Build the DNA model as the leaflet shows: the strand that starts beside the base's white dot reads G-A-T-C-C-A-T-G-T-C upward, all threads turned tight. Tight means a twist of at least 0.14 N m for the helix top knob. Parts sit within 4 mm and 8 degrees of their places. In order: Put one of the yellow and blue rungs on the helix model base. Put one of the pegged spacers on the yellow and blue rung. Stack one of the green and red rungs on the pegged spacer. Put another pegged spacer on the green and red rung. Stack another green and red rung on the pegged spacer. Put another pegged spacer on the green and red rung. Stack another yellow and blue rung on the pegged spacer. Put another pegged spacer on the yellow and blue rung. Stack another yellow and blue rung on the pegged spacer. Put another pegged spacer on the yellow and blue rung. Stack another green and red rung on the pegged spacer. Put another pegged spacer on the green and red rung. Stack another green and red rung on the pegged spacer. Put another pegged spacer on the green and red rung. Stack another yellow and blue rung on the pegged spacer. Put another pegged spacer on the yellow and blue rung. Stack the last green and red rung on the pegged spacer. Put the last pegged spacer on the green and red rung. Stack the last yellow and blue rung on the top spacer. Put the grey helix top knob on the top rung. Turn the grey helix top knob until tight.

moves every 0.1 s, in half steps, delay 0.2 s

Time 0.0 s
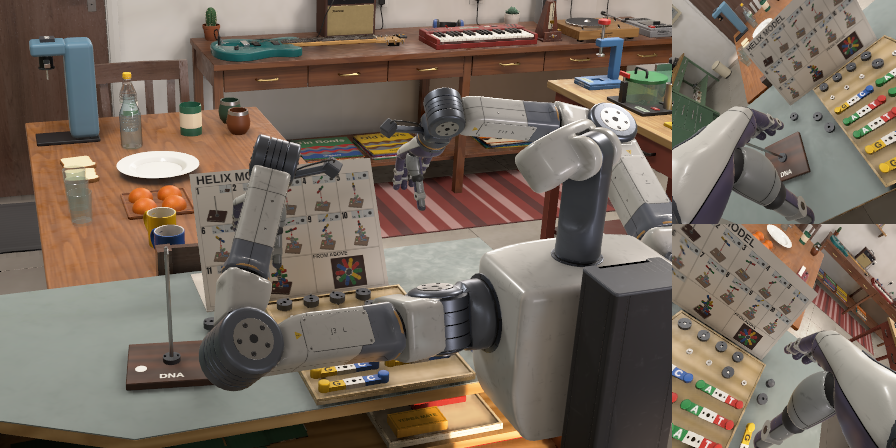C523 R538678704500600500468500595096t515488623i521606624m504606625r487607622l472604602e627643695 L472678636499600500531500405096t515512623i521394624m504394625r487393622l472396602e469676545

hold
R500498500 L500498500
R500492500e500492500 L500492500e500492500
R500482500e500482500 L500482500e500482500
R500472500e500472500 L500472500e502470499
R502464499e500464500 L500464500e502464499
R500456500e500458500 L500456500e498460501
R500448500e499452498 L500448500e495456506
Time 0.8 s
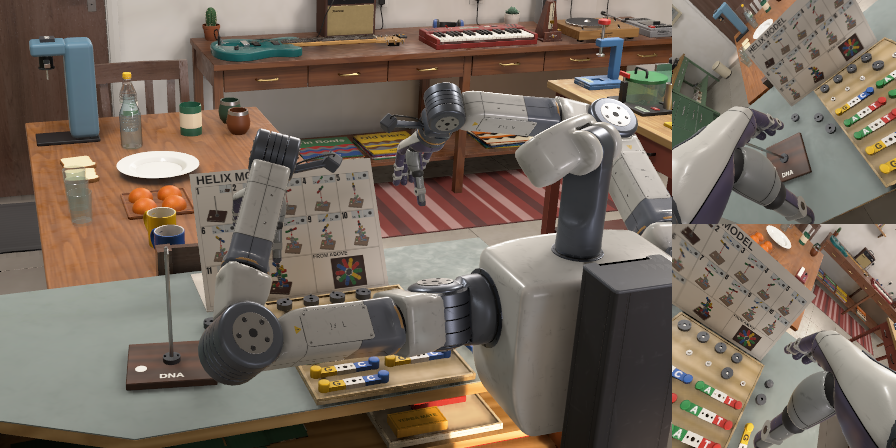C523 R538675704500600500468500595096t515488623i521606624m504606625r487607622l472604602e627640694 L472675636499600500531500405096t515512623i521394624m504394625r487393622l472396602e469673545

R500444500e499450498 L500444500e494456509
R500448500e500450497 L500448500e496454505
R500452500e500454500 L500452500e500454503
R500456500e500454500 L500456500e500454500
R500454500e500454500 L500454500e500454500
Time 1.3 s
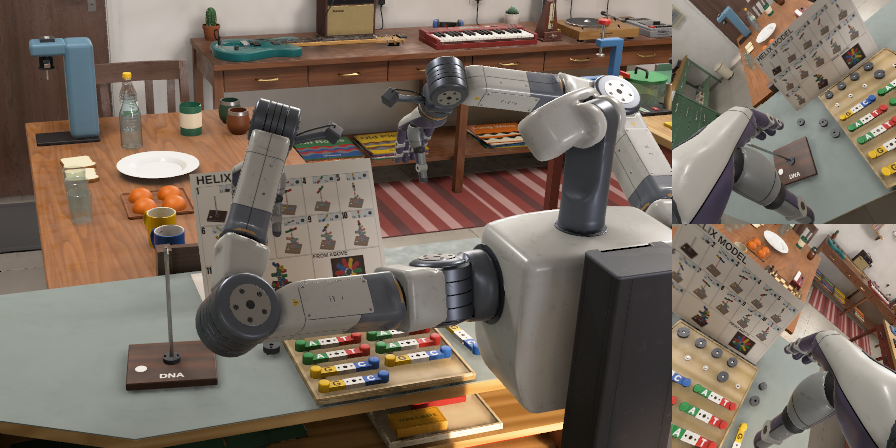C523 R538662704500600500468500595096t515488623i521606624m504606625r487607622l472604602e627626694 L472661636499600500531500405096t515512623i521394624m504394625r487393622l472396602e468660546

R500454500e500454500 L500454500e500454500
R500456500e500456500 L500456500e502454499
R500458500e500456500 L500458500e502456499
R500460500e500458500 L500460500e500456497
R500456500e500456500 L500456500e498458501
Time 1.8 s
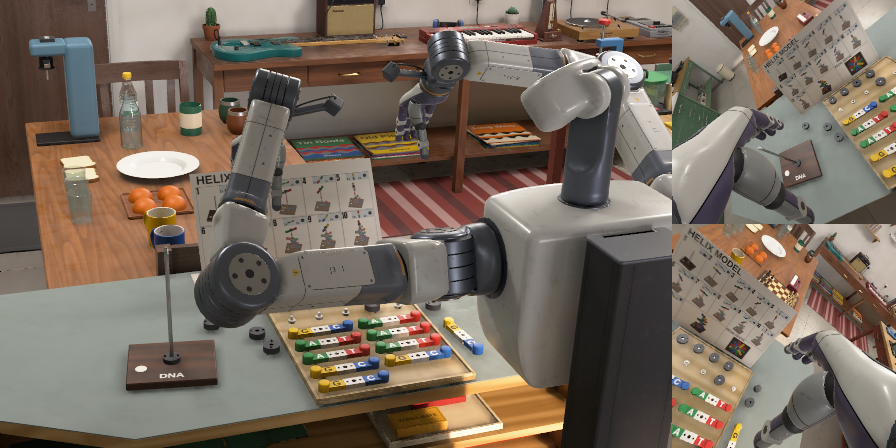C523 R538651704500600500468500595096t515488623i521606624m504606625r487607622l472604602e627617694 L472651636499600500531500405096t515512623i521394624m504394625r487393622l472396602e468651546

R500454500e500456500 L500454500e500454500
R500456500e500456500 L500456500e500456500
R500458500e500456500 L500458500e502456499
R500458500e500458500 L500458500e500456500
R500458500e500458500 L500458500e500456500
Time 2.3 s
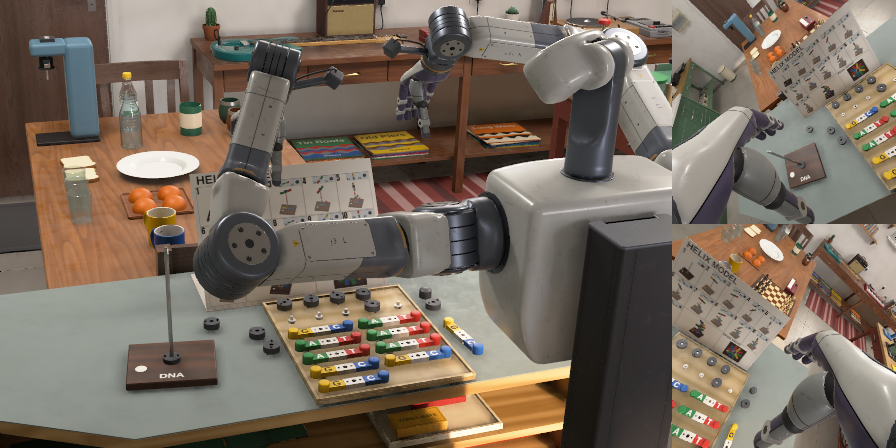C523 R538640704500600500468500595096t515488623i521606624m504606625r487607622l472604602e627605694 L472639635499600500531500405096t515512623i521394624m504394625r487393622l472396602e468638546

R500460500e501458502 L500460500e502458499
R500458500e500456500 L500456500e500456500
R501454502e500456500 L500454500e498456501
R500454500e500456500 L500454500e500456503
R500454500e500456500 L500456500e500456500
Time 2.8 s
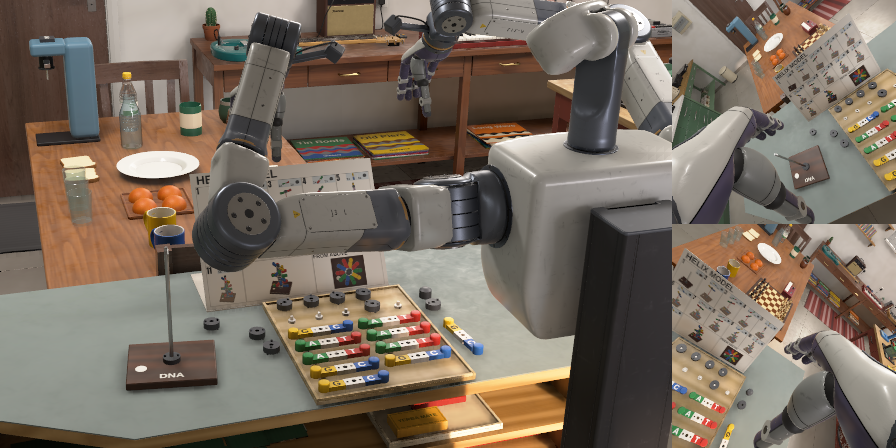C523 R538629704500600500468500595096t515488623i521606624m504606625r487607622l472604602e627594694 L472629635499600500531500405096t515512623i521394624m504394625r487393622l472396602e468628546

R500458500e500456500 L500458500e502456499
R500456500e500456500 L500456500e500456500
R500456500e500456500 L500456500e500454500
R500456500e500456500 L500456500e500456500
R500460500e500458500 L500458500e502456499
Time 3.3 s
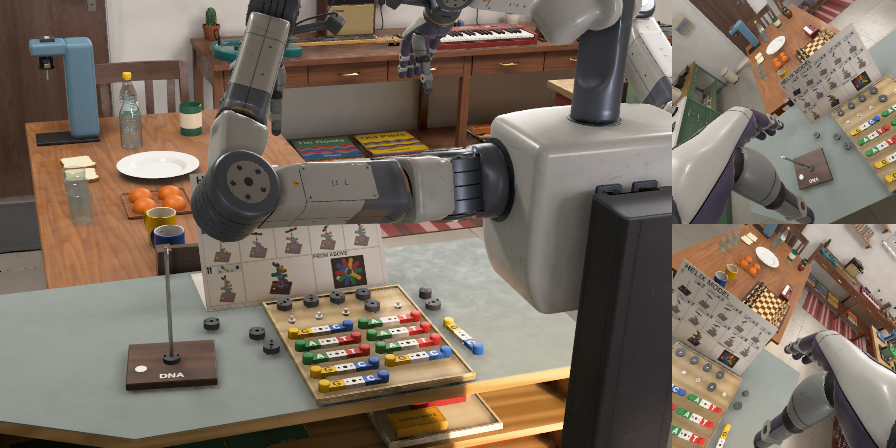C523 R538619704500600500468500595096t515488623i521606624m504606625r487607622l472604602e627585694 L472619635499600500531500405096t515512623i521394624m504394625r487393622l472396602e468619546

R500460500e500458500 L500458500e500458500
R500462500e500460503 L500462500e502456496
R500468500e501460504 L500470500e506454488
R500478500e500470503 L500478500e506464488
R500488500 L500488500e504482495
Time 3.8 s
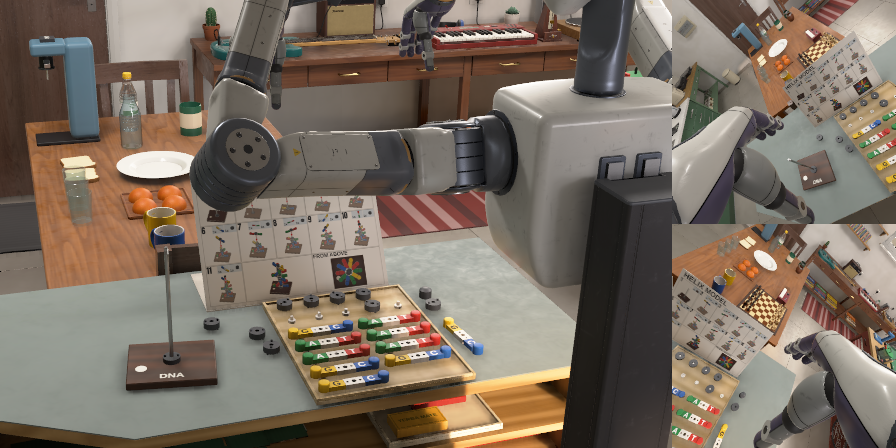C523 R538608704500600500468500595096t515488623i521606624m504606625r487607622l472604602e627573694 L472608636499600500531500405096t515512623i521394624m504394625r487393622l472396602e469606546

hold
hold
hold
hold
hold
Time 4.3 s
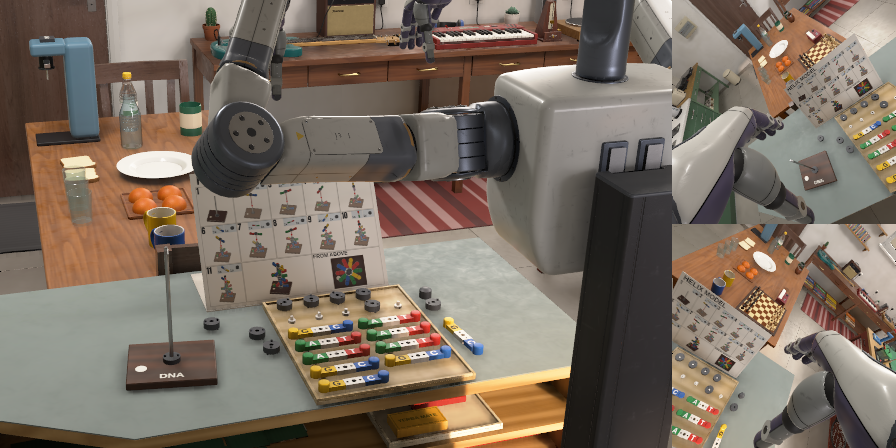C523 R538606704500600500468500595096t515488623i521606624m504606625r487607622l472604602e627571695 L472606636499600500531500405096t515512623i521394624m504394625r487393622l472396602e469604545

hold
Ri499500500m500493500r500499500
Ri497500500m500467494r500480501l501492504
Ri495500500m501445473r501448487l503463506
Ri495500500m502450457r502438457l507439486
Rm502474461r502460447l506448460
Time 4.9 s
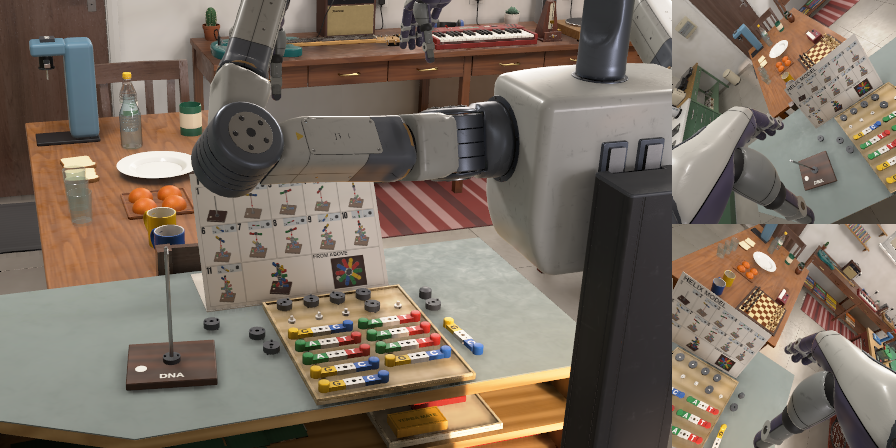C523 R538606704500600500468500595091t515488623i519606624m504583622r487593623l473599605e627571694 L472606636499600500531500405096t515512623i521394624m504394625r487393622l472396602e469604545

Rl505475456
Rm500498493r501499488l500497475
Rm500499495r500500498l500500492
Rr500500498
Rr500500498l500500498 B500500501
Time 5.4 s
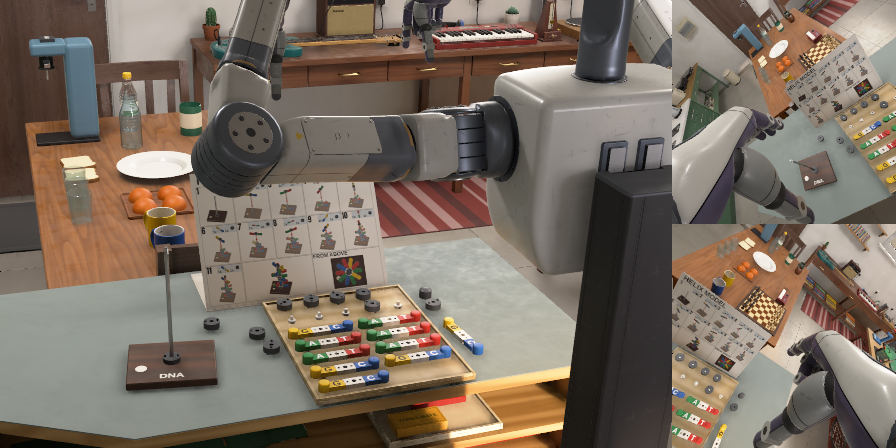C523 R538606704500600500468500595072t515488623i515605624m506544578r490540569l479539565e627571694 L472606636499600500531500405096t515512623i521394624m504394625r487393622l472396602e469604545

Rr500500498 B500500506
Rr500500498l500500498 B500500514
Rl501500498 B500501522
B500501530
Rl500500499 B500502538
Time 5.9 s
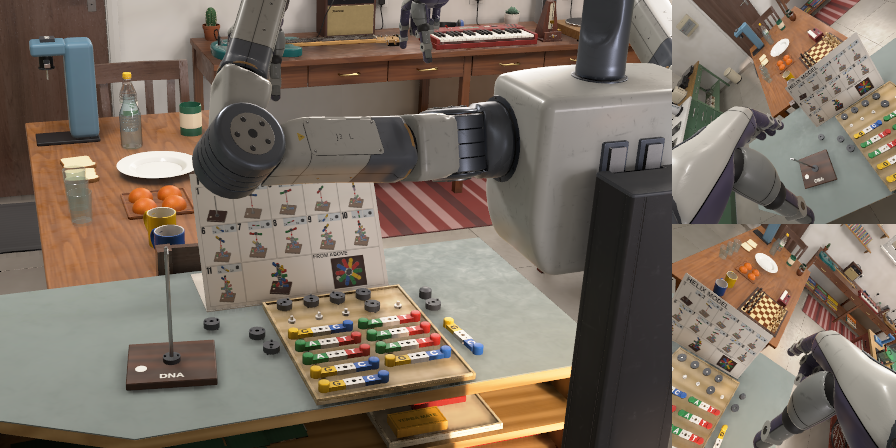C523 R536606703500600500467500594071t515488623i515605624m506543574r490540567l478539562e625571695 L472606633499600500533500406096t515512623i521394624m504394625r487393622l472396602e470604542

B500502545
B500502553
B500502559
B501502565
B501502570
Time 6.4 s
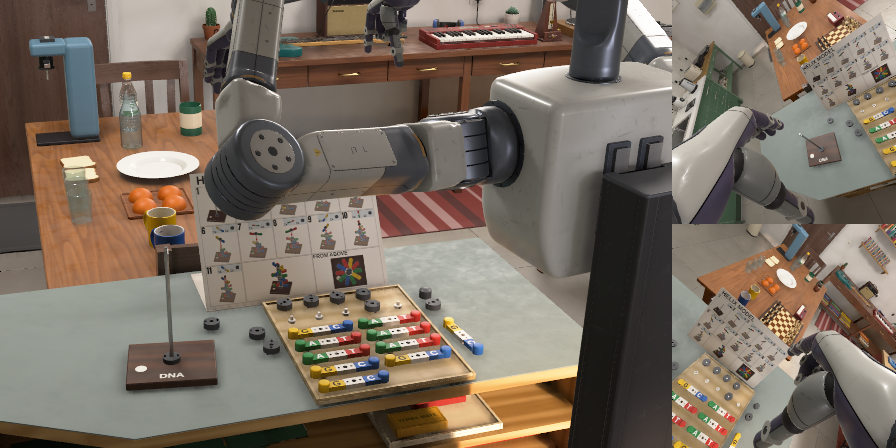C523 R517606690500600500451500587071t515488623i515605624m506543574r490540566l478539560e604571697 L465606611499600500548500413096t515512623i521394624m504394625r487393622l472396602e481604518

B500503574
B501503578
B502503580
B501503584
B501503585
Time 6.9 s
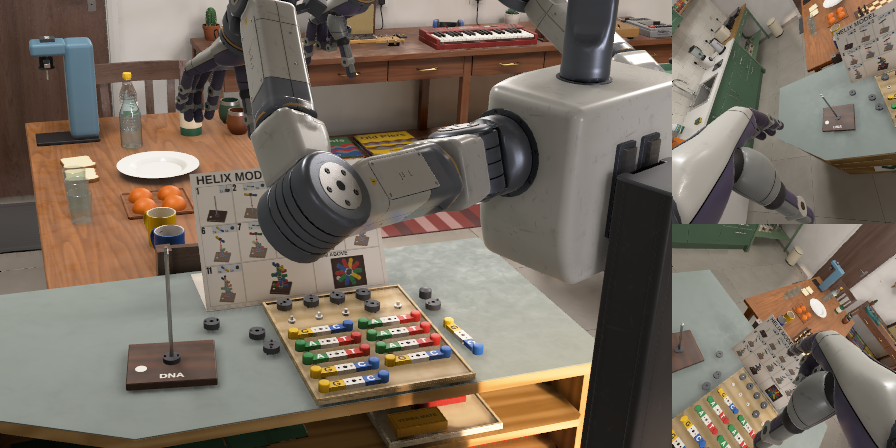C523 R492606664500600500430500571071t515488623i515605624m506543574r490540566l478539560e573571694 L463606574499600500570501429096t515512623i521394624m504394625r487393622l472396602e503604488

B502503586
B502503586
B502503583
B502502582
B503502579
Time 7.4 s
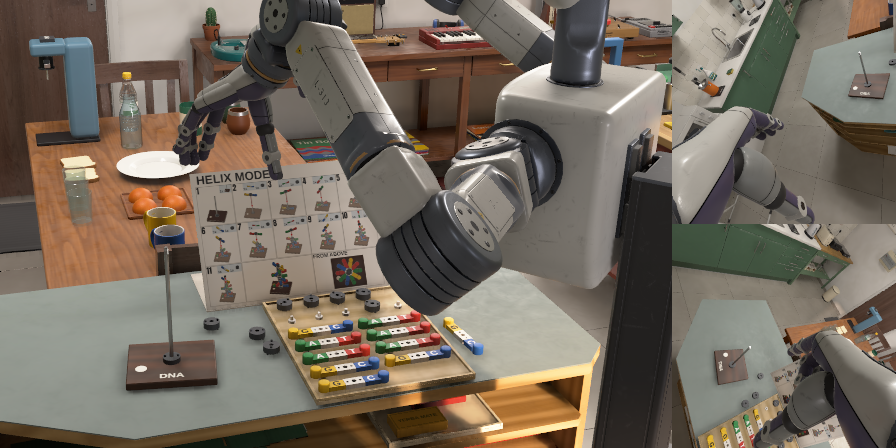C523 R474606630500600500413500549071t515488623i515605624m506543574r490540566l478539560e546571684 L471606536499600500587501451096t515512623i521394624m504394625r487393622l472396602e530604467

B502502577
B502502572
B502501567
B502501561
B502501555
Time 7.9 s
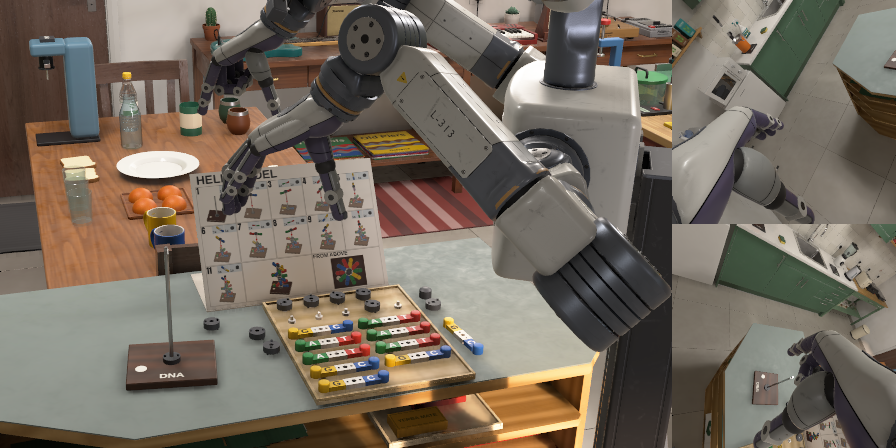C523 R465606590500600500402500520071t515488623i515605624m506543574r490540566l478539560e515571661 L492606499499600500598501480096t515512623i521394624m504394625r487393622l472396602e573604451

B502501548
B502501542
B501501534
B501500526
B500500518
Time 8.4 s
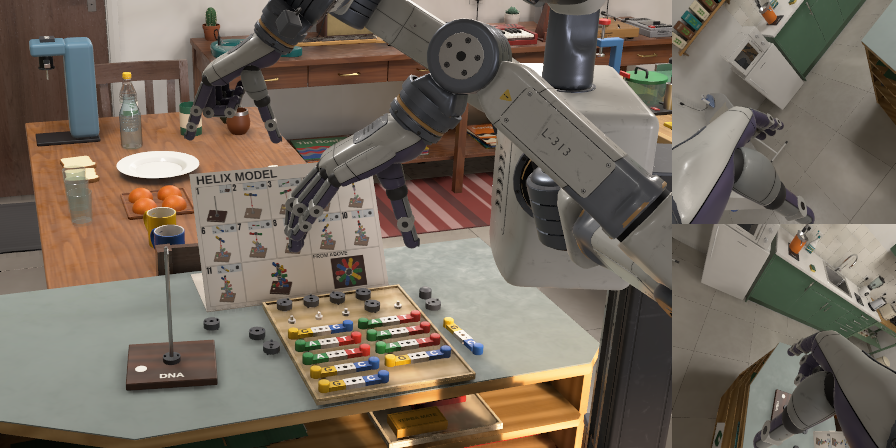C523 R466606566500600500400500501071t515488623i515605624m506543574r490540566l478539560e503571646 L509606482499600500600501499096t515512623i521394624m504394625r487393622l472396602e595604449

B500500510
hold
hold
hold
hold
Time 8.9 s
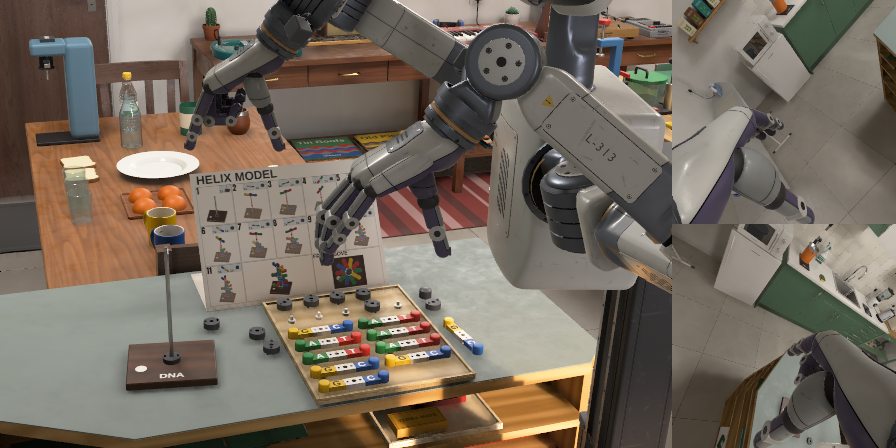C523 R467606560500600500400500497071t515488623i515605624m506543574r490540566l478539560e501571643 L514606478499600500600501503096t515512623i521394624m504394625r487393622l472396602e600604449

hold
hold
hold
hold
hold
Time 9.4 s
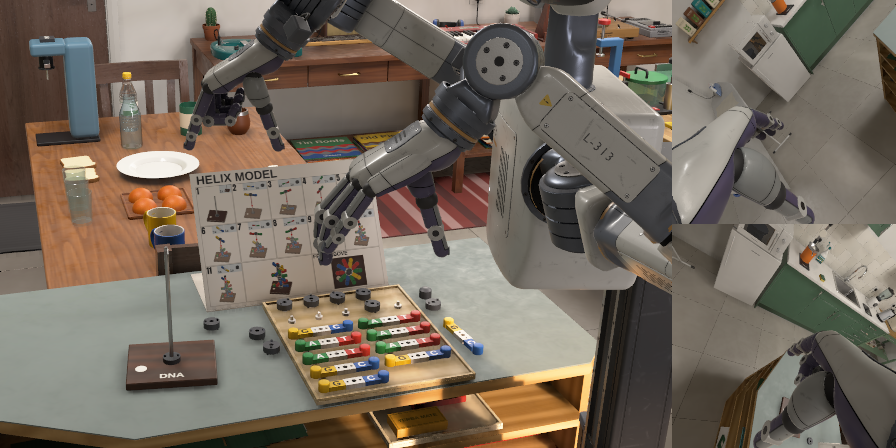C523 R467606560500600500400500497071t515488623i515605624m506543574r490540566l478539560e501571643 L514606478500600499600500503096t515512623i521394624m504394625r487393622l472396602e600604449

hold
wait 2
Rt500510502i500484502
R500502500t500512502i500483502
Rt500513501i500486501
Rt500510500i500489500
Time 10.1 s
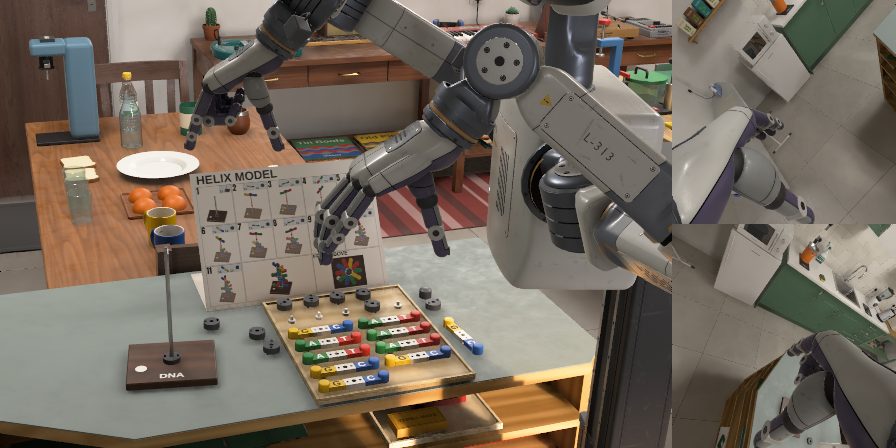C523 R467606560500600500400500497067t515490624i515601625m506543574r490540566l478539560e501571643 L514606478500600499600500503096t515512623i521394624m504394625r487393622l472396602e600604449

Rt500509500i500490500
Rt500509500i500490500
Rt500509500i500489500
Rt500508500i500489500
Rt500509500i500494500
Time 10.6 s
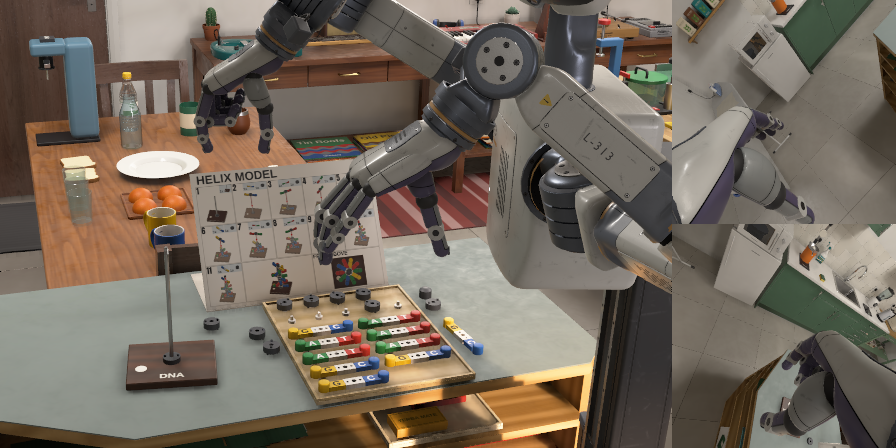C523 R467606560500600500400500497038t515508625i515579626m506543574r490540566l478539560e501571643 L514606478500600499600500503096t515512623i521394624m504394625r487393622l472396602e600604449

Rt500509499i500496499
R500502497497500500500t500503499i500497499
R504508492495500496500t500509498i501487497m500500498r500500499l501501498
R510516483490500493500t500504500i499500500m500501500r500500501l501500500
R513522474482498488500i500503501m500500501r500500501
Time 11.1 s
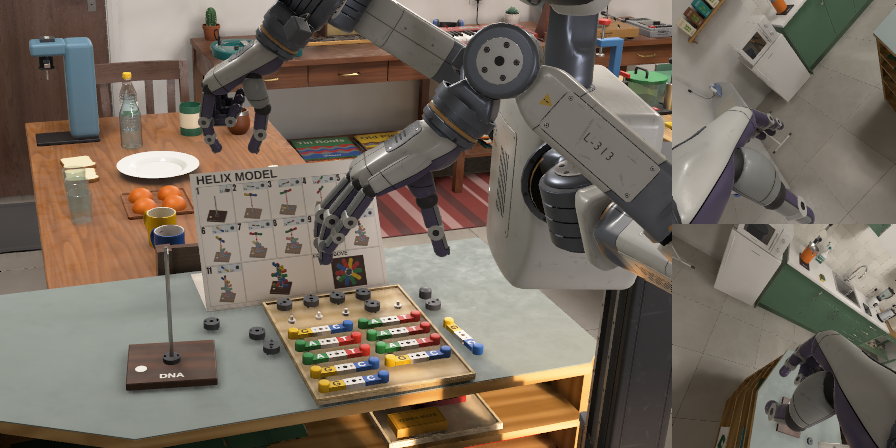C523 R467606560500600499400500497020t515521624i515568625m506543574r490540566l478539560e501571643 L514606478500600499600500503096t515512623i521394624m504394625r487393622l472396602e600604449

R517526466477498485500t500504500i500499500m500500501r500501500l500499500
R523530459471500479500t500501500i500502500r500501500l500501500
R531532454465502475500r500500499l500501500
R538534446459502470500r500499500
R546530443456504465500t500499500e479554508
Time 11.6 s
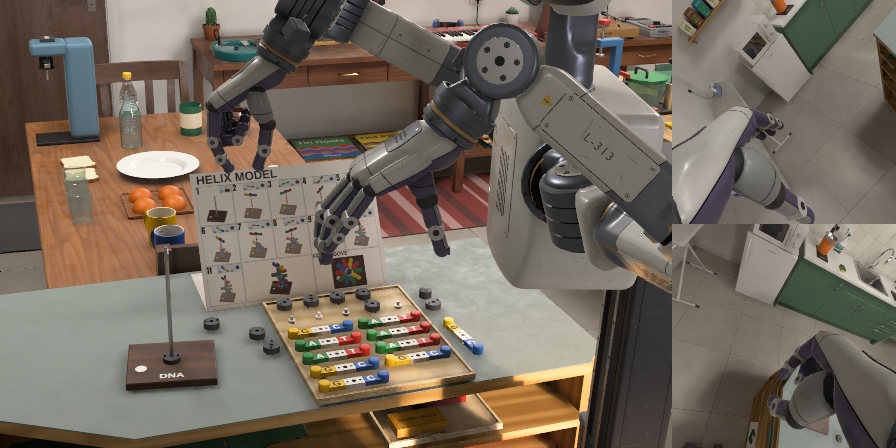C523 R471612552511598484401510495012t515527624i516565625m506543574r490541566l479539559e498577644 L514606478500600499600500503096t515512623i521394624m504394625r487393622l472396602e600604449

R552526439453506457500e480558509
R558516440448508451500l500499500
R559506441445510443500
R561494445442514436500
R559480451442516428500
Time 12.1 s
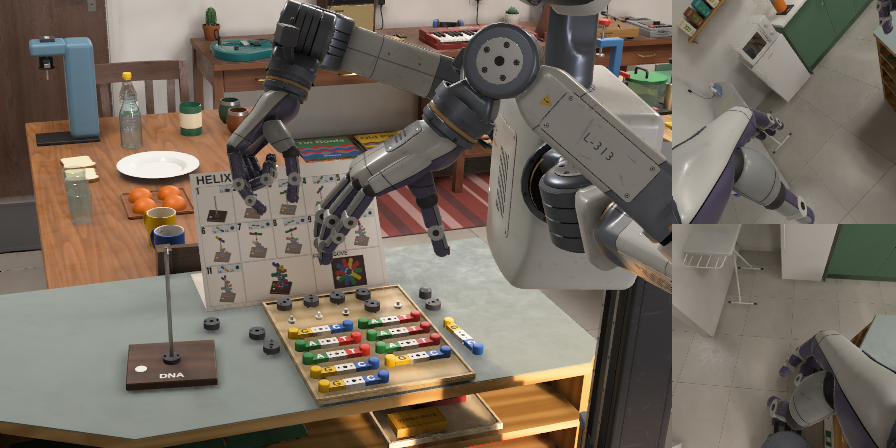C523 R485617535541573445410542489015t515526624i515568625m506543574r490540566l479539560e492595646 L514606478500600499600500503096t515512623i521394624m504394625r487393622l472396602e600604449

R556468461441518419500
R546454472442518411500r500501500
R531442485442518404500
R514434500443518398500
R495432518444516390500
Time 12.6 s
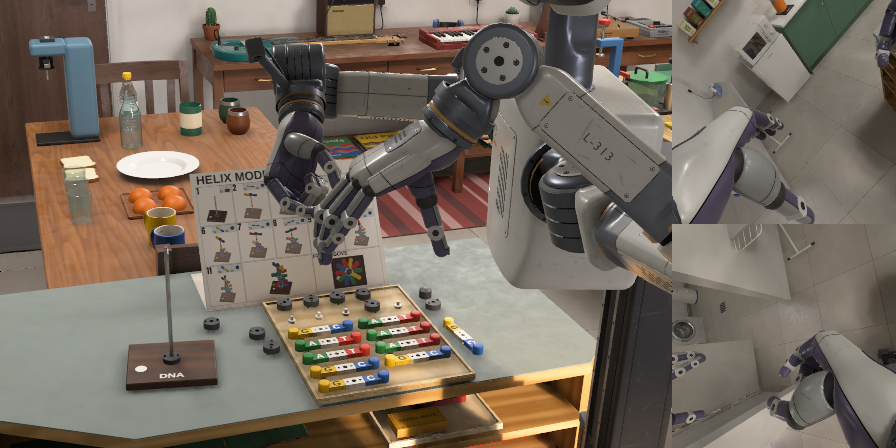C523 R498609524557512419444578472015t515526624i515568625m506543574r490540566l478539560e489615648 L514606478500600499600500503096t515512623i521394624m504394625r487393622l472396602e600604449

R477432536445514384500
R456440553445512380500
R438452571443508378500
R421470585442506377500e559620517
R408490602438502375500
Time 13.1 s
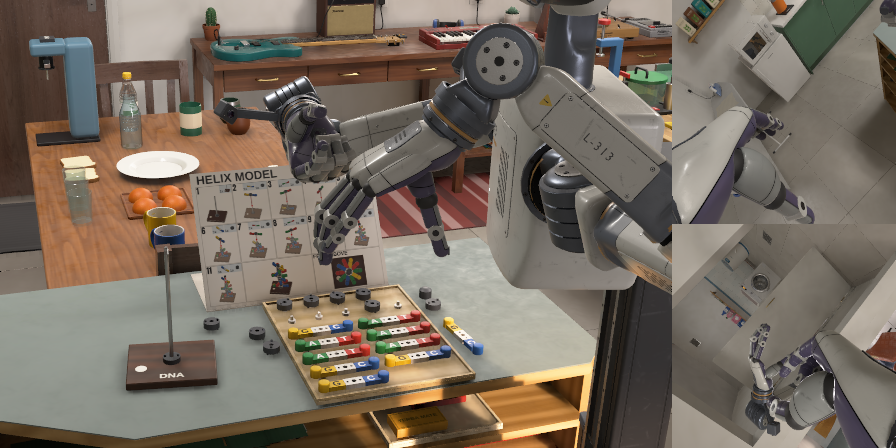C523 R493588532509430430523570433015t515526624i515568625m506543574r490540566l478539560e497647653 L514606478500600499600500503096t515512623i521394624m504394625r487393622l472396602e600604449

R400514615435500377500
R398540626432498379500
R400564632429498382500e595602516
R409590638425498387500e601594514
R423610640421502392500e608584514
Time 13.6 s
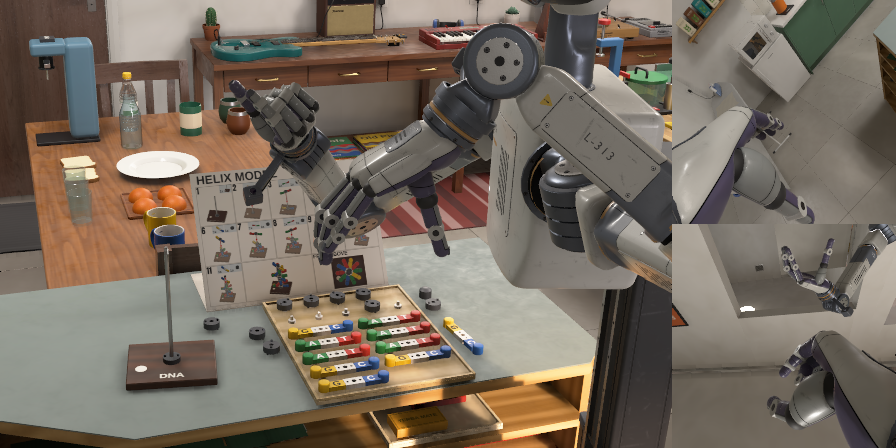C523 R466591560429437469554480418015t515526624i515568625m506543574r490540566l478539560e516674659 L514606478500600499600500503096t515512623i521394624m504394625r487393622l472396602e600603449

R437628640420504397500e614576512
R455642637420510404500e616564511
R474654633420514412500e617554513
R495660628421520419500e619544512
R514660620423526425500e615534510
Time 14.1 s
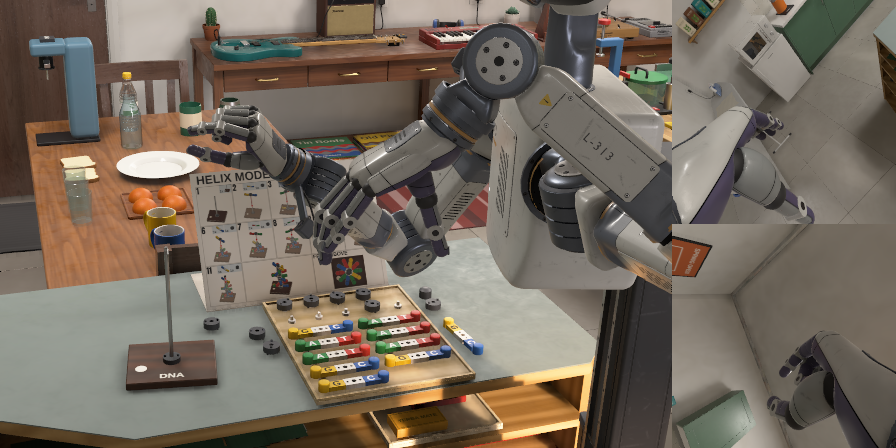C523 R449619592401498490506412453015t515526624i515568625m506543574r490540566l478539560e537688663 L514606478500600500600500503096t515512623i521394624m504394625r487393622l472396602e600604449

R532658615429530430500e613524508
R549652607433534437500e609516509
R563646600438536441500e606508508
R573636593444540444500e601502507
R582624584450542450500e593494507
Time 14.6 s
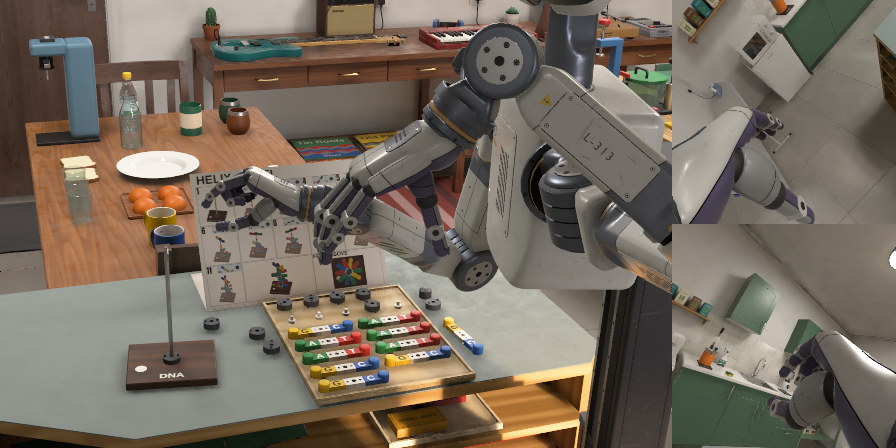C523 R454659621416553491446417517015t515526624i515568625m506543574r490540566l478539560e565696666 L514606478500600500600500503096t515512623i521394624m504394625r487393622l472396602e600604449

R589612577454542456500e589490508
R591602570460542460500e583488507
R591586563467542464500e575484506
R589574557472540468500e567482504
R587564551476538470500e561482506
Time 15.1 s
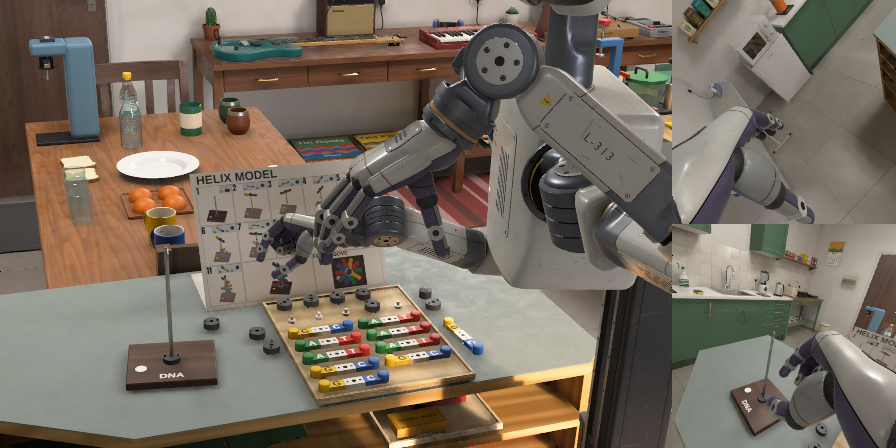C523 R477693643441579486437465569015t515526624i515568625m506543574r490540566l478539560e592693669 L514606478499600499600501503096t515512623i521394624m504394625r487393622l472396602e600604449

R582554543479534473500e552482505
R573542537484530477500e544482503
R564534531489526481500e537484503
R556526527491522484500e531486502
R545520519494518487500e524488503
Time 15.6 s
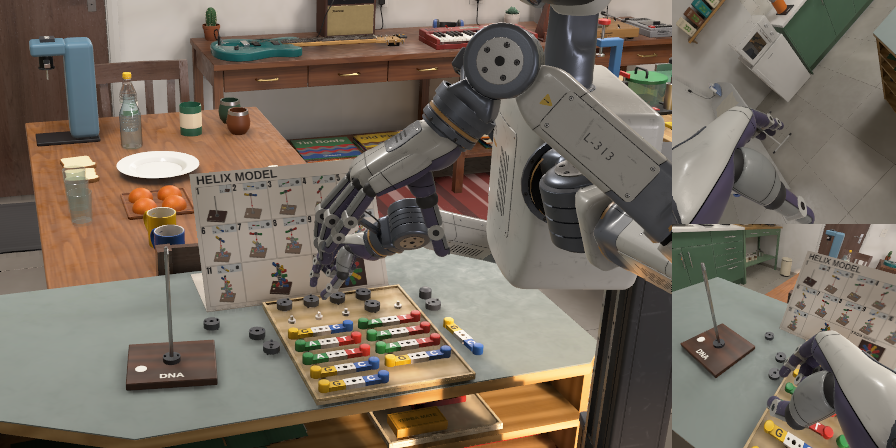C523 R497706654454588486454491588015t515526624i515568625m506543574r490540566l478539560e604689671 L514606478500600499600500503096t515512623i521394624m504394625r487393622l472396602e600604449

R535514515496514491500e518490502
R521508509497510492500e511494502
R511504505e504498499
R504502502499502498500e502500499
hold
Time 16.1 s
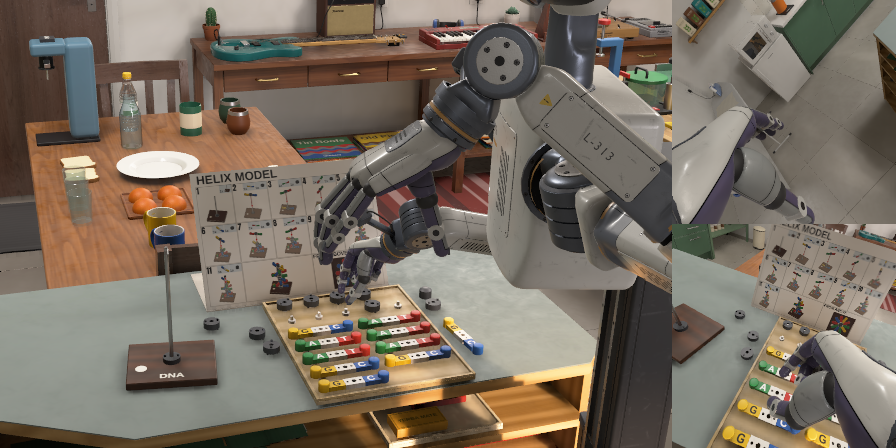C523 R507711659461591487467499595015t515526624i515568625m506543574r490540566l478539560e610686671 L514606478500600499600500503096t515512623i521394624m504394625r487393622l472396602e600604449

hold
hold
R499514498
R499534498
R500568500e514494500
R500594500e515492497
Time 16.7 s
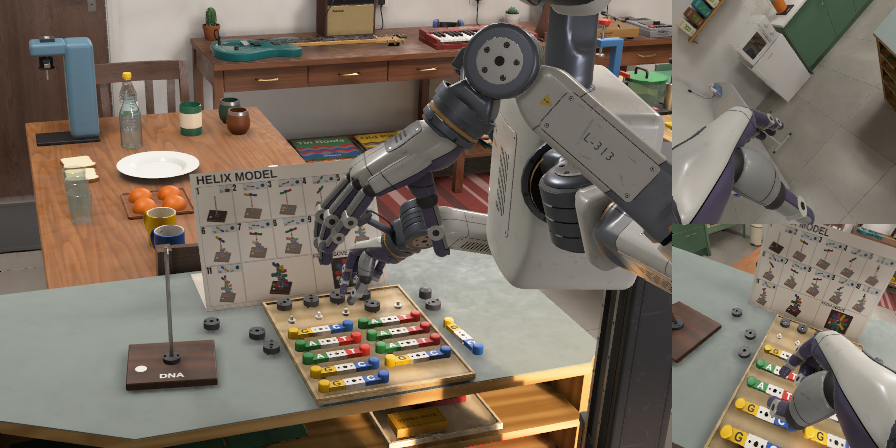C523 R508712659462591487468500595015t515526624i515568625m506543574r490540566l478539560e610686671 L514606478500600499600500503096t515512623i521394624m504394625r487393622l472396602e600604449

R500608500e511496495
R500606500e505502489
R503584500e501504492
R500554500
R500526500
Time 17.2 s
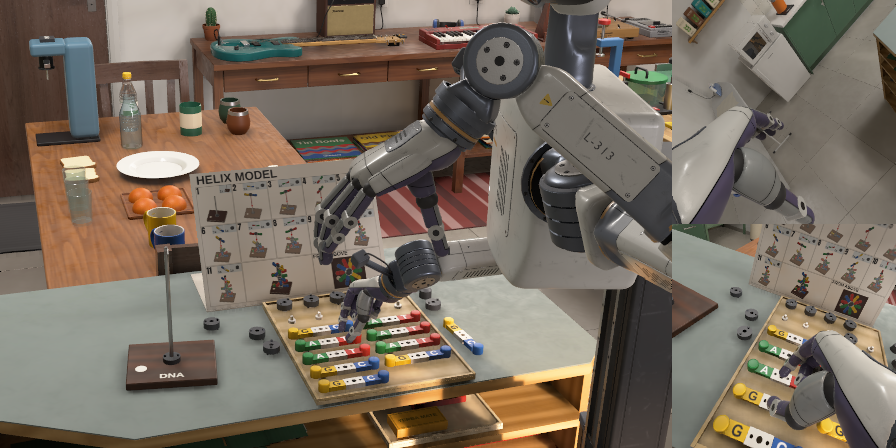C523 R508733659462591487468500595015t515526624i515568625m506543574r490540566l478539560e613685670 L514606478500600499600500503096t515512623i521394624m504394625r487393622l472396602e600604449

hold
hold
hold
R501510502
R500524503
R500536503
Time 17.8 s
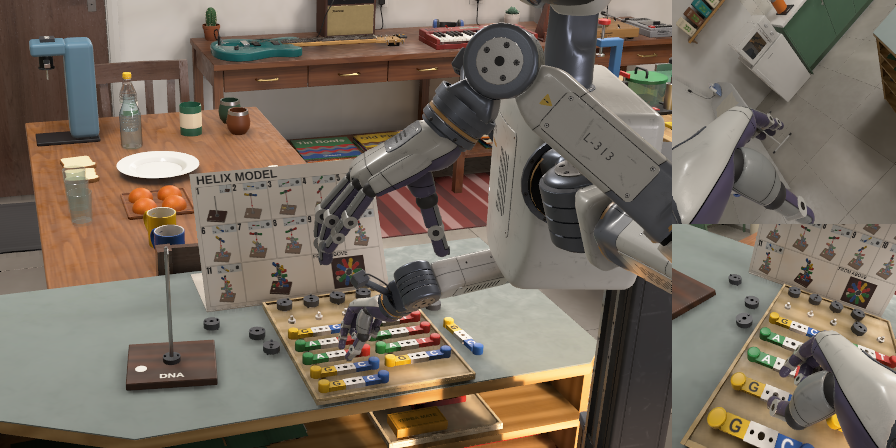C523 R508741659462591487468500595015t515526624i515568625m506543574r490540566l478539560e613686669 L514606478500600499600500503096t515512623i521394624m504394625r487393622l472396602e600604449

R498538501
R500534500
R500524500
R500516500
R500508500e496500505
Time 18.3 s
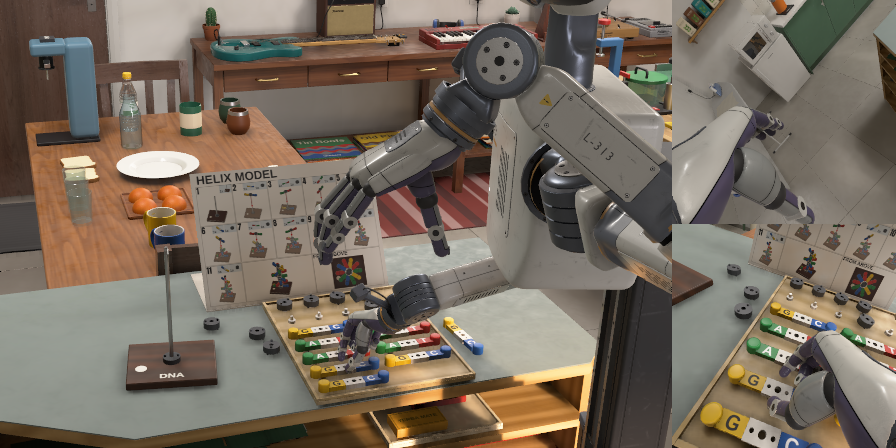C523 R508748659462591487468500595015t515526624i515568625m506543574r490540566l478539560e612687667 L514606478500600499600500503096t515512623i521394624m504394625r487393622l472396602e600604449

R500508500t500499501
R500508500t500502500i500498500
Rt500507499i501492499m500500497r500500498l501501498
Rt500512497i501488497r500500497
Rt500511498m500500497r500500497l501500497
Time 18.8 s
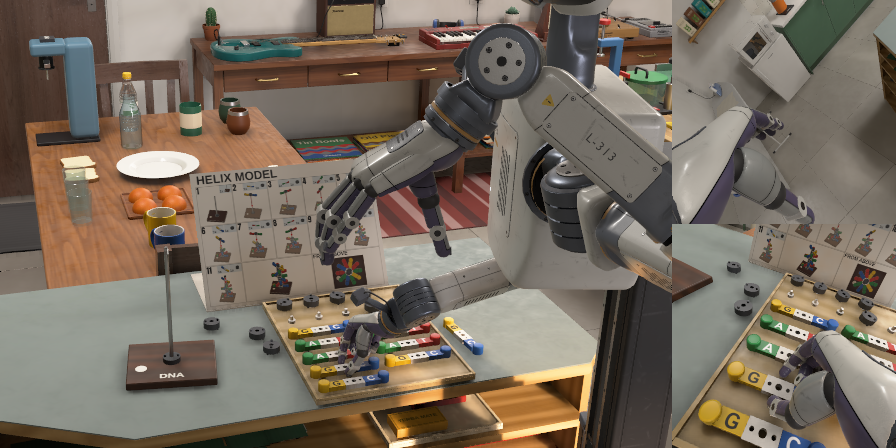C523 R508750659461591487468500595014t516526624i515568625m506543574r490540566l478539560e611687668 L514606478499600499600501503096t515512623i521394624m504394625r487393622l472396602e600604449

R498506501t500504499i499500500m500500497r500500497l501500497
R498502501t499499501i499506502m500500497r500500497l500500498
R498500501t499503500i500501501r500501498l500501499
Rt500505499i501497499m500500498r500501498l500501499
Rt500507499i501494499m500501498l500501498
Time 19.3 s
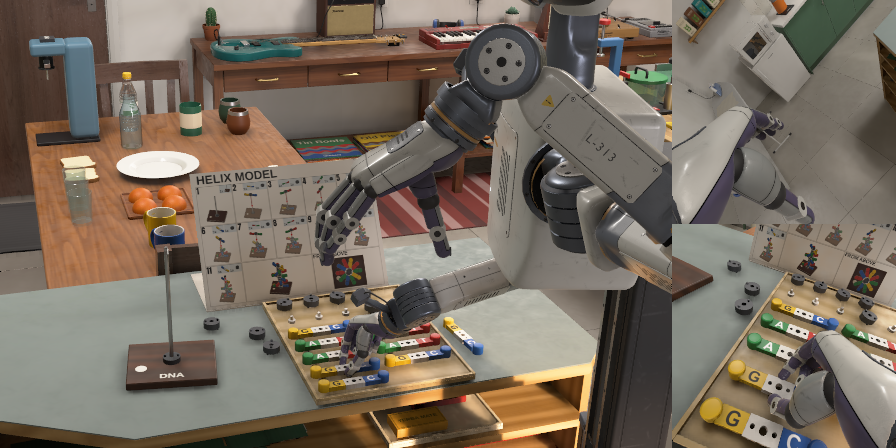C523 R508749659462591486468501595011t516528624i515564625m506543569r490540561l479539556e611687668 L514606478499600499600501503096t515512623i521394624m504394625r487393622l472396602e600604449

Rt500508499m500501498r500501498
Rm500501498l500501498
Ri500495498m500500498r499501498
R500494503t500508498i500494498
R498482501
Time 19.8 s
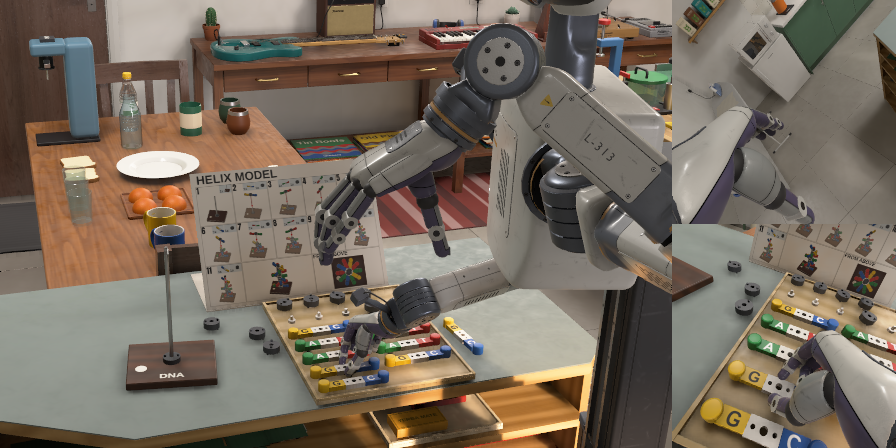C523 R508749659462591487468500595009t515529624i516563625m506545566r490542559l479541553e611687667 L514606478500600499600501503096t515512623i521394624m504394625r487393622l472396602e600604449

R491460501t501506498i501495499
R484434502t501504499i501496499m500500501r500500501e494500512
R468408503m500500502l501499501e477506516
R450388506i500496499r500499502l501499502e456516514
R433384506t500504499m500500502e431526510
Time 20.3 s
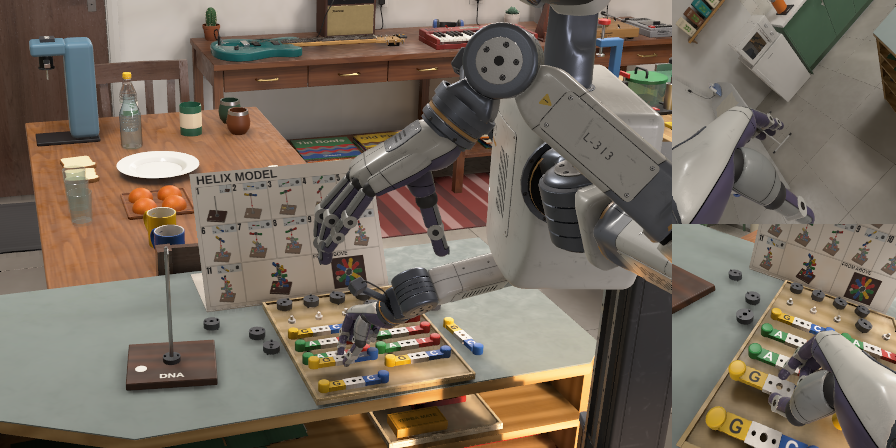C523 R506740659462591487468500595009t515530624i516563625m507544565r490542558l478541553e610687669 L514606478500600499600500503096t515512623i521394624m504394625r487393622l472396602e600604449

R421386507e407532504
R413388508e385532500
R406392510e370528499
R401398509e357520496
R395404511500502500500e348508490
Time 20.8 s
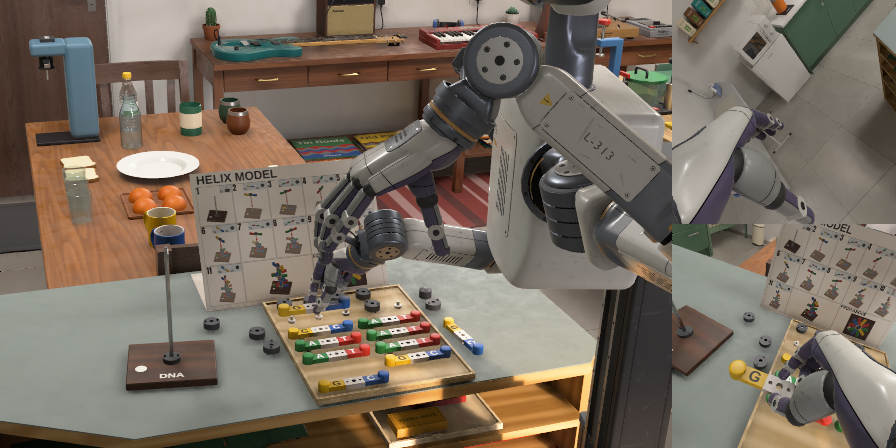C523 R488712661462591487468500595009t515530624i515563625m507544567r490541560l479540554e587694670 L514606478500600499600500503096t515512623i521394624m504394625r487393622l472396602e600604449

R389412510500506500500e344496483
R386420509500510500500e346482479
R379430509501514502500e351470476
R375442510501518502500e360458472
R375460510501518502500e376454470
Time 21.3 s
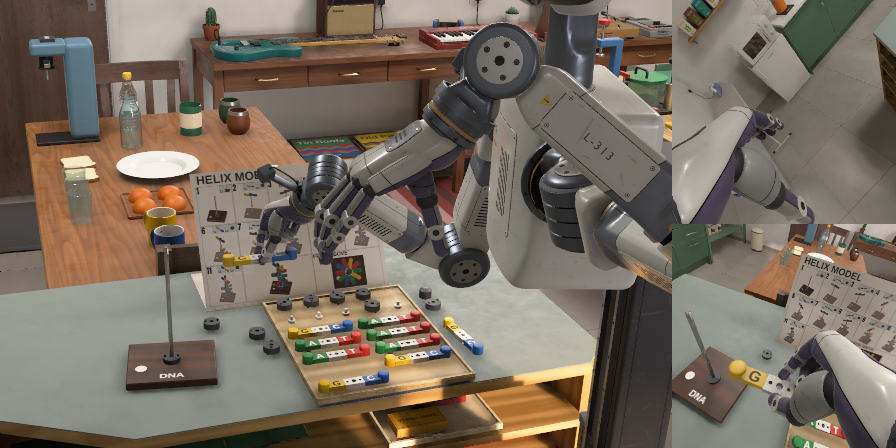C523 R461690663461591488473501596009t515530624i515563625m507544567r490541560l479540554e549692666 L514606478500600499600500503096t515512623i521394624m504394625r487393622l472396602e600604449

R379478509500514500500e397452472
R401496509500510500500
R433508506t500505499i501495499
R465510505t500506499i501494499
Ri501493499m500500499r500501499l500500499
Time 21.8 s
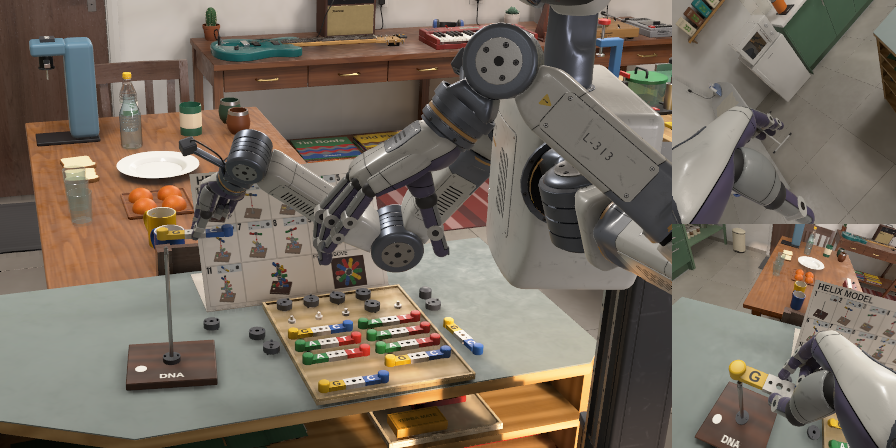C523 R433683666461592493484501599009t515530624i515563625m507544567r490541560l479540554e525682660 L513606478500600499600500503096t515512623i521394624m504394625r487393622l472396602e600604449

R498502501
Rt500504499i500496499
Rm500500501
Rr500499501l501500501
Rt501504499
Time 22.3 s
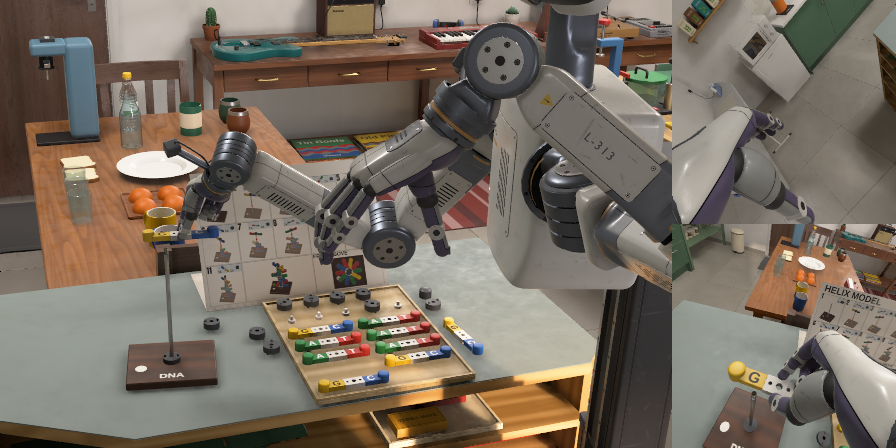C523 R430684666460591493484500599008t515530624i515563626m507544566r490542559l478540554e525681660 L514606478500600499600501503096t515512623i521394624m504394625r487393622l472396602e600604449

R498500497
R490500493
R481502487
R473502482500502500500
R473504482
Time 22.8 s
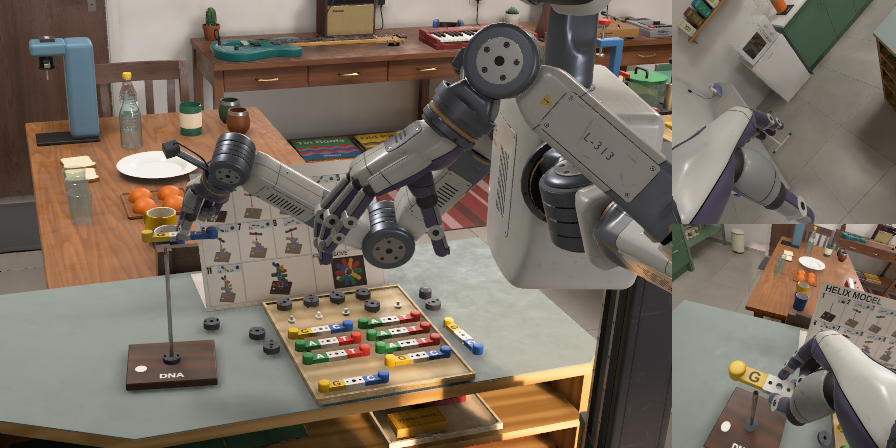C523 R430684665460591493484500599009t515530624i515563625m507544567r490541560l479540554e524681659 L514606478500600499600500503096t515512623i521394624m504394625r487393622l472396602e600604449

R477504485
R486506490
R493506497
R500508500
R500510500
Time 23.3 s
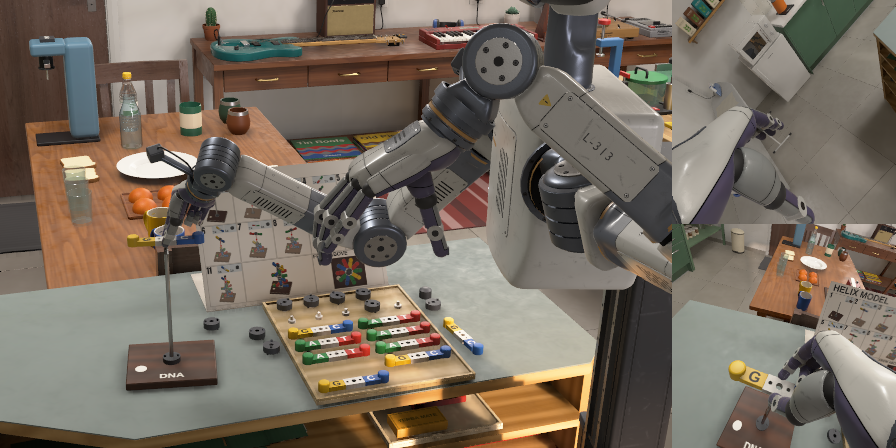C523 R424686662460591494485500599009t515530624i515563625m507544567r490541560l479540554e520679655 L513606478500600499600500503096t515512623i521394624m504394625r487393622l472396602e600604449

R500510500
R500512500
R500514500e506504508
R500518500e505502514
R501522502e505500521
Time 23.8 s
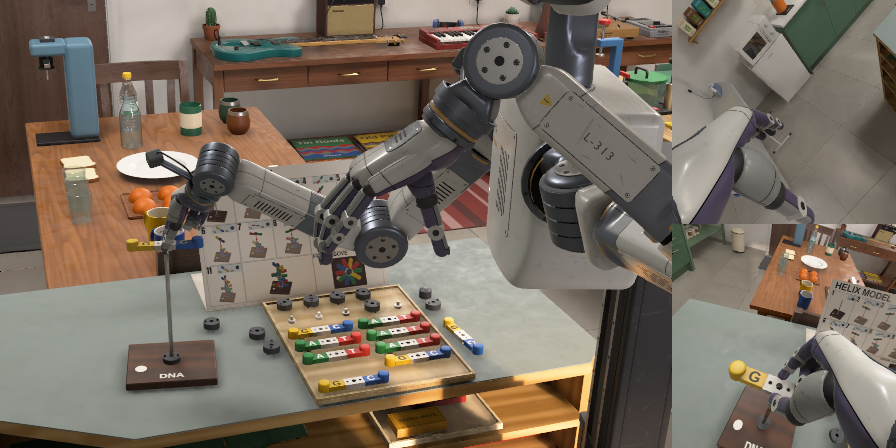C523 R424688662460591494485500599009t515530624i515563625m507544567r490541560l479540554e521679655 L514606478500600499600500503096t515512623i521394624m504394625r487393622l472396602e600604449

R500530500e508502519
R500548500e515508511
R500576500e523516501
R500600500e527522496
R500614500e527522493
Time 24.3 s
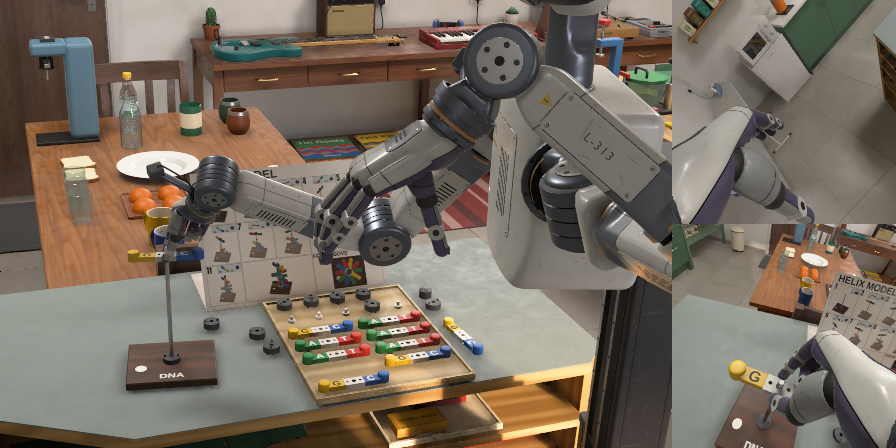C523 R424695662460591494485500599009t515530624i515564625m507544567r490541560l479540554e523680659 L514606478500600499600500503096t515512623i521394624m504394625r487393622l472396602e600604449

R499620498e520514503
R500620500e511506509
R501618502e507504503
R500612500t500504499i501494498e502502489
R500592500t500506499i501493498
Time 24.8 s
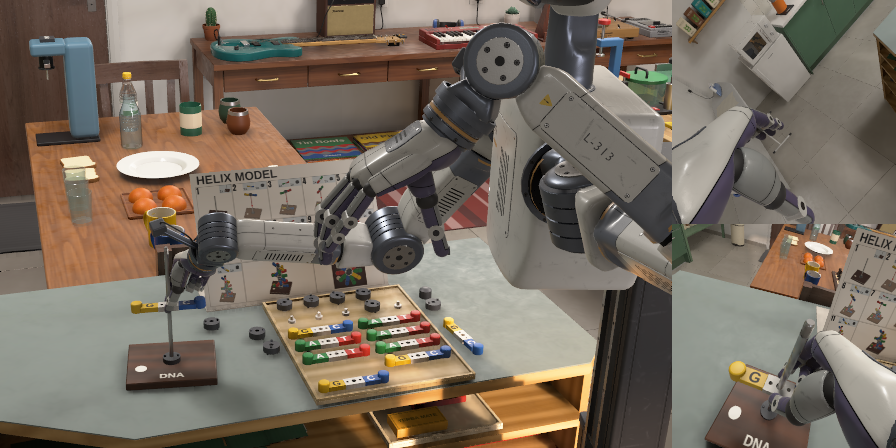C523 R424725662460591494485500599009t515530624i515564625m507544567r490541560l479540554e528684659 L514606478500600499600501503096t515512623i521394624m504394625r487393622l472396602e600604449

R500566500m500500499r500501499l500500499
R500538500t501508498i501493498r500501498
R502524499t501507499i501494499m500500498
R500514500t501504499i501496499m499500500
R500510500m500500501r500500501
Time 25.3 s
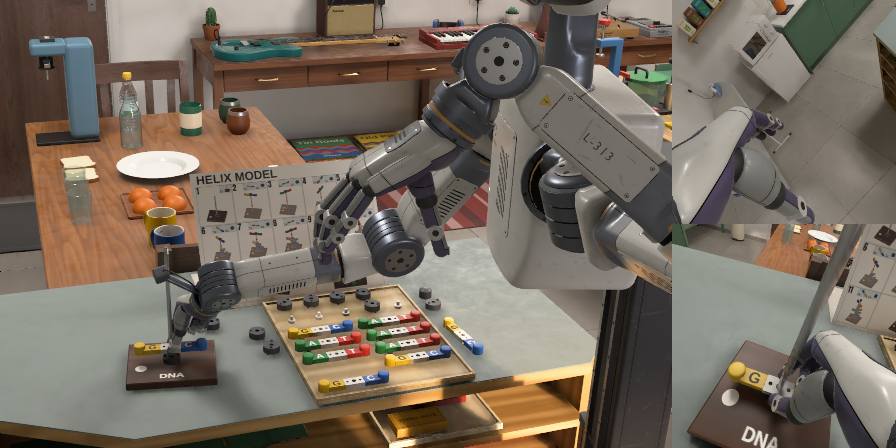C523 R424743662460591494485500599008t514530624i515563625m507544566r490542559l478540554e527684656 L514606478500600499600500503096t515512623i521394624m504394625r487393622l472396602e600604449

R500506500l500500501
Ri500496499m500500501
R500502500
hold
hold
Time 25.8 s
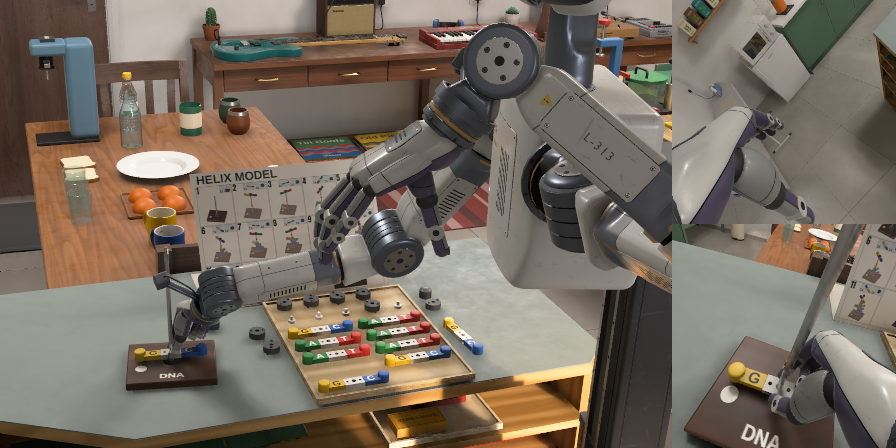C523 R424745662460591494485500599009t515530624i515563625m507544567r490542560l478540554e527684655 L514606478500600499600500503096t515512623i521394624m504394625r487393622l472396602e600604449

Rt500503499i500497499m500500501
Rt500501500i500499500m500500501
Rt500499500i500501500m500500499
Rt500497500i500503500m500500499
Rt500496500i500504500
Ri500503500
Rm500500502r500500502l500500502
Rm500501504r500500503l501499504
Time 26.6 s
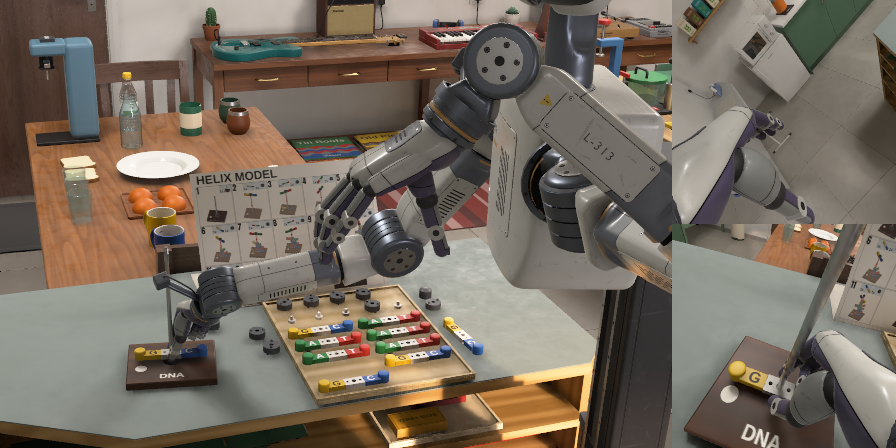C523 R424745662460591494485500599014t514526624i515567625m506544567r490542560l478540554e527684655 L514606478500600499600500503096t515512623i521394624m504394625r487393622l472396602e600604449

Rt501500500r500500502
Rm500501503r500500502l501499503
R500498500m500500502r500500502
R500490500m500500502l500500501
R504478499r500499501
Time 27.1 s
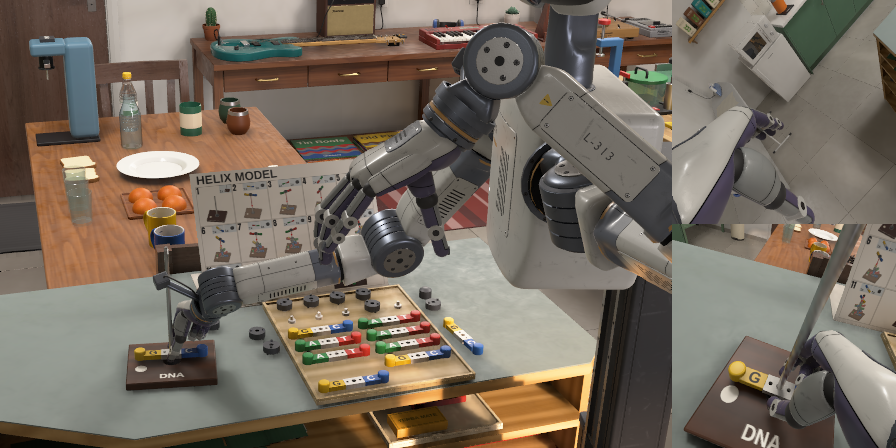C523 R424745662460591494485500599016t515525624i515568625m507544571r490542564l479539559e527684655 L514606478500600499600500503096t515512623i521394624m504394625r487393622l472396602e600604449

R516462501m500500502r500499501
R532446504t500494500i500506500
R560434512r500499501
R583434520500498500500m500499501e578528555
R586450535500490500500e584520570
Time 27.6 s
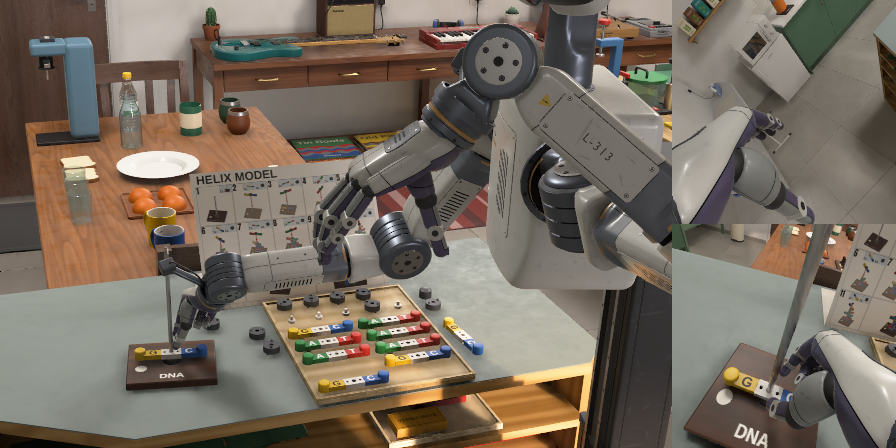C523 R428736662460591494485500599020t515522625i515571625m507544574r490541565l479539559e531686658 L513606478500600499600500503096t515512623i521394624m504394625r487393622l472396602e600604449

R572468554500480500500e582506582
R548486579500468500500e574490595
R525494595500460500500e559472605
R497496603500452500500
R476496601499448498500
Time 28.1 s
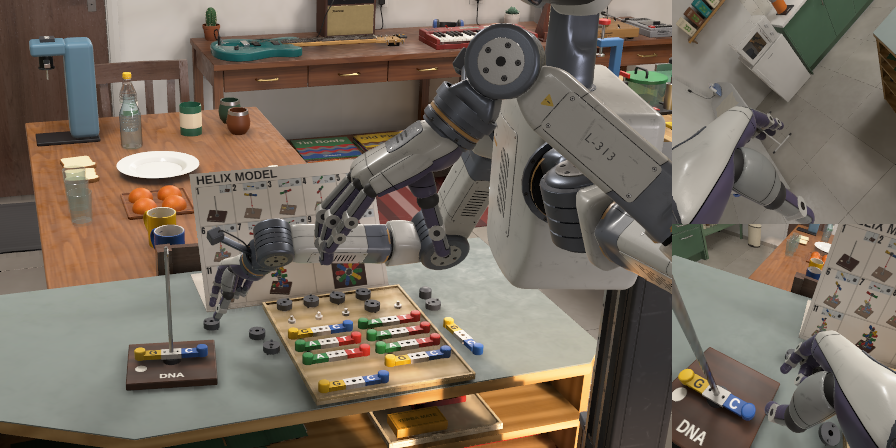C523 R445727675461591488470500595024t515519624i515574625m507543574r490540566l479539559e550689675 L514606478499600500600501503096t515512623i521394624m504394625r487393622l472396602e600604449

R466508590500452500500
R465524579500458500500
R473552563500464500500
R483568552500470500500
R495566535498482501500
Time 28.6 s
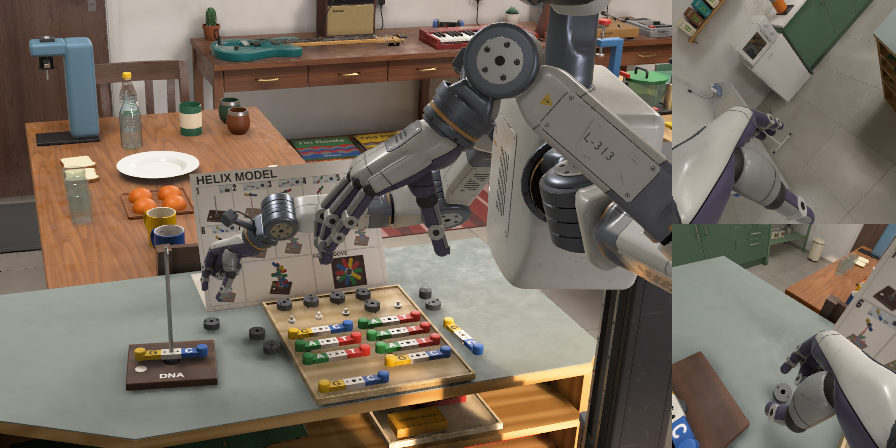C523 R439729696469592474436500576024t515519624i515574625m507543574r490540566l479539559e554678696 L514606478500600499600501503096t515512623i521394624m504394625r487393622l472396602e600604449

R499548520500492503500
R502526506
hold
hold
hold
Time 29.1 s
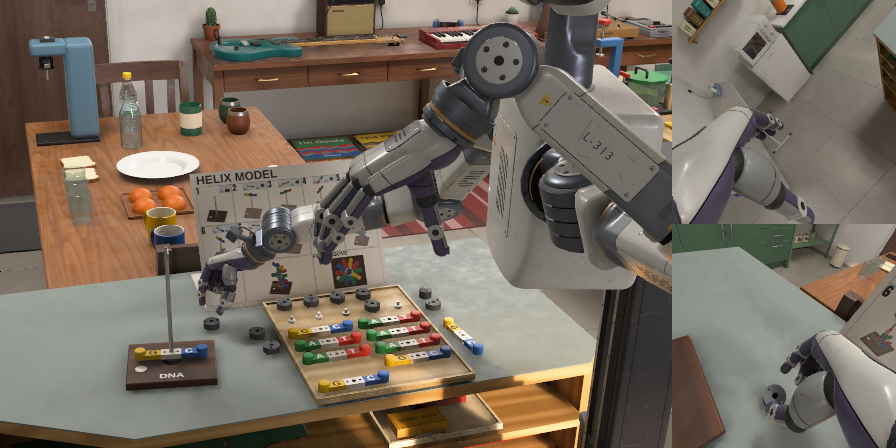C523 R438741702472591470427500568024t515519624i515574625m507543574r490540566l479539559e550675697 L514606478500600499600500503096t515512623i521394624m504394625r487393622l472396602e600604449

hold
R498512501
R500522500
R500532500
R500534500
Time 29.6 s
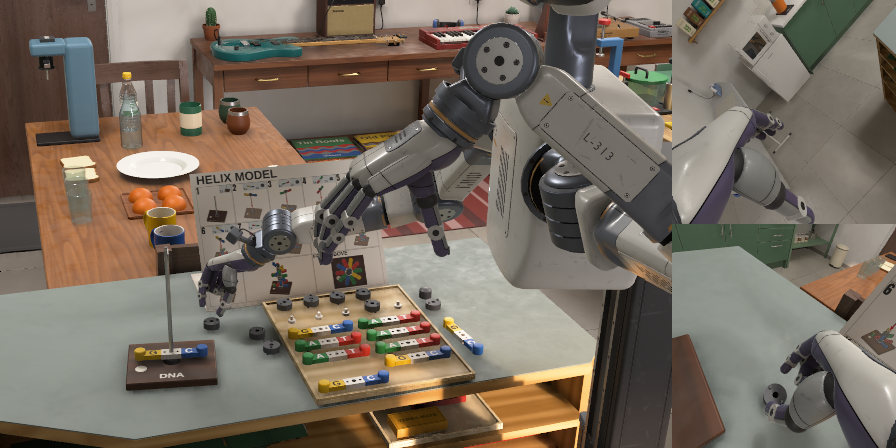C523 R438742702472591470427500569024t515519624i515574625m507543574r490540566l479539559e550676697 L514606478500600499600500503096t515512623i521394624m504394625r487393622l472396602e600604449

R499532498
R499524498
R500514500
R501508502t500506500i500495500
hold
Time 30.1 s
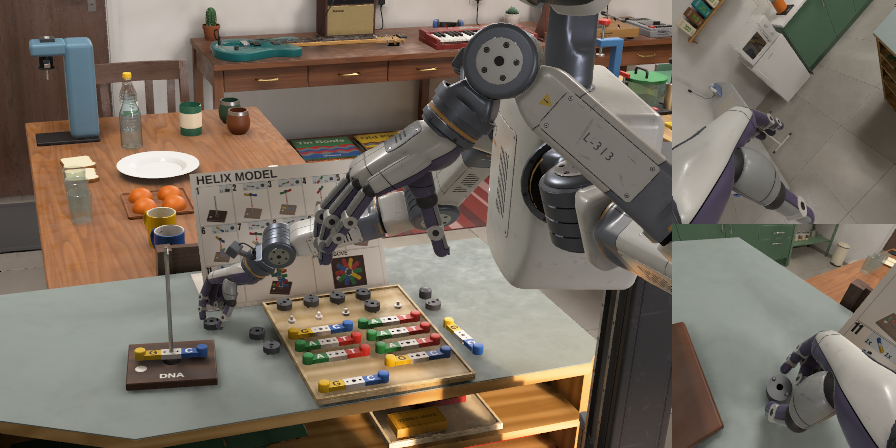C523 R438750702472591470427500569024t515519624i515574625m507543574r490540566l479539559e547678693 L514606478500600499600500503096t515512623i521394624m504394625r487393622l472396602e600604449

R500502500i500495500
Rt500499500i500498500
Rt500504499i500496499
Rt501509498i501492498m500500497r500500498l500500498
Rt501512497i501489497r500500497l501500497
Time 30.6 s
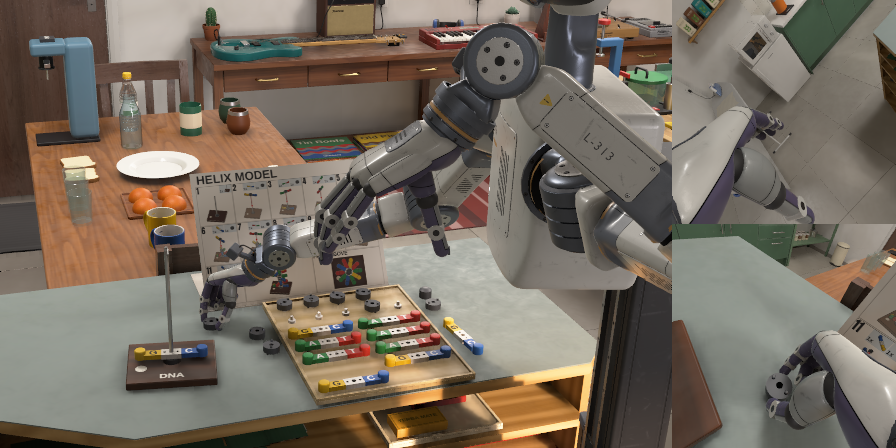C523 R438750702472591471427499569018t515523624i515570625m507543574r490540566l479539559e547678693 L514606478500600499600500503096t515512623i521394624m504394625r487393622l472396602e600604449

Ri501490498m500500497r500500497
Rt500511498i501490498m500500497r500500497l501501497
Rm500500497r500500497
R500498500m500500497r500500497l500500498
R500486500m500500497r500500497l500500498
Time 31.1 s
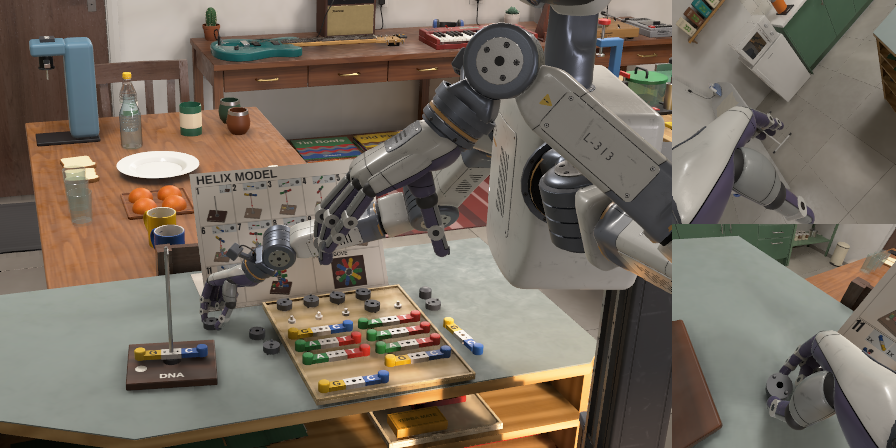C523 R438750702472591471427499569015t515525624i515569625m507543569r490540561l479540555e547678693 L514606478500600499600500503096t515512623i521394624m504394625r487393622l472396602e600604449

R499472498
R498446497m500500497r500501498l500501498e511482526
R496422491
R492394486
R488378476m500501498r499501499l500501499
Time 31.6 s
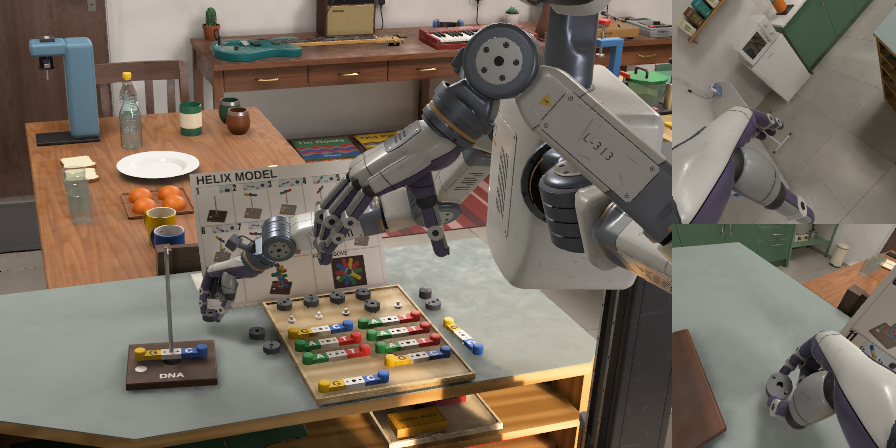C523 R438741701471591471427499569015t515526624i515569625m507543565r491541558l479541552e550675697 L513606478500600499600500503096t515512623i521394624m504394625r487393622l472396602e600603449

R485368472
R480364465499498498500
R481368462499494498500m500501499r500501499e476462525
R478368462499488498500
R477378457499472498500
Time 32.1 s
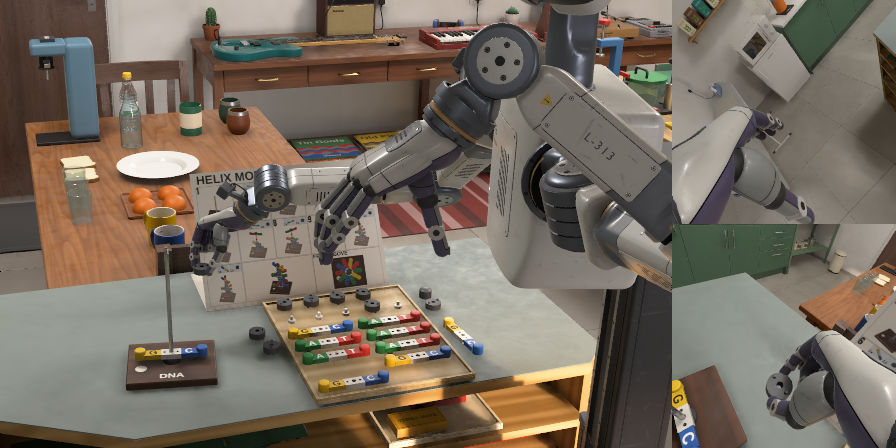C523 R434713695472591470427500568016t515526624i515569625m507544563r490542557l478542551e550670703 L514606478500600499600500503096t515512623i521394624m504394625r487393622l472396602e600603449

R473388455500458500500
R471408449500452500500
R468430444500454500500
R464460435499460498500
R462484432499468498500
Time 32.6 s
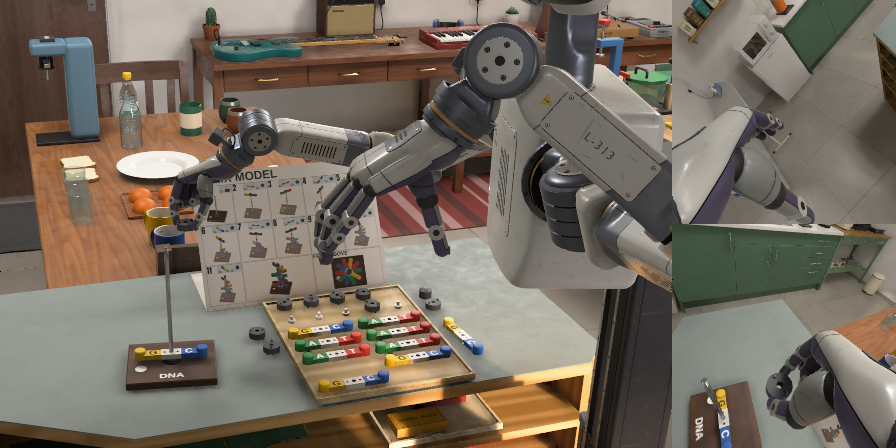C523 R428684682483592464409500542016t515526624i515569625m507545562r490542556l478542551e538659706 L514606478500600499600500503096t515512623i521394624m504394625r487393622l472396602e600603449

R468500441500478500500
R478506459498488501500
R491506480498494501500
hold
hold
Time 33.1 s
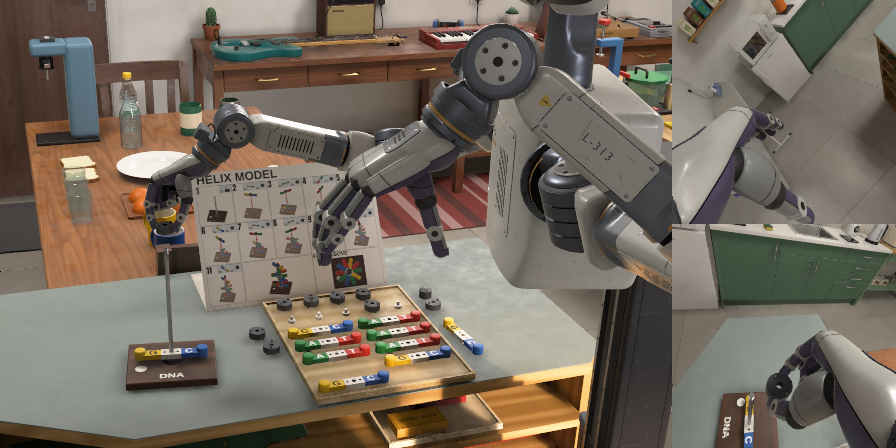C523 R422683670490591461403500526016t515526624i515569625m507545562r490542556l478542551e530659701 L513606478500600499600500503096t515512623i521394624m504394625r487393622l472396602e600603449

hold
hold
R501502492500498500500
R503502483500496500500
R505504472500494500500
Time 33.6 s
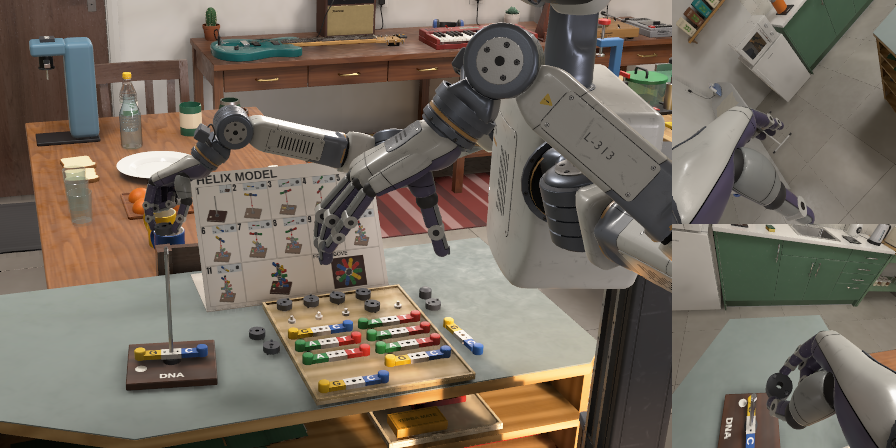C523 R422683670490591460403500525016t515526624i515569625m507545562r490542556l478542551e529659700 L514606478500600499600500503096t515512623i521394624m504394625r487393622l472396602e600603449

R508506470500492500500
R506510471500492500500
R505514477500494500500
R502514486
R501512494
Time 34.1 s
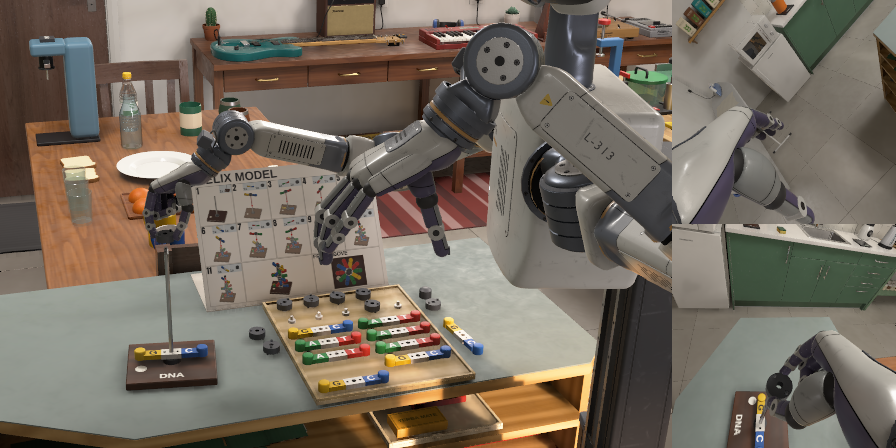C523 R423685663492591460402500520016t515526624i515569625m507545562r490542556l478542551e529660699 L514606478500600499600500503096t515512623i521394624m504394625r487393622l472396602e600603449

R500510500
R500512500
R500512500
R500512500
R500516500
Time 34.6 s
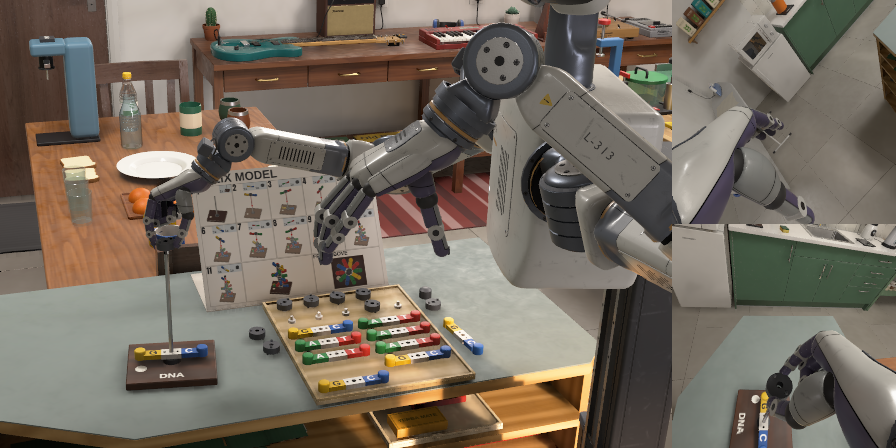C523 R423688662492591460402500519016t515526624i515569625m507545562r490542556l478542551e530661698 L514606478500600499600500503096t515512623i521394624m504394625r487393622l472396602e600603449

R501520502
R501526502t499510498i502489498r500501499
R498534501
R498558501
R500584500
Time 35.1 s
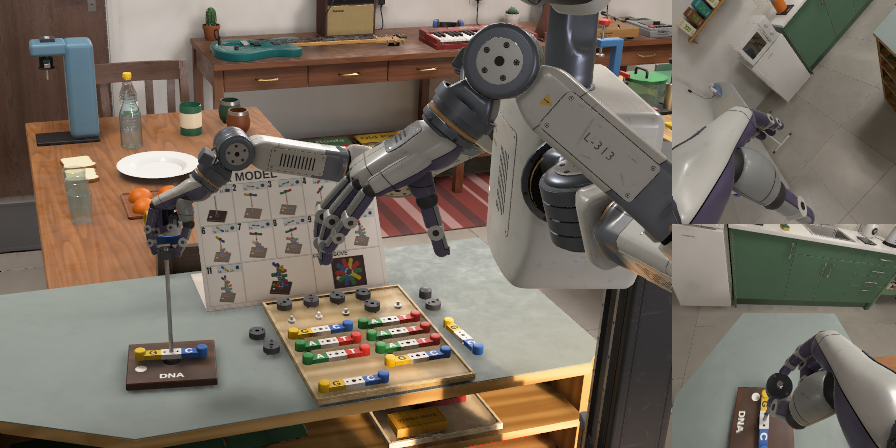C523 R424692662492591460402500519016t515525624i515569625m507545562r490543556l478542551e531663697 L514606478500600499600500503096t515512623i521394624m504394625r487393622l472396602e600603449

R500606500
R500612500
R500618500
R500616500
R500610500t502511497
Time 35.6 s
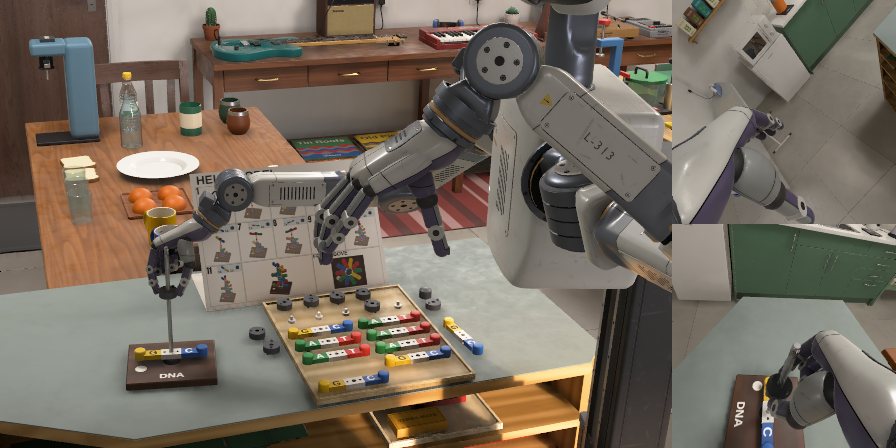C523 R423715662493591460402500519017t514525624i516568625m507545562r490543556l478542551e532669693 L514606478500600499600500503096t515512623i521394624m504394625r487393622l472396602e600603449

R500600500
R500574500
R500550500
R501528502
R500518500
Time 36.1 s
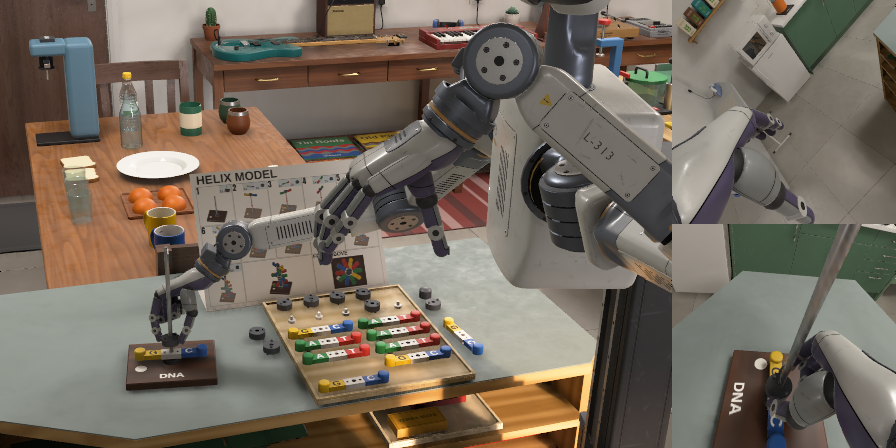C523 R423739662493591460402500519016t515525624i516568625m507545562r490543556l478542551e531675684 L513606478500600499600500503096t515512623i521394624m504394625r487393622l472396602e600603449

R500512500
R500508500
R500504500
hold
hold
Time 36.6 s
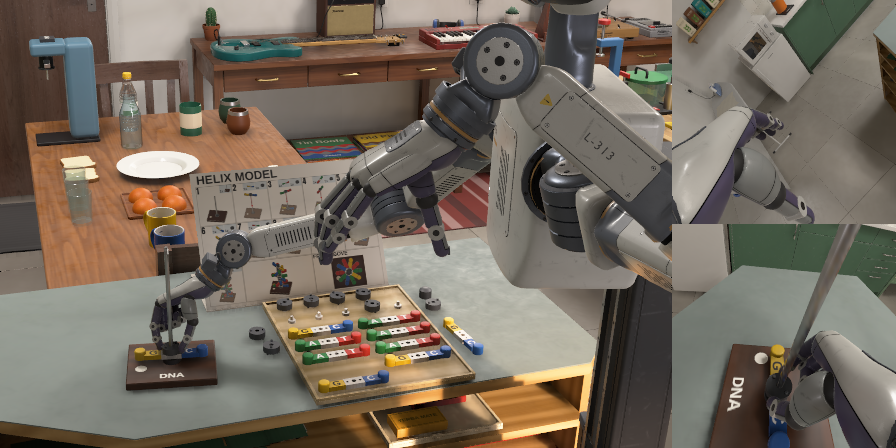C523 R423742662492591460402500519016t515525624i516568625m507545562r490543556l478542551e530676682 L514606478500600499600500503096t515512623i521394624m504394625r487393622l472396602e600603449

Rt500505499i500495499
Rt500499500i500499500
Rt500498500i500502500
Rt500496500i500504500
Rt500496500i500504500
hold
Ri500503500
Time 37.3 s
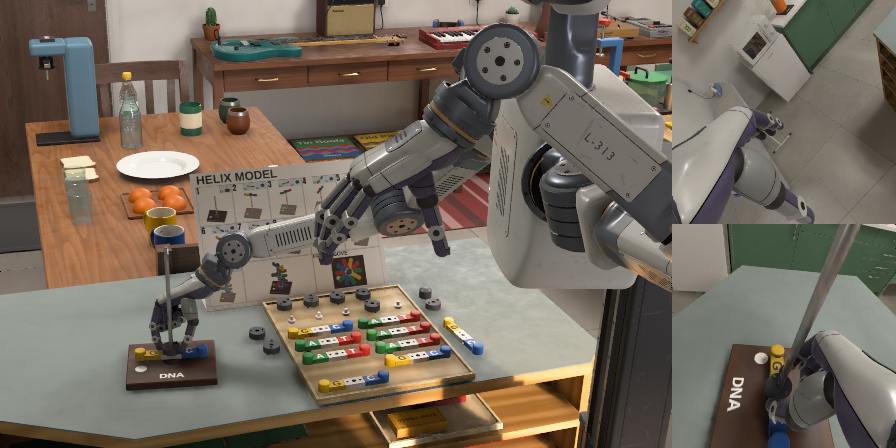C523 R423742662492591460402500519020t516523624i516571625m507545562r490543556l478542551e530676682 L514606478500600499600500503096t515512623i521394624m504394625r487393622l472396602e600603449

Rt499498500
Rt499498500
hold
R500496500t499498500
R501486502t499498500i501501500e503494515
R501470509m500500501r500499501l500500501
R503450522t500500501i499500500m500499505r500498504
R508440543t500504501i499496500m499498512r500497510l501497508
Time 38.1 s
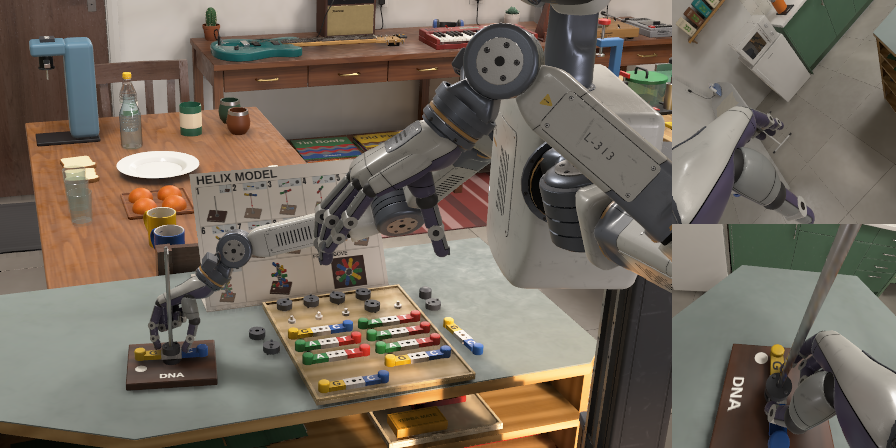C523 R424742662493591460402500519025t515519624i516574625m507545562r490543556l478542551e530675683 L514606478500600499600500503096t515512623i521394624m504394625r487393622l472396602e600603449

R516438572i499496500
R532448583t500505500i500495500r500500506
R554462572t500503499l500500502
R581474548t500507499i500493499m500501498r500501499l500501499
R611484525t500502500i500498500m500501500r499500500l500501500
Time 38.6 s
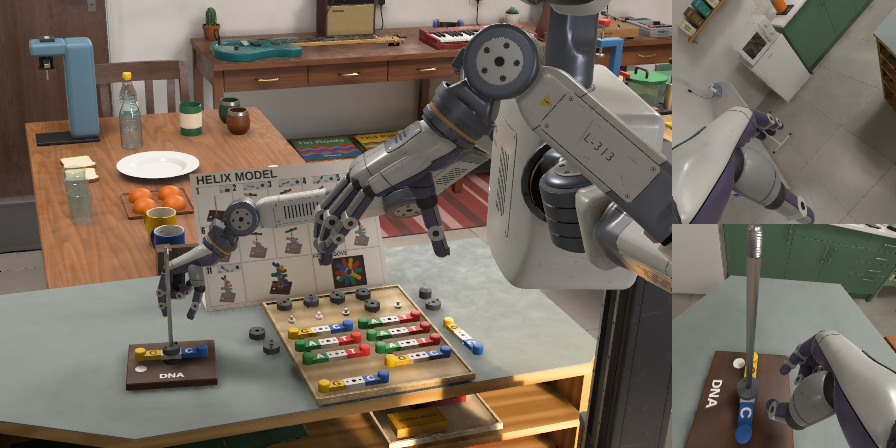C523 R427729675492591460402500519019t515523625i515571625m506543574r490540566l479539559e536671694 L514606478500600500600500503096t515512623i521394624m504394625r487393622l472396602e600603449

R632488503t500505499i500495499m500500499r500500499l500500499
R640494487t500498500i500501500m500500501r500500501l500500501
R634498479499510498500m500500501
R625506473499528498500i499502501
R612508472500546500500
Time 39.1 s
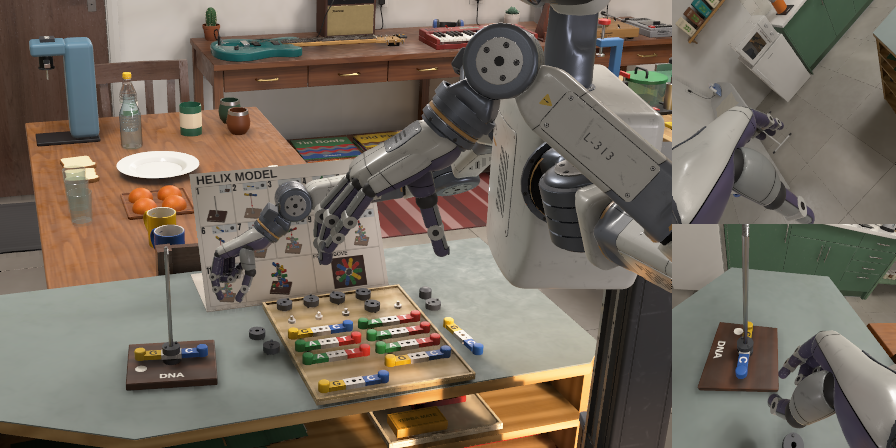C523 R454724681492592461402500519011t515528624i516566625m506543573r490540565l479539559e561665710 L514606478499600500600501503096t515512623i521394624m504394625r487393622l472396602e600603449

R600512476498558501500
R591514480498566501500
R583518483500568500500
R582524484502570499500
R579532483502570499500
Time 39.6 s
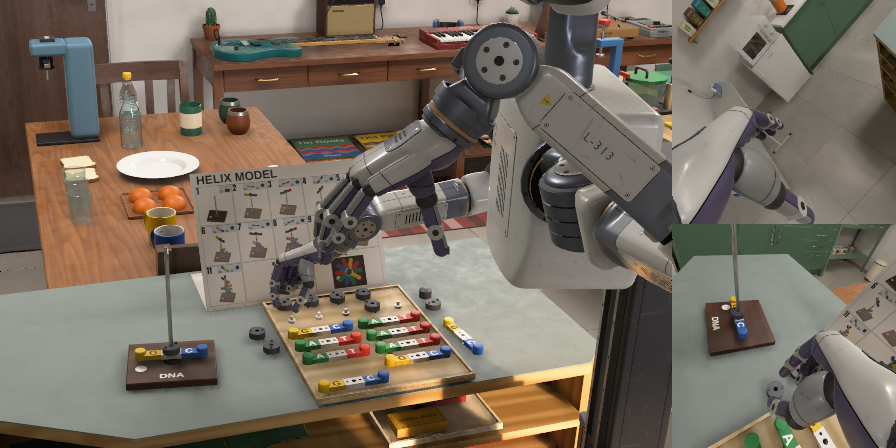C523 R482726674476591467419500559015t515526624i515568626m506544574r490541566l479539560e597678695 L514606478499600499600501503096t515512623i521394624m504394625r487393622l472396602e600603449

R574542484500564500500
R567552484500556500500e550528369
R555556488499544498500e531512419
R536548492499528498500e515502472
R516532498500514500500e502498503
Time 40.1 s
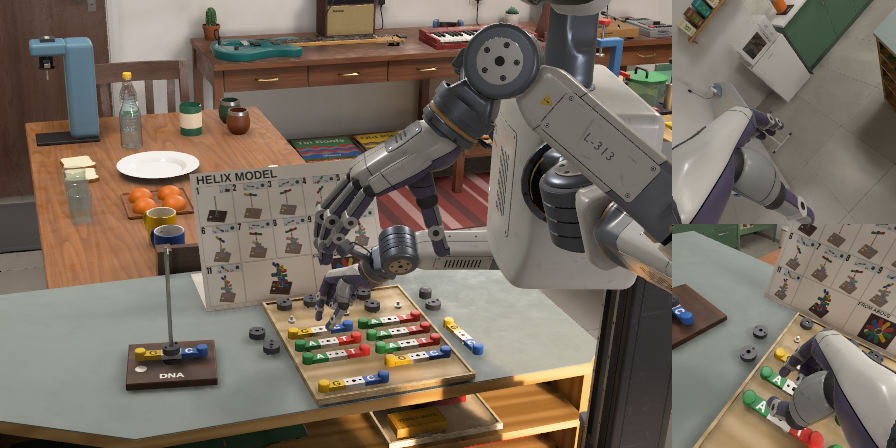C523 R499734672463591482456500590015t515526624i515568626m506544574r490541566l479539560e611688666 L514606478500600499600500503096t515512623i521394624m504394625r487393622l472396602e600604449

R506516501
hold
hold
hold
R500500500
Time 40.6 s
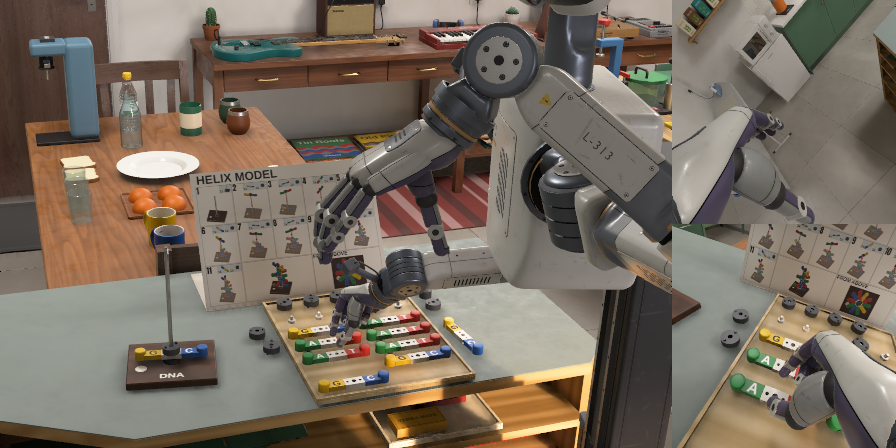C523 R504741671461591487468500595015t515526624i515568626m506544574r490541566l479539560e613688663 L513606478500600499600500503096t515512623i521394624m504394625r487393622l472396602e600604449

R498502501
R498512501
R500522500
R502530499
R500532497
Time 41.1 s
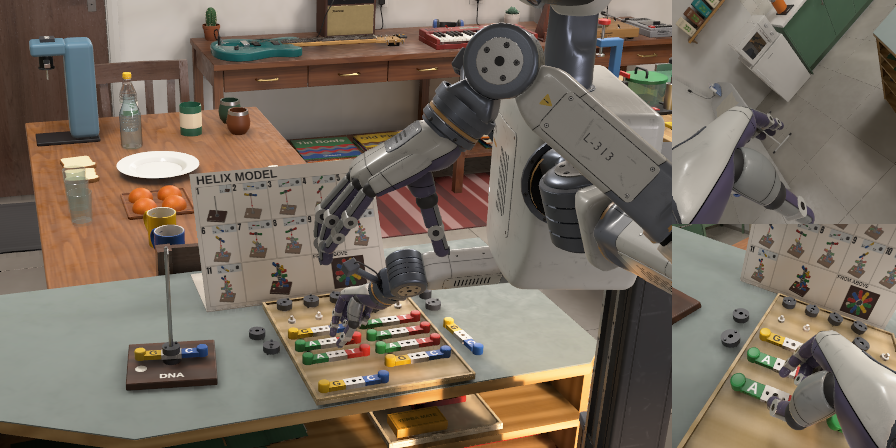C523 R503742671461591487468500595015t515526624i515568626m506544574r490541566l479539560e613688663 L514606478500600499600500503096t515512623i521394624m504394625r487393622l472396602e600604449

R500530497
R500524500
R501516502e494498512
R500510500t500504500i501493499e495496521
hold
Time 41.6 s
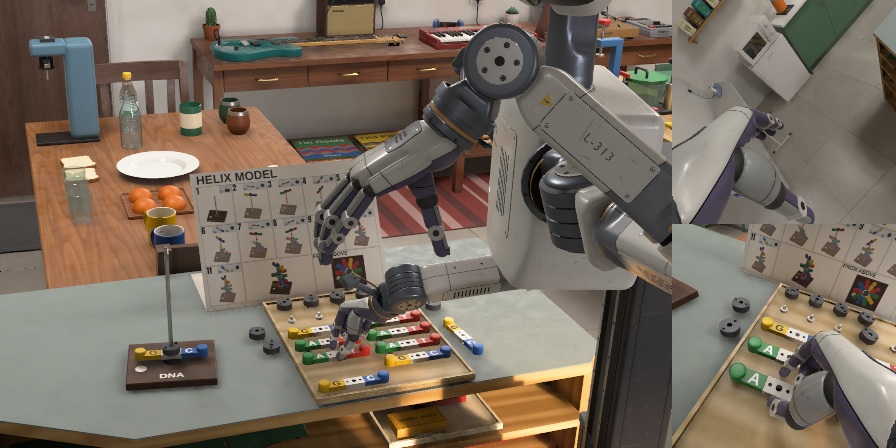C523 R504748671461591487468500595015t515526624i515568626m506544574r490541566l479539560e612689661 L514606478500600499600500503096t515512623i521394624m504394625r487393622l472396602e600604449

Rt500504501
Rt500504500i500496500
Rt500502499i500498499
Rt500505498i500493498m500500498r500500497l500500498
Rm500500497l501500497
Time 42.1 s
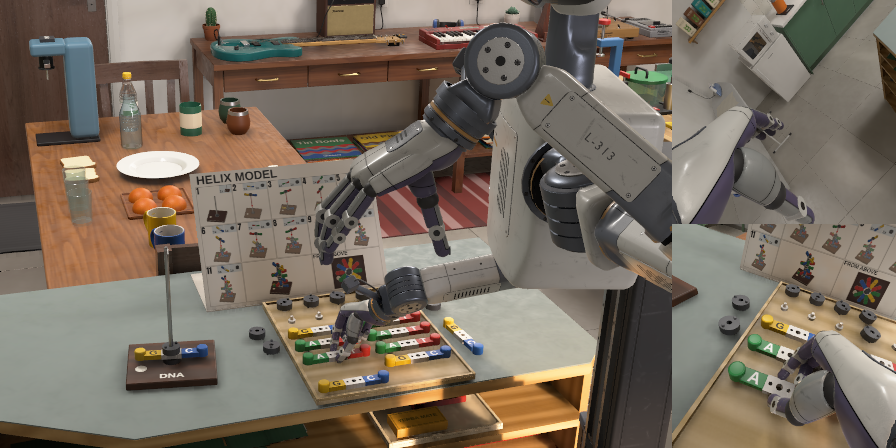C523 R504749671461591487468500595009t516529625i516563626m506544574r490541566l479539560e611688664 L514606478500600499600501503096t515512623i521394624m504394625r487393622l472396602e600604449

Rt500507499m500500497r500500497
Rm500500497r500500497l501501498
Rm500500497r500500497l500500498
R500500503m500500497r500500497l500500498
R500490503
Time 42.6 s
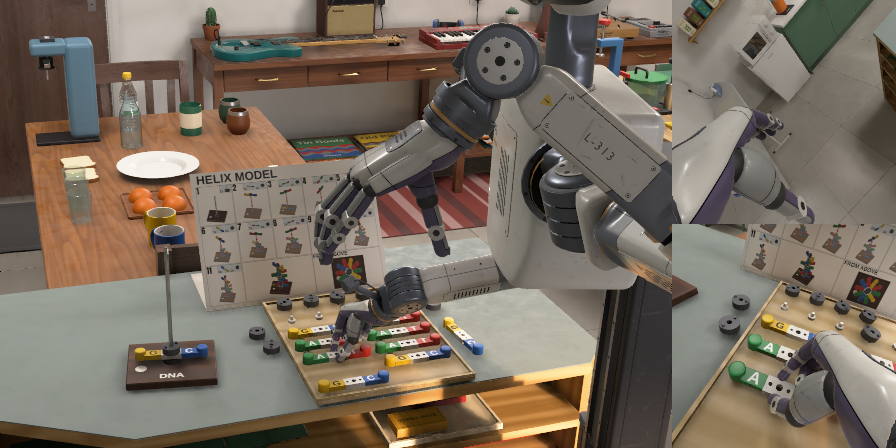C523 R504749671461591487468500595009t516529624i515562625m506544570r490541562l479540556e611688664 L514606478500600499600501503096t515512623i521394624m504394625r487393622l472396602e600604449

R498474501t500505499i501495499m500500497r500501498l500501498
R494448499t500504499i501497499
R492424499m500500499l500501500e498496518
R483398500m500500501r500500501l500500501e487500524
R473380500e471506525
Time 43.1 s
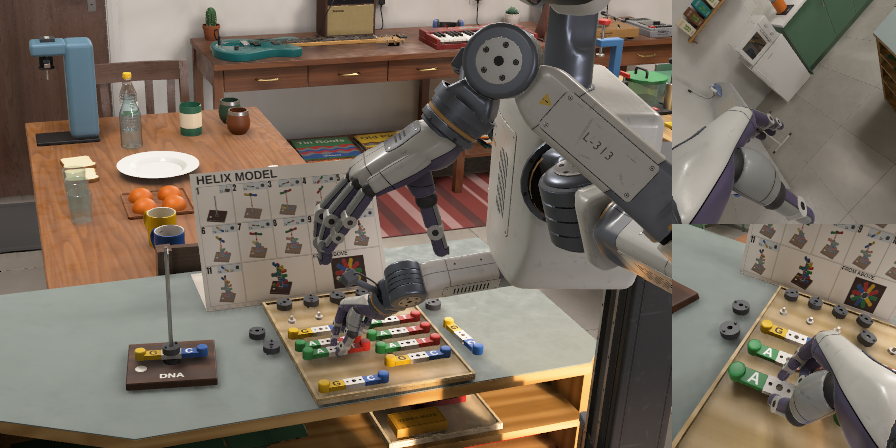C523 R503745671461591487468500595009t515529624i516562625m506544566r490541559l479541553e612688664 L513606478500600499600500503096t515512623i521394624m504394625r487393622l472396602e600604449

R460372499e449516521
R450376499500496500500e427522522
R438380499500492500500t500505499i500495499e404524526
R427384500502486499500t500504499e385518535
R417396500500480497500i500496499e370510538
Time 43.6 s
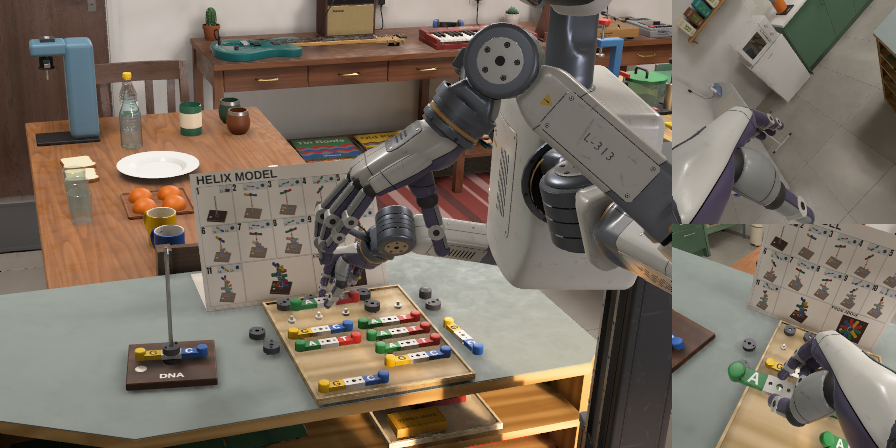C523 R495713671461591487467500594009t515529624i516563625m506544567r490541560l478541554e598691671 L514606478500600499600501503096t515512623i521394624m504394625r487393622l472396602e600604449

R405406501499476498500e363500538
R392420500500474500500m500500501e362492534
R385434500500472500500e369482529
R378448501500472500500e376474522
R372456500498472501500e381468515
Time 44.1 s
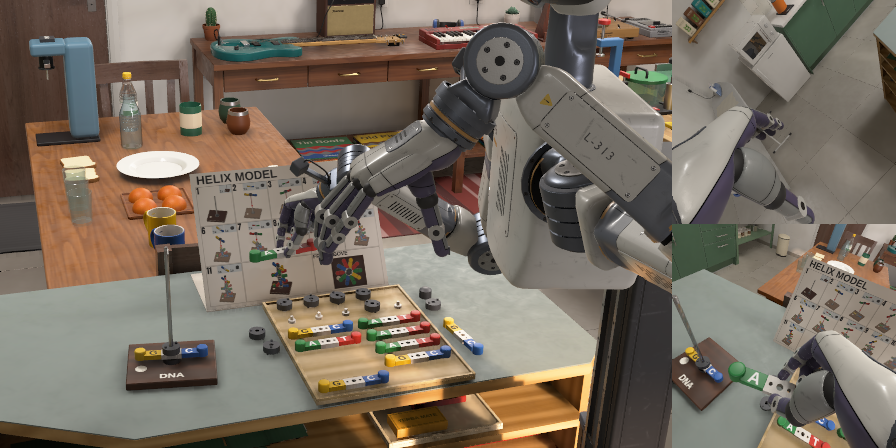C523 R472690670465592480450500587009t515529624i515563625m506544568r490541560l478541554e566691679 L514606478500600499600500503096t515512623i521394624m504394625r487393622l472396602e600604449

R370472499498474501500
R370484499500476503500t501505499i501494499
R378500498501482502500t501506499m500500499
R393510497501488502500i501493498m500500498r500501499l500500499
R422514497t501507498i501492498r500501498
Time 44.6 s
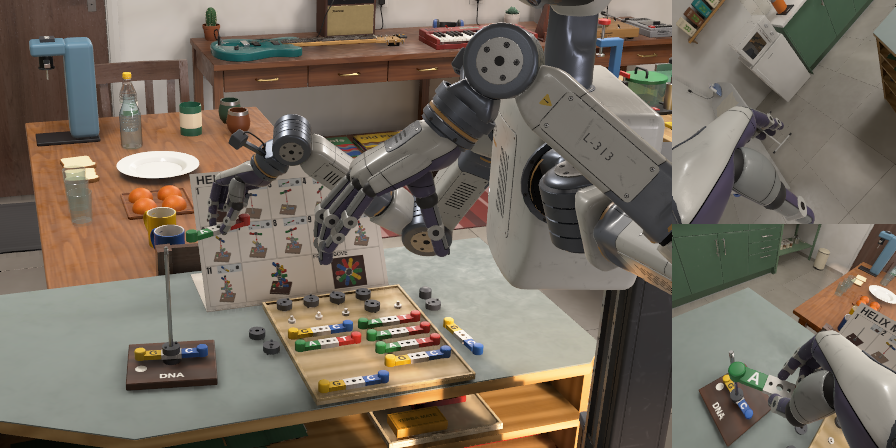C523 R444682670470592473433501575009t515529624i515563625m506544568r490541560l478541554e543684681 L514606478500600499600500503096t515512623i521394624m504394625r487393622l472396602e600604449

R450514499m500501498l500501498
R478510501t501508498
Rt500507499i500494499
Rt500505499i500496499m500499501l501499501
Rm500499502r500500501
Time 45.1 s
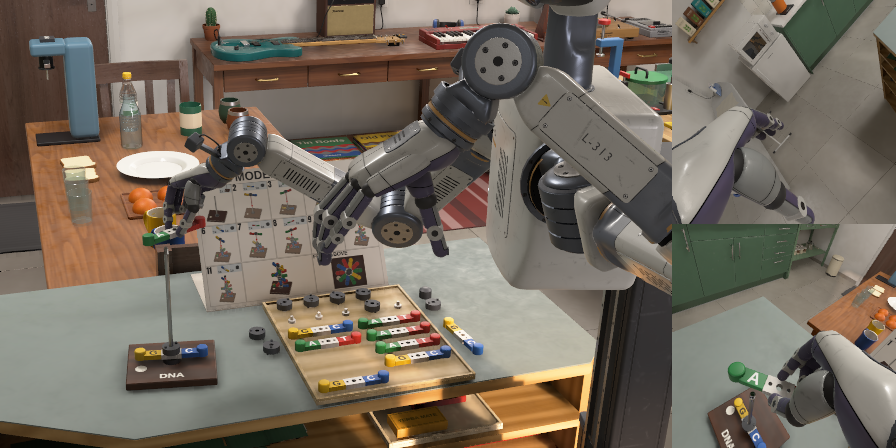C523 R426684670472592472429500571009t515529624i516562625m506545565r490542558l478541552e531679678 L513606478500600499600500503096t515512623i521394624m504394625r487393622l472396602e600604449

Ri501495498r500499502l501499502
hold
R498500497
R497500490
R493502480
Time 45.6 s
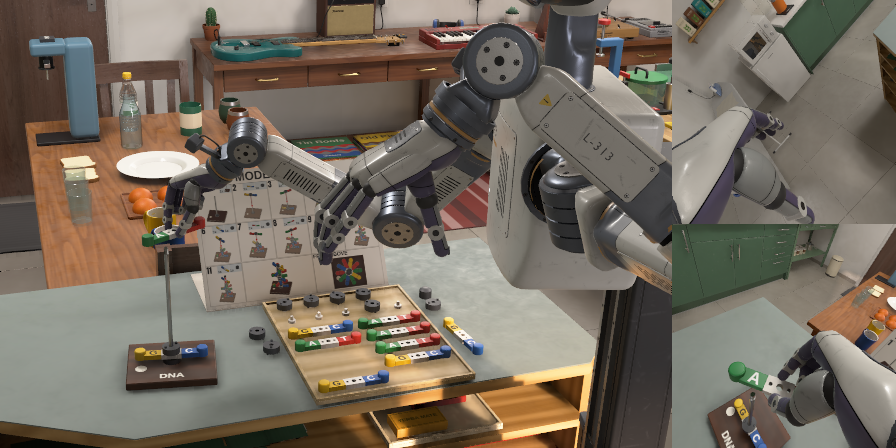C523 R426684670471592472430500571009t515529624i515562625m506544567r490541560l479540554e531679677 L513606478500600499600500503096t515512623i521394624m504394625r487393622l472396602e600604449

R490502473
R486504470
R488504472
R491506477
R496506488
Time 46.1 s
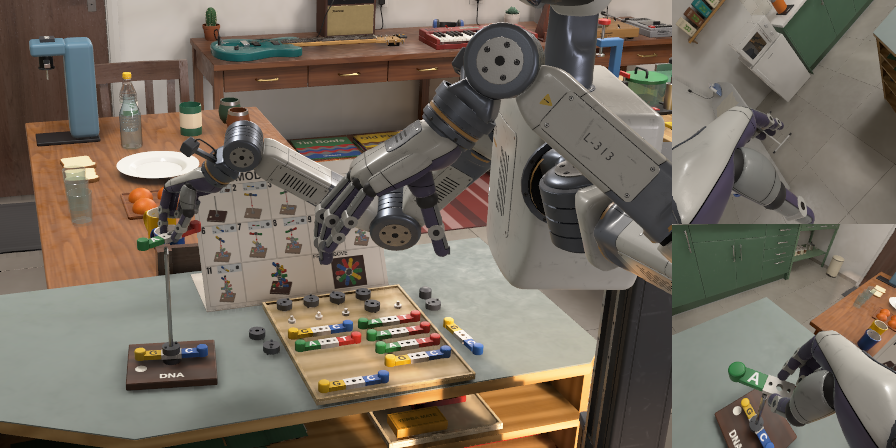C523 R424685664471592472430500571009t515529624i516562625m506544567r490541560l479540554e529679674 L514606478500600499600500503096t515512623i521394624m504394625r487393622l472396602e600604449

R499508496
R500508500
R500510500
R500512500
R500514500
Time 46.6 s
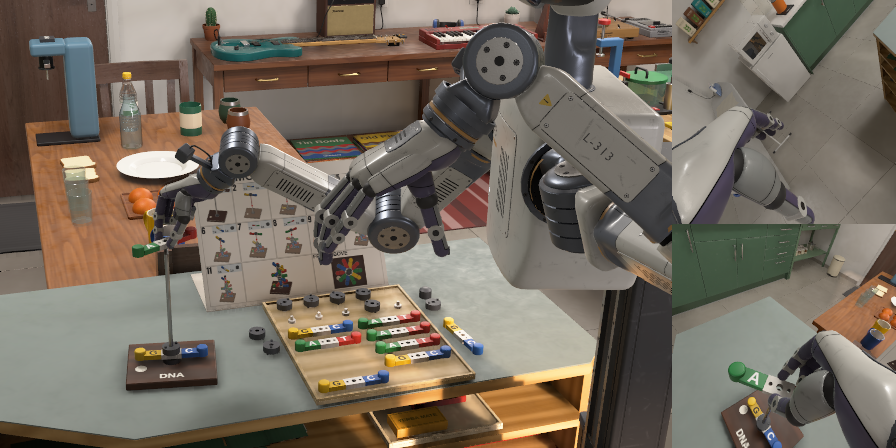C523 R423687662471592472430500571009t515529624i516562625m506544567r490541560l479540554e529680672 L514606478500600499600500503096t515512623i521394624m504394625r487393622l472396602e600604449

R500514500
R500518500
R500524500
R500532500
R500554500e517510500
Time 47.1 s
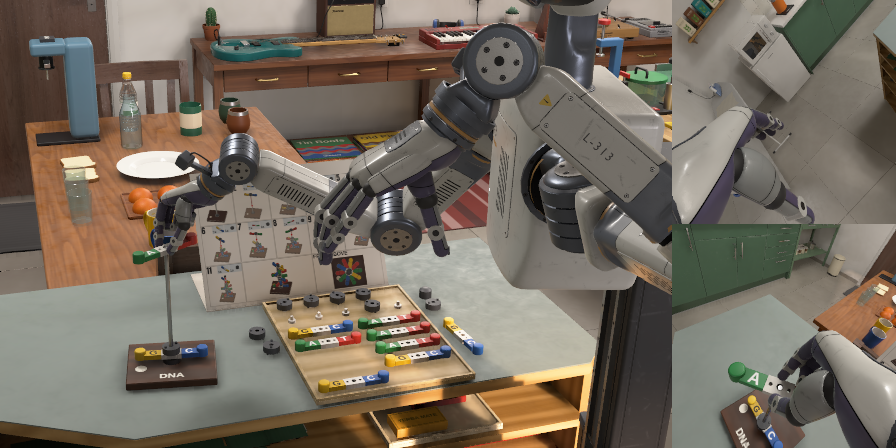C523 R423691662471592472430500571009t515529624i516562625m506544567r490541560l479540554e530681672 L514606478500600499600500503096t515512623i521394624m504394625r487393622l472396602e600604449

R500578500e523514498
R500598500e527518493
R502608499e527520486
R500610500e521518485
R500612500e517516483
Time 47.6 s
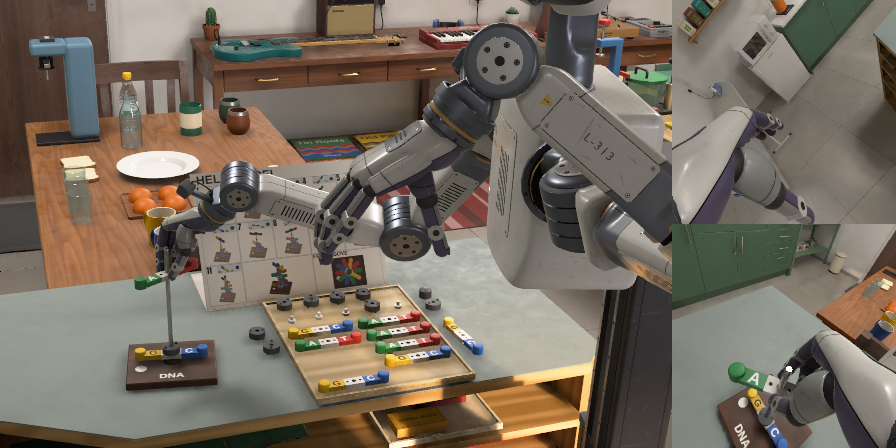C523 R423708662472592472429500571009t515529624i516562625m506544567r490541560l479540554e535685671 L514606478500600499600500503096t515512623i521394624m504394625r487393622l472396602e600604449

R500602500e510512483
R502594499e507510483
R500568500e502506486
R500546500e500504490
R500526500t502506499m500500501e498500494
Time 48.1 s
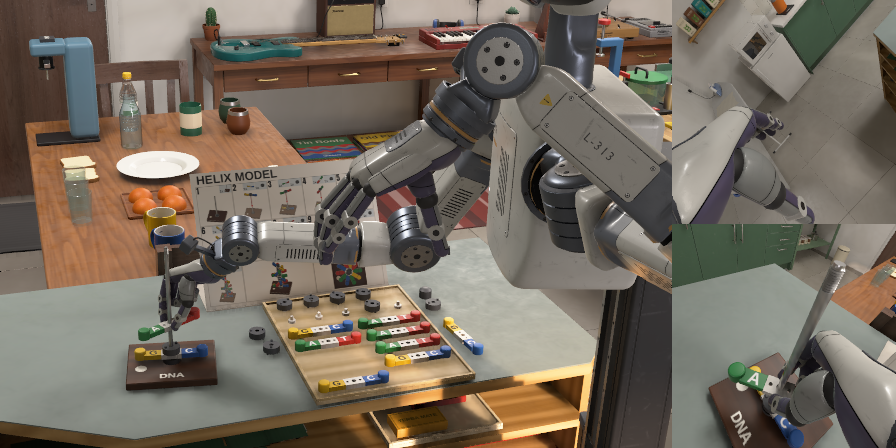C523 R423733662472592472429500571009t515529624i516562625m506544567r490541560l479540554e538687667 L514606478500600499600500503096t515512623i521394624m504394625r487393622l472396602e600604449

R500518500t502505499e499500496
R500510500500502500500e498500497
R500508500i500495499
Rt500505499
hold
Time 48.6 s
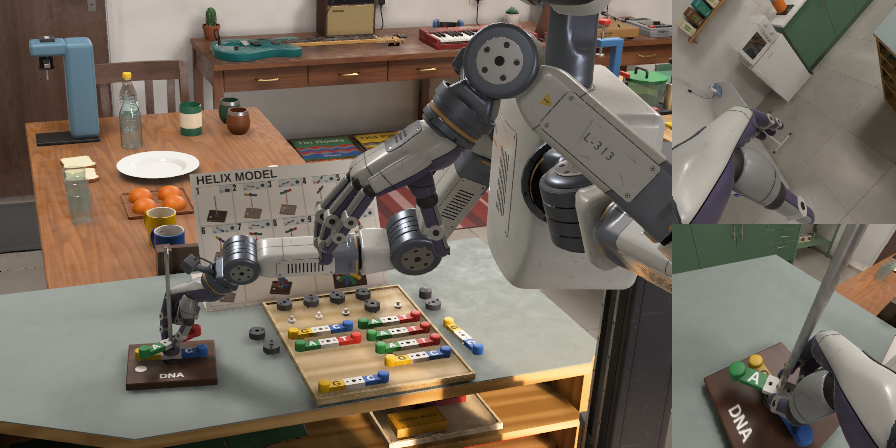C523 R423739662471591472430500571009t516529624i516562625m507544568r490541560l479540554e538688666 L514606478500600499600500503096t515512623i521394624m504394625r487393622l472396602e600604449

hold
Rt500502500i500498500
Rt501500500i500499500
Rt500498500i500502500
Rt500496500i500504500
Rt500496500
Rt500498500i500503500m500500501r500500501l500500501
Rm500500502r500499503l500499502
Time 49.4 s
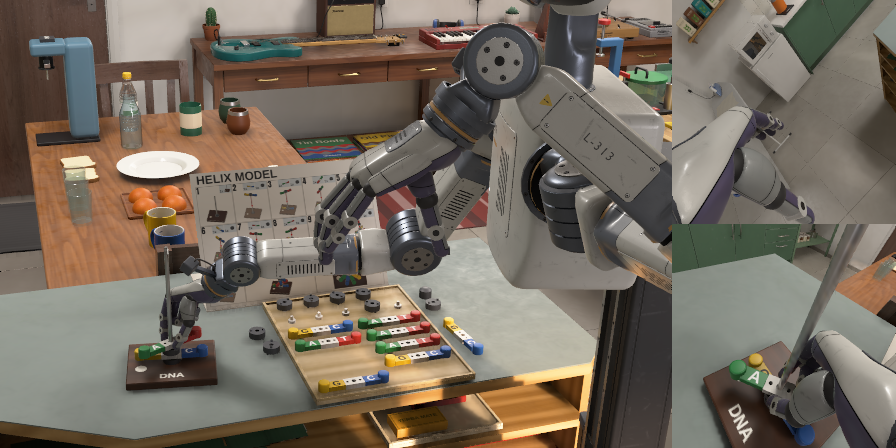C523 R423739662471591472430500572014t516525625i515566626m507544568r490541560l479540554e538688666 L514606478500600499600500503096t515512623i521394624m504394625r487393622l472396602e600604449

Rm500500502r500498503l500499504
Ri500501500m500500502r500499503
Rm500500502
R500494500m500500502r500500502l500500501
R501484502m500500502l500500501
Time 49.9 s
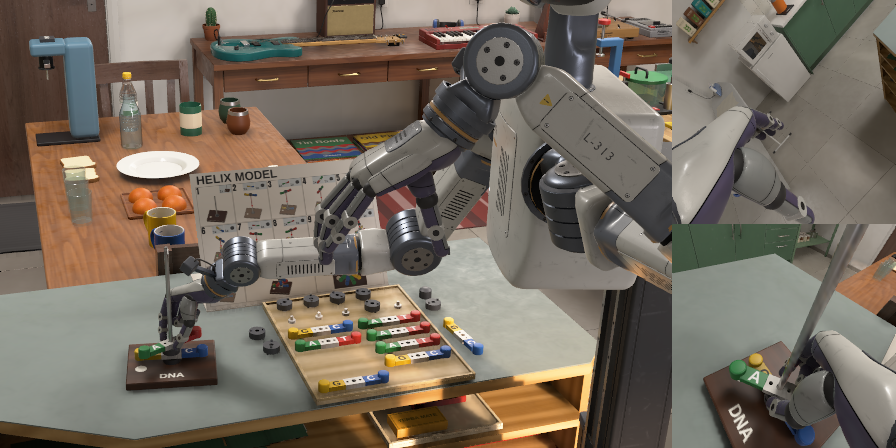C523 R423739662471591472430500572016t516525625i515568626m507544570r491540564l479539558e538688666 L514606478500600499600500503096t515512623i521394624m504394625r487393622l472396602e600604449

R510470507500498500500m500500502r500501502
R525458519m500500502
R551452530500492500500t500494500i500506500
R580452541500482500500
R605462548500472500500
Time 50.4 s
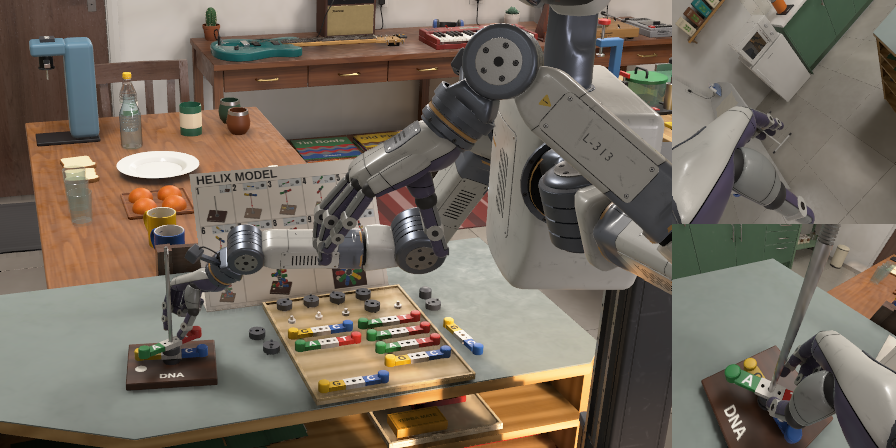C523 R426733664471591472429500571016t516525625i515569626m507544573r491540566l478539559e540688668 L513606478500600499600500503096t515512623i521394624m504394625r487393622l472396602e600604449

R619476548499466498500e615474610
R625496542499466498500
R625520534497472500500
R613546528497480500500
R589566523
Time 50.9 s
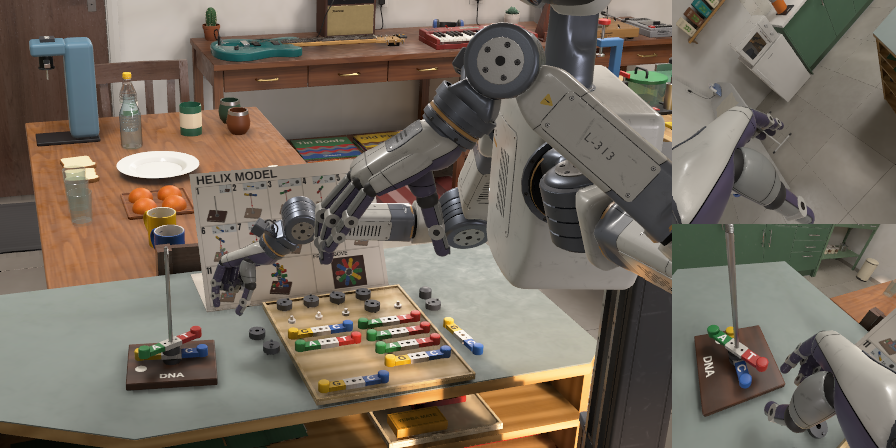C523 R456727676479592466414500551025t515519625i515575626m507544574r491541566l478539559e570683693 L514605478499600499600501503096t515512623i521394624m504394625r487393622l472396602e600604449

R559566517
R534556510
R515536507
hold
hold
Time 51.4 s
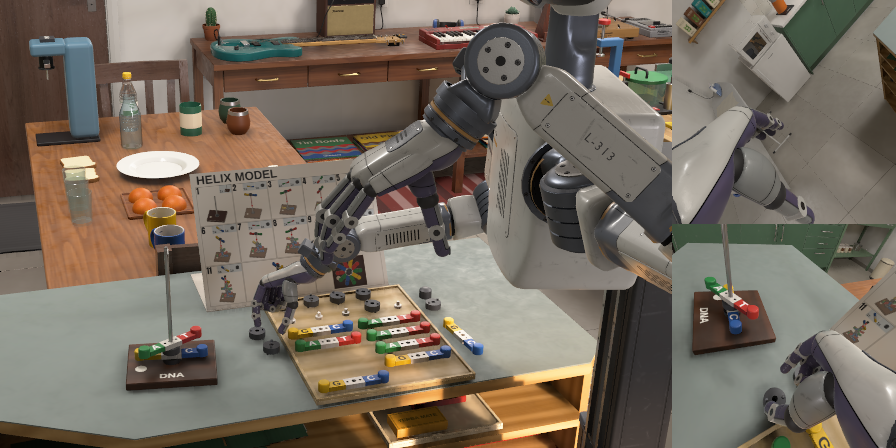C523 R470740679481591464412500547025t515519625i515575626m507544574r491541566l478539559e582681696 L514606478499600499600501503096t515512623i521394624m504394625r487393622l472396602e600604449

R502500499
hold
R500502500
R499510498
R499520498
R500530497
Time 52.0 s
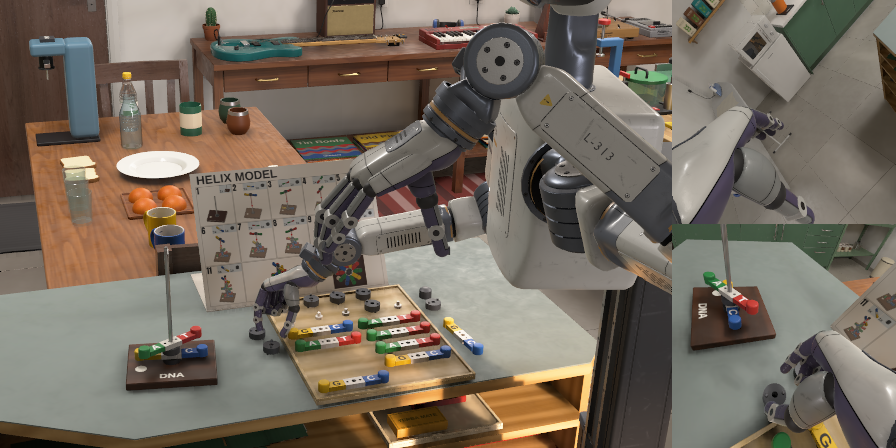C523 R471742679481591464412500547025t515519625i515575626m507544574r491541566l478539559e582681695 L514606478500600499600500503096t515512623i521394624m504394625r487393622l472396602e600604449

R500534500
R500530500
R501524502
R500516500
R500510500t500507500i500494500
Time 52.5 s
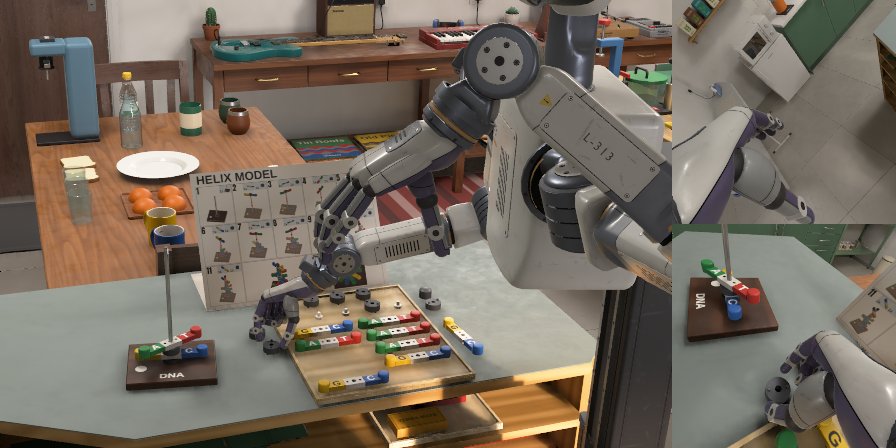C523 R471749679481591464412500547025t515519625i515575626m507544574r491541566l478539559e581683693 L514606478500600499600500503096t515512623i521394624m504394625r487393622l472396602e600604449

hold
Ri500494500
Rt500505500i500494500
Rt500503499i500495499r500500499
Rt500508498i501491498m500500498r499500497l501500498
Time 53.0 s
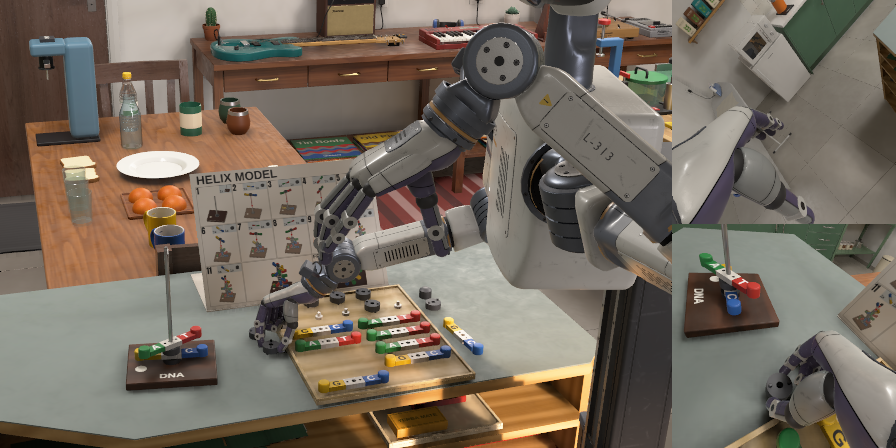C523 R471750679481591464412500547017t516525625i515570626m507544574r491541566l478539559e581683693 L514606478500600499600500503096t515512623i521394624m504394625r487393622l472396602e600604449

Rt501512497i502488497m500500497
Rm500500497r500500497l501500497
Rt501513497i501487497m500500497r500500497
Rm500500497l501500497
Rm500500497r500500497
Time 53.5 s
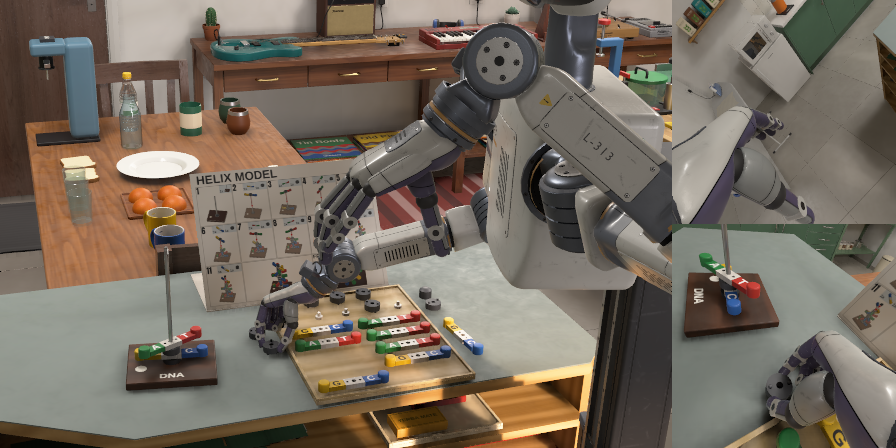C523 R471750679481591464412500547015t515526624i516568626m507544571r490540563l479539557e581683693 L514606478500600499600500503096t515512623i521394624m504394625r487393622l472396602e600604449

hold
R500498500m500500497r500501497l500500498
R500488500
R499472498m500500497r500501497l500501498
R494448499
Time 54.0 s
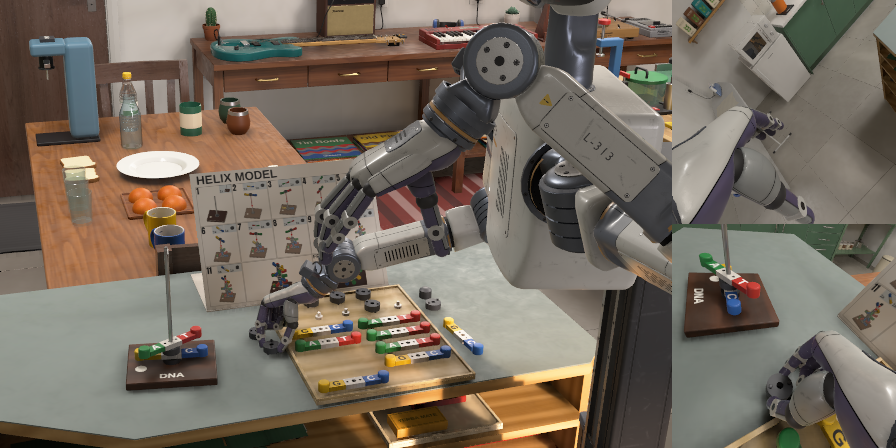C523 R471750679481591464412500547015t515526624i515567626m507544567r490540559l479539554e581683693 L514606478500600499600500503096t515512623i521394624m504394625r487393622l472396602e600604449

R488424496500504500500m500501498r500501498l500501499
R478398496500510500500e493492510
R468380493500516500500e481498504
R460372492500520500500r499501499l500501499e463504499
R453374489500522500500e445508495
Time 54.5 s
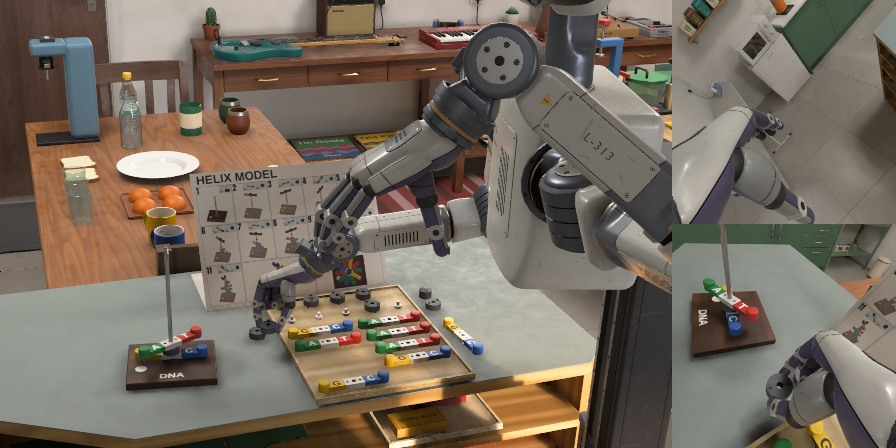C523 R468733679479591465414500551015t515526624i515567626m507545563r490542556l479540551e580682695 L514606478500600499600500503096t515512623i521394624m504394625r487393622l472396602e600604449

R448376488500518500500e427502498
R442376487500510500500e413492502
R435382487502504499500e401482506
R426386486
R417402483500500500500
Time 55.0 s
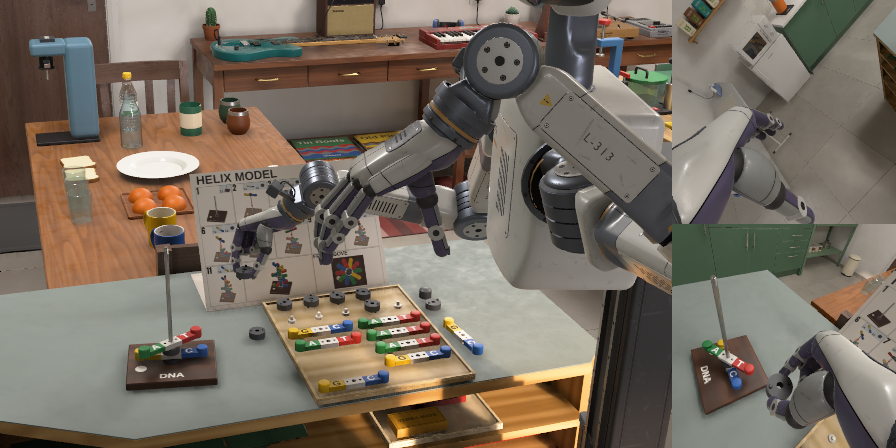C523 R457705676475591468422500562015t515526624i515567626m507545563r490543556l478541551e568682694 L514606478500600499600500503096t515512623i521394624m504394625r487393622l472396602e600604449

R408418481
R402448479
R406478481
R428500485
R454508491
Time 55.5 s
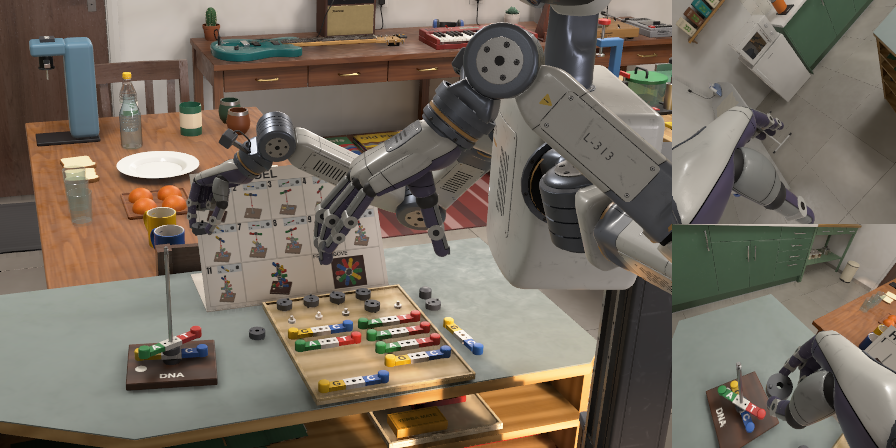C523 R436683672475591468422500563015t515526624i515567626m507545563r490543556l478541551e540676691 L514606478500600499600500503096t515512623i521394624m504394625r487393622l472396602e600604449

R479508495
R494504499
hold
hold
hold
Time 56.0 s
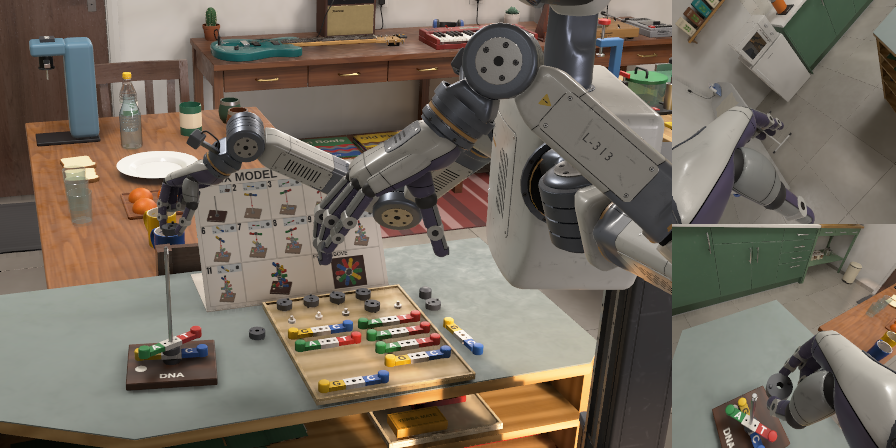C523 R425683670475591468422500562015t515526624i515567626m507545563r490543556l478541551e531674686 L514606478500600499600500503096t515512623i521394624m504394625r487393622l472396602e600604449

R497502492500502500500
R495502482500506500500
R495504472500508500500
R494504467500508500500
R494510470500508500500
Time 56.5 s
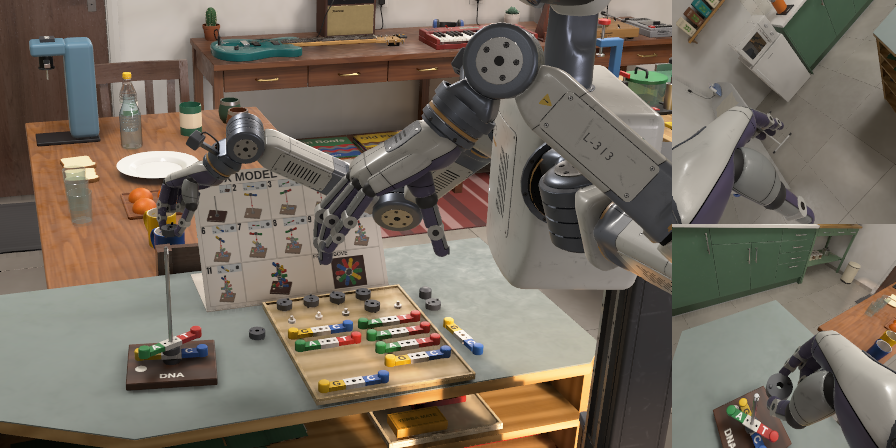C523 R425683668474591469423500564015t515526624i515567626m507545563r490543556l478541551e531674685 L514606478500600499600500503096t515512623i521394624m504394625r487393622l472396602e600604449

R494514477500506500500
R498516487
R499512496
R500510500
R501510502
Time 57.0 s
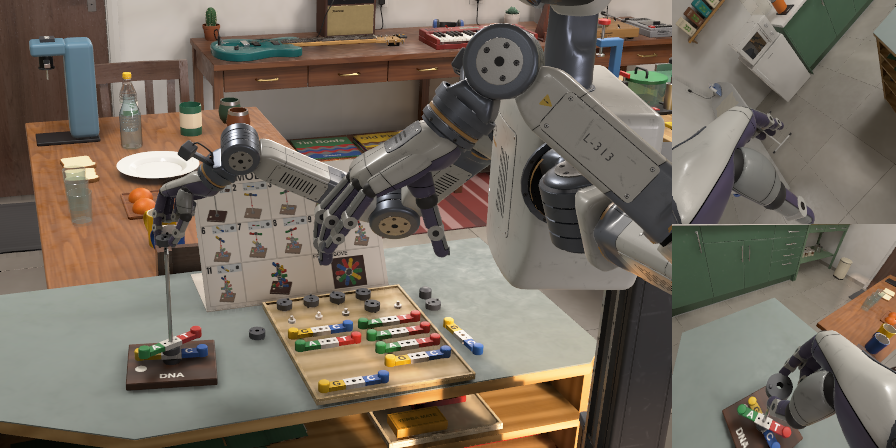C523 R424686662472591470427500568015t515526624i515567626m507545563r490543556l478541551e529676680 L513606478500600499600500503096t515512623i521394624m504394625r487393622l472396602e600604449

R500512500
R500512500
R500516500
R500520500
R500524500
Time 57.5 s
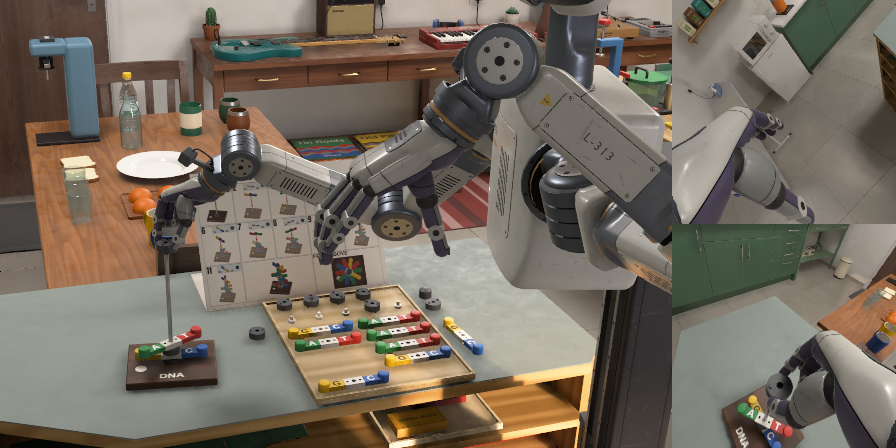C523 R424689662472591470427500568015t515526624i515567626m507545563r490543556l478541551e530677680 L514606478500600499600500503096t515512623i521394624m504394625r487393622l472396602e600604449

R500530500
R500550500
R500572500e519514496
R500592500e523518494
R500602500e522518489
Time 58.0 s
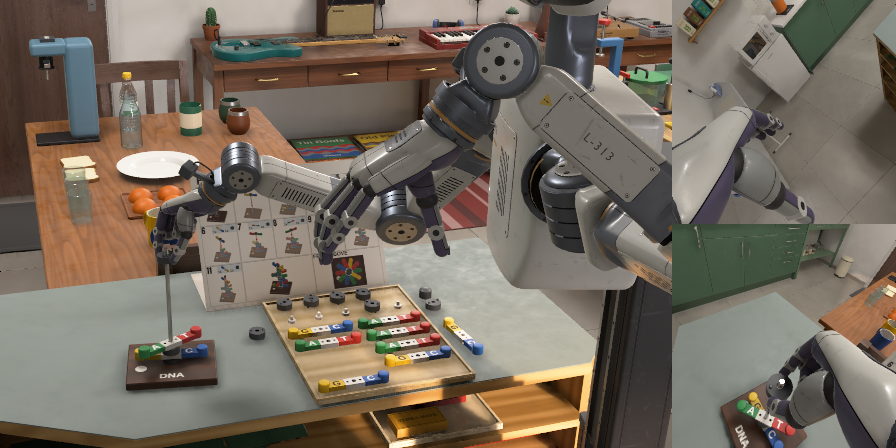C523 R424696662473591470427500568015t515526624i515567626m507545563r490543556l478541551e532679679 L514606478500600499600500503096t515512623i521394624m504394625r487393622l472396602e600604449

R500608500
R500606500
R500600500
R500588500
R500564500
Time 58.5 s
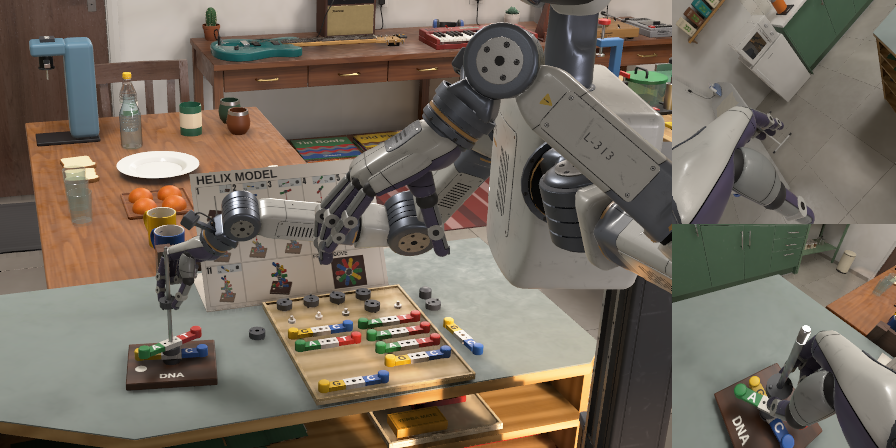C523 R424723662473591470426500568015t515525624i515567626m507545563r490543556l478541551e537684675 L514606478500600499600500503096t515512623i521394624m504394625r487393622l472396602e600604449

R503542500
R501524502
R500518500
R499512498
R500508500
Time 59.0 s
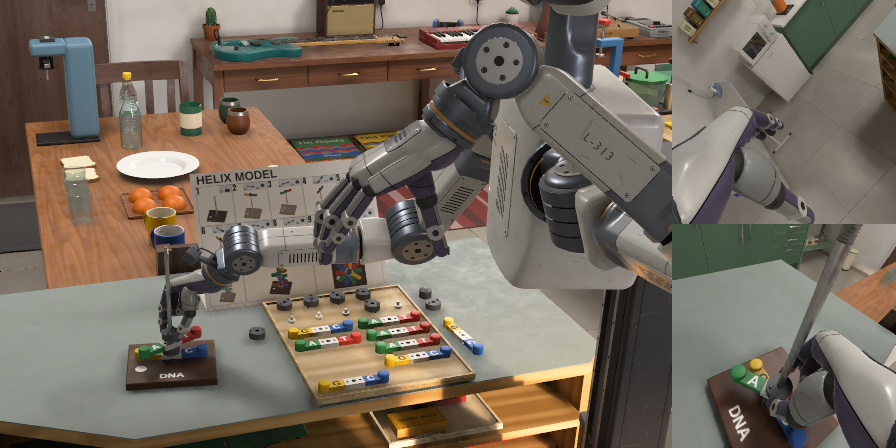C523 R424736662472591470426500568015t515525624i515567626m507545563r490543556l478541551e538685672 L514606478500600499600500503096t515512623i521394624m504394625r487393622l472396602e600604449

R500504500
hold
hold
Rt500506499i501494499
Rt500499500i500499500
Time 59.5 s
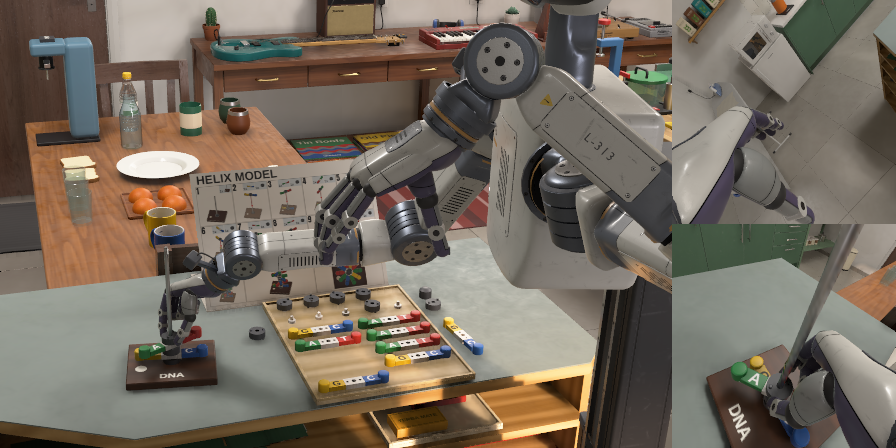C523 R424737662472591470427500568015t515525624i515567626m507545563r490543556l478541551e538685672 L514606478500600499600500503096t515512623i521394624m504394625r487393622l472396602e600604449

Rt500498500i500502500
Rt500496500i500504500
Rt500494500i500508500m500499503r500499502l500499501
Rt500495500m500499506r500498506l501498505
Rt500498500i500503500r500499504l500499504
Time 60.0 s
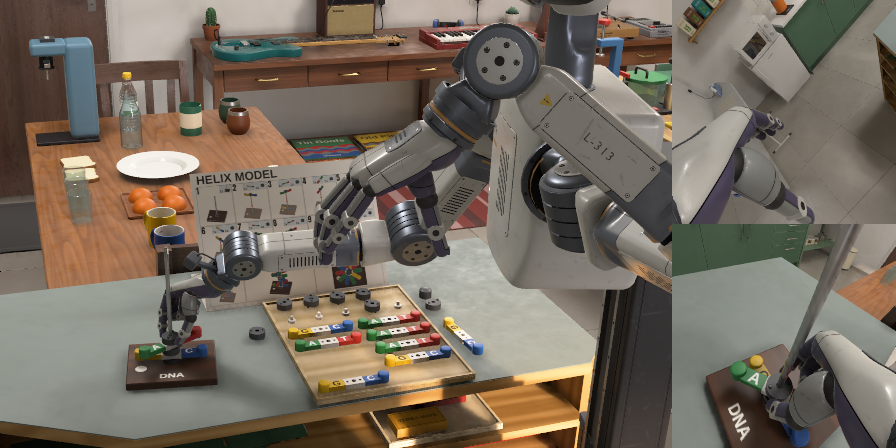C523 R424737662473591470427500568021t515522625i515571626m507545563r490543556l478541551e538686672 L514606478500600499600500503096t515512623i521394624m504394625r487393622l472396602e600604449

Ri500499499m499500506r500499503l500499503
Rm499500505r500499505l501499504
Rm500500504
R500494500m500500502r500500504l501500503
R501486502
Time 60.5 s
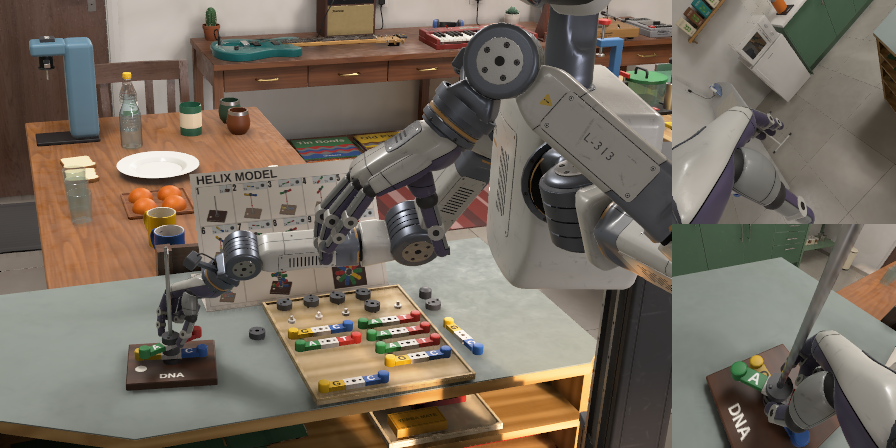C523 R424737662472591470427500568025t515519625i515574625m506544572r490540563l479539557e538685672 L514606478500600499600500503096t515512623i521394624m504394625r487393622l472396602e600604449

R506470508m500500501l500500501
R514454517
R533442536500494500500t500505500i500496500e530490557
R552440559500480500500
R570448575500464500500t500505500i500496500
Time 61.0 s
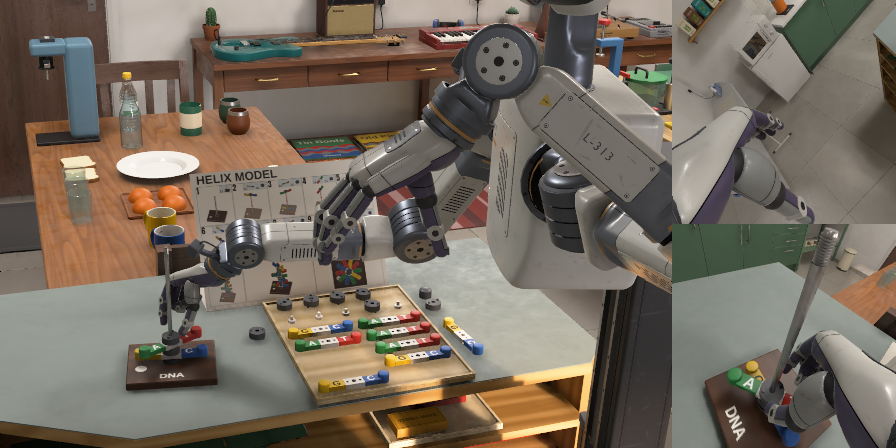C523 R426729665472591470426500567023t515520625i515574625m506543574r490540566l479539559e541685677 L513606478500600500600500503096t515512623i521394624m504394625r487393622l472396602e600604449

R577460578499452498500
R583474569499444498500t501506499i501494499m500500499r500500499l500501499
R585482555499438498500t500502500i500499500m499500500r501500500l500501500
R588490538497436500500t500506499i500495499m500500499r500500499l500500499
R586496525497434500500t500501500i499500500m500500501r500500501l501500501
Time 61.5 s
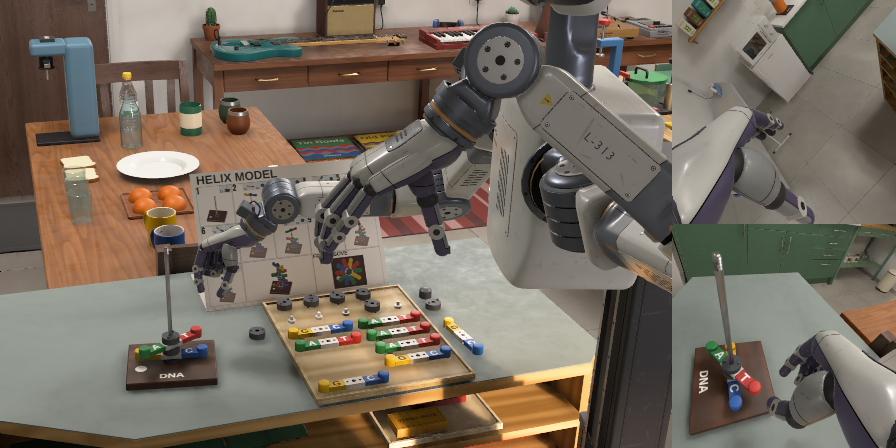C523 R446720682487592462406500534013t515527624i516567625m506543574r490540565l478539559e557671704 L514605478499600499600501503096t515512623i521394624m504394625r487393622l472396602e600604449

R585502516498434501500t500498500i500501500
R583502510498432501500i500502501
R581504504500432500500
R580504499499430498500
R579504498499430498500
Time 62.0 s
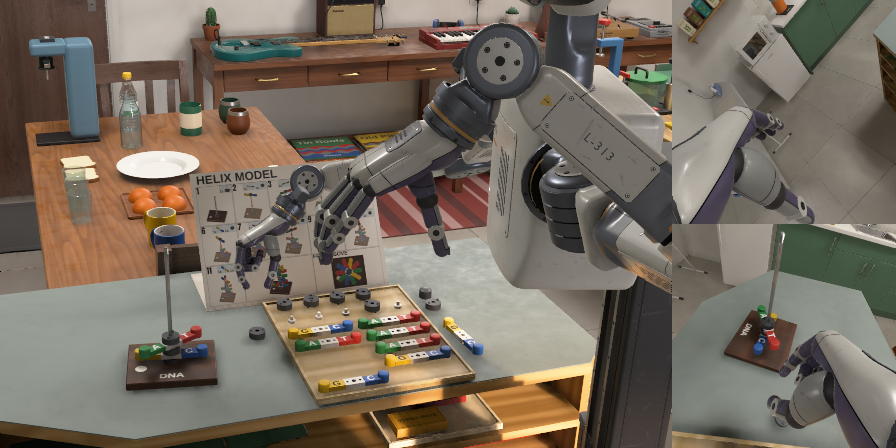C523 R467720685509592461402500479015t515526624i515569625m506543574r490540566l479539560e566658716 L514606478499600499600501503096t515512623i521394624m504394625r487393622l472396602e600604449

R578504496497432500500
R578504496497432500500
R580506495499432498500
R581508494500432500500
R583510493500430500500
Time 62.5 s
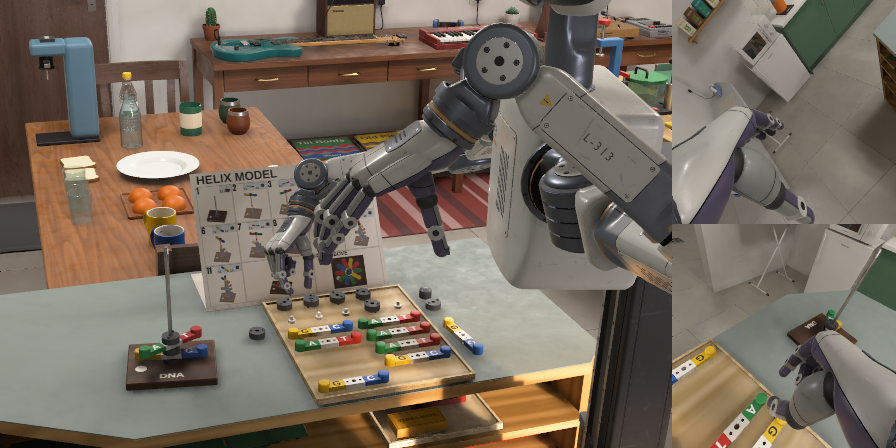C523 R487721684529591472430500429015t515526624i515569626m506543574r490540566l479539560e567657717 L514606478500600499600500503096t515512623i521394624m504394625r487393622l472396602e600604449

R586510493499432498500
R587512492500432497500
R592516491500434497500
R595522492499434498500
R600528493499438498500
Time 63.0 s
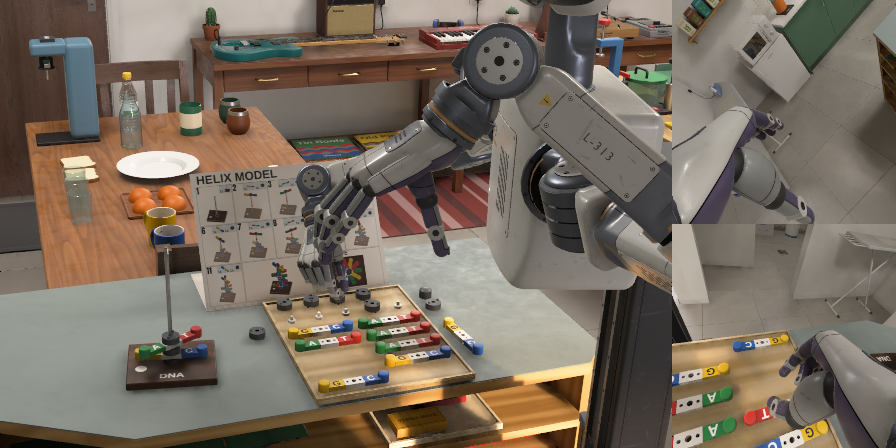C523 R507723683539592490474500403015t515526624i515569626m506543574r490540566l479539560e567655718 L514606478500600499600500503096t515512623i521394624m504394625r487393622l472396602e600604449

R603538493500440500500
R600548496500448500500
R588560497499458498500
R566560500499472498500
R542550500
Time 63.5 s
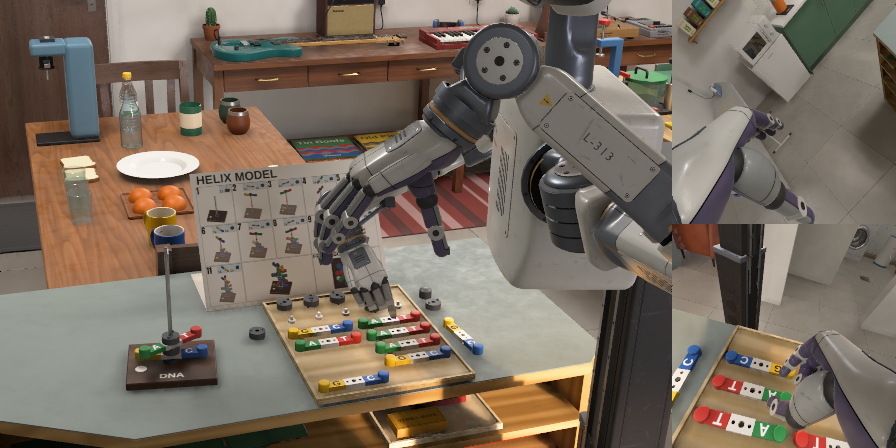C523 R531732683539592510523500403015t515526624i515569626m506543574r490540566l479539560e572653719 L514606478500600499600500503096t515512623i521394624m504394625r487393622l472396602e600604449

R518532502
R507516500500500500500
hold
hold
hold
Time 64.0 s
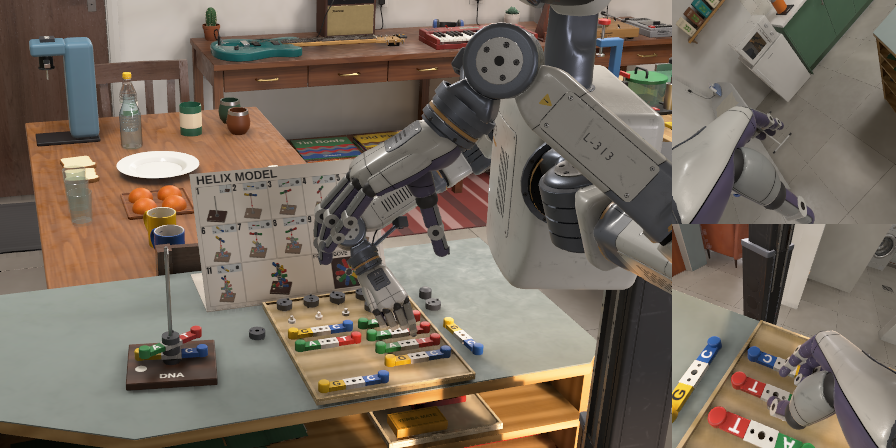C523 R539741683539591513532500405015t515526624i515569626m506543574r490540566l479539560e574656717 L514606478500600499600500503096t515512623i521394624m504394625r487393622l472396602e600604449

R500510500
R500520500
R502530499
R500534497
R500530500
R500524500
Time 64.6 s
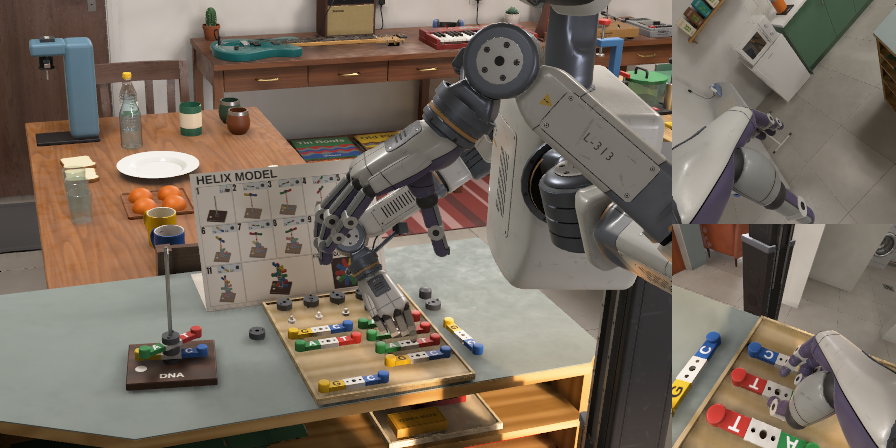C523 R539745683539591513532500405015t515526624i515569626m506543574r490540566l479539560e574658716 L514606478500600499600500503096t515512623i521394624m504394625r487393622l472396602e600604449

R500514500
R500510500t500505500i500495500
hold
Ri500494500
Rt499505500i500494500
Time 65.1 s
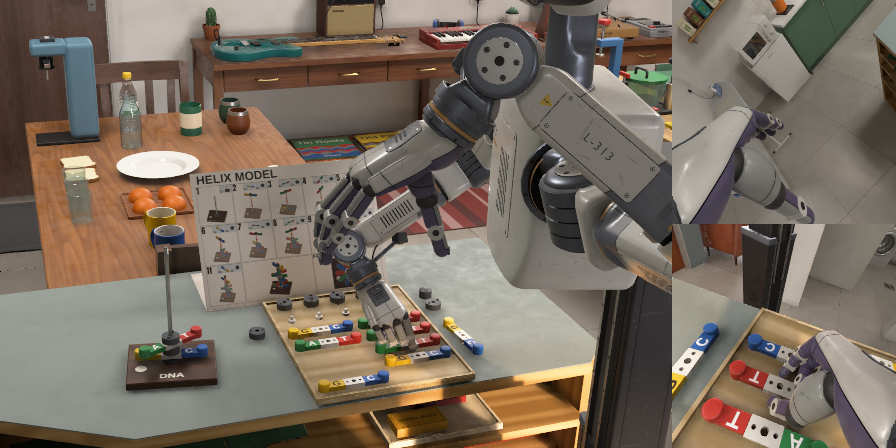C523 R538749683539591513532500405012t516527625i515566626m506543574r490540566l479539560e573662714 L514606478500600499600500503096t515512623i521394624m504394625r487393622l472396602e600604449

R502502499500500500500t499505500i500494500
Rt499506499i500498499
Rt500505498i501495498
Rt500510497i501491497m500500497r500500497l500500498
hold
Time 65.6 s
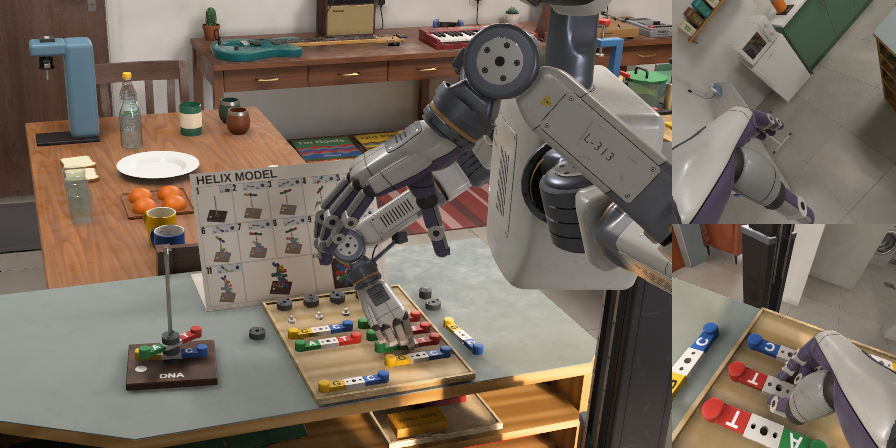C523 R538749683538591513532500405010t516528625i515562626m506543574r490540566l479539560e573662714 L514606478500600499600500503096t515512623i521394624m504394625r487393622l472396602e600604449

Ri501492498m500500497r500500497l500500497
Rm500500497r500500497
Rm500500497r500500497l501500498
R502500499m500500497r500500497l501501498
R500490497
R498476497m500500497r500501497l500500498
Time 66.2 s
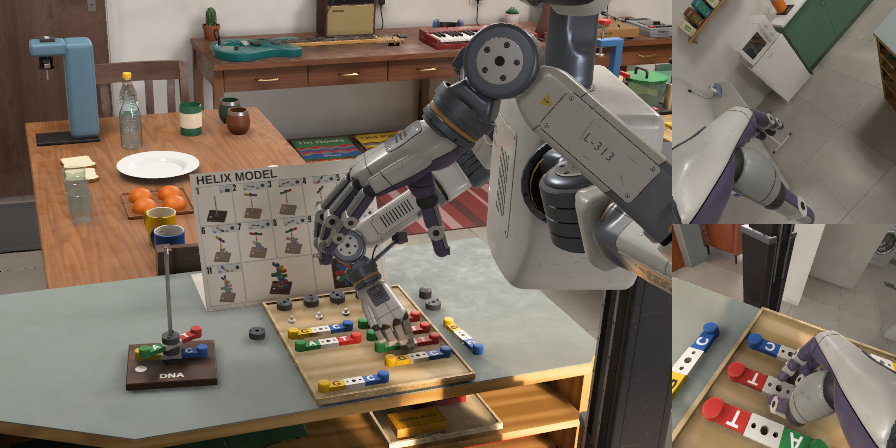C523 R538749683538591513532500405009t516528625i515561625m506544570r490540562l479539556e573662714 L514606478500600499600500503096t515512623i521394624m504394625r487393622l472396602e600604449

R486452498t501507499i501495499m500500497r500501498l500500498
R472430498500502500500t501506499m500500499l500500499
R449412497500512500500r499501501l500500501
R431404495500524500500m500500501
R419408493500536500500m500500501
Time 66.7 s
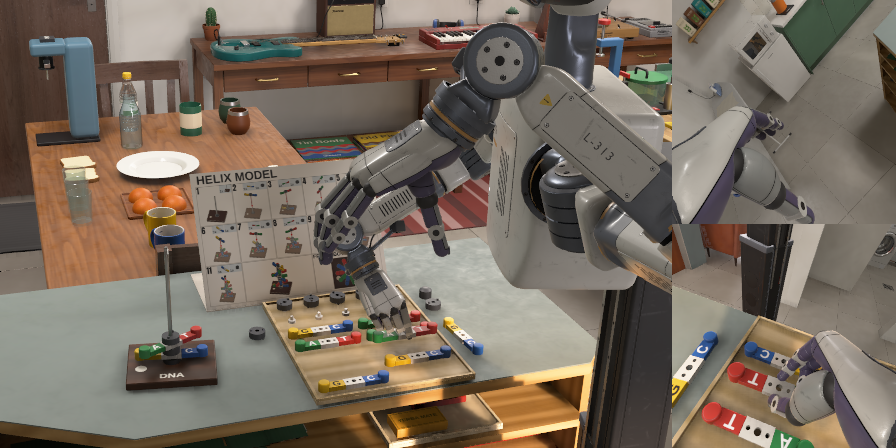C523 R536741682538591513532500405009t515529625i516562626m506544566r490541558l479540553e573658717 L514606478500600499600500503096t515512623i521394624m504394625r487393622l472396602e600604449

R414414492500544500500
R415424494499550498500
R413430495499552498500
R412434493500556500500t501507498i501493498
R414440492500556500500t501506498i501494498
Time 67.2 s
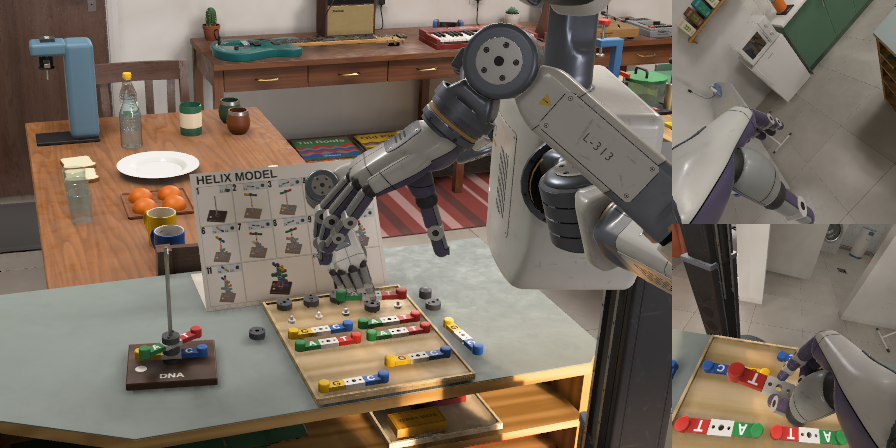C523 R515717680541591499498500400009t515529625i516562626m507544567r490542560l478540554e568652719 L514606478500600499600500503096t515512623i521394624m504394625r487393622l472396602e600604449

R417446493500558500500t501506499m500500501r500500501e491488504
R416450496498558501500e491488504
R416452496501560502500
R415454494501560502500
R417456493501560502500
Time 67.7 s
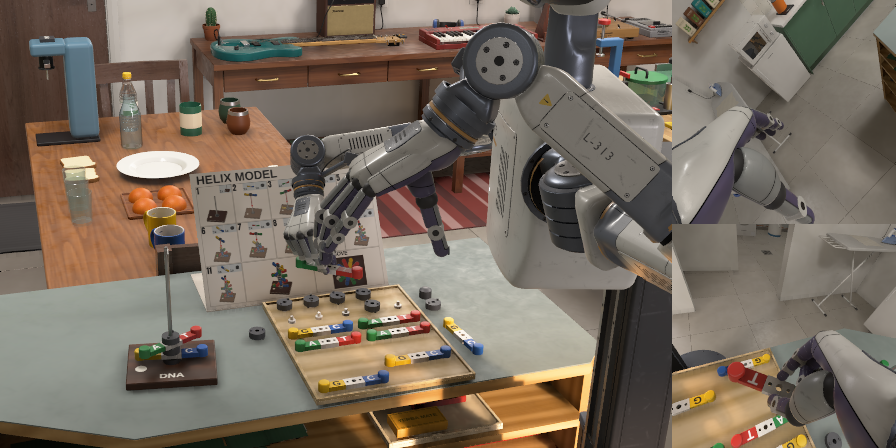C523 R493703678536591480451500413009t516529625i516562626m507544568r490541560l478540555e565650720 L514606478500600499600500503096t515512623i521394624m504394625r487393622l472396602e600604449

R414458492498560501500t501507498i500493498m500500499r500500499
R413460491498560501500t501508498i501492498l500501499
R413462491501558502500t501509498i501491498m500500498r500501498
R410464490501558502500m500501498r500501498l500501498
R405466491501556502500
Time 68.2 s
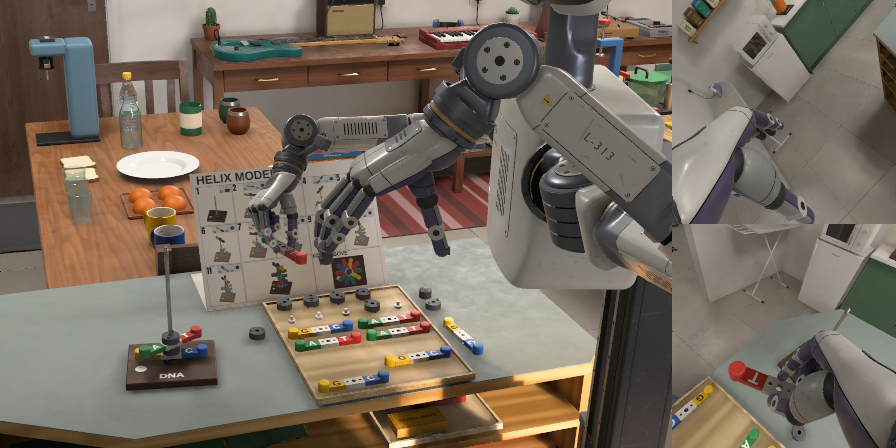C523 R474694676523591466417500444009t516529625i515562626m507544567r490541560l478540554e562649720 L514606478500600499600500503096t515512623i521394624m504394625r487393622l472396602e600604449

R400470487500554500500m500500499r500500499
R396472488501554502500
R390478487501550502500
R385482486501544502500
R388494486502534499500
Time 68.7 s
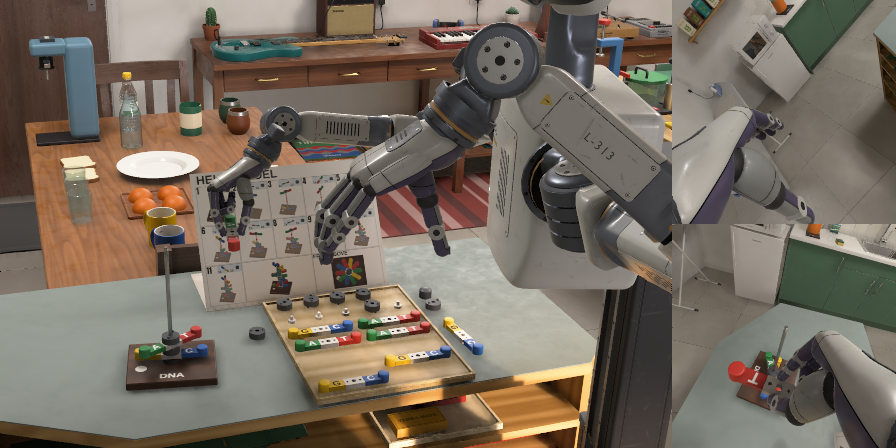C523 R447685673503591459400500493009t516529625i515561626m507544565r490542558l478541552e547654714 L514606478500600499600500503096t515512623i521394624m504394625r487393622l472396602e600604449

R398502487502526499500
R427510490503514500500
R454510493
R479508498
Rt501506498i501494498
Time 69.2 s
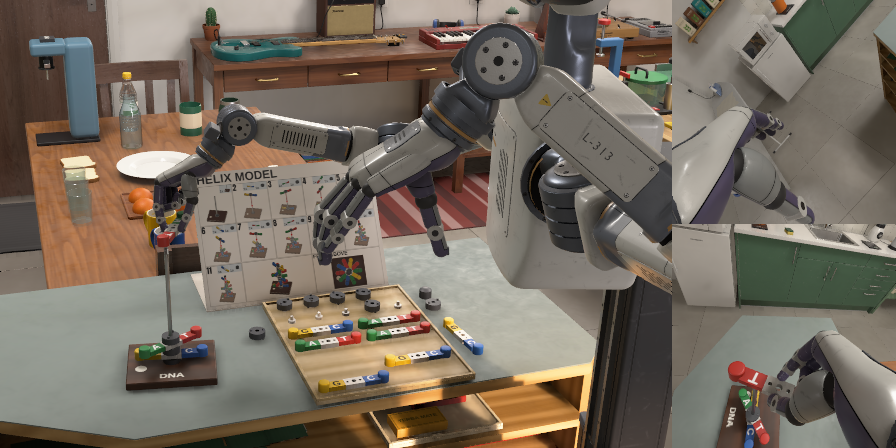C523 R423684670494591459401500515009t516529625i515561626m507544565r490542558l478541552e529657701 L513606478500600499600500503096t515512623i521394624m504394625r487393622l472396602e600604449

Rm500500501r500500501l501499501
Rm500500502r500500502l501499502
R500502500500502500500t500506499
Rr500499501
hold
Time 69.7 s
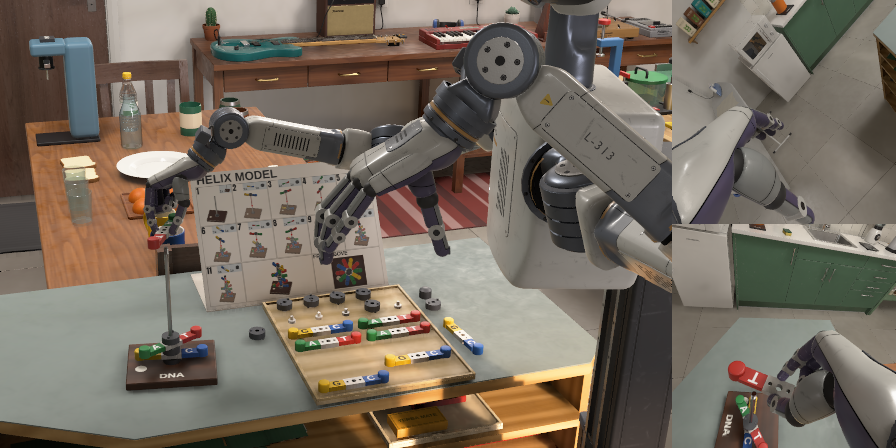C523 R421684670494591460401500515009t516529624i516562626m507544566r490542559l479540554e528657701 L514606478500600499600500503096t515512623i521394624m504394625r487393622l472396602e600604449

hold
R501500492
R505502482500498500500
R506502471
R507504468
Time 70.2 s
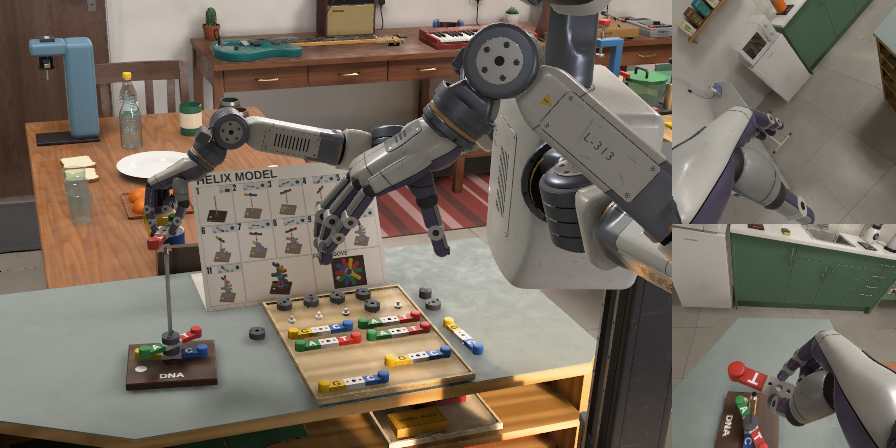C523 R421684669493591460401500516009t516528625i516561626m507544567r490541560l479540554e528657700 L514606478500600499600500503096t515512623i521394624m504394625r487393622l472396602e600604449

R505504469
R505506477
R504506488
R502506496
R500508500
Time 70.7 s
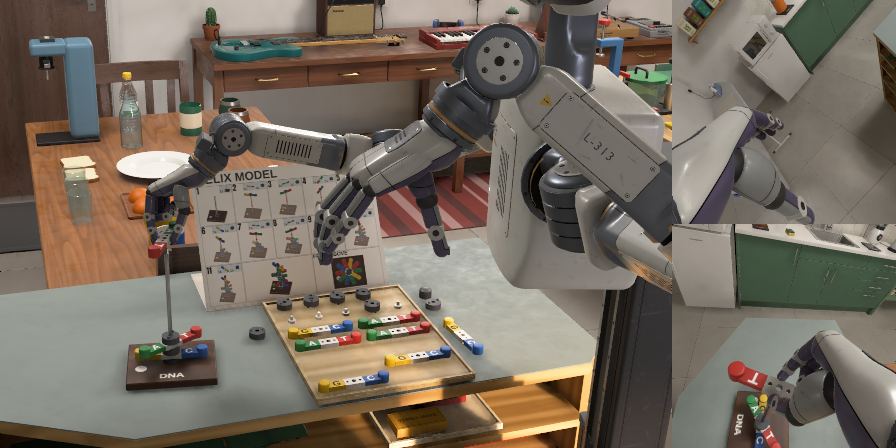C523 R423685663494591460401500515009t516528625i516561626m507544567r490541560l479540554e528659699 L514606478500600499600500503096t515512623i521394624m504394625r487393622l472396602e600604449

R498510501
R498512501
R500514500
R502516499
R500520500
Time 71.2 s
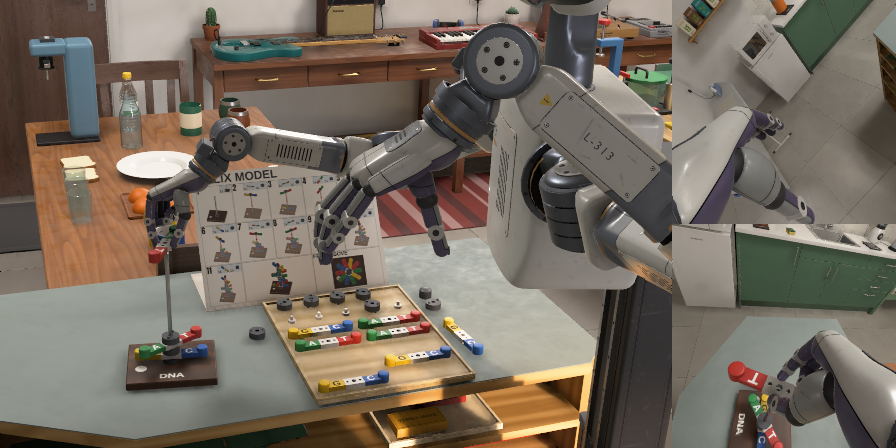C523 R423688662494591460401500515009t516528625i516561626m507544567r490541560l479540554e529660699 L514606478500600499600500503096t515512623i521394624m504394625r487393622l472396602e600604449

R500526500
R500538500
R500564500
R500590500
R500610500
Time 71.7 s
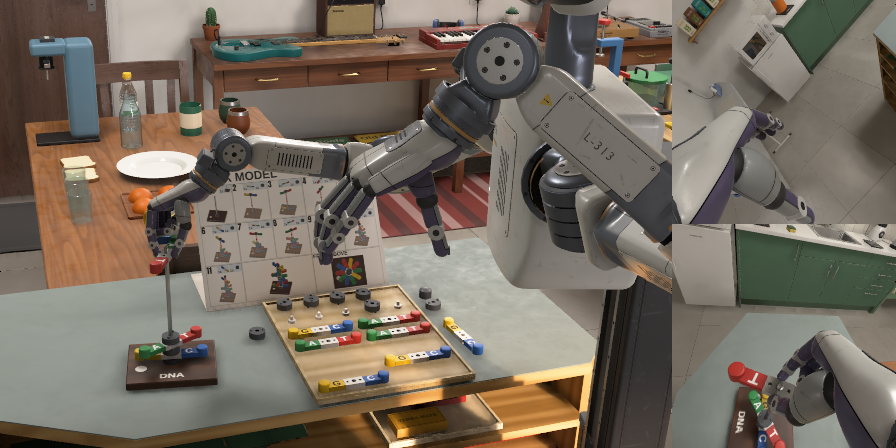C523 R423695662494591460401500515009t516528625i516561626m507544567r490541560l479540554e530663697 L514606478500600499600500503096t515512623i521394624m504394625r487393622l472396602e600604449

R500616500
R500616500
R500608500t501507498m500500501
R500580500t501508498i501493498
R500554500t501509498m500500499r500501499
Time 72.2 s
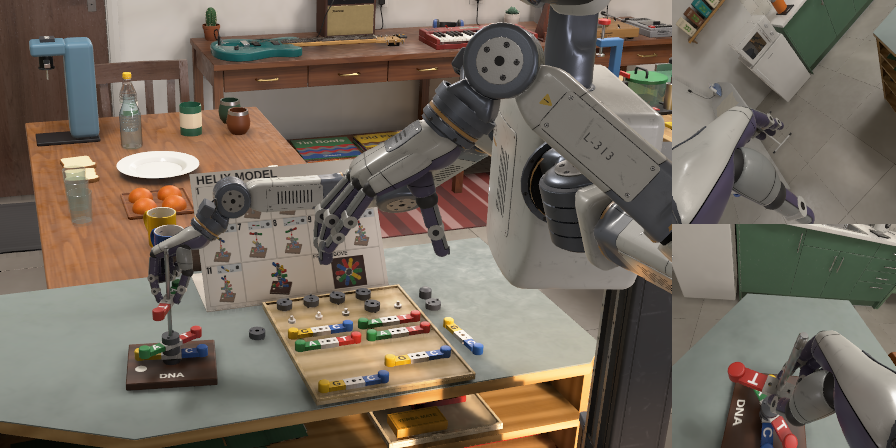C523 R423719662494591460401500515009t516528625i516561626m507544567r490541560l479540554e531669692 L514606478500600499600500503096t515512623i521394624m504394625r487393622l472396602e600604449

R500530500i501492498l500501499
R500520500t501507499i501494499
R500512500t501506499
R500510500m500500501r500500501l501499501
Ri500494498r500499501
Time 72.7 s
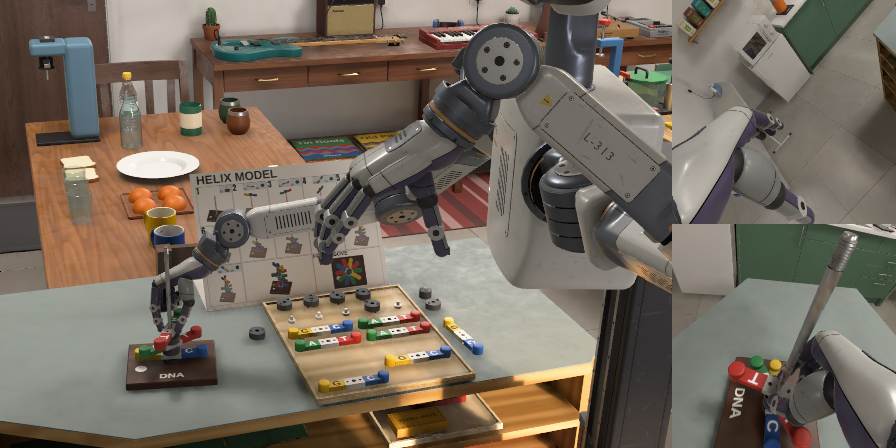C523 R423733662494591460401500515009t516529625i516562626m507544566r490542559l478541553e530673686 L514606478500600499600500503096t515512623i521394624m504394625r487393622l472396602e600604449

hold
hold
Rt500503499i500497499
Rt500499500i501500500
Rt500498500i500502500
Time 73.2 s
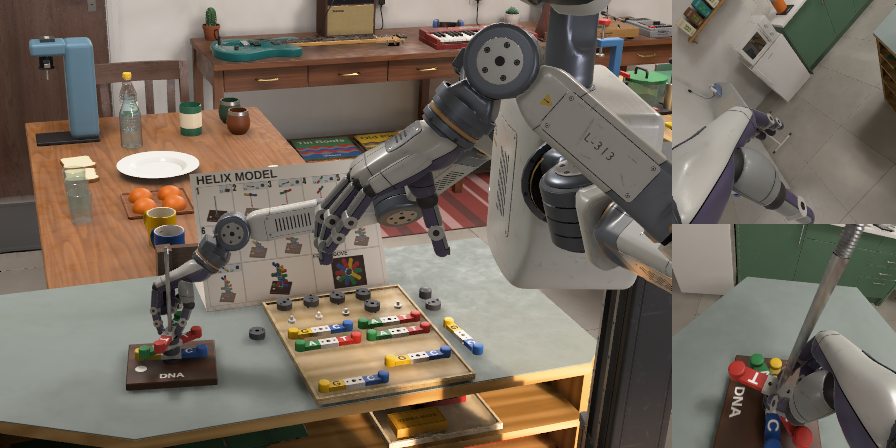C523 R423733662494591460401500515010t516528625i515562626m507544567r490541560l479540554e530673686 L514606478500600499600500503096t515512623i521394624m504394625r487393622l472396602e600604449

Rt500496500i500504500
Rt500494500i499508500m500500502r500500501l500500501
Rt499497500i499506500r500500502l500500502
Rt500501500i500503500m499501503r500500503l500500503
Rm499500502r500500503
Rt500502500i500499500m500500502l500500502
Rm500500502r500500502
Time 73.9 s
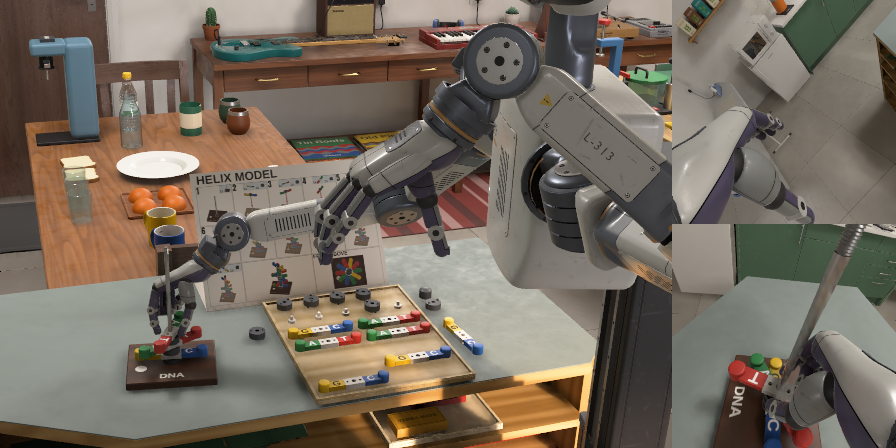C523 R423734662494591460401500515018t516524625i515569626m506545570r490541563l479540557e530673686 L514606478500600499600500503096t515512623i521394624m504394625r487393622l472396602e600604449

R500494500m500500502l500500501
R500484503m500500502r500499501
R508470514r500499501l500499501e508488526
R518460532m500500502
R538456557t500494500i500505500
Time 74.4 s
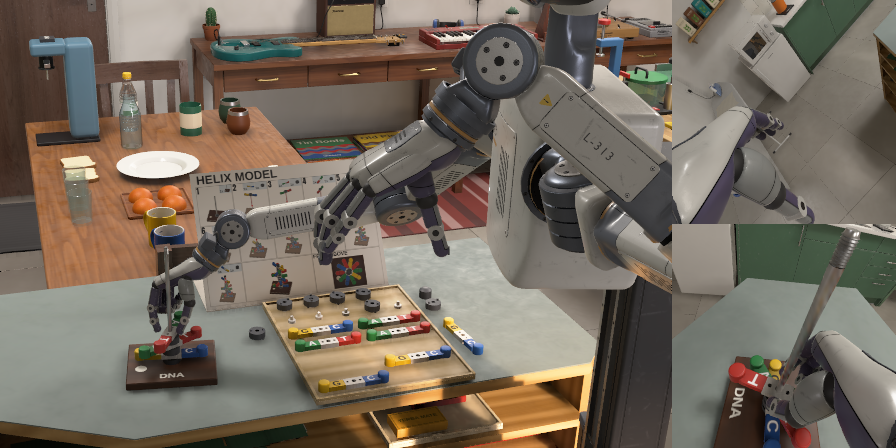C523 R423732662494591460401500515016t516525625i515569626m506544573r490541565l478540559e530673687 L514606478500600499600500503096t515512623i521394624m504394625r487393622l472396602e600604449

R561460579
R583470596
R596480601m500499500
R601488598
R604494595
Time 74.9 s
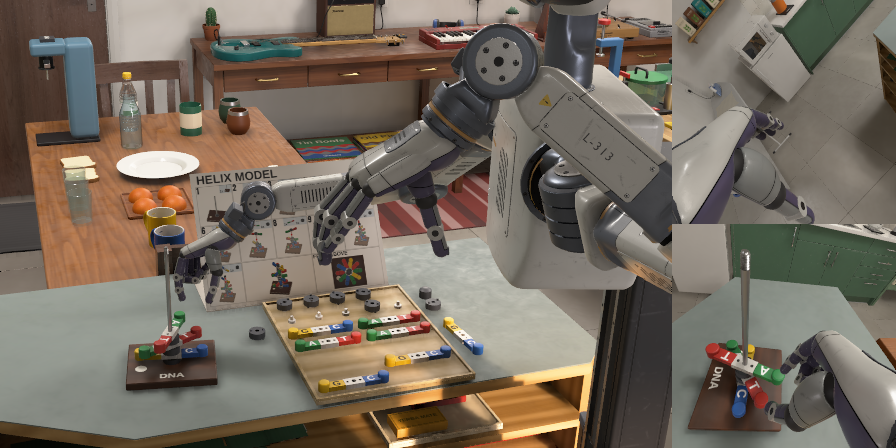C523 R436723680493592460401500515024t515519625i515574626m506544574r490540566l478539559e542668701 L513606478500600500600500503096t515512623i521394624m504394625r487393622l472396602e600604449

R605500593499504498500
R606506591499512498500
R603514587499526498500e586424549
R599520582500540500500e576418542
R592526572500550500500e575444523
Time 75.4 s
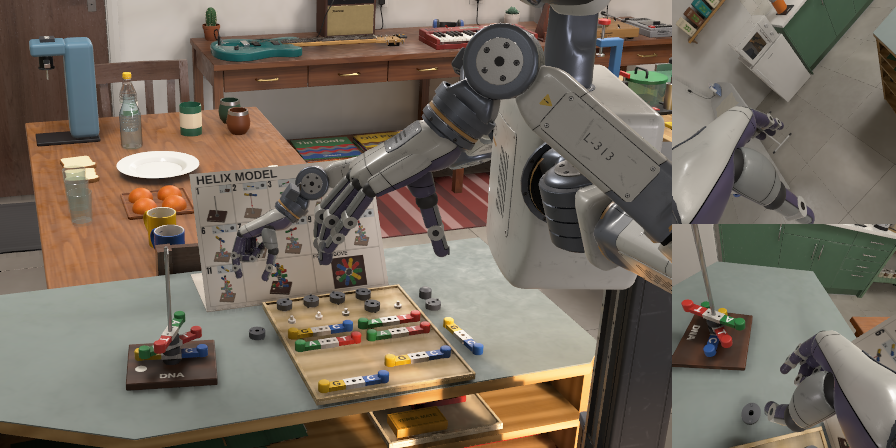C523 R464723705490591461403500524024t515519625i515574626m506543574r490540566l478539559e570651720 L514606478499600500600501503096t515512623i521394624m504394625r487393622l472396602e600604449

R588534563500552500500e587506492
R582546560500550500500
R574560560500546500500
R556560548500534500500
R535552529500522497500
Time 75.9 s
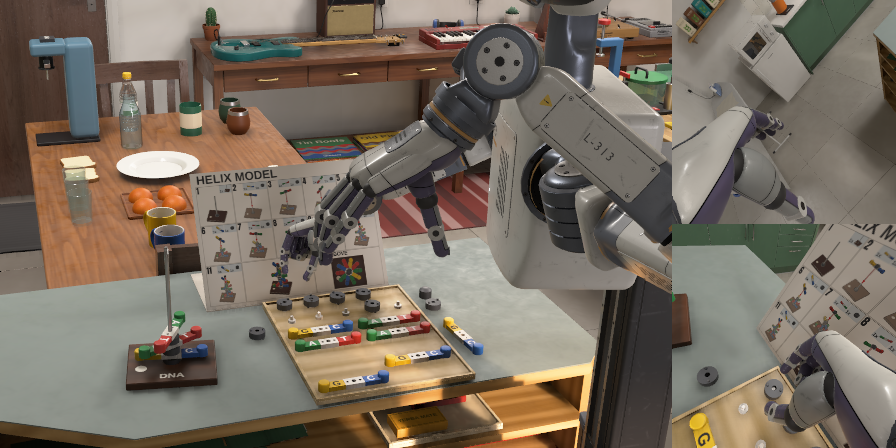C523 R483730720476591467418499558024t515519625i515574626m506543574r490540566l478539559e587649720 L514606478499600500600501503096t515512623i521394624m504394625r487393622l472396602e600604449

R515532514
R505518504500504500500
hold
hold
hold
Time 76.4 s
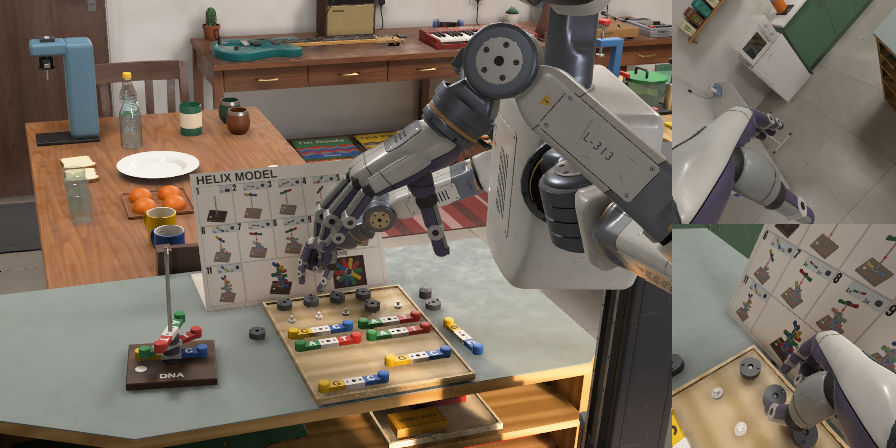C523 R489739726472591470427500568024t515519625i515574626m506543574r490540566l478539559e595660712 L513606478500600499600500503096t515512623i521394624m504394625r487393622l472396602e600604449

R500510500
R500522500
R500532500
R500534500
R500530500
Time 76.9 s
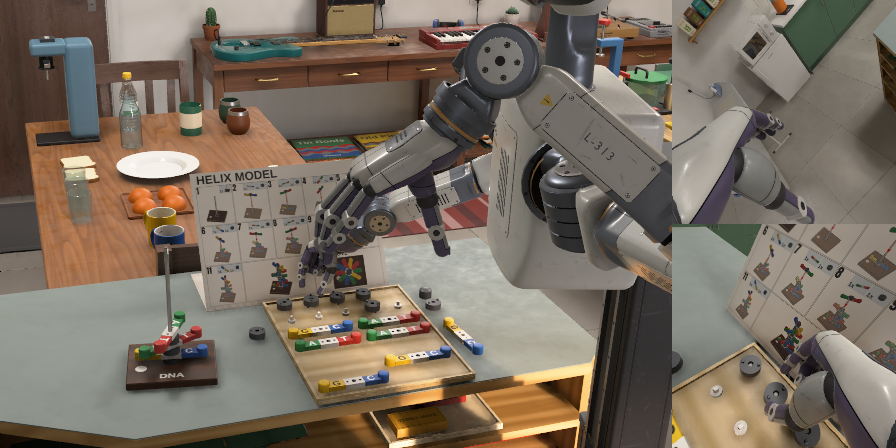C523 R489741726472591470427500568024t515519625i515574626m506543574r490540566l478539559e594661712 L514606478500600499600500503096t515512623i521394624m504394625r487393622l472396602e600604449

R500524500
R500514500
R501510502t500507500i500493500
hold
Rt500506499i500492499
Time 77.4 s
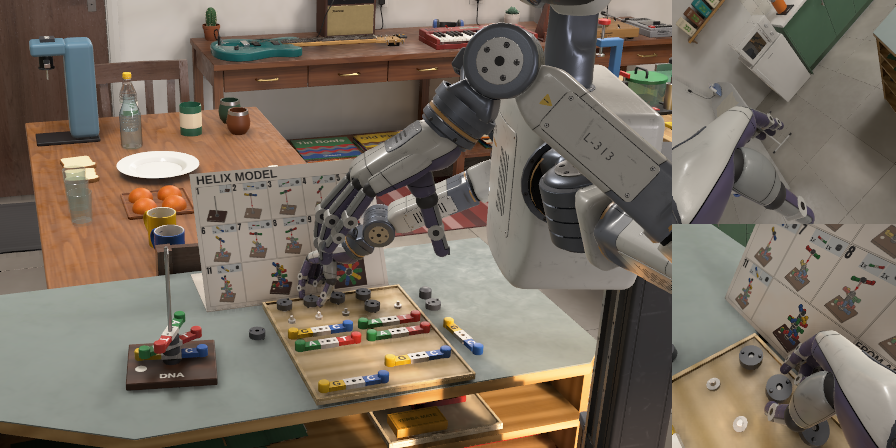C523 R489748726472591470427500568022t516521625i515572626m506543574r490540566l478539559e592664710 L514606478500600499600500503096t515512623i521394624m504394625r487393622l472396602e600604449

Rt500501499i500497499
Rt500505499i501493499m500500499
Rt500511498i501490498m500500497r500500497l501501498
Rt500514497i501487497
Rm500500497r500500497l501501497
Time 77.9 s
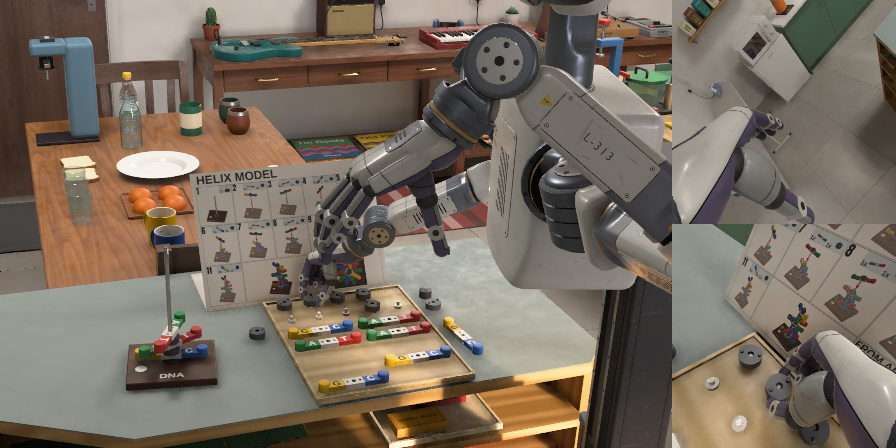C523 R489748726472591470427500568015t515524624i515567626m506543573r490540565l478539559e592664710 L514606478500600499600500503096t515512623i521394624m504394625r487393622l472396602e600604449

Rt501513497m500500497r500500497
Rm500500497r500500497l500500498
R502498499m500500497r500500497l500500498
R499488498
R498474497m500500497r500501497l500501498
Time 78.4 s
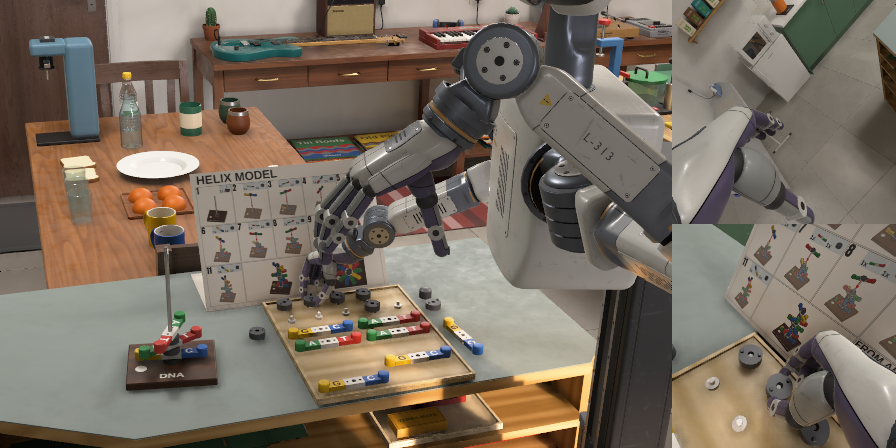C523 R489748726472591470427500568015t515525624i515567626m507543569r490540561l479540555e592664710 L514606478500600499600500503096t515512623i521394624m504394625r487393622l472396602e600604449

R493450493
R484428487m500500497l500501498
R467406474m500501498r499501498l500501498
R453392462e494480516
R444390452e478482518
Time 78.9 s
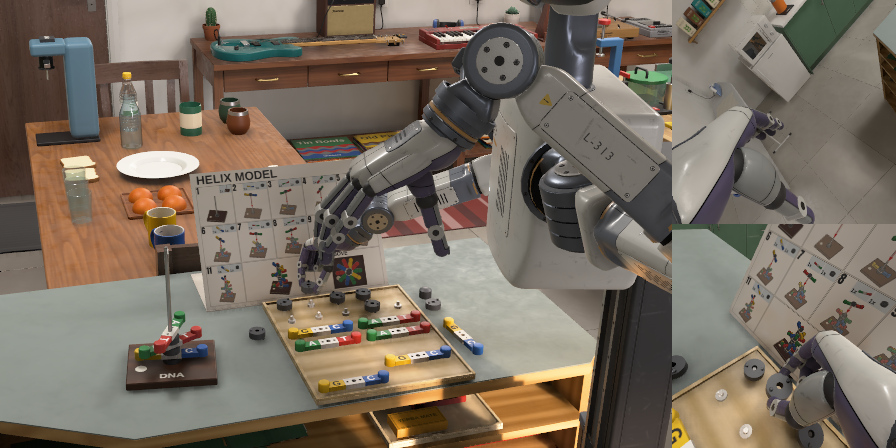C523 R486734723472591470427500568015t515525624i515567626m507544564r490541557l478541552e595661711 L514606478500600499600501503096t515512623i521394624m504394625r487393622l472396602e600604449

R436392447m500501499r500502499
R431400444
R427404439
R422410435
R421416433499498498500
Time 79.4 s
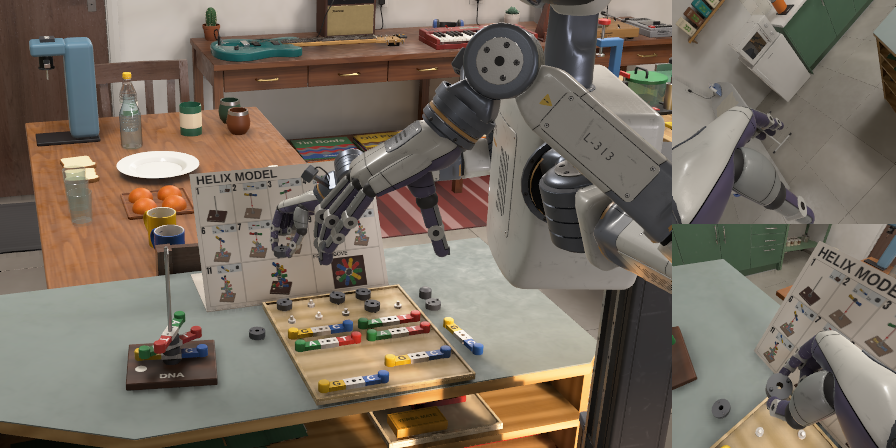C523 R472711711472591471427500568015t515525624i515567626m507545563r490543556l478542551e589659714 L514606478500600499600500503096t515512623i521394624m504394625r487393622l472396602e600604449

R417422431500492500500
R413426429500484500500
R409434427500476500500
R406440427500470500500
R405454425500468500500
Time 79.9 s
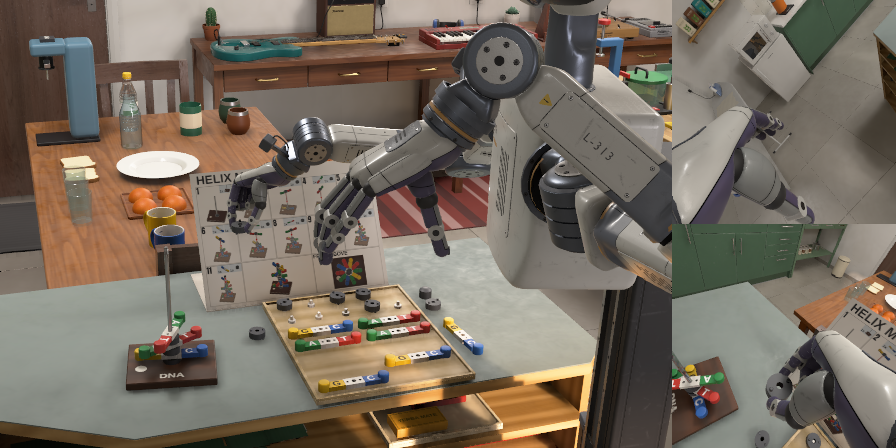C523 R452691694474591469423500563016t515525624i515567626m507545563r490543556l478542551e567659715 L514606478500600499600500503096t515512623i521394624m504394625r487393622l472396602e600604449

R403462422500468500500
R408480425498474501500
R417492431498480501500
R441504451500488503500
R464506469501494502500
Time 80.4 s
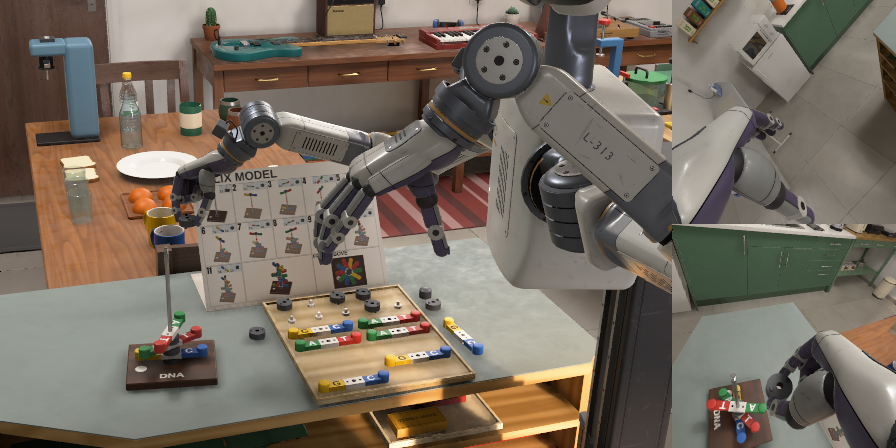C523 R428682674484591463409501541016t515525624i515567626m507545563r490543556l478542551e536661703 L513606478500600499600500503096t515512623i521394624m504394625r487393622l472396602e600604449

R485506489
hold
R500502500
hold
hold
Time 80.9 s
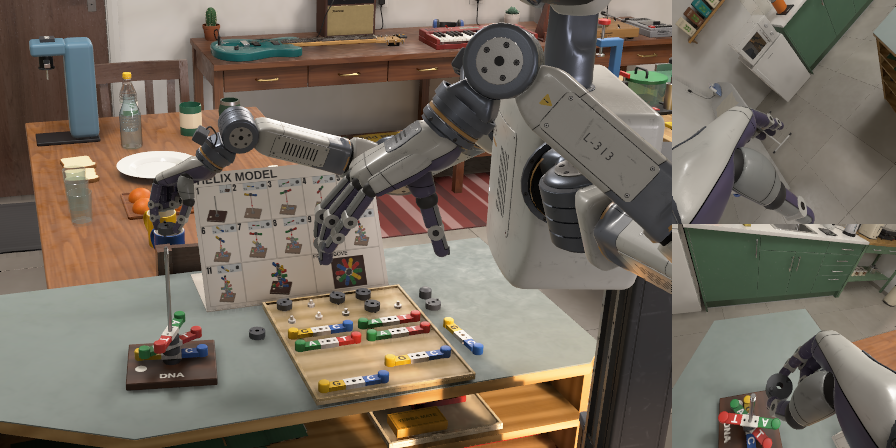C523 R423683670485592463408500538016t515525624i515567626m507545563r490543556l478542551e531662699 L514606478500600499600500503096t515512623i521394624m504394625r487393622l472396602e600604449

hold
R501500492500498500500
R502500482
R502504472500496500500
R501506467500496500500
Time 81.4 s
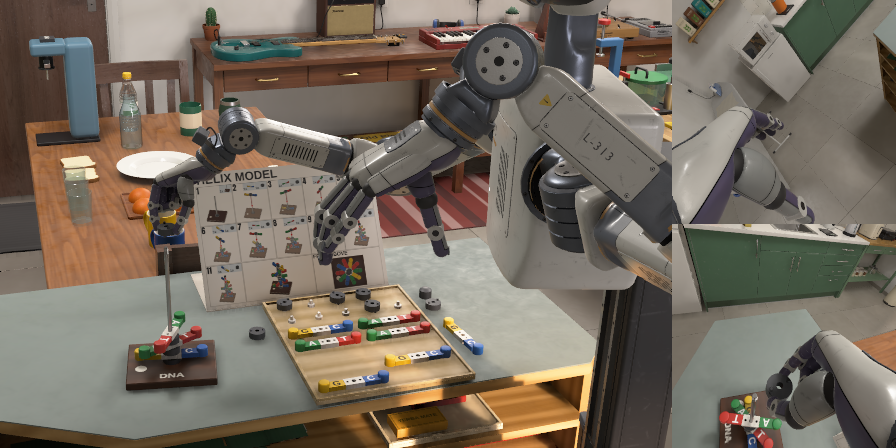C523 R423683668485591463407500538016t515525624i515567626m507545563r490543556l478542551e531662698 L514606478500600499600500503096t515512623i521394624m504394625r487393622l472396602e600604449

R501510470500496500500
R500514476
R501514487
R499512496
R501510502
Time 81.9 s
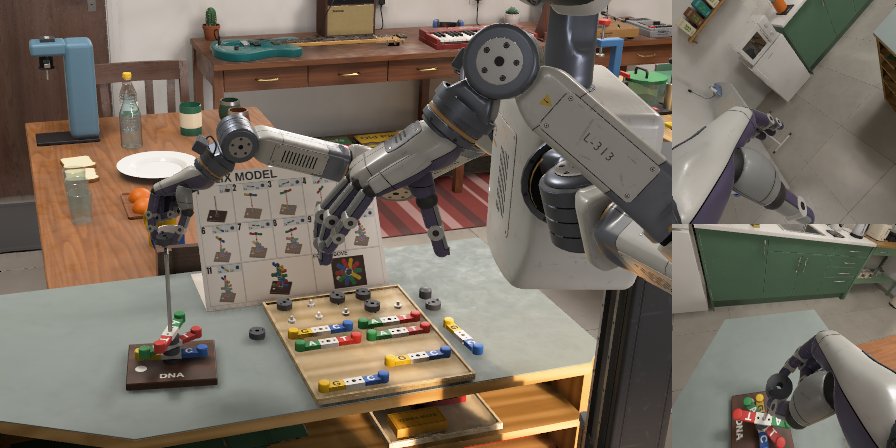C523 R423685662486591462406500535016t515525624i515567626m507545563r490543556l478542551e530664696 L514606478500600499600500503096t515512623i521394624m504394625r487393622l472396602e600604449

R500512500
R500512500
R500514500
R500516500
R500520500
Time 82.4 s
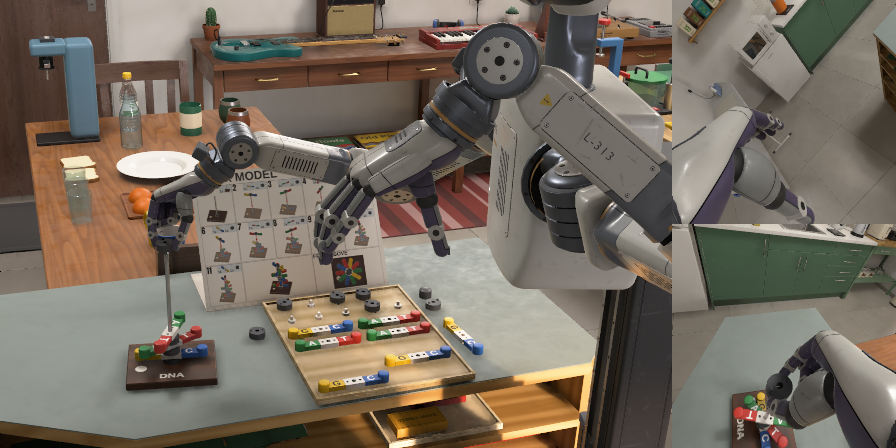C523 R423688662486591462407500536016t515525624i515567626m507545563r490543556l478542551e530665695 L514606478500600499600500503096t515512623i521394624m504394625r487393622l472396602e600604449

R500524500
R500534500
R500560500t500512497i503487496
R500586500
R500604500
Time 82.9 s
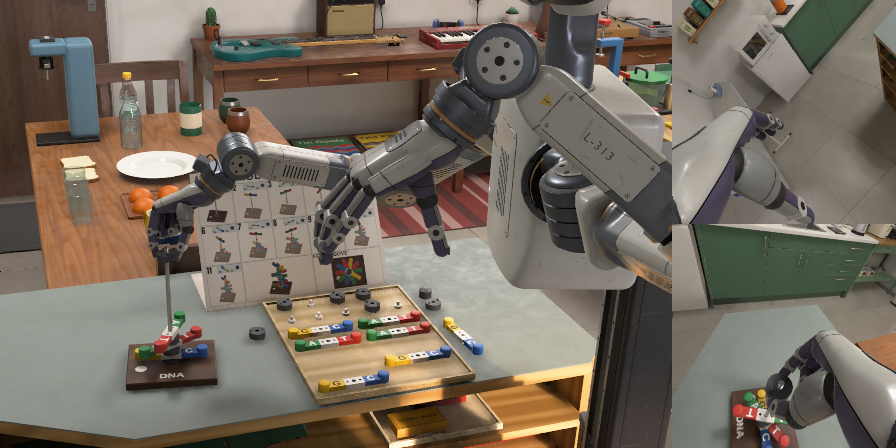C523 R423695662486591462407500536016t515525624i515567626m507545563r490543556l478542551e532667695 L514606478500600499600500503096t515512623i521394624m504394625r487393622l472396602e600604449

R500612500
R500608500
R500602500
R500574500
R502552499
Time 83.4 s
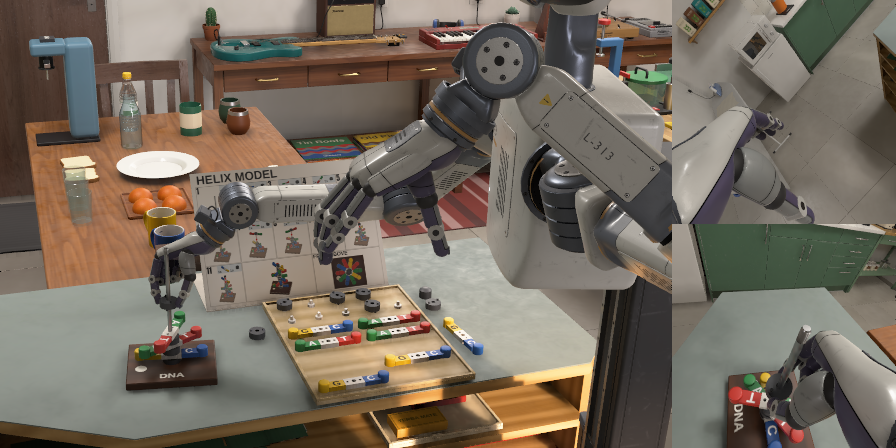C523 R423722662486591462406500535016t514525624i516566625m507545563r490543556l478542551e535675688 L514606478500600499600500503096t515512623i521394624m504394625r487393622l472396602e600604449

R500528500
R500520500
R500512500t502513497i500488497
R500508500
hold
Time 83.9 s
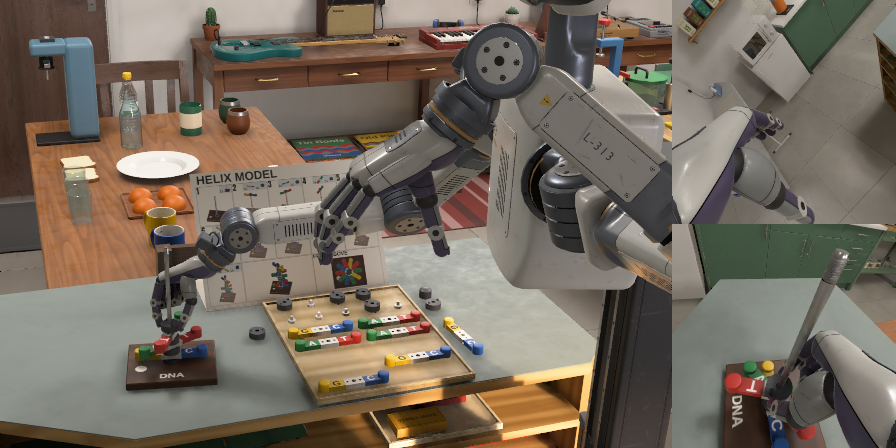C523 R423731662486591462407500535016t514525624i516566625m507545563r490543556l478542551e535676686 L514606478500600499600500503096t515512623i521394624m504394625r487393622l472396602e600604449

hold
Rt501509498i501491498
Rt500503499i500497499
Rt500499500i500501500
Rt500497500i500503500
Rt500495500i500505500
Rt500494500i500507500m500499505r500498504l501498502
Rt500497500i500505500m500499506l500499502
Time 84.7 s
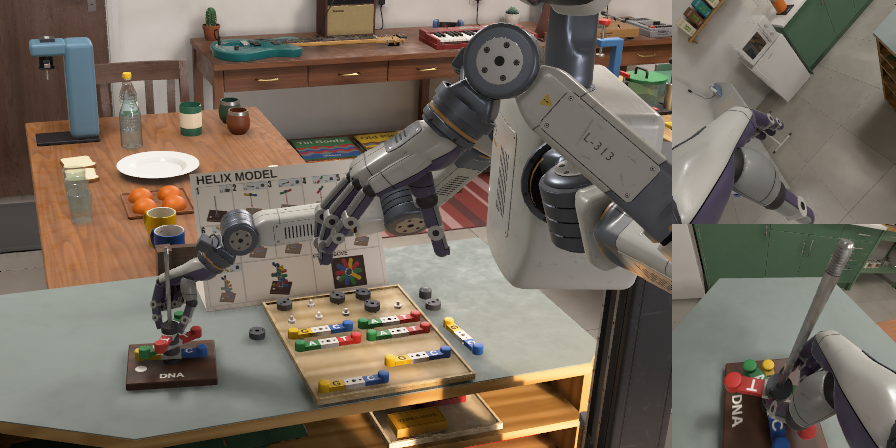C523 R423731662486591462407500536019t515523624i515569625m507545563r490543556l478542551e535677685 L514606478500600499600500503096t515512623i521394624m504394625r487393622l472396602e600604449

Rm500500506r500498507l500498505
Rt500501500m499500506r500500504
Rm499499505r500500502
R500498500r500500502l501500502
R500490500m500500502
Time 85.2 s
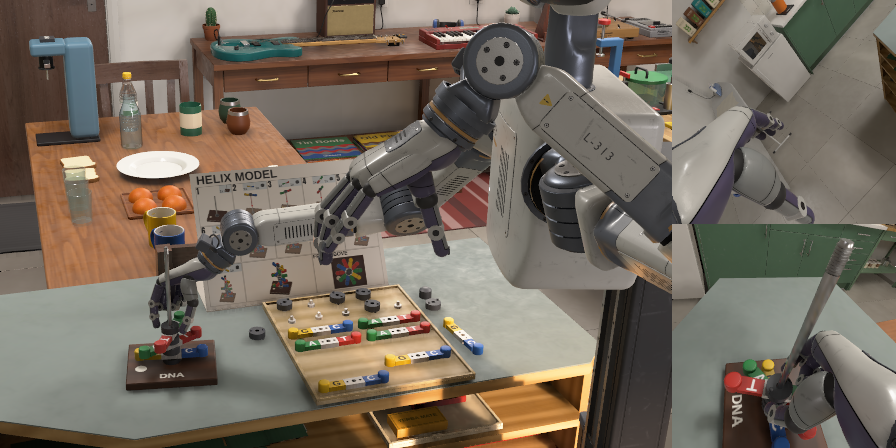C523 R423731662486591462407500536025t515519624i515575625m506544571r490541562l478539556e534677685 L514606478500600499600500503096t515512623i521394624m504394625r487393622l472396602e600604449

R501480504i500499500r500500502l500500502e500490514
R505464514r500500502l500500502
R511450529500498500500t500505500i500495500
R523440560500490500500i500495500
R534440586500480500500i500495500
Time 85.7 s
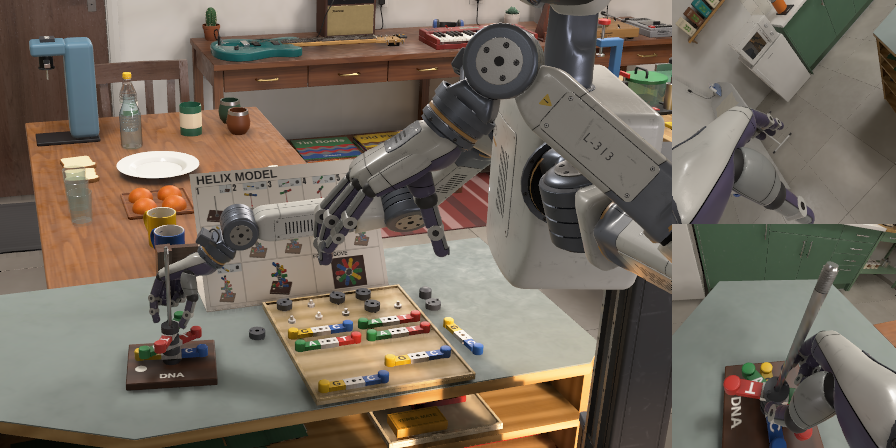C523 R423728663486591462407500536025t515519624i515575625m506543574r490541565l478539559e535675688 L513606478500600499600500503096t515512623i521394624m504394625r487393622l472396602e600604449

R547450601499470498500
R558464596499462498500t500506499i501493499m500500498r500500499l500500499
R573478578499456498500t500501500i500497500m500500501r500499500l501500500
R582488554498452501500t500505499i500494499m500500499r500500499l500500499
R595498531498448501500t499498500i499502500m500500501r500500501l500500501
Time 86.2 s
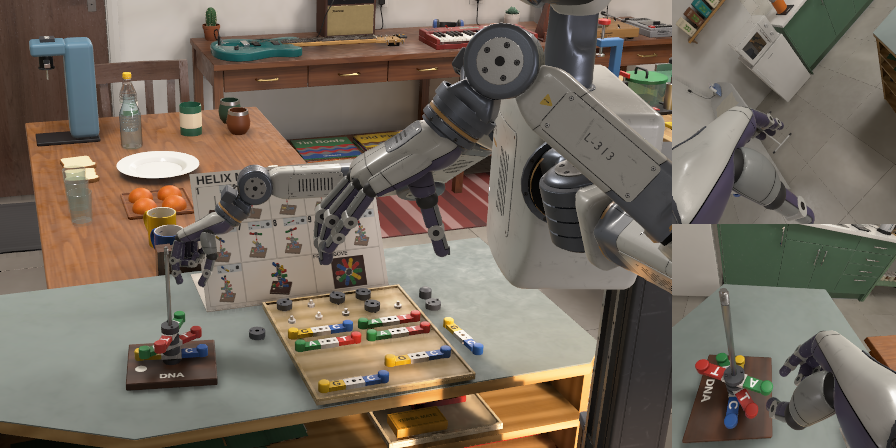C523 R435714684494592460401500514013t515527624i516567625m506543573r490541565l478539559e545663706 L514606478499600499600501503096t515512623i521394624m504394625r487393622l472396602e600604449

R599502511500444500500
R602506499499440498500
R601508490499438498500
R599512484499438498500
R595512479499436498500
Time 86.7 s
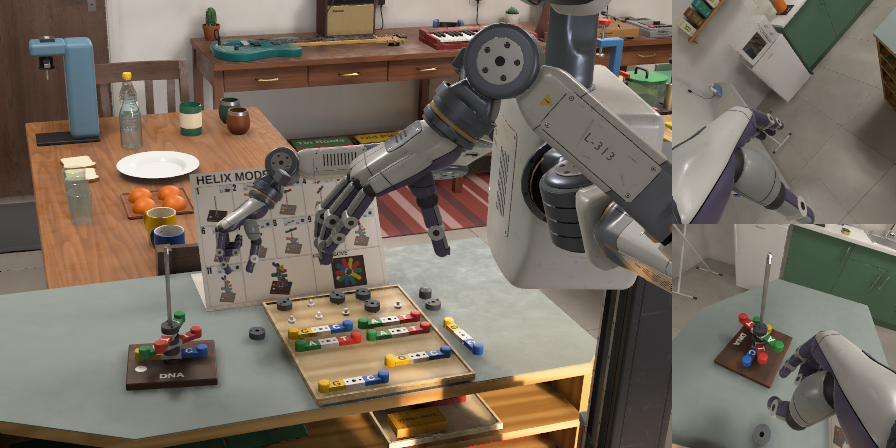C523 R459714690512592462405500469015t515525624i515568625m506543574r490541566l478539560e556659713 L514606478499600500600501503096t515512623i521394624m504394625r487393622l472396602e600604449

R593512476499438498500
R593512476500436497500
R595514475500436497500
R594514473499438498500
R595516472499438498500
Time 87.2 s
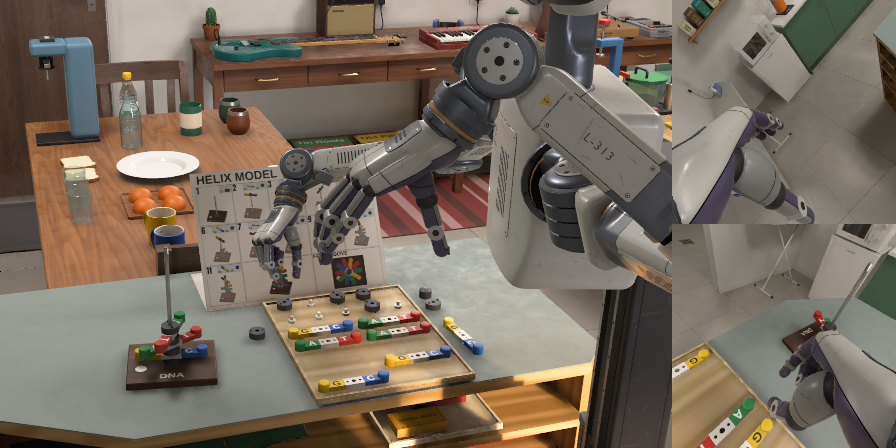C523 R480716686528592472430500429015t515525624i515568625m506543574r490541566l478539560e561657715 L514606478500600499600500503096t515512623i521394624m504394625r487393622l472396602e600604449

R598518472500438497500
R600520471500440497500
R603522469500440497500
R605526468500442500500
R606532469500444500500
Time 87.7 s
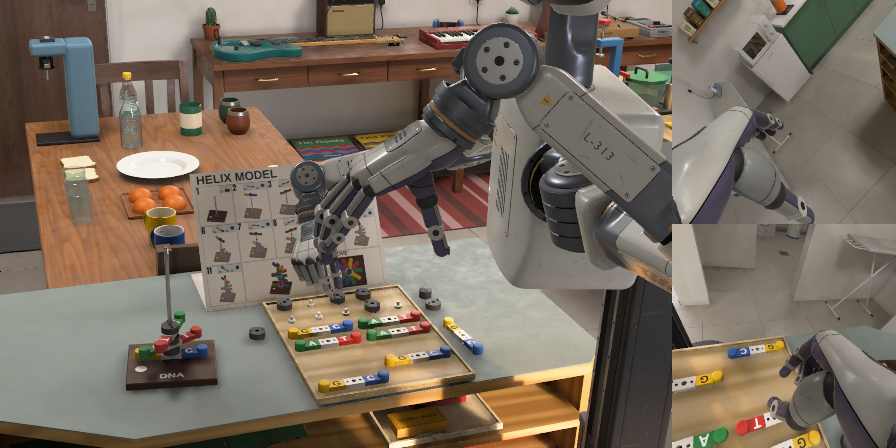C523 R507720679540592492480500402015t515525624i515568625m506543574r490541566l478539560e566655718 L514606478500600499600500503096t515512623i521394624m504394625r487393622l472396602e600604449

R609542470499448498500e522490507
R610550472500454497500e522496504
R599560477500464497500
R581564482500474500500
R552556490
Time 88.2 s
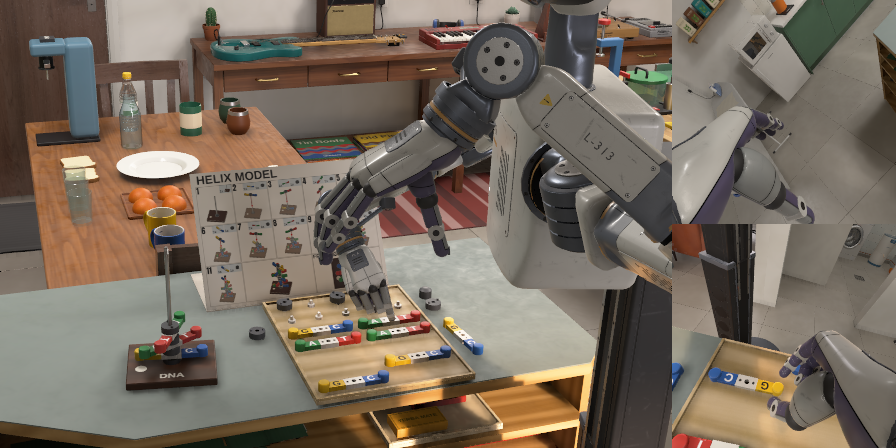C523 R533730672540591510524501403015t515525624i515568625m506543574r490541566l478539560e572654719 L514606478500600499600500503096t515512623i521394624m504394625r487393622l472396602e600604449

R529540496
R512522499500500500500
hold
hold
hold
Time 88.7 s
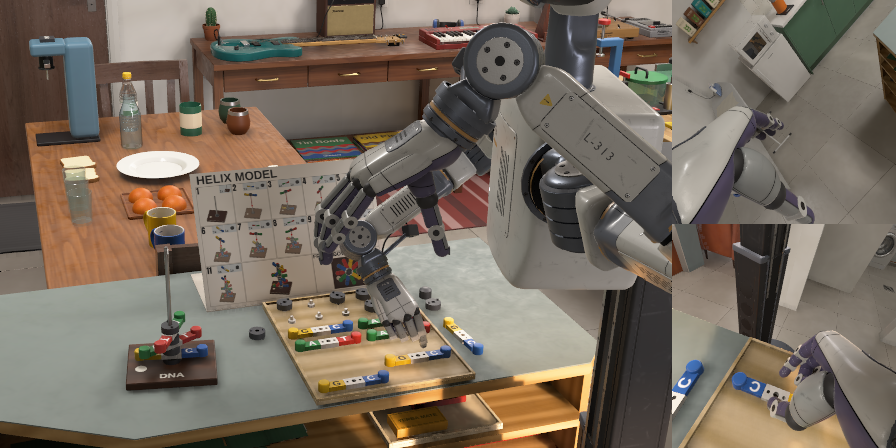C523 R543741671539591513532500405015t515525624i515568625m506543574r490541566l478539560e575657717 L514606478500600499600500503096t515512623i521394624m504394625r487393622l472396602e600604449

hold
R500510500
R500522500
R500532500
R499534498
R500530500
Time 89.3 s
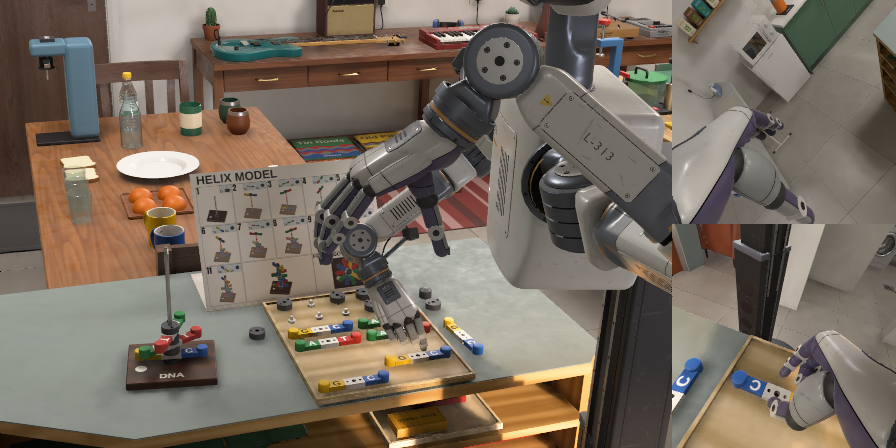C523 R543743671538591513532500405015t515525624i515568625m506543574r490541566l478539560e575658716 L514606478500600499600500503096t515512623i521394624m504394625r487393622l472396602e600604449

R502524499
R500514500
R499508498t500504500i500496500
hold
R500502500i500496500
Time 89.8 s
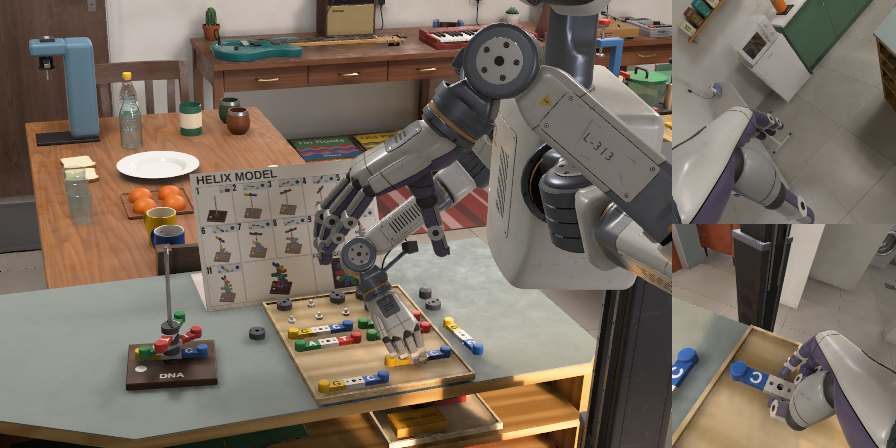C523 R543749671539591513532500405015t515525624i515568625m506543574r490541566l478539560e575662714 L514606478500600499600500503096t515512623i521394624m504394625r487393622l472396602e600604449

Rt500503500i500495500
Rt500503501i500495500
Ri500494500
Rt501500500i500497499
Rt500504498i501493498m500500499r500500499l501500499
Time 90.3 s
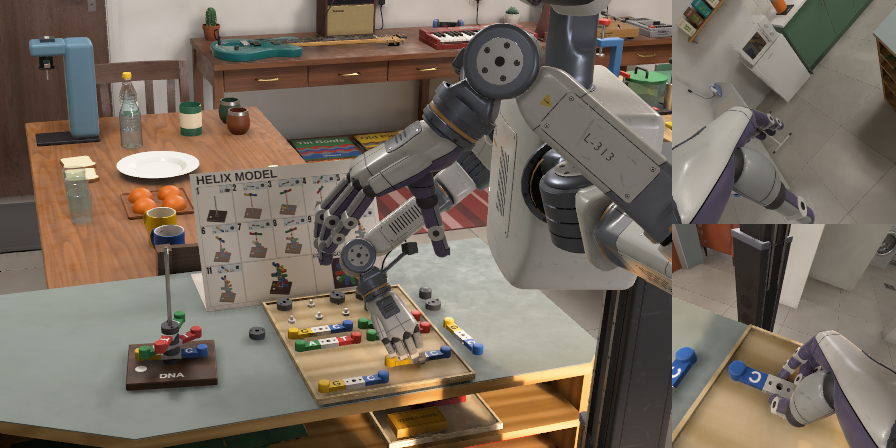C523 R543749670538591513532500405010t515529624i515564626m506543574r490541566l478539560e574663713 L514606478500600499600500503096t515512623i521394624m504394625r487393622l472396602e600604449

Rt501507498i502491497m500500497r500500497l501500497
hold
Ri501492498m500500497r500500497l500500497
Rm500500497r500500497l500500498
R501500502m500500497r500500497l500500498
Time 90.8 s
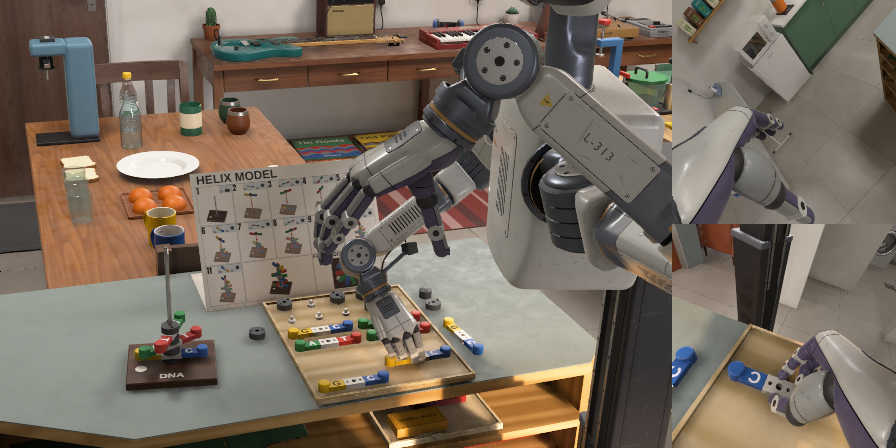C523 R543749670538591513532500405008t515530624i516562626m506544571r490540563l479539557e574663713 L514606478500600499600500503096t515512623i521394624m504394625r487393622l472396602e600604449

R498490501m500500497r500500497l500501498
R496474501t500506498i501493498m500500497l500501498
R483450500t500505499i500496499r500501499
R470430499
R446412499500508500500m500500501l500500501
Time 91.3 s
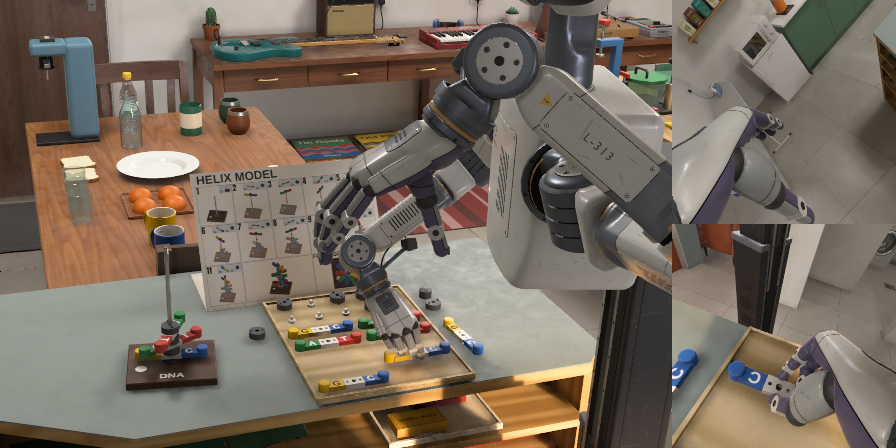C523 R542745670538591513532500405009t515529624i515562626m506544566r490541559l479540554e574660715 L514606478500600499600500503096t515512623i521394624m504394625r487393622l472396602e600604449

R427404498499516498500i501495499r500500501
R411404499499526498500
R402410500499532498500
R398420501500536500500t501506498i501494498
R396424498500540500500i501493498r499501499l501500499
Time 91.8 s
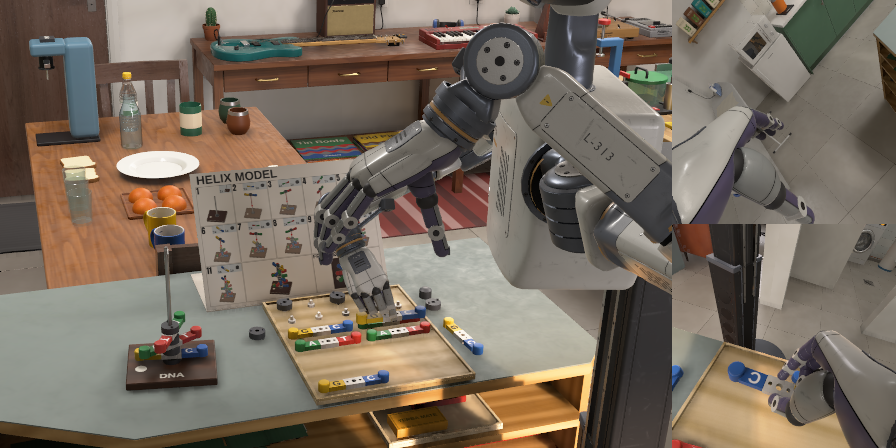C523 R526724670540591508520500402009t515529624i516563626m506544567r490541560l478540555e569655718 L514606478500600499600500503096t515512623i521394624m504394625r487393622l472396602e600604449

R396430498500542500500i501494498
R396436498500544500500t501505499i500495499
R394440499500546500500r500500501l500500501
R394444499500548500500
R394448502500548500500m500500501
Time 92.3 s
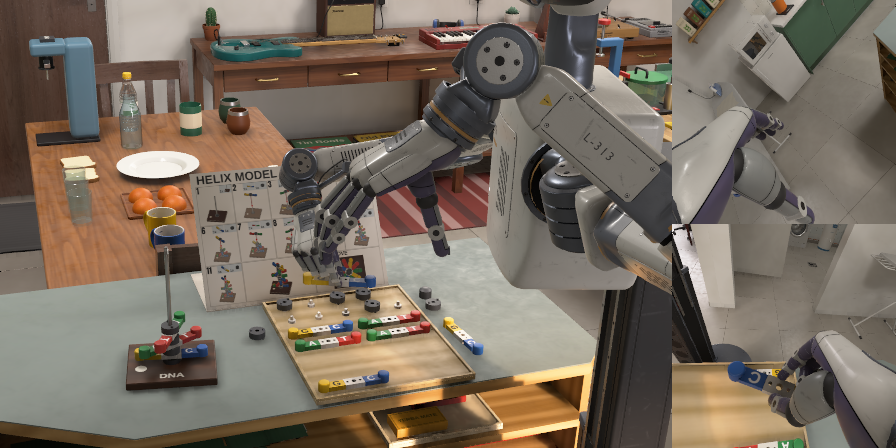C523 R500706669540591494485500401009t515529624i515563626m506544567r490542559l479540554e560656716 L514606478500600499600500503096t515512623i521394624m504394625r487393622l472396602e600604449

R392450500501548502500
R390452500501548502500i501493498
R388454498501548502500t500506499m500500499r500500499l501500499
R387460499500548500500t500507499i501492498m500501498r500500498
R386462498501546502500t500508498l500500498
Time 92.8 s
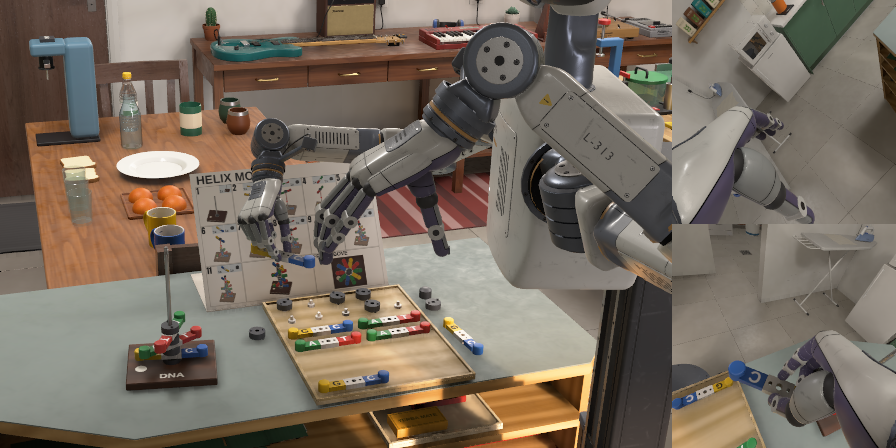C523 R473694669535591478447500415008t515529624i515562626m507544568r490542560l478540555e548657712 L514606478500600499600500503096t515512623i521394624m504394625r487393622l472396602e600604449

R383466497501542502500t501508498m500501498r500501498
R378468498501540502500l500501499
R374474498501538502500
R373482497501532502500
R380492497501524502500
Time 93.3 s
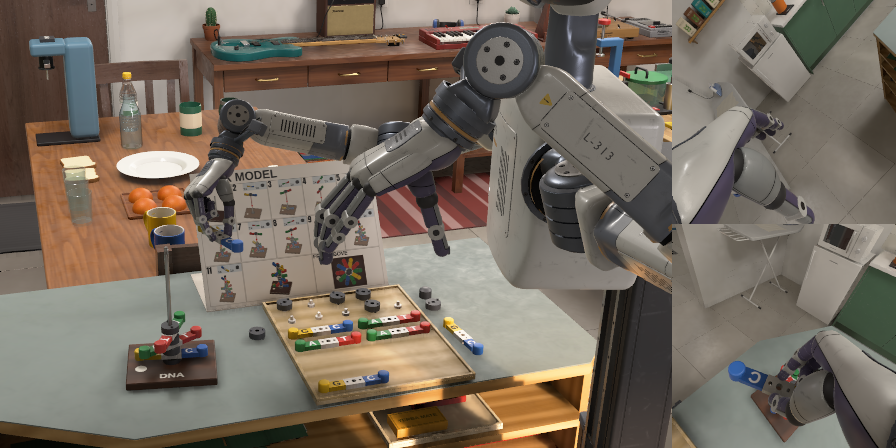C523 R444685668525591467420500440009t515530624i515562626m507545565r490542558l478541553e532656704 L514606478500600499600500503096t515512623i521394624m504394625r487393622l472396602e600604449

R392502496501518502500
R422510497
R450512499
R478508501
Rt500506498i501493498
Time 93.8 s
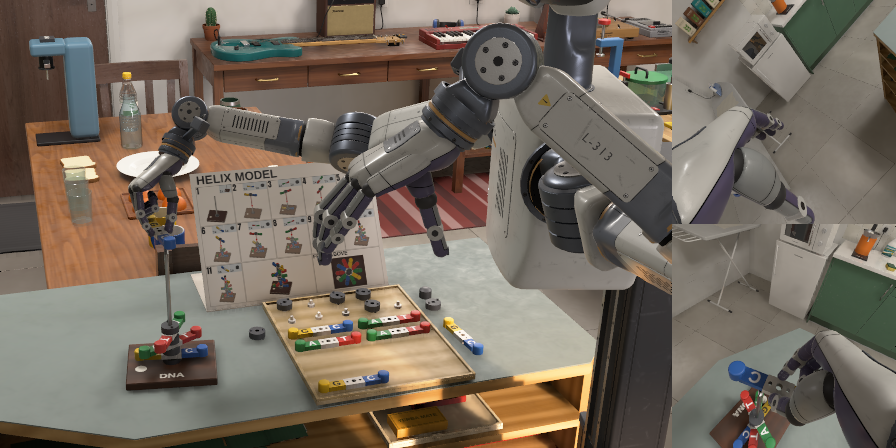C523 R418684666519591463411500454009t515530624i515562626m507545565r490542558l478541553e509647687 L513606478500600499600500503096t515512623i521394624m504394625r487393622l472396602e600604449

Rt500504499i501495499m500499501r500500501
Rm500499502r500499501l501499501
Rr500499502l501499502
hold
hold
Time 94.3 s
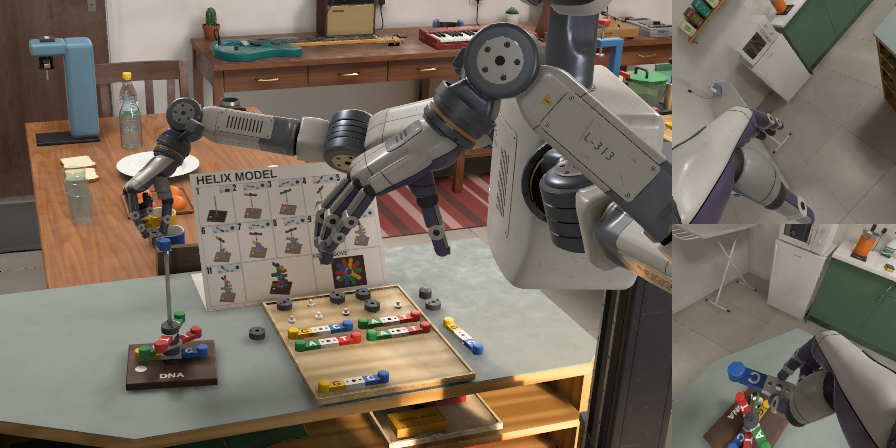C523 R417684667519591464411500454009t515529624i516563626m507544567r490542559l479541554e508646686 L514606478500600499600500503096t515512623i521394624m504394625r487393622l472396602e600604449

R507500495500502500500
R515502490
R522504482500502500500
R525504480500502500500
R523504481
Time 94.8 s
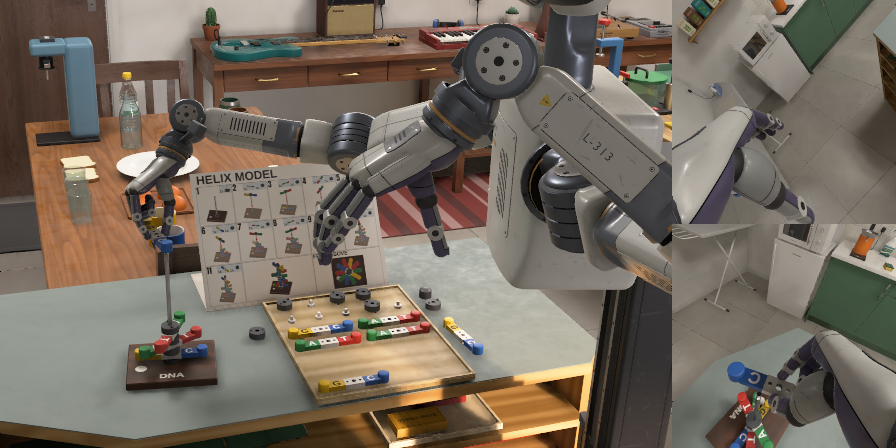C523 R418685665518591464411500455009t515529624i516563626m507544567r490541560l479540554e510648687 L513606478500600499600500503096t515512623i521394624m504394625r487393622l472396602e600604449

R518506485e522512517
R509506491
R503508498
R500508500
R500510500
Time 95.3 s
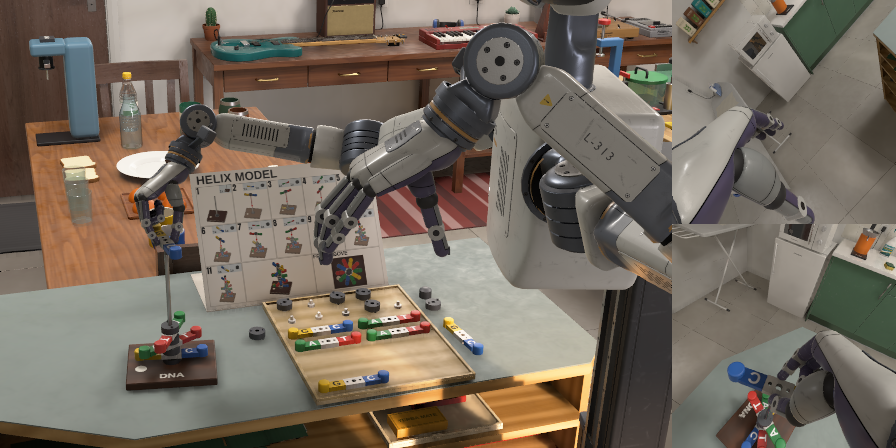C523 R423686662518591464410500456009t515529624i516563626m507544567r490541560l479540554e515652691 L514606478500600499600500503096t515512623i521394624m504394625r487393622l472396602e600604449

R500512500
R500514500
R500516500
R500518500
R500524500
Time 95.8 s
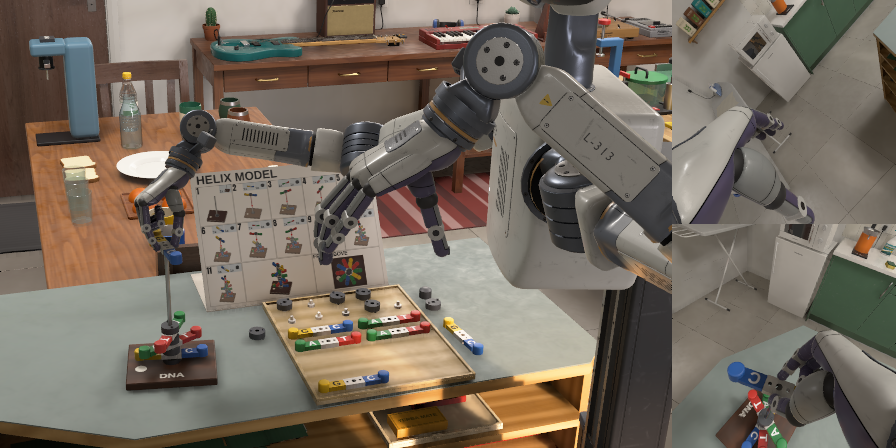C523 R423689662518591463410500456009t515529624i516562626m507544567r490541560l479540554e515653691 L514606478500600499600500503096t515512623i521394624m504394625r487393622l472396602e600604449

R500530500
R500552500
R500576500t501505499m500500501
R500596500
R498604501
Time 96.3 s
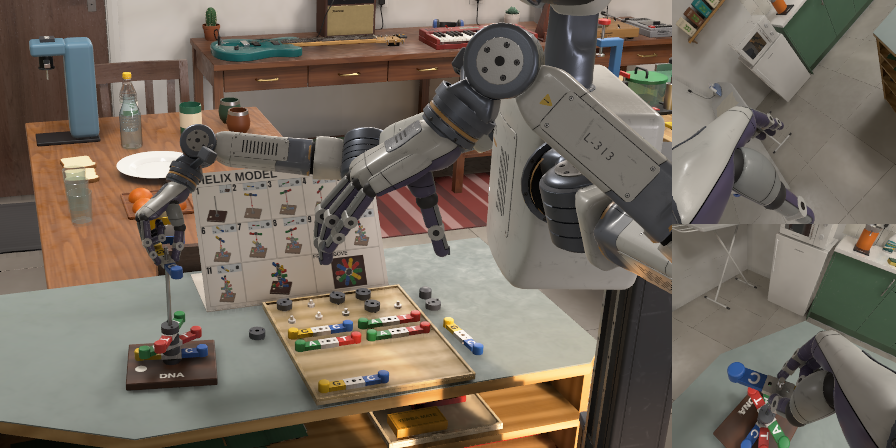C523 R423700662518591463410500456009t515529624i516562626m507544567r490541560l479540554e516657688 L514606478500600499600500503096t515512623i521394624m504394625r487393622l472396602e600604449

R499602498
R500590500
R500568500t501507498i500494498
R500544500m500500499
R500526500t501508498i501492498r500500499l500500499
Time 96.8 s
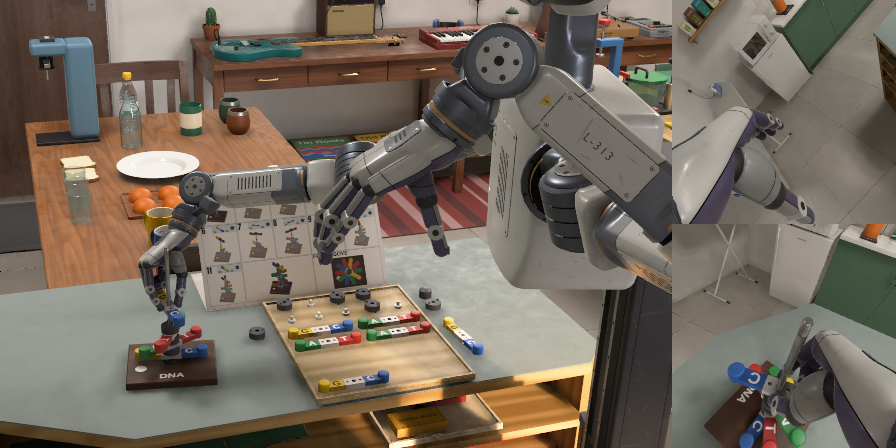C523 R423721662519591463410500456009t515529624i516562626m507544568r490541560l479540554e513660680 L514606478500600499600500503096t515512623i521394624m504394625r487393622l472396602e600604449

R500518500t501506499i501495499
R498512501
R500508500t501505499m500500501l500500501
Rr500500501
hold
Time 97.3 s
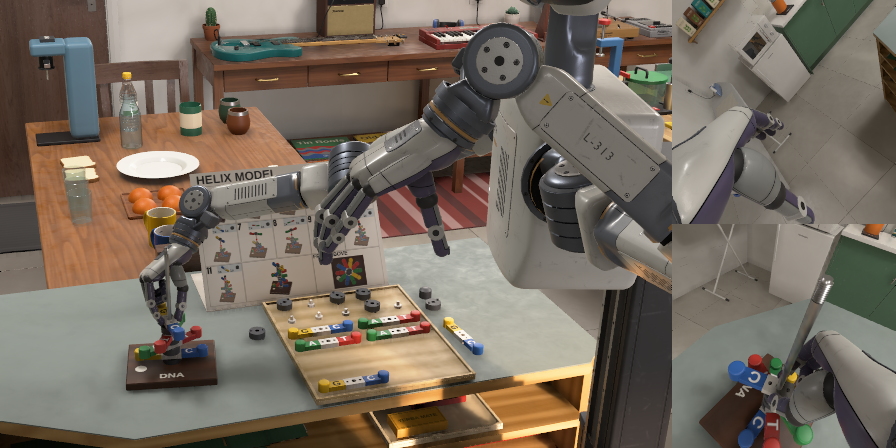C523 R423727662518591463410500456008t516529624i516563626m507544567r490541559l479540554e509658676 L514606478500600499600500503096t515512623i521394624m504394625r487393622l472396602e600604449

R500502500
hold
hold
R500500500
Rt500503499i500497499
Rt501500500i500499500
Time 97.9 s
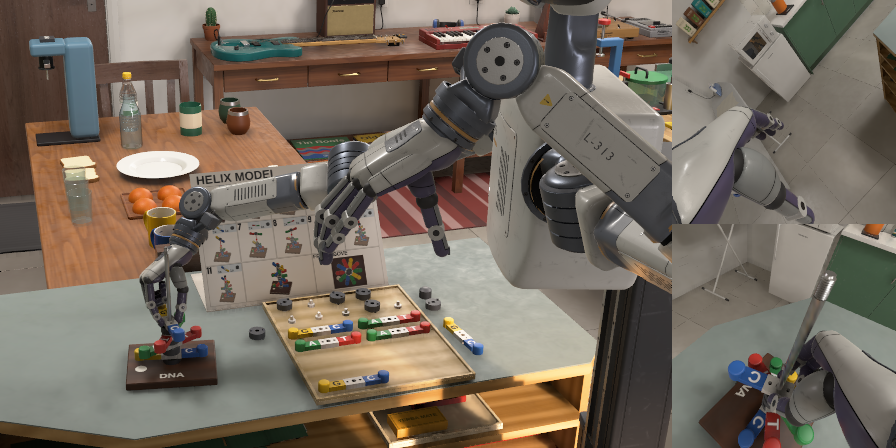C523 R423728662518591463410500456009t516529624i515563626m507544568r490541560l478540555e509658675 L514606478500600499600500503096t515512623i521394624m504394625r487393622l472396602e600604449

Rt500498500i500502500
Rt500496500i500504500
Rt500496500i500505500
Ri500505500m500500501r500500501l500500501
Rt499500500m500499503r500500502l500500502
Ri500501499m500500505
Rr500500502l500500502
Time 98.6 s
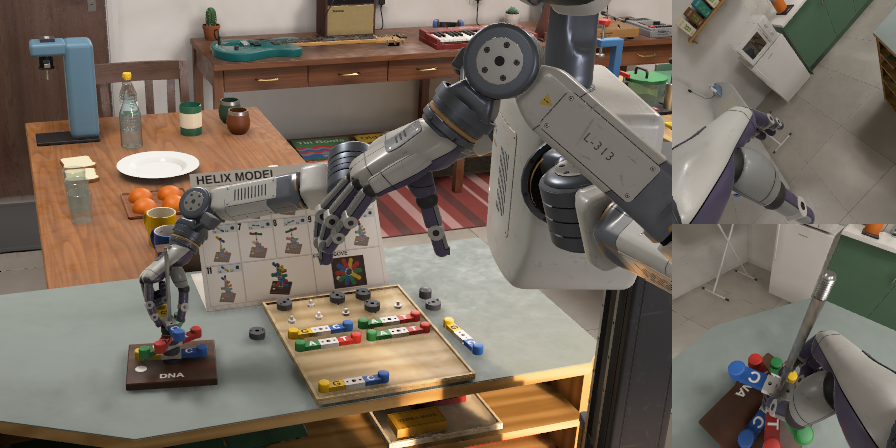C523 R423728662518591463410500456016t516525624i516568626m507544568r490541560l478540555e509658675 L514606478500600499600500503096t515512623i521394624m504394625r487393622l472396602e600604449

Ri499499500r500500502
R500494500m499500502r500500502l500500502
R498486501r500500502
R497472507
R493452515r500499501l501499501
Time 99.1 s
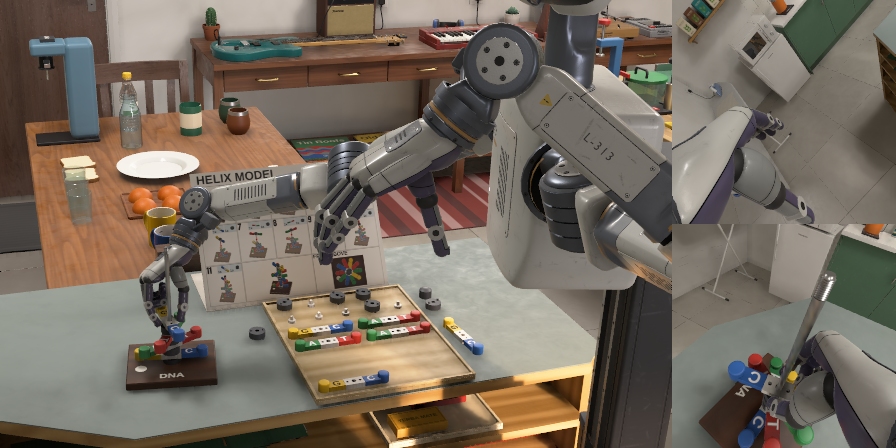C523 R423727662518591463410500456016t515525624i515569626m506543573r490541564l478540558e510659676 L514606478500600499600500503096t515512623i521394624m504394625r487393622l472396602e600604449

R488428525t500494500i500506500r500499501
R483402532
R484382536
R492370530e506460547
R508372526
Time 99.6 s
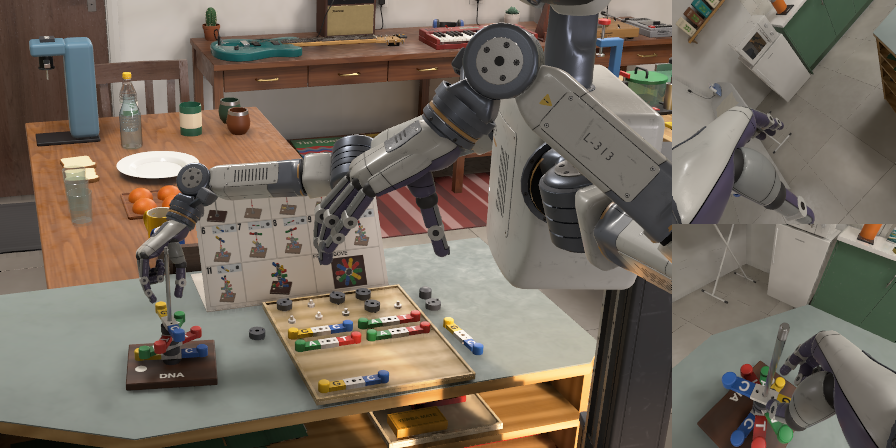C523 R421714666518591464410500456022t515521624i515573626m506543574r490540566l479539559e511656681 L514606478500600499600500503096t515512623i521394624m504394625r487393622l472396602e600604449

R529376524
R554396528
R580418534
R602454541
R618480546
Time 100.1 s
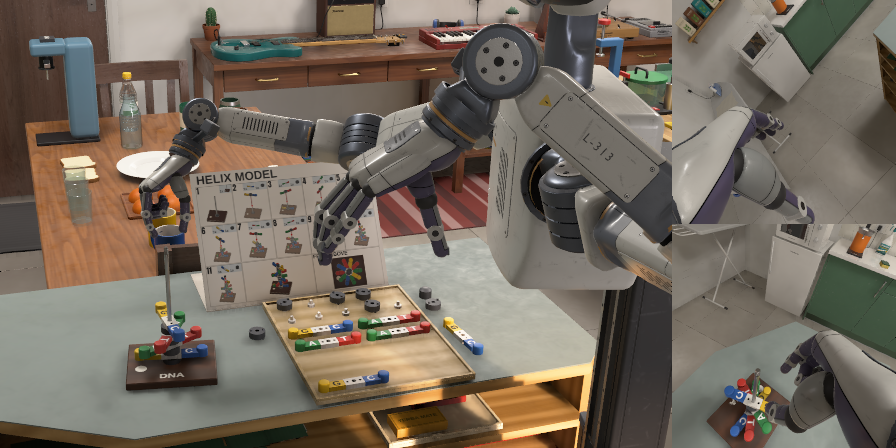C523 R426682674518592464410500456024t515520624i515575626m506544574r490540566l479539559e521650699 L513606478500600500600500503096t515512623i521394624m504394625r487393622l472396602e600604449

R626506550e627498582
R626524553e631488574
R619536553
R609544550499502498500
R594544546499504498500e606454543
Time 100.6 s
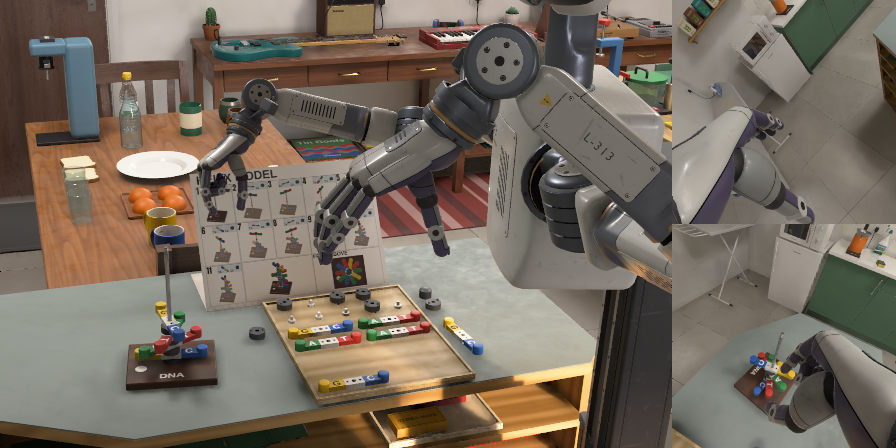C523 R452679684518592464410500456024t515520624i515575626m506544574r490540566l479539559e544650714 L514606478499600500600501503096t515512623i521394624m504394625r487393622l472396602e600604449

R581544538499510498500e592460530
R567540533500516500500e584492512
R564540531500522500500e585538489
R570548536499532498500e599566470
R582556543499542498500e615566458
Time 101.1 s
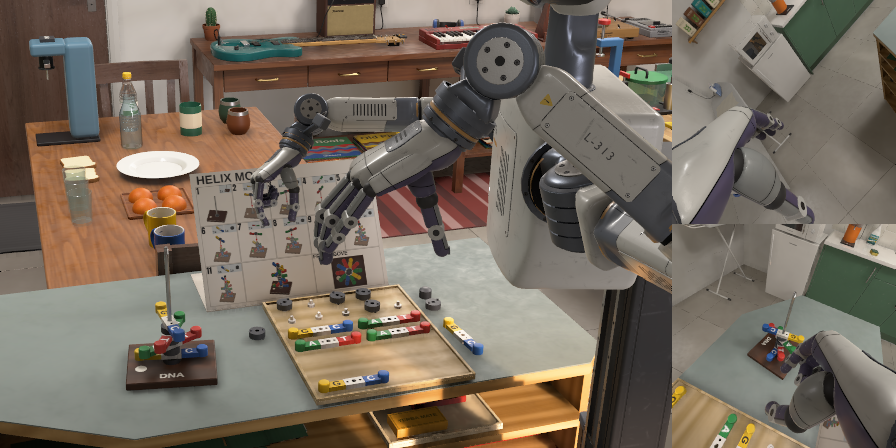C523 R475689695515592463408500462024t515520624i515575626m506544574r490540566l479539559e570643723 L514606478499600500600501503096t515512623i521394624m504394625r487393622l472396602e600604449

R587562546500550500500e623552452
R587564546500556500500
R579564542502558499500
R575564540502558499500
R571566538500556500500
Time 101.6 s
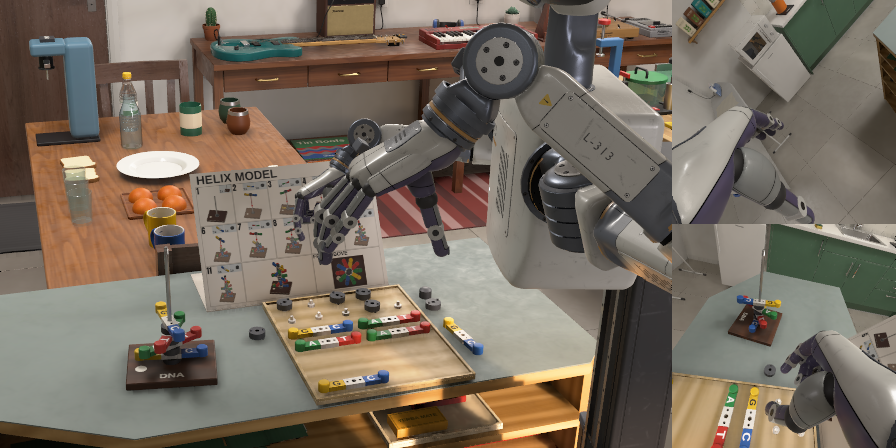C523 R495704706499591459400500503024t515520624i515575626m506544574r490540566l479539559e603659710 L514606478499600499600501503096t515512623i521394624m504394625r487393622l472396602e600604449

R571572538500556500500
R570578536500554500500
R570584536502554499500
R565588533502546499500
R551584527500536500500
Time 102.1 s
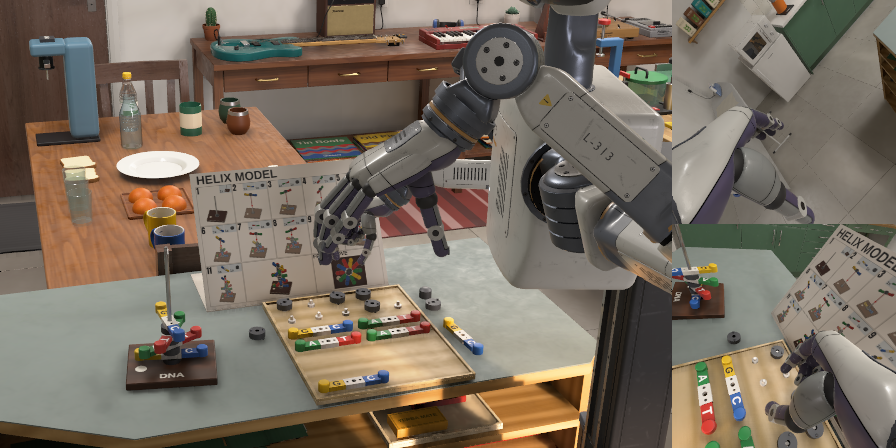C523 R510719715482591463411500545024t515519624i515575626m506544574r490540566l479539559e618665696 L514606478500600499600500503096t515512623i521394624m504394625r487393622l472396602e600604449

R535570519500524500500
R522550514502514499500
R510526507502506499500
R504510502
hold
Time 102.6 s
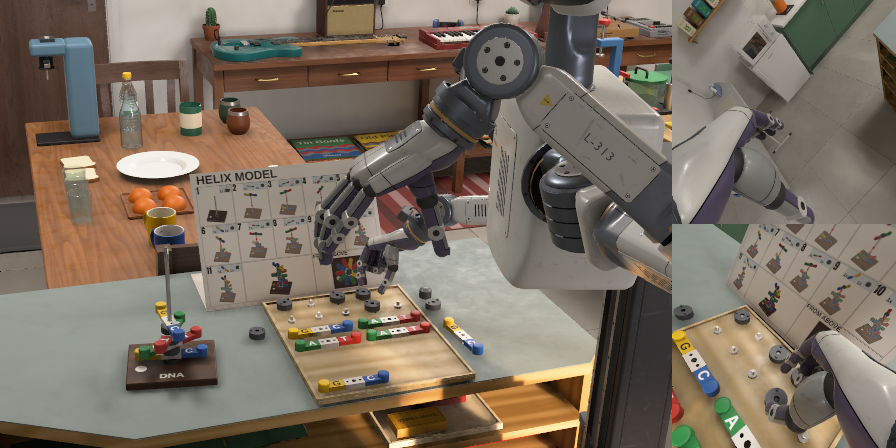C523 R522738721472591470427500568024t515519624i515575626m506544574r490540566l479539559e623673682 L514606478500600499600500503096t515512623i521394624m504394625r487393622l472396602e600604449

hold
hold
R500510500
R500522500
R500532500
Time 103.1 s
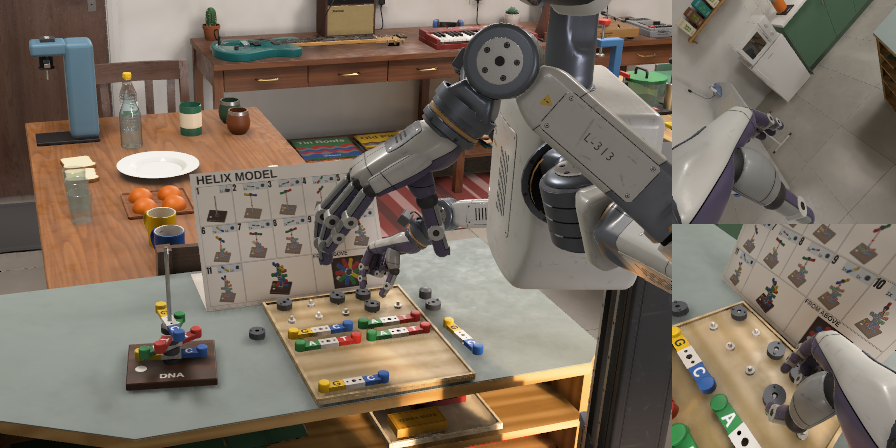C523 R522739722472592471427500568024t515519624i515575626m506544574r490540566l479539559e623673681 L514606478500600499600500503096t515512623i521394624m504394625r487393622l472396602e600604449

R500534500
R500530500
R500524500
R500514500
R500508500t500505500i500493500
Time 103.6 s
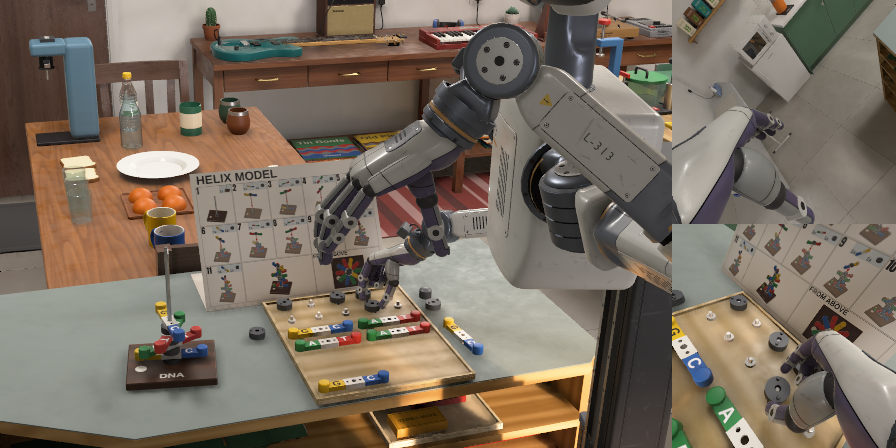C523 R522746722472591470427500568024t515519624i515575626m506544574r490540566l479539559e621675681 L514606478500600499600500503096t515512623i521394624m504394625r487393622l472396602e600604449

hold
Rt500505500i500493499
Rt501500500i500497499
Rt501504499i501494498
Rt501509498i501490498m500500497r500500497l500500498
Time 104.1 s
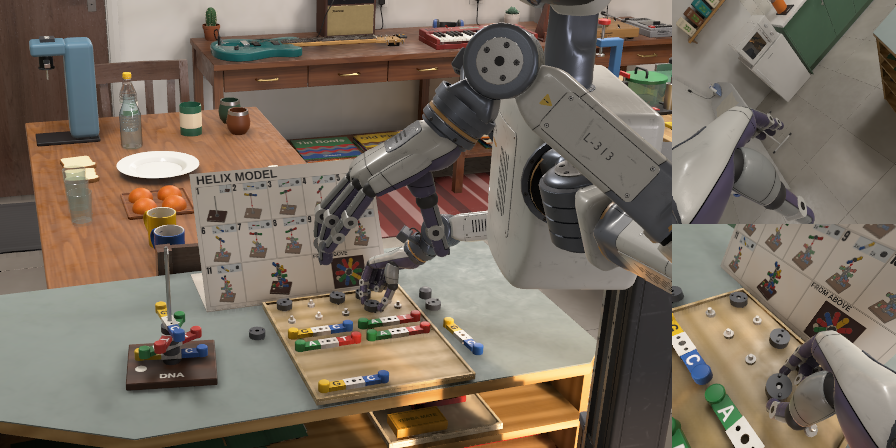C523 R522748722472591471427500568018t515523625i515569626m506543574r490540566l479539559e620675681 L514606478500600499600500503096t515512623i521394624m504394625r487393622l472396602e600604449

Rt500513497i501488497
Ri501489498m500500497r500500497l501500497
Rm500500497r500500497
Rt501511498m500500497l501501498
R500498500m500500497r500500497l500500498
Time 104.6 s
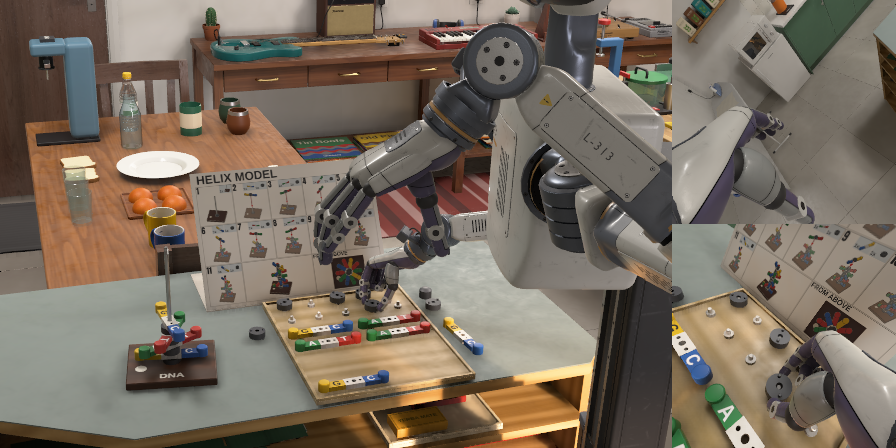C523 R522748722472592471427500568017t515524624i515568625m506544570r490540562l479539556e620675681 L514606478500600499600500503096t515512623i521394624m504394625r487393622l472396602e600604449

R500488500t501509499i501490498m500500497l500500498
R496472498t501505499i501494499m500500497r500500497l500500498
R488448494i501495499m500501498r499501498
R475428486t501505499r499502499l500501499
R455408475500502500500m500500501r500502500l500501500
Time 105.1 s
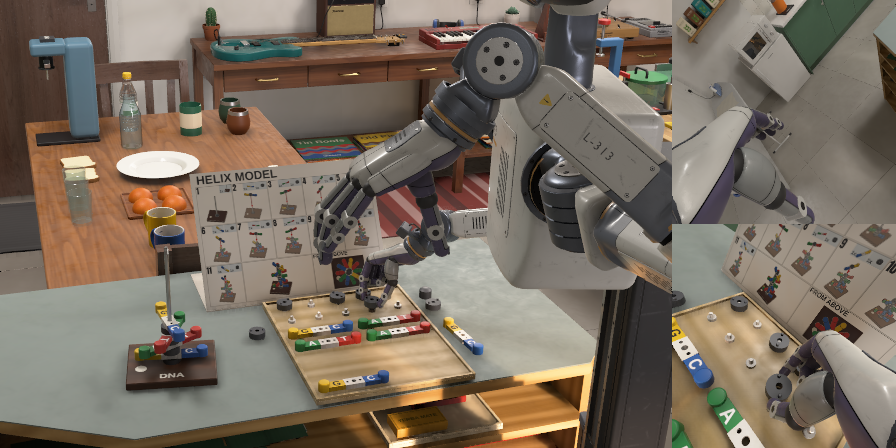C523 R522744721472591471427500568017t515523624i515568626m506544566r491540559l479540553e621675681 L514606478500600499600500503096t515512623i521394624m504394625r487393622l472396602e600604449

R437398466r500501501
R421394458500504500500t501507499i501493499
R413400454500504500500t501508498i501492498m500500499r500500499l500500499
R407408451498506501500t501509498i501491497m500501498r500501498l500501499
R405414449t501510498i501489497l500501498
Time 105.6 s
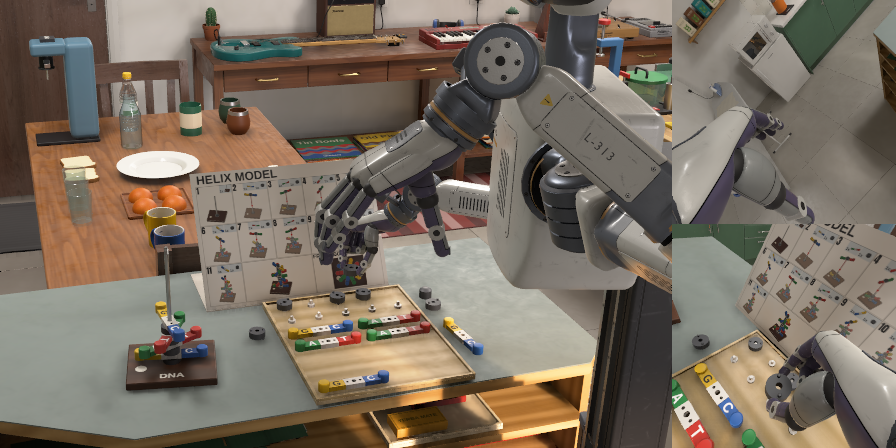C523 R508721714472592471429500570017t515523624i516568626m506544566r490542559l478541553e618677681 L514606478500600499600500503096t515512623i521394624m504394625r487393622l472396602e600604449

R401420447500504500500t501512498m500501498
R399424444r500500499
R395428442
R394432443t501511498
R391438442
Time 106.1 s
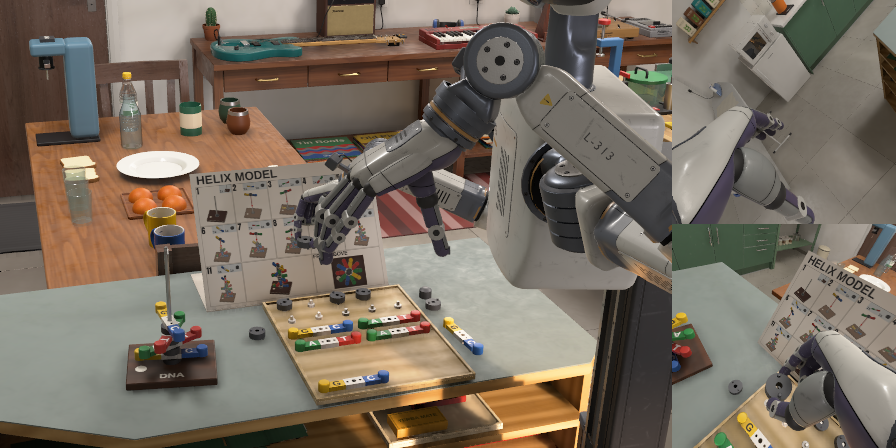C523 R484701701470591472431500572017t515524624i515568625m506545563r490543556l478542551e596685685 L514606478500600499600500503096t515512623i521394624m504394625r487393622l472396602e600604449

R390444441
R386448439
R385454437
R382462437t501510498m500500499
R381470435t501506499i501493499
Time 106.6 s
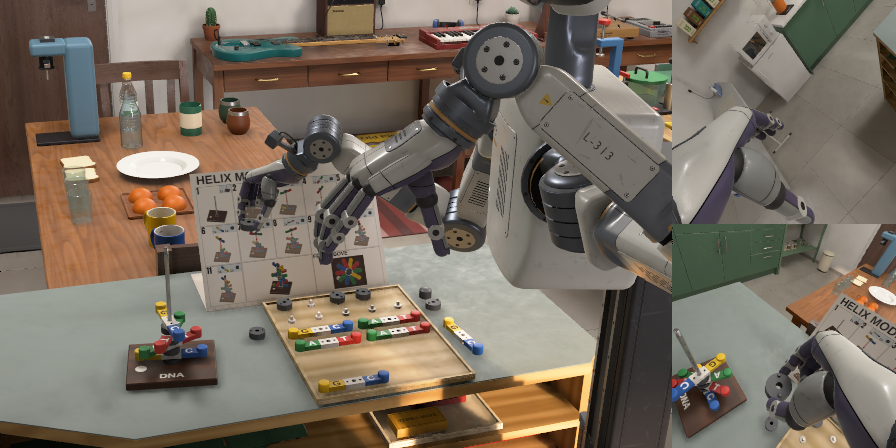C523 R457687686471591472431500572017t515524624i515568625m506545563r490543556l478542551e563686689 L514606478500600499600500503096t515512623i521394624m504394625r487393622l472396602e600604449

R388484439t500505499i500494499m500499501r500500501l501500501
R404498448t500506499i500493499
R431506461t500508498i501491498
R457508474t501509498i502490498r499500499
R480506489t501510498i502489498m500501499l500500499
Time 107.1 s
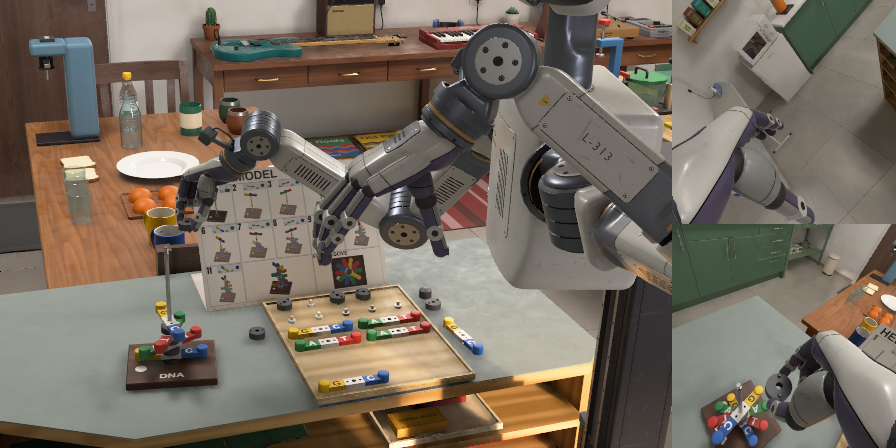C523 R430682672471592472431500572017t515524624i514568626m506544564r490543557l479542552e535680679 L513606478500600499600500503096t515512623i521394624m504394625r487393622l472396602e600604449

Rt501506499i501493499
R500500500t500504499i500495499m500500501r500500501l500499500
Rm500499502l500499502
Rm500499503r500500502
R499502496500502500500
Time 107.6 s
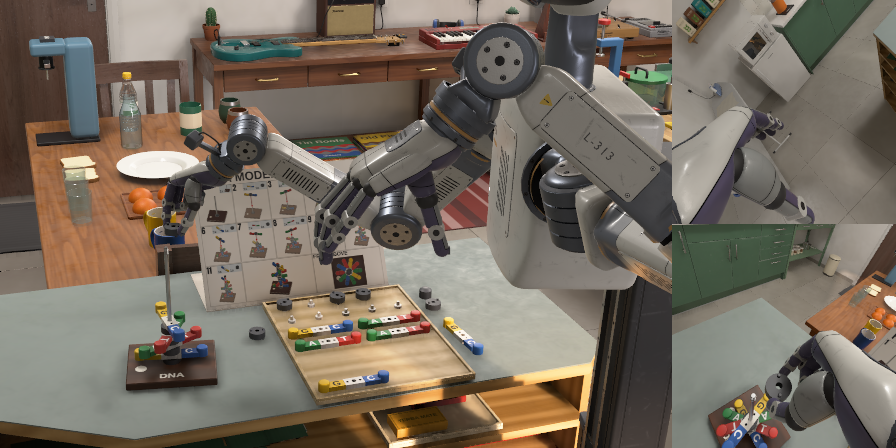C523 R426683670471591472431500572018t515523624i515568626m506545564r490542557l478541552e530679676 L514606478500600499600500503096t515512623i521394624m504394625r487393622l472396602e600604449

R496502488500504500500
R492502479500504500500
R489504471500506500500
R489508471
R492514474500504500500
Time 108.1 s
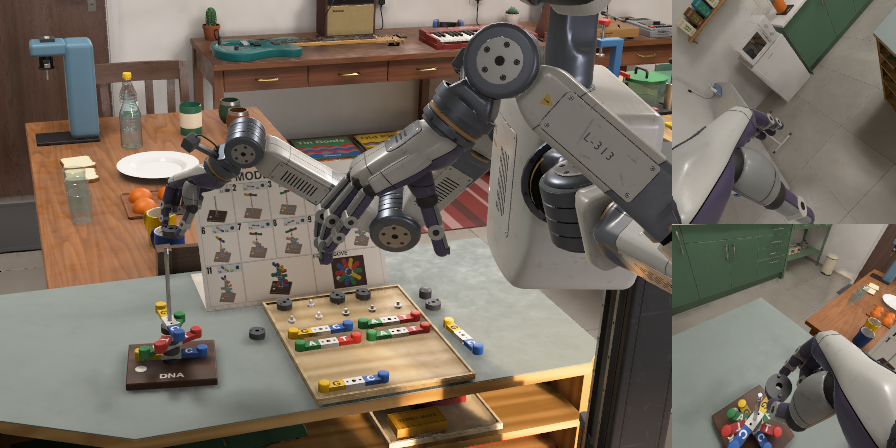C523 R425683666470591473433500574018t515523624i515568626m506544566r490542559l478541553e529680673 L514606478500600499600500503096t515512623i521394624m504394625r487393622l472396602e600604449

R494514485
R497514492500502500500
R500510500
R500512500
R500512500
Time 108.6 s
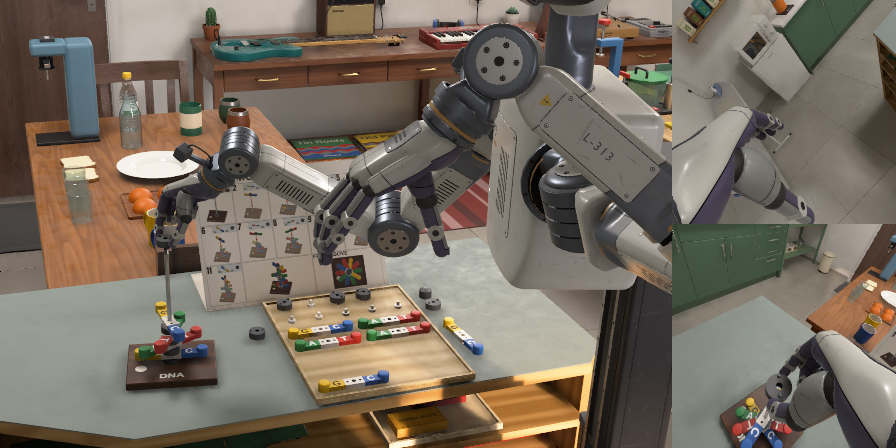C523 R424686662469591474435500576018t515523624i515568626m506544566r490542559l478541553e528681670 L514606478500600499600500503096t515512623i521394624m504394625r487393622l472396602e600604449

R500512500
R500514500
R500516500
R500520500
R500524500
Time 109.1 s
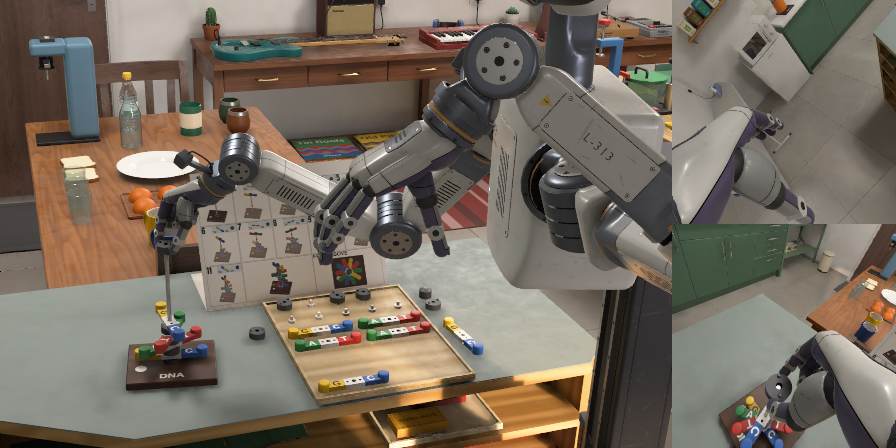C523 R424690662469591474435500576018t515523624i515568626m506544566r490542559l478541553e530682670 L514606478500600499600500503096t515512623i521394624m504394625r487393622l472396602e600604449

R500540500e515508504
R500560500
R501582502
R500594500
R502600499
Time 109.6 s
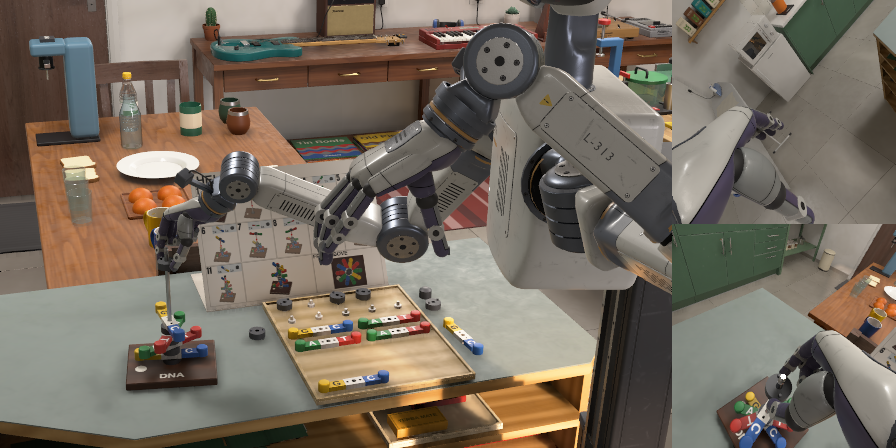C523 R424699662469591474435500576018t515523624i515568626m506544566r490542559l478541553e532683670 L514606478500600499600500503096t515512623i521394624m504394625r487393622l472396602e600604449

R500592500t500506499m500500501r500499501l501500501
R500574500t500507499i501493498l501500500
R500550500t501508499i502492498m500501499r500500499
R500530500t501507499i501493498m500501498r500501498l500501498
R500520500t501505499i501495499m500501499r500501499l500500499
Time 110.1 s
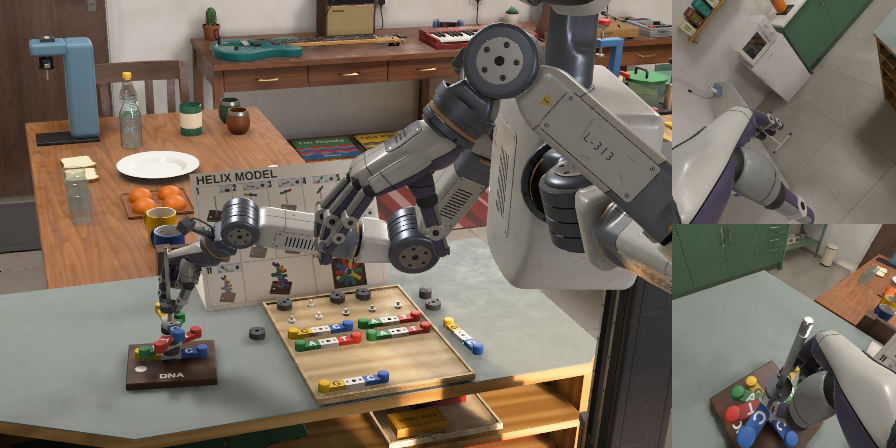C523 R424721662469591473435500576017t514523624i515568625m506544566r490541559l479541554e537687667 L514606478500600499600500503096t515512623i521394624m504394625r487393622l472396602e600604449

R500514500m500500501
R500510500r500500501l501499501
R500506500i500495499r500499501
hold
hold
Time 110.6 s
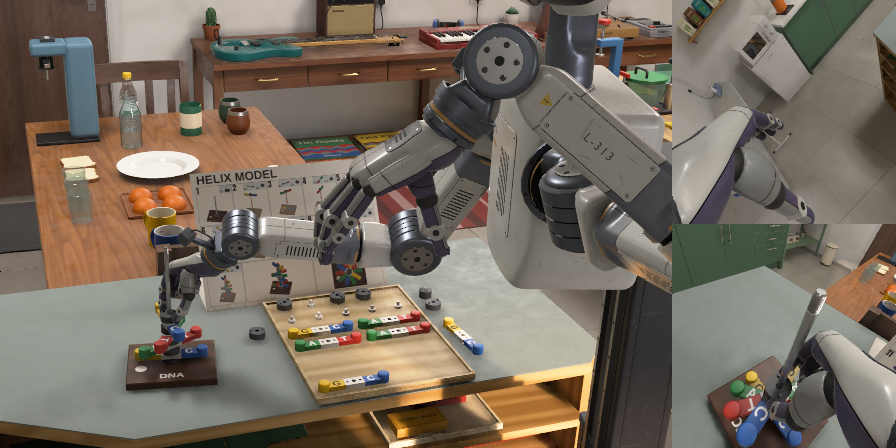C523 R424725662469591473435500576018t515523624i516568625m506544566r490542559l479540553e538688666 L514606478500600499600500503096t515512623i521394624m504394625r487393622l472396602e600604449

Rt500503500i500498500
Rt500499500i501500500
Rt500498500i501502500
Rt500496500i500504500
hold
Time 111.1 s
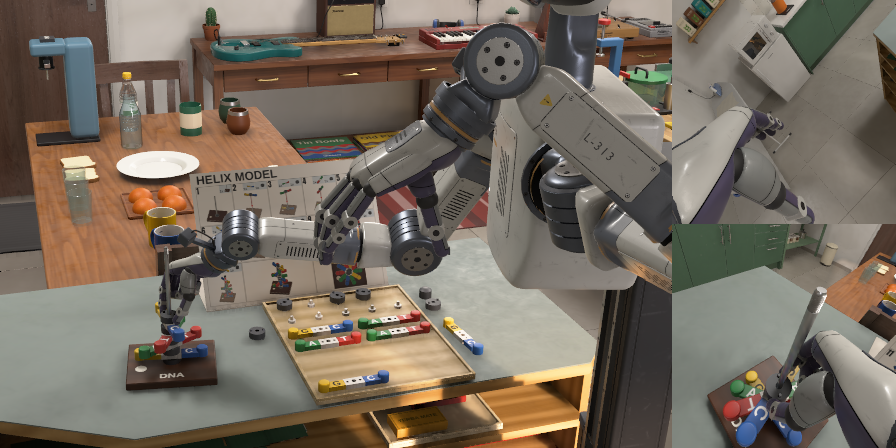C523 R424725662469591473435500576020t515522624i516569626m506544566r490542559l479540553e538688666 L514606478500600499600500503096t515512623i521394624m504394625r487393622l472396602e600604449

Rt500497500
Rt500498500
hold
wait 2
R501494502
R503486500
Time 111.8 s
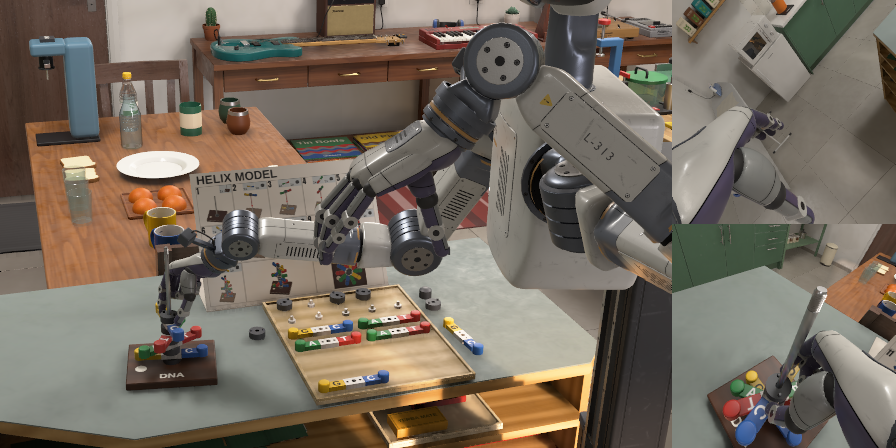C523 R424725662469591474435500576025t515519624i515572626m506544566r490542559l479540553e538688666 L514606478500600499600500503096t515512623i521394624m504394625r487393622l472396602e600604449

R511472509t500501500i500502500m500500502r500500501l500500501e508498519
R528462519m500499505r500500503l500499504
R557460536t501505501i500495500m500499508r500499507l500499506
R589470550
R612484558t500505500
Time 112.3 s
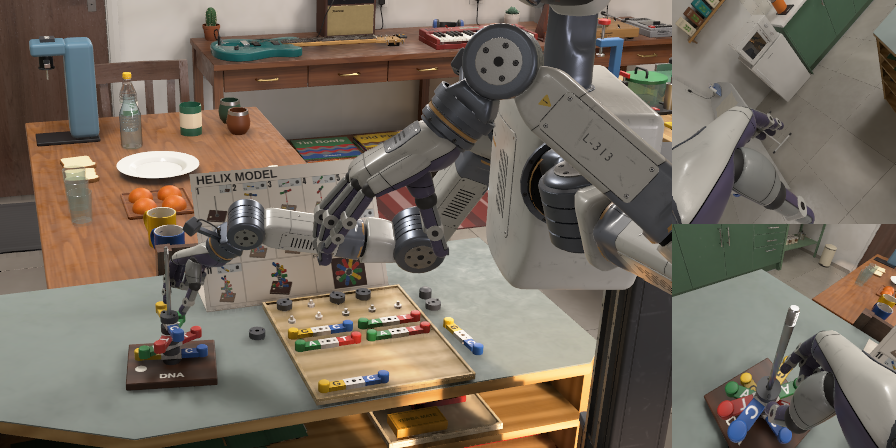C523 R429719666469591474435500576023t515520624i515573626m506543571r490541563l478539557e543688671 L513606478500600500600500503096t515512623i521394624m504394625r487393622l472396602e600604449

R623498560t500504499i500495499
R626508558t500502500i500499500e628496556
R628518556e635486552
R624526554500506500500
R622536551499520498500
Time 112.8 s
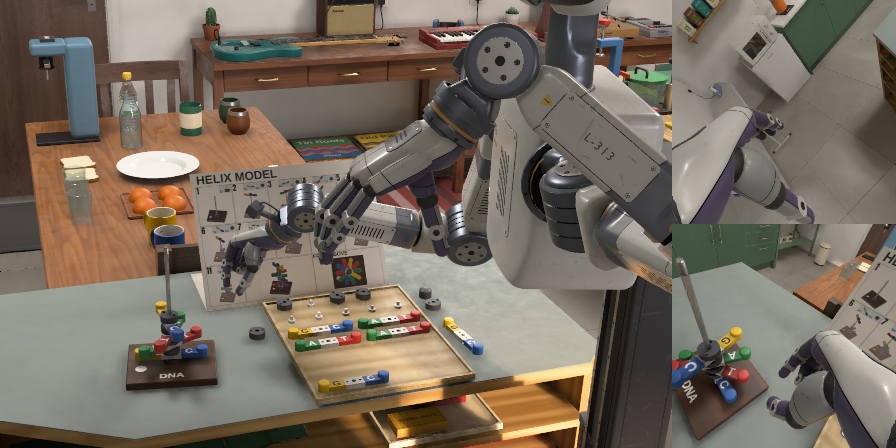C523 R456717679469591474435499576015t515525624i515567625m506543574r490540566l478539559e565690682 L514606478499600500600501503096t515512623i521394624m504394625r487393622l472396602e600604449

R616544546499532498500
R610556542500540500500
R598564538500540500500e584508436
R582572533500536500500e563506436
R562570525500528500500e541506447
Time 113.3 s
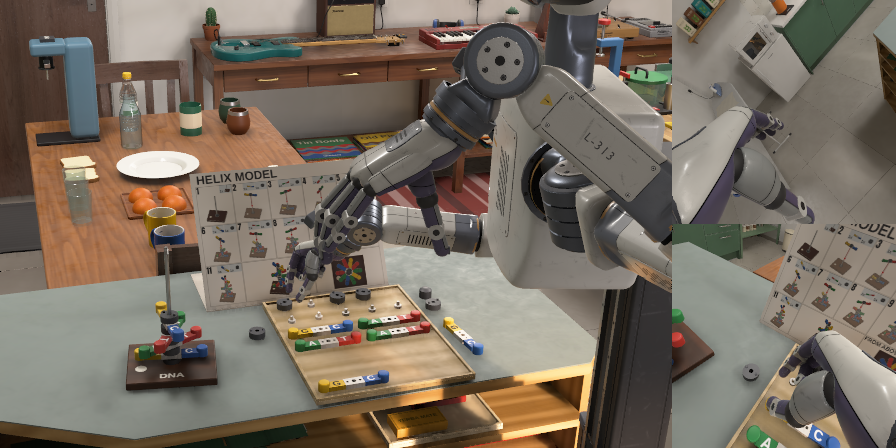C523 R486729692463591482455500590015t515525625i515568626m506543574r490540566l478539559e599689676 L514606478499600499600501503096t515512623i521394624m504394625r487393622l472396602e600604449

R535554515500516500500
R517534507
hold
hold
hold
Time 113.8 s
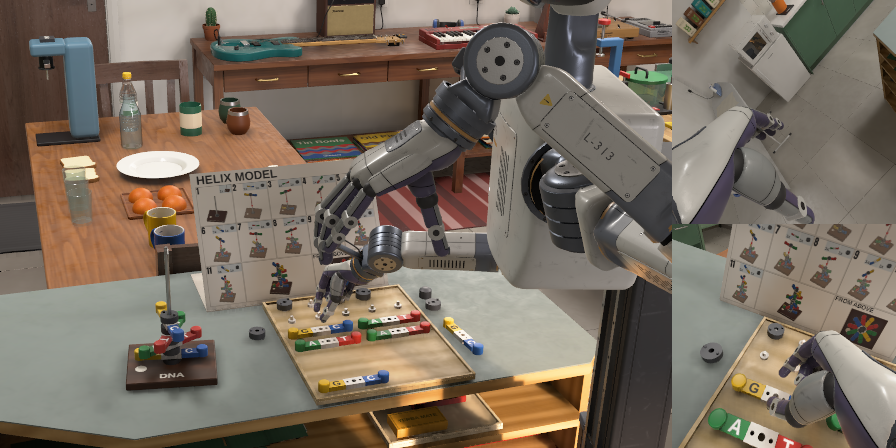C523 R495741696461591486468500595015t515525625i515568626m506543574r490540566l478539559e605690669 L514606478500600499600500503096t515512623i521394624m504394625r487393622l472396602e600604449

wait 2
R498512501
R500522500
R500532500
R500534500
R500532500
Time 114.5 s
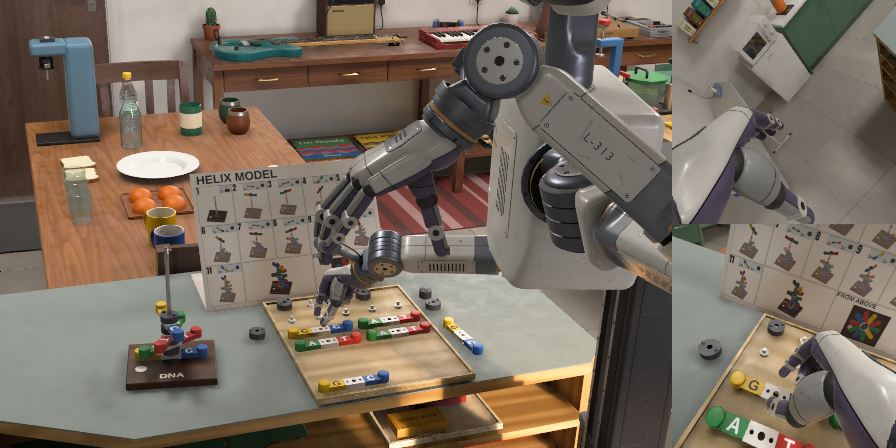C523 R495743696461591487468500595015t515525625i515568626m506543574r490540566l478539559e605690668 L514606478500600499600500503096t515512623i521394624m504394625r487393622l472396602e600604449

R502524499
R502516499
R500508500
R500504500
Rt500506500i500494500
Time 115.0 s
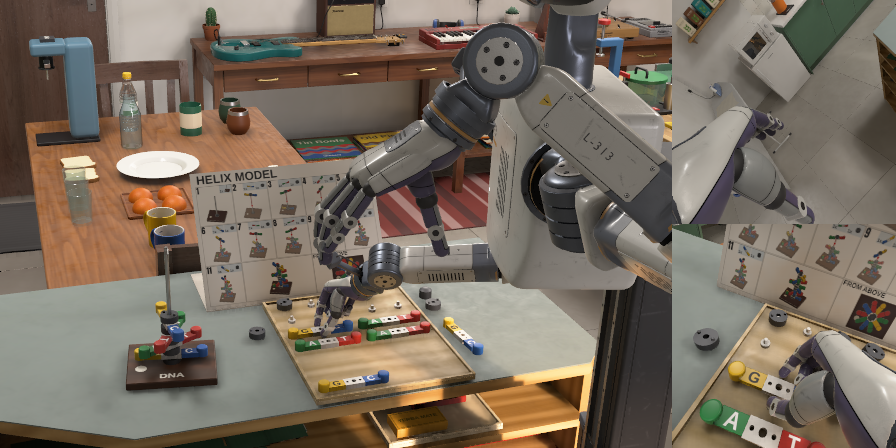C523 R495749696461591487468500595015t515525625i515568626m506543574r490540566l478539559e603691666 L514606478500600499600500503096t515512623i521394624m504394625r487393622l472396602e600604449

hold
Rt499507500i500494500
Rt499508499i500493500
R498504501502502499500t500509499i500498500
Rt500508498i501495498m500500499r500500499
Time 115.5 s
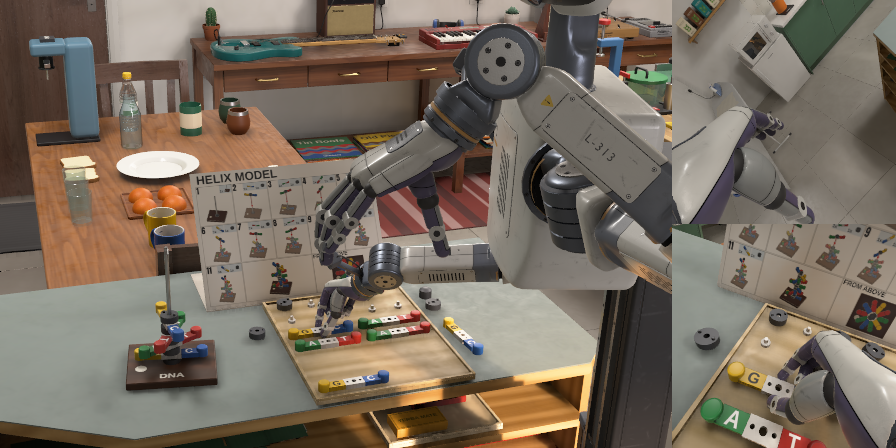C523 R496749695461591486468500595010t515527626i515563626m506543574r490540566l478539559e604691666 L514606478499600499600501503096t515512623i521394624m504394625r487393622l472396602e600604449

Rt500512497i501492497m500500497r500500497l501500498
Ri501491497
R498504504t500513497i501491498m500500497r500500497l501500497
Rm500500497r500500497
Rm500500497r500500497l500500498
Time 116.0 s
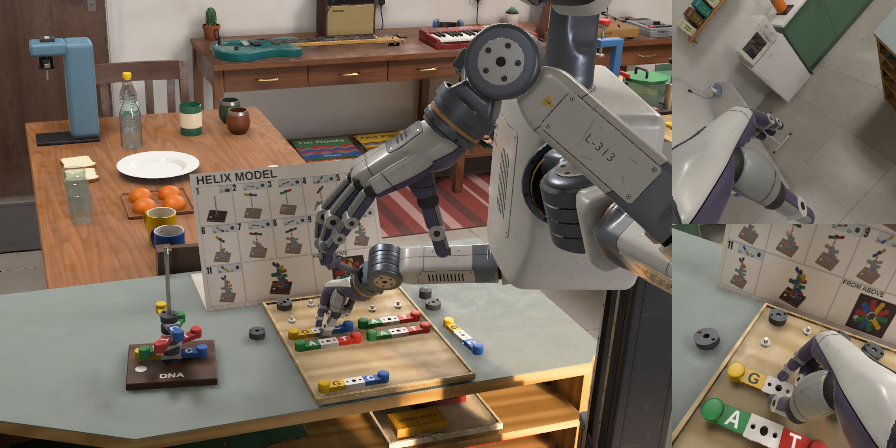C523 R495749695461591487468500595009t515528625i515561626m506544572r490540563l479539557e603691665 L514606478499600499600501503096t515512623i521394624m504394625r487393622l472396602e600604449

Rt501513497m500500497r500500497l500500498
R500502503
R497492502m500500497r500501498l500501498
R494476499
R487448495500502500500t500509498i501493498l500501499e497498510
R480426489500506500500e489502508
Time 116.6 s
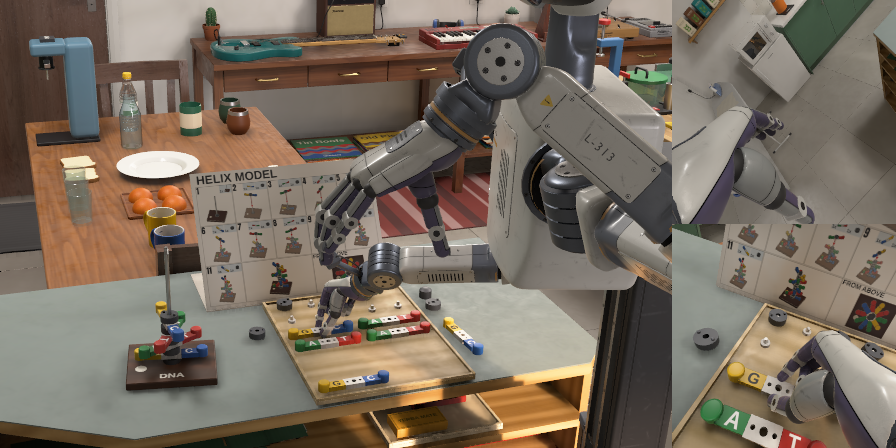C523 R495749696462591487468500595008t515529625i515561626m506544567r490540559l479540554e603691665 L514606478500600499600500503096t515512623i521394624m504394625r487393622l472396602e600604449

R472410485500510500500i501493498m500500501r500500501l500500501e474508501
R469410480500512500500t501508498e463514492
R473428482500510500500m500500502
R480454489500508500500t501509498m500500501
R490480497t501508498
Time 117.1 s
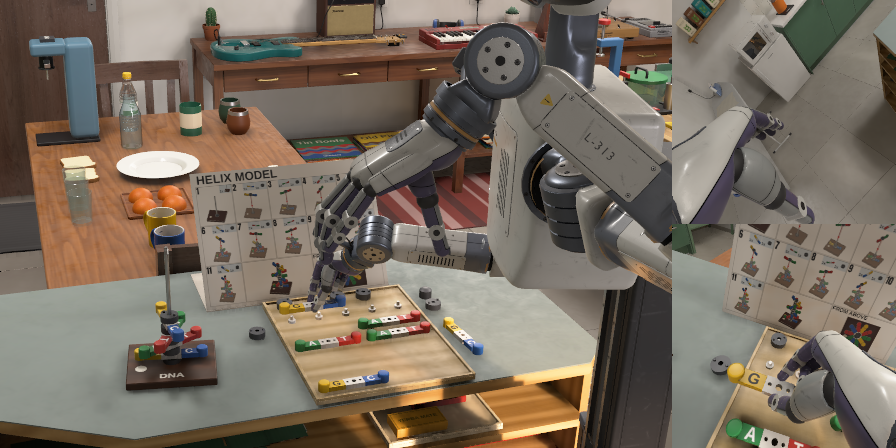C523 R490731693461591489474500597008t515529625i515562626m507544567r490541559l478540554e599693666 L514606478500600499600500503096t515512623i521394624m504394625r487393622l472396602e600604449

R497492500
Rr500500501
hold
hold
Re498504487
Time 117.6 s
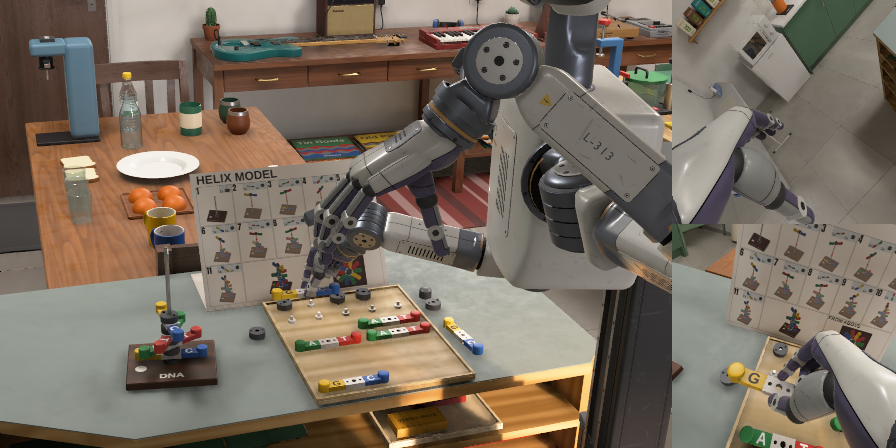C523 R488725692460591491477500597008t515530625i515562626m507544568r490541560l478540554e595694664 L514606478500600499600500503096t515512623i521394624m504394625r487393622l472396602e600604449

Re493510463
Re488516442
Re484516433
Re486510449
hold
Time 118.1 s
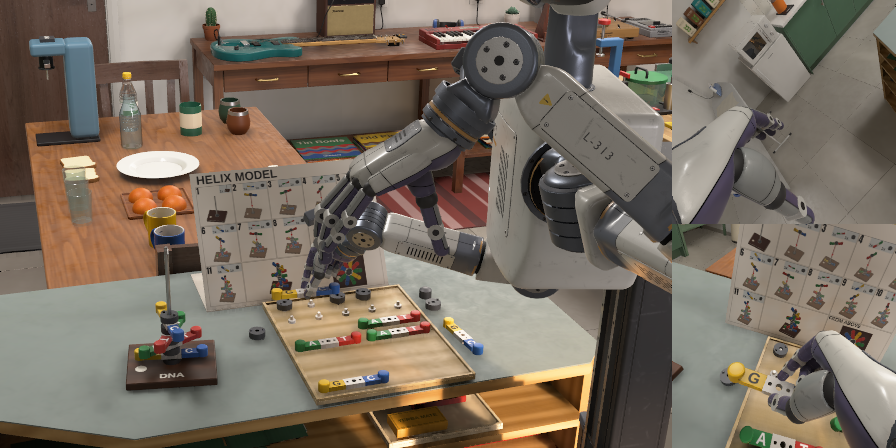C523 R488725692460591491477500597008t515530625i515562626m507544568r490541560l478540554e594696659 L514606478500600499600500503096t515512623i521394624m504394625r487393622l472396602e600604449

hold
hold
hold
hold
R494490495500504500500e493500510
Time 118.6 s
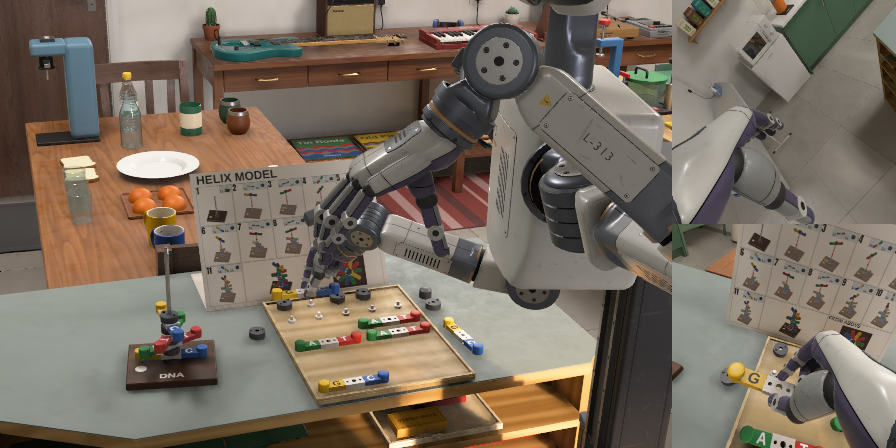C523 R488725692460591491477500597008t515530625i515562626m507544568r490541560l478540554e593697652 L514606478500600499600500503096t515512623i521394624m504394625r487393622l472396602e600604449

R483474490500508500500e481500525
R467450481500516500500e457502543
R453430475500524500500e426502555
R439414465500532500500e391500550
R428406460500538500500e358500514
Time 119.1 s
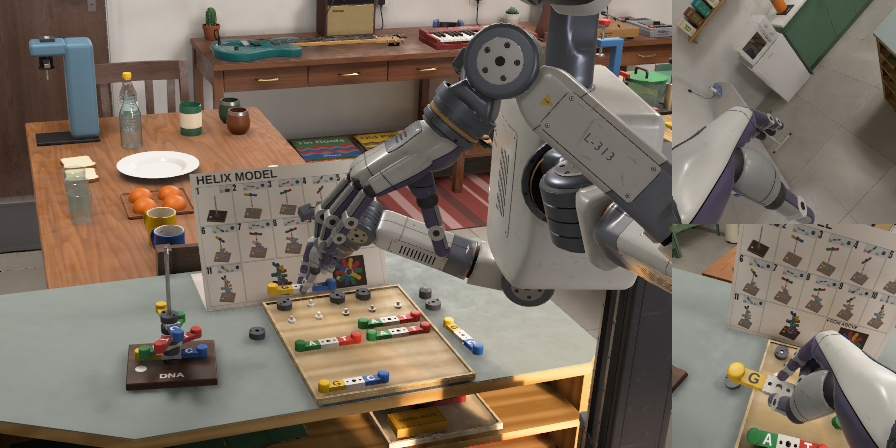C523 R485720690460591493483500598008t515530625i515562626m507544568r490541560l478540554e589697656 L514606478500600499600500503096t515512623i521394624m504394625r487393622l472396602e600604449

R420406456499540498500i501492497e339496474
R415410452499540498500t501509498i501491497r500500499e335484450
R409414447499540498500i501490497m500500499r500501499e335466443
R405424445500538500500t502511497i502490497m500500498r500501498l500501499e345452440
R398438442500534500500e357440440
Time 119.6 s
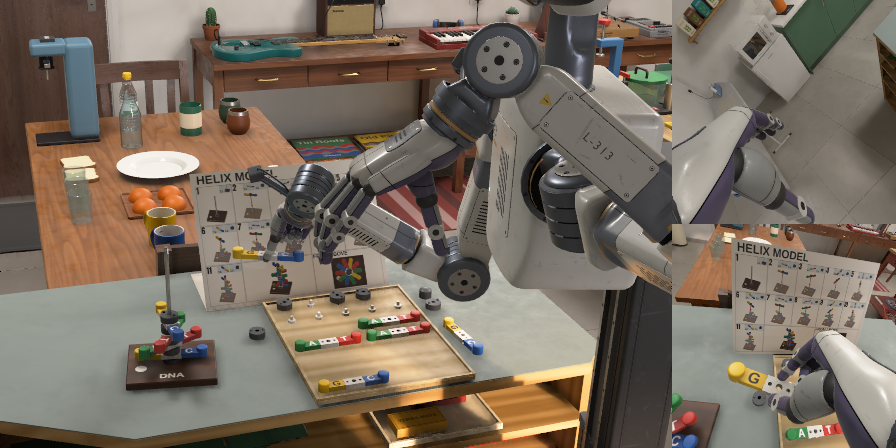C523 R465697680460591507517500599008t515529625i515562626m507544568r490541560l478540554e548694654 L513606478500600499600500503096t515512623i521394624m504394625r487393622l472396602e600604449

R391450440500530500500m500501498l500501499e368428431
R392468441500524500500r499500499l501500499
R403484446500518500500e411428453
R428498460500510500500e441446478
R457504477500504500500e466466497
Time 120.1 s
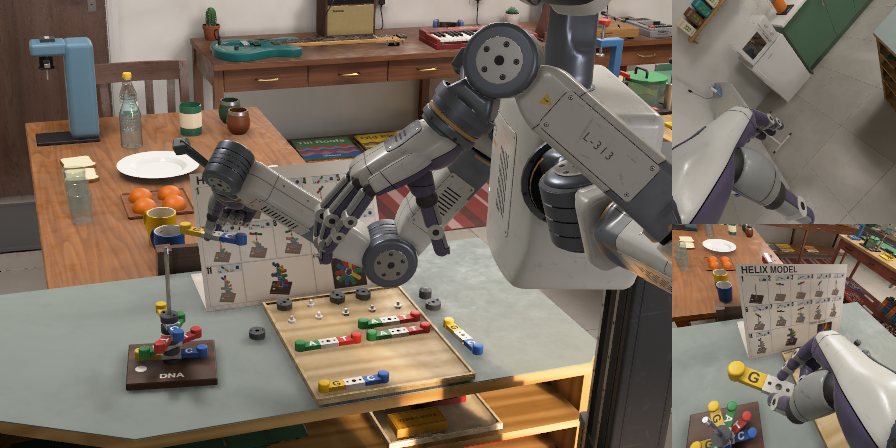C523 R440684666463591517542500591008t516530625i516562626m507545565r490542558l478541553e518678640 L513606478500600499600500503096t515512623i521394624m504394625r487393622l472396602e600604449

R481506491e485486503
Rt500509498i501491498
R500500500498500501500t500507498i500493498m500499501l500500501
Rm500499502r500500501l500499501
Ri501492498r500500502l500499502
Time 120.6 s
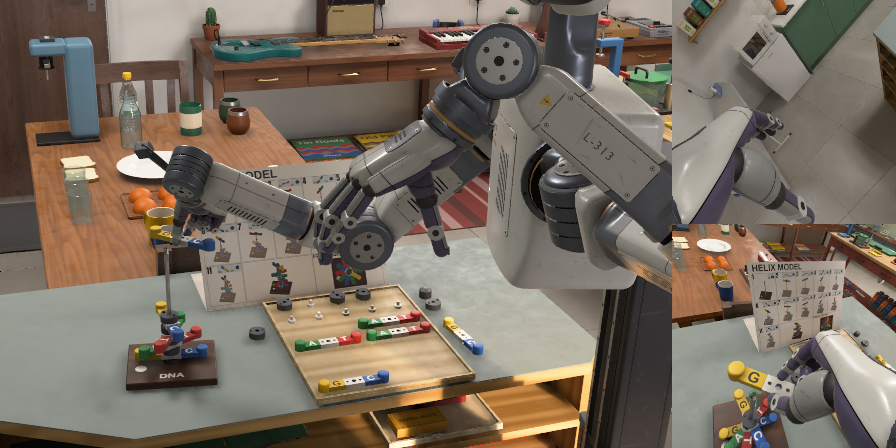C523 R432685662464592518545500589009t516530625i516562626m507545565r490542558l479541552e513673639 L514606478500600499600501503096t515512623i521394624m504394625r487393622l472396602e600604449

R496500501m500500502
R487502502
R477502502
R468504500500502500500
R467504499
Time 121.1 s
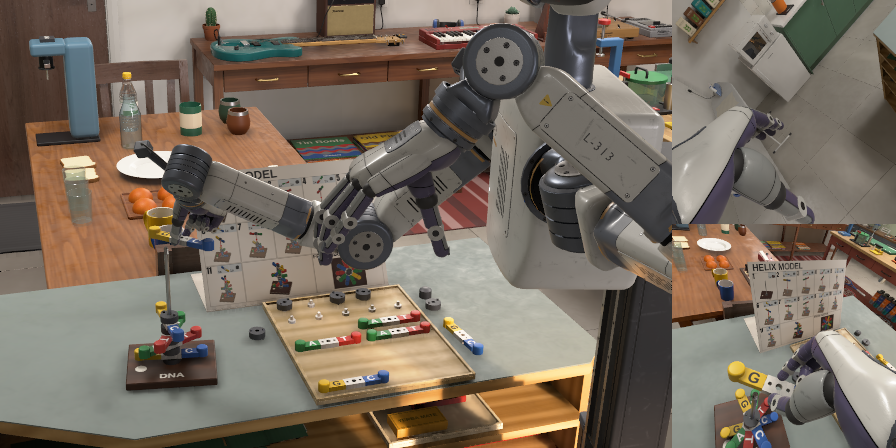C523 R431685662464592518545500589008t515530625i515562626m507544567r490542560l478540554e513672639 L514606478500600499600500503096t515512623i521394624m504394625r487393622l472396602e600604449

R473504497e481478504
R482504498e489486508
R494506502e496496508
R500508503
R501510502
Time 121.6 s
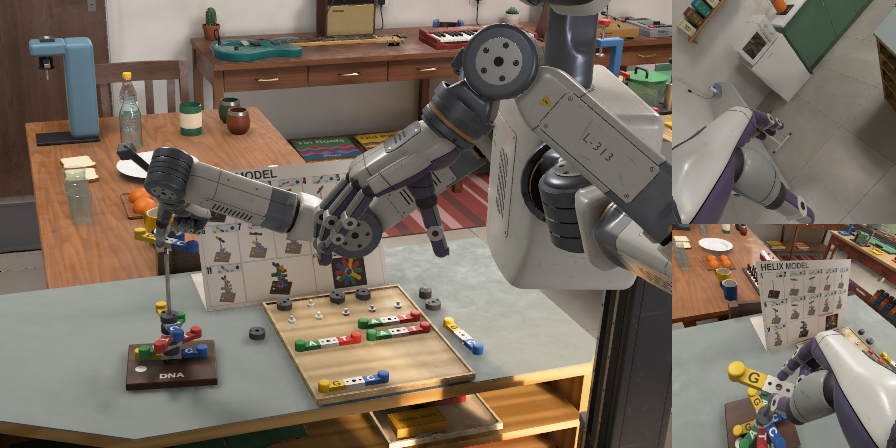C523 R424686661464592519546500589008t515529625i515562626m507544568r490542560l478540555e508667639 L513606478500600499600500503096t515512623i521394624m504394625r487393622l472396602e600604449

R500510500
R499512498
R499514498e501502509
R500516500
R501520502
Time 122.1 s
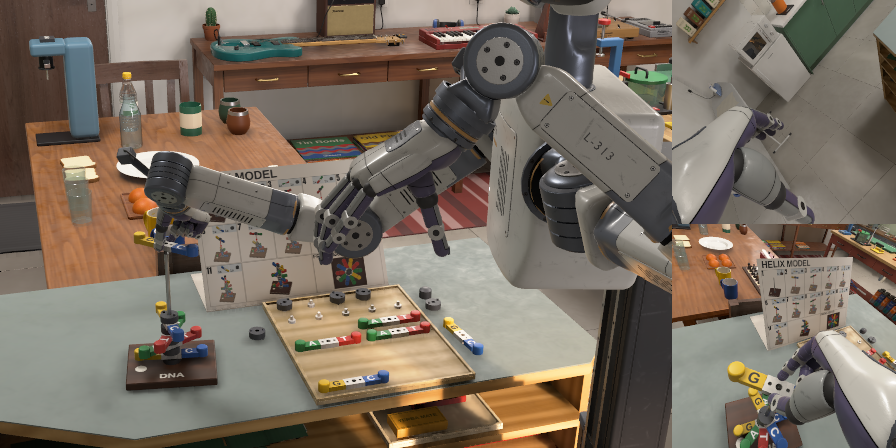C523 R424688662464592518546500589008t515530625i515562626m507544568r490542560l478540555e508668640 L514606478500600499600500503096t515512623i521394624m504394625r487393622l472396602e600604449

R500524500
R502534499
R500552500
R500574500
R500586500
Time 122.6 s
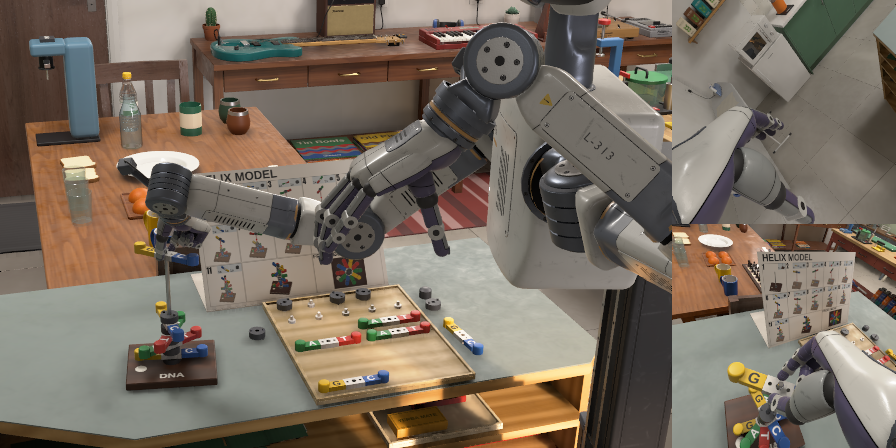C523 R424693662464591519546500589008t515530625i515562626m507544568r490542560l478540555e509669640 L514606478500600499600500503096t515512623i521394624m504394625r487393622l472396602e600604449

R500590500
R500584500
R500564500
R500544500t501508498i501491497l501500500
R500528500t501507499i501491498
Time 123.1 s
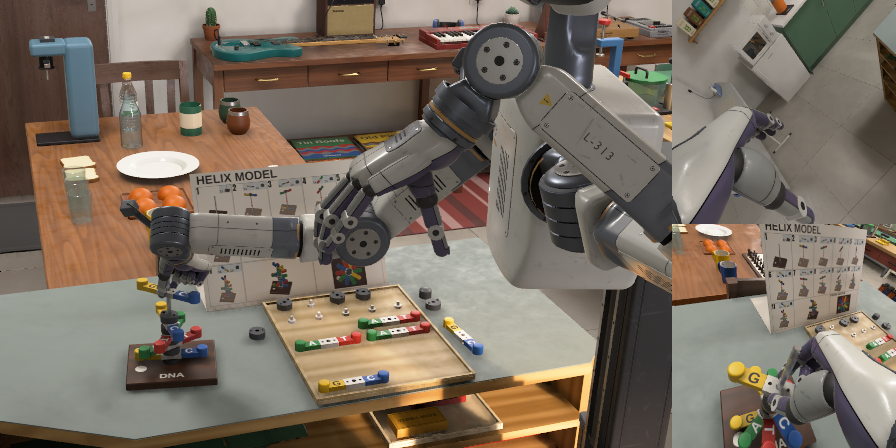C523 R424715662464592519546500589008t515530625i515562626m507544568r490542560l478540555e512671639 L514606478500600499600500503096t515512623i521394624m504394625r487393622l472396602e600604449

R500518500i501492498
R500512500
R500510500
hold
hold
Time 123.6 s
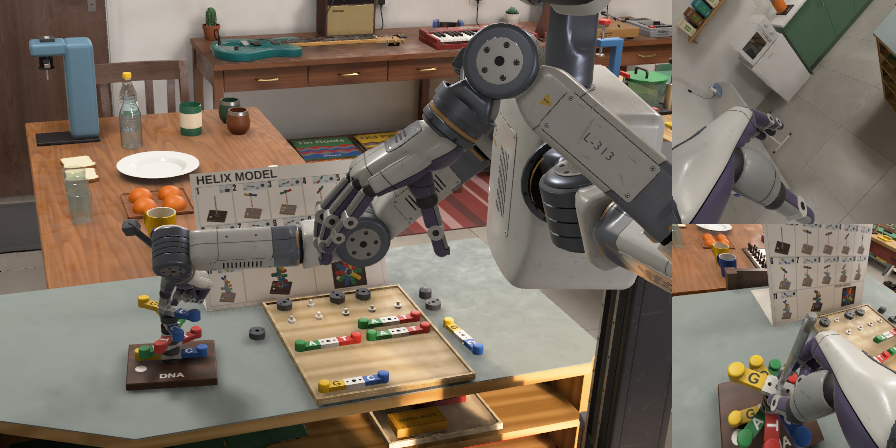C523 R424721662464592519546500589009t515529625i515562626m507544568r490542560l479540554e511671638 L514606478500600499600500503096t515512623i521394624m504394625r487393622l472396602e600604449

hold
R500502500t500504499i500496499
Rt499500500i500499500
Rt500498500i500502500
Rt500496500i499504500
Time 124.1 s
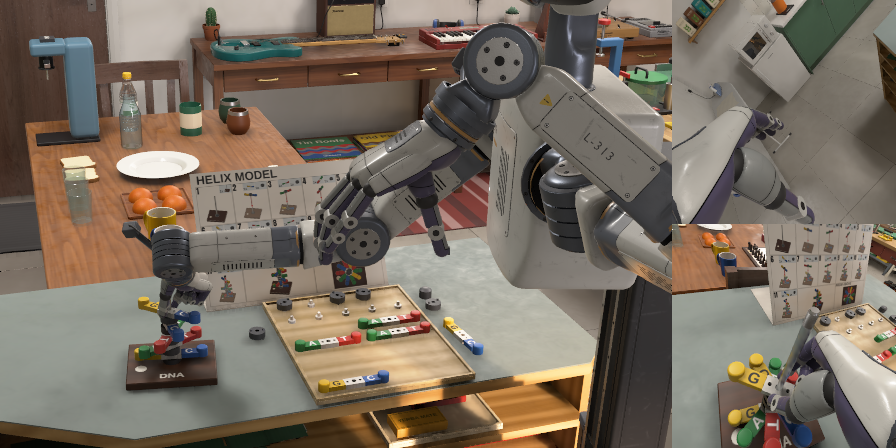C523 R424722662464591519546500589009t515529625i515562626m507544568r490542560l479540554e511671638 L514606478500600499600500503096t515512623i521394624m504394625r487393622l472396602e600604449

Rt500494499i499508499m500500502r500499502l500500501
Rt500497499i500506499m500499503r500500502l500499502
Rt500500499i500503499m500499504r500500502l500499504
Rr500500502l501499503
Ri500499500m499500502r500500502
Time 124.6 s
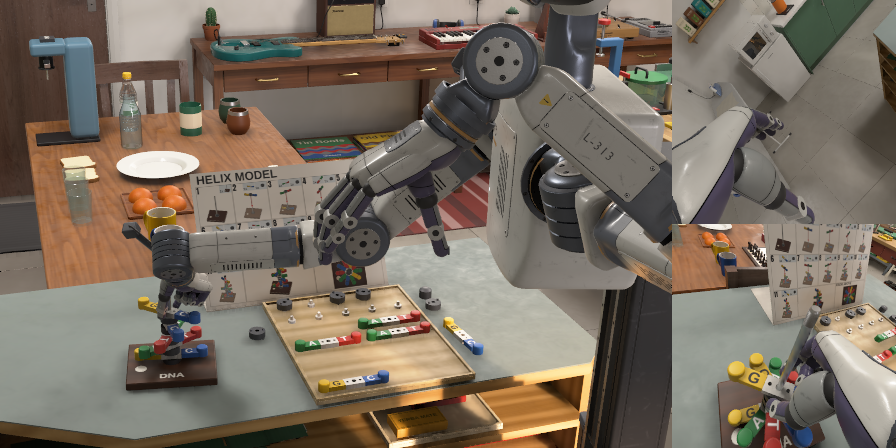C523 R424722662464592518546500589017t515524624i515569625m507543571r490541562l478539557e511671638 L514606478500600499600500503096t515512623i521394624m504394625r487393622l472396602e600604449

R500498500t500501500m499500502r500500502l501500501
R500494500r500500502l500500501
R502486499m500501502
R507472495m500501501r500499501
R517456490r500499501
R531446485500488500500t500494500i500505500
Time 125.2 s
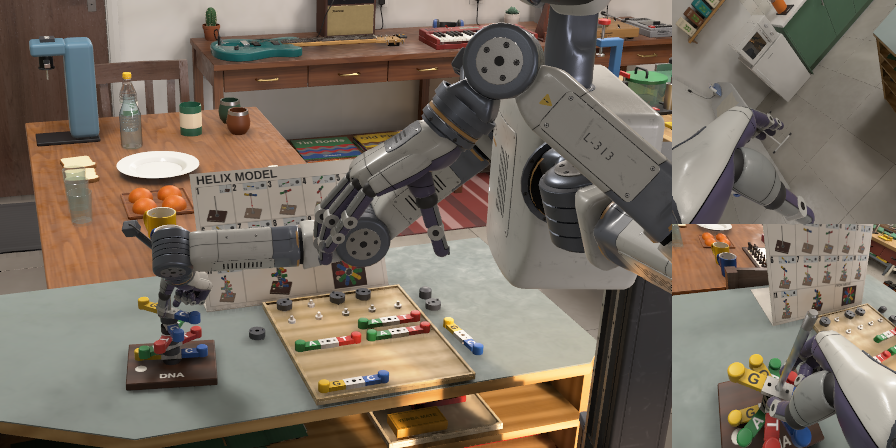C523 R424721662464592518546500589016t515525624i515569625m506543574r490541565l479539559e512671638 L514606478500600499600500503096t515512623i521394624m504394625r487393622l472396602e600604449

R547446479500468500500e565562523
R555452478500452500500e580568537
R555462481500444500500i500502500e584562546
R550474487500446500500
R544484496502450499500
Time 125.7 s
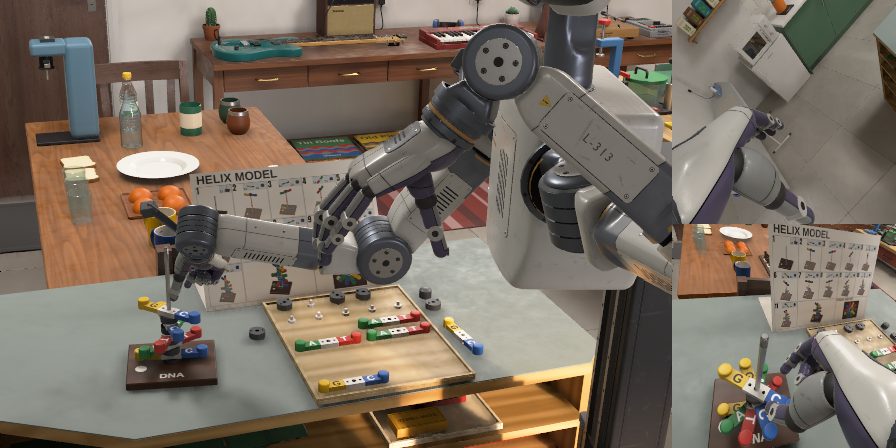C523 R434708657461591510525501597024t515519624i515574625m506544574r490540566l478539559e527685644 L514606478500600500600500503096t515512623i521394624m504394625r487393622l472396602e600604449

R540490504502454499500
R538494512500454500500e562520574
R541498523498452501500e567514588
R541504534500448500500e573506593
R545516549500448500500e583500593
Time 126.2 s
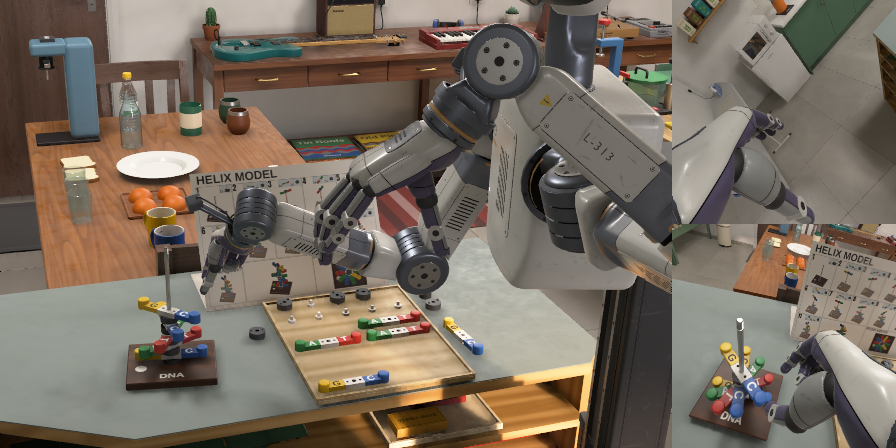C523 R444704656460591493483500599025t515519624i515574625m506544574r490540566l478539559e544692660 L513606478500600500600500503096t515512623i521394624m504394625r487393622l472396602e600604449

R546530568500452500500e593490601
R544546586498464501500
R539562600
R532580600500494500500
R527596594
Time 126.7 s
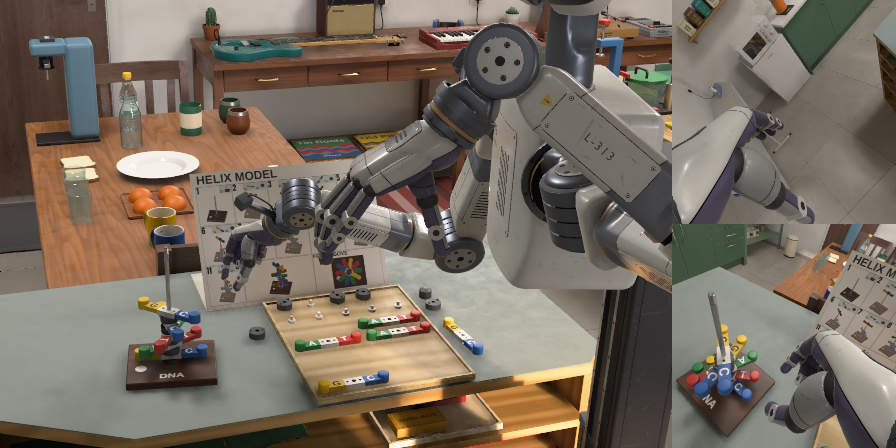C523 R455711671465591479448500585025t515519624i515574625m506544574r490540566l479539559e565690682 L514606478499600500600501503096t515512623i521394624m504394625r487393622l472396602e600604449

R524604579500500500500
R523602560e531496510
R519590541e521500502
R513564522
R509540509
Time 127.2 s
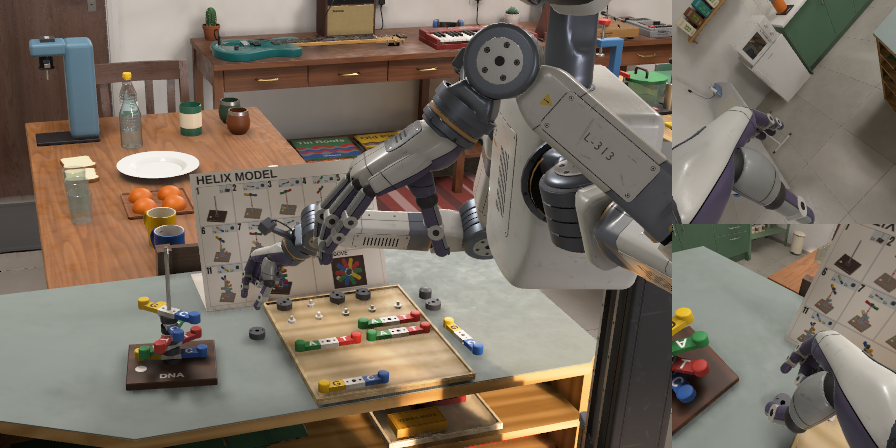C523 R461734691466591478447500585025t515519624i515574625m506544574r490540566l478539559e575688686 L514606478500600499600500503096t515512623i521394624m504394625r487393622l472396602e600604449

R504518502
hold
hold
hold
R500510500
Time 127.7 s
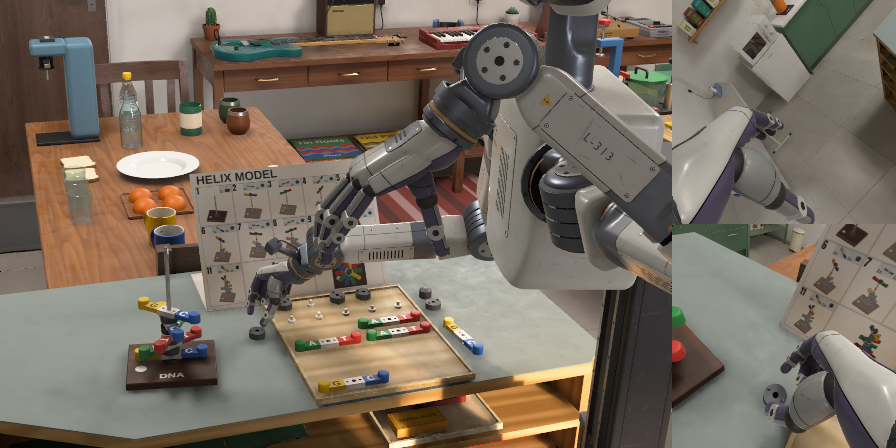C523 R463742693465591479447500585025t515519624i515574625m506544574r490540566l479539559e576688685 L514606478500600499600500503096t515512623i521394624m504394625r487393622l472396602e600604449

R500520500
R500530500
R500534500
R500532500
R500524500
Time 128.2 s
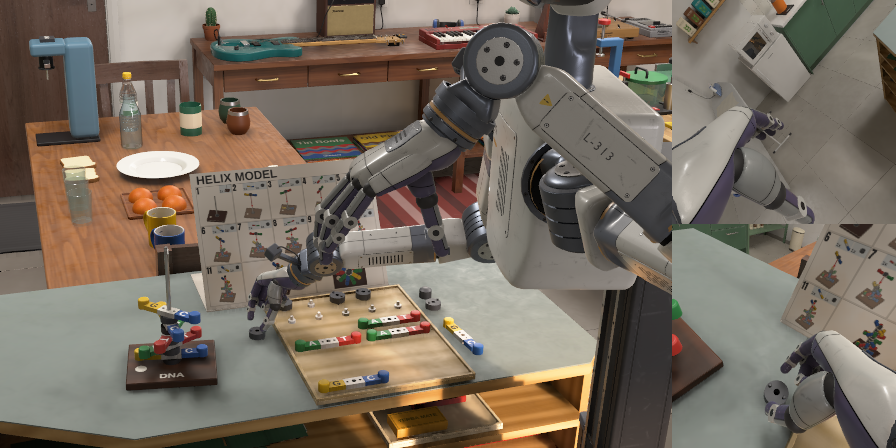C523 R463746693466591479447500585025t515519624i515574625m506544574r490540566l479539559e575689684 L514606478500600499600500503096t515512623i521394624m504394625r487393622l472396602e600604449

R501514502
R500508500t500505500i500496500
hold
R500502500t500505500i500496500
Rt500504500i500496500
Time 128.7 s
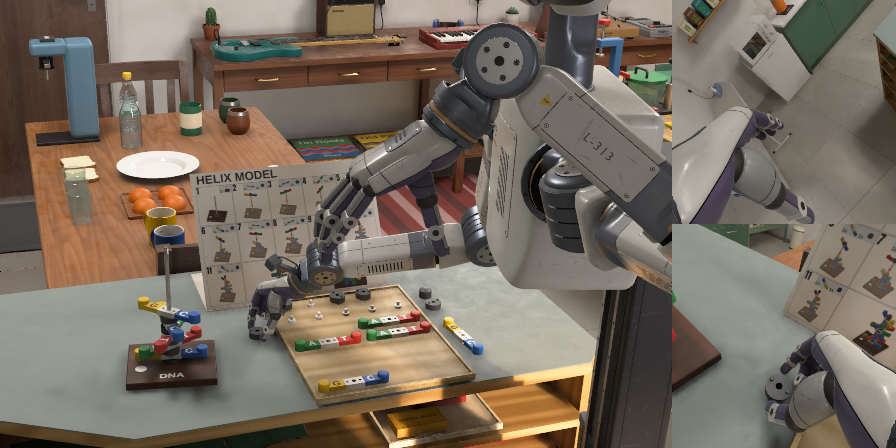C523 R463750693465591479447500585021t515522624i515573625m506544574r490540566l478539559e575690682 L514606478500600499600500503096t515512623i521394624m504394625r487393622l472396602e600604449

Rt500504500i500496500
Rt500501500i500499500
Rt500505499i500495499m500500499r500500499l500500499
Rt501509498i501491498m500500497r500500497l501500497
Rt501511497i501489497
Rt501512497i501488497m500500497r500500497l501501497
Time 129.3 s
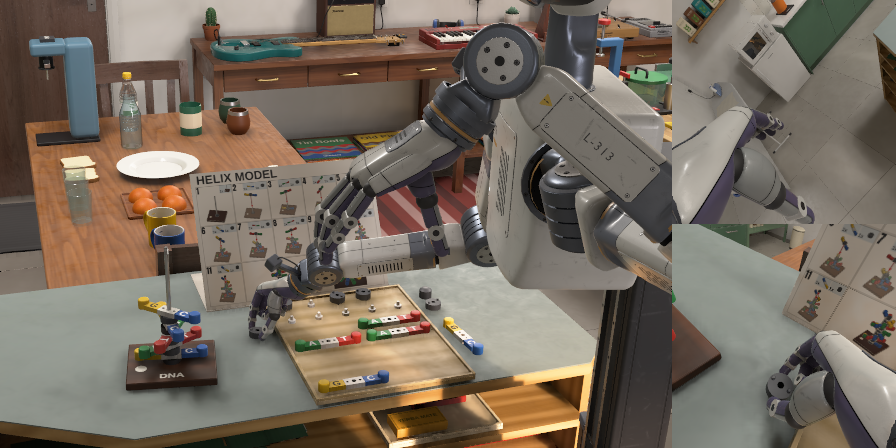C523 R463750693465591479447500585016t515525624i515569625m506544573r490540565l479539558e574690682 L514606478500600499600500503096t515512623i521394624m504394625r487393622l472396602e600604449

Rm500500497r500500497l501501497
Rm500500497
R500498500m500500497r500500497l500500498
R500488500
R499474498m500500497r500501497l500500498
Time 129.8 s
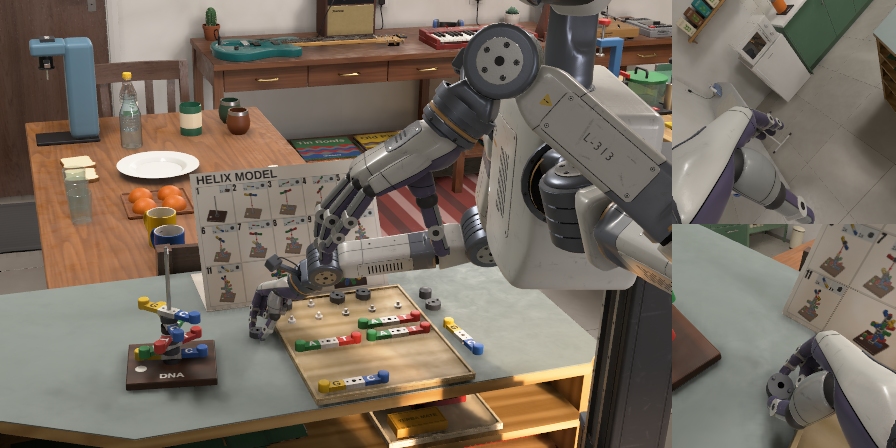C523 R463750693465591479447500585015t515526624i515569625m506544568r490540560l479540554e574690682 L514606478500600499600500503096t515512623i521394624m504394625r487393622l472396602e600604449

R495450496e503490518
R491426494m500500497r500501498l500501498e499488523
R483400490500504500500e489488522
R477384485500506500500e477490516
R469372478500506500500m500501499r500501499l500501500e459490512
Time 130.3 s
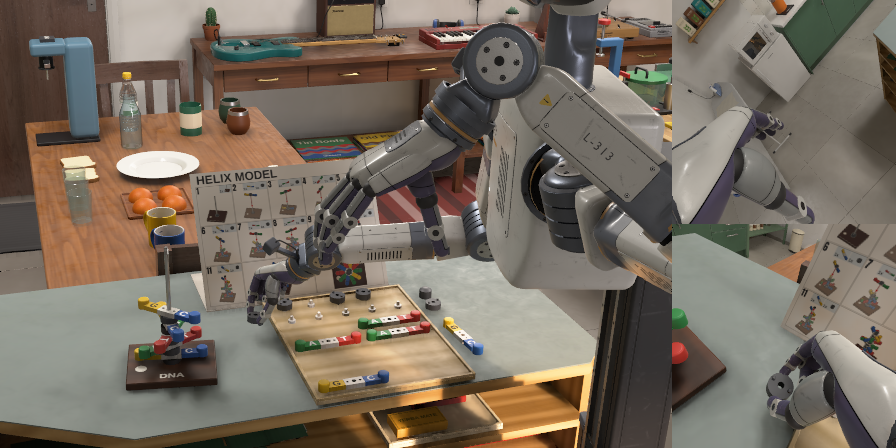C523 R461736692465591479448500585015t515526624i515569625m506544564r490541557l478541551e574688686 L514606478500600499600500503096t515512623i521394624m504394625r487393622l472396602e600604449

R464370474499506498500e446492506
R460372472e432490504
R456374470500502500500e421488502
R451378466e411482499
R446384462e401478492
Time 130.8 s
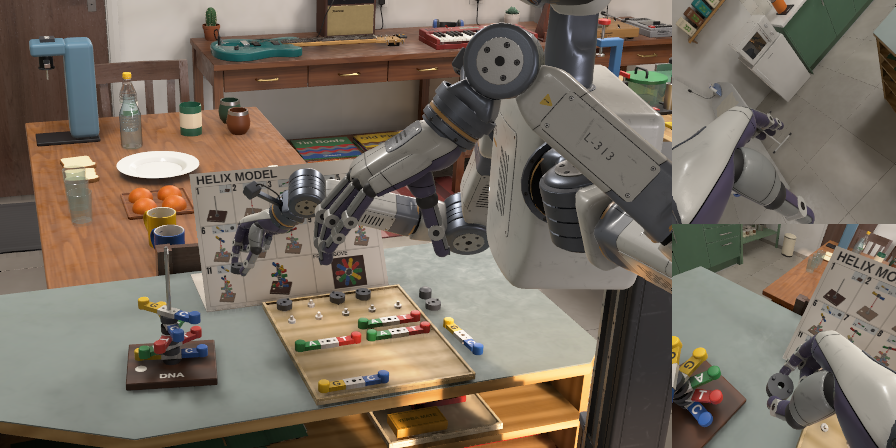C523 R453705686464591480452500588015t515526624i515569625m506545563r490542556l478542551e561686687 L514606478500600499600500503096t515512623i521394624m504394625r487393622l472396602e600604449

R438398458e396474481
R431418451e395472469
R423450447e406476461
R424480448e423480457
R442502460e449488465
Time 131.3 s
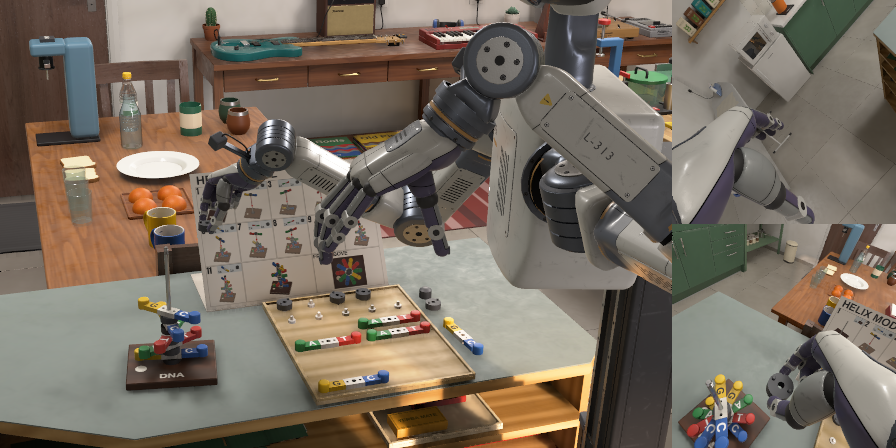C523 R439683676464591481452500588015t515526624i515569625m506545563r490542556l478542551e541681684 L514606478500600499600500503096t515512623i521394624m504394625r487393622l472396602e600604449

R462506473
R485506489
hold
hold
R500500500
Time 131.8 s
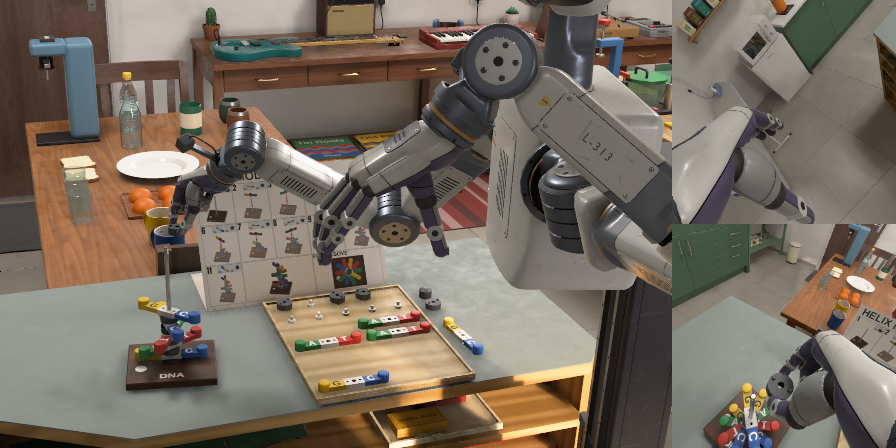C523 R428683669465591481452500588015t515526624i515569625m506545563r490542556l478542551e529678676 L514606478500600499600500503096t515512623i521394624m504394625r487393622l472396602e600604449

hold
R497500495502502499500t500511498r499501499
R491502487503504498500
R485502479507504495500
R480502472508504494500
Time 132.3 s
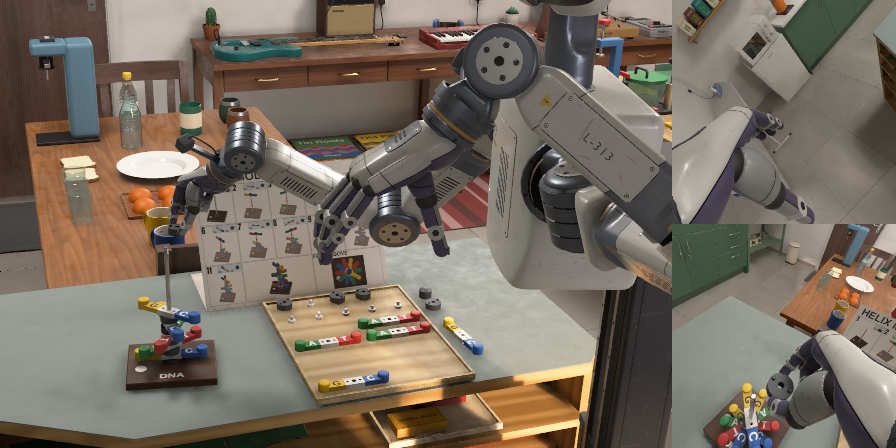C523 R428683668465592481452500588016t514526624i515569625m506545563r490543556l478542551e529678676 L514606478500600499600500503096t515512623i521394624m504394625r487393622l472396602e600604449

R481506469509504496500
R483512473508504497500
R490516483505502497500
R495512493
R499512498
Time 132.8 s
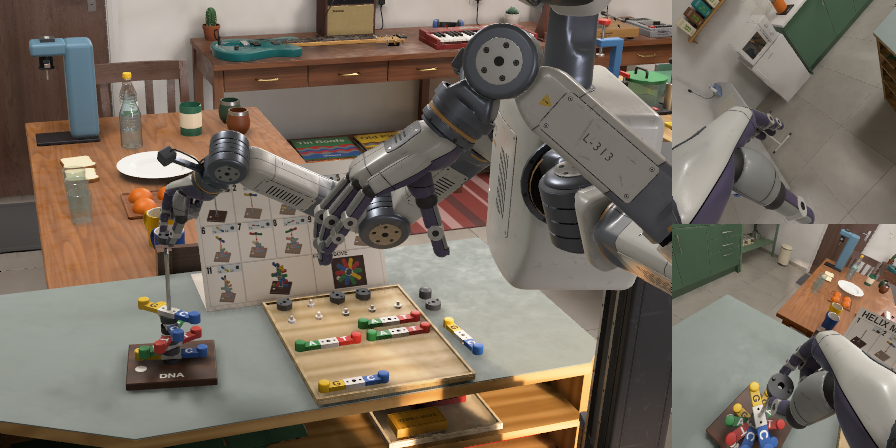C523 R424685662468594488455496589016t514526624i515569625m506545563r489543556l478542551e523677671 L513606478500600499600500503096t515512623i521394624m504394625r487393622l472396602e600604449

R500512500
R500512500
R500512500
R500514500
R500516500
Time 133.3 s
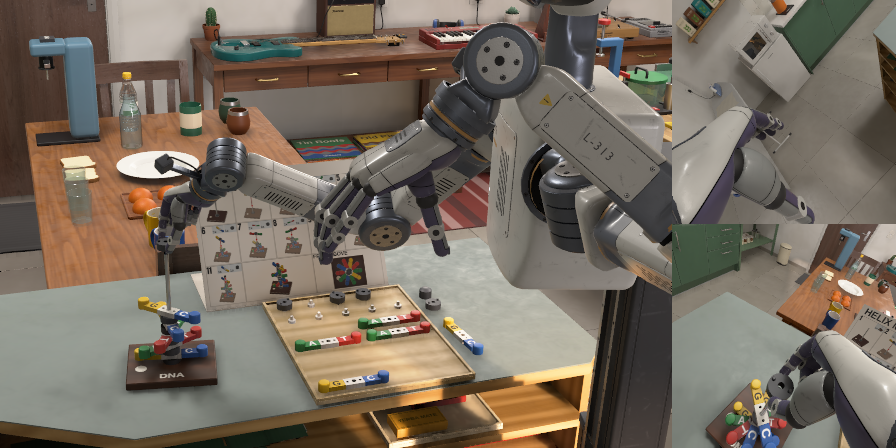C523 R424688662468594489455496589016t514526624i515568625m506545563r489543556l478542551e523677669 L514606478500600499600500503096t515512623i521394624m504394625r487393622l472396602e600604449

R500522500
R500528500
R500548500
R500576500e522516499
R500592500e525518497
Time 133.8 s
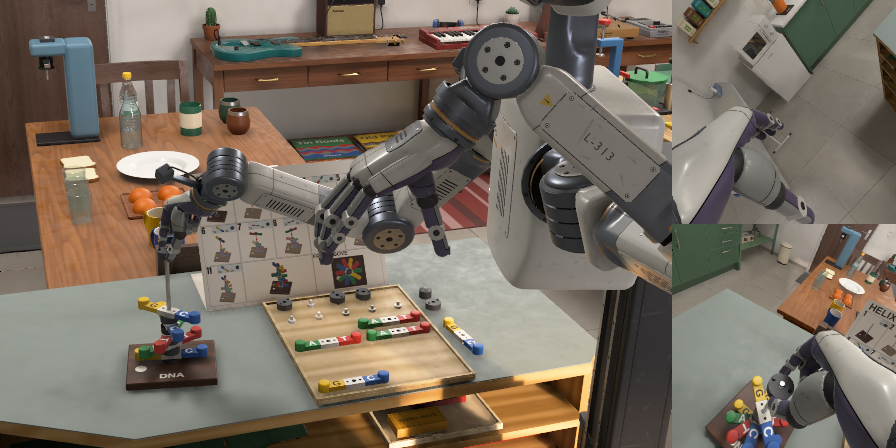C523 R424695662468594489455496589015t514526624i515568625m506545563r489543556l478542551e525679669 L514606478500600499600501503096t515512623i521394624m504394625r487393622l472396602e600604449

R501598502t502512497e523518494
R500584500e519516492
R502562499e513510494
R500538500
R500524500
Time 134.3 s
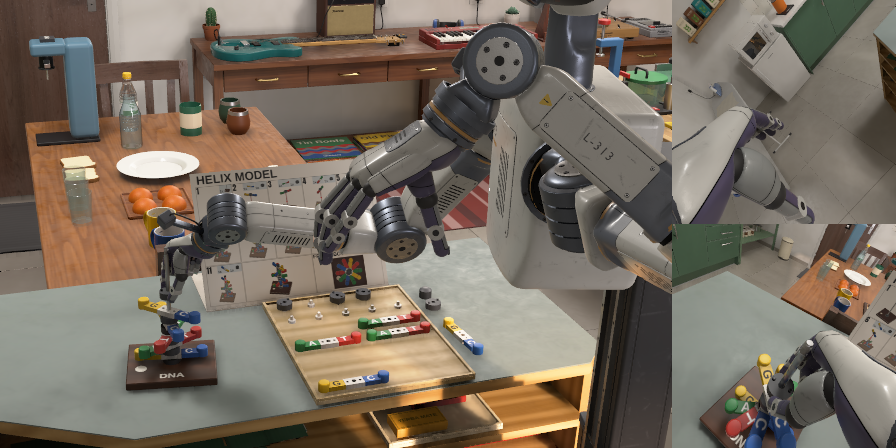C523 R423715662468594489455496589015t514526624i515568625m506545563r489543556l478542551e530682668 L514606478500600499600500503096t515512623i521394624m504394625r487393622l472396602e600604449

R500516500
R500510500
hold
hold
hold
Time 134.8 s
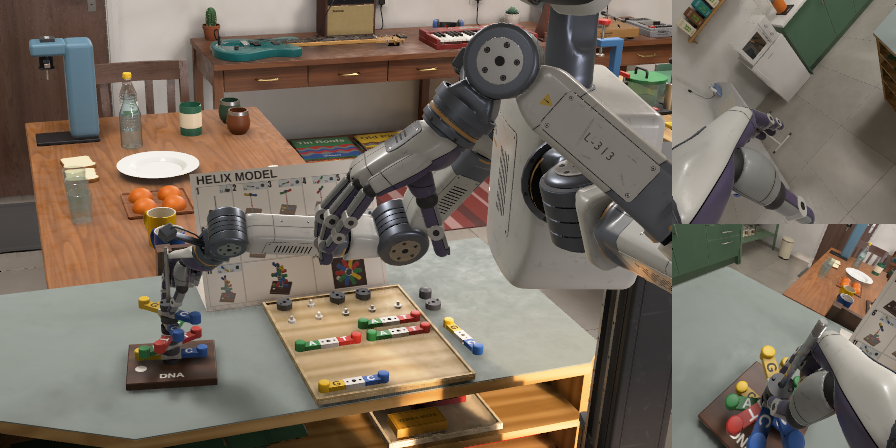C523 R423719662468594489455496589015t515526624i515568625m506545563r489543556l478542551e531683667 L514606478500600499600500503096t515512623i521394624m504394625r487393622l472396602e600604449

hold
R500504500t501507499i501494499
Rt500501500i500499500
Rt500498500i500502500
Rt500497500i500504500
Rt500496500i500504500
hold
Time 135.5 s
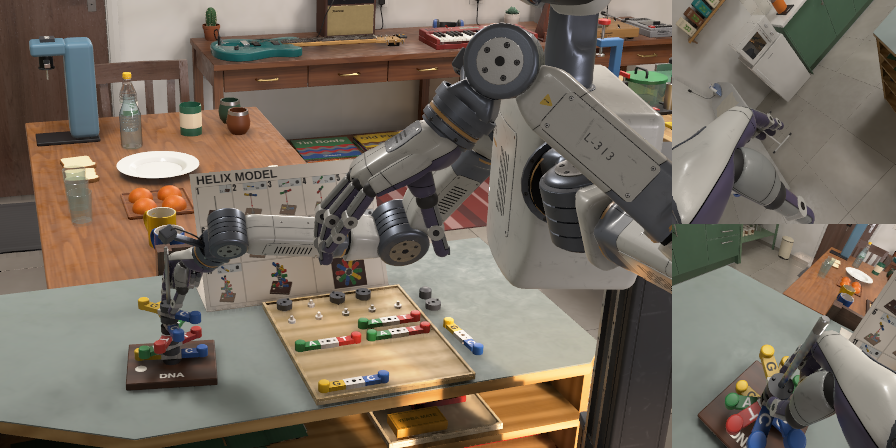C523 R424720662468594489455496589018t515524624i515570625m506545563r489543556l478542551e531683667 L514606478500600499600500503096t515512623i521394624m504394625r487393622l472396602e600604449

Rt500497500i500501500m500499505r500498504l501498502
Rm500498507r500499504l501497503
Rm500499507r500498507l501498505
Ri500501500m500500506
R501496502r500500504
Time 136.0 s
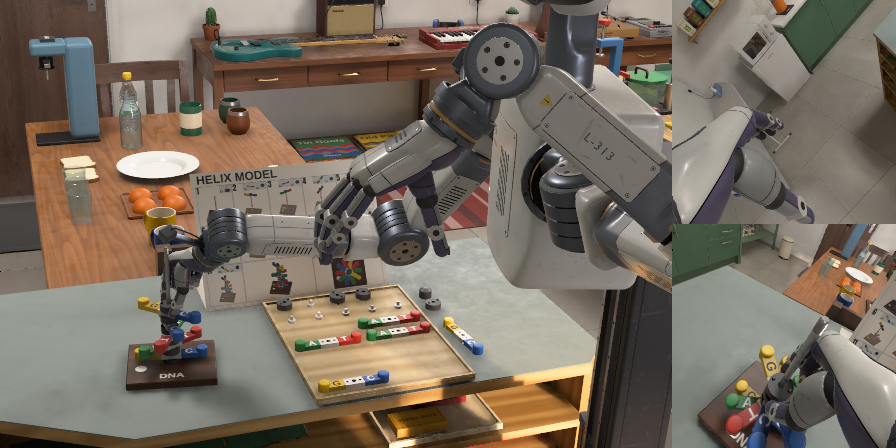C523 R424720662468594489455496589023t515520624i515574625m506543569r490541559l479539554e531683667 L514606478500600499600500503096t515512623i521394624m504394625r487393622l472396602e600604449

R501488502t500499500r500500502l500500502
R508474504m500500501r500500502
R516458508m500500501r500500502l500500502
R535446519500496500500t500505500i500495500
R561442535500482500500l501500501
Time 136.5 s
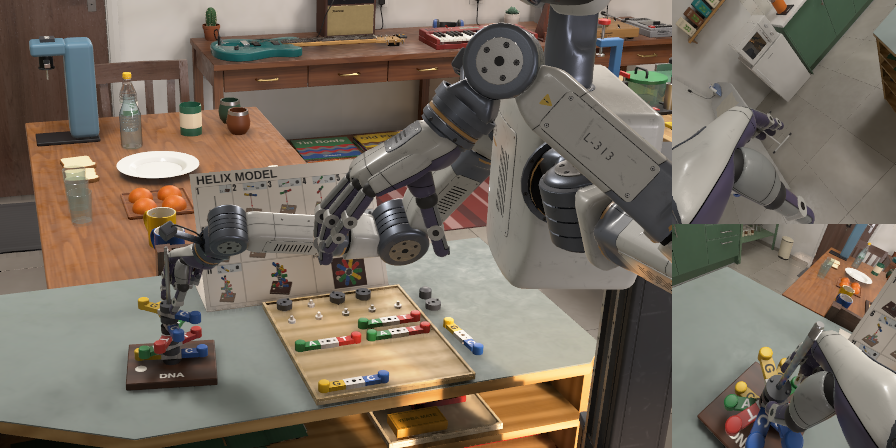C523 R424717662468594489455496589024t515519624i515575625m506543573r490540565l478539558e531683667 L514606478500600499600500503096t515512623i521394624m504394625r487393622l472396602e600604449

R584446546500464500500t500505500i500495500e584498598
R593458552498450501500e601484619
R592470547497442500500i500498500
R589482543497436500500t500503499i500496499
R584490536497432500500t500501500i500499500
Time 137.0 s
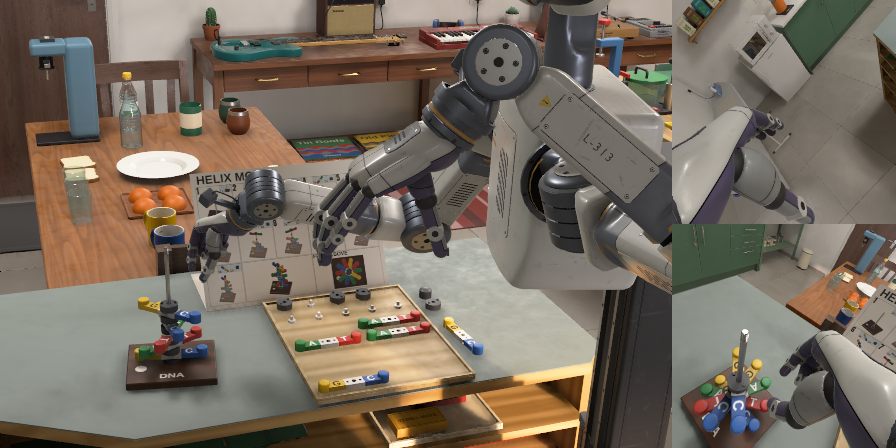C523 R439705670470594483439495579016t515525624i515570625m506543574r490541566l479539559e546683685 L514606478500600500600500503096t515512623i521394624m504394625r487393622l472396602e600604449

R580498529497432500500
R577504526497430500500t500499500
R574510521496430498500
R572514522496430498500
R568516520496430498500e527404552
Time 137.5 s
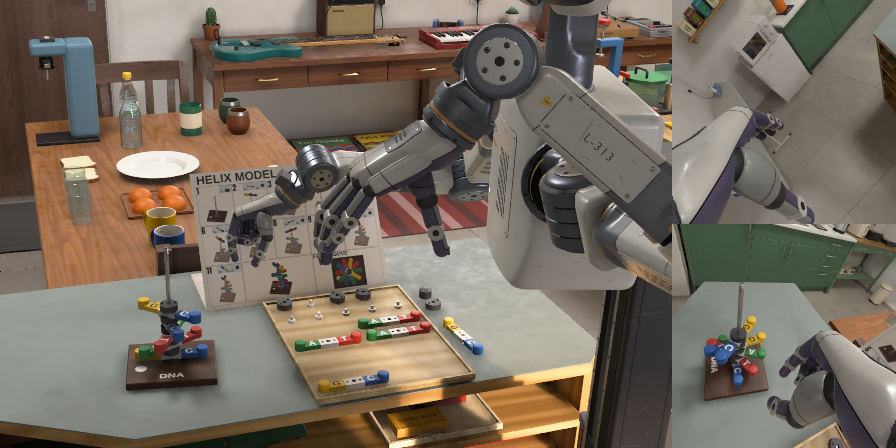C523 R460703678485594469406496534015t515526624i515568625m506543574r490541566l479539559e570666710 L514606478499600500600501503096t515512623i521394624m504394625r487393622l472396602e600604449

R564518521496432498500e518440529
R563520519496430498500
R563520517496430501500
R565520515496430501500
R565522515496430498500
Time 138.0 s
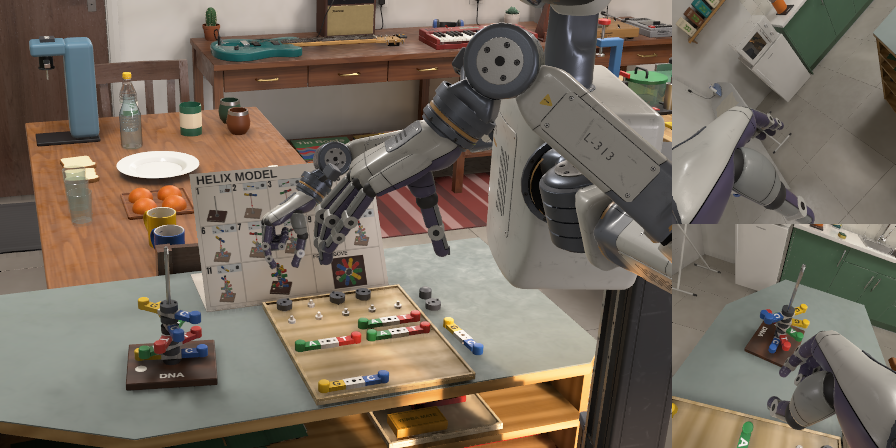C523 R478707682508593465403499476015t515526624i515568625m506543574r490541566l479539559e577648722 L514606478500600499600500503096t515512623i521394624m504394625r487393622l472396602e600604449

R565524515498430497500
R566526514499430496500
R568528513500430497500
R568530513500430497500
R571534514500430497500
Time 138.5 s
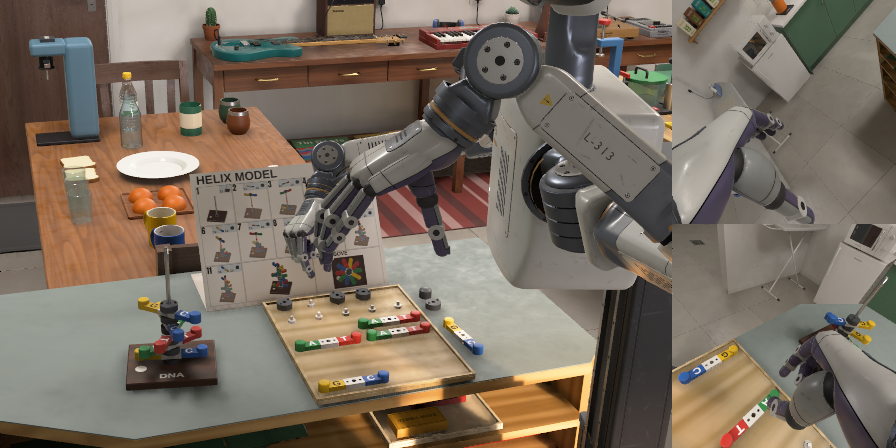C523 R497713686529592475437498422015t515526624i515568625m506543574r490541566l479539559e574651720 L514606478500600499600500503096t515512623i521394624m504394625r487393622l472396602e600604449

R574536514500432497500
R576540515502434496500
R579548515502434496500
R580556517502436496500
R579564515500442497500
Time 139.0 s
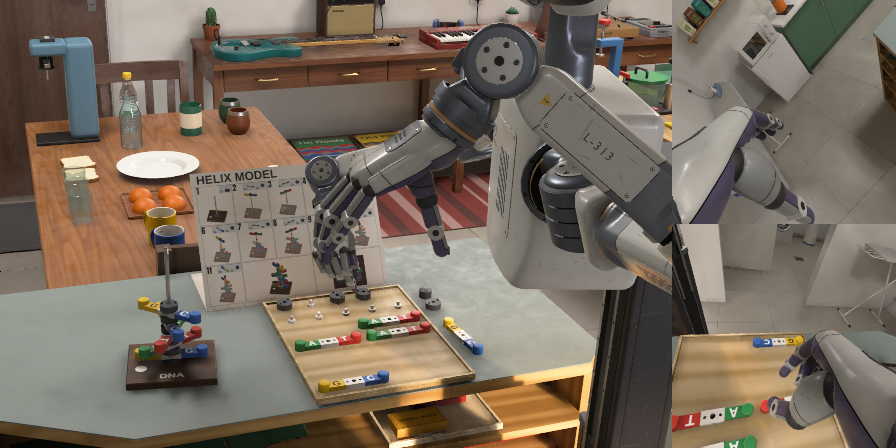C523 R515721690539592496491499400015t515526624i515568625m506543574r490541566l479539559e571653719 L514606478500600499600500503096t515512623i521394624m504394625r487393622l472396602e600604449

R574570514502452499500
R560570512502466499500
R539556510502482499500
R521536505
R508518501
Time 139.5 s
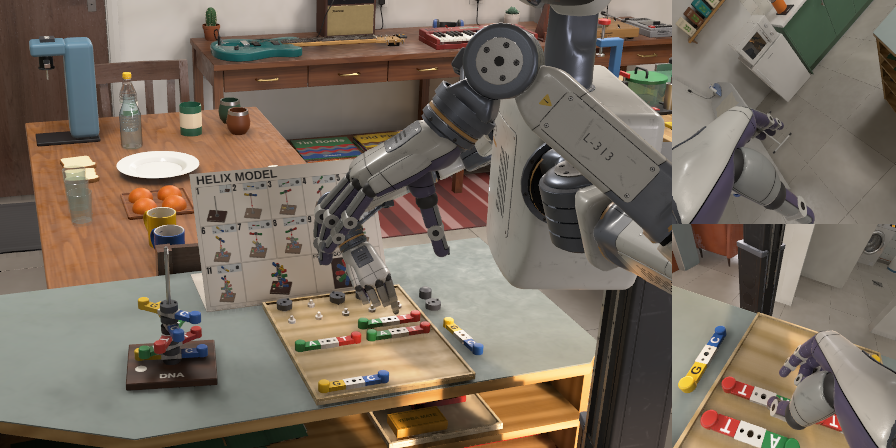C523 R533737695539591513531500405015t515526624i515568625m506543574r490541566l479539559e573657717 L514606478500600499600500503096t515512623i521394624m504394625r487393622l472396602e600604449

R503506500
hold
hold
R500510500
R500520500
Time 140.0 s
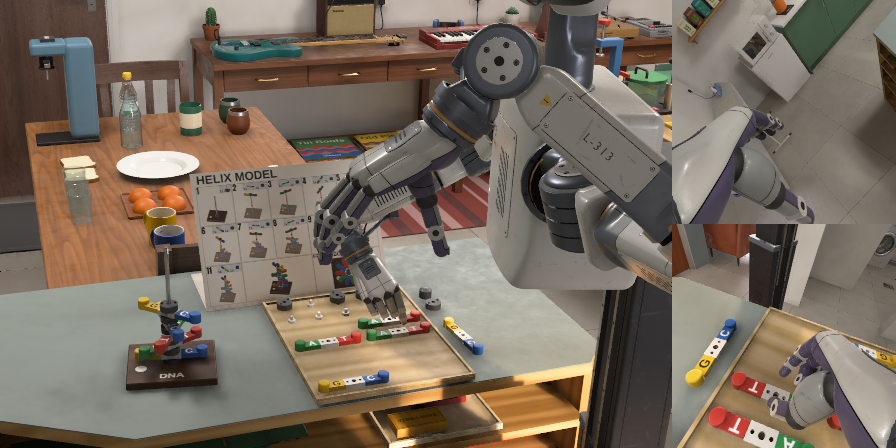C523 R534741695539591513532500405015t515526624i515568625m506543574r490541566l479539559e573658717 L514606478500600499600500503096t515512623i521394624m504394625r487393622l472396602e600604449

R500530500
R500534500
R500532500
R500524500
R499514498
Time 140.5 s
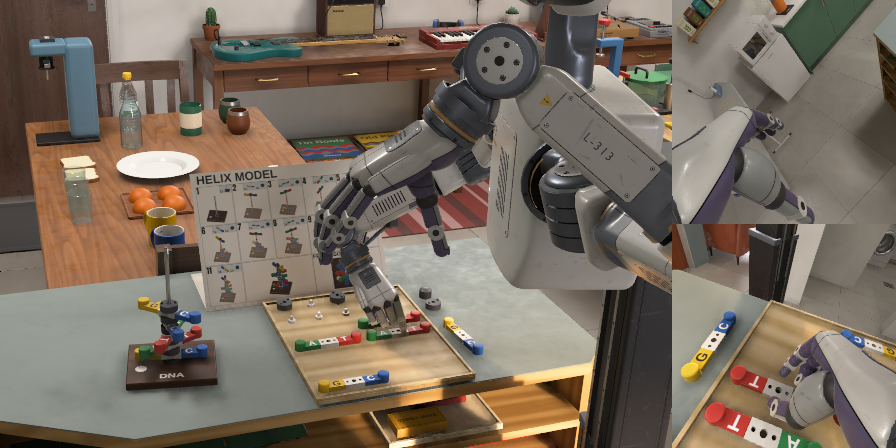C523 R534747695539591513532500405015t515526624i515568625m506543574r490541566l479539559e572662714 L514606478500600499600500503096t515512623i521394624m504394625r487393622l472396602e600604449

R500508500t500504500i500495500
hold
Rt500504500i500495500
Rt500505500i500494500
Ri500494500
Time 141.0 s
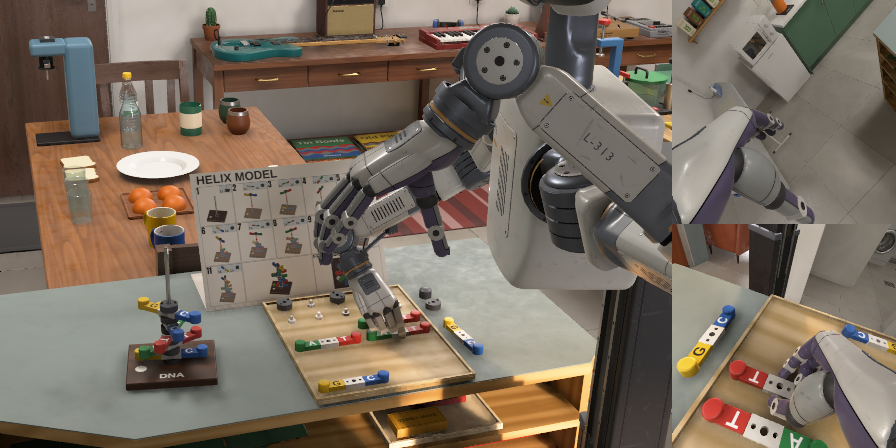C523 R534749695539591513532500405012t515527624i515565626m506543574r490541566l479539559e571663713 L514606478500600499600500503096t515512623i521394624m504394625r487393622l472396602e600604449

Rt500505500i500499500
Rt500504499i501495498
Rt500508498i501491497m500500497r500500497l500501498
Rl500500497
Rt500509498m500500497r500500497
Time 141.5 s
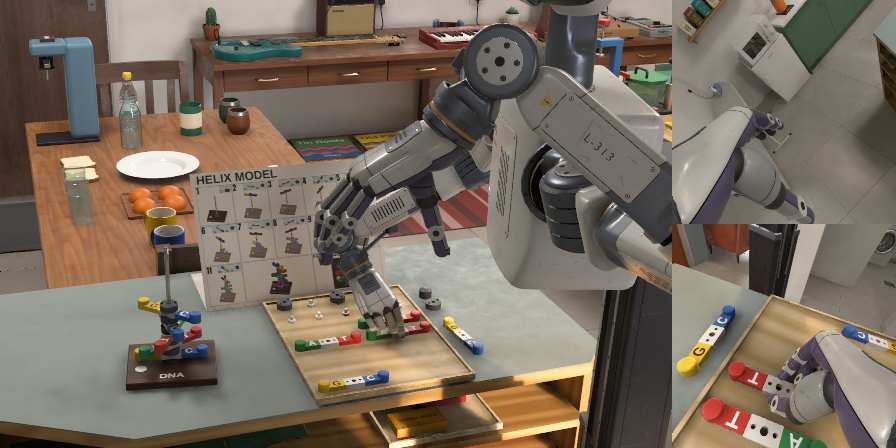C523 R534749695539591513532500405009t515529625i515562626m506543574r490541566l479539559e571663713 L514606478500600499600500503096t515512623i521394624m504394625r487393622l472396602e600604449

Ri501492498m500500497r500500497l501501498
Rm500500497l501501498
R502500499m500500497r500500497l501501498
R499490498m500500497l500500498
R496474498498502501500m500500497r500501497
R489452498498510501500t501506498i501494498m500501498r500501498l500501499
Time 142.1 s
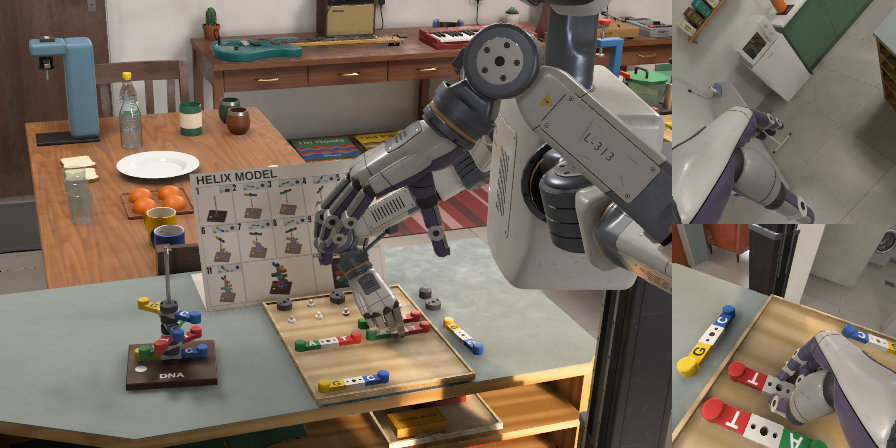C523 R534749695539591514532501405009t515529625i515561626m507544568r490541560l479540554e572663713 L514606478500600499600500503096t515512623i521394624m504394625r487393622l472396602e600604449

R480438497500520500500i501495499r500501500
R473438497499540498500m500500501l500500501
R470444496499558498500t501506499r500500501
R472452498500568500500m500499502r500500501
R473458497500570500500e539454521
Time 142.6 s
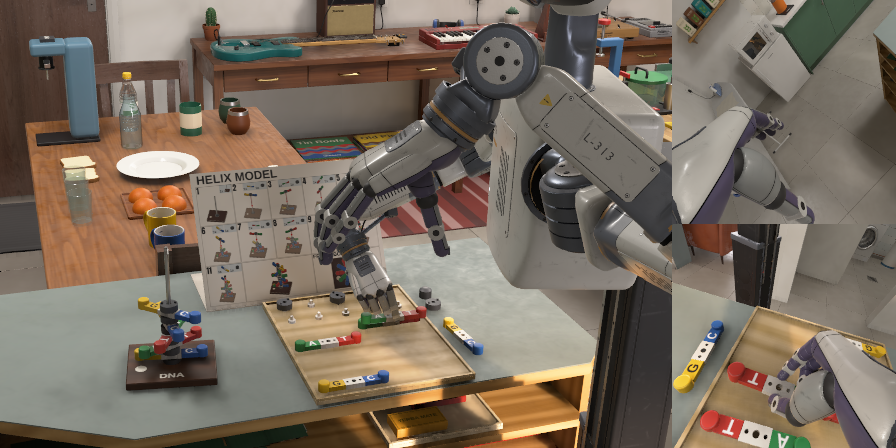C523 R530737694540591506514500401009t515529624i516562626m507544566r490542559l478541554e575655718 L514606478500600499600500503096t515512623i521394624m504394625r487393622l472396602e600604449

R475464496500572500500
R476468497500572500500i501493498
R476472497500572500500t501507499i501492498m500501500
R479472498498572501500t501507498m500501499r500500499
R480474497498574501500
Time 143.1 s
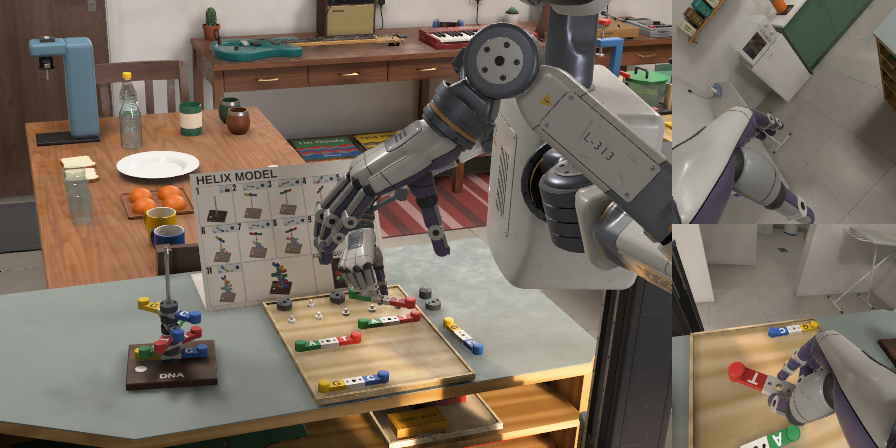C523 R523727692537591482455500411008t515529625i516562626m507543568r490542560l478540554e586646722 L514606478500600499600501503096t515512623i521394624m504394625r487393622l472396602e600604449

R480476497500572500500m500500499l500500499
R479476495500572500500t501508498i501491497m500500499r500501499e576502476
R479476495500572500500t501507499i501492498e582526460
R481476494500572500500t501508498i501491497m500500499l501501499e586548442
R481478494501572502500i501492498m500500499r500500499e578558430
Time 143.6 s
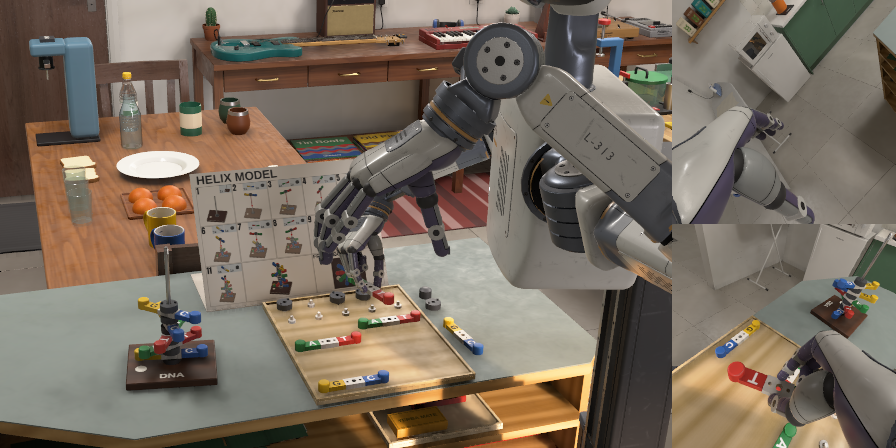C523 R517721691519591464411500454009t515529624i515562626m507544566r490542559l478540553e605646717 L514606478499600499600501503096t515512623i521394624m504394625r487393622l472396602e600604449

R480478492500572500500e566554431
R477478492500574500500m500500499e552544439
R477478492500572500500e540548435
R476478490500572500500e530568418
R476478490500572500500e513592398
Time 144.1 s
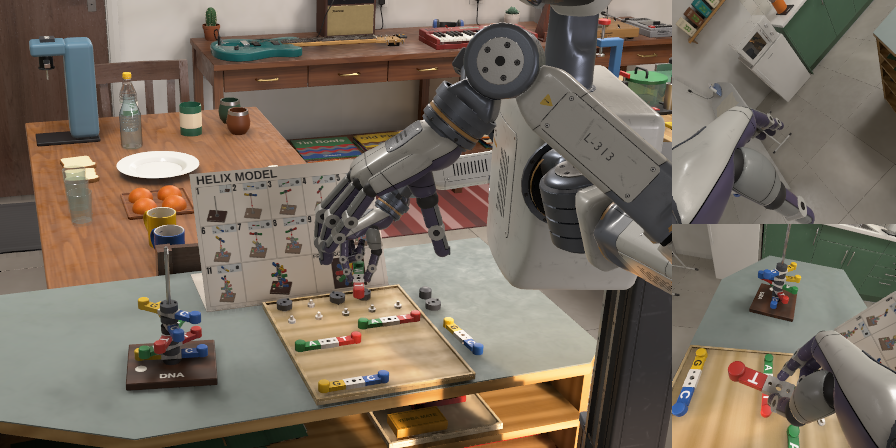C523 R512716689497591459400500507009t516529624i515562626m507544565r490542558l479541552e618656704 L514606478499600499600501503096t515512623i521394624m504394625r487393622l472396602e600604449

R474478491500572500500
R473476490502574499500e472600390
R469476488502574499500e450594391
R466476487502574499500e429588396
R462476485500572500500e413574422
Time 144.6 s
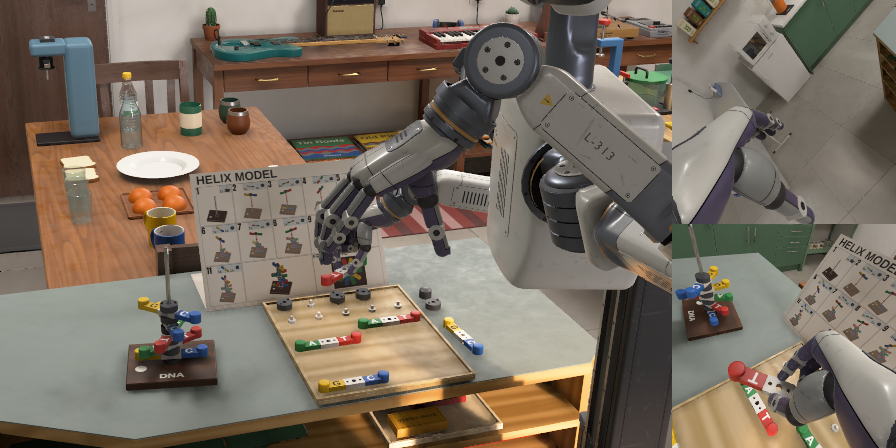C523 R505710687472591470427500568009t516529624i515562626m507544565r490542558l479541552e617681675 L514606478500600499600501503096t515512623i521394624m504394625r487393622l472396602e600604449

R456472482499570498500e396560456
R446464482500566497500e373550477
R423454478500548497500e346542484
R399446471502526499500e330530488
R382440468e328512492
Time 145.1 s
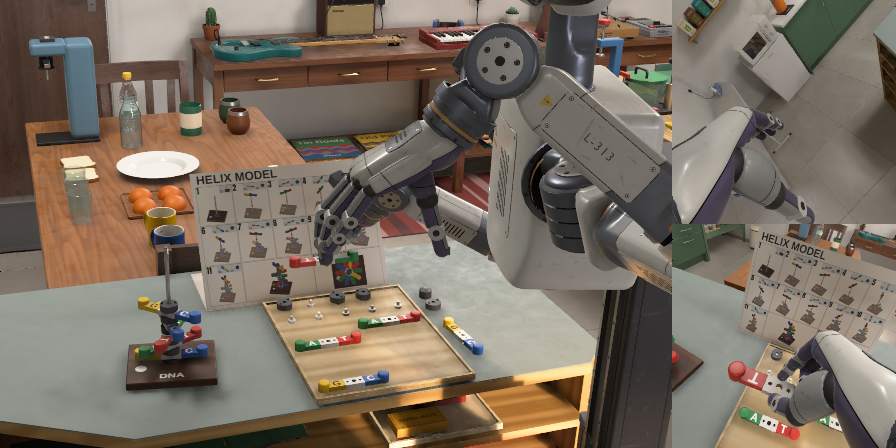C523 R493702684460591490477500597009t516529624i515562626m507544565r490542558l479541552e590696662 L514606478500600499600500503096t515512623i521394624m504394625r487393622l472396602e600604449

R376442467500502497500t499507499e333494493
R375448466t499506499i501493498m500500501e345480489
R373452465t500505499i501494498r500500501l500500501e356470484
R370460465t501507498i501493498l500499501e369462477
R370470465t501508498e381456474
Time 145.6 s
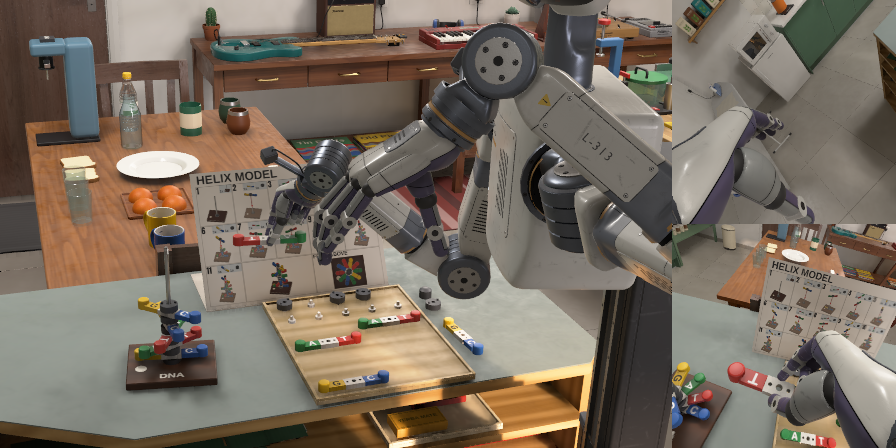C523 R467689677460591494485500599009t514529625i515562626m507544565r490542558l479541552e557696660 L513606478500600499600500503096t515512623i521394624m504394625r487393622l472396602e600604449

R380484465i501492498e403458473
R392496469t501509498r500500499l500501499e421460475
R421506478m500500499
R452510487
R479508495
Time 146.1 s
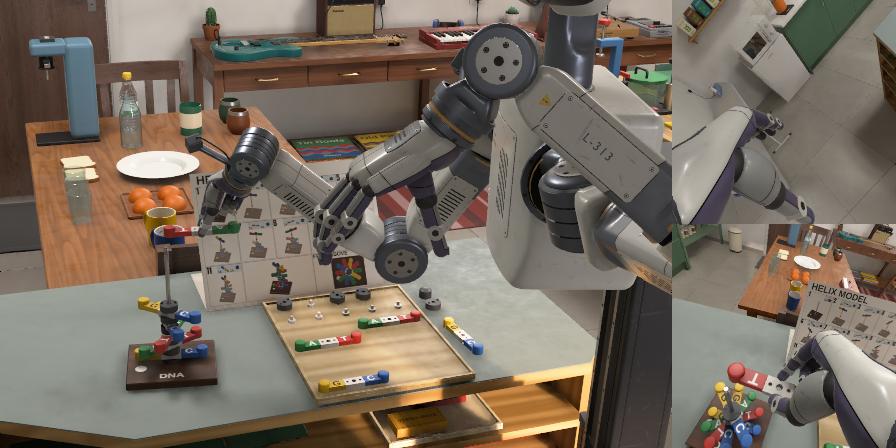C523 R437683668461592494485500599009t515529624i515562626m507544566r490542559l478541553e529685654 L513606478500600499600500503096t515512623i521394624m504394625r487393622l472396602e600604449

R493504497t501506499i501493498
Rt501505499i501494498m500500501r500500501l501499501
Rm500500502l501499502
Rr500499502
R495500496i501495499m499500502
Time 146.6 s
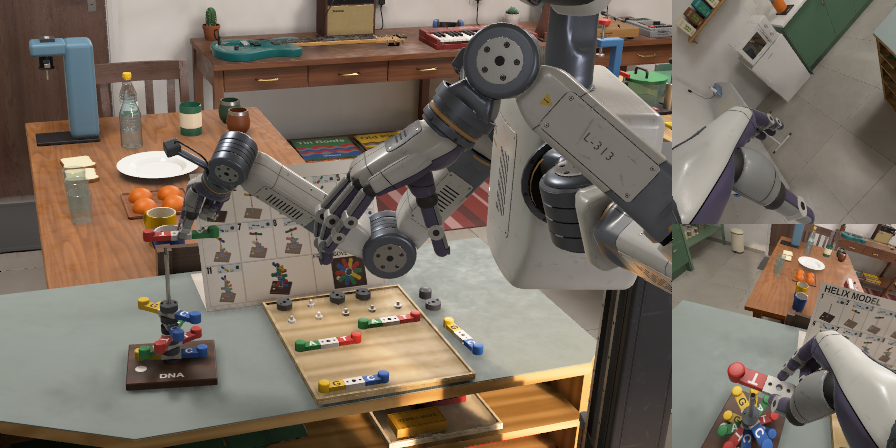C523 R430684667460592494484500599009t515529625i515562626m507544565r490542559l479541553e525683652 L514606478500600499600500503096t515512623i521394624m504394625r487393622l472396602e600604449

R487500492e493494507
R481500487e486488515
R474504484e484484512
R473504482500498500500e484486502
R477506485
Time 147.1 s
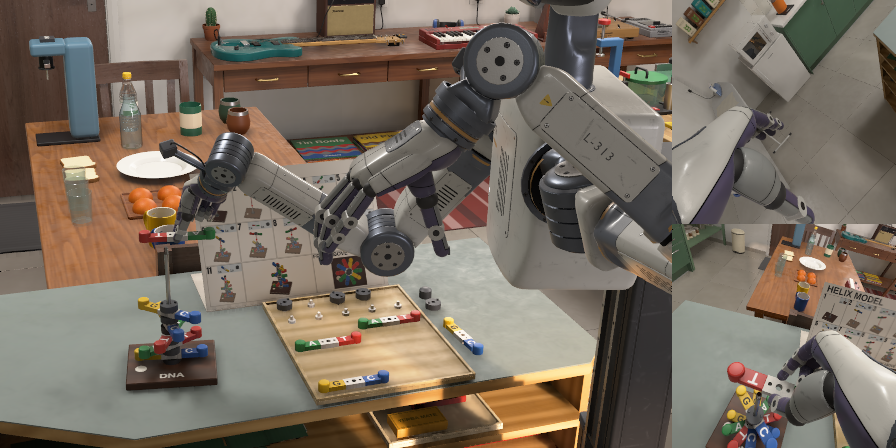C523 R428684665460591493484500599009t515529625i516562626m506544567r490541560l479540554e524682653 L514606478500600499600501503096t515512623i521394624m504394625r487393622l472396602e600604449

R485506489
R494504495e497496507
R500506500e502498516
R501510502e502500520
R500512500e503500518
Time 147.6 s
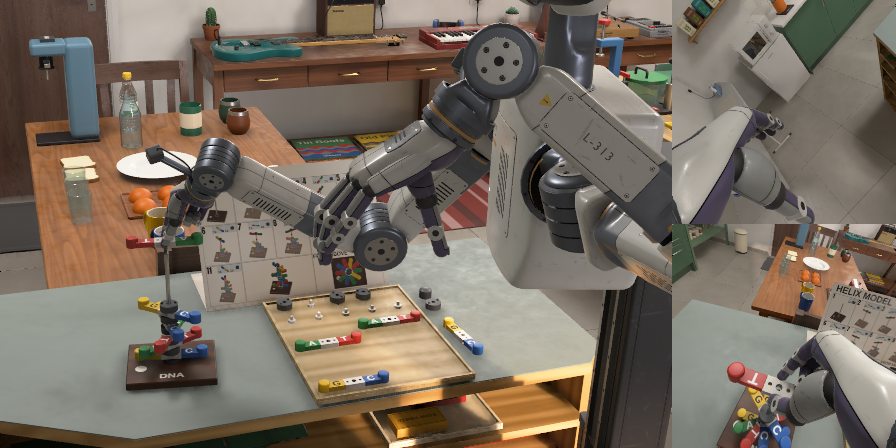C523 R423686662460591493483500599009t515529625i516562626m506544568r490541560l479540554e521679653 L513606478500600499600500503096t515512623i521394624m504394625r487393622l472396602e600604449

R500512500e503498518
R500514500e504498517
R500518500e504500517
R501520502e506502513
R500524500e507504507
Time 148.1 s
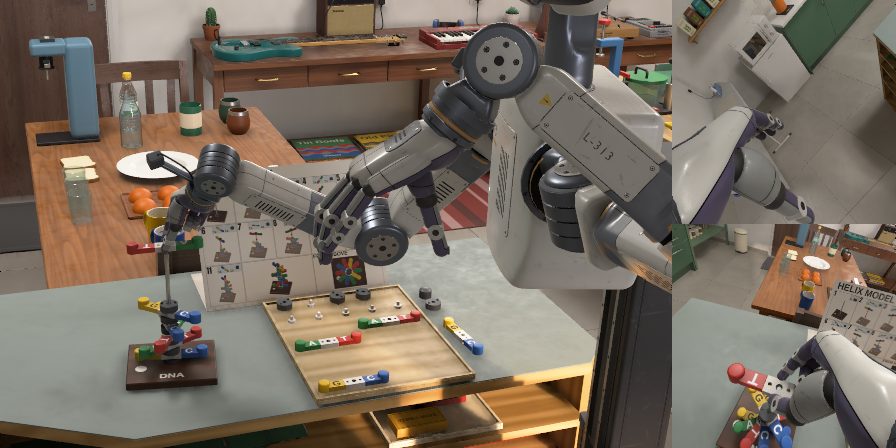C523 R424689662460591493484500599009t515529625i516562626m506544568r490541560l479540554e522679659 L514606478500600499600500503096t515512623i521394624m504394625r487393622l472396602e600604449

R500540500
R500564500
R500582500
R499588498
R500576500
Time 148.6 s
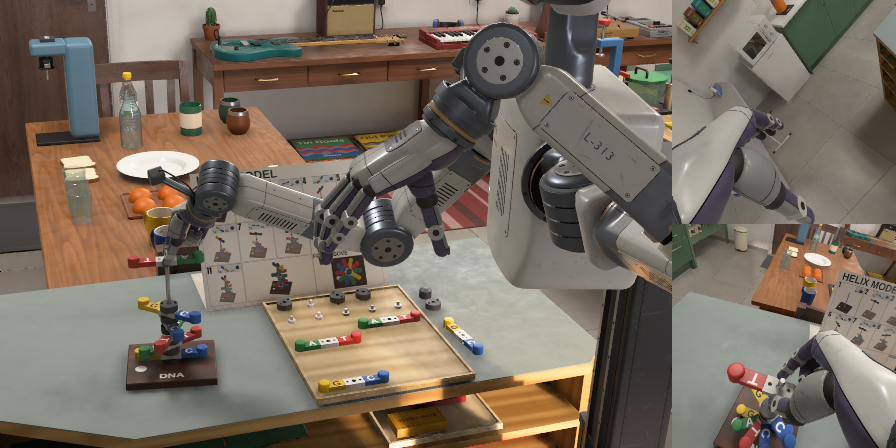C523 R424698662460592493483500599009t515529625i516562626m506544568r490541560l479540554e524681659 L514606478500600499600500503096t515512623i521394624m504394625r487393622l472396602e600604449

R500554500t502506499
R500534500
R500522500
R500514500
R500510500
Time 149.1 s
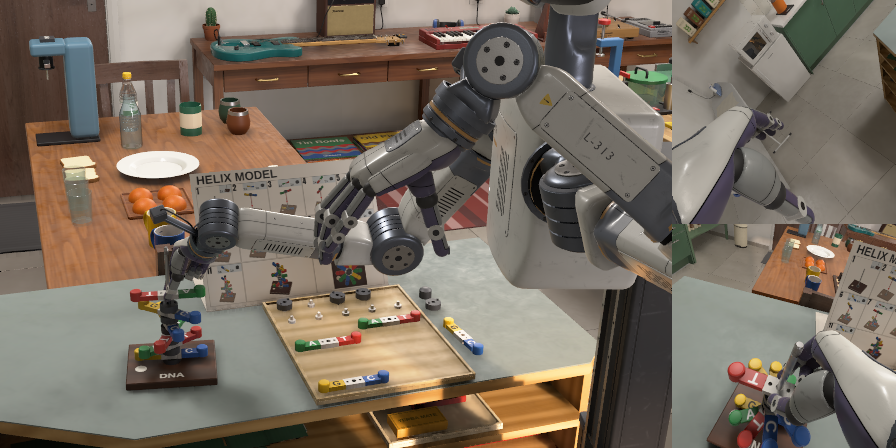C523 R424714662460591493483500599009t515529625i516562626m506544568r490541560l479540554e528684658 L514606478500600499600500503096t515512623i521394624m504394625r487393622l472396602e600604449

hold
R500504500
hold
hold
hold
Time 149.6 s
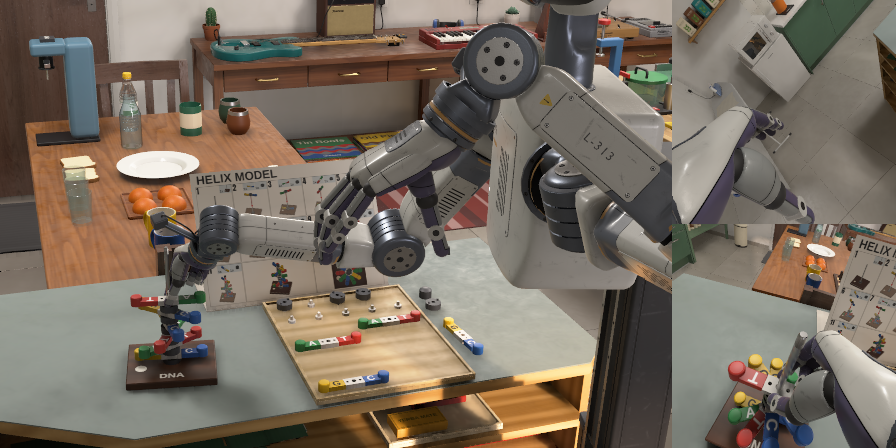C523 R424716662460591493483500599009t516529625i516562626m506544568r490541560l479540554e528684657 L514606478500600499600500503096t515512623i521394624m504394625r487393622l472396602e600604449

Rt500503499i500497499
Rt500499500i500499500
Rt500498500i500502500
Rt500496500i500504500
Rt500495500i500507500m500500502r500500501l500500501
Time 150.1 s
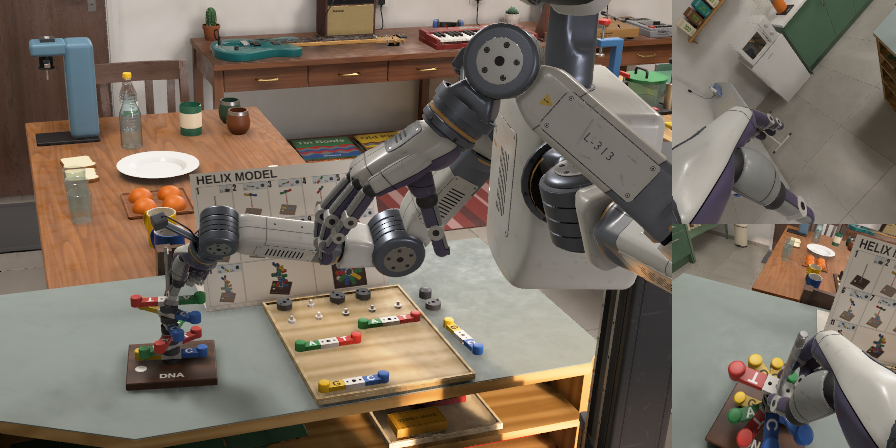C523 R424716662460591493483500599010t516528625i516563626m506544568r490541560l479540554e528684657 L514606478500600499600500503096t515512623i521394624m504394625r487393622l472396602e600604449

Rt500498500i500505500m500499503r500500502l500499502
Rm500499504l500498503
Ri499500500m500499504r500500502
Rm500500502r500500502l500500502
Ri499499499m500500502
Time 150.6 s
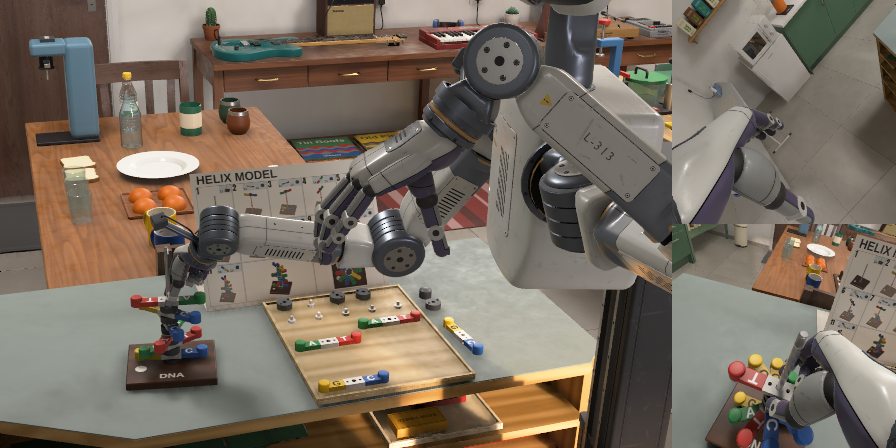C523 R424716662460591493483500599017t516524625i516569626m506543571r490541562l479539557e528684657 L514606478500600499600500503096t515512623i521394624m504394625r487393622l472396602e600604449

R500494500r499500502l500500502
R500486500t499501500
R508470501e502498513
R520456503r500499501
R544444510500490500500t500494499i500506500
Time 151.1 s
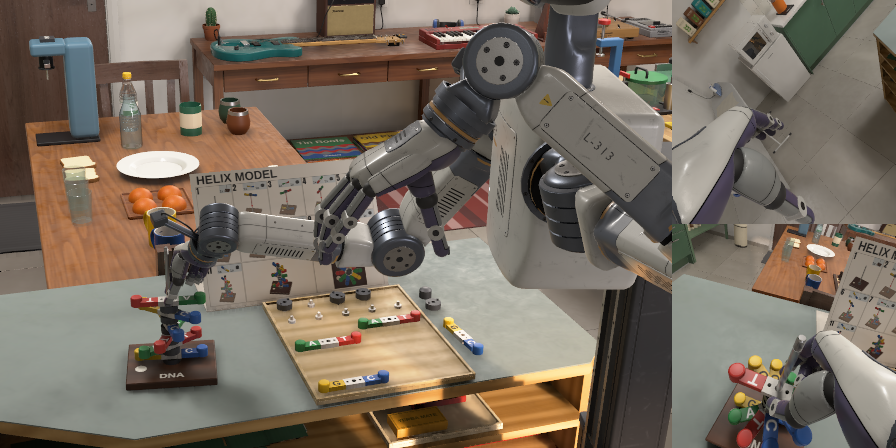C523 R424714662460591493484500599015t515525625i515568625m506543574r490541565l478539559e528684657 L514606478500600499600500503096t515512623i521394624m504394625r487393622l472396602e600604449

R574442514500476500500
R597448522500462500500t500495500
R606460528500452500500e606516594
R602472541500446500500e613500608
R596484552500444500500e620482614
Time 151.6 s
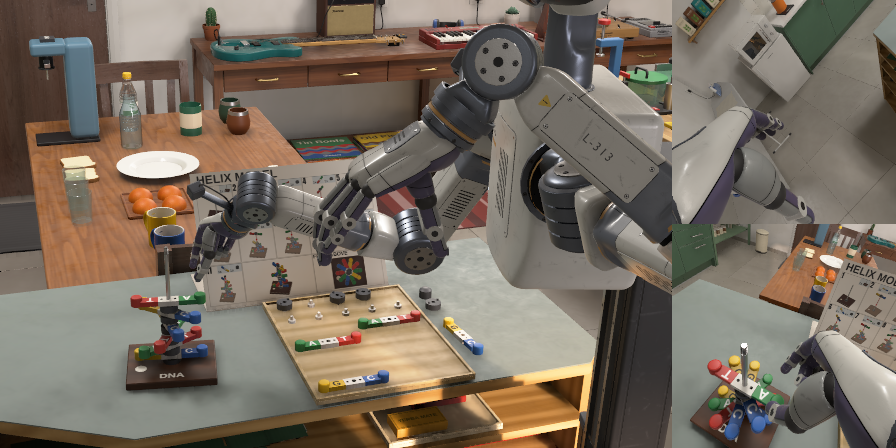C523 R439701665462591486466500594024t515520624i515574625m506543574r490540566l478538560e539688667 L513606478500600500600500503096t515512623i521394624m504394625r487393622l472396602e600604449

R587498571499446498500
R576514591499454498500
R562530605500468500500
R551546613498484501500
R540562616
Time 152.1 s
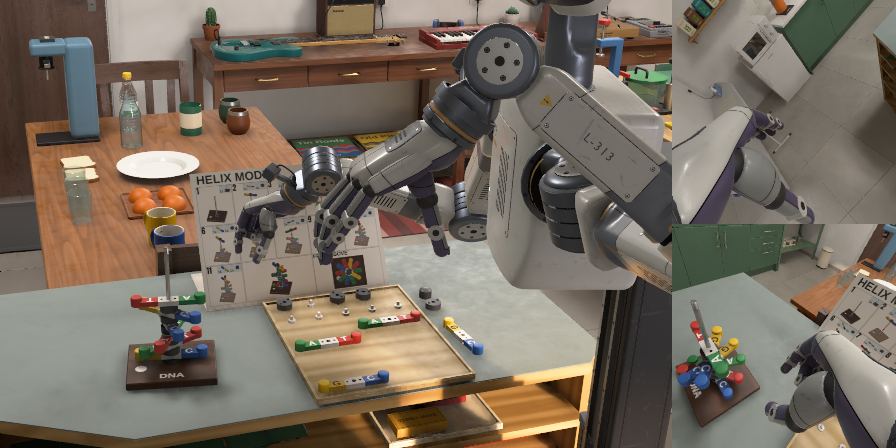C523 R461701681471592472430500572024t515519625i515574625m506543574r490540566l478538560e568683693 L514606478499600500600501503096t515512623i521394624m504394625r487393622l472396602e600604449

R530576611500500500500
R525588605
R524598596
R525600580
R523600564e502496503
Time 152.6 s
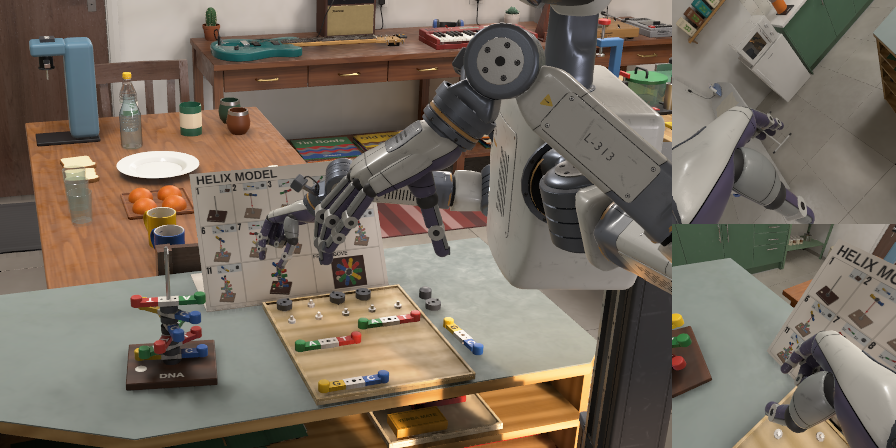C523 R470718708472591470427500568024t515519625i515574625m506543574r490540566l478538560e584675702 L514606478499600500600501503096t515512623i521394624m504394625r487393622l472396602e600604449

R520584545
R514562527
R508534511
R504514502
hold
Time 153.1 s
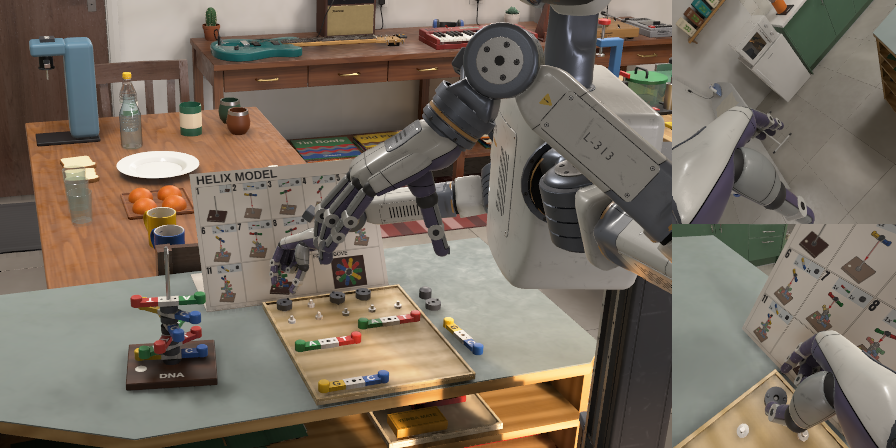C523 R475738721472591470427500569024t515519625i515574625m506543574r490540566l478538560e585674703 L514606478500600499600500503096t515512623i521394624m504394625r487393622l472396602e600604449

hold
hold
R500512500
R500522500
R500532500
R501534502
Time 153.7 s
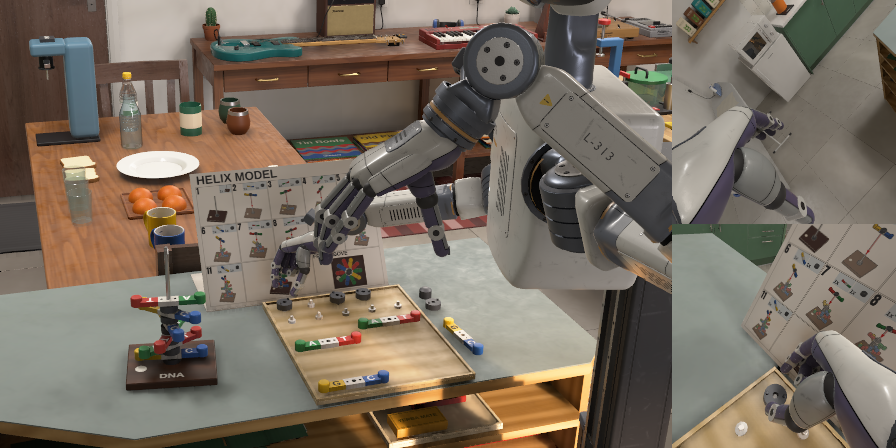C523 R475740721472591471427500569024t515519625i515574625m506543574r490540566l478538560e585675702 L514606478500600499600500503096t515512623i521394624m504394625r487393622l472396602e600604449

R501530502
R500524500
R500514500
R500510500t500507500i500496500
hold
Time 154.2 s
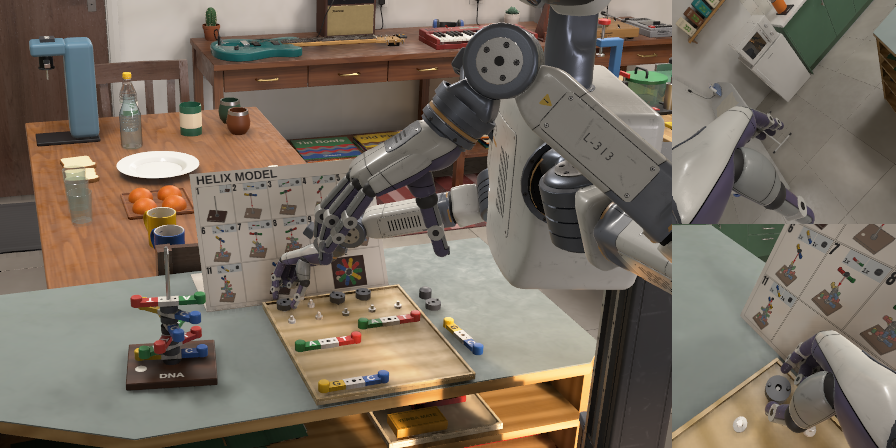C523 R475747721472591470427500569024t515519625i515574625m506543574r490540566l478538560e583677700 L514606478500600499600500503096t515512623i521394624m504394625r487393622l472396602e600604449

Rt500506500i500496500
Rt500505500i500496500
Rt500500499i500496500
Rt500502499i500499500
Rt501506499i501496499l501501499
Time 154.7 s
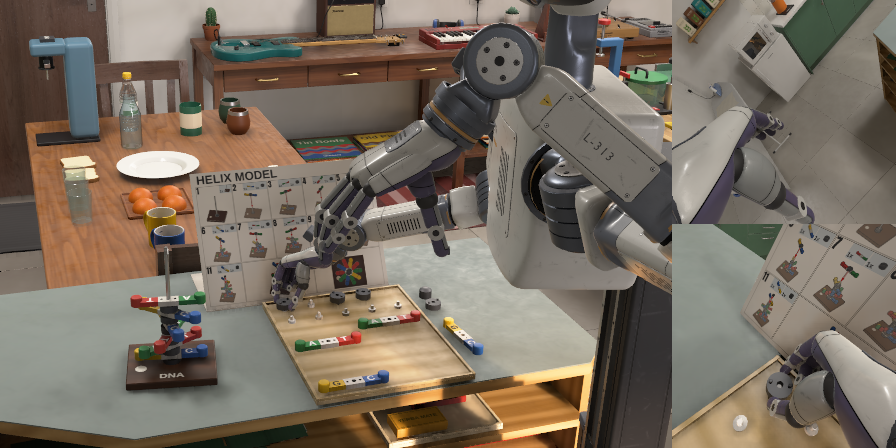C523 R475748721472591471427500569016t515525625i515570625m506543574r490540566l478538560e583677700 L514606478500600499600500503096t515512623i521394624m504394625r487393622l472396602e600604449

Rt501511498i501492498m500500497r500500497l501501498
Rt501513497i501489497l501500497
Ri501490498m500500497r500500497l501500497
Rm500500497r500500497
Rm500500497l501500498
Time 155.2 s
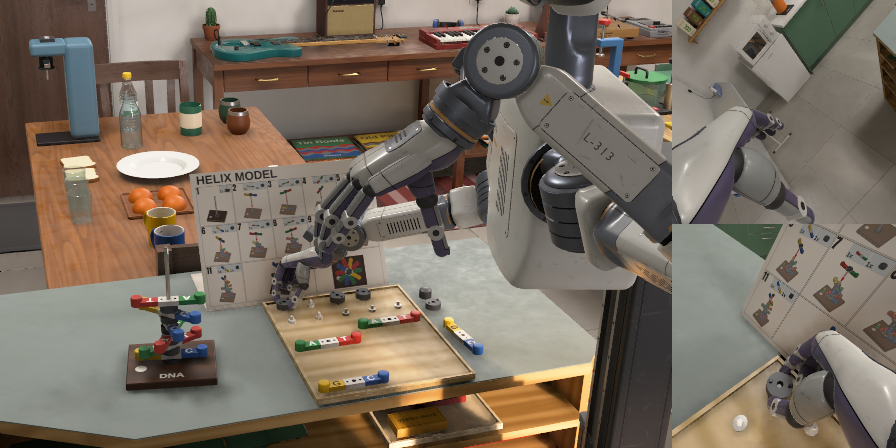C523 R475748721472591471427500569014t515527624i515569625m506543572r490540564l479539558e583677700 L514606478500600499600500503096t515512623i521394624m504394625r487393622l472396602e600604449

R500498500i501490498m500500497r500500497l500500498
R500488500m500500497l500500498
R497472500m500500497r500501497l500500498
R494448495
R488426486500502500500m500501498r500501498l500501498
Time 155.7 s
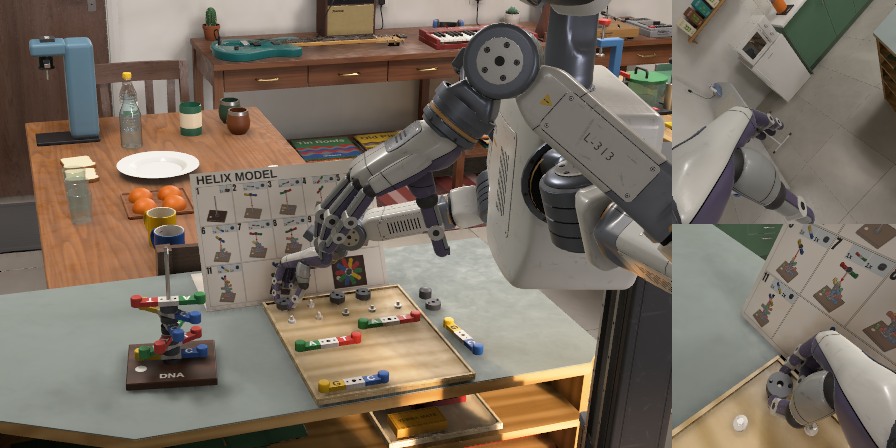C523 R475747721472591471427500569014t515527624i515569625m506543566r490540559l479539554e583677700 L514606478500600499600500503096t515512623i521394624m504394625r487393622l472396602e600604449

R479404473500508500500
R467392464500514500500
R458386454500518500500m500501498r500501499l500501499
R450386447499520498500
R446390440499520498500e439512489
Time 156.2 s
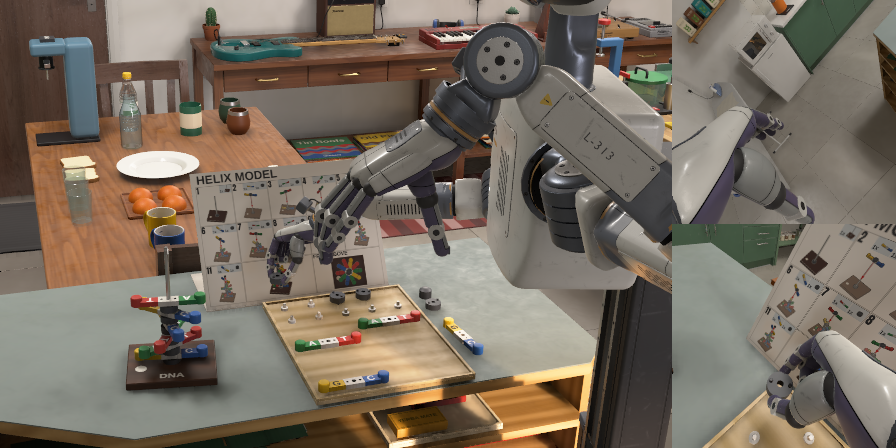C523 R470726715470591473432499573014t515527624i515570625m506544564r490541557l478540552e583678699 L514606478500600499600501503096t515512623i521394624m504394625r487393622l472396602e600604449

R442396436500516500500r499502499l500501500e424508493
R437400432500510500500
R435406429
R430410425
R426420420
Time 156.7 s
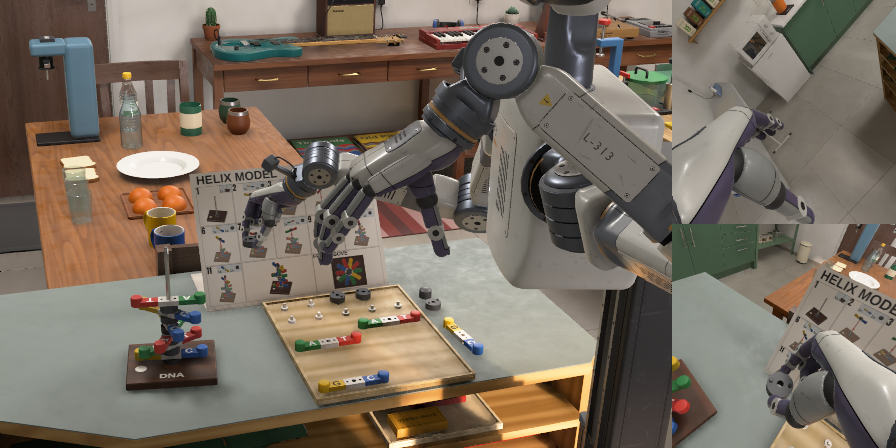C523 R458702702467591477442500582015t515527624i515570625m506545562r490543556l478542551e569680697 L514606478500600499600500503096t515512623i521394624m504394625r487393622l472396602e600604449

R420434414
R418450411
R419470413
R427488422
R447504442
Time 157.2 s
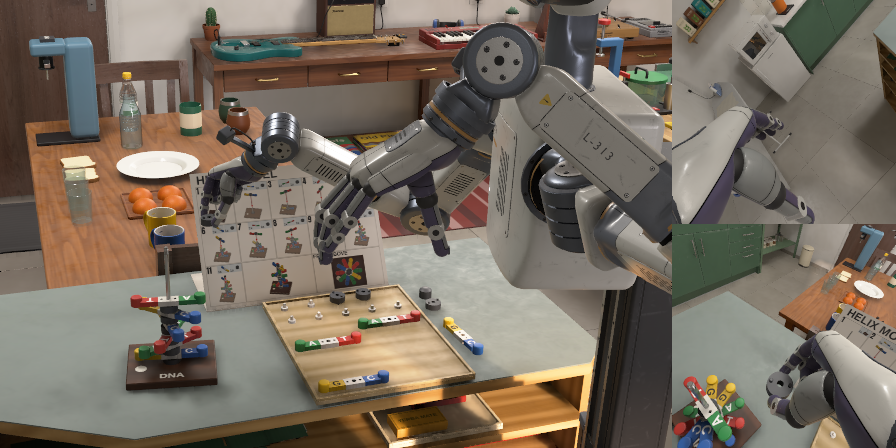C523 R437683680467591477442500582015t515527624i515570625m506545562r489543556l478542551e538678687 L514606478500600499600500503096t515512623i521394624m504394625r487393622l472396602e600604449

R467508464
R487506485
R497502495
hold
hold
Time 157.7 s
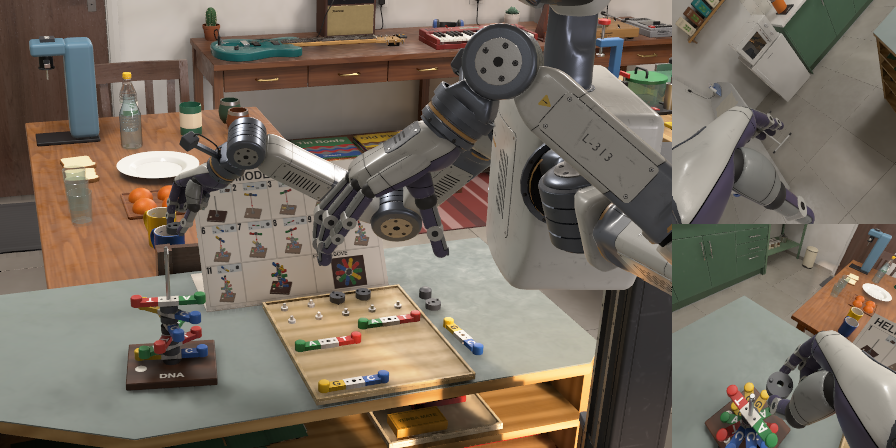C523 R427683669467592477442500582015t515527624i515570625m506545562r489543556l478542551e530677680 L513606478500600499600500503096t515512623i521394624m504394625r487393622l472396602e600604449

hold
R496500491500498500500
R491502484500496500500
R487504475500494500500
R486506470500494500500e490496493
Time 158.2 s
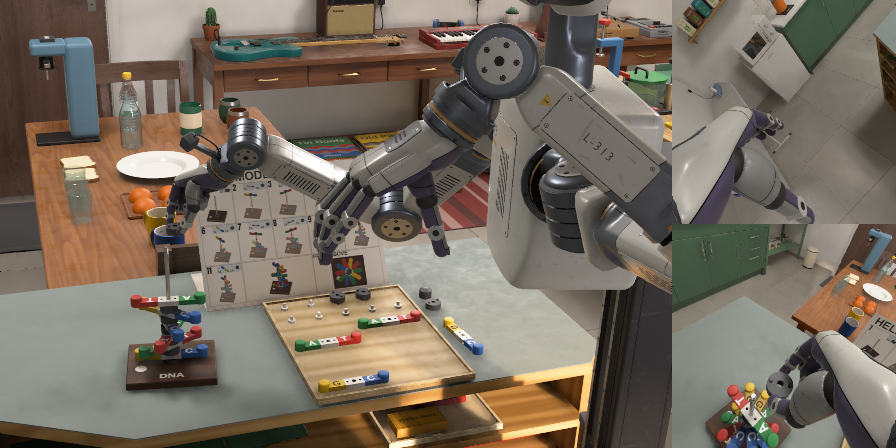C523 R427683668467591476442500581015t515527624i515570625m506545562r489543556l478542551e529677679 L514606478500600499600500503096t515512623i521394624m504394625r487393622l472396602e600604449

R486510470500494500500
R489514478500496500500
R495516489
R498512497
R500510500
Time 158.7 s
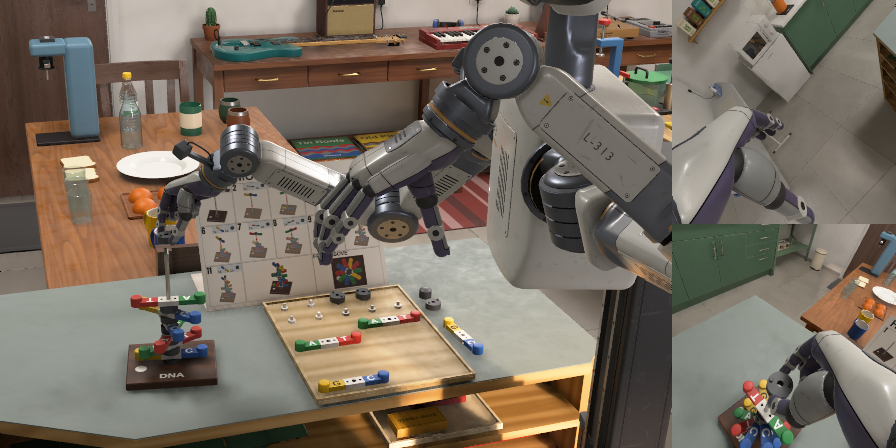C523 R424685662468592475438500579015t515527624i515570625m506545562r489543556l478542551e528677677 L514606478500600499600500503096t515512623i521394624m504394625r487393622l472396602e600604449

R500510500
R500512500t500510498i501489497
R500514500
R500516500
R500518500
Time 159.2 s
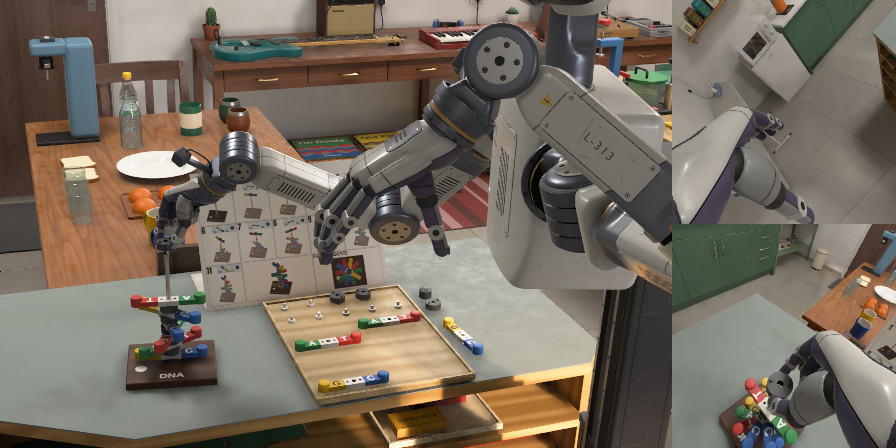C523 R424688662468591475438500579015t515527624i515569625m506545562r489543556l478542551e528678677 L514606478500600499600500503096t515512623i521394624m504394625r487393622l472396602e600604449

R502522499
R502528499
R500546500
R500566500
R500578500
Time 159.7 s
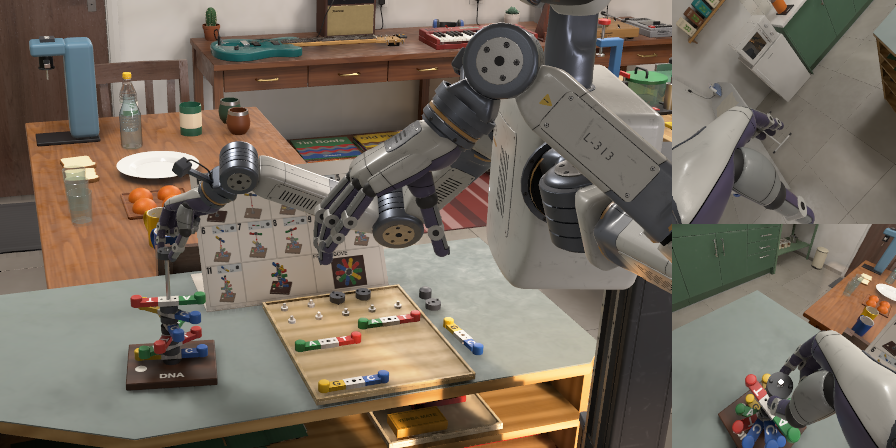C523 R424693662468591475438500579015t515527624i515569625m506545562r489543556l478542551e530679676 L514606478500600499600500503096t515512623i521394624m504394625r487393622l472396602e600604449

R500576500
R500558500
R500538500
R500522500
R500518500
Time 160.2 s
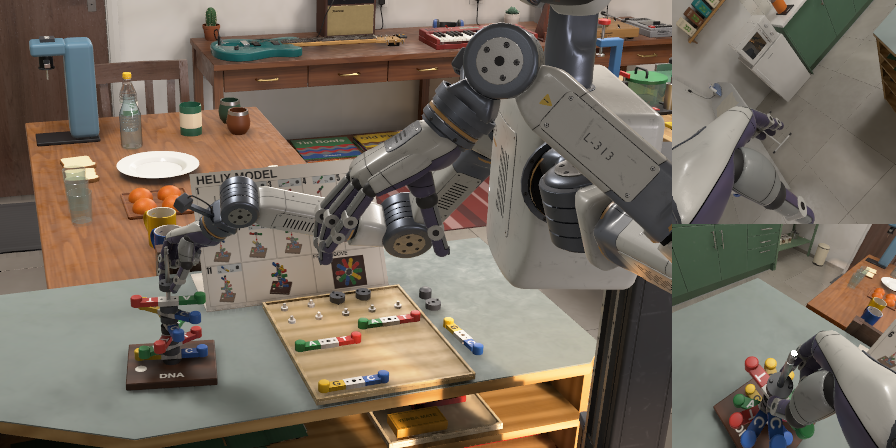C523 R424710662469591475438500578015t515527624i515569625m506545562r489543556l478542551e535683674 L514606478500600499600500503096t515512623i521394624m504394625r487393622l472396602e600604449

R501514502
R501510502
hold
hold
hold
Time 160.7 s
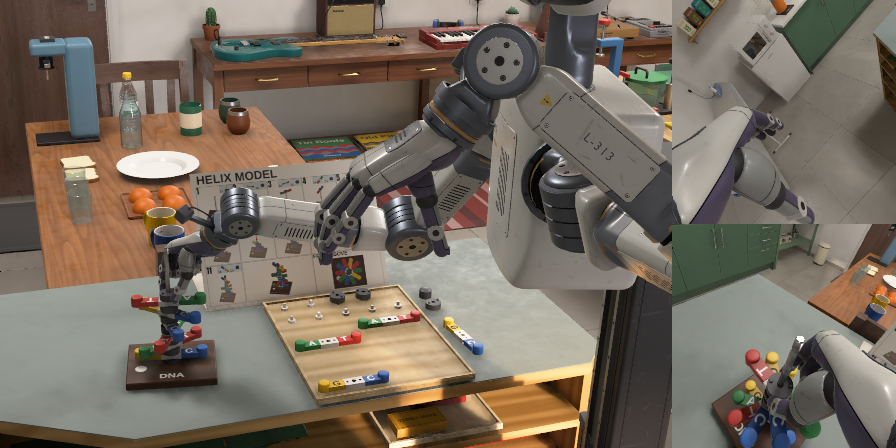C523 R424714662468591475438500578015t515527624i515569625m506545562r489543556l478542551e536684673 L514606478500600499600500503096t515512623i521394624m504394625r487393622l472396602e600604449

Rt500506499i501495499
Rt500499500i500499500
Rt500498500i500502500
Rt500496500i500504500
Rt500496500i500504500
Rt500495500m500499502r500499501l500499501
Ri500501500m500499506r500499502l500500503
Rm500500507r500498506l500499504
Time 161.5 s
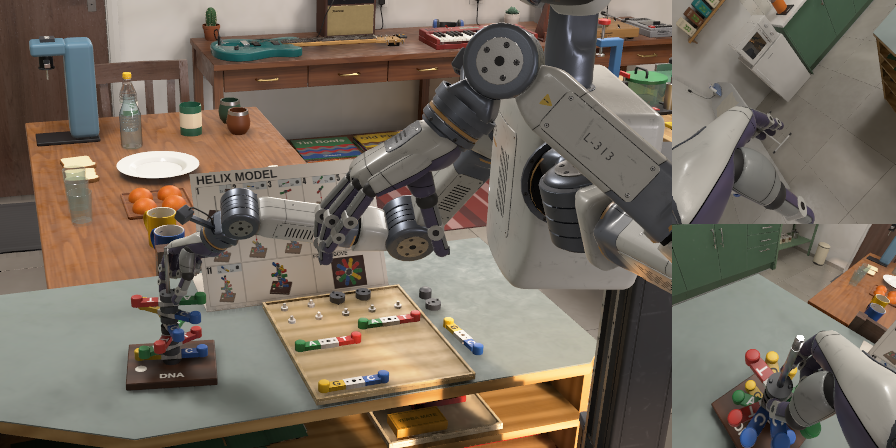C523 R424714662468591475438500579021t515523625i515573625m506545562r489543556l478542551e536684673 L514606478500600499600500503096t515512623i521394624m504394625r487393622l472396602e600604449

Rm500500506r500499504l501498506
Rm500500506r501497504
R500494500r501498504l501500502
R503484500l501500502e499494513
R515472507m500500501r500500502e508496521
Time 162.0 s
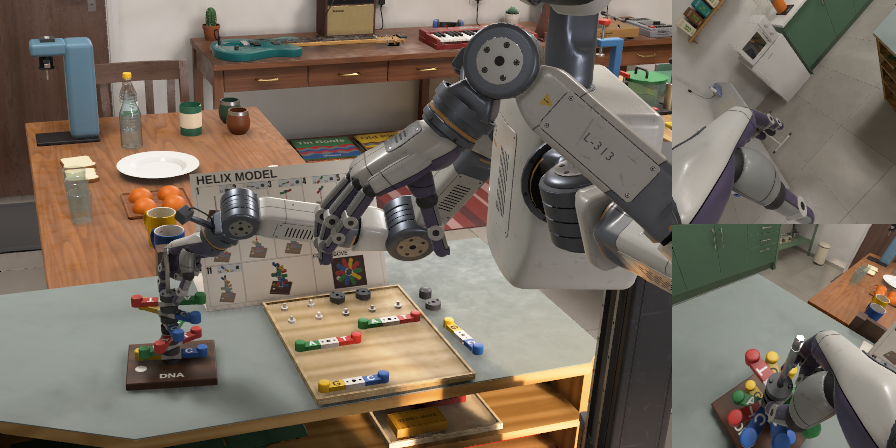C523 R424714662468591475438500579024t515519625i515574625m506544572r490540562l478539558e536684673 L514606478500600499600500503096t515512623i521394624m504394625r487393622l472396602e600604449

R533464519
R564468528t500506500i500496501m500500501r499501501
R597482540
R622502541i500495500r500501501
R632518541t500504499i500495499
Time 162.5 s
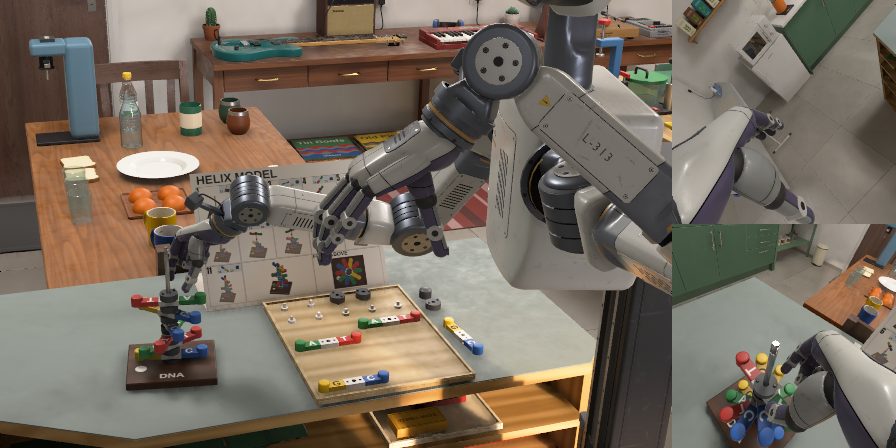C523 R430708665468591475438500579023t515520625i515573625m506544574r490539565l479540559e540684679 L513606478500600499600500503096t515512623i521394624m504394625r487393622l472396602e600604449

R634532537t500501500i500498500e637496552
R634544533e643486546
R628550529500504500500
R626558529500516500500
R619564526500528500500
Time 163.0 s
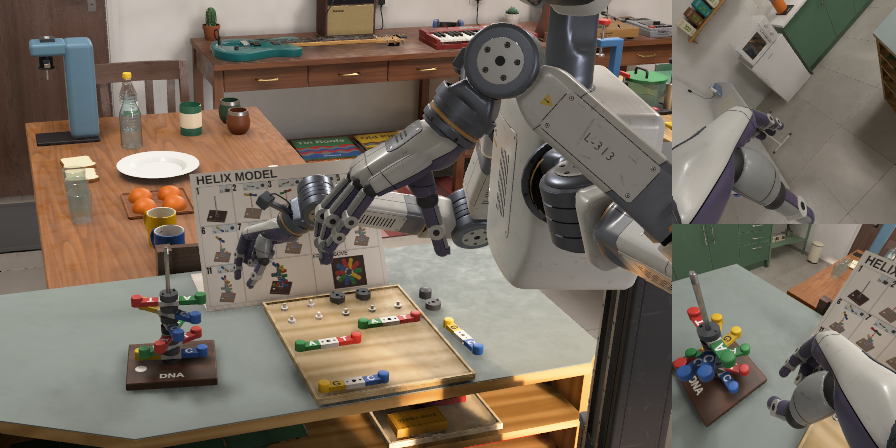C523 R462712675468591475438500579015t515526624i515569626m506544574r490540566l479540559e571684691 L514606478499600500600501503096t515512623i521394624m504394625r487393622l472396602e600604449

R615572524500536500500e612506448
R600578520500536500500e595506440
R586584518499532498500e574506438
R561576513499524498500e550506445
R539558510500514500500e528504463
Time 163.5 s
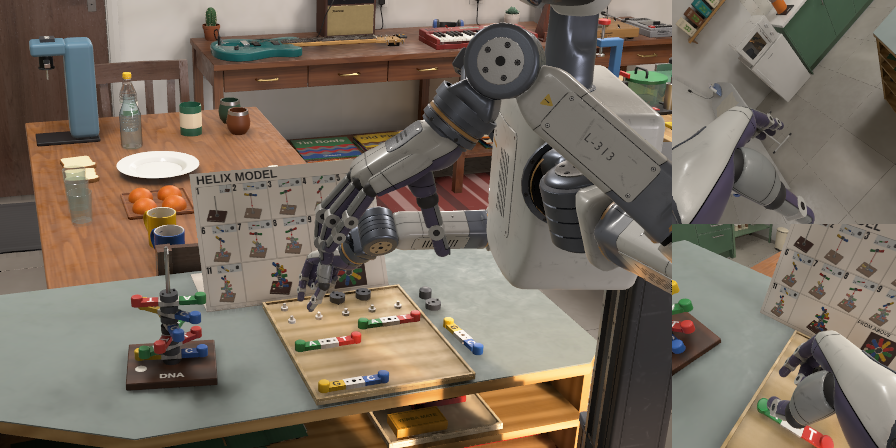C523 R492730682462591483459500591015t515526625i515569626m506544574r490540566l479540559e604685681 L514606478499600499600501503096t515512623i521394624m504394625r487393622l472396602e600604449

R518534505e512504482
R506516501502502499500e503502493
hold
hold
R500500500
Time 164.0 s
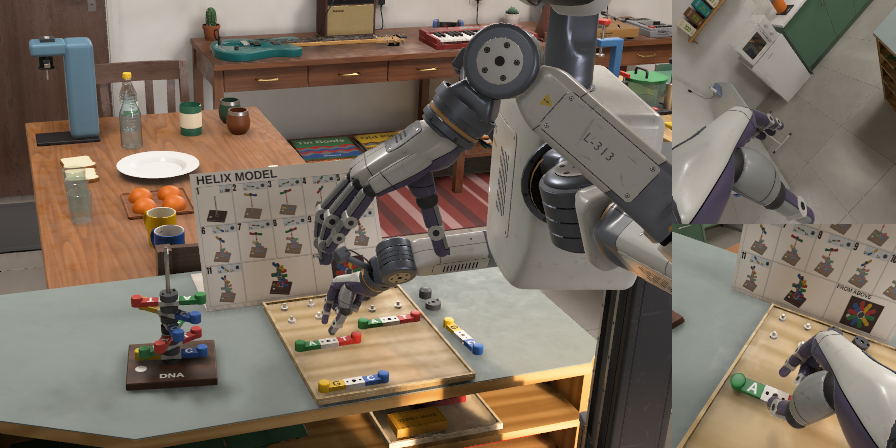C523 R499741684461591487468500595015t515526625i515569626m506544574r490540566l479540559e609685676 L514606478500600499600500503096t515512623i521394624m504394625r487393622l472396602e600604449

R500502500
R500510500
R500520500
R500530500
R500534500
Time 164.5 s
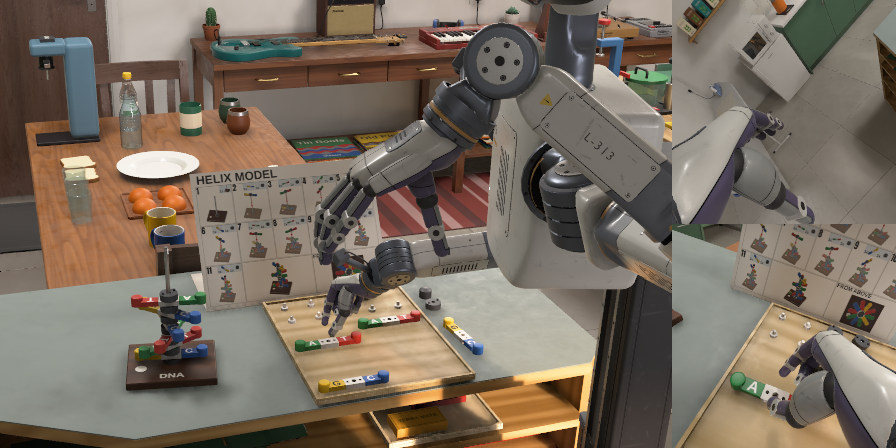C523 R499742684462591487468500595015t515526625i515569626m506544574r490540566l479540559e608685676 L514606478500600499600500503096t515512623i521394624m504394625r487393622l472396602e600603449

R500532500
R502524499
R502514499
R500508500t500505500i500493500
R500504500
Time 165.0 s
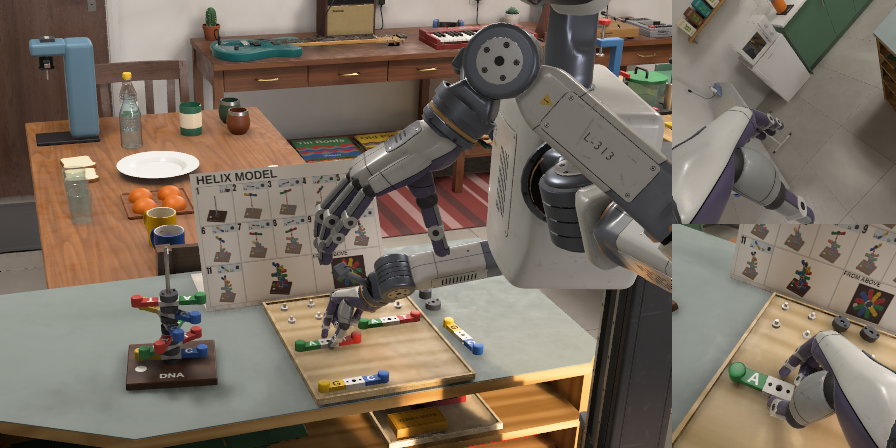C523 R499749683462591487468500595015t515526625i515569626m506544574r490540566l479540559e607687673 L514606478500600499600500503096t515512623i521394624m504394625r487393622l472396602e600603449

Rt500506500i500493500
Rt501507499i501493499
Rt500503499i500497499
Rt501507498i501493498m500500499r500500499
Rt501510497i502491497m500500497r500500497l500500497
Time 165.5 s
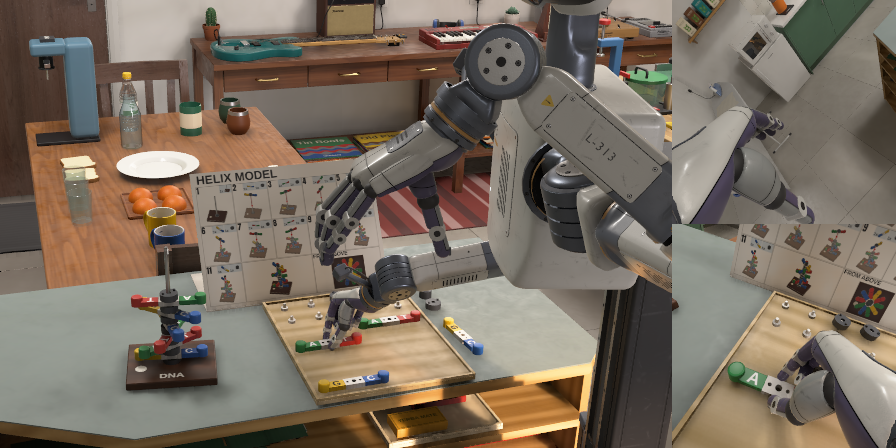C523 R500749683462591487468500595010t515527625i515561626m506544574r490540566l479540559e607687673 L514606478499600500600501503096t515512623i521394624m504394625r487393622l472396602e600603449

Rt501510498i501492498
Rm500500497r500500497
Rm500500497r500500497l501501498
R498502504m500500497r500500497l501501498
R498492504m500500497r500500497l500501498
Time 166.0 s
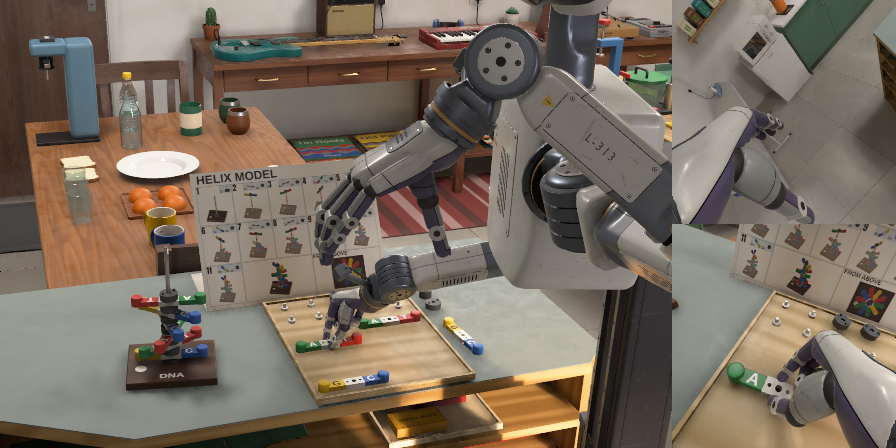C523 R500749683462591487468500595010t515527625i515560626m506544571r490540562l479540556e607687673 L514606478499600499600501503096t515512623i521394624m504394625r487393622l472396602e600603449

R497476502e503496510
R496450501t500508498i501494498m500500497r500501498l500500498e504492517
R493426497t500506499i501496499l500500499e502490523
R485398496m500500499r499501500e492492527
R475380496m500500501r499501501l500500501e478496531
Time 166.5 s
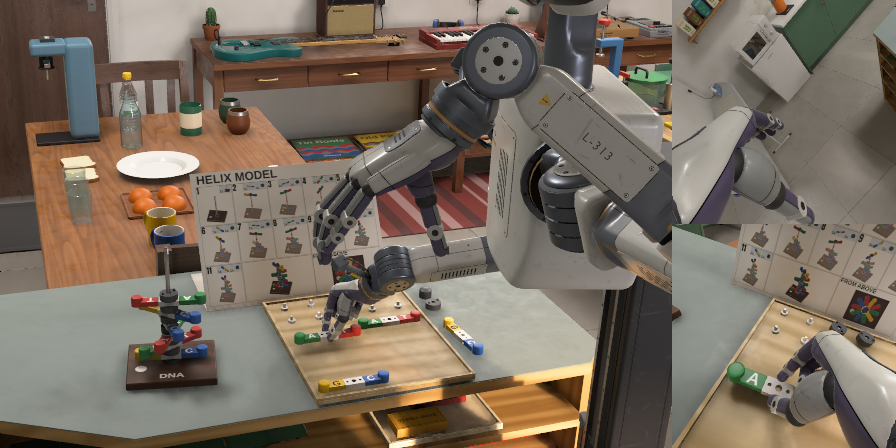C523 R499743684462591487468500595009t515528625i515561626m507544567r490541559l479541553e608686675 L513606478500600499600500503096t515512623i521394624m504394625r487393622l472396602e600604449

R464372494i500494498e456504528
R453374492e435510526
R441380490t501507498i501493498e410516525
R432384487t501508498e387518521
R421394485t501509498i501492498m500500499r500500499l501500499e368516515
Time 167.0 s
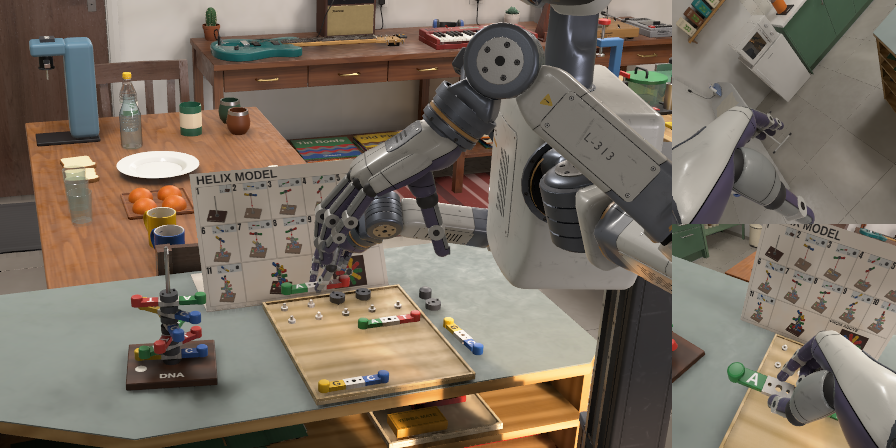C523 R489711682461591487468500595009t515528625i515561626m507544567r490542559l478541554e596687682 L514606478500600499600500503096t515512623i521394624m504394625r487393622l472396602e600603449

R407404483500498500500t501506499i501494499e355508507
R397420482500490500500m500499500r501500500l501500500e358496507
R389432481500478500500i501494498m500500501r500500501e369484509
R383446480500468500500l500499501e384474509
R381458481498464501500e398468508
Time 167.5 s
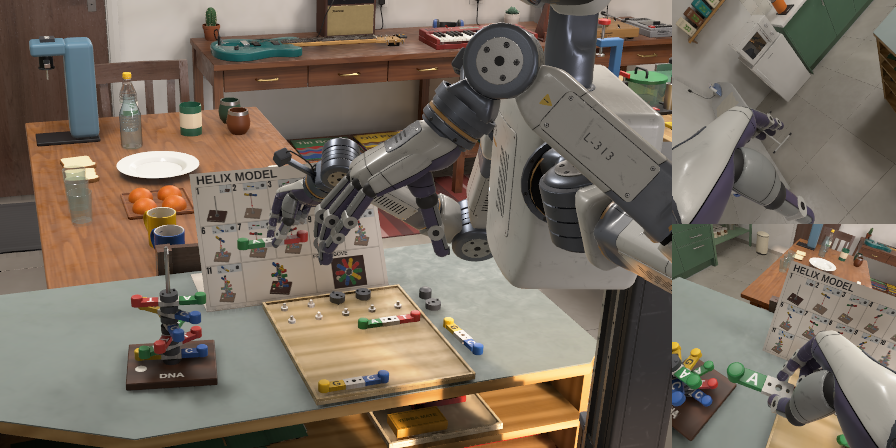C523 R466688677463591485462500592009t515528625i516561626m507544567r490542559l479541554e562688685 L513606478500600499600500503096t515512623i521394624m504394625r487393622l472396602e600604449

R379472481498460501500
R379486481498460501500
R386500480500466503500t501508498i501493498
R400510483500474503500i501492498m500500499r500500499l500501499
R426514486501484502500t501509498
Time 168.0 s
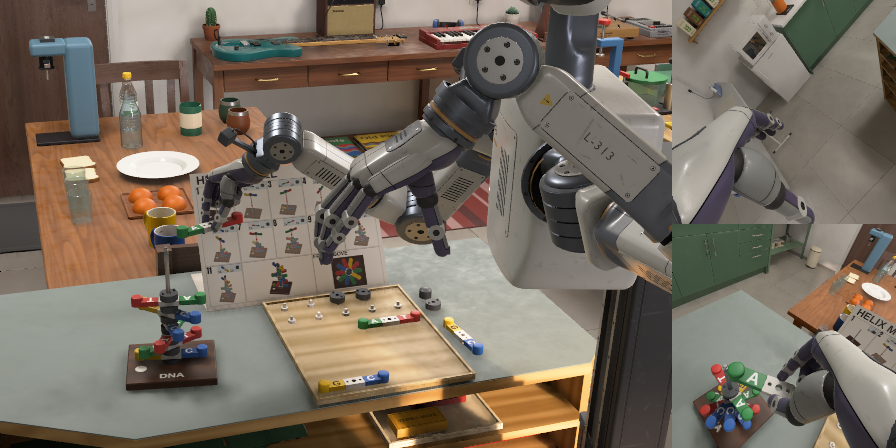C523 R437682672470591473435501576009t515528625i516561626m507544567r490541560l478540554e539679685 L514606478500600499600500503096t515512623i521394624m504394625r487393622l472396602e600604449

R453512492501492502500m500500498r500501498
R479510495i501491497l501500499
Rt501507498i501492498
R500502500498500501500t501505499i501494499l501500500
Rm500500501r500499501l500500501
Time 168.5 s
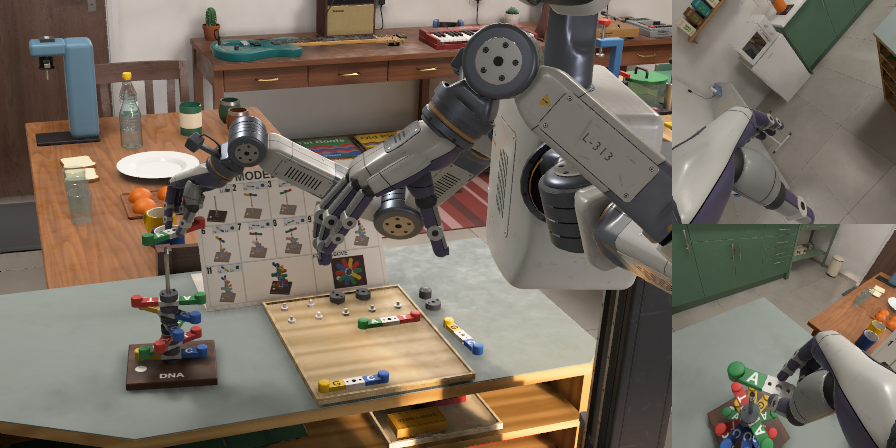C523 R426684670471592472429500571009t515529625i515561626m507544565r490542558l478541553e532677682 L513606478500600499600500503096t515512623i521394624m504394625r487393622l472396602e600604449

Ri501494498m500500502r500499502
Rl500500502
R498500494
R495500486
R491502477500502500500
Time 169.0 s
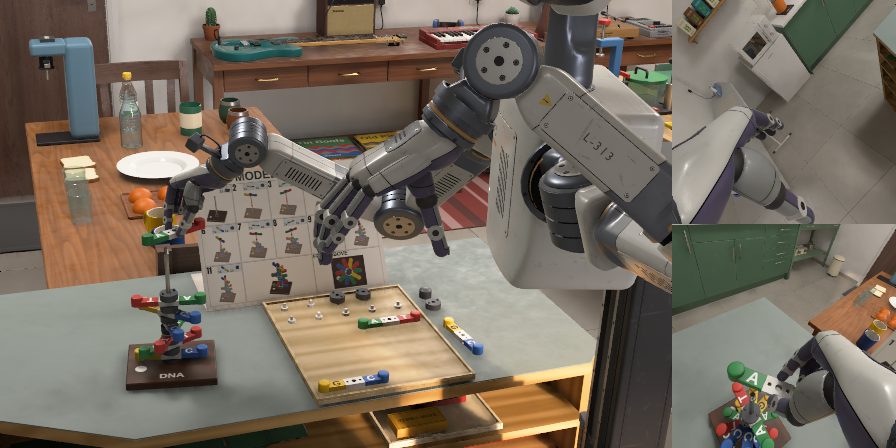C523 R426684670471591471429500571009t515528625i516561626m507544567r490541560l478541554e532677682 L513606478500600499600500503096t515512623i521394624m504394625r487393622l472396602e600604449

R488502472
R486504470500502500500
R490504475500502500500
R493506483500502500500
R497506492
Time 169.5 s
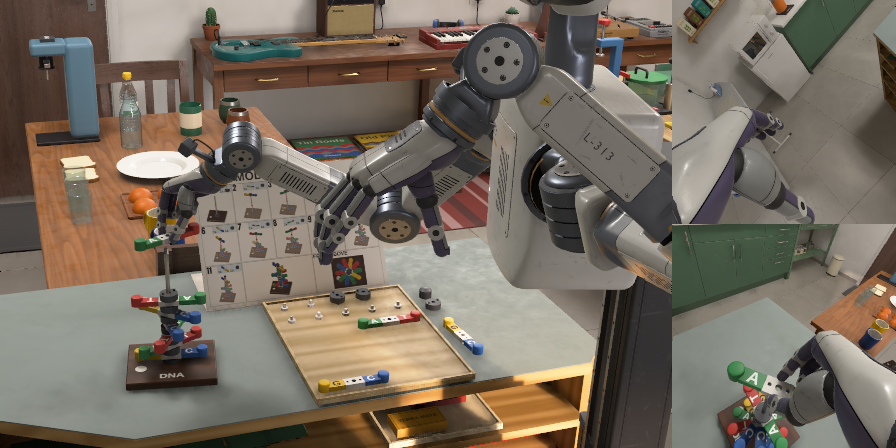C523 R424685664471591471430500572009t515528625i516561626m507544567r490541560l478541555e529677678 L514606478500600499600500503096t515512623i521394624m504394625r487393622l472396602e600604449

R499508498
R500510500
R500512500
R500512500
R500514500
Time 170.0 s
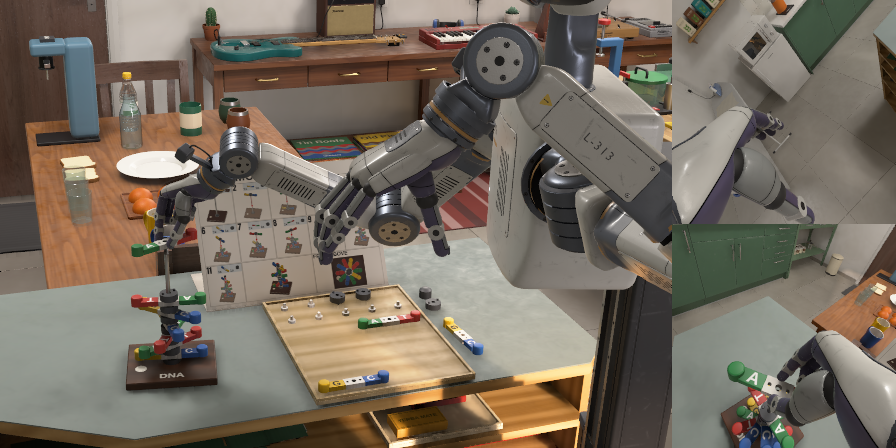C523 R423687663471591471431500572009t515528625i516561626m507544567r490541560l478541555e529678677 L514606478500600499600500503096t515512623i521394624m504394625r487393622l472396602e600604449

R500516500
R500520500
R500522500
R500532500
R500550500e516510501
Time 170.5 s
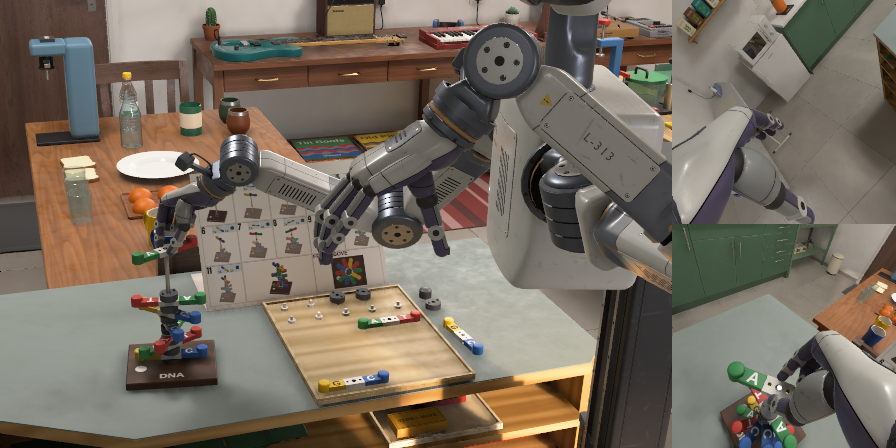C523 R423691663471591471430500572009t516528625i516561626m507544567r490541560l478541555e530679676 L514606478500600499600500503096t515512623i521394624m504394625r487393622l472396602e600604449

R500562500e519512499
R500568500e519514496
R500558500
R500542500
R500524500
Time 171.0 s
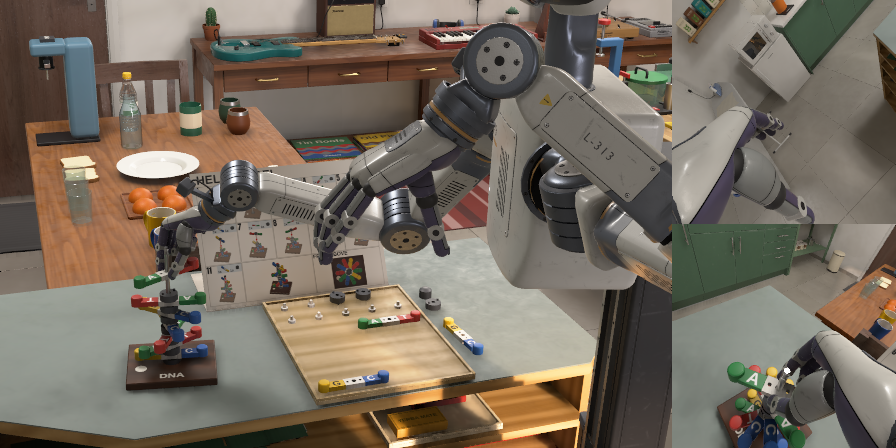C523 R423704663471591471430500572010t515528625i516561626m507544567r490541560l478541555e533681676 L514606478500600499600500503096t515512623i521394624m504394625r487393622l472396602e600604449

R500518500
R500514500
R500512500
hold
hold
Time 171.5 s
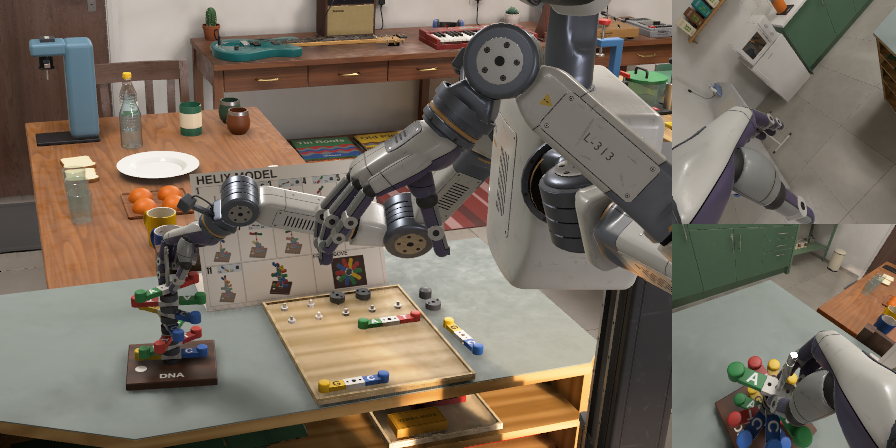C523 R423710663471591471431500572010t515528625i516561626m507544567r490541560l478541555e535683675 L514606478500600499600500503096t515512623i521394624m504394625r487393622l472396602e600604449

R500500500
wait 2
Rt500505499i500496499m500500501
Rt500502500i500499500
Rt500499500i500501500m500500499
Rt500497500i500503500m500500499
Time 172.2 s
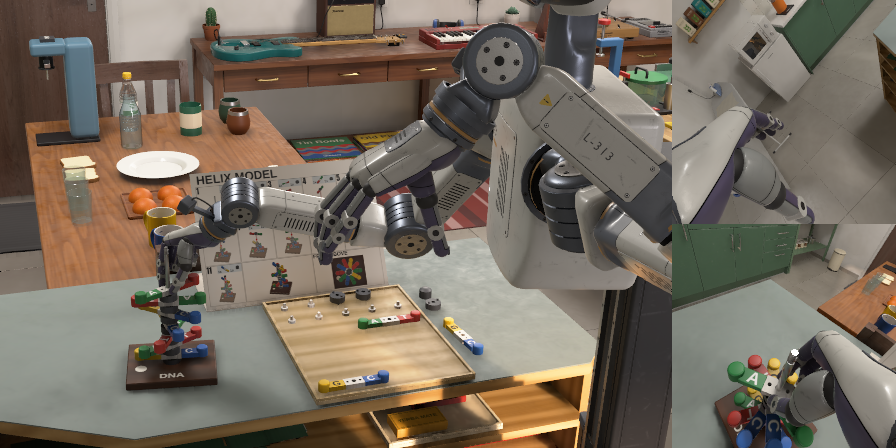C523 R423710663471591471431500572010t515528625i515561626m507544568r490541560l478541555e535683674 L514606478500600499600500503096t515512623i521394624m504394625r487393622l472396602e600604449

Rt500495500i500505500
Ri500506500m500500502r500500502l500500502
Rt500500499m499501503r500499504l501498503
Rm499501504r500499505
Rm500500502r500499503l500499503
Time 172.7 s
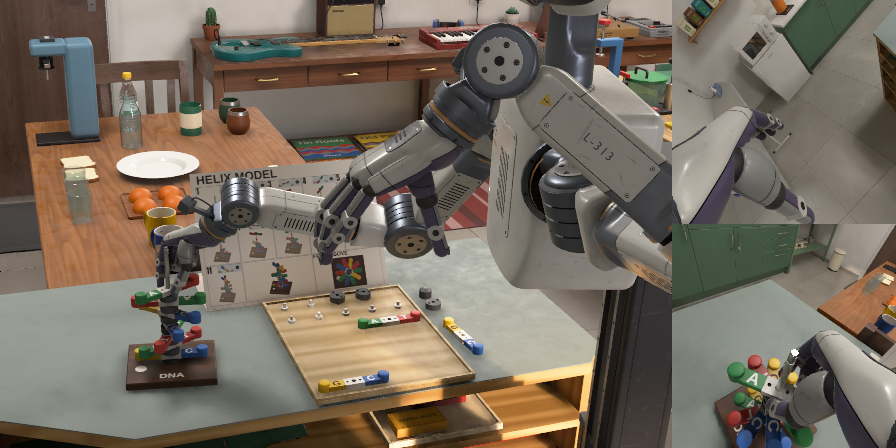C523 R423710663471591471431500572018t515523625i516567626m507544568r490541561l478541556e535683674 L514606478500600499600500503096t515512623i521394624m504394625r487393622l472396602e600604449

Rt500501500m500500502r500500502
R500498500m500500502l500500501
R501490502
R505480504m500500502
R522472514
R544468528t500495500i500504499m500499501
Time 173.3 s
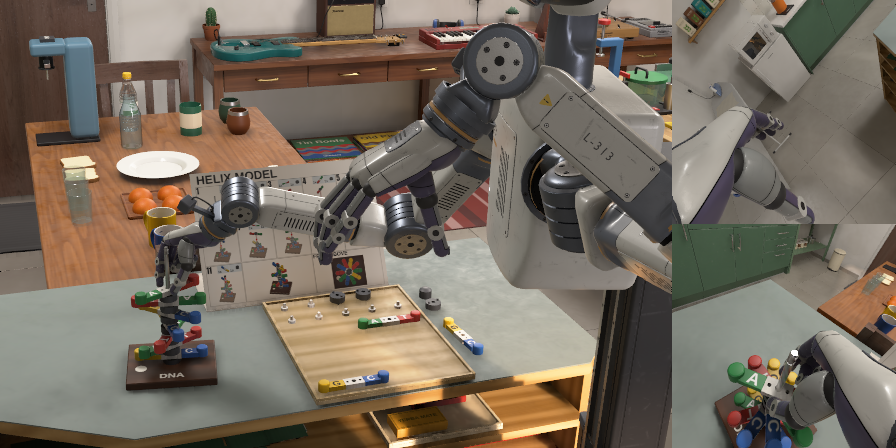C523 R423709663471591471431500572016t515525624i516569626m506545572r490540566l479539559e535683675 L514606478500600499600500503096t515512623i521394624m504394625r487393622l472396602e600604449

R577474546t500494500i500506499m500499501
R603484559e593504566
R619498565i499502500
R625506566
R627514565
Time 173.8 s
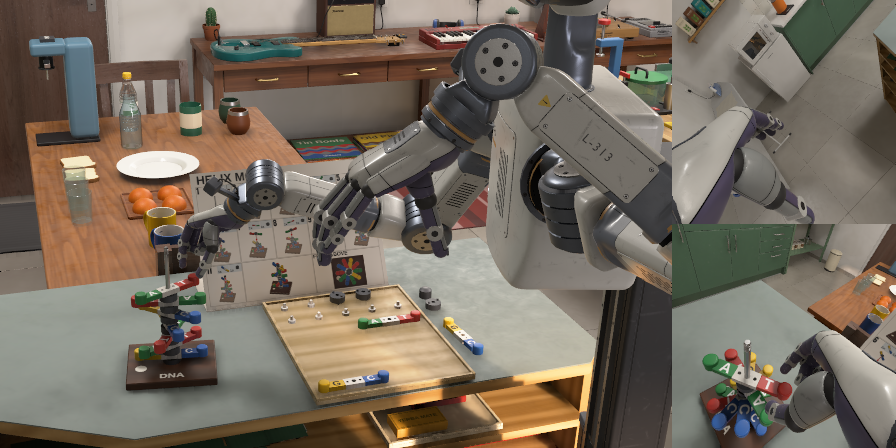C523 R437704671470591472431500572024t515520624i516574625m506544574r490540566l479539559e547684684 L513606478500600500600500503096t515512623i521394624m504394625r487393622l472396602e600604449

R625518563
R624520562
R626524560
R627526562e642454514
R626528560e640448504
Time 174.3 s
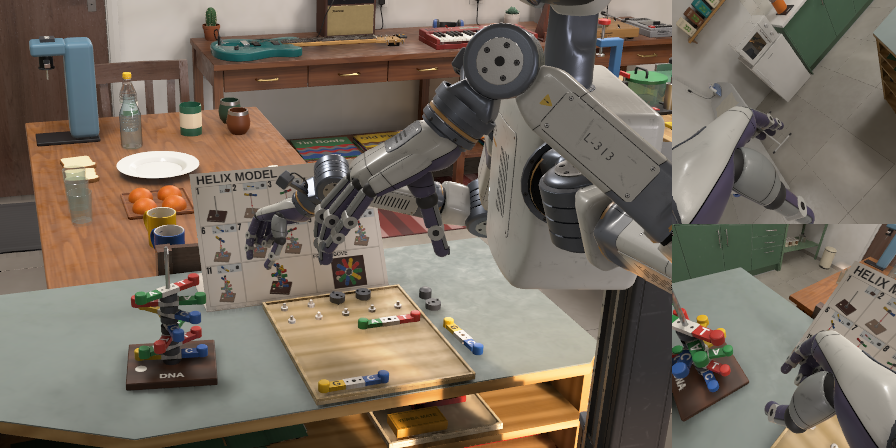C523 R468707687470591472431500572024t515519624i515574625m506544574r490540566l479539559e580681696 L514606478500600500600501503096t515512623i521394624m504394625r487393622l472396602e600604449

R626528560500504500500e632446490
R625532559500508500500
R625534559500518500500
R622534556500528500500
R617536552502538499500
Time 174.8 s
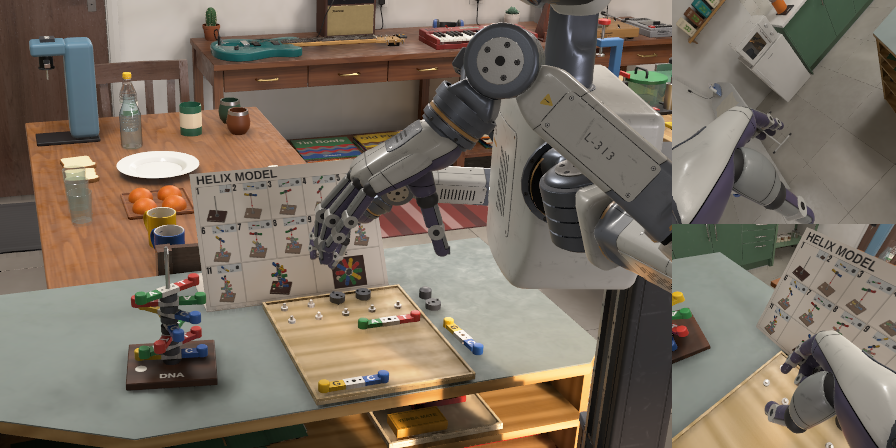C523 R499713702469591472432500574024t515519624i515574625m506544574r490540566l479539559e614669696 L514606478499600499600501503096t515512623i521394624m504394625r487393622l472396602e600604449

R613538550500544497500
R611540549499548498500
R611544549500548500500e542510400
R609550548500548500500e528512404
R607556547500544500500
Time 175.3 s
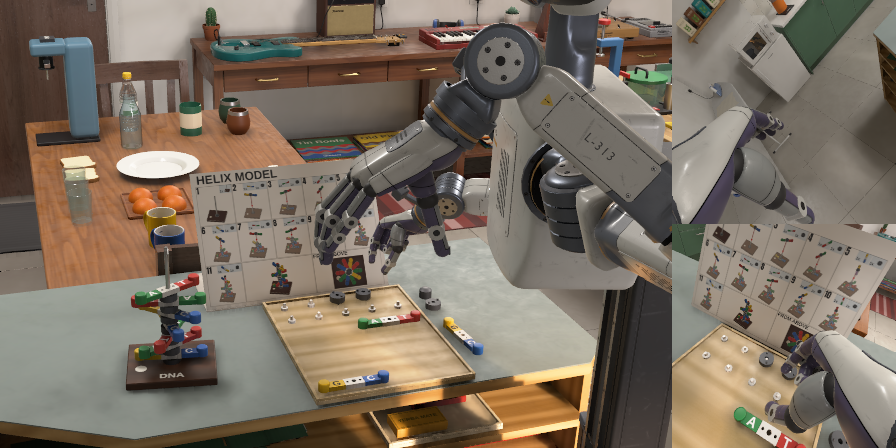C523 R527722715463591483458500591024t515519624i515574625m506544574r490540566l479539559e634667674 L514606478499600499600501503096t515512623i521394624m504394625r487393622l472396602e600604449

R596562542500538500500
R581566536502530499500
R557558526502520499500
R530542515502510499500
R513522508500504500500
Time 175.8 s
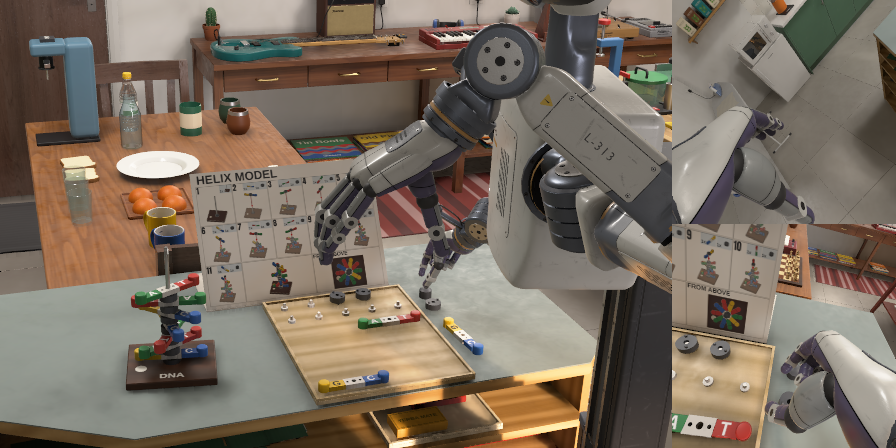C523 R554737727459591497494500600024t515519624i515574625m506544574r490540566l479539559e637671653 L514606478500600499600501503096t515512623i521394624m504394625r487393622l472396602e600604449

hold
R500500500
hold
hold
R500512500
R500522500
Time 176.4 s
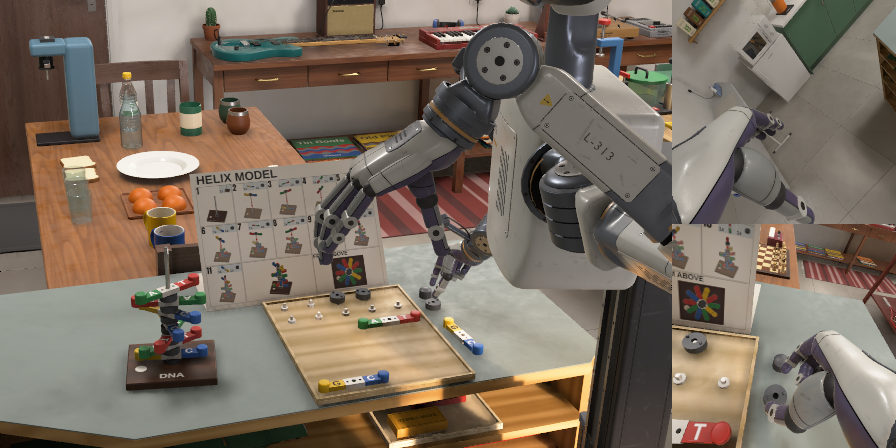C523 R556741729459591499497500600024t515519624i515574625m506544574r490540566l479539559e636672652 L514606478500600499600500503096t515512623i521394624m504394625r487393622l472396602e600604449

R502532499
R502534499
R502530499
R500524500
R500514500
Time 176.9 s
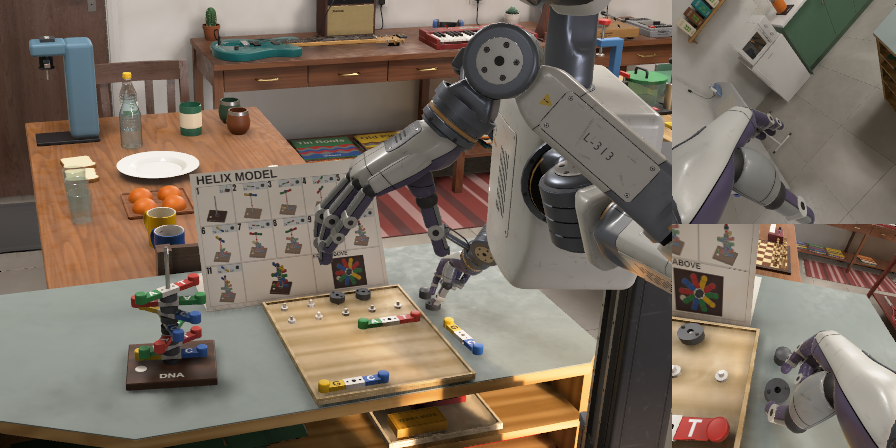C523 R556748729459591498496500600024t515519624i515574625m506544574r490540566l479539559e634675651 L514606478500600499600500503096t515512623i521394624m504394625r487393622l472396602e600604449

R500510500t500505500i500496500
hold
Rt500505500i500496500
Rt500504500i500496500
Rt500504500i500496500
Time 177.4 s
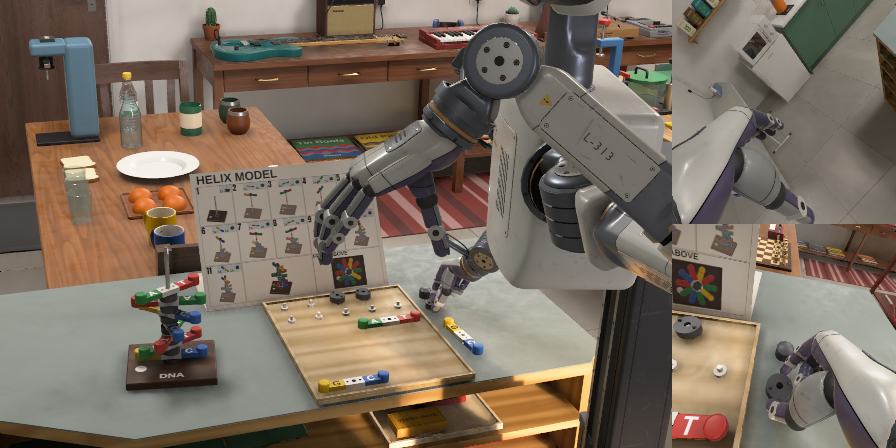C523 R556750729459591499497500600018t515524624i515571625m506543574r490540566l479539559e633676651 L514606478500600499600500503096t515512623i521394624m504394625r487393622l472396602e600604449

Rt499499500i500501500
Rt500503499i501496499
Rt500508498i501492498m500500497r500500497l500501498
Rt501511498i501489498l501500497
Rt501510498m500500497r500500497l501501497
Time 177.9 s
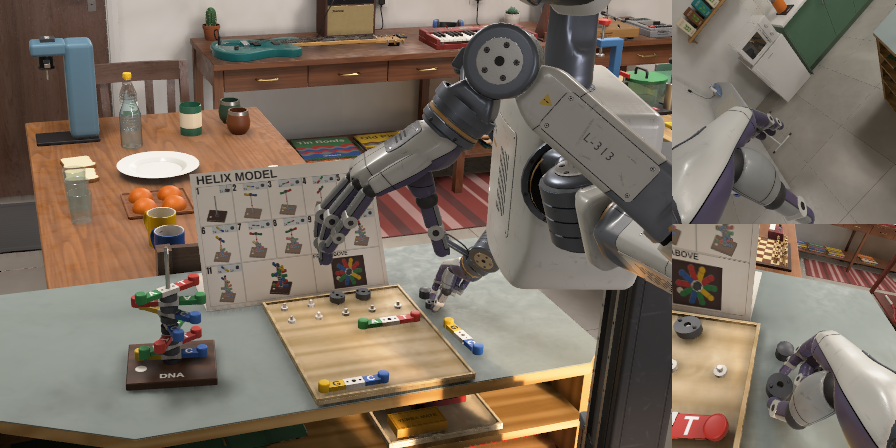C523 R556750729459591499497500600016t515525624i515569625m506544574r490540566l479539559e633676651 L514606478500600499600500503096t515512623i521394624m504394625r487393622l472396602e600604449

Rt501511498i501490498m500500497r500500497l501501498
Rm500500497r500500497l501500498
R500498500m500500497r500500497l500500498
R499486498m500500497r500500497l500500498
R496472498
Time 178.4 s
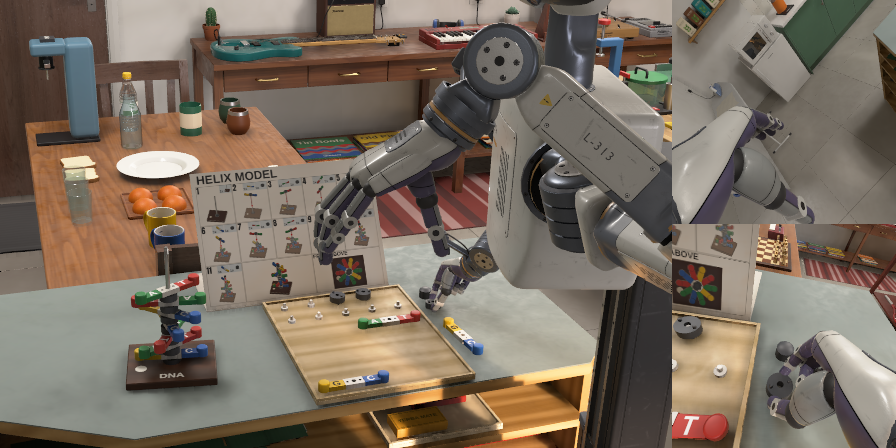C523 R556750729459591499497500600014t515526624i515568625m507544569r490540561l479540555e633676651 L514606478500600499600500503096t515512623i521394624m504394625r487393622l472396602e600604449

R483446493m500500497r500501498l500501498e511488502
R465426485e508492501
R441408476e497502500
R421402465m500501498r499501499l500501499e481518501
R407404458e471524518
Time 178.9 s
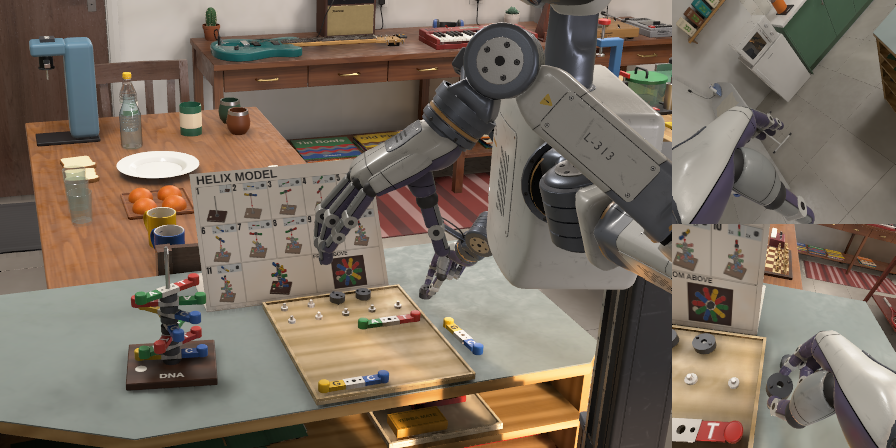C523 R552739727459591499497500600014t515526624i515568625m507544564r490541557l479541552e634674651 L514606478500600499600501503096t515512623i521394624m504394625r487393622l472396602e600604449

R399410454499500498500e472514561
R393416453r500501499e468506596
R391422452500496500500e445518592
R388428452500488500500e424534576
R387432450500482500500e407540566
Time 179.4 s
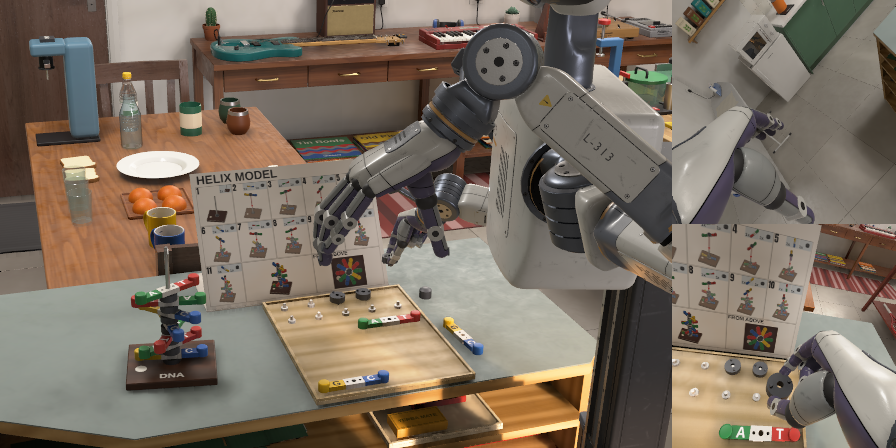C523 R525714715459591499496500600015t515526624i515568625m507545563r490542556l478542551e625679665 L514606478500600499600500503096t515512623i521394624m504394625r487393622l472396602e600603449

R384436450500476500500e396532568
R383438448500472500500e389524568
R382444451500468500500e385514566
R385448452500466500500e382508559
R382450451498464501500e378500552
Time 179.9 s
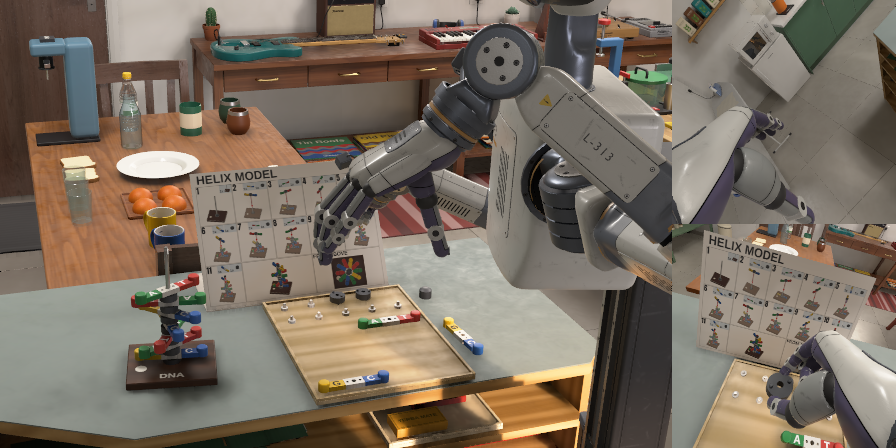C523 R497699702461591491476499597015t515526624i515568625m507545563r490542556l478542551e600686681 L513606478500600499600500503096t515512623i521394624m504394625r487393622l472396602e600604449

R381454449497464500500e377494545
R380458448500464500500e378488535
R380460448500464500500e377484523
R379464446498466501500e379482512
R377468447498468501500e380478499
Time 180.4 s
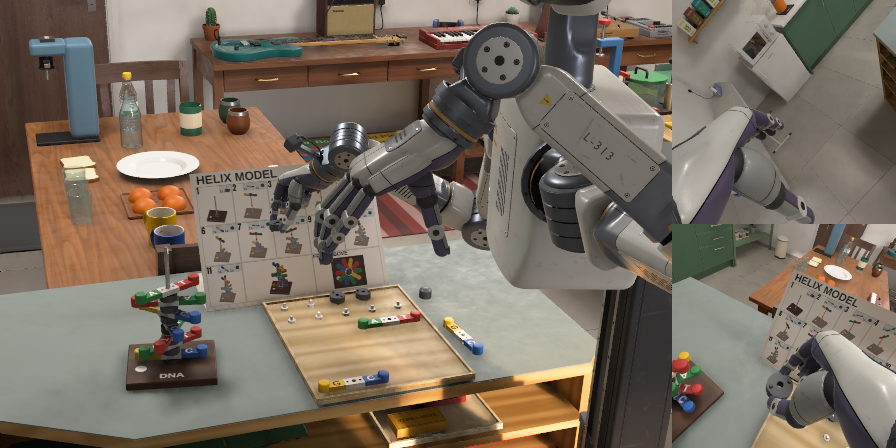C523 R471689690465592481451500587015t515526624i515568625m507545563r490542556l478542551e575685690 L514606478500600499600500503096t515512623i521394624m504394625r487393622l472396602e600604449

R373474445498472501500
R373480445500476503500
R380490445500480503500
R394500450500486503500
R420508463
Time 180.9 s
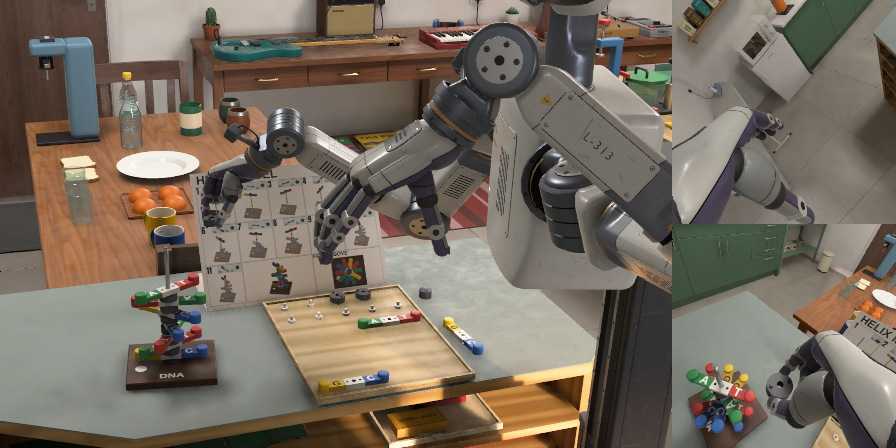C523 R440682677471592472431500573015t515526624i515568625m507545563r490542556l478542551e545680689 L514606478500600499600500503096t515512623i521394624m504394625r487393622l472396602e600604449

R448510475500498500500
R478508489
hold
hold
hold
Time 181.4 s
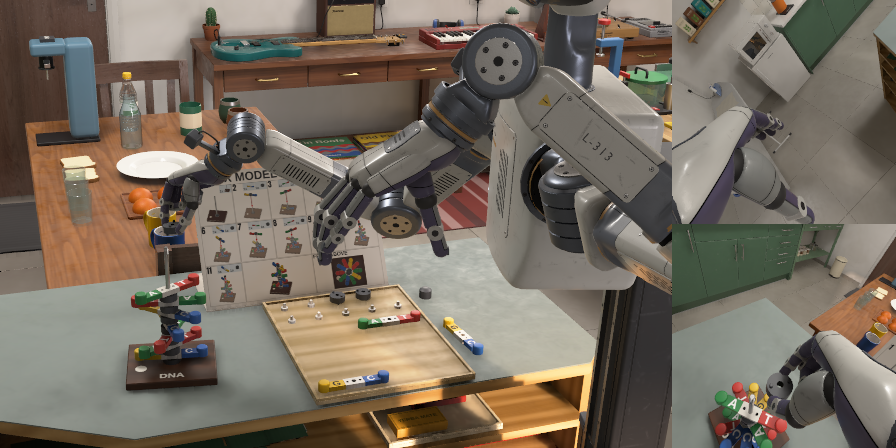C523 R426683670473592471428500569015t515526624i515568625m507545563r490542556l478542551e531676682 L513606478500600499600500503096t515512623i521394624m504394625r487393622l472396602e600604449

hold
R497502490501502504500
R495502479503502505500
R492504469505502507500
R491504467506504505500
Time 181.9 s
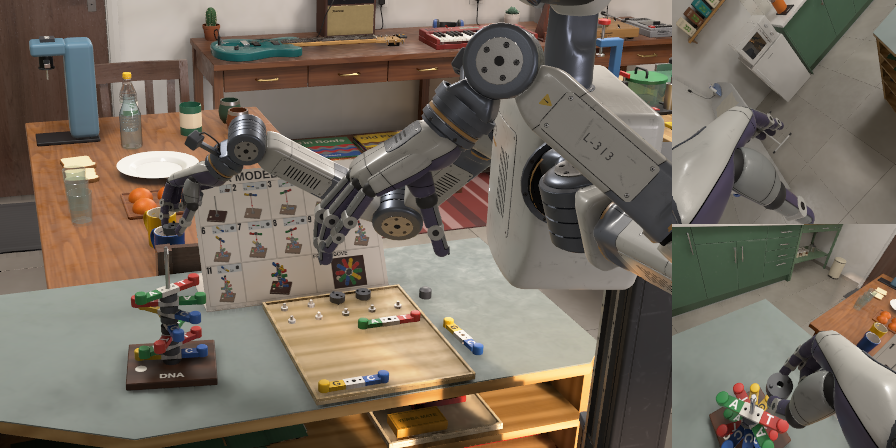C523 R426683669471591471428499570015t515526624i515568625m507545563r490542556l478542551e531677681 L514606478500600499600500503096t515512623i521394624m504394625r487393622l472396602e600604449

R494512467506504505500
R495514476503504505500
R497516485502502503500
R498512497
R500512500
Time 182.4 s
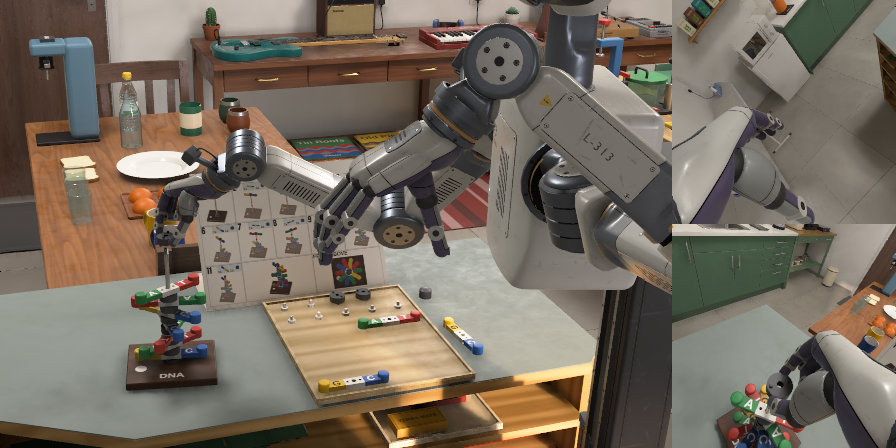C523 R424686662466591476431493572015t515526624i515568625m507545563r490542556l478542551e531679677 L514606478500600499600500503096t515512623i521394624m504394625r487393622l472396602e600604449

R501512502
R500512500
R500512500
R500516500
R500520500
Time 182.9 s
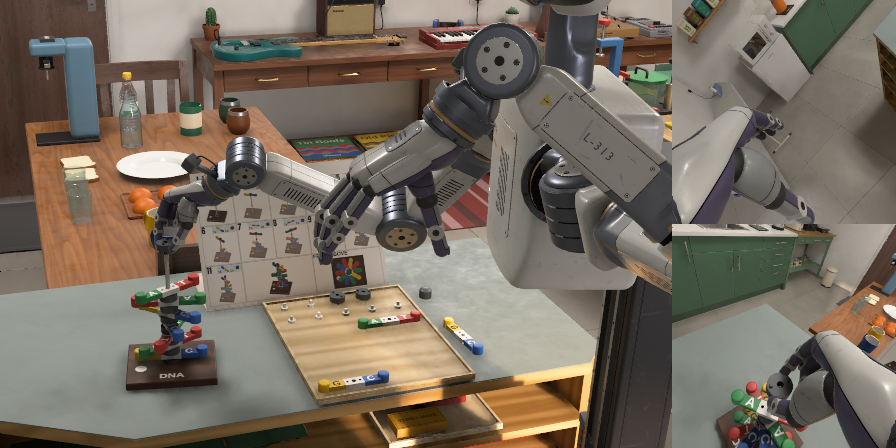C523 R424688662466591476431492572015t515526624i515568625m507545563r490542556l478542551e532680676 L514606478500600499600500503096t515512623i521394624m504394625r487393622l472396602e600604449

R500526500e508502504
R500532500
R500558500
R498574501
R500566500
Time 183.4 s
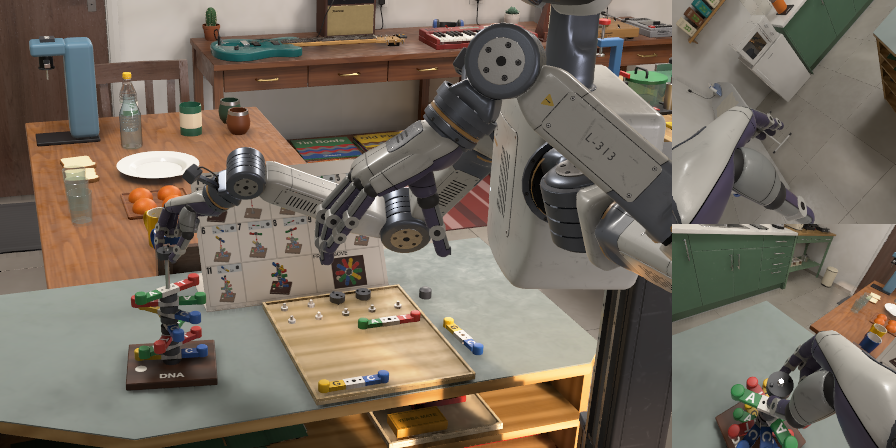C523 R424694662466591477431492572015t516526624i515568625m507545563r490542556l478542551e533681676 L514606478499600499600501503096t515512623i521394624m504394625r487393622l472396602e600604449

R500546500
R500528500
R500518500
R500512500
R500510500
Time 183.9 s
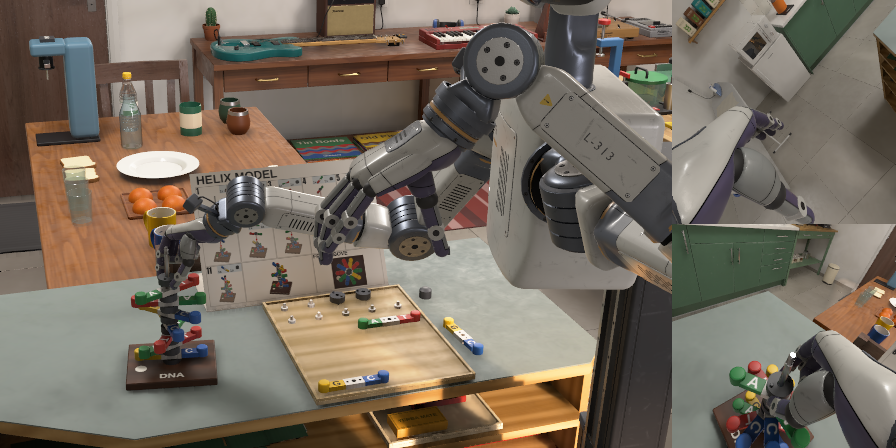C523 R424707662466591476431492572015t515526624i515568625m507545563r490542556l478542551e537684674 L514606478500600499600500503096t515512623i521394624m504394625r487393622l472396602e600604449

hold
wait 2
Rt500508498i501492498
Rt500503499i500497499
Rt500499500i500501500
Rt500497500i500503500
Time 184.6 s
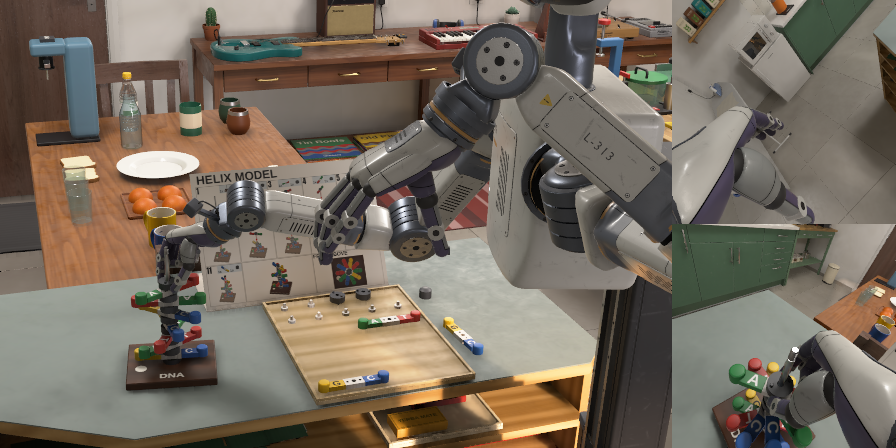C523 R424709662466591477431492572015t515526624i515568625m507545563r490542556l478542551e538685674 L514606478500600499600500503096t515512623i521394624m504394625r487393622l472396602e600604449

Rt500495500i500505500
Rt500494500i500506500m500499505r500500503l501498502
Rt500496500i500503500m500498507r500499504l500499503
Rm500498507r500500505l500498506
Rm500500506r500500504
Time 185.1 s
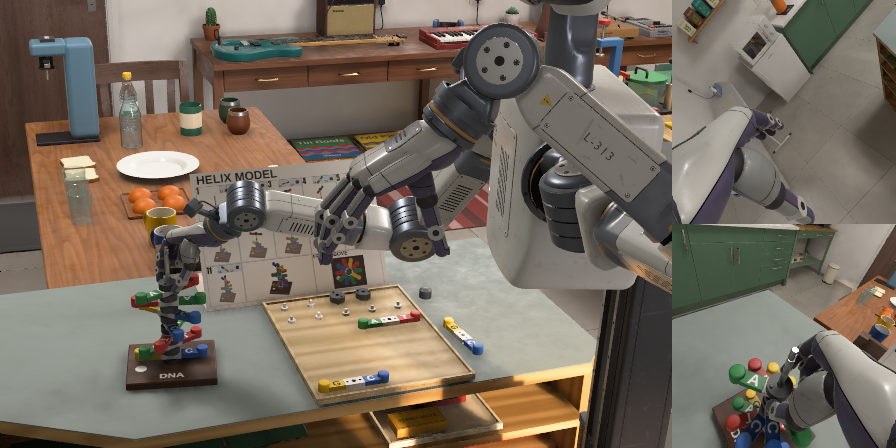C523 R424709662466591477431492572023t515521624i515574625m507544564r490542557l478541552e538684674 L514606478500600499600500503096t515512623i521394624m504394625r487393622l472396602e600604449

Rm500501504r500500503l500500503
R500498500m500501503r500500502l501500502
R501490502r500500502
R502480503
R511462512r500499501l500500501
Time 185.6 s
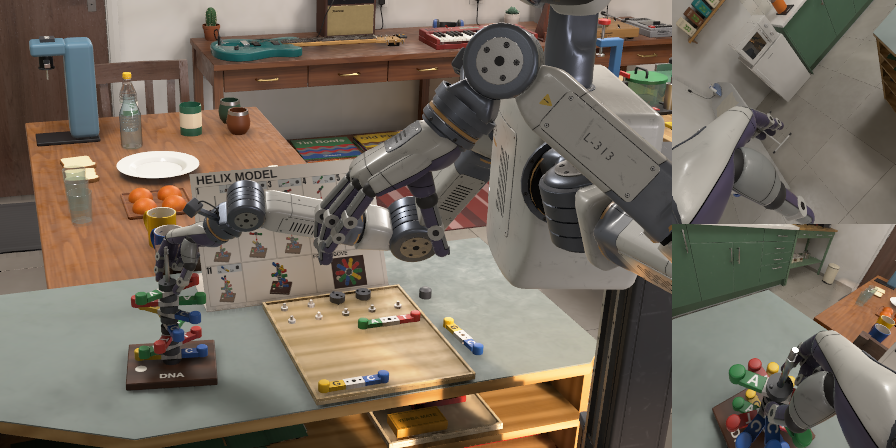C523 R424708662466591477431492572025t515519624i515575625m507543573r490542563l478540558e538684674 L514606478500600499600500503096t515512623i521394624m504394625r487393622l472396602e600604449

R521448522500498500500t500505500i500496500r500498502
R542442546499484498500
R561444565499470498500t500505500i500496500e554472597
R575452575499454498500t500501500i500500501
R580466568499444498500t500504499i500496499m500500499r500500499l500500499
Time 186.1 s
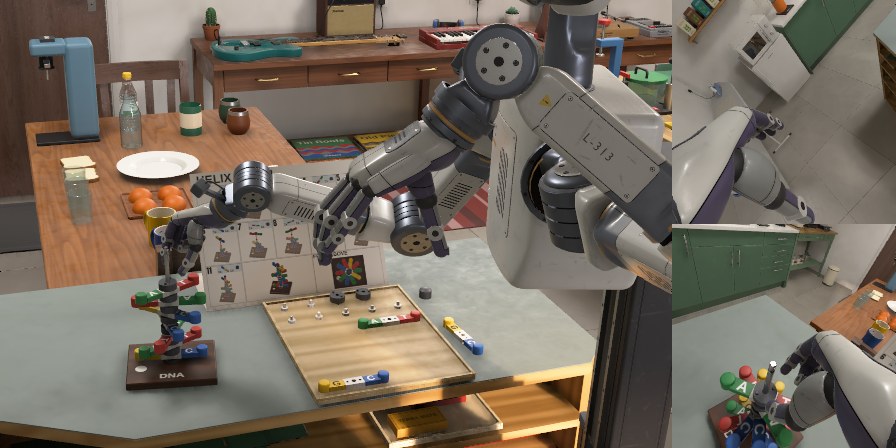C523 R428699666467591475428493570020t515522624i515572625m507543574r490540566l479539559e540683679 L513606478500600500600500503096t515512623i521394624m504394625r487393622l472396602e600604449

R582478550499440498500t500501500i500497500m500500501r500501500l501500500
R581486531499440498500t500503499i500496499m499500500
R579494511499438498500t500498500i500501500m500500501l500500501
R577502497499436498500t500503500i500497500m500500499l500499500
R574512484498434497500t500507499i501493499m500500497r500500497l500500498
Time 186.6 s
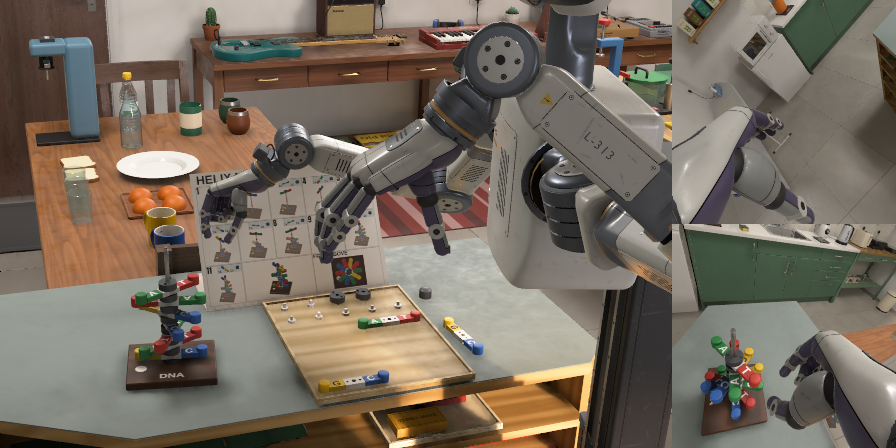C523 R450691680483591463404494528014t515526624i515568625m506543574r490541566l479539559e562668708 L514605478499600499600501503096t515512623i521394624m504394625r487393622l472396602e600604449

R570520478498432497500t501511498i502490498
R565526471499430498500t500497501i500503501m500500502r500500501l500500501e509492506
R562532466499430498500m500500502r500500502
R558536461499430498500m500500502
R554536459500430497500i499502500
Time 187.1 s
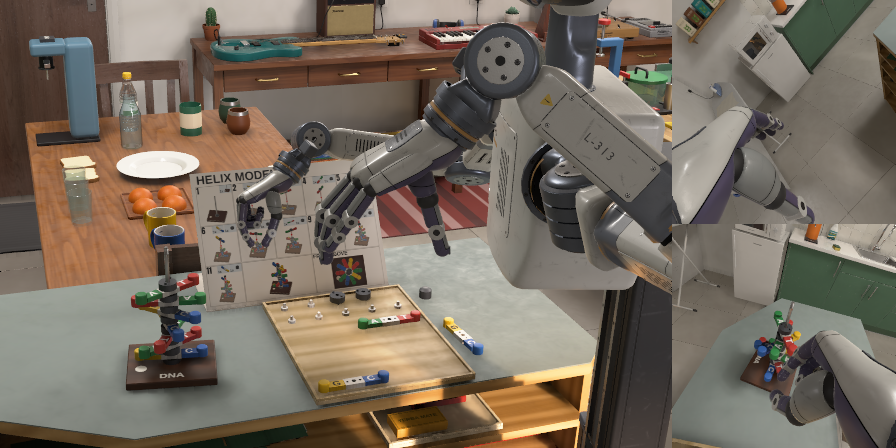C523 R466694676505592460403495478004t516533623i517562624m506543572r490540564l479539558e567662713 L514605478499600499600501503096t515512623i521394624m504394625r487393622l472396602e600604449

R552538459500430497500m500500501
R552540459500430497500
R550544457500430497500
R550544457502432499500
R551548454502432499500
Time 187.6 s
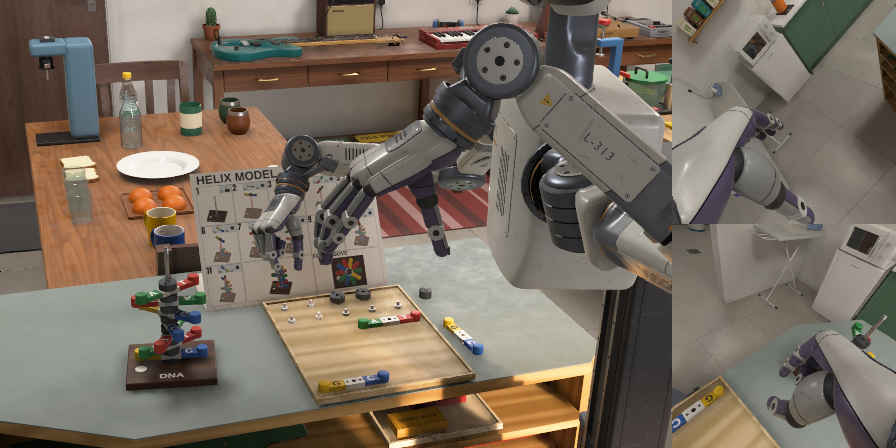C523 R481703667528591470432497427015t515526625i515568625m506543574r490541566l478539560e562665711 L514606478500600499600500503096t515512623i521394624m504394625r487393622l472396602e600604449

R553552453502432499500
R554556452502434499500
R555562454502436499500
R558570454502438499500
R559578456502442499500
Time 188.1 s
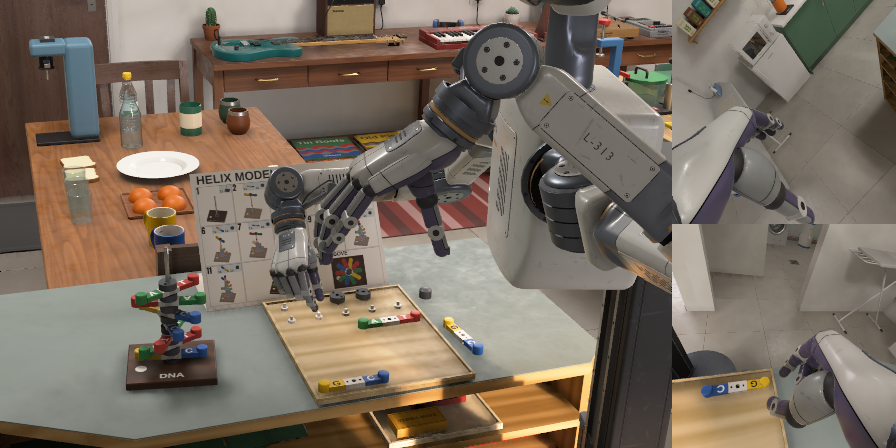C523 R494716656540591492484498401015t515526625i515568625m506543574r490541566l478539560e554670705 L514606478500600499600500503096t515512623i521394624m504394625r487393622l472396602e600604449

R556584461503452500500
R547582469501464502500
R535568480500478500500
R522546489500490500500
R509522499
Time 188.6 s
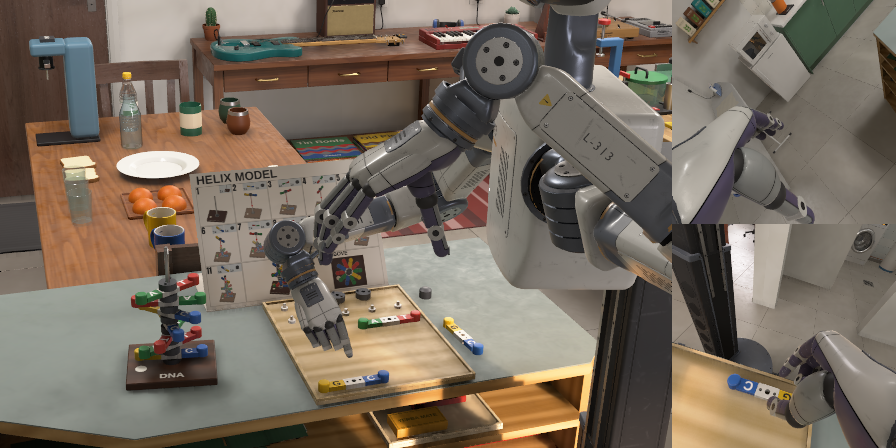C523 R509737647539591512530500405015t515526625i515568625m506543574r490541566l478539560e551678695 L514606478500600499600500503096t515512623i521394624m504394625r487393622l472396602e600604449

R503508500
hold
R500500500
hold
R500506500
R500516500
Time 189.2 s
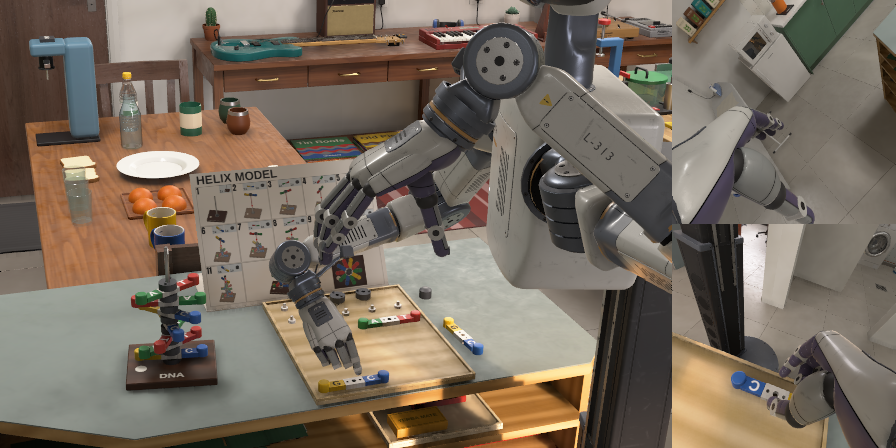C523 R511741646538591513532500405015t515526625i515568625m506543574r490541566l478539560e552678694 L514606478500600499600500503096t515512623i521394624m504394625r487393622l472396602e600604449

R502526499
R502532499
R502532499
R500528500
R500520500
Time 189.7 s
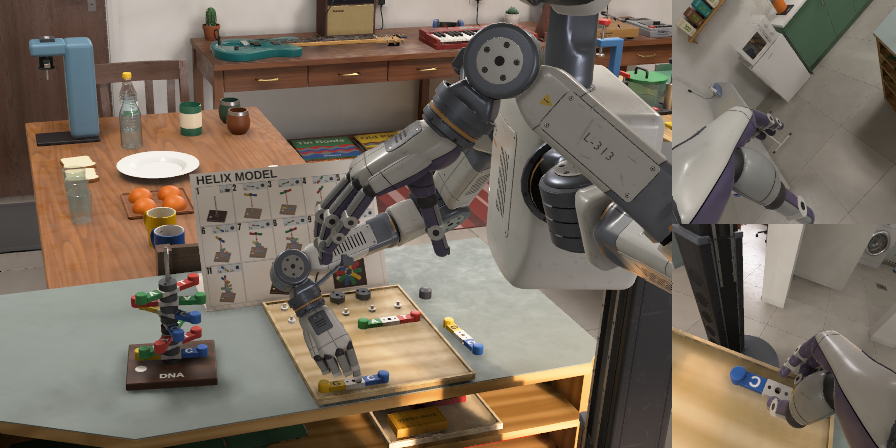C523 R511746646539591513532500405015t515526625i515568625m506543574r490541566l478539560e551679693 L514606478500600499600500503096t515512623i521394624m504394625r487393622l472396602e600604449

R500512500
Rt500506500i500495500
R500504500
Rt499507500i500494500
Rt499508499i501494500
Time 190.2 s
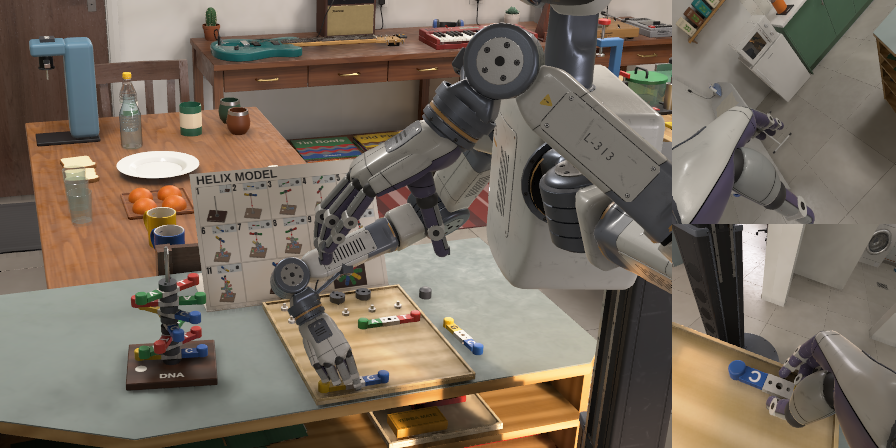C523 R511749646538591513532500405012t516526625i515565626m506543574r490541566l478539560e551680691 L514606478500600499600500503096t515512623i521394624m504394625r487393622l472396602e600604449

Rt499508499i501494500
Rt498506498i500497499
Rt499510497i501494498m500500498r500500499l500500499
Rt499512497i501492497m500500497r500500497l501500497
Ri501493498m500500497
Rm500500497r500500497l501501497
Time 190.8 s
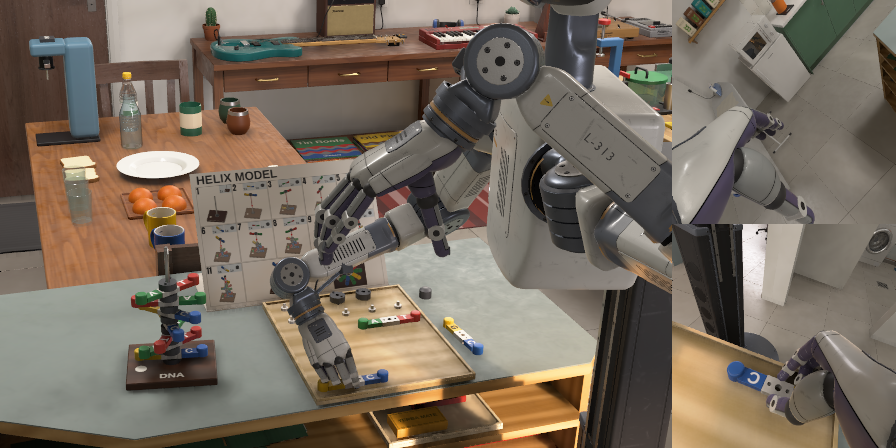C523 R510749646538591513532501405009t517528625i516561626m506543573r490541565l478539559e551680691 L514606478500600499600500503096t515512623i521394624m504394625r487393622l472396602e600604449

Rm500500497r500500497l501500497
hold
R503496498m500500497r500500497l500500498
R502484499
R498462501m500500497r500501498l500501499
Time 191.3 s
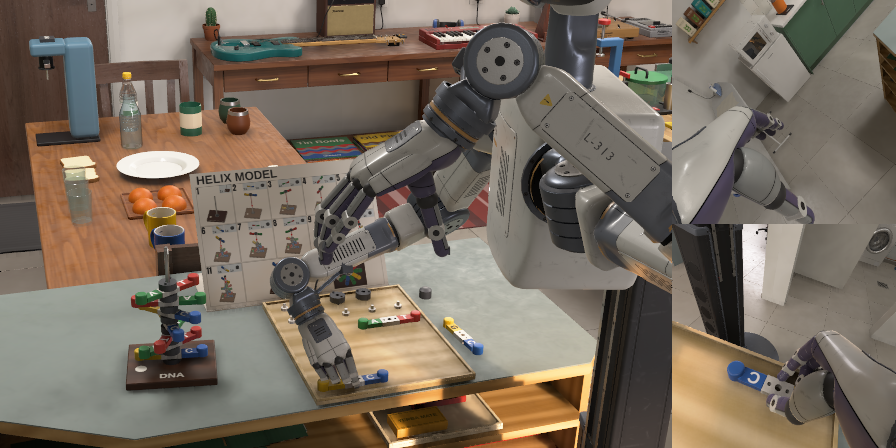C523 R511749646538591513532501405008t516529625i516561626m507544569r490540560l479539554e551680691 L514606478500600499600500503096t515512623i521394624m504394625r487393622l472396602e600604449

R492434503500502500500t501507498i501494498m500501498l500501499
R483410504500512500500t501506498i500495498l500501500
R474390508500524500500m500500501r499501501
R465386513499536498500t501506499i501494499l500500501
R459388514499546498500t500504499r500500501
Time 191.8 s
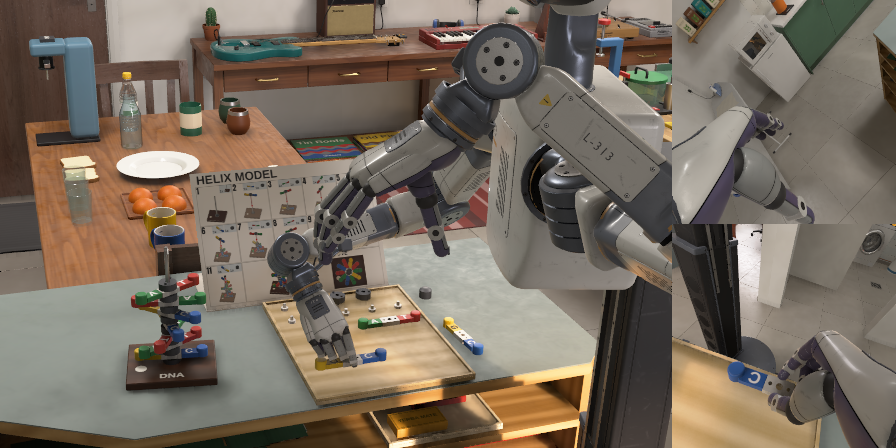C523 R508735646539592511527500404008t515530625i515563625m507545566r490541559l479541553e551677695 L514606478500600499600500503096t515512623i521394624m504394625r487393622l472396602e600604449

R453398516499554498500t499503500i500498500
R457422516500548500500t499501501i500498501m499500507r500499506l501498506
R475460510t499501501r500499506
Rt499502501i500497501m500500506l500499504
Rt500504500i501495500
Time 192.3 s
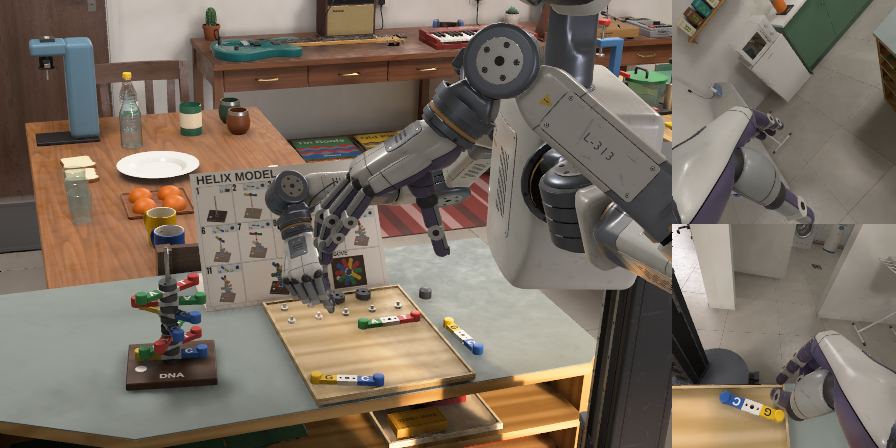C523 R499711649540592496490500400000t515537624i516556625m506543571r490541563l479539557e554670704 L514606478500600499600500503096t515512623i521394624m504394625r487393622l472396602e600604449

R500500500t500501500i500497500
Rt500487500i499514499
R500498500t500486500i498518501
Ri499513499
hold
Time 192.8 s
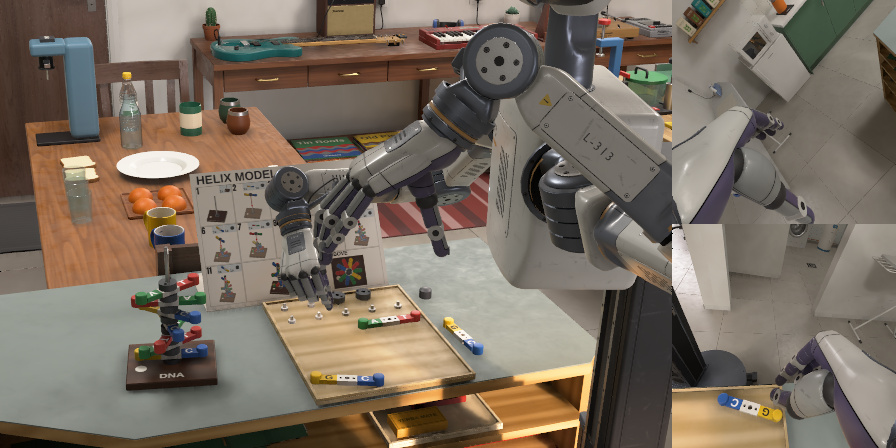C523 R498710649540591496489500401004t515533625i516560626m506544575r490540566l478539560e554670705 L514606478500600499600500503096t515512623i521394624m504394625r487393622l472396602e600604449

hold
hold
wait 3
R504508499
R512520499
R520542498500494500500
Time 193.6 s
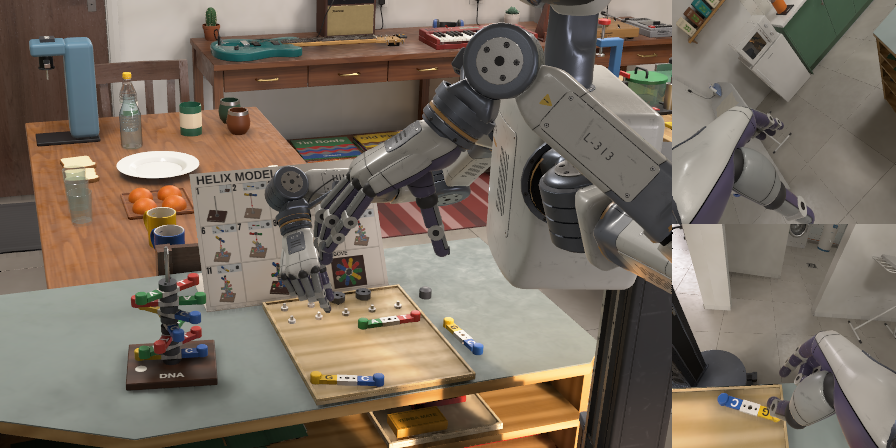C523 R498710649540592496489500401015t515525624i515568625m507544575r490540566l478539560e554670704 L514606478500600499600500503096t515512623i521394624m504394625r487393622l472396602e600604449

R528562495500490500500
R533584494500488500500
R534596496500490500500
R528596498
R520584498
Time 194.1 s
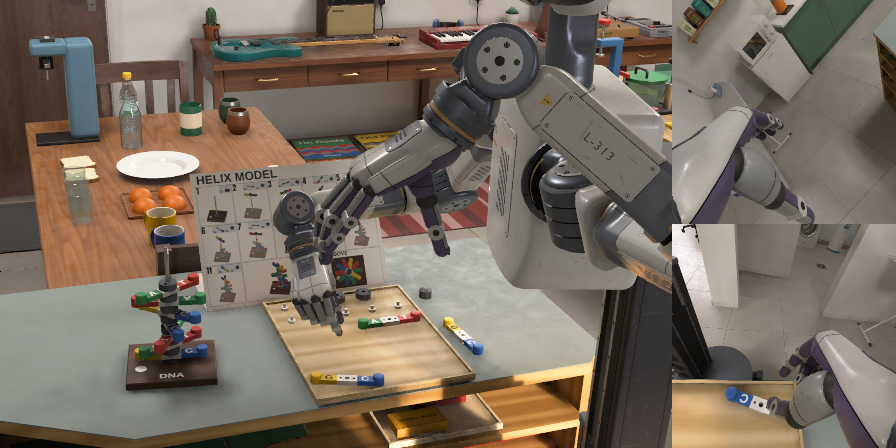C523 R504724649541591498496500400015t515525624i515568625m507544575r490540566l478539560e557672703 L514606478500600499600500503096t515512623i521394624m504394625r487393622l472396602e600604449

R510560497
R504538499
R500518500
hold
hold
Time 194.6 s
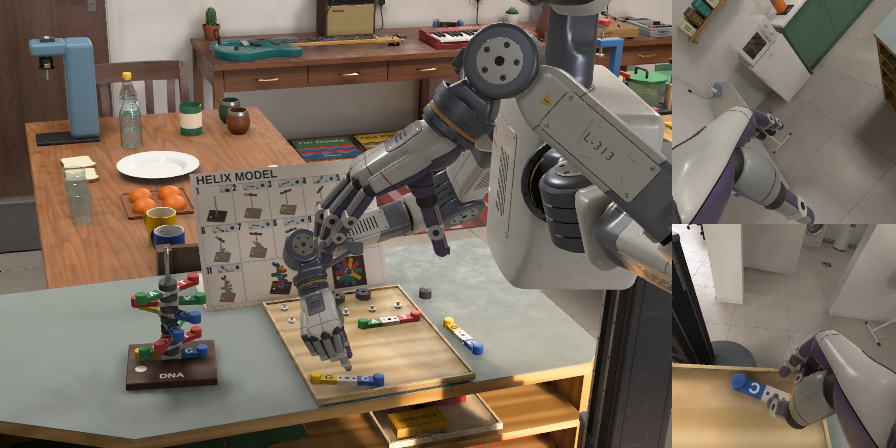C523 R508741648541591499497500400015t515525624i515568625m507544575r490540566l478539560e559677698 L514606478500600499600500503096t515512623i521394624m504394625r487393622l472396602e600604449

hold
R500510500500498500500
R500520500
R500530500
R498532501
R500532500
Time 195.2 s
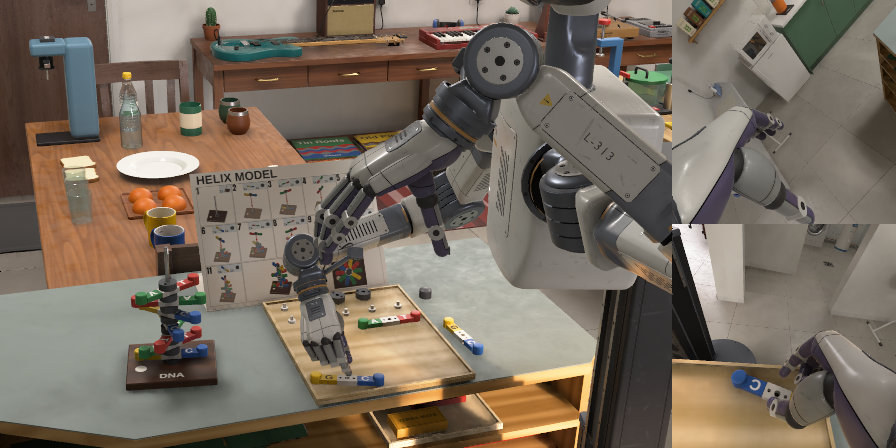C523 R508744648541591499498500400015t515525624i515568625m507544575r490540566l478539560e559678697 L514606478500600499600500503096t515512623i521394624m504394625r487393622l472396602e600604449

R498524501
R500516500
R500508500t500506500i500496500
hold
Ri500496500
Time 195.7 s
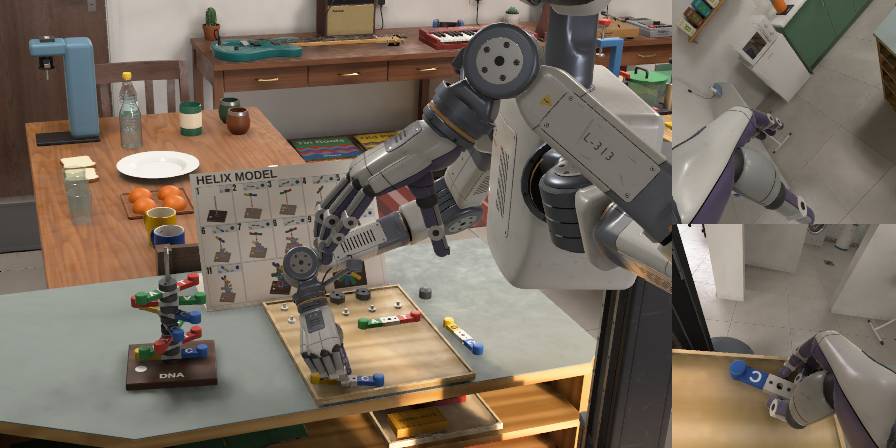C523 R508749648541591499498500400015t515525624i515568625m507544575r490540566l478539560e558680695 L514606478500600499600500503096t515512623i521394624m504394625r487393622l472396602e600604449

Rt500507499i500496500
Rt499507499i500496500
Ri499500500
Rt500505499i501497499m500500499
Rt500508498i501493498m500500497r500500497l501501498
hold
Rt500509497i501493498m500500497r500500497l501500497
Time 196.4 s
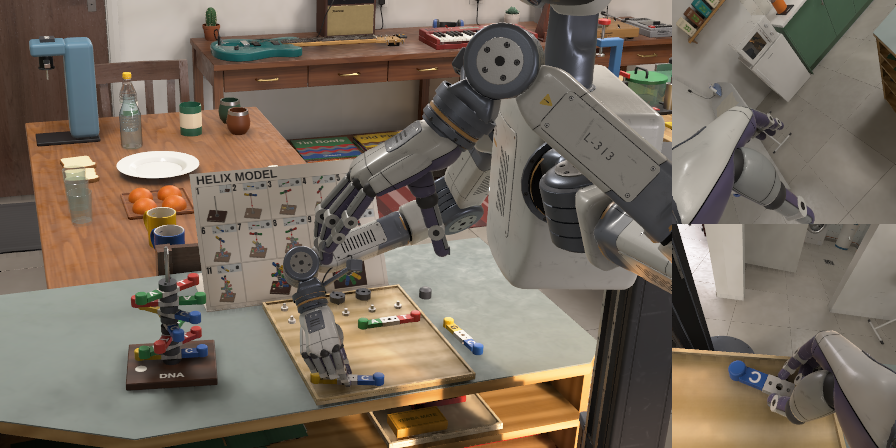C523 R508749649540591499498500400009t516529625i515564625m507544574r490540566l478539560e558680695 L514606478500600499600500503096t515512623i521394624m504394625r487393622l472396602e600604449

Rm500500497r500500497l500500498
Rt500509498m500500497l500500498
R502500499m500500497r500500497l500500498
R500488500
R500474500m500500497r500501498l500501498
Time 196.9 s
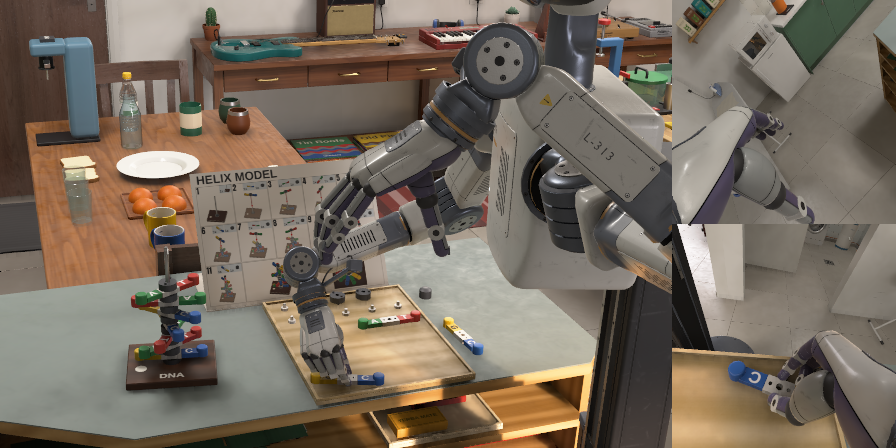C523 R508749649540591499498500400008t516530624i516562625m507544570r490540561l479539556e558680695 L514606478500600499600500503096t515512623i521394624m504394625r487393622l472396602e600604449

R494446502500502500500t500506499i500495499
R490422503500504500500t500505499i500496499m500500499
R477398506500516500500m500500501r499501501l500500501
R470384509499528498500i501495499
R460380513499540498500t501505499r500500501
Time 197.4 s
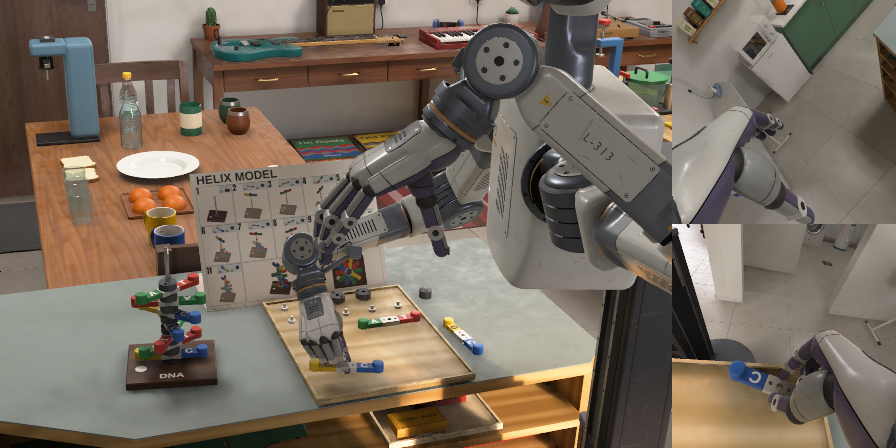C523 R506738649540592499496500400008t515530625i515563625m507544566r490541559l478540553e559676700 L514606478500600499600500503096t515512623i521394624m504394625r487393622l472396602e600604449

R454388515500544500500i501494499
R448398517500550500500t501506498i501493498
R439404518500554500500i501494498
R435414519499556498500t500505499i500495499
R429422521499558498500
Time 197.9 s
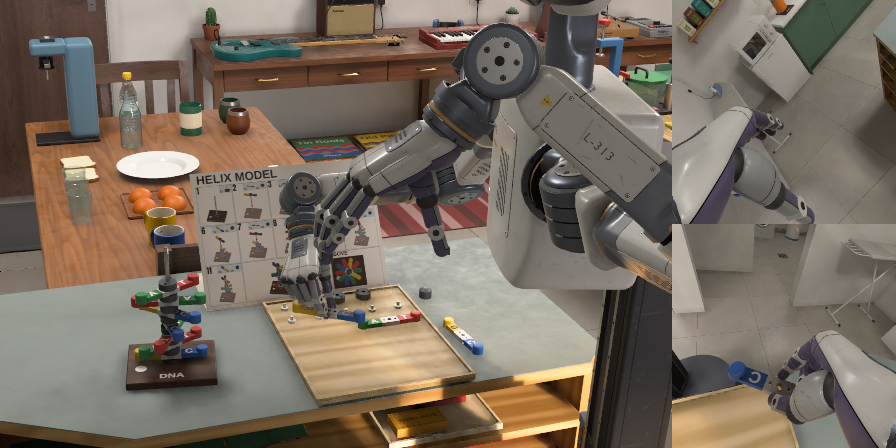C523 R497712651538592486465500406008t515530625i515563626m507544567r490541560l478540554e561669707 L514606478500600499600500503096t515512623i521394624m504394625r487393622l472396602e600604449

R423432523500560500500
R420442522500560500500m500500501
R416448523500558500500
R412454525500560500500
R408460526501558502500
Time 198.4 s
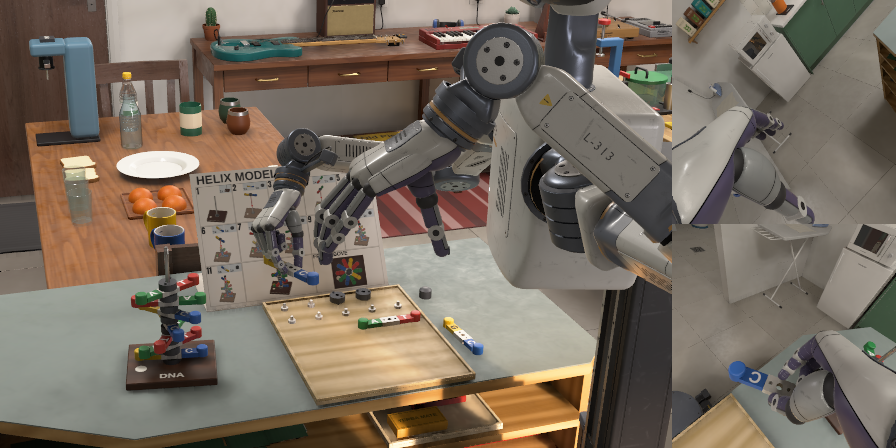C523 R477692656526591468422501438008t515530625i515564626m507544567r490541560l478540554e558664711 L514606478500600499600500503096t515512623i521394624m504394625r487393622l472396602e600604449

R404466526501558502500t501506498i501493498
R398472526501556502500t501507498m500500499
R394478526500554500500t501508498i501491498r500501499l501500499
R389486527500552500500t501509498m500500498r500501498l501501498
R385494528501546502500
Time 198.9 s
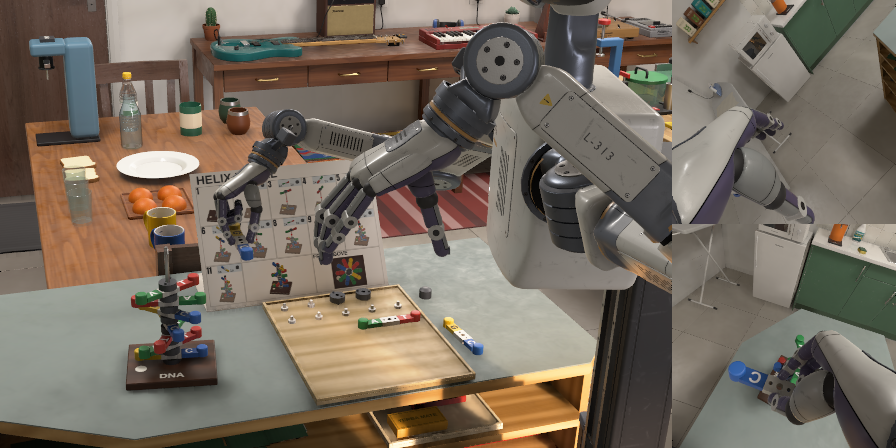C523 R452683662508591460402500482008t516530624i515563626m507544567r490541560l478540554e547664707 L514606478500600499600500503096t515512623i521394624m504394625r487393622l472396602e600604449

R389504527501536502500m499501498
R399510523501528502500
R424514517
R451514510503506500500
R479510505
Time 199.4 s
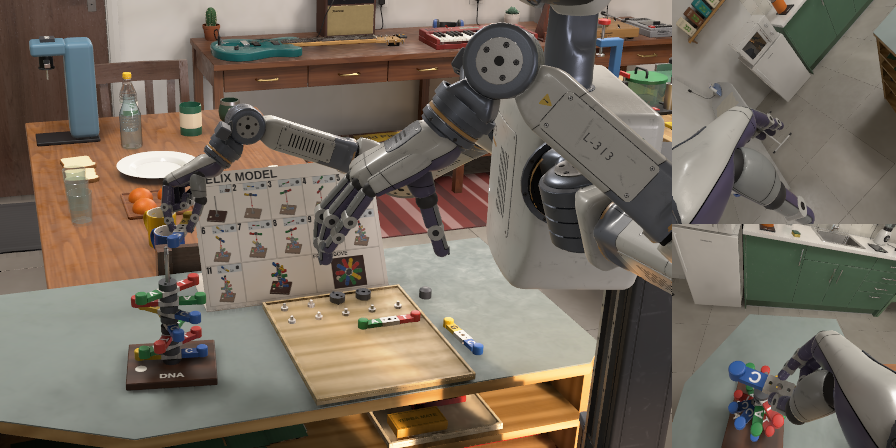C523 R428682668495591459401500513008t516531625i515563626m506545565r490542558l479541553e532663699 L513606478500600499600500503096t515512623i521394624m504394625r487393622l472396602e600604449

R494504502t500507499i501492498
Rt500505499i501494498m500499501
Rm500499502r500499501l500499501
Rr500499502l500499502
R501502494m500500502
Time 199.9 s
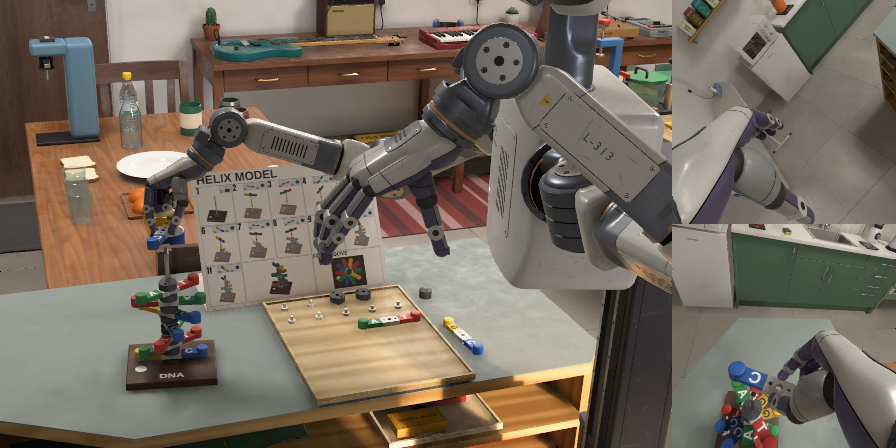C523 R421684670494591460401500515008t515530625i515563626m506544565r490542558l479541553e527662695 L514606478500600499600500503096t515512623i521394624m504394625r487393622l472396602e600604449

R505502487
R507502475
R510502469500502500500
R510504469
R508506473
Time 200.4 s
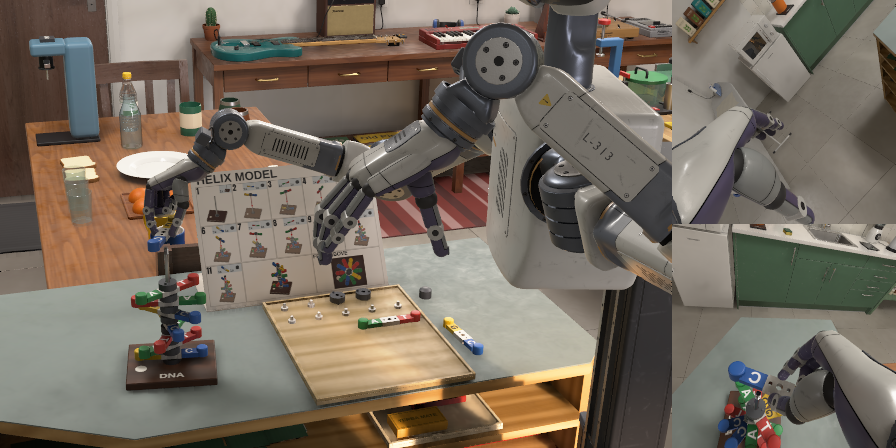C523 R422684668494591460401500515008t515530625i515563625m506544567r490541560l479540554e528663695 L513606478500600499600500503096t515512623i521394624m504394625r487393622l472396602e600604449

R505506482
R501508492
R500508500
R500510500
R500510500
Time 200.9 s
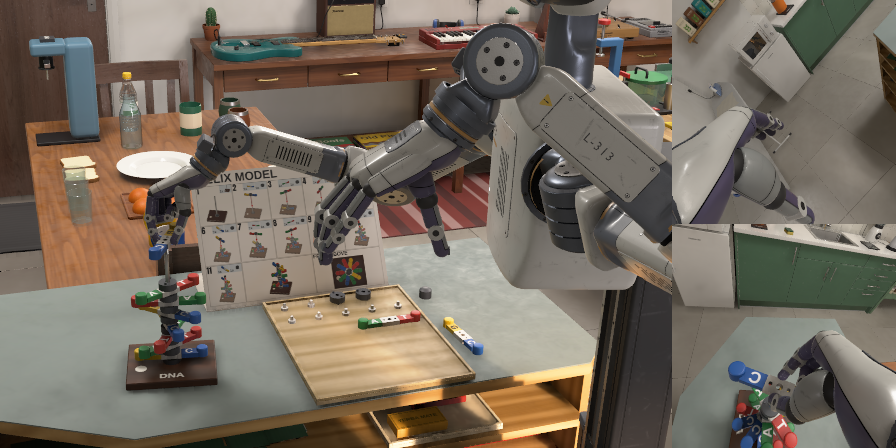C523 R423686662494591460401500516008t515530625i515563625m506544567r490541560l479540554e529665694 L514606478500600499600500503096t515512623i521394624m504394625r487393622l472396602e600604449

R500512500
R500514500
R500518500
R500520500
R500524500
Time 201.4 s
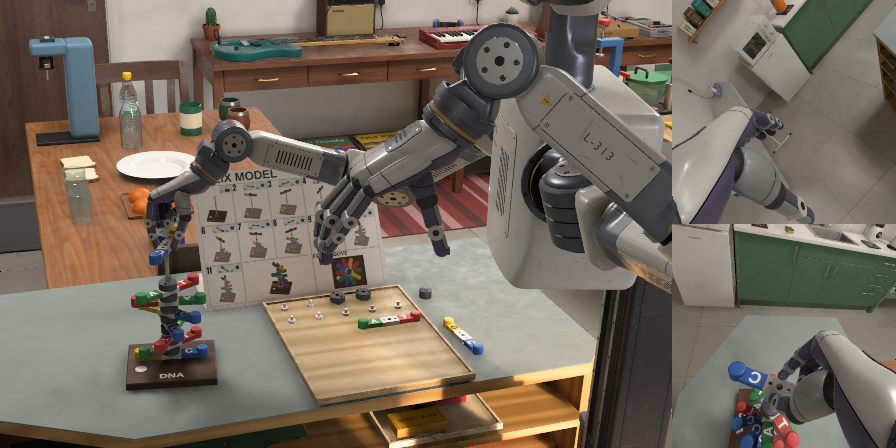C523 R423689662494591460401500516008t515530625i515563625m506544567r490541560l479540554e529666693 L514606478500600499600500503096t515512623i521394624m504394625r487393622l472396602e600604449

R500534500
R500550500
R500554500
R500544500
R500528500
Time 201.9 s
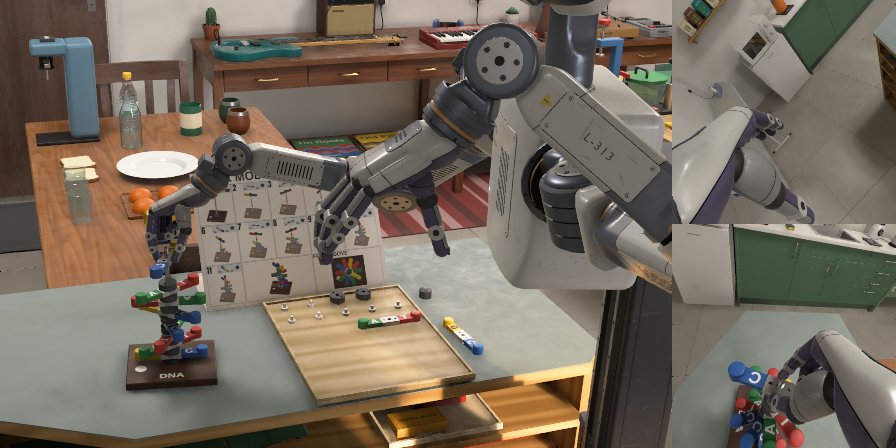C523 R423698662494591460401500516008t515530625i515563625m506544567r490541560l479540554e531669691 L514606478500600499600500503096t515512623i521394624m504394625r487393622l472396602e600604449

R500520500
R500514500
R500510500
R500508500
hold
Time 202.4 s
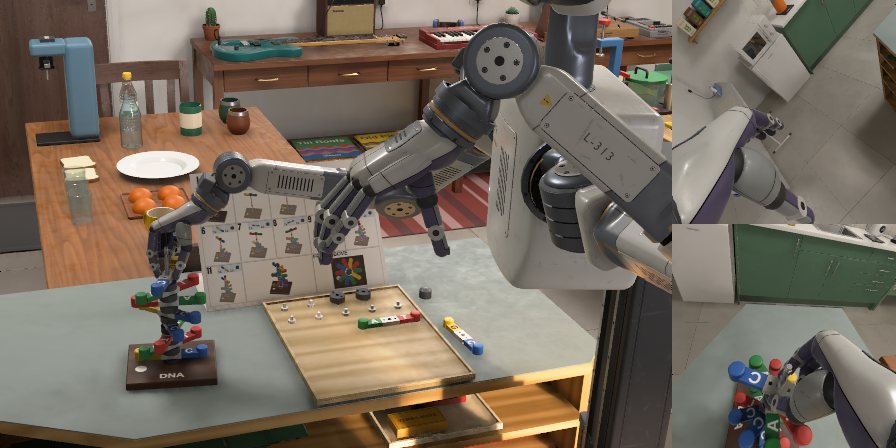C523 R423704662494591460401500516008t515530625i515563625m506544567r490541560l479540554e532671691 L514606478500600499600500503096t515512623i521394624m504394625r487393622l472396602e600604449

hold
hold
Rt501503499i500497499
Rt500499500i500499500
Rt500498500i500502500
Rt500496500i500504500
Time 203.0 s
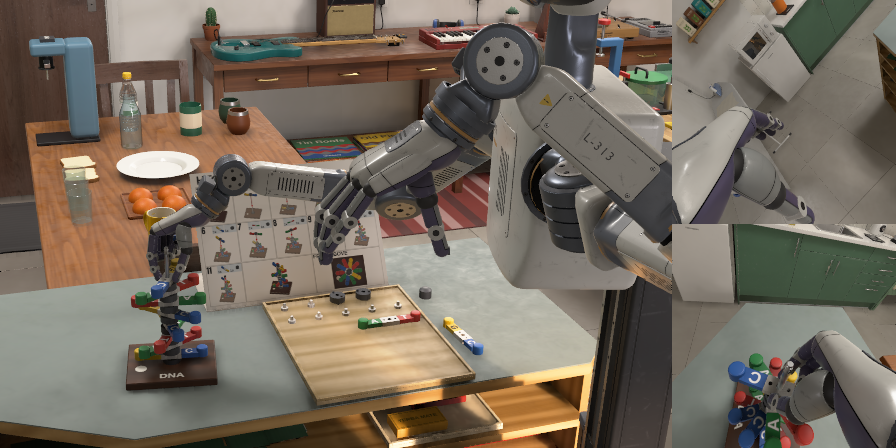C523 R423705662494591460401500516009t515529625i515563625m506544568r490541560l479540554e532671690 L514606478500600499600500503096t515512623i521394624m504394625r487393622l472396602e600604449

Rt500495500i500505500
Ri500503500m500500501r500500501l500500501
Rt500499500m500499503r500499503l500500502
Rm500499504r500499504l500500503
Rr500499504l500500502
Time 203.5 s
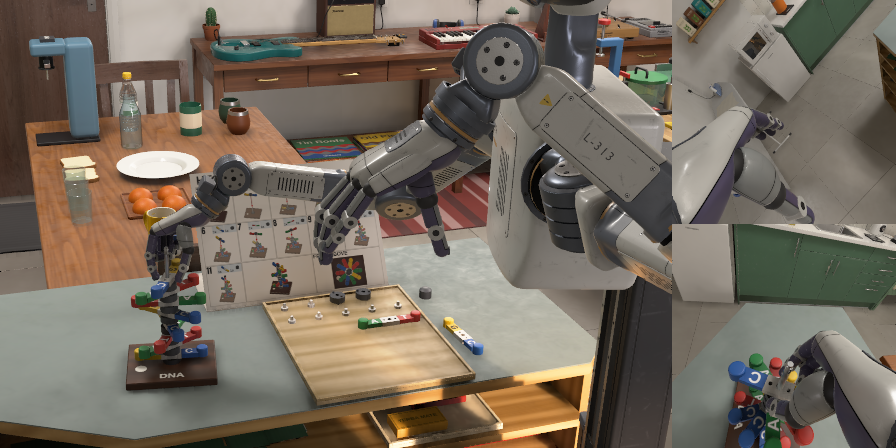C523 R423705662494591460401500516017t515524625i515568626m506544569r490541561l478540555e532671690 L514606478500600499600500503096t515512623i521394624m504394625r487393622l472396602e600604449

Rm500500502l500500502
R500494500t500501500m500500502r500500502
R501486502m500500502
R506474513l501499501
R516466526m500501501
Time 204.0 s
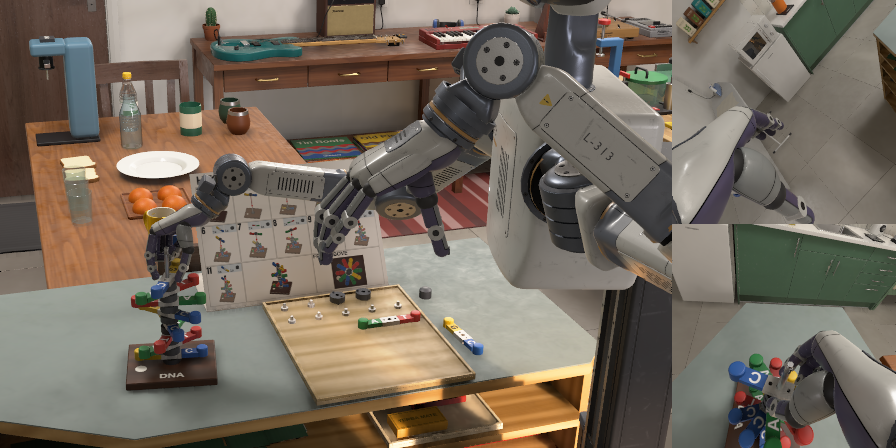C523 R423704662494591460401500516015t515525625i515568626m506543573r490540566l478540558e532671690 L514606478500600499600500503096t515512623i521394624m504394625r487393622l472396602e600604449

R535470549t500494500i500506500m500501501
R558482572
R580498586
R592512589
R596522587
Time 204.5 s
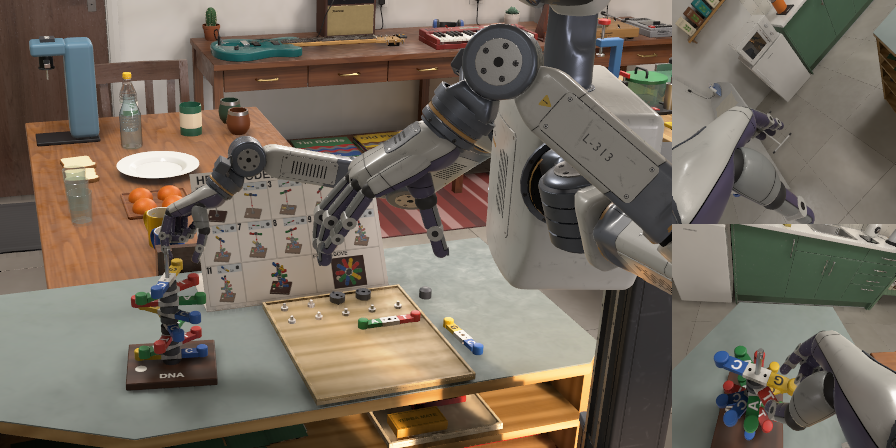C523 R431698673493592460401500516023t515520625i516573626m506544574r491540566l479539559e538669698 L513606478500600500600500503096t515512623i521394624m504394625r487393622l472396602e600604449

R598528583
R598534580
R599538577
R597540576499502498500e594484519
R597544576500506500500
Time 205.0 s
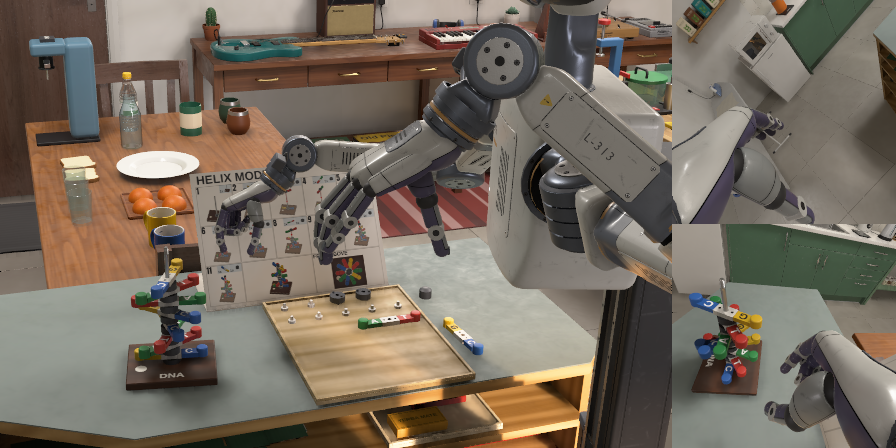C523 R458705696493591460401500516024t515519625i516574626m506544574r491540566l479539559e568662713 L514606478499600500600501503096t515512623i521394624m504394625r487393622l472396602e600604449

R599548574500516500500
R596548570500528500500
R592550567499538498500
R588554563499542498500
R584558560500546500500
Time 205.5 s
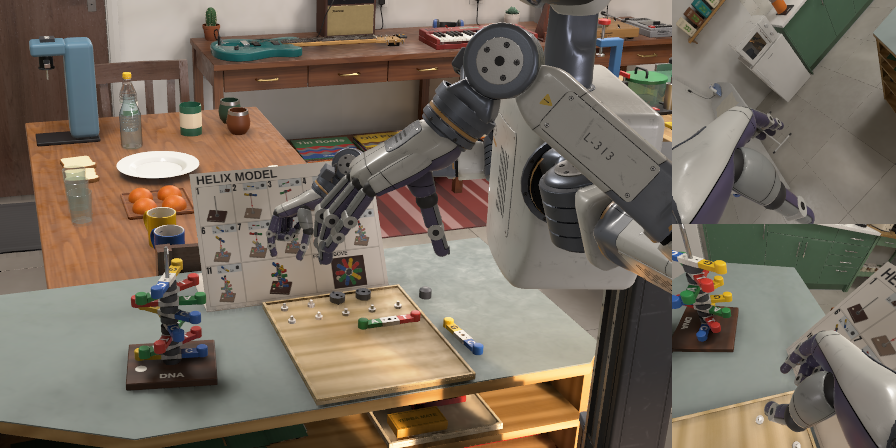C523 R479715712487591461404499530024t515519625i516574626m506544574r491540566l479539559e587661713 L514606478499600500600501503096t515512623i521394624m504394625r487393622l472396602e600604449

R580562558502546499500
R574568553502542499500
R563572544502532499500
R545564532500522500500
R527548520500514500500
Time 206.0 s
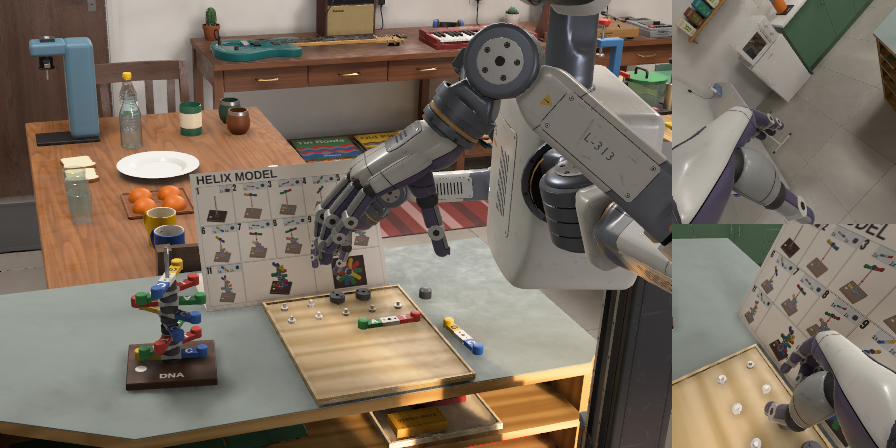C523 R498730727475591468421500562024t515519625i516574626m506544574r491540566l479539559e605667702 L514606478499600499600501503096t515512623i521394624m504394625r487393622l472396602e600604449

R512528511
hold
R500504500
hold
hold
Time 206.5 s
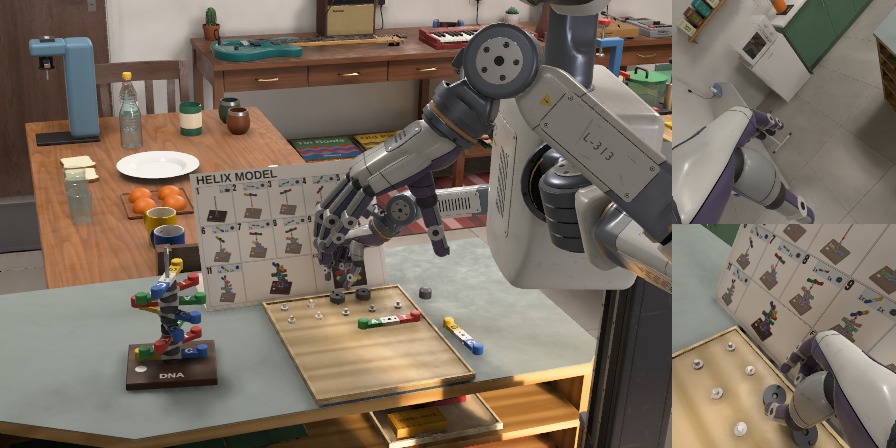C523 R503739731472591470427500568024t515519625i516574626m506544574r491540566l479539559e607671697 L514606478500600499600500503096t515512623i521394624m504394625r487393622l472396602e600604449

R500510500
R500520500
R502532499
R502534499
R502532499
R500524500
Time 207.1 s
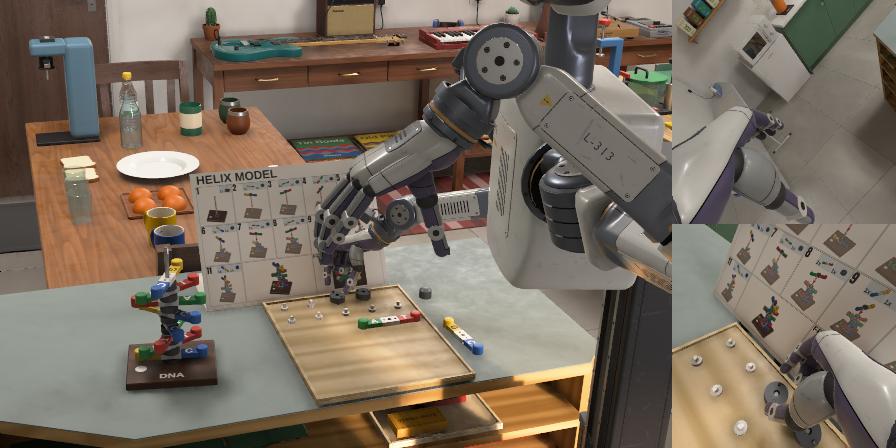C523 R503743730472591470427500568024t515519625i516574626m506544574r491540566l479539559e606673697 L514606478500600499600500503096t515512623i521394624m504394625r487393622l472396602e600604449

R500514500
R501508502t500508500i500495500
R500504500
Rt500508500i500495500
Rt500507500i500495500
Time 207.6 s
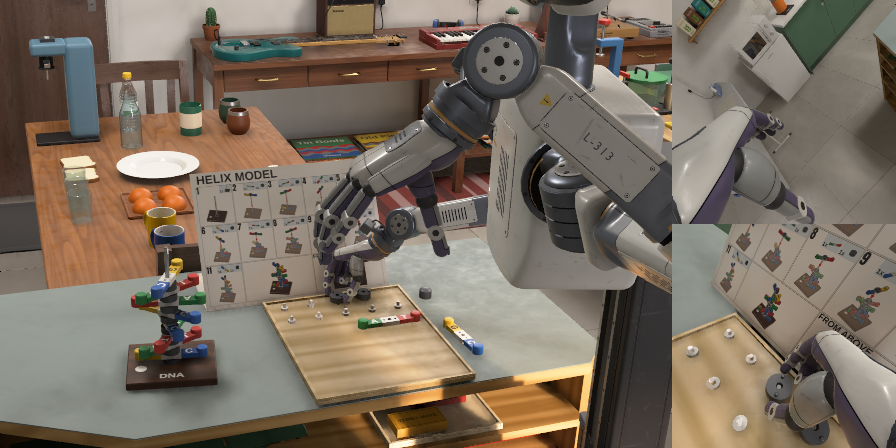C523 R504748730472591470427500568022t515521625i516573626m506544574r491540566l479539559e605674696 L514606478500600499600500503096t515512623i521394624m504394625r487393622l472396602e600604449

Rt500503499i500498499
Rt500507498i500494499m500500499r500500499
Rt501511496i501489497m500500497r500500497l500500497
Rt501513496i501488497
Ri502488497m500500497r500500497
Rm500500497r500500497l501501498
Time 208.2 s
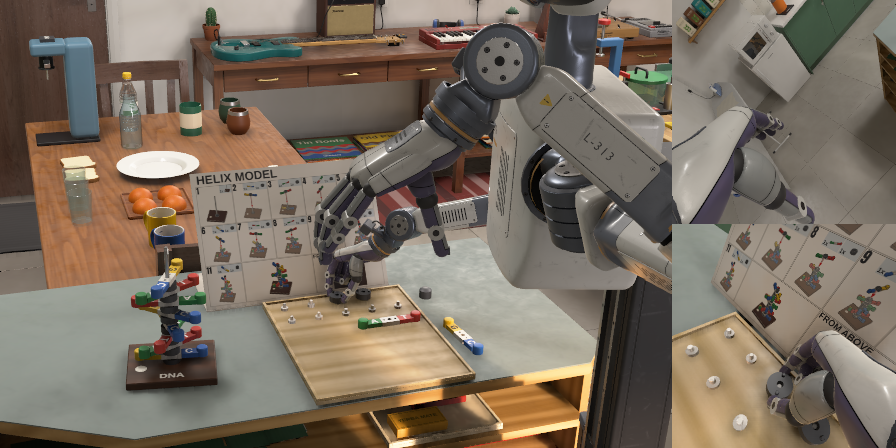C523 R504748730472591470427500568014t515527625i515569625m506544573r491540565l479539558e604674696 L514606478500600499600500503096t515512623i521394624m504394625r487393622l472396602e600604449

Rm500500497l501501498
Ri501488497m500500497r499500497l500501498
R500496500
R497486500m500500497r500501497l500500498
R496470498
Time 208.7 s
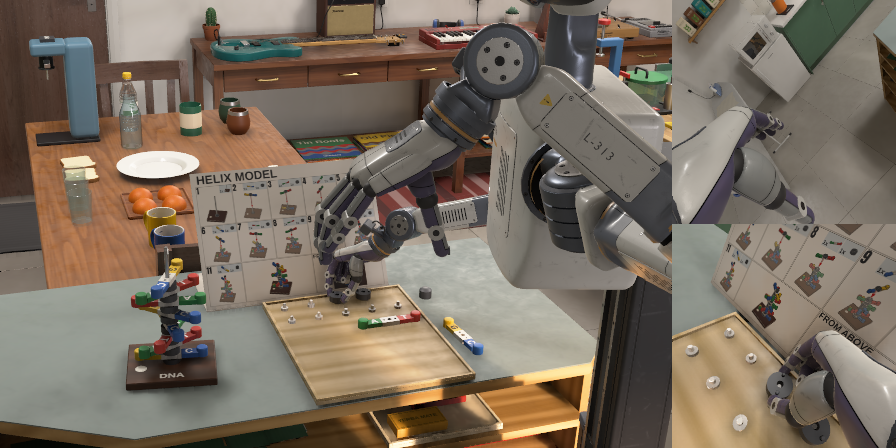C523 R504748730472591470427500568014t515527624i516569625m506544568r490540560l479540554e604674696 L514606478500600499600500503096t515512623i521394624m504394625r487393622l472396602e600604449

R489446491500502500500m500500497r500501498l500501498
R477422482500506500500
R461404466500512500500
R448392454500520500500m500501499r500501499l500501499
R436390445500526500500
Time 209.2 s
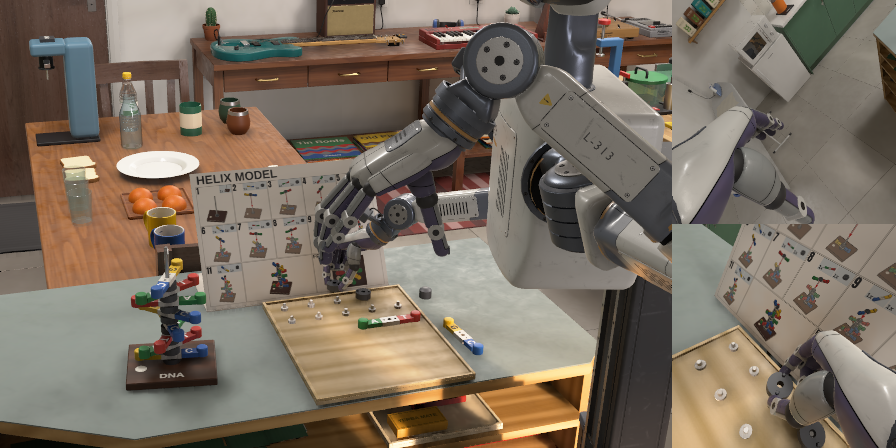C523 R501738729472591471428500569014t515527624i515569625m507544564r490541557l478541552e607673696 L514606478500600499600500503096t515512623i521394624m504394625r487393622l472396602e600604449

R428396440499530498500
R421402436499530498500r499501499
R417408431500528500500
R413414429500522500500
R411420426500514500500
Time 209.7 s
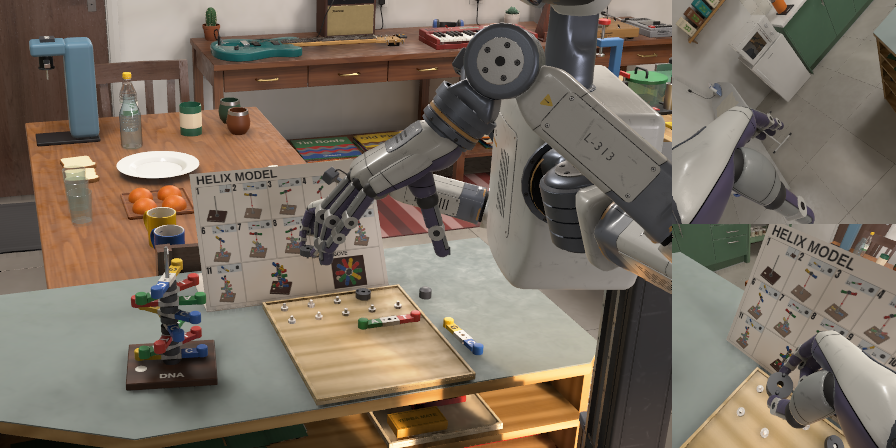C523 R484710714466591478447500585014t515527624i515568625m506545563r490542556l478542551e591686687 L514606478500600499600500503096t515512623i521394624m504394625r487393622l472396602e600604449

R406422422
R405430420
R401436418
R400444417e370484479
R396452415
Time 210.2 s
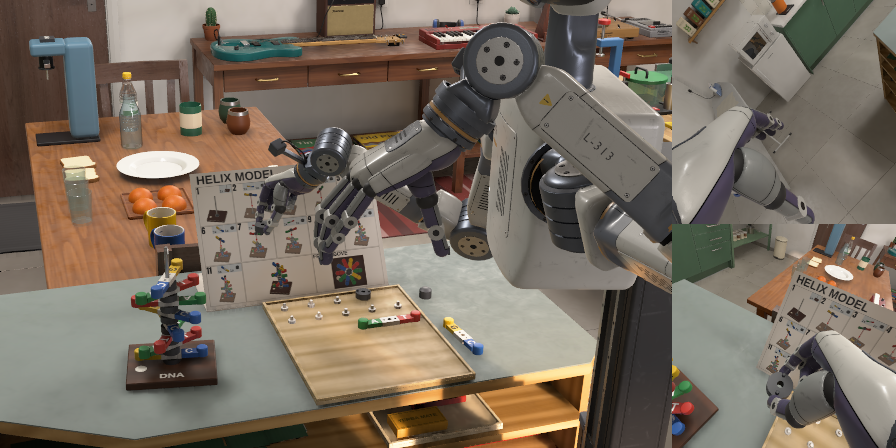C523 R461691695464591482454500589014t515527624i515568625m506545563r490542556l478542551e560688684 L514606478500600499600500503096t515512623i521394624m504394625r487393622l472396602e600604449

R396462415
R400478417
R411494426
R434504444
R459508466
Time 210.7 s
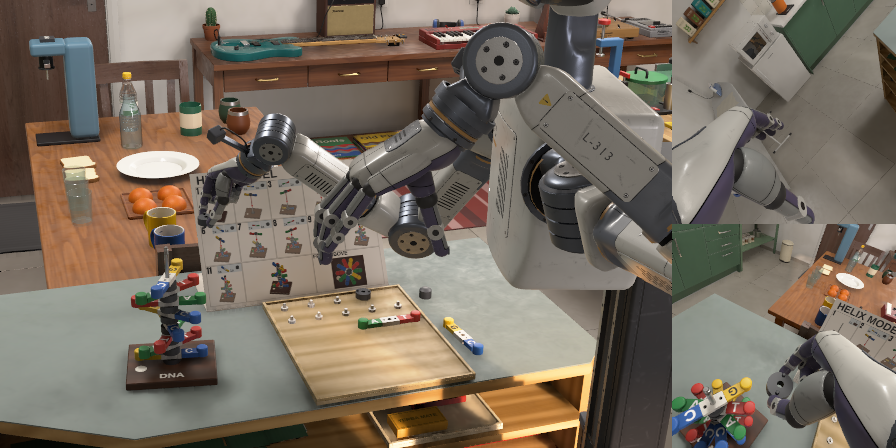C523 R438682677464591481454500589014t515527624i515568625m506545563r490542556l478542551e537683676 L513606478500600499600500503096t515512623i521394624m504394625r487393622l472396602e599604449

R482506485
hold
hold
hold
hold
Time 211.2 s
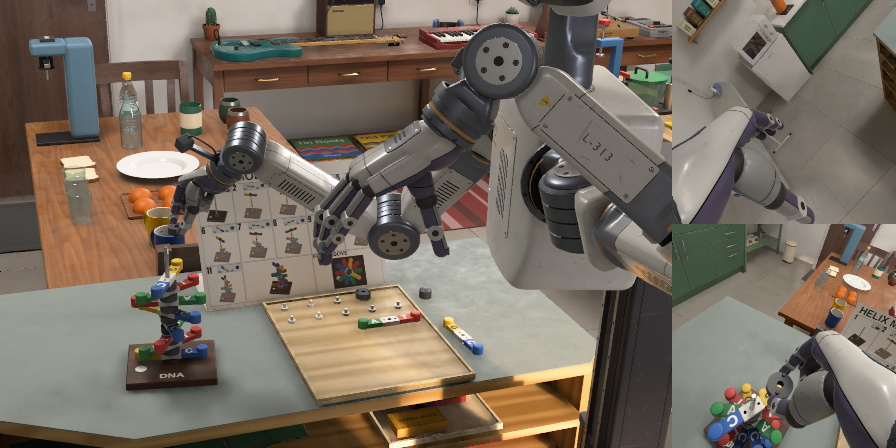C523 R428683668464591481454500589014t515527624i515569625m506545563r490542556l478542551e529681669 L514606478500600499600500503096t515512623i521394624m504394625r487393622l472396602e600604449

R494502492
R488502484
R483504475500498500500
R482506474
R484510474
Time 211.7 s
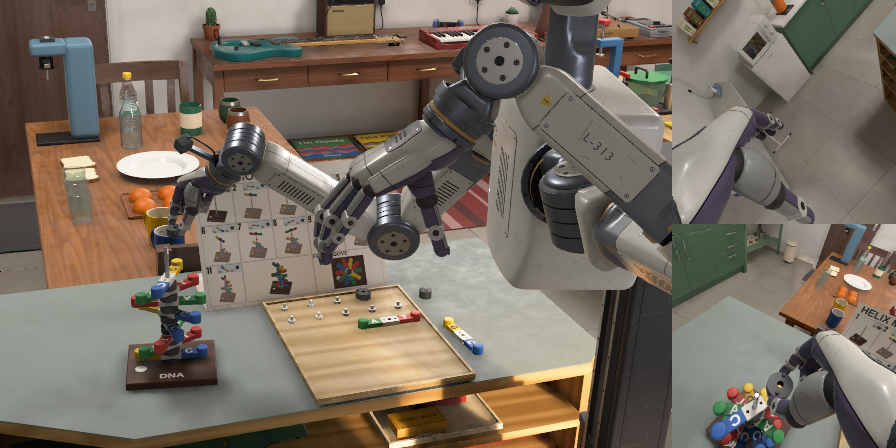C523 R427683667464591481454500589014t515527624i515569625m506545563r490542556l478542551e528681668 L514606478500600499600500503096t515512623i521394624m504394625r487393622l472396602e600604449

R488514479
R492516489
R497512495
R500510500
R501510502
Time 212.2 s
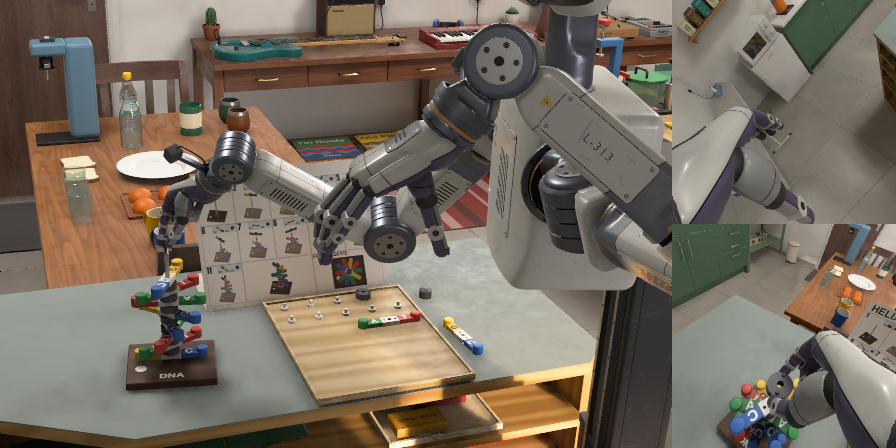C523 R424686662464591481453500588014t515527624i515568625m506545563r490542556l478542551e526681665 L514606478500600499600500503096t515512623i521394624m504394625r487393622l472396602e600604449

R500512500
R500512500
R500516500e507500507
R500520500e507502507
R501520502
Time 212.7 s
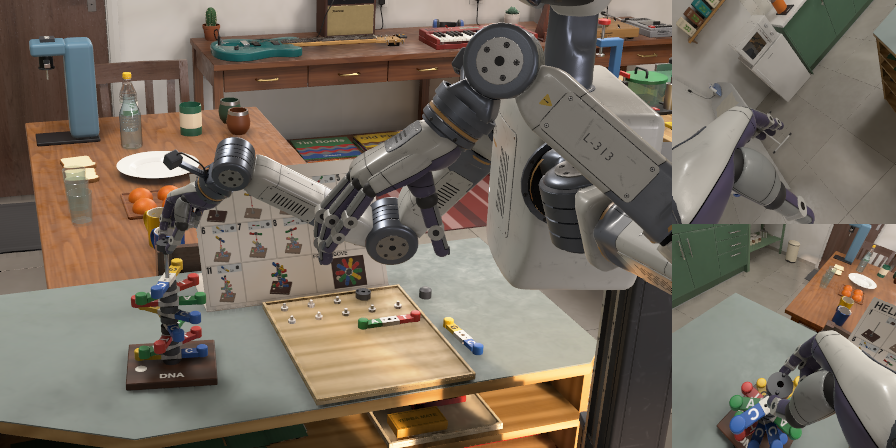C523 R424689662464591481453500588014t515527624i515569625m506545563r490542556l478542551e527682665 L514606478500600499600500503096t515512623i521394624m504394625r487393622l472396602e600604449

R500524500
R500534500
R500544500
R500538500
R500528500
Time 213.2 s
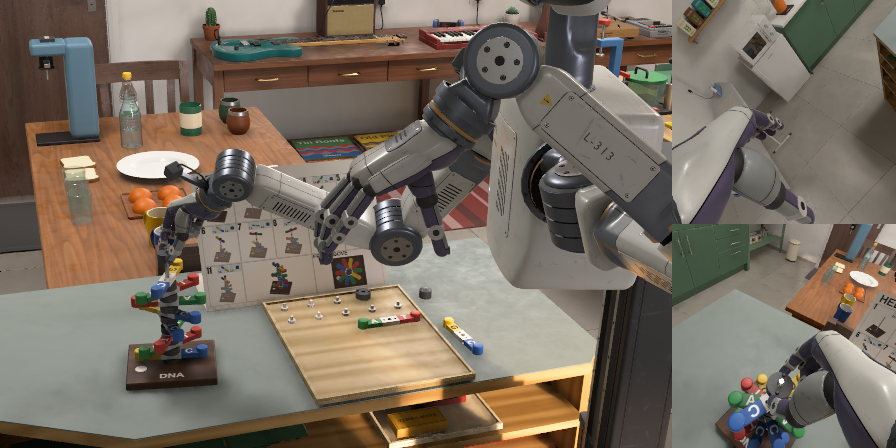C523 R424696662464591481453500588014t515527624i515569625m506545563r490542556l478542551e530683665 L514606478500600499600500503096t515512623i521394624m504394625r487393622l472396602e600604449

R500520500t500512497r500501500
R500516500
R500512500
R500508500
R500506500
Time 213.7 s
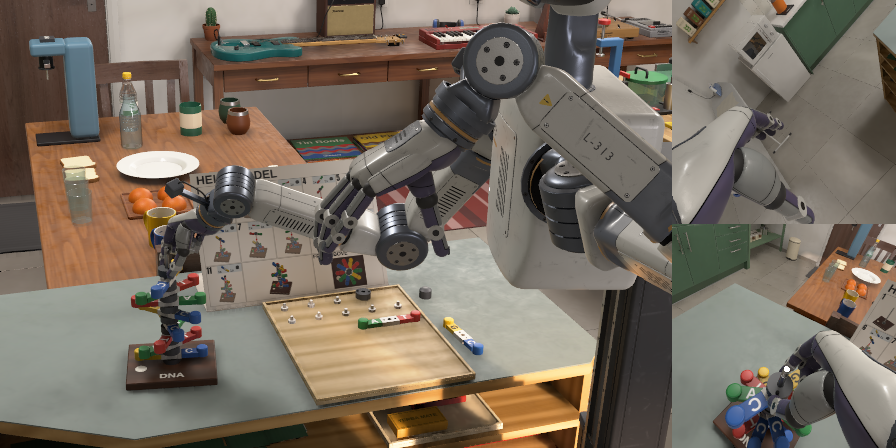C523 R424702662464591481453500588014t515527624i515568625m506545563r490543556l478542551e531684664 L514606478500600499600500503096t515512623i521394624m504394625r487393622l472396602e600604449

hold
hold
Rt501509498i501491498
Rt500503499i500497499
R500500500t500499500i500501500
Rt500497500i500503500
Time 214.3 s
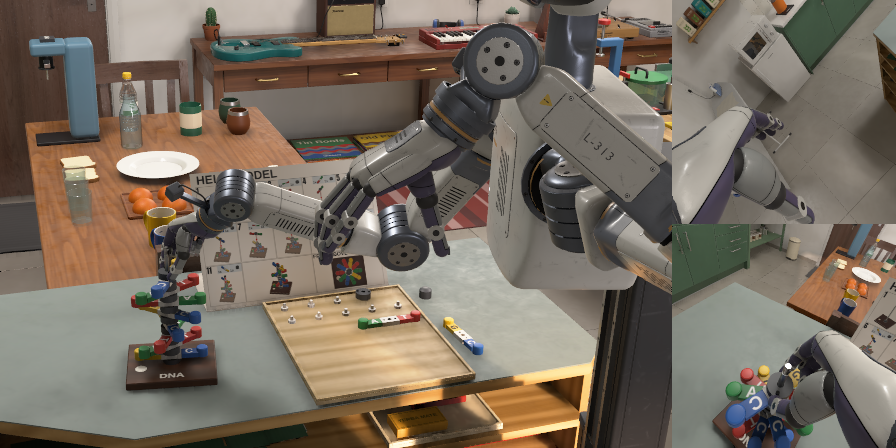C523 R424703662464591481453500588015t515526624i515569625m506545563r490543556l478542551e532685664 L514606478500600499600500503096t515512623i521394624m504394625r487393622l472396602e600604449

Rt500495500i500505500
Rt500493500i500505500m500499505r500498504l501498503
Rt500495500i500502500m500498507r500499503l500499503
Rm500498507r500498506l500499504
Rm500500506r500500504l500499502
Rr500500504l501498504
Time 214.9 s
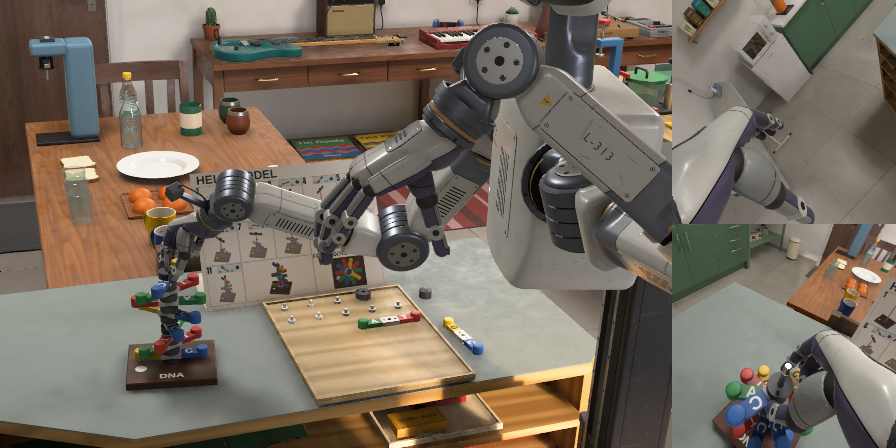C523 R424703662464591481453500588024t514520624i515575625m506544568r490542559l478541553e532685664 L514606478500600499600500503096t515512623i521394624m504394625r487393622l472396602e600604449

R500498500r500500502l501499504
R500490500m500500501r500500502l501499503
R504480502r500500502
R513464508l500500501
R528450515t501505500i500496500r500499501
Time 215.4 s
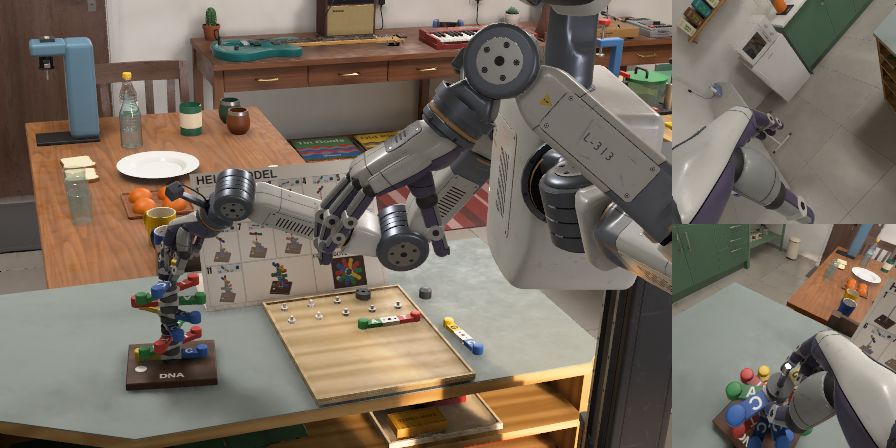C523 R424702662464591481453500588025t514519624i515574625m506543574r490541564l479539559e531685664 L514606478500600499600500503096t515512623i521394624m504394625r487393622l472396602e600604449

R554440528r500499501
R582440543i500496500e545508549
R605450555t500501500
R616464560t500505499i500494499m500500499r500500499l501500499
R620482559t500501500i500498500m500500501r500501500l501500500
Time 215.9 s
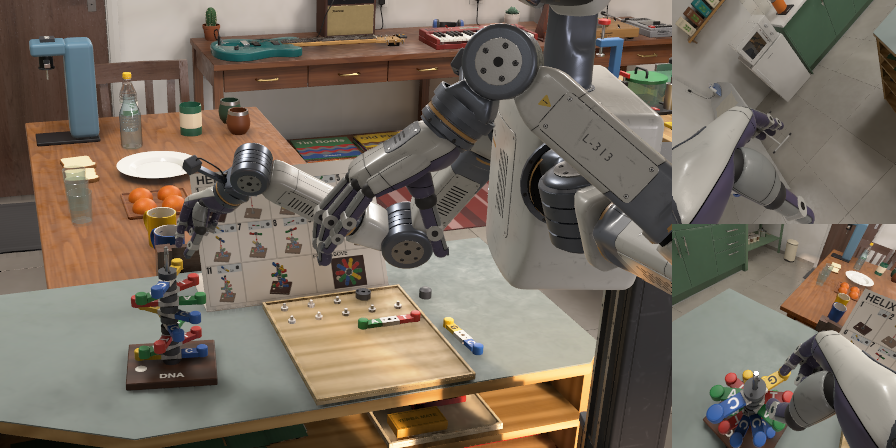C523 R436689668464591481453500588018t515523624i515570625m507543574r490540566l478539560e539686673 L513606478500600500600500503096t515512623i521394624m504394625r487393622l472396602e600604449

R624500557t500505499i500495499m500500499r500500499l500500499
R623522553t500500501i500499500m500500501r500500501l500500501e631510540
R623540550t500505499i500495499m500500499r500500499l500500499
R619552548t500498501i500503501m500501501r500500501l500500501
R617562547
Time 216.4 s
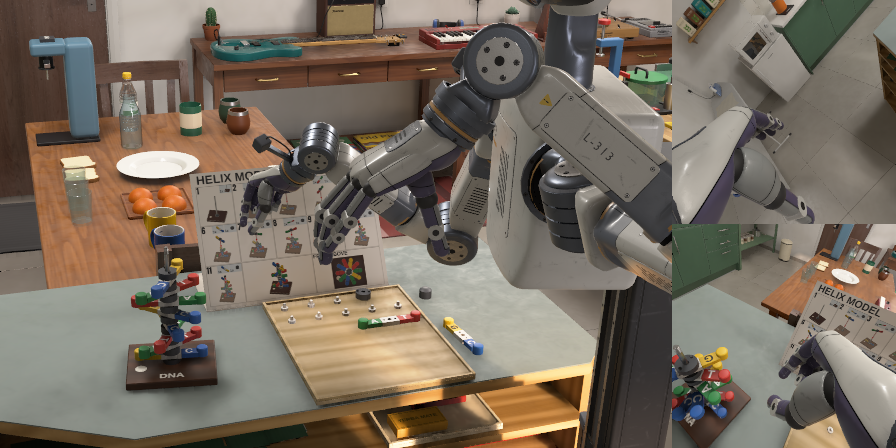C523 R466688682464591481453500588012t515527624i515566625m507543573r490540566l479539559e568689683 L513606478500600500600500503096t515512623i521394624m504394625r487393622l472396602e600604449

R613566545
R610568542500504500500
R609570540500508500500e640468462
R608574541500510500500
R605580541500512500500
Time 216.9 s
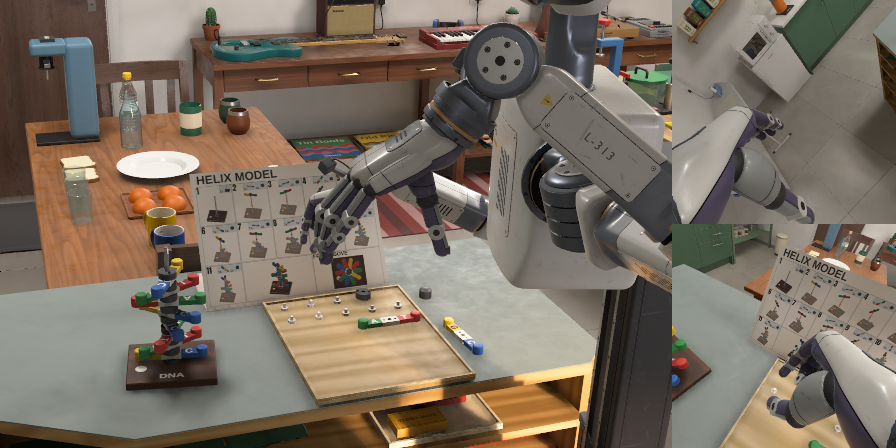C523 R494703693463591481454500589015t515526625i515568626m507544574r490540566l478539560e606685678 L514606478499600500600501503096t515512623i521394624m504394625r487393622l472396602e600604449

R602584541500512500500
R598590538502512499500e580462446
R591592536502512499500e566454473
R580594529500510500500e548464481
R563586524500508500500e527482479
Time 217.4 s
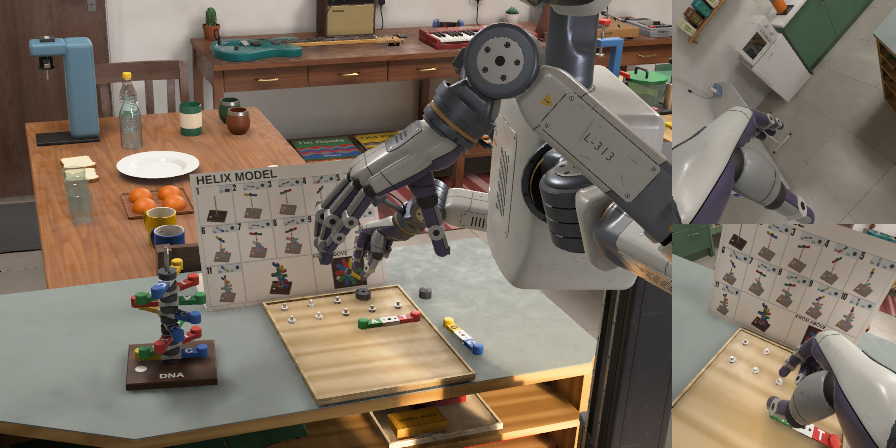C523 R519723704462591485463500593015t515526625i515568626m507544574r490540566l478539560e629675667 L514606478499600499600501503096t515512623i521394624m504394625r487393622l472396602e600604449

R543568516
R523544508500504500500
R510524503
hold
hold
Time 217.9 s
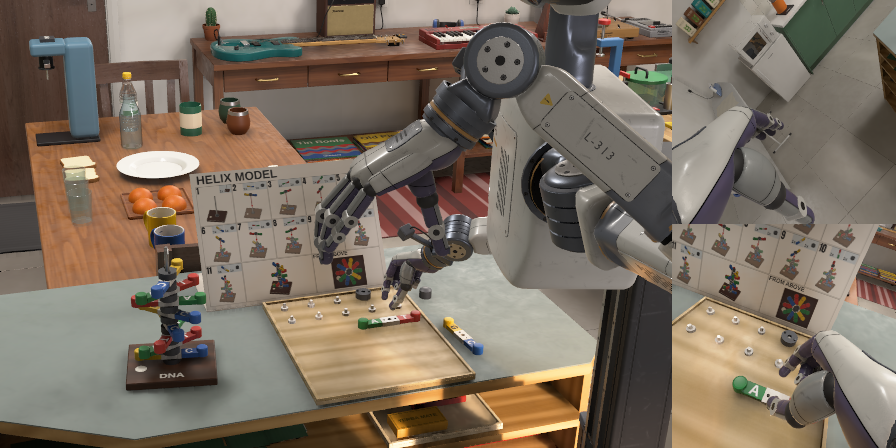C523 R531740708461591487468500595015t515526625i515568626m507544574r490540566l478539560e633673662 L514606478500600499600500503096t515512623i521394624m504394625r487393622l472396602e600604449

hold
R500510500
R500522500
R500532500
R500534500
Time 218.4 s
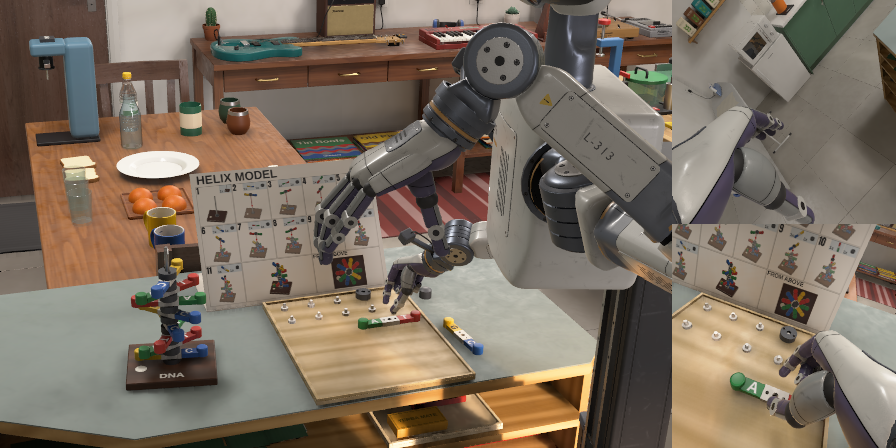C523 R531743708461591487468500595015t515526625i515568626m507544574r490540566l478539560e632674662 L514606478500600499600500503096t515512623i521394624m504394625r487393622l472396602e600604449

R500530500
R499524498
R500514500
R502510499t500506500i500495500
hold
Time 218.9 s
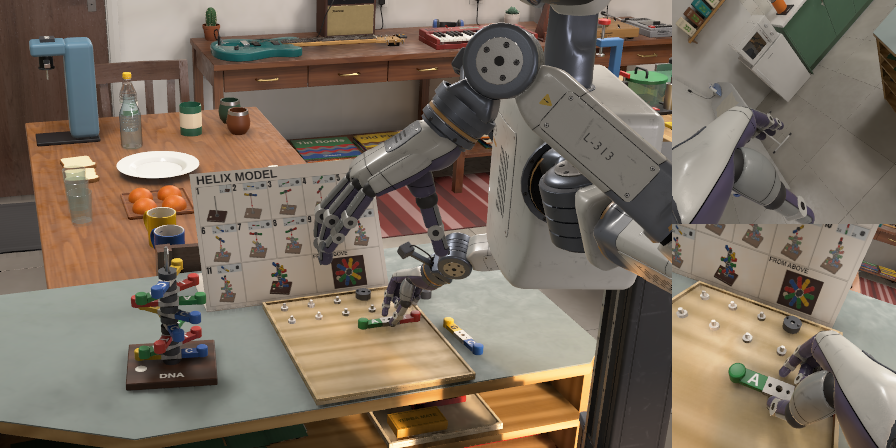C523 R531749708461591487468500595015t515526625i515568626m507544574r490540566l478539560e630677660 L514606478500600499600500503096t515512623i521394624m504394625r487393622l472396602e600604449

Rt500507500i500494500
R500504503t499507499i500494500
Rt499508499i500498500
Rt499506498i500496499r500500499l501500499
Rt500511497i501493497m500500498r500500497l501500498
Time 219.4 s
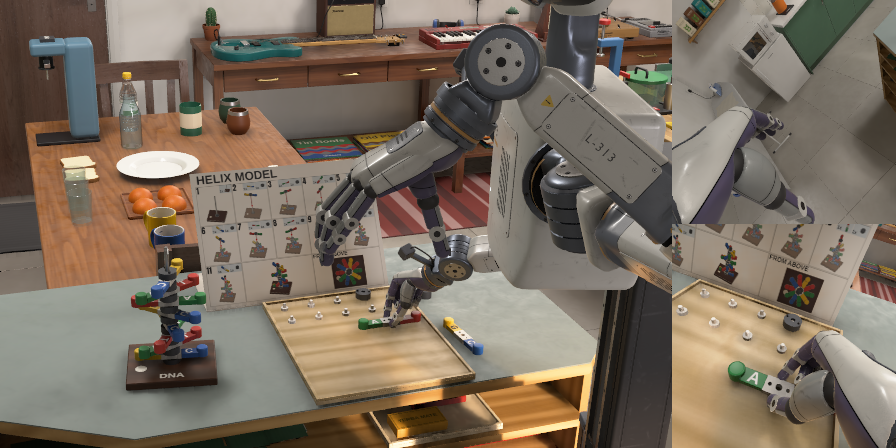C523 R531749708461591487468500595010t516528626i515562626m507544574r490540566l478539560e630677660 L514606478500600500600501503096t515512623i521394624m504394625r487393622l472396602e600604449

Ri501492498m500500497l501500497
Rt500512497m500500497r500500497
Rm500500497r500500497l501500497
Rm500500497r500500497
Rm500500497r500500497l500500498
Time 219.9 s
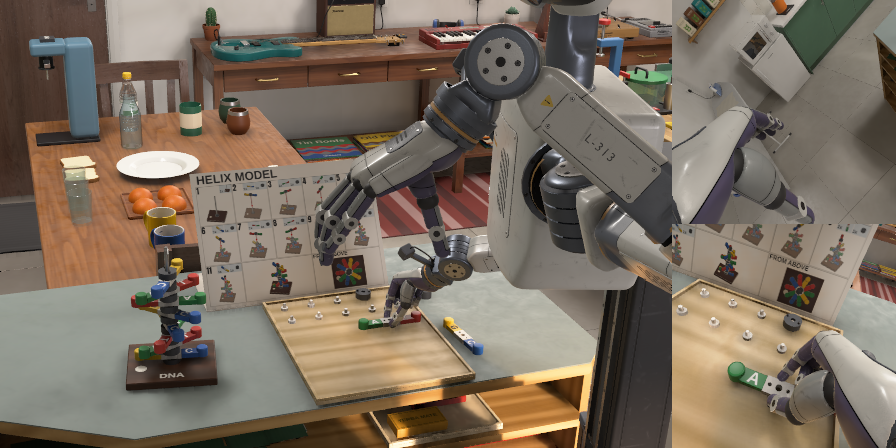C523 R531749708461591487468500595009t516528625i515561626m507544571r490540563l479539557e630677660 L514606478499600499600501503096t515512623i521394624m504394625r487393622l472396602e600604449

R500502503
R498490504m500500497r500501498l500501498
R497474502
R492446499t500509498i501493498m500500497r500501498
R485420493t501507498i501495498m500500499r499501499l500501500e516478523
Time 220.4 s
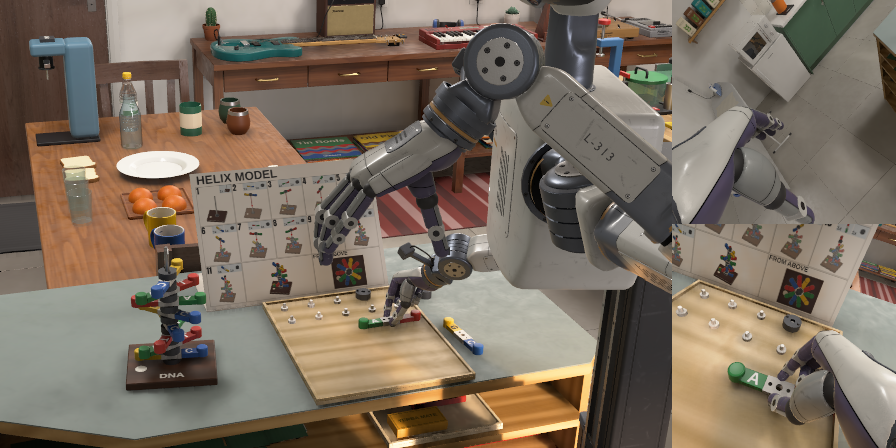C523 R531747708461591487468500595008t515530625i515562626m507544566r490541559l479540553e630676661 L513606478500600499600500503096t515512623i521394624m504394625r487393622l472396602e600604449

R472394488m500500501r499501501
R458378486i501494498l500500501
R442376480t500506499m499499502
R428382475e453522551
R415394470t500507499i501492498e427536559
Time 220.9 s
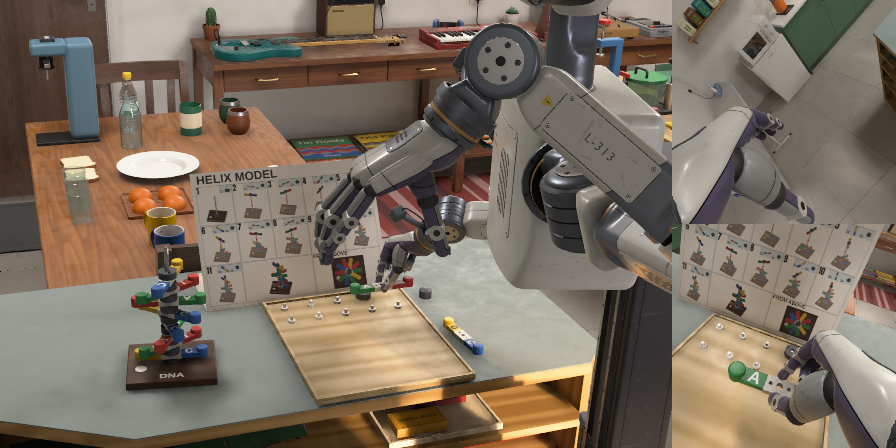C523 R525725706461591487468500595008t515530624i515563626m507544567r490542559l478541554e632673665 L514606478499600499600501503096t515512623i521394624m504394625r487393622l472396602e600604449

R405402466t501508498m500500499e400544563
R396410463t501509498i501491498m500501499r500500499
R390422462m500501498l500501499
R383434460r500501498
R380442458500496500500e336526538
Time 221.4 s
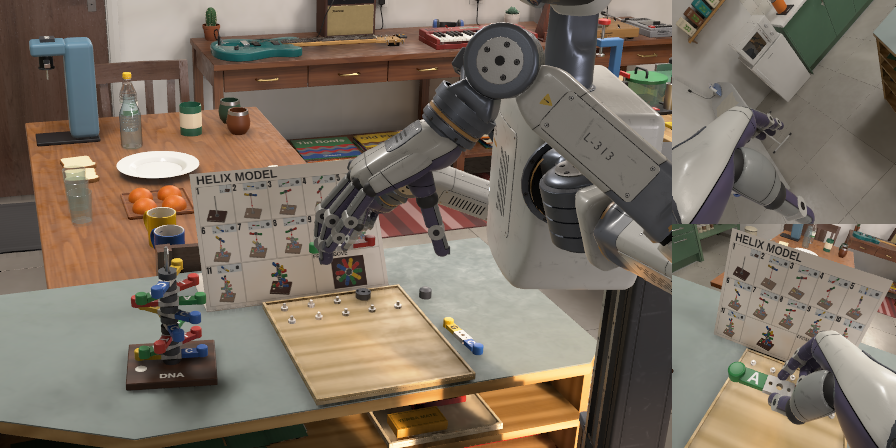C523 R500698697461591487468500595008t515530625i515563626m506544566r490542559l478541554e605685680 L514606478500600499600500503096t515512623i521394624m504394625r487393622l472396602e600604449

R380450458500484500500m500500499l501500499e349506536
R386460460500470500500e375490534
R397468465500454500500
R408476470500440500500
R416480474500434500500
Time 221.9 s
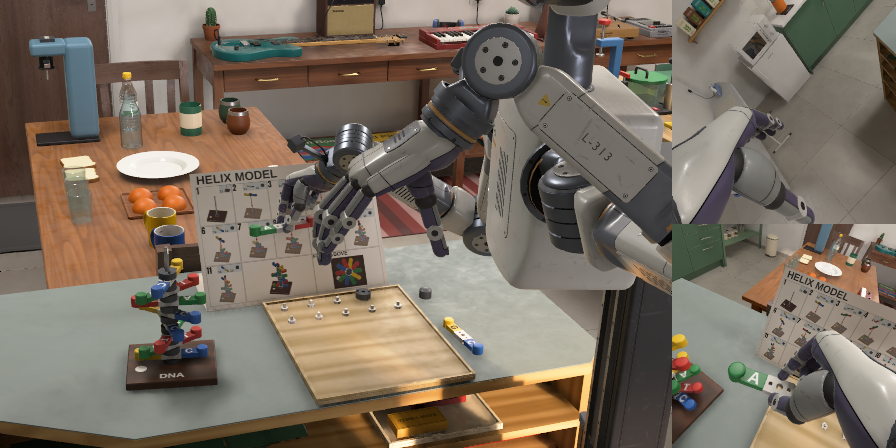C523 R472687687465592481452500588008t515530625i515563626m506544565r490542558l479541552e571686689 L513606478500600499600500503096t515512623i521394624m504394625r487393622l472396602e599604449

R419484476498432501500
R422488477498430501500
R425490477498430501500
R428492478498430501500
R427494476497430502500
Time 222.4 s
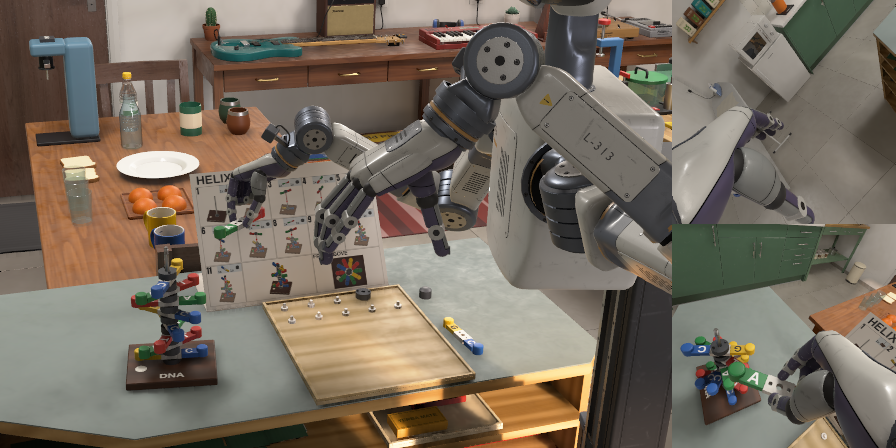C523 R454684680480592466415501553008t515530625i515563626m506544565r490542558l479541552e559679697 L514606478500600499600500503096t515512623i521394624m504394625r487393622l472396602e600604449

R424496475497430502500
R421496475498432501500
R417500473500432503500
R415504470500434503500
R414508468498442501500
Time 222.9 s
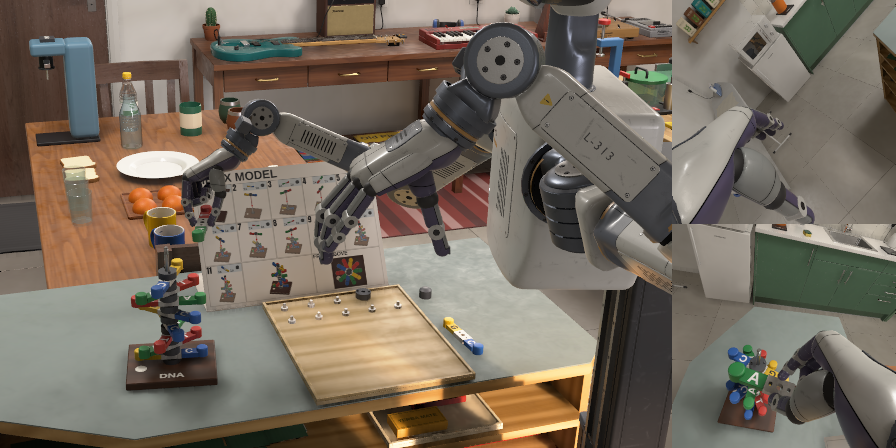C523 R437682674503592460400501497008t515530625i515563626m506544565r490542558l479541552e539668699 L514605478500600499600500503096t515512623i521394624m504394625r487393622l472396602e599604449

R419508469498452501500
R435510475500466503500
R457510484501480502500
R478506493
hold
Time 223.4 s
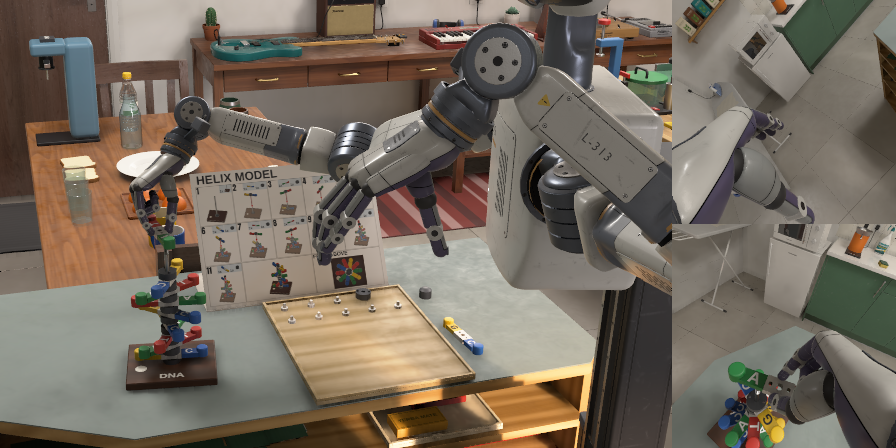C523 R418684667518591463410500456008t515530625i515563626m506544565r490542558l479541552e511653685 L513606478500600499600500503096t515512623i521394624m504394625r487393622l472396602e599604449

Rt502508498i501492498
R501502502t502506498i501494498m500500501r500500501l500500501
Rt501506499m500500502r500499501l500499501
Rr500499502l500499502
Rm500500502
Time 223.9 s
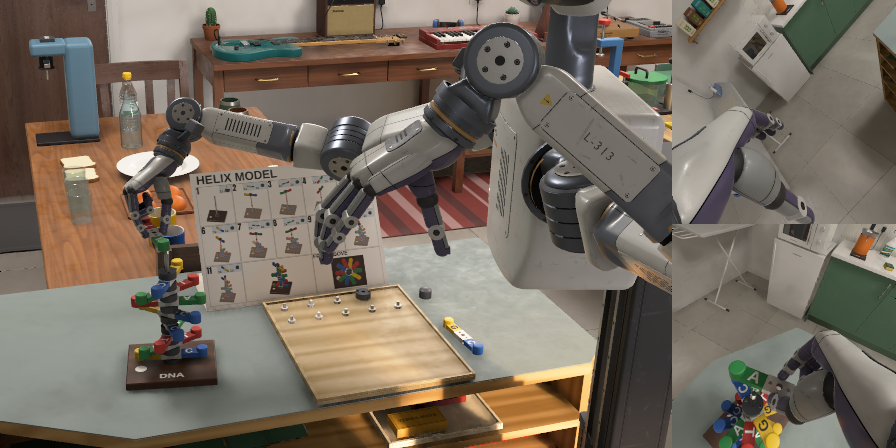C523 R417685667519591464411500455008t516530625i515563626m506544566r490542558l478541553e507649682 L514606478500600499600500503096t515512623i521394624m504394625r487393622l472396602e600604449

R507500495
R515500490
R522502482500498500500
R527504479
R525504480
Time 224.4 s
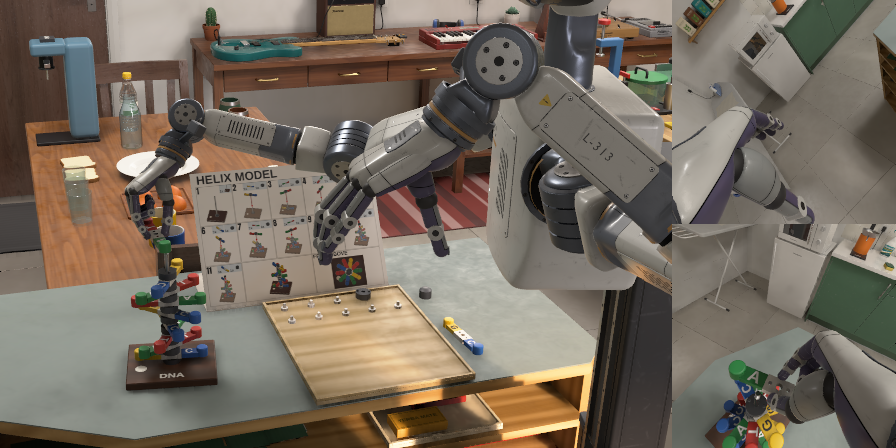C523 R418685666519591464411500455009t516530625i515563626m506544567r490541560l478540554e509651683 L514606478500600499600500503096t515512623i521394624m504394625r487393622l472396602e600604449

R518506485
R509506491
R503508498
R500508500
R500510500
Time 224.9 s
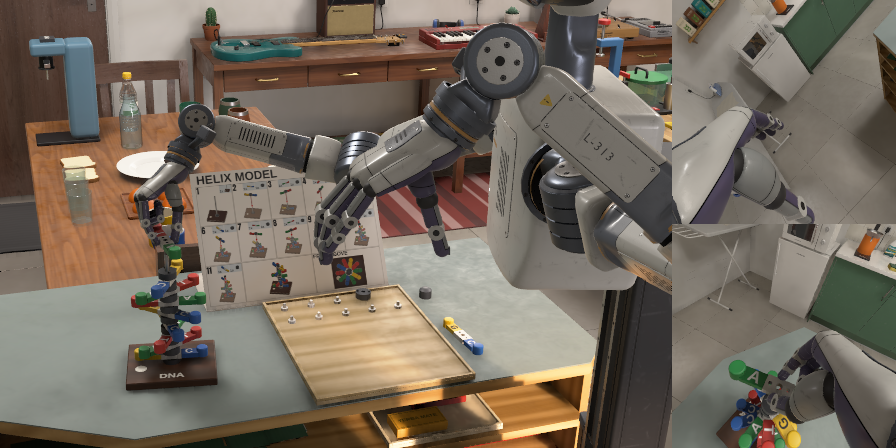C523 R423686662519591464411500454009t516530625i515563626m506544567r490541560l478540554e514657685 L514606478500600499600500503096t515512623i521394624m504394625r487393622l472396602e600604449

R500510500
R502512499
R500514500
R500518500
R500524500
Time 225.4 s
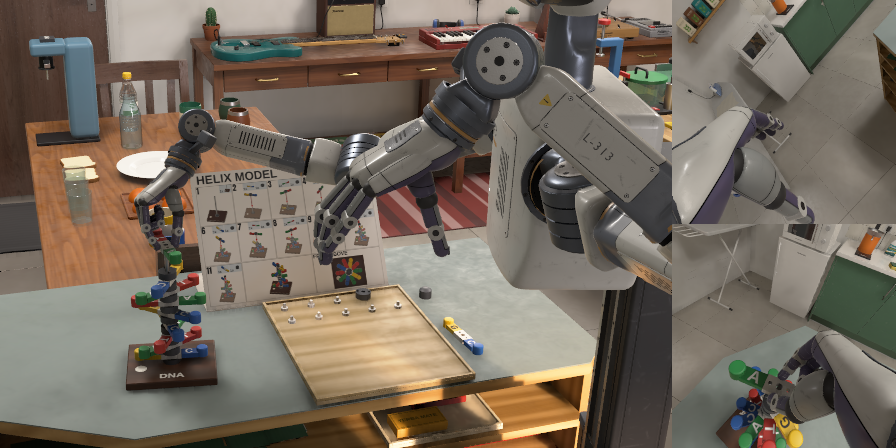C523 R423689662519591464411500454009t516530625i515563626m506544567r490541560l478540554e514658684 L514606478500600499600500503096t515512623i521394624m504394625r487393622l472396602e600604449

R500530500
R500532500
R500530500
R500526500
R500518500
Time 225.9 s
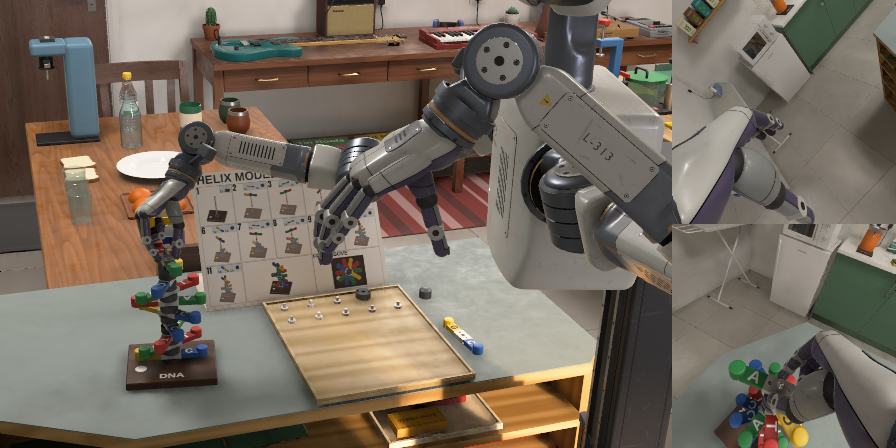C523 R423696662519591464411500454009t516530625i515563626m506544567r490541560l478540554e514660683 L514606478500600499600500503096t515512623i521394624m504394625r487393622l472396602e600604449

R500512500
R500510500
hold
hold
hold
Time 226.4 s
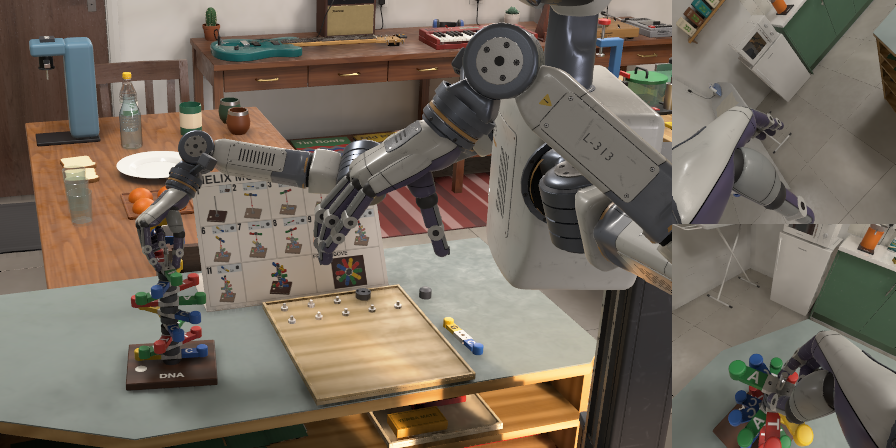C523 R423699662519591464411500454009t516530625i515563626m506544567r490541560l478540554e514660682 L514606478500600499600500503096t515512623i521394624m504394625r487393622l472396602e600604449

Rt500503499i501496499
Rt500501500i500499500
Rt500498500i500502500
Rt500496500i499504500
Rt500494500i500506500m500500501r500500501l500500501
Rt500496500i500504500m500500502r500499503l501499502
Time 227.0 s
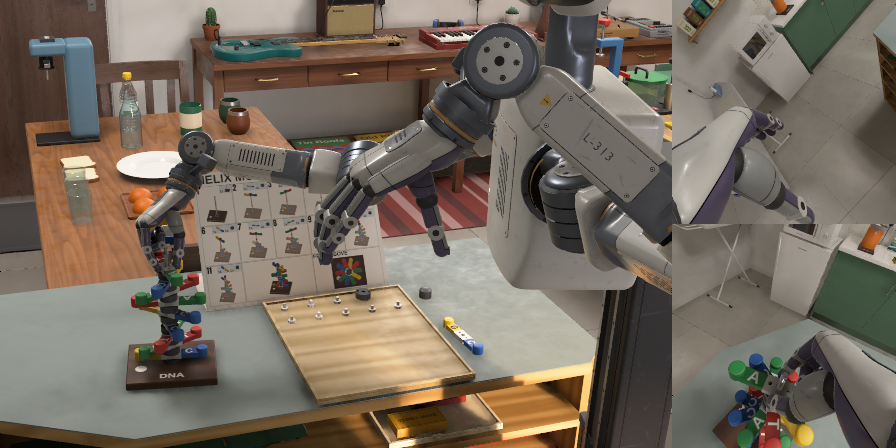C523 R423699662519591464411500454011t516528625i515564626m506544567r490541560l478540554e514660682 L514606478500600499600500503096t515512623i521394624m504394625r487393622l472396602e600604449

Rt499499499m500500502r500498503l501498503
Rt499501499m500500502r500499503l501499503
Rm500500502r500500502
Rm500500502r500500502
R500496500m500500502r500500502l500500501
R500486500m500500502l500500501
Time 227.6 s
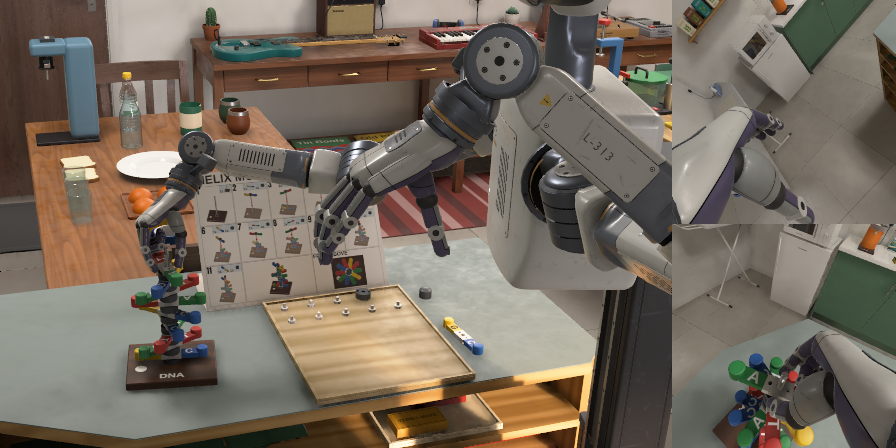C523 R423699662519591464411500454017t515525624i515569626m506544571r490540564l479539558e514660682 L514606478500600499600500503096t515512623i521394624m504394625r487393622l472396602e600604449

R496472508m500500502
R491454519
R481440538500502500500t500494500i500505500m500500502
R471432562500508500500
R471438580500514500500
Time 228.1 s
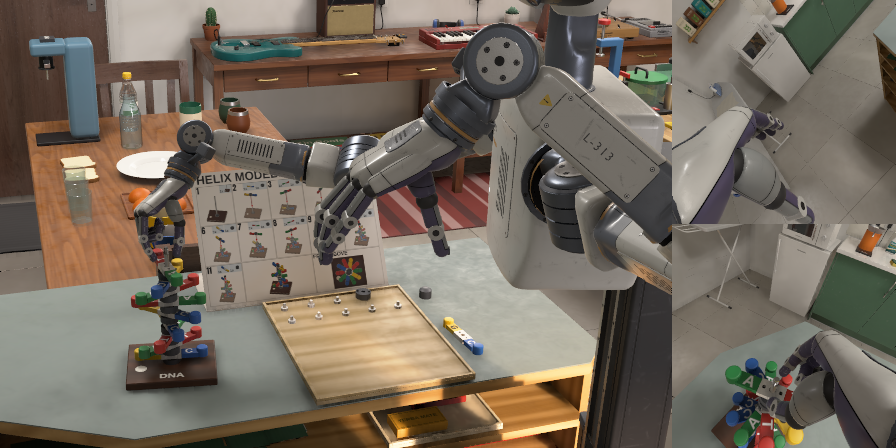C523 R421691665519591464411500454018t515524624i515570626m506544574r490540566l478539559e512656684 L514606478500600499600500503096t515512623i521394624m504394625r487393622l472396602e600604449

R490456583500518500500
R519480579500524500500
R555500578500532500500
R582518574500538500500
R600528569500544500500
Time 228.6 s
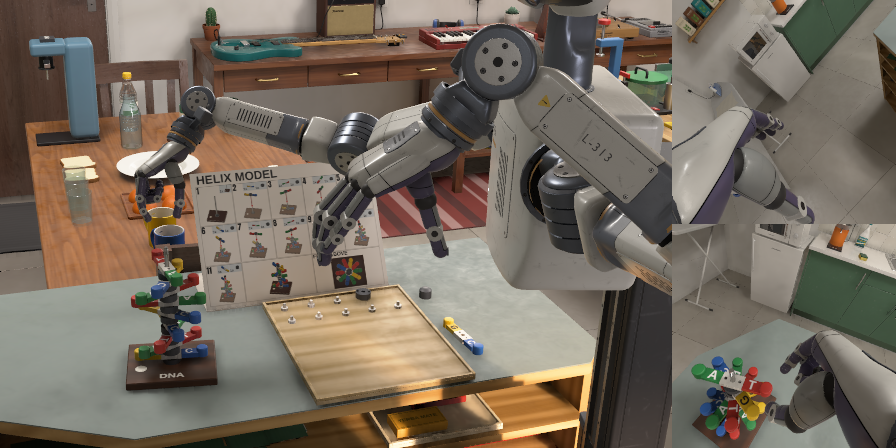C523 R420682683514591461405500468025t515519624i515574626m506544575r490540566l478539559e511649689 L513606478500600500600500503096t515512623i521394624m504394625r487393622l472396602e600604449

R604536561500548500500
R605540555500550500500
R605542551500552500500
R605544548500552500500
R604546547498550501500
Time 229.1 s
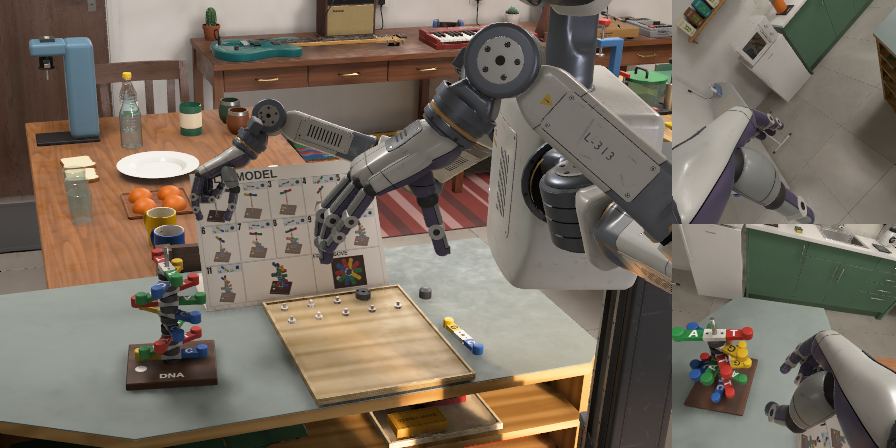C523 R444690699497592460400500507025t515519624i515574626m506544575r490540566l478539559e544665705 L514606478499600500600501503096t515512623i521394624m504394625r487393622l472396602e600604449

R607550547499550498500
R608552549499548498500
R609554550499546498500
R609558550499542498500
R612564551499538498500
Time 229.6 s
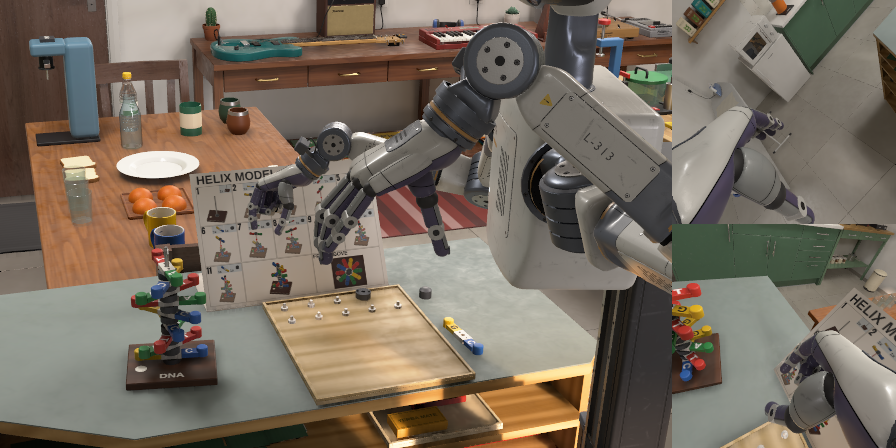C523 R471702713478591465414499551025t515519624i515574626m506544575r490540566l478539559e583673704 L514606478499600500600501503096t515512623i521394624m504394625r487393622l472396602e600604449

R612568551502528499500
R612572551502516499500
R610576552
R606580553499502498500
R596582550
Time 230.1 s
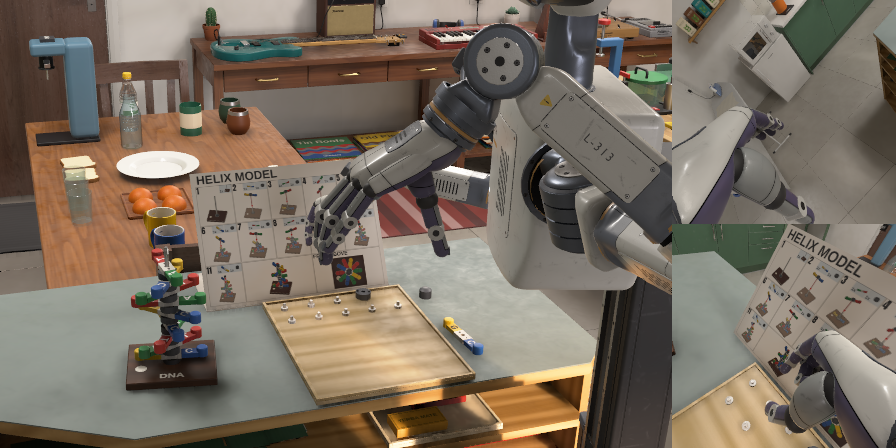C523 R499718725472591471427500568025t515519624i515574626m506544575r490540566l478539559e607676693 L514606478499600500600501503096t515512623i521394624m504394625r487393622l472396602e600604449

R583586544
R562576532
R537558521
R518536512
R506516505
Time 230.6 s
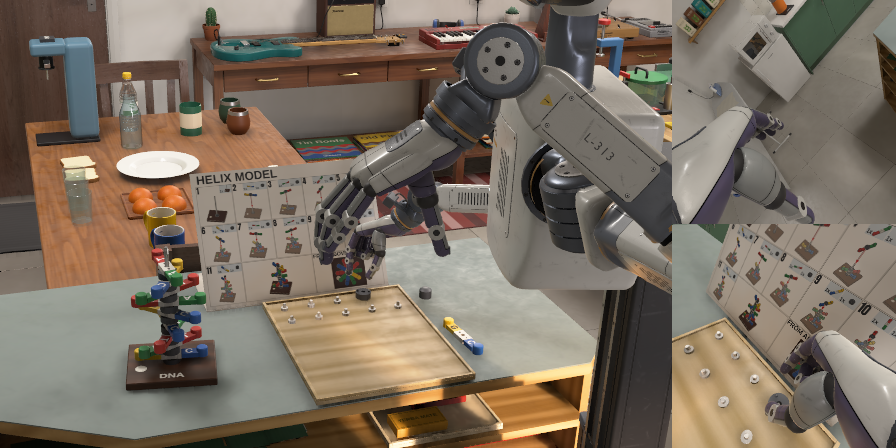C523 R516736735472591470427500568025t515519624i515574626m506544575r490540566l478539559e615673690 L514606478499600499600501503096t515512623i521394624m504394625r487393622l472396602e600604449

hold
hold
R500510497
R500522497
R500532497
R500534500
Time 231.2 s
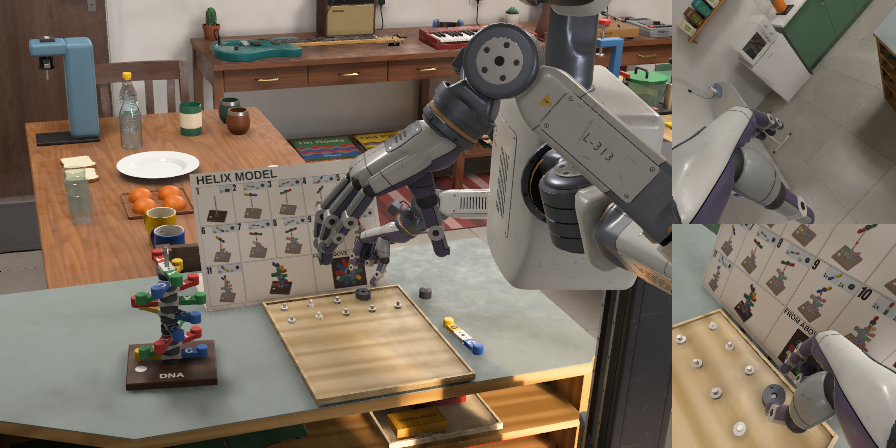C523 R518740735472591470427500568025t515519624i515574626m506544575r490540566l478539559e614674689 L514606478500600499600500503096t515512623i521394624m504394625r487393622l472396602e600604449

R500532500
R500524500
R500514500
R500508500t500505500i500494500
hold
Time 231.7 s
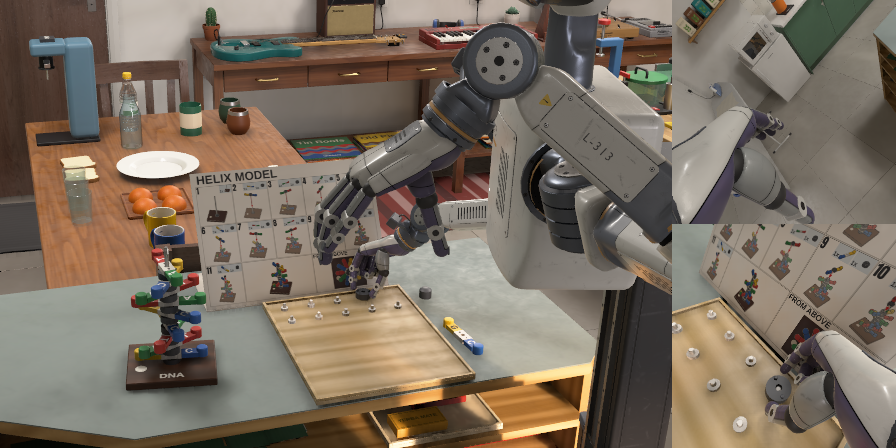C523 R518747735472591470427500568025t515519624i515574626m506544575r490540566l478539559e612676688 L514606478500600499600500503096t515512623i521394624m504394625r487393622l472396602e600604449

Rt500505500i500494500
R500500500t500504500i500494500
Rt500501500i500496500
Rt500503499i500495498m500500499
Rt501508498i501492497m500500497r500501498l501501498
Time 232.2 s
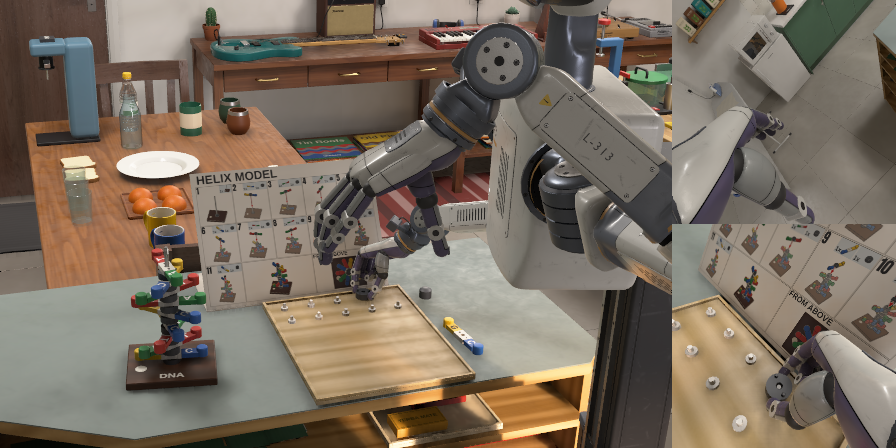C523 R518748735472591470427500568017t515524625i515568626m506544575r490540566l478539559e612676688 L514606478500600499600500503096t515512623i521394624m504394625r487393622l472396602e600604449

Rt501513497i501489497r500500497
Rm500500497r500500497l501500497
Rm500500497r500500497l500500498
Rm500500497r500500497l500500498
Rm500500497r500500497l500500498
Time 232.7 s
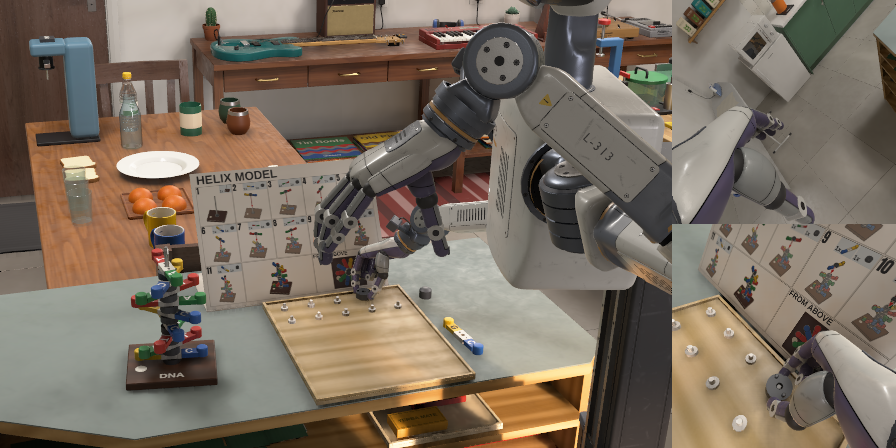C523 R518748735472591470427500568015t515525624i515566625m507544571r490540563l479539557e612676688 L514606478500600499600500503096t515512623i521394624m504394625r487393622l472396602e600604449

R500498500
R500488500m500500497r500501497l501501498
R496472498
R489446491500502500500m500500497r500501498l500501498
R476424480500506500500
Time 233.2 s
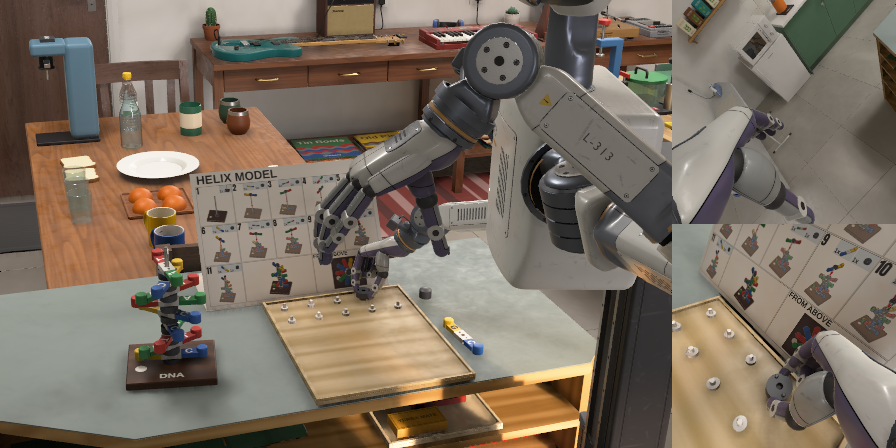C523 R517746735472591470427500568015t515525624i515566625m507544566r490541558l479540553e612676689 L514606478500600499600500503096t515512623i521394624m504394625r487393622l472396602e600604449

R459406466500512500500t500511498m500500497r500501498l500501498e503510480
R440398454500520500500
R429398445500526500500
R421402441500532500500i502489497m500501500r499501499
R419410437500534500500
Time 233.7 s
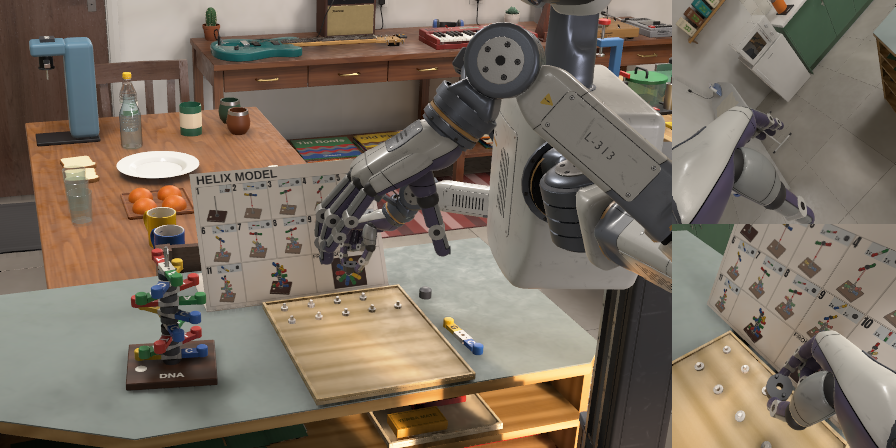C523 R508726728470591473434500575015t515525624i515566625m507544563r490542556l479542551e613677685 L514606478500600499600500503096t515512623i521394624m504394625r487393622l472396602e600604449

R414414434500534500500
R410420431500528500500
R405424428500522500500
R402430427500514500500
R401434426
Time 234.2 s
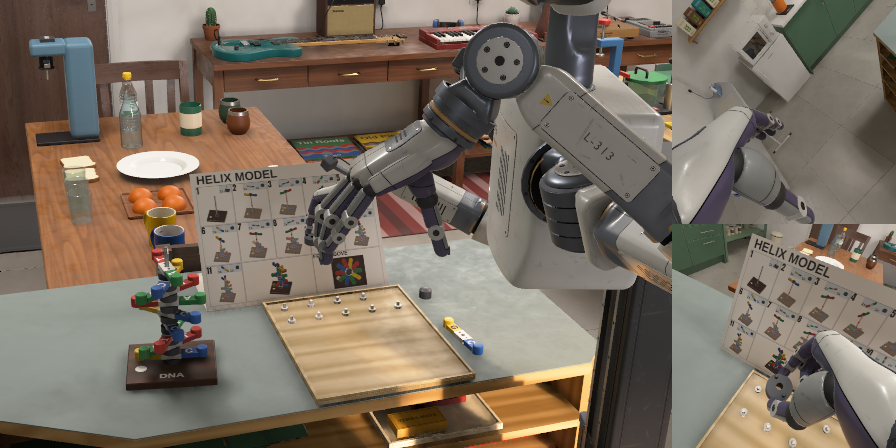C523 R488705712463591482456500590016t514525624i515566625m507545563r490543556l478542551e594690677 L514606478500600499600500503096t515512623i521394624m504394625r487393622l472396602e600604449

R398438425
R397444423
R393448419
R392454417e375480476
R391462418e382474468
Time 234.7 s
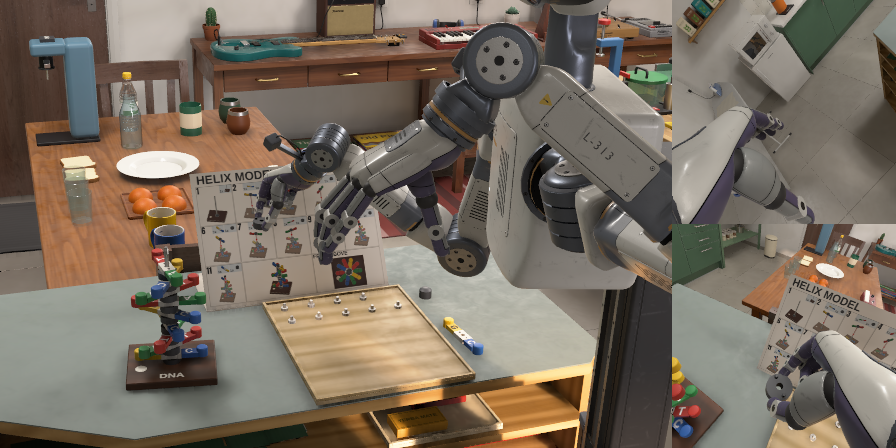C523 R460688692463591484460500592016t514525624i515566625m507545563r490543556l478542551e557692674 L514606478500600499600500503096t515512623i521394624m504394625r487393622l472396602e600604449

R391470418e390470458
R399484422e408470453
R410496431e424472455
R434506449e451480466
R460508467
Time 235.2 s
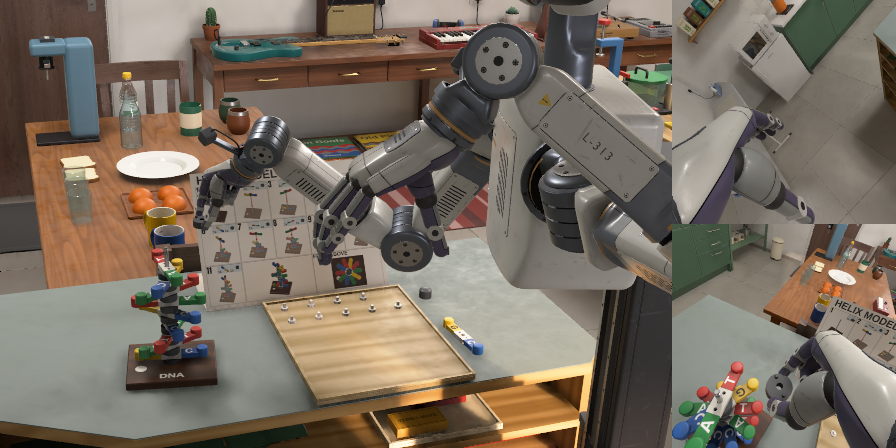C523 R437682674463592484460500592016t514525624i515566625m507545563r490543556l478542551e535686666 L513606478500600499600500503096t515512623i521394624m504394625r487393622l472396602e600604449

R482506485
hold
hold
hold
hold
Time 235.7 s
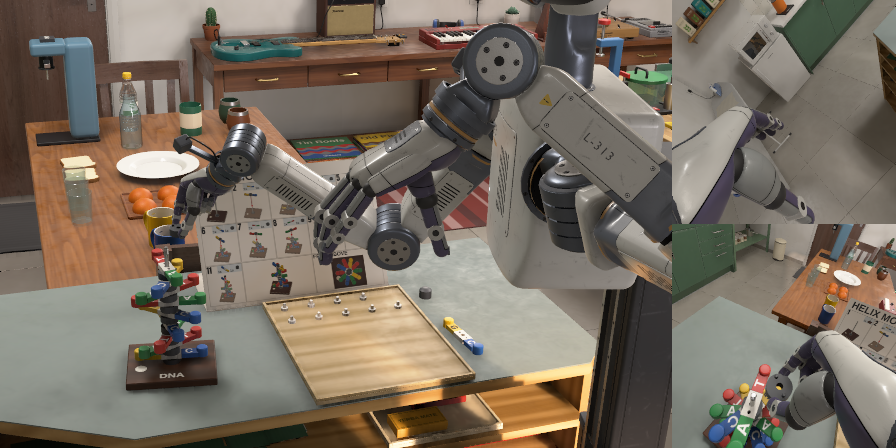C523 R429683668463591484460500592016t514525624i515566625m507545563r490543556l478542551e528683661 L514606478500600499600500503096t515512623i521394624m504394625r487393622l472396602e600603449

R493502493500502500500t502511497
R485502486
R479504478
R478506476500502500500e483490497
R481510477e487490506
R484514484e491492511
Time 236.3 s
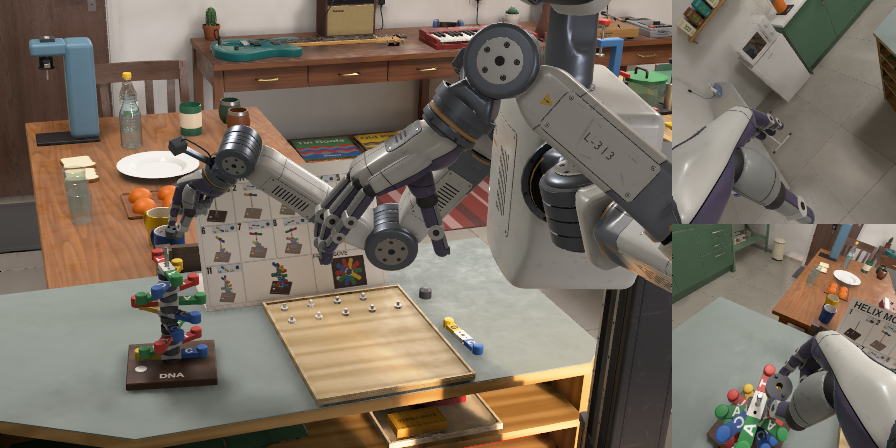C523 R427684666463591484461500592016t515525624i515566625m507545563r490543556l478542551e526682659 L514606478500600499600500503096t515512623i521394624m504394625r487393622l472396602e600603449

R491516491e499498506
R498512497
R500510500
R500510500
R500512500
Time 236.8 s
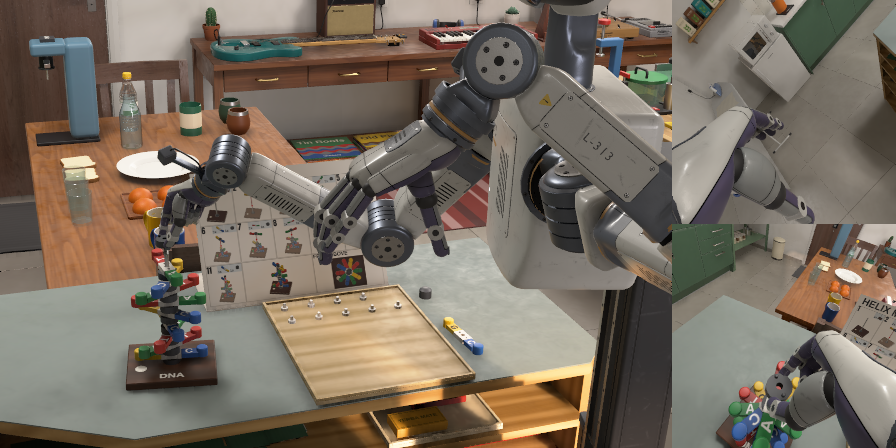C523 R424687662463591484462500592016t515525624i515566625m507545563r490543556l478542551e525681661 L513606478500600499600500503096t515512623i521394624m504394625r487393622l472396602e600604449

R500512500
R500516500
R500518500
R500520500
R500520500
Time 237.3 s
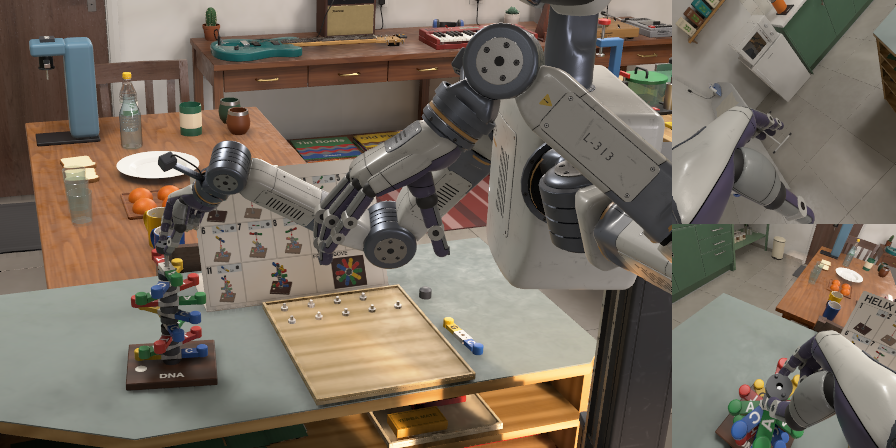C523 R424690662462591484461500592016t515525624i515566625m507545563r490543556l478542551e526682660 L514606478500600499600500503096t515512623i521394624m504394625r487393622l472396602e600604449

R500520500
R500520500
R500518500
R500516500
R500512500
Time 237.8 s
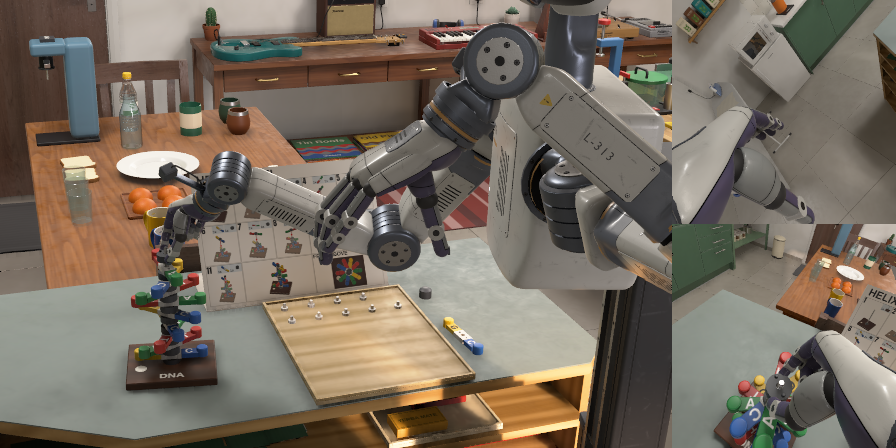C523 R424694662463591484462500592016t515525624i515566625m507545563r490543556l478542551e527683660 L514606478500600499600500503096t515512623i521394624m504394625r487393622l472396602e600604449

R500508500
R500504500
hold
hold
Rt500505499i501495499
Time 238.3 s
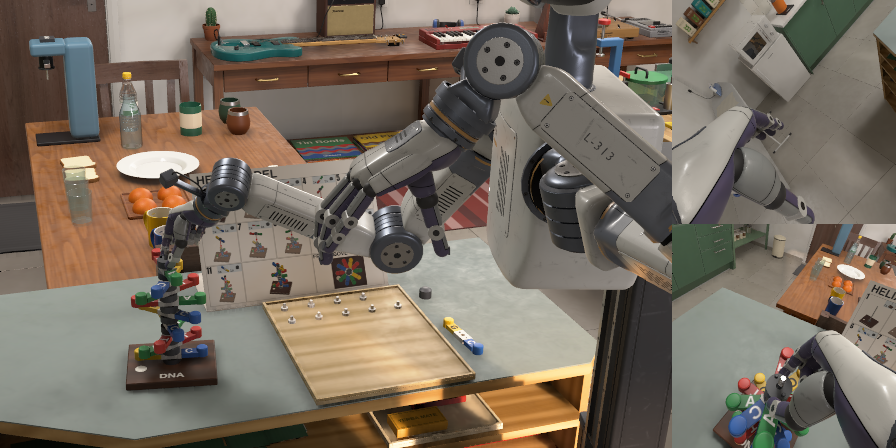C523 R424697662462591484461500592016t516525624i515566625m507545563r490543556l478542551e528684660 L514606478500600499600500503096t515512623i521394624m504394625r487393622l472396602e600604449

Rt499500500i499500500
Rt500498500i500502500
Rt500496500i500504500
Rt500495500i500507500m500499503r500499502l500499501
Rt500494500i500508500m500498507r500498506l500498505
Rt499494501i500507500m500498507r500499505l500499504
Ri500505500m499500506r500499503l501498504
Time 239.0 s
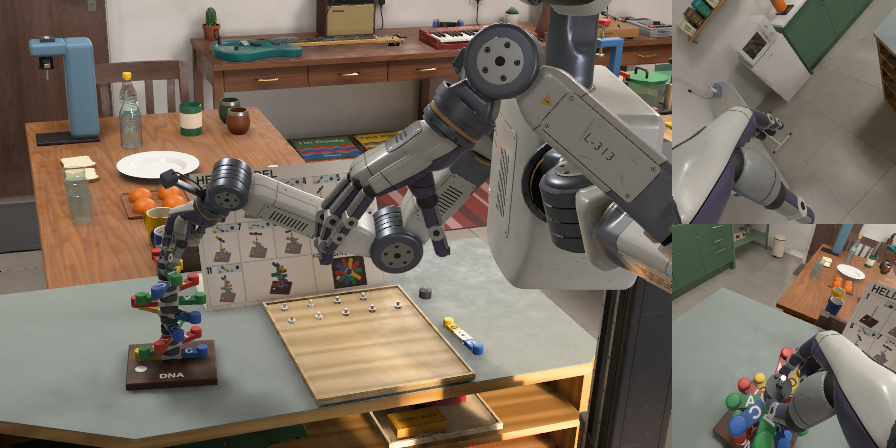C523 R424697662462591484461500592021t516521624i515570625m507545564r490542556l478541551e528684660 L514606478500600499600500503096t515512623i521394624m504394625r487393622l472396602e600604449

Rt499497500m499500504r500500502l501499504
Rt499500500m500500504r500499505l501499504
R500498500t500506500i500496500m500500502r500500504
R500488500t500511499i500491499m500500498r500501500l500501499
R507472503t500513498i501488498r500500497l501500497
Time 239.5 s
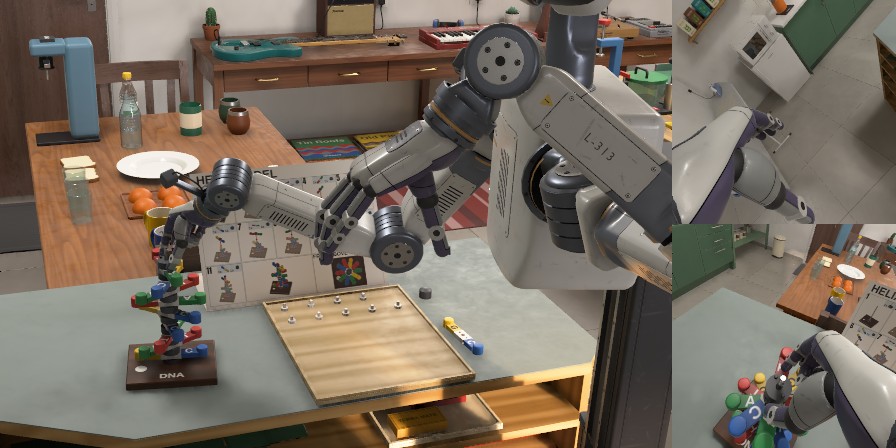C523 R424697662462591484461500592028t516517624i515577625m506543573r490540563l479539558e528684660 L514606478500600499600501503096t515512623i521394624m504394625r487393622l472396602e600604449

R517454507t499497500i499502500m500500501r500500501l500500501
R543442519500498500500t499498501i499502501e513502525
R574438531500494500500t500502500i500498500m500500501r500500502l500500501e534510542
R599444543500488500500t500502500i500497500m500500501r500500501l500500501e558518557
R614458547500480500500t500503500i500498500e578520562
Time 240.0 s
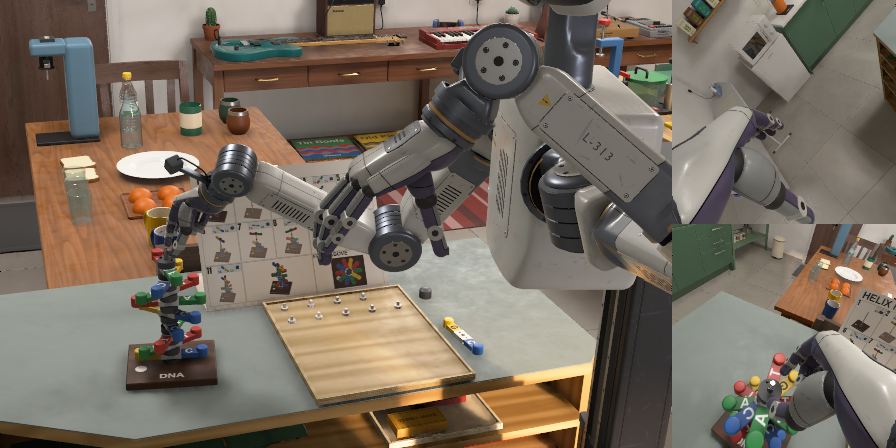C523 R429688664462591484461500592019t515523624i515572625m506543574r490540565l479539559e531684664 L513606478500600500600500503096t515512623i521394624m504394625r487393622l472396602e600604449

R623474546499474498500t500506499i500495499m500501499r500500499l500501499e598520566
R627490540499468498500t500501500i500499500m500501500r500500501l501500500
R625508534500464500500t500504499i500496499m500500499r500500499l501500499
R624524530502458499500t500496501i500502501m500500501r500500501l500500501
R619536526502456499500m500500501
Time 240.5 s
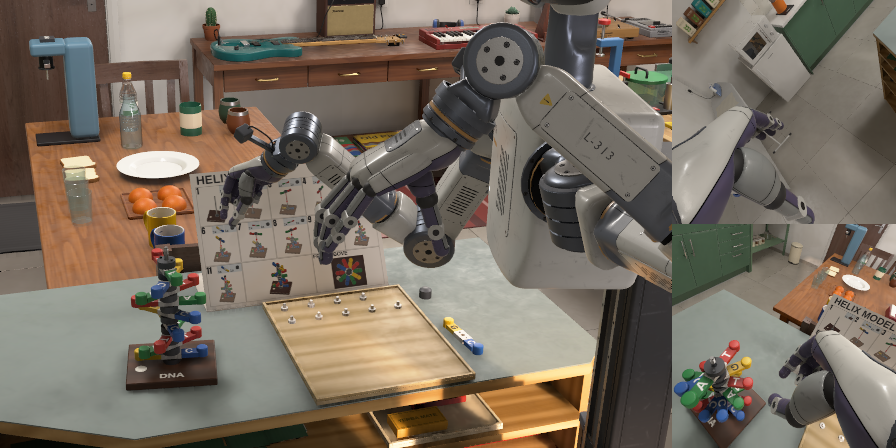C523 R458680675466591477443500582011t515529624i515567625m506544573r490540566l479539559e556689679 L514606478500600499600500503096t515512623i521394624m504394625r487393622l472396602e600603449

R616542526499456498500
R613548525499454498500
R609548523500454500500
R608550521500452500500
R605550521499452498500
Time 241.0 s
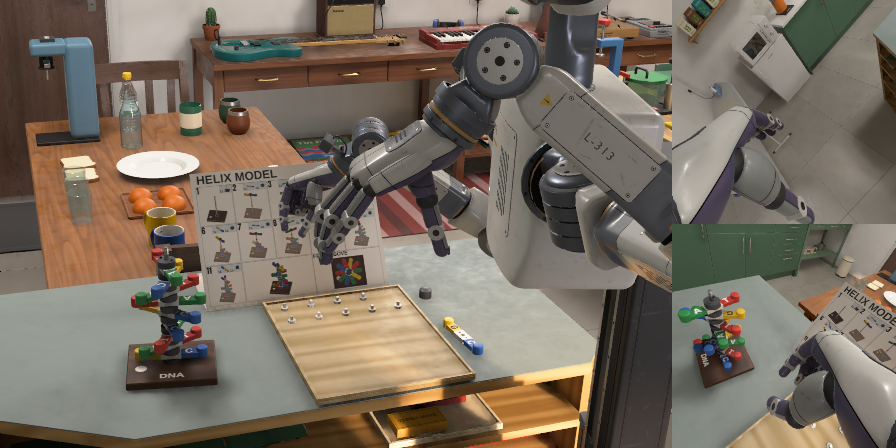C523 R487690681478592467417500556015t515526624i516568625m506543574r490540566l478539560e595685685 L514606478499600500600501503096t515512623i521394624m504394625r487393622l472396602e600603449

R605552521499452498500
R607554523498454501500e600444488
R607556523498454501500e582450484
R605556521500454500500e566454485
R605560521500454500500e552458490
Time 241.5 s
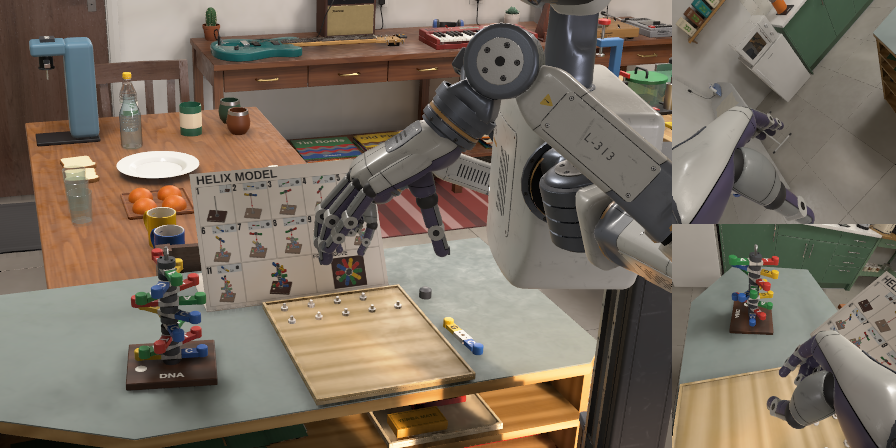C523 R511701685491591461403500523015t515526624i516568625m506543574r490540566l478539560e619674685 L514606478499600500600501503096t515512623i521394624m504394625r487393622l472396602e600604449

R605562521500454500500e542466490
R604566519500458500500e531476488
R605570521500460500500e519500472
R604574519499464498500e510510469
R603578518499468498500
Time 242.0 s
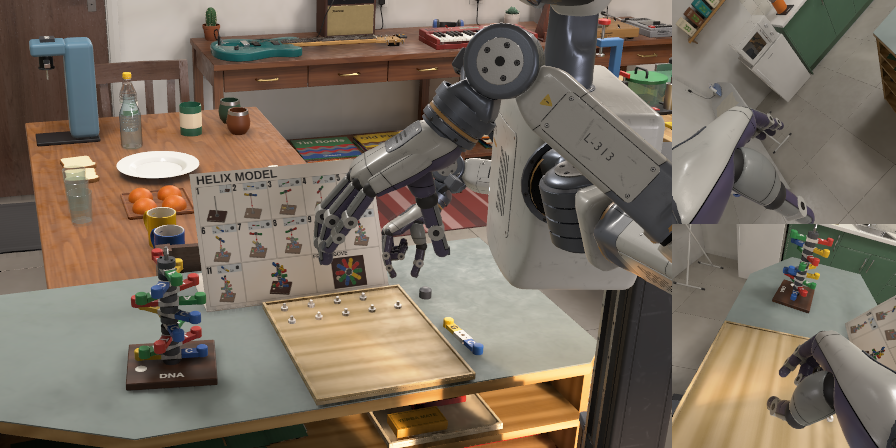C523 R538716691506591460401500485015t515526624i516568625m506543574r490540566l478539560e632665681 L514606478500600499600501503096t515512623i521394624m504394625r487393622l472396602e600604449

R593582517502472499500
R580584517502480499500
R561572513500488500500
R537554508500494500500
R517530503
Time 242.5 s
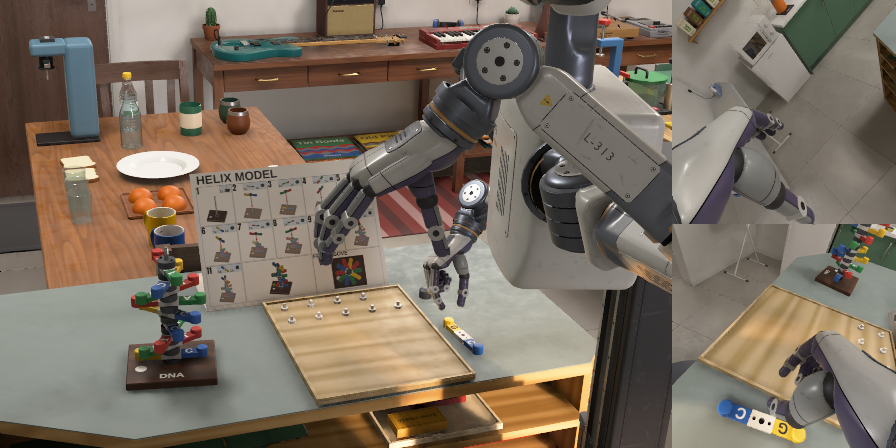C523 R564737696516591463408500460015t515526625i516568625m506543574r490540566l478539560e633666676 L514606478500600499600500503096t515512623i521394624m504394625r487393622l472396602e600604449

R506514501
hold
hold
hold
R500510500
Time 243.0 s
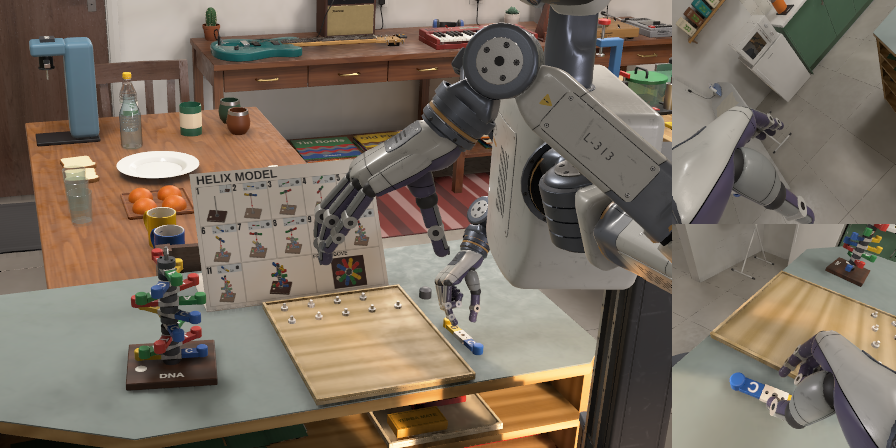C523 R568743696516591463409500459015t515526625i516568625m506543574r490540566l478539560e633667676 L514606478500600499600500503096t515512623i521394624m504394625r487393622l472396602e600604449

R502520499
R502530499
R502534499
R500532500
R498524501
R501514502
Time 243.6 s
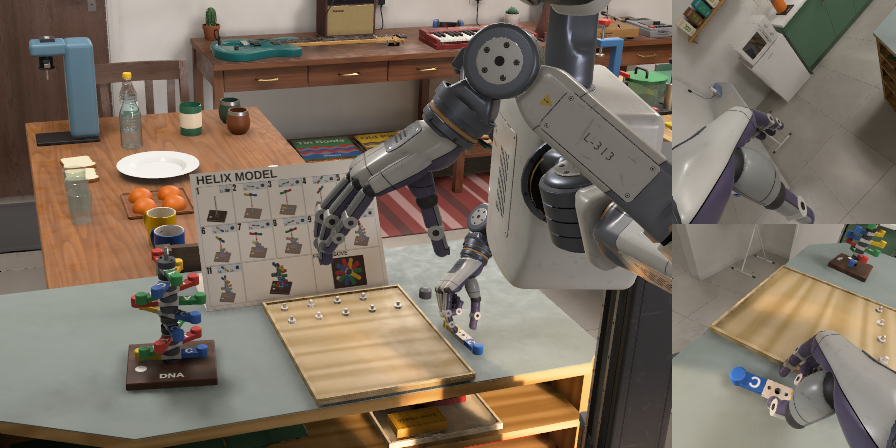C523 R568748696517591463409500459015t515526625i516568625m506543574r490540566l478539560e631669675 L514606478500600499600500503096t515512623i521394624m504394625r487393622l472396602e600604449

R500508500t500506500i500496500
R500504500
Ri500495500
Rt499506500i500495500
Rt499506499i500495500
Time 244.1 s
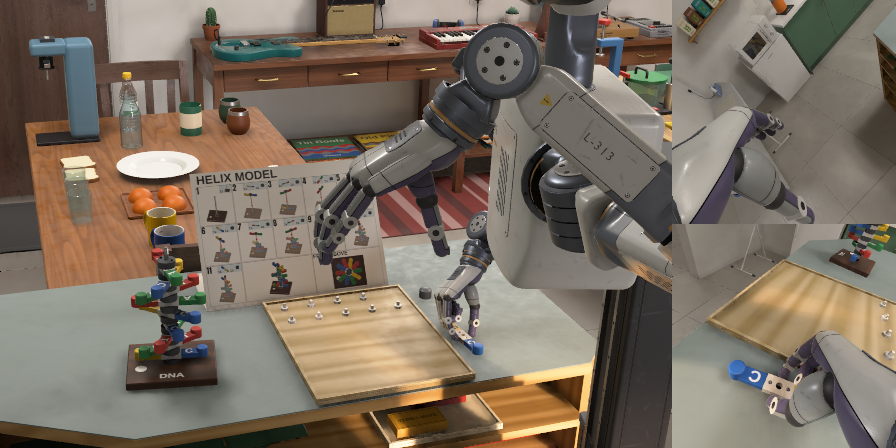C523 R568751696517591463409500459011t516528625i516565625m506543574r490540566l478539560e629671676 L514606478500600499600500503096t515512623i521394624m504394625r487393622l472396602e600604449

Rt499504499i500498499
Rt500508497i501494498m500500498r500500498l501500498
Rt500509497i501493497m500500497r500500497
Ri501493498m500500497r500500497l501500497
Rt499509498m500500497r500500497
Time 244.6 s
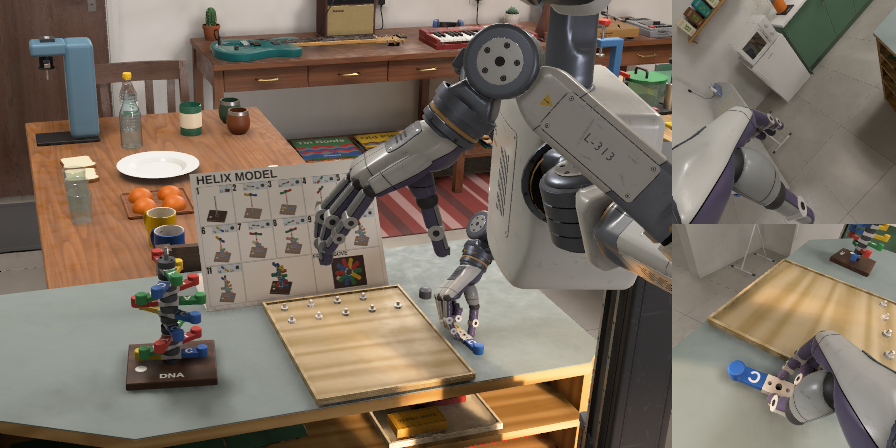C523 R568751696517591463409500459008t516530624i516562625m506544572r490540564l479539558e629671676 L514606478500600499600500503096t515512623i521394624m504394625r487393622l472396602e600604449

Rm500500497r500500497l500500498
Rm500500497r500500497l500500498
R499500498
R499490498m500500497r500501497l501501498
R493476497
R482452495t500506499i500495499l500501499
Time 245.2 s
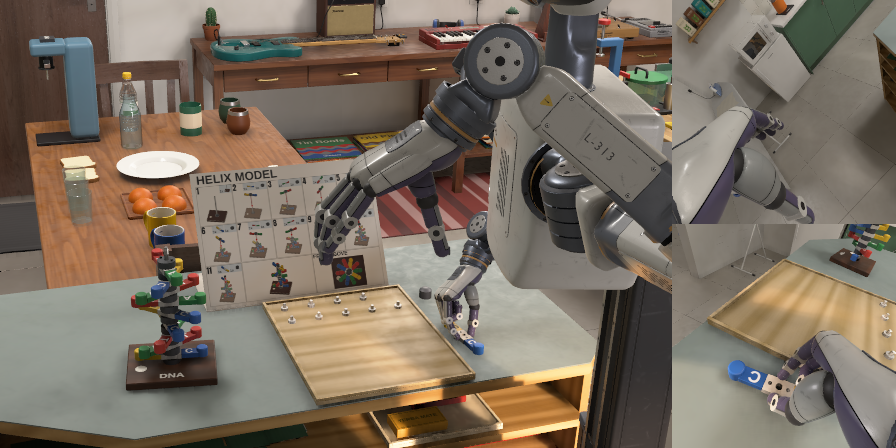C523 R568751696517591463409500459008t516530624i516563625m507544568r490540560l479539555e629671676 L514606478500600499600500503096t515512623i521394624m504394625r487393622l472396602e600604449

R470430492t501505499r500501500
R449414487500510500500m500500501r500501501l500500501
R428408482500522500500
R416410478500534500500m500500502
R413416478500542500500
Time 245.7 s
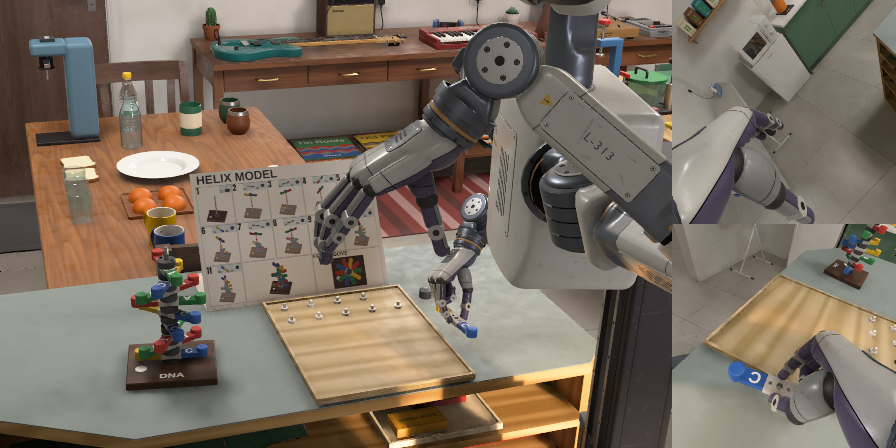C523 R562739695516591463408500460008t515530625i515563626m507544566r490541559l479541554e633667676 L514606478500600499600500503096t515512623i521394624m504394625r487393622l472396602e600604449

R411426477498548501500
R412432476498552501500
R415440477498556501500
R416444478500558500500e482536464
R416450478500558500500e470544465
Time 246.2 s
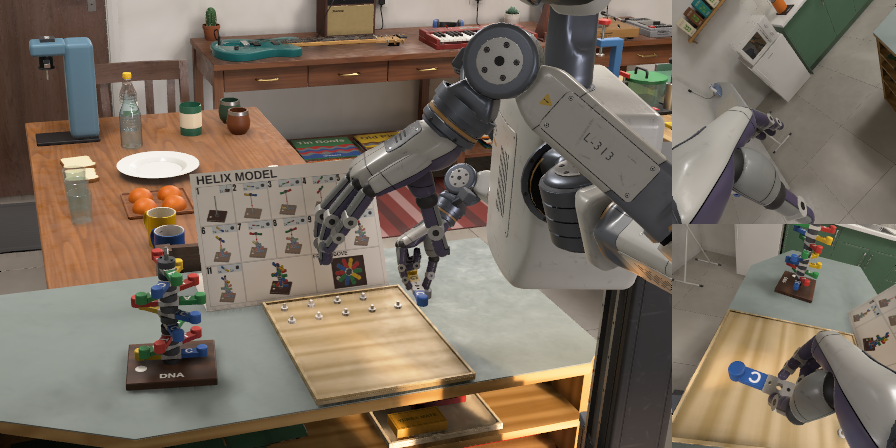C523 R538717689500592460400500500008t515530625i515563626m507544568r490542560l479540554e633670671 L514606478500600499600500503096t515512623i521394624m504394625r487393622l472396602e600604449

R417452476500560500500e467540477
R417454476500562500500t500506499r500500501e461538490
R418456477500562500500i501493498e451538503
R418460477500562500500t500507498i501492498m500500499r499500499l500500499e428550499
R418462477500562500500t501508498m500501498e407560497
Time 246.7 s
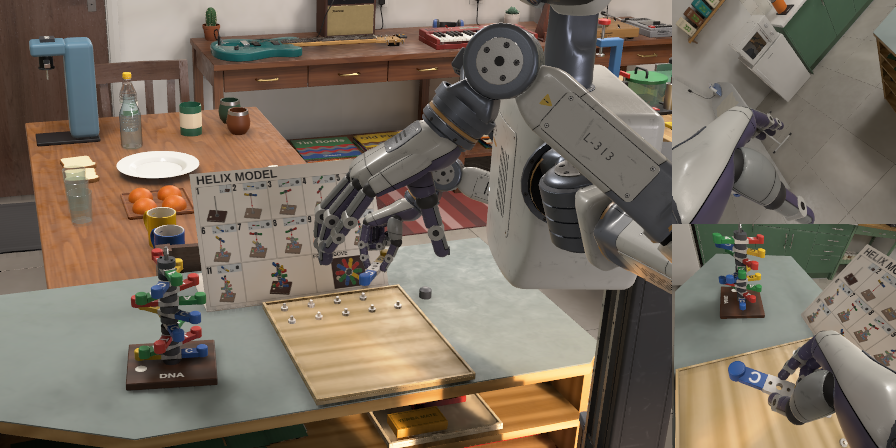C523 R517705683481592465412501548008t515530625i515563626m507544568r490542560l479540554e624680667 L514606478500600499600500503096t515512623i521394624m504394625r487393622l472396602e600604449

R418464477501562502500r500501498e384568484
R415464477501562502500m500500498l500501499e365562490
R412466476500562500500m500500499e348554482
R412466476500562500500e338536492
R411468477500562500500e332524477
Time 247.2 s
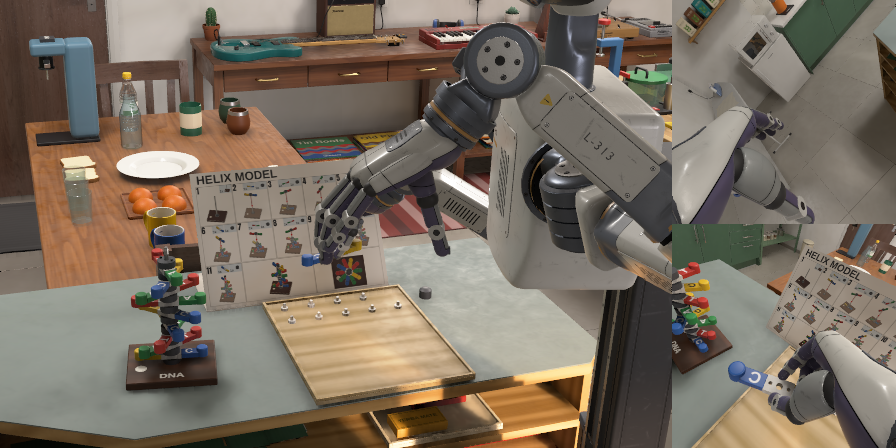C523 R498697678466591477444500583008t515530625i515563626m507545566r490542558l478541553e602692665 L514606478500600499600501503096t515512623i521394624m504394625r487393622l472396602e600604449

R409468476502560499500e329512459
R404470472502558499500e332498440
R400472470502558499500e340482437
R395474469500554500500e350466437
R390476470500552500500
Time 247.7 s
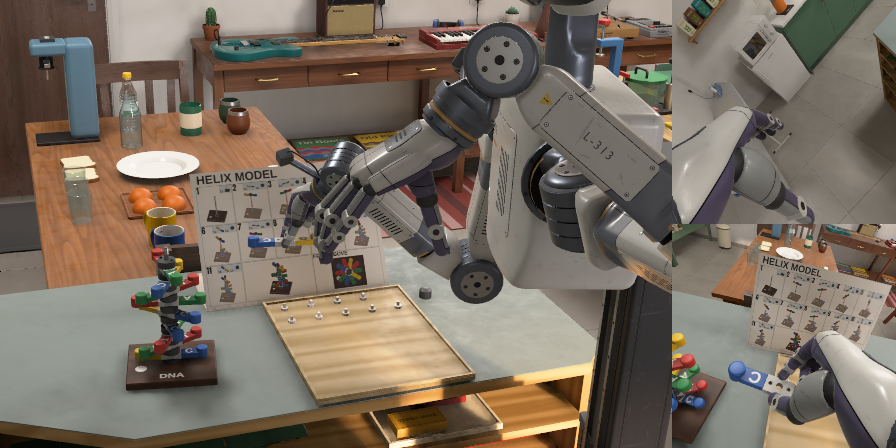C523 R476689673459591497492500600008t515530625i515563626m507544565r490543558l478541553e562697656 L514605478500600499600500503096t515512623i521394624m504394625r487393622l472396602e600604449

R386478470500548500500
R382484468500544500500
R386492468500534500500e394426457
R399500471500524500500e412430484
R427508483e442448504
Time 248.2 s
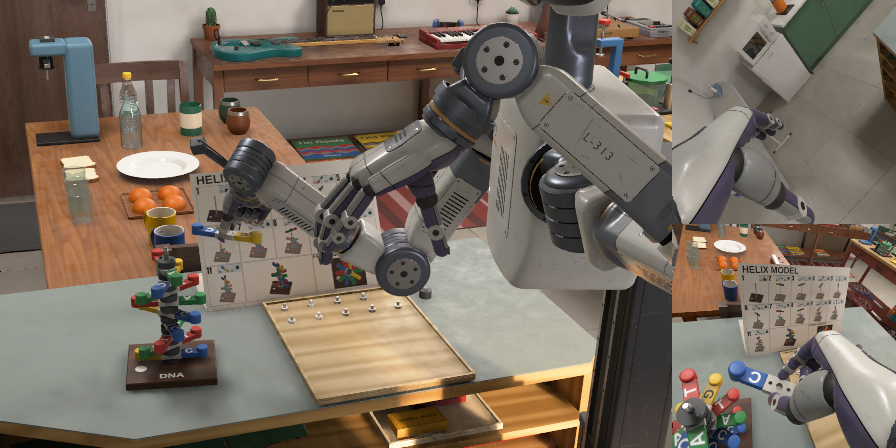C523 R448683666462591514535500594008t515530625i515563626m507544565r490543558l478541553e527685641 L514606478500600499600500503096t515512623i521394624m504394625r487393622l472396602e600604449

R454510491e469468508
R480508497
R494504499t501507498i501493498
Rt501505499i501495499m500500501l501499500
Rm500500502r500499501l501499501
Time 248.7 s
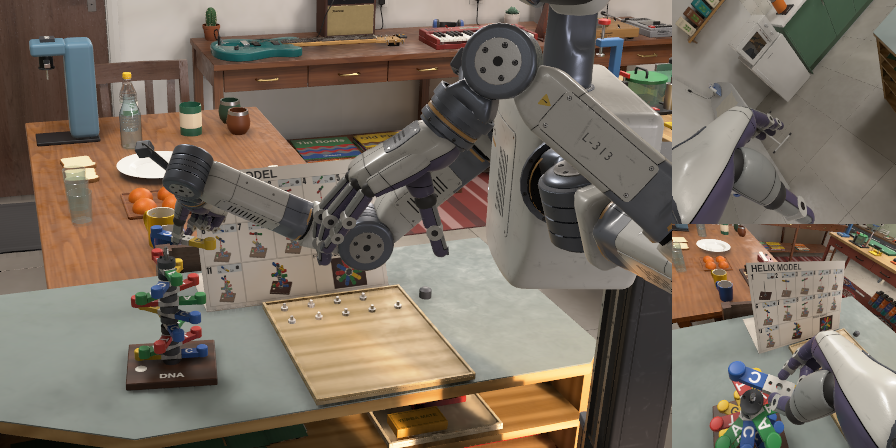C523 R432684662464592519545500589008t515530625i515563626m507544565r490543558l478541553e513673639 L513606478500600499600500503096t515512623i521394624m504394625r487393622l472396602e600603449

hold
R496500501t500505499r500499502l500500501
R487500502500502500500
R476502500
R467504499
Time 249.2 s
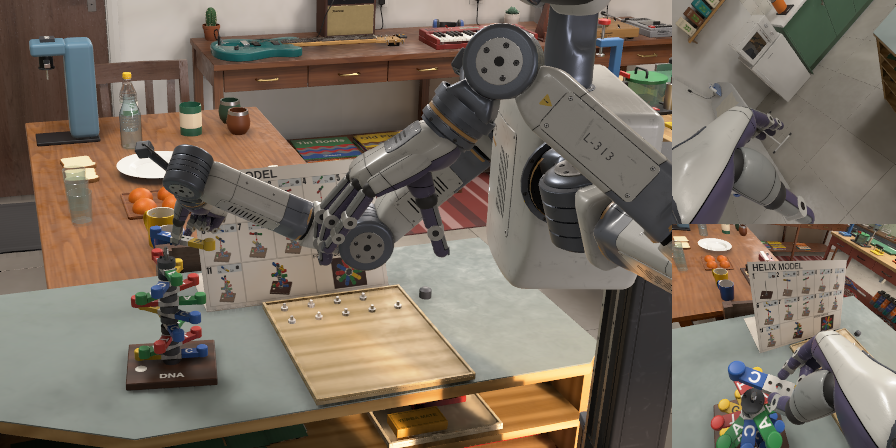C523 R431685662464592518545500589009t516530625i515563626m507544567r490541559l479540554e513673639 L513606478500600499600500503096t515512623i521394624m504394625r487393622l472396602e600603449

R469504498m500499501l500500501e479476505
R473504497e482480505
R483506500
R491506501
R498506501
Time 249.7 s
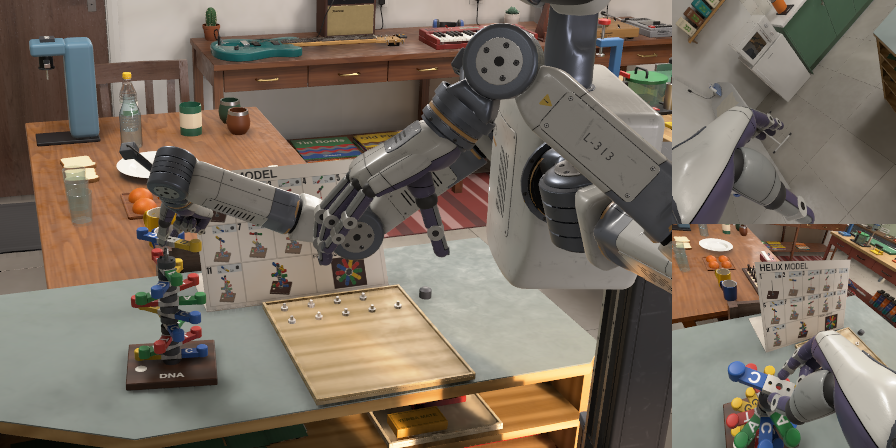C523 R424686661464592519546500589008t516530625i515563626m507543568r490541560l478541555e508667639 L513606478500600499600500503096t515512623i521394624m504394625r487393622l472396602e600604449

R500508500e500502507
R502512499e501502509
R500512500e502502506
R500514500
R500518500
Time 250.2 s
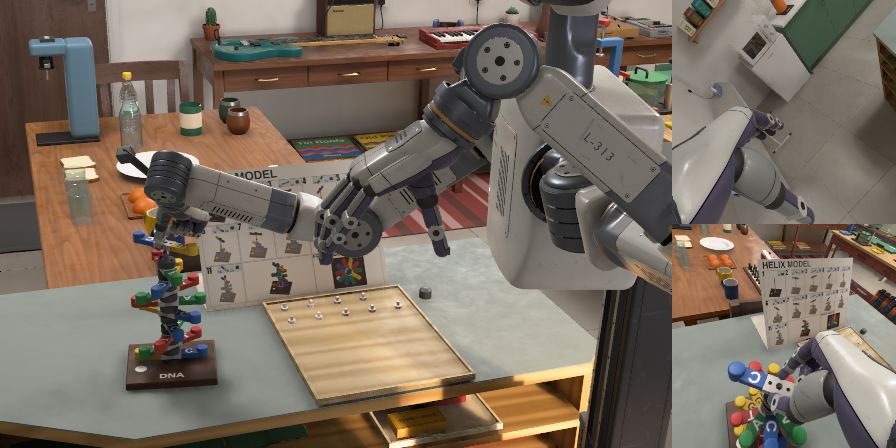C523 R424688661464591519546500589008t516530625i515563626m507543568r490541560l478541555e508667640 L514606478500600499600500503096t515512623i521394624m504394625r487393622l472396602e600603449

R500516500
R500512500
R500510500
R500512500
R500512500
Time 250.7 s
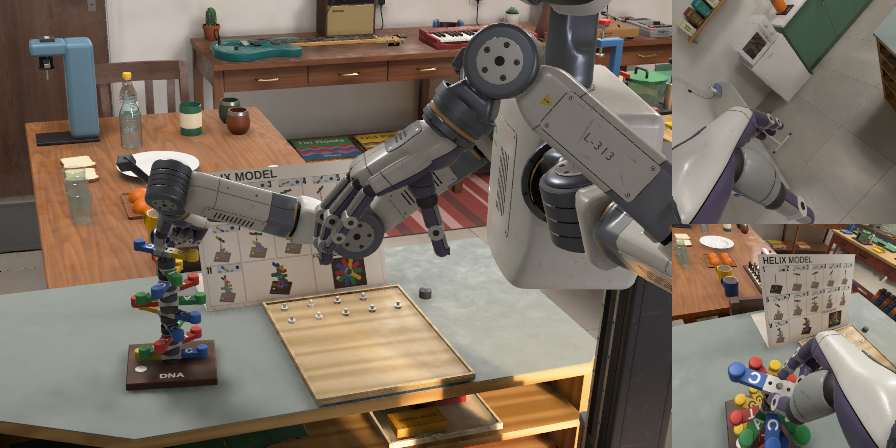C523 R424691661464591518546500589008t515530625i515563626m507543568r490541560l478541555e509668640 L514606478500600499600500503096t515512623i521394624m504394625r487393622l472396602e600604449

R500510500
R500508500
hold
hold
hold
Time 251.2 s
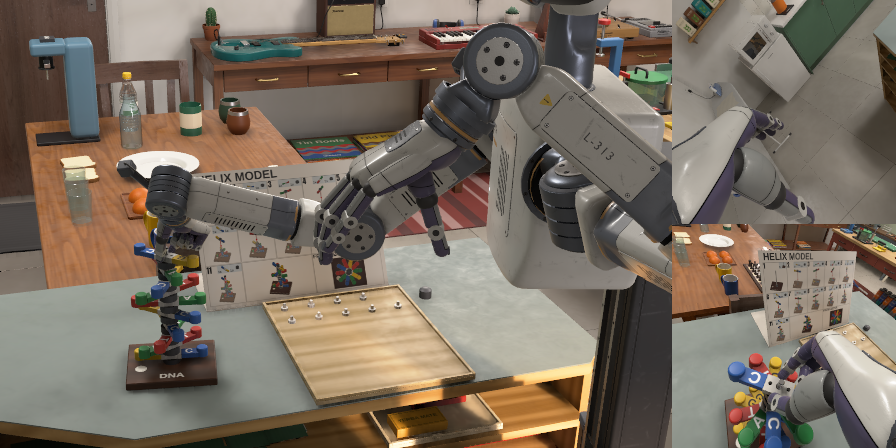C523 R424694661464591518546500589008t515530625i515563626m507543568r490541560l478541555e509669640 L514606478500600499600500503096t515512623i521394624m504394625r487393622l472396602e600604449

Rt501502499i500497499
Rt499500500i499500500
Rt500498500i500502500
Rt500496500i500504500
Rt500495500i500505500m500500502r500500501l500500501
Rt500497500m500499503r500499503l500500502
Ri500501500m500499503r500499504
Rm499500502r500499503l500500502
Rm499500502r500500502
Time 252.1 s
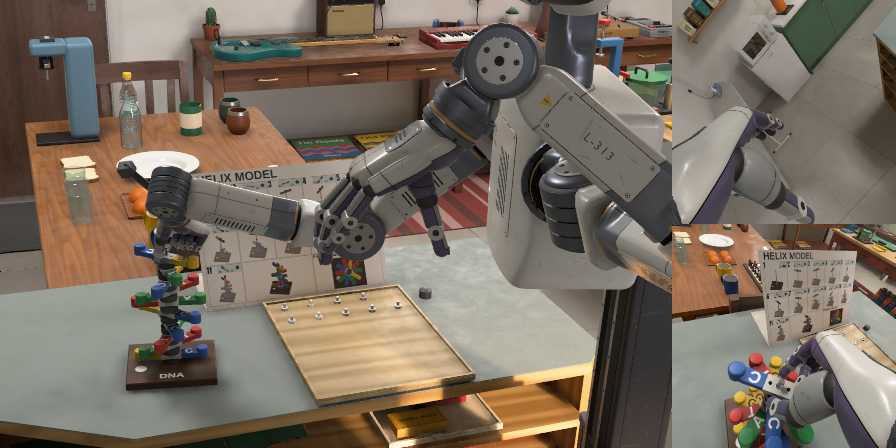C523 R424694661464592518546500589016t515525625i515569626m507543569r490541562l478540556e509669640 L514606478500600499600500503096t515512623i521394624m504394625r487393622l472396602e600604449

Rm500500502r500500502l501499502
R502494499m500500502
R507486500t500501500m500501502
R518480505500498500500l500499501
R534474510500494500500
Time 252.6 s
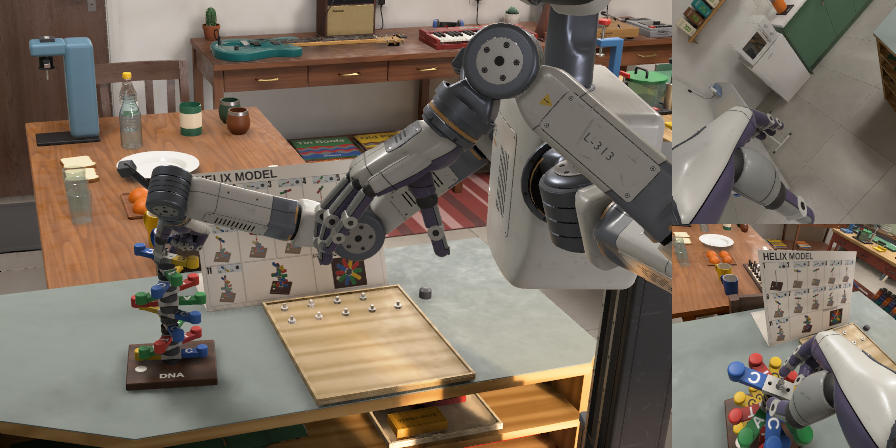C523 R424693661464592518546500589016t515525625i515569626m506543573r490540566l479540559e510669640 L514606478500600499600500503096t515512623i521394624m504394625r487393622l472396602e600604449

R555476520499484496500
R574486529498470494500
R581498538497456492500t500489500i500510500e580566568
R580504541497446490500t500477500i500522500
R569508539499444488500t500467499i500532499
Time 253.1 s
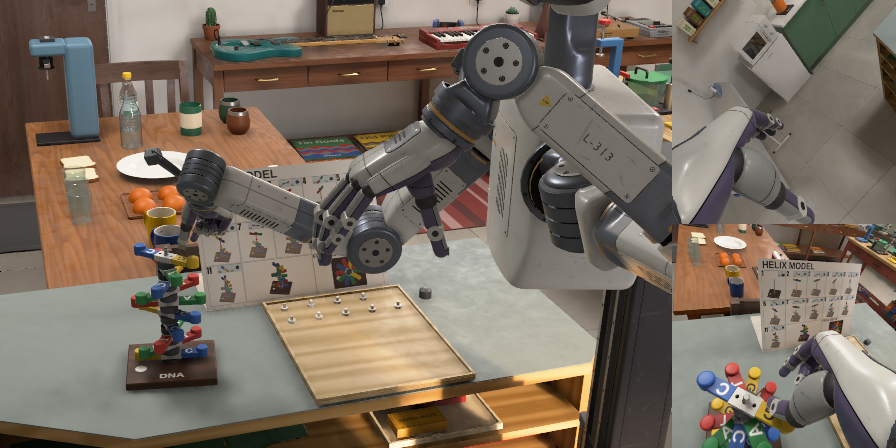C523 R438688666464593510528500596018t515523625i515571626m506543574r490540566l479539560e522681649 L513606478500600500600500503096t515512623i521394624m504394625r487393622l472396602e600604449

R556510534499448488500t500473498i500526498
R540508526500458490500i500514497
R524504517500472493500
R513502508500484497500
Rt500499500
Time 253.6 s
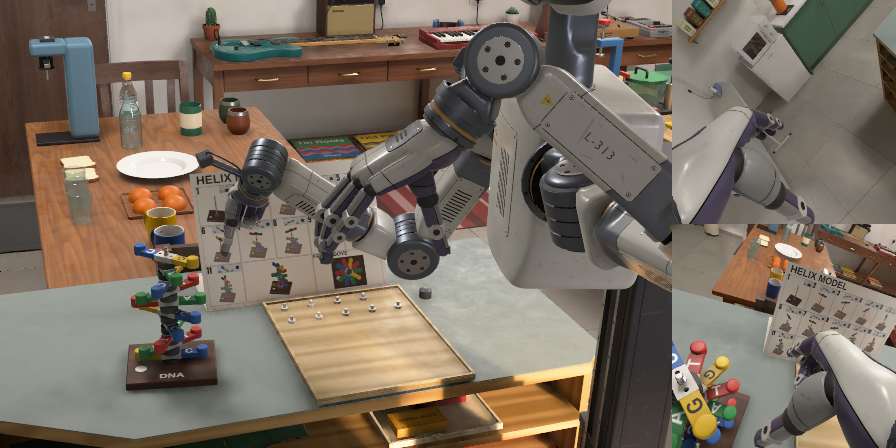C523 R451690673470595498491500600069t515489623i515603625m506543574r490540566l479539560e536688662 L514605478499600499600501503096t515512623i521394624m504394625r487393622l472396602e600604449

hold
hold
hold
hold
Ri501505499m500500504
Ri504505499m499505522
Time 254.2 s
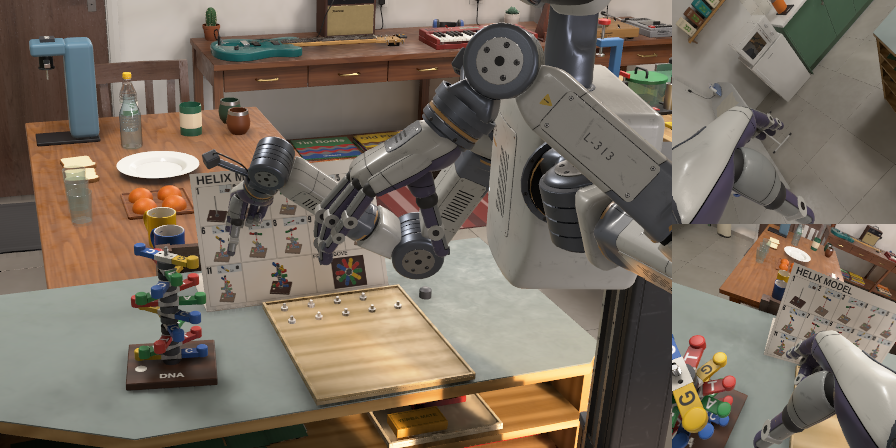C523 R452690674471596496486500599069t515488623i515601625m506543574r490540566l479539560e539689664 L514606478500600499600500503096t515512623i521394624m504394625r487393622l472396602e600604449

Ri507504499m499527543
Ri507501500m500552544
Rm501555526
Rm501533506
Rm501516500
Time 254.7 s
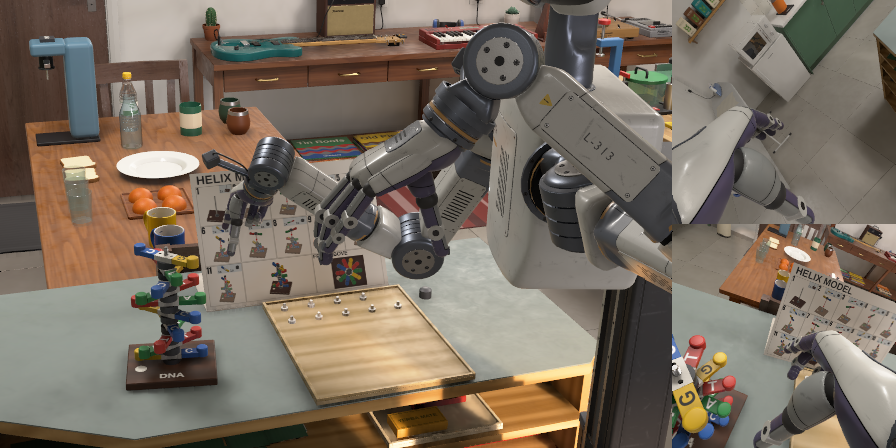C523 R452690674471596496486500599090t515488623i523606624m505581624r490540566l479539560e539689664 L514606478500600499600500503096t515512623i521394624m504394625r487393622l472396602e600604449

hold
R501502502t500505501i500492501m500493500
R510506507t500511501i500484501m500489499
R524510517t500515501i500486501m500489500
R549518534t500513500i500488500m500488500e550514529
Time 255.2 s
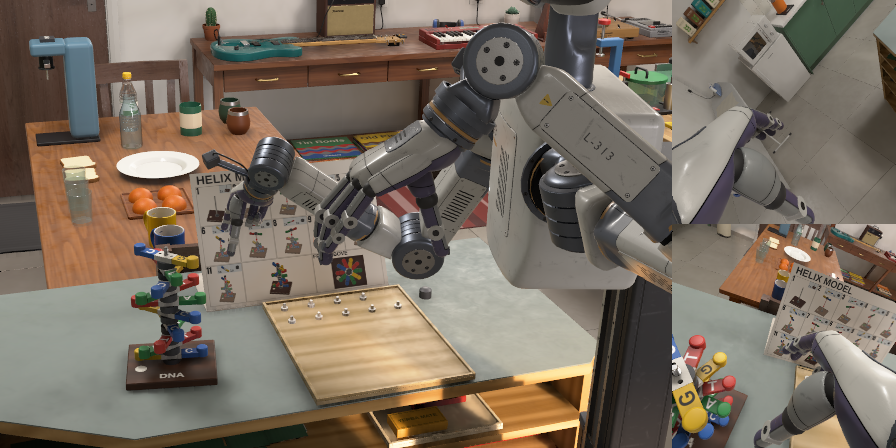C523 R452691674471596496486500599094t515491624i524600625m506600625r490540566l479539560e539689664 L514606478500600499600500503096t515512623i521394624m504394625r487393622l472396602e600604449

R569526549t500512500i500488500m500488500e575518537
R590534561t500513500i500489500m500488500e600518542
R603538569t500513500i500488500m500488500
R608542573t500511500i500495500m500489500
R607542571499500498500t500502500i500495500m500495500
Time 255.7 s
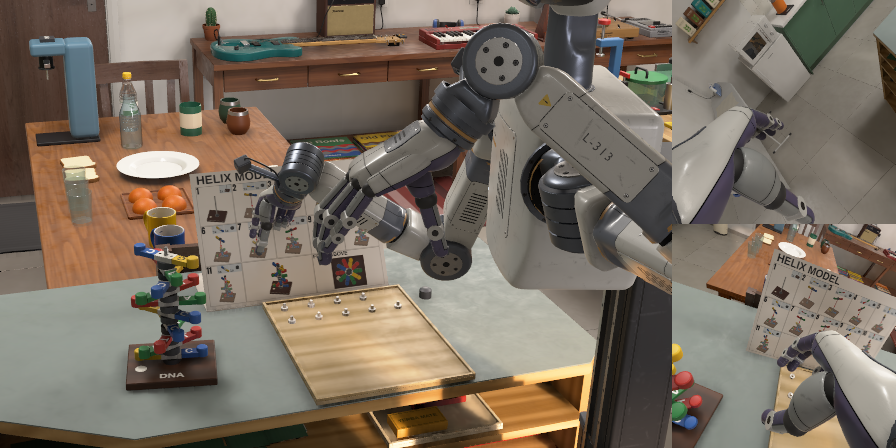C523 R467696684471596496486500599052t515513624i524579626m506581625r490540566l479539560e553692671 L513606478500600500600500503096t515512623i521394624m504394625r487393622l472396602e600604449

R604542571499498496500t500502500m500497500e627490528
R602542572503498493500e623480526
R602544572503496490500t500506499i500496499m500496499r500500498l500501498e620472521
R602544572502494489500t500502500i500499500m500499500r499500500l500501500e614466515
R602546572502492486500i500501500e607460513
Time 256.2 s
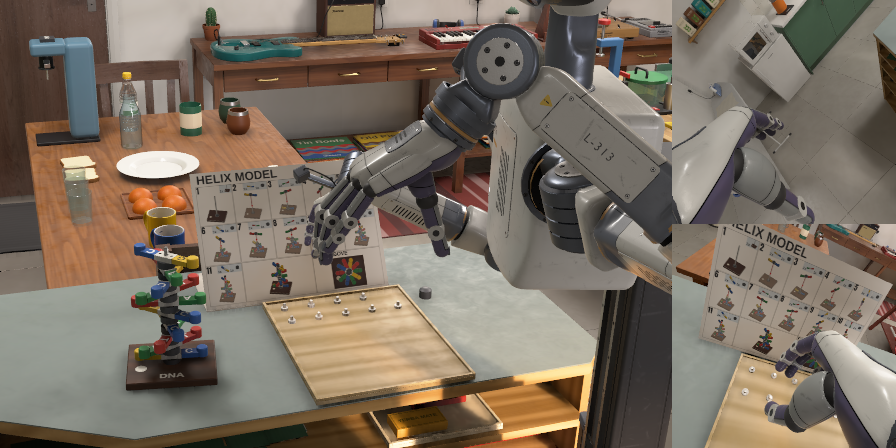C523 R493707702474596496485500599038t515520624i524572626m506573625r490540566l479539560e585691678 L514606478499600500600501503096t515512623i521394624m504394625r487393622l472396602e600604449

R602546572503492483500r500500501l500500501e599456508
R601548571503492483500i500501500m500501500e591452507
R601550571503492483500e584452504
R600552569504492485500e576452503
R600554569504492485500e566452500
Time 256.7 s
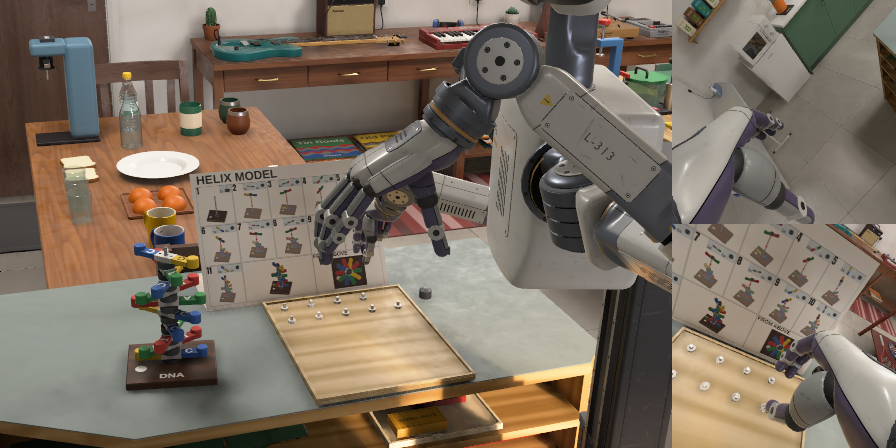C523 R521720722488599497477501597036t515521624i524572625m506572625r490540566l478539560e615679681 L514606478500600499600501503096t515512623i521394624m504394625r487393622l472396602e600604449

R597556568505494487500e555456498
R596558567504494488500e547462497
R586562559503496490500e534472496
R572558550503498493500e522482497
R547548533e512492496
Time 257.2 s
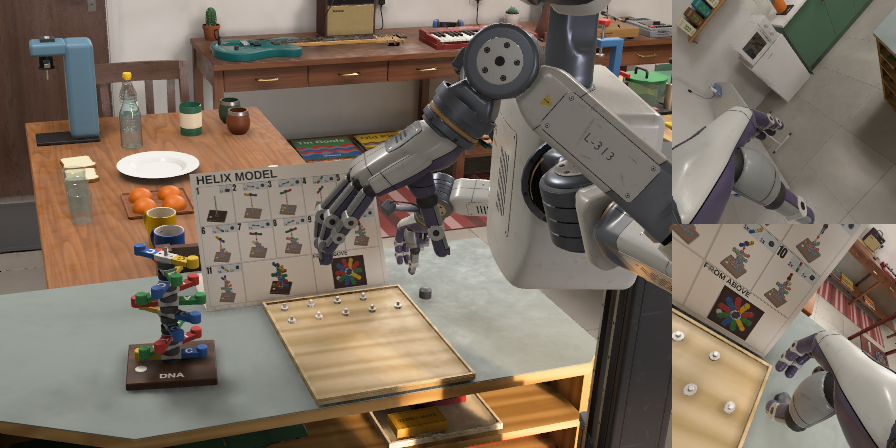C523 R546734738499600499472501596036t515521624i524572625m506572625r490540566l478539560e628669681 L514606478499600499600501503096t515512623i521394624m504394625r487393622l472396602e600604449

R528534519
R510518507
hold
hold
hold
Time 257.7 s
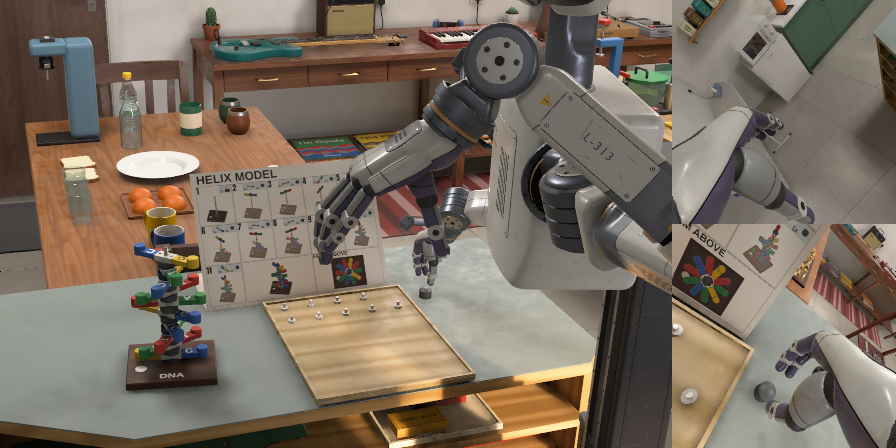C523 R553741743500600500471500596036t515521624i524572625m506572625r490540566l478539560e629668681 L514606478500600499600500503096t515512623i521394624m504394625r487393622l472396602e600604449

R502510499
R502522499
R502532499
R500534500
R500530500
R500524500
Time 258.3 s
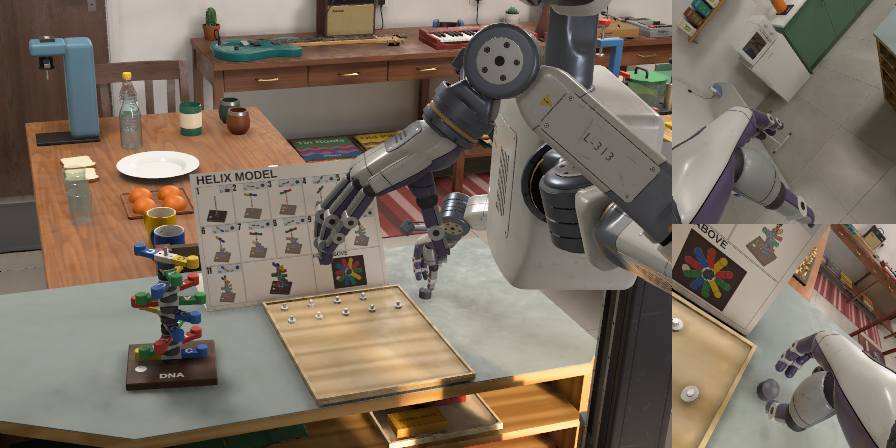C523 R553746743500600500471500596036t515521624i524572625m506572625r490540566l478539560e627670679 L514606478500600499600500503096t515512623i521394624m504394625r487393622l472396602e600604449

R502516499
R500508500t500505500i500495500m500495500
hold
R500500500t500505500i500495500m500495500
R500500500t500504500i500495500m500495500
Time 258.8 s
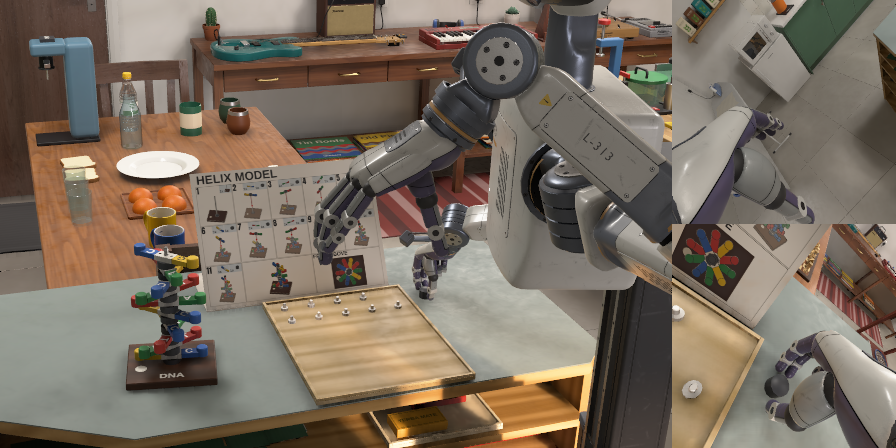C523 R553750743500600500472500596034t515522624i524571625m506571625r490540566l478539560e626672679 L514606478500600499600500503096t515512623i521394624m504394625r487393622l472396602e600604449

Rt500504500i500495500m500495500
Rt500504500i500495500m500495500
Rt500502499i500499499m500499499
Rt500507498i499497499m500498499r500500499l501500499
Rt501512496i499496498m500497498r500500497l501500497
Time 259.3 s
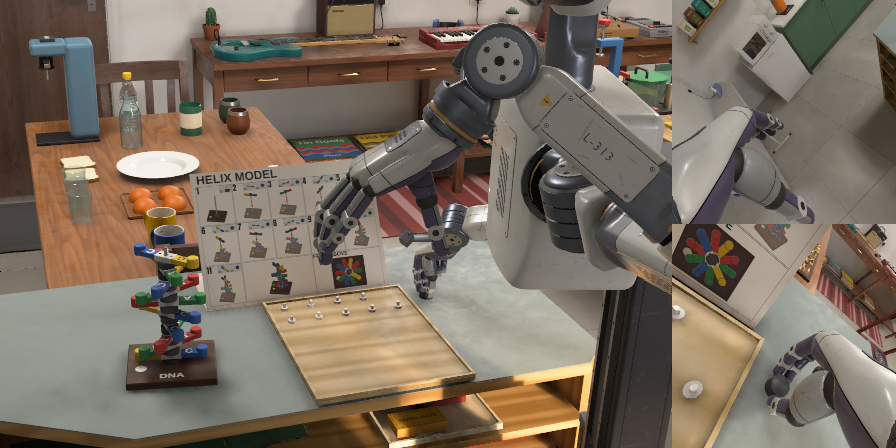C523 R553750743500600500472500596022t515527625i524564626m506564626r490540566l478539560e626672679 L514606478500600499600500503096t515512623i521394624m504394625r487393622l472396602e600604449

Rt501512497i499495499m500496498
Ri499494498m500495498r500500497l501500497
Rm500494498r500500497
Rr500500497l500500498
Rr500500497l500500498
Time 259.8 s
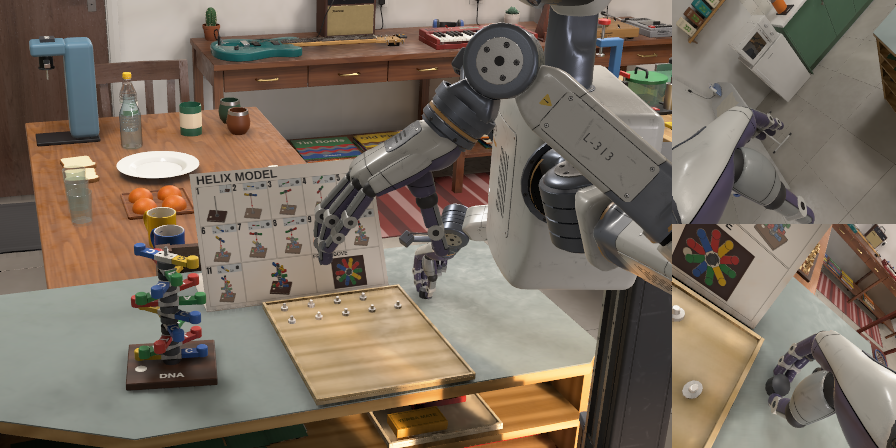C523 R553750743500600500472500596020t515529624i523564625m506564625r490540562l479540556e626672679 L514606478500600499600500503096t515512623i521394624m504394625r487393622l472396602e600604449

R500498500
R499488498r500501497l500501498
R495472496
R483450490
R466430483i500495499r499501499l500501498e508484514
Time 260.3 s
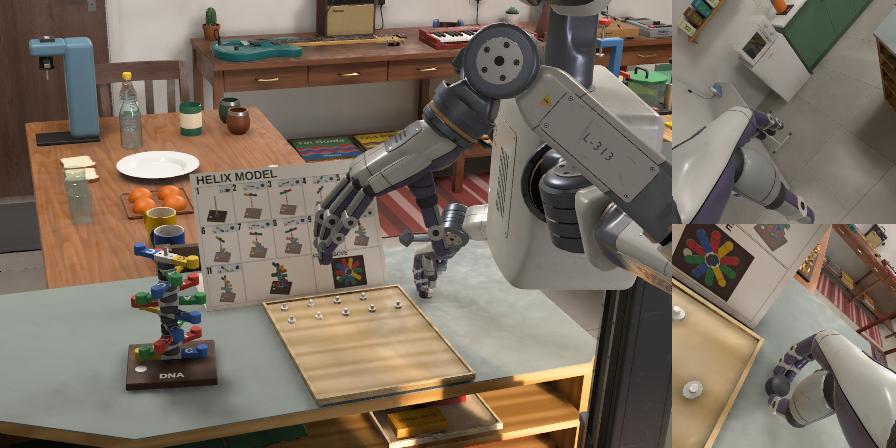C523 R553750743500600500472500596020t515528624i523564625m507564625r491540559l479540553e626672679 L514606478500600499600500503096t515512623i521394624m504394625r487393622l472396602e600604449

R444414469e495490521
R425408460e481500525
R409410451i499495499r500501499e462514529
R404416448e444522535
R398420445500498500500e428526541
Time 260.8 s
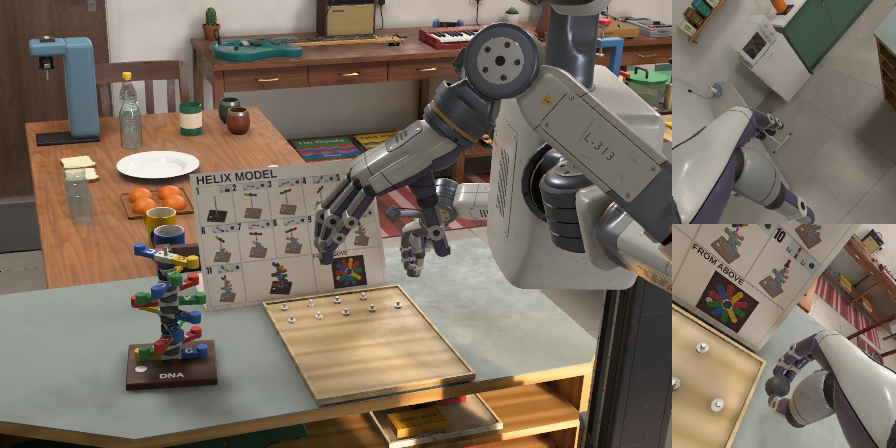C523 R543732737500600500472500596020t515528624i524564625m507564625r490541557l478541551e626670682 L514606478500600499600500503096t515512623i521394624m504394625r487393622l472396602e600604449

R395426442500496500500e416526544
R395432442500486500500e413518547
R396438443500474500500e415506550
R398444445499462498500e421494551
R400448446499454498500e424486551
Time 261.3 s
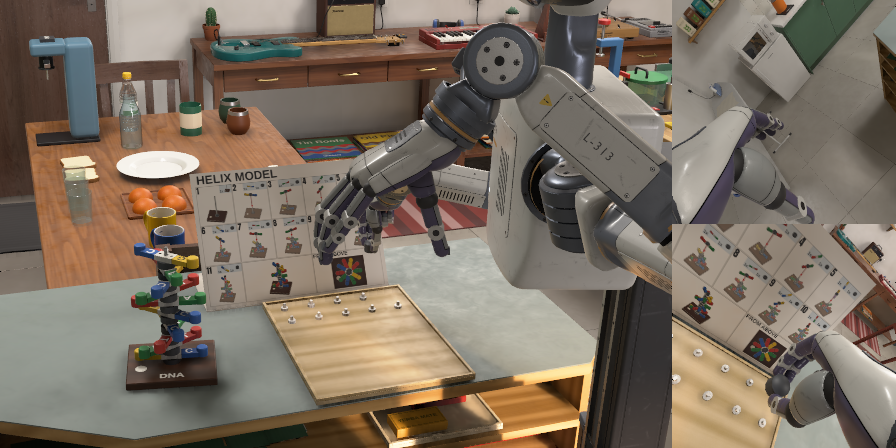C523 R518713724500600501468500595020t515528624i524564625m507564625r490542556l478541551e609676692 L514606478500600499600500503096t515512623i521394624m504394625r487393622l472396602e600604449

R404452448498448501500e430480550
R408458450498444501500e436476545
R411460450498442501500e437472542
R412464452498440501500
R412466452498438501500
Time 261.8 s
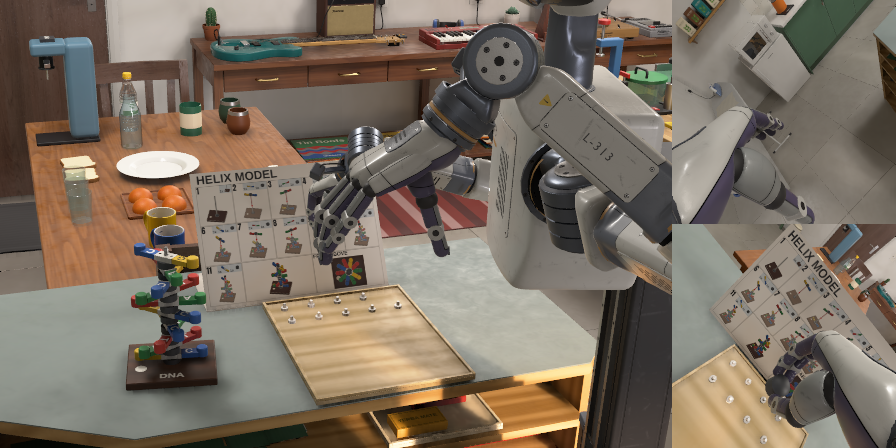C523 R492699709501600501431500572020t515528624i524564625m507564625r490542556l478541551e587671706 L514606478500600499600500503096t515512623i521394624m504394625r487393622l472396602e600604449

R413468454498438501500
R413470454498438501500
R415472452498438501500
R413472454498438501500
R412472452498438501500
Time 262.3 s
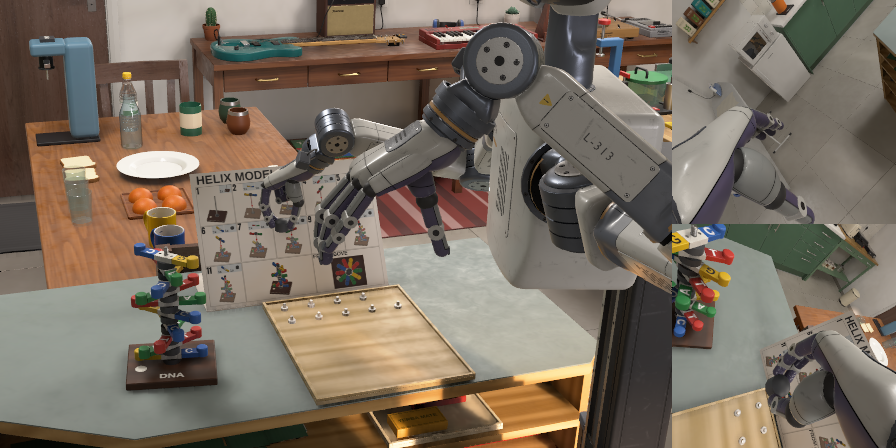C523 R471691697501600501404501529020t515528624i524564625m507564625r490542556l478541551e569662713 L514606478500600499600500503096t515512623i521394624m504394625r487393622l472396602e600604449

R409476451497438502500
R407476448497438502500
R403480446498440501500
R399480444498444501500
R395484442498450501500
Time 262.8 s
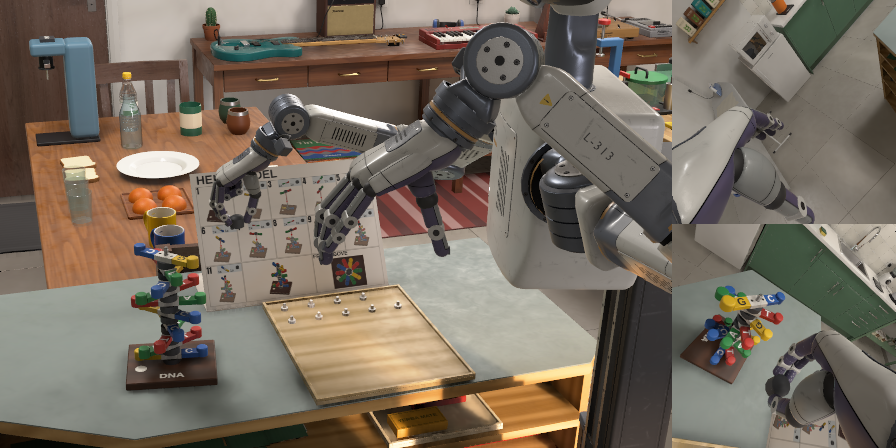C523 R451686687501600500402501482020t515528624i524564625m507564625r490542556l478541551e551659712 L514606478500600499600500503096t515512623i521394624m504394625r487393622l472396602e600604449

R391486440500454503500
R397494441500464503500
R405500445500474503500
R431506461501486502500t502511497r500501499
R455508475
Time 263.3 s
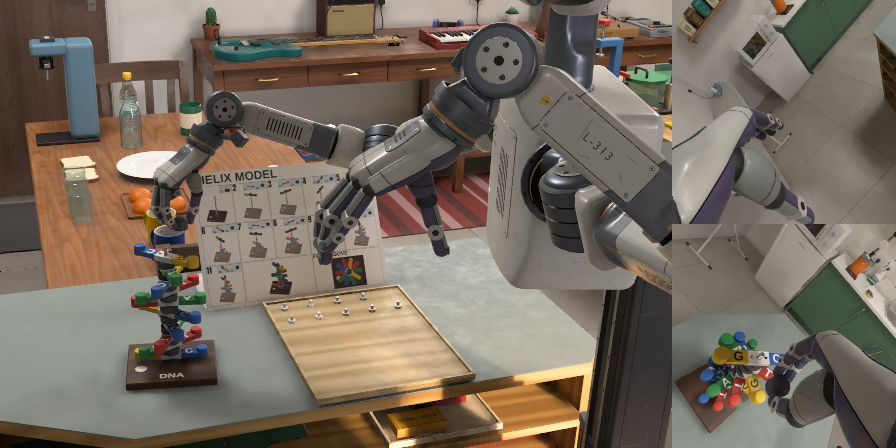C523 R423682671501600500419501442020t515528624i524564625m507564625r490542556l478541551e517654692 L513606478500600499600500503096t515512623i521394624m504394625r487393622l472396602e600604449

R480506489
hold
hold
hold
hold
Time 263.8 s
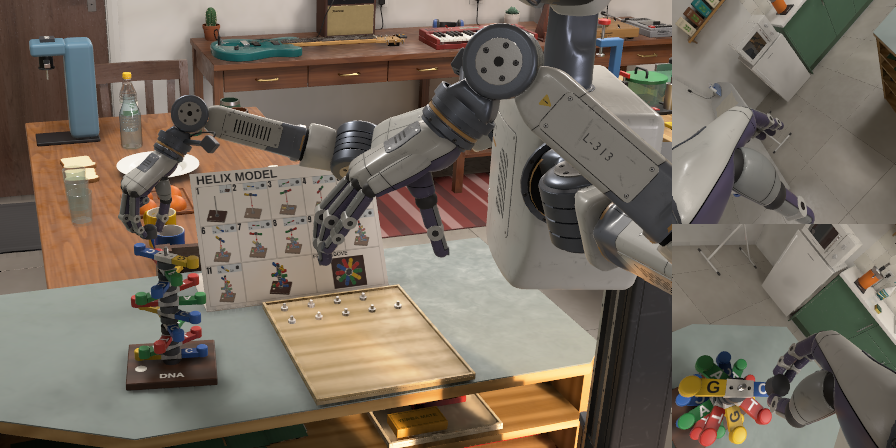C523 R415683667500600500421501438020t516529624i524564625m507564625r490543556l478541551e512652687 L514606478500600499600500503096t515512623i521394624m504394625r487393622l472396602e600604449

R508502494
R516502488
R527504483
R533504481
R532508482
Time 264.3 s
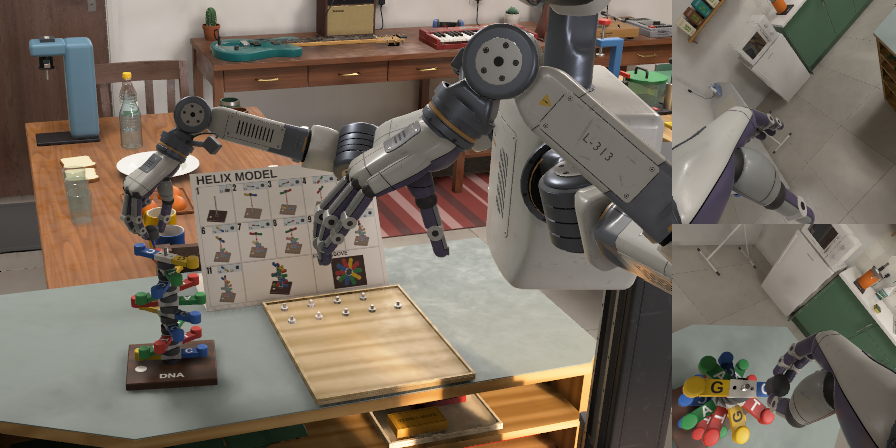C523 R417684665500600501421500438020t516529624i524564625m507564625r490543556l478541551e514654688 L513606478500600499600500503096t515512623i521394624m504394625r487393622l472396602e600604449

R524510485
R513510491
R503510498
R498510501
R500512500
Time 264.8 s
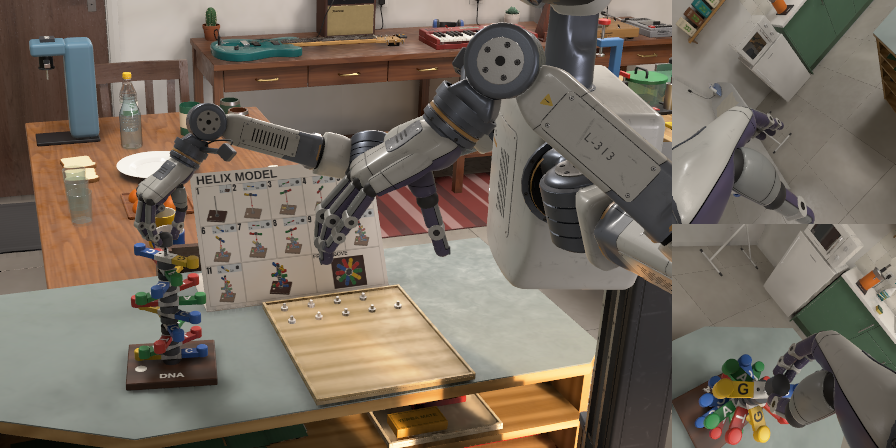C523 R423686662500600501421500438020t516529624i524564625m507564625r490543556l478541551e518658690 L514606478500600499600500503096t515512623i521394624m504394625r487393622l472396602e600604449

R500512500
R500514500
R499512498
R499510498
hold
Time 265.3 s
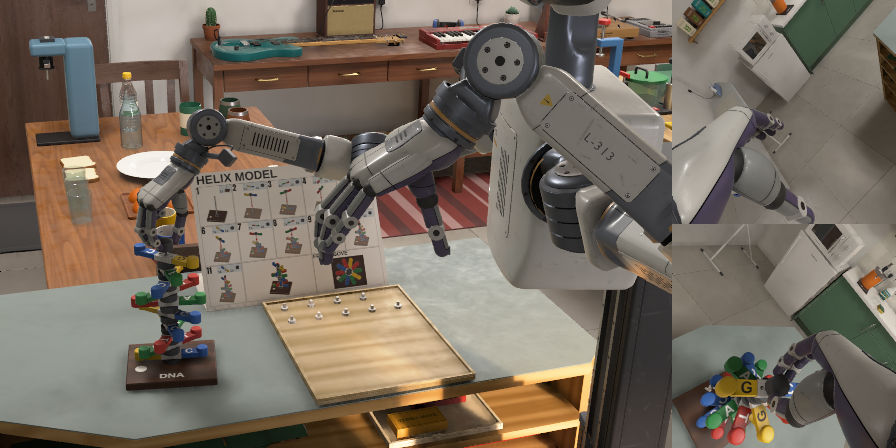C523 R423688662500600500421500438020t516529624i524564625m507564625r490543556l478541551e519658690 L514606478500600499600500503096t515512623i521394624m504394625r487393622l472396602e600604449

R498506501
Rt500511498m499496499
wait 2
R498506501499540498500
R498506501499578498500
R500506500500602500500
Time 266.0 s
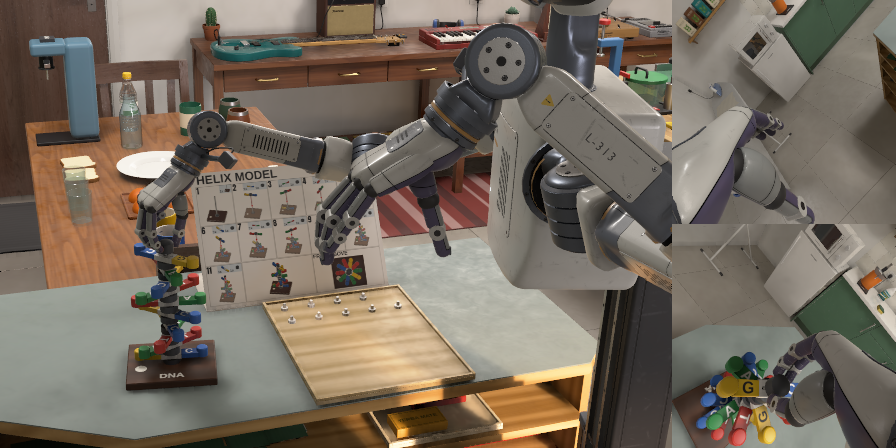C523 R423689662500600500421500438020t516528624i524564625m506563625r490543556l478541551e519659690 L514606478499600499600501503096t515512623i521394624m504394625r487393622l472396602e600604449

R498506501500606500500
R497506500500606500500
R497506500502606499500
R497506500503606500500
R498506501503600500500t501509498i499496499m500497499
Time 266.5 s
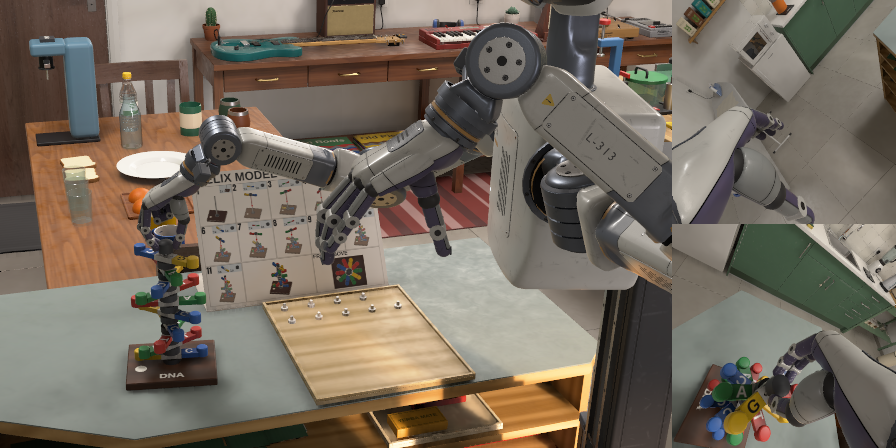C523 R423689662500600499401500510020t515528624i524563625m506564625r490543556l478541551e522665687 L514606478499600499600501503096t515512623i521394624m504394625r487393622l472396602e600604449

R498502501503564500500t501503500i500499500m500499500
R501500502502516499500t500499500i500501500m500501500
R501502502500456500500t501497500i500504500m500503500
R501502502499410498500t501496500i500505500m500505500
R502500503500382500500
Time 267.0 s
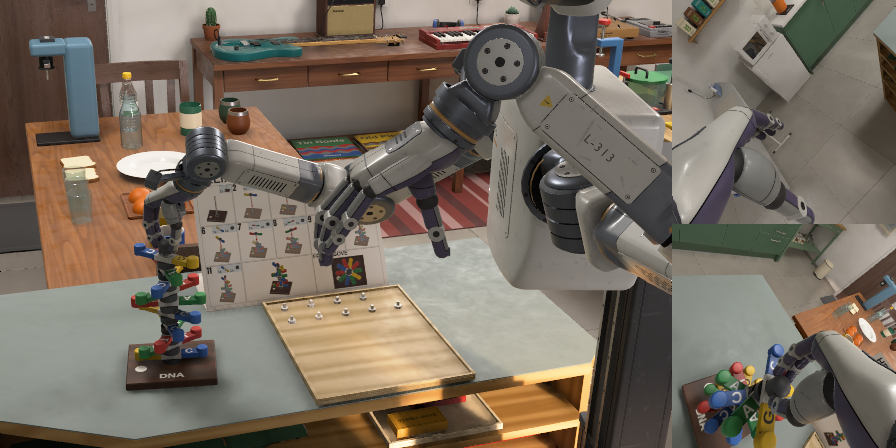C523 R423689662500600500425500566022t514527625i524564625m506565625r490543556l478541551e516667675 L513606477500600499600500503096t515512623i521394624m504394625r487393622l472396602e600604449

R502496503500378500500i500503500r500499501l500499501
R501498502498380501500r500499502l501497503
R499500498497382500500r500499505l500498505
R497498500497384500500m501500500r500499504
R497498500498386501500r500499507l500500502
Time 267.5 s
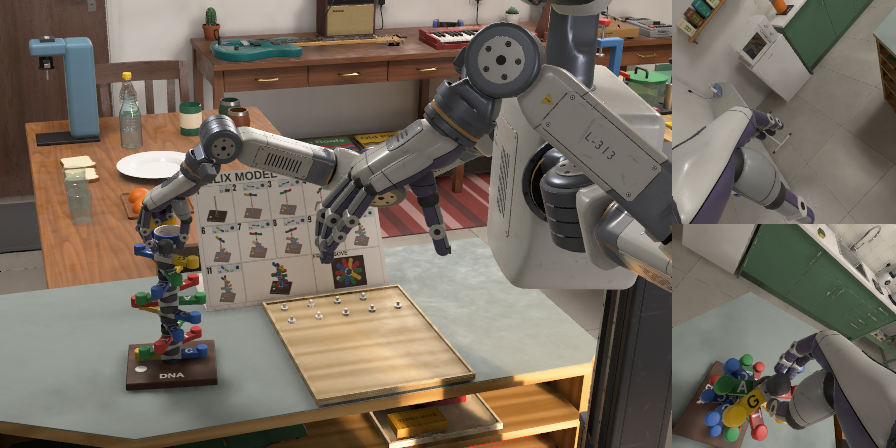C523 R424689662501600501404501473031t515523625i524570625m506569625r490542557l479539553e522661691 L514605478499600499600501503096t515512623i521394624m504394625r487393622l472396602e600604449

R498498501497390502500r500499505l500501503
R498498501497392500500r500499504
R500498500497410500500t500507500i500495500m500495500r500500502l501500503
R500496497498448501500
Rt500507500i500495500m500495500
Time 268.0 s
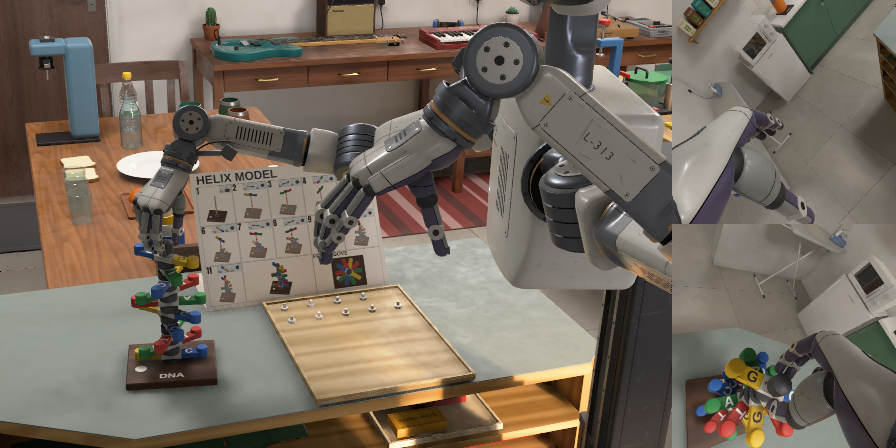C523 R424689662500600501457501409031t515523625i524570625m507569625r490540565l478540557e510651685 L514605478500600499600500503096t515512623i521394624m504394625r487393622l472396602e600604449

R501498502500504500500t500501500i500495500m500495500l500500501
R501500502502528499500t500503499i500499500m500499500
R500502503502566499500t501508498i499498499m500498499r500500499l500500499
R501502502500596500500t502513497i499496499m499496498r500500497l500500497
R502500499498612501500t503514496i499494498m499494497l501500497e576568542
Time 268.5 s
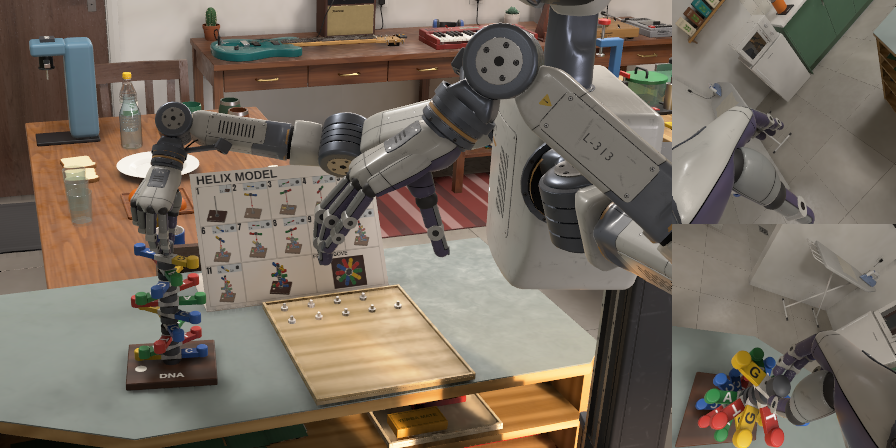C523 R423689662500600500473500404022t514527625i524564626m507564626r490540566l479539560e506647682 L514606478500600499600500503096t515512623i521394624m504394625r487393622l472396602e600604449

R502498499500616503500r500500497l501501497e561574506
R500498497501616502500i499492498m500493498r500500497
R499498498501616502500m500493498r500500497l500500498e524552471
R499498498501620502500r500500497l500500498
R499498498500622500500
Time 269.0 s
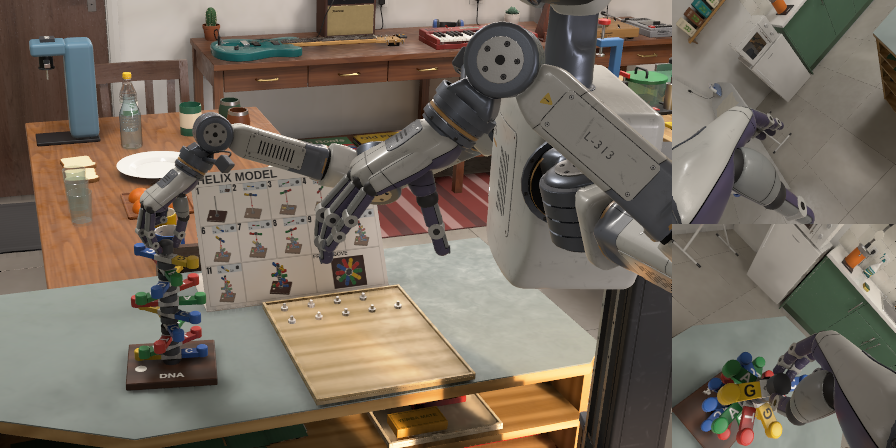C523 R424689662501600500408501461019t514531624i524565625m506564625r490540562l479540556e521664688 L514605478500600499600501503096t515512623i521394624m504394625r487393622l472396602e600604449

R499498498500624500500i498493498m500495498r500501497l500501498
R499498498503616500500t502510498i499495499m500496499r500500498
R499498498503572500500t500503499i500498499m500499499r500500501l500499500
R498498501502520499500t500499500i500501500m500501500l500499501
R498498501502456499500t501497500i500503500m500503500
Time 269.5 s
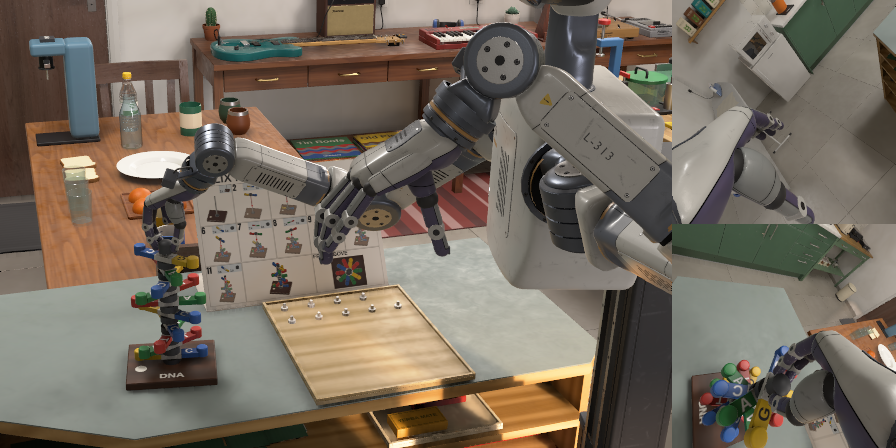C523 R424689662500600499418500557019t514529624i524564626m506563625r491541558l479541553e518670674 L514606478500600499600500503096t515512623i521394624m504394625r487393622l472396602e599604449

R501500502502408499500t501496500i500506500m500505500
R502500503502384499500t501496500m500506500r500500502l500500503
R501500502499378498500i500502500m500503500r500500504l500499504
R500500500497380500500t501499500
R498500501498380501500r499500503l501499502
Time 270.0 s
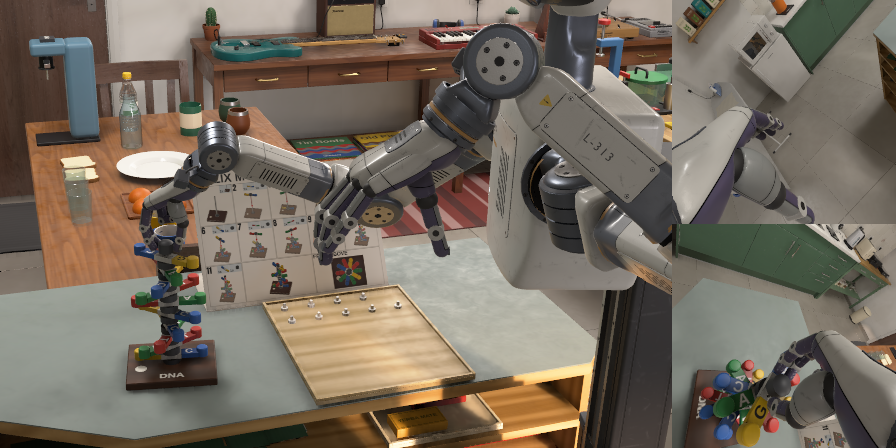C523 R424689662501600501401500513031t514524625i524570625m506570626r491540561l478540555e522668683 L514605478499600499600501503096t515512623i521394624m504394625r487393622l472396602e600604449

R498500501498382501500l501500502
R498500501498384501500r500500502
R500500500497386500500
R499500498497390500500r500500501l500500501
R499498498497412500500t500506500i499494500m500494500
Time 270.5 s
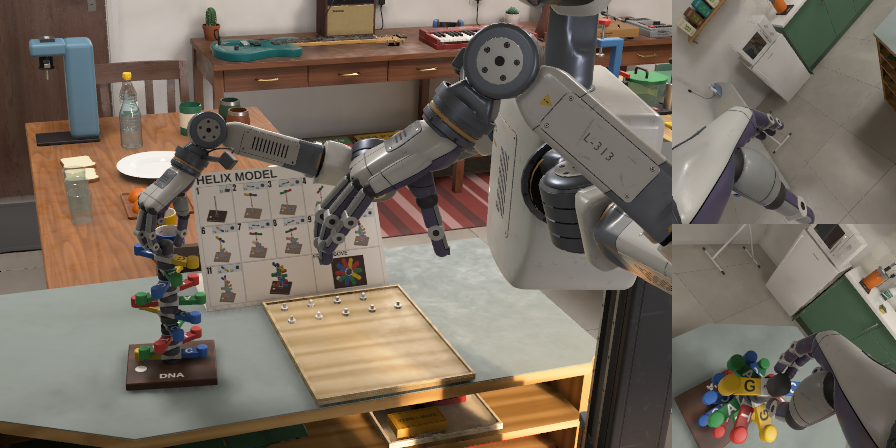C523 R423689662500600501435501424031t515523625i524570626m506570626r490540565l479539559e514656686 L514606478500600499600501503096t515512623i521394624m504394625r487393622l472396602e600604449

R500496497500450500500
Rt500506500i500494500m500494500
R503498500500504500500t500500499m500494500
R501500502500532500500t500505499i500498499m500498499
R501502502500570500500t501510498i499497499m500496498r500500498l500501498
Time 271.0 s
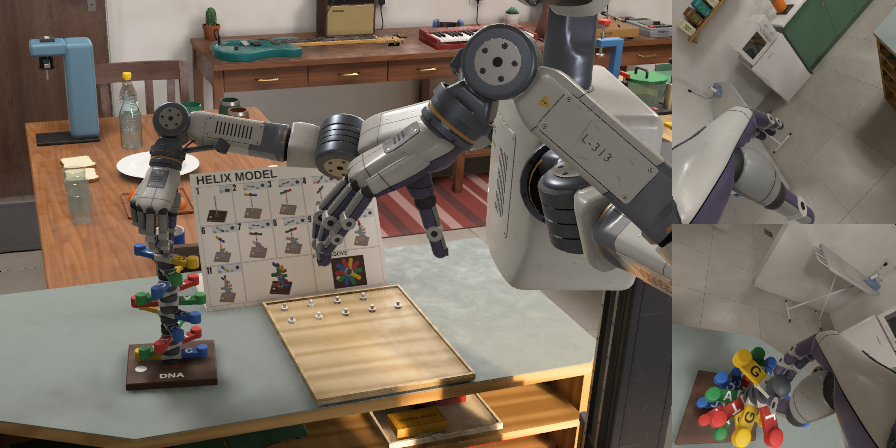C523 R423689662500600500480500402022t515527625i524564626m506565626r490540566l479539560e505647680 L513606478500600499600500503096t515512623i521394624m504394625r487393622l472396602e600604449

R501502502500600500500t502513497i499496499m500495497r500500497l501500497
R501500502501614502500i499495499m500494497r500500497l501501497
R501500502501616502500i499494498m500493497r500500497l501501497
R500500500501618502500t501510497r500500497
R500500500498618501500r500500497l500500498
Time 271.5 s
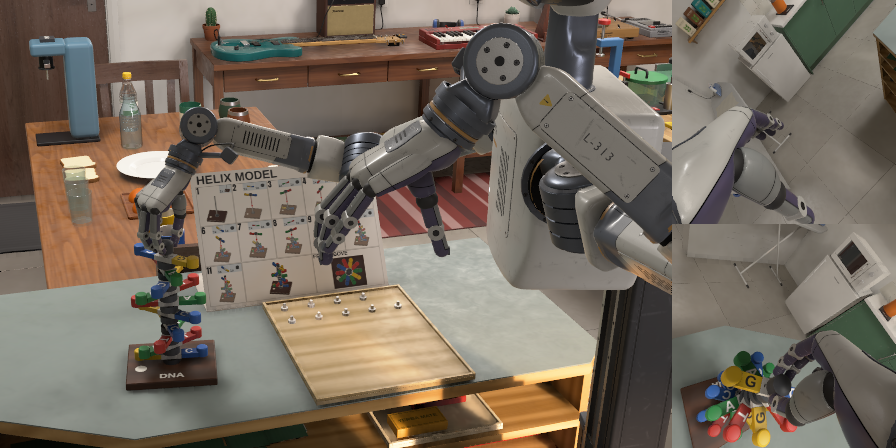C523 R424689662501600500429501430020t515530624i524564626m506565626r490540563l479539557e517659688 L514606478500600499600500503096t515512623i521394624m504394625r487393622l472396602e600604449

R500500500500620503500r500500497l500500498
R500500500501620502500
R498498501500622500500r500501497l500501498
R498498501502612499500
R500498500503572500500
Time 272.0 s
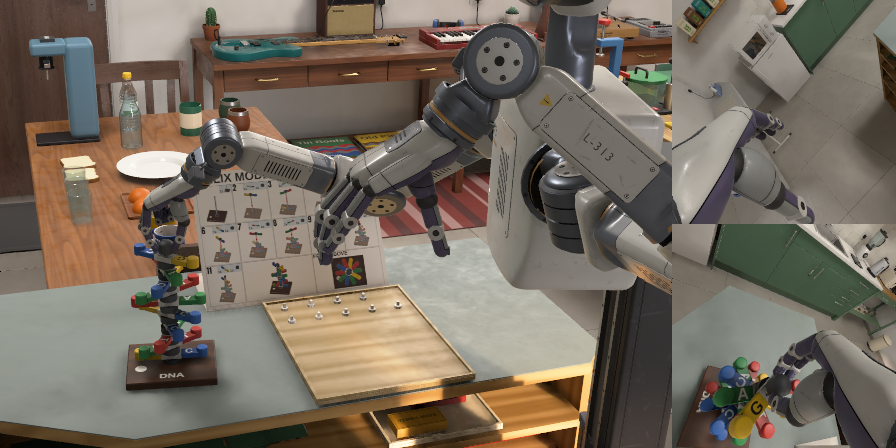C523 R424689662500600500405500532020t515530624i524564625m507565626r490540559l479540553e520668680 L514606478500600499600500503096t515512623i521394624m504394625r487393622l472396602e600604449

R501498502503530500500i499495499r500501499l500501499
hold
hold
R501498502r500501499
R500498500500496500500t500505499i499498499m500497499
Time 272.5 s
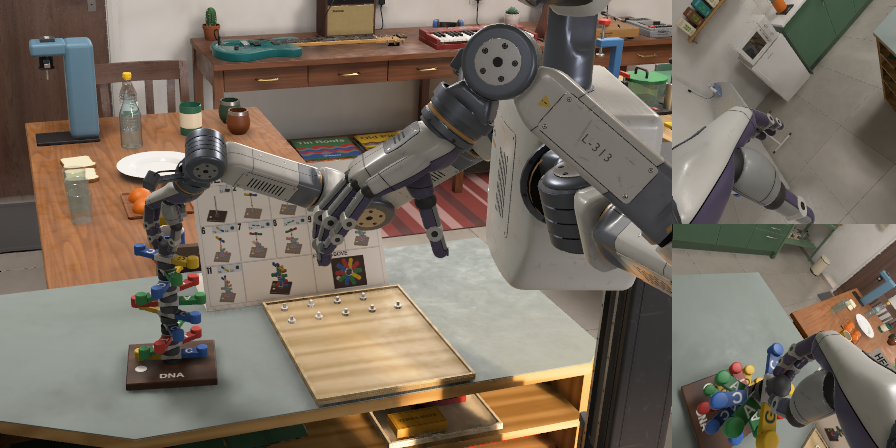C523 R423689662500600500427500569020t515529624i524564625m507565625r490542557l478542551e516669673 L513606478500600499600500503096t515512623i521394624m504394625r487393622l472396602e600604449

R501498502500486500500t499500500i500501500m500501500r500499500
R501500502499448498500t500498500i500502500m500503500r500499501
R501500502499410498500t500496500i500504500m500505500
R502500503500386500500i500504500
R501500502500382500500
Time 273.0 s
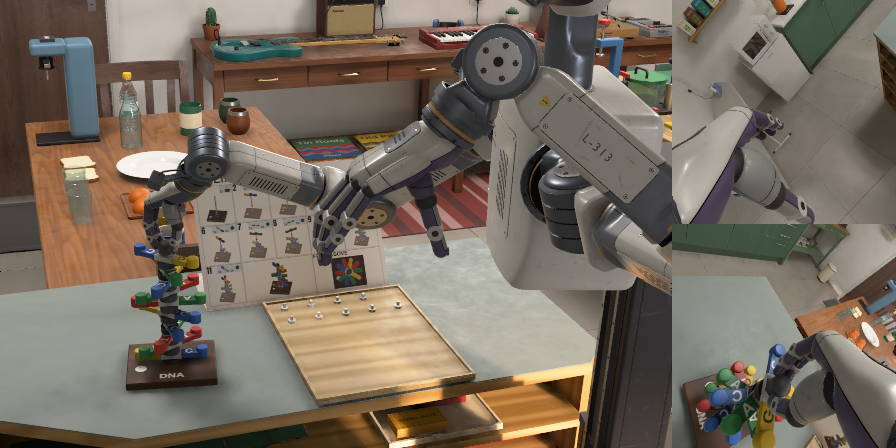C523 R423689662501600500414500552024t515527624i524565625m507567626r490541557l478542551e519668679 L513606478500600500600500503096t515512623i521394624m504394625r487393622l472396602e600604449

R500500500498380501500i500502500r500500503l500500502
R497500500497380500500l500500503
R497500500497380500500r500500504l501498505
R497498500497380500500r500500504l500499503
R500498500496382501500
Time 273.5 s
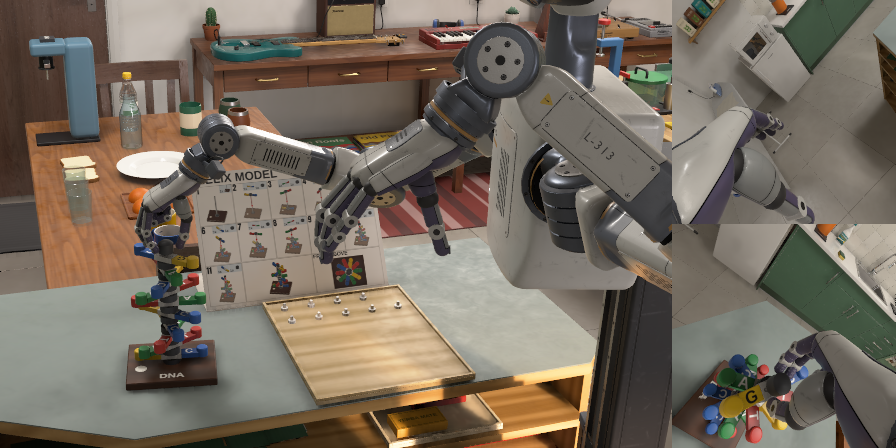C523 R424689662501600501410502456030t515524624i524569625m507570626r490541560l478542554e520661689 L514606478499600499600501503096t515512623i521394624m504394625r487393622l472396602e600604449

R500498500496390501500t500505500i500495500m500494500r500499505l500499504
R500498497497422502500
R500498497498462501500t500505500i500495500m500494500
R502500499500494500500t500501500i500494500m500500499
R501498502500514500500t500503499i500498499m500498499r500500499
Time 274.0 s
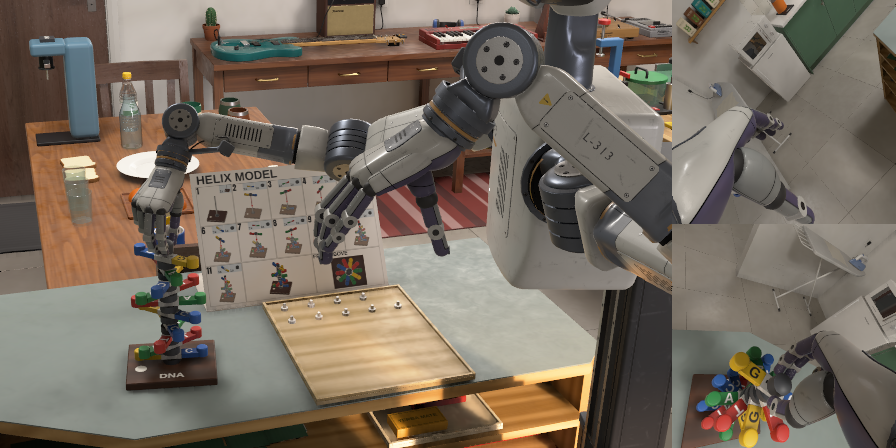C523 R423689662500600500472500404023t515528624i524566626m507565626r491540566l478539559e506648682 L513606478500600499600500503096t515512623i521394624m504394625r487393622l472396602e600604449

R501500502502550499500t500508498i499498499m500496499r500500497l501500498
R500502503502586499500t501509498i499498499m500495499
R501500502501608502500t502509498i499496499r500500497l501500497
R502500499500616503500t502510498i499495499m499495498r500500497e564566518
R502500499500618503500t502510497i499494498m499494497l501500497e546564489
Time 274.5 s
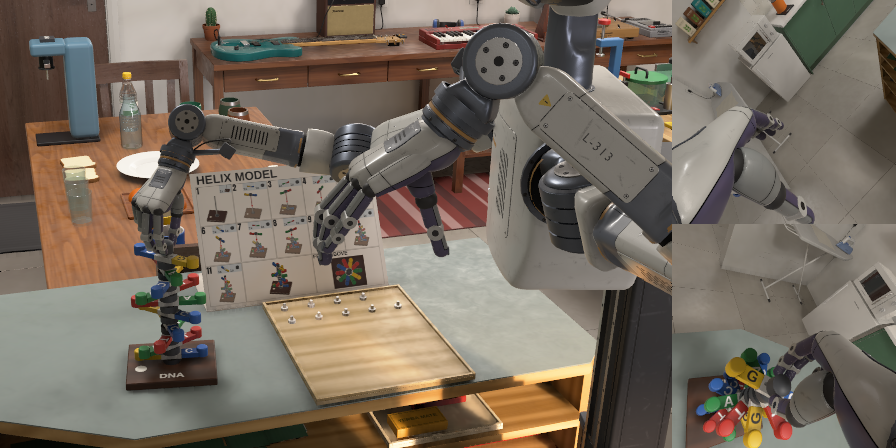C523 R423689662501600501439501421020t515529624i524565625m507564626r491540564l479539558e516657688 L513606478500600499600500503096t515512623i521394624m504394625r487393622l472396602e600604449

R500500500500620500500r499500497
R500500500500622500500m500494498l500500498
R499498498500624500500r500500497l500500498
R500498500501624502500l500500498
R500498500502622499500t501509498m500495499
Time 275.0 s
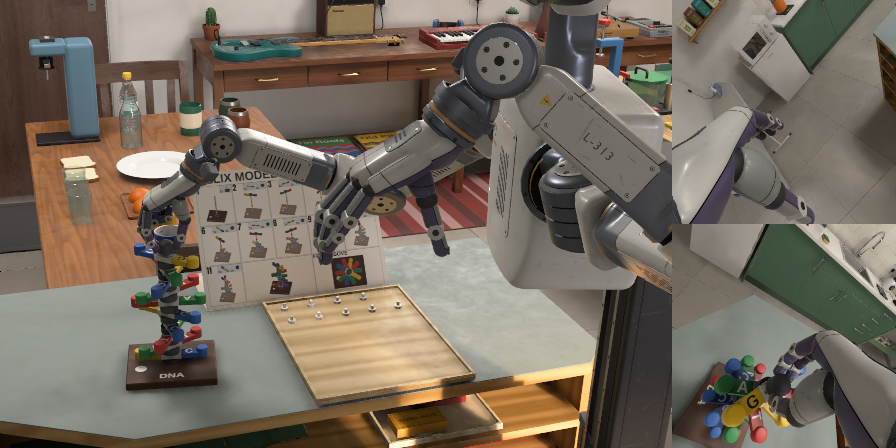C523 R424689662501600500400501499020t515529624i524565625m506564625r490540560l479539555e523667685 L513606478500600499600500503096t515512623i521394624m504394625r487393622l472396602e600604449

R500498500502588499500t500504499i500498499m500498499
R499498498502538499500t499500500i500501500m500501500r499500501l500500501
R500500500502472499500t500498500i500503500m500503500
R500500503502420499500t501497500i500504500m500504500
R502500503502390499500
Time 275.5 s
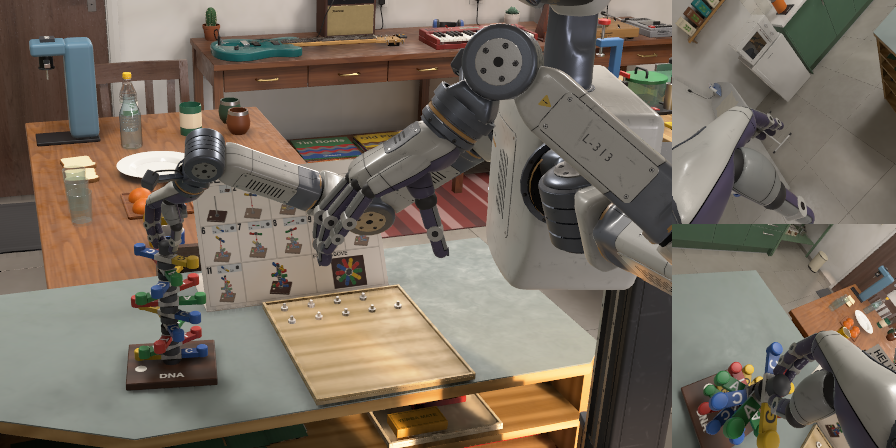C523 R423689662500600500428500570022t514527624i524565625m506564625r490540559l479539553e516670671 L513606477500600499600500503096t515512623i521394624m504394625r487393622l472396602e600604449

R501500502500378500500
R500500500499376498500m500502500r500500502l500500502
R499500498497376500500t500499500i500501500m500502500
R499500498497378500500r500501504
R498500501498382501500r500501504l501500502
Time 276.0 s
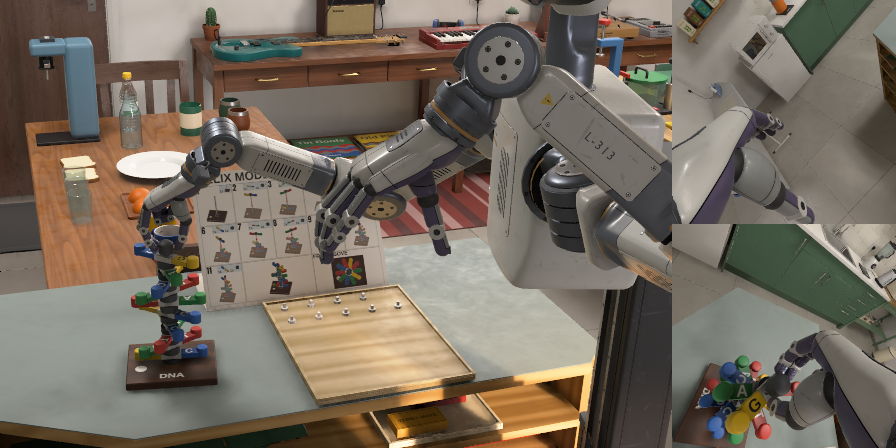C523 R424689662501600501401501484029t515525624i524569625m506569625r490540560l478539555e522665687 L514605478499600499600501503096t515512623i521394624m504394625r487393622l472396602e600604449

R498498501498384501500
R500498500497386500500r500500502l500500502
R499498498497406500500t500504501i500496501m500495500r500500502l500500503
R499498498497444500500
Rt500505500i500495500m500495500
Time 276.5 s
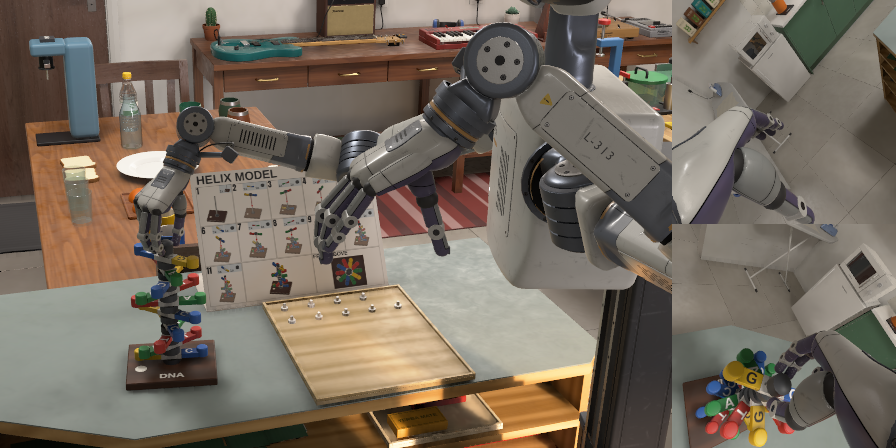C523 R424689662500600501459501409030t515524624i524570625m506570625r490540565l478539558e508651683 L514605478500600499600501503096t515512623i521394624m504394625r487393622l472396602e600604449

R503500500500502500500i500493500m500495500
R503500500500530500500t500501500i500494500m500499500
R501502502502570499500t500502499i499499499m500498499
R500502503502600499500t501508498i499499499m500497498r500500499l501500499
R501500502501614502500t501512497i499497498m500494497r500500497l501500497
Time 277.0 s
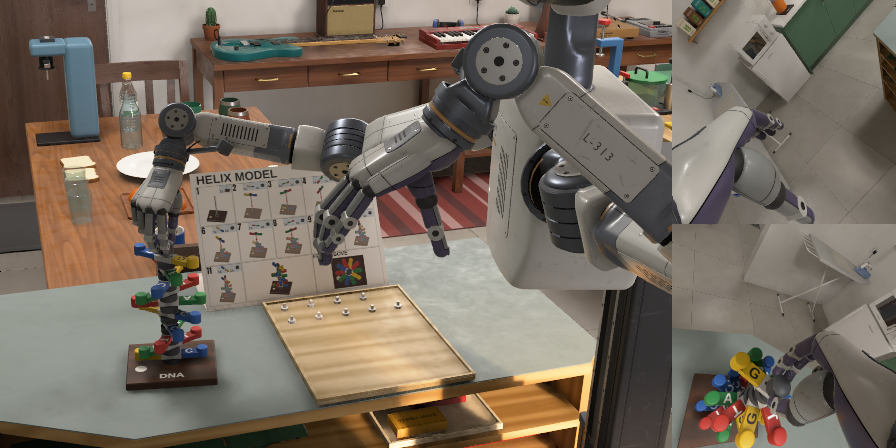C523 R423689662500600500462500408022t515527625i524563626m506565626r490541566l478539560e511653684 L514606478500600499600500503096t515512623i521394624m504394625r487393622l472396602e600604449

R501500502500618503500t501513497i499494498m499492497
R501500502500618503500t501511497r500500497l501500497e539546497
R498500501500618500500r500500497l501500498
R498498501500620500500i499493498l500500498
R498498501501622502500r500500497l500500498
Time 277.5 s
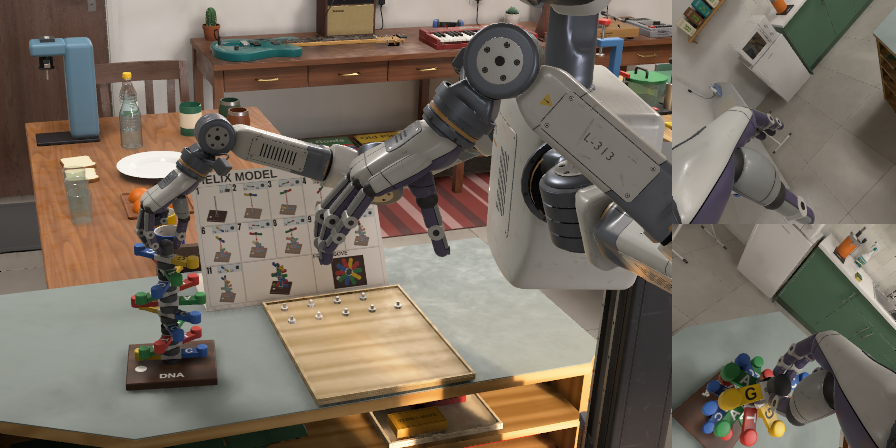C523 R424689662500600500402500478019t515530624i524564625m506565625r490540563l479539556e523666687 L514606478500600499600500503096t515512623i521394624m504394625r487393622l472396602e600603449

R500498503501624502500
R501498502503612500500i499494499r500501497l500501498
R501498502503572500500
R501498502502530499500
R501498502r500501498l500501498
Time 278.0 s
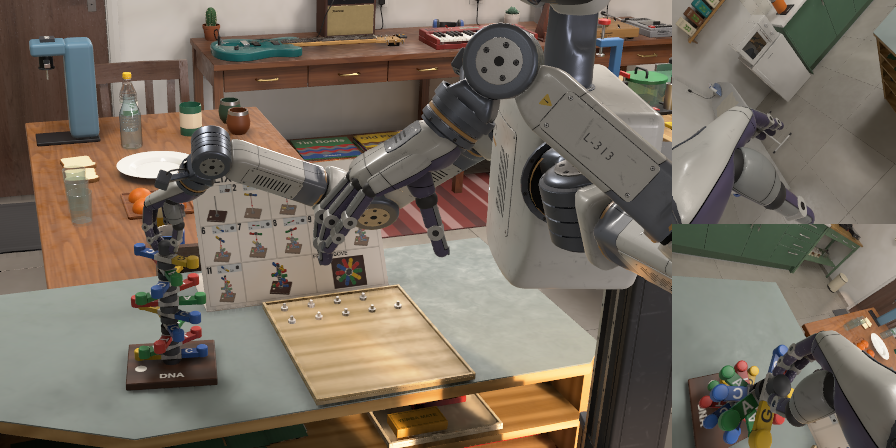C523 R423689662500600499423500563019t516529624i524563625m506564625r490540559l479540554e517669673 L513606478500600499600500503096t515512623i521394624m504394625r487393622l472396602e600603449

hold
Rm500494498
R501498502500496500500t500505499i499498499m500497499
R501498502500492500500t500499500i500501500m500501500r500500501l500499501
R501500502500468500500t500498500i500502500m500502500
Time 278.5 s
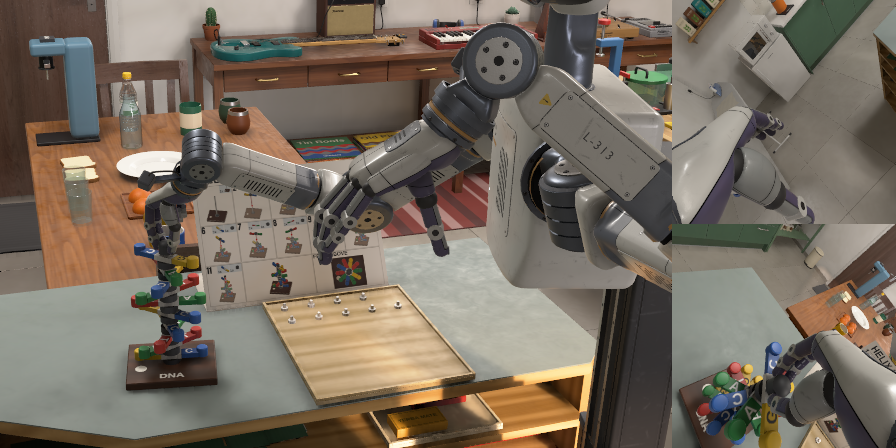C523 R423689662500600500432500573019t516529624i524563626m506564625r490542556l478541551e515669670 L513606478500600499600500503096t515512623i521394624m504394625r487393622l472396602e600603449

R501500502500434500500t500496500i500504500m500504500
R501500502500406500500t499495500i500507500m500505500r500499502l501500502
R501500502500396500500i500505500l501499504
R500500500498394501500t500499500r500499506l500499503
R500500500497396500500t500501500i499500500l501498503
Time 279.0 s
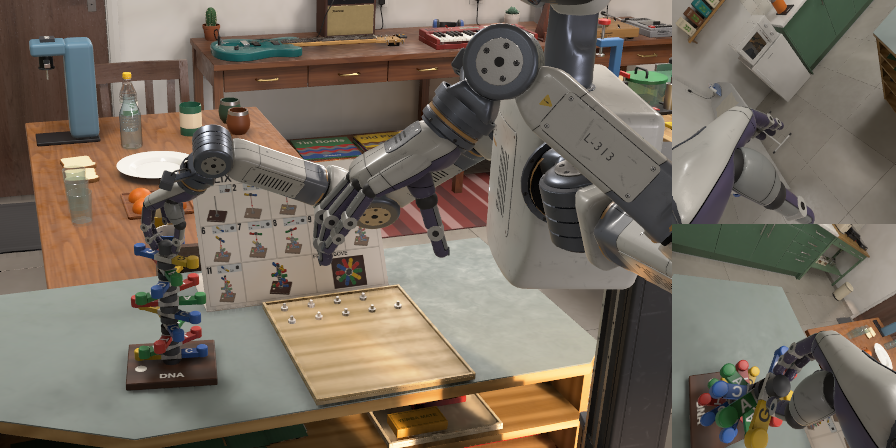C523 R424689662501600501406500534030t515523625i524569626m506569625r490541558l478540553e521669681 L514606478499600499600501503096t515512623i521394624m504394625r487393622l472396602e600603449

R499500498497394500500l501499503
R499498498498396501500m501500500r500500502
R500498500498396501500r500500502
R500500500497396500500l500500501
R497500500497394500500
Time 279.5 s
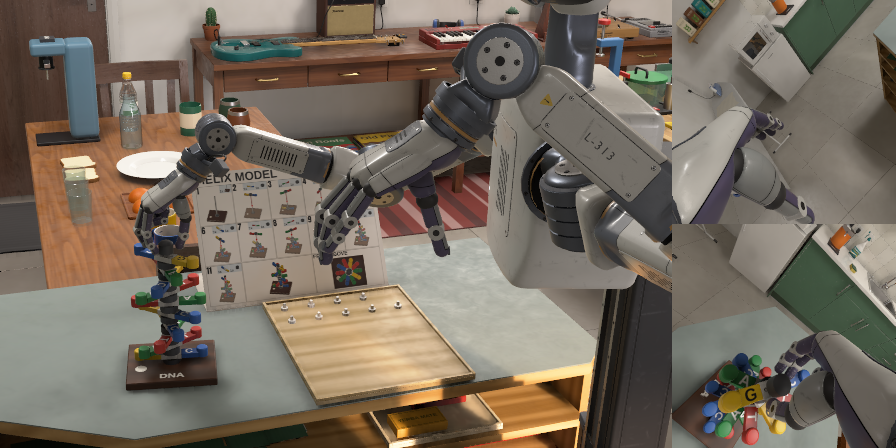C523 R424689662501600501410501457031t515523625i524570626m506570626r490540564l479538558e521663688 L514606478500600499600501503096t515512623i521394624m504394625r487393622l472396602e600603449

R499498498497396500500t500502500i500498500m500498500r500500501l500501501
R499498498498420501500t500506500i500494500m500494500
R500498497498456501500
R502500499500488500500t500505500i500494500m500494500
R501498502500506500500t500500499i500499500m500494500
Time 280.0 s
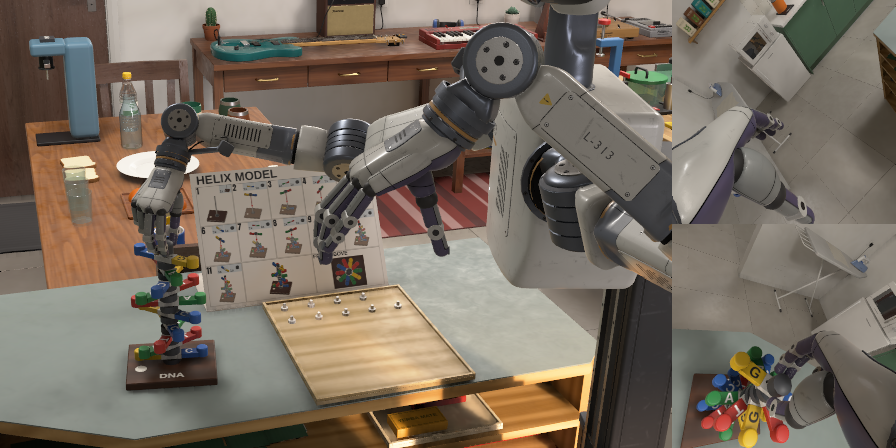C523 R423689662500600500475500403024t515527625i524566626m507566626r491540566l479539559e505647680 L513606478500600499600500503096t515512623i521394624m504394625r487393622l472396602e600603449

R501500502500538500500t500505499i500497499m500498499
R500502503500576500500t501510497i499496498m499497497r500500498l500500498
R502500503500604500500t502514497i499494498m499496497r500500497
R503500500501616502500t503512497l501500497
R502498499501616502500i499493498r500500497
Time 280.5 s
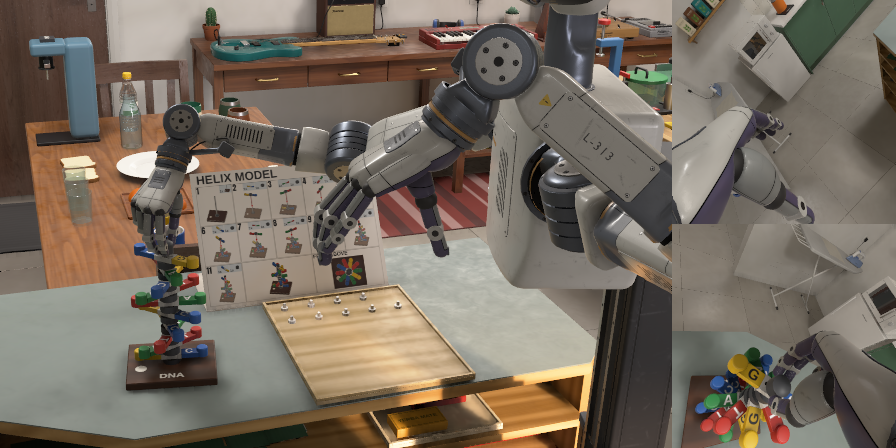C523 R423689662501600500456500410021t514528624i524564625m506564625r491540566l479539559e511653684 L513606478500600499600500503096t515512623i521394624m504394625r487393622l472396602e600603449

R502498499501618502500t502509497i499492498m500495498r500500497l501500498
R500498500500618500500l500500498
R499498498501620502500r499500497l500500498
R500498500501622502500
R500498500501624502500t503511498m500496499r500501497l500501498
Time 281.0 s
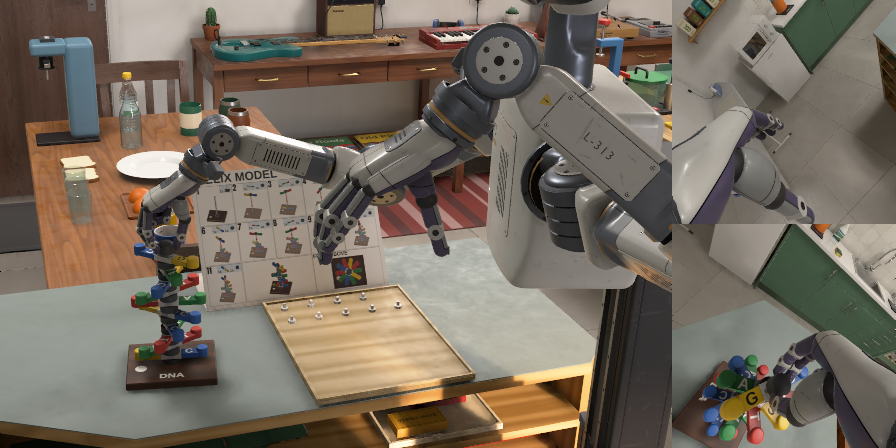C523 R424689662501600500401501488019t514530624i524565625m506564625r491540561l479539555e523664688 L513606478500600499600500503096t515512623i521394624m504394625r487393622l472396602e600603449

R500498500503606500500t502506499i499496499m500497499r500500499l500500499
R500498500502560499500t500501500i500499500m500499500r500500501l500500501
R500498500502500499500t500499500i500502500m500502500
R498500501502440499500t500497500i500504500m500504500
R501500502502398499500t500497500i500504500m500504500
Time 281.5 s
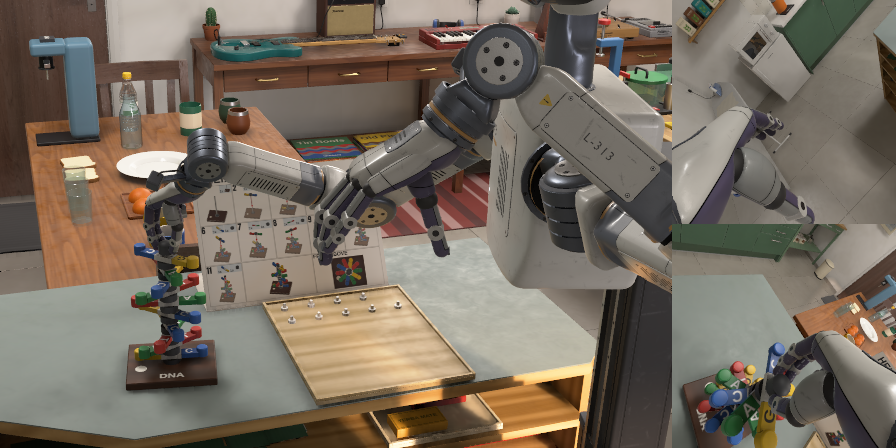C523 R424689662499600499427500568020t514528624i524564626m506564625r490540559l479540553e516668674 L513606478500600499600500503096t515512623i521394624m504394625r487393622l472396602e600603449

R502500503500380500500
R501500502499378498500t500499500i500502500m500502500r500500502l500500501
R500500500497380500500t501499500r500500503l501499503
R497498500498382501500r500500504
R498500501498382501500m500501500r500501503l501499503
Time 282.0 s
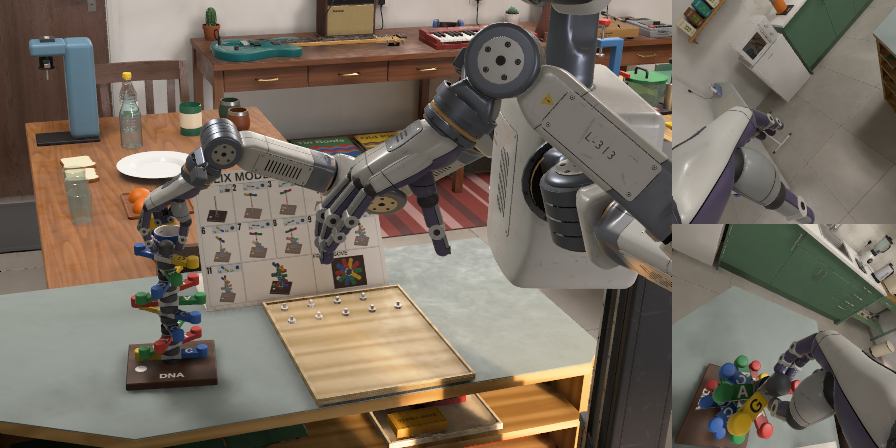C523 R424690662501600501400501499028t514525624i524569626m506568625r490540560l478540554e522665687 L514605478499600499600501503096t515512623i521394624m504394625r487393622l472396602e600603449

R498498501498384501500r500500502l500500502
R500498500497388500500r500500502
R499498498497392500500t500504500i499496500m500497500l500500501
R499498498498424501500t500505500i499494500m500496500
R500498497500460500500i500494500m500496500
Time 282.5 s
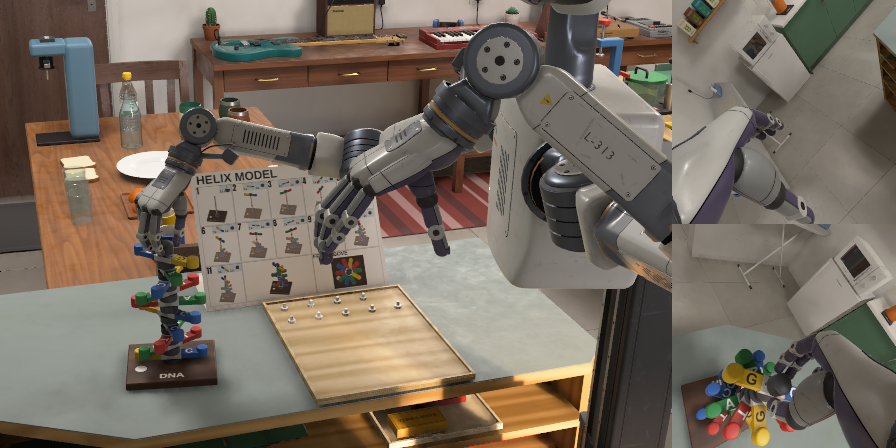C523 R424690662500600500454501411030t515524624i524570626m506569625r490540565l479539559e509651684 L514606478500600499600501503096t515512623i521394624m504394625r487393622l472396602e600603449

R502500499500492500500t500504500i500494500m500496500
R501498502500510500500t500499500i500499500m500496501
R500500503500546500500m500495500
R500502503502584499500t501505499i500496499m500499499
R501502502500608500500t501510498i499493498m500497498r500500498l500501499
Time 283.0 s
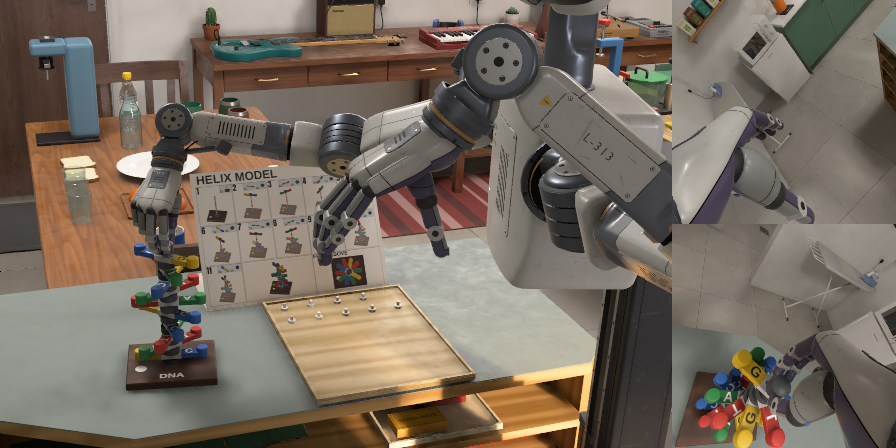C523 R423689662500600500475500403022t515527625i524564626m506565626r490540566l479539559e506647681 L514606478500600499600500503096t515512623i521394624m504394625r487393622l472396602e600603449

R503500500500616500500t501513497i499491498m500495497r500500497l501500497e570570526
R501500502500618503500l501500497e552566500
R501500502501620502500m500494497r500500497l501500497
R500500500501620502500t503510498r500500497
R500500500501620502500i498491497m500494498l500500498
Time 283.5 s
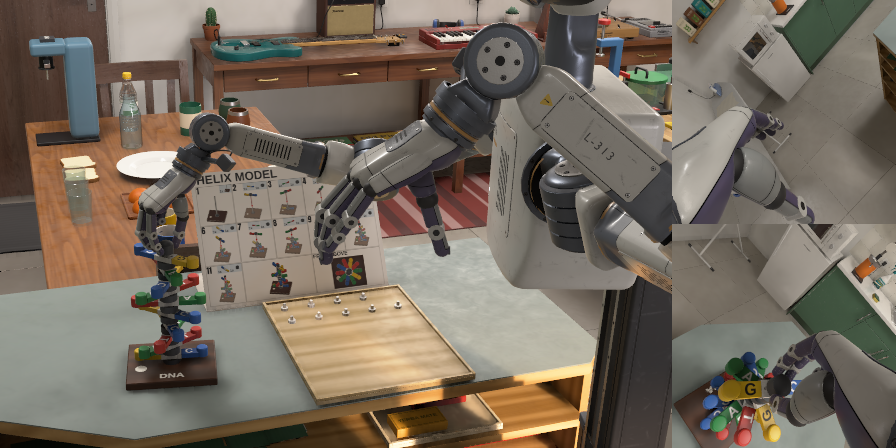C523 R423689662501600500407501463019t514529624i525563626m506565625r490540563l479539556e522665688 L514606478500600499600501503096t515512623i521394624m504394625r487393622l472396602e600604449

R500500500501622502500t503510497r500500497l500500498
R501500502500622500500
R500498500502598499500t502511497m500495498r500501497l500501498
R500498500502554499500
hold
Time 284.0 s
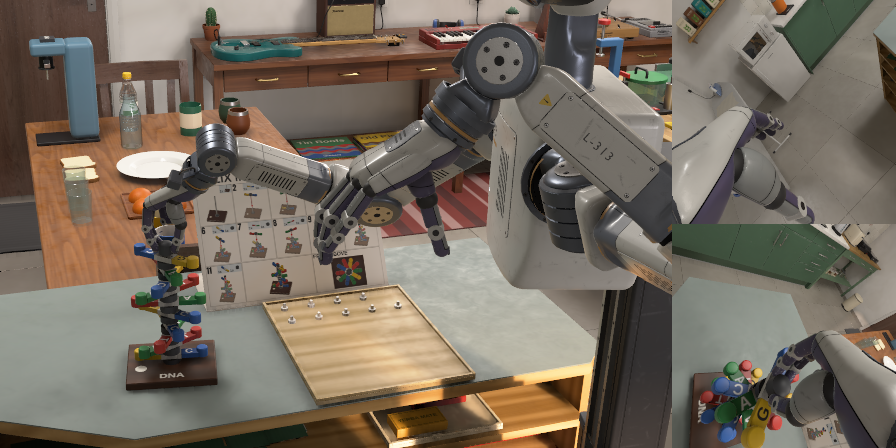C523 R423690662500600499414500551019t515529624i525563626m506564625r491540559l479539553e519670676 L514606478500600499600500503096t515512623i521394624m504394625r487393622l472396602e600604449

Rt503508498i498494498m500498499r499501499l500501499
hold
Rt502506499i498495499
R502498499502496499500t500503500i500498500m500499500r501500500
R502500499500486500500t499499500i500501500m500501500l500499501
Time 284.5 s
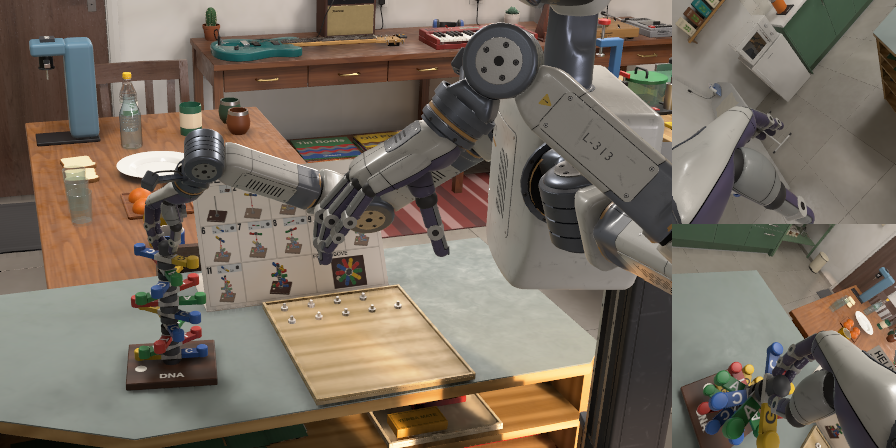C523 R423690662500600500429500570020t515528624i524563626m506564625r490541557l478541551e515669671 L514606478500600499600500503096t515512623i521394624m504394625r487393622l472396602e600604449

R500500500500452500500t499497500i500503500m500503500
R501500502500414500500t499495500i500505500m500505500
R501500502500394500500t500496500i500506500m500505500r499499504l501499502
R501500502498388501500t500499500m500503500l501499505
R500500500497388500500i499502499r499501505
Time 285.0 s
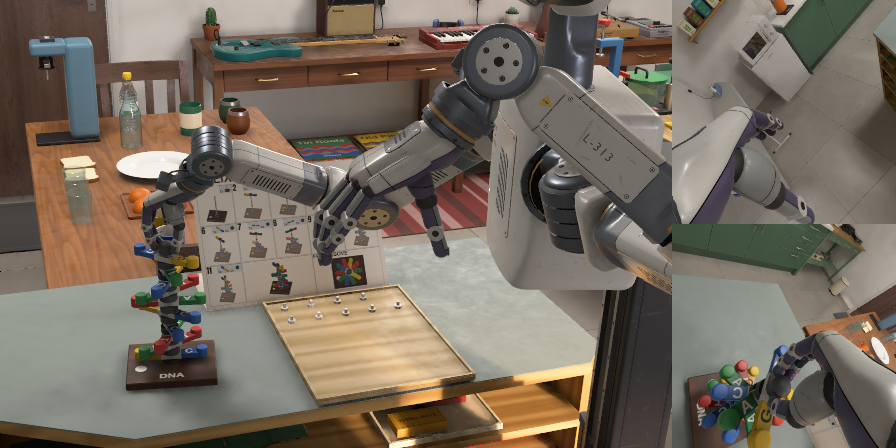C523 R423689662501600500411500546027t514525625i525566626m506567625r491541557l478540552e519669677 L514606478500600500600500503096t515512623i521394624m504394625r487393622l472396602e600604449

R500500500497388500500r500500505
R500498500498388501500t501500500r500500504l500500502
R498498501498388501500r500499503l500500502
R498500501498388501500
R498498501497388500500l500500501
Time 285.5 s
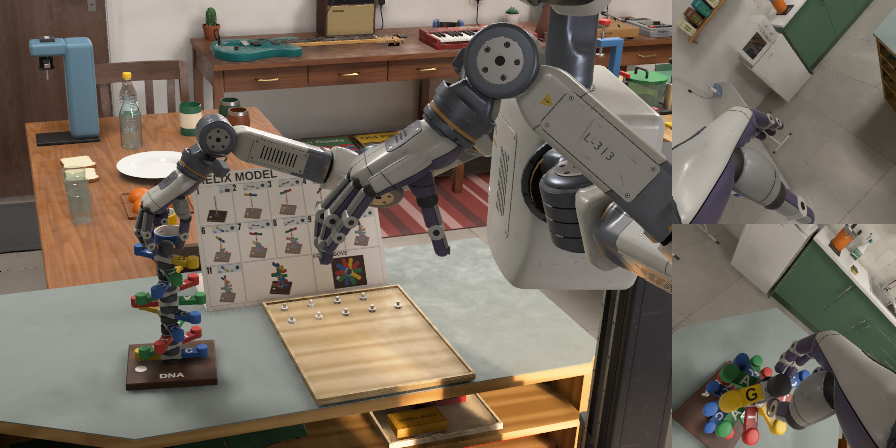C523 R424690662500600501415501447031t515524625i524570625m506570625r490541565l479539558e519661689 L514606478500600499600501503096t515512623i521394624m504394625r487393622l472396602e600604449

R499498498497402500500
R499498498498414501500
R500500497500428500500t500506500i500496500m500495500
R502498499500452500500
R501498502500478500500t500506500i500496500m500495500
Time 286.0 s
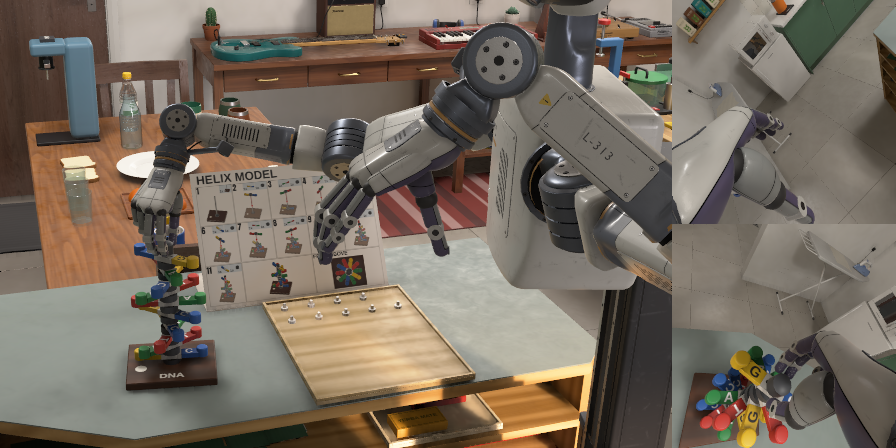C523 R423690662500600500482500402031t515524625i524570625m506570625r490540566l479539559e502644678 L513606478500600499600500503096t515512623i521394624m504394625r487393622l472396602e600604449

R502500503502498499500t500500499i500496500m500495500
R501500502502514499500i500496500m500499500
R498502501500540500500i500495500m500500499
R500502503500564500500t500504500i499500500m500498499
R502500503500580500500t501509499i499499499m500495499r500500499l500500499
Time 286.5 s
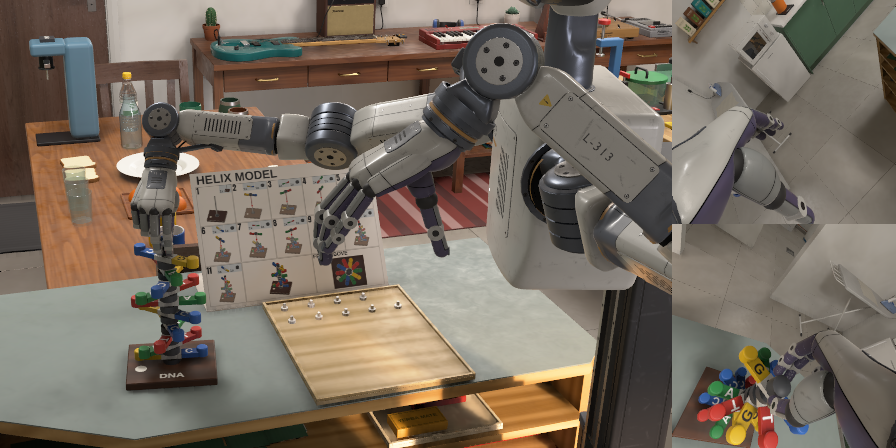C523 R423689662500600500491500400023t515526624i524564625m506565626r490540566l479539559e502644678 L513606478500600499600500503096t515512623i521394624m504394625r487393622l472396602e600604449

R501500502501594502500t501513497i499496498m500494498r500500497l501500497
R500500500501608502500i499494498m500493498
R502500499500614503500t502510497r500500497l501501497
R502500499498616501500r500500497l501501498
R500500500498618501500l500501498
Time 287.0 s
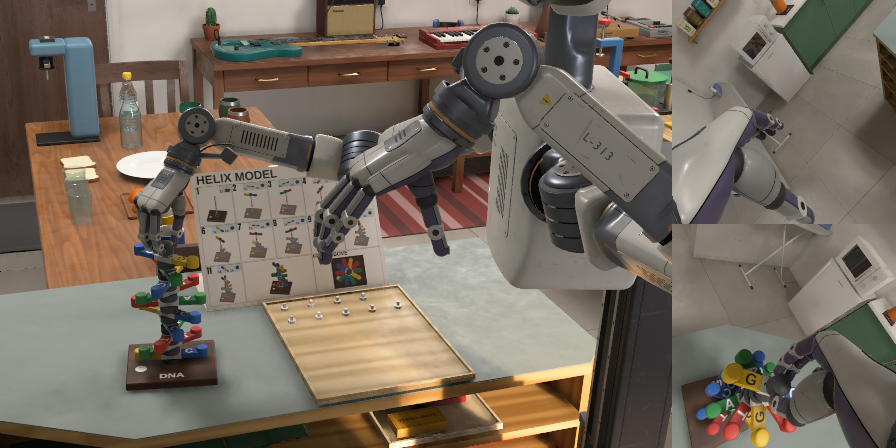C523 R423689662501600501425501434020t515530624i524565625m507564625r490540563l479539556e519660689 L514606478500600499600500503096t515512623i521394624m504394625r487393622l472396602e600604449

R499500498500622500500r500500497l500500498
R499500498500622500500
R499500498500624500500r500501497l500501498
R500498500502626499500
R500498500502620499500t501509498i500495499m499495498
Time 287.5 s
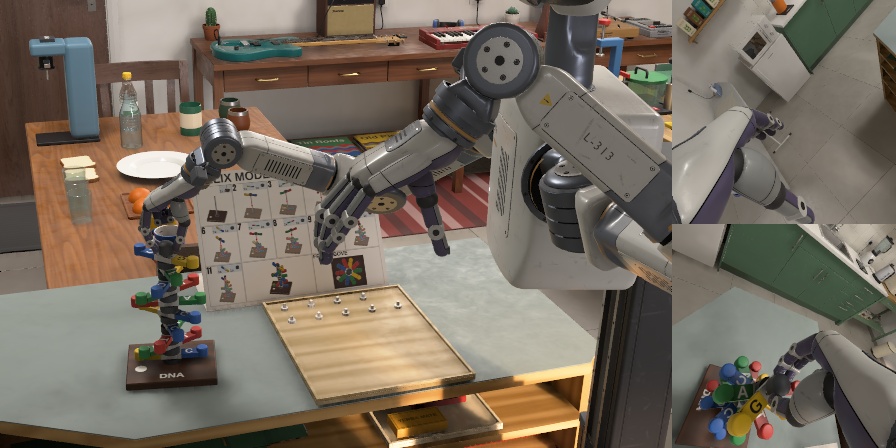C523 R424690662500600500402500518020t515529624i523565625m507564625r490540559l479540553e522667685 L514606478500600499600500503096t515512623i521394624m504394625r487393622l472396602e600604449

R500498500502582499500t500504499i500498499m500498499r500499500l500499500
R500500500502534499500t500500499i500501500m500501500r500499501l500499501
R500500503502468499500t501498500i500504500m500503500
R501500502500416497500t501497500i500505500m500504500
R501500502502386499500i500503500
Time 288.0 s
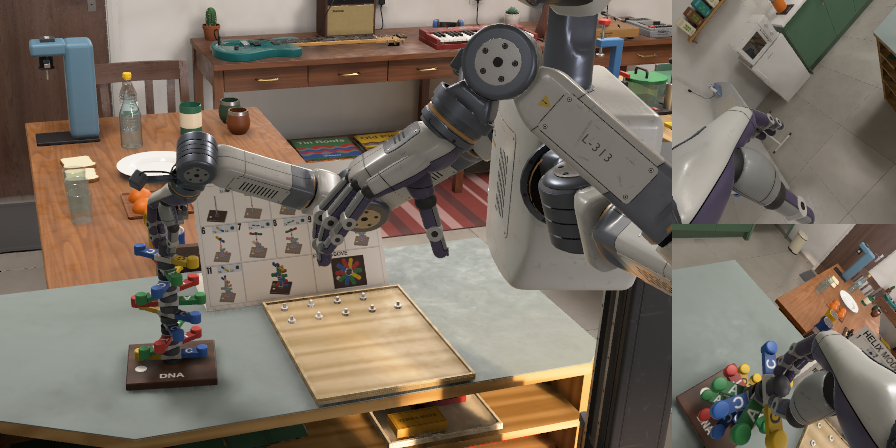C523 R423690662499600500441500581023t514527624i524565625m507564625r490540558l478540553e514668670 L513606478500600499600500503096t515512623i521394624m504394625r487393622l472396602e600604449

R501500502500378500500
R500502500499376498500m500503500r500500502l501499502
R500500500499376498500i500501500l501498503
R499500498497378500500r500501504l500499505
R500498500496382501500r500500504l500501503
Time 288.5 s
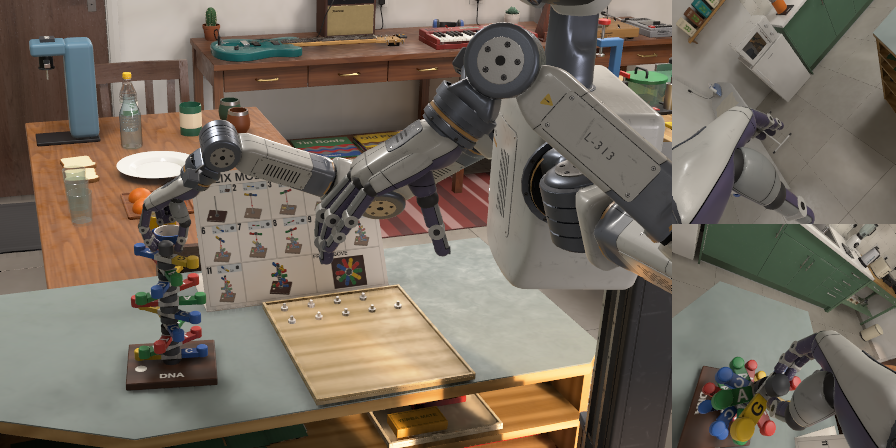C523 R424690662501600501400501510029t515524624i524569625m507568625r490540559l479540553e522667685 L514605478499600499600501503096t515512623i521394624m504394625r487393622l472396602e600604449

R500500500497382500500r500501503l500501503
R498498501498382501500r500500502
R499498498497392500500r500500502
R499498498497410500500l500500501
R499500498497420500500
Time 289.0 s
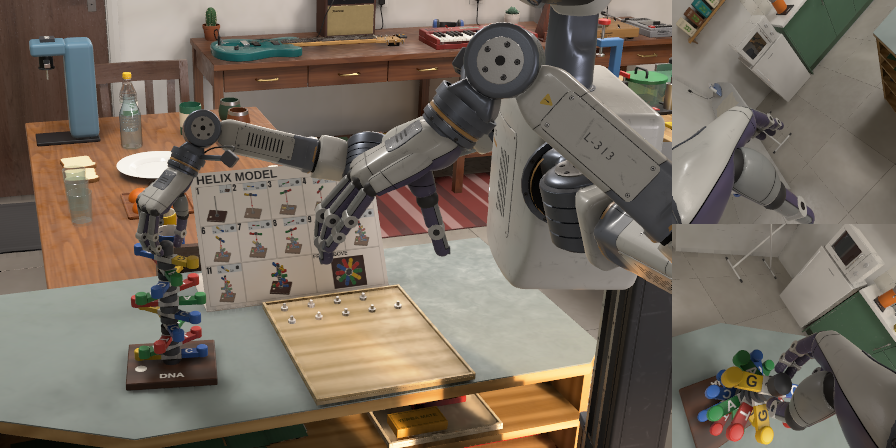C523 R424690662500600501439501421030t515524624i524570625m507570625r490540564l479539559e515656688 L514605478499600499600501503096t515512623i521394624m504394625r487393622l472396602e600604449

R499500498500434500500t500504500i500496500m500495500
R502498499500460500500
Rt500504500m500495500
R501500502500502500500t500499500i500496500m500494500
R498500501500520500500m500499499
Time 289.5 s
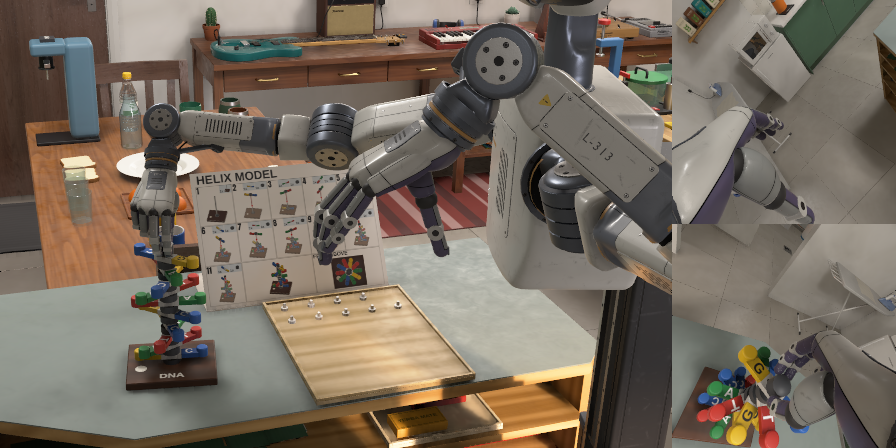C523 R423690662500600500497500400024t515527624i524566625m507566625r491540566l479539560e500639675 L513606478500600499600500503096t515512623i521394624m504394625r487393622l472396602e600604449

R500500503500548500500i500496500m500500499
R502500503500570500500t500503500i499500500m500497499
R502500503500584500500t500508499i499498499m499495499r500500498l500500498
R501500502500600500500t501512497i499496498m499493498r500500497l501500497
R500502500501612502500m499492497
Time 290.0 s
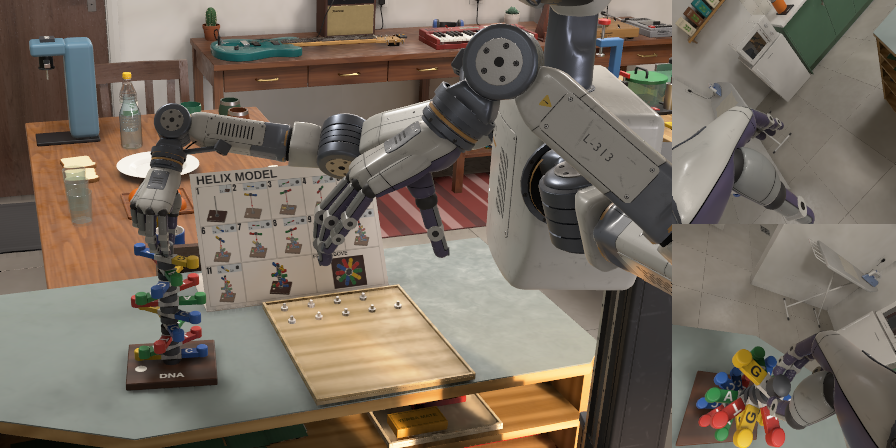C523 R423689662500600500464500407023t515527624i524564625m507565625r491540566l479539560e510652684 L514606478500600500600500503096t515512623i521394624m504394625r487393622l472396602e600604449

R500500500501618502500i499495499m500491497r500500497l501501497e561562513
R498500501500618503500r500500497
R498500501498620501500t500509498l500500498
R501500502500620500500r499500497l500500498
R501500502500622500500
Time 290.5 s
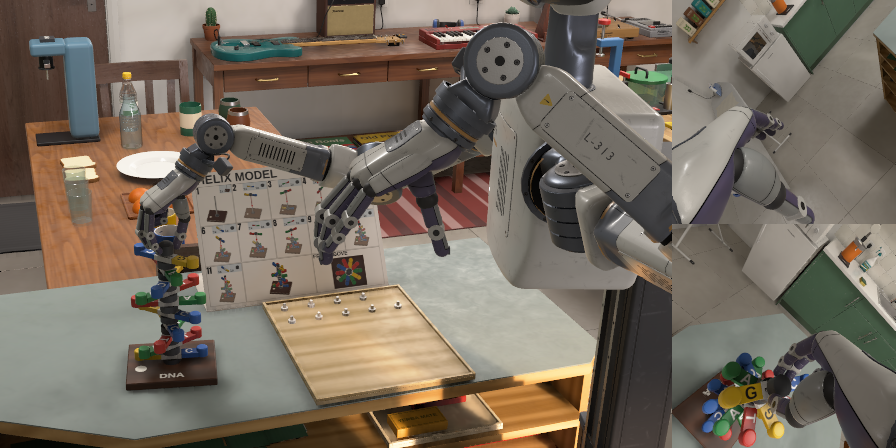C523 R423690662501600500406501465020t516529624i523564625m506564625r491540561l479540555e522664688 L514606478500600499600500503096t515512623i521394624m504394625r487393622l472396602e600604449

R501500502503622500500r500501497l500501498
R501500502502624499500
R501498502502612499500
R501498502503574500500t499508498i500497499m499493498r499501499l500501498
R501498502503530500500t499507498m499494498
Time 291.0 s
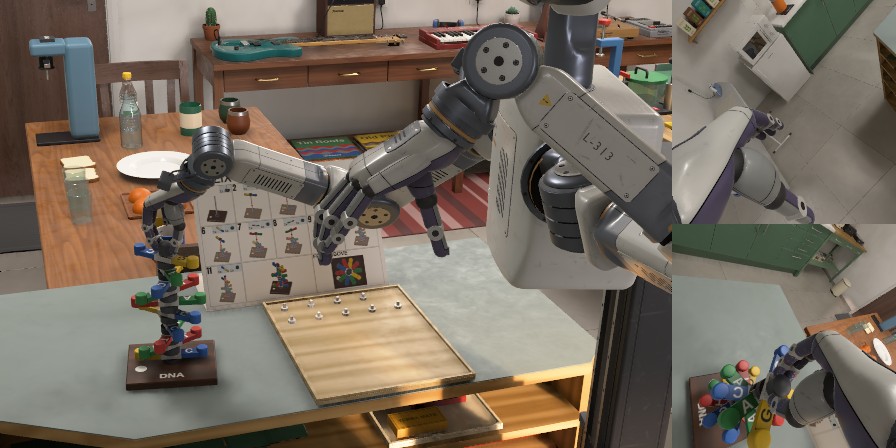C523 R423690662500600499421501562020t516528624i523563625m507564625r490541557l479541552e517669674 L513606478500600499600500503096t515512623i521394624m504394625r487393622l472396602e600604449

Rt499508498m500493497r500501499
Rt499507499i500498500m500494498r500502499
Rt500508498r500501500
R503500500500496500500t500504499i500499500m500497499
R503500500500492500500t500500499i500500499m499500500r500499500
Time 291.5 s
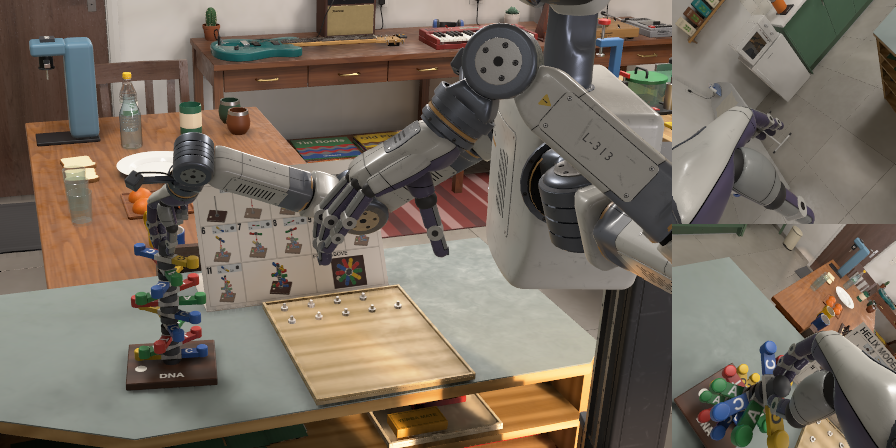C523 R423690662500600500446500584020t515527624i524563625m507563626r490542556l478542551e512668666 L513606478500600499600500503096t515512623i521394624m504394625r487393622l472396602e600604449

R501500502499464498500t500497500i500502500m500502500r500499500
R501500502499424498500t499496500i500504500m500504500
R501500502500394500500
R501500502498382501500i500503500m500505500r500499502l500499501
R500500500498378501500i500502500l500499503
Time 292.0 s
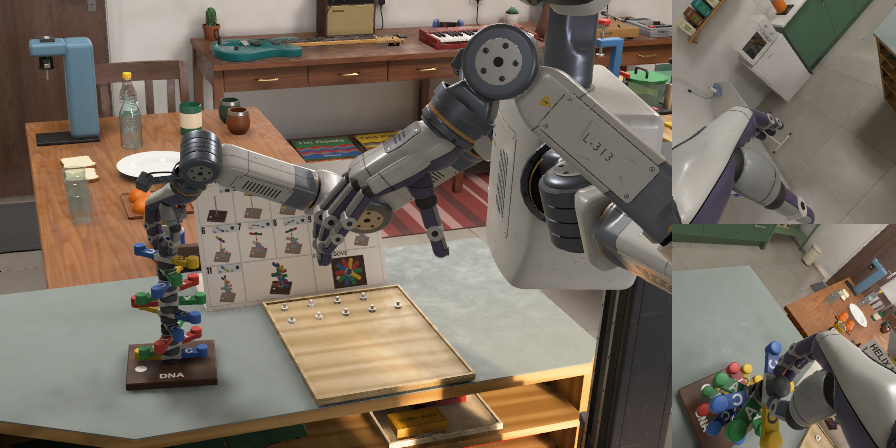C523 R423690662501600500427501569025t515525624i524565625m506566626r490542556l478542551e516669671 L513606478500600500600500503096t515512623i521394624m504394625r487393622l472396602e600604449

R500498500498378501500r500499506
R499500498498380501500i500501500m500500499r500499504l501499505
R497498500497378500500
R497498500496378501500t500501500r500500502l500500503
R497496500496380501500r500500502l500500502
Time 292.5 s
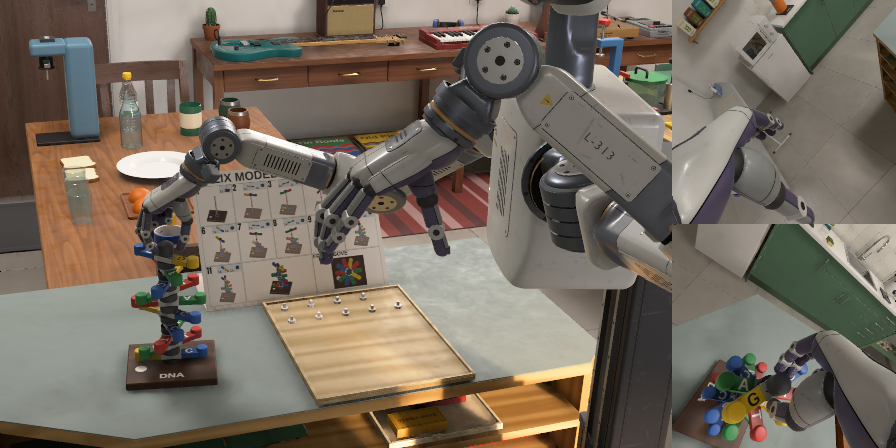C523 R424690662501600501406502466031t515523624i524569625m506570625r490540562l478540555e521663688 L514606478499600499600501503096t515512623i521394624m504394625r487393622l472396602e600604449

R499496498497388502500r500500502
R499496498497400502500r500500502l500500502
R499498498498412501500t500503500i500497500m500497500r500500502l501499502
R499498498500438500500t500504500i500495500m500496500
R502498499500468500500t500504500m500496500
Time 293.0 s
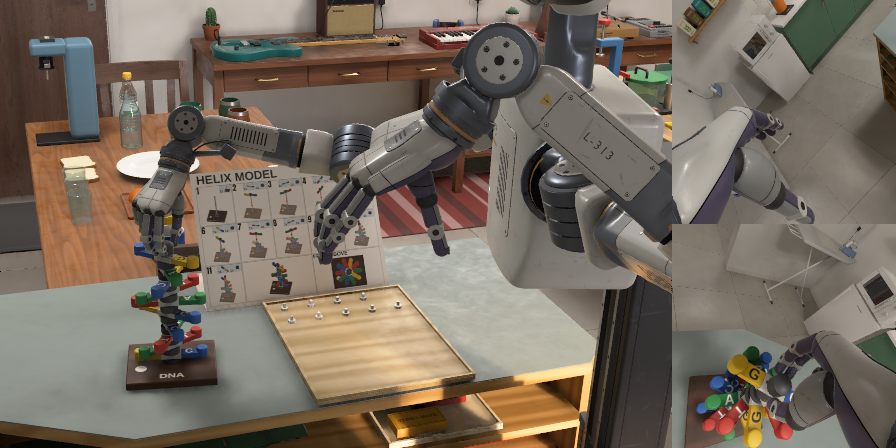C523 R424690662500600500464500407030t515524624i524569625m506570625r490540564l478540558e509651683 L514606478500600499600500503096t515512623i521394624m504394625r487393622l472396602e600604449

R501500502500494500500t500499500i500495500m500496500
R501500502500510500500i500495500m500496500
R500502503502538499500i500495500m500496500
R500502503502566499500t500502500i499499500m500499500
R500502503500588500500t501507499i499498499m500498499r500501499l500500499
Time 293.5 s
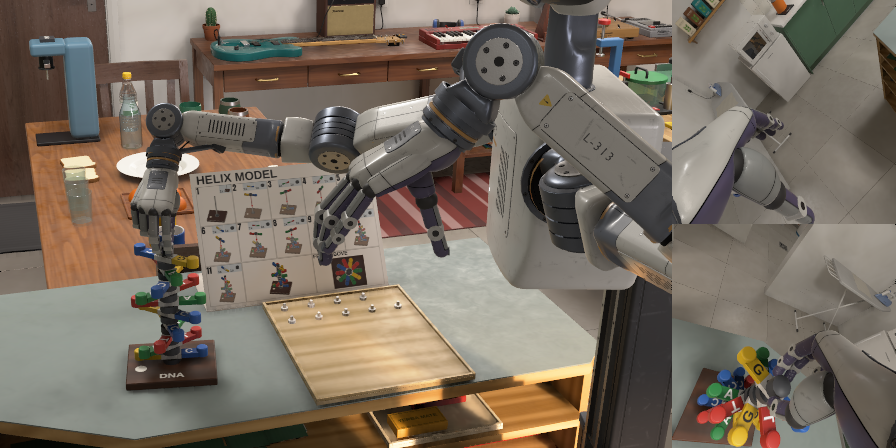C523 R423689662500600500487500401023t515525624i524563626m506564625r490540566l479539560e504645679 L514606478500600499600500503096t515512623i521394624m504394625r487393622l472396602e600604449

R501500504500602503500t501511498i498496498m500496498r500500497l500500497
R501500504500612503500t501511498i499494498m500495498
R501500502500616503500t500509498m499494498r500500497l501500497e557562511
R500500500500618500500t500507498i499493498r500500497l501501497e537558483
R500500500500620500500r500500497
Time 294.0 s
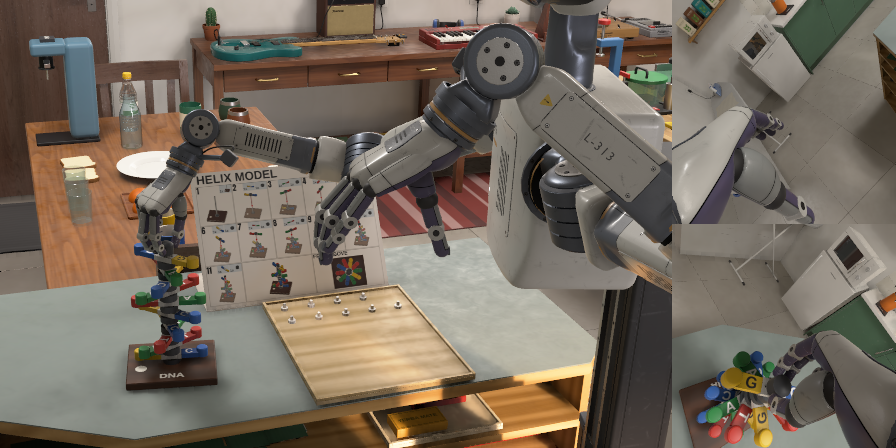C523 R424690662501600501426501432020t515529624i524563626m507565625r490540563l479539557e518659688 L514606478500600500600500503096t515512623i521394624m504394625r487393622l472396602e600604449

R500500503501622502500m500493497r500500497l500500498
R500500503501624502500r500500497l500500498
R501498502501622502500
R501498502502622499500
R501498502502616499500t500507498i499495498m500496498r500501499l500501499
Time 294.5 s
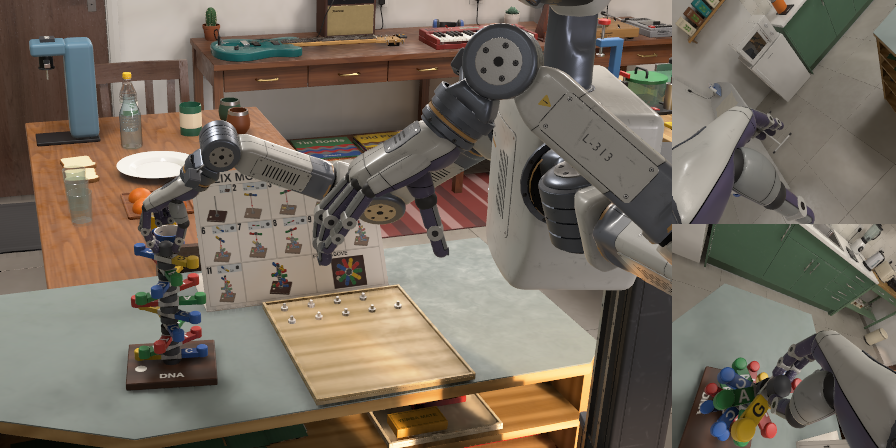C523 R423690662500600499407500537020t515528624i524562625m506564625r491540558l479540553e519670676 L513606478500600499600500503096t515512623i521394624m504394625r487393622l472396602e600604449

R503498500502578499500t500503500i500498500m500499500l500501500
R503498500503526500500t500499500i500501500m500501500r500500501l500500501
R502498503502460499500t500497500i500503500m500503500r500499501l500499501
R502500503500412500500t500496500i500504500m500504500
R502500503500384500500t500497500m500503500
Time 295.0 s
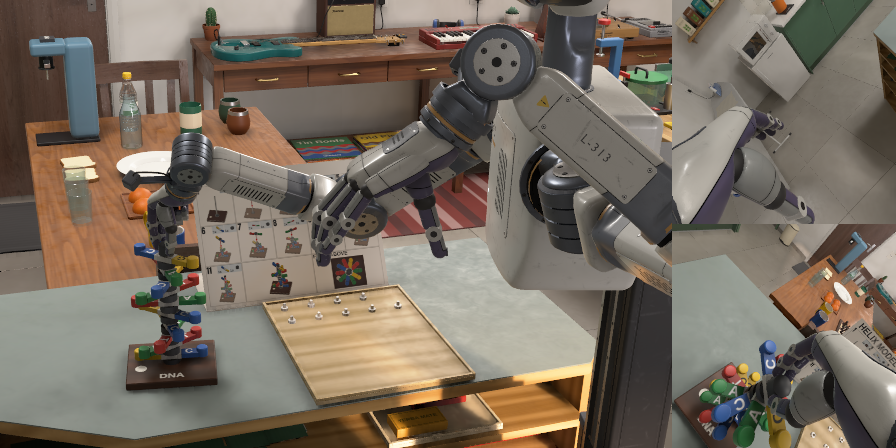C523 R423690662500600500448500585022t515527624i524563626m506565625r491540558l479540553e512669664 L513606477500600499600500503096t515512623i521394624m504394625r487393622l472396602e599604449

R501500502500376500500i500503500m500502500e547496591
R499500498498376501500t501500500i500503500r500500502l500500502
R499500498497376500500t500501500i499503500
R499500498497376500500
R498496501497378502500t499500500i500501500r500500502l500500502
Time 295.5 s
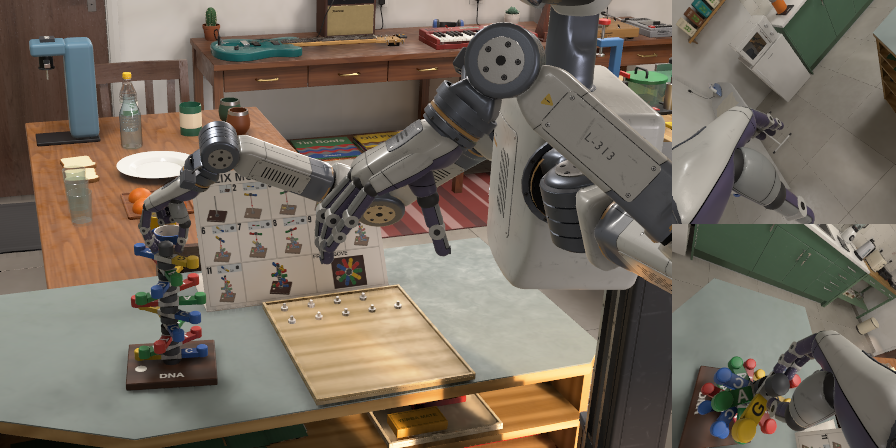C523 R424690662501600501401501514030t515524624i524568626m506569625r491540559l478540554e522669682 L514605478499600499600501503096t515512623i521394624m504394625r487393622l472396602e600604449

R500496500497378502500t500499500
R498496501497380502500r499500502
R497498500496390501500r499500502l500500502
R496498498497404500500r500500502
R498498497498416501500t500504500i500494500m500495500r500501503l501500503
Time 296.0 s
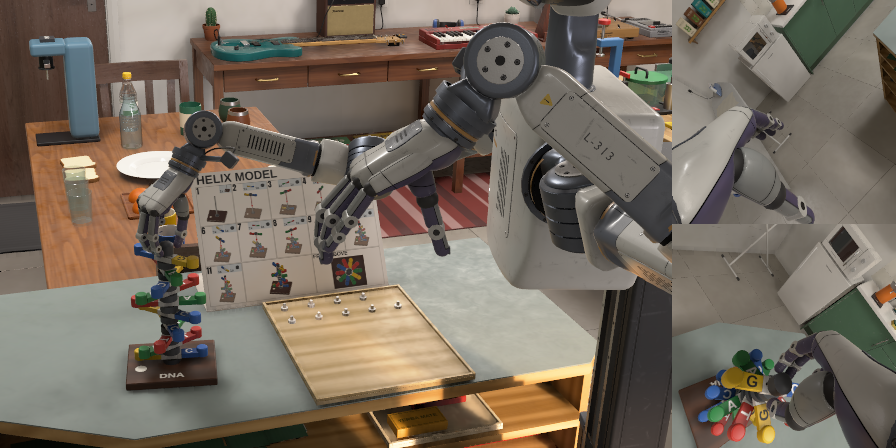C523 R424690662501600501437502422031t515524624i524570626m506569625r491540562l478539557e515658686 L514605478499600499600501503096t515512623i521394624m504394625r487393622l472396602e600604449

R500496497498442501500
R503498500500472500500t500504500i500494500m500495500
R501500502502496499500t500499500i500494500m500495500
R501500502500512500500i500494500m500499500
R500502503500540500500t500502499i499498499m500499499
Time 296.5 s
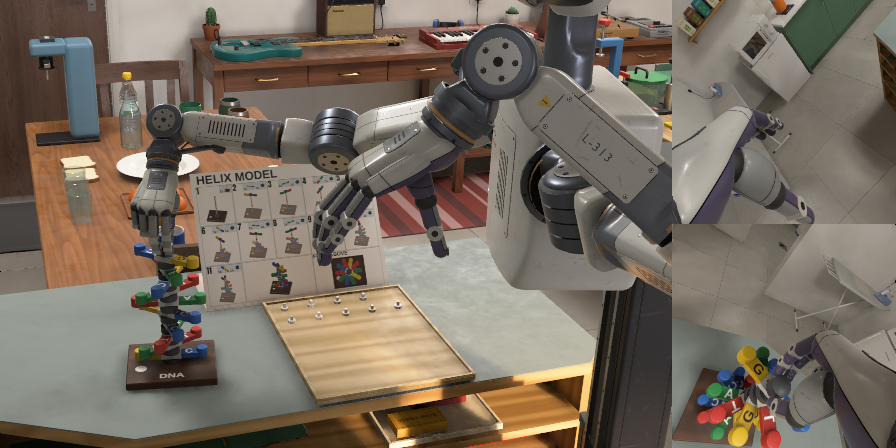C523 R423690662500600500492500400023t515527624i524564626m506565625r490540566l479539560e501643676 L513606478500600499600500503096t515512623i521394624m504394625r487393622l472396602e599604449

R501502504500570500500t500507499i499497499m500497499r500500499l500500499
R501502504501590502500t501511498i498495498m500495498r500500497l500500497
R501500504501602502500t501511498i499494498m499494498
R500500503500612500500t501509498i499493498m499493497r500500497l501500497
R500500503498616501500r500500497l501501498
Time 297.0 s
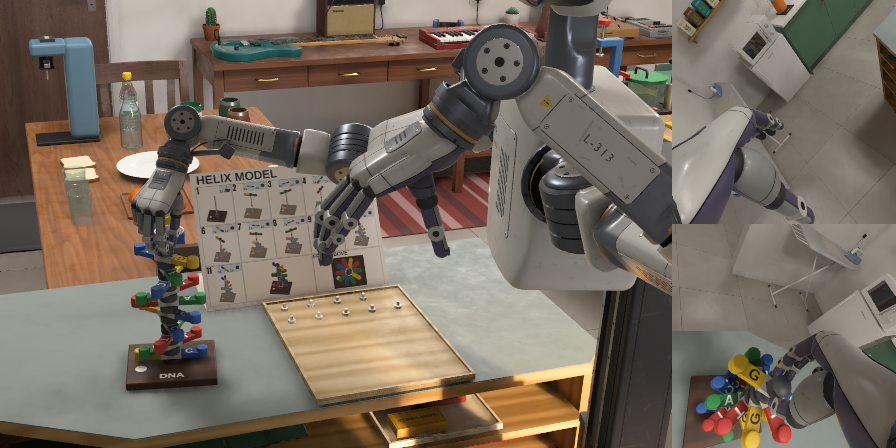C523 R424690662500600501447501415020t515528624i524563626m507565626r490540564l479540558e515657686 L514606478500600500600500503096t515512623i521394624m504394625r487393622l472396602e600604449

R501500502500618503500l501501498e539546497
R501500502501622502500r500500497l500500498
R501500502501622502500
R501500502501622502500r500501497l500500498
R501500502500622500500
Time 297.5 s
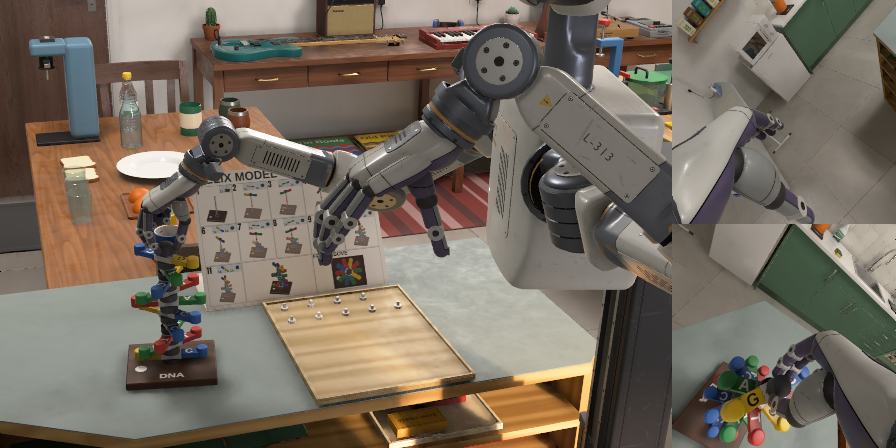C523 R423690662501600500400501499019t515529624i525562626m506564625r490540560l479540554e522668684 L513606478500600499600500503096t515512623i521394624m504394625r487393622l472396602e600604449

R501498502502622499500l500501498
R501498502502614499500t500509498r499501498l500501498
R501498502503578500500
hold
Rt499506499i499496499m500496499r500502499
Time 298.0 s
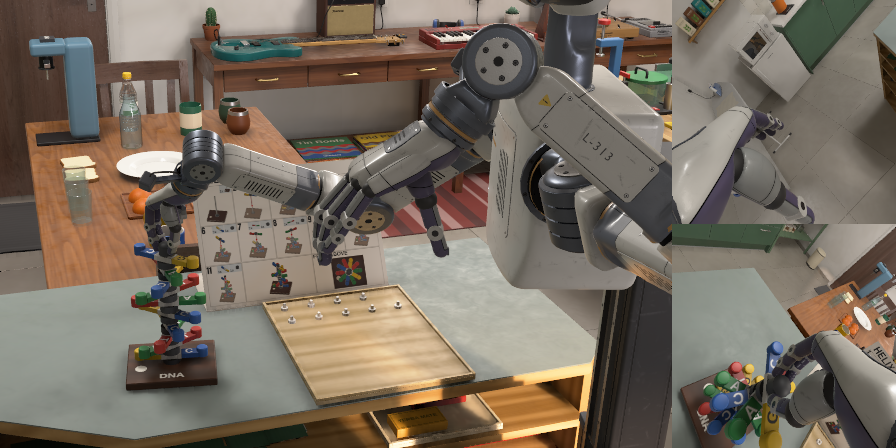C523 R423690662500600499444501583019t516528624i524562626m506564625r490542556l478541552e512668665 L513606478500600499600500503096t515512623i521394624m504394625r487393622l472396602e600604449

Rr500501500
Rt500508498i499495498r500501500
Rt500504499i499498499m500498499
R503500500500494500500t500501500i500500501m500500499r500499500
R503500500499468498500t500498500i500502500m500502500
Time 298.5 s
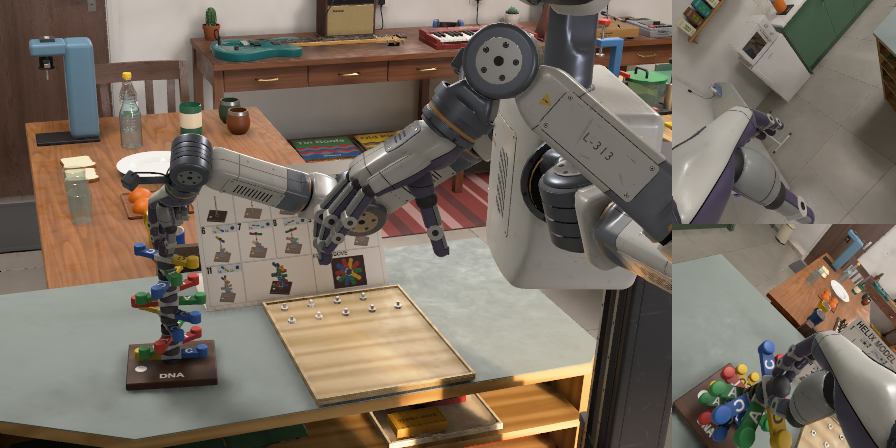C523 R423690662500600500450500587020t515528624i524562626m506564625r490543556l478541551e512668664 L513606478500600499600500503096t515512623i521394624m504394625r487393622l472396602e600604449

R501500502499426498500t500496500i500504500m500504500e535512561
R501500502500394500500t500495500i500504499m500505500
R501500502500382500500
R500500500498380501500t500499500i500504500r500498502l501498502
R499500498498380501500t500501500r500499506l501497503
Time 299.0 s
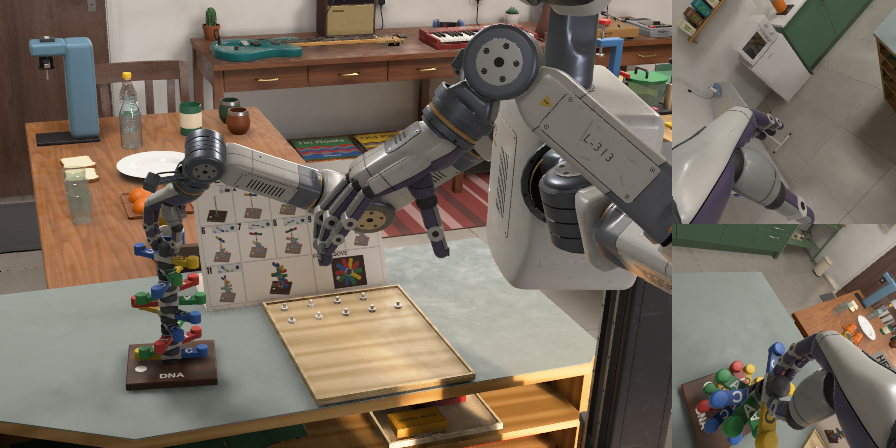C523 R424690662501600501414500551029t515523624i525567626m506569625r490542556l478541551e519669678 L514606478500600500600501503096t515512623i521394624m504394625r487393622l472396602e600604449

R499498498498378501500i499502500l500499505
R499498498497378500500r500500503l500500504
R500498500496378501500r500500502l500500502
R500498500496378501500r500500502l500500502
R497498500497384502500r500500502
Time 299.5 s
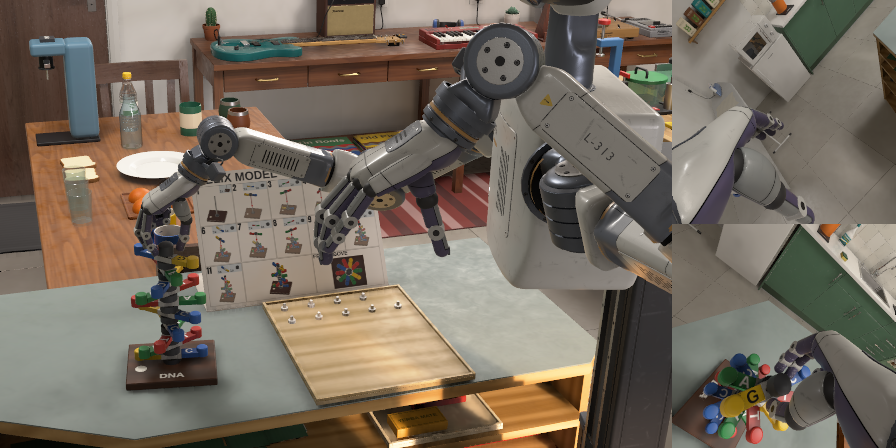C523 R424690662501600502407502464031t515523624i524570626m506570625r490541562l478539556e522664688 L514606478499600499600501503096t515512623i521394624m504394625r487393622l472396602e600604449

R496496498497394502500r500500502l501500502
R498498497498406501500t500505500i500494500m500495500r500500503l501500502
R500496497498436501500
R500498497500470500500t500505500i500494500m500495500
R501500502500498500500t499500500i500494500m500495500
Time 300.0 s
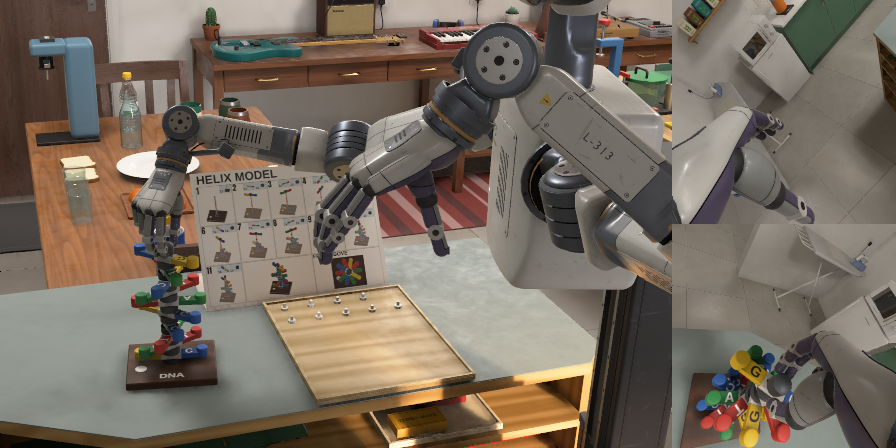C523 R423690662500600500473500404029t515525624i524569626m506569625r490540565l479539559e506649681 L513606478500600499600500503096t515512623i521394624m504394625r487393622l472396602e600604449

R501500502500516500500i500494500m500495500
R500502503500548500500t500503499i500498499m500499499
R500502503502578499500t501508498i499498498m500498498r500500499l500500499
R501502504500602500500t502512497i499496498m500496498r500500497l500500497
R502500503500612500500t502513497i499494498m500494498
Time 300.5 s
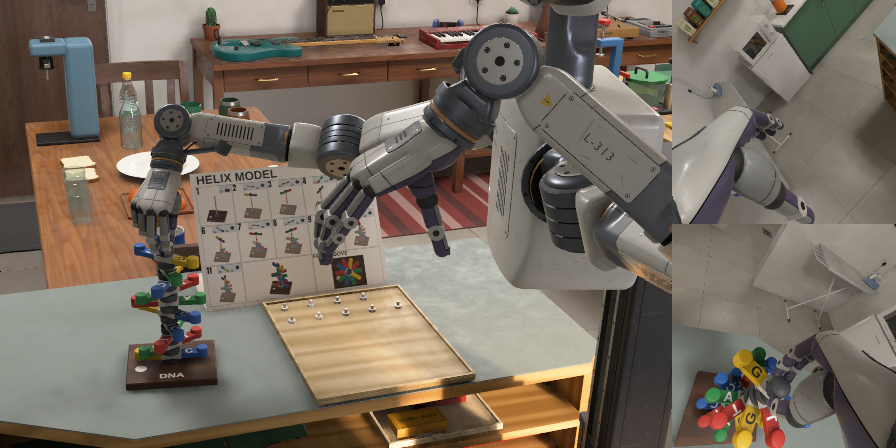C523 R423690661500600500467500406021t515527624i524562626m506564625r490540566l479539560e510652684 L514606478500600500600500503096t515512623i521394624m504394625r487393622l472396602e600604449

R501500502500616503500t501511497r500500497l501500497e561564513
R500500500501620502500t501510498i498492498r500500497l501501498e542560487
R500500500501622502500m499493497r500500497l501501498
R500500500500624500500r500500497l500500498
R500500503500622500500i499493498r500500497l500500498
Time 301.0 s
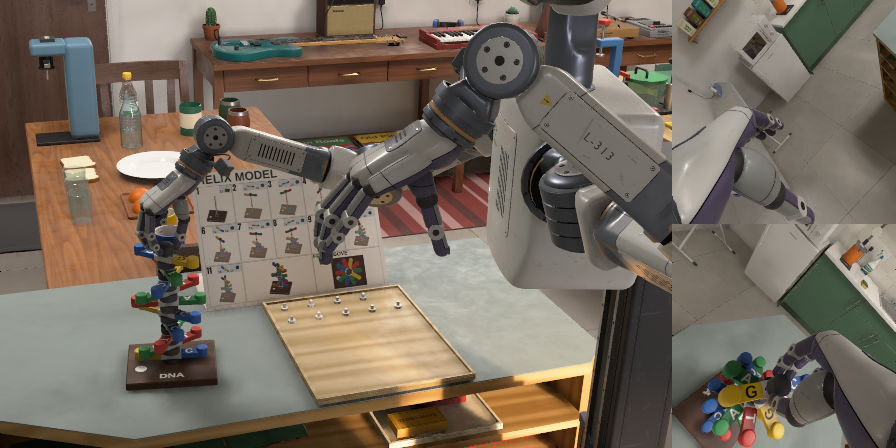C523 R424690662500600500407500463019t515529624i524563625m507565625r490540562l479539556e522665687 L514606478500600499600500503096t515512623i521394624m504394625r487393622l472396602e600604449

R500500503500624500500
R501498502503622500500m500494498r500501498l500501498
R501498502503622500500
R501498502503596500500t500505499i499497499m500497499r500500499
Rt500501500i499500500m499500500r500499501l500499501
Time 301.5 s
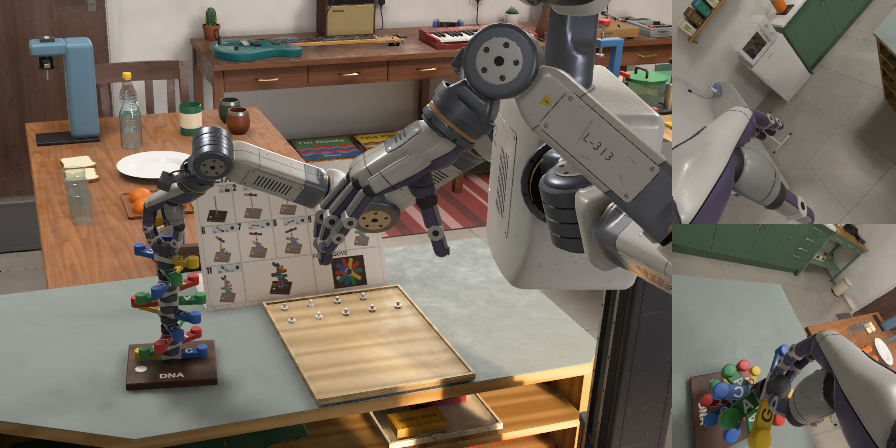C523 R423690662500600499421501562020t516529624i524563625m506564625r490541558l479540553e517670672 L514606478500600499600500503096t515512623i521394624m504394625r487393622l472396602e600604449

R501500502502486499500t500498500i500502500m500502500
R501500502500428500500t500496500i500504500m500504500
R502500503500392500500t500496500i500505500m500505500
R502500503500378500500m500503500
R500500500500378500500i500503500r500500502l500500502
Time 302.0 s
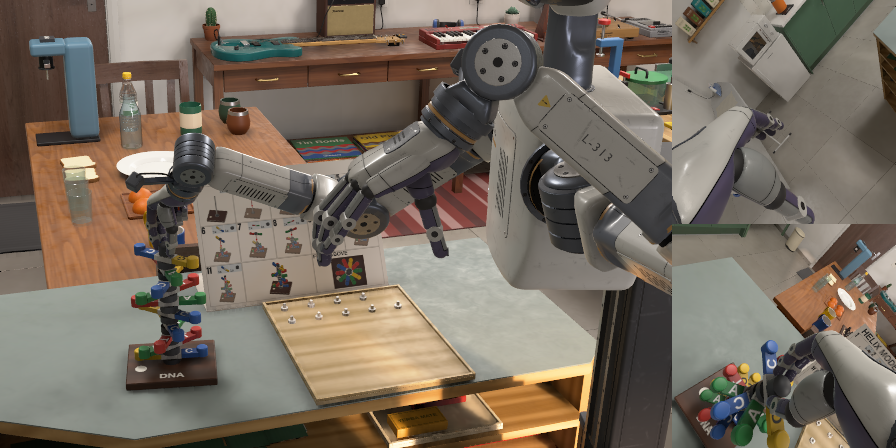C523 R423690662500600500437500578025t516526625i524565626m506566625r491540559l478540553e514670666 L513606478500600500600500503096t515512623i521394624m504394625r487393622l472396602e600604449

R499500498498376501500r500500504l500500504
R499500498497376500500r500499503l501499503
R500498500496378501500r500500502l501499503
R500496500497380502500r500500502l500500502
R498496501497382502500m501501500l500500502
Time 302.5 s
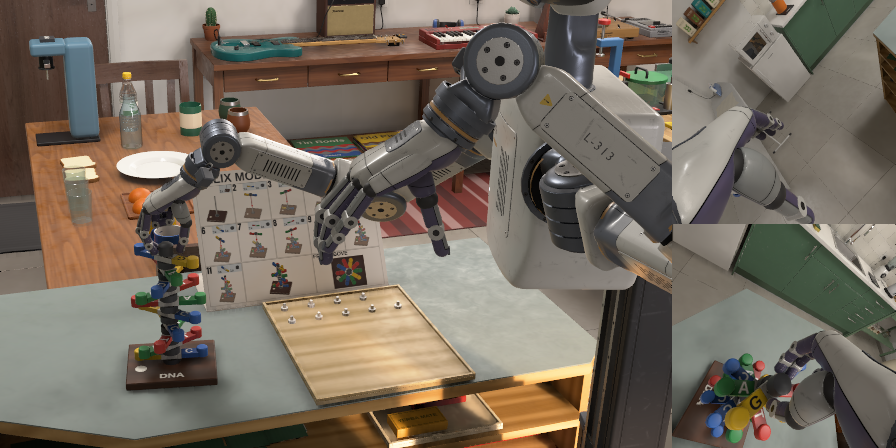C523 R424691662501600501401502487031t515523625i524570626m506569625r491540562l478539556e522668684 L514606478500600500600501503096t515512623i521394624m504394625r487393622l472396602e600604449

R497496500497386502500r500500502
R498498497496394501500l500500501
R498498497498402501500r500500502
R499498498500430500500l500500501
R500496500500466500500t500501500
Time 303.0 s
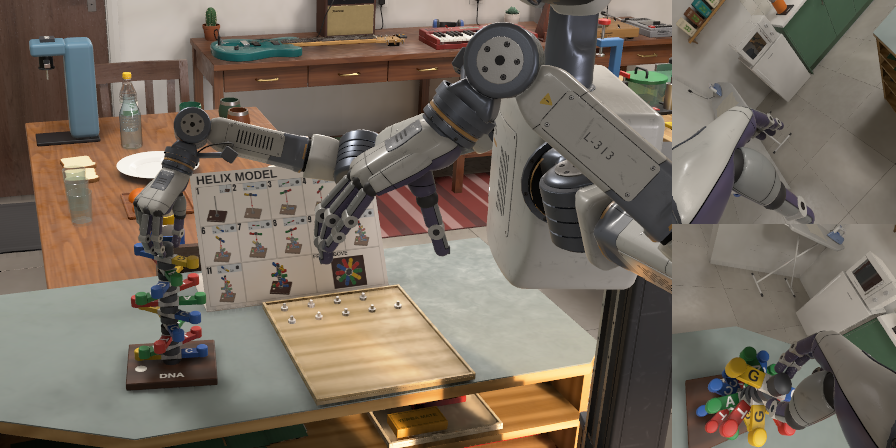C523 R424690662500600500455500411032t515523625i524570626m507570625r491540565l479539559e511654684 L514606478500600499600500503096t515512623i521394624m504394625r487393622l472396602e600604449

R501500502500492500500
hold
hold
Rt500506500i500494500m500495500
R499502498500502500500
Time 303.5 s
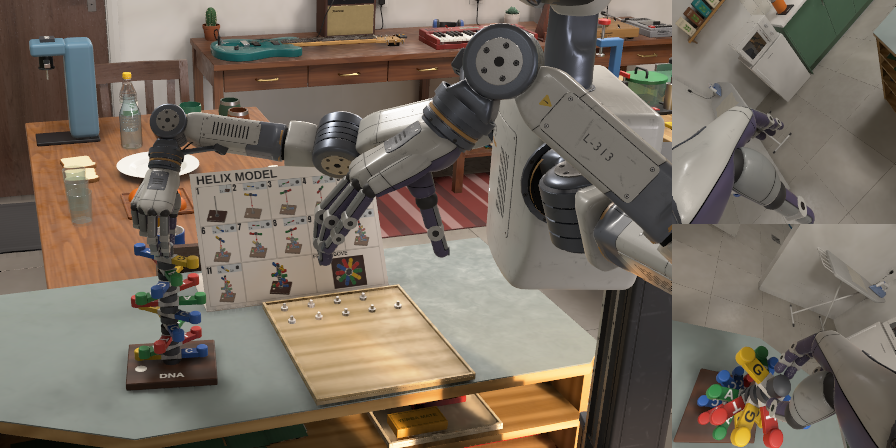C523 R423690662500600500485500401031t515524625i524570626m507570625r491540566l479539560e503645678 L514606478500600499600500503096t515512623i521394624m504394625r487393622l472396602e600604449

R500500500500504500500t500506500i500494500m500495500
R500500500500512500500t500500499i500494500m500495500
R500500500500542500500t500502499i500498499m500499500
R501502502500570500500t501512497i499495498m499496498r499501499l500500499
R501500502500572500500t502523493i498492497m499492496r500500497l501500497
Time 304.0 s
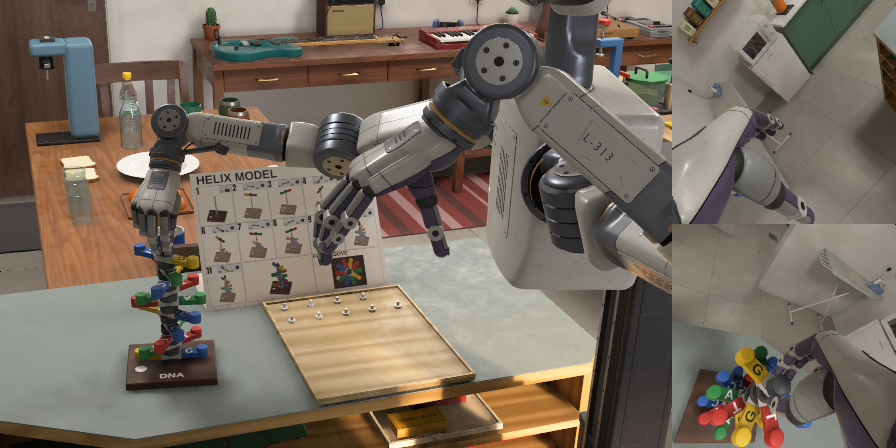C523 R423690662500600500479500402022t515527625i524563626m507564626r491540566l479539560e506649680 L514606478500600499600500503096t515512623i521394624m504394625r487393622l472396602e600604449

R501500502500556500500t503528490i498487496m499488495r500500497
R500498500500546500500t503525491r500500497l501501497
R497498500500544500500m500487494r500500497l501501497
R498498501500544500500t505524491i497488496r500500497
R498498501501544502500t506525491r500500497l500500498
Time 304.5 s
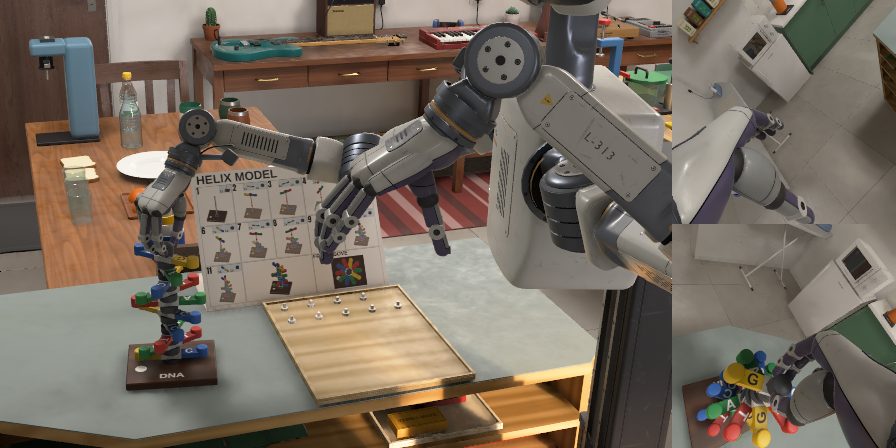C523 R424690662500600500434500425018t513530624i525562625m506565625r490540562l479539556e517659687 L514606478500600499600500503096t515512623i521394624m504394625r487393622l472396602e600604449

R500498503501544502500
R498498501500542500500t508525491r500501497l500500498
R500500500500500500500
hold
Rt510525491m498486494r499501499l500501499
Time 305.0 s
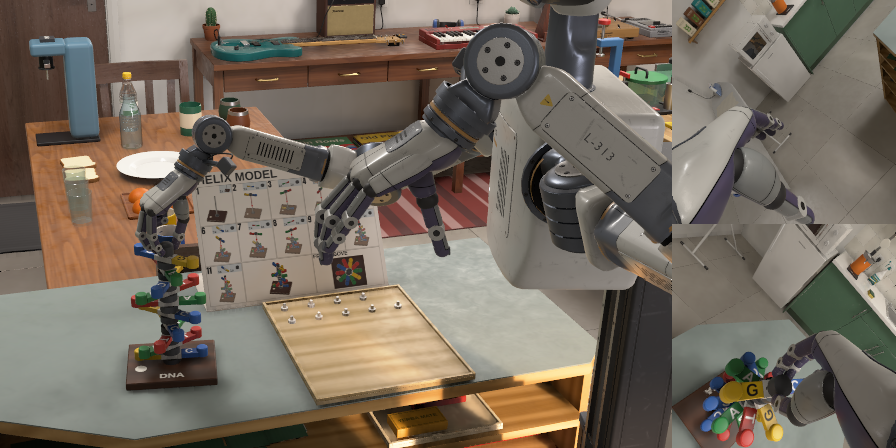C523 R424690662500600500413500451018t511531624i525562625m507566625r491540559l479540553e521663688 L514606478500600499600500503096t515512623i521394624m504394625r487393622l472396602e600604449

hold
hold
R500500500500504500500t509525491r500501499l500501499
R498500501500516500500
R500500500500530500500
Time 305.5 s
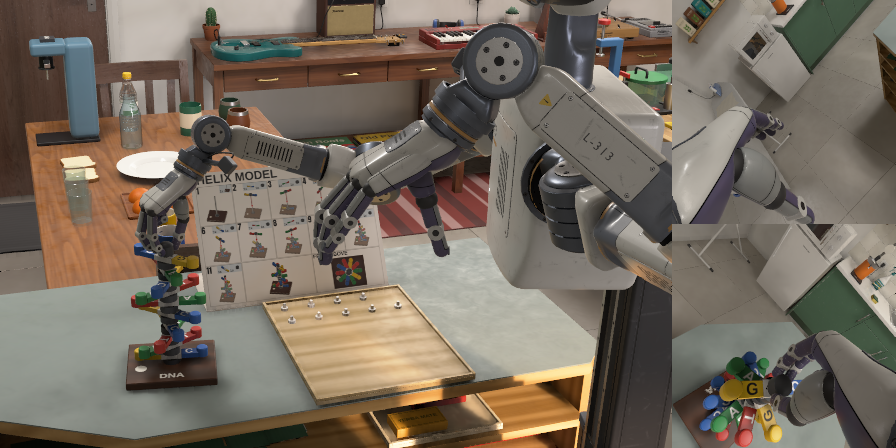C523 R424690662500600500417500444018t513530624i525562625m505565625r490541557l479541552e520662688 L514606478500600499600500503096t515512623i521394624m504394625r487393622l472396602e600604449

R500500500500526500500
hold
Rt511525491i497488496r500501500
hold
hold
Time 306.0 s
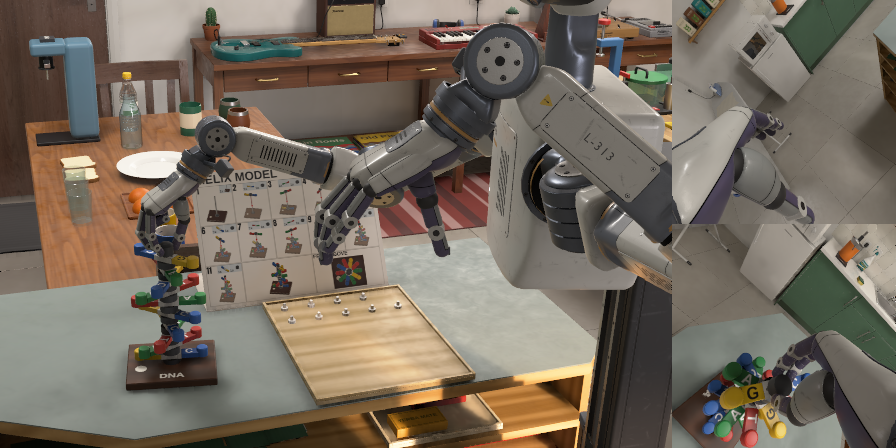C523 R424690662500600500410500457017t512531624i525562625m505564625r490542556l478542551e522664688 L514606478500600499600500503096t515512623i521394624m504394625r487393622l472396602e600604449

R498500501500498500500t506513497i498494498m500494498
R498500501500494500500t499500500i499500500m500499500r500499500
R500500500502492499500t500498500i500502500m500502500
Rt500496500i500504500m500504500
R500500500500498500500t502492500i500510500m500509500r500499502l500499501
Rt503492500i500510500m501509500r500498503l501497503
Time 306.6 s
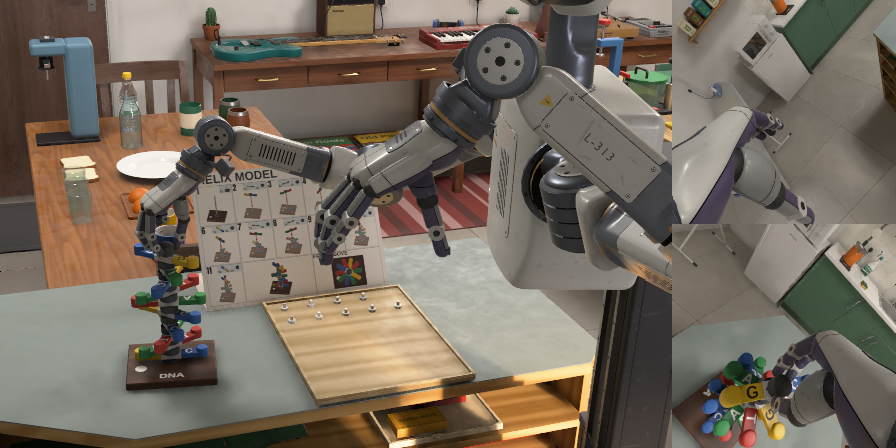C523 R424690662500600500412500453022t511528624i525564625m505566625r490542556l478542551e521663688 L514606478500600499600500503096t515512623i521394624m504394625r487393622l472396602e600604449

R500500500t503496500i499506500m501503500r500499506l501498505
Ri499501500
Rr500500503l500500502
R500494500r500500502l500500502
R500486500r500500502
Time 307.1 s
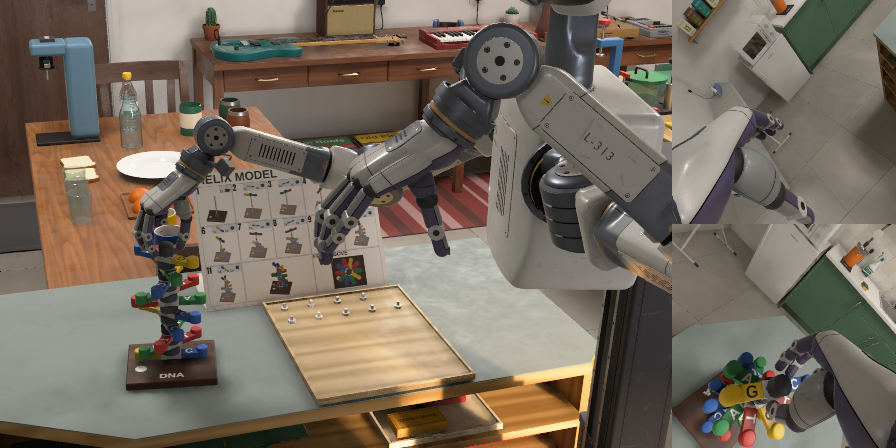C523 R424690662500600500412500453037t515521624i524573625m506573625r490540562l479539556e521663688 L514606478500600499600500503096t515512623i521394624m504394625r487393622l472396602e600604449

R503468500r500500502l500500502
R507448500r500500502l500500502
R519434496500502500500t500488500i500512500m500512500r500500502
R537432493500506500500
R565442488500512500500m500509500
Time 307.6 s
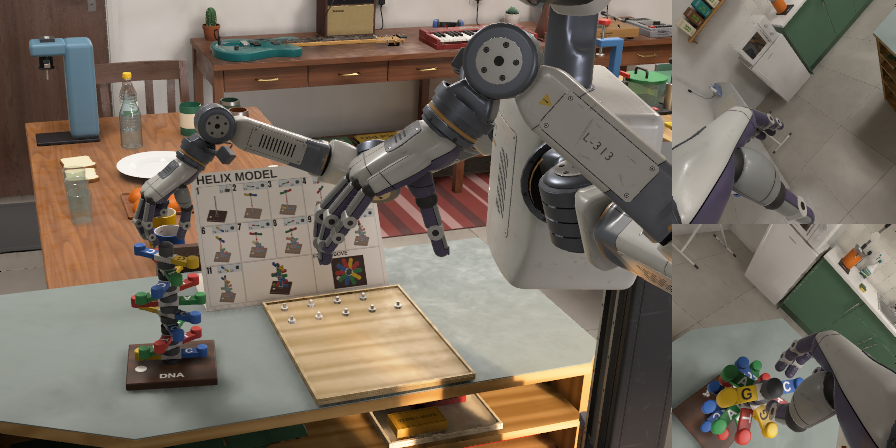C523 R425681661500600500412500453041t515519624i524575626m506575625r490540565l478539559e520661690 L513606478500600499600500503096t515512623i521394624m504394625r487393622l472396602e600604449

R593460486500516500500
R612474482499520498500
R619486482500522497500
R614494481500520497500
R602502482499516498500
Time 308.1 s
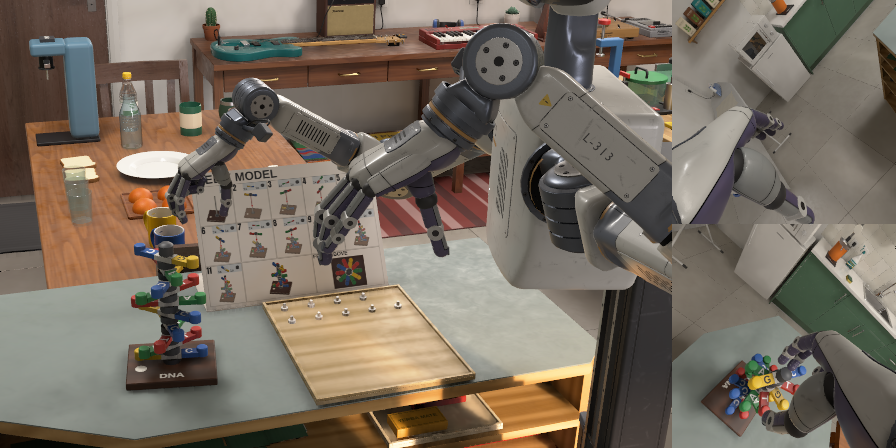C523 R447671658499600500406499466060t515509624i524584625m506584625r490540566l478539559e533664699 L514606478500600499600500503096t515512623i521394624m504394625r487393622l472396602e600604449

R580504485499512498500
R554504489
R531502495
hold
hold
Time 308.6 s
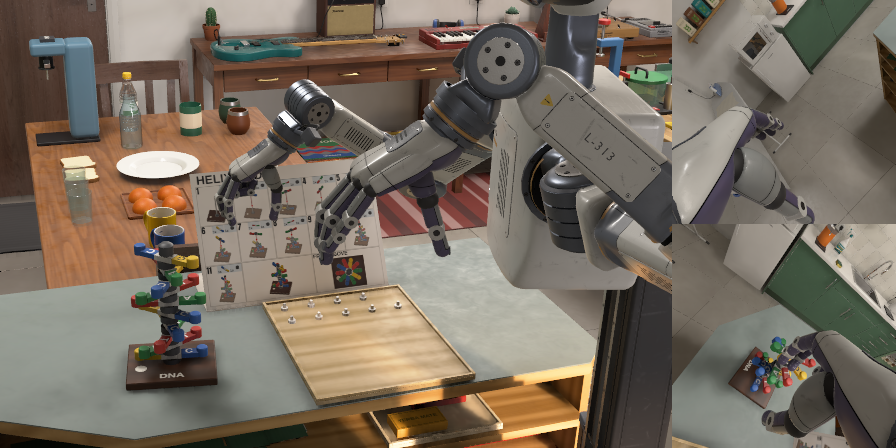C523 R465671655499600500403499475060t515509624i524584625m506584625r490540566l478539559e545666704 L514606478499600499600501503096t515512623i521394624m504394625r487393622l472396602e600604449

hold
hold
hold
hold
hold
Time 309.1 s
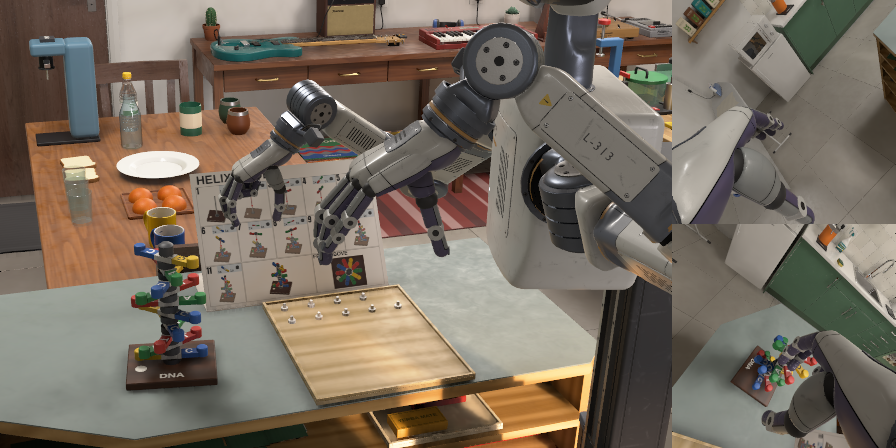C523 R466671655500600500403500475060t515509624i524584625m506584625r490540566l478539559e545666704 L514606478500600499600500503096t515512623i521394624m504394625r487393622l472396602e600604449

hold
hold
hold
hold
hold
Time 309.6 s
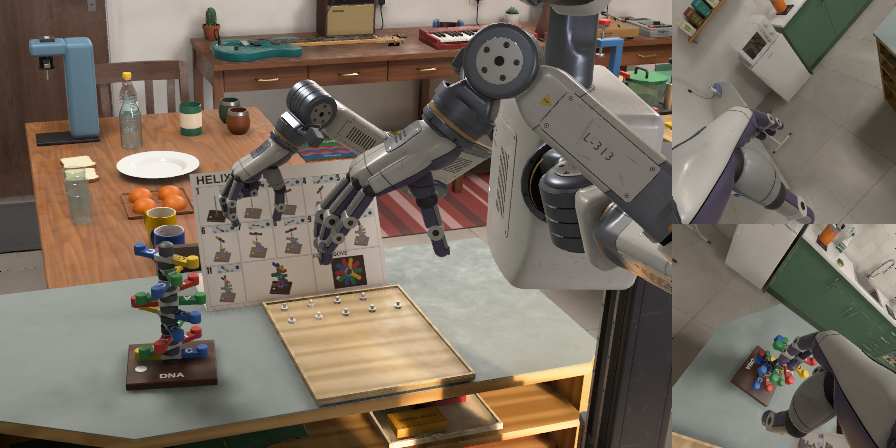C523 R465671655500600500403500475060t515509624i524584625m506584625r490540566l478539559e545666704 L514606478500600499600500503096t515512623i521394624m504394625r487393622l472396602e600604449

done
